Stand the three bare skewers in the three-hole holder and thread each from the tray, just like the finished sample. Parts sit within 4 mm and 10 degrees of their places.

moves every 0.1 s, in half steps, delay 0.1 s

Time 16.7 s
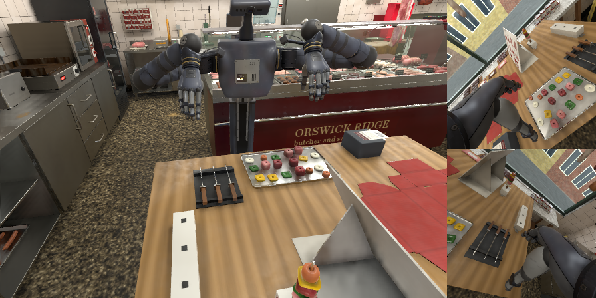C531 R474571441500600500502500400096t515488623i521606624m504606625r487607622l472604602e412560502 L574564460500600500498500600096t515512623i521394624m504394625r487393622l472396602e646544510

hold
R500494500 L500494500
R500482500e500482500 L500482500e500482500
R500464500e500464500 L500464500e500464500
R500452502e500454500 L500452502e500454500
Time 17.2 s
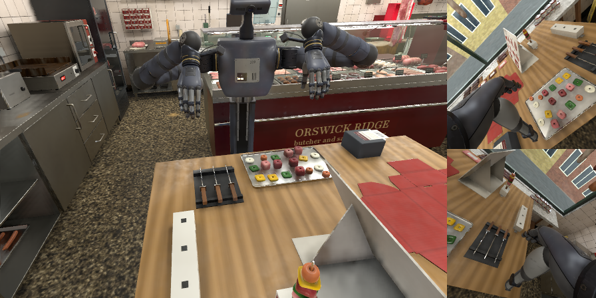C531 R474568440500600500502500400096t515488623i521606624m504606625r487607622l472604602e412558502 L574561459500600500499500600096t515512623i521394624m504394625r487393622l472396602e646543510

R500448502e502452498 L500446502e498454498
R500448500e502452498 L500448500e498454498
R500454500e500454500 L500456500e500454500
R500466500e498460504 L500468500e504458502
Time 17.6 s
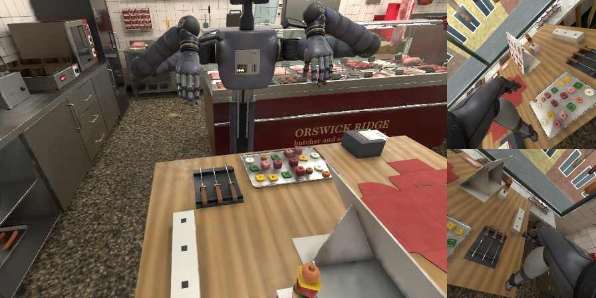C531 R474557441500600500502500400096t515488623i521606624m504606625r487607622l472604602e413548502 L574550460500600500498500600096t515512623i521394624m504394625r487393622l472396602e646533509

R500482500e498476504 L500482500e506474505
Le504492502
hold
hold
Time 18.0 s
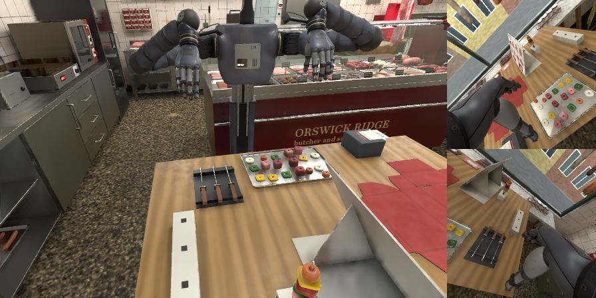C531 R474553441500600500502500400096t515488623i521606624m504606625r487607622l472604602e412543502 L574547460500600500498500600096t515512623i521394624m504394625r487393622l472396602e646527510

L500498500
hold
B500500497
R500500502 B500500490
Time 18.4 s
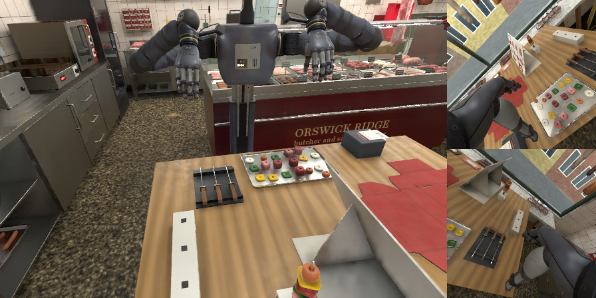C531 R474553441500600500502500400096t515488623i521606624m504606625r487607622l472604602e412543502 L574547460500600500498500600096t515512623i521394624m504394625r487393622l472396602e646527510

B500500481
B500500472
R496500500 L496500500 B500500463
R496500502 B500500454
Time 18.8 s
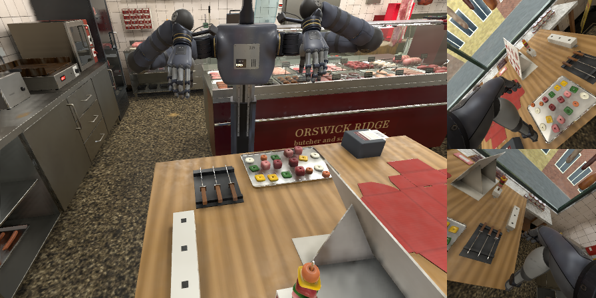C531 R466553444500600500495500400096t515488623i521606624m504606625r487607622l472604602e409543508 L567547457500600500505500600096t515512623i521394624m504394625r487393622l472396602e642527504

B500500447
L498498500 B500500441
B500500435
B500500430
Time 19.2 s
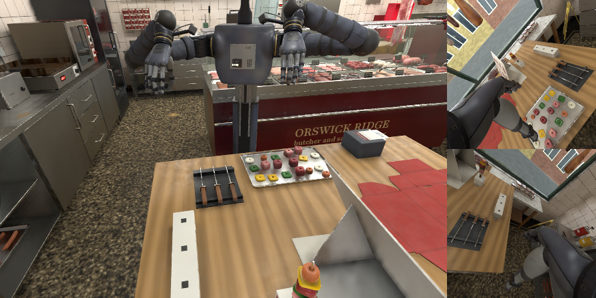C531 R444553456500600500479500402096t515488623i521606624m504606625r487607622l472604602e399543527 L546547452500600500521500598096t515512623i521394624m504394625r487393622l472396602e629527487

R498500502 L498500502 B500500425
B500500422
R499498502 B500500419
B500500418
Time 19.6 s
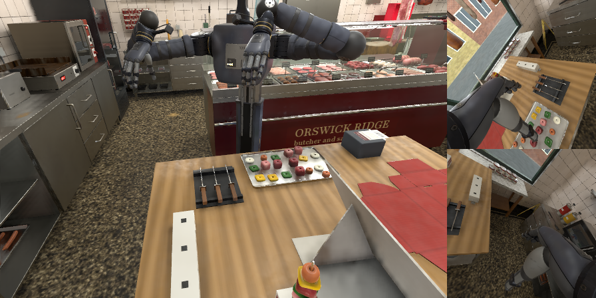C531 R418554478500600500457500410096t515488623i521606624m504606625r487607622l472604602e391543557 L517547451500600500543500590096t515512623i521394624m504394625r487393622l472396602e606527466

B500500417
B500500417
B500500419
B500500422
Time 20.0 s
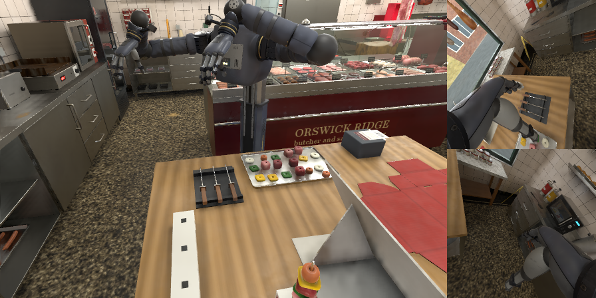C531 R397553508500600500436500423096t515488623i521606624m504606625r487607622l472604602e389543591 L485547457500600500564500577096t515512623i521394624m504394625r487393622l472396602e576527450

B500500425
B500500429
B500500435
R501500499 B500500442
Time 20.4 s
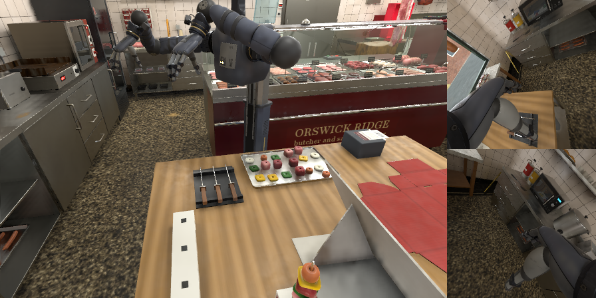C531 R384553538500600500421500439096t515488623i521606624m504606625r487607622l472604602e395543621 L460547469500600500579500561096t515512623i521394624m504394625r487393622l472396602e546527442

B500500449
B500500456
B500500464
B500500473
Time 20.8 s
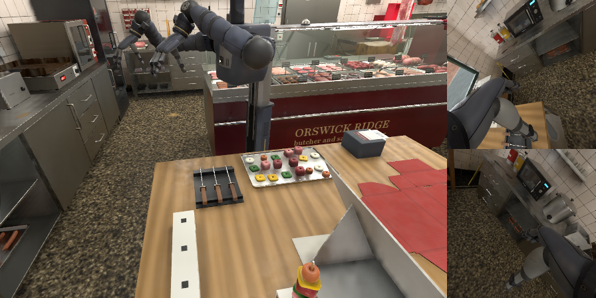C531 R380553559500600500413500451096t515488623i521606624m504606625r487607622l472604602e404543641 L444547480500600500587500549096t515512623i521394624m504394625r487393622l472396602e524527441

B500500482
R500498496 L502500497 B500500491
B503500497
R502500497 L502500497 B510500500
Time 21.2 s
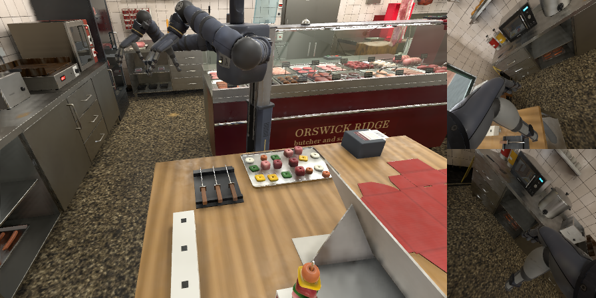C531 R379553566500600500411500455096t515488623i521606624m504606625r487607622l472604602e408543648 L440547484500600500589500545096t515512623i521394624m504394625r487393622l472396602e516527441

B520500500
B530500500
B540500500
B548500500
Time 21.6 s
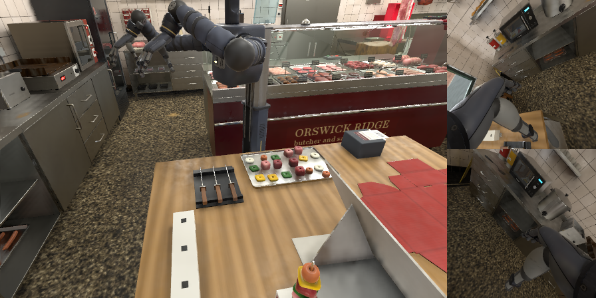C531 R371553562500600500411500455096t515488623i521606624m504606625r487607622l472604602e401543645 L432546480500600500589500545096t515512623i521394624m504394625r487393622l472396602e509527437

B555500499
B560500499
R498500499 B564500499
B567500499
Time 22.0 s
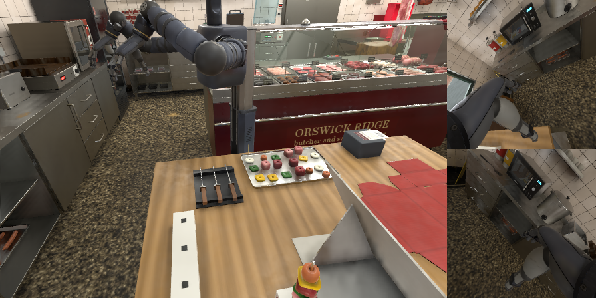C531 R349553551500600500411500455096t515488623i521606624m504606625r487607622l472604602e380543635 L409547469500600500590500545096t515512623i521394624m504394625r487393622l472396602e488527427

B568500499
B567500499
B565500499
B561500499
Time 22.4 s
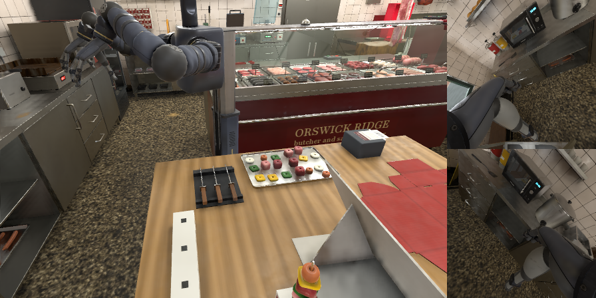C531 R322554538500600500410500456096t515488623i521606624m504606625r487607622l472604602e355543622 L382547456500600500590500544096t515512623i521394624m504394625r487393622l472396602e462527414

L503498502 B555500499
B549500499
B541500500
B532500500
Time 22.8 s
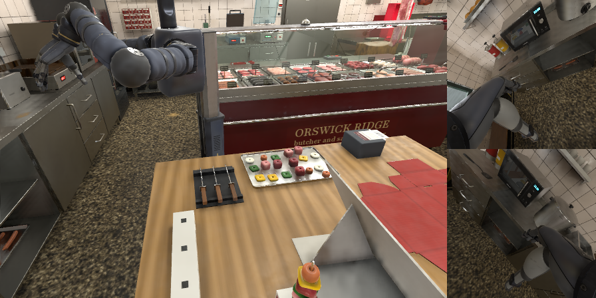C531 R301554528500600500410500456096t515488623i521606624m504606625r487607622l472604602e333543612 L361547446500600500590500544096t515512623i521394624m504394625r487393622l472396602e440527404

B522500500
B512500500
B503500501
B499500505
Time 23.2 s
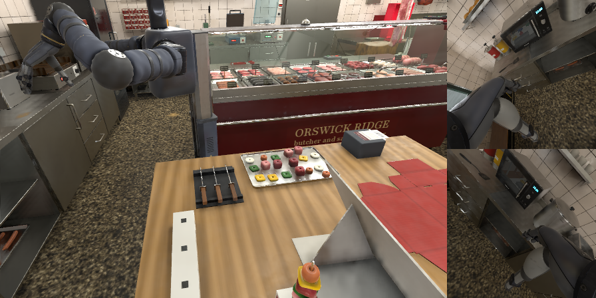C531 R294554525501600500410501456096t515488623i521606624m504606625r487607622l472604602e324543607 L354547442500600500590500544096t515512623i521394624m504394625r487393622l472396602e430527399

B499500511
B500500517
B500500523
R498502496 B500500528
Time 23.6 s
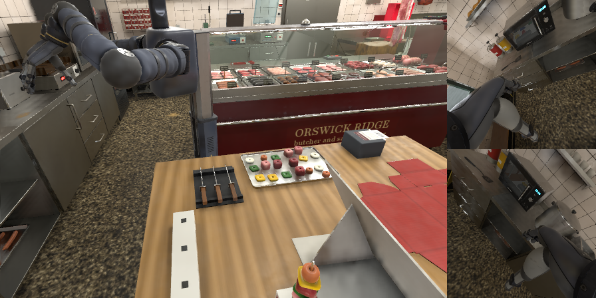C531 R295553520500600500412500453096t515488623i521606624m504606625r487607622l472604602e322543604 L358547440500600500588500547096t515512623i521394624m504394625r487393622l472396602e434527399

L503500499 B500500534
R503498500 B500500539
B500500544
L501500498 B500500548
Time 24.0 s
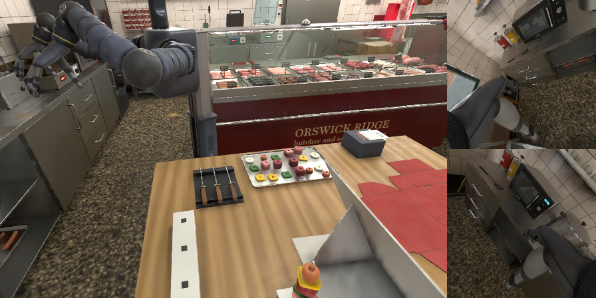C531 R298553504500600500417500444096t515488623i521606624m504606625r487607622l472604602e316543592 L369547431500600500583500556096t515512623i521394624m504394625r487393622l472396602e448527399

R500500497 B500500553
L501500499 B500500558
B500500562
B500500566
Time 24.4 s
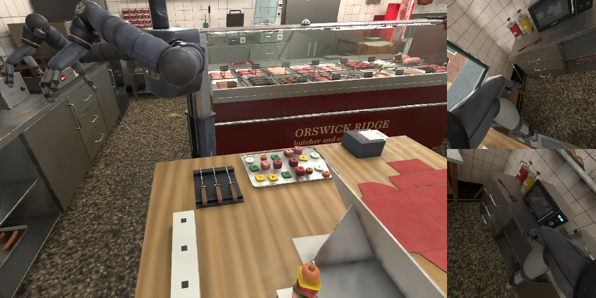C531 R305554481500600500428500431096t515488623i521606624m504606625r487607622l472604602e309543571 L387547420500600500572500569096t515512623i521394624m504394625r487393622l472396602e470527401

B500500569
B500500572
B500500575
B500500579
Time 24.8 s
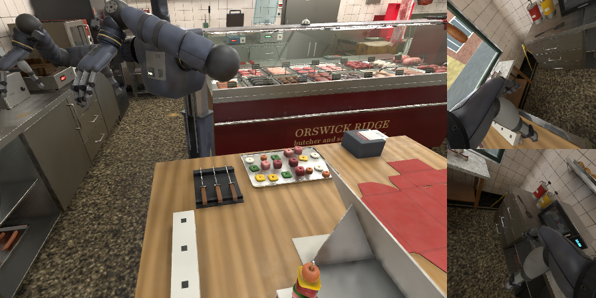C531 R320554453500600500444500417096t515488623i521606624m504606625r487607622l472604602e305543543 L413547412500600500556500583096t515512623i521394624m504394625r487393622l472396602e497527410

R503498501 L503500501 B500500581
B500500583
B500500584
B500500586
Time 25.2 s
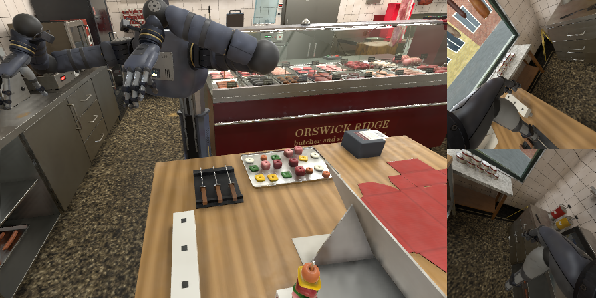C531 R344553426500600500466500406096t515488623i521606624m504606625r487607622l472604602e307543510 L445547408500600500534500594096t515512623i521394624m504394625r487393622l472396602e526527427

R500500500 B500500586
B500500587
B500500587
B500500587
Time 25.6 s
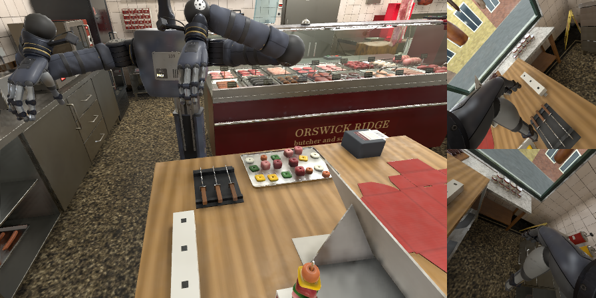C531 R376553404500600500491500400096t515488623i521606624m504606625r487607622l472604602e319543476 L478547413500600500509500600096t515512623i521394624m504394625r487393622l472396602e551527452

B500500586
B500500585
B500500584
B500500582
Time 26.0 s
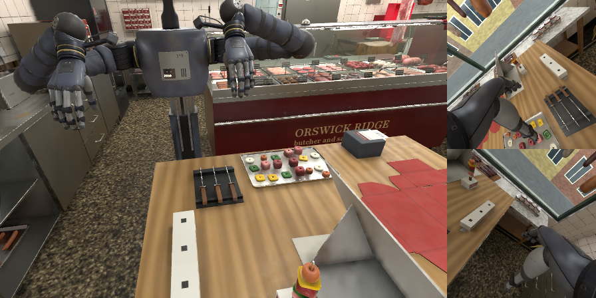C531 R412553392500600500517500401096t515488623i521606624m504606625r487607622l472604602e338543447 L508547427500600500483500599096t515512623i521394624m504394625r487393622l472396602e569527483

B500500580
B500500577
B500500574
B500500571
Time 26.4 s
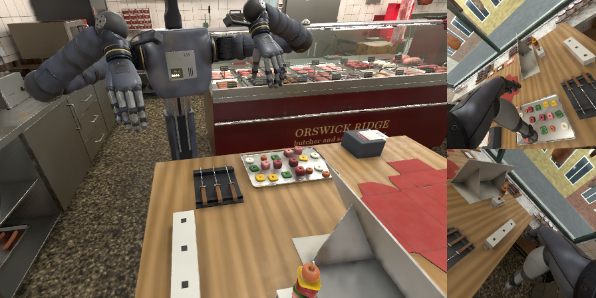C531 R447553389500600500540500408096t515488623i521606624m504606625r487607622l472604602e363543424 L532547445500600500461500592096t515512623i521394624m504394625r487393622l472396602e579527515

B500500568
B500500564
R497500500 B500500559
B500500554
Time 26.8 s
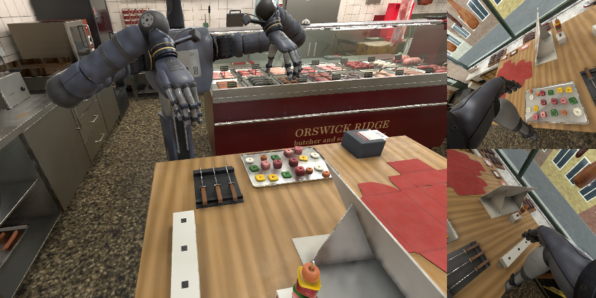C531 R476553393500600500557500418096t515488623i521606624m504606625r487607622l472604602e388543411 L549547465500600500443500582096t515512623i521394624m504394625r487393622l472396602e580527544

L498498499 B500500550
B500500546
B500500541
B500500535
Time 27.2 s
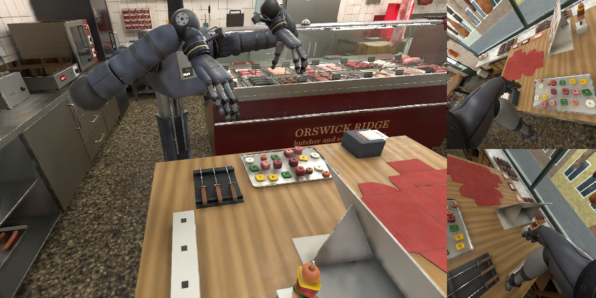C531 R497553400500600500568500427096t515488623i521606624m504606625r487607622l472604602e408543404 L558547481500600500432500573096t515512623i521394624m504394625r487393622l472396602e577527564

L499500498 B500500530
R497500500 B500500525
B500500519
B500500513
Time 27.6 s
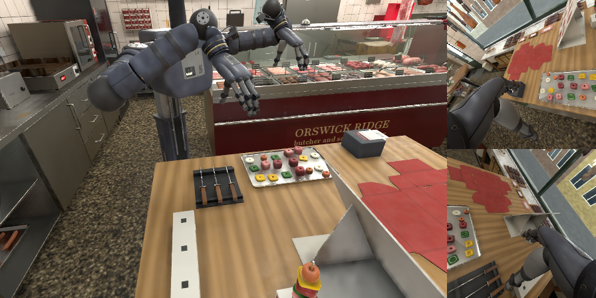C531 R508553405500600500575500433096t515488623i521606624m504606625r487607622l472604602e420543401 L562547491500600500426500567096t515512623i521394624m504394625r487393622l472396602e574527577

R499500498 L499500498 B500500507
hold
hold
hold
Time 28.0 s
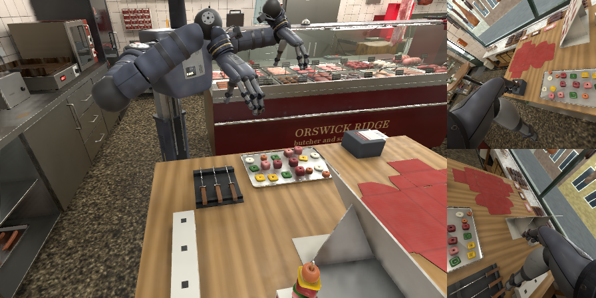C531 R511553406500600500576500435096t515488623i521606624m504606625r487607622l472604602e423543401 L563547494500600500424500565096t515512623i521394624m504394625r487393622l472396602e573527580

Ri499500500m500496500
Ri497500500m500476497r500484501l500495502
Ri496500500m501449480r500456492l502471507
Ri495500500m502445456r502438465l506442491
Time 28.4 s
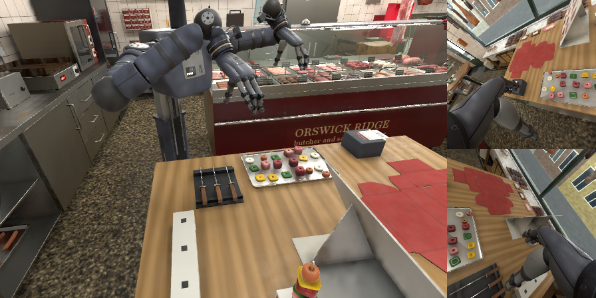C531 R511554406500600500576500435095t515488623i519606624m504590624r487597623l472601604e423543401 L563547493500600500424500565096t515512623i521394624m504394625r487393622l472396602e573527580

Rm502466456r503452448l507442463
Rm501488473r502478457l505467455
Rr501497480l501493467
Rm500499495r500500495l500500489
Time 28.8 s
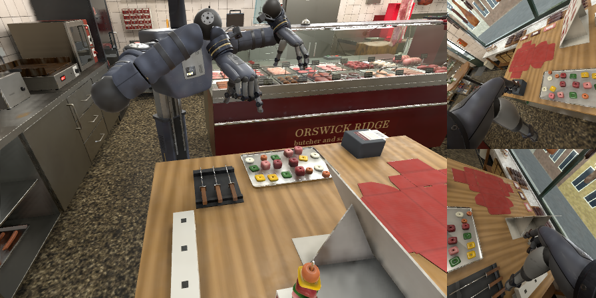C531 R510554406500600500576500435072t515488623i515605624m506544578r490539571l479538568e423543401 L563547493500600500424500565096t515512623i521394624m504394625r487393622l472396602e573527580

Rr500500498l501500498
Rr500501497l500500498
Rr500501497
R501500502r500500498l500500498
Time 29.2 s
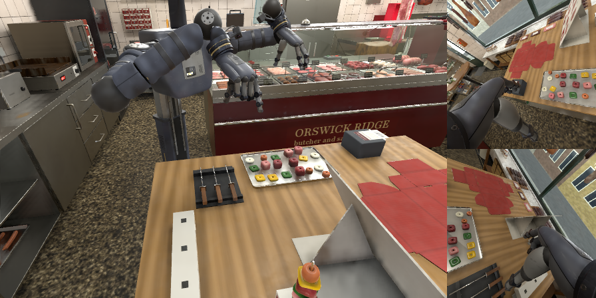C531 R510554406500600500576500435072t515488623i515605624m506544574r490540568l479539561e423543401 L563547493500600500424500565096t515512623i521394624m504394625r487393622l472396602e573527580

Rr500500499
hold
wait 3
R501502502503500500500
R502508506507500500500
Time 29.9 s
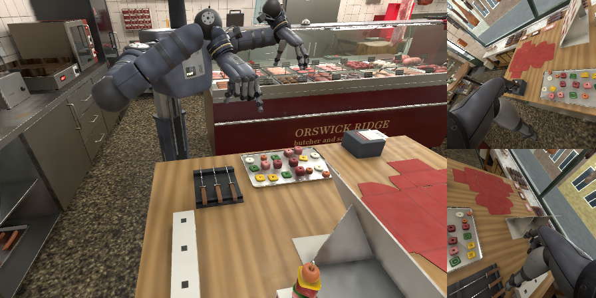C531 R511554406500600500576500435072t515488623i515605624m506544574r490540566l479539560e424543401 L563547493500600500424500565096t515512623i521394624m504394625r487393622l472396602e573527580

R504516512514500500500
R507524520520502500500
R511530526527502500500
R512534533536502499500
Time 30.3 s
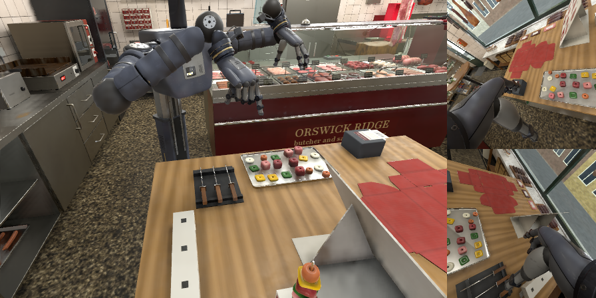C531 R512557409500600510575507435072t515488623i515605624m506544574r490540566l479539560e424545401 L563547493500600500424500565096t515512623i521394624m504394625r487393622l472396602e573527580

R512538541543504499500e497522502
R514540547549508500500e498526504
R514540551556510502500e502532506
R515538558564512503500e503536508
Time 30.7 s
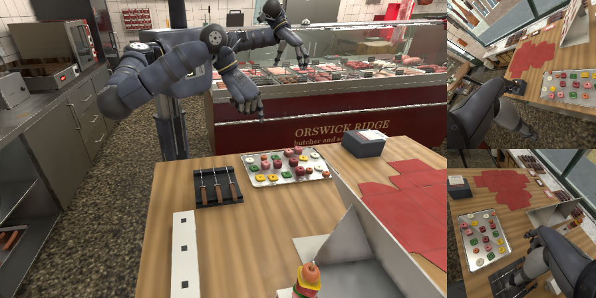C531 R514564419501592540573526437072t515488623i515605624m506544574r490540566l479539560e424550402 L563547493500600500424500565096t515512623i521394624m504394625r487393622l472396602e573527580

R516532560571516506500e501540509
R515526558576520507500e498546511
R517518554581524511500e495548513
R519504550587526512500e494548516
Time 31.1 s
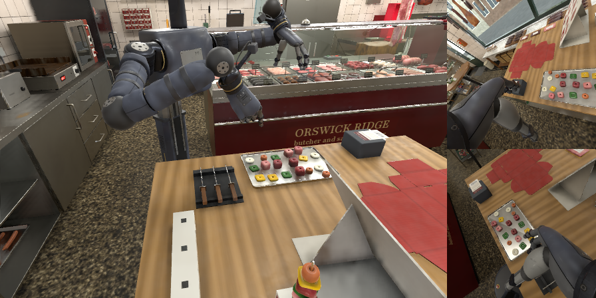C531 R518570433505560579565559451072t515488623i515605624m506544574r490540566l479539560e424559404 L563547493500600500424500565096t515512623i521394624m504394625r487393622l472396602e573527580

R527468545583528499500e488540514
R534426537576532485500e480530510
R533396528575534481500e476522507
R527384513579534483500e476518507
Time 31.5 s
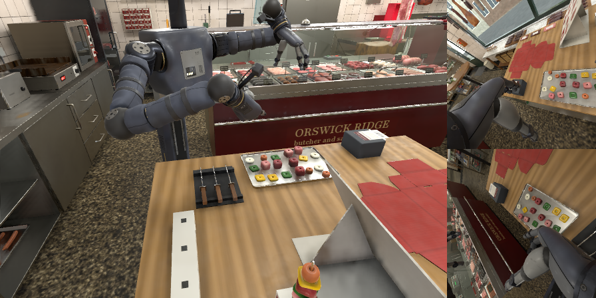C531 R525562443524504597558580482072t515488623i515605624m506544574r490540566l479539560e422567406 L563547493500600500424500565096t515512623i521394624m504394625r487393622l472396602e573527580

R517384493583534485500e473516507
R510388473588534489500e470520509
R503398453593532495500e470520509 L500500500
R496412436595530499500e471518511
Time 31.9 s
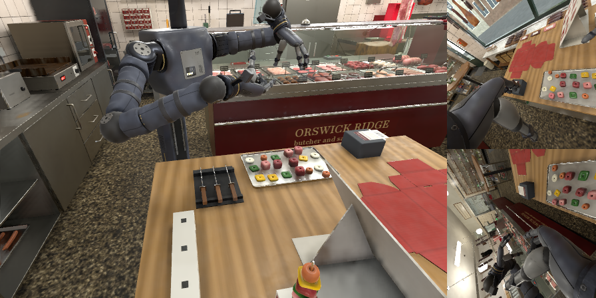C531 R530535442544447572566574515072t515488623i515605624m506544574r490540566l479539560e417571408 L563547493500600500424500565096t515512623i521394624m504394625r487393622l472396602e573527580

R491430423597528502500e471518511
R487450413598526503500e471516511
R484474408601524507500
R481500408599522511500
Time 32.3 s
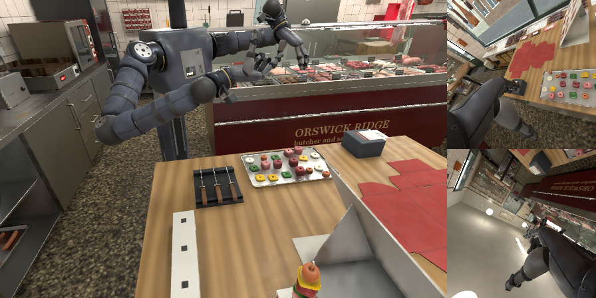C531 R529518423554417510571552548072t515488623i515605624m506544574r490540566l479539560e410574410 L563547494500600500424500565096t515512623i521394624m504394625r487393622l472396602e573527580

R477524413597520512500
R476544421593518513500
R475562434591518514500e477514512
R473574448588518516500e479514512
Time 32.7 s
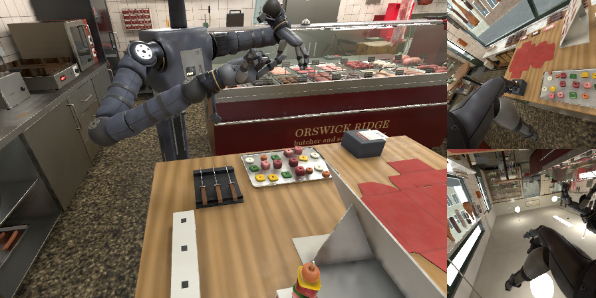C531 R525523402558439446576517562072t515488623i515605624m506544574r490540566l479539560e404576412 L563547493500600500424500565096t515512623i521394624m504394625r487393622l472396602e573527580

R469586463583518519500e478510511
R466598473580518522500e478508511
R463614482579520525500e477510512
R458620493576520527500e480512514
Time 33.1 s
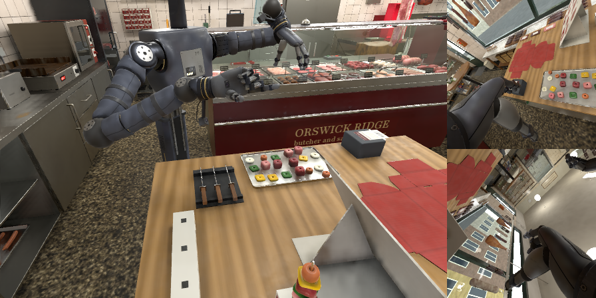C531 R518544391554493416584491554072t515488623i515605624m506544574r490540566l479539560e399578414 L563547493500600500424500565096t515512623i521394624m504394625r487393622l472396602e573527580

R454616504569518527500e480510514
R452606515563518526500e481508511
R450596523559518527500e483506510
R452588529551516527500e485506510
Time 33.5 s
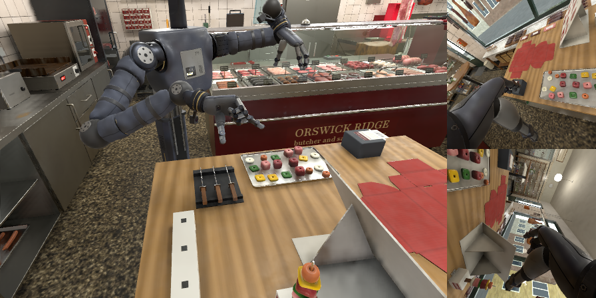C531 R508571392538546420592484535072t515488623i515605624m506544574r490540566l479539560e394580417 L563547493500600500424500565096t515512623i521394624m504394625r487393622l472396602e573527580

R453576531545512525500e488506511
R456564531538510522500e490506510
R462550530531510520500e492504506
R467538523524508517500e495500503
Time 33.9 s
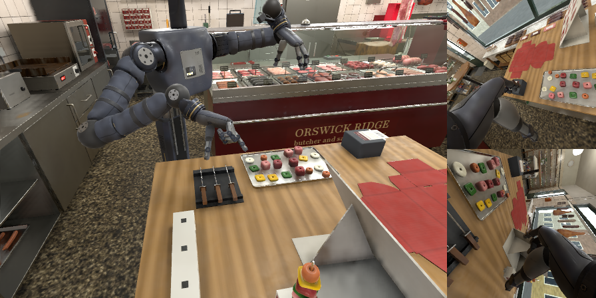C531 R497589399520576438597492522072t515488623i515605624m506544574r490540566l479539560e390582420 L563547493500600500424500565096t515512623i521394624m504394625r487393622l472396602e573527580

R474528519519506513500e495500503
R483518514514504510500
R490510510
R495504503502502503500
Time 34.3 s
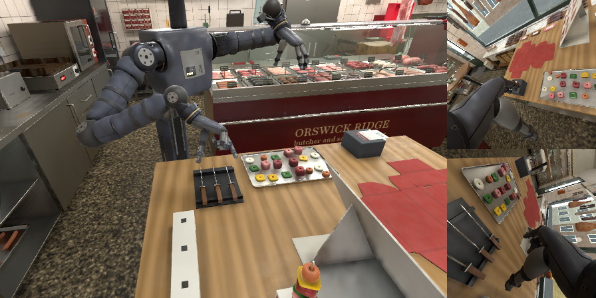C531 R491596404509586450599499516072t515488623i515605624m506544574r490540566l479539560e389582421 L563547493500600500424500565096t515512623i521394624m504394625r487393622l472396602e573527580

hold
R502500499500500500500
hold
hold
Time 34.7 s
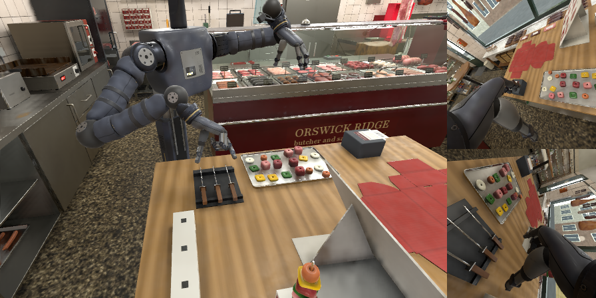C531 R490597404508587451599500515072t515488623i515605624m506544574r490540566l479539560e389582420 L563547493500600500424500565096t515512623i521394624m504394625r487393622l472396602e573527580

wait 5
R500510500t500505502i500489502
R500526500t500512502i500483502
R498552501t500511501i500484501
R500572500t500512500i500489500
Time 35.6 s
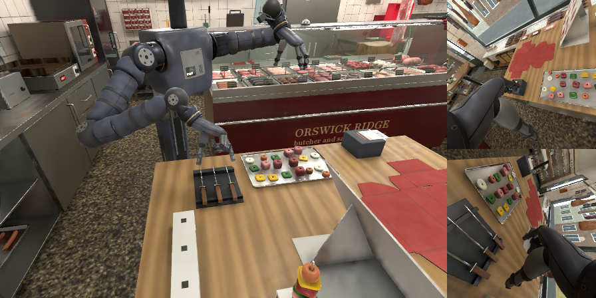C531 R490600404508587451599500516062t515493624i515595626m506544574r490540566l479539560e388582421 L563547493500600500424500565096t515512623i521394624m504394625r487393622l472396602e573527580

R500582500t500509500i500489500
R501580502t500511500i500488500
R501560502499498498500t500511500i500489500
R500536500t500510500i500488500
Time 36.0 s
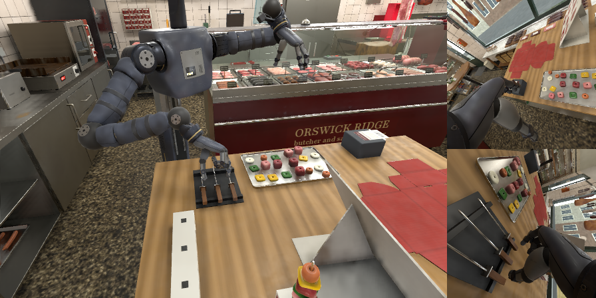C531 R490616404508587451599500515040t515507625i515580626m506544574r490540566l479539560e385587427 L563547493500600500424500565096t515512623i521394624m504394625r487393622l472396602e573527580

R500516500t500510500i500494500
Rt500509500i500494500
Rt500510500
Rt500502499i500493499l500500499
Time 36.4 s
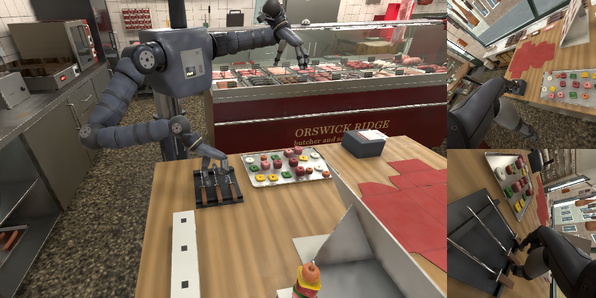C531 R491621404509586450599500516023t515519625i515570626m506544574r490540566l479539560e385589429 L563547493500600500424500565096t515512623i521394624m504394625r487393622l472396602e573527580

Rt501511497i502486496m500500498r500500498l500501498
R500500500t500503499i500497499m500499500r500500499l500500499
R499508498501502502500t500509499i500496499m500500499r500500499l500500499
R499516498t499496501i498507502m500500501r500500501l500500501
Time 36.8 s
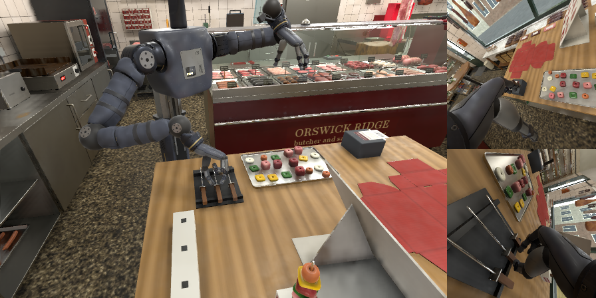C531 R491621404509586450599499516008t516528623i517559623m506544573r490540565l478539559e385589429 L563547493500600500424500565096t515512623i521394624m504394625r487393622l472396602e573527580

R498524501t499498501i499506501m500500501
R498530501500502500500
R497528500
R500520500
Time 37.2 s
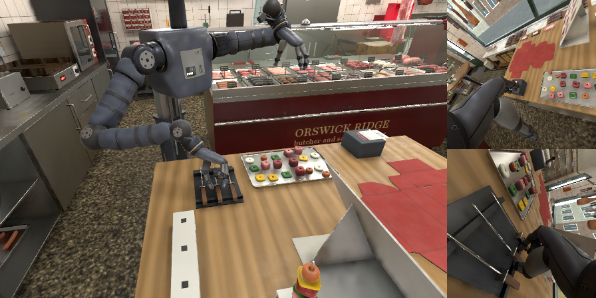C531 R490626404507587451599500515013t515527624i515566625m506543574r490540566l478539559e385590430 L563547493500600500424500565096t515512623i521394624m504394625r487393622l472396602e573527580

hold
R500504500
hold
hold
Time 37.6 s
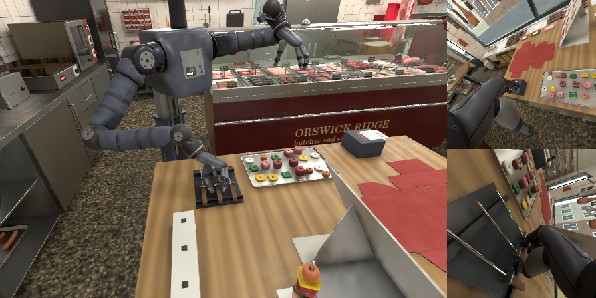C531 R490629404507587451599500515013t515527624i515566625m506543574r490540566l478539559e385591431 L563547493500600500424500565096t515512623i521394624m504394625r487393622l472396602e573527580

Rt500504500i500498500
Rt500505500i500497500
Rt500505500
Rt500504500i500497500
Rt500504500i500497500
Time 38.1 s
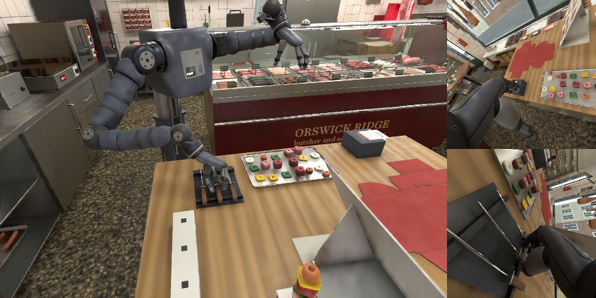C531 R490629404507587451599500515008t515531624i515564625m506543574r490540566l478539559e385591431 L563547493500600500424500565096t515512623i521394624m504394625r487393622l472396602e573527580

Rt500504500i500497500
Rt500504500i500496500
Rt500502500
Rt500502499i500498499
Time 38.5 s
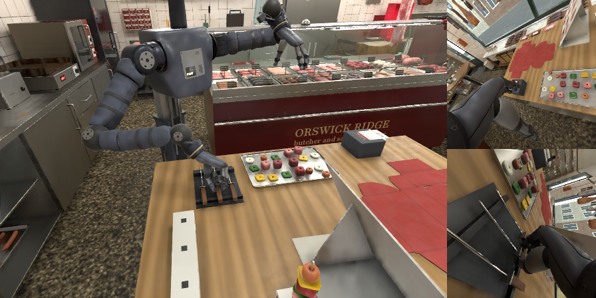C531 R490629404507587451599500515003t515535625i515561625m506543574r490540566l478539559e385591431 L563547493500600500424500565096t515512623i521394624m504394625r487393622l472396602e573527580

Rt501507498i501494498m500500498r500500498l501500498
R500498500t501509497i501492497m500500497r500500497
R500486500m500500497l501501497
R499470498502500499500t501509497m500500497r500500497e501496494
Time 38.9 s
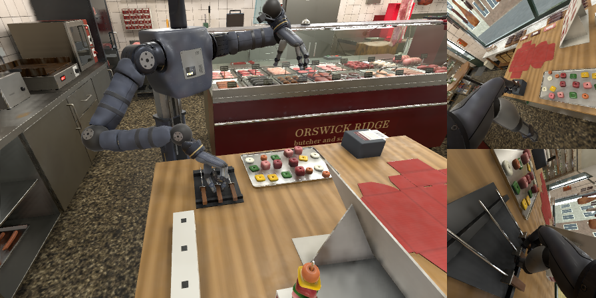C531 R490628404507587451599500515001t515536624i516560625m506543572r490540564l479539558e385591431 L563547493500600500424500565096t515512623i521394624m504394625r487393622l472396602e573527580

R497454490505504497500m500500497r500500497l501500498
R495446476511510492500i501492498m500500497l500500498
R492452461518516487500m500500497r500500497l500500498
R490466451523520484500
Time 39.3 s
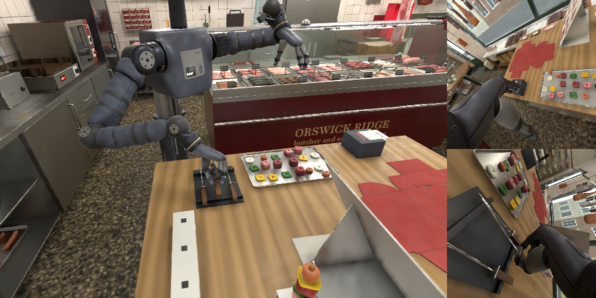C531 R490619401509589456599495510001t515536624i515561625m506544569r490540561l479540555e384589429 L563547494500600500424500565096t515512623i521394624m504394625r487393622l472396602e573527580

R489474447526522481500t500508498m500500497r500501497l500501498
R488478445526522481500
R486480443524522483500m500500497l500501498
R486480443523524481500m500500497r500501498l500501498
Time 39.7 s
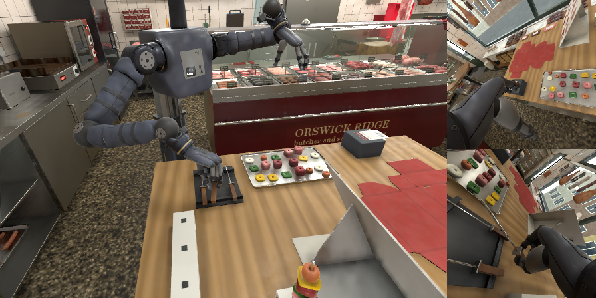C531 R487613390515595471598482491001t515536624i516561625m506544566r490541558l478541553e382585427 L563547493500600500424500565096t515512623i521394624m504394625r487393622l472396602e573527580

R488482445525524480500
R488486445526522481500
R486488443524522483500t501508497m500501499r499502499
R485490442524522483500
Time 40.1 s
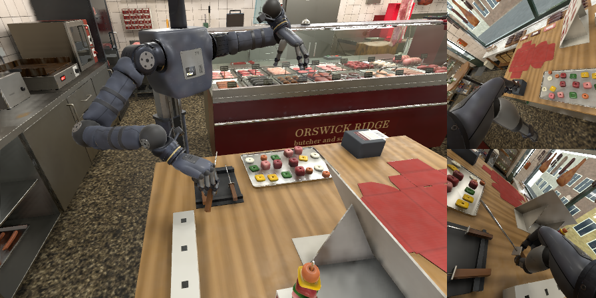C531 R485610378525596486591472471001t515536624i516561625m507544563r490542556l478542551e381585427 L563547493500600500424500565096t515512623i521394624m504394625r487393622l472396602e573527580

R485490442523524481500
R486490443523524481500
R486490443524522483500
R486490443526522481500
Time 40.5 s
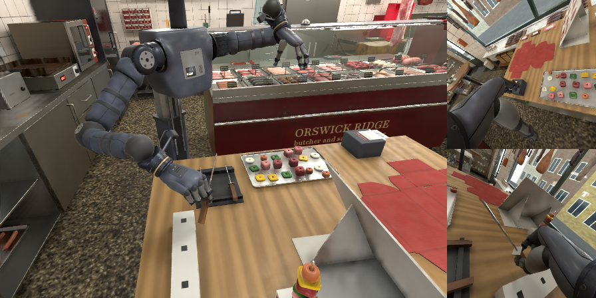C531 R482608366537593498580467450002t515536624i516561625m507545562r490543555l478542551e383586427 L563547493500600500424500565096t515512623i521394624m504394625r487393622l472396602e573527580

R486492443526522481500
R484492443523524481500
R485490444523524481500
R486492443524522483500
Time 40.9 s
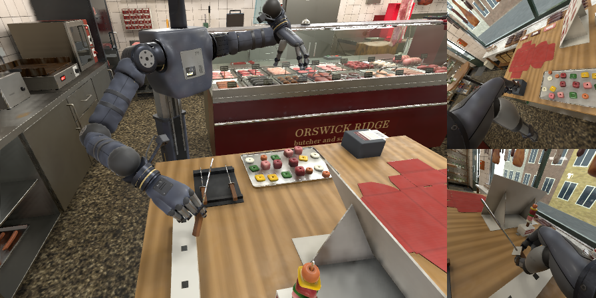C531 R480606354550586508565468431002t515536624i516561625m507545562r490543555l478542551e388587425 L563547493500600500424500565096t515512623i521394624m504394625r487393622l472396602e573527580

R486492443524522483500
R485492444524524483500
R486492446526524481500
R486492446525522480500
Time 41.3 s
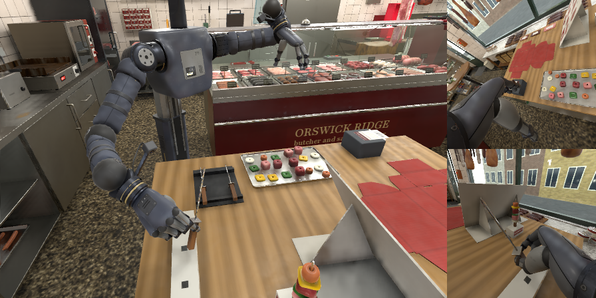C531 R477603342563576514549475416002t515536624i516561625m507545562r490543555l478542551e393587423 L563547493500600500424500565096t515512623i521394624m504394625r487393622l472396602e573527580

R485492444523522481500
R485492444524524483500
R488492445524524483500
R487496448524522483500
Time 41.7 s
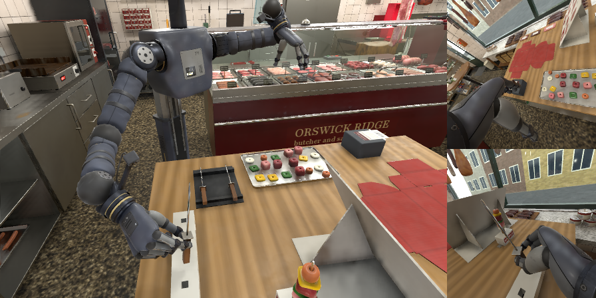C531 R475601330576563516531487406002t515536624i516561625m507545562r490543555l478542551e399585419 L563547493500600500424500565096t515512623i521394624m504394625r487393622l472396602e573527580

R487504450523520484500
R489514457520520486500
R493524473511514492500
R497528490505506497500
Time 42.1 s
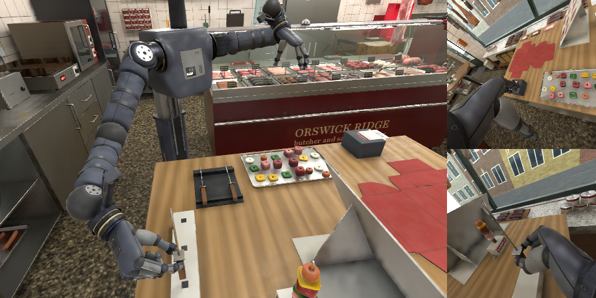C531 R472603320585551513516499401002t515536624i515561625m507545562r490543555l478542551e406582415 L563547493500600500424500565096t515512623i521394624m504394625r487393622l472396602e573527580

R500518497
hold
hold
hold
R500502503498502501500
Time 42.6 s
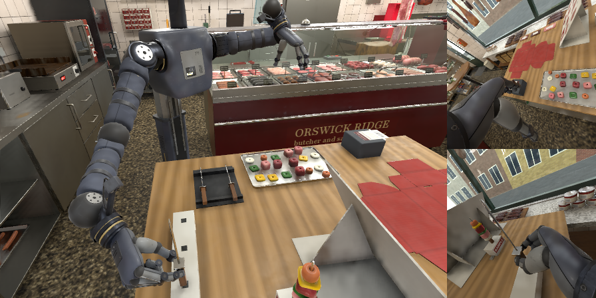C531 R473606320586550513515500401002t515536624i516561625m507545562r490543555l478542551e409582415 L563547493500600500424500565096t515512623i521394624m504394625r487393622l472396602e573527580

R501504504498506501500
R502506506498508501500
R502506503497508500500
R502506503
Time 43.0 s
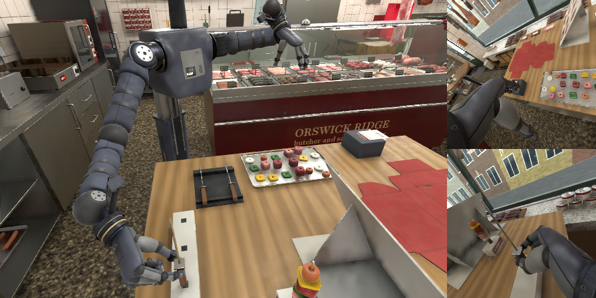C531 R473607320586551509511500401002t515536624i515561625m507545562r490543555l478542551e407584417 L563547493500600500424500565096t515512623i521394624m504394625r487393622l472396602e573527580

R501508502
R500510500
R500510500
R500510500
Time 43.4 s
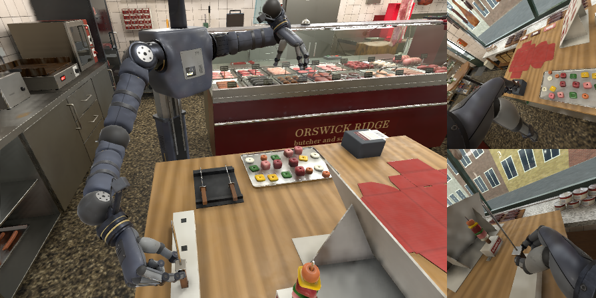C531 R473609320586551507509499400002t515536624i515561625m507545562r490543555l478542551e407586418 L563547493500600500424500565096t515512623i521394624m504394625r487393622l472396602e573527580

R500510500
Rt501507498i501491497
hold
hold
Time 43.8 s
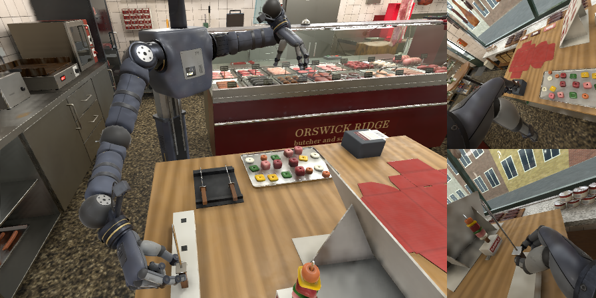C531 R473611320586550507509499400002t515536624i516561625m507545562r490543555l478542551e408586418 L563547493500600500424500565096t515512623i521394624m504394625r487393622l472396602e573527580

R498508501
R500516500
R501526502500498500500
R501530502
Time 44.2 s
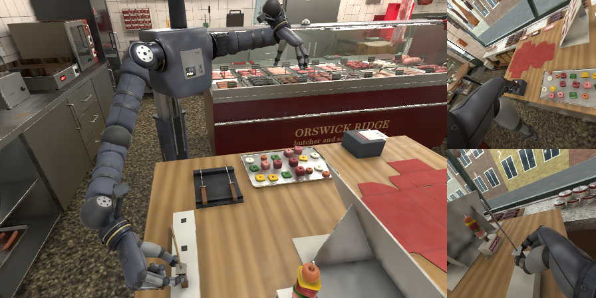C531 R473612320586551507509499400002t515536624i516560625m507545562r490543555l478542551e409586418 L563547493500600500424500565096t515512623i521394624m504394625r487393622l472396602e573527580

R501528502
R500518500
R500508500
R500502500
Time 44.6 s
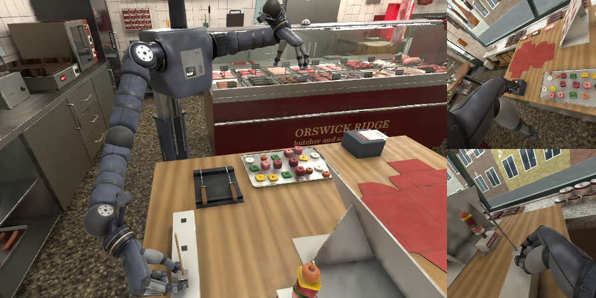C531 R473618320586551508510499401002t515536624i516560625m507545562r490543555l478542551e411586418 L563547493500600500424500565096t515512623i521394624m504394625r487393622l472396602e573527580

hold
hold
Rt501504499i501496499
R500502500t499500500i500499500
R497502500t500498500i500502500
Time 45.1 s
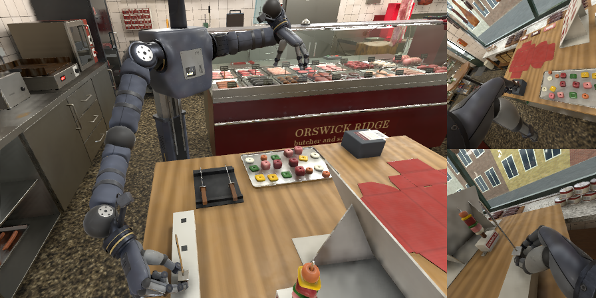C531 R473618320586551508510498401002t515535624i516560625m507545562r490543555l478542551e412586418 L563547493500600500424500565096t515512623i521394624m504394625r487393622l472396602e573527580

R494498499t500497500i500503500
R487494499t500496500i500504500
R477488499t500494500i499505500m500500502r500499502l500499501
R459478497i499503500m500499507r501496503l500500503
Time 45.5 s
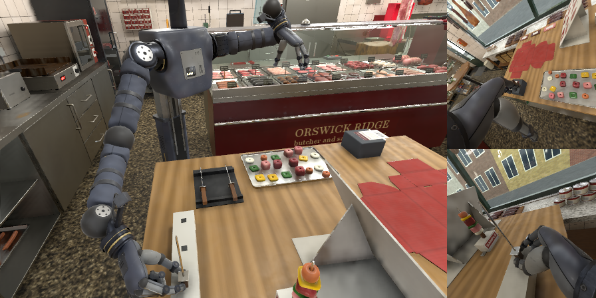C531 R471618320586551508510499401008t515532624i516564625m507545562r490543556l478542551e411586418 L563547493500600500424500565096t515512623i521394624m504394625r487393622l472396602e573527580

R446466497498498501500t500496500m500498506r500499505l500499503
R451450500493494505500i500501500m500500503r500499504l501498506
R467432506487488509500m500499504r500500507
R490414514482482513500m500499504l500500503
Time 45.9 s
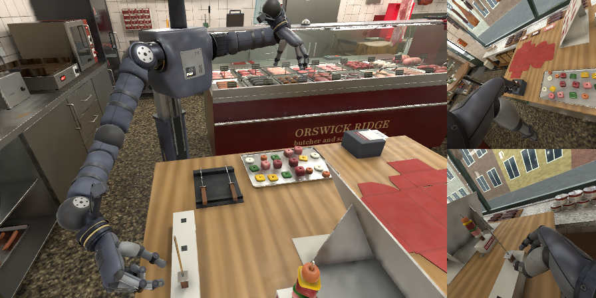C531 R461609320584553509513495401013t515527624i515567625m507543568r490541561l478540556e403585418 L563547493500600500424500565096t515512623i521394624m504394625r487393622l472396602e573527580

R507400520480480517500l500500502 L501500502
R513394522477478519500m500500502
R513396522476478517500m500501502
R515398524476478517500e479456481
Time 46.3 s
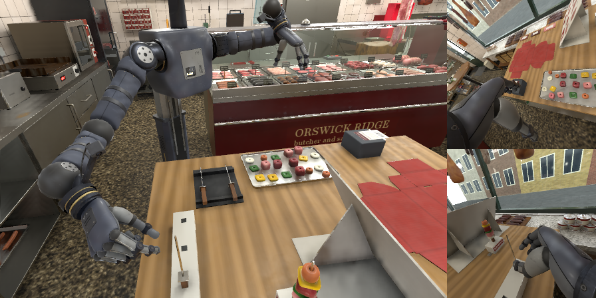C531 R462588324575565511529482406013t515527624i515568625m507542572r490540566l478540559e396579416 L563547494500600500424500565096t515512623i521394624m504394625r487393622l472396602e573527580

R515402528477478519500l501500501
R520416538477478519500m499501501
R525434549477478519500 L500500500
R533452563476476517500
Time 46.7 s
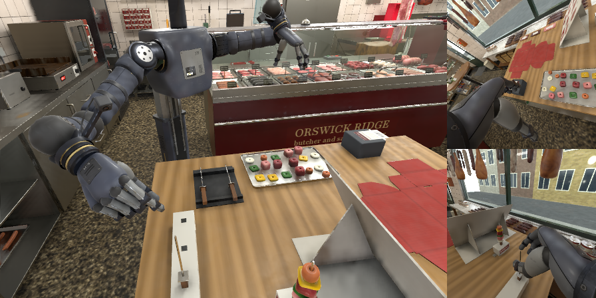C531 R465570331563577510547472416014t515527624i515568625m506543574r490540566l479539560e392571413 L563547493500600500424500565096t515512623i521394624m504394625r487393622l472396602e573527580

R540468577477476516500
R544486586478478518500
R548494591477478519500
R549498596477476519500
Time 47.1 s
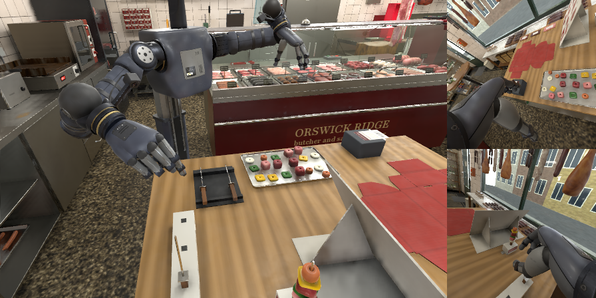C531 R474564348550586504564466431014t515527624i515568625m506543574r490540566l479539560e387569414 L563547493500600500424500565096t515512623i521394624m504394625r487393622l472396602e573527580

R550498597478476518500
R549498596477478516500
R549500596477478516500
R549500596477478519500
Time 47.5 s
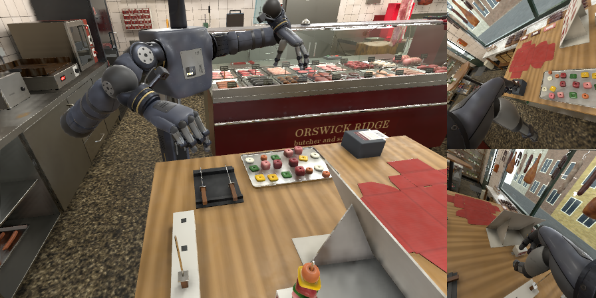C531 R484564368538592496579465449014t515527624i515568625m506543574r490540566l479539560e385568414 L563547493500600500424500565096t515512623i521394624m504394625r487393622l472396602e573527580

R547502594477478519500
R544512586478476518500
R541526579478476518500
R532546566477478519500
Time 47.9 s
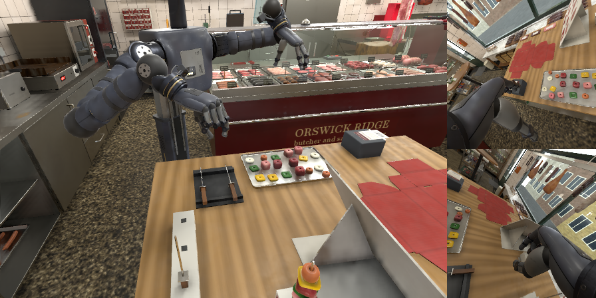C531 R493566387526595485590470469014t515527624i515568625m506543574r490540566l479539560e390567412 L563547494500600500424500565096t515512623i521394624m504394625r487393622l472396602e573527580

R527564555476478517500
R521580544477478516500
R517592537478478518500
R515600531477478519500
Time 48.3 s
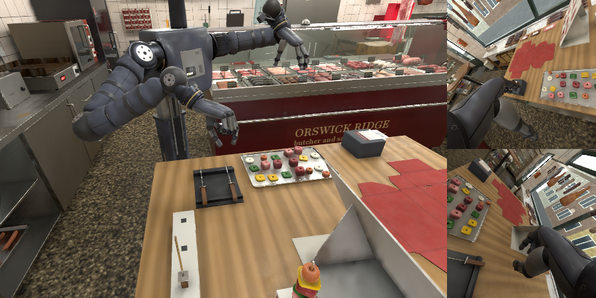C531 R498581398517594471597479489014t515527624i515568625m506543574r490540566l479539560e394571412 L563547493500600500424500565096t515512623i521394624m504394625r487393622l472396602e573527580

R514602530477478519500
R514602530477478519500
R514600530477478516500
R510594525482484513500
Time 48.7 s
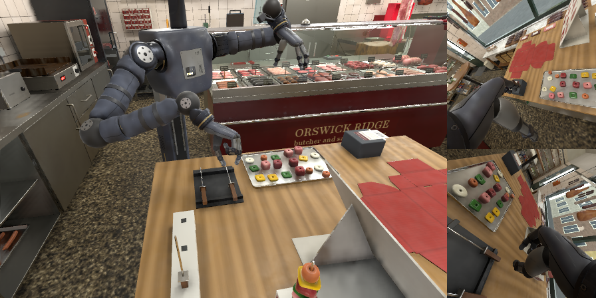C531 R501603404509590457599493508014t515527624i515568625m506543574r490540566l479539560e396578416 L563547493500600500424500565096t515512623i521394624m504394625r487393622l472396602e573527580

R507584517487490509500
R503562508493494505500
R500540503
R498518501
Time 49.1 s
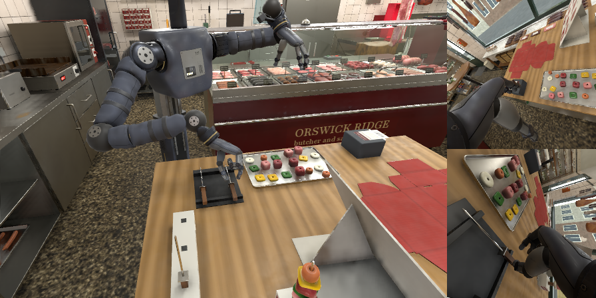C531 R503619406508587451599500515014t515527624i515568625m506543574r490540566l479539560e397585420 L563547493500600500424500565096t515512623i521394624m504394625r487393622l472396602e573527580

R500504500
R500500500
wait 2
R500508500
R500518500
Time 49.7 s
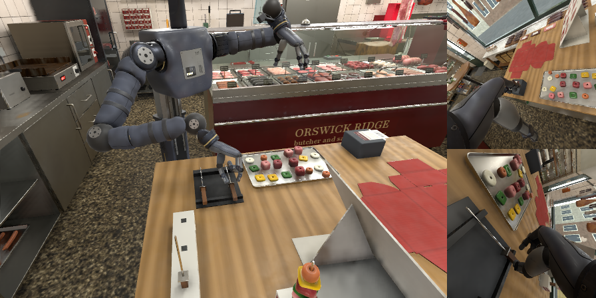C531 R502620406508587451599500515014t515527624i515568625m506543574r490540566l479539560e396585420 L563547493500600500424500565096t515512623i521394624m504394625r487393622l472396602e573527580

R500528500
R500534500
R502530499
R499522498
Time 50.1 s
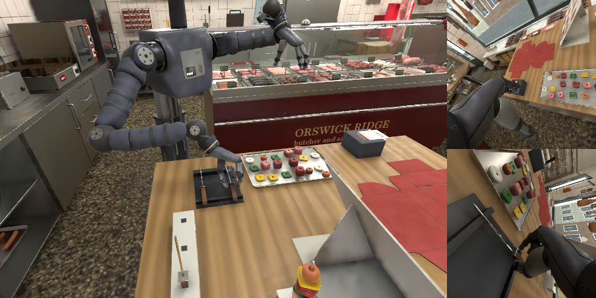C531 R503627406508587451599500515014t515527624i515568625m506543574r490540566l479539560e396587422 L563547493500600500424500565096t515512623i521394624m504394625r487393622l472396602e573527580

hold
R500504500
R500500500
hold
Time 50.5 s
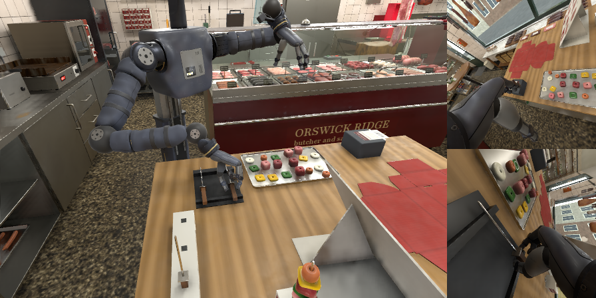C531 R503629406508587451599500515014t515527624i515568625m506543574r490540566l479539560e396588423 L563547493500600500424500565096t515512623i521394624m504394625r487393622l472396602e573527580

Rt500503500i500496500
Rt500504500i500495500
Rt500504500
Rt500504500i500495500
Rt500503500i500495500
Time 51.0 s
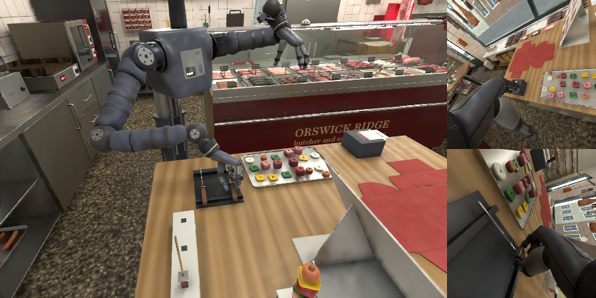C531 R502629406508587451599500515008t515530624i515564625m506544574r490540566l479539560e396588423 L563547493500600500424500565096t515512623i521394624m504394625r487393622l472396602e573527580

Rt500503500i500495500
Rt500504500i501495500
Rt501500500i500498500
Rt501504499i501495498m500500499l500500499
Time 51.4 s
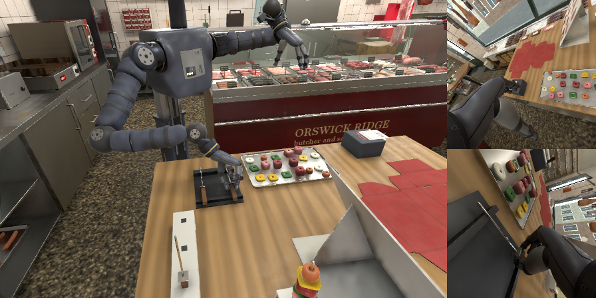C531 R502629406508587451599500515004t515533624i516559626m506544574r490540566l479539560e396588423 L563547493500600500424500565096t515512623i521394624m504394625r487393622l472396602e573527580

Rt501508497i502491496m500500497r500500497l500500497
R500498500t500509497
R500486500t500510497i501491497m500500497r500500497
R499472498500502500500m500500497r500500497l501500498
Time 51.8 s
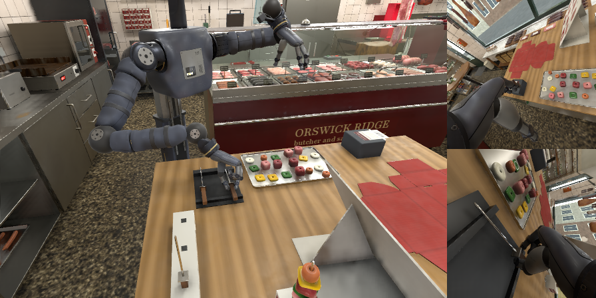C531 R502629406508587451599500515003t515533624i517558625m506544572r490540563l479540557e396588423 L563547493500600500424500565096t515512623i521394624m504394625r487393622l472396602e573527580

R496456491505506497500t501509498m500500497l501501498
R492450481511510492500m500500497r500500497l501501498
R485460469518514487500m500500497r500500497l500500498
R479476461523520484500
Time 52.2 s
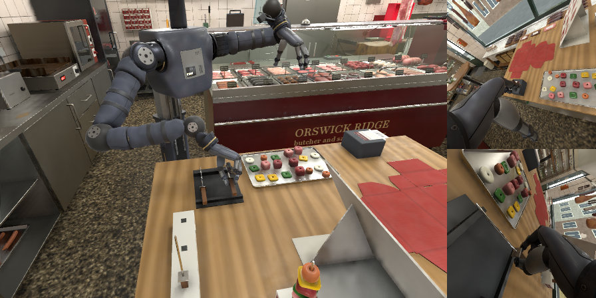C531 R502620404508588454599497511003t515533624i516558625m506544569r490540561l479540555e395585420 L563547493500600500424500565096t515512623i521394624m504394625r487393622l472396602e573527580

R476486456526522481500m500500497r500501497l500500498
R477486455526522481500
R477486455525522480500m500500497l500501498
R476486456523524481500
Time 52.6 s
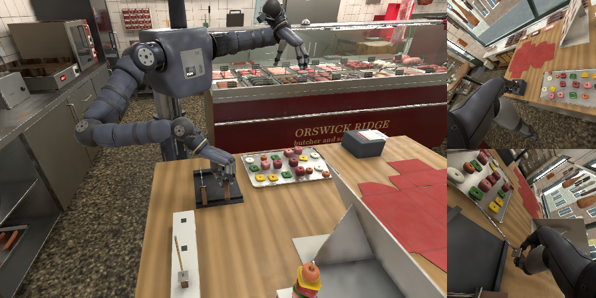C531 R497616396514594469598483494003t515533624i516558625m506544565r491541557l479540553e388580420 L563547493500600500424500565096t515512623i521394624m504394625r487393622l472396602e573527580

R476486456524522483500i501492498m500501498r499501499l500501499
R476486456526522481500
R477486457526522481500
R477486457524522483500
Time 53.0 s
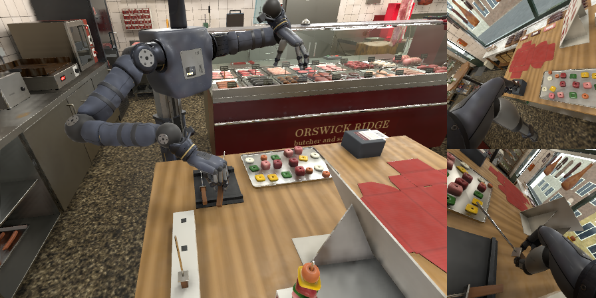C531 R493613387524596484593473474003t515534624i516558626m506545563r490542556l478541551e381576421 L563547493500600500424500565096t515512623i521394624m504394625r487393622l472396602e573527580

R476486456524522483500
R476488456523524481500
R477488457525524480500
R477488457526522481500
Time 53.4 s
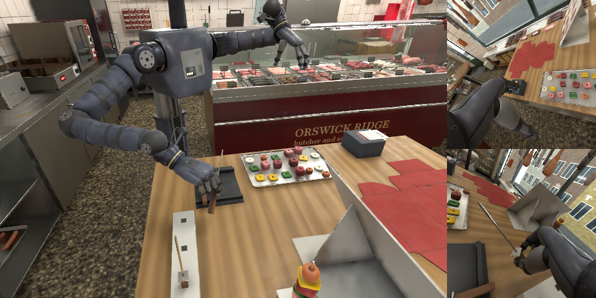C531 R488610378535594497582467453003t515534624i516558626m506545563r490542556l478541551e377573421 L563547493500600500424500565096t515512623i521394624m504394625r487393622l472396602e573527580

R476488456524522483500
R476488456524522483500
R475488459526522481500
R475488459526522481500
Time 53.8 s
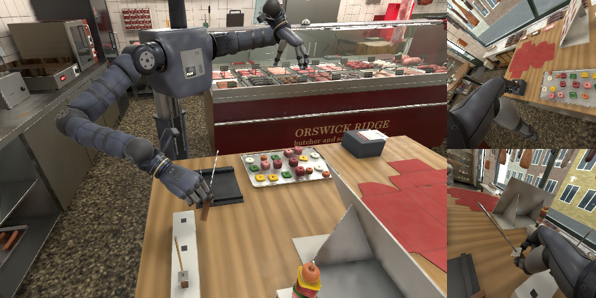C531 R483608369548587507568468434003t515534624i516558626m506545563r490542556l478541551e375572422 L563547493500600500424500565096t515512623i521394624m504394625r487393622l472396602e573527580

R475490459524522483500
R478490459524522483500
R478488459524522483500
R475488459525524480500
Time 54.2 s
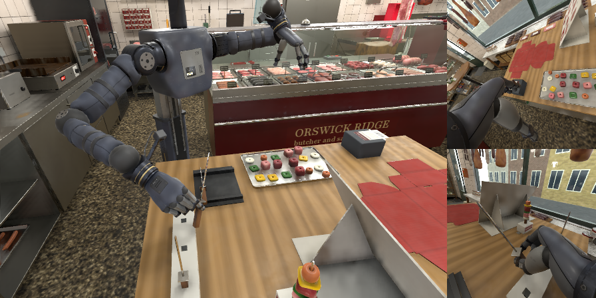C531 R479605360562578514552474419003t515534624i516558626m506545563r490542556l478541551e374573423 L563547493500600500424500565096t515512623i521394624m504394625r487393622l472396602e573527580

R475490459526524481500
R476490460524522483500
R478488459524522483500
R476490460524522483500
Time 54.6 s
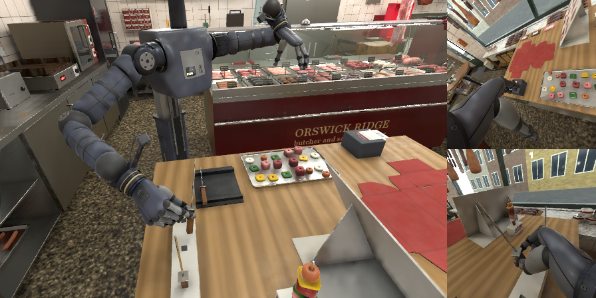C531 R474602351574565516534484407003t515534624i516558626m506545563r490542556l478541551e375575424 L563547493500600500424500565096t515512623i521394624m504394625r487393622l472396602e573527580

R479500464523522484500
R481512467520518483500
R488524479512512489500
R494526492505506497500
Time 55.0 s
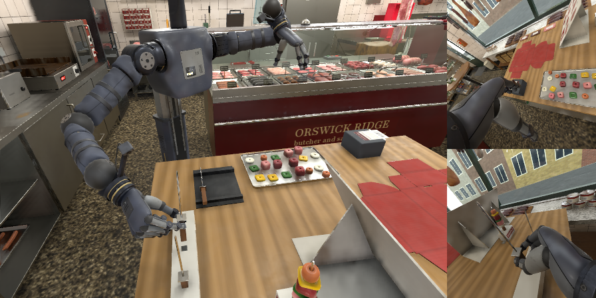C531 R470602343584552514518498402003t515534624i516558626m506545563r490542556l478541551e377577425 L563547493500600500424500565096t515512623i521394624m504394625r487393622l472396602e573527580

R499518498
hold
R501500502t502509497r500501499
hold
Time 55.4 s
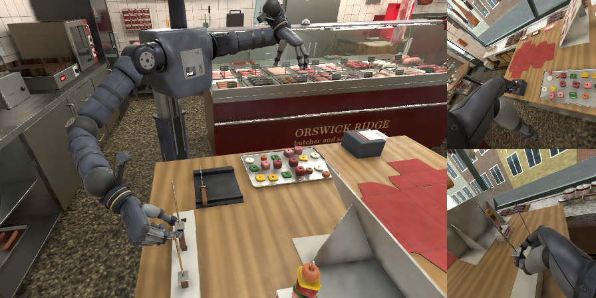C531 R469605342585550513515500401003t515534624i516558626m506545563r490542556l478541551e378580425 L563547493500600500424500565096t515512623i521394624m504394625r487393622l472396602e573527580

hold
R501506502
R502510503
R501512502
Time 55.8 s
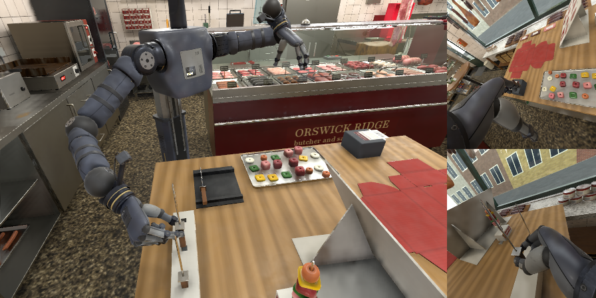C531 R469606342585551513515500401003t516534624i516558626m506545563r490543556l478542551e378580425 L563547493500600500424500565096t515512623i521394624m504394625r487393622l472396602e573527580

R500510500
R500510500
R500512500502500499500
R500512500
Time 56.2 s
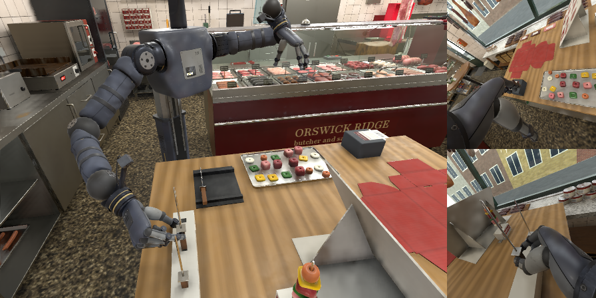C531 R470608342585550513515500401003t516534624i516558626m506545563r490543556l478542551e379582426 L563547493500600500424500565096t515512623i521394624m504394625r487393622l472396602e573527580

R501516502
hold
Rt498508498i501490497r500501500
L500500500
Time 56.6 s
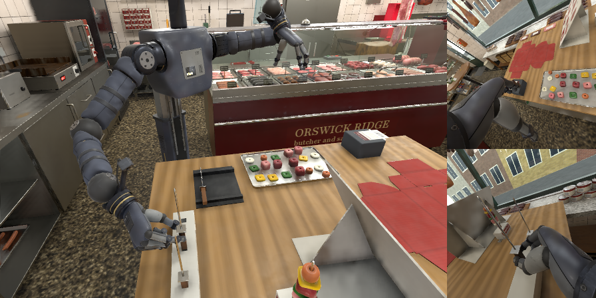C531 R470610342586550513515500401002t517535624i516559626m506545563r490543556l478542551e380583426 L563547494500600500424500565096t515512623i521394624m504394625r487393622l472396602e573527580

hold
hold
R498500501497502500500
R498496501494506499500
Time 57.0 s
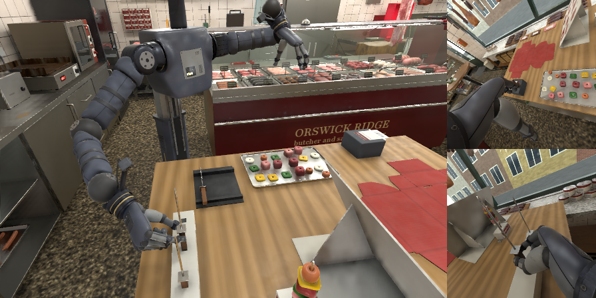C531 R470610342586550513515500401003t517534624i516558626m506545563r490543556l478542551e380583426 L563547494500600500424500565096t515512623i521394624m504394625r487393622l472396602e573527580

R498494501493508497500
R498494501492508496500
R500496503495506496500
hold
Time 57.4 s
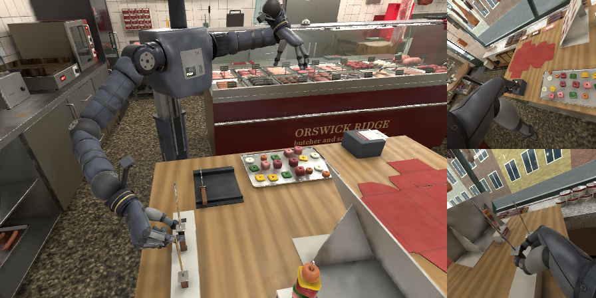C531 R469609342587549507510495401003t515534624i516558626m506545563r490543556l478542551e378583428 L563547493500600500424500565096t515512623i521394624m504394625r487393622l472396602e573527580

hold
hold
R499498498503502500500
R499498498507504500500 L500500500
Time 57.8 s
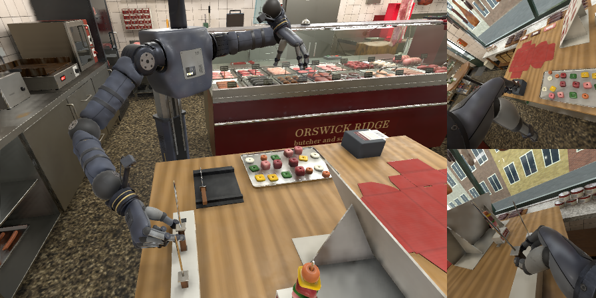C531 R469609342588548505509494401003t515534624i516558626m506545563r490543556l478542551e378583428 L563547493500600500424500565096t515512623i521394624m504394625r487393622l472396602e573527580

R500498500508504501500
R503500500508504501500
R502500499
R500504500
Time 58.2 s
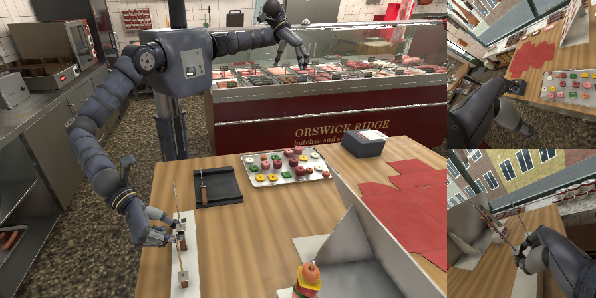C531 R469608342587548505506500400003t515534624i516558626m506545563r490543556l478542551e377580427 L563547493500600500424500565096t515512623i521394624m504394625r487393622l472396602e573527580

R500508500
R500512500
R501512502
R500514503
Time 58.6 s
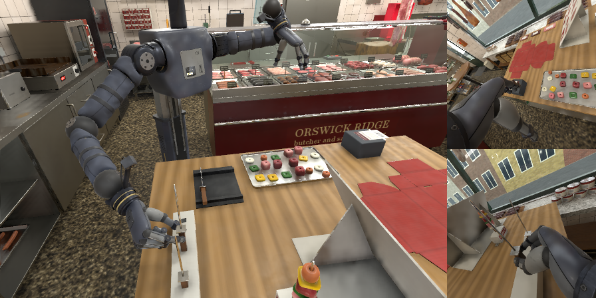C531 R470610342588548505506500400003t516534624i516558626m506545563r490543556l478542551e377581427 L563547493500600500424500565096t515512623i521394624m504394625r487393622l472396602e573527580

R500514500
hold
hold
hold
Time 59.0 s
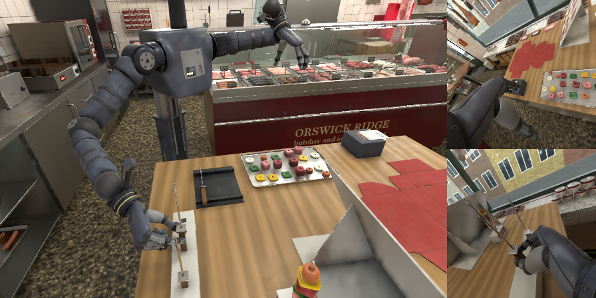C531 R470611342588548505506500400003t515534624i516558626m506545563r490543556l478542551e378582427 L563547493500600500424500565096t515512623i521394624m504394625r487393622l472396602e573527580

R498498501503498500500
R500496500506496501500 L500500500
R500494497507496500500
R502492496507496500500
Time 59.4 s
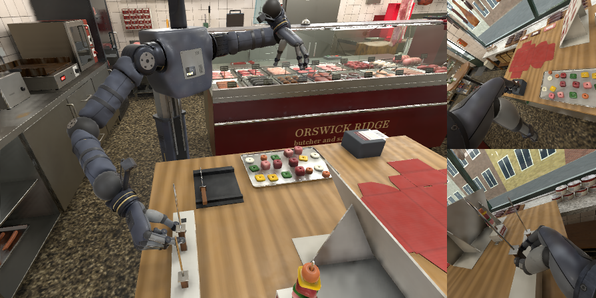C531 R469611342587548507507502400003t515534624i516558626m506545563r490543556l478542551e378582427 L563547494500600500424500565096t515512623i521394624m504394625r487393622l472396602e573527580

R500494497506496501500
R500498500503498500500
hold
hold
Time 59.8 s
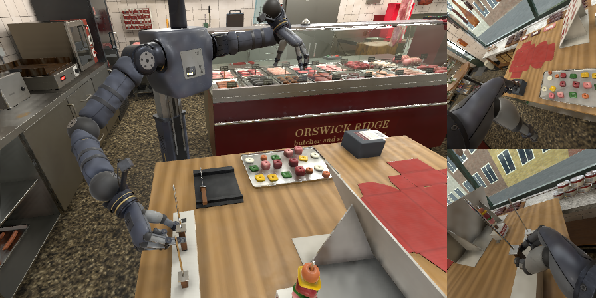C531 R470610342587548511509506401003t515534624i516558626m506545563r490543556l478542551e379581426 L563547494500600500424500565096t515512623i521394624m504394625r487393622l472396602e573527580

R498500501
hold
R498500501
R498504501
R500508503
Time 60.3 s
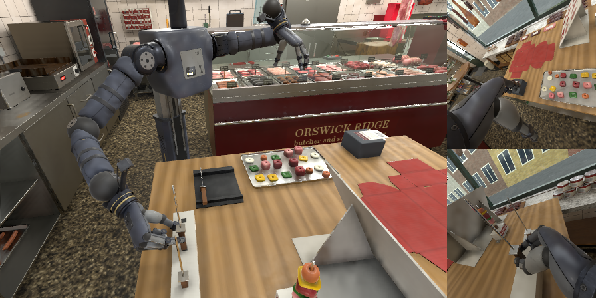C531 R469610342587548511509506401003t515534624i516558626m506545563r490543556l478542551e379581426 L563547494500600500424500565096t515512623i521394624m504394625r487393622l472396602e573527580

R501512502
R500512500
R500512500
hold
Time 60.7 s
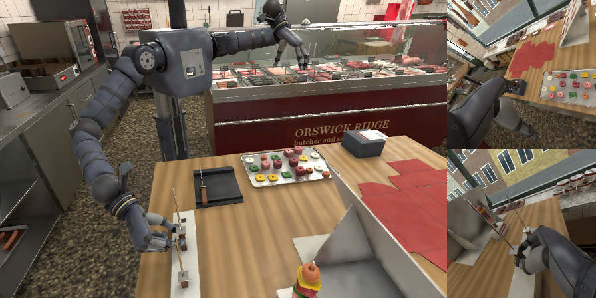C531 R469613342587548511509506401003t515534624i516558626m506545563r490543556l478542551e380583427 L563547494500600500424500565096t515512623i521394624m504394625r487393622l472396602e573527580

hold
hold
R500506500500502500500
R500514500500504500500
R501524502500506500500
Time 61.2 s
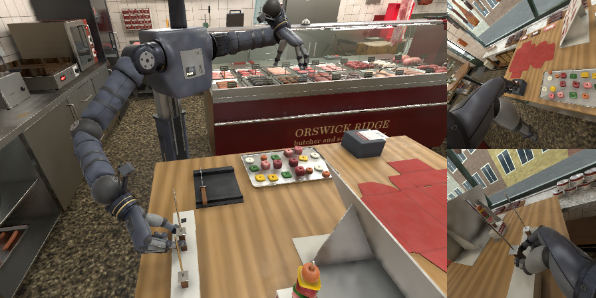C531 R469614342587548511509506401003t515534624i516558626m506545563r490543556l478542551e380583427 L563547494500600500424500565096t515512623i521394624m504394625r487393622l472396602e573527580

R501528502500508500500
R498526501
R498518501
R500508500
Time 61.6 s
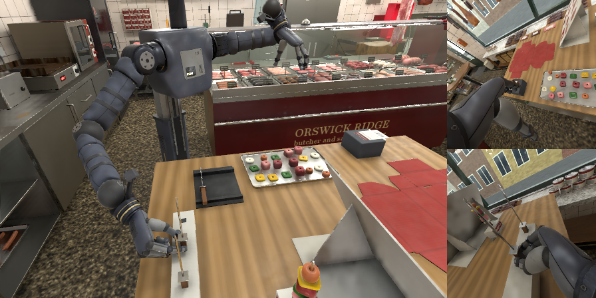C531 R469619342588548507505506400003t515534624i516558626m506545563r490543556l478542551e381586428 L563547494500600500424500565096t515512623i521394624m504394625r487393622l472396602e573527580

hold
hold
R500502500t501505499i501495499
Rt500499500i500499500
R498502501t500499500i500502500
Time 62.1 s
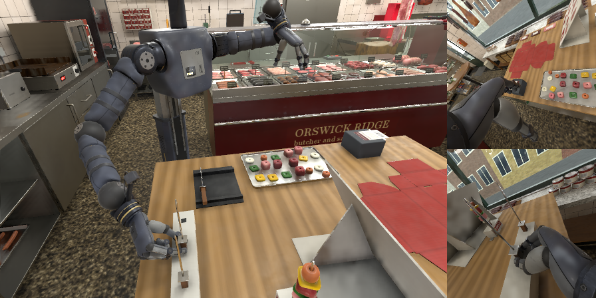C531 R469620342588548507504506400004t515533624i516558626m506545563r490543556l478542551e381586429 L563547494500600500424500565096t515512623i521394624m504394625r487393622l472396602e573527580

R494500499t500498500i499503500
R487496499t500497500i499504500
R476488497t500493500i499509500m500500502r500499502l500499501
R456478497t500495500m500498506r500496503l501497503
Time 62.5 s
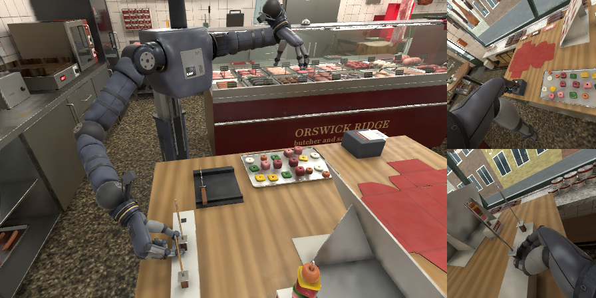C531 R468620342588548507504506400008t514530625i515561626m506545563r490543556l478542551e381586429 L563547493500600500424500565096t515512623i521394624m504394625r487393622l472396602e573527580

R443472499498498501500m500499504r500499505l500498505
R449474512492492506500t501500500i500501500m500499507r500499503
R469480525487486512500m500500505r500501505l500500503
R487488534480480517500m500500505e469482512
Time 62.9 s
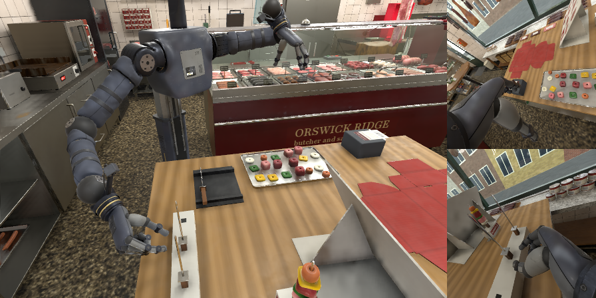C531 R457615343586551508508503400015t515526625i515568626m506543570r490541561l478539556e374583431 L563547494500600500424500565096t515512623i521394624m504394625r487393622l472396602e573527580

R499492540477478516500r500501503l501500502
R504496544476478517500m500500502r500500502
R505496545477476519500l501500502
R505496545477476519500l500500502
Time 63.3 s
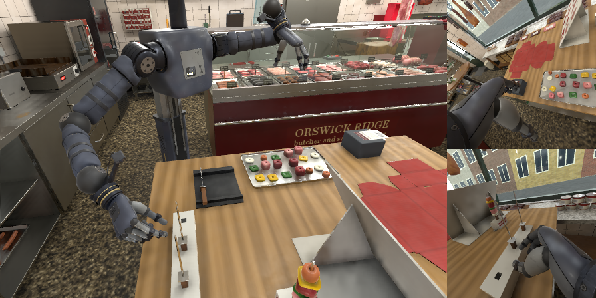C531 R456614352576564511524488404014t515526625i515568626m506543573r490541565l479539558e368580434 L563547494500600500424500565096t515512623i521394624m504394625r487393622l472396602e573527580

R504496544476478517500m500500501r500499501
R504496544476478517500
R504496544477476519500
R507494544477476519500
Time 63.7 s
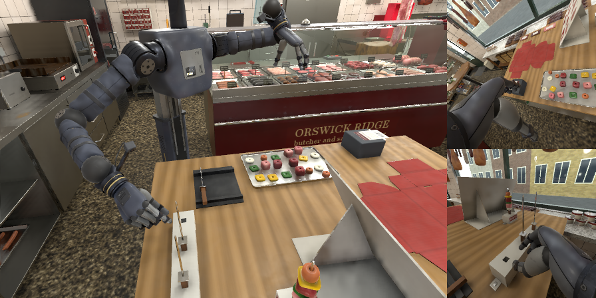C531 R457613362565576511542476413014t515526625i515568626m506543574r490540566l478539560e363578437 L563547494500600500424500565096t515512623i521394624m504394625r487393622l472396602e573527580

R507496544477476516500
R505496545477476516500
R505496545477478519500
R505496545477478519500
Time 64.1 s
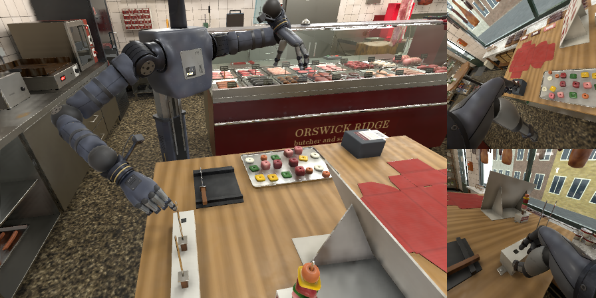C531 R458613371552585507560469427014t515526625i515568626m506543574r490540566l478539560e360575439 L563547493500600500424500565096t515512623i521394624m504394625r487393622l472396602e573527580

R507498547476476517500
R507498547476476517500e485478503
R505496545477478519500
R505496545477478519500
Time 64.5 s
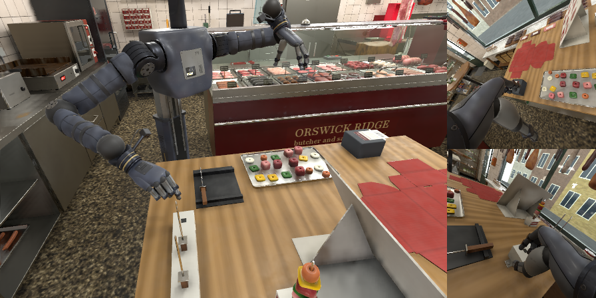C531 R458612381539592498576466445014t515526625i515568626m506543574r490540566l478539560e356571440 L563547494500600500424500565096t515512623i521394624m504394625r487393622l472396602e573527580

R505498545478478518500
R510498545478476518500
R515498541476476517500
R518500536476478517500
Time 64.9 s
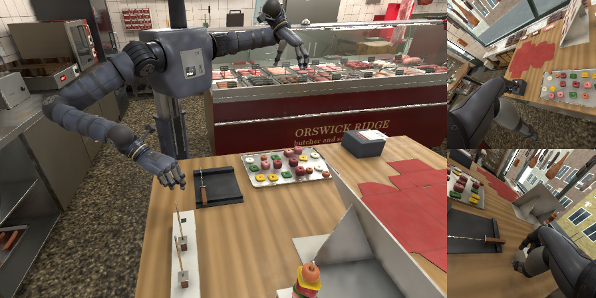C531 R460612390528595487588470464014t515526625i515568626m506543574r490540566l478539560e354567441 L563547494500600500424500565096t515512623i521394624m504394625r487393622l472396602e573527580

R522500534477478519500
R527498530477478519500
R531500527477476519500
R537500525477476519500
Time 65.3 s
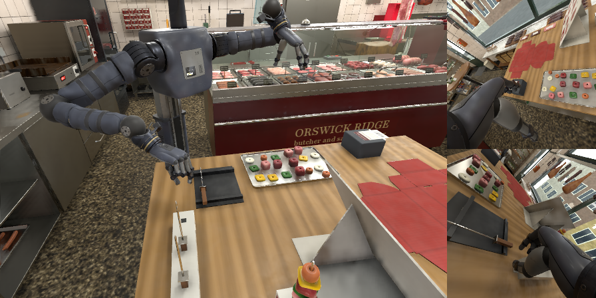C531 R464612396518595473596478485014t515526625i515568626m506543574r490540566l478539560e356565437 L563547494500600500424500565096t515512623i521394624m504394625r487393622l472396602e573527580

R541500523477478516500
R541500520477478516500
R538504519476478517500
R534518517479480515500
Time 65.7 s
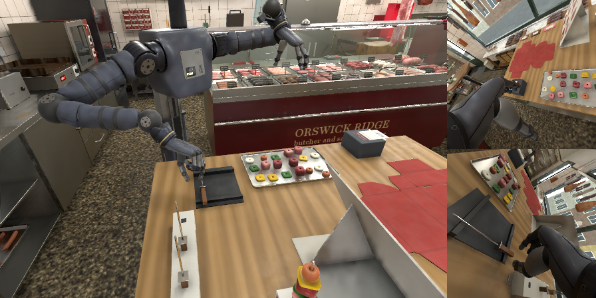C531 R472612400510591459599491504014t515526625i515568626m506543574r490540566l478539560e364561426 L563547494500600500424500565096t515512623i521394624m504394625r487393622l472396602e573527580

R530536515485484513500
R520540510490490507500
R508532504
R501518502500498500500
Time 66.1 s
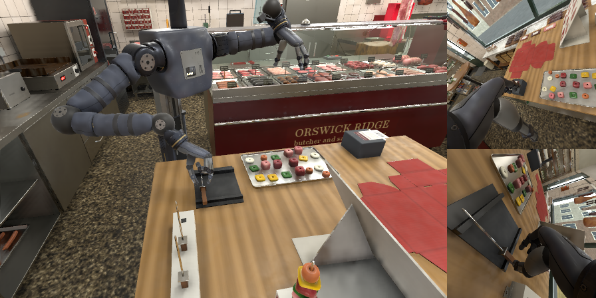C531 R478619403508587451599499515014t515526625i515568626m506543574r490540566l478539560e371570424 L563547493500600500424500565096t515512623i521394624m504394625r487393622l472396602e573527580

hold
hold
hold
R500508500
R499518498498500501500
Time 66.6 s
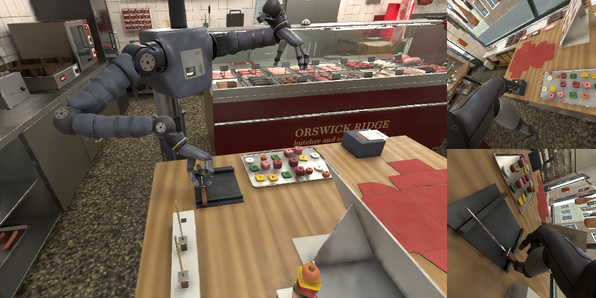C531 R478620403508587451599499515014t515526625i515568626m506543574r490540566l478539560e371572425 L563547494500600500424500565096t515512623i521394624m504394625r487393622l472396602e573527580

R499528498
R500532500
R500530500
R500522500
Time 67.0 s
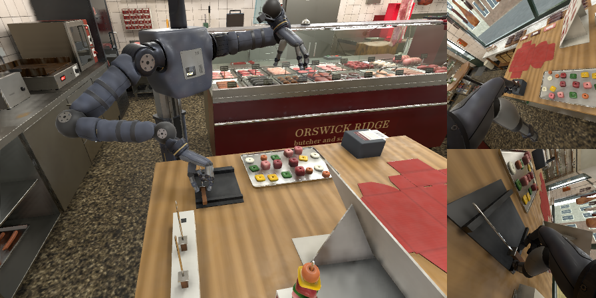C531 R478626402508586450599500515014t515526625i515568626m506543574r490540566l478539560e372575427 L563547494500600500424500565096t515512623i521394624m504394625r487393622l472396602e573527580

R500512500
hold
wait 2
Rt500506500i500493500
hold
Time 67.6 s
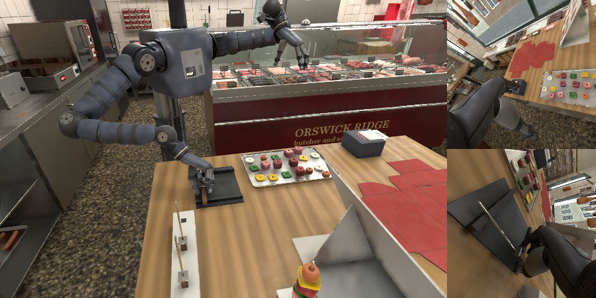C531 R478629402508586450599500515014t515526625i515568626m506543574r490540566l478539560e372576428 L563547494500600500424500565096t515512623i521394624m504394625r487393622l472396602e573527580

Ri501492500
Rt500505500i501492500
Rt500505500i501493500
Rt500501500i500496499
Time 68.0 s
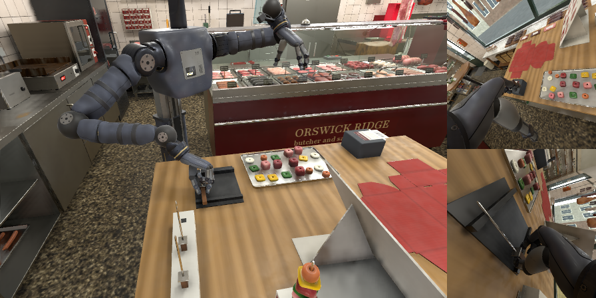C531 R478628402508586450599500515004t515532625i516559626m506543574r490540566l478539560e372576428 L563547494500600500424500565096t515512623i521394624m504394625r487393622l472396602e573527580

Rt500505498i501493497m500500499l500500499
Rt501510496i502489495m500500497r500500497l501500497
R500494500t501511496i502490496
R500480500t501512497i502490497m500500497r500500497l501501497
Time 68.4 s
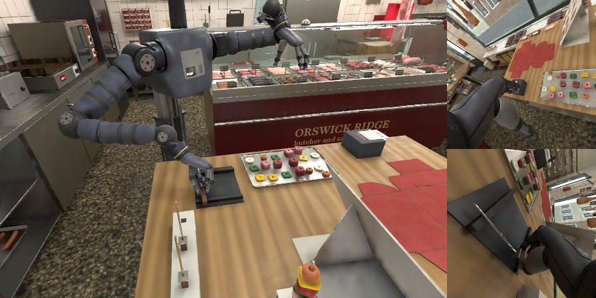C531 R478628402508586450599500515003t515532625i516557626m506543573r490540565l479539559e372576428 L563547494500600500424500565096t515512623i521394624m504394625r487393622l472396602e573527580

R500462500t501510497m500500497r500500497l501500497
R500446500m500500497l500500498
R500440497503504498500i501489496m500500497r500500497l500500498
R497444490510510493500
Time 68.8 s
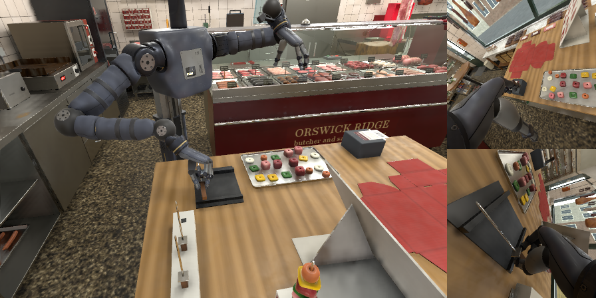C531 R478621402508586450599500515002t515533624i517557626m506544569r490540561l479539555e371572425 L563547494500600500424500565096t515512623i521394624m504394625r487393622l472396602e573527580

R494458482518514487500m500500497r500501497l500501498
R493474476523518484500e482478503
R490486473524522483500e483486507
R490490473524522483500m500500497r499501498l500501498e484490509
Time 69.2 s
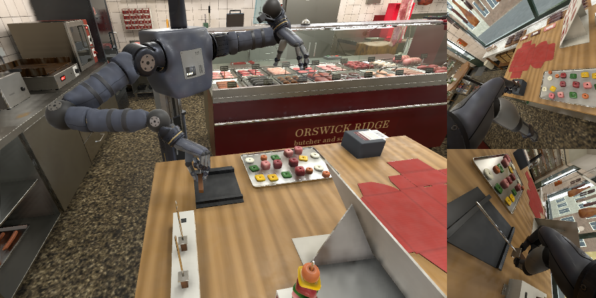C531 R477612399511591460599491505003t515533624i516557626m506544566r491541558l479540553e369566424 L563547494500600500424500565096t515512623i521394624m504394625r487393622l472396602e573527580

R490490473523522481500e484490509
R491490474525522480500e484494512
R491490474526522481500m500501499r500502499e488500511
R490490473524522483500e489506513
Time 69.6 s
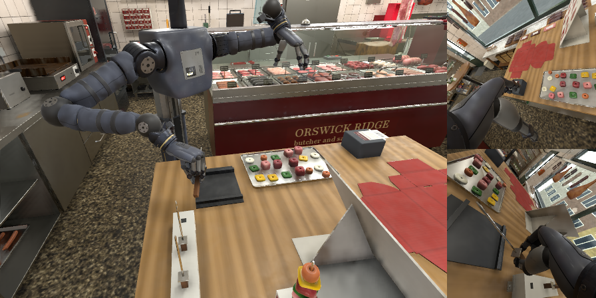C531 R475610394518595475596478485003t515533624i516557626m507544564r490542556l478541551e365563426 L563547494500600500424500565096t515512623i521394624m504394625r487393622l472396602e573527580

R490490473524522483500e490512514
R490490473524522483500e492514516
R491492474523522481500
R489492474523522481500
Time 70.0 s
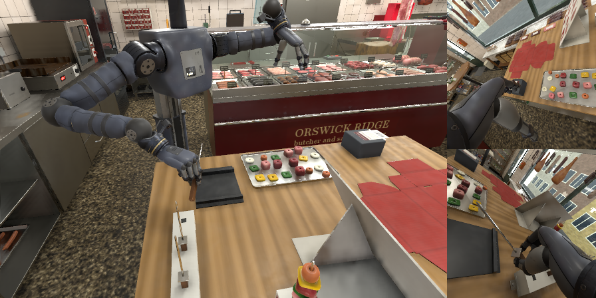C531 R474608389528595489589470465003t515533624i516557626m507545563r490543556l478541551e363565428 L563547493500600500424500565096t515512623i521394624m504394625r487393622l472396602e573527580

R489492474526522481500
R490490473526522481500
R490492475524522483500
R490492475524522483500
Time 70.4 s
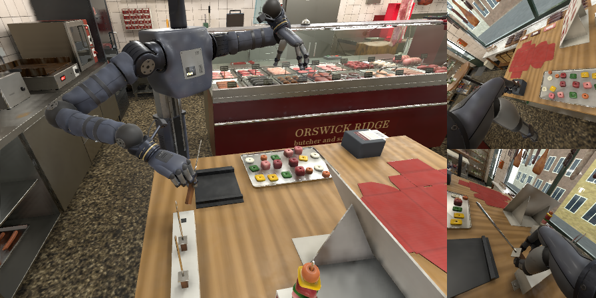C531 R472606383541591501577466445003t515533624i516557626m507545563r490543556l478541551e362569432 L563547494500600500424500565096t515512623i521394624m504394625r487393622l472396602e573527580

R490492475524522483500
R490492475524522483500
R490494475524522483500
R490494475525522480500
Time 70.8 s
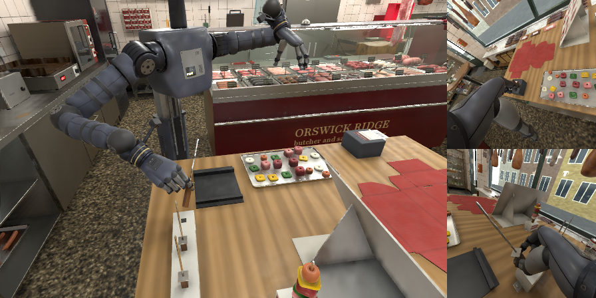C531 R470604378553584510562469428003t515533624i516557626m507545563r490543556l478541551e363574435 L563547494500600500424500565096t515512623i521394624m504394625r487393622l472396602e573527580

R490492475525522480500
R490492475524522483500
R490492475524522483500
R490492475524522483500
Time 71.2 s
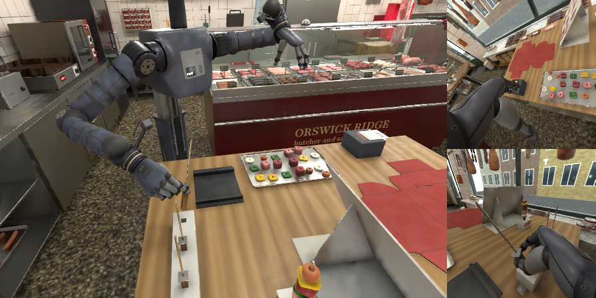C531 R468602373567573515545477414003t515533624i516557626m507545563r490543556l478541551e364578438 L563547494500600500424500565096t515512623i521394624m504394625r487393622l472396602e573527580

R491494477526522481500
R491494477525522480500
R491498477523522481500
R490510480523520484500e506514508
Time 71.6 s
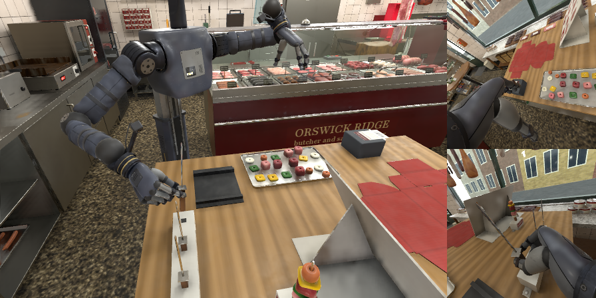C531 R467600368579559516527489404003t515533624i516557626m507545563r490543556l478541551e365583440 L563547494500600500424500565096t515512623i521394624m504394625r487393622l472396602e573527580

R494520485516516488500
R497528492508508494500
R498524497503504498500
hold
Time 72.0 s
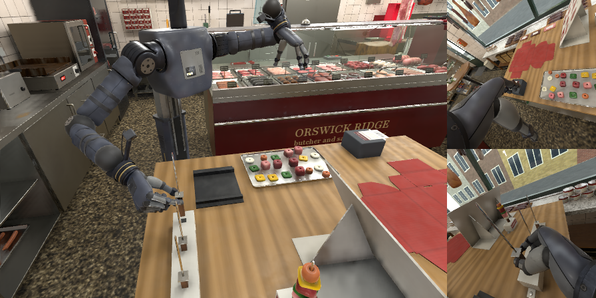C531 R466604364585550513516499401003t515533624i516557626m507545563r490543556l478541551e367586442 L563547494500600500424500565096t515512623i521394624m504394625r487393622l472396602e573527580

R500502500
Rt502511497i501491497l500501500
hold
R500502500501500502500
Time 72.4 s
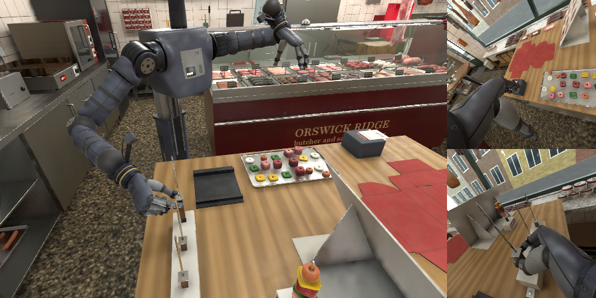C531 R466605364586550513515500401003t515533624i516557626m507545563r490543556l478541551e367586442 L563547494500600500424500565096t515512623i521394624m504394625r487393622l472396602e573527580

R502504499502502503500
R502506499504504502500
R502506499504506502500
R502508499
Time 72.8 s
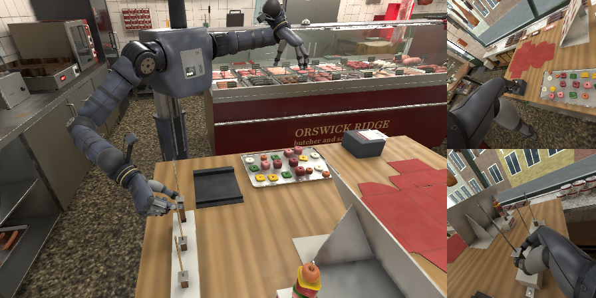C531 R466606364585551512513501401003t515533624i516557626m507545563r490543556l478542551e367586442 L563547493500600500424500565096t515512623i521394624m504394625r487393622l472396602e573527580

R502510499501502502500
R500512500
R498512501
R498512501
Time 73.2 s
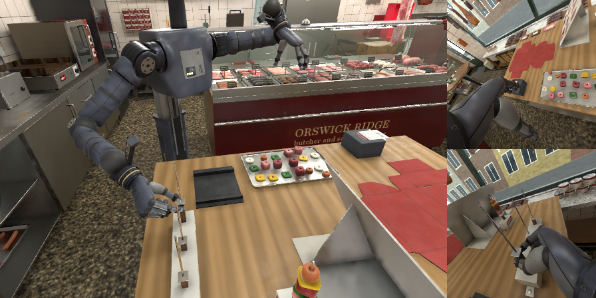C531 R466608364585552511511503401003t515533624i516557626m507545563r490543556l478542551e368587442 L563547494500600500424500565096t515512623i521394624m504394625r487393622l472396602e573527580

R500512500
R501508502
hold
R500500500
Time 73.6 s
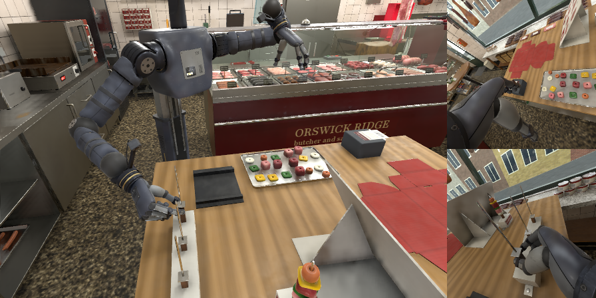C531 R466611364585552511511503401003t515533624i516557626m507545563r490543556l478542551e369588442 L563547494500600500424500565096t515512623i521394624m504394625r487393622l472396602e573527580

R500500500
hold
R500504500
R500510500
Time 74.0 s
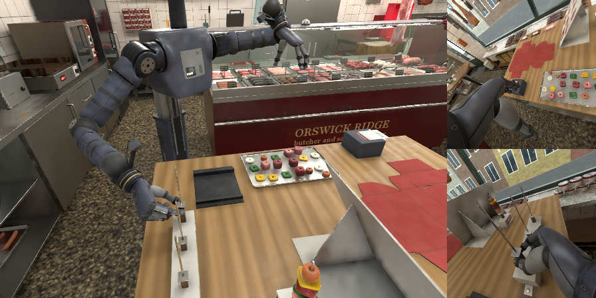C531 R466611364585552511511503401003t515533624i516557626m507545563r490543556l478542551e369588442 L563547494500600500424500565096t515512623i521394624m504394625r487393622l472396602e573527580

R500520500
R498528501499500498500
R498528501
R498522501
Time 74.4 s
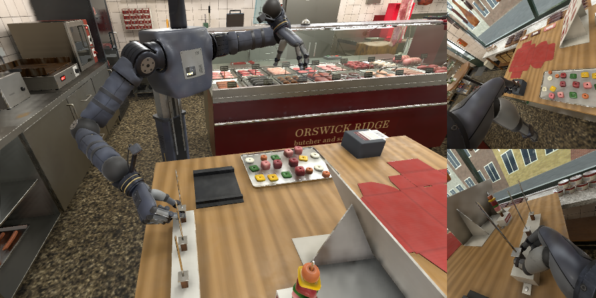C531 R466615364585551511511503401003t515533624i516557626m507545563r490543556l478542551e369589443 L563547494500600500424500565096t515512623i521394624m504394625r487393622l472396602e573527580

R500514500
hold
hold
hold
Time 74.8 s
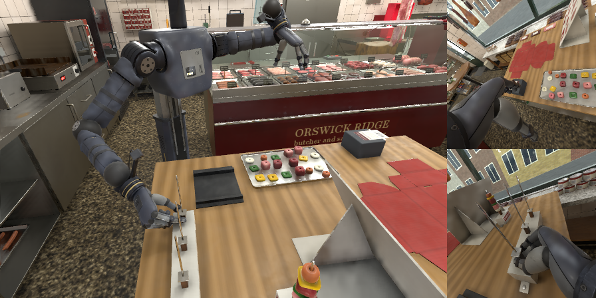C531 R466618364585551511511502401003t515533624i516557626m507545563r490543556l478542551e370591444 L563547494500600500424500565096t515512623i521394624m504394625r487393622l472396602e573527580

Rt501505499i501495499
Rt499500500i500499500
R497500500t500498500i500501500
R494498499t500497500i500502500
R487494499t500497500i499504500
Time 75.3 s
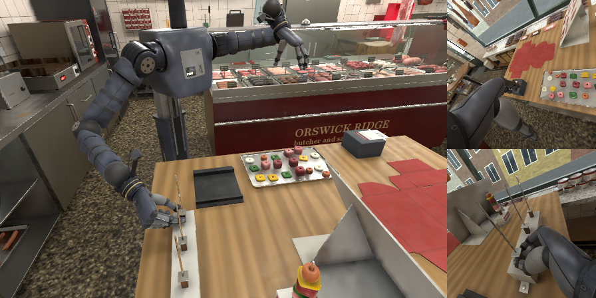C531 R466618364585551511511502401006t515531624i516558626m507545563r490543556l478542551e370590444 L563547494500600500424500565096t515512623i521394624m504394625r487393622l472396602e573527580

R479488498t500493500i499510500m500500502r500499502l500499501
R460480496t500485500i499517499m500500504r500496504l501498505
R446474500498498501500t500488500i500515499m500499504r500499505l500499503
R450476519498496504500t500493500m500499507r500499503l501498505
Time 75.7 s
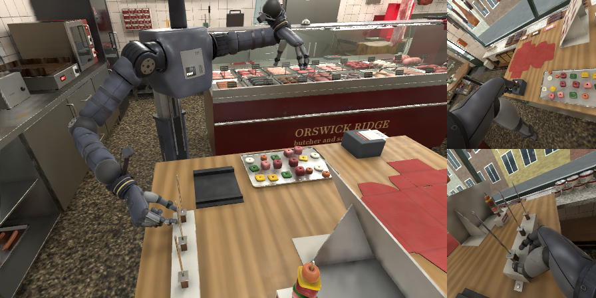C531 R459615363585551511511502401022t515520625i515571626m507545566r490541559l478541554e367588445 L563547493500600500424500565096t515512623i521394624m504394625r487393622l472396602e573527580

R467482543496492508500m500499507r500501504l501499504
R491488573494488512500
R509494595492486516500m500500503r500501503l500500502
R526498602491484519500r500500502l500500502
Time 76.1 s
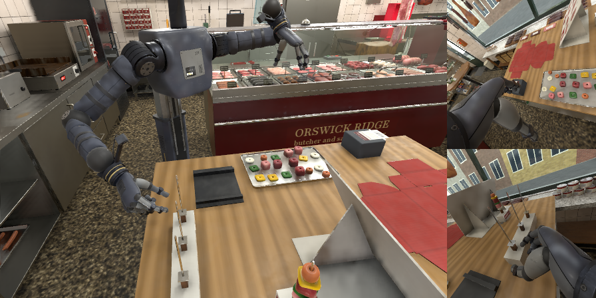C531 R454612375580558514518500402029t515516625i515577625m507543573r490541563l479539558e359584451 L563547493500600500424500565096t515512623i521394624m504394625r487393622l472396602e573527580

R539498600491482519500
R554498592491482519500r500499501
R566498586491482519500r500499501
R576498579491482519500
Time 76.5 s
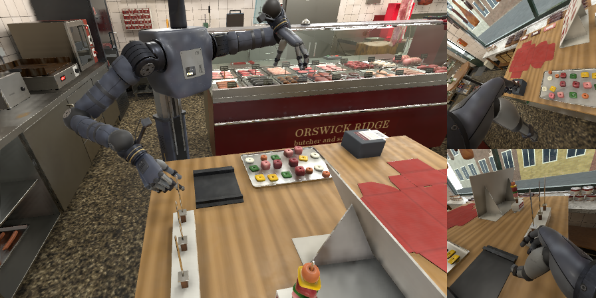C531 R462612396569570519530496405029t515516625i515577625m507543574r490541565l479539560e356584458 L563547494500600500424500565096t515512623i521394624m504394625r487393622l472396602e573527580

R580500573491484519500
R581500572493484517500
R581498572493484517500
R582498574491482519500
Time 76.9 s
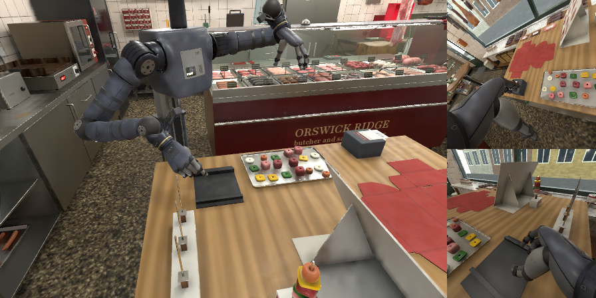C531 R479612412557579522542495409029t515516625i515577625m507543574r490540566l479539560e366592453 L563547494500600500424500565096t515512623i521394624m504394625r487393622l472396602e573527580

R582498574490482517500
R582500574490484517500
R582500574493484517500
R584500576493484517500
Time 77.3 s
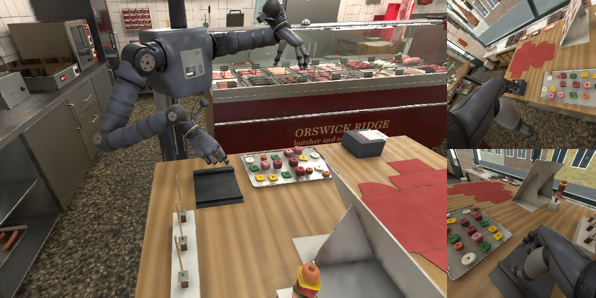C531 R496613428543588522553495415029t515516625i515577625m507543574r490540566l479539560e385602446 L563547493500600500424500565096t515512623i521394624m504394625r487393622l472396602e573527580

R582500574491484519500
R582500574491482519500
R578502572493484517500
R565518559493486515500
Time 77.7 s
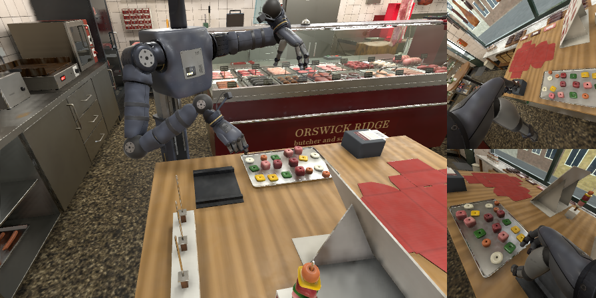C531 R514613444528594521564498423029t515516625i515577625m507543574r490540566l479539560e412609444 L563547494500600500424500565096t515512623i521394624m504394625r487393622l472396602e573527580

R547534545495490511500
R525538524
R507532507498498501500e495502503
R498520501e490500497
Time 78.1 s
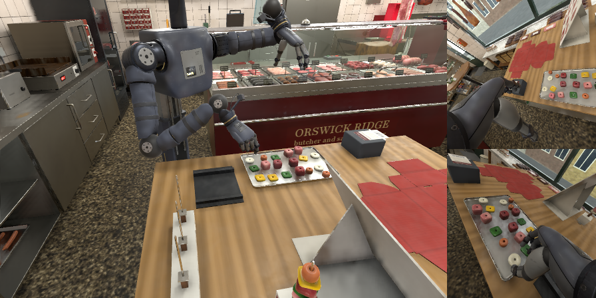C531 R522620452520596519568500427029t515516625i515577625m507543574r490540566l479539560e425610448 L563547494500600500424500565096t515512623i521394624m504394625r487393622l472396602e573527580

hold
R500500500
hold
R499500498
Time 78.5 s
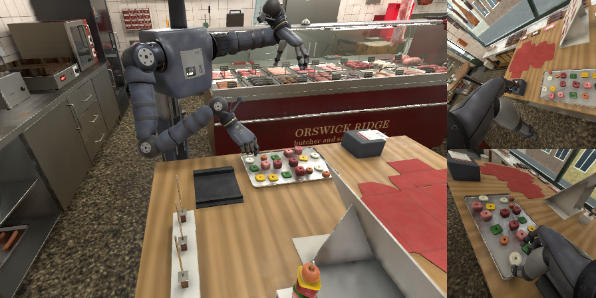C531 R522621452520596518568500427029t515516625i515577625m507543574r490540566l479539560e424610447 L563547494500600500424500565096t515512623i521394624m504394625r487393622l472396602e573527580

R499510496502500499500
R501520494
R502532496
R502540499
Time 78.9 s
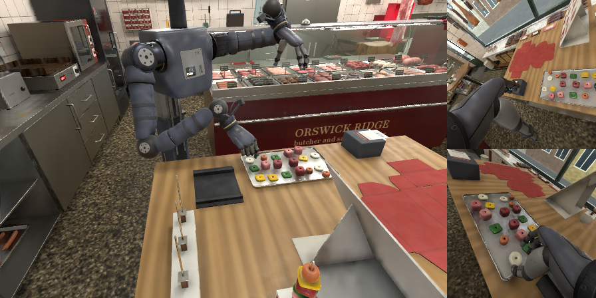C531 R522624451520596519568500427029t515516625i515577625m507543574r490540566l479539560e423611447 L563547494500600500424500565096t515512623i521394624m504394625r487393622l472396602e573527580

R500536500
R500524500
hold
R500504500
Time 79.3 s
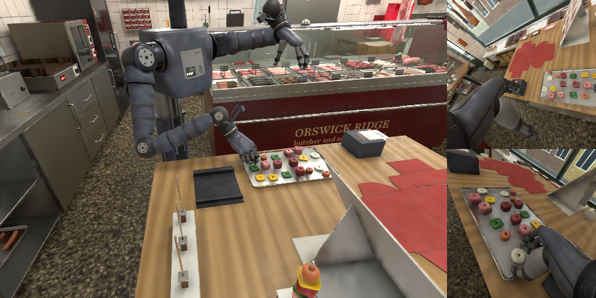C531 R522631451520596519568500427029t515516625i515577625m507543574r490540566l479539560e420611449 L563547494500600500424500565096t515512623i521394624m504394625r487393622l472396602e573527580

hold
R500502500500502500500
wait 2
Rt500505500i500496500
hold
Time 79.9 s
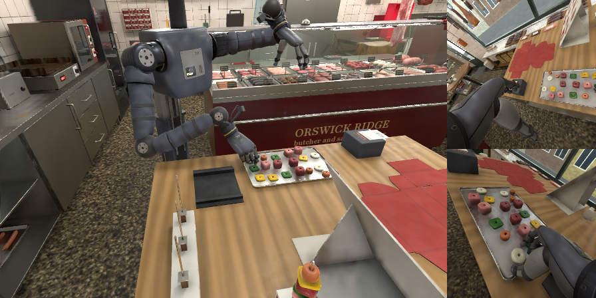C531 R522631451520596519568500426029t515516625i515577625m507543574r490540566l479539560e420612449 L563547494500600500424500565096t515512623i521394624m504394625r487393622l472396602e573527580

Ri500496500
Rt500505500i500496500
Rt500505500i500496500
Rt500505500i500496500
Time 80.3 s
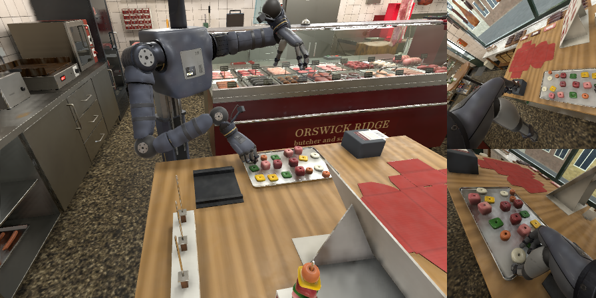C531 R522631451520596519568500426024t515519625i515572625m507543574r490540566l479539560e420612449 L563547494500600500424500565096t515512623i521394624m504394625r487393622l472396602e573527580

Rt500506499i500499500
Ri500497500l500500499
R500500500i500496499m500500497r500500498l500500498
R500488500i500494499r500500497l500500497
R499472498m500500497
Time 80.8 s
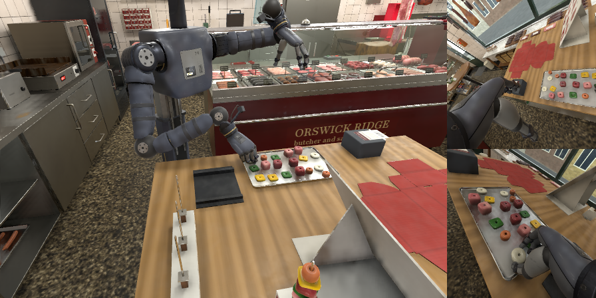C531 R522631451520596519568500426020t516522625i515571626m507543573r490540565l478539559e420612449 L563547494500600500424500565096t515512623i521394624m504394625r487393622l472396602e573527580

R499452496m500500497r500500497l501501498
R495438486t500505499i501495499r500501498l501501498
R484442460500504500500
R473456431500510500500e486480460
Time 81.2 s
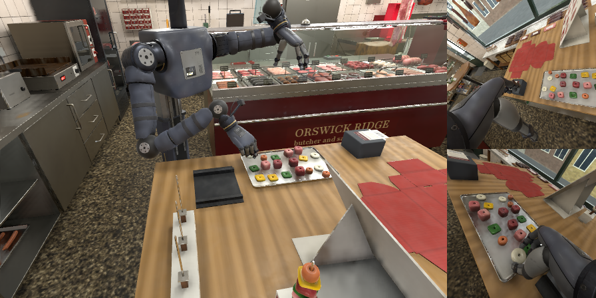C531 R522621450521596519568500426020t515522625i515570625m507544569r490541561l479540556e423610447 L563547494500600500424500565096t515512623i521394624m504394625r487393622l472396602e573527580

R467462413500512500500
R464462405500512500500
R463462404500512500500
R464462405500512500500
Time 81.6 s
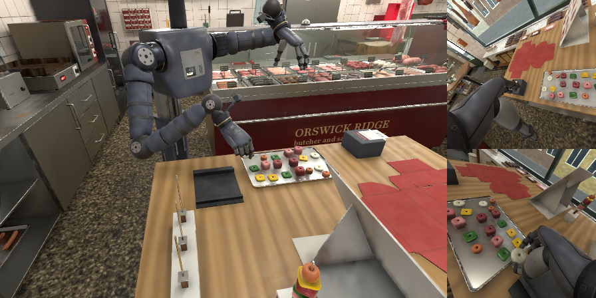C531 R515612433522596517561500421020t515522624i515570625m507544569r490541561l479540555e419606439 L563547493500600500424500565096t515512623i521394624m504394625r487393622l472396602e573527580

R464462405500512500500
R463462404500512500500
R463462404500512500500
R463464404500514500500
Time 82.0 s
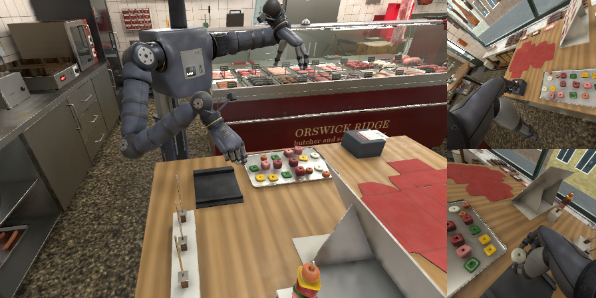C531 R508604412524596516554500416020t515522624i515570625m507544569r490541561l479540555e414600431 L563547494500600500424500565096t515512623i521394624m504394625r487393622l472396602e573527580

R464464405498514501500
R464462405498512501500e486464466
R464462405500512500500e488462467
R463462404500514500500
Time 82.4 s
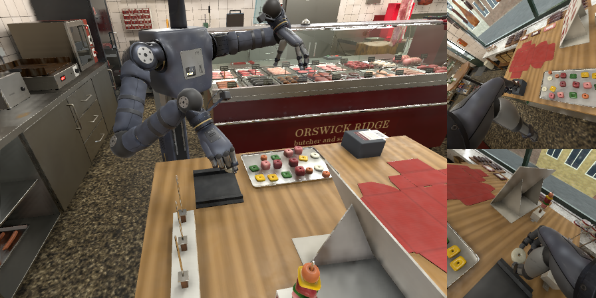C531 R500596391525596513546500411020t515522624i515570625m507544569r490541561l479540555e410593424 L563547494500600500424500565096t515512623i521394624m504394625r487393622l472396602e573527580

R463462404500514500500
R464462405500512500500
R464462405500512500500
R464462405498512501500
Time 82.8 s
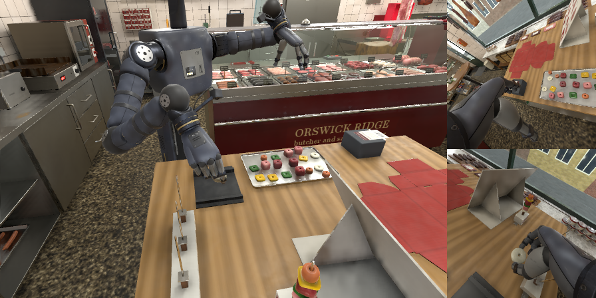C531 R492588370526596512537501407020t515522624i515570625m507544569r490541561l479540555e409586417 L563547494500600500424500565096t515512623i521394624m504394625r487393622l472396602e573527580

R464462405497514500500
R464462405499514498500
R464462405500512500500
R464462405498512501500
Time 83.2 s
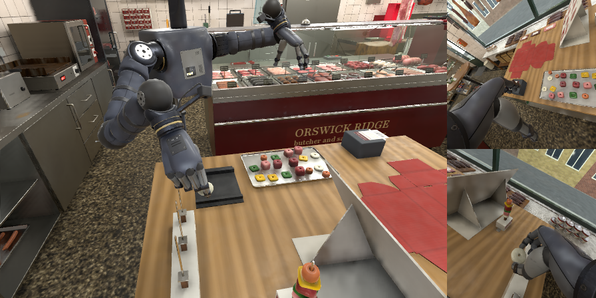C531 R484580349527596509528501404020t515522624i515570625m507543569r490541561l479540555e412577412 L563547494500600500424500565096t515512623i521394624m504394625r487393622l472396602e573527580

R464462405498514501500
R465466407498514501500
R470478421497510500500
R477496437497508500500
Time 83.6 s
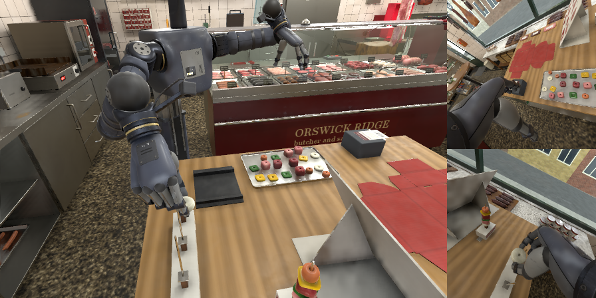C531 R477572329527596507520502402020t515522624i515570625m507543569r490541561l479540555e417566406 L563547494500600500424500565096t515512623i521394624m504394625r487393622l472396602e573527580

R486514463498506501500
R494522485
R500518497
hold
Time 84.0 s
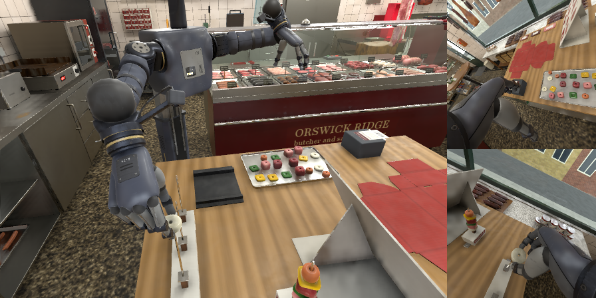C531 R473574319528596506516501401020t515522624i515570625m507543569r490541561l479540555e420561404 L563547493500600500424500565096t515512623i521394624m504394625r487393622l472396602e573527580

R501500502
hold
R500502500
R503510500
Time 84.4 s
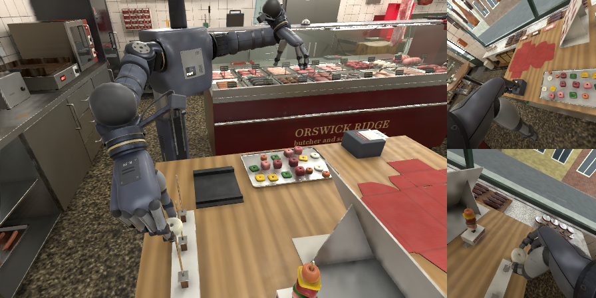C531 R473575320528596505516501401020t515522624i515570625m507543569r490541561l479540555e420562404 L563547494500600500424500565096t515512623i521394624m504394625r487393622l472396602e573527580

R504520502
R504524502
R501528502
R501532502
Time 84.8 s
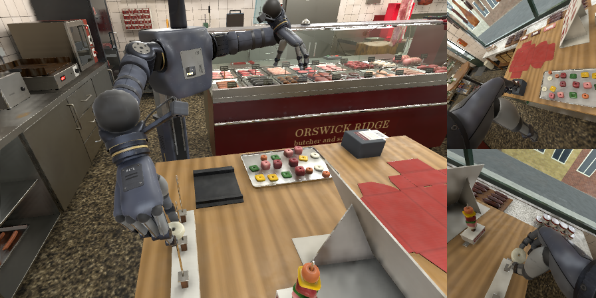C531 R474578320528596505516501401020t515522624i515570625m507543569r490541561l479540555e419564405 L563547494500600500424500565096t515512623i521394624m504394625r487393622l472396602e573527580

R500540500
R500556500
R500570500
R500576500
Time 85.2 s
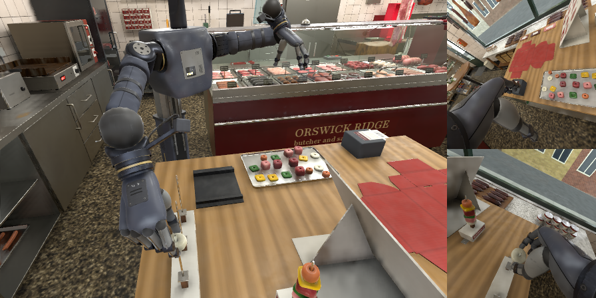C531 R474587320528596505516501401020t515522624i515570625m507543569r490541561l479540555e418568407 L563547494500600500424500565096t515512623i521394624m504394625r487393622l472396602e573527580

R500576500
R500572500
R501564502
R501548502
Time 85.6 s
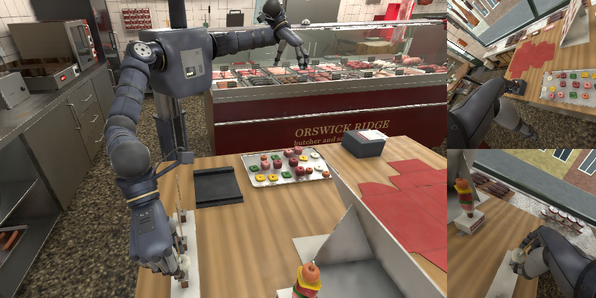C531 R474604320528596505516501401020t515522624i515570625m507543569r490541561l479540555e418574410 L563547493500600500424500565096t515512623i521394624m504394625r487393622l472396602e573527580

R498528501
R498512501
R500504500
hold
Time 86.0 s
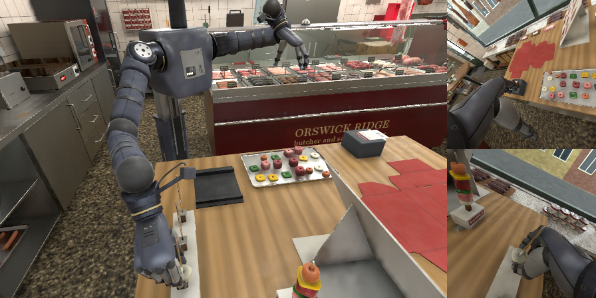C531 R474611320528596505516501401020t515522624i515570625m507543569r490541561l479540555e418577411 L563547493500600500424500565096t515512623i521394624m504394625r487393622l472396602e573527580

hold
hold
Rt501504500i500497500
R500500500t500501500i500499500
R497500500t500499500i500501500
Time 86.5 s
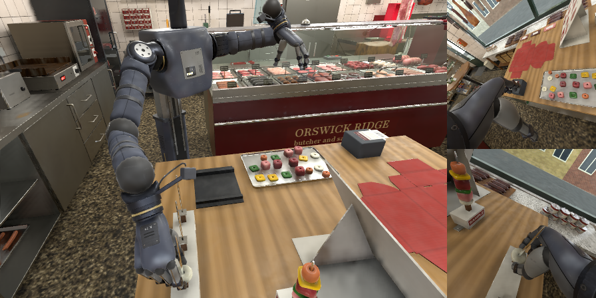C531 R474611320528596505516501401020t515522624i515571625m507543569r490541561l479540555e418577411 L563547494500600500424500565096t515512623i521394624m504394625r487393622l472396602e573527580

R494498499t500498500i500502500
R487492499t500497500i500503500
R480482500t500496500i500504500
R467464506m500500502r500500502l500500502
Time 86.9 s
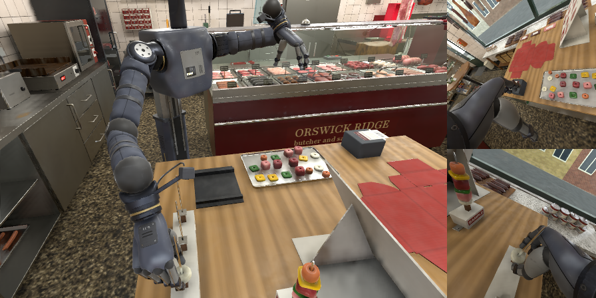C531 R473610320528596505516501401023t515520625i515573625m507543569r490541561l479540555e417577411 L563547494500600500424500565096t515512623i521394624m504394625r487393622l472396602e573527580

R461444518i500502500m500500504l500499502
R467430540500498500500i500501500l500499503e441496503
R480420558502496499500i500501500m500500503r500500502
R489416567502496499500l500500502
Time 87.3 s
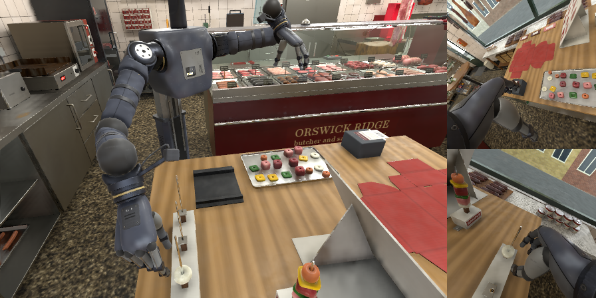C531 R466600324528596505516500401028t515517625i515576625m507543572r490541563l479540557e408576411 L563547493500600500424500565096t515512623i521394624m504394625r487393622l472396602e573527580

R491416570r499500502
R495422572501496502500l500500501
R500426576r500499501
R515438583502496499500
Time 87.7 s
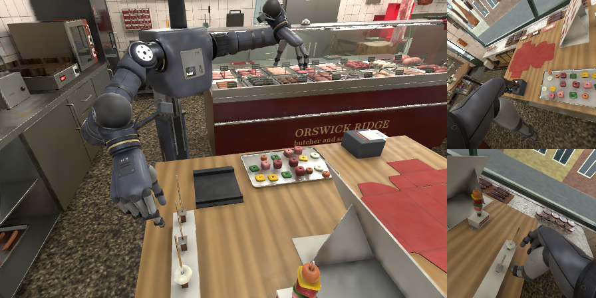C531 R464582338528596505518500402029t515516625i515577625m507543574r490541565l479539559e398575413 L563547494500600500424500565096t515512623i521394624m504394625r487393622l472396602e573527580

R530452590502496499500r500499501
R544470592503494500500 L500500500
R554486592
R561496589502496499500
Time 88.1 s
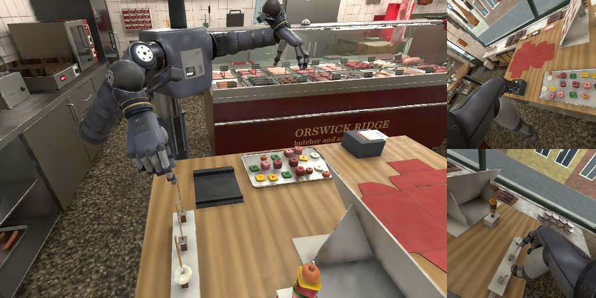C531 R469571357527596506521500402029t515516625i515577625m507543574r490540566l479539560e397575413 L563547494500600500424500565096t515512623i521394624m504394625r487393622l472396602e573527580

R563498588502496499500
R562498591
R561498589500496500500e540500494
R564498589e526478484
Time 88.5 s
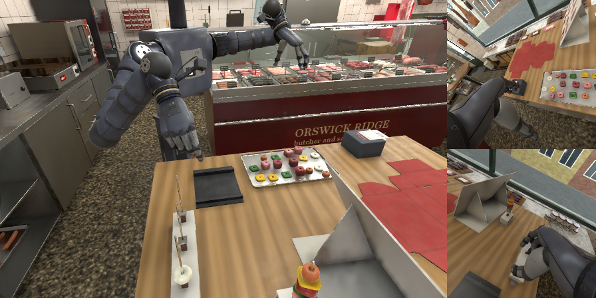C531 R482571376528596507523500403029t515516625i515577625m507543574r490540566l479539560e405578413 L563547493500600500424500565096t515512623i521394624m504394625r487393622l472396602e573527580

R563500588500496500500e523464477
R562500586502496499500e531460475
R560500587503496500500e543462477
R561498589503496500500e555460480
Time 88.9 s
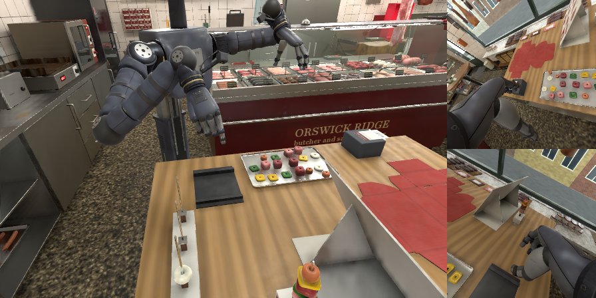C531 R496571395527596507525500403029t515516625i515577625m507543574r490540566l479539560e411572409 L563547494500600500424500565096t515512623i521394624m504394625r487393622l472396602e573527580

R561498589502496499500e562460483
R561500589500496500500e568458486
R561500589500496500500e577454491
R562498586500496500500e581450496
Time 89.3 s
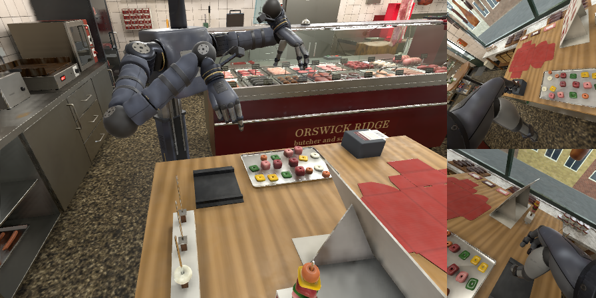C531 R509571415527596508528500404029t515516625i515577625m507543574r490540566l479539560e425563405 L563547494500600500424500565096t515512623i521394624m504394625r487393622l472396602e573527580

R562500586502496499500e583446502
R561500589502496499500e585444508
R561502589e588440516
R564512582500496500500e582440522
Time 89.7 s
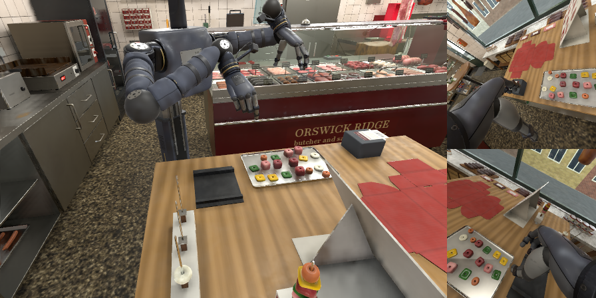C531 R522571434527596508530500405029t515516625i515577625m507543574r490540566l479539560e443552406 L563547493500600500424500565096t515512623i521394624m504394625r487393622l472396602e573527580

R568526574e581444531
R569544562500496500500e570464533
R568558550e560504536
R567570536502496499500e551530537
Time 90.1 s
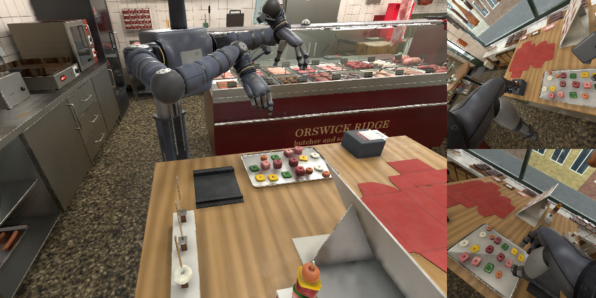C531 R537577450526596508532500405029t515516625i515577625m507543574r490540566l479539560e460541412 L563547494500600500424500565096t515512623i521394624m504394625r487393622l472396602e573527580

R563582526502496499500e543542536
R563584519500496500500e538544536
R563582519500496500500e535544539
R563584519e531556544
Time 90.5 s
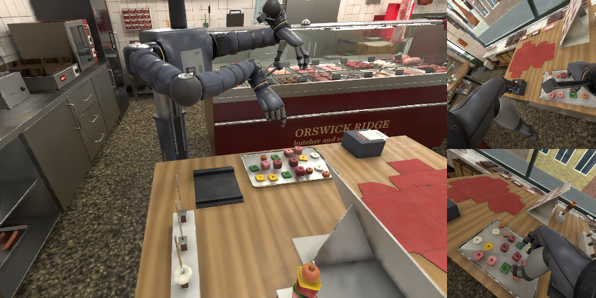C531 R551593456526596510534500406029t515516625i515577625m507543574r490540566l479539560e471548420 L563547493500600500424500565096t515512623i521394624m504394625r487393622l472396602e573527580

R558586520500496497500e531554547
R546586516
R531580510
R515562504
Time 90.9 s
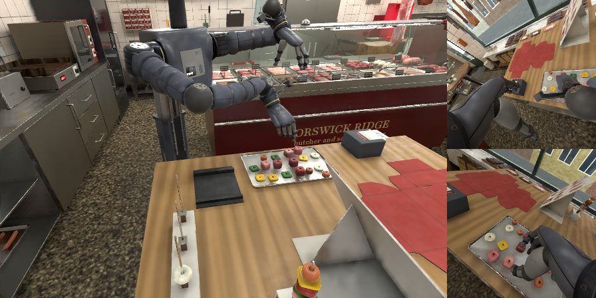C531 R563611461526596510537500407029t515516625i515577625m507543574r490540566l479539560e478558430 L563547494500600500424500565096t515512623i521394624m504394625r487393622l472396602e573527580

R506540501
R500520500
R499506498
hold
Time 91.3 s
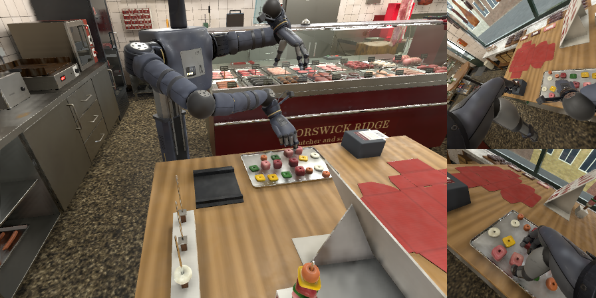C531 R566621461526596510537500407029t515516625i515577625m507543574r490540566l479539560e478564433 L563547493500600500424500565096t515512623i521394624m504394625r487393622l472396602e573527580

hold
R496508501t500501500i500499500
R493516500500500503500t500505499i500495499m500500499r500501498l500500499
R494526499t500501500i500499500m499500501r500501500l501500500
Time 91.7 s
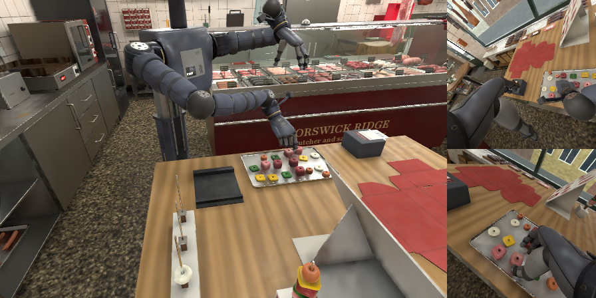C531 R565622461526596510537500407028t515517625i515576625m507543574r490540566l479539560e478564433 L563547494500600500424500565096t515512623i521394624m504394625r487393622l472396602e573527580

R497532500t500501500
R497530500m500500501r500500501l500500501e498510504
R499520498e500504503
R500508500e501502502
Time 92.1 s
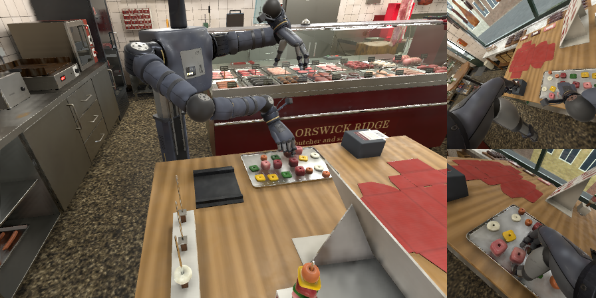C531 R564628461525596510537500407026t515518624i515575625m506543574r490541566l479539560e477567434 L563547494500600500424500565096t515512623i521394624m504394625r487393622l472396602e573527580

hold
hold
R500500500
Rt500505500i500496500
Ri500495500
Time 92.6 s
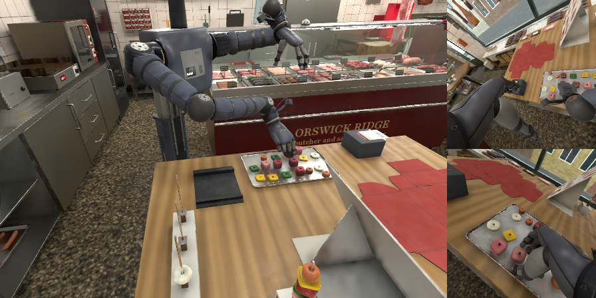C531 R564629461525596510537500407026t515519624i515575625m506543574r490541566l478539560e478567434 L563547494500600500424500565096t515512623i521394624m504394625r487393622l472396602e573527580

Rt500505500i500495500
Rt500504500i500495500
Rt500504500i500495500
Rt500501500i500498500
Rt500505499i501494499m500500499r500500499l501500499
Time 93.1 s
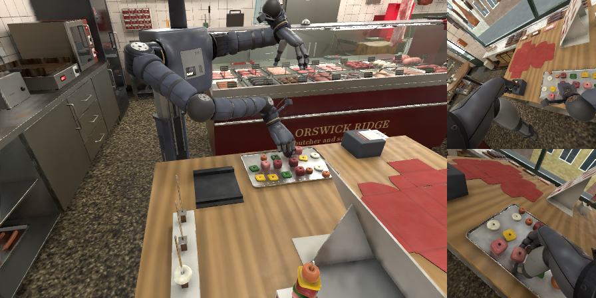C531 R564629461525596510537500407018t515524625i515570626m507543574r490541566l478539560e478567434 L563547494500600500424500565096t515512623i521394624m504394625r487393622l472396602e573527580

Rt500510497i501490497m500500497r500500497l501500497
R500498500t501511497i502489497
R500486500t501512497i501488497m500500497r500500497l501500497
R500470500m500500497r500500497l501500498
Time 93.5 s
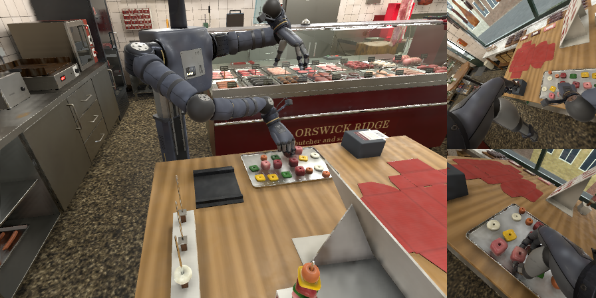C531 R564628461525596510537500407016t515525624i516568625m507543572r490540563l479539557e478567434 L563547493500600500424500565096t515512623i521394624m504394625r487393622l472396602e573527580

R497452495m500500497l501500498
R491440487500502500500m500500497r500500497l500500498e495466476
R475444461
R459458436500502500500m500500497r500501497l500500498
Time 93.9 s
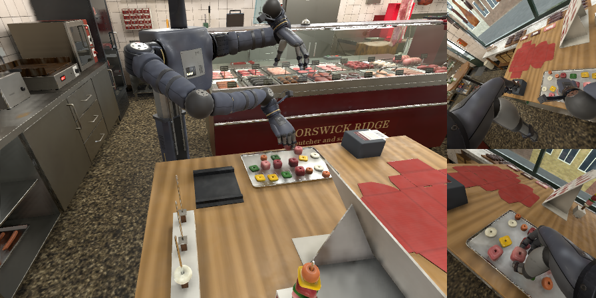C531 R563618459525596510536500407016t515525624i515568625m507543568r490540560l479540555e477563431 L563547494500600500424500565096t515512623i521394624m504394625r487393622l472396602e573527580

R448466417500504500500
R443466410500504500500m500500497r500501498l500501498e432474436
R442468411500504500500e427472439
R443468413m500501498r500501498e424474446
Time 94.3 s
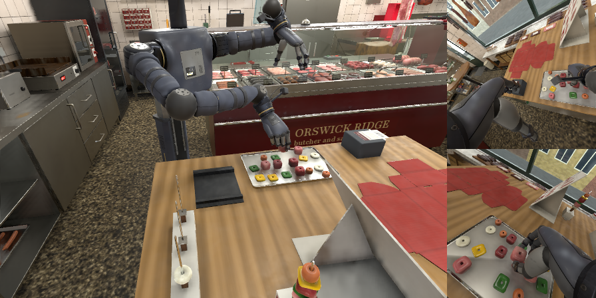C531 R552610441526596509534500406016t515525624i515568625m507543565r490541558l479540553e465558418 L563547493500600500424500565096t515512623i521394624m504394625r487393622l472396602e573527580

R444466412501504502500e425474453
R443466410501504502500m500501499l500501499e421474458
R443468410500504500500m500501499r499501499e420476464
R442468411500504500500e419478469
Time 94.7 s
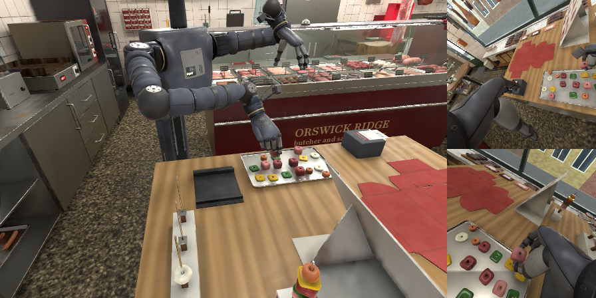C531 R539603422526596509531500405016t515525624i515568625m507545563r490542556l478541551e448552408 L563547494500600500424500565096t515512623i521394624m504394625r487393622l472396602e573527580

R442466411498504501500e424476476
R442466411498504501500e422474480
R444466412500504500500e424478486
R444468412500504500500e427480491
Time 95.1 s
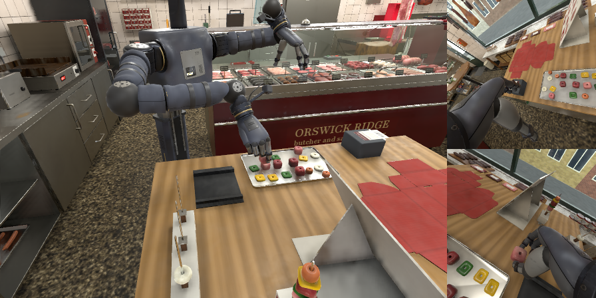C531 R527596403526596507528500404017t515525624i515568625m507545563r490543556l478542551e431547402 L563547493500600500424500565096t515512623i521394624m504394625r487393622l472396602e573527580

R443468410500504500500e432480494
R442468411500504500500e432480497
R442466411500504500500
R443466410500504500500
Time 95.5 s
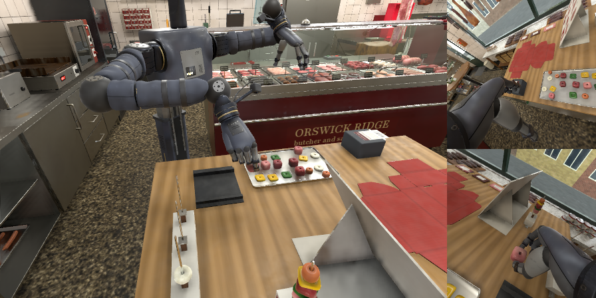C531 R515589383526596507526500403017t515525624i515568625m507545563r490543556l478542551e416543401 L563547493500600500424500565096t515512623i521394624m504394625r487393622l472396602e573527580

R444466412500504500500
R444466412500504500500
R442468411498504501500
R442466411498504501500e469486505
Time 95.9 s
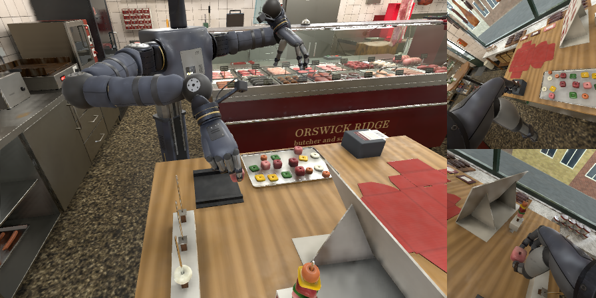C531 R502582364526596506523500403017t515525624i515568625m507545563r490543556l478542551e405540401 L563547493500600500424500565096t515512623i521394624m504394625r487393622l472396602e573527580

R442466411500504500500e473482504
R444466412500504500500
R444466412500504500500
R444468412498504501500
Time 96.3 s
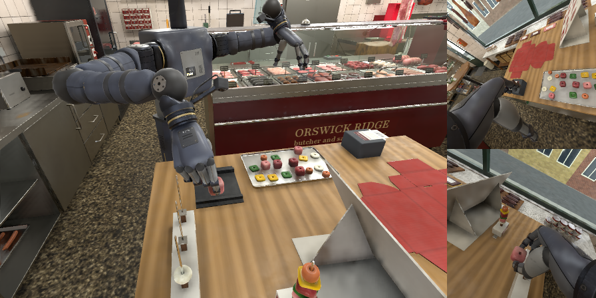C531 R490575345526596506520500402016t515525624i515568625m507545563r490543556l478542551e400537402 L563547493500600500424500565096t515512623i521394624m504394625r487393622l472396602e573527580

R442468411498504501500
R444470415499504498500
R452482426499504498500
R463496441
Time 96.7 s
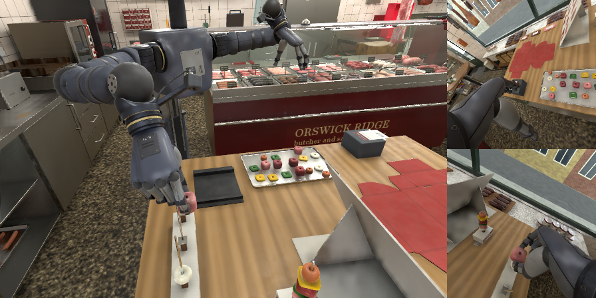C531 R478568326527596505518500402016t515525624i515568625m507545563r490543556l478542551e401536402 L563547493500600500424500565096t515512623i521394624m504394625r487393622l472396602e573527580

R477514465498502501500
R492524486
R498518497e499500498
Re497496500
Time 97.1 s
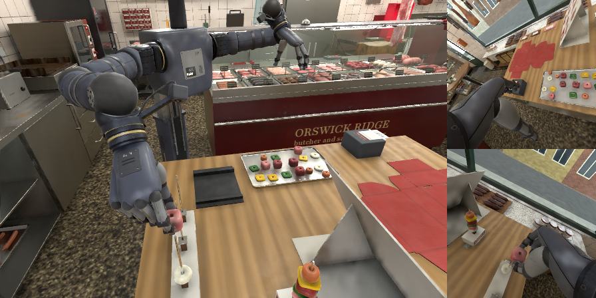C531 R474571319526596505517500401016t515525624i515568625m507545563r490543556l478542551e404537401 L563547493500600500424500565096t515512623i521394624m504394625r487393622l472396602e573527580

hold
hold
R501510502
R501520502
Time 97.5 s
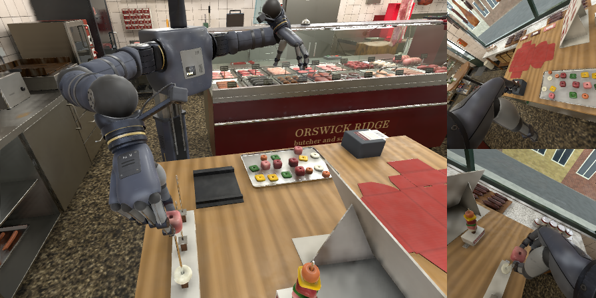C531 R474572319526596504517500401016t515525624i515568625m507545563r490543556l478542551e404536402 L563547494500600500424500565096t515512623i521394624m504394625r487393622l472396602e573527580

R501526502
R498528501
R498530501
R500532500
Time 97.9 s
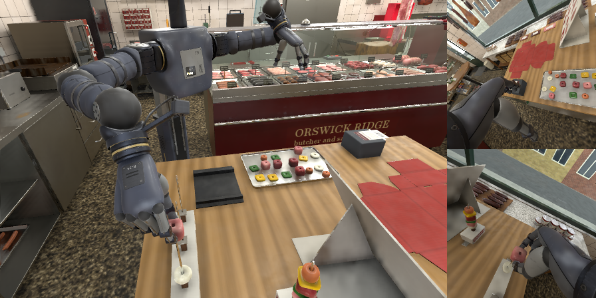C531 R474578320526596504517500401016t515525624i515568625m507545563r490543556l478542551e403538402 L563547493500600500424500565096t515512623i521394624m504394625r487393622l472396602e573527580

R500546500
R500562500
R498574501
R500576500
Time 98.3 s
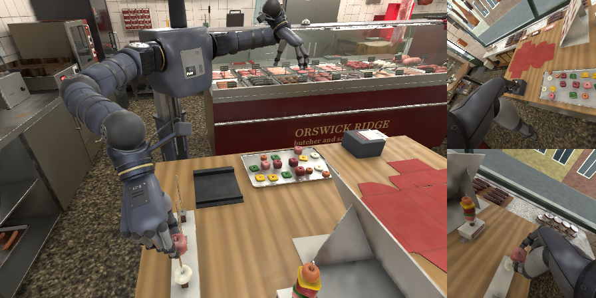C531 R474589320526596504517500401016t515525624i515568625m507545563r490543556l478542551e403541402 L563547493500600500424500565096t515512623i521394624m504394625r487393622l472396602e573527580

R500570500e507518500
R501562502
R498544501
R498528501
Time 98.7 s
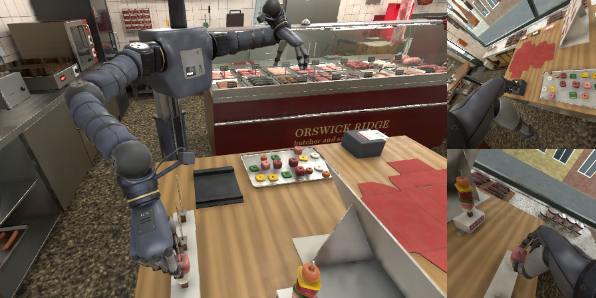C531 R474604320526596504517500401016t515525624i515568625m507545563r490543556l478542551e404546402 L563547493500600500424500565096t515512623i521394624m504394625r487393622l472396602e573527580

R500512500
hold
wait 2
Rt500506499i501494499
R500500500t501500500i500499500
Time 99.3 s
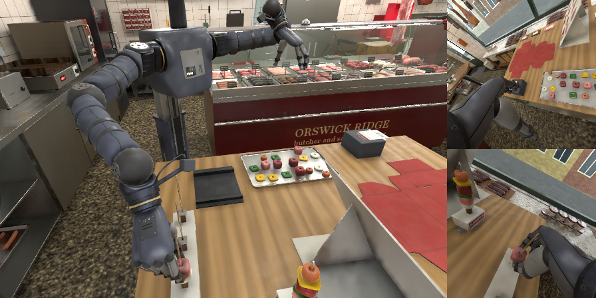C531 R474606320526596504517500401017t515525624i515568625m507545563r490543556l478542551e405547402 L563547493500600500424500565096t515512623i521394624m504394625r487393622l472396602e573527580

R497500500t500498500i500501500
R496498501t500497500i500503500
R493490500t500497500i500504500
R489476498t500495500i500505500m500499503r500499502l500499501
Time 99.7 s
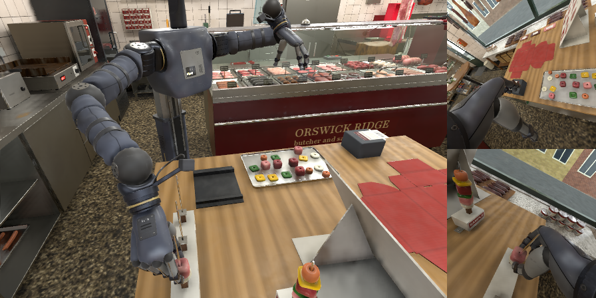C531 R473606320526596504517500401021t515522624i515571625m507545563r490543556l478542551e404547402 L563547493500600500424500565096t515512623i521394624m504394625r487393622l472396602e573527580

R478458496t500496500i500504500m500499506r501497503l500499504
R469446495r500498506l500499503
R470438497m500500506r500499504l501499505
R484436499m500500506r500500503l501499504
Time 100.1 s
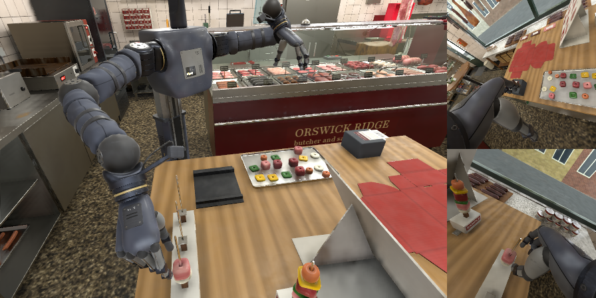C531 R468596319526596504517500401027t515518624i515575625m507544568r490540560l478540554e400545403 L563547493500600500424500565096t515512623i521394624m504394625r487393622l472396602e573527580

R522440506501498502500r500500502l500500503
R559448514r500500502l500500502
R585456526500496500500r500500502e543480489
R592460535498496501500m500500501r500500502
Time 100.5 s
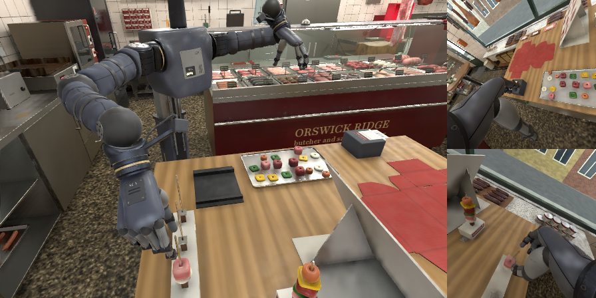C531 R475584321526596505518500402027t515518624i515576625m507544573r490540563l478540558e402541402 L563547493500600500424500565096t515512623i521394624m504394625r487393622l472396602e573527580

R585466550498496501500r500500502l501500501
R575474564501496502500r500500502
R565484577501496502500
R560492587
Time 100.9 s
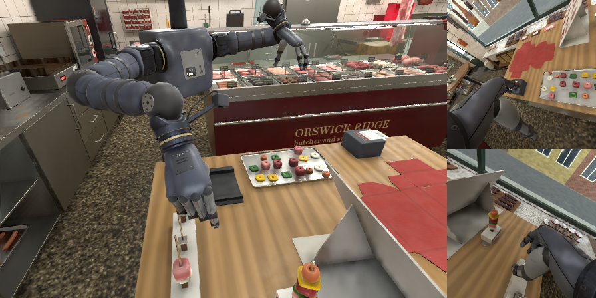C531 R493578333525597505521500402027t515518624i515576625m507544574r490540566l479540559e409538401 L563547493500600500424500565096t515512623i521394624m504394625r487393622l472396602e573527580

R554498592500496500500
R550500594l500499500e506492498
R549500596501496502500
R550500594501496502500
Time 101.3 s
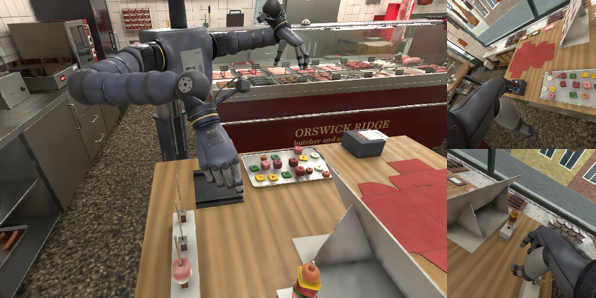C531 R504577352524597505523500403027t515518624i515576625m507544574r490540566l479539560e409538401 L563547493500600500424500565096t515512623i521394624m504394625r487393622l472396602e573527580

R550502594501496502500
R550500594501496502500
R549500593500496500500
R550500594500496500500e543494499
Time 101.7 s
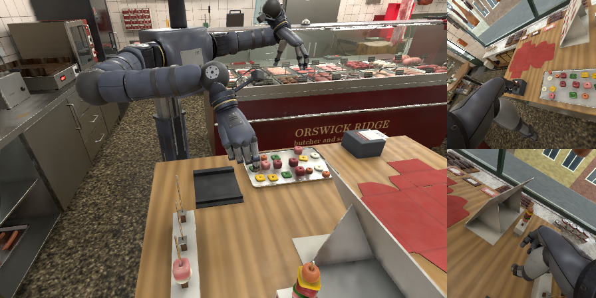C531 R515577373523597506525500403027t515518624i515576625m507544574r490540566l479539560e415538400 L563547493500600500424500565096t515512623i521394624m504394625r487393622l472396602e573527580

R549500596501494502500
R549498596
R549502596500496503500
R544510596500496503500
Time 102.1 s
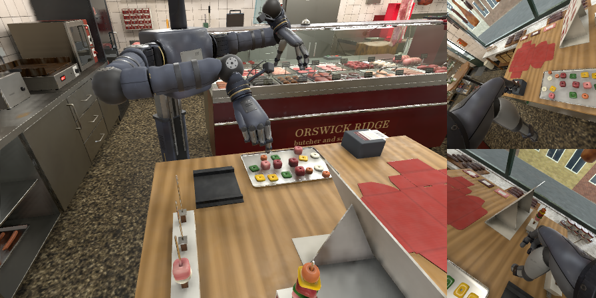C531 R525577393522597507528500404027t515518624i515576625m507544574r490540566l479539560e425537401 L563547493500600500424500565096t515512623i521394624m504394625r487393622l472396602e573527580

R533524594500496500500e557504511
R524538591500496500500
R509556585501496502500
R497570578501496502500
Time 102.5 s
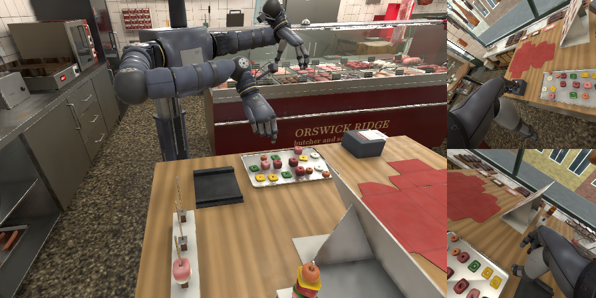C531 R532584414521597507531500405027t515518624i515576625m507544574r490540566l479539560e438539403 L563547494500600500424500565096t515512623i521394624m504394625r487393622l472396602e573526580

R487578571500496500500
R482582564500496500500e517538510
R481584563500496503500e517538510
R481582560500496503500e517544513
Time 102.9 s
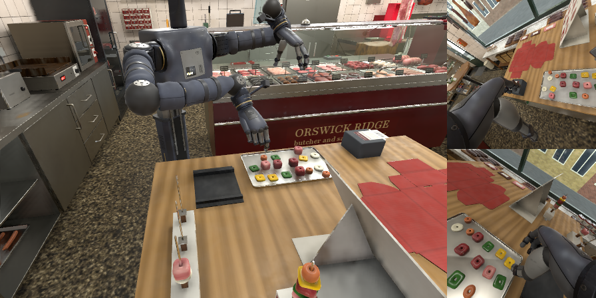C531 R529601429520598507534500406027t515518624i515576625m507544574r490540566l479539560e442547405 L563547493500600500424500565096t515512623i521394624m504394625r487393622l472396602e573527580

R485582548500496500500e512544513
R489578533
R494560516
R497538507
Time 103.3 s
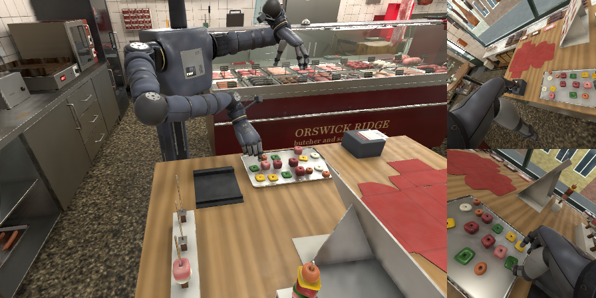C531 R526618438520598507536500407027t515518624i515576625m507544574r490540566l479539560e445557407 L563547494500600500424500565096t515512623i521394624m504394625r487393622l472396602e573527580

R498518501
hold
hold
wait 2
R499510498
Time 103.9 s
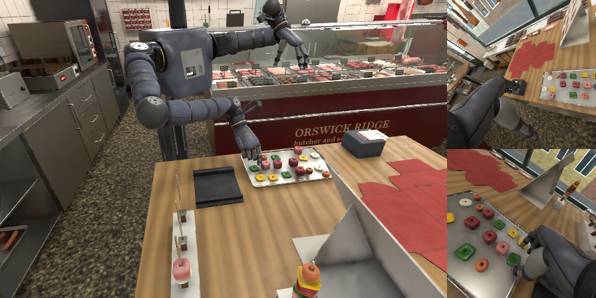C531 R526621438520598507536500407027t515518624i515576625m507544574r490540566l479539560e445560408 L563547494500600500424500565096t515512623i521394624m504394625r487393622l472396602e573527580

R496522498501502502500
R494534499
R498540501
R500536500e505514507
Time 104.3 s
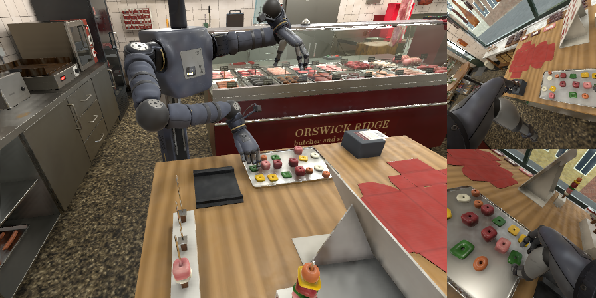C531 R525627438519598508535501406027t515518624i515576625m507544574r490540566l479539560e445562409 L563547493500600500424500565096t515512623i521394624m504394625r487393622l472396602e573527580

R500526500e505506504
hold
R498504501
hold
Rt500499500
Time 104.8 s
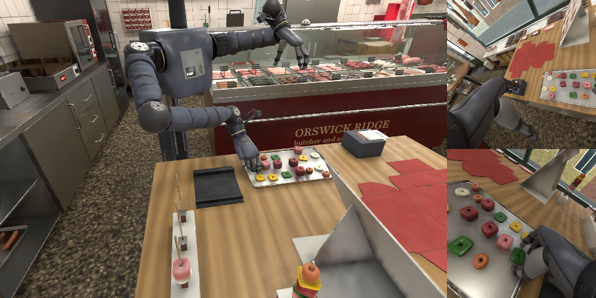C531 R525631438519598508535500406027t515518624i515576625m507544574r490540566l479539560e445564410 L563547494500600500424500565096t515512623i521394624m504394625r487393622l472396602e573527580

Rt500503500i500496500
Rt500504500i500495500
hold
Rt500504500i500495500
Ri500495500
Rt499504500i500494500
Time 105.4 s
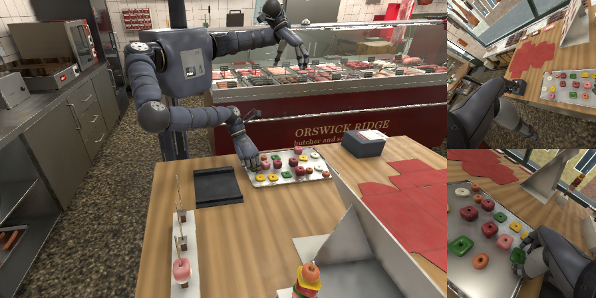C531 R525631438520598508535500406022t515521624i515573625m507544574r490540566l479539560e445564410 L563547494500600500424500565096t515512623i521394624m504394625r487393622l472396602e573527580

Ri500494500
Rt500499500i501498500
Rt501503499i501494498m500500499r500501499l500501499
Rm500500497r500500497l500501498
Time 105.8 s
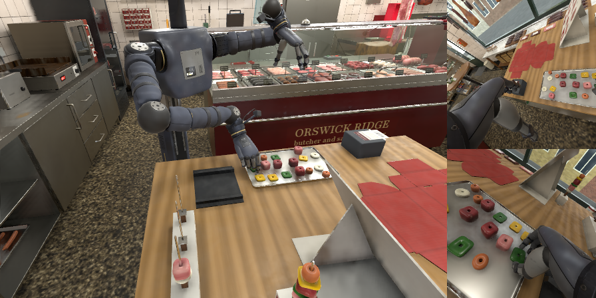C531 R525631438520598507535500406019t515523624i515571626m507544574r490540566l479539560e445564410 L563547494500600500424500565096t515512623i521394624m504394625r487393622l472396602e573527580

Rt500505499i500494499l501500497
Rm500500497r500500497l501500497
R500502500m500500497
R500490500t501505500r500501498
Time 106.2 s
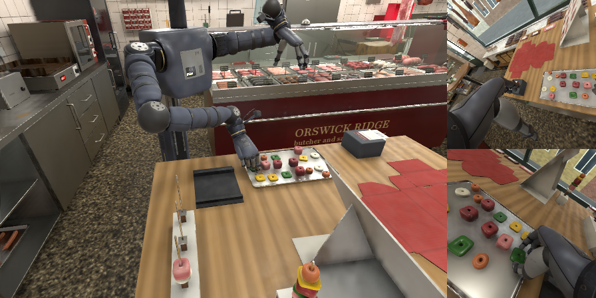C531 R525631438519598508535500406018t515523624i515569625m507544571r490540563l479539557e445564410 L563547494500600500424500565096t515512623i521394624m504394625r487393622l472396602e573527580

R500474500
R498452494
R493436487t500504499i501496499l500501499
R481440460500502500500i500497500m500500499e468460479
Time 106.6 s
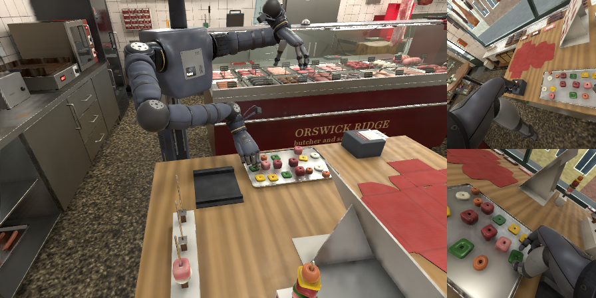C531 R525626438519598508535501406013t516527624i515565625m507544569r490541561l479540556e445562409 L563547493500600500424500565096t515512623i521394624m504394625r487393622l472396602e573527580

R470452430500504500500t499501501i500499501m499500505r500499505l500499504e447456474
R462458412500506500500t499502501i499498501 L499500498
R458460407i500496501r500500504
R461462415500504500500t500505500i501494500m500500502
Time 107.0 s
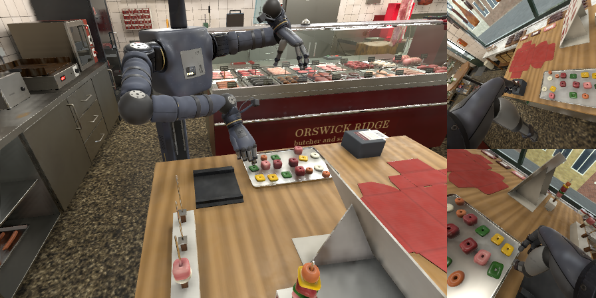C531 R520614425519598507532500405010t515529624i515563626m506544572r490540565l479539558e434553404 L563547494500600500424500565096t515512623i521394624m504394625r487393622l472396602e573527580

R478478452t500505500i501493500
Rt500505500i501493500
Rt500505500i501494500
R501500502500500500500t500499500i500499500
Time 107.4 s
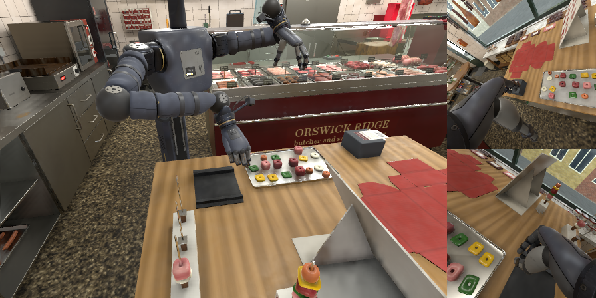C531 R514609413520598507531500405001t515534624i516556626m506544574r490540566l479539559e424550402 L563547493500600500424500565096t515512623i521394624m504394625r487393622l472396602e573527580

R503502508t500489500i499515499
R507504520500498500500t500481500i498523500
R517506542500494500500
R528508563500492500500t500491500i499511499
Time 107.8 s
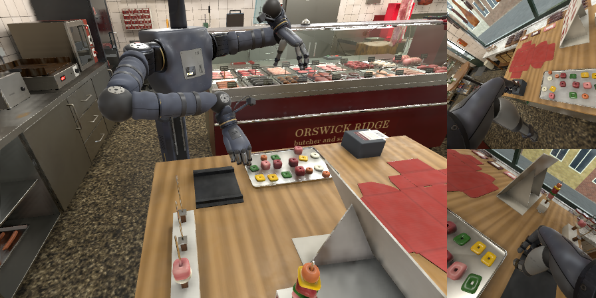C531 R515610415520598507531501405013t515526625i516565626m506544574r490540566l479539559e425550402 L563547493500600500424500565096t515512623i521394624m504394625r487393622l472396602e573527580

R535512580500492500500e564516513
R537518586500492500500e573518519
R530530572498492501500
R520544552
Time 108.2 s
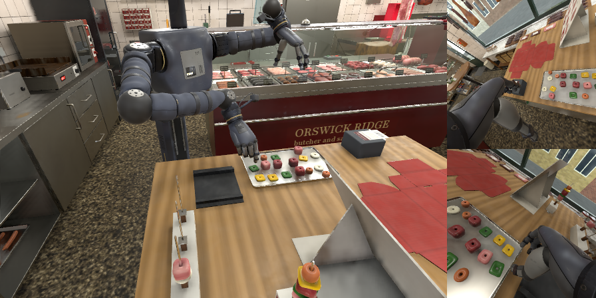C531 R522612431519598508537500407027t515517625i515576625m506544574r490540566l479539559e438554405 L563547493500600500424500565096t515512623i521394624m504394625r487393622l472396602e573527580

R511544529500498500500
R503532510
R500518500
R500506500
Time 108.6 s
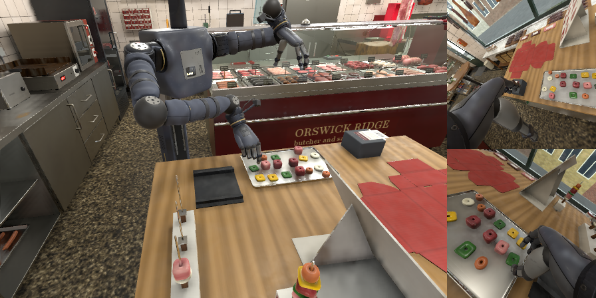C531 R525621438518598508539500408027t515517625i515576625m506544574r490540566l479539559e444560408 L563547493500600500424500565096t515512623i521394624m504394625r487393622l472396602e573527580

hold
hold
hold
R500510500
R499522498
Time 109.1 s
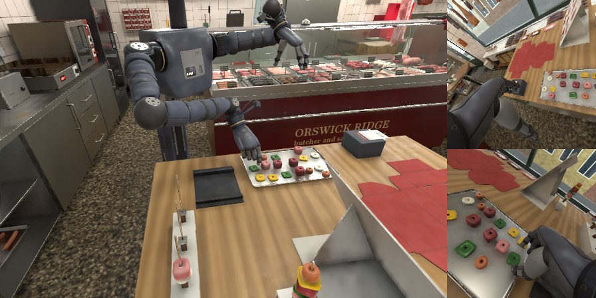C531 R525621438519598508539500408027t515517625i515576625m506544574r490540566l479539559e444560408 L563547493500600500424500565096t515512623i521394624m504394625r487393622l472396602e573527580

R499536498500502497500e501512504
R500542500500504497500e502516506
R500534500
R498524501
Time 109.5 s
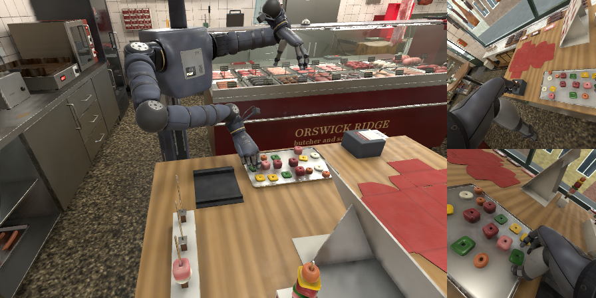C531 R525629438520598508538500407027t515517625i515576625m506544574r490540566l479539559e444563409 L563547493500600500424500565096t515512623i521394624m504394625r487393622l472396602e573527580

R498512501
hold
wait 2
Rt500506500i500495500
hold
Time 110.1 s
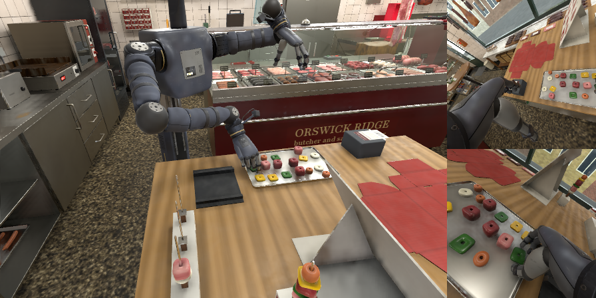C531 R525631438520598508537500407027t515518624i515576625m506544574r490540566l479539559e444564410 L563547494500600500424500565096t515512623i521394624m504394625r487393622l472396602e573527580

Ri500495500
Rt500506500i500495500
Ri500495500
Rt500506500i500495500
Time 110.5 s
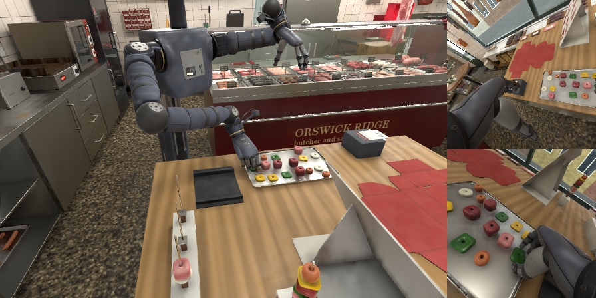C531 R525631439520598508538500407021t515521625i515570625m506544574r490540566l479539559e444564410 L563547494500600500424500565096t515512623i521394624m504394625r487393622l472396602e573527580

Rt500504499i500498499
R500506497t500508498i501494498m500500498r500500498l500501499
Rt500509498i501493498m500500497r500500497l501500497
Rm500500497
R500498497m500500497r500500497l501500497
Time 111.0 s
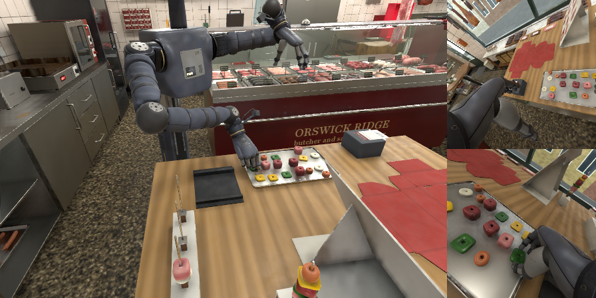C531 R525631439520598508538500407019t515522624i515567625m506544572r490540564l479539558e444564410 L563547494500600500424500565096t515512623i521394624m504394625r487393622l472396602e573527580

R500484497m500500497r500500497
R499462496m500500497l500500498
R495442493m500500497r500500497l500500498
R487438475500502500500e479462481
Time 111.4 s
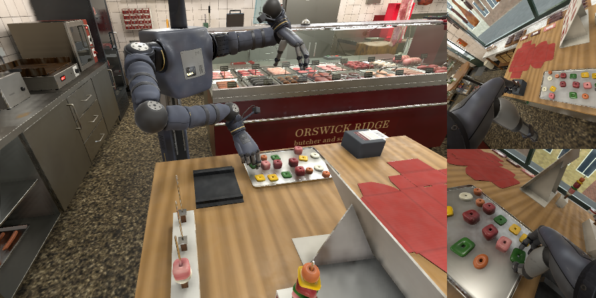C531 R525626438520598508537500407018t515523624i515568625m506544568r491540561l479539555e444563409 L563547493500600500424500565096t515512623i521394624m504394625r487393622l472396602e573527580

R476446446500504500500t501508499m500500497l500501498e454458474
R465456420500504500500r499501499e434458473
R459460409500504500500
R460458406500504500500
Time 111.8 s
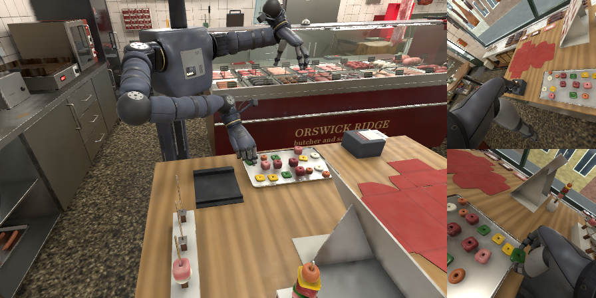C531 R519614425520598507535500406017t515523625i515568625m506544565r490541559l479540553e435555404 L563547493500600500424500565096t515512623i521394624m504394625r487393622l472396602e573527580

R460458406500506500500m500501499r500501499l500501499
R458458407500506500500e428466492
R458458407500506500500e430464496
R460458406500506500500e436468499
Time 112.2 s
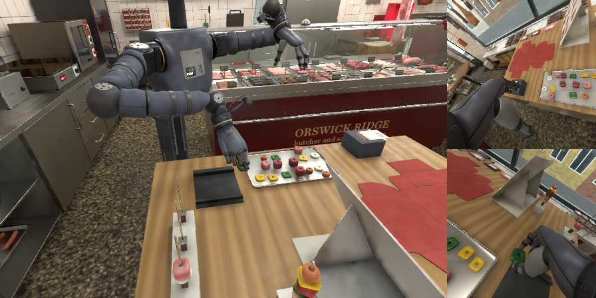C531 R511605405521598507531500405018t515523625i515568625m506545564r490541558l478541552e418547401 L563547493500600500424500565096t515512623i521394624m504394625r487393622l472396602e573527580

R460460406
R460458406500504500500
R458458407500506500500
R459458409500506500500
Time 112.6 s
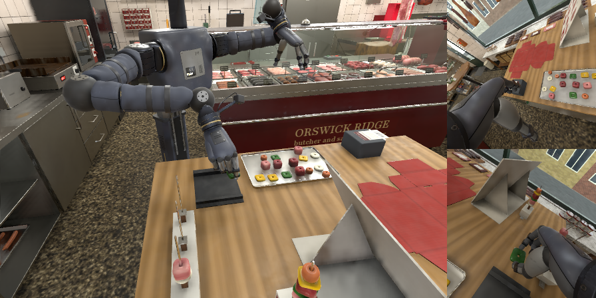C531 R502596384521598506528500404018t515523625i515568625m506545564r490542558l478541552e405542401 L563547493500600500424500565096t515512623i521394624m504394625r487393622l472396602e573527580

R461460407500506500500
R460458406497506500500e476482505
R458458407497506500500e481480504
R458458407500506500500
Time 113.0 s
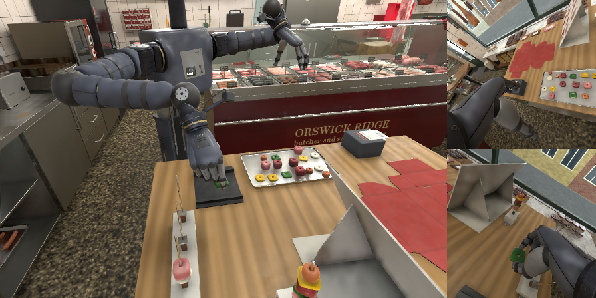C531 R493588364521598505524500403018t515523625i515568625m506545564r490542558l478541552e398539403 L563547493500600500424500565096t515512623i521394624m504394625r487393622l472396602e573527580

R460458406500506500500
R460460406500506500500
R461460407
R461458407499504498500
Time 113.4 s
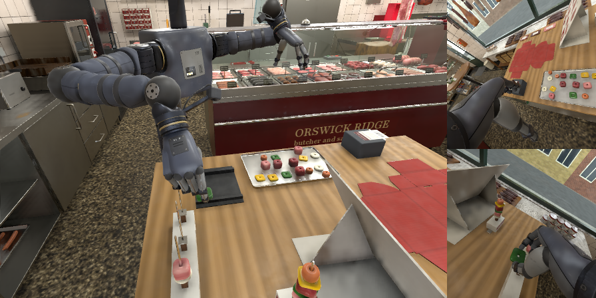C531 R484579344521598505520501402018t515523625i515568625m506545564r490542558l478541552e397536403 L563547493500600500424500565096t515512623i521394624m504394625r487393622l472396602e573527580

R459458409497506500500
R462468416498506501500
R469484429500506500500
R480502451e522494497
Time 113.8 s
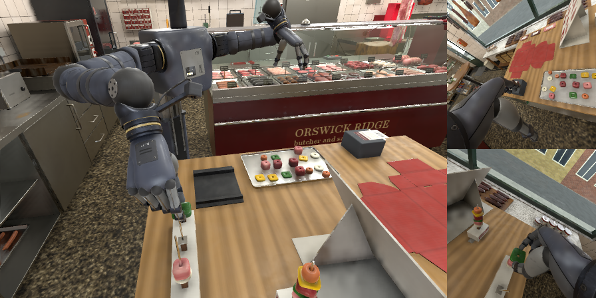C531 R476571325522598504517500401018t515524625i515568625m506545564r490542558l478541552e402535402 L563547493500600500424500565096t515512623i521394624m504394625r487393622l472396602e573527580

R490518475
R497520492
R497514500
hold
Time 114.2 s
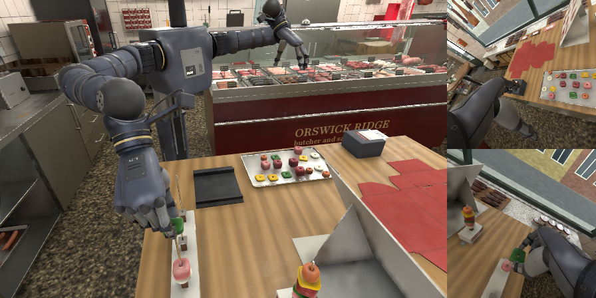C531 R474574320522597504516500401018t515524625i515568625m506545564r490542558l478541552e405535401 L563547493500600500424500565096t515512623i521394624m504394625r487393622l472396602e573526580

hold
hold
R500508500
R500520500
R500526500
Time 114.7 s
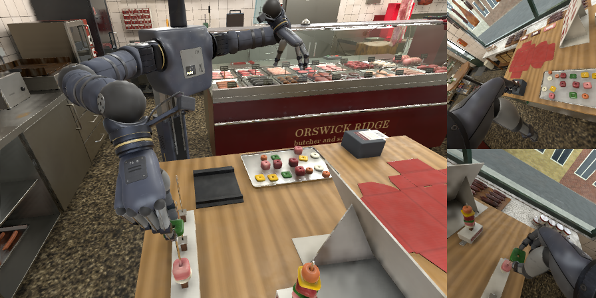C531 R474576320522598504515500401017t515524625i515568625m506545564r490542558l478541552e405535401 L563547493500600500424500565096t515512623i521394624m504394625r487393622l472396602e573526580

R501526502
R501530502
R500536500
R500552500t501505499i500495500m500500501r500501500l500500501
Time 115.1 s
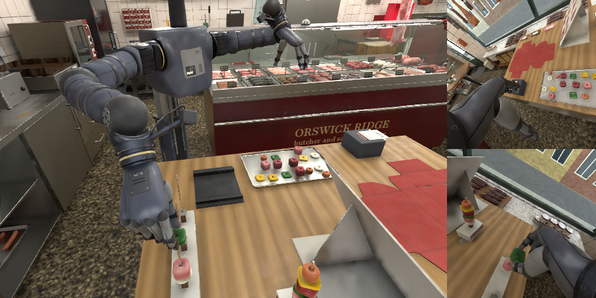C531 R474582320522598504515500401017t515524625i515568625m506545564r490542558l478541552e404537401 L563547493500600500424500565096t515512623i521394624m504394625r487393622l472396602e573526580

R500566500i500496500m500499502r500500501
R500568500m500499503r500500502l500499502
R500560500t500504499i501496499l501499502
R500544500t499502500i500497499m500500502
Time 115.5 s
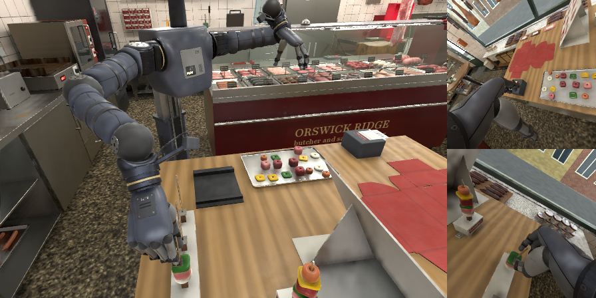C531 R474595320522598504515500401011t516529624i515564625m506544566r490542559l478541553e405542402 L563547493500600500424500565096t515512623i521394624m504394625r487393622l472396602e573526580

R498528501t499502501i500497501m500500508r500499507l501499506
R498512501i500498501
Rt500501500i500500499m500500505r500499505
Rt500505498i501496498m500500498r500500498l500500499
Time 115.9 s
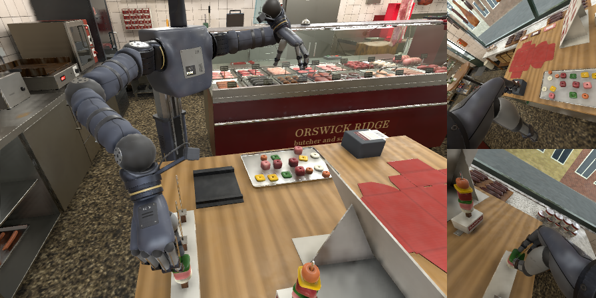C531 R474600320523597503515500401008t516530625i516562626m507543574r490541565l479539559e405544402 L563547494500600500424500565096t515512623i521394624m504394625r487393622l472396602e573526580

hold
Rm500500497l500500497
Rm500500497r500500497l501500497
Rt499504499i500496499r500500498
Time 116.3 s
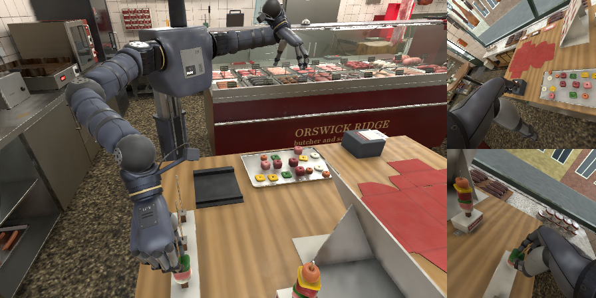C531 R474600320522597503515500401008t516530624i516563625m507543571r490540563l479539557e405544402 L563547494500600500424500565096t515512623i521394624m504394625r487393622l472396602e573526580

Rt499500500i500500499m500500499r500500499l501500500
R500510500t499493500i499507500m500500502r500500502l500500502
R498508501t499489501i499512501r500500504
R494506499t499488501i499513501r500500504e496492501
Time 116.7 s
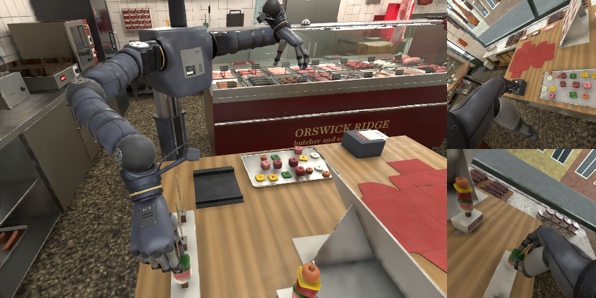C531 R474600320522597503515500401012t516527624i516566624m507543570r490540563l479539557e405544402 L563547494500600500424500565096t515512623i521394624m504394625r487393622l472396602e573526580

R492494499t499489501m500500502r500500502l500500502
R489478498t499492500i500503500m499500503r500500501
R478456496t500498500l500500502
R466442497t500501500m500500502
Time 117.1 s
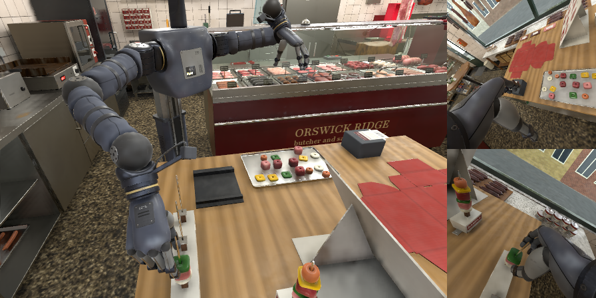C531 R472598319522598504515500401029t515515625i515576625m506543573r490540566l479539559e404542402 L563547493500600500424500565096t515512623i521394624m504394625r487393622l472396602e573527580

R465434506t500502500i500499500
R470432519t500502500
R486438549
R503442576500502500500
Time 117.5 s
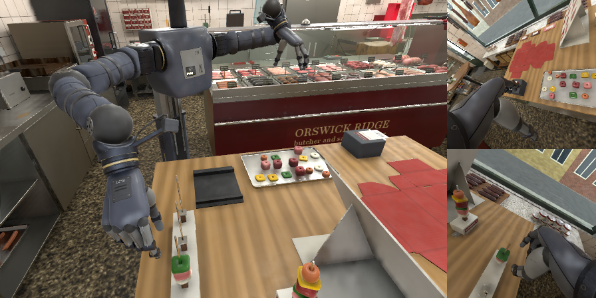C531 R465584322522597503515500401027t515517625i515576625m506543575r490540566l479539560e396538403 L563547493500600500424500565096t515512623i521394624m504394625r487393622l472396602e573527580

R513446594
R518452600502502499500
R526464602502502499500
R537478599502502499500
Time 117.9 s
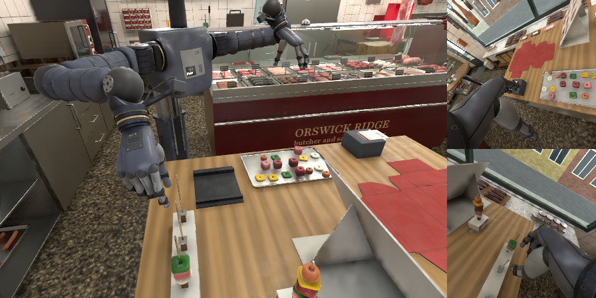C531 R468573342523597502513499401027t515518625i515576625m506543575r490540566l479539560e385536407 L563547494500600500424500565096t515512623i521394624m504394625r487393622l472396602e573527580

R549498596502502499500
R558514591e517496493 Le500502500
R566528586502502499500e532496487
R570534580502502499500
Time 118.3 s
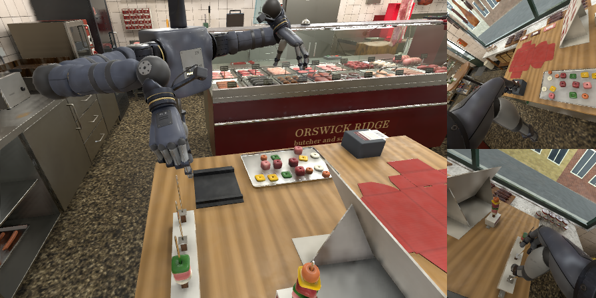C531 R478573362524597502512499401027t515518625i515576625m506543575r490540566l479539560e385535407 L563547493500600500424500565096t515512623i521394624m504394625r487393622l472396602e573527580

R569540579
R567540577502502499500
R567540577
R570540578
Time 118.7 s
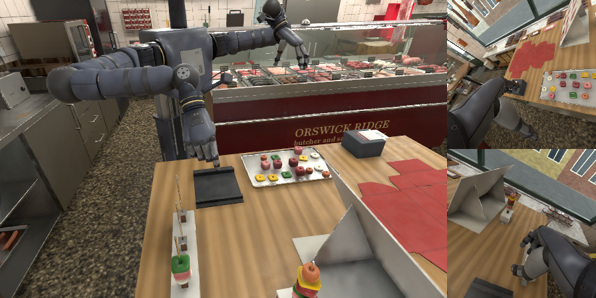C531 R493581379525597502510499400027t515518625i515576625m506543575r490540566l479539560e396537403 L563547493500600500424500565096t515512623i521394624m504394625r487393622l472396602e573527580

R570540578502502499500e581510486
R569540576
R567538577
R567540577500502500500
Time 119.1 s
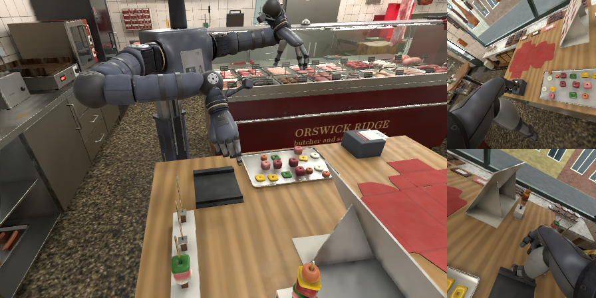C531 R508590395525597502509500400027t515518625i515576625m506543575r490540566l479539560e413539400 L563547493500600500424500565096t515512623i521394624m504394625r487393622l472396602e573527580

R567538577499502498500e593520507
R567538577499502498500
R567538577
R567540577502502499500
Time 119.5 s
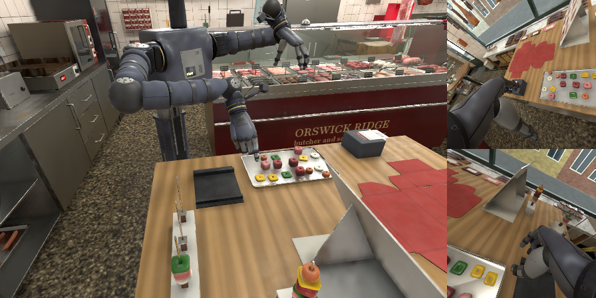C531 R523598412526597501507499400027t515518625i515576625m506543575r490540566l479539560e433545402 L563547493500600500424500565096t515512623i521394624m504394625r487393622l472396602e573527580

R569540576e594526536
R567540577499502498500e591524541
R567538577499502498500e589528549
R565540574e580532553
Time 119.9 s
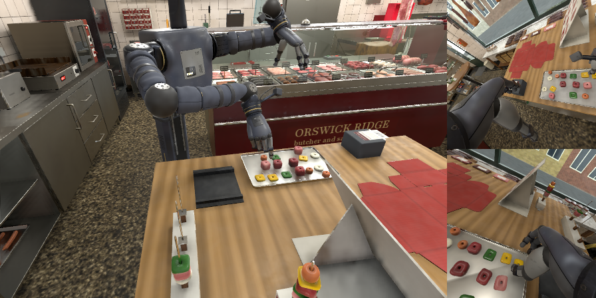C531 R538607429527596501506500400027t515518625i515576625m506543575r490540566l479539560e453551410 L563547493500600500424500565096t515512623i521394624m504394625r487393622l472396602e573527580

R554550562502502499500e563534551
R541560547e547534545
R521552526
R507534510499500498500
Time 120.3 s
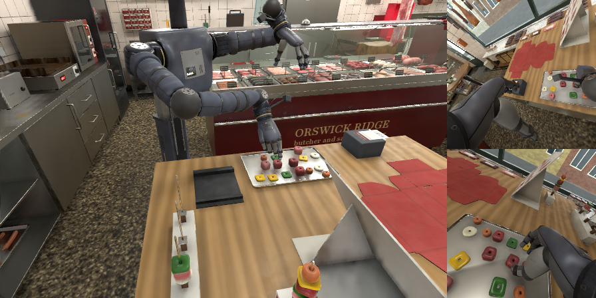C531 R549618441527596501505500400027t515518625i515576625m506543575r490540566l479539560e468558420 L563547494500600500424500565096t515512623i521394624m504394625r487393622l472396602e573527580

R500518500
hold
hold
hold
R498506501500502500500
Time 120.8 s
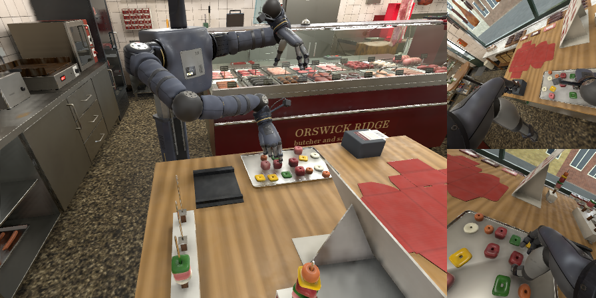C531 R549621441527596501505500400027t515518625i515576625m506543575r490540566l479539560e469561422 L563547493500600500424500565096t515512623i521394624m504394625r487393622l472396602e573527580

R497514500500504500500
R497524500500506500500
R497530500
R498526501
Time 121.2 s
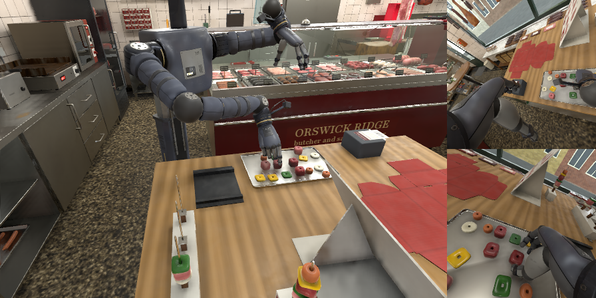C531 R549624441527596500502500400027t515518625i515576625m506543575r490540566l479539560e469563423 L563547493500600500424500565096t515512623i521394624m504394625r487393622l472396602e573527580

R500518500
R500510500
hold
hold
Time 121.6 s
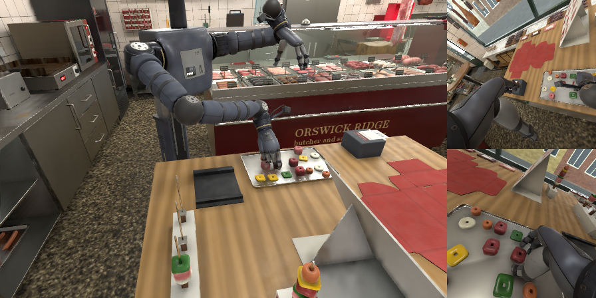C531 R549629441527596500501500400027t515518625i515576625m506543575r490540566l479539560e469565424 L563547493500600500424500565096t515512623i521394624m504394625r487393622l472396602e573527580

Rt500504500i500496500
Rt500505500i500495500
Rt500505500i500495500
Rt500505500i500495500
Rt500505500i500495500
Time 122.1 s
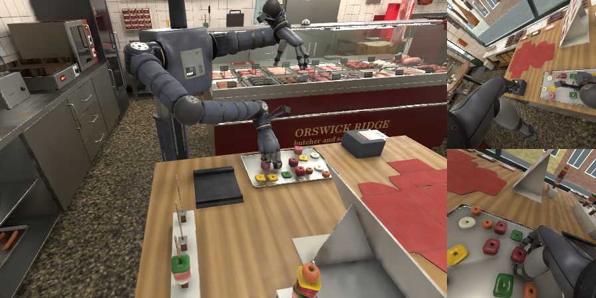C531 R549629441527596500501500400020t515522625i515571625m506543575r490540566l479539560e469565424 L563547493500600500424500565096t515512623i521394624m504394625r487393622l472396602e573527580

Rt500502500i500498500
Rt500504499i500496499m500500499
Rt500508498i501492498m500500497r500500498l500500498
R500498500t501512497i502489497r500500497
R498486501m500500497l501500497
R497470500t501512497i501488497m500500497r500500497e501480492
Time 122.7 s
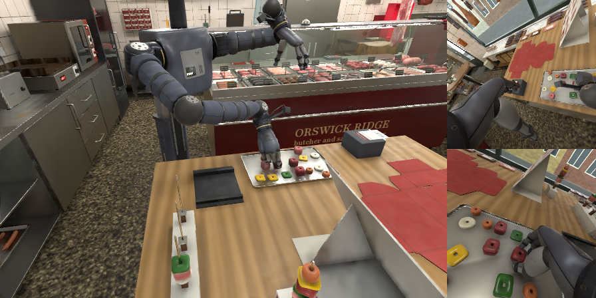C531 R549629441527596500501500400016t515525624i515569625m507543572r490540564l479539558e469565424 L563547493500600500424500565096t515512623i521394624m504394625r487393622l472396602e573527580

R497452495m500500497r500500497l501501497e496470483
R492440486m500500497e489468478
R478444462m500500497r500500497l500500498e469468463
R459454436500498500500m500500497l500500498e444468449
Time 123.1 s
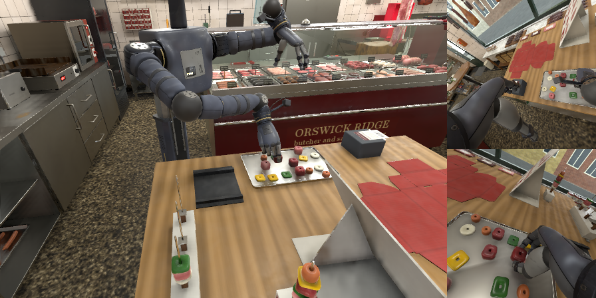C531 R548619440527596500501500400015t515525624i515568625m507543569r491540561l479540555e468560421 L563547493500600500424500565096t515512623i521394624m504394625r487393622l472396602e573527580

R449462418502496499500m500500497r500501497l500500498e425470443
R444462412e417470446
R444462412500498500500t501511498m500501498r499501498l500501498e417470453
R446462414498496501500e418468461
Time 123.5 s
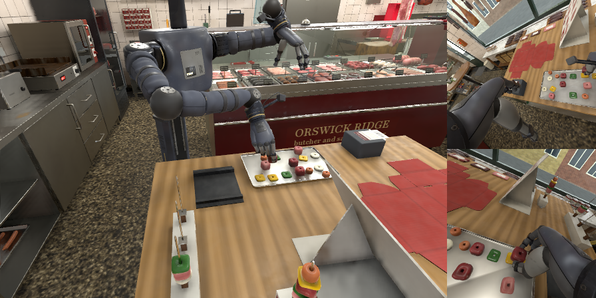C531 R538610424528596501503500400015t515525624i515568625m507544565r491541558l479540553e454553410 L563547493500600500424500565096t515512623i521394624m504394625r487393622l472396602e573527580

R446462414e414468466
R444462412500498500500m500501499r500502499l500501499e414472473
R446462411500498500500e413474478
R446462411500496500500e418474485
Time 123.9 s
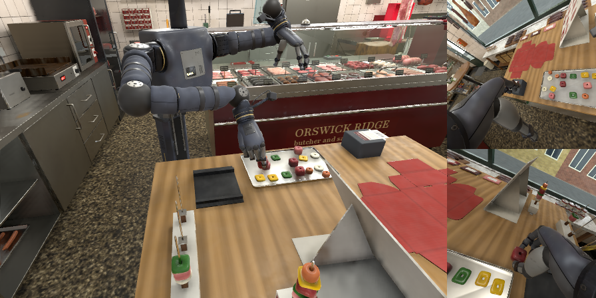C531 R526602405528596501505500400016t515525624i515568625m507545564r490541556l478541551e435547403 L563547494500600500424500565096t515512623i521394624m504394625r487393622l472396602e573527580

R444462412e421474490
R444462412500498500500
R444462412500496500500
R444462412
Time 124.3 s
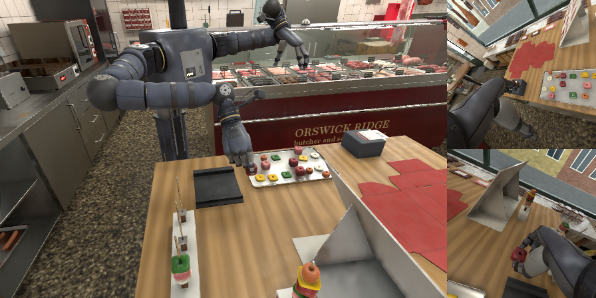C531 R514594386528596502508500400017t515525624i515568625m507545563r490543556l478542551e418542400 L563547493500600500424500565096t515512623i521394624m504394625r487393622l472396602e573527580

R444462412500498500500
R444462412500498500500e452480505
R446462411500496500500
R444462412
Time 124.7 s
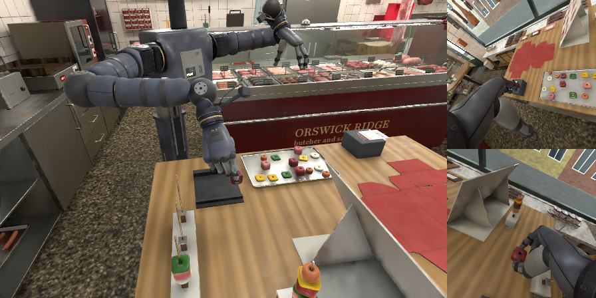C531 R502586367528596503510500400017t515525624i515568625m507545563r490543556l478542551e406538401 L563547493500600500424500565096t515512623i521394624m504394625r487393622l472396602e573527580

R444462412498498501500
R444462412497498500500
R446462414499496498500
R444462412e492488503
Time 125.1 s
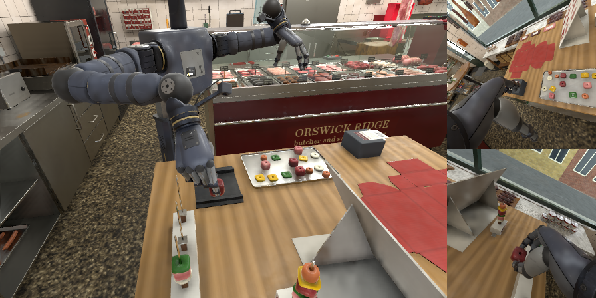C531 R490578348527596503512500401017t515525624i515568625m507545563r490543556l478542551e399536402 L563547493500600500424500565096t515512623i521394624m504394625r487393622l472396602e573527580

R446462411500498500500e504486499
R447466415498498501500e512486499
R455480427498498501500
R464494442498498501500
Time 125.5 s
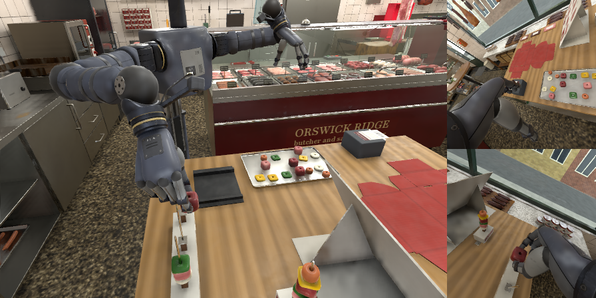C531 R478570329528596504515500401017t515525624i515568625m507545563r490543556l478542551e400534402 L563547493500600500424500565096t515512623i521394624m504394625r487393622l472396602e573527580

R478512466
R490522485
R498516497
hold
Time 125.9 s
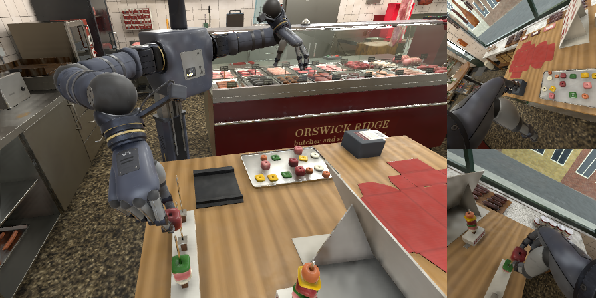C531 R473572320527596504516500401017t515525624i515568625m507545563r490543556l478542551e402534402 L563547493500600500424500565096t515512623i521394624m504394625r487393622l472396602e573527580

hold
hold
R502510499
R503520498
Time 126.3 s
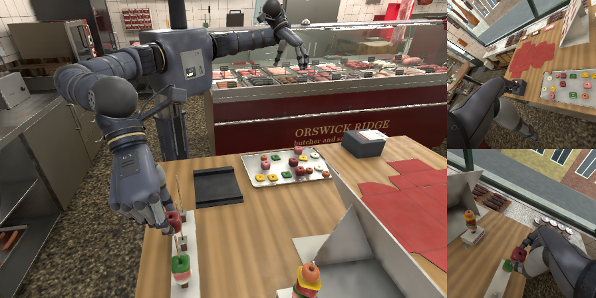C531 R473572320527596504516500401017t515525624i515568625m507545563r490543556l478542551e402535402 L563547493500600500424500565096t515512623i521394624m504394625r487393622l472396602e573527580

R503526498t500511497i502489498
R502526499
R501528502
R500532503
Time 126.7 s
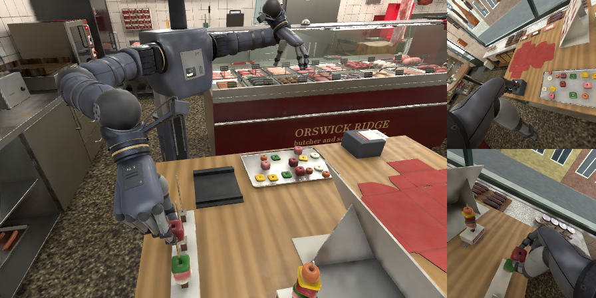C531 R474578319527596504516500401016t515525624i515568625m507545563r490543556l478542551e403536402 L563547493500600500424500565096t515512623i521394624m504394625r487393622l472396602e573527580

R498544501
R500558500
R500562500
R500558500
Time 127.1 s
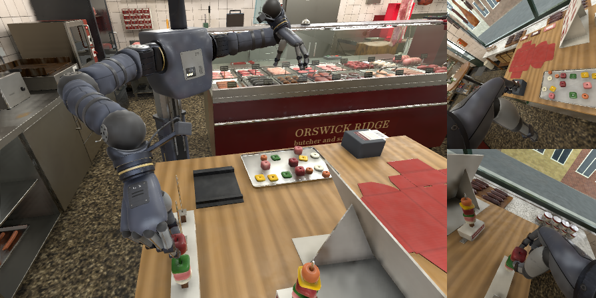C531 R474589320527596504516500401016t514525624i515568625m507545563r490543556l478542551e402540402 L563547493500600500424500565096t515512623i521394624m504394625r487393622l472396602e573527580

R500542500
R498526501
hold
R501502502
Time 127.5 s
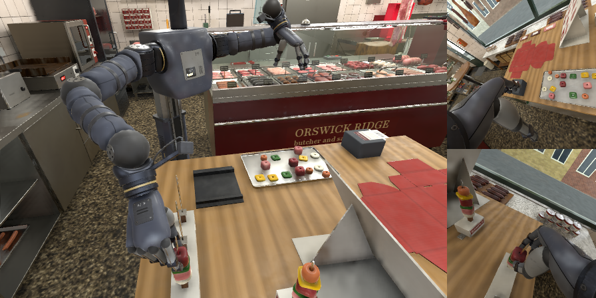C531 R474597320527596504515500401016t514525624i515568625m507545563r490543556l478542551e403543402 L563547493500600500424500565096t515512623i521394624m504394625r487393622l472396602e573527580

R501500502
hold
Rt501508498i501491498
R500502500t500503500i500497500
Rt500499500i500501500
R497500500t500498500i500502500
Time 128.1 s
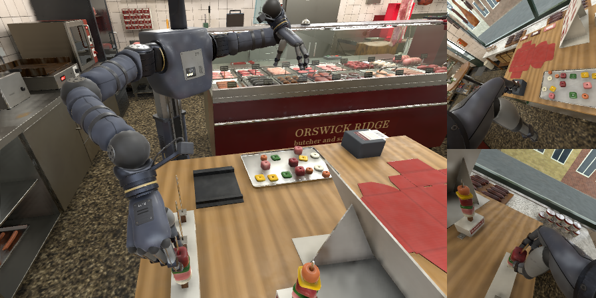C531 R474597320527596504515499401018t514524624i515569626m507545563r490543556l478542551e403543402 L563547493500600500424500565096t515512623i521394624m504394625r487393622l472396602e573527580

R494498499t500497500i500503500
R492488499t500496500i500504500
R489474498t500495500i500505500m500499505r500498504l500498504e490484503
R478456496t501496500m500500506r500499504l500499503
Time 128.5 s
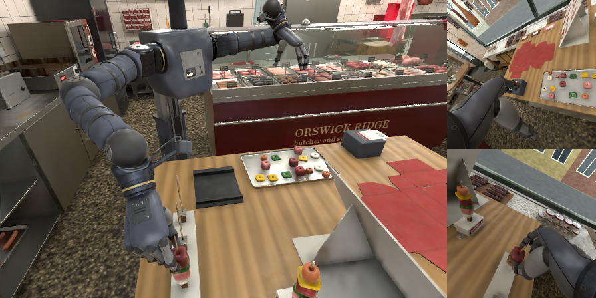C531 R473595320527596504516500401023t514521624i515573626m507545563r490543556l478542551e402543402 L563547493500600500424500565096t515512623i521394624m504394625r487393622l472396602e573527580

R468444496m500500506r500498507l501498506
R469436505500496500500m500500506l500500503
R483434514500494500500r500500504l500500503
R513440535500490500500m500499504r500500502l500500502
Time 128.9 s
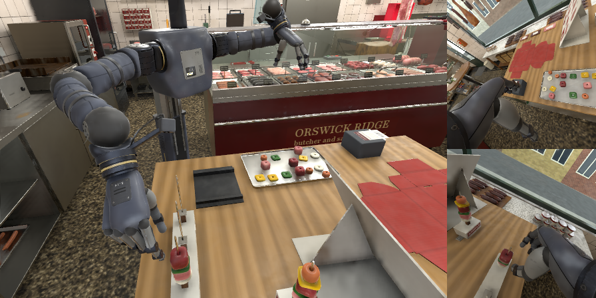C531 R467583320527596504517499401027t515518624i515576626m507544571r490540563l478540557e397539403 L563547493500600500424500565096t515512623i521394624m504394625r487393622l472396602e573527580

R544446557498484501500r500500502
R561450572500482503500
R565452577500482503500r500500501l500500501
R567460577500480503500r500500501e507484500
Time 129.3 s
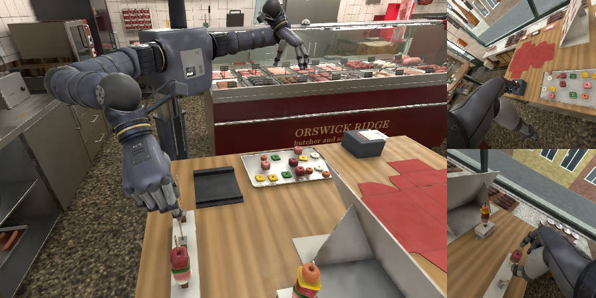C531 R476571332525597506528499404027t515518624i515576626m507544574r490540565l478540558e394536404 L563547493500600500424500565096t515512623i521394624m504394625r487393622l472396602e573527580

R570470580498478501500e510486497
R571488582498480501500l501499501e517492496
R572504584500480503500
R571518582500480503500
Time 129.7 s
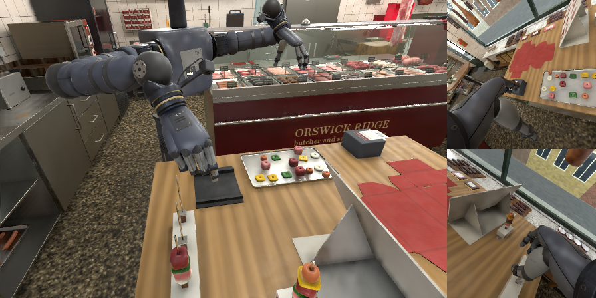C531 R491567350523597508542498409027t515518624i515576626m507544574r490540566l479539559e397534403 L563547493500600500424500565096t515512623i521394624m504394625r487393622l472396602e573527580

R570530580498480501500
R567536580498480501500
R567536580500480503500e536506492
R567536580500480503500e543506491
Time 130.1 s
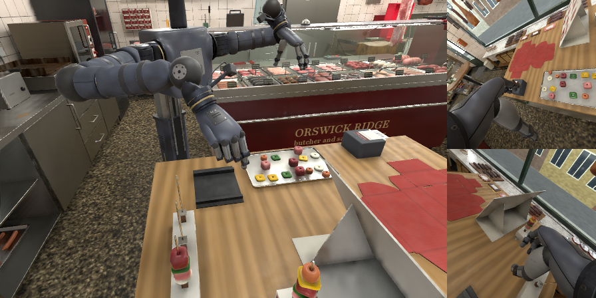C531 R506573367520598510555497416027t515518624i515576626m507544574r490540566l479539560e403535402 L563547493500600500424500565096t515512623i521394624m504394625r487393622l472396602e573527580

R570536580498480501500e547506493
R570536580498480501500
R570534580498482501500
R567536580498482501500
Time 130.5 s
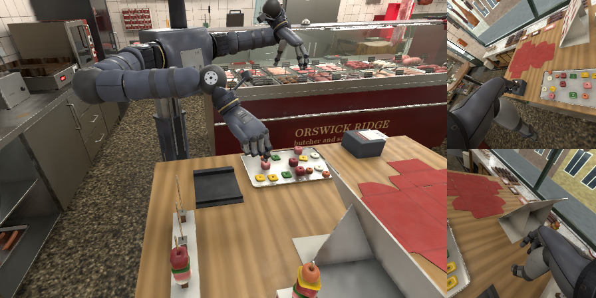C531 R520581385517598511567497425027t515518624i515576626m507544574r490540566l479539560e413537400 L563547493500600500424500565096t515512623i521394624m504394625r487393622l472396602e573527580

R567536580498480501500
R567536580498480501500e565510505
R567536580498482501500e570512509
R569534579498482501500e575512513
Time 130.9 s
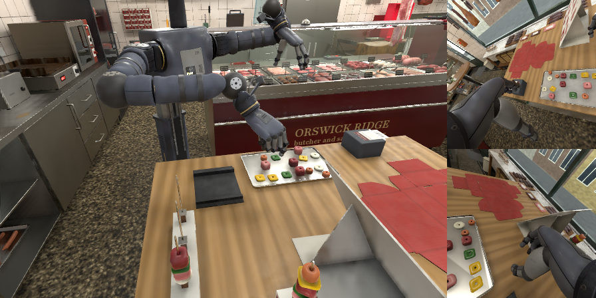C531 R535589402514598512577498436027t515518624i515576626m507544574r490540566l479539560e427540401 L563547493500600500424500565096t515512623i521394624m504394625r487393622l472396602e573527580

R568538582500480503500
R570534580498480501500
R567534580498482501500
R567536580497482502500
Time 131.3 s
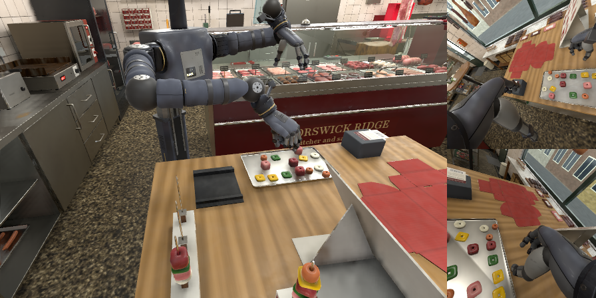C531 R550597420510599513585498447027t515518624i515576626m507544574r490540566l479539560e443544404 L563547493500600500424500565096t515512623i521394624m504394625r487393622l472396602e573527580

R567536580497480502500e576512537
R567536580498480501500
R569534579497482500500
R567536580498482501500
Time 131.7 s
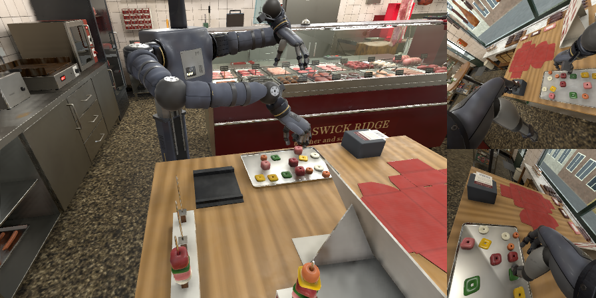C531 R564605437506599513592499460027t515518624i515576626m507544574r490540566l479539560e460547413 L563547493500600500424500565096t515512623i521394624m504394625r487393622l472396602e573527580

R566538578498482501500
R557546565498484501500e556522558
R540556550499488498500e546526551
R521550526499494498500
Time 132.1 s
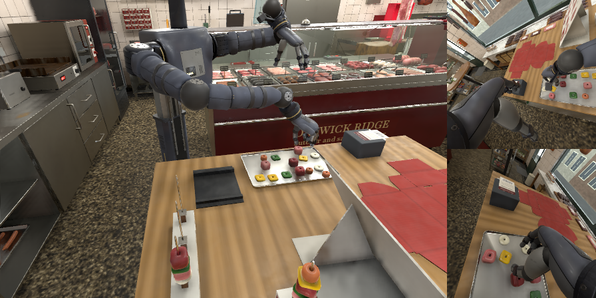C531 R577614452503599512596500472027t515518624i515576626m507544574r490540566l479539560e475553425 L563547494500600500424500565096t515512623i521394624m504394625r487393622l472396602e573527580

R507538510
R502518499
R499506498
hold
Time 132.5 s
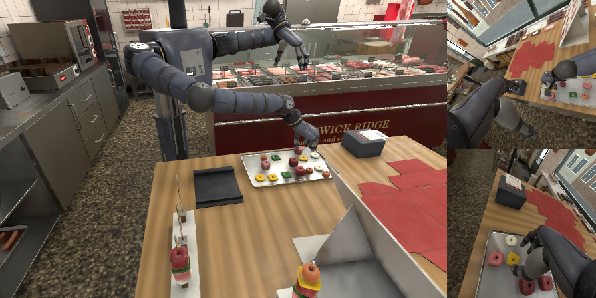C531 R579621454503599512597500474027t515518624i515576626m507544574r490540566l479539560e479557430 L563547493500600500424500565096t515512623i521394624m504394625r487393622l472396602e573527580

hold
R499510498
R498522497
R499538498
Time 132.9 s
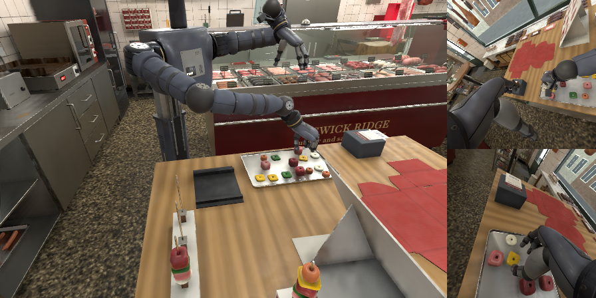C531 R579622454503599512597500474027t515518624i515576626m507544574r490540566l479539560e478557430 L563547494500600500424500565096t515512623i521394624m504394625r487393622l472396602e573527580

R500544500
R500540500
R499526498
hold
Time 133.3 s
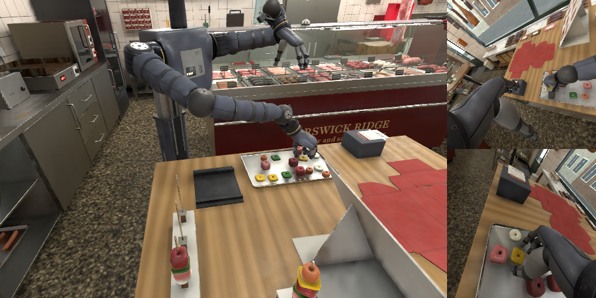C531 R579631454503599512597500474027t515518624i515576626m507544574r490540566l479539560e479562433 L563547493500600500424500565096t515512623i521394624m504394625r487393622l472396602e573527580

R499504498
hold
hold
Rt500504501i500495500
Rt500505500
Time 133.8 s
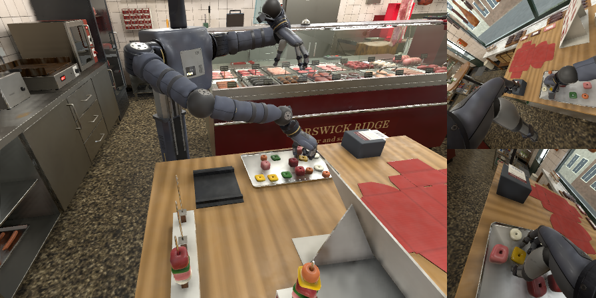C531 R579631454504599512597500474027t515518624i515576626m507544574r490540566l479539560e479563433 L563547494500600500424500565096t515512623i521394624m504394625r487393622l472396602e573527580

Ri500494500
Rt500506500i500494500
Rt500505500i500494500
Rt500505500i500494500
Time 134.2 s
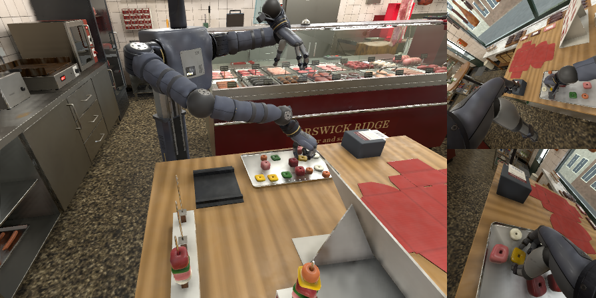C531 R579631454503599512597500474021t515520625i515569626m507544574r490540566l479539560e479563433 L563547494500600500424500565096t515512623i521394624m504394625r487393622l472396602e573527580

Rt500504499i500497499
Rt500506499i500495499m500500498r500500498l500501498
Rt500508499i501494499m500500497r500500497l500500497
hold
R500504500m500500497r500500497l500500498
R500492500
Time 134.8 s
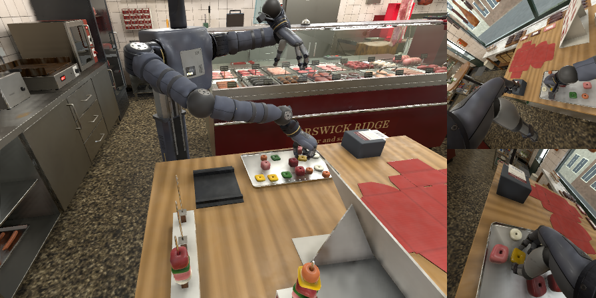C531 R579631454503599512597500474020t515521625i515566626m507544572r490540564l479539557e479563433 L563547494500600500424500565096t515512623i521394624m504394625r487393622l472396602e573527580

R499478498
R499454496500502500500i500494498m500500498r500501499l500501499e498470484
R493440490e495462476
R476444470500508500500e478466462
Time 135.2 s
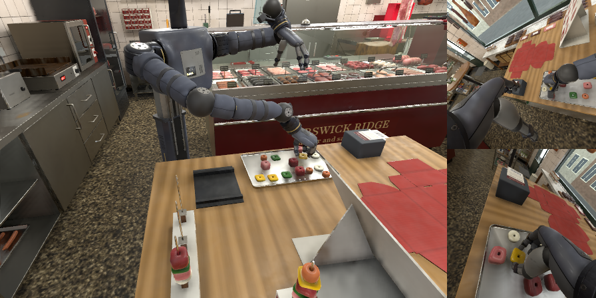C531 R579626454503599512596500473019t515522625i515567626m507544569r490541562l478540556e478560431 L563547493500600500424500565096t515512623i521394624m504394625r487393622l472396602e573527580

R457460447500512500500
R444468429500516500500
R439468421500518500500
R436468421500520500500e434478446
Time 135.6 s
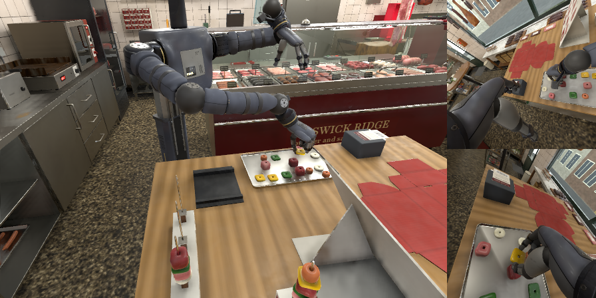C531 R571616444505599511594499465019t515522625i515567625m507544568r490541561l478540555e470554421 L563547494500600500424500565096t515512623i521394624m504394625r487393622l472396602e573527580

R437470422501520502500e433474452
R437470422501520502500e435476458
R437470422501520502500
R437468419500520500500
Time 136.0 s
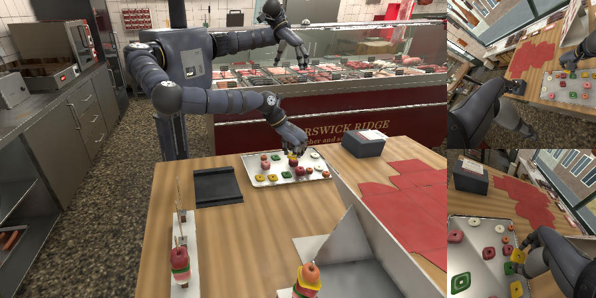C531 R558610427507599511588499452018t515522625i515566625m507544568r490541561l478540555e456550410 L563547493500600500424500565096t515512623i521394624m504394625r487393622l472396602e573527580

R437468419500518500500
R436468421500518503500e434480476
R437470422500520503500e439476480
R439468421500520500500e438476483
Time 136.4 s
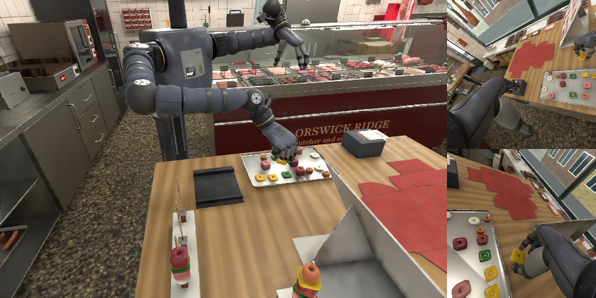C531 R544603409508599510580500440018t515522625i515566625m507544568r490541561l478540555e441546404 L563547493500600500424500565096t515512623i521394624m504394625r487393622l472396602e573527580

R437470419500520500500e436484487
R437468419500520500500e439482490
R436470421500520500500
R436468421500518500500
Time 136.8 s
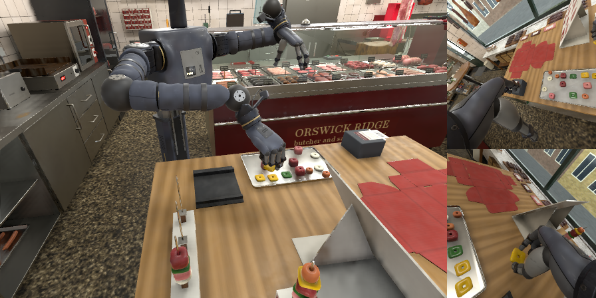C531 R530596392509599508570499428018t515522625i515566625m507544568r490541561l478540555e428542401 L563547493500600500424500565096t515512623i521394624m504394625r487393622l472396602e573527580

R437468422501518502500
R439468421501520502500
R437468419498520501500e458482500
R437470419498520501500
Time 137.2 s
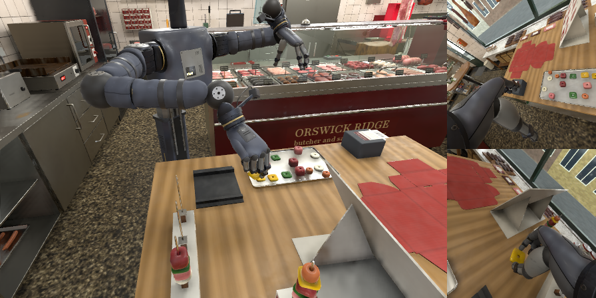C531 R517589375510599508559500419018t515522625i515566625m507544568r490541561l478540555e417539400 L563547493500600500424500565096t515512623i521394624m504394625r487393622l472396602e573527580

R437470422500520500500
R436468421500520500500
R437468419500520500500
R437468419498520501500
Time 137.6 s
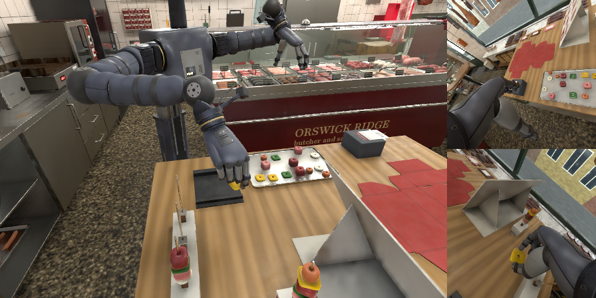C531 R503583357511599506546500411017t515522625i515566625m507544568r490541561l478540555e409537401 L563547493500600500424500565096t515512623i521394624m504394625r487393622l472396602e573527580

R439468421498520501500e484486502 Le500502500
R437468422500520500500e491482501
R437468422500520500500
R437468422500520500500i500497500
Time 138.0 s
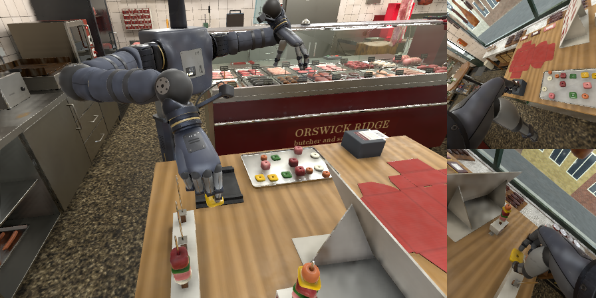C531 R490576340512599504532500405012t515526624i515563625m507544568r490541561l478540555e405534401 L563547493500600500424500565096t515512623i521394624m504394625r487393622l472396602e573527580

R440472423500518500500i500498500
R451486434497516500500t500503500i500499501m499500506r500499505l501499504
R462504451498512501500t500504500i500498501
R477518472498508501500i500498501
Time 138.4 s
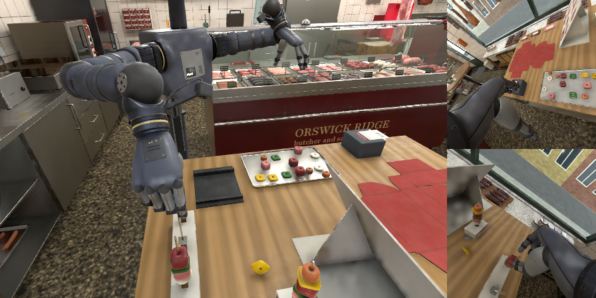C531 R477570324513599503519500402009t515528624i516560625m507544569r490541562l479540556e407533401 L563547493500600500424500565096t515512623i521394624m504394625r487393622l472396602e573527580

R492518489t500504500i501495500l500500501
Rt500503500i501494500
Rt500503501i501494500
Rt499503501i500495500
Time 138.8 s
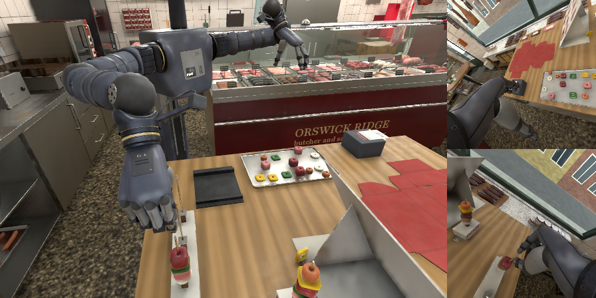C531 R474573320512599502516500401002t515533624i516556626m506544574r491540566l479539559e408534401 L563547493500600500424500565096t515512623i521394624m504394625r487393622l472396602e573527580

Rt499504500
R500500500t500506500
Rt500506500
Rt500506500i500499500
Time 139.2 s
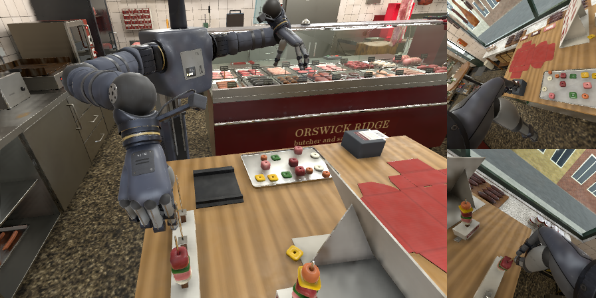C531 R474573320512599501516499401000t515537625i517552626m506544574r491540566l479539559e408534401 L563547493500600500424500565096t515512623i521394624m504394625r487393622l472396602e573527580

Rt501505498i501495498
R500492500m500500498r500500498l500500498
R500480500t501504498m500500497r500500497
R500462500t500504499i500501500m500500498r500500498l500500499
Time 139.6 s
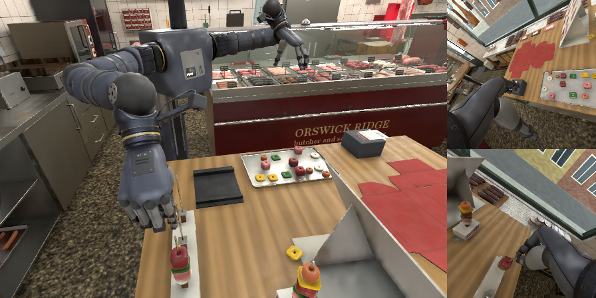C531 R474573320512599501516500401000t515539625i517549625m506544574r491540566l479539559e408534401 L563547493500600500424500565096t515512623i521394624m504394625r487393622l472396602e573527580

R498448501t500505499i500501500m500500501r499500500
R500450503l500500501
R501462502t500504499i500501500r500500501
R500480500i500502501r500500501
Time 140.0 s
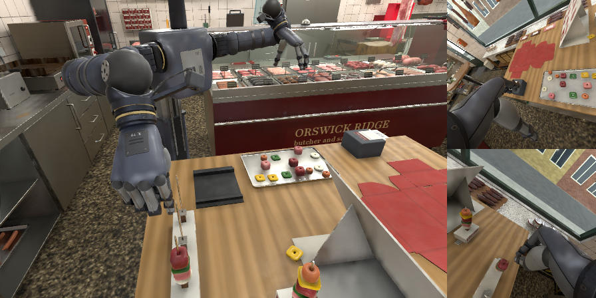C531 R474564320512599501516499401000t515538625i517549625m506544573r490540564l479539558e409531401 L563547493500600500424500565096t515512623i521394624m504394625r487393622l472396602e573527580

R500492500m500500501r500500501
Rl500500501
Rt501507498i501496499m500500499r500500499l501500500
Rm500500497r500501498l501500498
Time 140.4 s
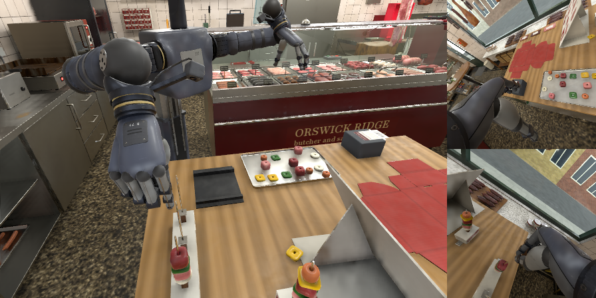C531 R474561320512599501516499401000t515539625i517552626m506544574r490540565l478539559e410530401 L563547493500600500424500565096t515512623i521394624m504394625r487393622l472396602e573527580

R500500500i500495498r500500497 B500500507
Rm500500497r500500497l500500498 B500500521
R504500502m500500497r500501498l500501498 L501500502 B500500540
Rr500501498 L503500505 B500500554
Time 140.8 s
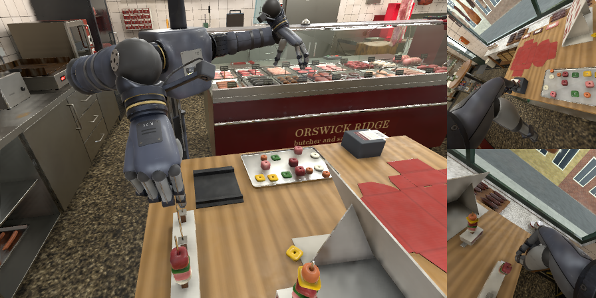C531 R482561321512599502520500402000t515540625i517551625m506544570r490540562l479539556e413530400 L564547498500600500422500562096t515512623i521394624m504394625r487393622l472396602e572527583

R508498505i501496498 B500500561
R505498504i501496499 L503500505 B500500560
Rt500505498 B500500553
B500500538
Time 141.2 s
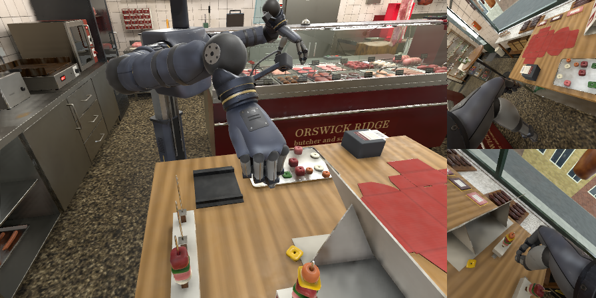C531 R521561333511599504537499407000t515541624i517552626m506544568r490541561l479540555e437530397 L570547521500600500412500548096t515512623i521394624m504394625r487393622l472396602e562527605

R494500496 B500500519
R493500494t501504498 L496500495
L498500494
Rt501504499i501496499
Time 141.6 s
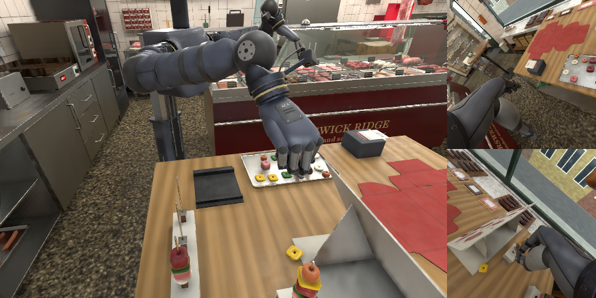C531 R531561336511599504541499409000t514540624i517552626m506544568r490541561l479540555e447530397 L570547527500600500410500543096t515512623i521394624m504394625r487393622l472396602e557527614

hold
hold
hold
R498500501
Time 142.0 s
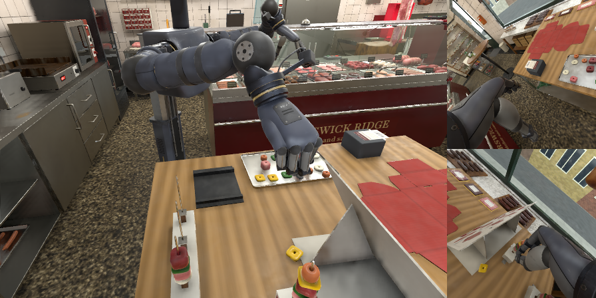C531 R530561336511599505541499409000t515540624i518551626m506544568r490541561l479540555e447530397 L570547527500600500410500543096t515512623i521394624m504394625r487393622l472396602e557527613

hold
Rt500504498
Ri500497498
Ri500497499 E488499
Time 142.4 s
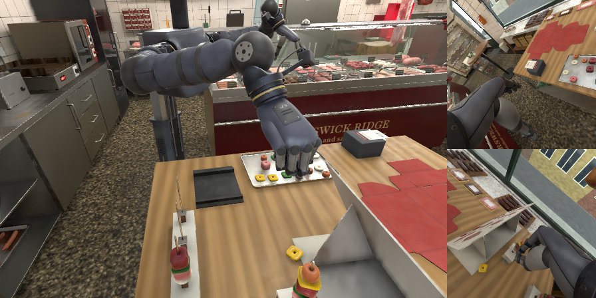C531 R530561336511599505541499409000t515540624i518551626m506544568r490541561l479540555e447530397 L570547527500600500410500543096t515512623i521394624m504394625r487393622l472396602e557527613

E462498
Rt501504499i501500500 E428497
Ri501499499 E398496
E382495
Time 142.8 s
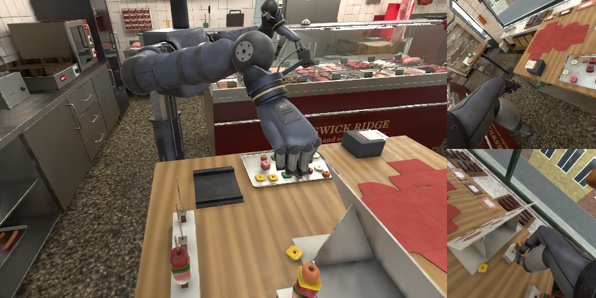C531 R530561336511599505541499409000t514539624i518550625m506544568r490541561l479540555e447530397 L570547527500600500410500543096t515512623i521394624m504394625r487393622l472396602e557527613

Ri499500500 E384495
Ri499501500m500500501 E404496
Rt500504499i500501500r500500501 E439497
Rt500504498i500499499
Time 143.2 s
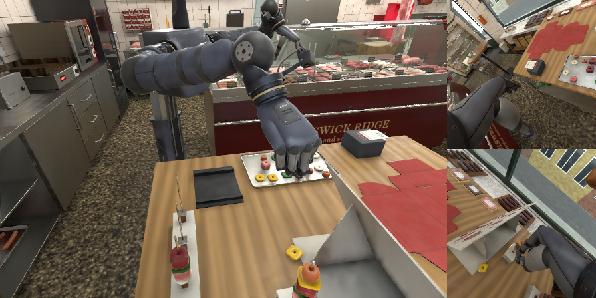C531 R530561336511599505541499409000t515539624i517550625m506544569r490541561l479540555e447530397 L570547527500600500410500543096t515512623i521394624m504394625r487393622l472396602e557527613

Rt500503499i500501500
Ri500501500l500499501
Rt501505499
Rr500500499l501500500
Rt500504498i500501500l500500499
Ri500502500r499500500
Rr500500501l500500501
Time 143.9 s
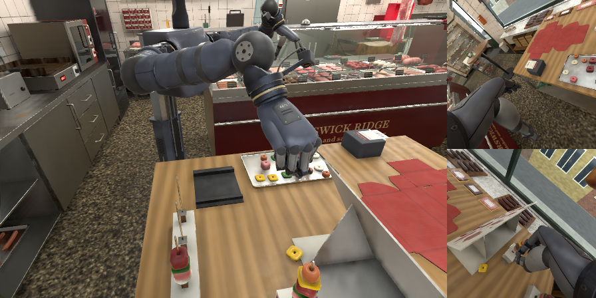C531 R530561336511599505541499409000t514538624i518549625m506544569r490541561l479540555e447530397 L570547527500600500410500543096t515512623i521394624m504394625r487393622l472396602e557527613

Rt501504499i501501500l501500500
R502510501501498498500t501498500i500507501m500500501r500500501l501500501
R504526505501496498500t501487501i499519503m500500503r500500502l500500502
R508552507502492496500t500479500i497527501m500500505l500500503
R513576509502488492500t500481500i497524501r500500502l500500502
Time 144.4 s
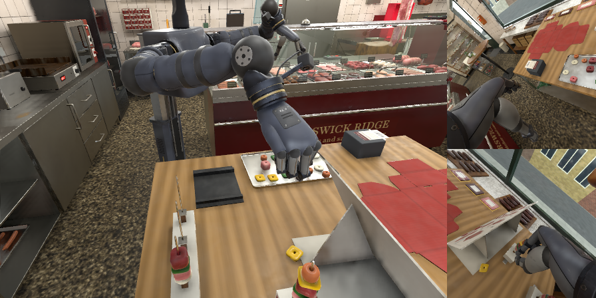C531 R531563337512599505543500409000t515535624i518553626m506544570r490541563l479540557e446531397 L570547527500600500410500543096t515512623i521394624m504394625r487393622l472396602e557527613

R514594512503486490500i498517499r500500502l500500502
R516602513506486489500t500497500i499506498
R517606514506484489500
R519608515504484489500i499498499r500499501e498538504
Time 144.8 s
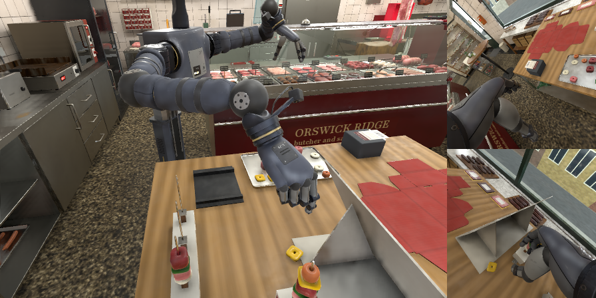C531 R534582339517598509551499414029t515517624i515578627m506544574r490541565l478540559e443539397 L570547527500600500410500543096t515512623i521394624m504394625r487393622l472396602e557527613

R519608515504484489500t500501500
R517606514503484490500
R516600513503486490500i500499500
R515590510503488490500t500501500
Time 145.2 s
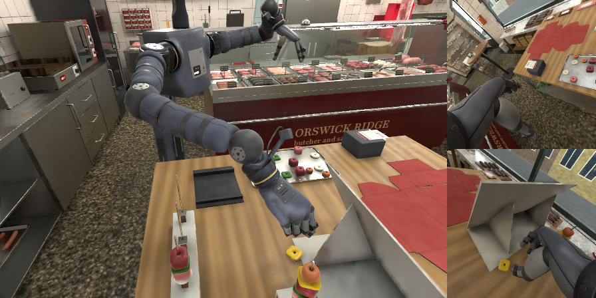C531 R538606343523596515561498421028t515518624i515577626m506544574r490540566l478540560e445549398 L570547527500600500410500543096t515512623i521394624m504394625r487393622l472396602e557527613

R510566507502490492500
R506540506502494496500
R503518504501498498500
hold
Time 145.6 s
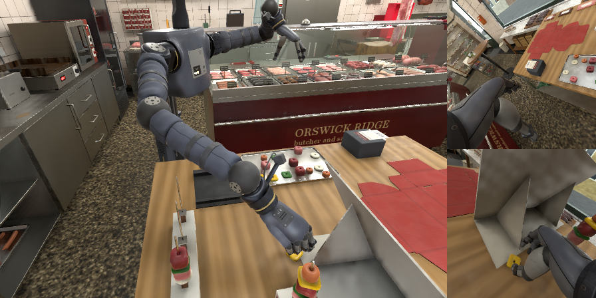C531 R541620344527595519567496425027t515518624i515577626m506544574r490540566l478540560e449557400 L570547527500600500410500543096t515512623i521394624m504394625r487393622l472396602e557527613

hold
hold
R499510497501498498500
R497522496504496497500
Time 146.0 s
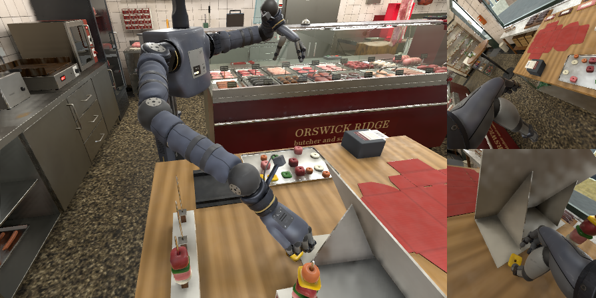C531 R541621345527594519567496426027t515518624i515577626m506544574r490540566l478540560e450558400 L570547527500600500410500543096t515512623i521394624m504394625r487393622l472396602e557527613

R496538498
R500546500
R500538500
R499526502
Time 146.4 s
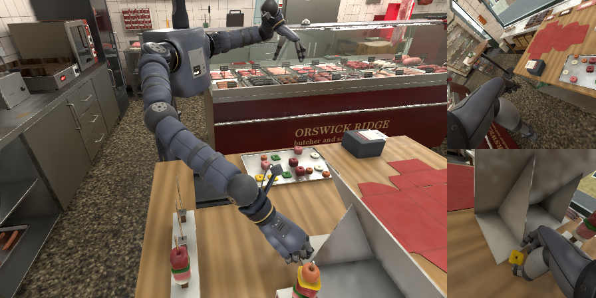C531 R540628344528594521568496427027t515518624i515577626m506544574r490540566l478540560e453563403 L570547527500600500410500543096t515512623i521394624m504394625r487393622l472396602e557527613

R500512500
hold
Ri500499500
hold
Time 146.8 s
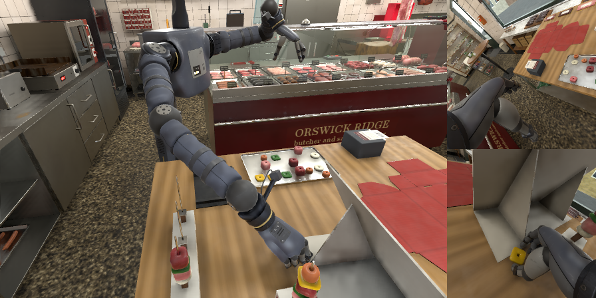C531 R541631344528594521568496427027t515519624i515576626m506544574r490540566l478540560e455565404 L570547527500600500410500543096t515512623i521394624m504394625r487393622l472396602e557527613

Ri500498499
Rt500503501i500495500
Rt500504500
Rt500504500i500496500
Rt500505500i500495500
Rt500504500i500494500
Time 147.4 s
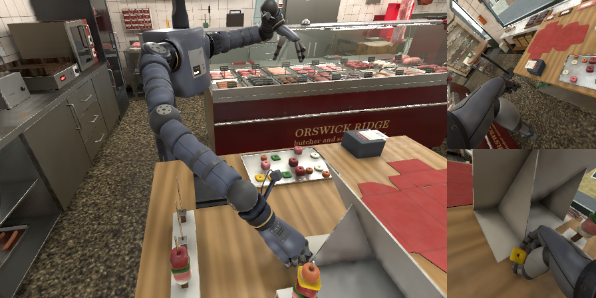C531 R541631344528594521568496427022t515522624i515574626m506544574r490540566l478540560e455565404 L570547527500600500410500543096t515512623i521394624m504394625r487393622l472396602e557527613

Rt500504500
Rt500504500i500493500
Rt500502500i500495499
Rt501506499i501491498m500500498r500501498l501500498
Ri501490497m500500497r500500497
Rt500508498i501489498m500500497r500500497l501500497
Rt500508498m500500497r500500497
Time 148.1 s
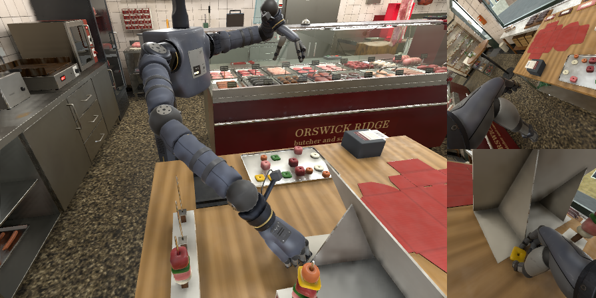C531 R541631344528594521568496427017t515525625i515571626m506544573r490540564l479540558e455565404 L570547527500600500410500543096t515512623i521394624m504394625r487393622l472396602e557527613

Rm500500497r500500497l500500498
Rm500500497r500500497l500500498
hold
Rm500500497r500501497l500501498
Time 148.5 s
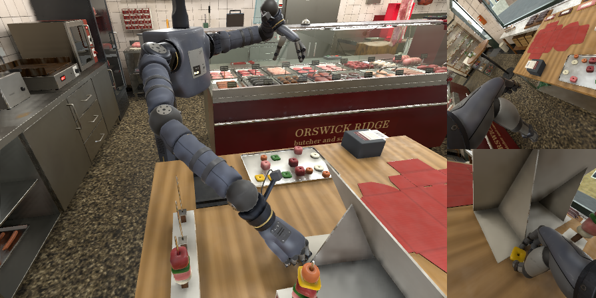C531 R541631344528594521568496427016t515526624i515570626m506544568r490540560l479540555e455565404 L570547527500600500410500543096t515512623i521394624m504394625r487393622l472396602e557527613

R497502501
R497498501
R498492499m500501498r499501499l500501498
R500486500t501507498i501492498
R501484503t500505499i500495499m501500500l501500500
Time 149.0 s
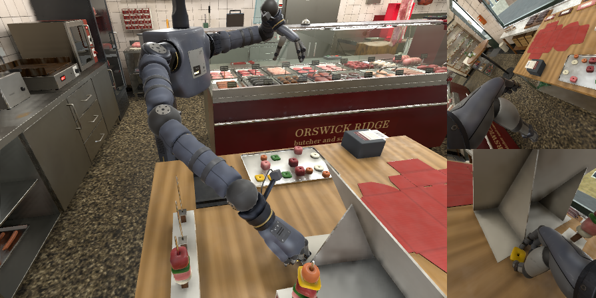C531 R540631344528594521568496427015t515526624i515568626m506544566r490541558l478541553e454564404 L570547527500600500410500543096t515512623i521394624m504394625r487393622l472396602e557527613

R499484502i500498500m500499502r500500501l501499502
R500480500t500499501m500499503r500500502
R501480498
R500482500t500501501i500497501m500500508r500499507l500498506e495482493
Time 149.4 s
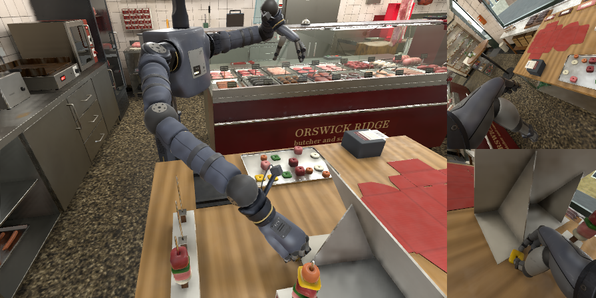C531 R540627344528594521568496427007t515531623i516563625m507544566r490541559l479541554e452562402 L570547527500600500410500543096t515512623i521394624m504394625r487393622l472396602e557527613

R500484500t500503501e494484494
R500488500t500504500i500496500
Rt500505500i501494500
Rt500505500i501494500
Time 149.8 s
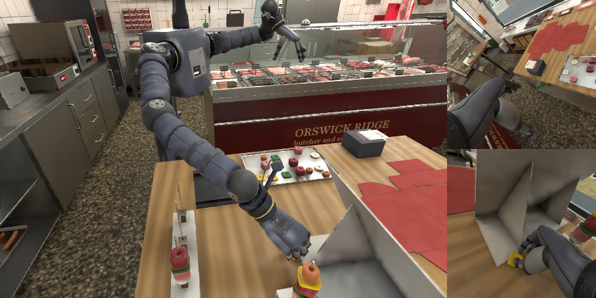C531 R541624344528594521568496427004t515533624i516560626m507543574r490540566l479538559e451560401 L570547527500600500410500543096t515512623i521394624m504394625r487393622l472396602e557527613

Ri501495500
Rt499500500
R498500504t499489500i498512500
R495502504501500503500t499482500i498521500
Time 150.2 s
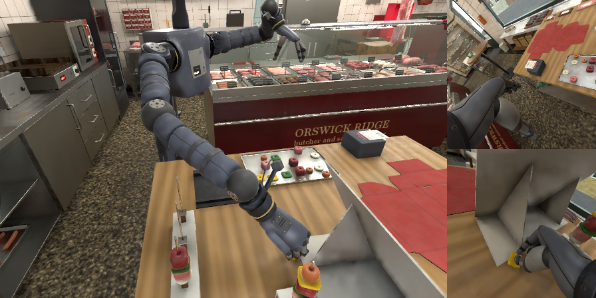C531 R541624344528594521568496427000t515537624i517554626m507544574r490540566l479539560e451559401 L570547527500600500410500543096t515512623i521394624m504394625r487393622l472396602e557527613

R492502507501498507500t500484500
R492502511502498508500
R491502513502498508500
R489504512504498509500
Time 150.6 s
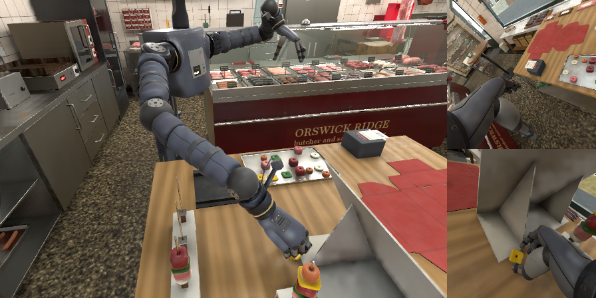C531 R539624346524595522569499427024t515520624i515574626m507544574r490540566l479539560e450559401 L570547527500600500410500543096t515512623i521394624m504394625r487393622l472396602e557527613

R489504512504498509500
R491504513501498510500
R492502511501498507500
R493502508502498505500
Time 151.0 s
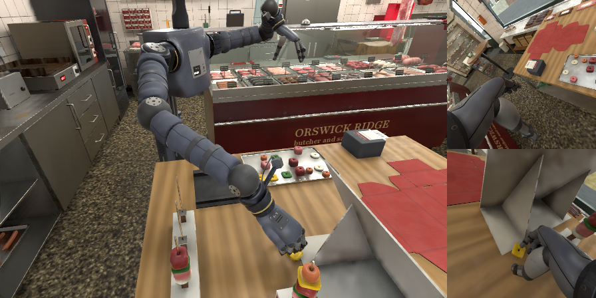C531 R537625349517596524569506428025t515519624i515575626m507544574r490540566l479539560e449557400 L570547527500600500410500543096t515512623i521394624m504394625r487393622l472396602e557527613

R495506504
R499510502501500503500
R499514502
R500516500
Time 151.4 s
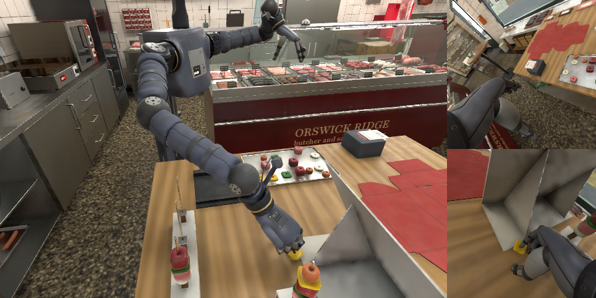C531 R535627350514596525570508429025t515519624i515575626m507544574r490540566l479539560e449557400 L570547527500600500410500543096t515512623i521394624m504394625r487393622l472396602e557527613

hold
R500504500
R495502502
R486504504
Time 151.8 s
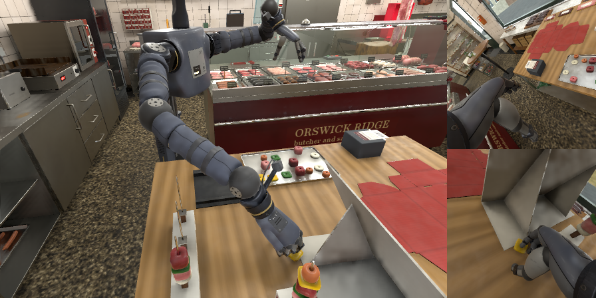C531 R536629350514596525570508429025t515519624i515575626m507544574r490540566l479539560e450558401 L570547527500600500410500543096t515512623i521394624m504394625r487393622l472396602e557527613

R481504506
R477504508i500499499
R476504507
R477502505
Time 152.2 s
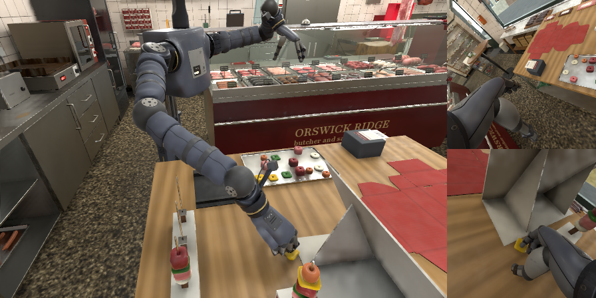C531 R532629351514596525570508429025t515519624i515575626m507544574r490540566l479539560e445558400 L570547527500600500410500543096t515512623i521394624m504394625r487393622l472396602e557527613

R478500506
R477500508i500501501
R478500506
R479500505
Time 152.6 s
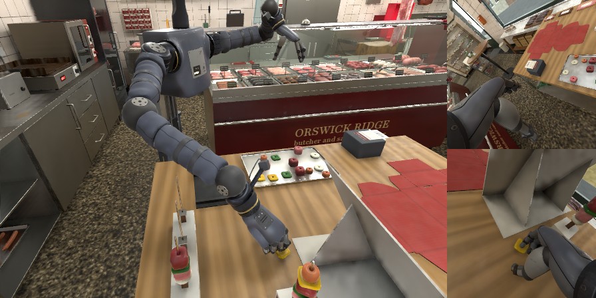C531 R527629352514596525570508429025t515519624i515574625m507544574r490540566l479539560e439557399 L570547527500600500410500543096t515512623i521394624m504394625r487393622l472396602e557527613

R486496504
R495486502
R506474497497500501500
R514466492492500502500
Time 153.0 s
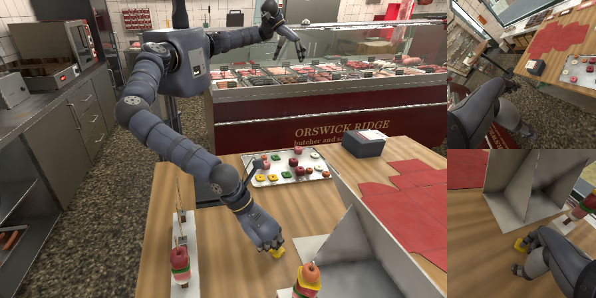C531 R524628353514596525570508429026t515519624i515575626m507544574r490540566l479539560e435555398 L570547527500600500410500543096t515512623i521394624m504394625r487393622l472396602e557527613

R521470486485502506500
R527480483480502507500e529484497
R527486483481502506500
R519490485486502504500
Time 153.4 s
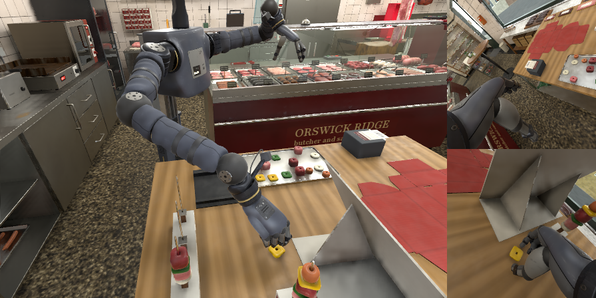C531 R528622350511598515569504428026t515519624i515575626m507544574r490540566l479539560e439552398 L570547527500600500410500543096t515512623i521394624m504394625r487393622l472396602e557527613

R508496493492500502500
hold
hold
hold
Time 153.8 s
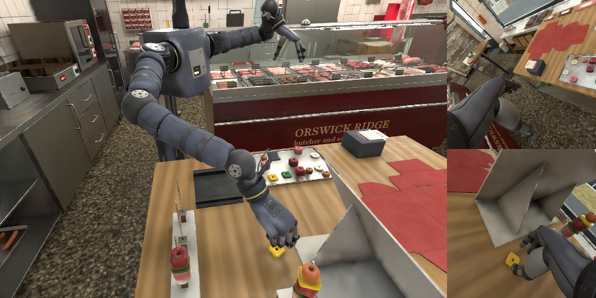C531 R531621348509599509569500427026t515519624i515575626m507544574r490540566l479539560e441552398 L570547527500600500410500543096t515512623i521394624m504394625r487393622l472396602e557527613

hold
Rt500499500i500502500
Rt500491501i499511501
Rt500480501i500522500
Rt500473499i500525498
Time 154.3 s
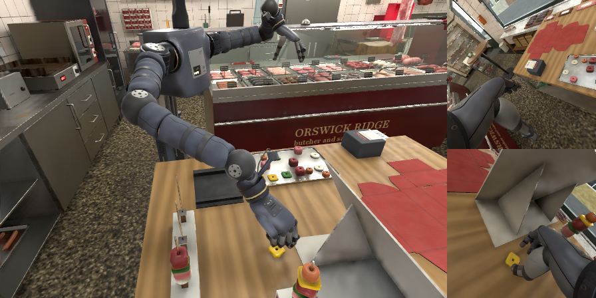C531 R531621348509599509569500427029t515517625i515578626m507544574r490540566l479539560e441552398 L570547527500600500410500543096t515512623i521394624m504394625r487393622l472396602e557527613

Rt501478497i501519497
hold
Rt500495499
hold
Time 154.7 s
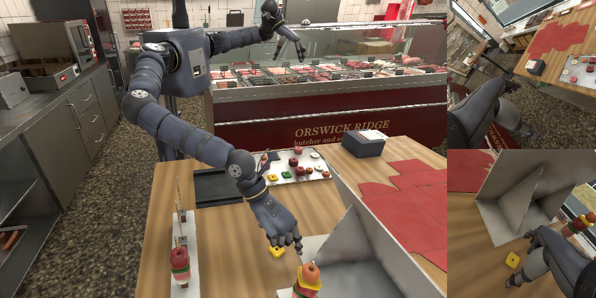C531 R531621348509599509569500427070t515490623i515605624m507544574r490540566l479539560e441552398 L570547527500600500410500543096t515512623i521394624m504394625r487393622l472396602e557527613

hold
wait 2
R498506499500504500500t500505501i500495501
R498514499499510502500t500515502i500485502
R496522500499514502500t500516499i499484498
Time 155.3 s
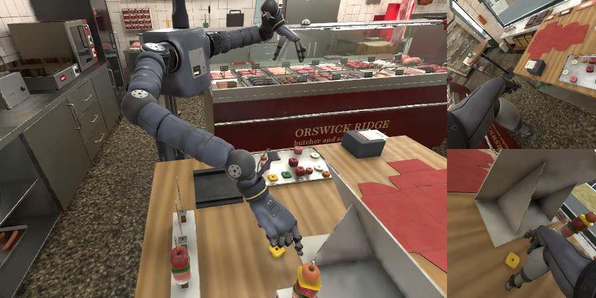C531 R531622348509599508568500426070t515489623i515604624m507544574r490540566l479539560e441552398 L570547527500600500410500543096t515512623i521394624m504394625r487393622l472396602e557527613

R496524500499514502500t500513496i500487494
R496520500497514501500t500509490i500488484
R496516500497512501500t501511484i501490485
R497510501t500507489i500497492
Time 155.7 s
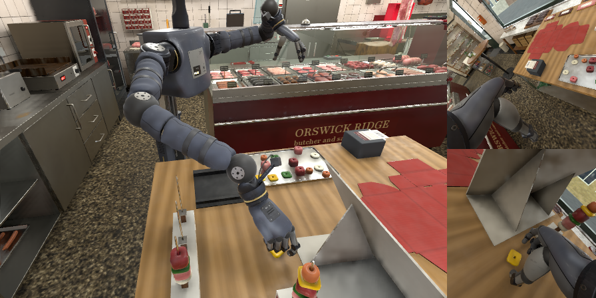C531 R530626348509599506560500420041t515507620i515583618m507544574r490540566l479539560e442553398 L570547527500600500410500543096t515512623i521394624m504394625r487393622l472396602e557527613

R500504500t500505492i500498497
Rt499501500i500499500
Rt500504500i501495498m500500498r500500498l500501498
Rt500501500i500499500m499500500r501500500l500501500
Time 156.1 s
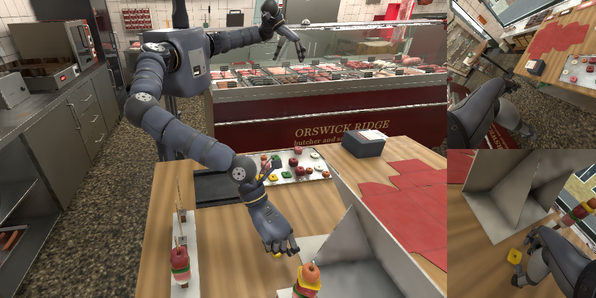C531 R529628347509599506558500418030t515515609i516578609m507544574r490540566l479539560e443554398 L570547527500600500410500543096t515512623i521394624m504394625r487393622l472396602e557527613

Rt500503498i500498499m500500499r500500499l500501499
R500500500t501499498i500502500m500500501r500500501l500500501
R502508501502502501500
R503520504502504501500
R504532502
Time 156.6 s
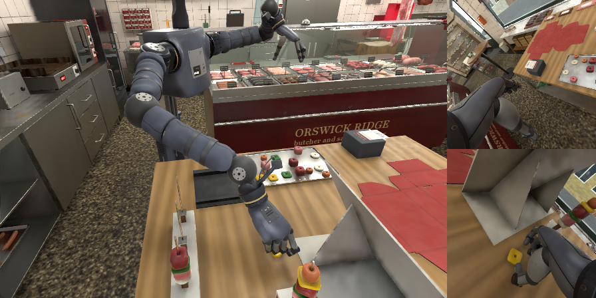C531 R530628347508599506557500418028t516517607i516577608m506544574r490540566l478539559e443554398 L570547527500600500410500543096t515512623i521394624m504394625r487393622l472396602e557527613

R502538501500502500500l501500500
R500532500
R500520500
R498510499
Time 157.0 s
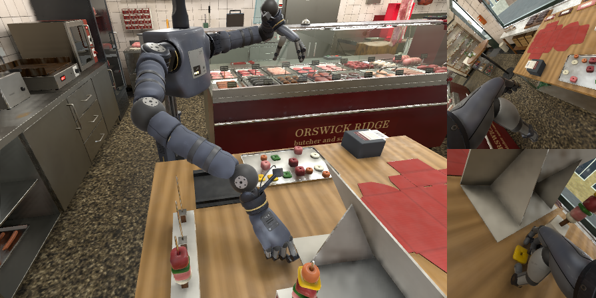C531 R530635348508599506556501417029t516516607i516577608m506544574r490540566l479539559e446557400 L570547527500600500410500543096t515512623i521394624m504394625r487393622l472396602e557527613

hold
hold
hold
Rt500505500i500495500
hold
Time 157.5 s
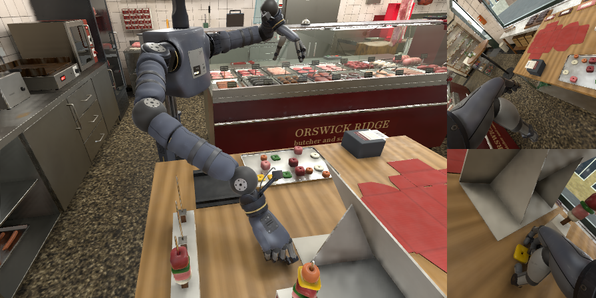C531 R530636348508599506556501417029t516516607i516577608m506544574r490540566l479539559e446558400 L570547527500600500410500543096t515512623i521394624m504394625r487393622l472396602e557527613

Ri500495500
Rt501503500i501495500
Ri501495500
Ri500495500
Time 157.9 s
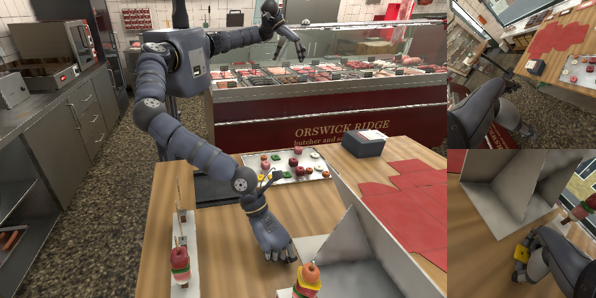C531 R530636348508599506556501417021t517522607i517571608m506544574r490540566l479539559e446558400 L570547527500600500410500543096t515512623i521394624m504394625r487393622l472396602e557527613

Rt499499499i500499499
Rt499501499i500498499m500500498r500500498l500500498
Rm500500497r500500497
Rt501504499i501496499m500500497l500500497
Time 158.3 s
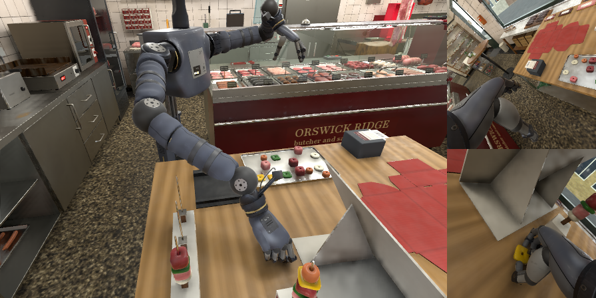C531 R530637348508599506556501417020t516521606i517569607m506544573r490540565l479539558e446558400 L570547527500600500410500543096t515512623i521394624m504394625r487393622l472396602e557527613

Rm500500497r500500497
Ri501495499m500500497r500500497l501501498
Rt500503499m500500497l501501498
R500498500m500500497r500500497l500501498
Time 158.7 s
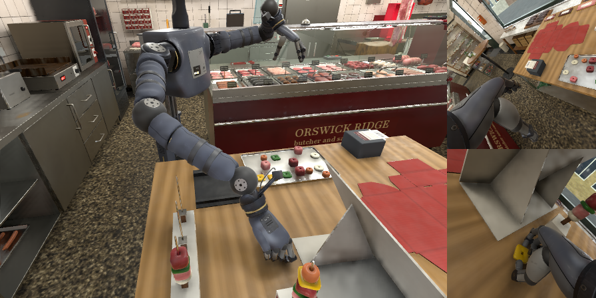C531 R530637348508599506556501417018t517523606i517569608m506544569r490540561l479540556e446558400 L570547527500600500410500543096t515512623i521394624m504394625r487393622l472396602e557527613

R500494500m500500497r500501497l500500498
R500490500
R500486500m500501498l500501498
R499482502
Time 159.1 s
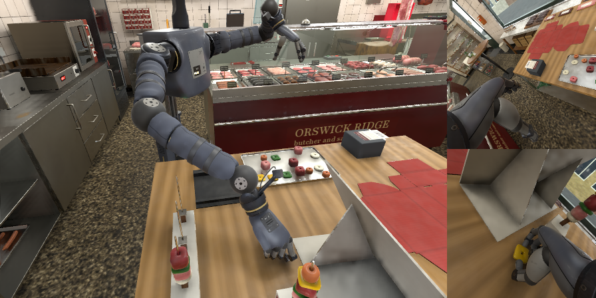C531 R530635348508599506556501417018t517524606i517569608m506544566r490541558l479540553e446558400 L570547527500600500410500543096t515512623i521394624m504394625r487393622l472396602e557527613

R497482501r499501499
R498482499
R502480501
R502480501
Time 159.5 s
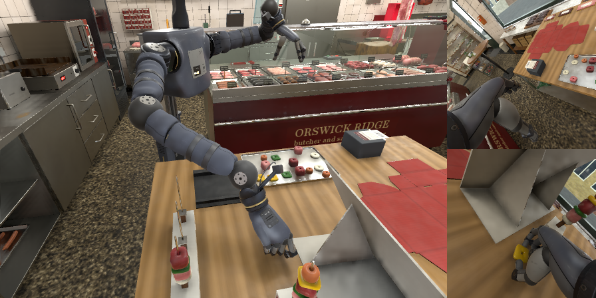C531 R530631348508599506556500417018t517524606i517569608m506545565r490542557l478541552e444556399 L570547527500600500410500543096t515512623i521394624m504394625r487393622l472396602e557527613

R500484500
R500488500
hold
hold
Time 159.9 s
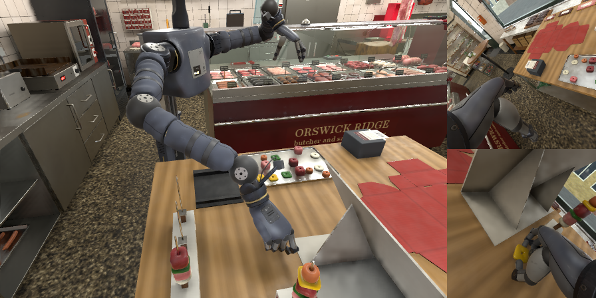C531 R530628348508599506556500417018t517524606i517569608m506545565r490542557l478541552e443555399 L570547527500600500410500543096t515512623i521394624m504394625r487393622l472396602e557527613

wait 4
R500498500
R500488500
R498472499
R495450497
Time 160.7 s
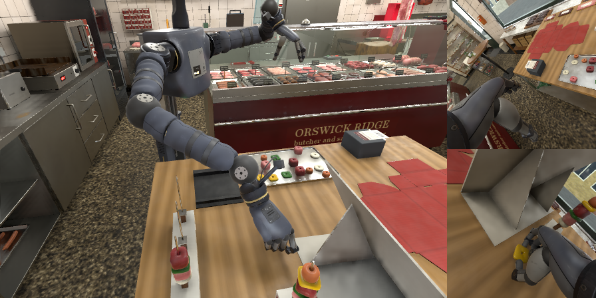C531 R530627348508599506556501417018t517524606i517569608m506545565r490542557l478541552e443554398 L570547527500600500410500543096t515512623i521394624m504394625r487393622l472396602e557527613

R490434497500502500500e480464491
R466430484499508502500e466464491
R440434472499514502500
R424438463500516500500
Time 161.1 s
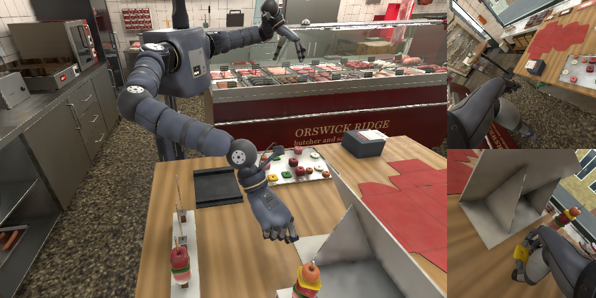C531 R527615346508600505554500416018t517524606i517569608m506545565r490542557l478541552e438548397 L570547527500600500410500543096t515512623i521394624m504394625r487393622l472396602e557527613

R421438462500516500500
R421436462499518502500
R423436462499518502500
R423438462499518502500
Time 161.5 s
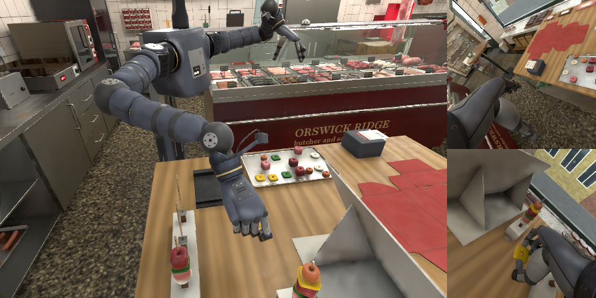C531 R510601338508600504542500409018t517524606i517569608m506545565r490542557l478541552e425543397 L570547527500600500410500543096t515512623i521394624m504394625r487393622l472396602e557527613

R421438462501518503500
R421436462501518503500
R421436462499518502500
R423438462499516502500
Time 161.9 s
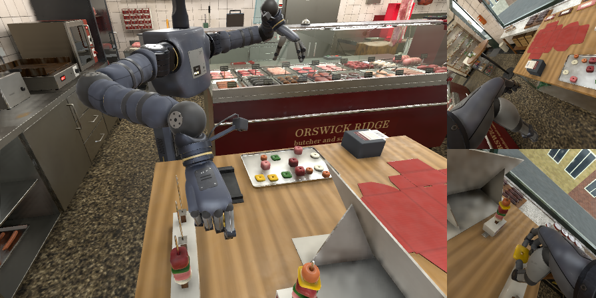C531 R493588330508600502530500405018t517524606i517569608m506545565r490542557l478541552e415539398 L570547527500600500410500543096t515512623i521394624m504394625r487393622l472396602e557527613

R426444464499516502500
R437462470499514502500
R452482476499512502500
R474506486
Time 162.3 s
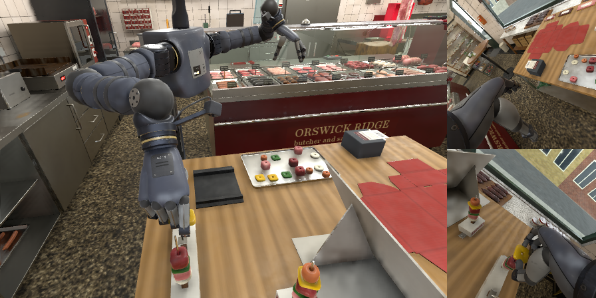C531 R477576322507600501518499402018t517524606i517569608m506545565r490542557l478541552e409537400 L570547527500600500410500543096t515512623i521394624m504394625r487393622l472396602e557527613

R489520494499502502500
R496518498
hold
hold
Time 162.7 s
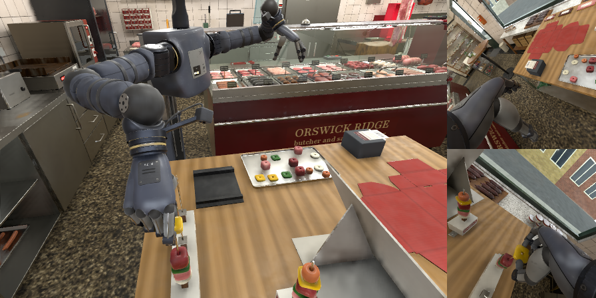C531 R474579320506600500515499401018t517524606i517569608m506545565r490542557l478541552e408537400 L570547527500600500410500543096t515512623i521394624m504394625r487393622l472396602e557527613

hold
R502510501
R503520499
R502526501
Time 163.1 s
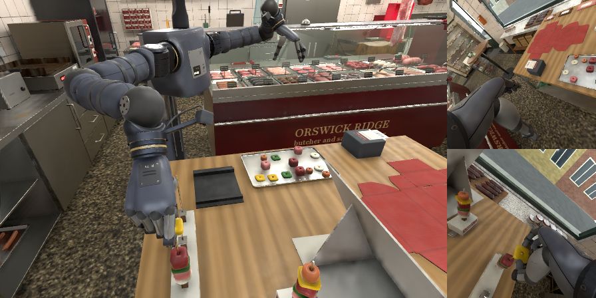C531 R474580320506600500516499401018t517524606i517569608m506545565r490542557l478541552e408537400 L570547527500600500410500543096t515512623i521394624m504394625r487393622l472396602e557527613

R500526500
R500528500
R500532500
R500542500
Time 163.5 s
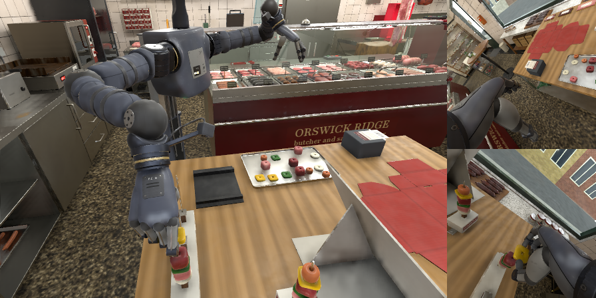C531 R474586320506600500516499401018t517524606i517569608m506545565r490542557l478541552e408538400 L570547527500600500410500543096t515512623i521394624m504394625r487393622l472396602e557527613

R500548500
R500542500
R499528502
R499512502
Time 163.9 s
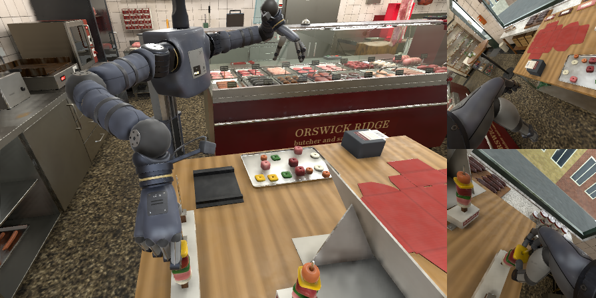C531 R474595320506600500516499401018t517524606i517569608m506545565r490542557l478541552e409539400 L570547527500600500410500543096t515512623i521394624m504394625r487393622l472396602e557527613

hold
hold
R500500500t499501500i500497499
Rt501500500i500499500
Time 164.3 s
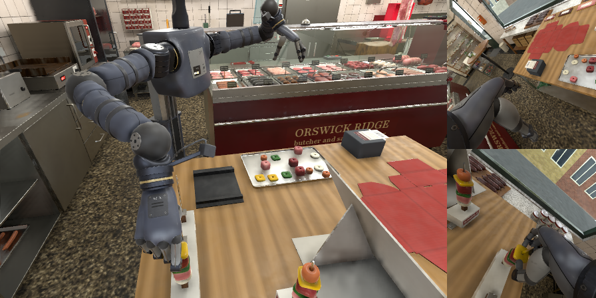C531 R474596320506600500515499401018t517524606i517569608m506545565r490542557l478541552e409539400 L570547527500600500410500543096t515512623i521394624m504394625r487393622l472396602e557527613

R498500499t500498500i500502500
R496498500t500497500i500503500
R496488500t499496500i500504500
R496476500t498494500i499507499m500499502r500500502l500500502
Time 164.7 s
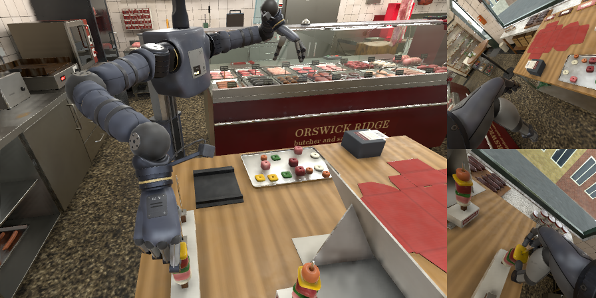C531 R473596320506600500515499401022t517521607i517571608m506545565r490542557l478541552e408539400 L570547527500600500410500543096t515512623i521394624m504394625r487393622l472396602e557527613

R491460500t499496500m500499505r500498503l500499504
R485446503m500500506r500499506
R487438507501496498500i500501500m500500506l501497504
R492440514502492496500m500500504r500500504l501499503
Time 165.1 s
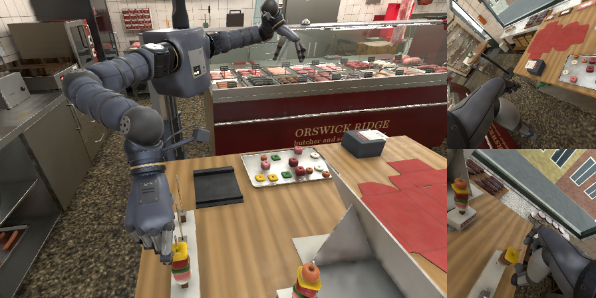C531 R471587320506600500516499401029t516517607i516578607m506544570r490540562l478540556e406538400 L570547527500600500410500543096t515512623i521394624m504394625r487393622l472396602e557527613

R506454526503482495500m500500503l501499503
R524472540505474491500m500500502r500500502
R532482545506470489500
R536486547506468489500
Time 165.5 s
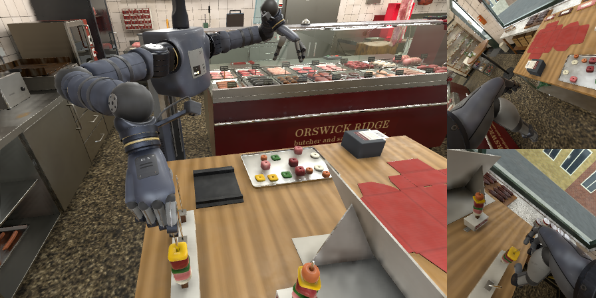C531 R474578327511599504530500405029t516517607i516578607m506544574r490540565l479539559e402536402 L570547527500600500410500543096t515512623i521394624m504394625r487393622l472396602e557527613

R534488546506470489500
R530488541506472489500
R522492530504480493500
R515494519503486495500
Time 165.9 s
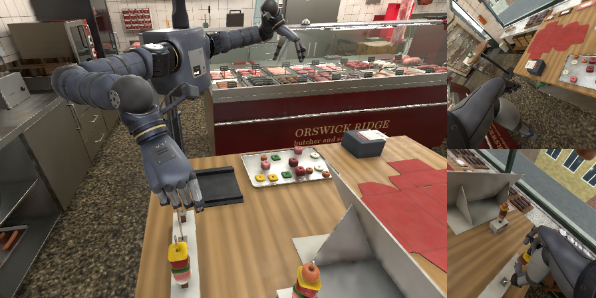C531 R481575336516598510550501413029t516517607i516578607m506544574r490540566l479539559e399535403 L570547527500600500410500543096t515512623i521394624m504394625r487393622l472396602e557527613

R507498508
hold
hold
Rt500499501i499501502
Rt501495508i498506510
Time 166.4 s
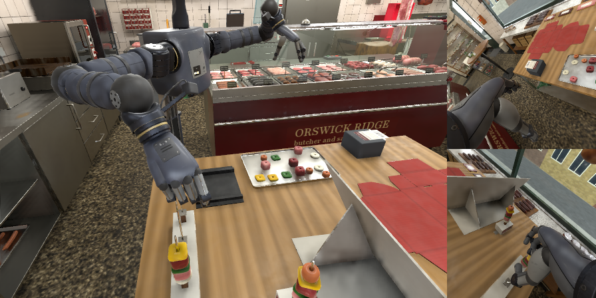C531 R483575338518598512554501416029t516517607i516578607m506544574r490540566l479539559e399535403 L570547527500600500410500543096t515512623i521394624m504394625r487393622l472396602e557527613

Rt502487515i498517516
Rt499478515i500522513
Rt498478508i501516506
Rt499486502
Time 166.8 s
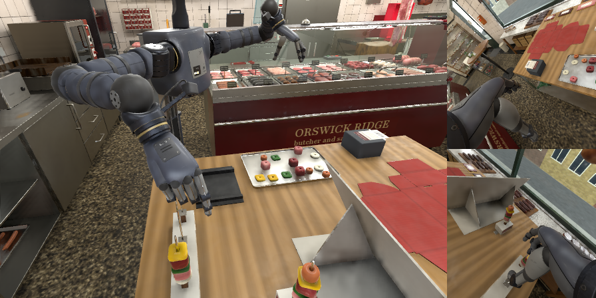C531 R483575338518598512553501415058t517499623i514599624m506544574r490540566l479539559e399535403 L570547527500600500410500543096t515512623i521394624m504394625r487393622l472396602e557527613

Rt499494500i500504500
Rt499497499
hold
Rt500499500
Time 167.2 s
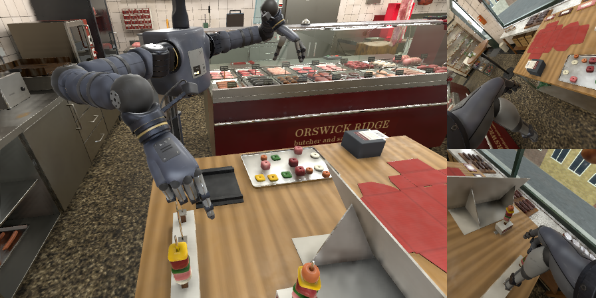C531 R483575338518598512553501415072t515488623i515605624m506544574r490540566l479539559e399535403 L570547527500600500410500543096t515512623i521394624m504394625r487393622l472396602e557527613

hold
hold
hold
hold
R505502512t500505501i500493501
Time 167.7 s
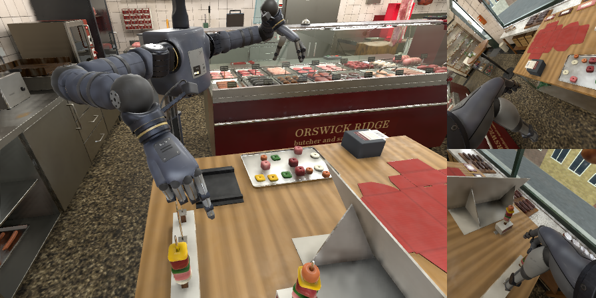C531 R483575338518598512553501415072t515488623i515605624m506544574r490540566l479539559e399535403 L570547527500600500410500543096t515512623i521394624m504394625r487393622l472396602e557527613

R511508526t500513502i500484502
R522516548500498500500t500514501i500484501
R532522567500496500500t500511500i500487500
R539526583501496498500t500506500i500489500
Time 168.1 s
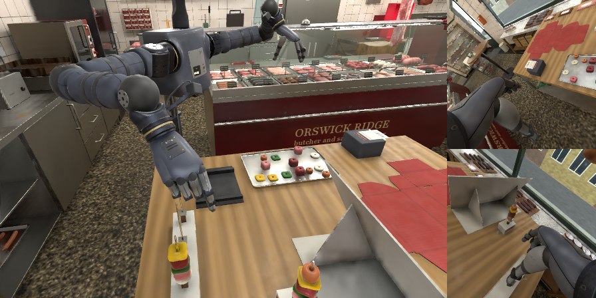C531 R485577343517598512554501416055t515497624i515591626m506544574r490540566l479539559e397535404 L570547527500600500410500543096t515512623i521394624m504394625r487393622l472396602e557527613

R543528589503496499500i500488500
R543530592503496499500t499502498i500488500
R545530593501494498500t499509500i500495500
R544530595501494498500t500511500i500496500
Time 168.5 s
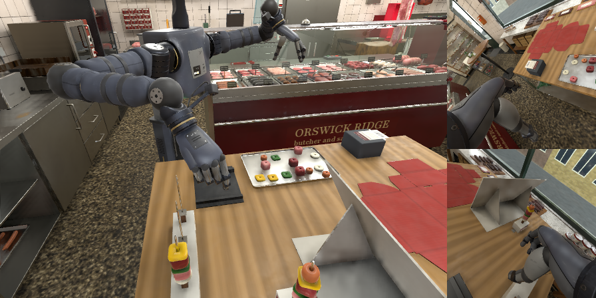C531 R494583362518598513556501417041t515504625i515576626m506544574r490540566l479539559e396535405 L570547527500600500410500543096t515512623i521394624m504394625r487393622l472396602e557527613

R542530594t500511500
R543530592501496498500t500510500
R543530592501494498500t500501500i500496500
R543532592t501505499i501491498m500500498r500500499l500500499
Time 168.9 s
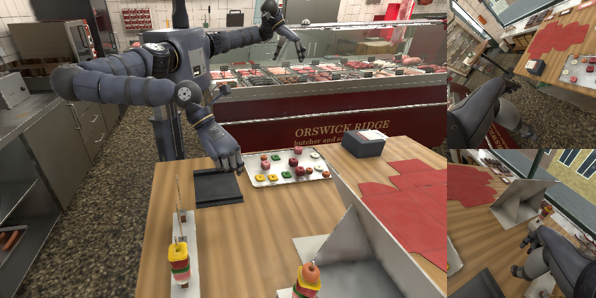C531 R503589382518597514559500419026t515517625i515573626m506544574r490540566l479539559e399536403 L570547527500600500410500543096t515512623i521394624m504394625r487393622l472396602e557527613

R543530592503496499500t500501500i500499500m500499500r500500501l500500501
R545530593503496499500t500507499i500497499m500500499r500500499l500500499
R545530593501496498500t500502500i500505501m500500501r500500501l500500501
R543532592501496498500t500501500i500503500e568526484
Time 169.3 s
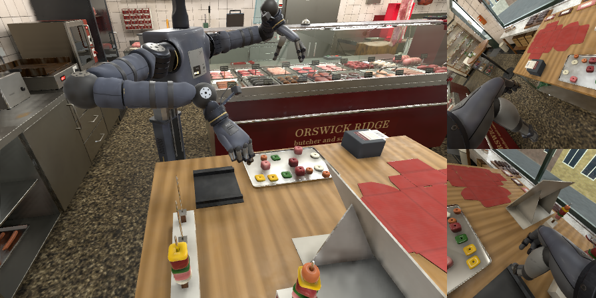C531 R513596402519597516561501421020t515521624i515569625m506543574r490540566l479539559e409540400 L570547527500600500410500543096t515512623i521394624m504394625r487393622l472396602e557527613

R543530592501494498500e573526487
R543528592e580534491
R542532594500496500500e587536495
R543530592501496498500e589540503
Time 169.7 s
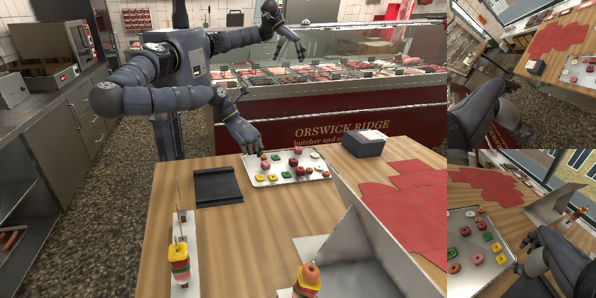C531 R522602422519597517564500423021t515522624i516572625m506544574r490540566l478539560e424547397 L570547527500600500410500543096t515512623i521394624m504394625r487393622l472396602e557527613

R543528592501496498500e590546510
R543530592501496498500e593544517
R543534589501496498500
R535544574501496498500
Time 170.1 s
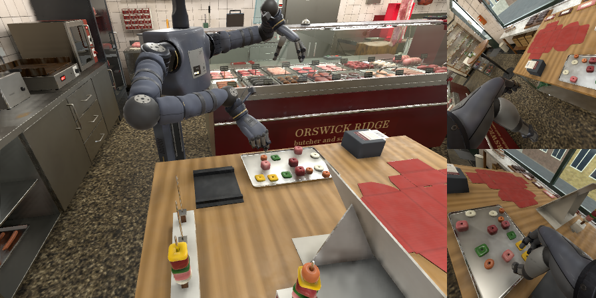C531 R531609442520596518566500425021t515522624i516572625m506544574r490540566l478539560e444556399 L570547527500600500410500543096t515512623i521394624m504394625r487393622l472396602e557527613

R524554556
R513548530500498500500
R504534509
R500518500
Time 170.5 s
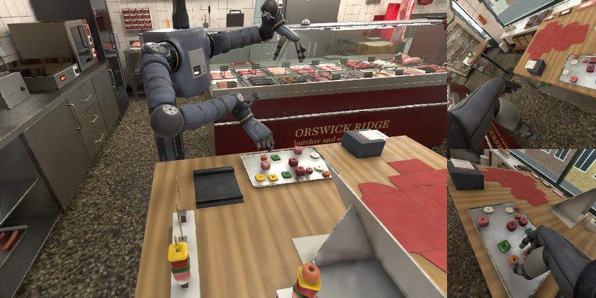C531 R537619454520596518568500426021t515522624i516572625m506544574r490540566l478539560e456565404 L570547527500600500410500543096t515512623i521394624m504394625r487393622l472396602e557527613

hold
hold
hold
R500508500
R498518499
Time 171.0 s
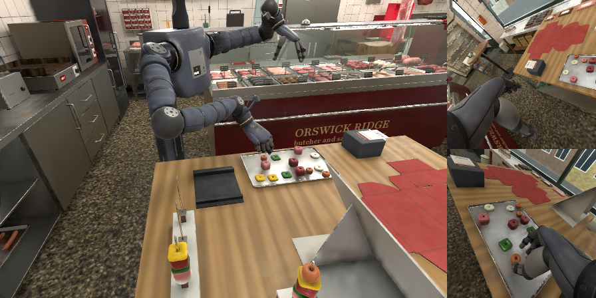C531 R538622454520596518568500427021t515522624i516572625m506544574r490540566l478539560e456566405 L570547527500600500410500543096t515512623i521394624m504394625r487393622l472396602e557527613

R498530499
R498534499501500498500
R500530500e498508504
R498522499
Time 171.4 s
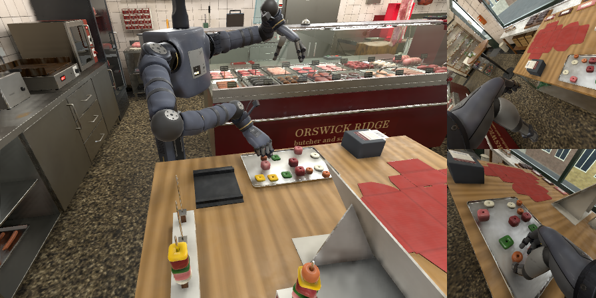C531 R537627454520596519568500427021t515522624i516572625m506544574r490540566l478539560e455569406 L570547527500600500410500543096t515512623i521394624m504394625r487393622l472396602e557527613

R500510500
hold
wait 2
Rt500505500i499497500
hold
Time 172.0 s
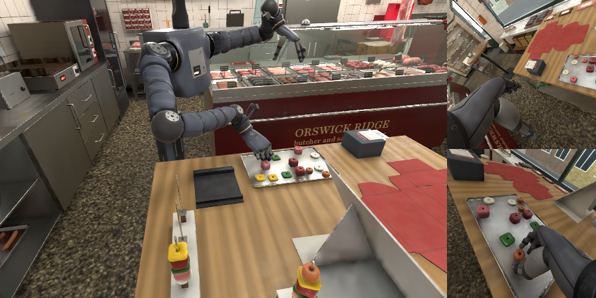C531 R537630454521596519568500427021t515522624i516572625m506544574r490540566l478539560e455569406 L570547527500600500410500543096t515512623i521394624m504394625r487393622l472396602e557527613

Rt500505500i500496500
Rt500504500i500496500
Rt500504500i500496500
Rt500500499i500500501
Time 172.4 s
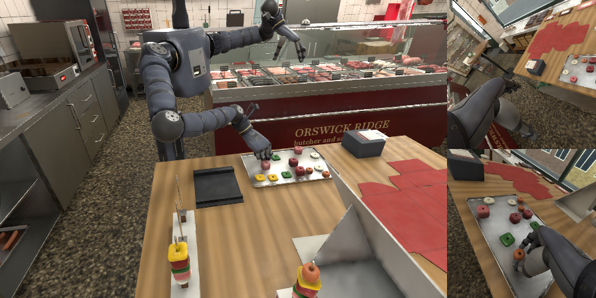C531 R537630454521596519568500427014t515527624i515568625m506543574r490540566l478539560e455569406 L570547527500600500410500543096t515512623i521394624m504394625r487393622l472396602e557527613

Rt500504499i501496499m500500499r500500499l501500499
Rt500508498i501491498m500500497r500500497l501500497
Rt501510498i502489497
Ri501490497m500500497r500500497l501500497
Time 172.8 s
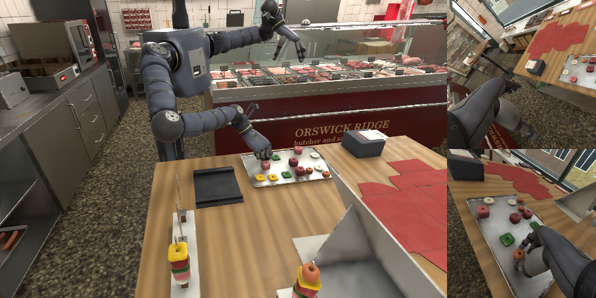C531 R537630454521596519568500427012t515528624i515567625m506544573r490540565l479539559e455569406 L570547527500600500410500543096t515512623i521394624m504394625r487393622l472396602e557527613

R500494500t501511497i501490497m500500497r500500497l501501497
R500480500m500500497
R498462499m500500497r500500497l500500498
R497444496m500500497r500501497l500500498
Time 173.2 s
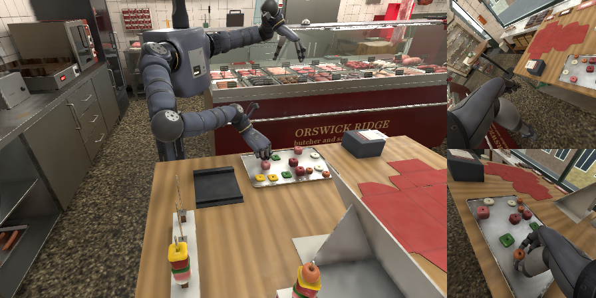C531 R537628454521596519568500427011t515529624i515566625m507544569r490540561l479540555e455569406 L570547527500600500410500543096t515512623i521394624m504394625r487393622l472396602e557527613

R489440478
R476450448500502500500m500500497r500501497l500501498e454456472
R463462425e429450471
R458466414500504500500e415446472
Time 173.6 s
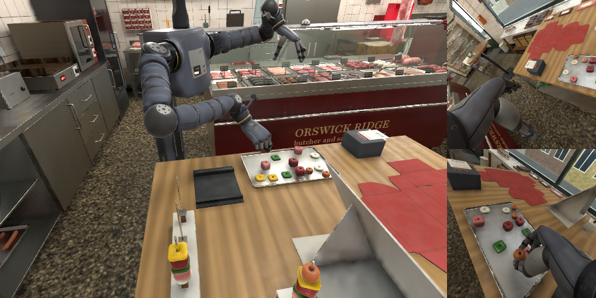C531 R535617449521596518567500426011t515529624i515566625m507544566r490541558l479540553e450562402 L570547527500600500410500543096t515512623i521394624m504394625r487393622l472396602e557527613

R457464408m500501498r500501499l500501499e408452482
R457464408502504501500e406450488
R456464410502504501500
R457464408500504500500r499501499l500501499
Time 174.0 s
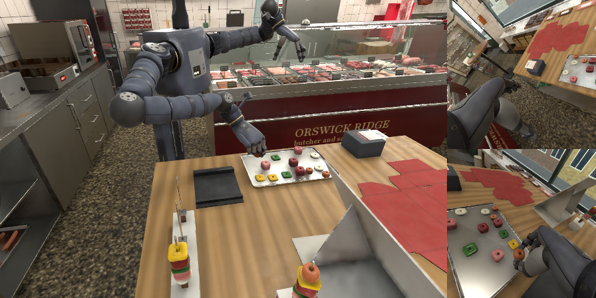C531 R526609430521596518565500424011t515529624i515566625m507545563r490542557l478541551e431551397 L570547527500600500410500543096t515512623i521394624m504394625r487393622l472396602e557527613

R457466408500504500500
R457466408500504500500
R457466408500504500500
R458464409500504500500
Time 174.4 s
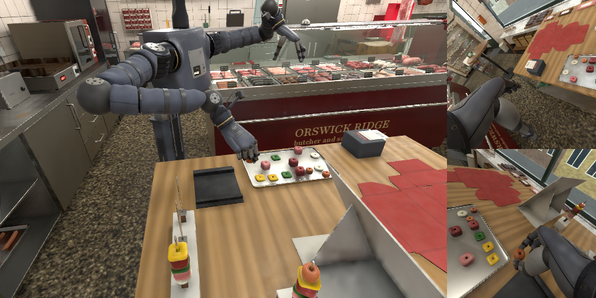C531 R516602410522596518563500422011t515529624i515566625m507545563r489543556l478542551e413542399 L570547527500600500410500543096t515512623i521394624m504394625r487393622l472396602e557527613

R457464408500504500500
R457464408498504499500
R457464408500504500500
R457464408500504500500
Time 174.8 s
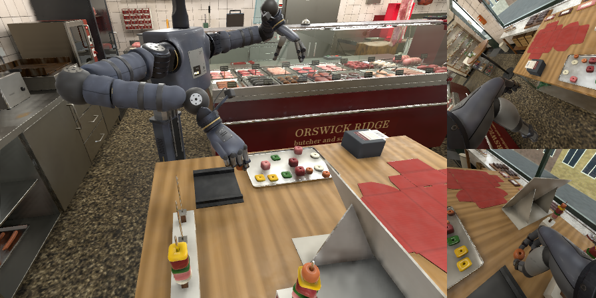C531 R507594390522596517561500421011t515529624i515566625m507545563r489543556l478542551e401537403 L570547527500600500410500543096t515512623i521394624m504394625r487393622l472396602e557527613

R457466408500504500500
R456466410499504502500
R456464410499504502500
R457464408498504499500
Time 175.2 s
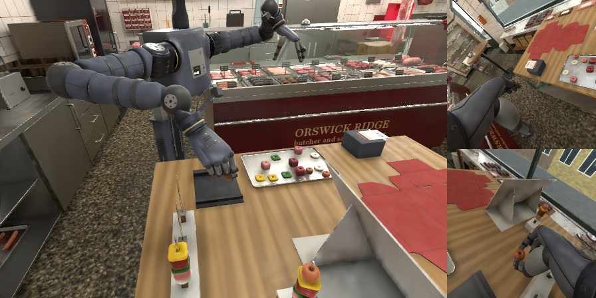C531 R498587370522596517559500419011t515529624i515566625m507545563r489543556l478542551e395534405 L570547527500600500410500543096t515512623i521394624m504394625r487393622l472396602e557527613

R457466408498504499500
R457466408500504500500
R458464409500504500500
R458466409500504500500
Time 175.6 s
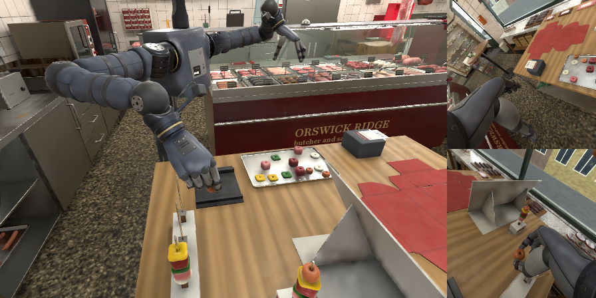C531 R488579350523596516556500417011t515529624i515566625m507545563r489543556l478542551e395534405 L570547527500600500410500543096t515512623i521394624m504394625r487393622l472396602e557527613

R457466411499504502500
R456466410497504501500
R461474417498504499500
R469490431500504500500
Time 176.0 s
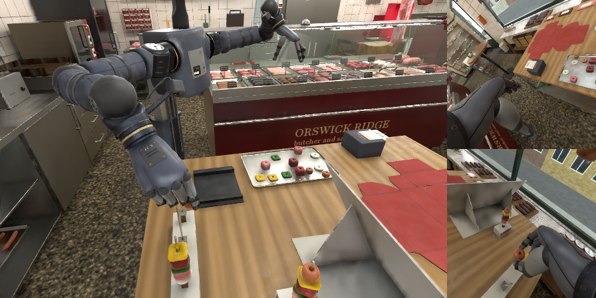C531 R479572330524596515554500416011t515529624i515566625m507545563r489543556l478542551e401536402 L570547527500600500410500543096t515512623i521394624m504394625r487393622l472396602e557527613

R479506455
R489520478
R495520493
R496512498
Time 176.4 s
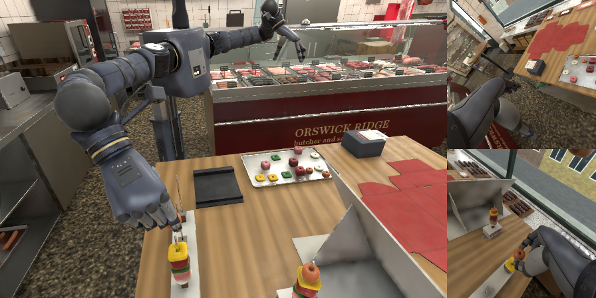C531 R474572320524596515553500415011t515529624i515566625m507545563r489543556l478542551e408537400 L570547527500600500410500543096t515512623i521394624m504394625r487393622l472396602e557527613

hold
hold
hold
R502508501
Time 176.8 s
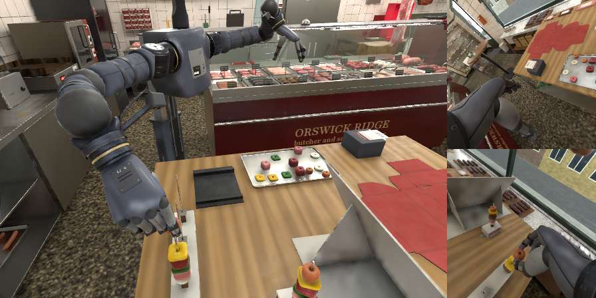C531 R474574319524596515553500415011t515529624i515566625m507545563r489543556l478542551e408538400 L570547527500600500410500543096t515512623i521394624m504394625r487393622l472396602e557527613

R501518503
R501524503
R499526502
R500526500
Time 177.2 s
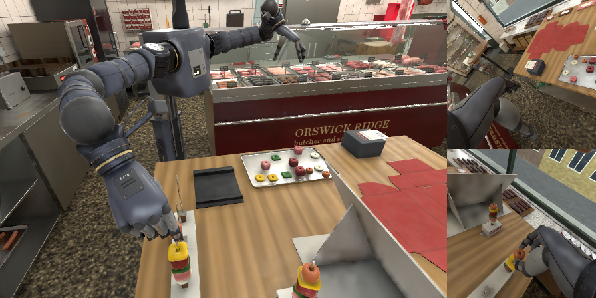C531 R474578320524596515553500415011t515529624i515566625m507545563r489543556l478542551e407538400 L570547527500600500410500543096t515512623i521394624m504394625r487393622l472396602e557527613

R500528500
R500534500
R499540502
R500534500
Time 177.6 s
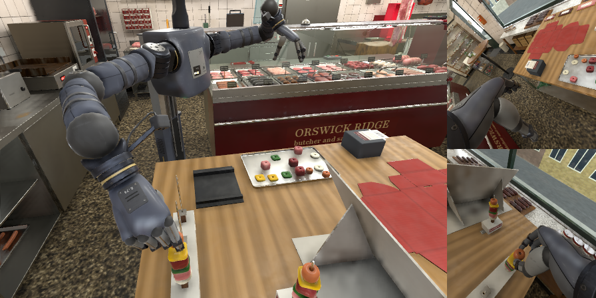C531 R474585320524596515553500415011t515529624i515566625m507545563r489543556l478542551e407539400 L570547527500600500410500543096t515512623i521394624m504394625r487393622l472396602e557527613

R500522500
R500510500
hold
hold
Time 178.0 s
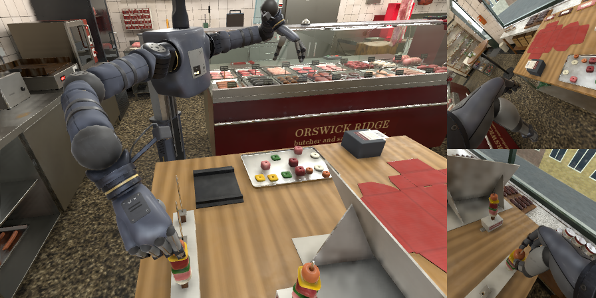C531 R474589320524596515553500415011t515529624i515566625m507545563r489543556l478542551e407539400 L570547527500600500410500543096t515512623i521394624m504394625r487393622l472396602e557527613

R501500503t501508498i501492498
R500502500t500503500i500497500
Rt500499500i500501500
R496498498t500498500i500502500
R493488496t500497500i500503500
R489474494t500496500i500504500
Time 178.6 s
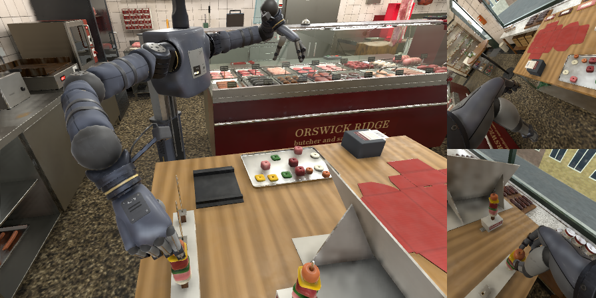C531 R474589320524596515553500415014t515527624i515568625m507545563r489543556l478542551e407539400 L570547527500600500410500543096t515512623i521394624m504394625r487393622l472396602e557527613

R481458489t500491500i500508500m500499505r500500503l501498503
R474446486t500491500m500498507r500499504l500499503
R477442488m500498508r501498507l501498506
R488448498m500500506r500499504l500499503
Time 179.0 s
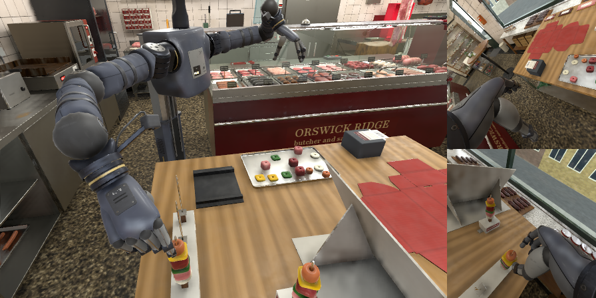C531 R470581317524596515553500415025t515520624i515575625m507543567r490542558l478541553e407538400 L570547527500600500410500543096t515512623i521394624m504394625r487393622l472396602e557527613

R515468519500498500500m500501504r500500504l501498503
R542490544500496500500r500500502l501499503
R563504564500494500500m499500502r500500502
R573508571500492500500r500500502
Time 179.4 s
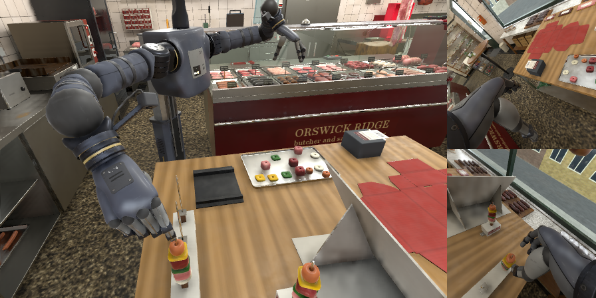C531 R472574321524596515554500416028t515517624i515577625m507543573r490541564l479539557e405537401 L570547527500600500410500543096t515512623i521394624m504394625r487393622l472396602e557527613

R577510576500492500500m500500501l500500501
R579510577500494500500r500499501
R580510575500494500500
R580510575500492500500
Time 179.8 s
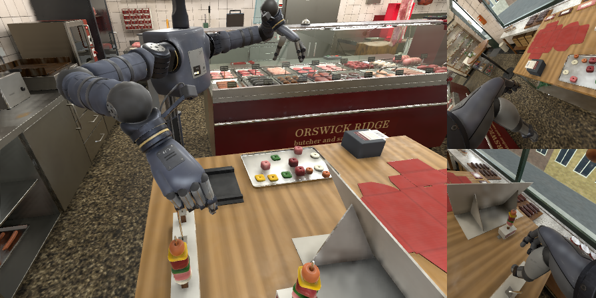C531 R488576337523596516558500419028t515517624i515577625m506543574r490541565l479539559e403536402 L570547527500600500410500543096t515512623i521394624m504394625r487393622l472396602e557527613

R577510576500492500500
R579510577501494498500
R578510574503494499500
R579508577502492501500e542512486
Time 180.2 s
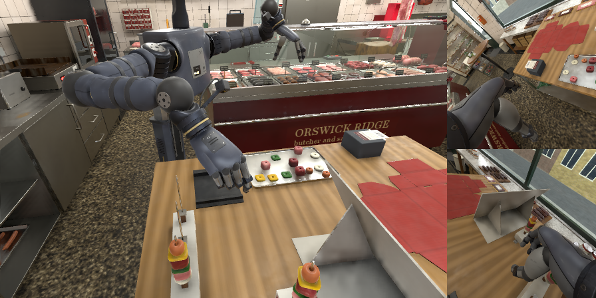C531 R505578353522596517562499422028t515517624i515577625m506543574r490540566l479539559e407539400 L570547527500600500410500543096t515512623i521394624m504394625r487393622l472396602e557527613

R579508577500492500500e545510488
R578508574498494499500
R578512574500494500500
R579510577500494500500
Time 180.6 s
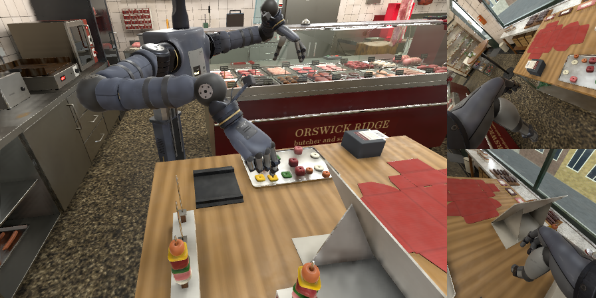C531 R522580370521596518566500425028t515517624i515577625m506543574r490540566l479539559e417542398 L570547527500600500410500543096t515512623i521394624m504394625r487393622l472396602e557527613

R577510576500492500500
R577510576500492500500
R578510574500494500500
R580510575500494500500e579510504
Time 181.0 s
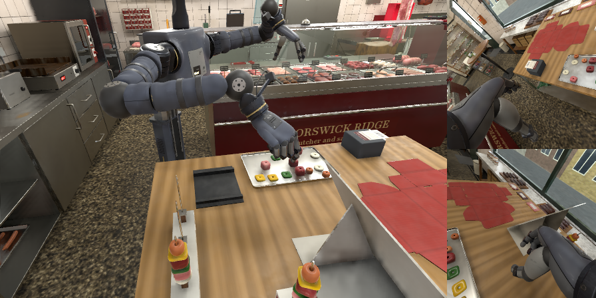C531 R539582386520596519570500428028t515517624i515577625m506543574r490540566l479539559e432546396 L570547527500600500410500543096t515512623i521394624m504394625r487393622l472396602e557527613

R577512576500494500500
R577514576500494500500
R575524575500492500500
R575532572500492500500
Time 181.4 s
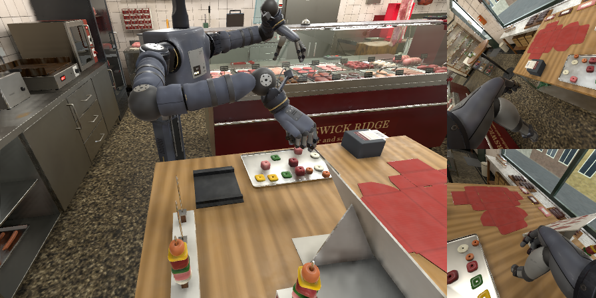C531 R556585403518596520573500432028t515517624i515577625m506543574r490540566l479539559e449549398 L570547527500600500410500543096t515512623i521394624m504394625r487393622l472396602e557527613

R572542569500494500500
R568550567498494499500
R564560562498494499500e563526534
R561566560501494498500e560526537
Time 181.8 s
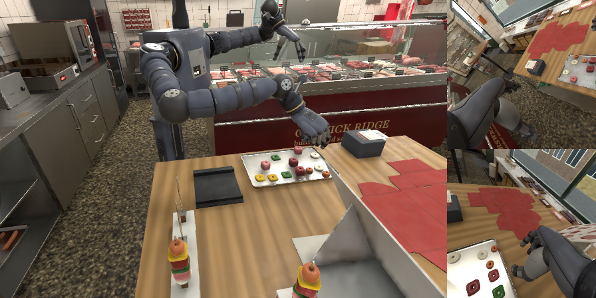C531 R572594418517596521577500436028t515517624i515577625m506543574r490540566l479539559e466554405 L570547527500600500410500543096t515512623i521394624m504394625r487393622l472396602e557527613

R561566560501494498500
R558568557498494499500
R548574546498494499500
R535574533
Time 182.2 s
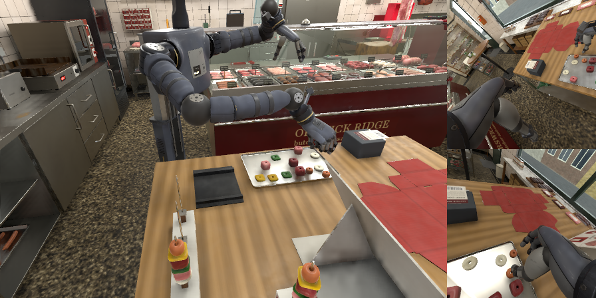C531 R585608430516596522580500439028t515517624i515577625m506543574r490540566l479539559e479561414 L570547527500600500410500543096t515512623i521394624m504394625r487393622l472396602e557527613

R516558516
R504538505
R498518499
R498506499
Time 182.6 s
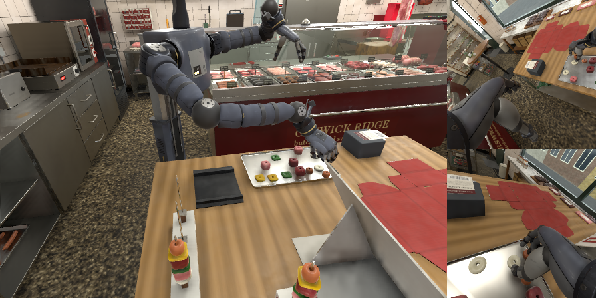C531 R590621435516596522581500441028t515517624i515577625m506543574r490540566l479539559e483567420 L570547527500600500410500543096t515512623i521394624m504394625r487393622l472396602e557527613

hold
hold
R496508503502498501500
R494520503
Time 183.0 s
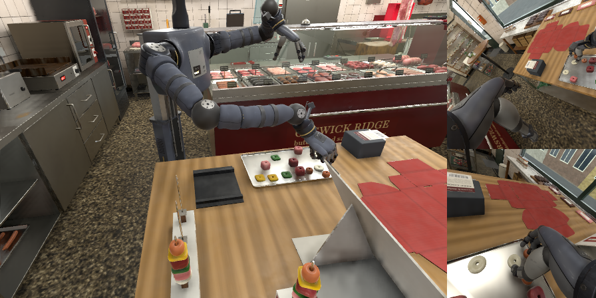C531 R590622435516596522581500441028t515517624i515577625m506543574r490540566l479539559e483567420 L570547527500600500410500543096t515512623i521394624m504394625r487393622l472396602e557527613

R495534502e498508504
R497542501
R500534500
R499524502
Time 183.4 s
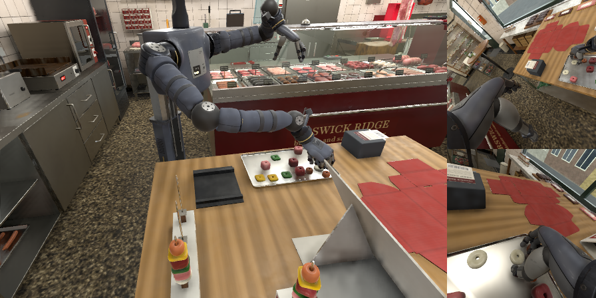C531 R589629435515596523581501441028t515517624i515577625m506543574r490540566l479539559e483569421 L570547527500600500410500543096t515512623i521394624m504394625r487393622l472396602e557527613

R499512502
hold
hold
R500504500500500500500
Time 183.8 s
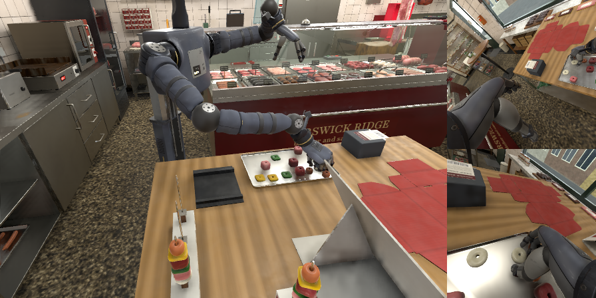C531 R589631436516596523581500441028t515517624i515577625m506543574r490540566l479539559e483571422 L570547527500600500410500543096t515512623i521394624m504394625r487393622l472396602e557527613

Rt500504500i500496500
hold
Ri500495500
Rt500504500i500496500
Rt500504500i500496500
Ri500496500
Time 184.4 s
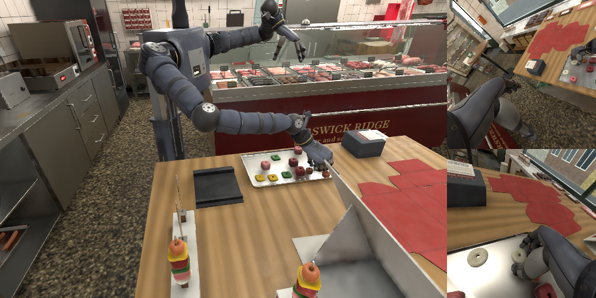C531 R589631436516596523581500441024t515519624i515572625m506543574r490540566l479539559e483571422 L570547527500600500410500543096t515512623i521394624m504394625r487393622l472396602e557527613

Rt500505500i500496500
Rt500502500i500499500
R499502497t500504499i500496499m500500498r500500498l500501499
R499492497m500500497r500500497l501501498
R499476497t500506499i501495499m500500497l501500497
R497452496m500500497r500501498l500500498
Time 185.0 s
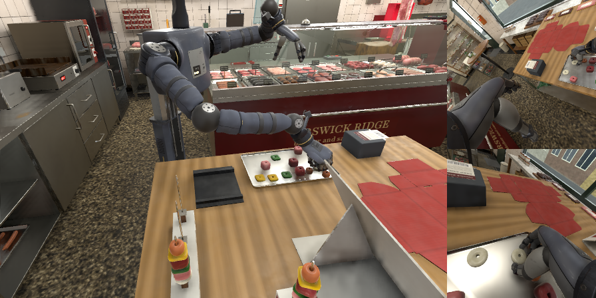C531 R589630436516596523581501441021t515520624i515570625m507543573r490540564l479539558e483570422 L570547527500600500410500543096t515512623i521394624m504394625r487393622l472396602e557527613

R490438493m500500497r500501498l500501498
R466442475500502500500t500505500
R442456455500506500500e444476449
R428464440500508500500e428478445
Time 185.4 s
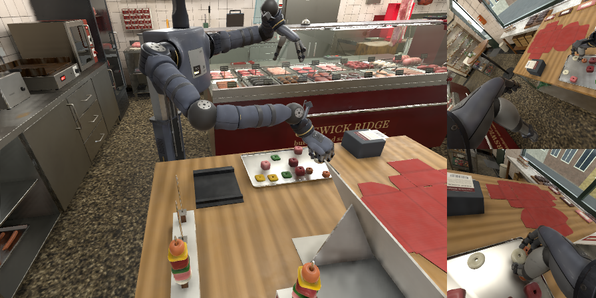C531 R586619433516596522581500441021t515521624i515570625m507543569r490541562l479540556e479566417 L570547527500600500410500543096t515512623i521394624m504394625r487393622l472396602e557527613

R421464436502506501500e421478448
R418464437502506501500e417474452
R419464435500506500500e418470458
R419464436500508500500
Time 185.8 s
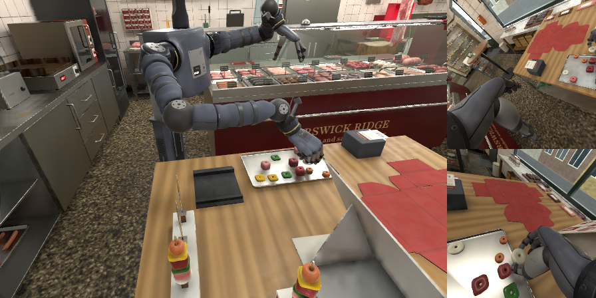C531 R569611420518596522577500436021t515521625i515570625m507543569r490541561l479540555e463561405 L570547527500600500410500543096t515512623i521394624m504394625r487393622l472396602e557527613

R419464436502508501500
R419466435501508503500
R421466436499506502500
R420466438500506500500
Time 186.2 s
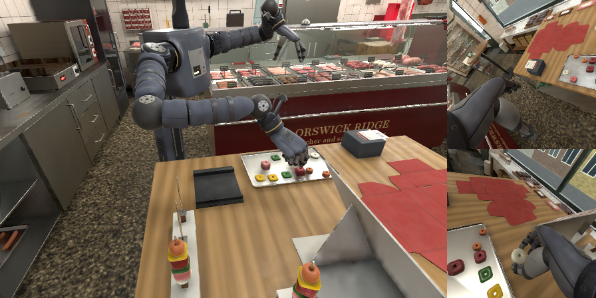C531 R552604406519596520573500432021t515521625i515570625m507543569r490541561l479540555e444555399 L570547527500600500410500543096t515512623i521394624m504394625r487393622l472396602e557527613

R420464438502508501500
R419464435502508501500
R419464435500508500500
R419466435500506500500
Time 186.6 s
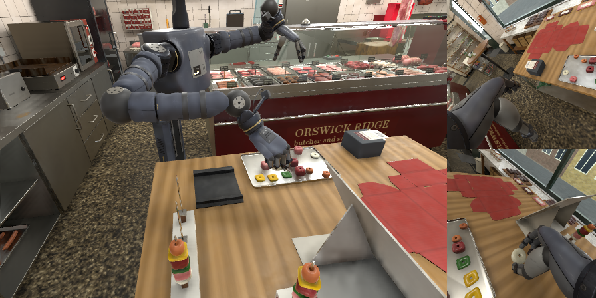C531 R534596392520596519569500428021t515521625i515570625m507543569r490541561l479540555e426548397 L570547527500600500410500543096t515512623i521394624m504394625r487393622l472396602e557527613

R421464436500506500500
R421464436502508501500
R420464438502508501500t502505499m500500499r500500499
R419464435500508500500
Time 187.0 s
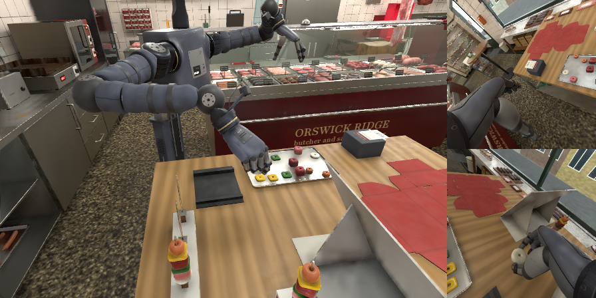C531 R517589378521596519565500424021t515521625i515570625m507543569r490541561l479540555e410541399 L570547527500600500410500543096t515512623i521394624m504394625r487393622l472396602e557527613

R419466435499508502500
R419466435499508502500
R421464436500508500500
R421464436500508500500e460486519
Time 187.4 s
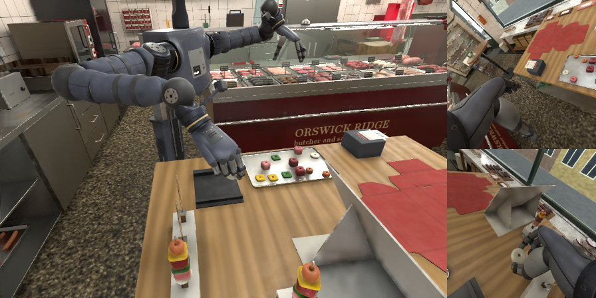C531 R500581364522596517561500420021t516521624i515570625m507543568r490541561l479540555e398534404 L570547527500600500410500543096t515512623i521394624m504394625r487393622l472396602e557527613

R421464436500508500500t499505499
R420464438502506501500
R422468439502506501500
R433482448500506500500
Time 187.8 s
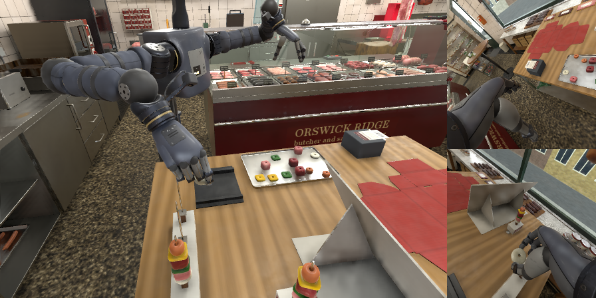C531 R482573351523596516556501417021t516521624i515570625m507543568r490541561l479540555e391531408 L570547527500600500410500543096t515512623i521394624m504394625r487393622l472396602e557527613

R448498458497506501500
R469514474499504502500
R486522488
R498518499
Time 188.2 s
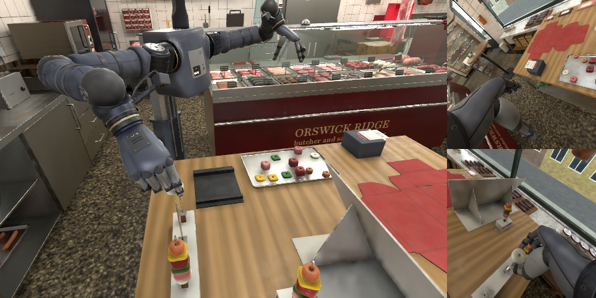C531 R471572341523596515553501415021t515521624i515570625m507543568r490541561l479540555e388530410 L570547527500600500410500543096t515512623i521394624m504394625r487393622l472396602e557527613

hold
hold
hold
hold
R501510503
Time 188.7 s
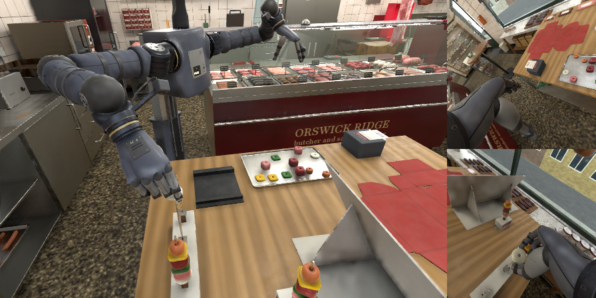C531 R471574341523596515553501415021t515521624i515570625m507543568r490541561l479540555e388530410 L570547527500600500410500543096t515512623i521394624m504394625r487393622l472396602e557527613

R501522503
R501526503
R501528503
R501532503
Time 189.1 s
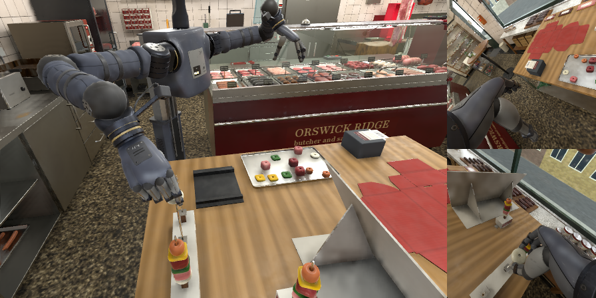C531 R471578342523596515553501415021t515521624i515570625m507543568r490541561l479540555e388530410 L570547527500600500410500543096t515512623i521394624m504394625r487393622l472396602e557527613

R500540500
R500554500
R500570500
R500578500
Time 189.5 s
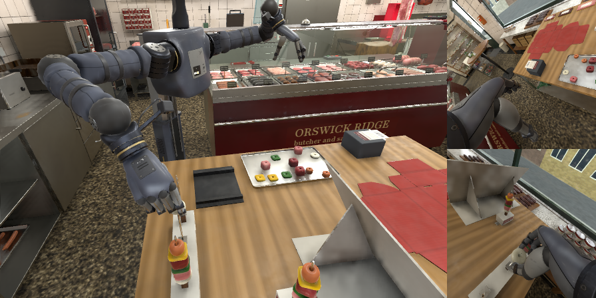C531 R471587342523596515553501415021t515521624i515570625m507543568r490541561l479540555e389530409 L570547527500600500410500543096t515512623i521394624m504394625r487393622l472396602e557527613

R500578500
R500572500
R500564500
R500548500
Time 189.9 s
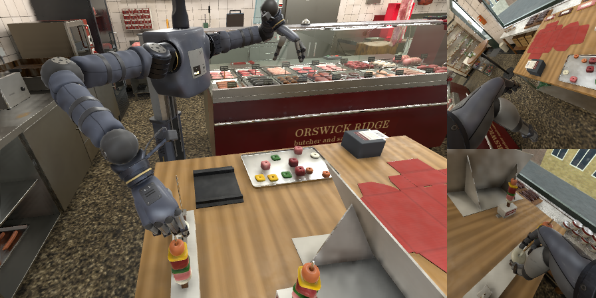C531 R471603342523596516553501415021t515521624i515570625m507543568r490541561l479540555e392532407 L570547527500600500410500543096t515512623i521394624m504394625r487393622l472396602e557527613

R500530500
R498512499
hold
hold
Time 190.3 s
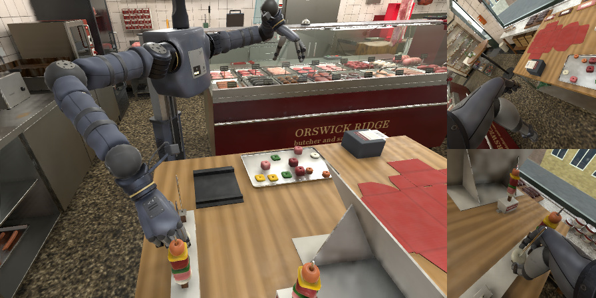C531 R471611342523596515553501415021t515521624i515570625m507543568r490541561l479540555e394534406 L570547527500600500410500543096t515512623i521394624m504394625r487393622l472396602e557527613

R499500502t501502500i500498500
R499502502t500501500i500499500
R498502499t500498500i500501500
R496498498t500497500i500503500
R493488496t500496500i500504500
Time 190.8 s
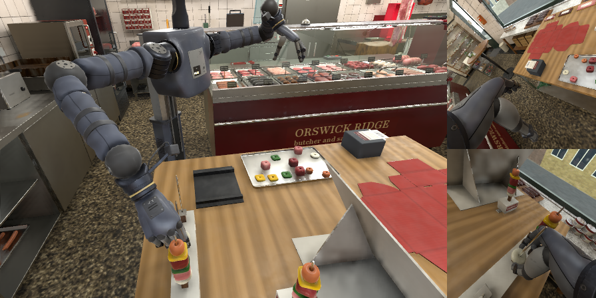C531 R471611342523596515553501415022t515520624i515570625m507543568r490541561l479540555e394534406 L570547527500600500410500543096t515512623i521394624m504394625r487393622l472396602e557527613

R490476493i500505500
R482458488m500500503r500500502l500500502
R475444484m500500505l500499503
R471432486i500501500
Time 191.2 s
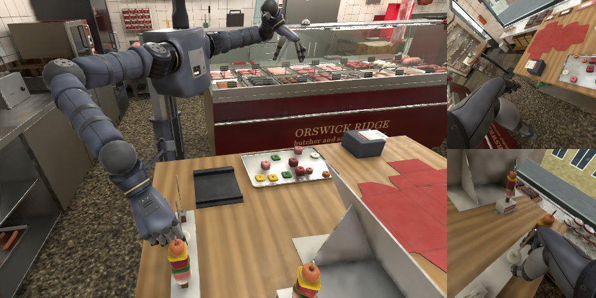C531 R468606340523596515553501415028t515516624i515576625m507543569r490541561l479540556e392532407 L570547527500600500410500543096t515512623i521394624m504394625r487393622l472396602e557527613

R472426494m500500503r500500502l500499502e472492519
R482420516r500500502
R495412538r500500502l500500501
R501408553500500500500r500500502
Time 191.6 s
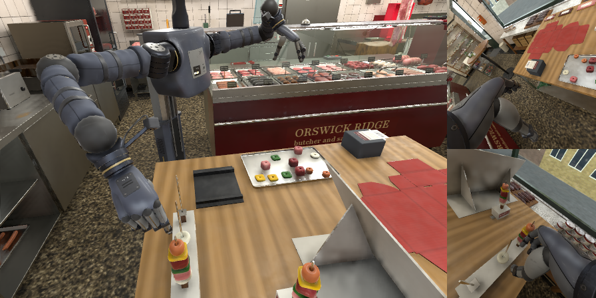C531 R463590339523596515553501415029t515516624i515576625m507543573r490541564l478539559e386530411 L570547527500600500410500543096t515512623i521394624m504394625r487393622l472396602e557527613

R503406556
R503408556m500500501
R503410556
R509412559
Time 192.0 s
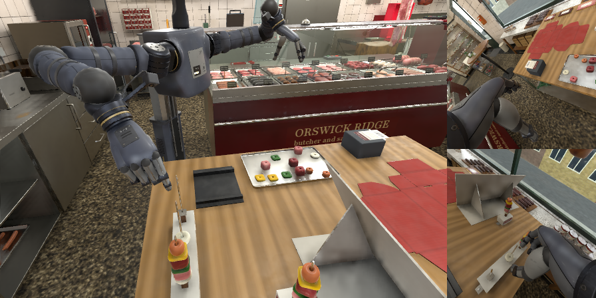C531 R463570351523596514553500415029t515516624i515576625m507543574r490541566l478539559e379525418 L570547527500600500410500543096t515512623i521394624m504394625r487393622l472396602e557527613

R516414563
R531426569
R544442574
R560464578e516504484
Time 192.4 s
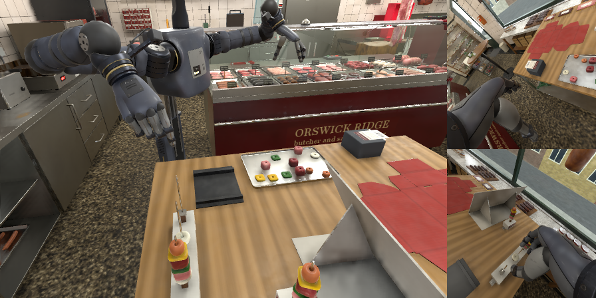C531 R467552365523596514552500415029t515516624i515576625m507543574r490541566l478539559e376522421 L570547527500600500410500543096t515512623i521394624m504394625r487393622l472396602e557527613

R571480575e527512471
R578492574501500498500e539516462
R581498573
R581500573
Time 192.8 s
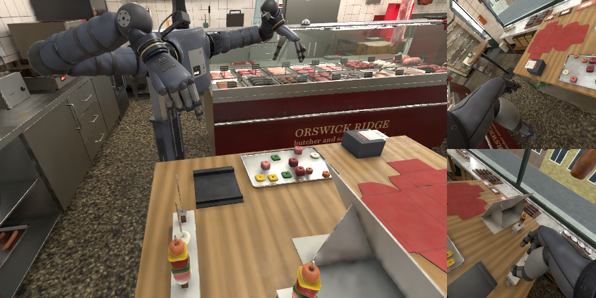C531 R481547381523596515552500415029t515516624i515576625m507543574r490541566l478539559e382523416 L570547527500600500410500543096t515512623i521394624m504394625r487393622l472396602e557527613

R580500575
R580500575
R579500572
R579500572
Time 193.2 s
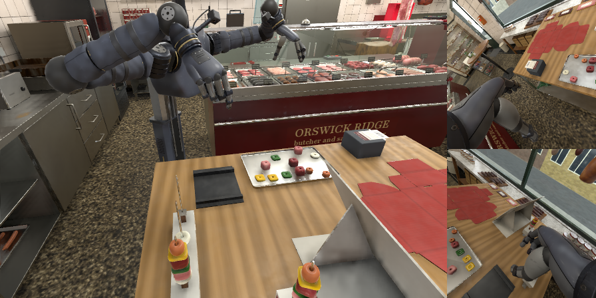C531 R498547397524596515552500415029t515516624i515576625m507543574r490541566l478539559e399533403 L570547527500600500410500543096t515512623i521394624m504394625r487393622l472396602e557527613

R581500573
R582500576e643536484
R581500578e625506495
R580498575e608484502
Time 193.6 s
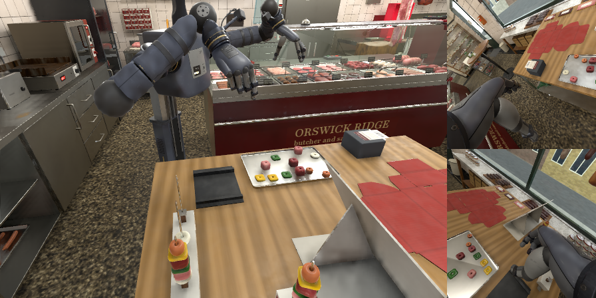C531 R515547413524596515552500415029t515516624i515576625m507543574r490541566l478539559e430545396 L570547527500600500410500543096t515512623i521394624m504394625r487393622l472396602e557527613

R578498574e598468508
R578500574e589454512
R578500574e584446521 Le500498500
R578498574e585448528
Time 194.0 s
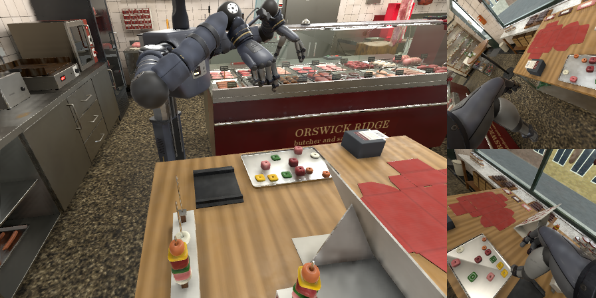C531 R533547429523596515552500415029t515516624i515576625m507543574r490541566l478539559e453538398 L570547527500600500410500543096t515512623i521394624m504394625r487393622l472396602e557528613

R578502574e586456535
R580508571e585468541
R580518566
R577540555
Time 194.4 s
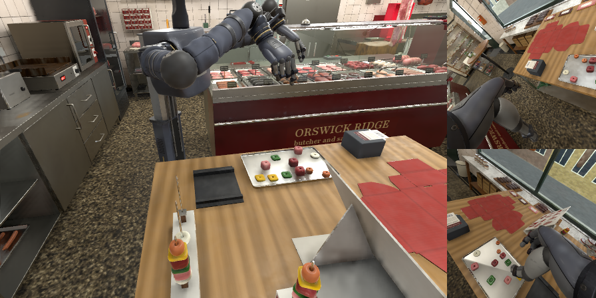C531 R550548445523596515552500415029t515516624i515576625m507543574r490541566l478539559e471528406 L570547527500600500410500543096t515512623i521394624m504394625r487393622l472396602e557527613

R573560542
R564578525
R554590513e528538520
R549596506499500497500
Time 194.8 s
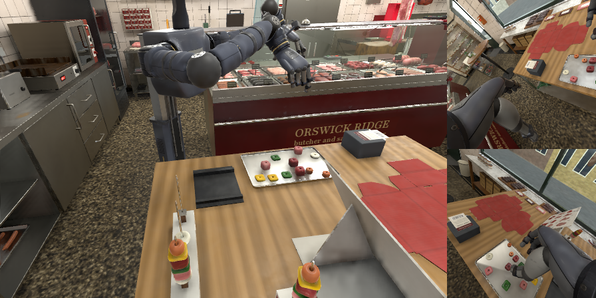C531 R566559455523596515552501415029t515516624i515576625m507543574r490541566l478539559e485533414 L570547527500600500410500543096t515512623i521394624m504394625r487393622l472396602e557527613

R547596505
R547598505
R548596503
R548598503
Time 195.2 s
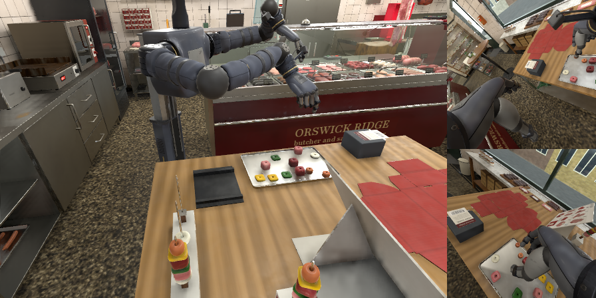C531 R576580456523596514552500415029t515516624i515576625m507543574r490541566l478539559e490543419 L570547527500600500410500543096t515512623i521394624m504394625r487393622l472396602e557527613

R548598503
R546598502
R545596502
R536594501
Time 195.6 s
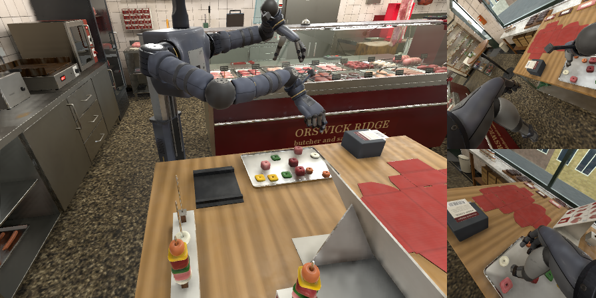C531 R587601457523596515553500415029t515516624i515576625m507543574r490541566l478539559e495554426 L570547527500600500410500543096t515512623i521394624m504394625r487393622l472396602e557527613

R524588502e511538531
R512566500
R504540497
R498518499
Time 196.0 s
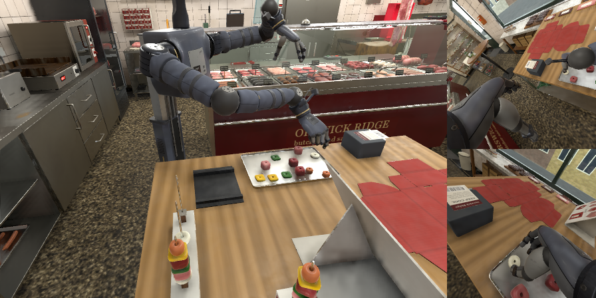C531 R593619458524596514553500415029t515516624i515576625m507543574r490541566l478539559e498562433 L570547527500600500410500543096t515512623i521394624m504394625r487393622l472396602e557527613

hold
hold
hold
R496510498
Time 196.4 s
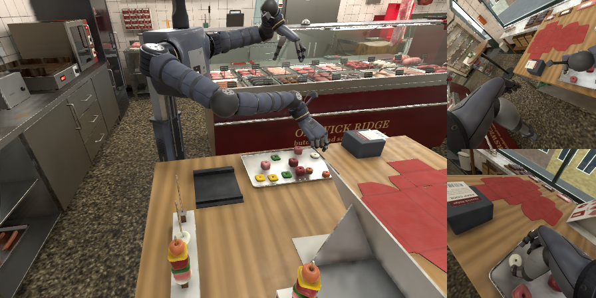C531 R593621458524596514552500415029t515516624i515576625m507543574r490541566l478539559e498563434 L570547527500600500410500543096t515512623i521394624m504394625r487393622l472396602e557527613

R495522497
R495536497
R497544501
R499538502
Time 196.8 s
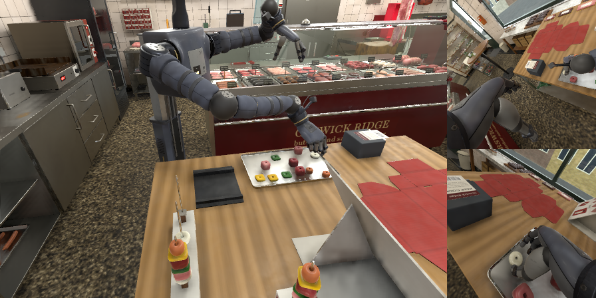C531 R592627457524596515552500415029t515516624i515576625m507543574r490541566l478539559e497565434 L570547527500600500410500543096t515512623i521394624m504394625r487393622l472396602e557527613

R500526500
R500512500
hold
R498504499499502502500
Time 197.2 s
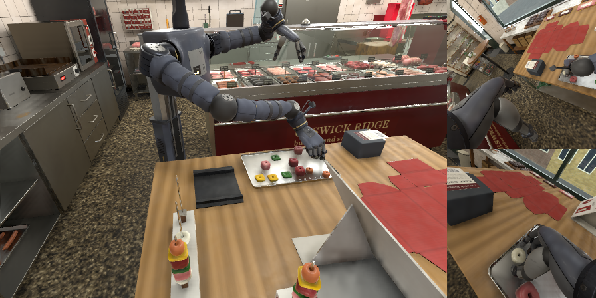C531 R592631458524596515552500415029t515516624i515576625m507543574r490541566l478539559e497568436 L570547527500600500410500543096t515512623i521394624m504394625r487393622l472396602e557527613

hold
Rt499500500
Rt499504500i500496500
Rt499505500i500495500
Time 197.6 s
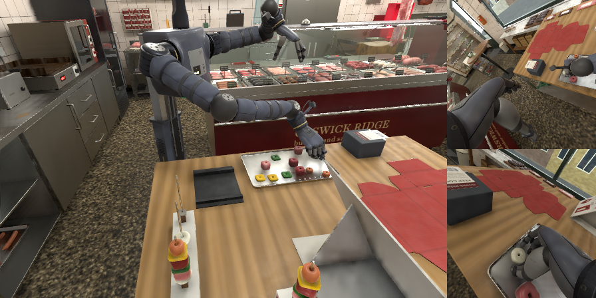C531 R592631458523596514552500414028t516516624i515576625m507543574r490541566l478539559e497568436 L570547527500600500410500543096t515512623i521394624m504394625r487393622l472396602e557527613

Ri500495500
Rt500505500i500495500
Rt499505500i499495500
Ri499495500
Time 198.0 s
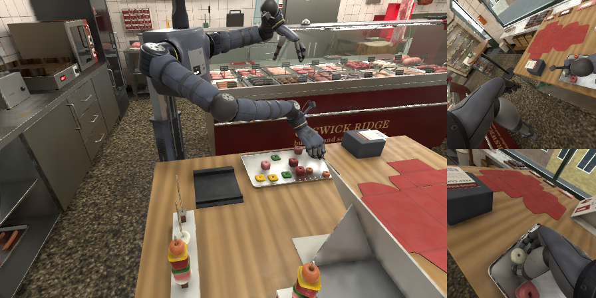C531 R592631458523596514552500415023t516519625i515570626m507543574r490541566l478539559e497568436 L570547527500600500410500543096t515512623i521394624m504394625r487393622l472396602e557527613

R501504498t499502500i500498500
Rt500505499i501496499m500500498r500500499l501500499
R501502498m500500497r500500497l501500498
R501490498t500508499i501494499m500500497l501500497
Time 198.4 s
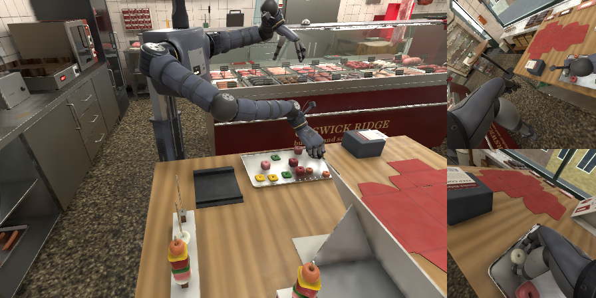C531 R592631458523596514552500414022t516519625i515568626m507543573r490541565l479539559e497568436 L570547527500600500410500543096t515512623i521394624m504394625r487393622l472396602e557527613

R498474499m500500497r500500497e501482489
R495452497m500500497r500500498l500501498e497474480
R487438491t500506499r500501498e491470470
R462442473e471472448
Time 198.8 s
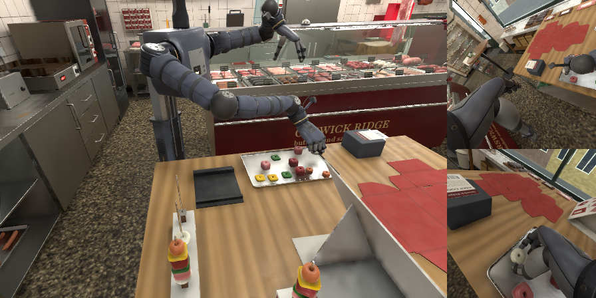C531 R592624457524596514552500414020t515521625i515569626m507543569r490541562l479540556e497565434 L570547527500600500410500543096t515512623i521394624m504394625r487393622l472396602e557527613

R436456454e448478428
R422464439e431482422
R416466436e425482425
R414466437e418478428
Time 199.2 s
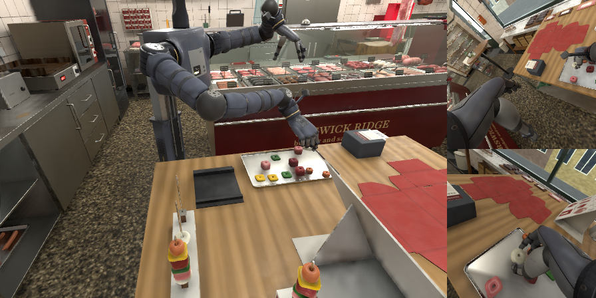C531 R578614447524596514552499414020t515521625i515569626m507543569r490541561l479540555e487560421 L570547527500600500410500543096t515512623i521394624m504394625r487393622l472396602e557527613

R414466437e414478435
R414464437e409476441
R414464435e406470447
R414464435
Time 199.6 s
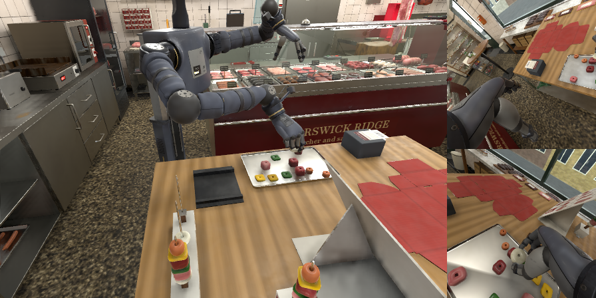C531 R560606433524596514552499414020t515521625i515569626m507543569r490541561l479540555e469555406 L570547527500600500410500543096t515512623i521394624m504394625r487393622l472396602e557527613

R414466437
R414464437
R415466438
R415464438
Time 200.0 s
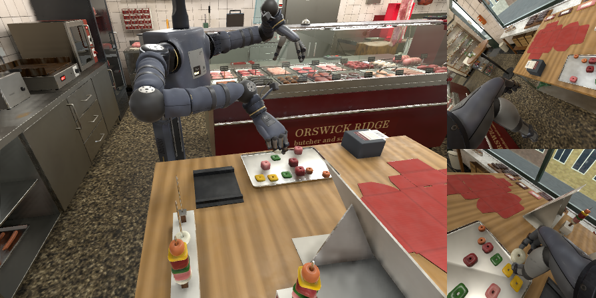C531 R541599420524596514552500414020t515521625i515569626m507543569r490541561l479540555e447549398 L570547527500600500410500543096t515512623i521394624m504394625r487393622l472396602e557527613

R414466437
R416464436
R415464438
R415464438
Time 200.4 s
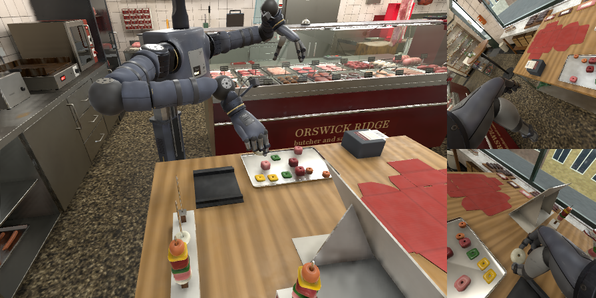C531 R523591406524596514552500414020t515521625i515569626m507543569r490541561l479540555e423543397 L570547527500600500410500543096t515512623i521394624m504394625r487393622l472396602e557527613

R415466438
R416464436
R415464438
R415464438t501506499m500501499
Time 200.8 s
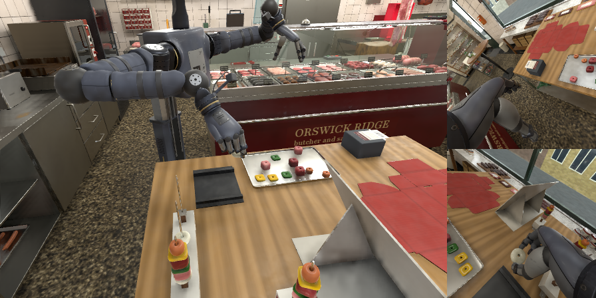C531 R504584392524596514552500414020t515521625i515569626m507543569r490541561l479540555e401537403 L570547527500600500410500543096t515512623i521394624m504394625r487393622l472396602e557527613

R414464435e426484544
R414466435e432490545
R415466438e439494544
R415466438e451496540
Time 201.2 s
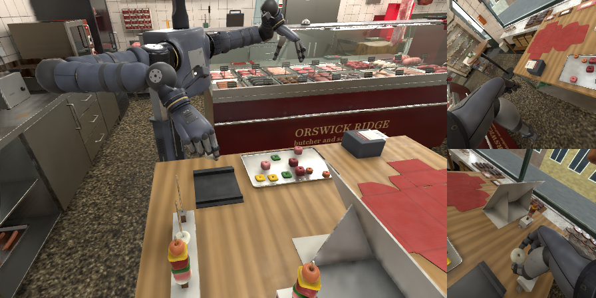C531 R486576379524596514552500414021t516521625i515569626m507544568r490541561l479540555e384533412 L570547527500600500410500543096t515512623i521394624m504394625r487393622l472396602e557527613

R417466439
R427480446
R442496457
R466514475
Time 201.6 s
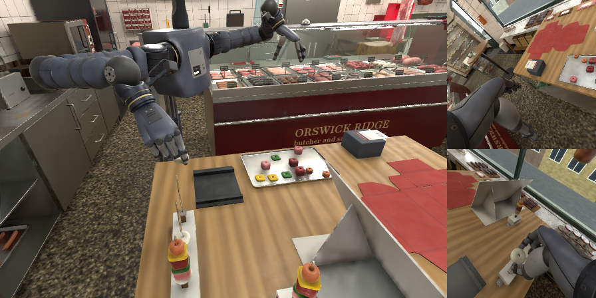C531 R469571367524596514552500414021t516521625i515569626m507544568r490541561l479540555e375532420 L570547527500600500410500543096t515512623i521394624m504394625r487393622l472396602e557527613

R488524489
R497518496
R500506500
hold
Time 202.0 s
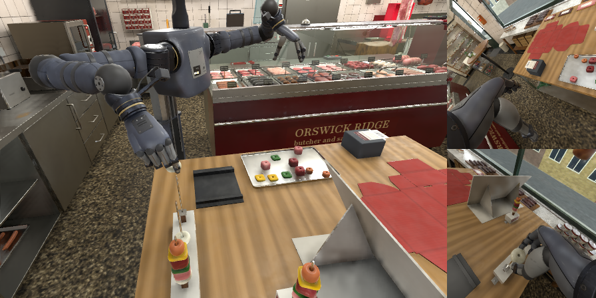C531 R466574364523596514552500415021t516521625i515569626m507544568r490541561l479540555e374532421 L570547527500600500410500543096t515512623i521394624m504394625r487393622l472396602e557527613

hold
R503510499
R505522498
R505528498
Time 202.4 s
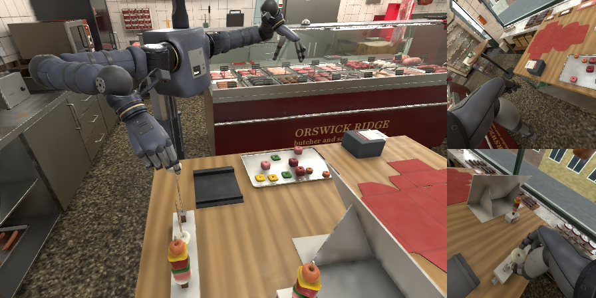C531 R466576364523596514552500414021t516521625i515569626m507544568r490541561l479540555e374532421 L570547527500600500410500543096t515512623i521394624m504394625r487393622l472396602e557527613

R503528499
R500532500
R500538500
R499554502
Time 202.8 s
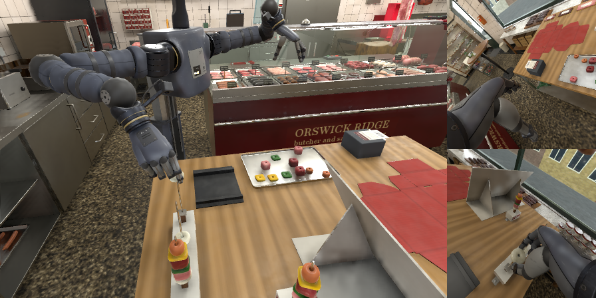C531 R467582364523596514552500414021t516521625i515569626m507544568r490541561l479540555e375531421 L570547527500600500410500543096t515512623i521394624m504394625r487393622l472396602e557527613

R500570500e506506494
R500578500e510506490
R500578500e511508488
R499574502
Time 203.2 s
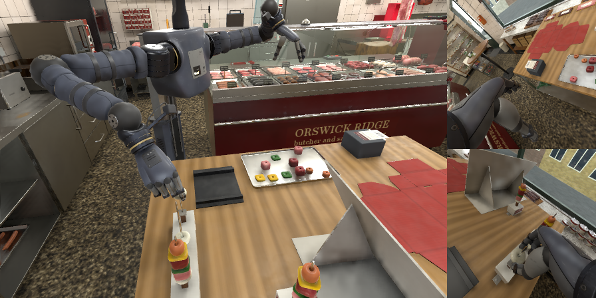C531 R467597364523596514552500415021t516521625i515569626m507544568r490541561l479540555e376532419 L570547527500600500410500543096t515512623i521394624m504394625r487393622l472396602e557527613

R499566502
R499548502
R500530500
R500512500500500500500
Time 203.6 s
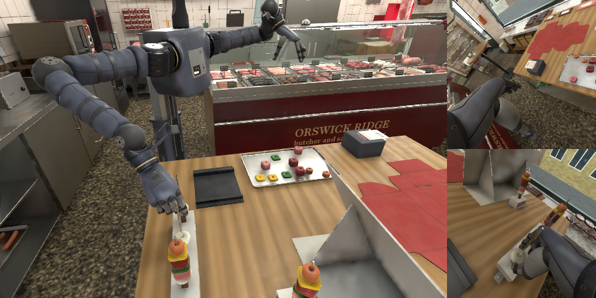C531 R467610364523596514552500415021t516521625i515569626m507544568r490541561l479540555e379533416 L570547527500600500410500543096t515512623i521394624m504394625r487393622l472396602e557527613

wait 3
R500502500t501504499i500495499
Rt500501500i500498500
R498502499t500499500i500501500
R495498497t500498500i500502500
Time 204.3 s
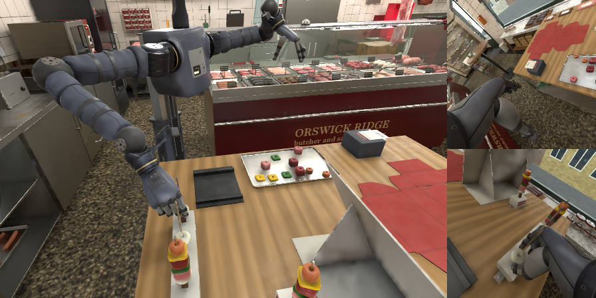C531 R467611364524596514552500415022t516520624i515569626m507544568r490541561l479540555e380533416 L570547527500600500410500543096t515512623i521394624m504394625r487393622l472396602e557527613

R491492495t500497500i500504500
R486482492t500496500i500505500
R476466485i500506500m500500503r500500502l500500502
R468450480t499499500m500499504r500499503l500499503
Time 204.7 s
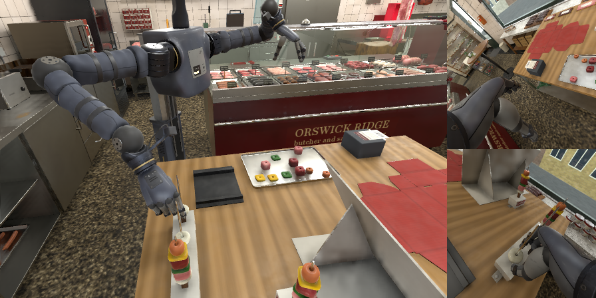C531 R465609363523596514552500415027t516517625i515573626m507544568r490541561l479540555e378532417 L570547527500600500410500543096t515512623i521394624m504394625r487393622l472396602e557527613

R475430491m499499505
R492416502500502500500r500499503l500499502e475498525
R510406515t500501500
R523402524500504500500m500500501l500500501
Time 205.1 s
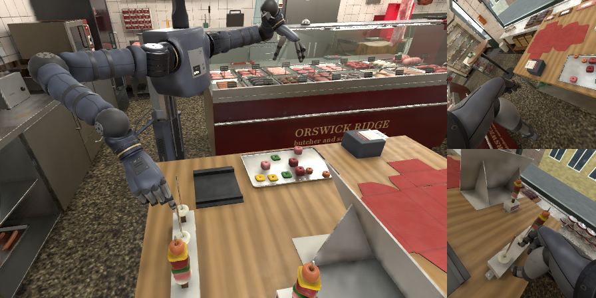C531 R460595361524596514551500414029t515516625i515577626m506543573r490540564l478539558e374531422 L570547527500600500410500543096t515512623i521394624m504394625r487393622l472396602e557527613

R532406533
R538412539502504501500
R548426549502504501500
R561442560501504498500e521508477
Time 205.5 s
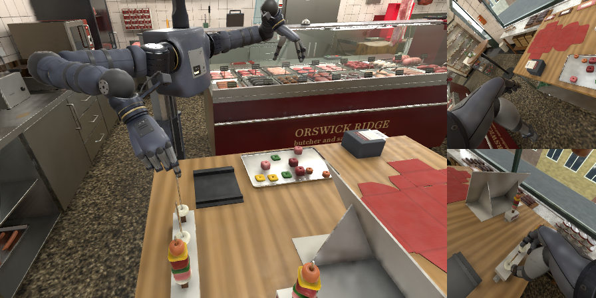C531 R467575367524596513549500413029t515517625i515577626m506543574r490540566l478539559e373530423 L570547527500600500410500543096t515512623i521394624m504394625r487393622l472396602e557527613

R567464569501504498500
R572482573500504500500
R574494577
R574498577500502500500
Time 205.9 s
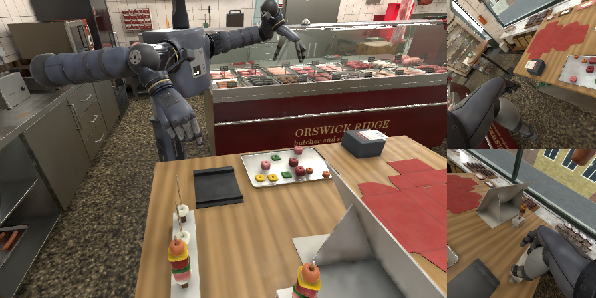C531 R480566382524596512546500411029t515517625i515577626m506543574r490540566l478539559e379531417 L570547527500600500410500543096t515512623i521394624m504394625r487393622l472396602e557527613

R574500577500504500500
R573502576
R573502576502504501500
R574500577
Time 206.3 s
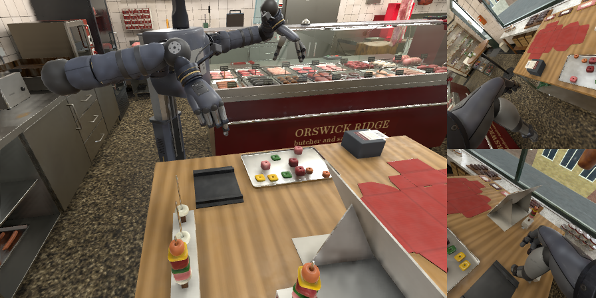C531 R496566398525596512544500410029t515517625i515577626m506543574r490540566l478539559e394533406 L570547527500600500410500543096t515512623i521394624m504394625r487393622l472396602e557527613

R574500577500504500500
R575502575e625520468
R573510576500504500500e628516478
R569524574e626520491
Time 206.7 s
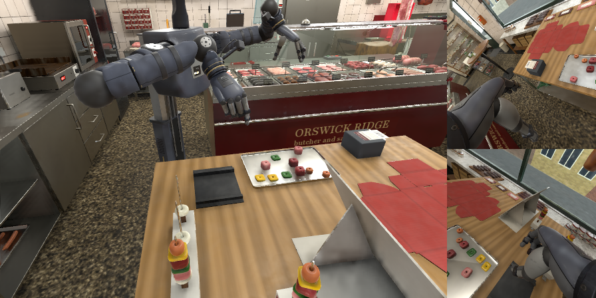C531 R512566415525596511541500409029t515517625i515577626m506543574r490540566l478539559e419539397 L570547527500600500410500543096t515512623i521394624m504394625r487393622l472396602e557527613

R562544566500504500500e606530498
R554564556500504500500e589532508
R541582545500504500500e565538510
R531594535501504498500e545546513
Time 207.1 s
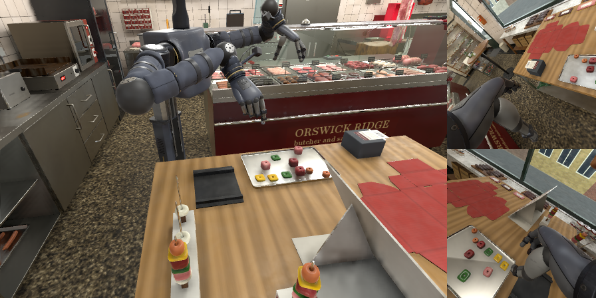C531 R526575429525596510538500408029t515517625i515577626m506543574r490540566l478539559e443544397 L570547527500600500410500543096t515512623i521394624m504394625r487393622l472396602e557527613

R526598528e534544514
R525600525500502500500
R524598527500504500500
R522598526
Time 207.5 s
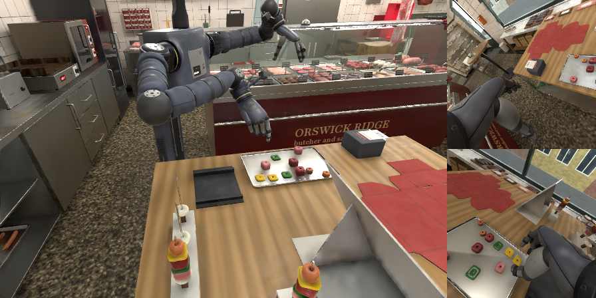C531 R532596435525596510536500407029t515517625i515577626m506543574r490540566l478539559e451554400 L570547527500600500410500543096t515512623i521394624m504394625r487393622l472396602e557527613

R517594518500502500500
R509584512500502500500e514536517
R503560506
R502538501
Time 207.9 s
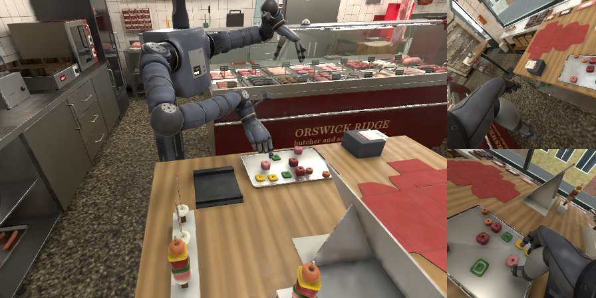C531 R536616440525596510534501406029t515517625i515577626m506543574r490540566l478539559e456564404 L570547527500600500410500543096t515512623i521394624m504394625r487393622l472396602e557527613

R500518500
hold
hold
hold
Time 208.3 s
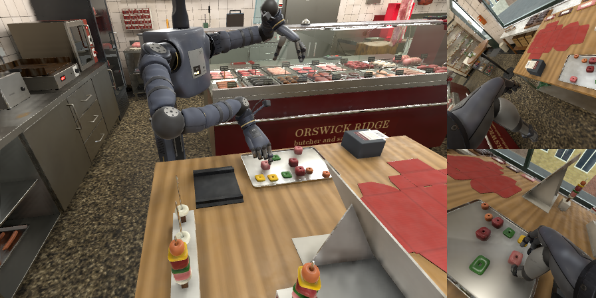C531 R536621440526596510534500406029t515517625i515577626m506543574r490540566l478539559e456566405 L570547527500600500410500543096t515512623i521394624m504394625r487393622l472396602e557527613

hold
R500506500498502499500
R501514498
R501524498500502500500
R501530498
R500526500
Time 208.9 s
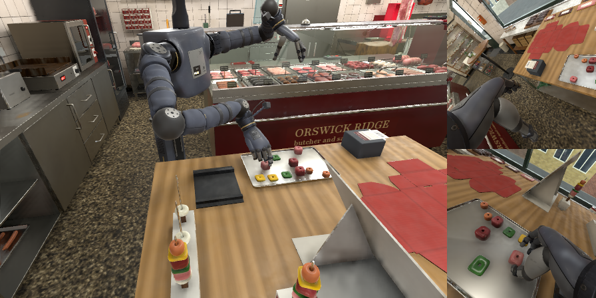C531 R537624440526596509533500406029t515517625i515577626m506543574r490540566l478539559e457568406 L570547527500600500410500543096t515512623i521394624m504394625r487393622l472396602e557527613

R498518499
R498510499
hold
hold
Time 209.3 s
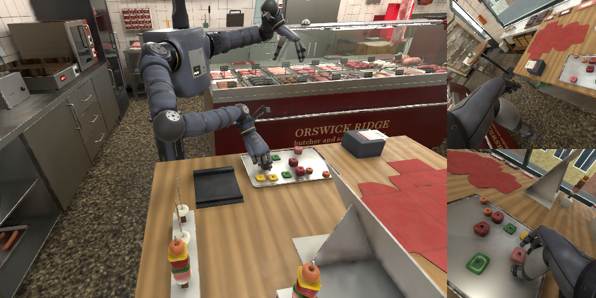C531 R537628439526596509533500405029t515517625i515577626m506543574r490540566l478539559e456570406 L570547527500600500410500543096t515512623i521394624m504394625r487393622l472396602e557527613

Rt500504500i500494500
Rt500505500
Rt500505500i500493500
Rt500505500i500493500
Rt500504500i500493500
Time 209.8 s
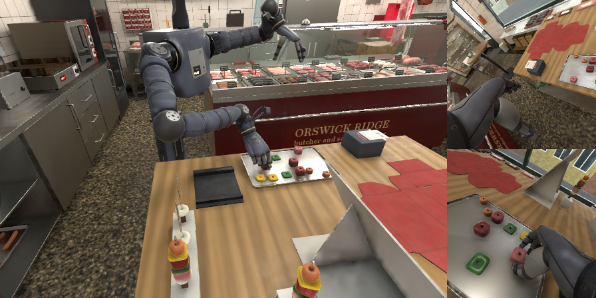C531 R537628439526596509533500405022t515521625i515572626m506543574r490540566l478539559e456570406 L570547527500600500410500543096t515512623i521394624m504394625r487393622l472396602e557527613

Rt500505500i500493500
Rt500503499i500495498
Rt500508498i501491497m500500498r500500498l501500499
Rt501512497i502487496m500500497r500500497l501500497
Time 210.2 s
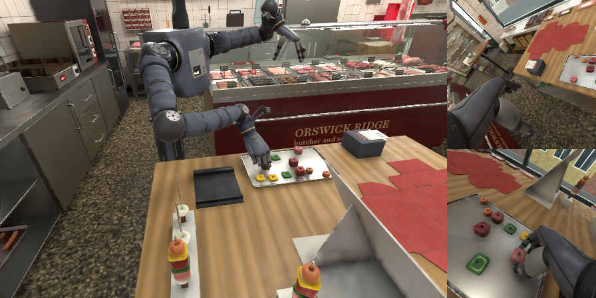C531 R537628439526596509533500405018t515522625i515568626m506543574r490540566l478539559e456570406 L570547527500600500410500543096t515512623i521394624m504394625r487393622l472396602e557527613

Rt501513497i502489497m500500497
R499498502t501513497i501489497m500500497r500500497l501500497
R499486502m500500497r500500497l501500498
R500470500i501488497m500500497l500500498
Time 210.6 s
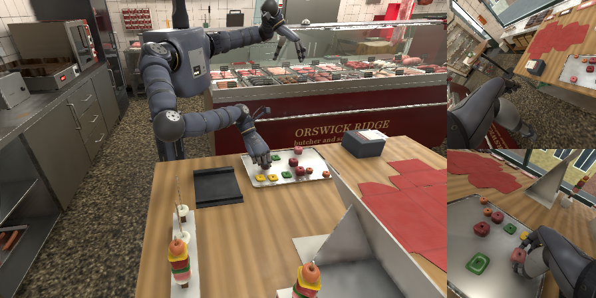C531 R537628440526596509533500405016t515524624i515566625m506543571r491540562l479539556e456570406 L570547527500600500410500543096t515512623i521394624m504394625r487393622l472396602e557527613

R498450495m500500497r499500497l500500498e500474488
R491438488500502500500e494466485
R473440462m500500497r500501497l500501498e463460475
R456448438500502500500e430456469
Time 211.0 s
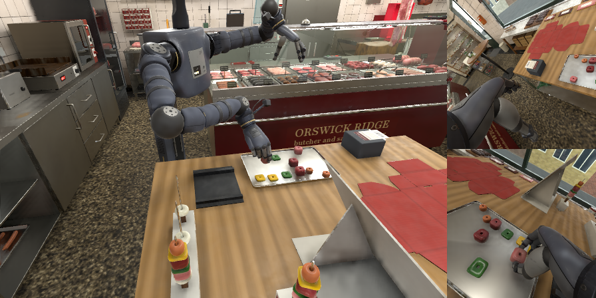C531 R536619438526596508532500405016t515524624i515567625m506543567r490540559l479539554e456565404 L570547527500600500410500543096t515512623i521394624m504394625r487393622l472396602e557527613

R445454420500504500500e412452470
R443454417500504500500m500501498r499501499l500501499e406450476
R441456416500504500500e401452485
R443454417500504500500e402448492
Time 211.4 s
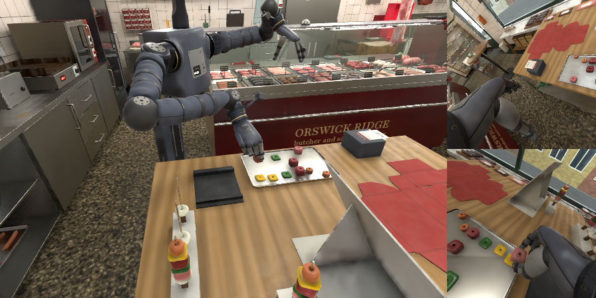C531 R525608423526596508530499405016t515524624i515567625m506544564r490541557l479540552e438555398 L570547527500600500410500543096t515512623i521394624m504394625r487393622l472396602e557527613

R442456418500506500500t501511498m500501499r500501499l500501499
R442456418
R441454416500504500500
R442454414500504500500
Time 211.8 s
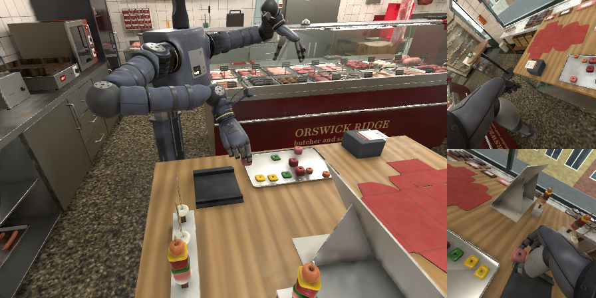C531 R513599405527596507527499404017t515524624i515566625m506545563r490542556l478542551e417544398 L570547527500600500410500543096t515512623i521394624m504394625r487393622l472396602e557527613

R443454417500504500500
R443454417500506500500
R443454417
R443456417500504500500
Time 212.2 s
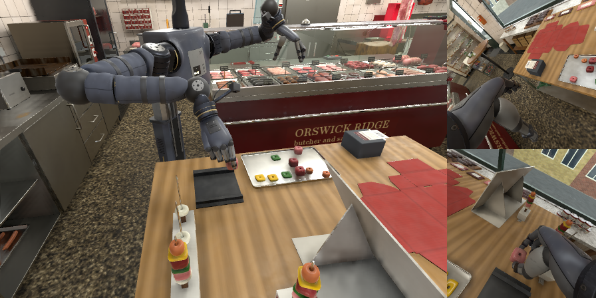C531 R500589387527596506523500403017t515523624i515566625m506545563r490542556l478542551e400536403 L570547527500600500410500543096t515512623i521394624m504394625r487393622l472396602e557527613

R441456416500506500500
R441456416
R443454417500504500500
R443454417498504499500e475496516
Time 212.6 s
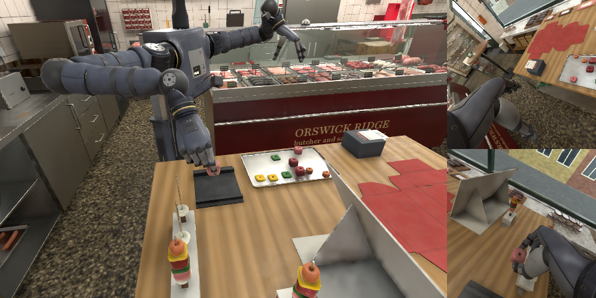C531 R488579368527596506520500402017t515523624i515566625m506545563r490542556l478542551e390532408 L570547527500600500410500543096t515512623i521394624m504394625r487393622l472396602e557527613

R442454418497506501500e483502511
R444458419499506502500
R451472430
R462490445500502500500
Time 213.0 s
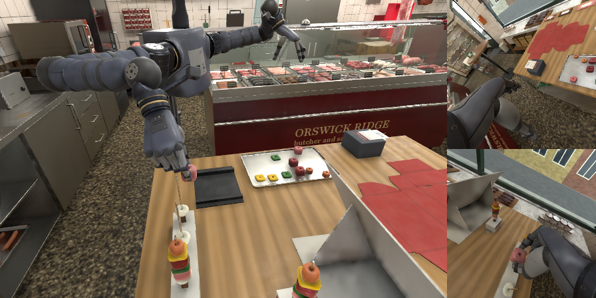C531 R475570350527596504517500401017t515523624i515566625m506545563r490542556l478542551e386531411 L570547527500600500410500543096t515512623i521394624m504394625r487393622l472396602e557527613

R477510467
R490522485
R497518496
hold
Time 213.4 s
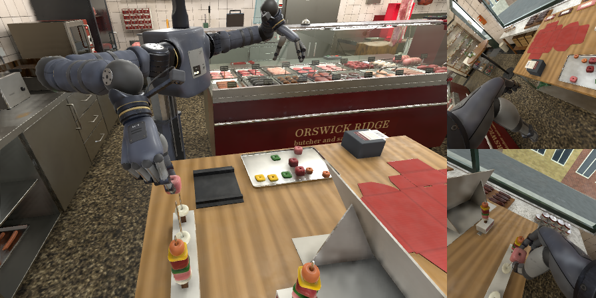C531 R470571342527596504516500401017t515523624i515566625m506545563r490542556l478542551e386531411 L570547527500600500410500543096t515512623i521394624m504394625r487393622l472396602e557527613

Rt500512497r500501500
hold
R499502502
R502510501
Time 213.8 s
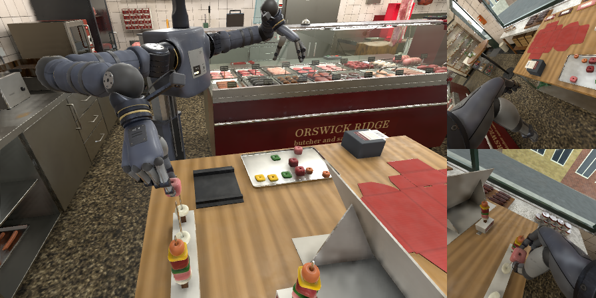C531 R470571342527596504516500401017t515524624i515566625m506545563r490543556l478542551e386531411 L570547527500600500410500543096t515512623i521394624m504394625r487393622l472396602e557527613

R503520499
R504526497
R503526499
R502528501
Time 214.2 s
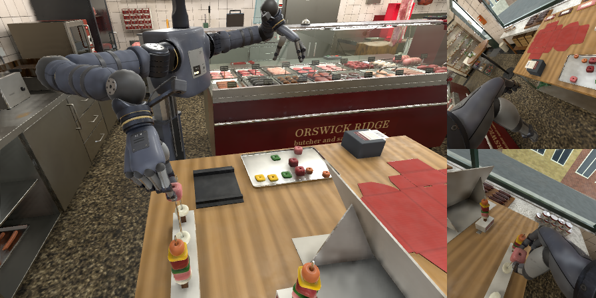C531 R470575342527596504516500401017t514524624i515566625m506545563r490543556l478542551e386531411 L570547527500600500410500543096t515512623i521394624m504394625r487393622l472396602e557527613

R500532500
R500546500
R500562500
R500572500
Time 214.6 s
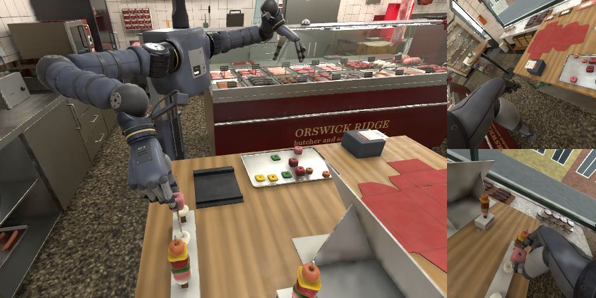C531 R470583342527596504516500401017t514524624i515566625m506545563r490543556l478542551e387531411 L570547527500600500410500543096t515512623i521394624m504394625r487393622l472396602e557527613

R500574500
R499570502
R500562500
R500544500
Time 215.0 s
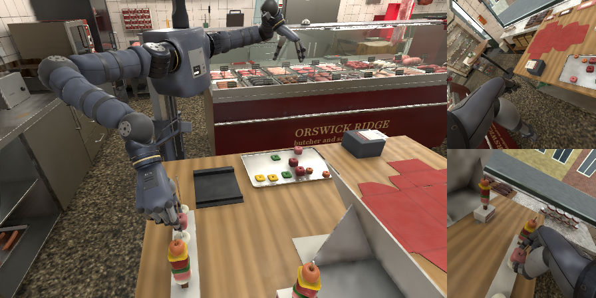C531 R471599342527596504516500401017t514524624i515566625m506545563r490543556l478542551e389531409 L570547527500600500410500543096t515512623i521394624m504394625r487393622l472396602e557527613

R499528502
R499512502
hold
hold
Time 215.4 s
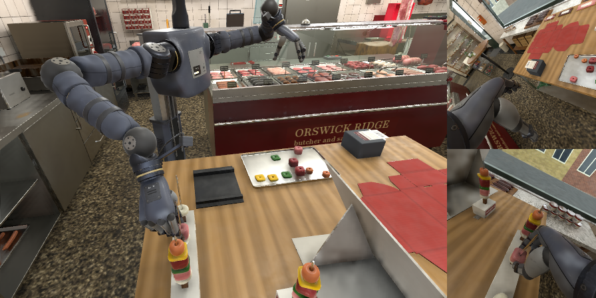C531 R470606342527596504516500401017t514524624i515566625m506545563r490543556l478542551e391532408 L570547527500600500410500543096t515512623i521394624m504394625r487393622l472396602e557527613

hold
R500500500t501509498i502491498
Rt500503500i500497500
R496500498t500499500i500501500
R494498499t500498500i500502500
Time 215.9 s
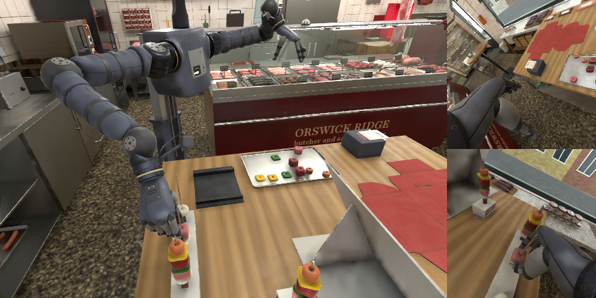C531 R470606342527596504516500401018t514523624i515567626m506545563r490543556l478542551e391532408 L570547527500600500410500543096t515512623i521394624m504394625r487393622l472396602e557527613

R489490499t500497500i500503500
R483478498t500496500i500504500
R469462499t500496500i500506500m500499505r500499502l500498504e472494519
R457450504500498500500t501499500m500498507r500498506l500499503
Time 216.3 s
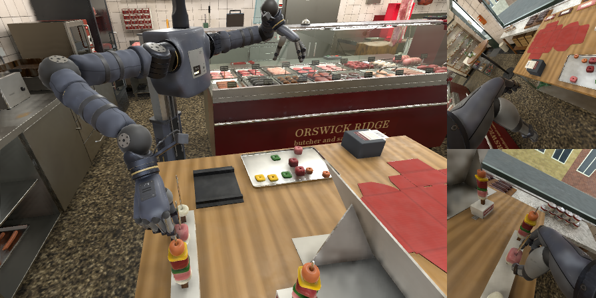C531 R467603341527596504516500401024t514519624i515571626m506545563r490543556l478542551e389531409 L570547527500600500410500543096t515512623i521394624m504394625r487393622l472396602e557527613

R461438526500494500500m500499508r500499504l501498506
R476432553500488500500m500500506l501500503
R488430573500482500500m500500504r500500502l500500503
R498432583502480501500m500500503l500500502
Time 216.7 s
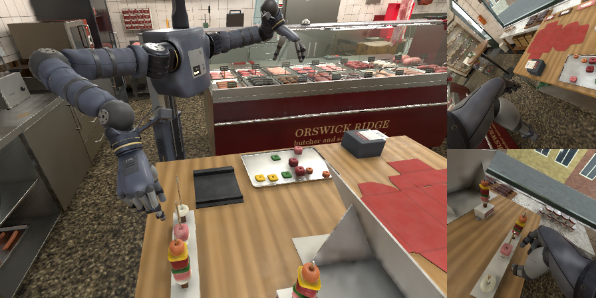C531 R460589349527596505522499402026t515519624i515575626m506544572r490541561l479540556e380527417 L570547527500600500410500543096t515512623i521394624m504394625r487393622l472396602e557527613

R509438589502478501500r500500502
R520444593502476501500r500500502
R536456593501476498500r500500502l500500501
R551470591501478498500r500500502e495506504
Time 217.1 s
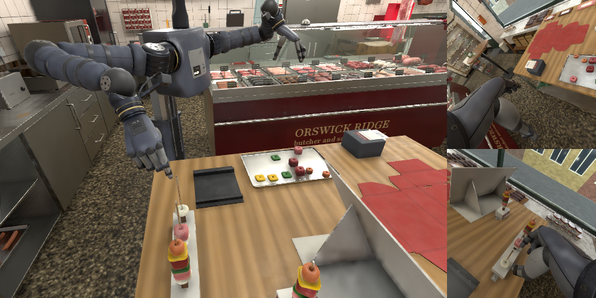C531 R463576368525596509537499407026t515519624i515575626m506543574r490541564l478540558e372523426 L570547527500600500410500543096t515512623i521394624m504394625r487393622l472396602e557527613

R564484587502478501500
R573494583502478501500r500499501l501499501
R577500580502478501500r500499501
R577502580503480499500
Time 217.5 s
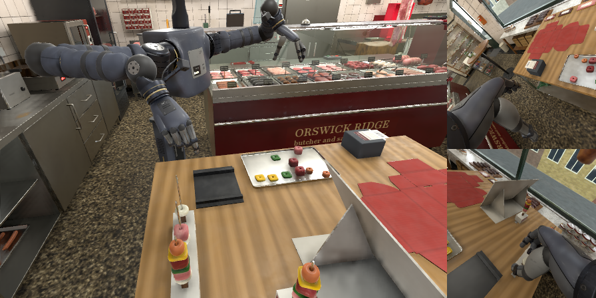C531 R477573387523596513552499414026t515519624i515575626m506543574r490541565l479539559e373524423 L570547527500600500410500543096t515512623i521394624m504394625r487393622l472396602e557527613

R577500580501480498500
R576498582500480500500
R576500582500478500500
R577502580500478500500
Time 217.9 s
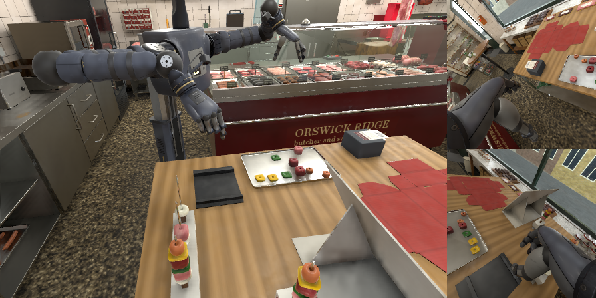C531 R493573405521596517564500423026t515519624i515575626m506543574r490540566l479539560e384528413 L570547527500600500410500543096t515512623i521394624m504394625r487393622l472396602e557527613

R578500579500480500500
R577500580500480500500
R577500580501480498500
R577500580501480498500e617536468
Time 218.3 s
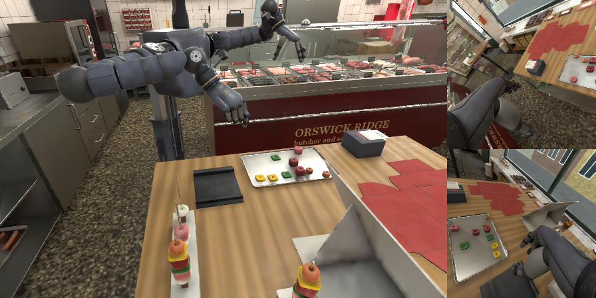C531 R510573422518596520575500434026t515519624i515575626m506543574r490540566l479539560e403536402 L570547527500600500410500543096t515512623i521394624m504394625r487393622l472396602e557527613

R577498580500480500500e618532475
R576498582500480500500
R576500582500480500500
R577502580500480500500
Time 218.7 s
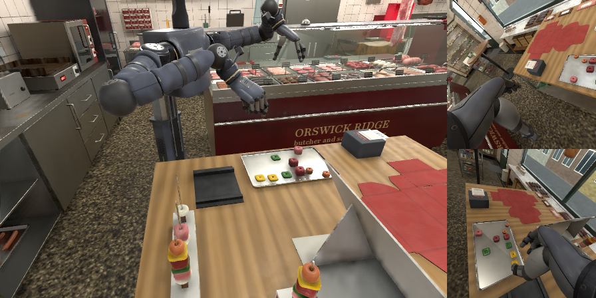C531 R526573440515596523584500446026t515519624i515575626m506543574r490540566l479539560e429544396 L570547527500600500410500543096t515512623i521394624m504394625r487393622l472396602e557527613

R579506577500478500500
R579516572500478500500
R580532562501478498500e588520527
R580550550501478498500
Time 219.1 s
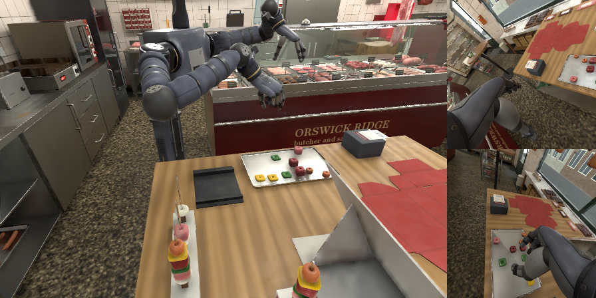C531 R543576456510596525592500461026t515519624i515575626m506543574r490540566l479539560e455549400 L570547527500600500410500543096t515512623i521394624m504394625r487393622l472396602e557527613

R578564533501478498500
R573578521501478498500
R571584511501480498500
R570586509501480498500
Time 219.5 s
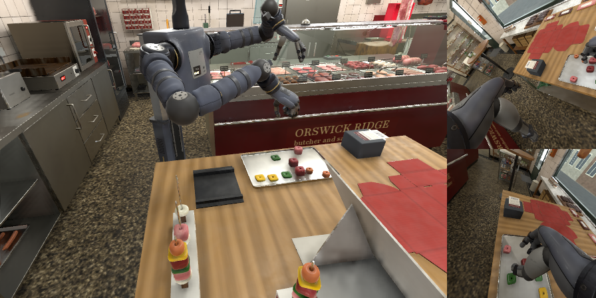C531 R559590463506596527597501476026t515519624i515575626m506543574r490540566l479539560e468556406 L570547527500600500410500543096t515512623i521394624m504394625r487393622l472396602e557527613

R570586509499480497500e538534534
R566588509499482497500e540528535
R553588506501486498500
R538584502501490498500
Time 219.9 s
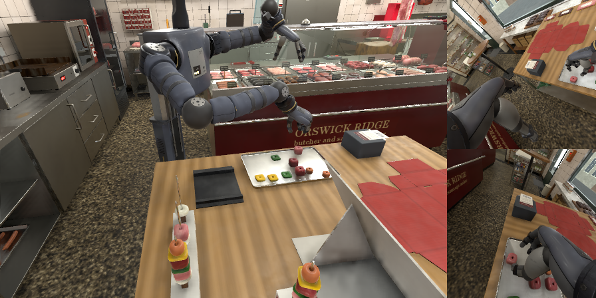C531 R574609466502596527600500491026t515519624i515575626m506543574r490540566l479539560e477563414 L570547527500600500410500543096t515512623i521394624m504394625r487393622l472396602e557527613

R519566499
R506542497
R500520496498500499500
hold
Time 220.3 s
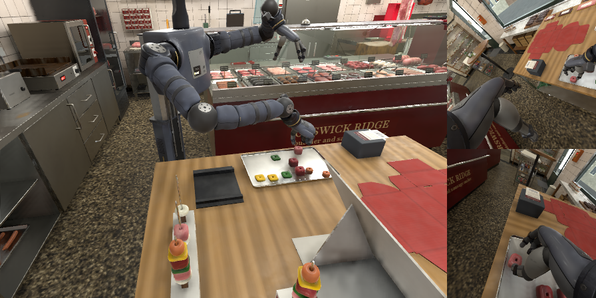C531 R578621466501596528600500494026t515519624i515575626m506543574r490540566l479539560e480569419 L570547527500600500410500543096t515512623i521394624m504394625r487393622l472396602e557527613

hold
hold
R496508498500502500500
R494516499
R494526499500502500500
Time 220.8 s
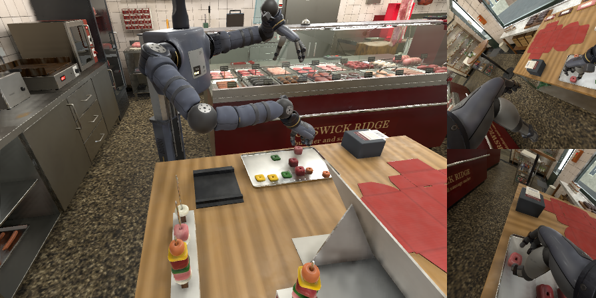C531 R578622466502596527600500494026t515519624i515575626m506543574r490540566l479539560e480570419 L570547527500600500410500543096t515512623i521394624m504394625r487393622l472396602e557527613

R496530500
R497528501
R500520500
R500510500
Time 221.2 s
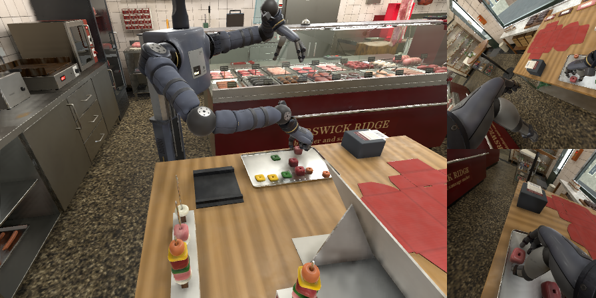C531 R577628466502596527600500493026t515519624i515575626m506543574r490540566l479539560e479572420 L570547527500600500410500543096t515512623i521394624m504394625r487393622l472396602e557527613

hold
hold
Rt500504500i500494499
Rt500505500
R500500500i500494500
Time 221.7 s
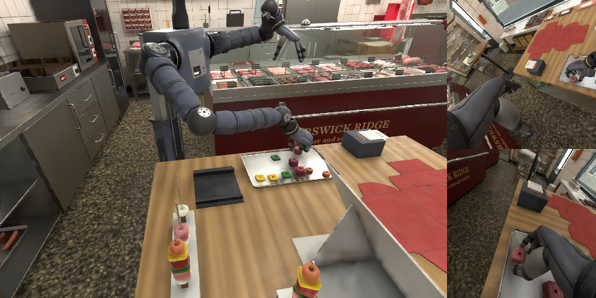C531 R577629466502596527600500493022t515521624i515573625m506543574r490540566l479539560e479573420 L570547527500600500410500543096t515512623i521394624m504394625r487393622l472396602e557527613

Rt500504500i500496500
Rt500499500i500496500
Rt500502499i500497499
Rt500507499i501493499m500500498r500500498l500501498
Rt501513498i502490498m500500497r500500497l501500497
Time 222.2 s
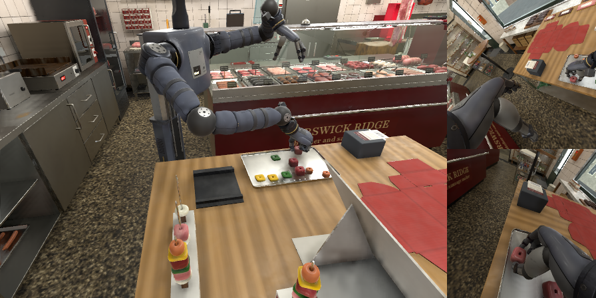C531 R577629466502596527600500493019t515522624i515569625m506543574r490540566l479539560e479573420 L570547527500600500410500543096t515512623i521394624m504394625r487393622l472396602e557527613

R500498500t501512498m500500497l501500497
R500486500t501512497i501489497m500500497r500500497l501500497
R500472500m500500497r500500497
R496452498t501511498i501488497m500500497l500500498
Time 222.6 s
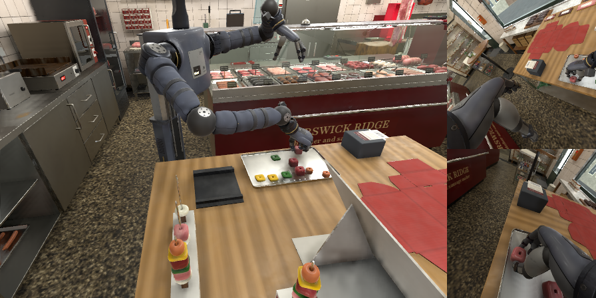C531 R577628466502596527600500493016t515525624i516568625m506544571r490540563l479539556e479573420 L570547527500600500410500543096t515512623i521394624m504394625r487393622l472396602e557527613

R490440490m500500497r500500497l500500498e492468477
R469444469e470466463
R447456451502496501500m500500497r500501497l500501498
R431462438
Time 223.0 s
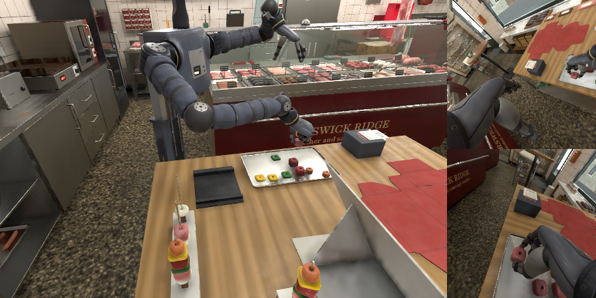C531 R574617463502596527600500493016t515525624i515568625m507544567r490540559l479539554e476567415 L570547527500600500410500543096t515512623i521394624m504394625r487393622l472396602e557527613

R425464432500496500500
R424466431500494500500m500501498r499501499l500501499
R426466430
R426466430502494501500
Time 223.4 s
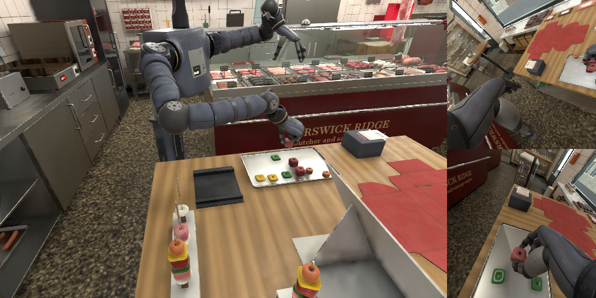C531 R559609449502596527600499496016t515525624i515568625m507544564r490541557l479540552e460562404 L570547527500600500410500543096t515512623i521394624m504394625r487393622l472396602e557527613

R426464430r500501499l500501499
R425464429499494502500e417460477
R424466431499494502500e414458483
R425466432
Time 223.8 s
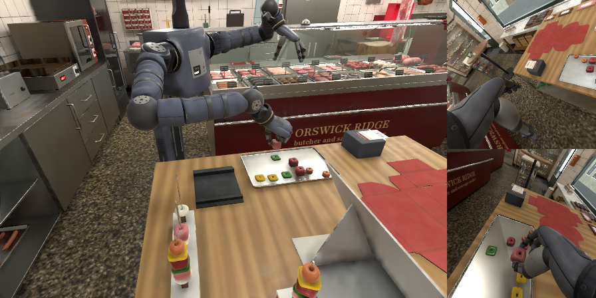C531 R543601434500596527600500500016t515525624i515568625m507545563r490542556l478542551e441555398 L570547527500600500410500543096t515512623i521394624m504394625r487393622l472396602e557527613

R426464430502496501500
R426466430502494501500
R426466430500494500500
R425464429
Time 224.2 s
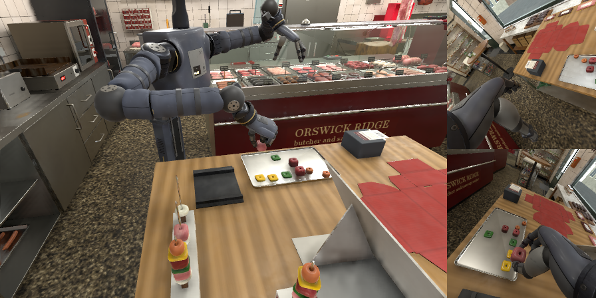C531 R526594419500596527600500503016t515525624i515568625m507545563r490542556l478542551e423547397 L570547527500600500410500543096t515512623i521394624m504394625r487393622l472396602e557527613

R425464429501496503500
R425466432501494503500
R425466432500494500500
R426466430500496500500
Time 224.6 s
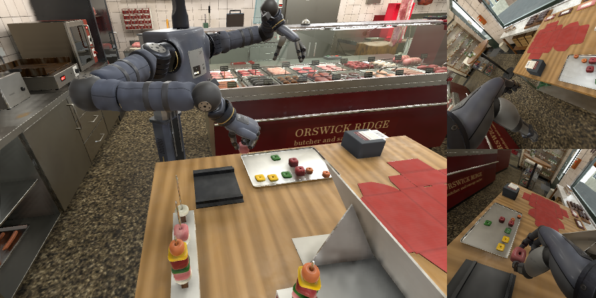C531 R510586404498596527600500507016t515525624i515568625m507545563r490542556l478542551e409540400 L570547527500600500410500543096t515512623i521394624m504394625r487393622l472396602e557527613

R426464430500496500500
R425464432500494500500
R425466432
R426466430501496503500
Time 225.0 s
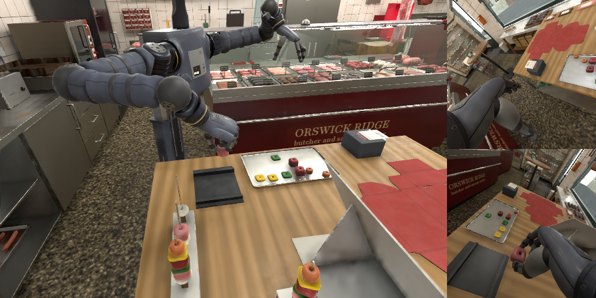C531 R494579389498596527599499510016t515525624i515568625m507545563r490542556l478542551e399535403 L570547527500600500410500543096t515512623i521394624m504394625r487393622l472396602e557527613

R426464430501494503500
R426464430
R429468434500496500500
R437482443499496502500
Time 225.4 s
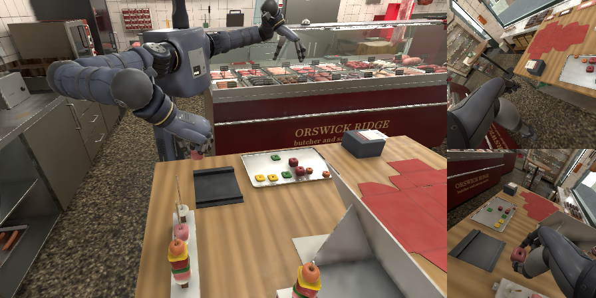C531 R478571374497596527599500513016t515525624i515568625m507545563r490542556l478542551e396533405 L570547527500600500410500543096t515512623i521394624m504394625r487393622l472396602e557527613

R451500455499496502500
R473516474
R490524490
R496518498
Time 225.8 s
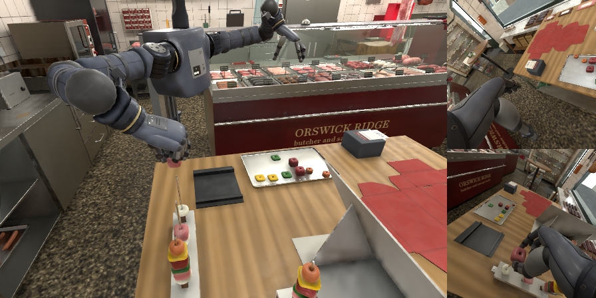C531 R467570364496596527599499516016t515525624i515568625m507545563r490542556l478542551e397533405 L570547527500600500410500543096t515512623i521394624m504394625r487393622l472396602e557527613

hold
hold
hold
R504508502
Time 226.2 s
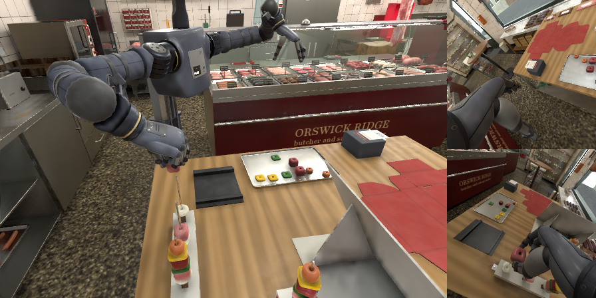C531 R467572364496596527599500516016t515525624i515568625m507545563r490542556l478542551e397533405 L570547527500600500410500543096t515512623i521394624m504394625r487393622l472396602e557527613

R505518503
R504524505
R501526503
R500530500
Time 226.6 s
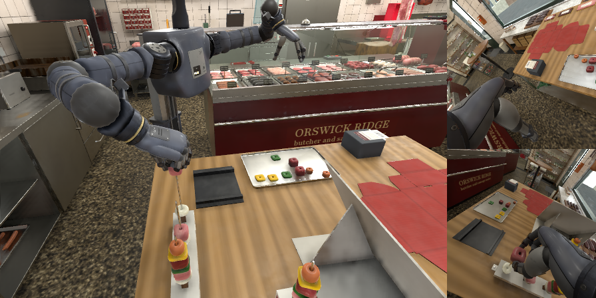C531 R467576364496596527599500516016t515525624i515568625m507545563r490542556l478542551e396533405 L570547527500600500410500543096t515512623i521394624m504394625r487393622l472396602e557527613

R500534500
R500548500
R500564500
R500572500
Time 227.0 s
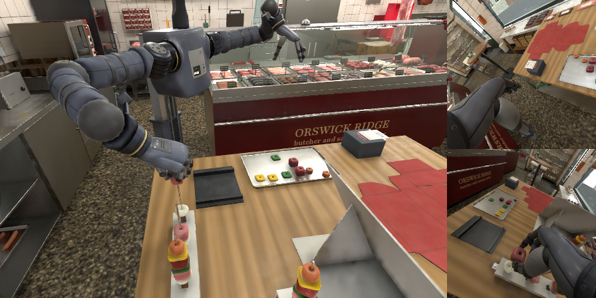C531 R467584364496596527599500516016t515525624i515568625m507545563r490542556l478542551e397533405 L570547527500600500410500543096t515512623i521394624m504394625r487393622l472396602e557527613

R500572500
R500566500
R500558500
R500542500
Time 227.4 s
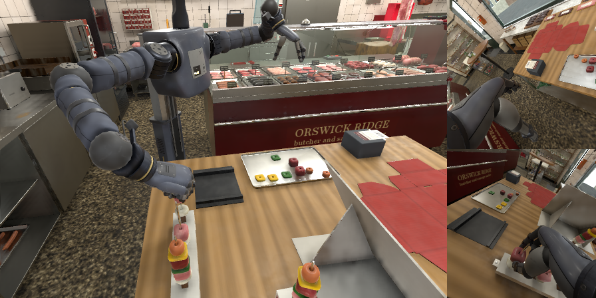C531 R467599364496596527599500516016t515525624i515568625m507545563r490542556l478542551e399535404 L570547527500600500410500543096t515512623i521394624m504394625r487393622l472396602e557527613

R500526500
R499512502
hold
hold
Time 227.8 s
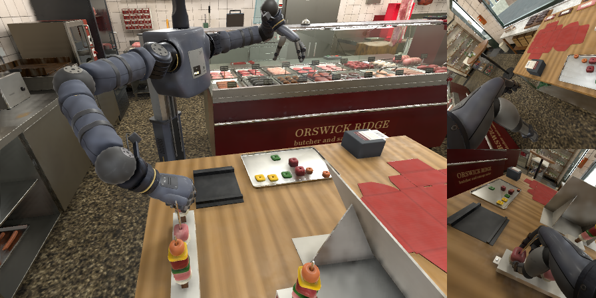C531 R467606364496596527599500516016t515525624i515568625m507545563r490542556l478542551e400537403 L570547527500600500410500543096t515512623i521394624m504394625r487393622l472396602e557527613

hold
R500500500t501506499i501495499
R501500498t499500500i500499500
Rt500498500i500502500
R500496496t500497500i500503500
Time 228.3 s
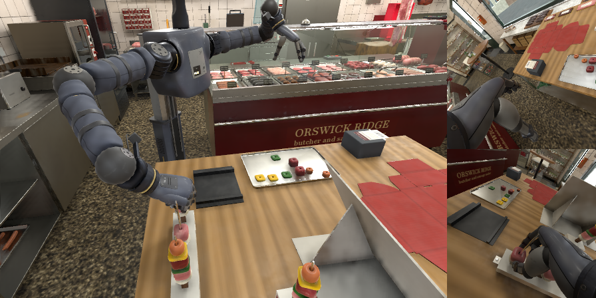C531 R467606364496596527599500515018t515524625i515569625m507545563r490542556l478542551e400537403 L570547527500600500410500543096t515512623i521394624m504394625r487393622l472396602e557527613

R500486496t500497500i500504500
R501470498t500496500i500504500m500499503r500499502l500499501
R500450496t500497500m500500506r500497503l501498505
R501436489i500502500m500499507r500499506l500499503
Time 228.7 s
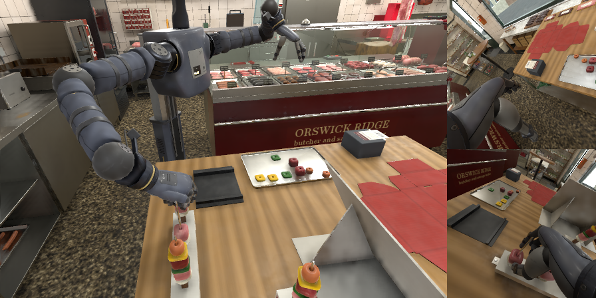C531 R468601363496596527599500516024t515520625i515573625m507544565r490541557l478541552e400536403 L570547527500600500410500543096t515512623i521394624m504394625r487393622l472396602e557527613

R503428486m500500506r500499504l501498504
R502426488m500500505r500500503l501498503
R507420492500504500500r500500502
R513414500500510500500r500500502l500500502
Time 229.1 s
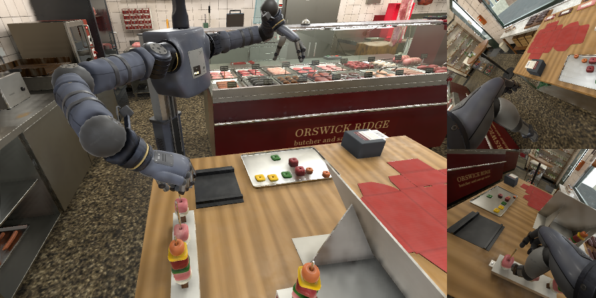C531 R468586361496596527599500515026t515519625i515575625m507544573r490540562l479539557e400535403 L570547527500600500410500543096t515512623i521394624m504394625r487393622l472396602e557527613

R522410519502518501500m500500501r500500502
R529412534502528501500r500500502l500500501e471488512
R538438543501534498500r500500502l500500502e465488518
R542474548501536498500e464488519
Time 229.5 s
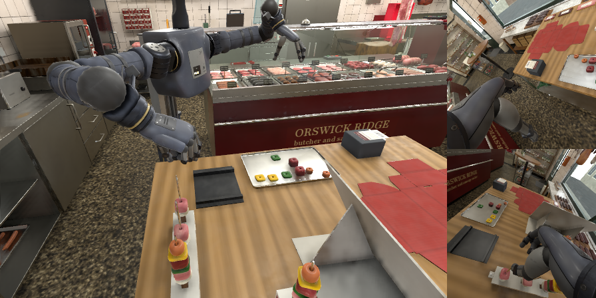C531 R474567365500596527600500499026t515519625i515575625m507544574r490540565l479539558e396533405 L570547527500600500410500543096t515512623i521394624m504394625r487393622l472396602e557527613

R540520547500534500500
R537546541501530498500
R526546528501520498500
R515532515501512498500
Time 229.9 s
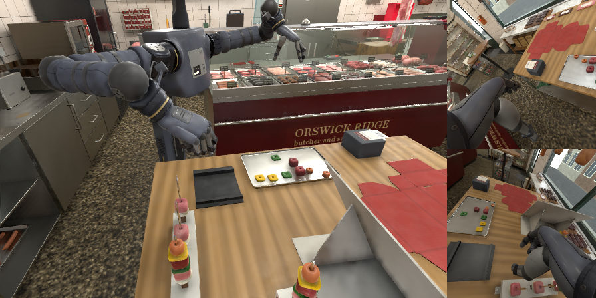C531 R482572375507596527597500476026t515519625i515575625m507544574r490540566l478539560e390530409 L570547527500600500410500543096t515512623i521394624m504394625r487393622l472396602e557527613

R508516507
R501506503
hold
hold
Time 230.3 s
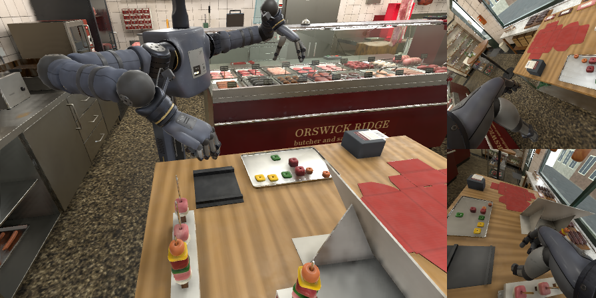C531 R484575376509596527596499472026t515519625i515575625m507544574r490540566l478539560e389530409 L570547527500600500410500543096t515512623i521394624m504394625r487393622l472396602e557527613

hold
Rt500497501i500505501
Rt500488501i499515501
Rt500477500i500524500
Rt500474498i500524498
Rt500481497i501516497
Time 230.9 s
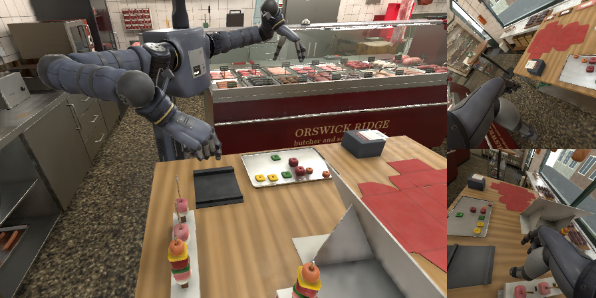C531 R484575376509596527596499472045t515507626i514590627m507544574r490540566l478539560e389530409 L570547527500600500410500543096t515512623i521394624m504394625r487393622l472396602e557527613

Rt500490498
hold
hold
R508504507500504500500t500508501i499496501
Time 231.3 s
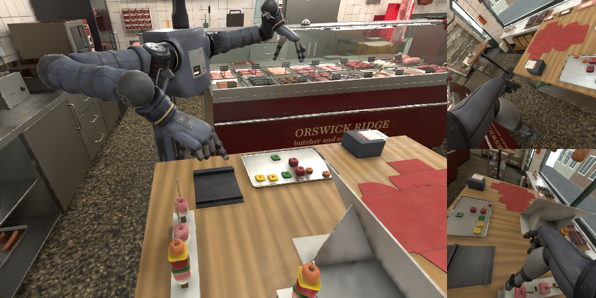C531 R484575376509596527596499472072t515488623i515605624m507544574r490540566l478539560e389530409 L570547527500600500410500543096t515512623i521394624m504394625r487393622l472396602e557527613

R519510515500508500500t500513502i499489502
R536518526500516500500t500515499i500489501
R551526537500524500500t500512494i500487496
R566536547500532500500t500511489i500489492
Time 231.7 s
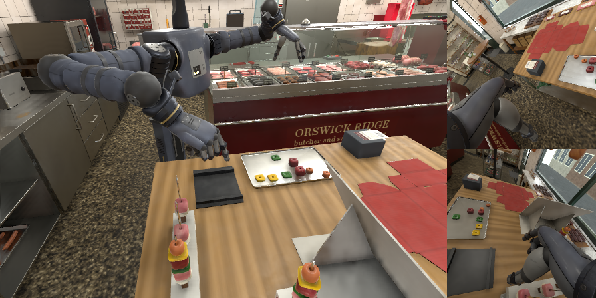C531 R488577379510596526594499466055t515500624i515595626m507544574r490540566l478539560e389530409 L570547527500600500410500543096t515512623i521394624m504394625r487393622l472396602e557527613

R575540554500536500500t501511485i501487483
R578542558500536500500t500505491i501491486
R578540558501536498500t500505493i500497493
R578540558501538498500t500502498i500501501
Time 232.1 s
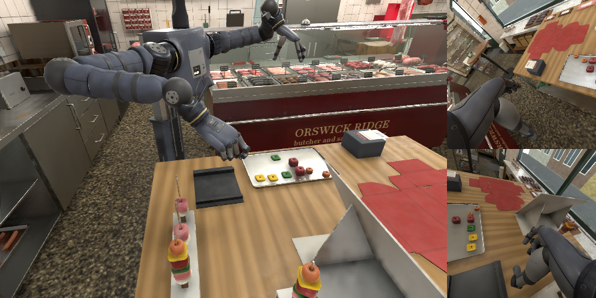C531 R503585390516596523583500444032t516514610i516579610m507544574r490540566l478539560e396533405 L570547527500600500410500543096t515512623i521394624m504394625r487393622l472396602e557527613

R579542556500540500500t500505498i500498501m500500499r500501499l501501499
R579542556500540500500t500500501i500499499m499500500r500501500l501500500
R579540556499538497500t500503500i500496498m500500499r500500499l500500499
R579540556499538497500t500505500i501494498m500500497r500500497l500500497e614566491
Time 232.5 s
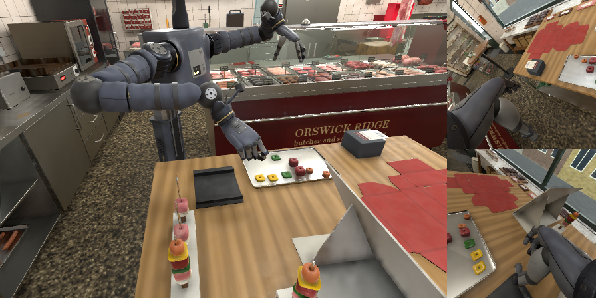C531 R520595402522596519564500423028t516517608i516577610m506544574r490541565l479539559e413545399 L570547527500600500410500543096t515512623i521394624m504394625r487393622l472396602e557527613

R579542556500538500500t501507499i501493498l501500497e626564502
R580540557500538500500t501498498i500502499m500500502r500500502l500500501
R579542559500538500500t500495499r500500502l500500502
R578542558500538500500r500500502
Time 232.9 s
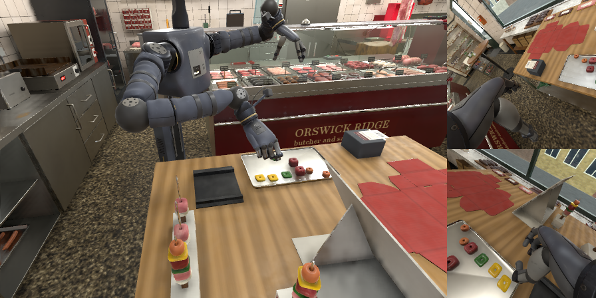C531 R537603414527596512541500409021t516522607i517572607m506544572r490540563l479539557e439559399 L570547527500600500410500543096t515512623i521394624m504394625r487393622l472396602e557527613

R574544556500536500500r500500501l500500501
R559552546498528499500i500501500e591540550
R542558532498520499500e561532542
R521550516e531524526
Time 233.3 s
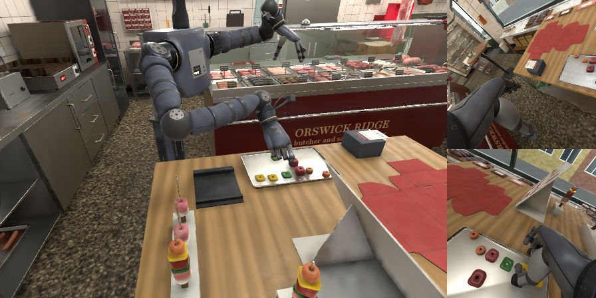C531 R553614425529596505516500401029t516516607i516577607m506544575r490540566l479539559e463570409 L570547527500600500410500543096t515512623i521394624m504394625r487393622l472396602e557527613

R506536506500504500500
R500518500
hold
hold
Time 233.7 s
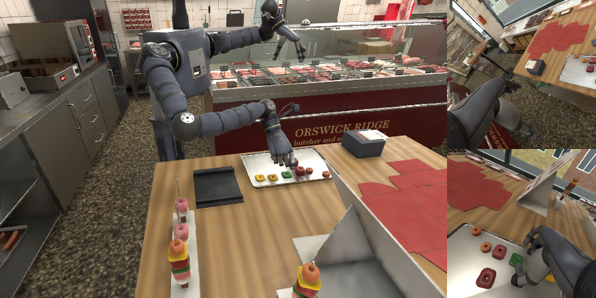C531 R556622427529596503511500401029t516516607i516577607m506544575r490540566l479539560e468574413 L570547527500600500410500543096t515512623i521394624m504394625r487393622l472396602e557527613

hold
R500508500
R498518499
R498534499
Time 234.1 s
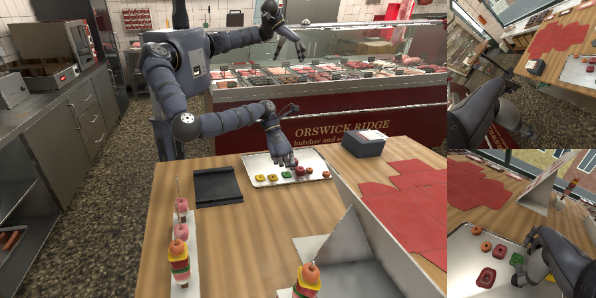C531 R556623427529596503511500401029t516516607i516577607m506544575r490540566l479539560e467574413 L570547527500600500410500543096t515512623i521394624m504394625r487393622l472396602e557527613

R500546500
R500548500501500498500
R498542499501502498500
R498532499
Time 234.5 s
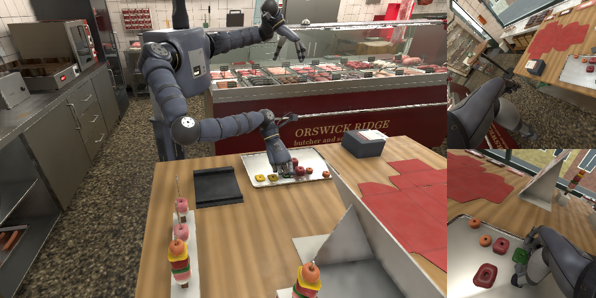C531 R556632427530595503511500401029t516516607i516577607m506544575r490540566l479539560e467578415 L570547527500600500410500543096t515512623i521394624m504394625r487393622l472396602e557527613

R500522500
R500510500
hold
hold
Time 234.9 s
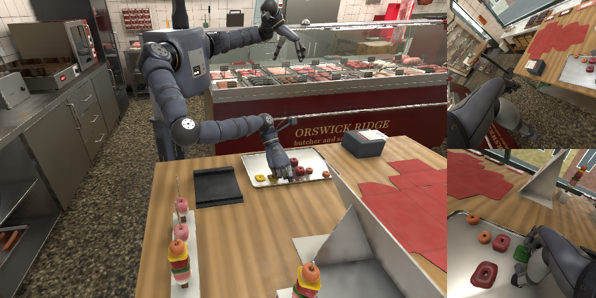C531 R556635427530595503510499401029t516516607i516578607m506544575r490540566l479539560e466580416 L570547527500600500410500543096t515512623i521394624m504394625r487393622l472396602e557527613

hold
Rt501505500i500496501
hold
Ri500495500
Rt500503499i500495500
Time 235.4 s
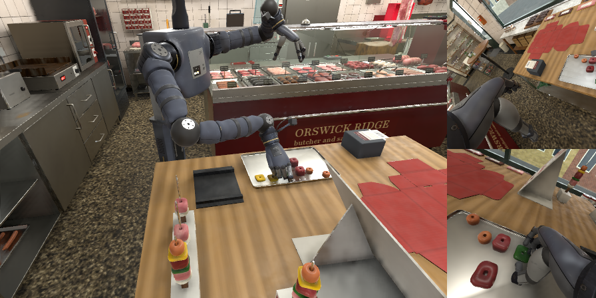C531 R556635427530595503510499401024t517520607i516574608m506544575r490540566l479539560e466580416 L570547527500600500410500543096t515512623i521394624m504394625r487393622l472396602e557527613

Ri501495500
Rt500502500i501495500
Rt499498500i500499500
Rt499500500i500499499m500500499r500500499l500500499
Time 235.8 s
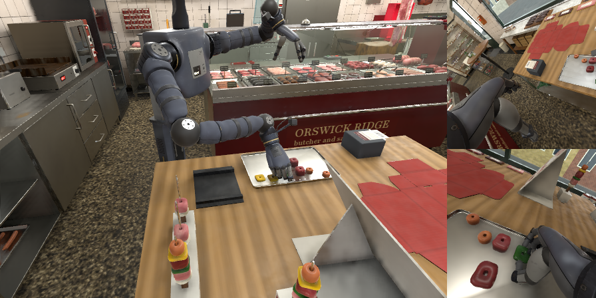C531 R556636427530595503510500401021t517521606i517569607m506544575r490540566l479539560e466580416 L570547527500600500410500543096t515512623i521394624m504394625r487393622l472396602e557527613

Rt499502500i500498499m500500497r500500497l501500497
hold
Rt500503500i500496500m500500497r500500497
Rm500500497r500500497l501500497
Rt500503499i501495499m500500497
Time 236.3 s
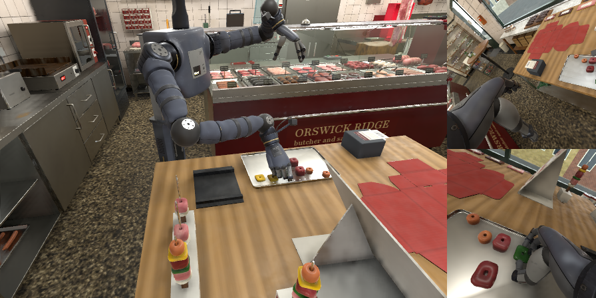C531 R556635427530595503510500401019t517523606i517569608m506544571r490540563l479539557e466580416 L570547527500600500410500543096t515512623i521394624m504394625r487393622l472396602e557527613

R500498500m500500497r500500497
R500492500m500500497l500501498e503490495
R501486498m500500497r499501498
R499480497t500501499i500497499
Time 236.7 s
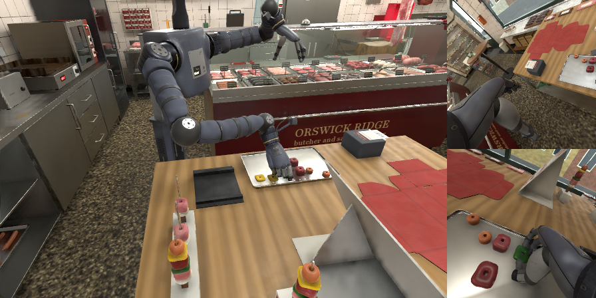C531 R556635427530595503510500401018t517523606i517569608m506544567r491540559l479540554e466579416 L570547527500600500410500543096t515512623i521394624m504394625r487393622l472396602e557527613

R498476499m500500501r499502500l500501500
R498470499r500501501l500500501
R496460498
R484454484
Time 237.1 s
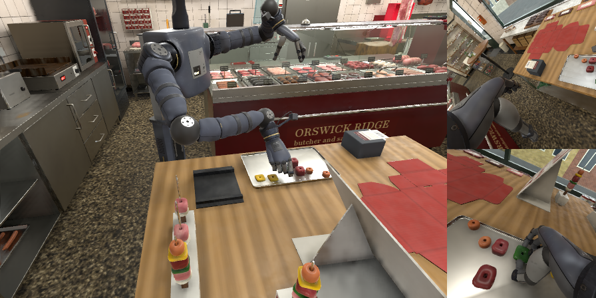C531 R556629427530595503510500401018t517523606i517569608m506544567r490541559l479540554e466577415 L570547527500600500410500543096t515512623i521394624m504394625r487393622l472396602e557527613

R464454462500498500500
R445458445e437464457
R435458435e426458455
R433458431e420458459
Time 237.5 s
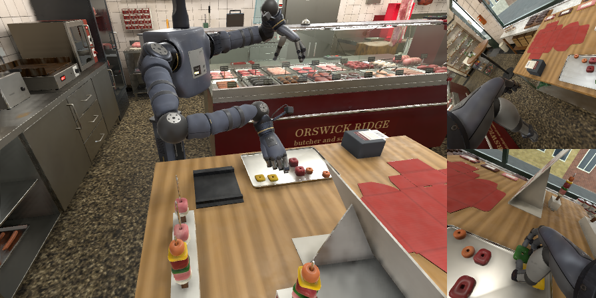C531 R547619418530595503511500401018t517523606i517569608m506544567r490541560l479540554e458572408 L570547527500600500410500543096t515512623i521394624m504394625r487393622l472396602e557527613

R433458431500498500500e414458465
R433458431e413454471
R432458433e415450477
R432458433
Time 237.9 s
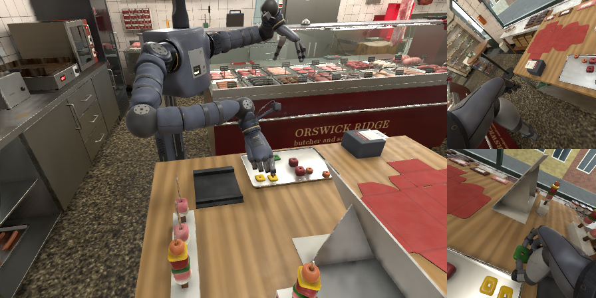C531 R532610403530595503512500401018t517523606i517569608m506544567r490541560l479540554e440563400 L570547527500600500410500543096t515512623i521394624m504394625r487393622l472396602e557527613

R433456431502498501500
R433458431
R433458431500498500500
R432458433
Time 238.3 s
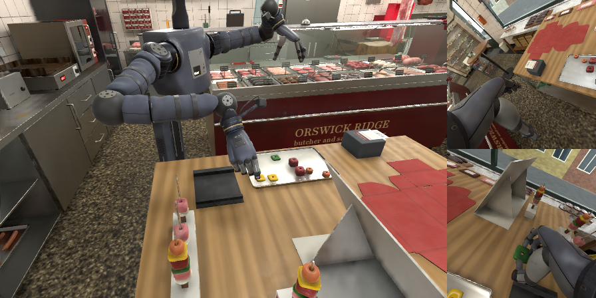C531 R518601388530595504513500401018t517523606i517569608m506544567r490541560l479540554e422551398 L570547527500600500410500543096t515512623i521394624m504394625r487393622l472396602e557527613

R432458433
R433458431
R431458431500498500500
R433458431
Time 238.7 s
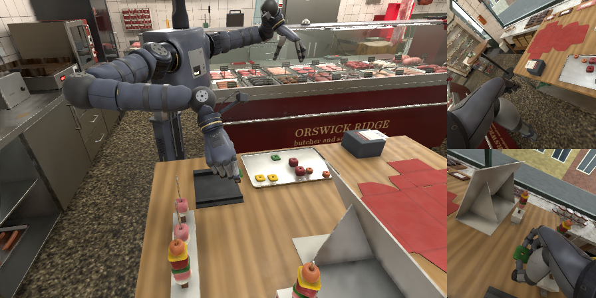C531 R503592374530595504514500401018t517523606i517569608m506544567r490541560l479540554e406540401 L570547527500600500410500543096t515512623i521394624m504394625r487393622l472396602e557527613

R433456431
R433456431
R433458431
R432458433498498499500
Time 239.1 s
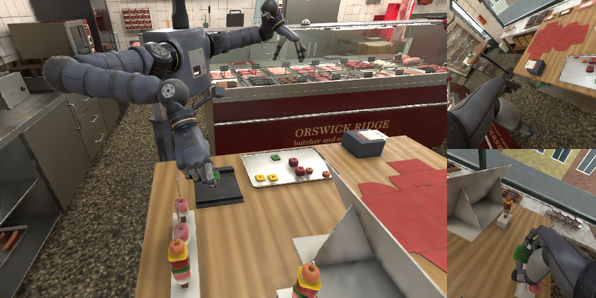C531 R488583359530595505514500401018t517523606i517569608m506544567r490541560l479540554e394531406 L570547527500600500410500543096t515512623i521394624m504394625r487393622l472396602e557527613

R432458433e471482520
R438468439
R450486450
R466506466
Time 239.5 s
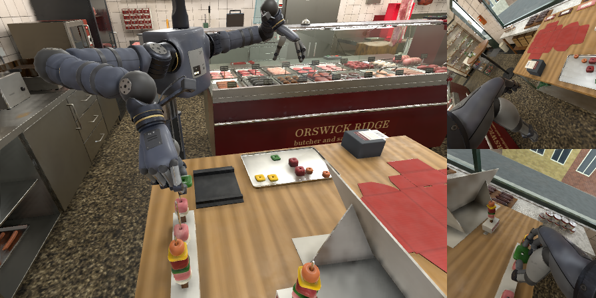C531 R474575345531595504515500401018t517523606i517569608m506544567r490541560l479540554e388526411 L570547527500600500410500543096t515512623i521394624m504394625r487393622l472396602e557527613

R484520484
R496520495
R500510500
hold
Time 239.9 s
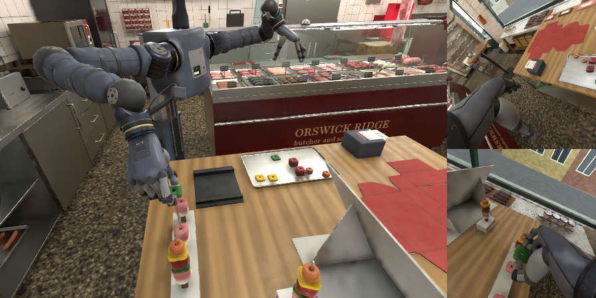C531 R471578342531595504515500401018t517523606i517569608m506544567r490541560l479540554e387525411 L570547527500600500410500543096t515512623i521394624m504394625r487393622l472396602e557527613

hold
hold
R501510503
R501520503500498500500
R501526503
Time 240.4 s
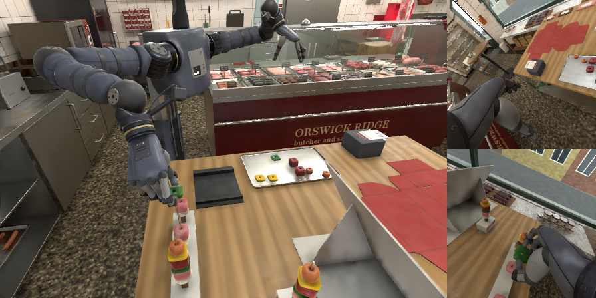C531 R471579342531595504515500401018t517523606i517569608m506544567r490541560l479540554e387525411 L570547527500600500410500543096t515512623i521394624m504394625r487393622l472396602e557527613

R501528503
R499532502
R500536500
R500550500
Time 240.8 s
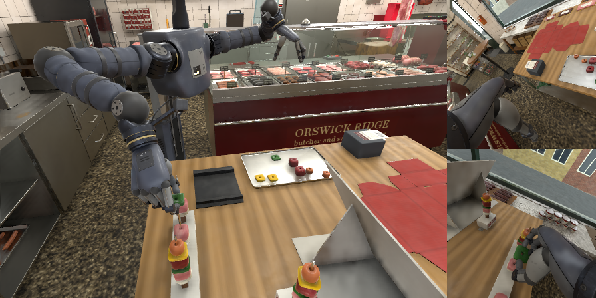C531 R471586343530595505516500401018t517523606i517569608m506544567r490541560l479540554e387526411 L570547527500600500410500543096t515512623i521394624m504394625r487393622l472396602e557527613

R500564500
R500568500
R500562500
R500546500
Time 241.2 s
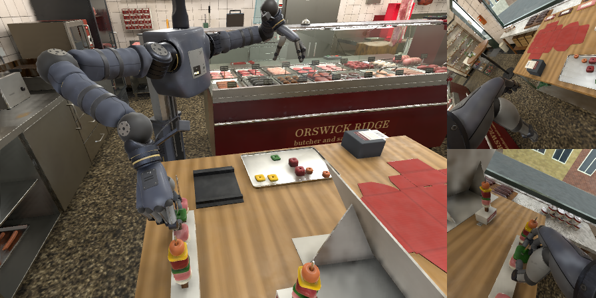C531 R471598342530595505516500401018t517523606i517569608m506544567r490541560l479540554e390527409 L570547527500600500410500543096t515512623i521394624m504394625r487393622l472396602e557527613

R498528499
R499514502t499501500r500500501l500500501
hold
hold
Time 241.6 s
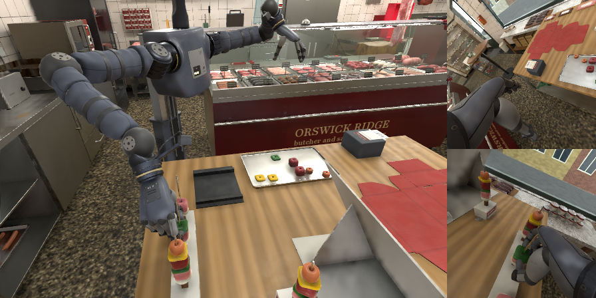C531 R471605342530595505516500401018t517523606i517569608m506544567r490541560l478540554e392529408 L570547527500600500410500543096t515512623i521394624m504394625r487393622l472396602e557527613

hold
hold
R500500500t500500499i500499500
R498500499t500499500i500501500
R494498499t500498500i500502500
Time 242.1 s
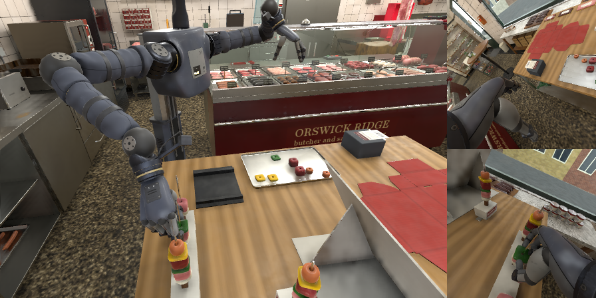C531 R471605342530595505516500401018t517523607i517569608m506544567r490541561l478540555e392529408 L570547527500600500410500543096t515512623i521394624m504394625r487393622l472396602e557527613

R491488500t500496501i500503500
R488476500t498495501i499504500
R479458497t499495500i499506499m500500503r500500502l500500502
R468444496m500500505l501499503
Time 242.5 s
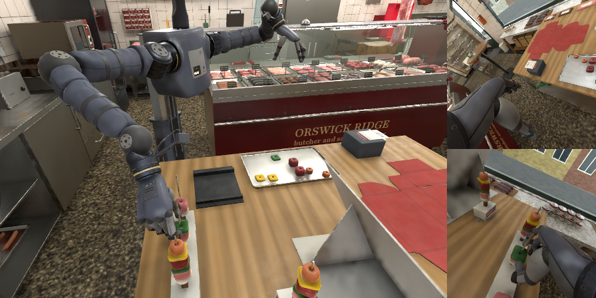C531 R470603342530595505516500401024t517519607i517572608m506544567r490541561l478540555e390528409 L570547527500600500410500543096t515512623i521394624m504394625r487393622l472396602e557527613

R465436501500498500500m500500505r500500502
R469434515502494501500i500501500r500500502l501499502e466476529
R488438543502484501500m500500502r500500502l500500502e464478533
R505444571500476500500
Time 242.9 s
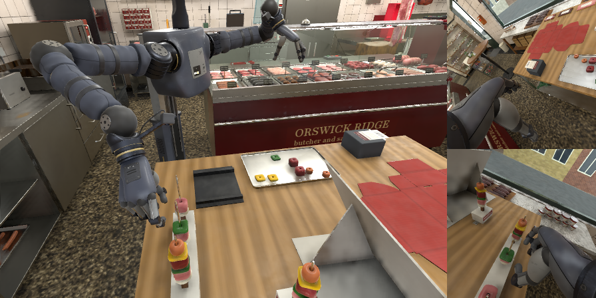C531 R463590343530595505518500402029t516516607i516577607m506544573r490541563l479539558e384522414 L570547527500600500410500543096t515512623i521394624m504394625r487393622l472396602e557527613

R515448586500470500500r500499501
R518450592500468500500r500499501
R525460596500466500500
R536472597502464501500r500500501
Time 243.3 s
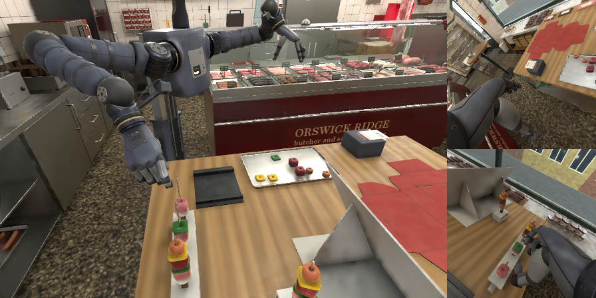C531 R465578360528595511537499407029t516516607i516577607m506544574r490541565l479539559e376516422 L570547527500600500410500543096t515512623i521394624m504394625r487393622l472396602e557527613

R551490591502464501500
R561508585503464499500
R568524580503466499500
R573532576500468500500e530530462
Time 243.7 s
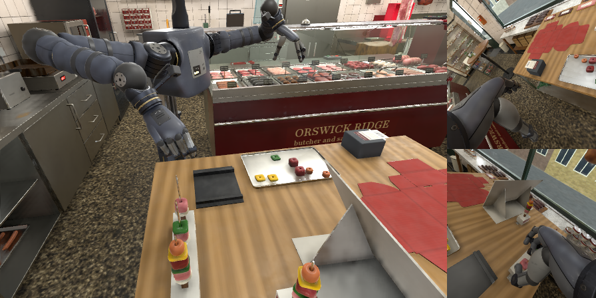C531 R475576380524595518560500420029t516516607i516577607m506544574r490540566l479539560e376516423 L570547527500600500410500543096t515512623i521394624m504394625r487393622l472396602e557527613

R574536574500468500500
R574536574501468498500
R573536571500468500500
R573536571500468500500
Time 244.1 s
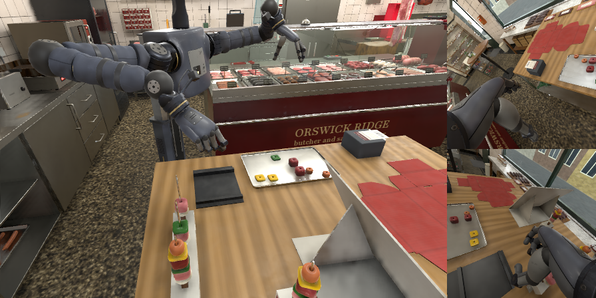C531 R490583397519595523578500437029t516516607i516577607m506544574r490540566l479539560e384523414 L570547527500600500410500543096t515512623i521394624m504394625r487393622l472396602e557527613

R573536571500468500500
R574534574500470500500
R574536574500470500500
R572536573501468498500
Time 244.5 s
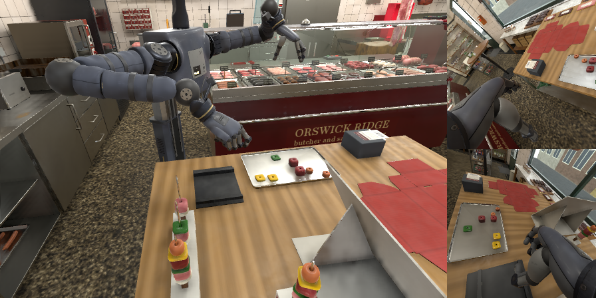C531 R506591413513596527590500457029t516516607i516577607m506544574r490540566l479539560e398534404 L570547527500600500410500543096t515512623i521394624m504394625r487393622l472396602e557527613

R573534571501468498500
R573534571500470500500
R574536574500470500500e597558489
R574536574500468500500e598552496
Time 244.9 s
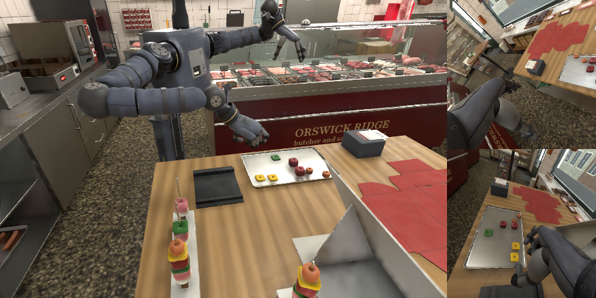C531 R521599428506595530598500479029t516516607i516577607m506544574r490540566l479539560e416548399 L570547527500600500410500543096t515512623i521394624m504394625r487393622l472396602e557527613

R572534573500468500500e600550504
R572536573500470500500e600550513
R572536573500470500500e600546520
R570538572498470499500e595542526
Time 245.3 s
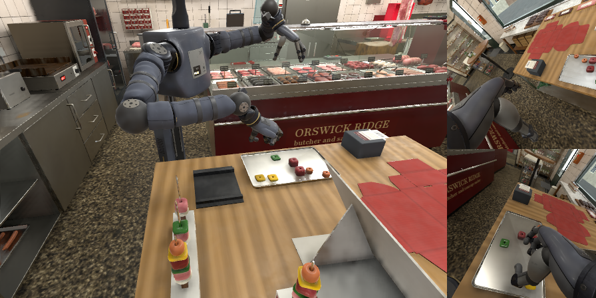C531 R537606444498595530600501503029t516516607i516577607m506544574r490540566l479539560e438559399 L570547527500600500410500543096t515512623i521394624m504394625r487393622l472396602e557527613

R557546558499476497500e578536529
R541554543501482498500
R520548522501490498500
R505536507
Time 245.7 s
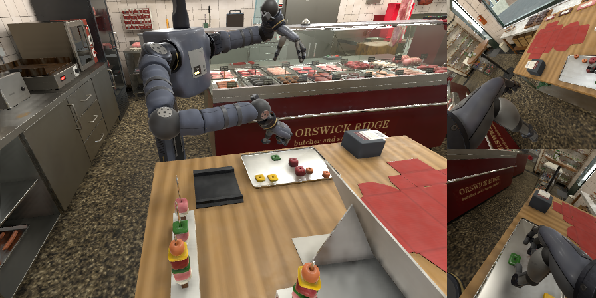C531 R549616457493595529598501522029t516516607i516577607m506544574r490540566l479539560e455567405 L570547527500600500410500543096t515512623i521394624m504394625r487393622l472396602e557527613

R501518498
hold
R500500500
hold
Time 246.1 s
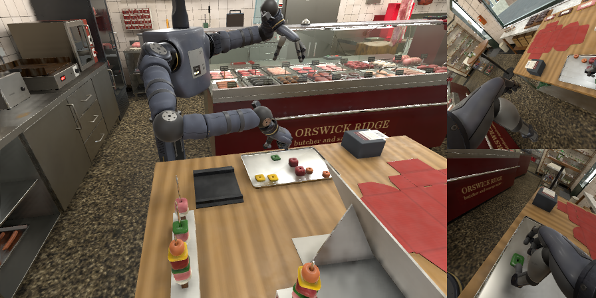C531 R550621458493595529597500523029t516516607i516577607m506544574r490540566l479539560e457570406 L570547527500600500410500543096t515512623i521394624m504394625r487393622l472396602e557527613

R500500500
R501508498
R504518497
R503534499
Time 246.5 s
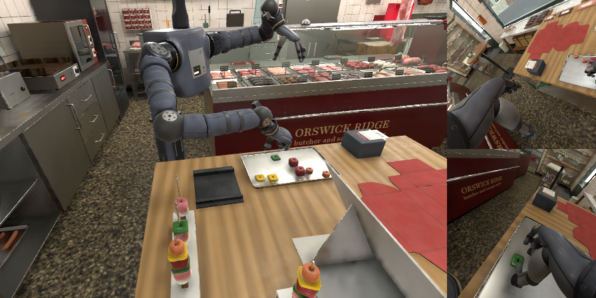C531 R550622458493595529597500523029t516516607i516577607m506544574r490540566l479539560e457570407 L570547527500600500410500543096t515512623i521394624m504394625r487393622l472396602e557527613

R501546498
R499550497
R500544500
R499532502
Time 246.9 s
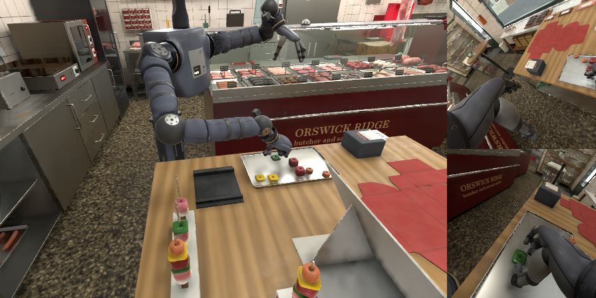C531 R551631457493595530597500523029t516516607i516577607m506544574r490540566l479539560e457574409 L570547527500600500410500543096t515512623i521394624m504394625r487393622l472396602e557527613

R499522502
R500510500
hold
hold
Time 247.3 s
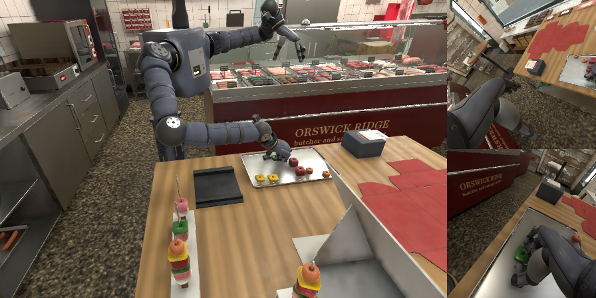C531 R551635458493595530597500523029t516516607i516577607m506544574r490540566l479539560e457576410 L570547527500600500410500543096t515512623i521394624m504394625r487393622l472396602e557527613

hold
Rt500505500i500495501
hold
Ri500495500
Rt500504500i501495500
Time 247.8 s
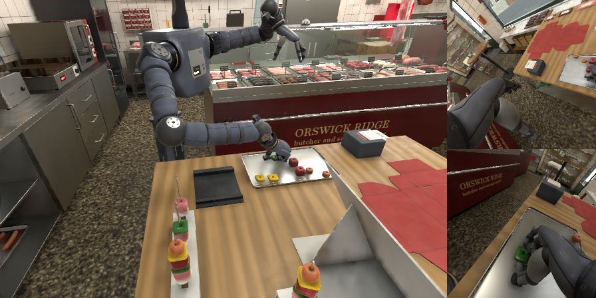C531 R551635458493595529597500523025t517519607i516574608m506544574r490540566l479539560e457576410 L570547527500600500410500543096t515512623i521394624m504394625r487393622l472396602e557527613

Ri501495500
Ri501495500
Rt499498500i500499500
Rt499501500i500498499m500500498r500500498l500500498
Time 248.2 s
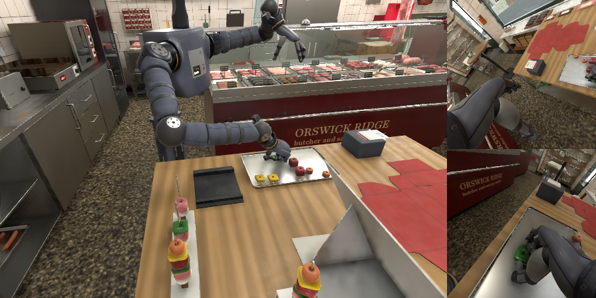C531 R551635458493595529597500523020t517521606i517569608m506544574r490540566l479539560e457576410 L570547527500600500410500543096t515512623i521394624m504394625r487393622l472396602e557527613

Rt499502499i500498498m500500497r500500497l501500497
Rt500504500i500496499m500500497
R498502499m500500497r500500497l501501497
R498498499m500500497r500500497
R500492500i501495499m500500497l500500498
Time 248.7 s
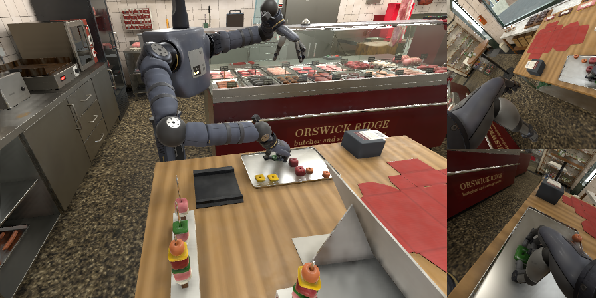C531 R550635458493595529597500523019t517522606i517568608m506544570r490540563l479540556e457576410 L570547527500600500410500543096t515512623i521394624m504394625r487393622l472396602e557527613

R501486498t500502499i501496499m500500497r500500497l500500498
R500480500t500501499i501497499r500501498l500501498
R500478500i500497499l500501499
R499468497m500500501r499501500l500500501
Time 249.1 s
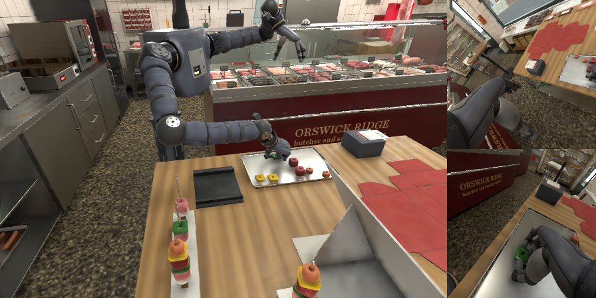C531 R550633458493595529597500523018t517523607i517568608m506544567r490541559l479540554e457575409 L570547527500600500410500543096t515512623i521394624m504394625r487393622l472396602e557527613

R496456495500502500500r499500501
R483452482500510500500
R463456459500520500500e450466471
R445460443500530500500
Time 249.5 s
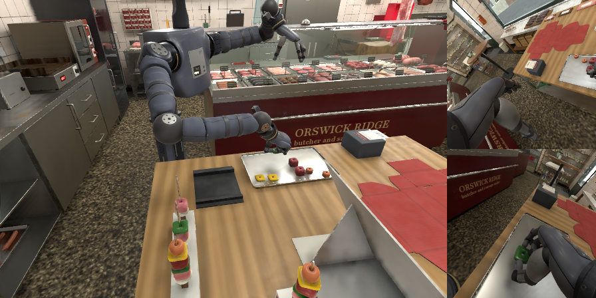C531 R549625456494595529598500520019t517523607i517568608m506544568r490541560l478540554e454571407 L570547527500600500410500543096t515512623i521394624m504394625r487393622l472396602e557527613

R435460431500536500500
R431458426502538501500
R431456426500538500500
R433458427499536502500t500502499
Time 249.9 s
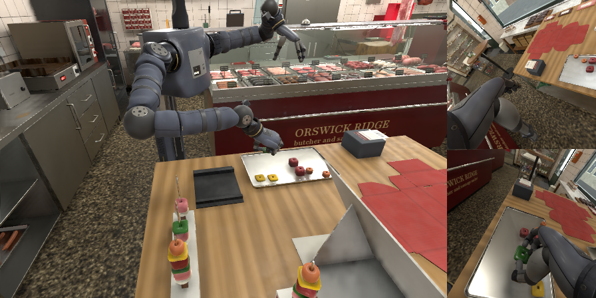C531 R536616441502595530600500495019t517523607i517568608m506544568r490541560l478540554e436563400 L570547527500600500410500543096t515512623i521394624m504394625r487393622l472396602e557527613

R433458427499536502500i501496499m500500499r500501499l500500499
R431458426502538501500t500503499i501495498m500500498r500501498
R431458426500538500500l500501498
R431458426500538500500t499502499i500496498m500500498
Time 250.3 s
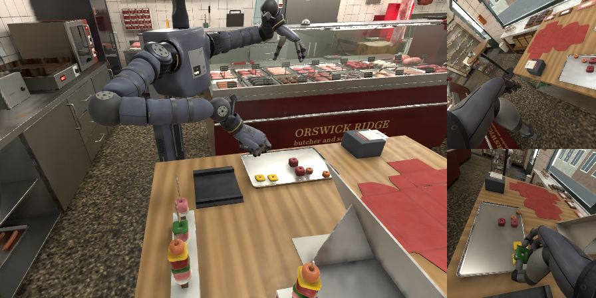C531 R522606425510595528594500467018t517523607i517568608m506544567r490542559l478540554e416550399 L570547527500600500410500543096t515512623i521394624m504394625r487393622l472396602e557527613

R433456427500538500500t499501499i500497499m500501500l501500500
R433458427500538500500m500500501r500500501l501499501
R433458427502538501500m500500502
R433458427502538501500r500500502l500500501
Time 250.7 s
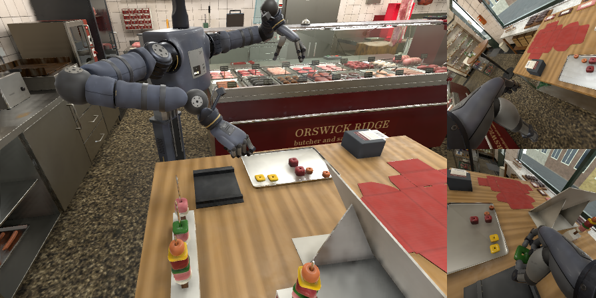C531 R507597409518595524581499441018t517523607i517568608m506545566r490542558l479541553e400535403 L570547527500600500410500543096t515512623i521394624m504394625r487393622l472396602e557527613

R433458427499538502500e449452536
R433458427499538502500e448460538
R433456427500538500500
R433458427500538500500
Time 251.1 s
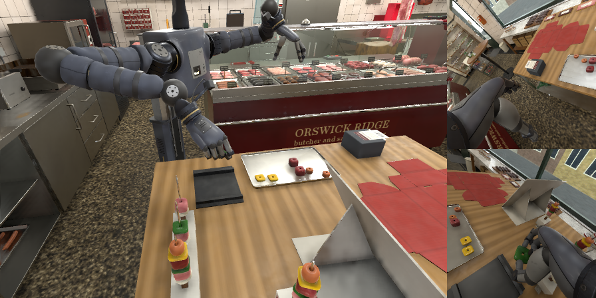C531 R493588393524595518561500421018t517523607i517568608m506544567r490542560l478541554e388524411 L570547527500600500410500543096t515512623i521394624m504394625r487393622l472396602e557527613

R433458427500538500500
R433458427500538500500
R434458428499538502500
R441468436499534502500
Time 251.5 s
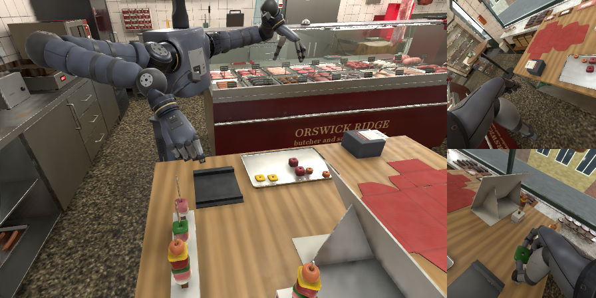C531 R478579377529595511536500407018t517523607i517568608m506544567r490542560l478541554e380516419 L570547527500600500410500543096t515512623i521394624m504394625r487393622l472396602e557527613

R453486449500526500500
R469504465500518500500
R484520482
R497522494499504502500
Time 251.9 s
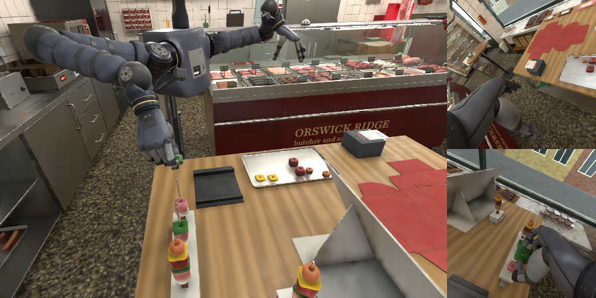C531 R468575366530595505516500401018t517523607i517568608m506544567r490542560l478541554e378514422 L570547527500600500410500543096t515512623i521394624m504394625r487393622l472396602e557527613

R500512500
hold
hold
hold
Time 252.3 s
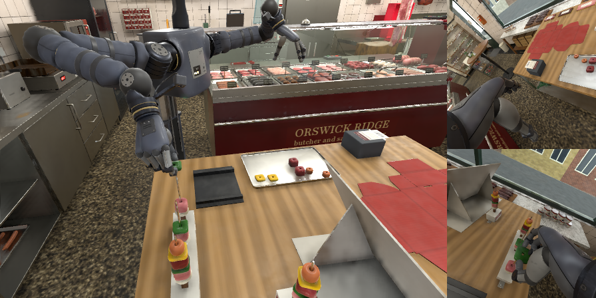C531 R468578365530595504515500401018t517523607i517568608m506544567r490542560l478541554e378514421 L570547527500600500410500543096t515512623i521394624m504394625r487393622l472396602e557527613

R501510498500502500500
R504522497500504500500
R503528499
R502528501500502500500
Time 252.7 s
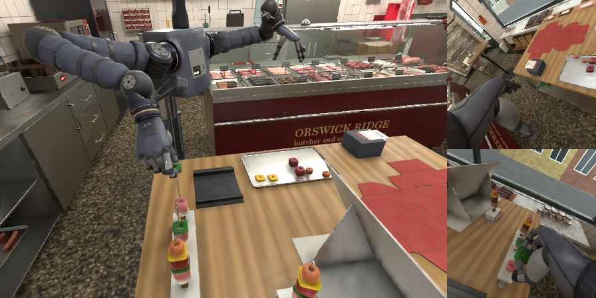C531 R468580365530595504513500401018t517523607i517568608m506544567r490542560l478541554e379515420 L570547527500600500410500543096t515512623i521394624m504394625r487393622l472396602e557527613

R500530500
R500534500
R500550500
R500566500
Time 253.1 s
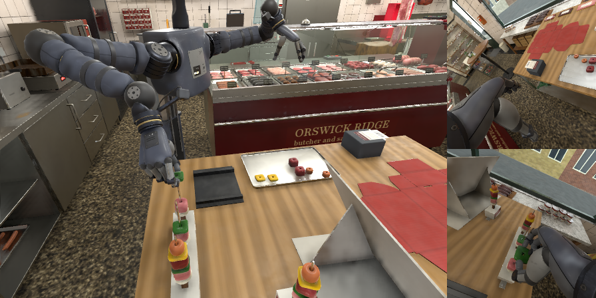C531 R468587365530595504512500401018t517523607i517568608m506544567r490542560l478541554e380516419 L570547527500600500410500543096t515512623i521394624m504394625r487393622l472396602e557527613

R500570500
R500564500
R500548500
R500530500
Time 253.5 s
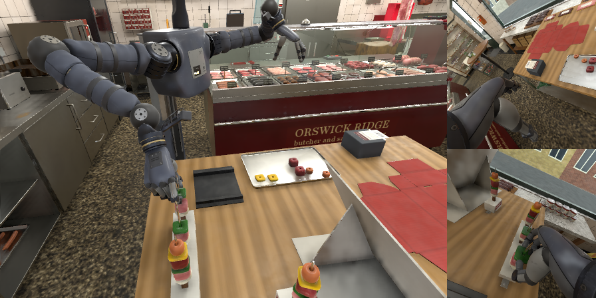C531 R468601364530595504512500401018t517523607i517568608m506544567r490542560l478541554e383520415 L570547527500600500410500543096t515512623i521394624m504394625r487393622l472396602e557527613

hold
R499502502
hold
hold
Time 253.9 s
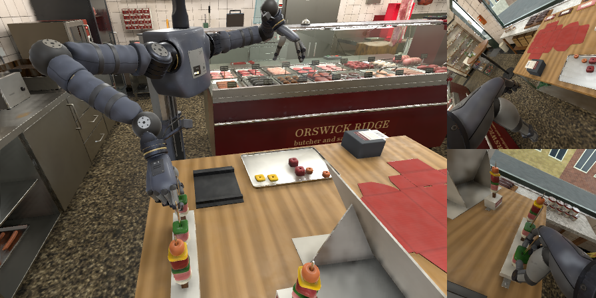C531 R468605364530595504512500401018t517523607i517568608m506544567r490542560l478541554e384522414 L570547527500600500410500543096t515512623i521394624m504394625r487393622l472396602e557527613

R500500500t500501499i500498499m500500501
Rt500500499i500499500m500500501
R498500499t500499500i500501500m500500499
R496498500t500498500i500502500m500500499
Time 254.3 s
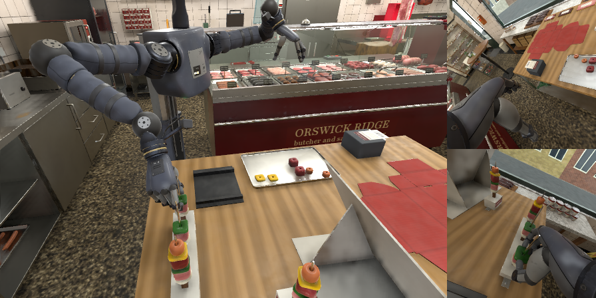C531 R468605364530595504512500401019t517523606i517569608m506544568r490542560l478541554e384522414 L570547527500600500410500543096t515512623i521394624m504394625r487393622l472396602e557527613

R496488500t500496501i500503500
R497476501t499495500i499504499
R496456500i499507499m500500503r500500502l500500502
R491442500m500499505r500498503e479482523
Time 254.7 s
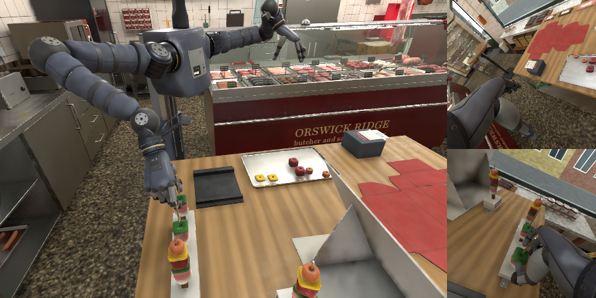C531 R467602364530595504512500401026t516518607i516573608m506544567r490542560l478541554e383520415 L570547527500600500410500543096t515512623i521394624m504394625r487393622l472396602e557527613

R487434500t500499500m500500505r500498503
R487432500i500501500m500500504r500499503l500500502
R492434502500496500500
R501438507500492500500m500500502r500500502
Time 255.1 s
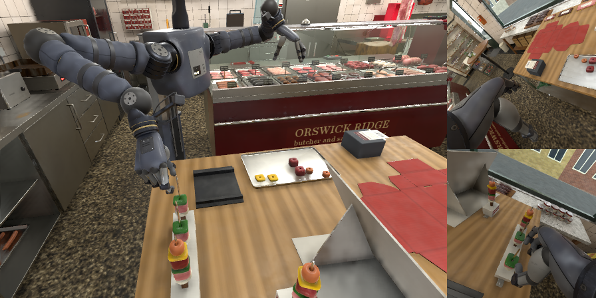C531 R465588364530595503512500401029t516517607i516578607m506544573r490540564l478540557e379516420 L570547527500600500410500543096t515512623i521394624m504394625r487393622l472396602e557527613

R521452516500482500500l501500501
R542468527500472500500r500500501
R555480532500466500500
R557484533500466500500l500499501
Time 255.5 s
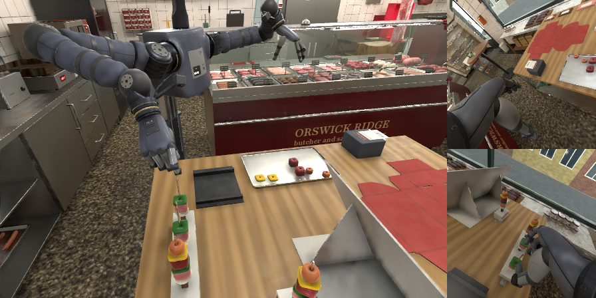C531 R471578369529596508528499404029t516517607i516578607m506544574r490540566l479540558e378513422 L570547527500600500410500543096t515512623i521394624m504394625r487393622l472396602e557527613

R555486532500468500500
R549486531500470500500
R535490524500478500500
R522494514500486500500
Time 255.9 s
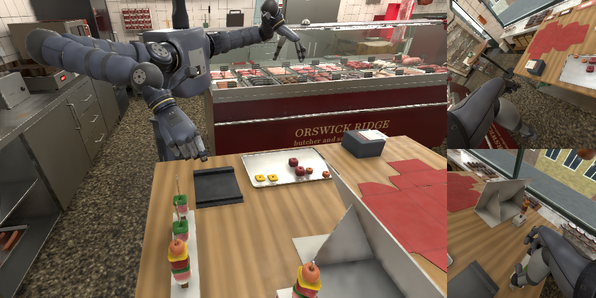C531 R482575376525596514549500413029t516517607i516578607m506544574r490540566l478539559e381516418 L570547527500600500410500543096t515512623i521394624m504394625r487393622l472396602e557527613

hold
R504498502
R500500500
hold
hold
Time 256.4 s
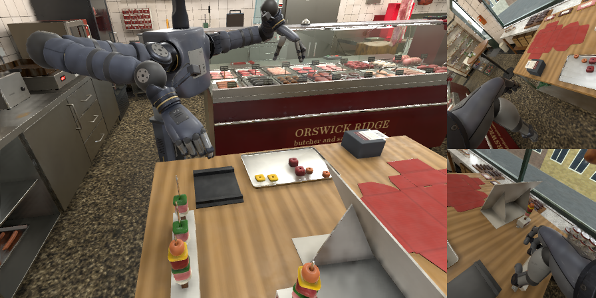C531 R484575377525596515553500415029t516517607i516578607m506544574r490540566l478539559e383517416 L570547527500600500410500543096t515512623i521394624m504394625r487393622l472396602e557527613

Rt501498504i499503506
Rt503491512i498511514
Rt499482516i499521516
Rt498477512i500523509
Rt498481505
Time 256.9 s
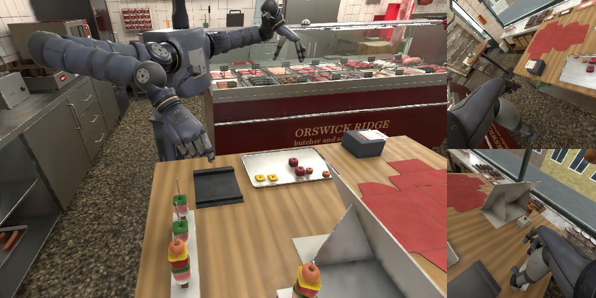C531 R484575377525596515553500415045t518508619i514591622m506544574r490540566l478539559e383517416 L570547527500600500410500543096t515512623i521394624m504394625r487393622l472396602e557527613

hold
Rt500495499
hold
hold
hold
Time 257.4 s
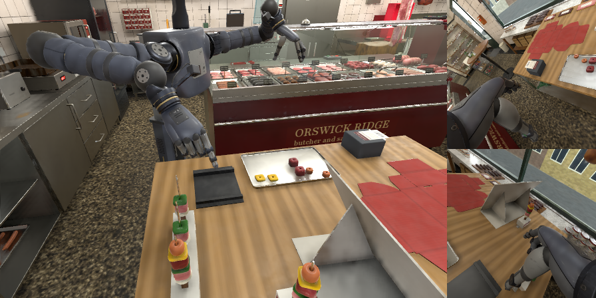C531 R483575377525596515553500415072t516487623i515606624m506544574r490540566l478539559e383517416 L570547527500600500410500543096t515512623i521394624m504394625r487393622l472396602e557527613

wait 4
R502500501500498500500t499503501i500497501
R510502507500496500500t499514502i500486502
R519508515500492500500t499516501i500483501
R537518529500484500500t500513500i500487500
R554524543498478499500t500509500i500489500
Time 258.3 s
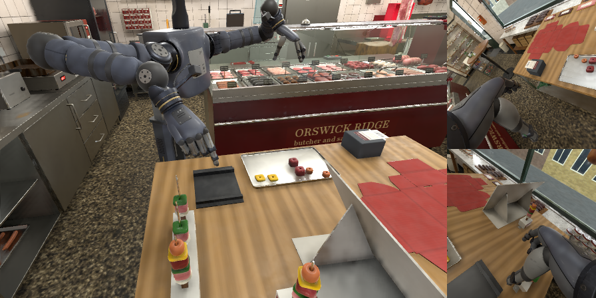C531 R485576379524596516555500417054t515499625i515593626m506544574r490540566l478539559e384518415 L570547527500600500410500543096t515512623i521394624m504394625r487393622l472396602e557527613

R571532554498472499500t500513500i500487500
R578536561500468500500t500505500i500497500
R581536565500466500500t501508500i501495500m500500499r500500499l501500499
R581536565500466500500t500503500i500496500m500499500r500500501l501500501
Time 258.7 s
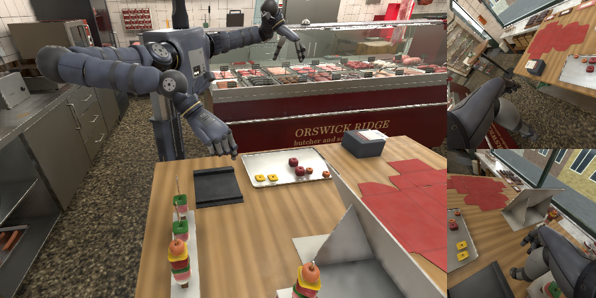C531 R499582390521596520571499429034t515512625i515579625m506544574r490540566l478539559e392526408 L570547527500600500410500543096t515512623i521394624m504394625r487393622l472396602e557527613

R581536565500466500500i500495500r500500501
R581536565498466499500t500503500i500497500m500500501
R581536565498466499500t500501500
R581536565500466500500t501506499i501493499m500500499r500500498l500500499e586564485
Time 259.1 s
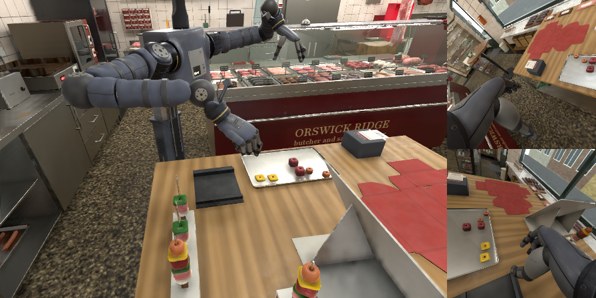C531 R517590404515596524586499450029t515515625i515576625m506543574r490540567l479539560e407542400 L570547527500600500410500543096t515512623i521394624m504394625r487393622l472396602e557527613

R581536565500466500500t500502500i500499500m500500499r500500499l500499500
R581536565498466499500t500504500i500497500
R581536564500468500500t500499500i500503500m500500501
R581536565500468500500i500502500
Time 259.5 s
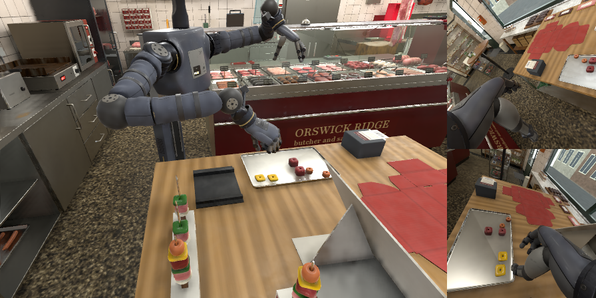C531 R534598418508596527596499474024t515519624i515573625m506543574r490540566l479539560e427556398 L570547527500600500410500543096t515512623i521394624m504394625r487393622l472396602e557527613

R581536565498466499500t500499500
R580536566498466499500
R581534565498468499500
R578538563498468499500
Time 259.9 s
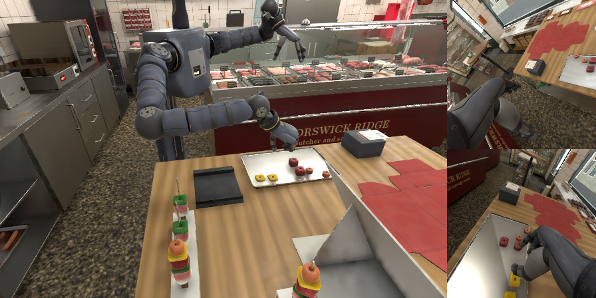C531 R551606432501596528600499499025t515518624i515575625m506543575r490540566l479539560e448566403 L570547527500600500410500543096t515512623i521394624m504394625r487393622l472396602e557527613

R563548552500474500500
R545556538500482500500
R523550520500490500500e530514521
R507536504
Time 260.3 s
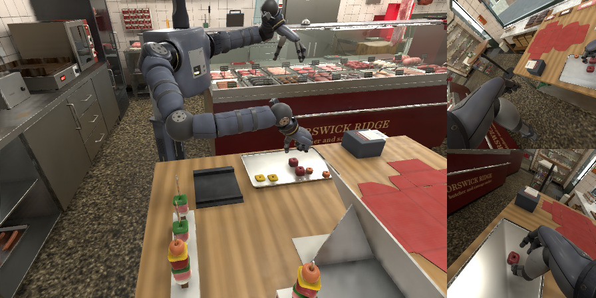C531 R565616443495596527598500519025t515519624i515575625m506543575r490540566l479539560e466572411 L570547527500600500410500543096t515512623i521394624m504394625r487393622l472396602e557527613

R499518497
hold
hold
hold
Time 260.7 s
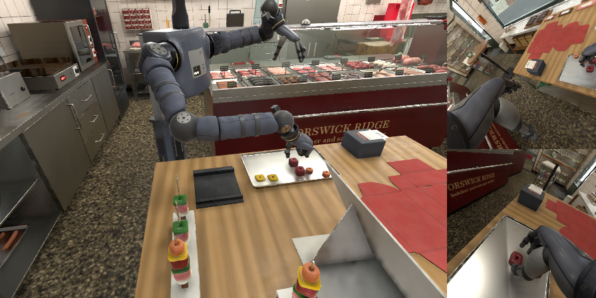C531 R566621444494596527598500520025t515519624i515575625m506543575r490540566l479539560e467573412 L570547527500600500410500543096t515512623i521394624m504394625r487393622l472396602e557527613

R500506500
R500516500
R500526500500502500500
R501530498498504499500
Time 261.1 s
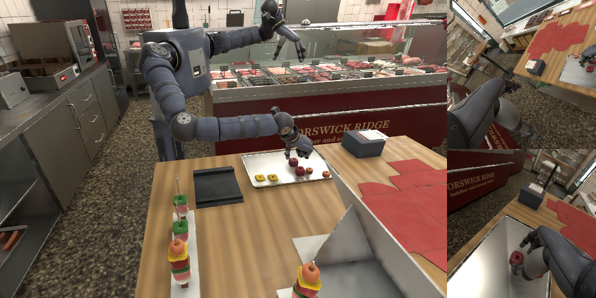C531 R566623444494596527598500520025t515519624i515575625m506543575r490540566l479539560e467574413 L570547527500600500410500543096t515512623i521394624m504394625r487393622l472396602e557527613

R501526498
R498518499
R498510499
hold
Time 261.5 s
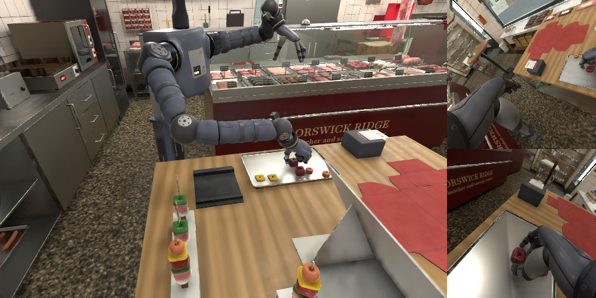C531 R566628444495596526598500518025t515519624i515575625m506543575r490540566l479539560e466576414 L570547527500600500410500543096t515512623i521394624m504394625r487393622l472396602e557527613

R500500500
hold
Rt500505500i500497500
Ri500496500
Rt500505500i500496500
Rt500504500i500496500
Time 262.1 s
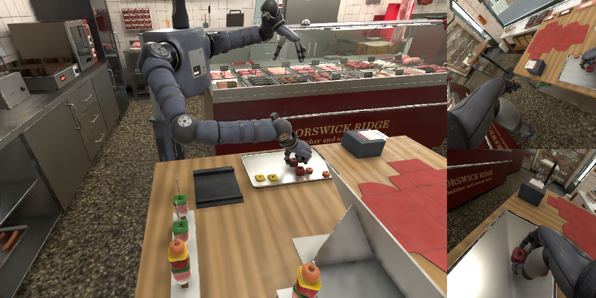C531 R566629443495596526598500518021t515522624i516572625m506543575r490540566l479539560e466576414 L570547527500600500410500543096t515512623i521394624m504394625r487393622l472396602e557527613

Rt500504500i500496500
Rt500501500i500499500
Rt500505499i500496499m500500499r500500499l500501499
Rt501509498i501491498m500500497r500500497l501500497
R500498500t501511497i501489497
R500486500i501490498m500500497r500500497l501501497
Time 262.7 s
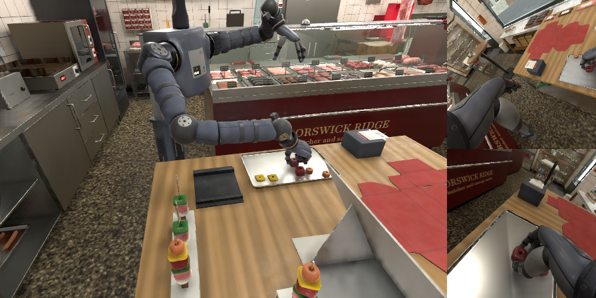C531 R566629443495596526598500518016t515525624i515570625m506543573r490540564l479539558e466576414 L570547527500600500410500543096t515512623i521394624m504394625r487393622l472396602e557527613

R500470500t500511498i501489498m500500497r500500497l501500497
R496452498m500500497l501500498
R488438493m500500497r500500497l500500498
R466440475
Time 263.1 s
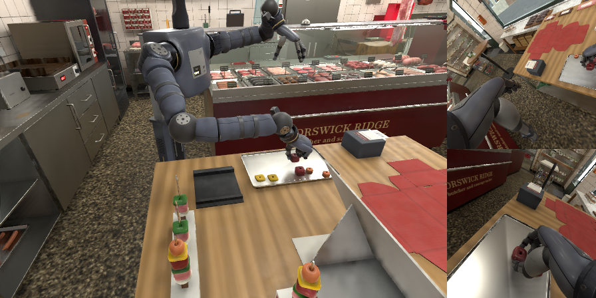C531 R566621443495596526598500518015t515526624i515569625m507543569r490540561l479539555e466574413 L570547527500600500410500543096t515512623i521394624m504394625r487393622l472396602e557527613

R442452455t501511497m500500497r500501497l500500498
R427460442
R422460437m500500497r500501498l500501498
R421458436502500501500e420462468
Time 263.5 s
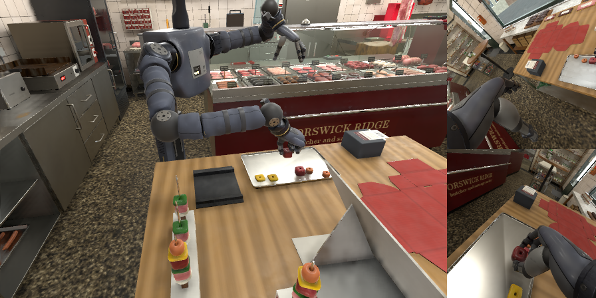C531 R553611433496596526598499518015t515526624i515569625m507543566r490540558l479539553e455569406 L570547527500600500410500543096t515512623i521394624m504394625r487393622l472396602e557527613

R421460436
R422458437m500501498r499501499l500501499
R422460439500500500500
R421458436
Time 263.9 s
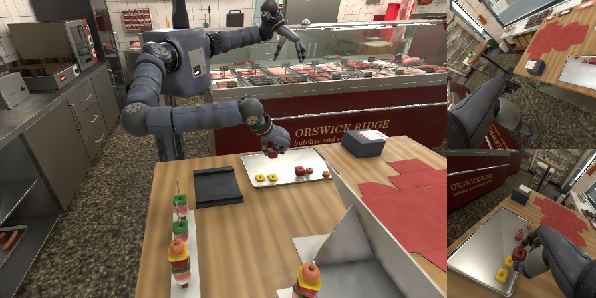C531 R536602420496596526598499518015t515526624i515569625m507544564r490541557l478541551e438561400 L570547527500600500410500543096t515512623i521394624m504394625r487393622l472396602e557527613

R421460436m500501499r500502499l500501500
R422458437
R422460437
R421460436
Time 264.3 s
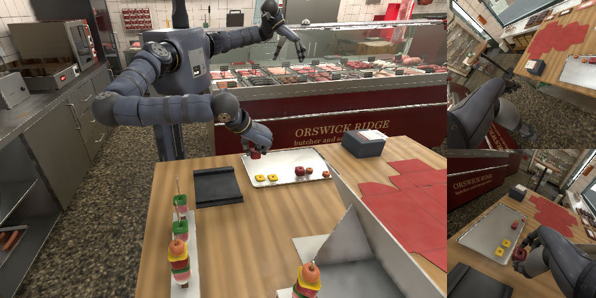C531 R519593406496596526598499518016t515526624i515569625m507545562r490543556l478542551e421552398 L570547527500600500410500543096t515512623i521394624m504394625r487393622l472396602e557527613

R421460436
R421458436500502500500
R422460437
R422460437
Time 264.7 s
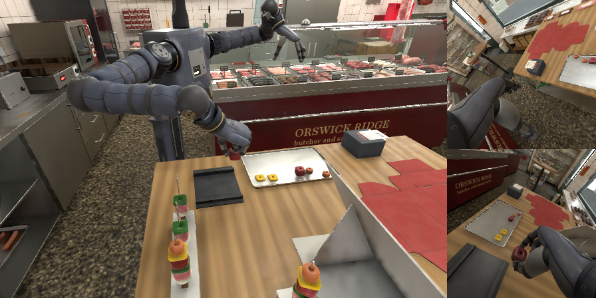C531 R502584392497596526599499517016t515526624i515569625m507545562r490543556l478542551e408542400 L570547527500600500410500543096t515512623i521394624m504394625r487393622l472396602e557527613

R422460437
R421460436
R420460438
R422458439
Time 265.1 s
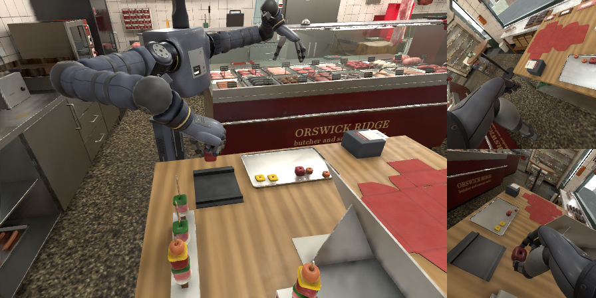C531 R485575378497596526599499517016t515526624i515569625m507545562r490543556l478542551e399533403 L570547527500600500410500543096t515512623i521394624m504394625r487393622l472396602e557527613

R423462440
R435478449
R449494459499502502500e495506502
R470512475e501508498
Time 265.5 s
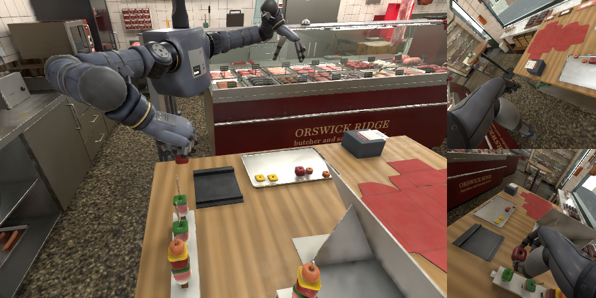C531 R470569367497596526599498516016t515526624i515569625m507545562r490543556l478542551e396529405 L570547527500600500410500543096t515512623i521394624m504394625r487393622l472396602e557527613

R488522489
R496518498
R500506500
hold
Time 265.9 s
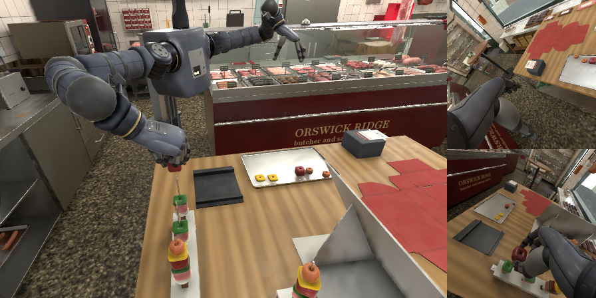C531 R467572364497597526599499516016t515526624i515569625m507545562r490543556l478542551e396530405 L570547527500600500410500543096t515512623i521394624m504394625r487393622l472396602e557527613

hold
R501510503
R500520504
R498524504
R499524502
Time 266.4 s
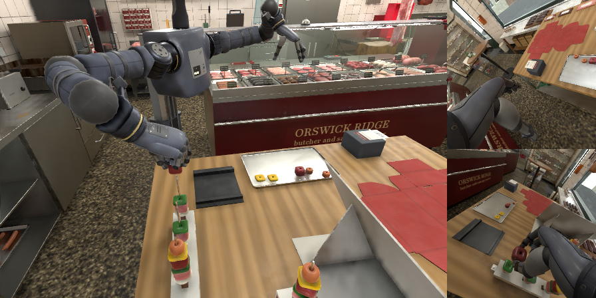C531 R467574364497597526599499516016t515526624i515569625m507545562r490543556l478542551e396530405 L570547527500600500410500543096t515512623i521394624m504394625r487393622l472396602e557527613

R500526500
R500532500
R500546500
R500560500
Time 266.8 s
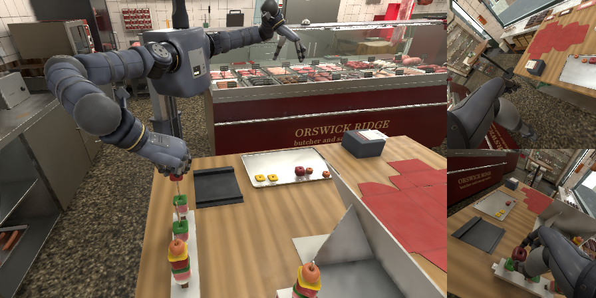C531 R467580364497597526599499516016t515526624i515569625m507545562r490543556l478542551e396530405 L570547527500600500410500543096t515512623i521394624m504394625r487393622l472396602e557527613

R500562500
R500556500
R499540502
R499526502
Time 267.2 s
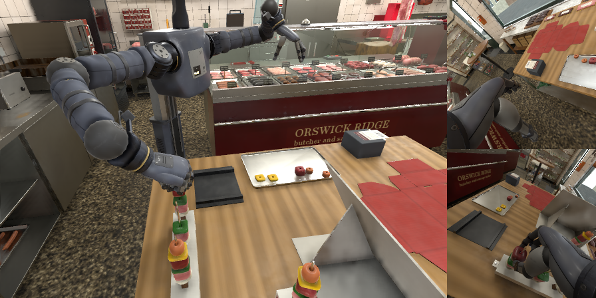C531 R467593364497596526599499516016t515526624i515569625m507545562r490543556l478542551e397532405 L570547527500600500410500543096t515512623i521394624m504394625r487393622l472396602e557527613

hold
hold
R500500500
hold
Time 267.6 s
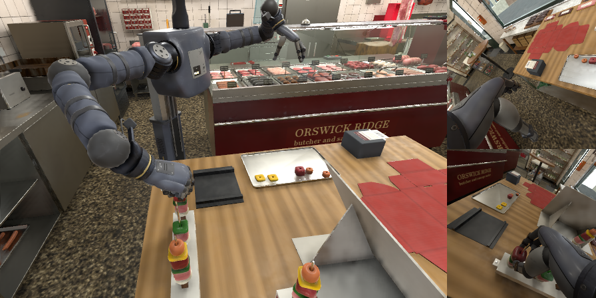C531 R467597365497597526599499516016t515526624i515569625m507545562r490543556l478542551e397532404 L570547527500600500410500543096t515512623i521394624m504394625r487393622l472396602e557527613

Rt501507499i501491498
Rt500502500i500497500
R500502500t500499500i500501500
R501500498t500499500i500502500
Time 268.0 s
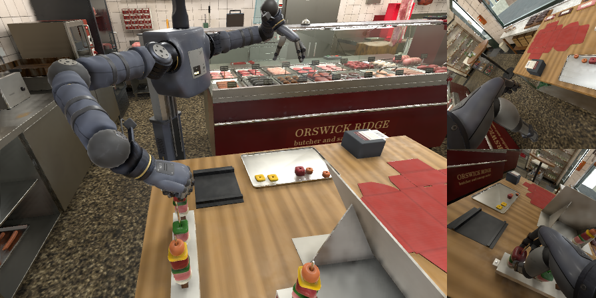C531 R467597365497597526599499516017t515525624i515569625m507545562r490543556l478542551e397533404 L570547527500600500410500543096t515512623i521394624m504394625r487393622l472396602e557527613

R500498496t500497500i500503500
R500488491t500496500i500504500
R502474488t500495500i500504500m500499505r500498504l501498503
R503456479i500502500m500498507r500499504l500499503
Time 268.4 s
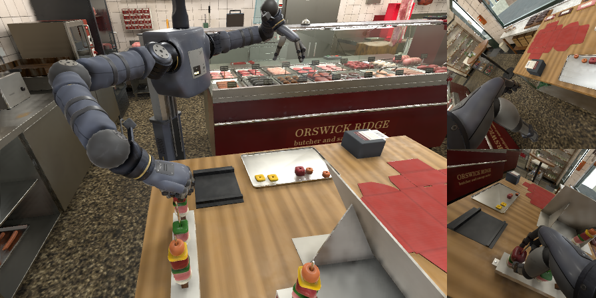C531 R467596364497597526599499516022t515522624i515573626m507545562r490543556l478542551e398533404 L570547527500600500410500543096t515512623i521394624m504394625r487393622l472396602e557527613

R506442469m500499508r500498507l500499504
R511434463500502500500m500500506r500500504
R517430464502504501500m500500505r500500504l501498504
R532422470502512501500r500500502
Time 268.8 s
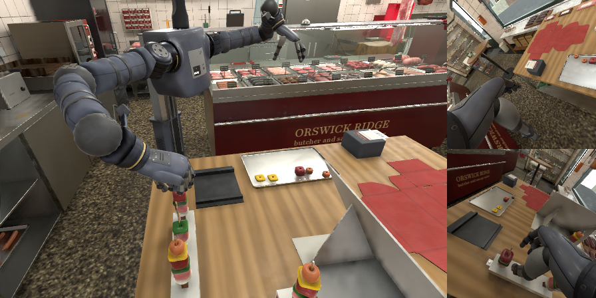C531 R468584357497597526599499515025t515519624i515575626m507544571r490541562l478541555e402536402 L570547527500600500410500543096t515512623i521394624m504394625r487393622l472396602e557527613

R549414477500520500500r500500502l501499503
R558410481499524502500
R561410483499526502500r500499501
R567412489500526500500r500499501l500500501
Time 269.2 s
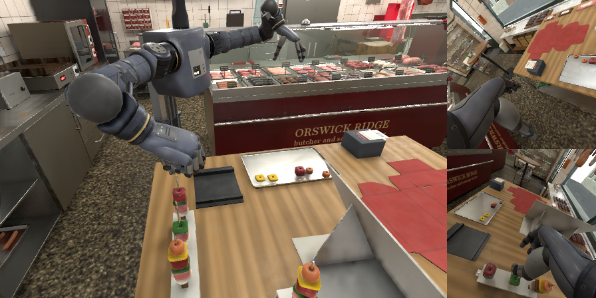C531 R478567352500596527600499502025t515519624i515575626m507543574r490541565l479539559e413541399 L570547527500600500410500543096t515512623i521394624m504394625r487393622l472396602e557527613

R573420496500526500500
R580434512498528499500
R586450531498530499500e520492497
R590470549500530500500e510496499
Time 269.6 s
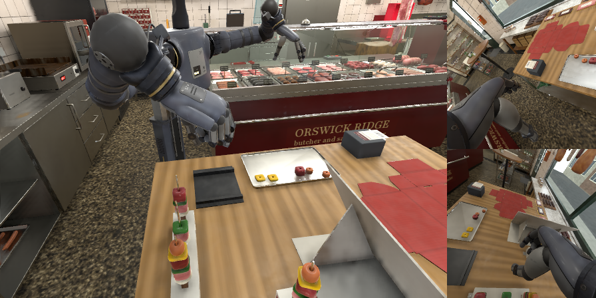C531 R493550351505596526598500482025t515519624i515575626m507543574r490540566l479539560e425539396 L570547527500600500410500543096t515512623i521394624m504394625r487393622l472396602e557527613

R590488560500528500500
R589498567500526500500
R589500567501526498500
R589500567501526498500
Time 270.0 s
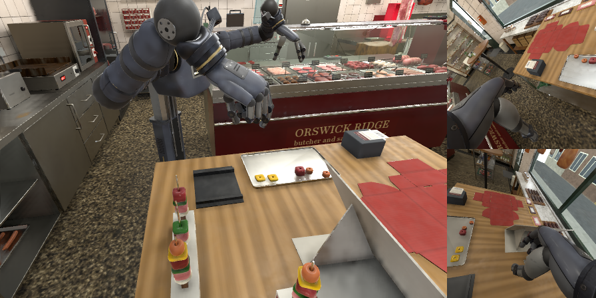C531 R513545363510597524592500462025t515519624i515575626m507543574r490540566l479539560e428539396 L570547527500600500410500543096t515512623i521394624m504394625r487393622l472396602e557527613

R588502568501524498500
R588500568500524500500
R589500567500526500500
R589498567500526500500
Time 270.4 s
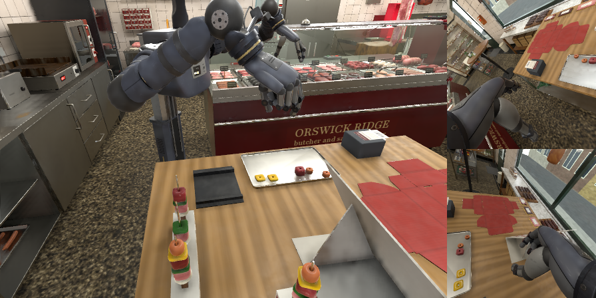C531 R532546377515596522584500445025t515519624i515575626m507543574r490540566l479539560e438541396 L570547527500600500410500543096t515512623i521394624m504394625r487393622l472396602e557527613

R586500567500526500500e576492512
R586502567501526498500
R584510568501528498500
R574530570500530500500
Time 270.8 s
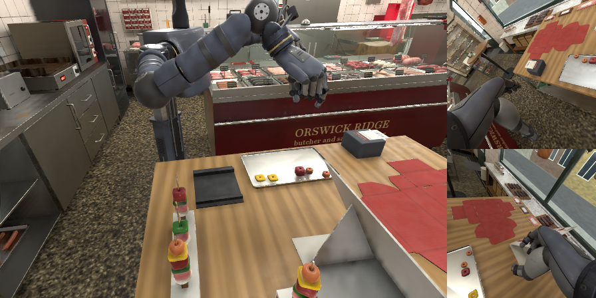C531 R551546391519596519572500430025t515519624i515575626m507543574r490540566l479539560e454540399 L570547527500600500410500543096t515512623i521394624m504394625r487393622l472396602e557527613

R563552568500530500500
R540576560500528500500
R521592553500528500500e522538514
R509600546500528500500e514540512
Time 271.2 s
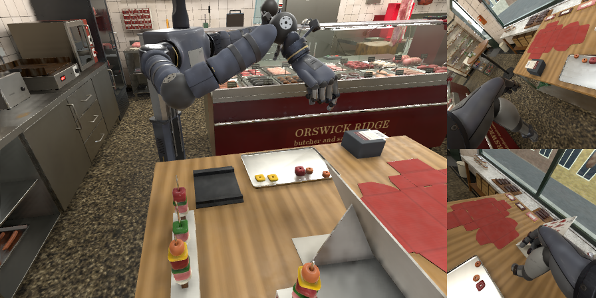C531 R565556406523596515555500416025t515519624i515575626m507543574r490540566l479539560e468544404 L570547527500600500410500543096t515512623i521394624m504394625r487393622l472396602e557527613

R505602541500526500500
R504602543500524500500
R504602543500526500500
R504602543500526500500
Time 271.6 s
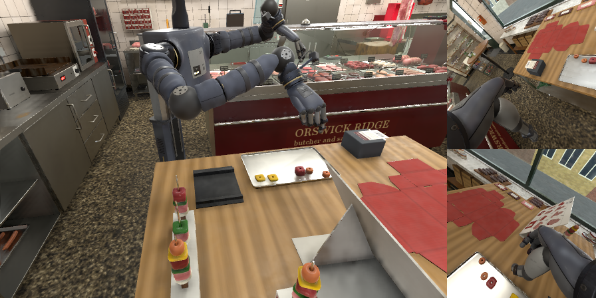C531 R567578415525596510537500407025t515519624i515575626m507543574r490540566l479539560e471554407 L570547527500600500410500543096t515512623i521394624m504394625r487393622l472396602e557527613

R504602543500526500500e523546529
R504602543500524500500e526542532
R503602540500524500500
R502598533500520500500
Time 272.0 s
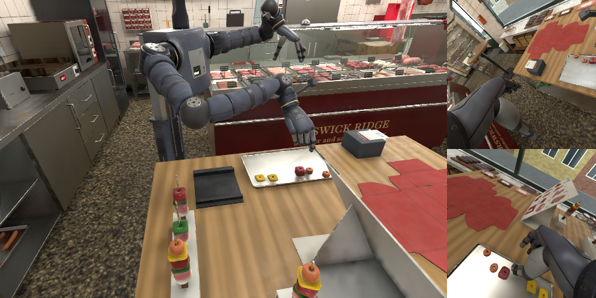C531 R568600424527596505519500402025t515519624i515575626m507543574r490540566l479539560e476564413 L570547527500600500410500543096t515512623i521394624m504394625r487393622l472396602e557527613

R502590522500514500500
R500566512
R498540504500502500500
R499518502
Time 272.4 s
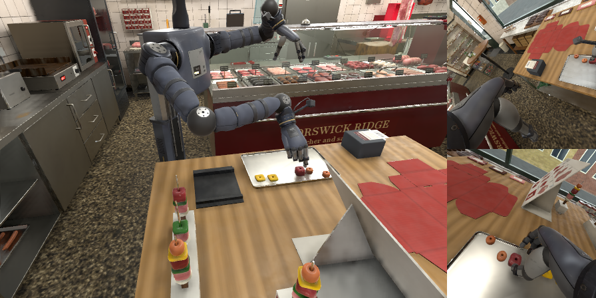C531 R568619429527596502508500400025t515519624i515575626m507543574r490540566l479539560e479573420 L570547527500600500410500543096t515512623i521394624m504394625r487393622l472396602e557527613

hold
hold
hold
R499498497
R499500497
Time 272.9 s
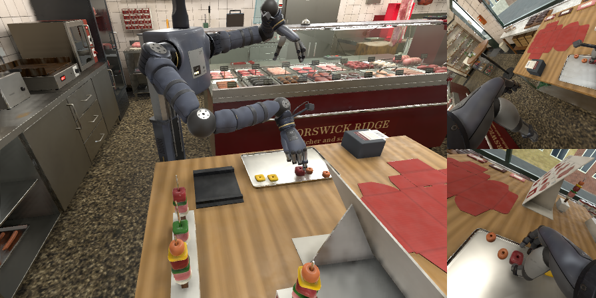C531 R568622429527596502508500400025t515519624i515575626m507543574r490540566l479539560e479574421 L570547527500600500410500543096t515512623i521394624m504394625r487393622l472396602e557527613

R497506496501498498500
R497514496
R497522496500498500500
R498530499500498500500e496504500
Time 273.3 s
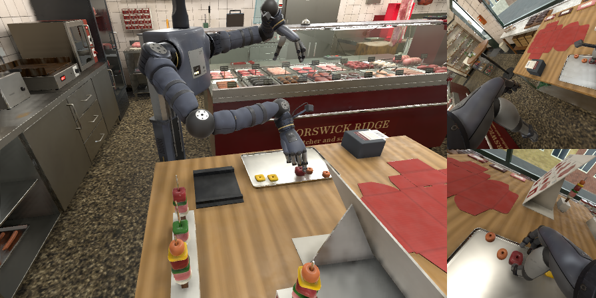C531 R568623429528596503509500400025t515519624i515575626m507543574r490540566l479539560e478575420 L570547527500600500410500543096t515512623i521394624m504394625r487393622l472396602e557527613

R497528501
R498518499
R500510500
hold
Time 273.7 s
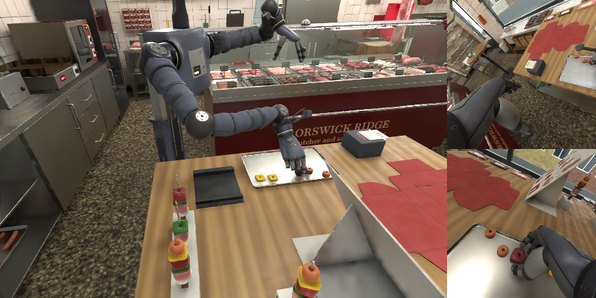C531 R567628428528596503510500400025t515519624i515575626m507543574r490540566l479539560e477576421 L570547527500600500410500543096t515512623i521394624m504394625r487393622l472396602e557527613

hold
hold
Rt500505500i500494500
hold
Rt500505500i500494500
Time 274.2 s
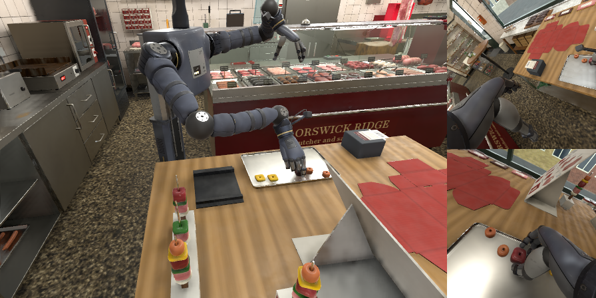C531 R568629428528596503510500400022t515521624i515572626m507543574r490540566l479539560e477576421 L570547527500600500410500543096t515512623i521394624m504394625r487393622l472396602e557527613

Rt500505500i500494500
Rt500501499i500497499
Rt501505499i501493498m500500499r500500499l500500499
Rt501510498i501490497m500500497r500500497l501500497
Rt501512497i501489497
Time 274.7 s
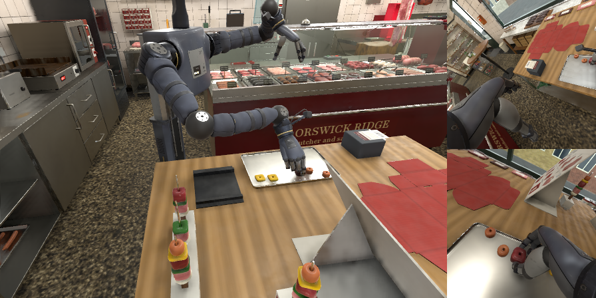C531 R568629428528596503510500400018t515523624i515568625m507543574r490540566l478539559e477576421 L570547527500600500410500543096t515512623i521394624m504394625r487393622l472396602e557527613

R500492500t501512498m500500497r500500497l501501497
R500478500m500500497r500500497l501501497
R496460498i502489498m500500497
R491442495m500500497r500500497l500500498
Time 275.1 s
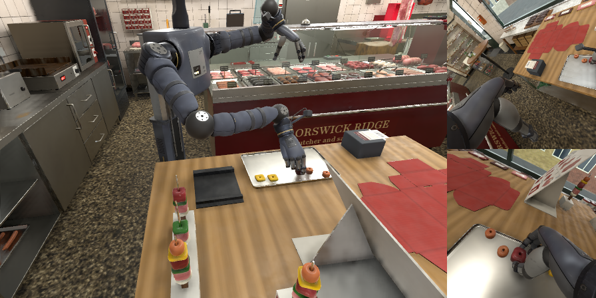C531 R568627428528596503510500400016t515524624i515567625m507543570r490540562l479540556e477576421 L570547527500600500410500543096t515512623i521394624m504394625r487393622l472396602e557527613

R477438480500498500500
R455448457m500500497r500501497l500500498e454472455
R434458441e434472446
R424460434m500500497l500501498e420472445
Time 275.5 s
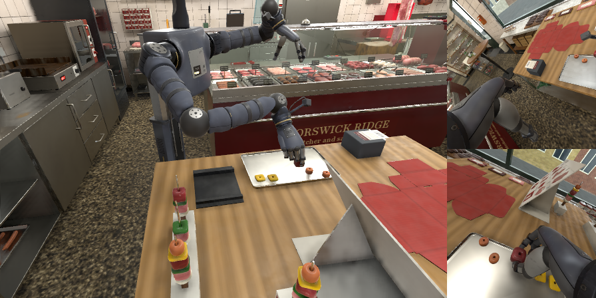C531 R562615424528596503510500401016t515524624i515567625m507544566r490540559l479540553e472571414 L570547527500600500410500543096t515512623i521394624m504394625r487393622l472396602e557527613

R421460432e413470451
R424458431502498501500m500501498r500501499
R423460433
R423460433m500501499l500501499
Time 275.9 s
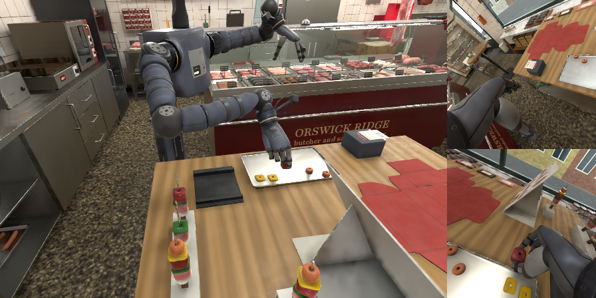C531 R546606409528596503511500401016t515524624i515567625m507544563r490541557l478541552e454564404 L570547527500600500410500543096t515512623i521394624m504394625r487393622l472396602e557527613

R424458431t500511497r499501499
R424458431500498500500
R423460433
R421460432
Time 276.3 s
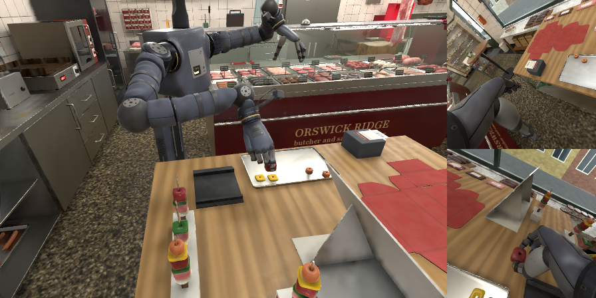C531 R529597395528596504512500401017t515524624i515567625m507545563r490542556l478542551e434556398 L570547527500600500410500543096t515512623i521394624m504394625r487393622l472396602e557527613

R422458430
R423458433
R423460433500498500500
R424460431
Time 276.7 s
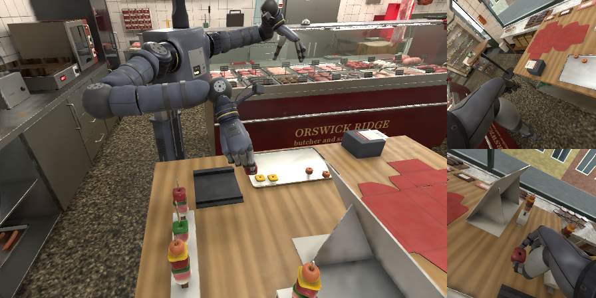C531 R512589380528596504512501401017t514524624i515567625m507545563r490542556l478542551e415545399 L570547527500600500410500543096t515512623i521394624m504394625r487393622l472396602e557527613

R422458430
R421458432
R423460433e442460528
R424460431500498500500e451468528
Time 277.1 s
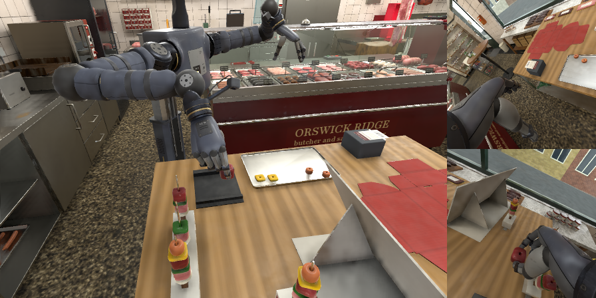C531 R496580365528596504513501401017t514524624i515567625m507545563r490542556l478542551e399534404 L570547527500600500410500543096t515512623i521394624m504394625r487393622l472396602e557527613

R424458431e456476526
R421458432
R429468439t502511498r500501500
R440484447
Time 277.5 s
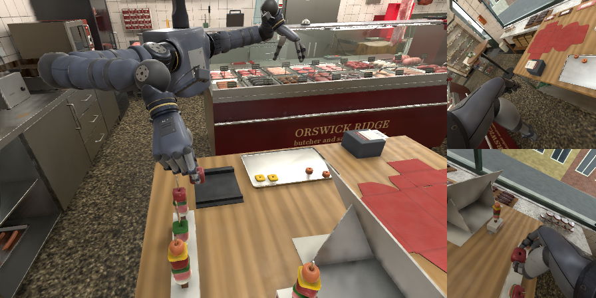C531 R479571350528596505514501401017t514524624i515567625m507545563r490542556l478542551e389528409 L570547527500600500410500543096t515512623i521394624m504394625r487393622l472396602e557527613

R458502464
R480520482
R494522494
hold
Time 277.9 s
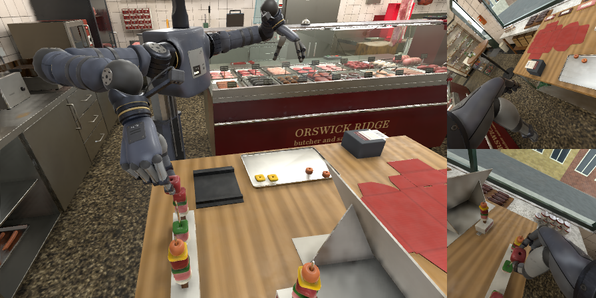C531 R470571342528596505514501401017t515524624i515567625m507545563r490543556l478542551e386526411 L570547527500600500410500543096t515512623i521394624m504394625r487393622l472396602e557527613

hold
R501500503
hold
R502504501498498499500
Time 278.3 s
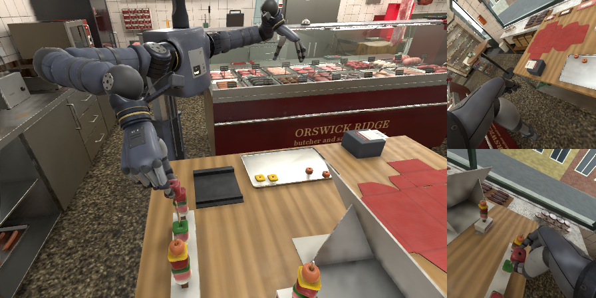C531 R469572342528596504514500401017t515524624i515567625m507545563r490543556l478542551e386526412 L570547527500600500410500543096t515512623i521394624m504394625r487393622l472396602e557527613

R502512501496498495500
R502520501495500493500
R502524501495500493500
R501526503496500495500
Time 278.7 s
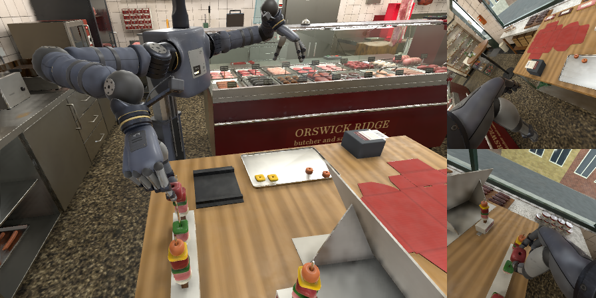C531 R470575342531595502515498401017t515524624i515567625m507545563r490543556l478542551e385525412 L570547527500600500410500543096t515512623i521394624m504394625r487393622l472396602e557527613

R501528503
R502538501
R500554500
R500562500
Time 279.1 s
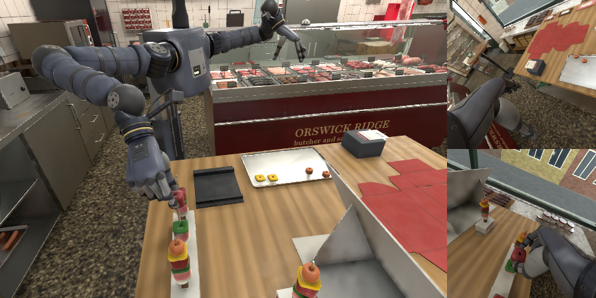C531 R470581342532595501515496401017t515524624i515567625m507545563r490543556l478542551e385525412 L570547527500600500410500543096t515512623i521394624m504394625r487393622l472396602e557527613

R500562500
R500552500
R500536500
R500518500
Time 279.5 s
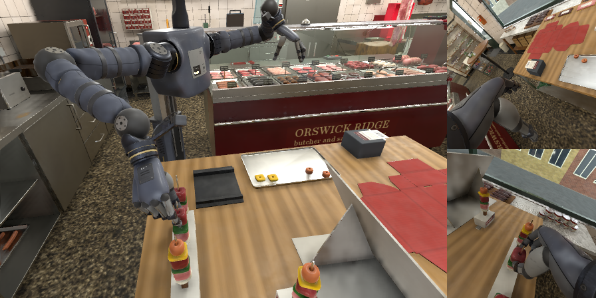C531 R470594342532595501515496401017t515524624i515567625m507545563r490543556l478542551e387526411 L570547527500600500410500543096t515512623i521394624m504394625r487393622l472396602e557527613

R500506500
hold
hold
hold
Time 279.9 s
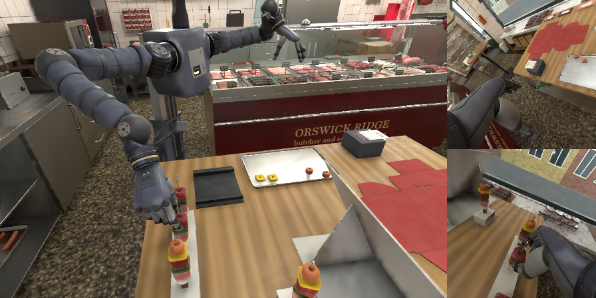C531 R470597342532595501515496401017t515524624i515567625m507545563r490543556l478542551e388527410 L570547527500600500410500543096t515512623i521394624m504394625r487393622l472396602e557527613

Rt500505499i500494499
R500502500t499500500i500499500
R497500501t500498500i500501500
R496498500t500497500i501503500
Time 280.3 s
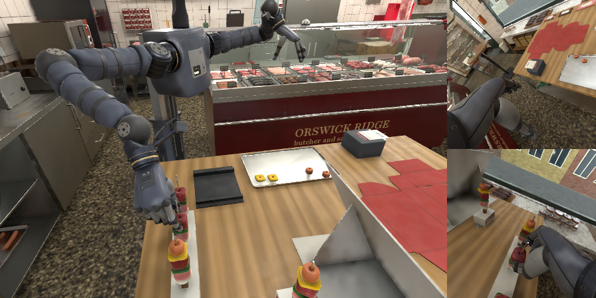C531 R470597342532595501515496401018t515523624i515568626m507545563r490543556l478542551e388527410 L570547527500600500410500543096t515512623i521394624m504394625r487393622l472396602e557527613

R494488499t500497500i500504500
R496474500t500496500i500506500m500499503r500499502l500499501
R490454501t500498500i500504500m500499507r500500504l501498505
R485438503m500499509r500499504l500499504
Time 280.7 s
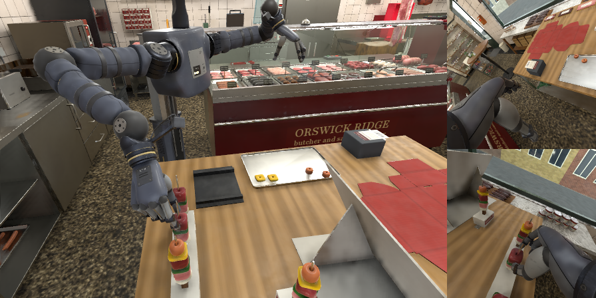C531 R469593342532595501515496401025t515519624i515574626m507544564r490543557l478541551e387526411 L570547527500600500410500543096t515512623i521394624m504394625r487393622l472396602e557527613

R489426508499498502500r500497504l501498504
R500422516500498504500m499500505r500498504l501499504e487496511
R528430533501496510500r500499504l501499504
R552442551503496515500r500501503
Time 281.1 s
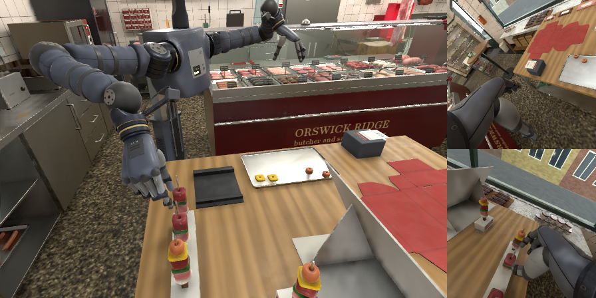C531 R468577345530595500516495401025t515519624i515575626m506543573r490540563l479539557e383523414 L570547527500600500410500543096t515512623i521394624m504394625r487393622l472396602e557527613

R564474558502494517500r500500502
R562504554500494516500r500500502l500500501
R544518540500496512500
R525516525501498507500
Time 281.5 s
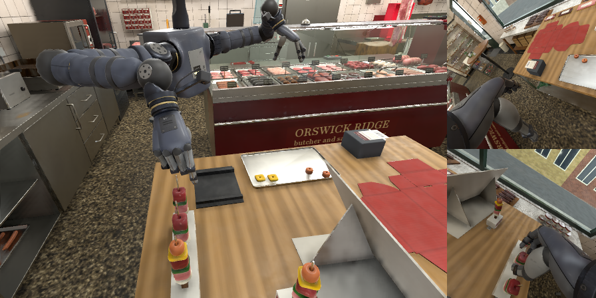C531 R480573356519598502520498402025t515519624i515575626m506543574r490541566l479539559e389527410 L570547527500600500410500543096t515512623i521394624m504394625r487393622l472396602e557527613

R510508510
hold
hold
hold
Rt500499500i499501500
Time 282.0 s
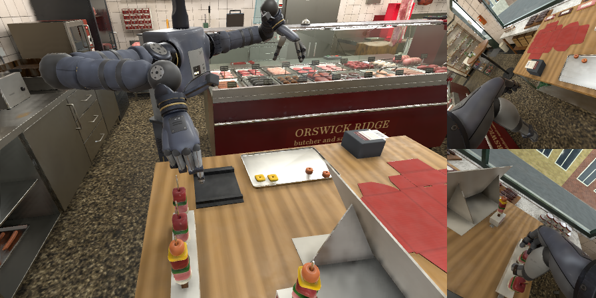C531 R482575358517599503521499402025t515519624i515575626m506543574r490541566l479539560e392529408 L570547527500600500410500543096t515512623i521394624m504394625r487393622l472396602e557527613

Rt500492501i499509501
Rt500482502i500517501
Rt500475500i500525499
R499500502t500477498i500522497
Rt500486497i500513497
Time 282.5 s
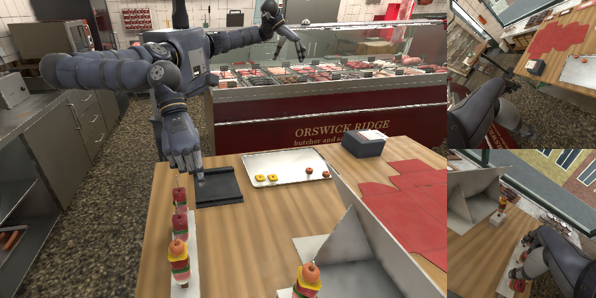C531 R482575358517599503521499402051t515502626i515593627m506543574r490541566l479539560e392529408 L570547527500600500410500543096t515512623i521394624m504394625r487393622l472396602e557527613

hold
R500500500
hold
R504502505t500509501i500492502
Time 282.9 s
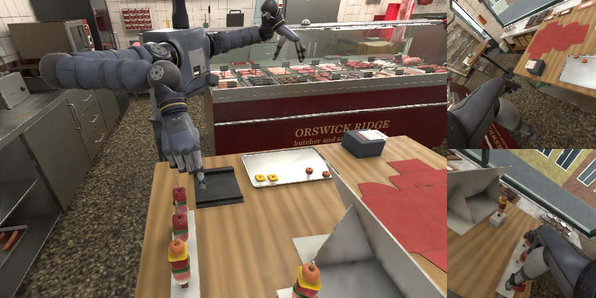C531 R482575358517599503521499402071t515488623i515606624m506543574r490541566l479539560e392529408 L570547527500600500410500543096t515512623i521394624m504394625r487393622l472396602e557527613

R510508515t500511501i500488501
R522518530t500513501i500488501
R537528550t500510497i500492499
R549538565t500511490i500490489
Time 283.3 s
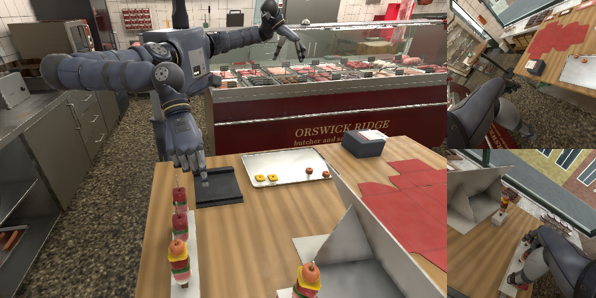C531 R484577362517599503521499402054t515499624i515593626m506543574r490541566l479539560e393529407 L570547527500600500410500543096t515512623i521394624m504394625r487393622l472396602e557527613

R556542573502500501500t501513483i501489484
R558544577i501490484
R558544577i500498493
R557546579t499501499i499500501
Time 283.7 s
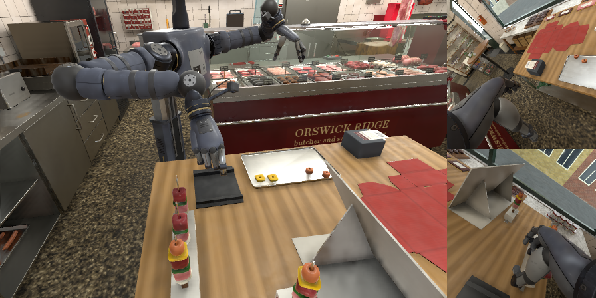C531 R496586377517599503520500402032t516514610i516579611m506543574r490541566l479539560e401536402 L570547527500600500410500543096t515512623i521394624m504394625r487393622l472396602e557527613

R557546579t500504499i500497500m500500499r500500499l500501499
R559546580t500501500i500498499m501500500l501500500e572552485
R558546577t501504499i501496497m500500499r500500498l500500499
R560544578501502498500t500506498i501494496m500500497r500500497l501500497
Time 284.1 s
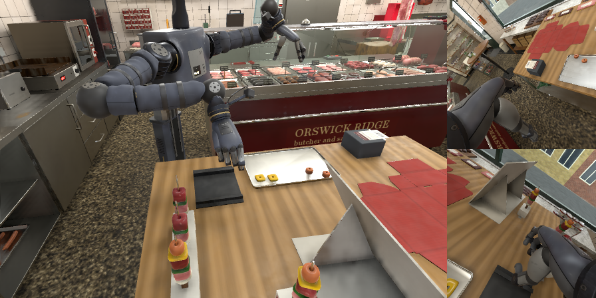C531 R508596394516599503520500402027t516518607i516576609m506543573r490541566l479539559e416547399 L570547527500600500410500543096t515512623i521394624m504394625r487393622l472396602e557527613

R557546579t500499499i500501499m500500501r500500501l500500501
R557544579
R557544579r500500502l500500502
R550552571
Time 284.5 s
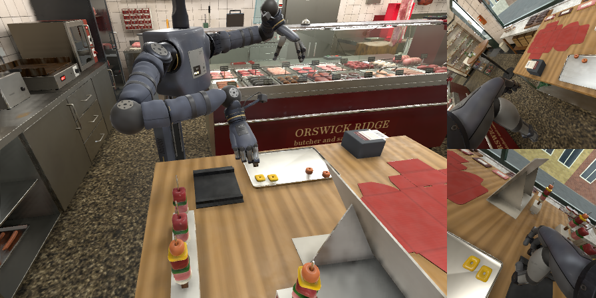C531 R521605411517598504519500402026t516518606i516576607m506543574r490540565l479539559e434560399 L570547527500600500410500543096t515512623i521394624m504394625r487393622l472396602e557527613

R540562556e558542523
R525558534
R510542515
R501528503
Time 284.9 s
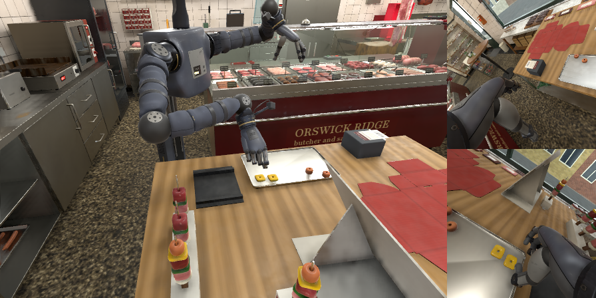C531 R530617423517598504519500402028t516517607i516577608m506543574r490541566l479539560e447570404 L570547527500600500410500543096t515512623i521394624m504394625r487393622l472396602e557527613

hold
hold
hold
hold
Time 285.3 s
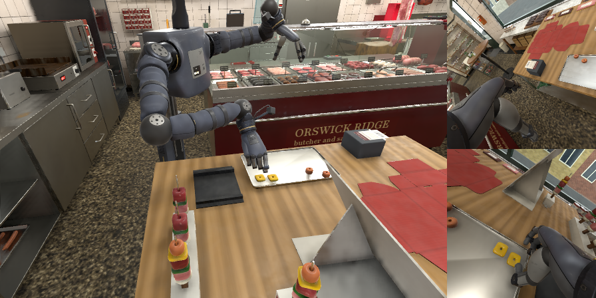C531 R530621423517598504520500402028t516517607i516577608m506543574r490541566l479539560e447571405 L570547527500600500410500543096t515512623i521394624m504394625r487393622l472396602e557527613

R499508502
R499520502
R500536500
R498548499
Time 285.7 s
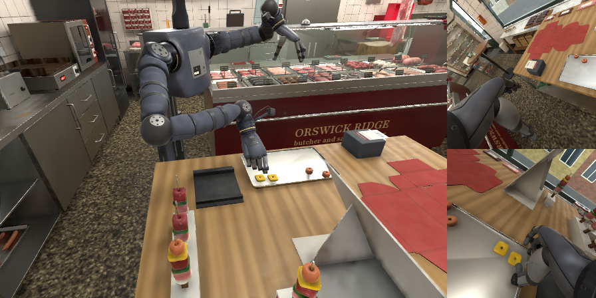C531 R530623423517598504519500402028t516517607i516577608m506543574r490541566l479539560e447572405 L570547527500600500410500543096t515512623i521394624m504394625r487393622l472396602e557527613

R498550499
R498544499
R498534499
R499522502
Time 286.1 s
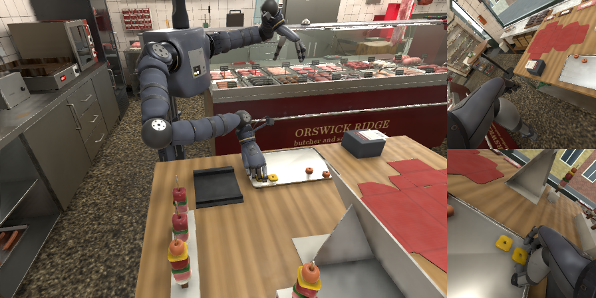C531 R530633423517598504520500402028t516517607i516577608m506543574r490541566l479539560e446576407 L570547527500600500410500543096t515512623i521394624m504394625r487393622l472396602e557527613

R499510502
hold
R500506500
hold
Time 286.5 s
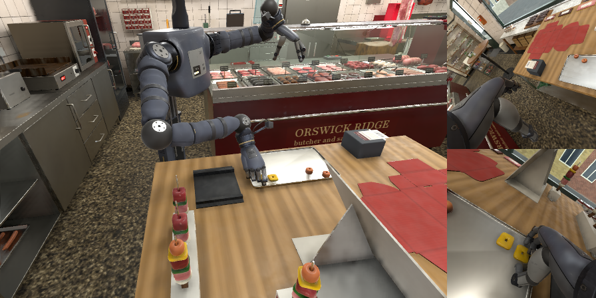C531 R530635423518598503519499402029t516517607i516578607m506543574r490541566l479539560e446577408 L570547527500600500410500543096t515512623i521394624m504394625r487393622l472396602e557527613

Rt500504500i500496500
Rt501505500i501495500
hold
Rt501503500i501495501
Ri500495500
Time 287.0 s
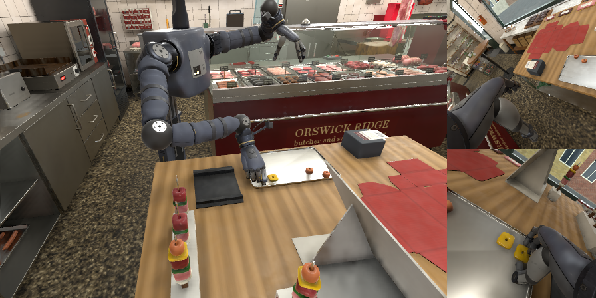C531 R530635423518598503519500402023t516521606i517573607m506543574r490541566l479539560e446577408 L570547527500600500410500543096t515512623i521394624m504394625r487393622l472396602e557527613

Rt500502500i500495500
R500504500499500502500t500498500i500499500
Rt499500499i500498499m500500499r500500499l500500499
R500502500t499502500i500498499m500500497r500500497l501500497
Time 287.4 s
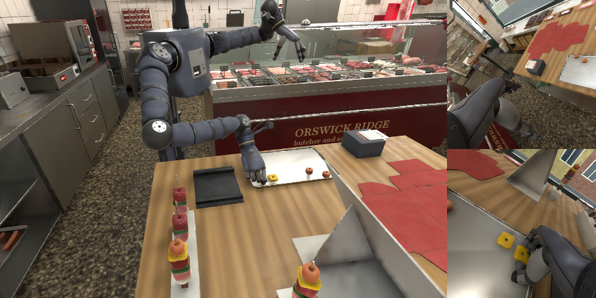C531 R530636423517598504519500402020t517521606i517569608m506543574r490541566l479539560e446577408 L570547527500600500410500543096t515512623i521394624m504394625r487393622l472396602e557527613

hold
Rt500504500i501496499m500500497r500500497l501501497
R498498499m500500497r500500497l501500497
R499494497m500500497
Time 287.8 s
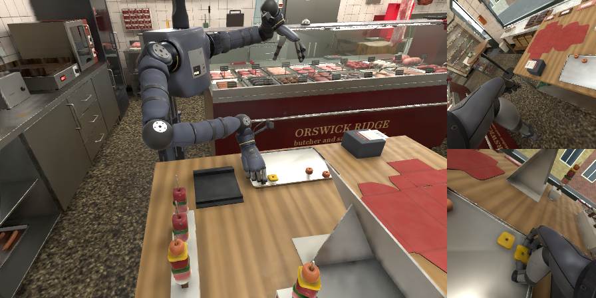C531 R530636423517599503519500402019t517522606i517569607m506543571r490541563l479539557e446577408 L570547527500600500410500543096t515512623i521394624m504394625r487393622l472396602e557527613

R501488498i500496499m500500497r500500497l500500498
R500484500m500500497l500501498
R499480502e501488494
R500474500m500500497r500501498l500501499e502484492
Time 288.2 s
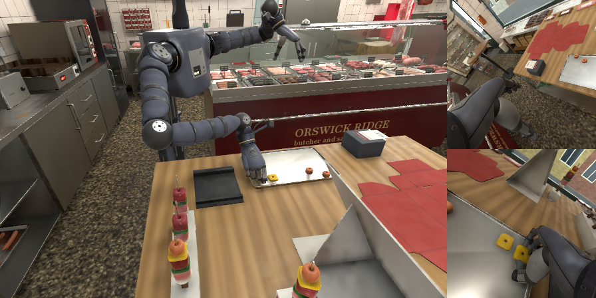C531 R530634423517599503520500402018t517523607i517569607m506544567r490540559l479540554e446577407 L570547527500600500410500543096t515512623i521394624m504394625r487393622l472396602e557527613

R497462496
R492452489
R475450466
R458448443
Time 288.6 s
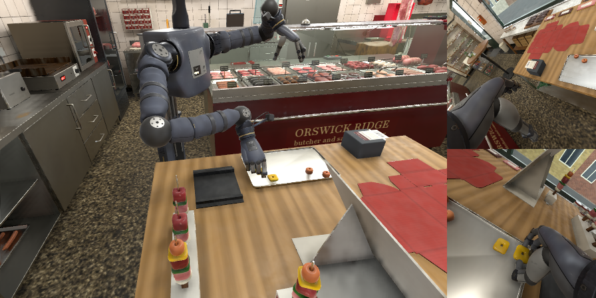C531 R529626422517599503519500402018t517523607i517569607m506544565r490541558l479541553e446573405 L570547527500600500410500543096t515512623i521394624m504394625r487393622l472396602e557527613

R448448428
R444450424
R444450422
R444448422500502500500
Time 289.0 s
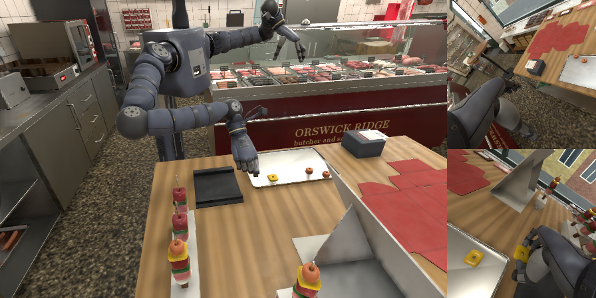C531 R519615408517599503519500402018t517523607i517569607m506544564r490541558l479541553e431562400 L570547527500600500410500543096t515512623i521394624m504394625r487393622l472396602e557527613

R444448424
R444450424
R444450422
R443450421
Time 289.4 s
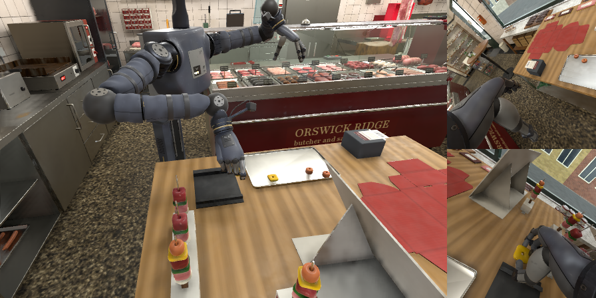C531 R507604391517599503519500402018t517523607i517569607m506544564r490541558l479541553e414549399 L570547527500600500410500543096t515512623i521394624m504394625r487393622l472396602e557527613

R443448421
R444448424500502500500
R444448424
R444450422
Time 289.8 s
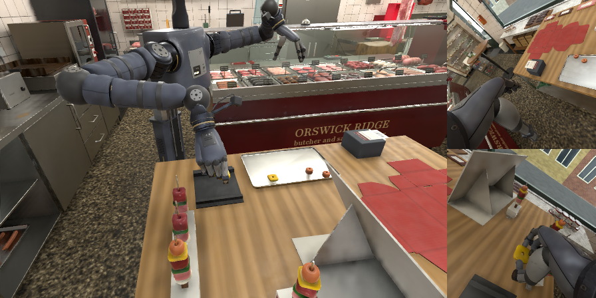C531 R494593374517599503518500402018t517523607i517569607m506544564r490541558l479541553e401536403 L570547527500600500410500543096t515512623i521394624m504394625r487393622l472396602e557527613

R444450422e462472520
R444450424e466478520
R444450424498502499500e475482516
R445454425e479488514
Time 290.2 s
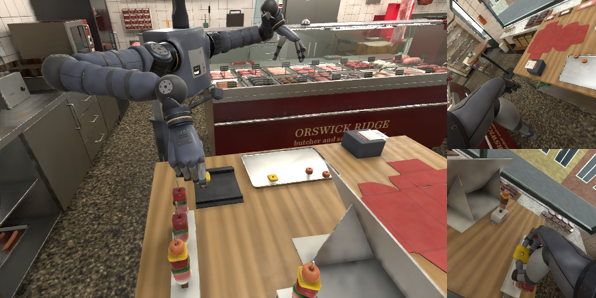C531 R482582357517598503518500402018t517523607i517569607m506544564r490541558l479541553e393529407 L570547527500600500410500543096t515512623i521394624m504394625r487393622l472396602e557527613

R453468436
R465488451
R480510471
R491522488
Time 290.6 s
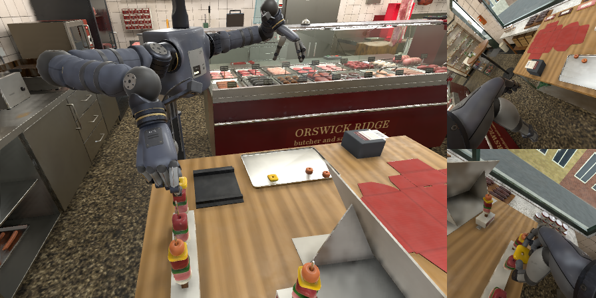C531 R472575344517598503517500402018t517523607i517569607m506544564r490541558l479541553e390527409 L570547527500600500410500543096t515512623i521394624m504394625r487393622l472396602e557527613

R498516499
hold
hold
R500500500
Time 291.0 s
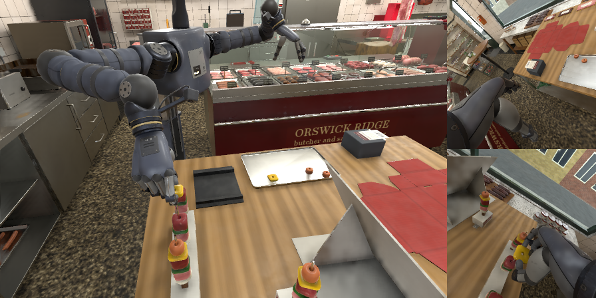C531 R471578342517598503517500401018t517523607i517569607m506544564r490541558l479541553e390527409 L570547527500600500410500543096t515512623i521394624m504394625r487393622l472396602e557527613

R500502500
R500512500
R500520500
R500526500
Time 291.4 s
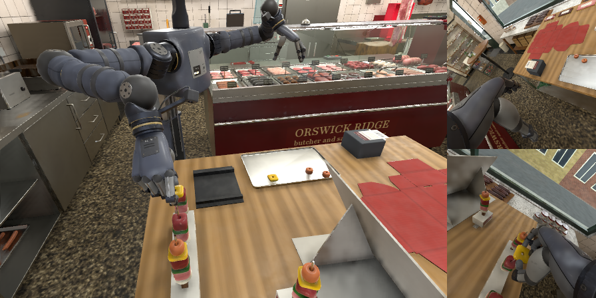C531 R471579342517598502517499401018t517523607i517569607m506544564r490541558l479541553e390527409 L570547527500600500410500543096t515512623i521394624m504394625r487393622l472396602e557527613

R499528502
R499530502
R500532500
R498542499
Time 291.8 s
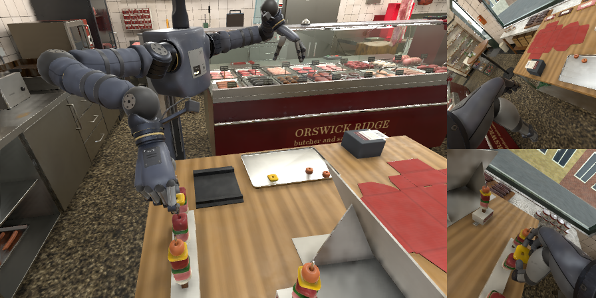C531 R471585342517598502517499401018t517523607i517569607m506544564r490541558l479541553e390527409 L570547527500600500410500543096t515512623i521394624m504394625r487393622l472396602e557527613

R500550500
R500544500
R500528500
R499512502
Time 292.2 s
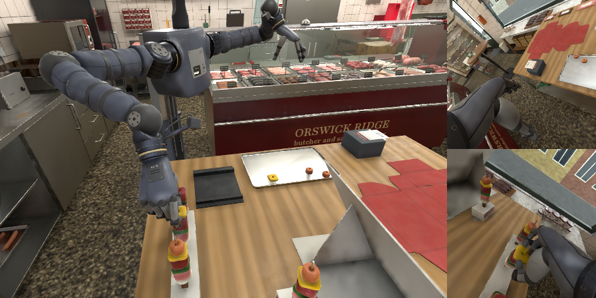C531 R471595342517598502517499401018t517523607i517569607m506544564r490541558l479541553e392528408 L570547527500600500410500543096t515512623i521394624m504394625r487393622l472396602e557527613

hold
R500500500
hold
hold
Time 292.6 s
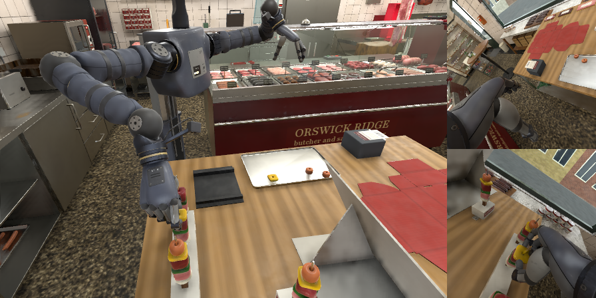C531 R471596342517598502517499401018t517523607i517569607m506544564r490541558l479541553e392528407 L570547527500600500410500543096t515512623i521394624m504394625r487393622l472396602e557527613

Ri501497500m500501500r500501499
R500502500t500501500i500499500r500501500
R497502501t500499500i500501500m500499500r500499500
R494500499t500497500i500502499m500499500r500499500
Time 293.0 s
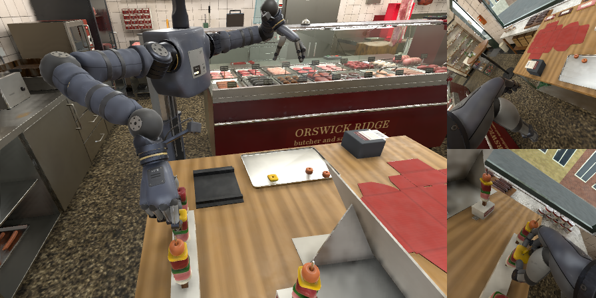C531 R471596342517598502517499401018t517524606i517569608m506544564r490542557l479541553e392529407 L570547527500600500410500543096t515512623i521394624m504394625r487393622l472396602e557527613

R488492498t499496500i499503499
R483484498t499495501i499504500
R484470500501496498500t499495500i499506500m500500504r500500502l500499502
R490458501501490498500m500500506r500499506
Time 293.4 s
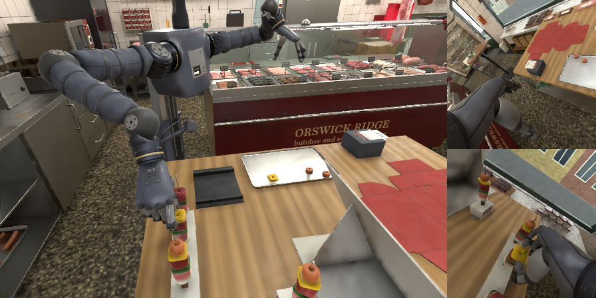C531 R469595342517599502517499401024t516520607i517573607m506543564r490541558l479541553e391527408 L570547527500600500410500543096t515512623i521394624m504394625r487393622l472396602e557527613

R519452506500480500500m500500506l500499505
R551452512500472500500m500500506
R575452518500468500500r500500502l500500504
R583454523500466500500r500500502
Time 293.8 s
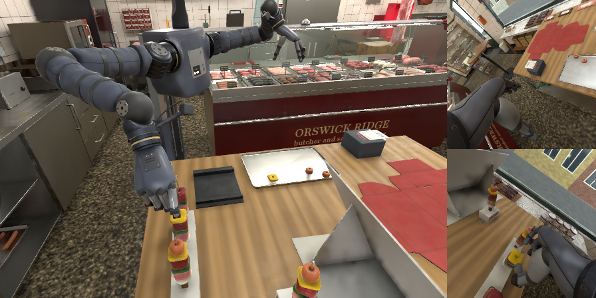C531 R472585343517598505530500405029t516516607i516577607m506543571r491540563l478539557e390527409 L570547527500600500410500543096t515512623i521394624m504394625r487393622l472396602e557527613

R580464532500464500500
R575478543500462500500
R569498553500464500500r500500501
R565516565500464500500
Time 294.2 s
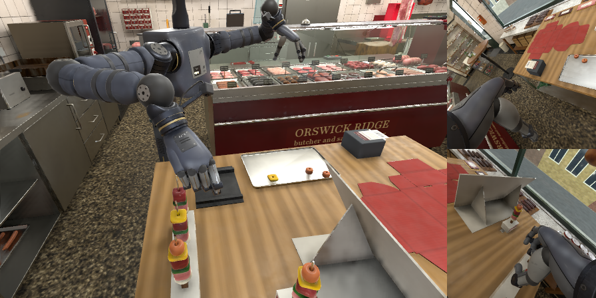C531 R489578350515598509555500416029t516516607i516577607m506543574r491540565l478539559e398533404 L570547527500600500410500543096t515512623i521394624m504394625r487393622l472396602e557527613

R560530574500464500500
R556538578500464500500
R555540580501462498500
R555540580501462498500
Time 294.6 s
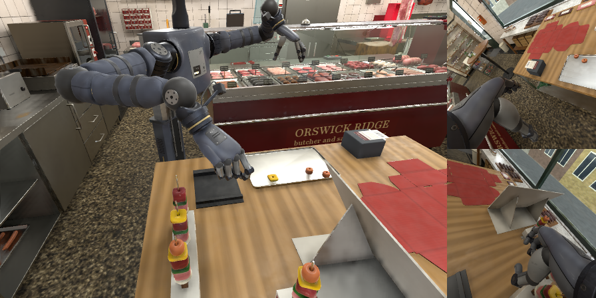C531 R503583365511599512575500434029t516516607i516577607m506543574r491540566l478539559e403537402 L570547527500600500410500543096t515512623i521394624m504394625r487393622l472396602e557527613

R555540580500464500500
R556542581500464500500
R556542581500464500500
R555542580500464500500e546532491
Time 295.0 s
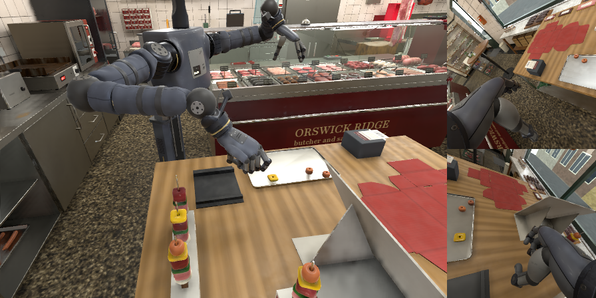C531 R514592383508599515590500457029t516516607i516577607m506543574r491540566l478539559e410543400 L570547527500600500410500543096t515512623i521394624m504394625r487393622l472396602e557527613

R555540580500464500500
R556538581500464500500
R554542581502464501500
R555542580501464498500
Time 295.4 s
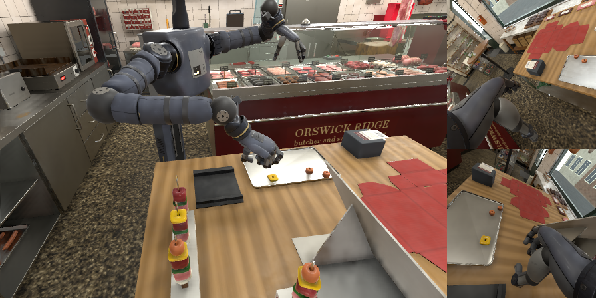C531 R526601400503599517599500483029t516516607i516577607m506543574r491540566l478539559e421551398 L570547527500600500410500543096t515512623i521394624m504394625r487393622l472396602e557527613

R555540580501464498500
R554542577500466500500
R544550562500472500500
R529558543500480500500e542528511
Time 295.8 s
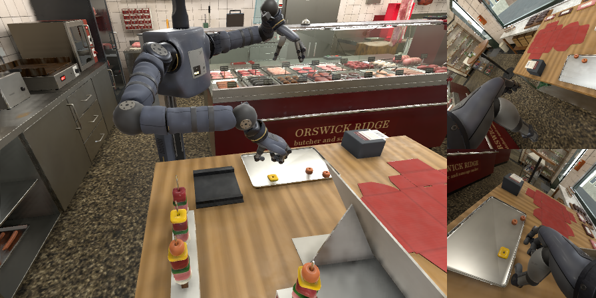C531 R538610417498598517600500510029t516516607i516577607m506543574r491540566l478539559e435560399 L570547527500600500410500543096t515512623i521394624m504394625r487393622l472396602e557527613

R514550521500490500500
R503534506
R499516502
hold
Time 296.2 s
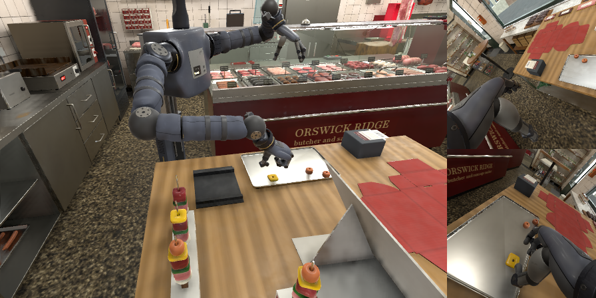C531 R542620423496598517598500519029t516516607i516577607m506543574r491540566l478539559e442565401 L570547527500600500410500543096t515512623i521394624m504394625r487393622l472396602e557527613

R500500500
hold
R500502500
R498508499
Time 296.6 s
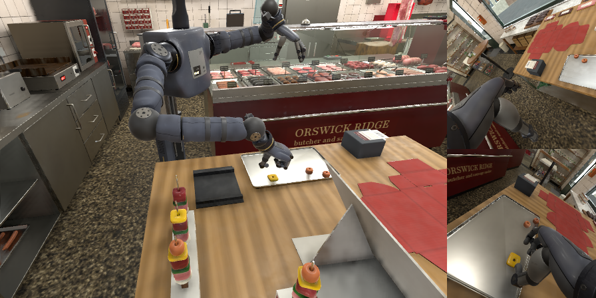C531 R542621423496598517598500519029t516516607i516577607m506543574r491540566l478539559e442565401 L570547527500600500410500543096t515512623i521394624m504394625r487393622l472396602e557527613

R498520499
R500536500
R500548500
R500550500
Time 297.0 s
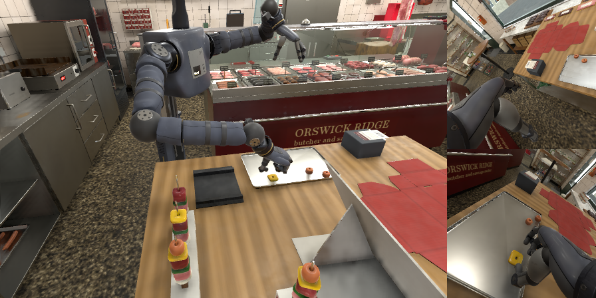C531 R542627423496598517598500519029t516516607i516577607m506543574r491540566l478539559e442567402 L570547527500600500410500543096t515512623i521394624m504394625r487393622l472396602e557527613

R500544500
R500532500499500497500
R499520502
R500510500
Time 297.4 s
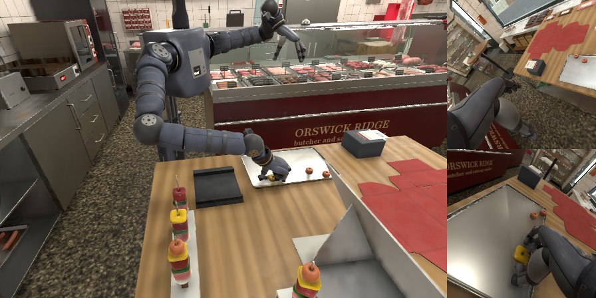C531 R542635423497598517598499519029t516516607i516577607m506543574r491540566l478539559e442571404 L570547527500600500410500543096t515512623i521394624m504394625r487393622l472396602e557527613

hold
hold
hold
Rt500505500i500495500
hold
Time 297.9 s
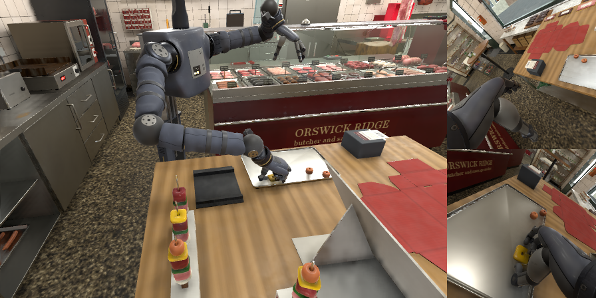C531 R542635423497599517598499519029t516517607i516577607m506543574r491540566l478539559e443571404 L570547527500600500410500543096t515512623i521394624m504394625r487393622l472396602e557527613

hold
Rt500504500i500495500
hold
Ri500495500
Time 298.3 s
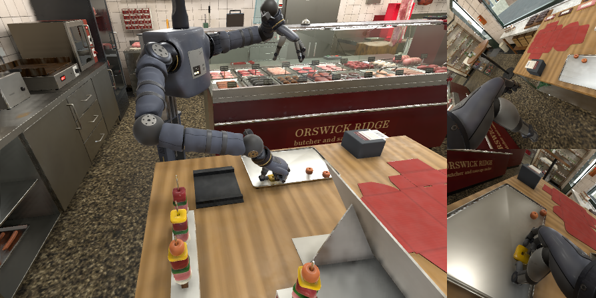C531 R542635423497599517598499519021t516521606i517571607m506543574r491540566l478539559e443571404 L570547527500600500410500543096t515512623i521394624m504394625r487393622l472396602e557527613

Rt500498500i500499500
Rt499500500i500498499m500501499r500500499
Rt500502500i501497499m500500497r500500497l501500497
hold
Rt500504500i500496499m500500497r500500497
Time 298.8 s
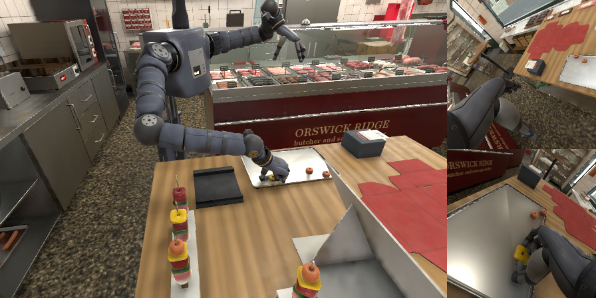C531 R542636423497599517598499519020t517521606i517569607m506543572r491540564l479540558e443571404 L570547527500600500410500543096t515512623i521394624m504394625r487393622l472396602e557527613

Ri500496499m500500497r500500497l500500498
R500502500i500495499m500500497l500500498
R500498500m500500497r500500497l500500498
R500494500m500500497l500501498
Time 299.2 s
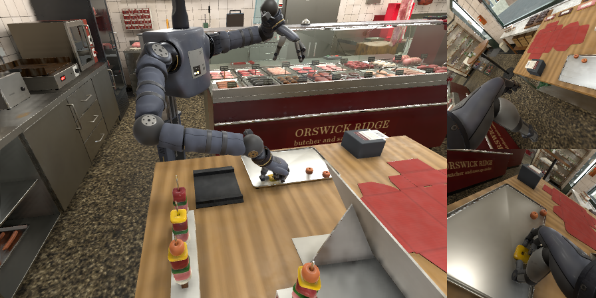C531 R542635423497599517598499519018t517523606i517568608m506543568r491540561l479540555e443571404 L570547527500600500410500543096t515512623i521394624m504394625r487393622l472396602e557527613

R498488499
R498480499m500501498r499501499l500501498
R499476502
R499470502
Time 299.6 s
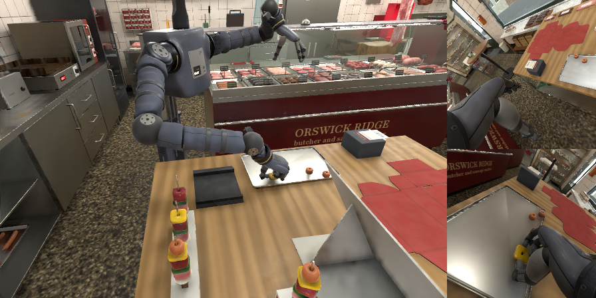C531 R542633423497599517598499519018t517523607i517568608m506544565r490540559l479541553e442570404 L570547527500600500410500543096t515512623i521394624m504394625r487393622l472396602e557527613

R496460498r500501499
R483452486
R458450468
R439448453
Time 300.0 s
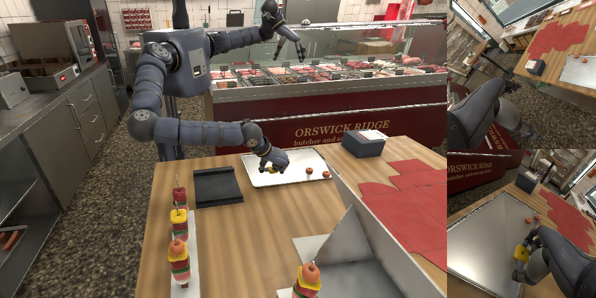C531 R539624421497599517598499519018t517523607i517568608m506544565r490541558l478541552e439567402 L570547527500600500410500543096t515512623i521394624m504394625r487393622l472396602e557527613

R429448446
R427450442
R429450443
R429448443
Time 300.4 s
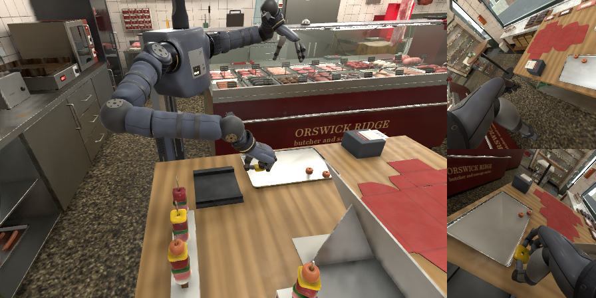C531 R524613409498599517598499519018t517523607i517568608m506544565r490541558l478541552e425558399 L570547527500600500410500543096t515512623i521394624m504394625r487393622l472396602e557527613

R428450445
R428450445
R429450443500502500500
R427450442
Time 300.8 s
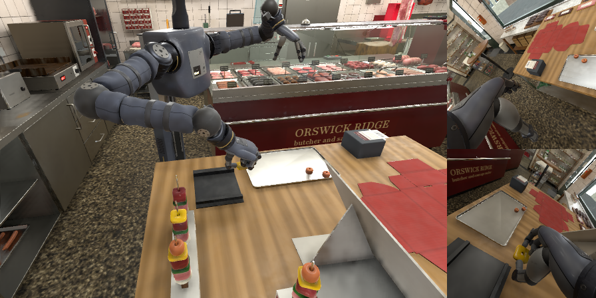C531 R508602397498599517598499519018t517523607i517568608m506544565r490541558l478541552e411547400 L570547527500600500410500543096t515512623i521394624m504394625r487393622l472396602e557527613

R427450442
R429448443
R428450445
R428450445
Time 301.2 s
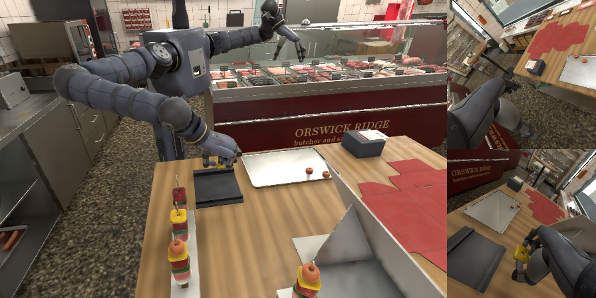C531 R493591385498599516598499518018t517523607i517568608m506544565r490541558l478541552e401535403 L570547527500600500410500543096t515512623i521394624m504394625r487393622l472396602e557527613

R427450442
R429450443
R430452444e484490509
R435462451e486496508
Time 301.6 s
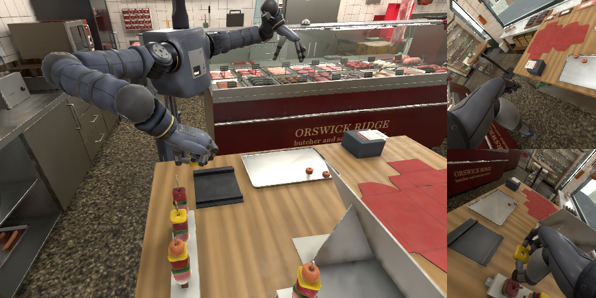C531 R477580373499599517598498518018t517523607i517568608m506544565r490541558l478541552e394528406 L570547527500600500410500543096t515512623i521394624m504394625r487393622l472396602e557527613

R447482460
R465502472
R484518487
R496520495
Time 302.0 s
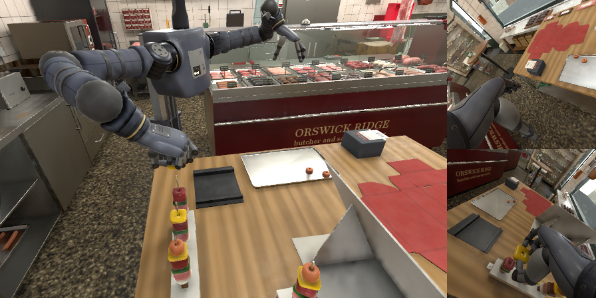C531 R467577365499599517598498518018t517523607i517568608m506544565r490541558l478541552e392528407 L570547527500600500410500543096t515512623i521394624m504394625r487393622l472396602e557527613

R498510499
R499502502500502500500
hold
hold
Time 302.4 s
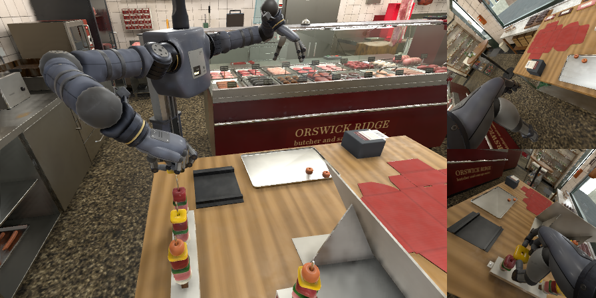C531 R467579365498599517598499517018t517523607i517568608m506544565r490541558l478541552e392528407 L570547527500600500410500543096t515512623i521394624m504394625r487393622l472396602e557527613

R503510499
R504520500
R504524502
R502526501
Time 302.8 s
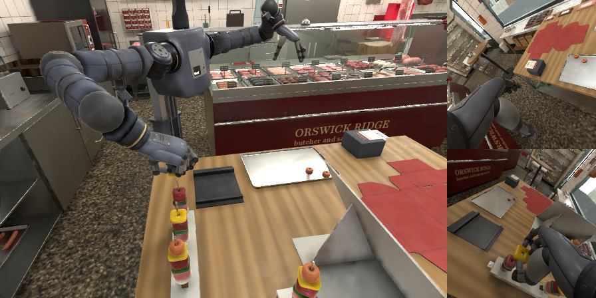C531 R467582365498599517598499517018t517523607i517568608m506544565r490541558l478541552e393528407 L570547527500600500410500543096t515512623i521394624m504394625r487393622l472396602e557527613

R500528500
R500532500
R500542500
R500548500
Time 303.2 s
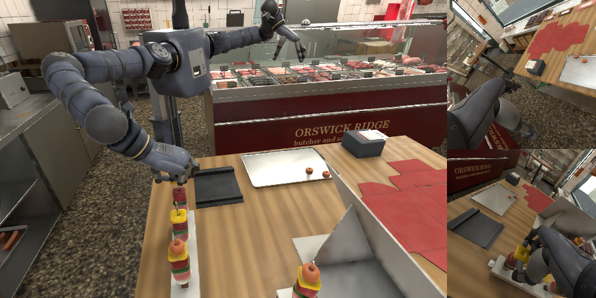C531 R468589365498599517598499517018t517523607i517568608m506544565r490541558l478541552e393529407 L570547527500600500410500543096t515512623i521394624m504394625r487393622l472396602e557527613

R500540500
R500526500
R499512502
hold
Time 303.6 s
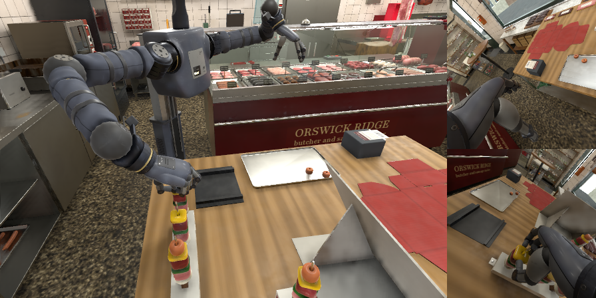C531 R468596365498599517598499517018t517523607i517568608m506544565r490541558l478541552e395530406 L570547527500600500410500543096t515512623i521394624m504394625r487393622l472396602e557527613

hold
hold
hold
Ri501497499r500501499
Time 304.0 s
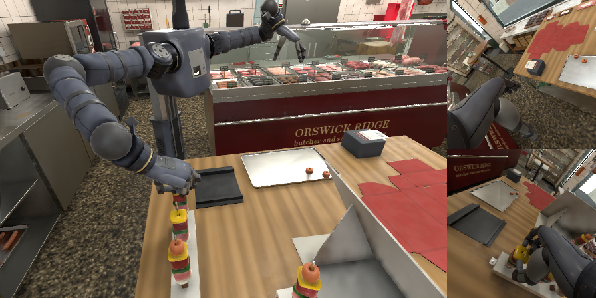C531 R467596365498599517598499517018t517523607i517568608m506544565r490541558l478541552e394530406 L570547527500600500410500543096t515512623i521394624m504394625r487393622l472396602e557527613

R500500500t500501500i500499500r500501500
R501500498t500499500i500501500r500499500
R500498496t500497500i500502500r500499500
R500488496t500496501i500503500
R500478496t499495500i499504499
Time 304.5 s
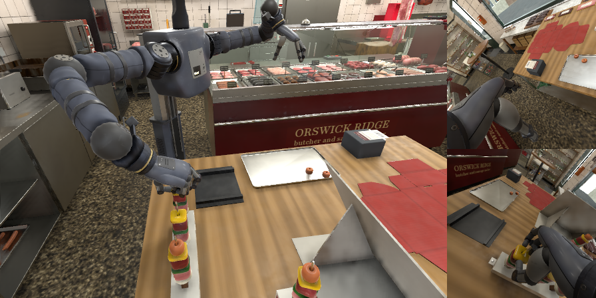C531 R467596365498599517598499517020t517522607i517570608m506544565r490541558l478541552e395530406 L570547527500600500410500543096t515512623i521394624m504394625r487393622l472396602e557527613

R500460491t499495500i499507499m500499504r500500503l500498502
R503446486t499497499m500500506r500499504l500499505
R507438488500504500500m500499507l500499505
R515442494500510500500m500500505r500498503
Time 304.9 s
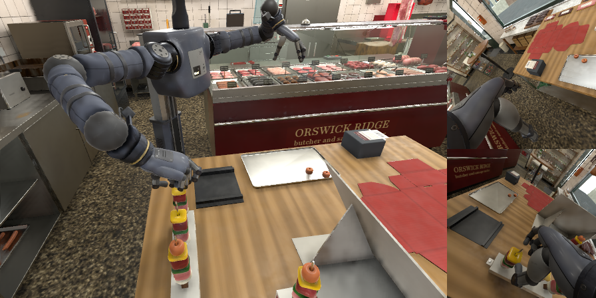C531 R468588362498599517598499517029t516516607i516577607m506544568r490540560l478539554e395530406 L570547527500600500410500543096t515512623i521394624m504394625r487393622l472396602e557527613

R527456513503518499500m500500503r500500502l501499502
R538472530503528499500m500500502r500500502l501500502
R543482539503532499500r500500502
R543484542504534497500r500500502
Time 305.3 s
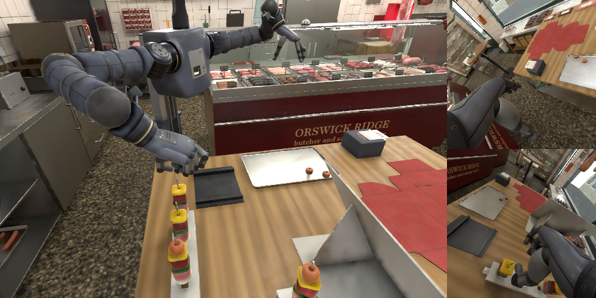C531 R473579364501598518600498504029t516516607i516578607m506544573r490539563l479539558e393528407 L570547527500600500410500543096t515512623i521394624m504394625r487393622l472396602e557527613

R542486541504532497500l500500501
R535488535503528499500r500501501
R527492526503522499500r500501501
R516494516501514498500
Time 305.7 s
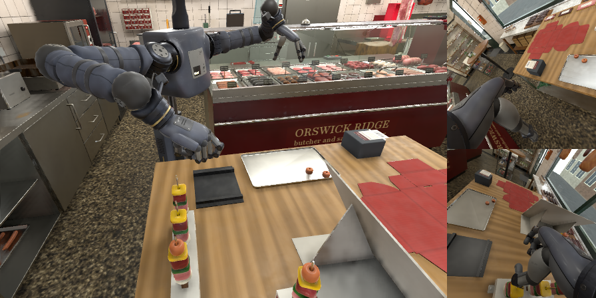C531 R482576373506598519598498481029t516516607i516578607m506543574r490540565l479539559e390524410 L570547527500600500410500543096t515512623i521394624m504394625r487393622l472396602e557527613

R508498507
hold
R500500500
hold
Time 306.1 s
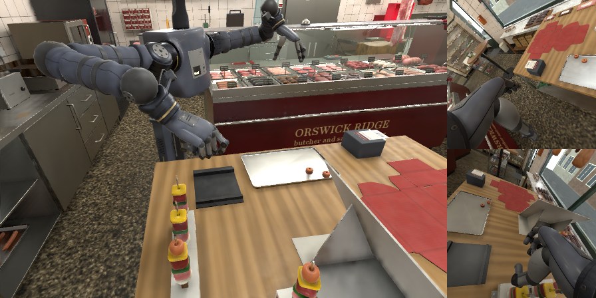C531 R485575375508598519597497475029t516516607i516578607m506543574r490540566l479539560e389522410 L570547527500600500410500543096t515512623i521394624m504394625r487393622l472396602e557527613

hold
Rt501498504i499503506
R500500500t503491512i498511514
Rt500482516i499521516
Rt498477512i500522509
Rt499481505
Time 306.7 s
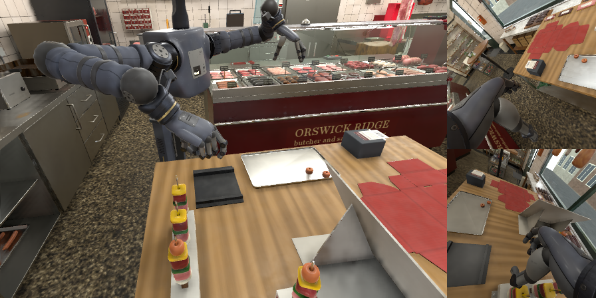C531 R485575375508598519597497475045t518507619i514591622m506543574r490540566l479539560e389522410 L570547527500600500410500543096t515512623i521394624m504394625r487393622l472396602e557527613

Rt500489500i501506499
Rt500496499i501502500
hold
Rt499499500
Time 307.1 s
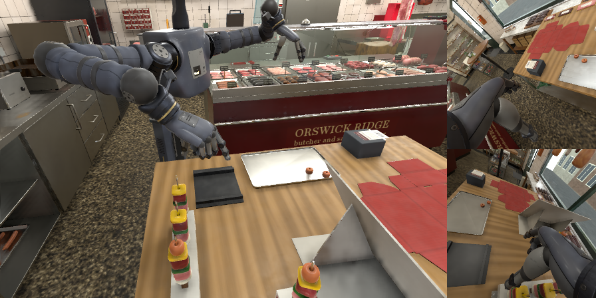C531 R485575375508598519597497475071t516489623i515606623m506543574r490540566l479539560e389522410 L570547527500600500410500543096t515512623i521394624m504394625r487393622l472396602e557527613

hold
R502500501500502500500t499509501i499496501
R511504506500504500500t500517502i500488502
R522508514500506500500
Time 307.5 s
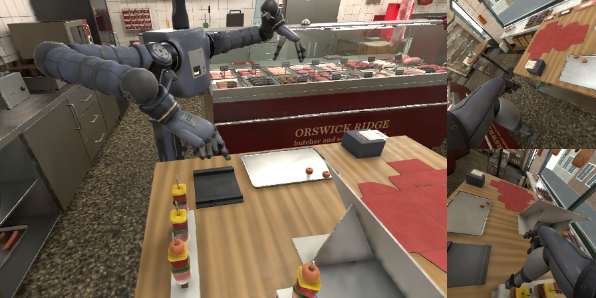C531 R485575375508598519596497474065t515493624i515603624m506543574r490540566l479539560e389522410 L570547527500600500410500543096t515512623i521394624m504394625r487393622l472396602e557527613

R544518528502510501500t500512500i500487500
R566526538503514499500t500510500i500489500
R579534547503518499500t500512500i500489500
R586536551501520498500t500512500i500488500
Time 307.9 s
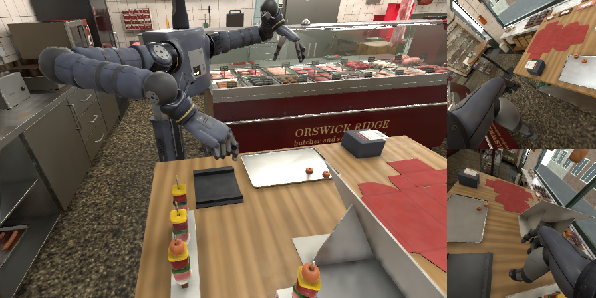C531 R496580382509598520594498466041t515509625i515586625m506543574r490540566l479539560e393525407 L570547527500600500410500543096t515512623i521394624m504394625r487393622l472396602e557527613

R588536552501522498500t500510500i500488500
R588534552503522499500t500499500i500498500
R589534553503522499500t500505499i500494499m500500499r500500499l500500499e574586477
R589534553501522498500t500499500i500499500m500501500r499500500l501500500
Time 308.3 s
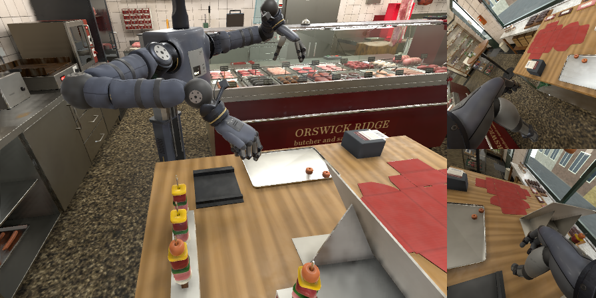C531 R515588393513597520587498452027t515518625i515576626m506543574r490540566l479539560e405540401 L570547527500600500410500543096t515512623i521394624m504394625r487393622l472396602e557527613

R589534553501522498500t500505499i500493499m500500499l500500499
R589538553500522500500t500502500i500498500m500500501r500500501l500500501
R589536553500522500500t500505499i500496499m500499500r501500500l500500499
R589536553501522498500t499500500i500501500m500500501l500500501
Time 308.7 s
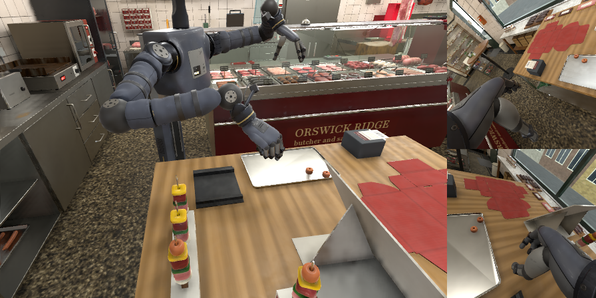C531 R534595404516597519579499438021t515522624i515571625m506543574r490540566l479539559e424558399 L570547527500600500410500543096t515512623i521394624m504394625r487393622l472396602e557527613

R587536554501520498500t500503500i500497500m500500499r500500499l501500500
R587536554501520498500t500498501i500501501m500501500r499500500l500500501
R588536552500522500500
R588536552500522500500t500498500m500500501
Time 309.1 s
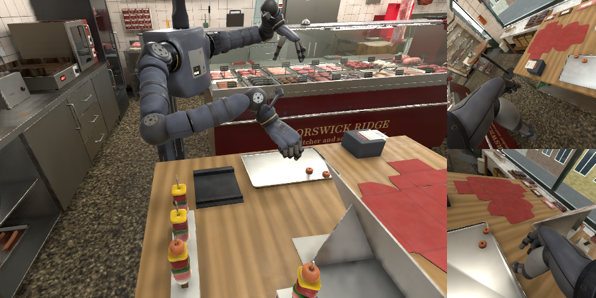C531 R554603416520596517568499427019t515523624i515571625m506544573r490540566l479539560e447571405 L570547527500600500410500543096t515512623i521394624m504394625r487393622l472396602e557527613

R589536555503522499500e598528553
R585538553503520499500e592520557
R572548544501516498500e573520554
R551558532498512499500
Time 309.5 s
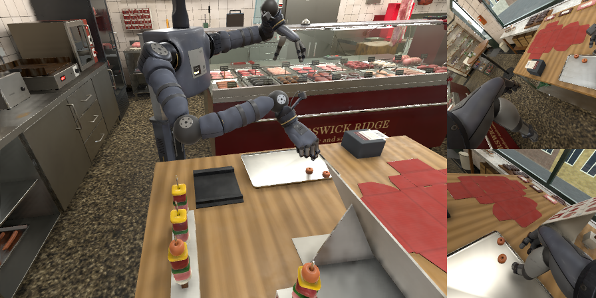C531 R573611427522596516556501417021t515521624i515572626m506543574r490540566l478539560e468578416 L570547527500600500410500543096t515512623i521394624m504394625r487393622l472396602e557527613

R527552517498508499500
R509538505
R498520499
R498506499
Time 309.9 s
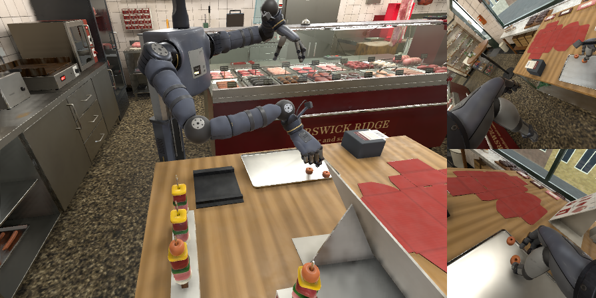C531 R578621430523596514552500414021t515521624i515572626m506543574r490540566l478539560e475582423 L570547527500600500410500543096t515512623i521394624m504394625r487393622l472396602e557527613

hold
hold
R498508499
R496518500502498501500
R496532500
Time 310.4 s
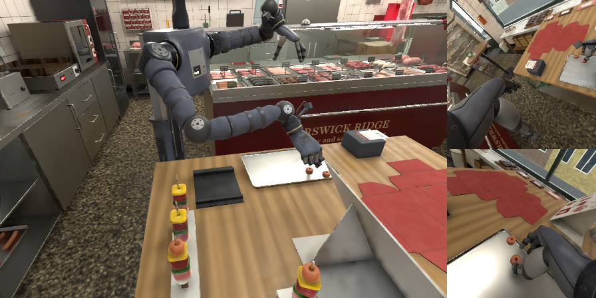C531 R578622430524596514552500415021t515521624i515572626m506543574r490540566l478539560e475582424 L570547527500600500410500543096t515512623i521394624m504394625r487393622l472396602e557527613

R498538499
R499534502
R502522501
R500510500
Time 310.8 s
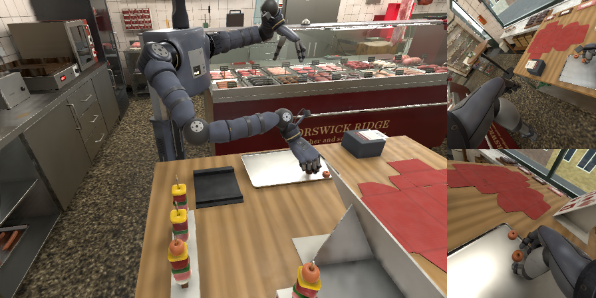C531 R577629430523596515553501415021t515521624i515572626m506543574r490540566l478539560e474585425 L570547527500600500410500543096t515512623i521394624m504394625r487393622l472396602e557527613

hold
hold
hold
Rt500505500i500495500
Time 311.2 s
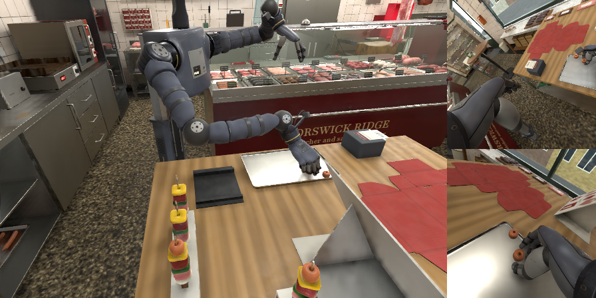C531 R577630430523596515553501415021t515521624i515572626m506543574r490540566l478539560e474585425 L570547527500600500410500543096t515512623i521394624m504394625r487393622l472396602e557527613

hold
Rt500505500i500494500
Rt500504500i500494500
Rt500501500i500497500
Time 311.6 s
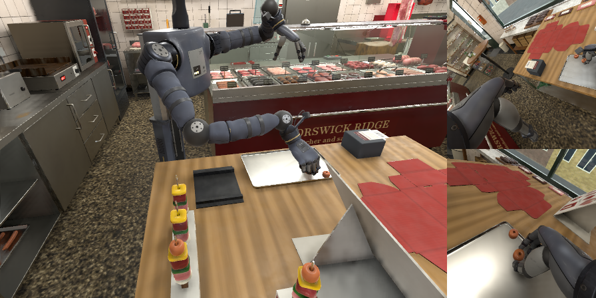C531 R577630430523596515553501415014t515526624i515567626m507543574r490540566l478539560e474585425 L570547527500600500410500543096t515512623i521394624m504394625r487393622l472396602e557527613

Rt500503499i500496498m500500499l501500499
Rt501508498i501492497m500500497r500501498l501500497
Rt501512497i501489497r500500497
R500492500m500500497
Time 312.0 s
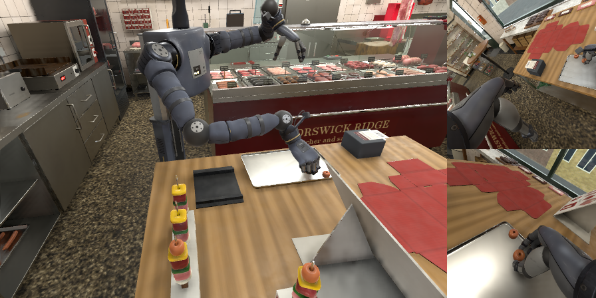C531 R577630430523596515553501415013t515526624i515565625m507544572r490540565l479539558e474585425 L570547527500600500410500543096t515512623i521394624m504394625r487393622l472396602e557527613

R500480500m500500497r500500497l501500497
R498462499m500500497r500500497
R495444497m500500497e501478482
R480438482m500500497r500501497l500500498e487476470
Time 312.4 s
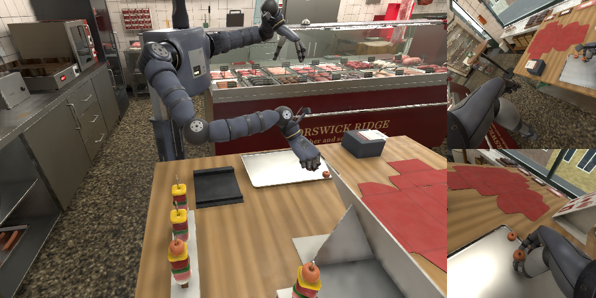C531 R577625430523596515553501415012t515527624i515564625m507544569r490540561l479539555e474584424 L570547527500600500410500543096t515512623i521394624m504394625r487393622l472396602e557527613

R455448462e459480457
R436458447m500500497r500501497l500500498e438482450
R424462438e425480450
R422464435i502490497m500500497r500501498l500501498e419476452
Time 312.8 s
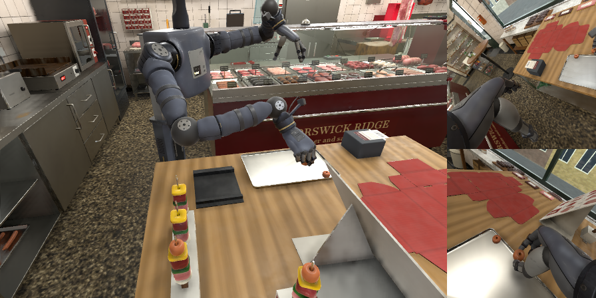C531 R567614421523596515552500415012t515527624i515564625m507544565r490541558l479539553e466579416 L570547527500600500410500543096t515512623i521394624m504394625r487393622l472396602e557527613

R422462435e417472455
R422462437e417468460
R421462436m500501499r500501499l500501499e417462464
R422462435e415456468
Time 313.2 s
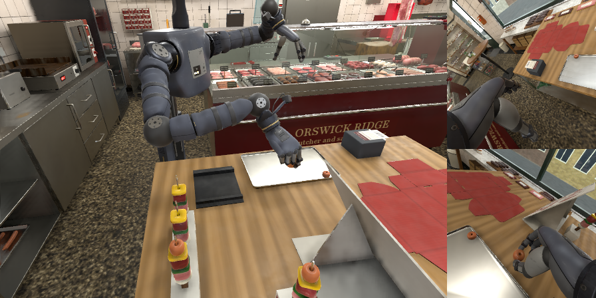C531 R550606407523596515552500415012t515527624i516564625m507544563r490542557l478540551e449574406 L570547527500600500410500543096t515512623i521394624m504394625r487393622l472396602e557527613

R422462435
R422462435
R422462435
R422462435
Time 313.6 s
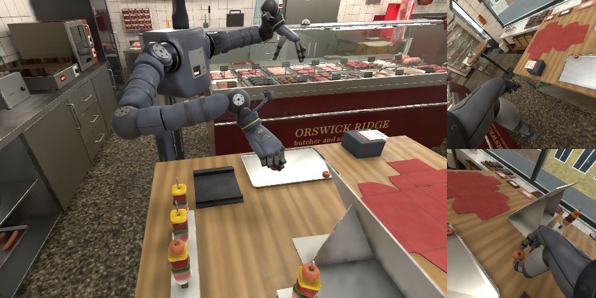C531 R533597393523596515553500415012t515527624i516564625m507545563r490542556l478541551e430563400 L570547527500600500410500543096t515512623i521394624m504394625r487393622l472396602e557527613

R421462436
R421462436
R423462436
R422462435
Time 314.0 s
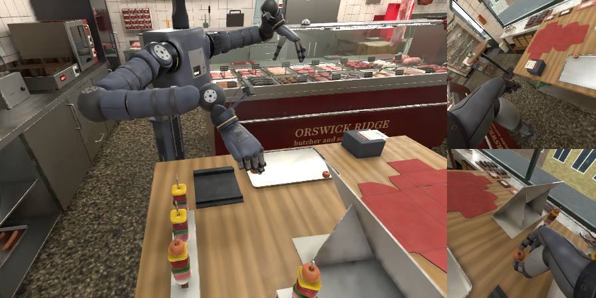C531 R516589379523596515553500415012t515527624i516564625m507545563r490542556l478541551e412549400 L570547527500600500410500543096t515512623i521394624m504394625r487393622l472396602e557527613

R422460435
R422460435
R421462436
R421462436
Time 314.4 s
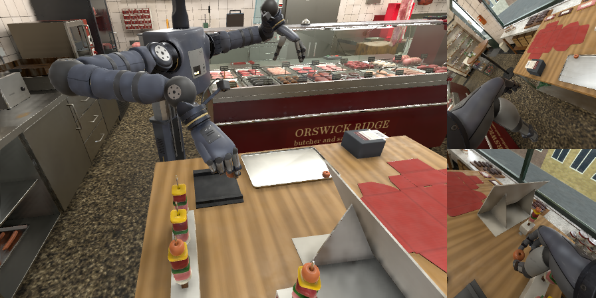C531 R499581365523596515553500415012t515527624i516564625m507545563r490542556l478541551e399532404 L570547527500600500410500543096t515512623i521394624m504394625r487393622l472396602e557527613

R422462435
R422462435e473476520
R423462436e477486517
R429472443502500501500
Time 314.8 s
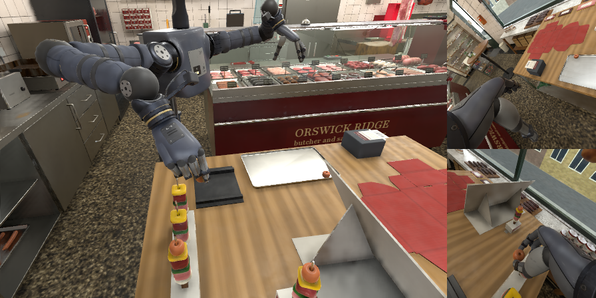C531 R482573351523596515553500415012t515527624i516564625m507545563r490542556l478541551e392521409 L570547527500600500410500543096t515512623i521394624m504394625r487393622l472396602e557527613

R440488451
R459506466
R480522482
R494522494
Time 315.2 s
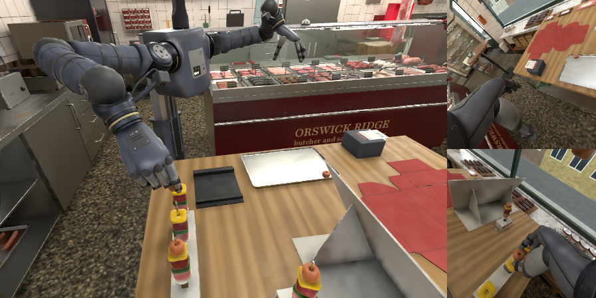C531 R470571342523596516553501415012t515527624i516564625m507545563r490542556l478541551e389520411 L570547527500600500410500543096t515512623i521394624m504394625r487393622l472396602e557527613

hold
hold
hold
R499508502
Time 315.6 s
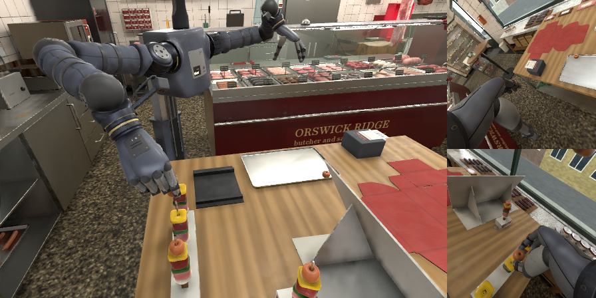C531 R470574342523596516553501415012t515527624i516564625m507545563r490542556l478541551e389521411 L570547527500600500410500543096t515512623i521394624m504394625r487393622l472396602e557527613

R500520500
R500526500
R502526501
R502528501
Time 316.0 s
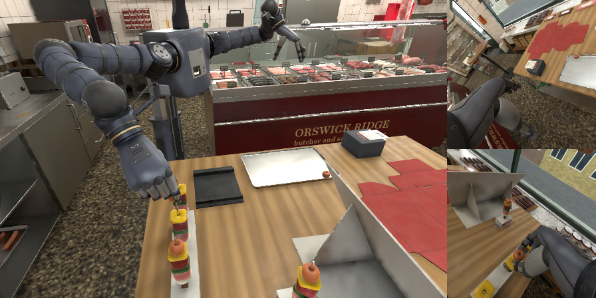C531 R470578342523596516553501415012t515527624i516564625m507545563r490542556l478541551e389521410 L570547527500600500410500543096t515512623i521394624m504394625r487393622l472396602e557527613

R500528500
R498534499
R500540500
R499536502
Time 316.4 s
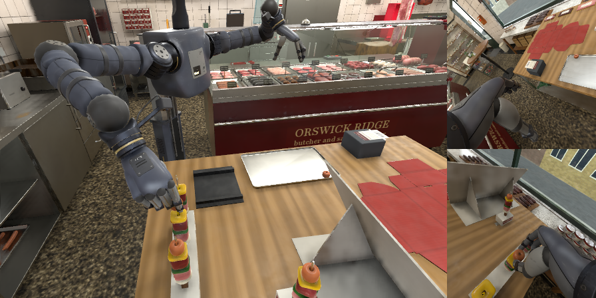C531 R470585342523596516553501415012t515527624i516564625m507545563r490542556l478541551e390522410 L570547527500600500410500543096t515512623i521394624m504394625r487393622l472396602e557527613

R500524500
R500512500
hold
R499500502
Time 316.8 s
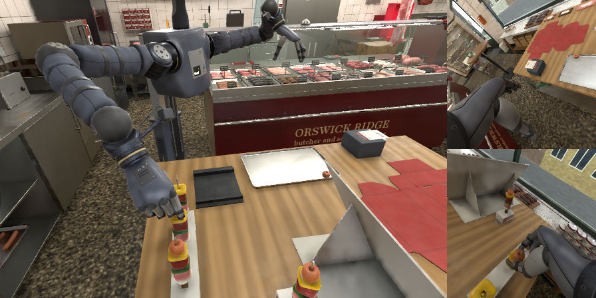C531 R470589342523596516553501415012t515527624i516564625m507545563r490542556l478541551e391523409 L570547527500600500410500543096t515512623i521394624m504394625r487393622l472396602e557527613

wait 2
R500502500t501508498i501493498
Rt500503499i500498499
R498502499t500499500i500501500
R496498498t500498500i500502500
R493488496t500497500i500503500
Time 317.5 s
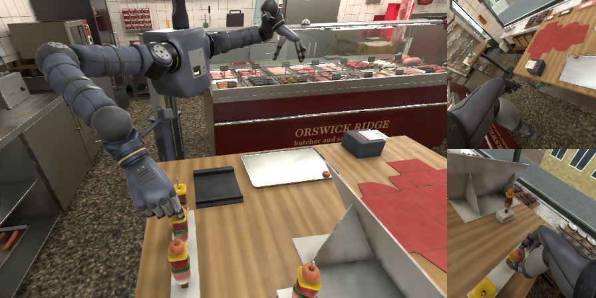C531 R470589342523596515553501415014t515526624i515566625m507545563r490542556l478541551e391523409 L570547527500600500410500543096t515512623i521394624m504394625r487393622l472396602e557527613

R490476493t500496500i500503500
R483460489i500503500m500500501
R476448485i500503500m500499505r500500503l500500503
R475444484m500498507r500499504l500499503
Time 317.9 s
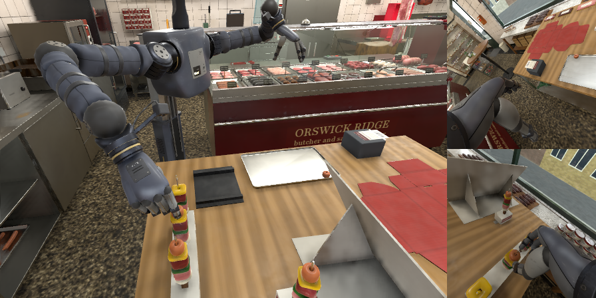C531 R468585340523596516553501415019t515523624i516569625m507545563r490542556l478541551e390522410 L570547527500600500410500543096t515512623i521394624m504394625r487393622l472396602e557527613

R483452489500498500500m500498507r500498507l501498506
R507476504497494501500m499500506r500500504l500499504
R534500521497490501500i499501500m499501504r500500504l500500503
R557522538499486502500m500501503l500500502
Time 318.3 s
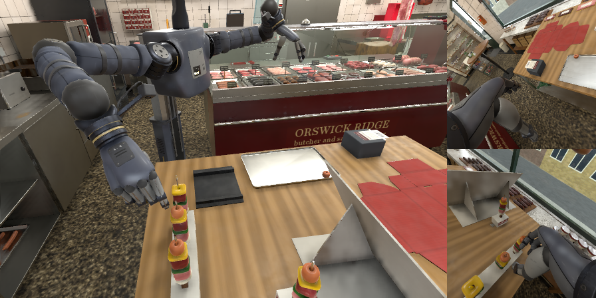C531 R465575338522596515554501416020t515522624i515571625m507543571r490541562l478539556e388521411 L570547527500600500410500543096t515512623i521394624m504394625r487393622l472396602e557527613

R572532548499484502500
R581536553497482501500m500500501r500500502l501500502
R584536555497482501500
R585532557497482501500r500499501l501500501
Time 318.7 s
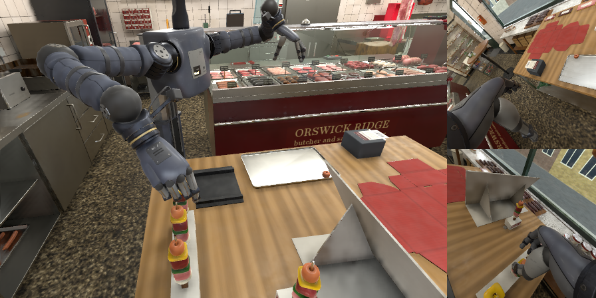C531 R479581348519597516564500423021t515522624i515572625m507543574r490541565l478539558e392525408 L570547527500600500410500543096t515512623i521394624m504394625r487393622l472396602e557527613

R585532557497482501500r500499501
R585528557497482501500
R585524557497482501500
R585522557497482501500
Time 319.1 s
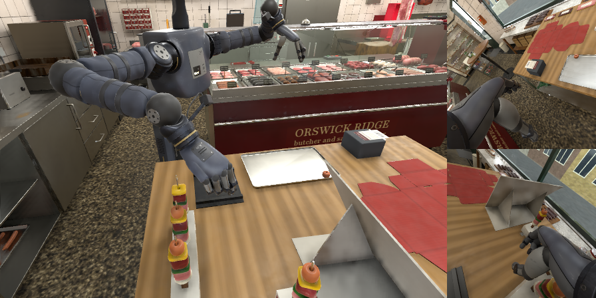C531 R498588360516597517573500432021t515522624i515572625m506543574r490540566l479539559e400534403 L570547527500600500410500543096t515512623i521394624m504394625r487393622l472396602e557527613

R587524558497482501500
R587522558497482501500
R587522558497482501500
R587522558496482500500e572548493
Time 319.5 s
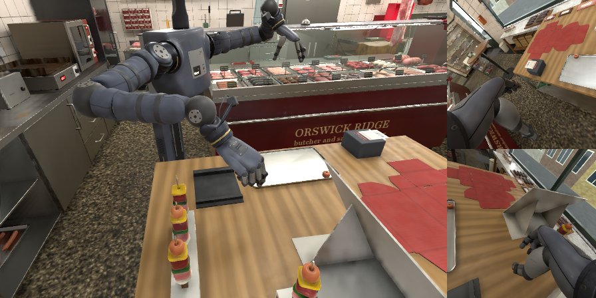C531 R516593373513598517582499443021t515522624i515572625m506543574r490540566l479539559e412547399 L570547527500600500410500543096t515512623i521394624m504394625r487393622l472396602e557527613

R587524558496482503500
R585522557496482503500
R586524560497480501500
R587522558497482501500
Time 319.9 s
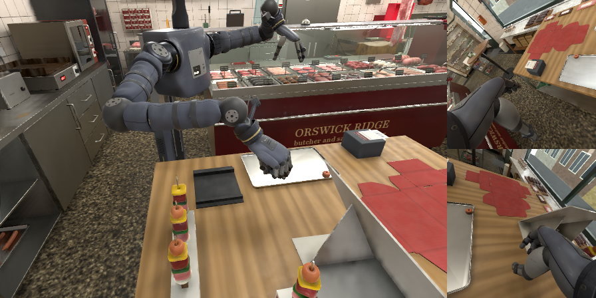C531 R535598385509598516589499454021t515522624i515572625m506543574r490540566l479539559e429558399 L570547527500600500410500543096t515512623i521394624m504394625r487393622l472396602e557527613

R585522557497482501500
R585522557496482500500
R586524560496482500500
R586522560497482501500
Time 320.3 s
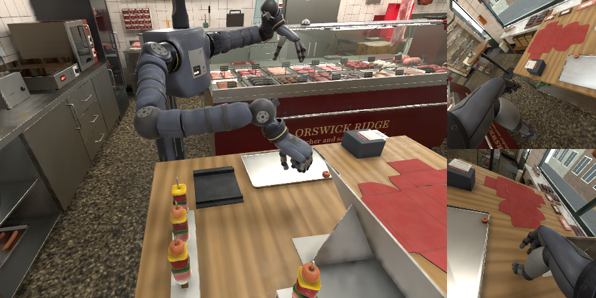C531 R553603398506599515595499468021t515522624i515572625m506543574r490540566l479539559e447565402 L570547527500600500410500543096t515512623i521394624m504394625r487393622l472396602e557527613

R585522557497482501500e586506531
R585522557497482501500
R587522558496482500500
R586522560496482500500
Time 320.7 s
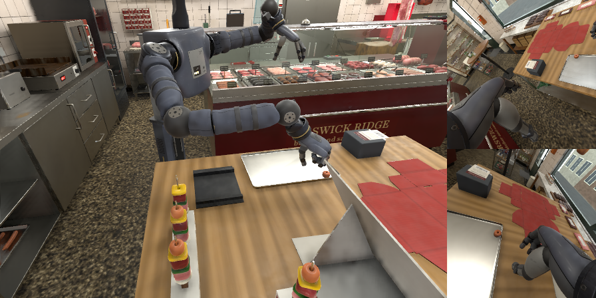C531 R572608410503599514598500481021t515522624i515572625m506543574r490540566l479539559e467567409 L570547527500600500410500543096t515512623i521394624m504394625r487393622l472396602e557527613

R581524556497482501500
R568538546498486499500
R548550533498490499500
R525546516
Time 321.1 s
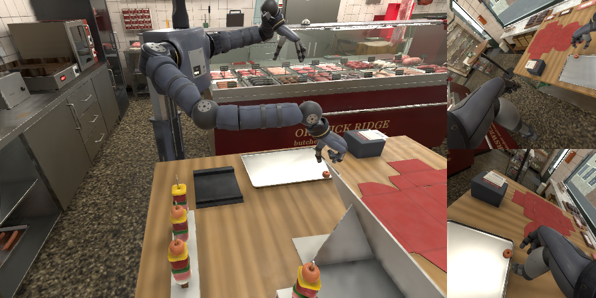C531 R589614422500599512600500494021t515522624i515572625m506543574r490540566l479539559e485568422 L570547527500600500410500543096t515512623i521394624m504394625r487393622l472396602e557527613

R509532505
R500518500
hold
R498500499
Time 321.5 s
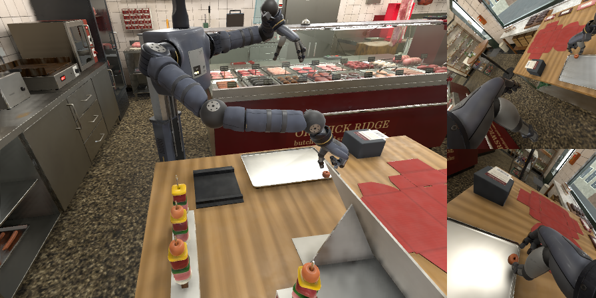C531 R592622424500599512600500496021t515522624i515572625m506543574r490540566l479539559e489569427 L570547527500600500410500543096t515512623i521394624m504394625r487393622l472396602e557527613

hold
hold
R498508499
R497518501
R497530501
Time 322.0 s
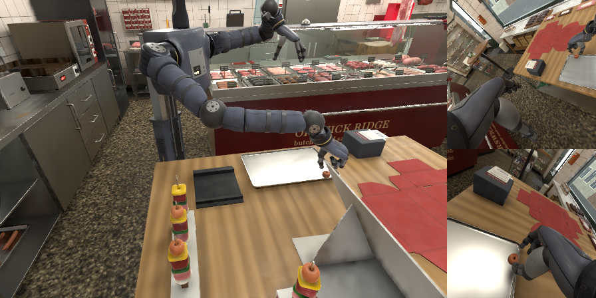C531 R592622424501599512600500496021t515522624i515572625m506543574r490540566l479539559e489570427 L570547527500600500410500543096t515512623i521394624m504394625r487393622l472396602e557527613

R497534501
R500530500
R500520500
R499510502
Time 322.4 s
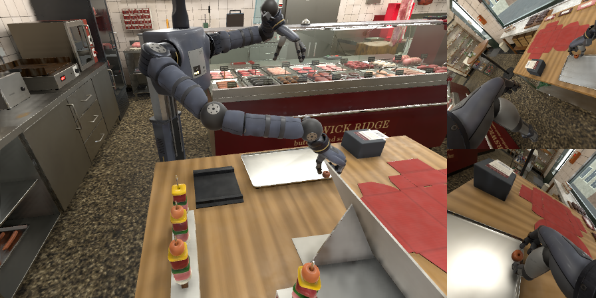C531 R592629424500599512600500496021t515522624i515572625m506543574r490540566l479539559e489572429 L570547527500600500410500543096t515512623i521394624m504394625r487393622l472396602e557527613

hold
R500500500
hold
Rt500503500i500497500
Rt500504500i500496500
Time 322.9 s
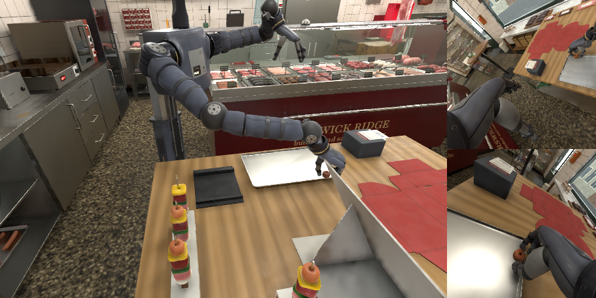C531 R592630424500599512600500496021t515522624i515572625m506543574r490540566l479539559e489573429 L570547527500600500410500543096t515512623i521394624m504394625r487393622l472396602e557527613

Ri500496500
Rt500503500i500496500
Rt500503500i500496500
Ri500496500
Rt500499500i500499500
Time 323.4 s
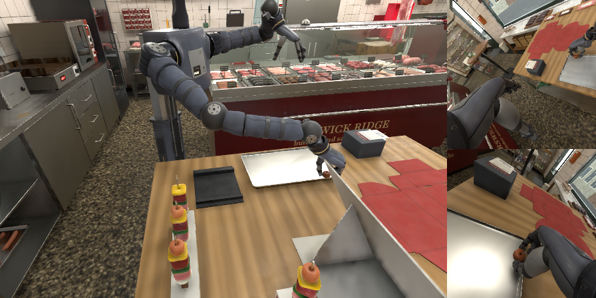C531 R592630424500599512600500496014t515526624i515568625m506543574r490540566l479539559e489573429 L570547527500600500410500543096t515512623i521394624m504394625r487393622l472396602e557527613

Rt500503499i501496499r500500499
Rt500508498i501492498m500500497r500500497l500500498
Rt501511497i501489497
R500498500t501510498m500500497r500500497l500500497
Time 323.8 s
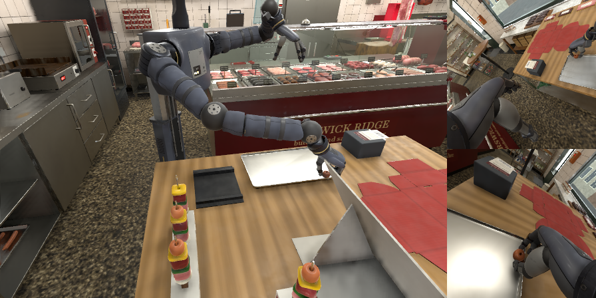C531 R592630424500599512600500496013t515527624i515566625m506543573r490540565l479539559e489573429 L570547527500600500410500543096t515512623i521394624m504394625r487393622l472396602e557527613

R500486500t501510498m500500497r500500497
R498472499m500500497l501500498
R495452497m500500497r499500497l501501498
R489438496m500500497l500501498
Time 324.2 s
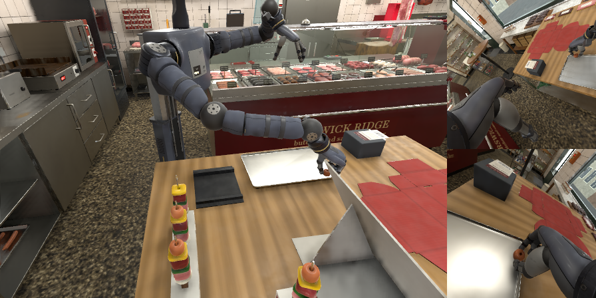C531 R592628424501599512600500496011t515528624i515565625m506543569r491540562l479539556e489572428 L570547527500600500410500543096t515512623i521394624m504394625r487393622l472396602e557527613

R464442483m500500497r500500497l500500498e459482450
R435454469500502500500m500500497r500501497l500500498e432492436
R415462459502504501500
R408462457502504501500m500501498l500501498
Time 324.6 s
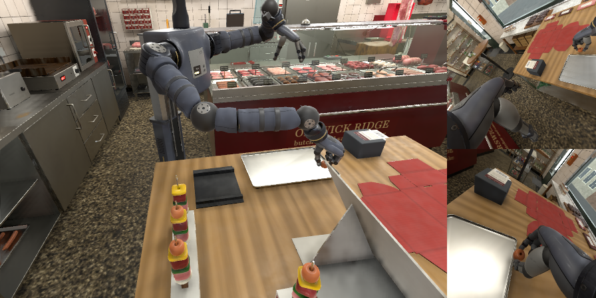C531 R584616421501599511600500495011t515528624i515565625m506543565r490540558l479540553e480569418 L570547527500600500410500543096t515512623i521394624m504394625r487393622l472396602e557527613

R406462456502504501500
R408462457502504501500t502510498r500501499
R408462457501504503500
R408462457
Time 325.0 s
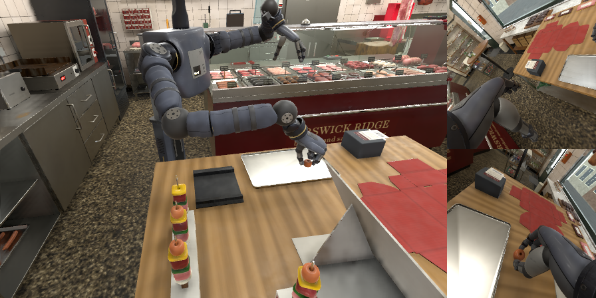C531 R565608411501599512600499492012t515528624i515565625m506544563r490541557l478541551e460568407 L570547527500600500410500543096t515512623i521394624m504394625r487393622l472396602e557527613

R406462456502504501500t501510498m500501499r499501499l500501499
R407462454
R407462454500504500500
R408462457500504500500
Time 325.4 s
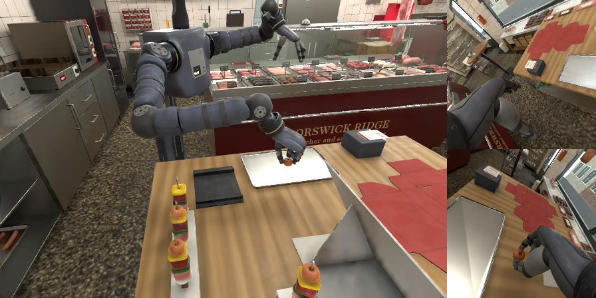C531 R545599402502599511599500489012t516528624i515565625m506545563r490542556l478542551e441562400 L570547527500600500410500543096t515512623i521394624m504394625r487393622l472396602e557527613

R408462457502504501500
R408462455502504501500
R408462455501504503500
R408462457501504503500
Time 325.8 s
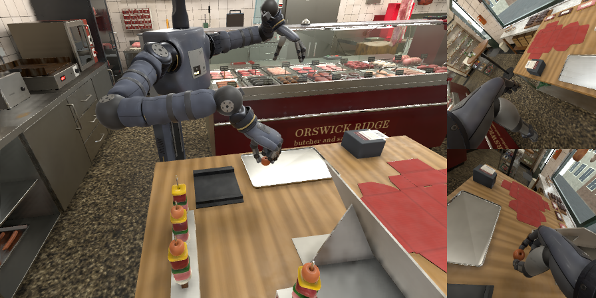C531 R525591392502599511599499486012t516528624i515565625m506545562r490542556l478542551e421553398 L570547527500600500410500543096t515512623i521394624m504394625r487393622l472396602e557527613

R409460458500504500500
R409460458500504500500
R408460457500504500500
R408462455502504501500
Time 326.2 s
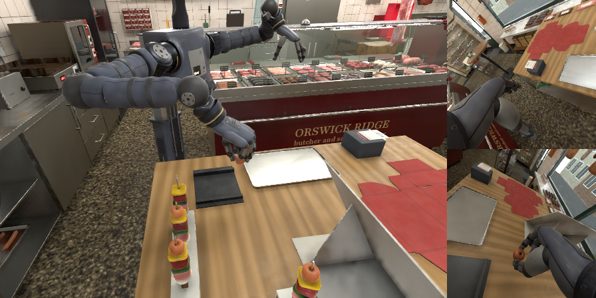C531 R505583383502599511598500482012t516528624i515565625m506545562r490542556l478542551e404538402 L570547527500600500410500543096t515512623i521394624m504394625r487393622l472396602e557527613

R408462455502504501500e445438534
R409464458500504500500e449452536
R409462458500504500500
R412464457
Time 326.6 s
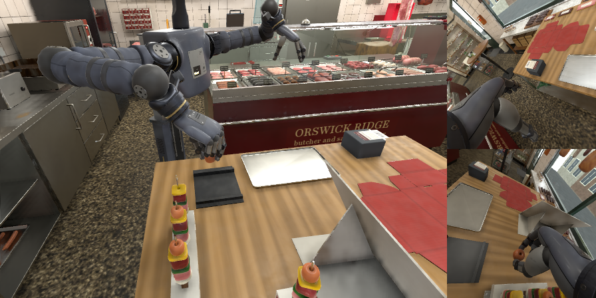C531 R485575373503599511598499479012t516528624i515565625m506545562r490542556l478542551e391524409 L570547527500600500410500543096t515512623i521394624m504394625r487393622l472396602e557527613

R423478462502502501500
R440496472502504501500
R464514483499502502500
R486524492
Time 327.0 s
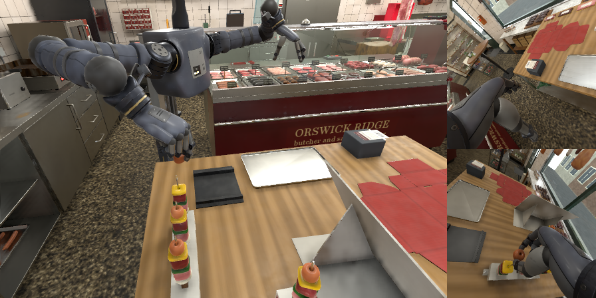C531 R469570366503599512597499477012t516528624i515565625m506545562r490542556l478542551e384519415 L570547527500600500410500543096t515512623i521394624m504394625r487393622l472396602e557527613

R496518498
hold
hold
hold
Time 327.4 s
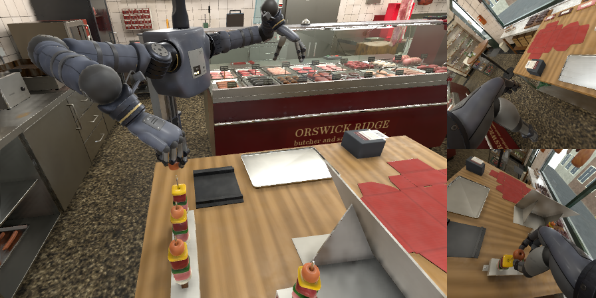C531 R467573364503599511597500477012t516528624i515565625m506545562r490542556l478542551e383519415 L570547527500600500410500543096t515512623i521394624m504394625r487393622l472396602e557527613

R502510501
R503520499
R501526498
R501526498
R500526500
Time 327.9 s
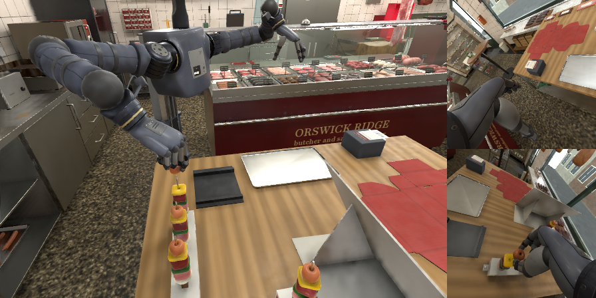C531 R467577364502599511597500477012t516528624i515565625m506545562r490542556l478542551e384520415 L570547527500600500410500543096t515512623i521394624m504394625r487393622l472396602e557527613

R501528503t500510497r500501500
R501536503
R500540500
R500534500
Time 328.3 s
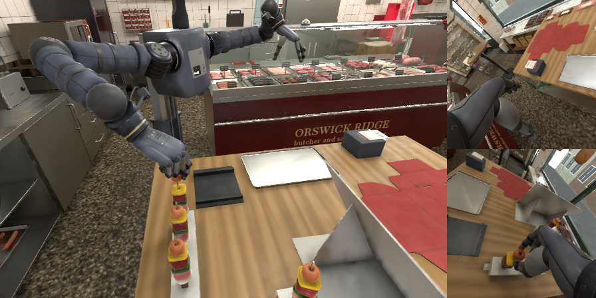C531 R467583365503599511597500477012t515528624i515565625m506545562r490543556l478542551e384521414 L570547527500600500410500543096t515512623i521394624m504394625r487393622l472396602e557527613

R500524500
R499512502
hold
hold
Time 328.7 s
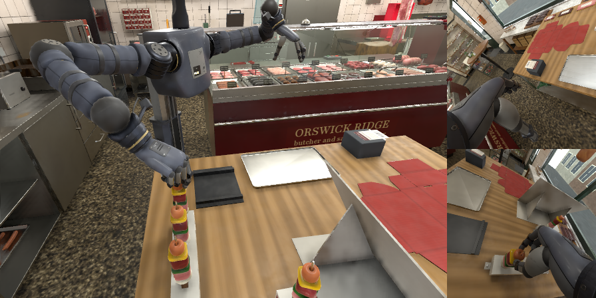C531 R467589364503599511597500477012t515528624i515565625m506545562r490543556l478542551e385522413 L570547527500600500410500543096t515512623i521394624m504394625r487393622l472396602e557527613

hold
R500500500t500507498i501493498
R501502498t500502500i500498500
R499500497t500499500i500501500
R498498495t500498500i500502500
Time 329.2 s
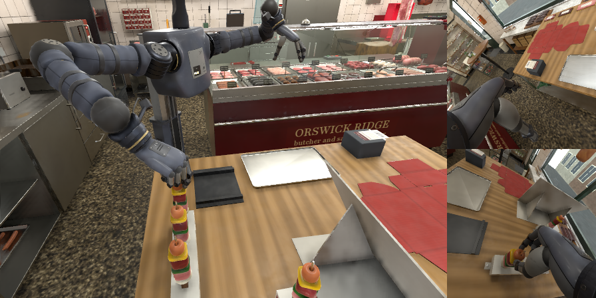C531 R467589364503599511597500477013t514528624i515566625m506545562r490543556l478542551e385522413 L570547527500600500410500543096t515512623i521394624m504394625r487393622l472396602e557527613

R497492489t500497500i500503500
R496484482t500496500i500504500
R489468466t501488500i500512500m500499505r500498504l500498504
R478454452t501485500i500515500m500498507r500499503l500499503
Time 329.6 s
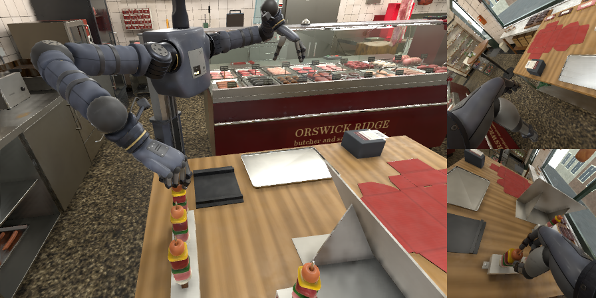C531 R467587362503599511597500477018t514524624i515569625m506545562r490543556l478542550e385522413 L570547527500600500410500543096t515512623i521394624m504394625r487393622l472396602e557527613

R465438447m500499508r500498507l501498506
R458428448m500500506r500500504l501500503
R456428451m500500505r500500504l500500503
R459436457r500500502l500500502
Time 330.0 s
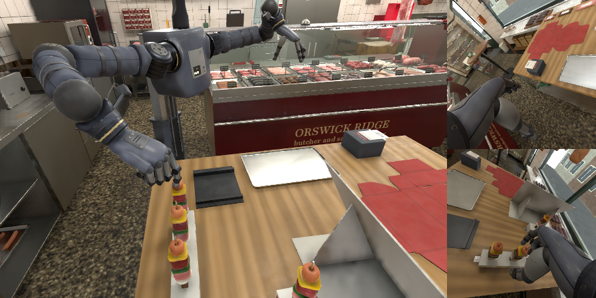C531 R460575351503599511597500477038t515510624i515584625m506544571r490541562l478540556e387524411 L570547527500600500410500543096t515512623i521394624m504394625r487393622l472396602e557527613

R471454470r500500502
R483472482
R493488492r500500502l501500501
Rr500499501
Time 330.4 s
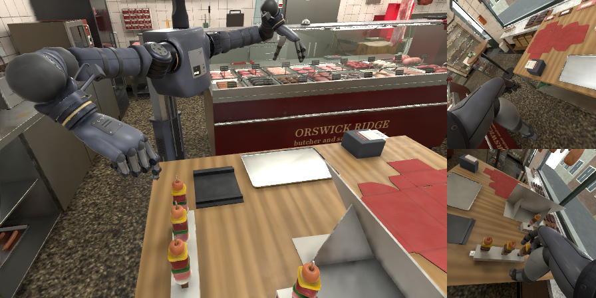C531 R453564344503599511597500477039t515509624i515584625m506543574r490541564l478540558e390526409 L570547527500600500410500543096t515512623i521394624m504394625r487393622l472396602e557527613

Rr500499501
Rl500499501
hold
hold
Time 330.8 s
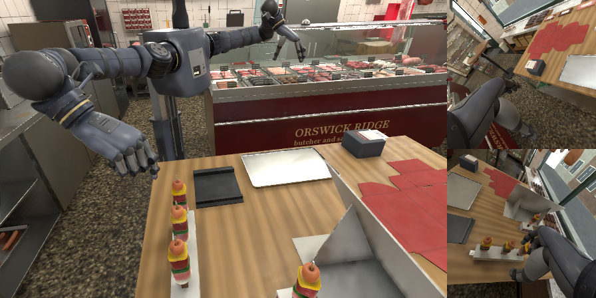C531 R453564344503599511597500477039t515509624i515584625m506543574r490540566l479540559e390526409 L570547527500600500410500543096t515512623i521394624m504394625r487393622l472396602e557527613

hold
hold
hold
hold
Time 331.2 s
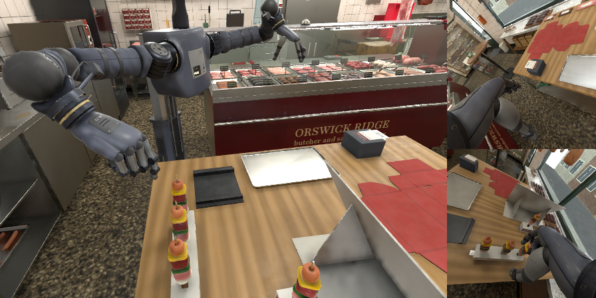C531 R453564344503599511597500477039t515509624i515584625m506543574r490540566l478539560e390526409 L570547527500600500410500543096t515512623i521394624m504394625r487393622l472396602e557527613

done
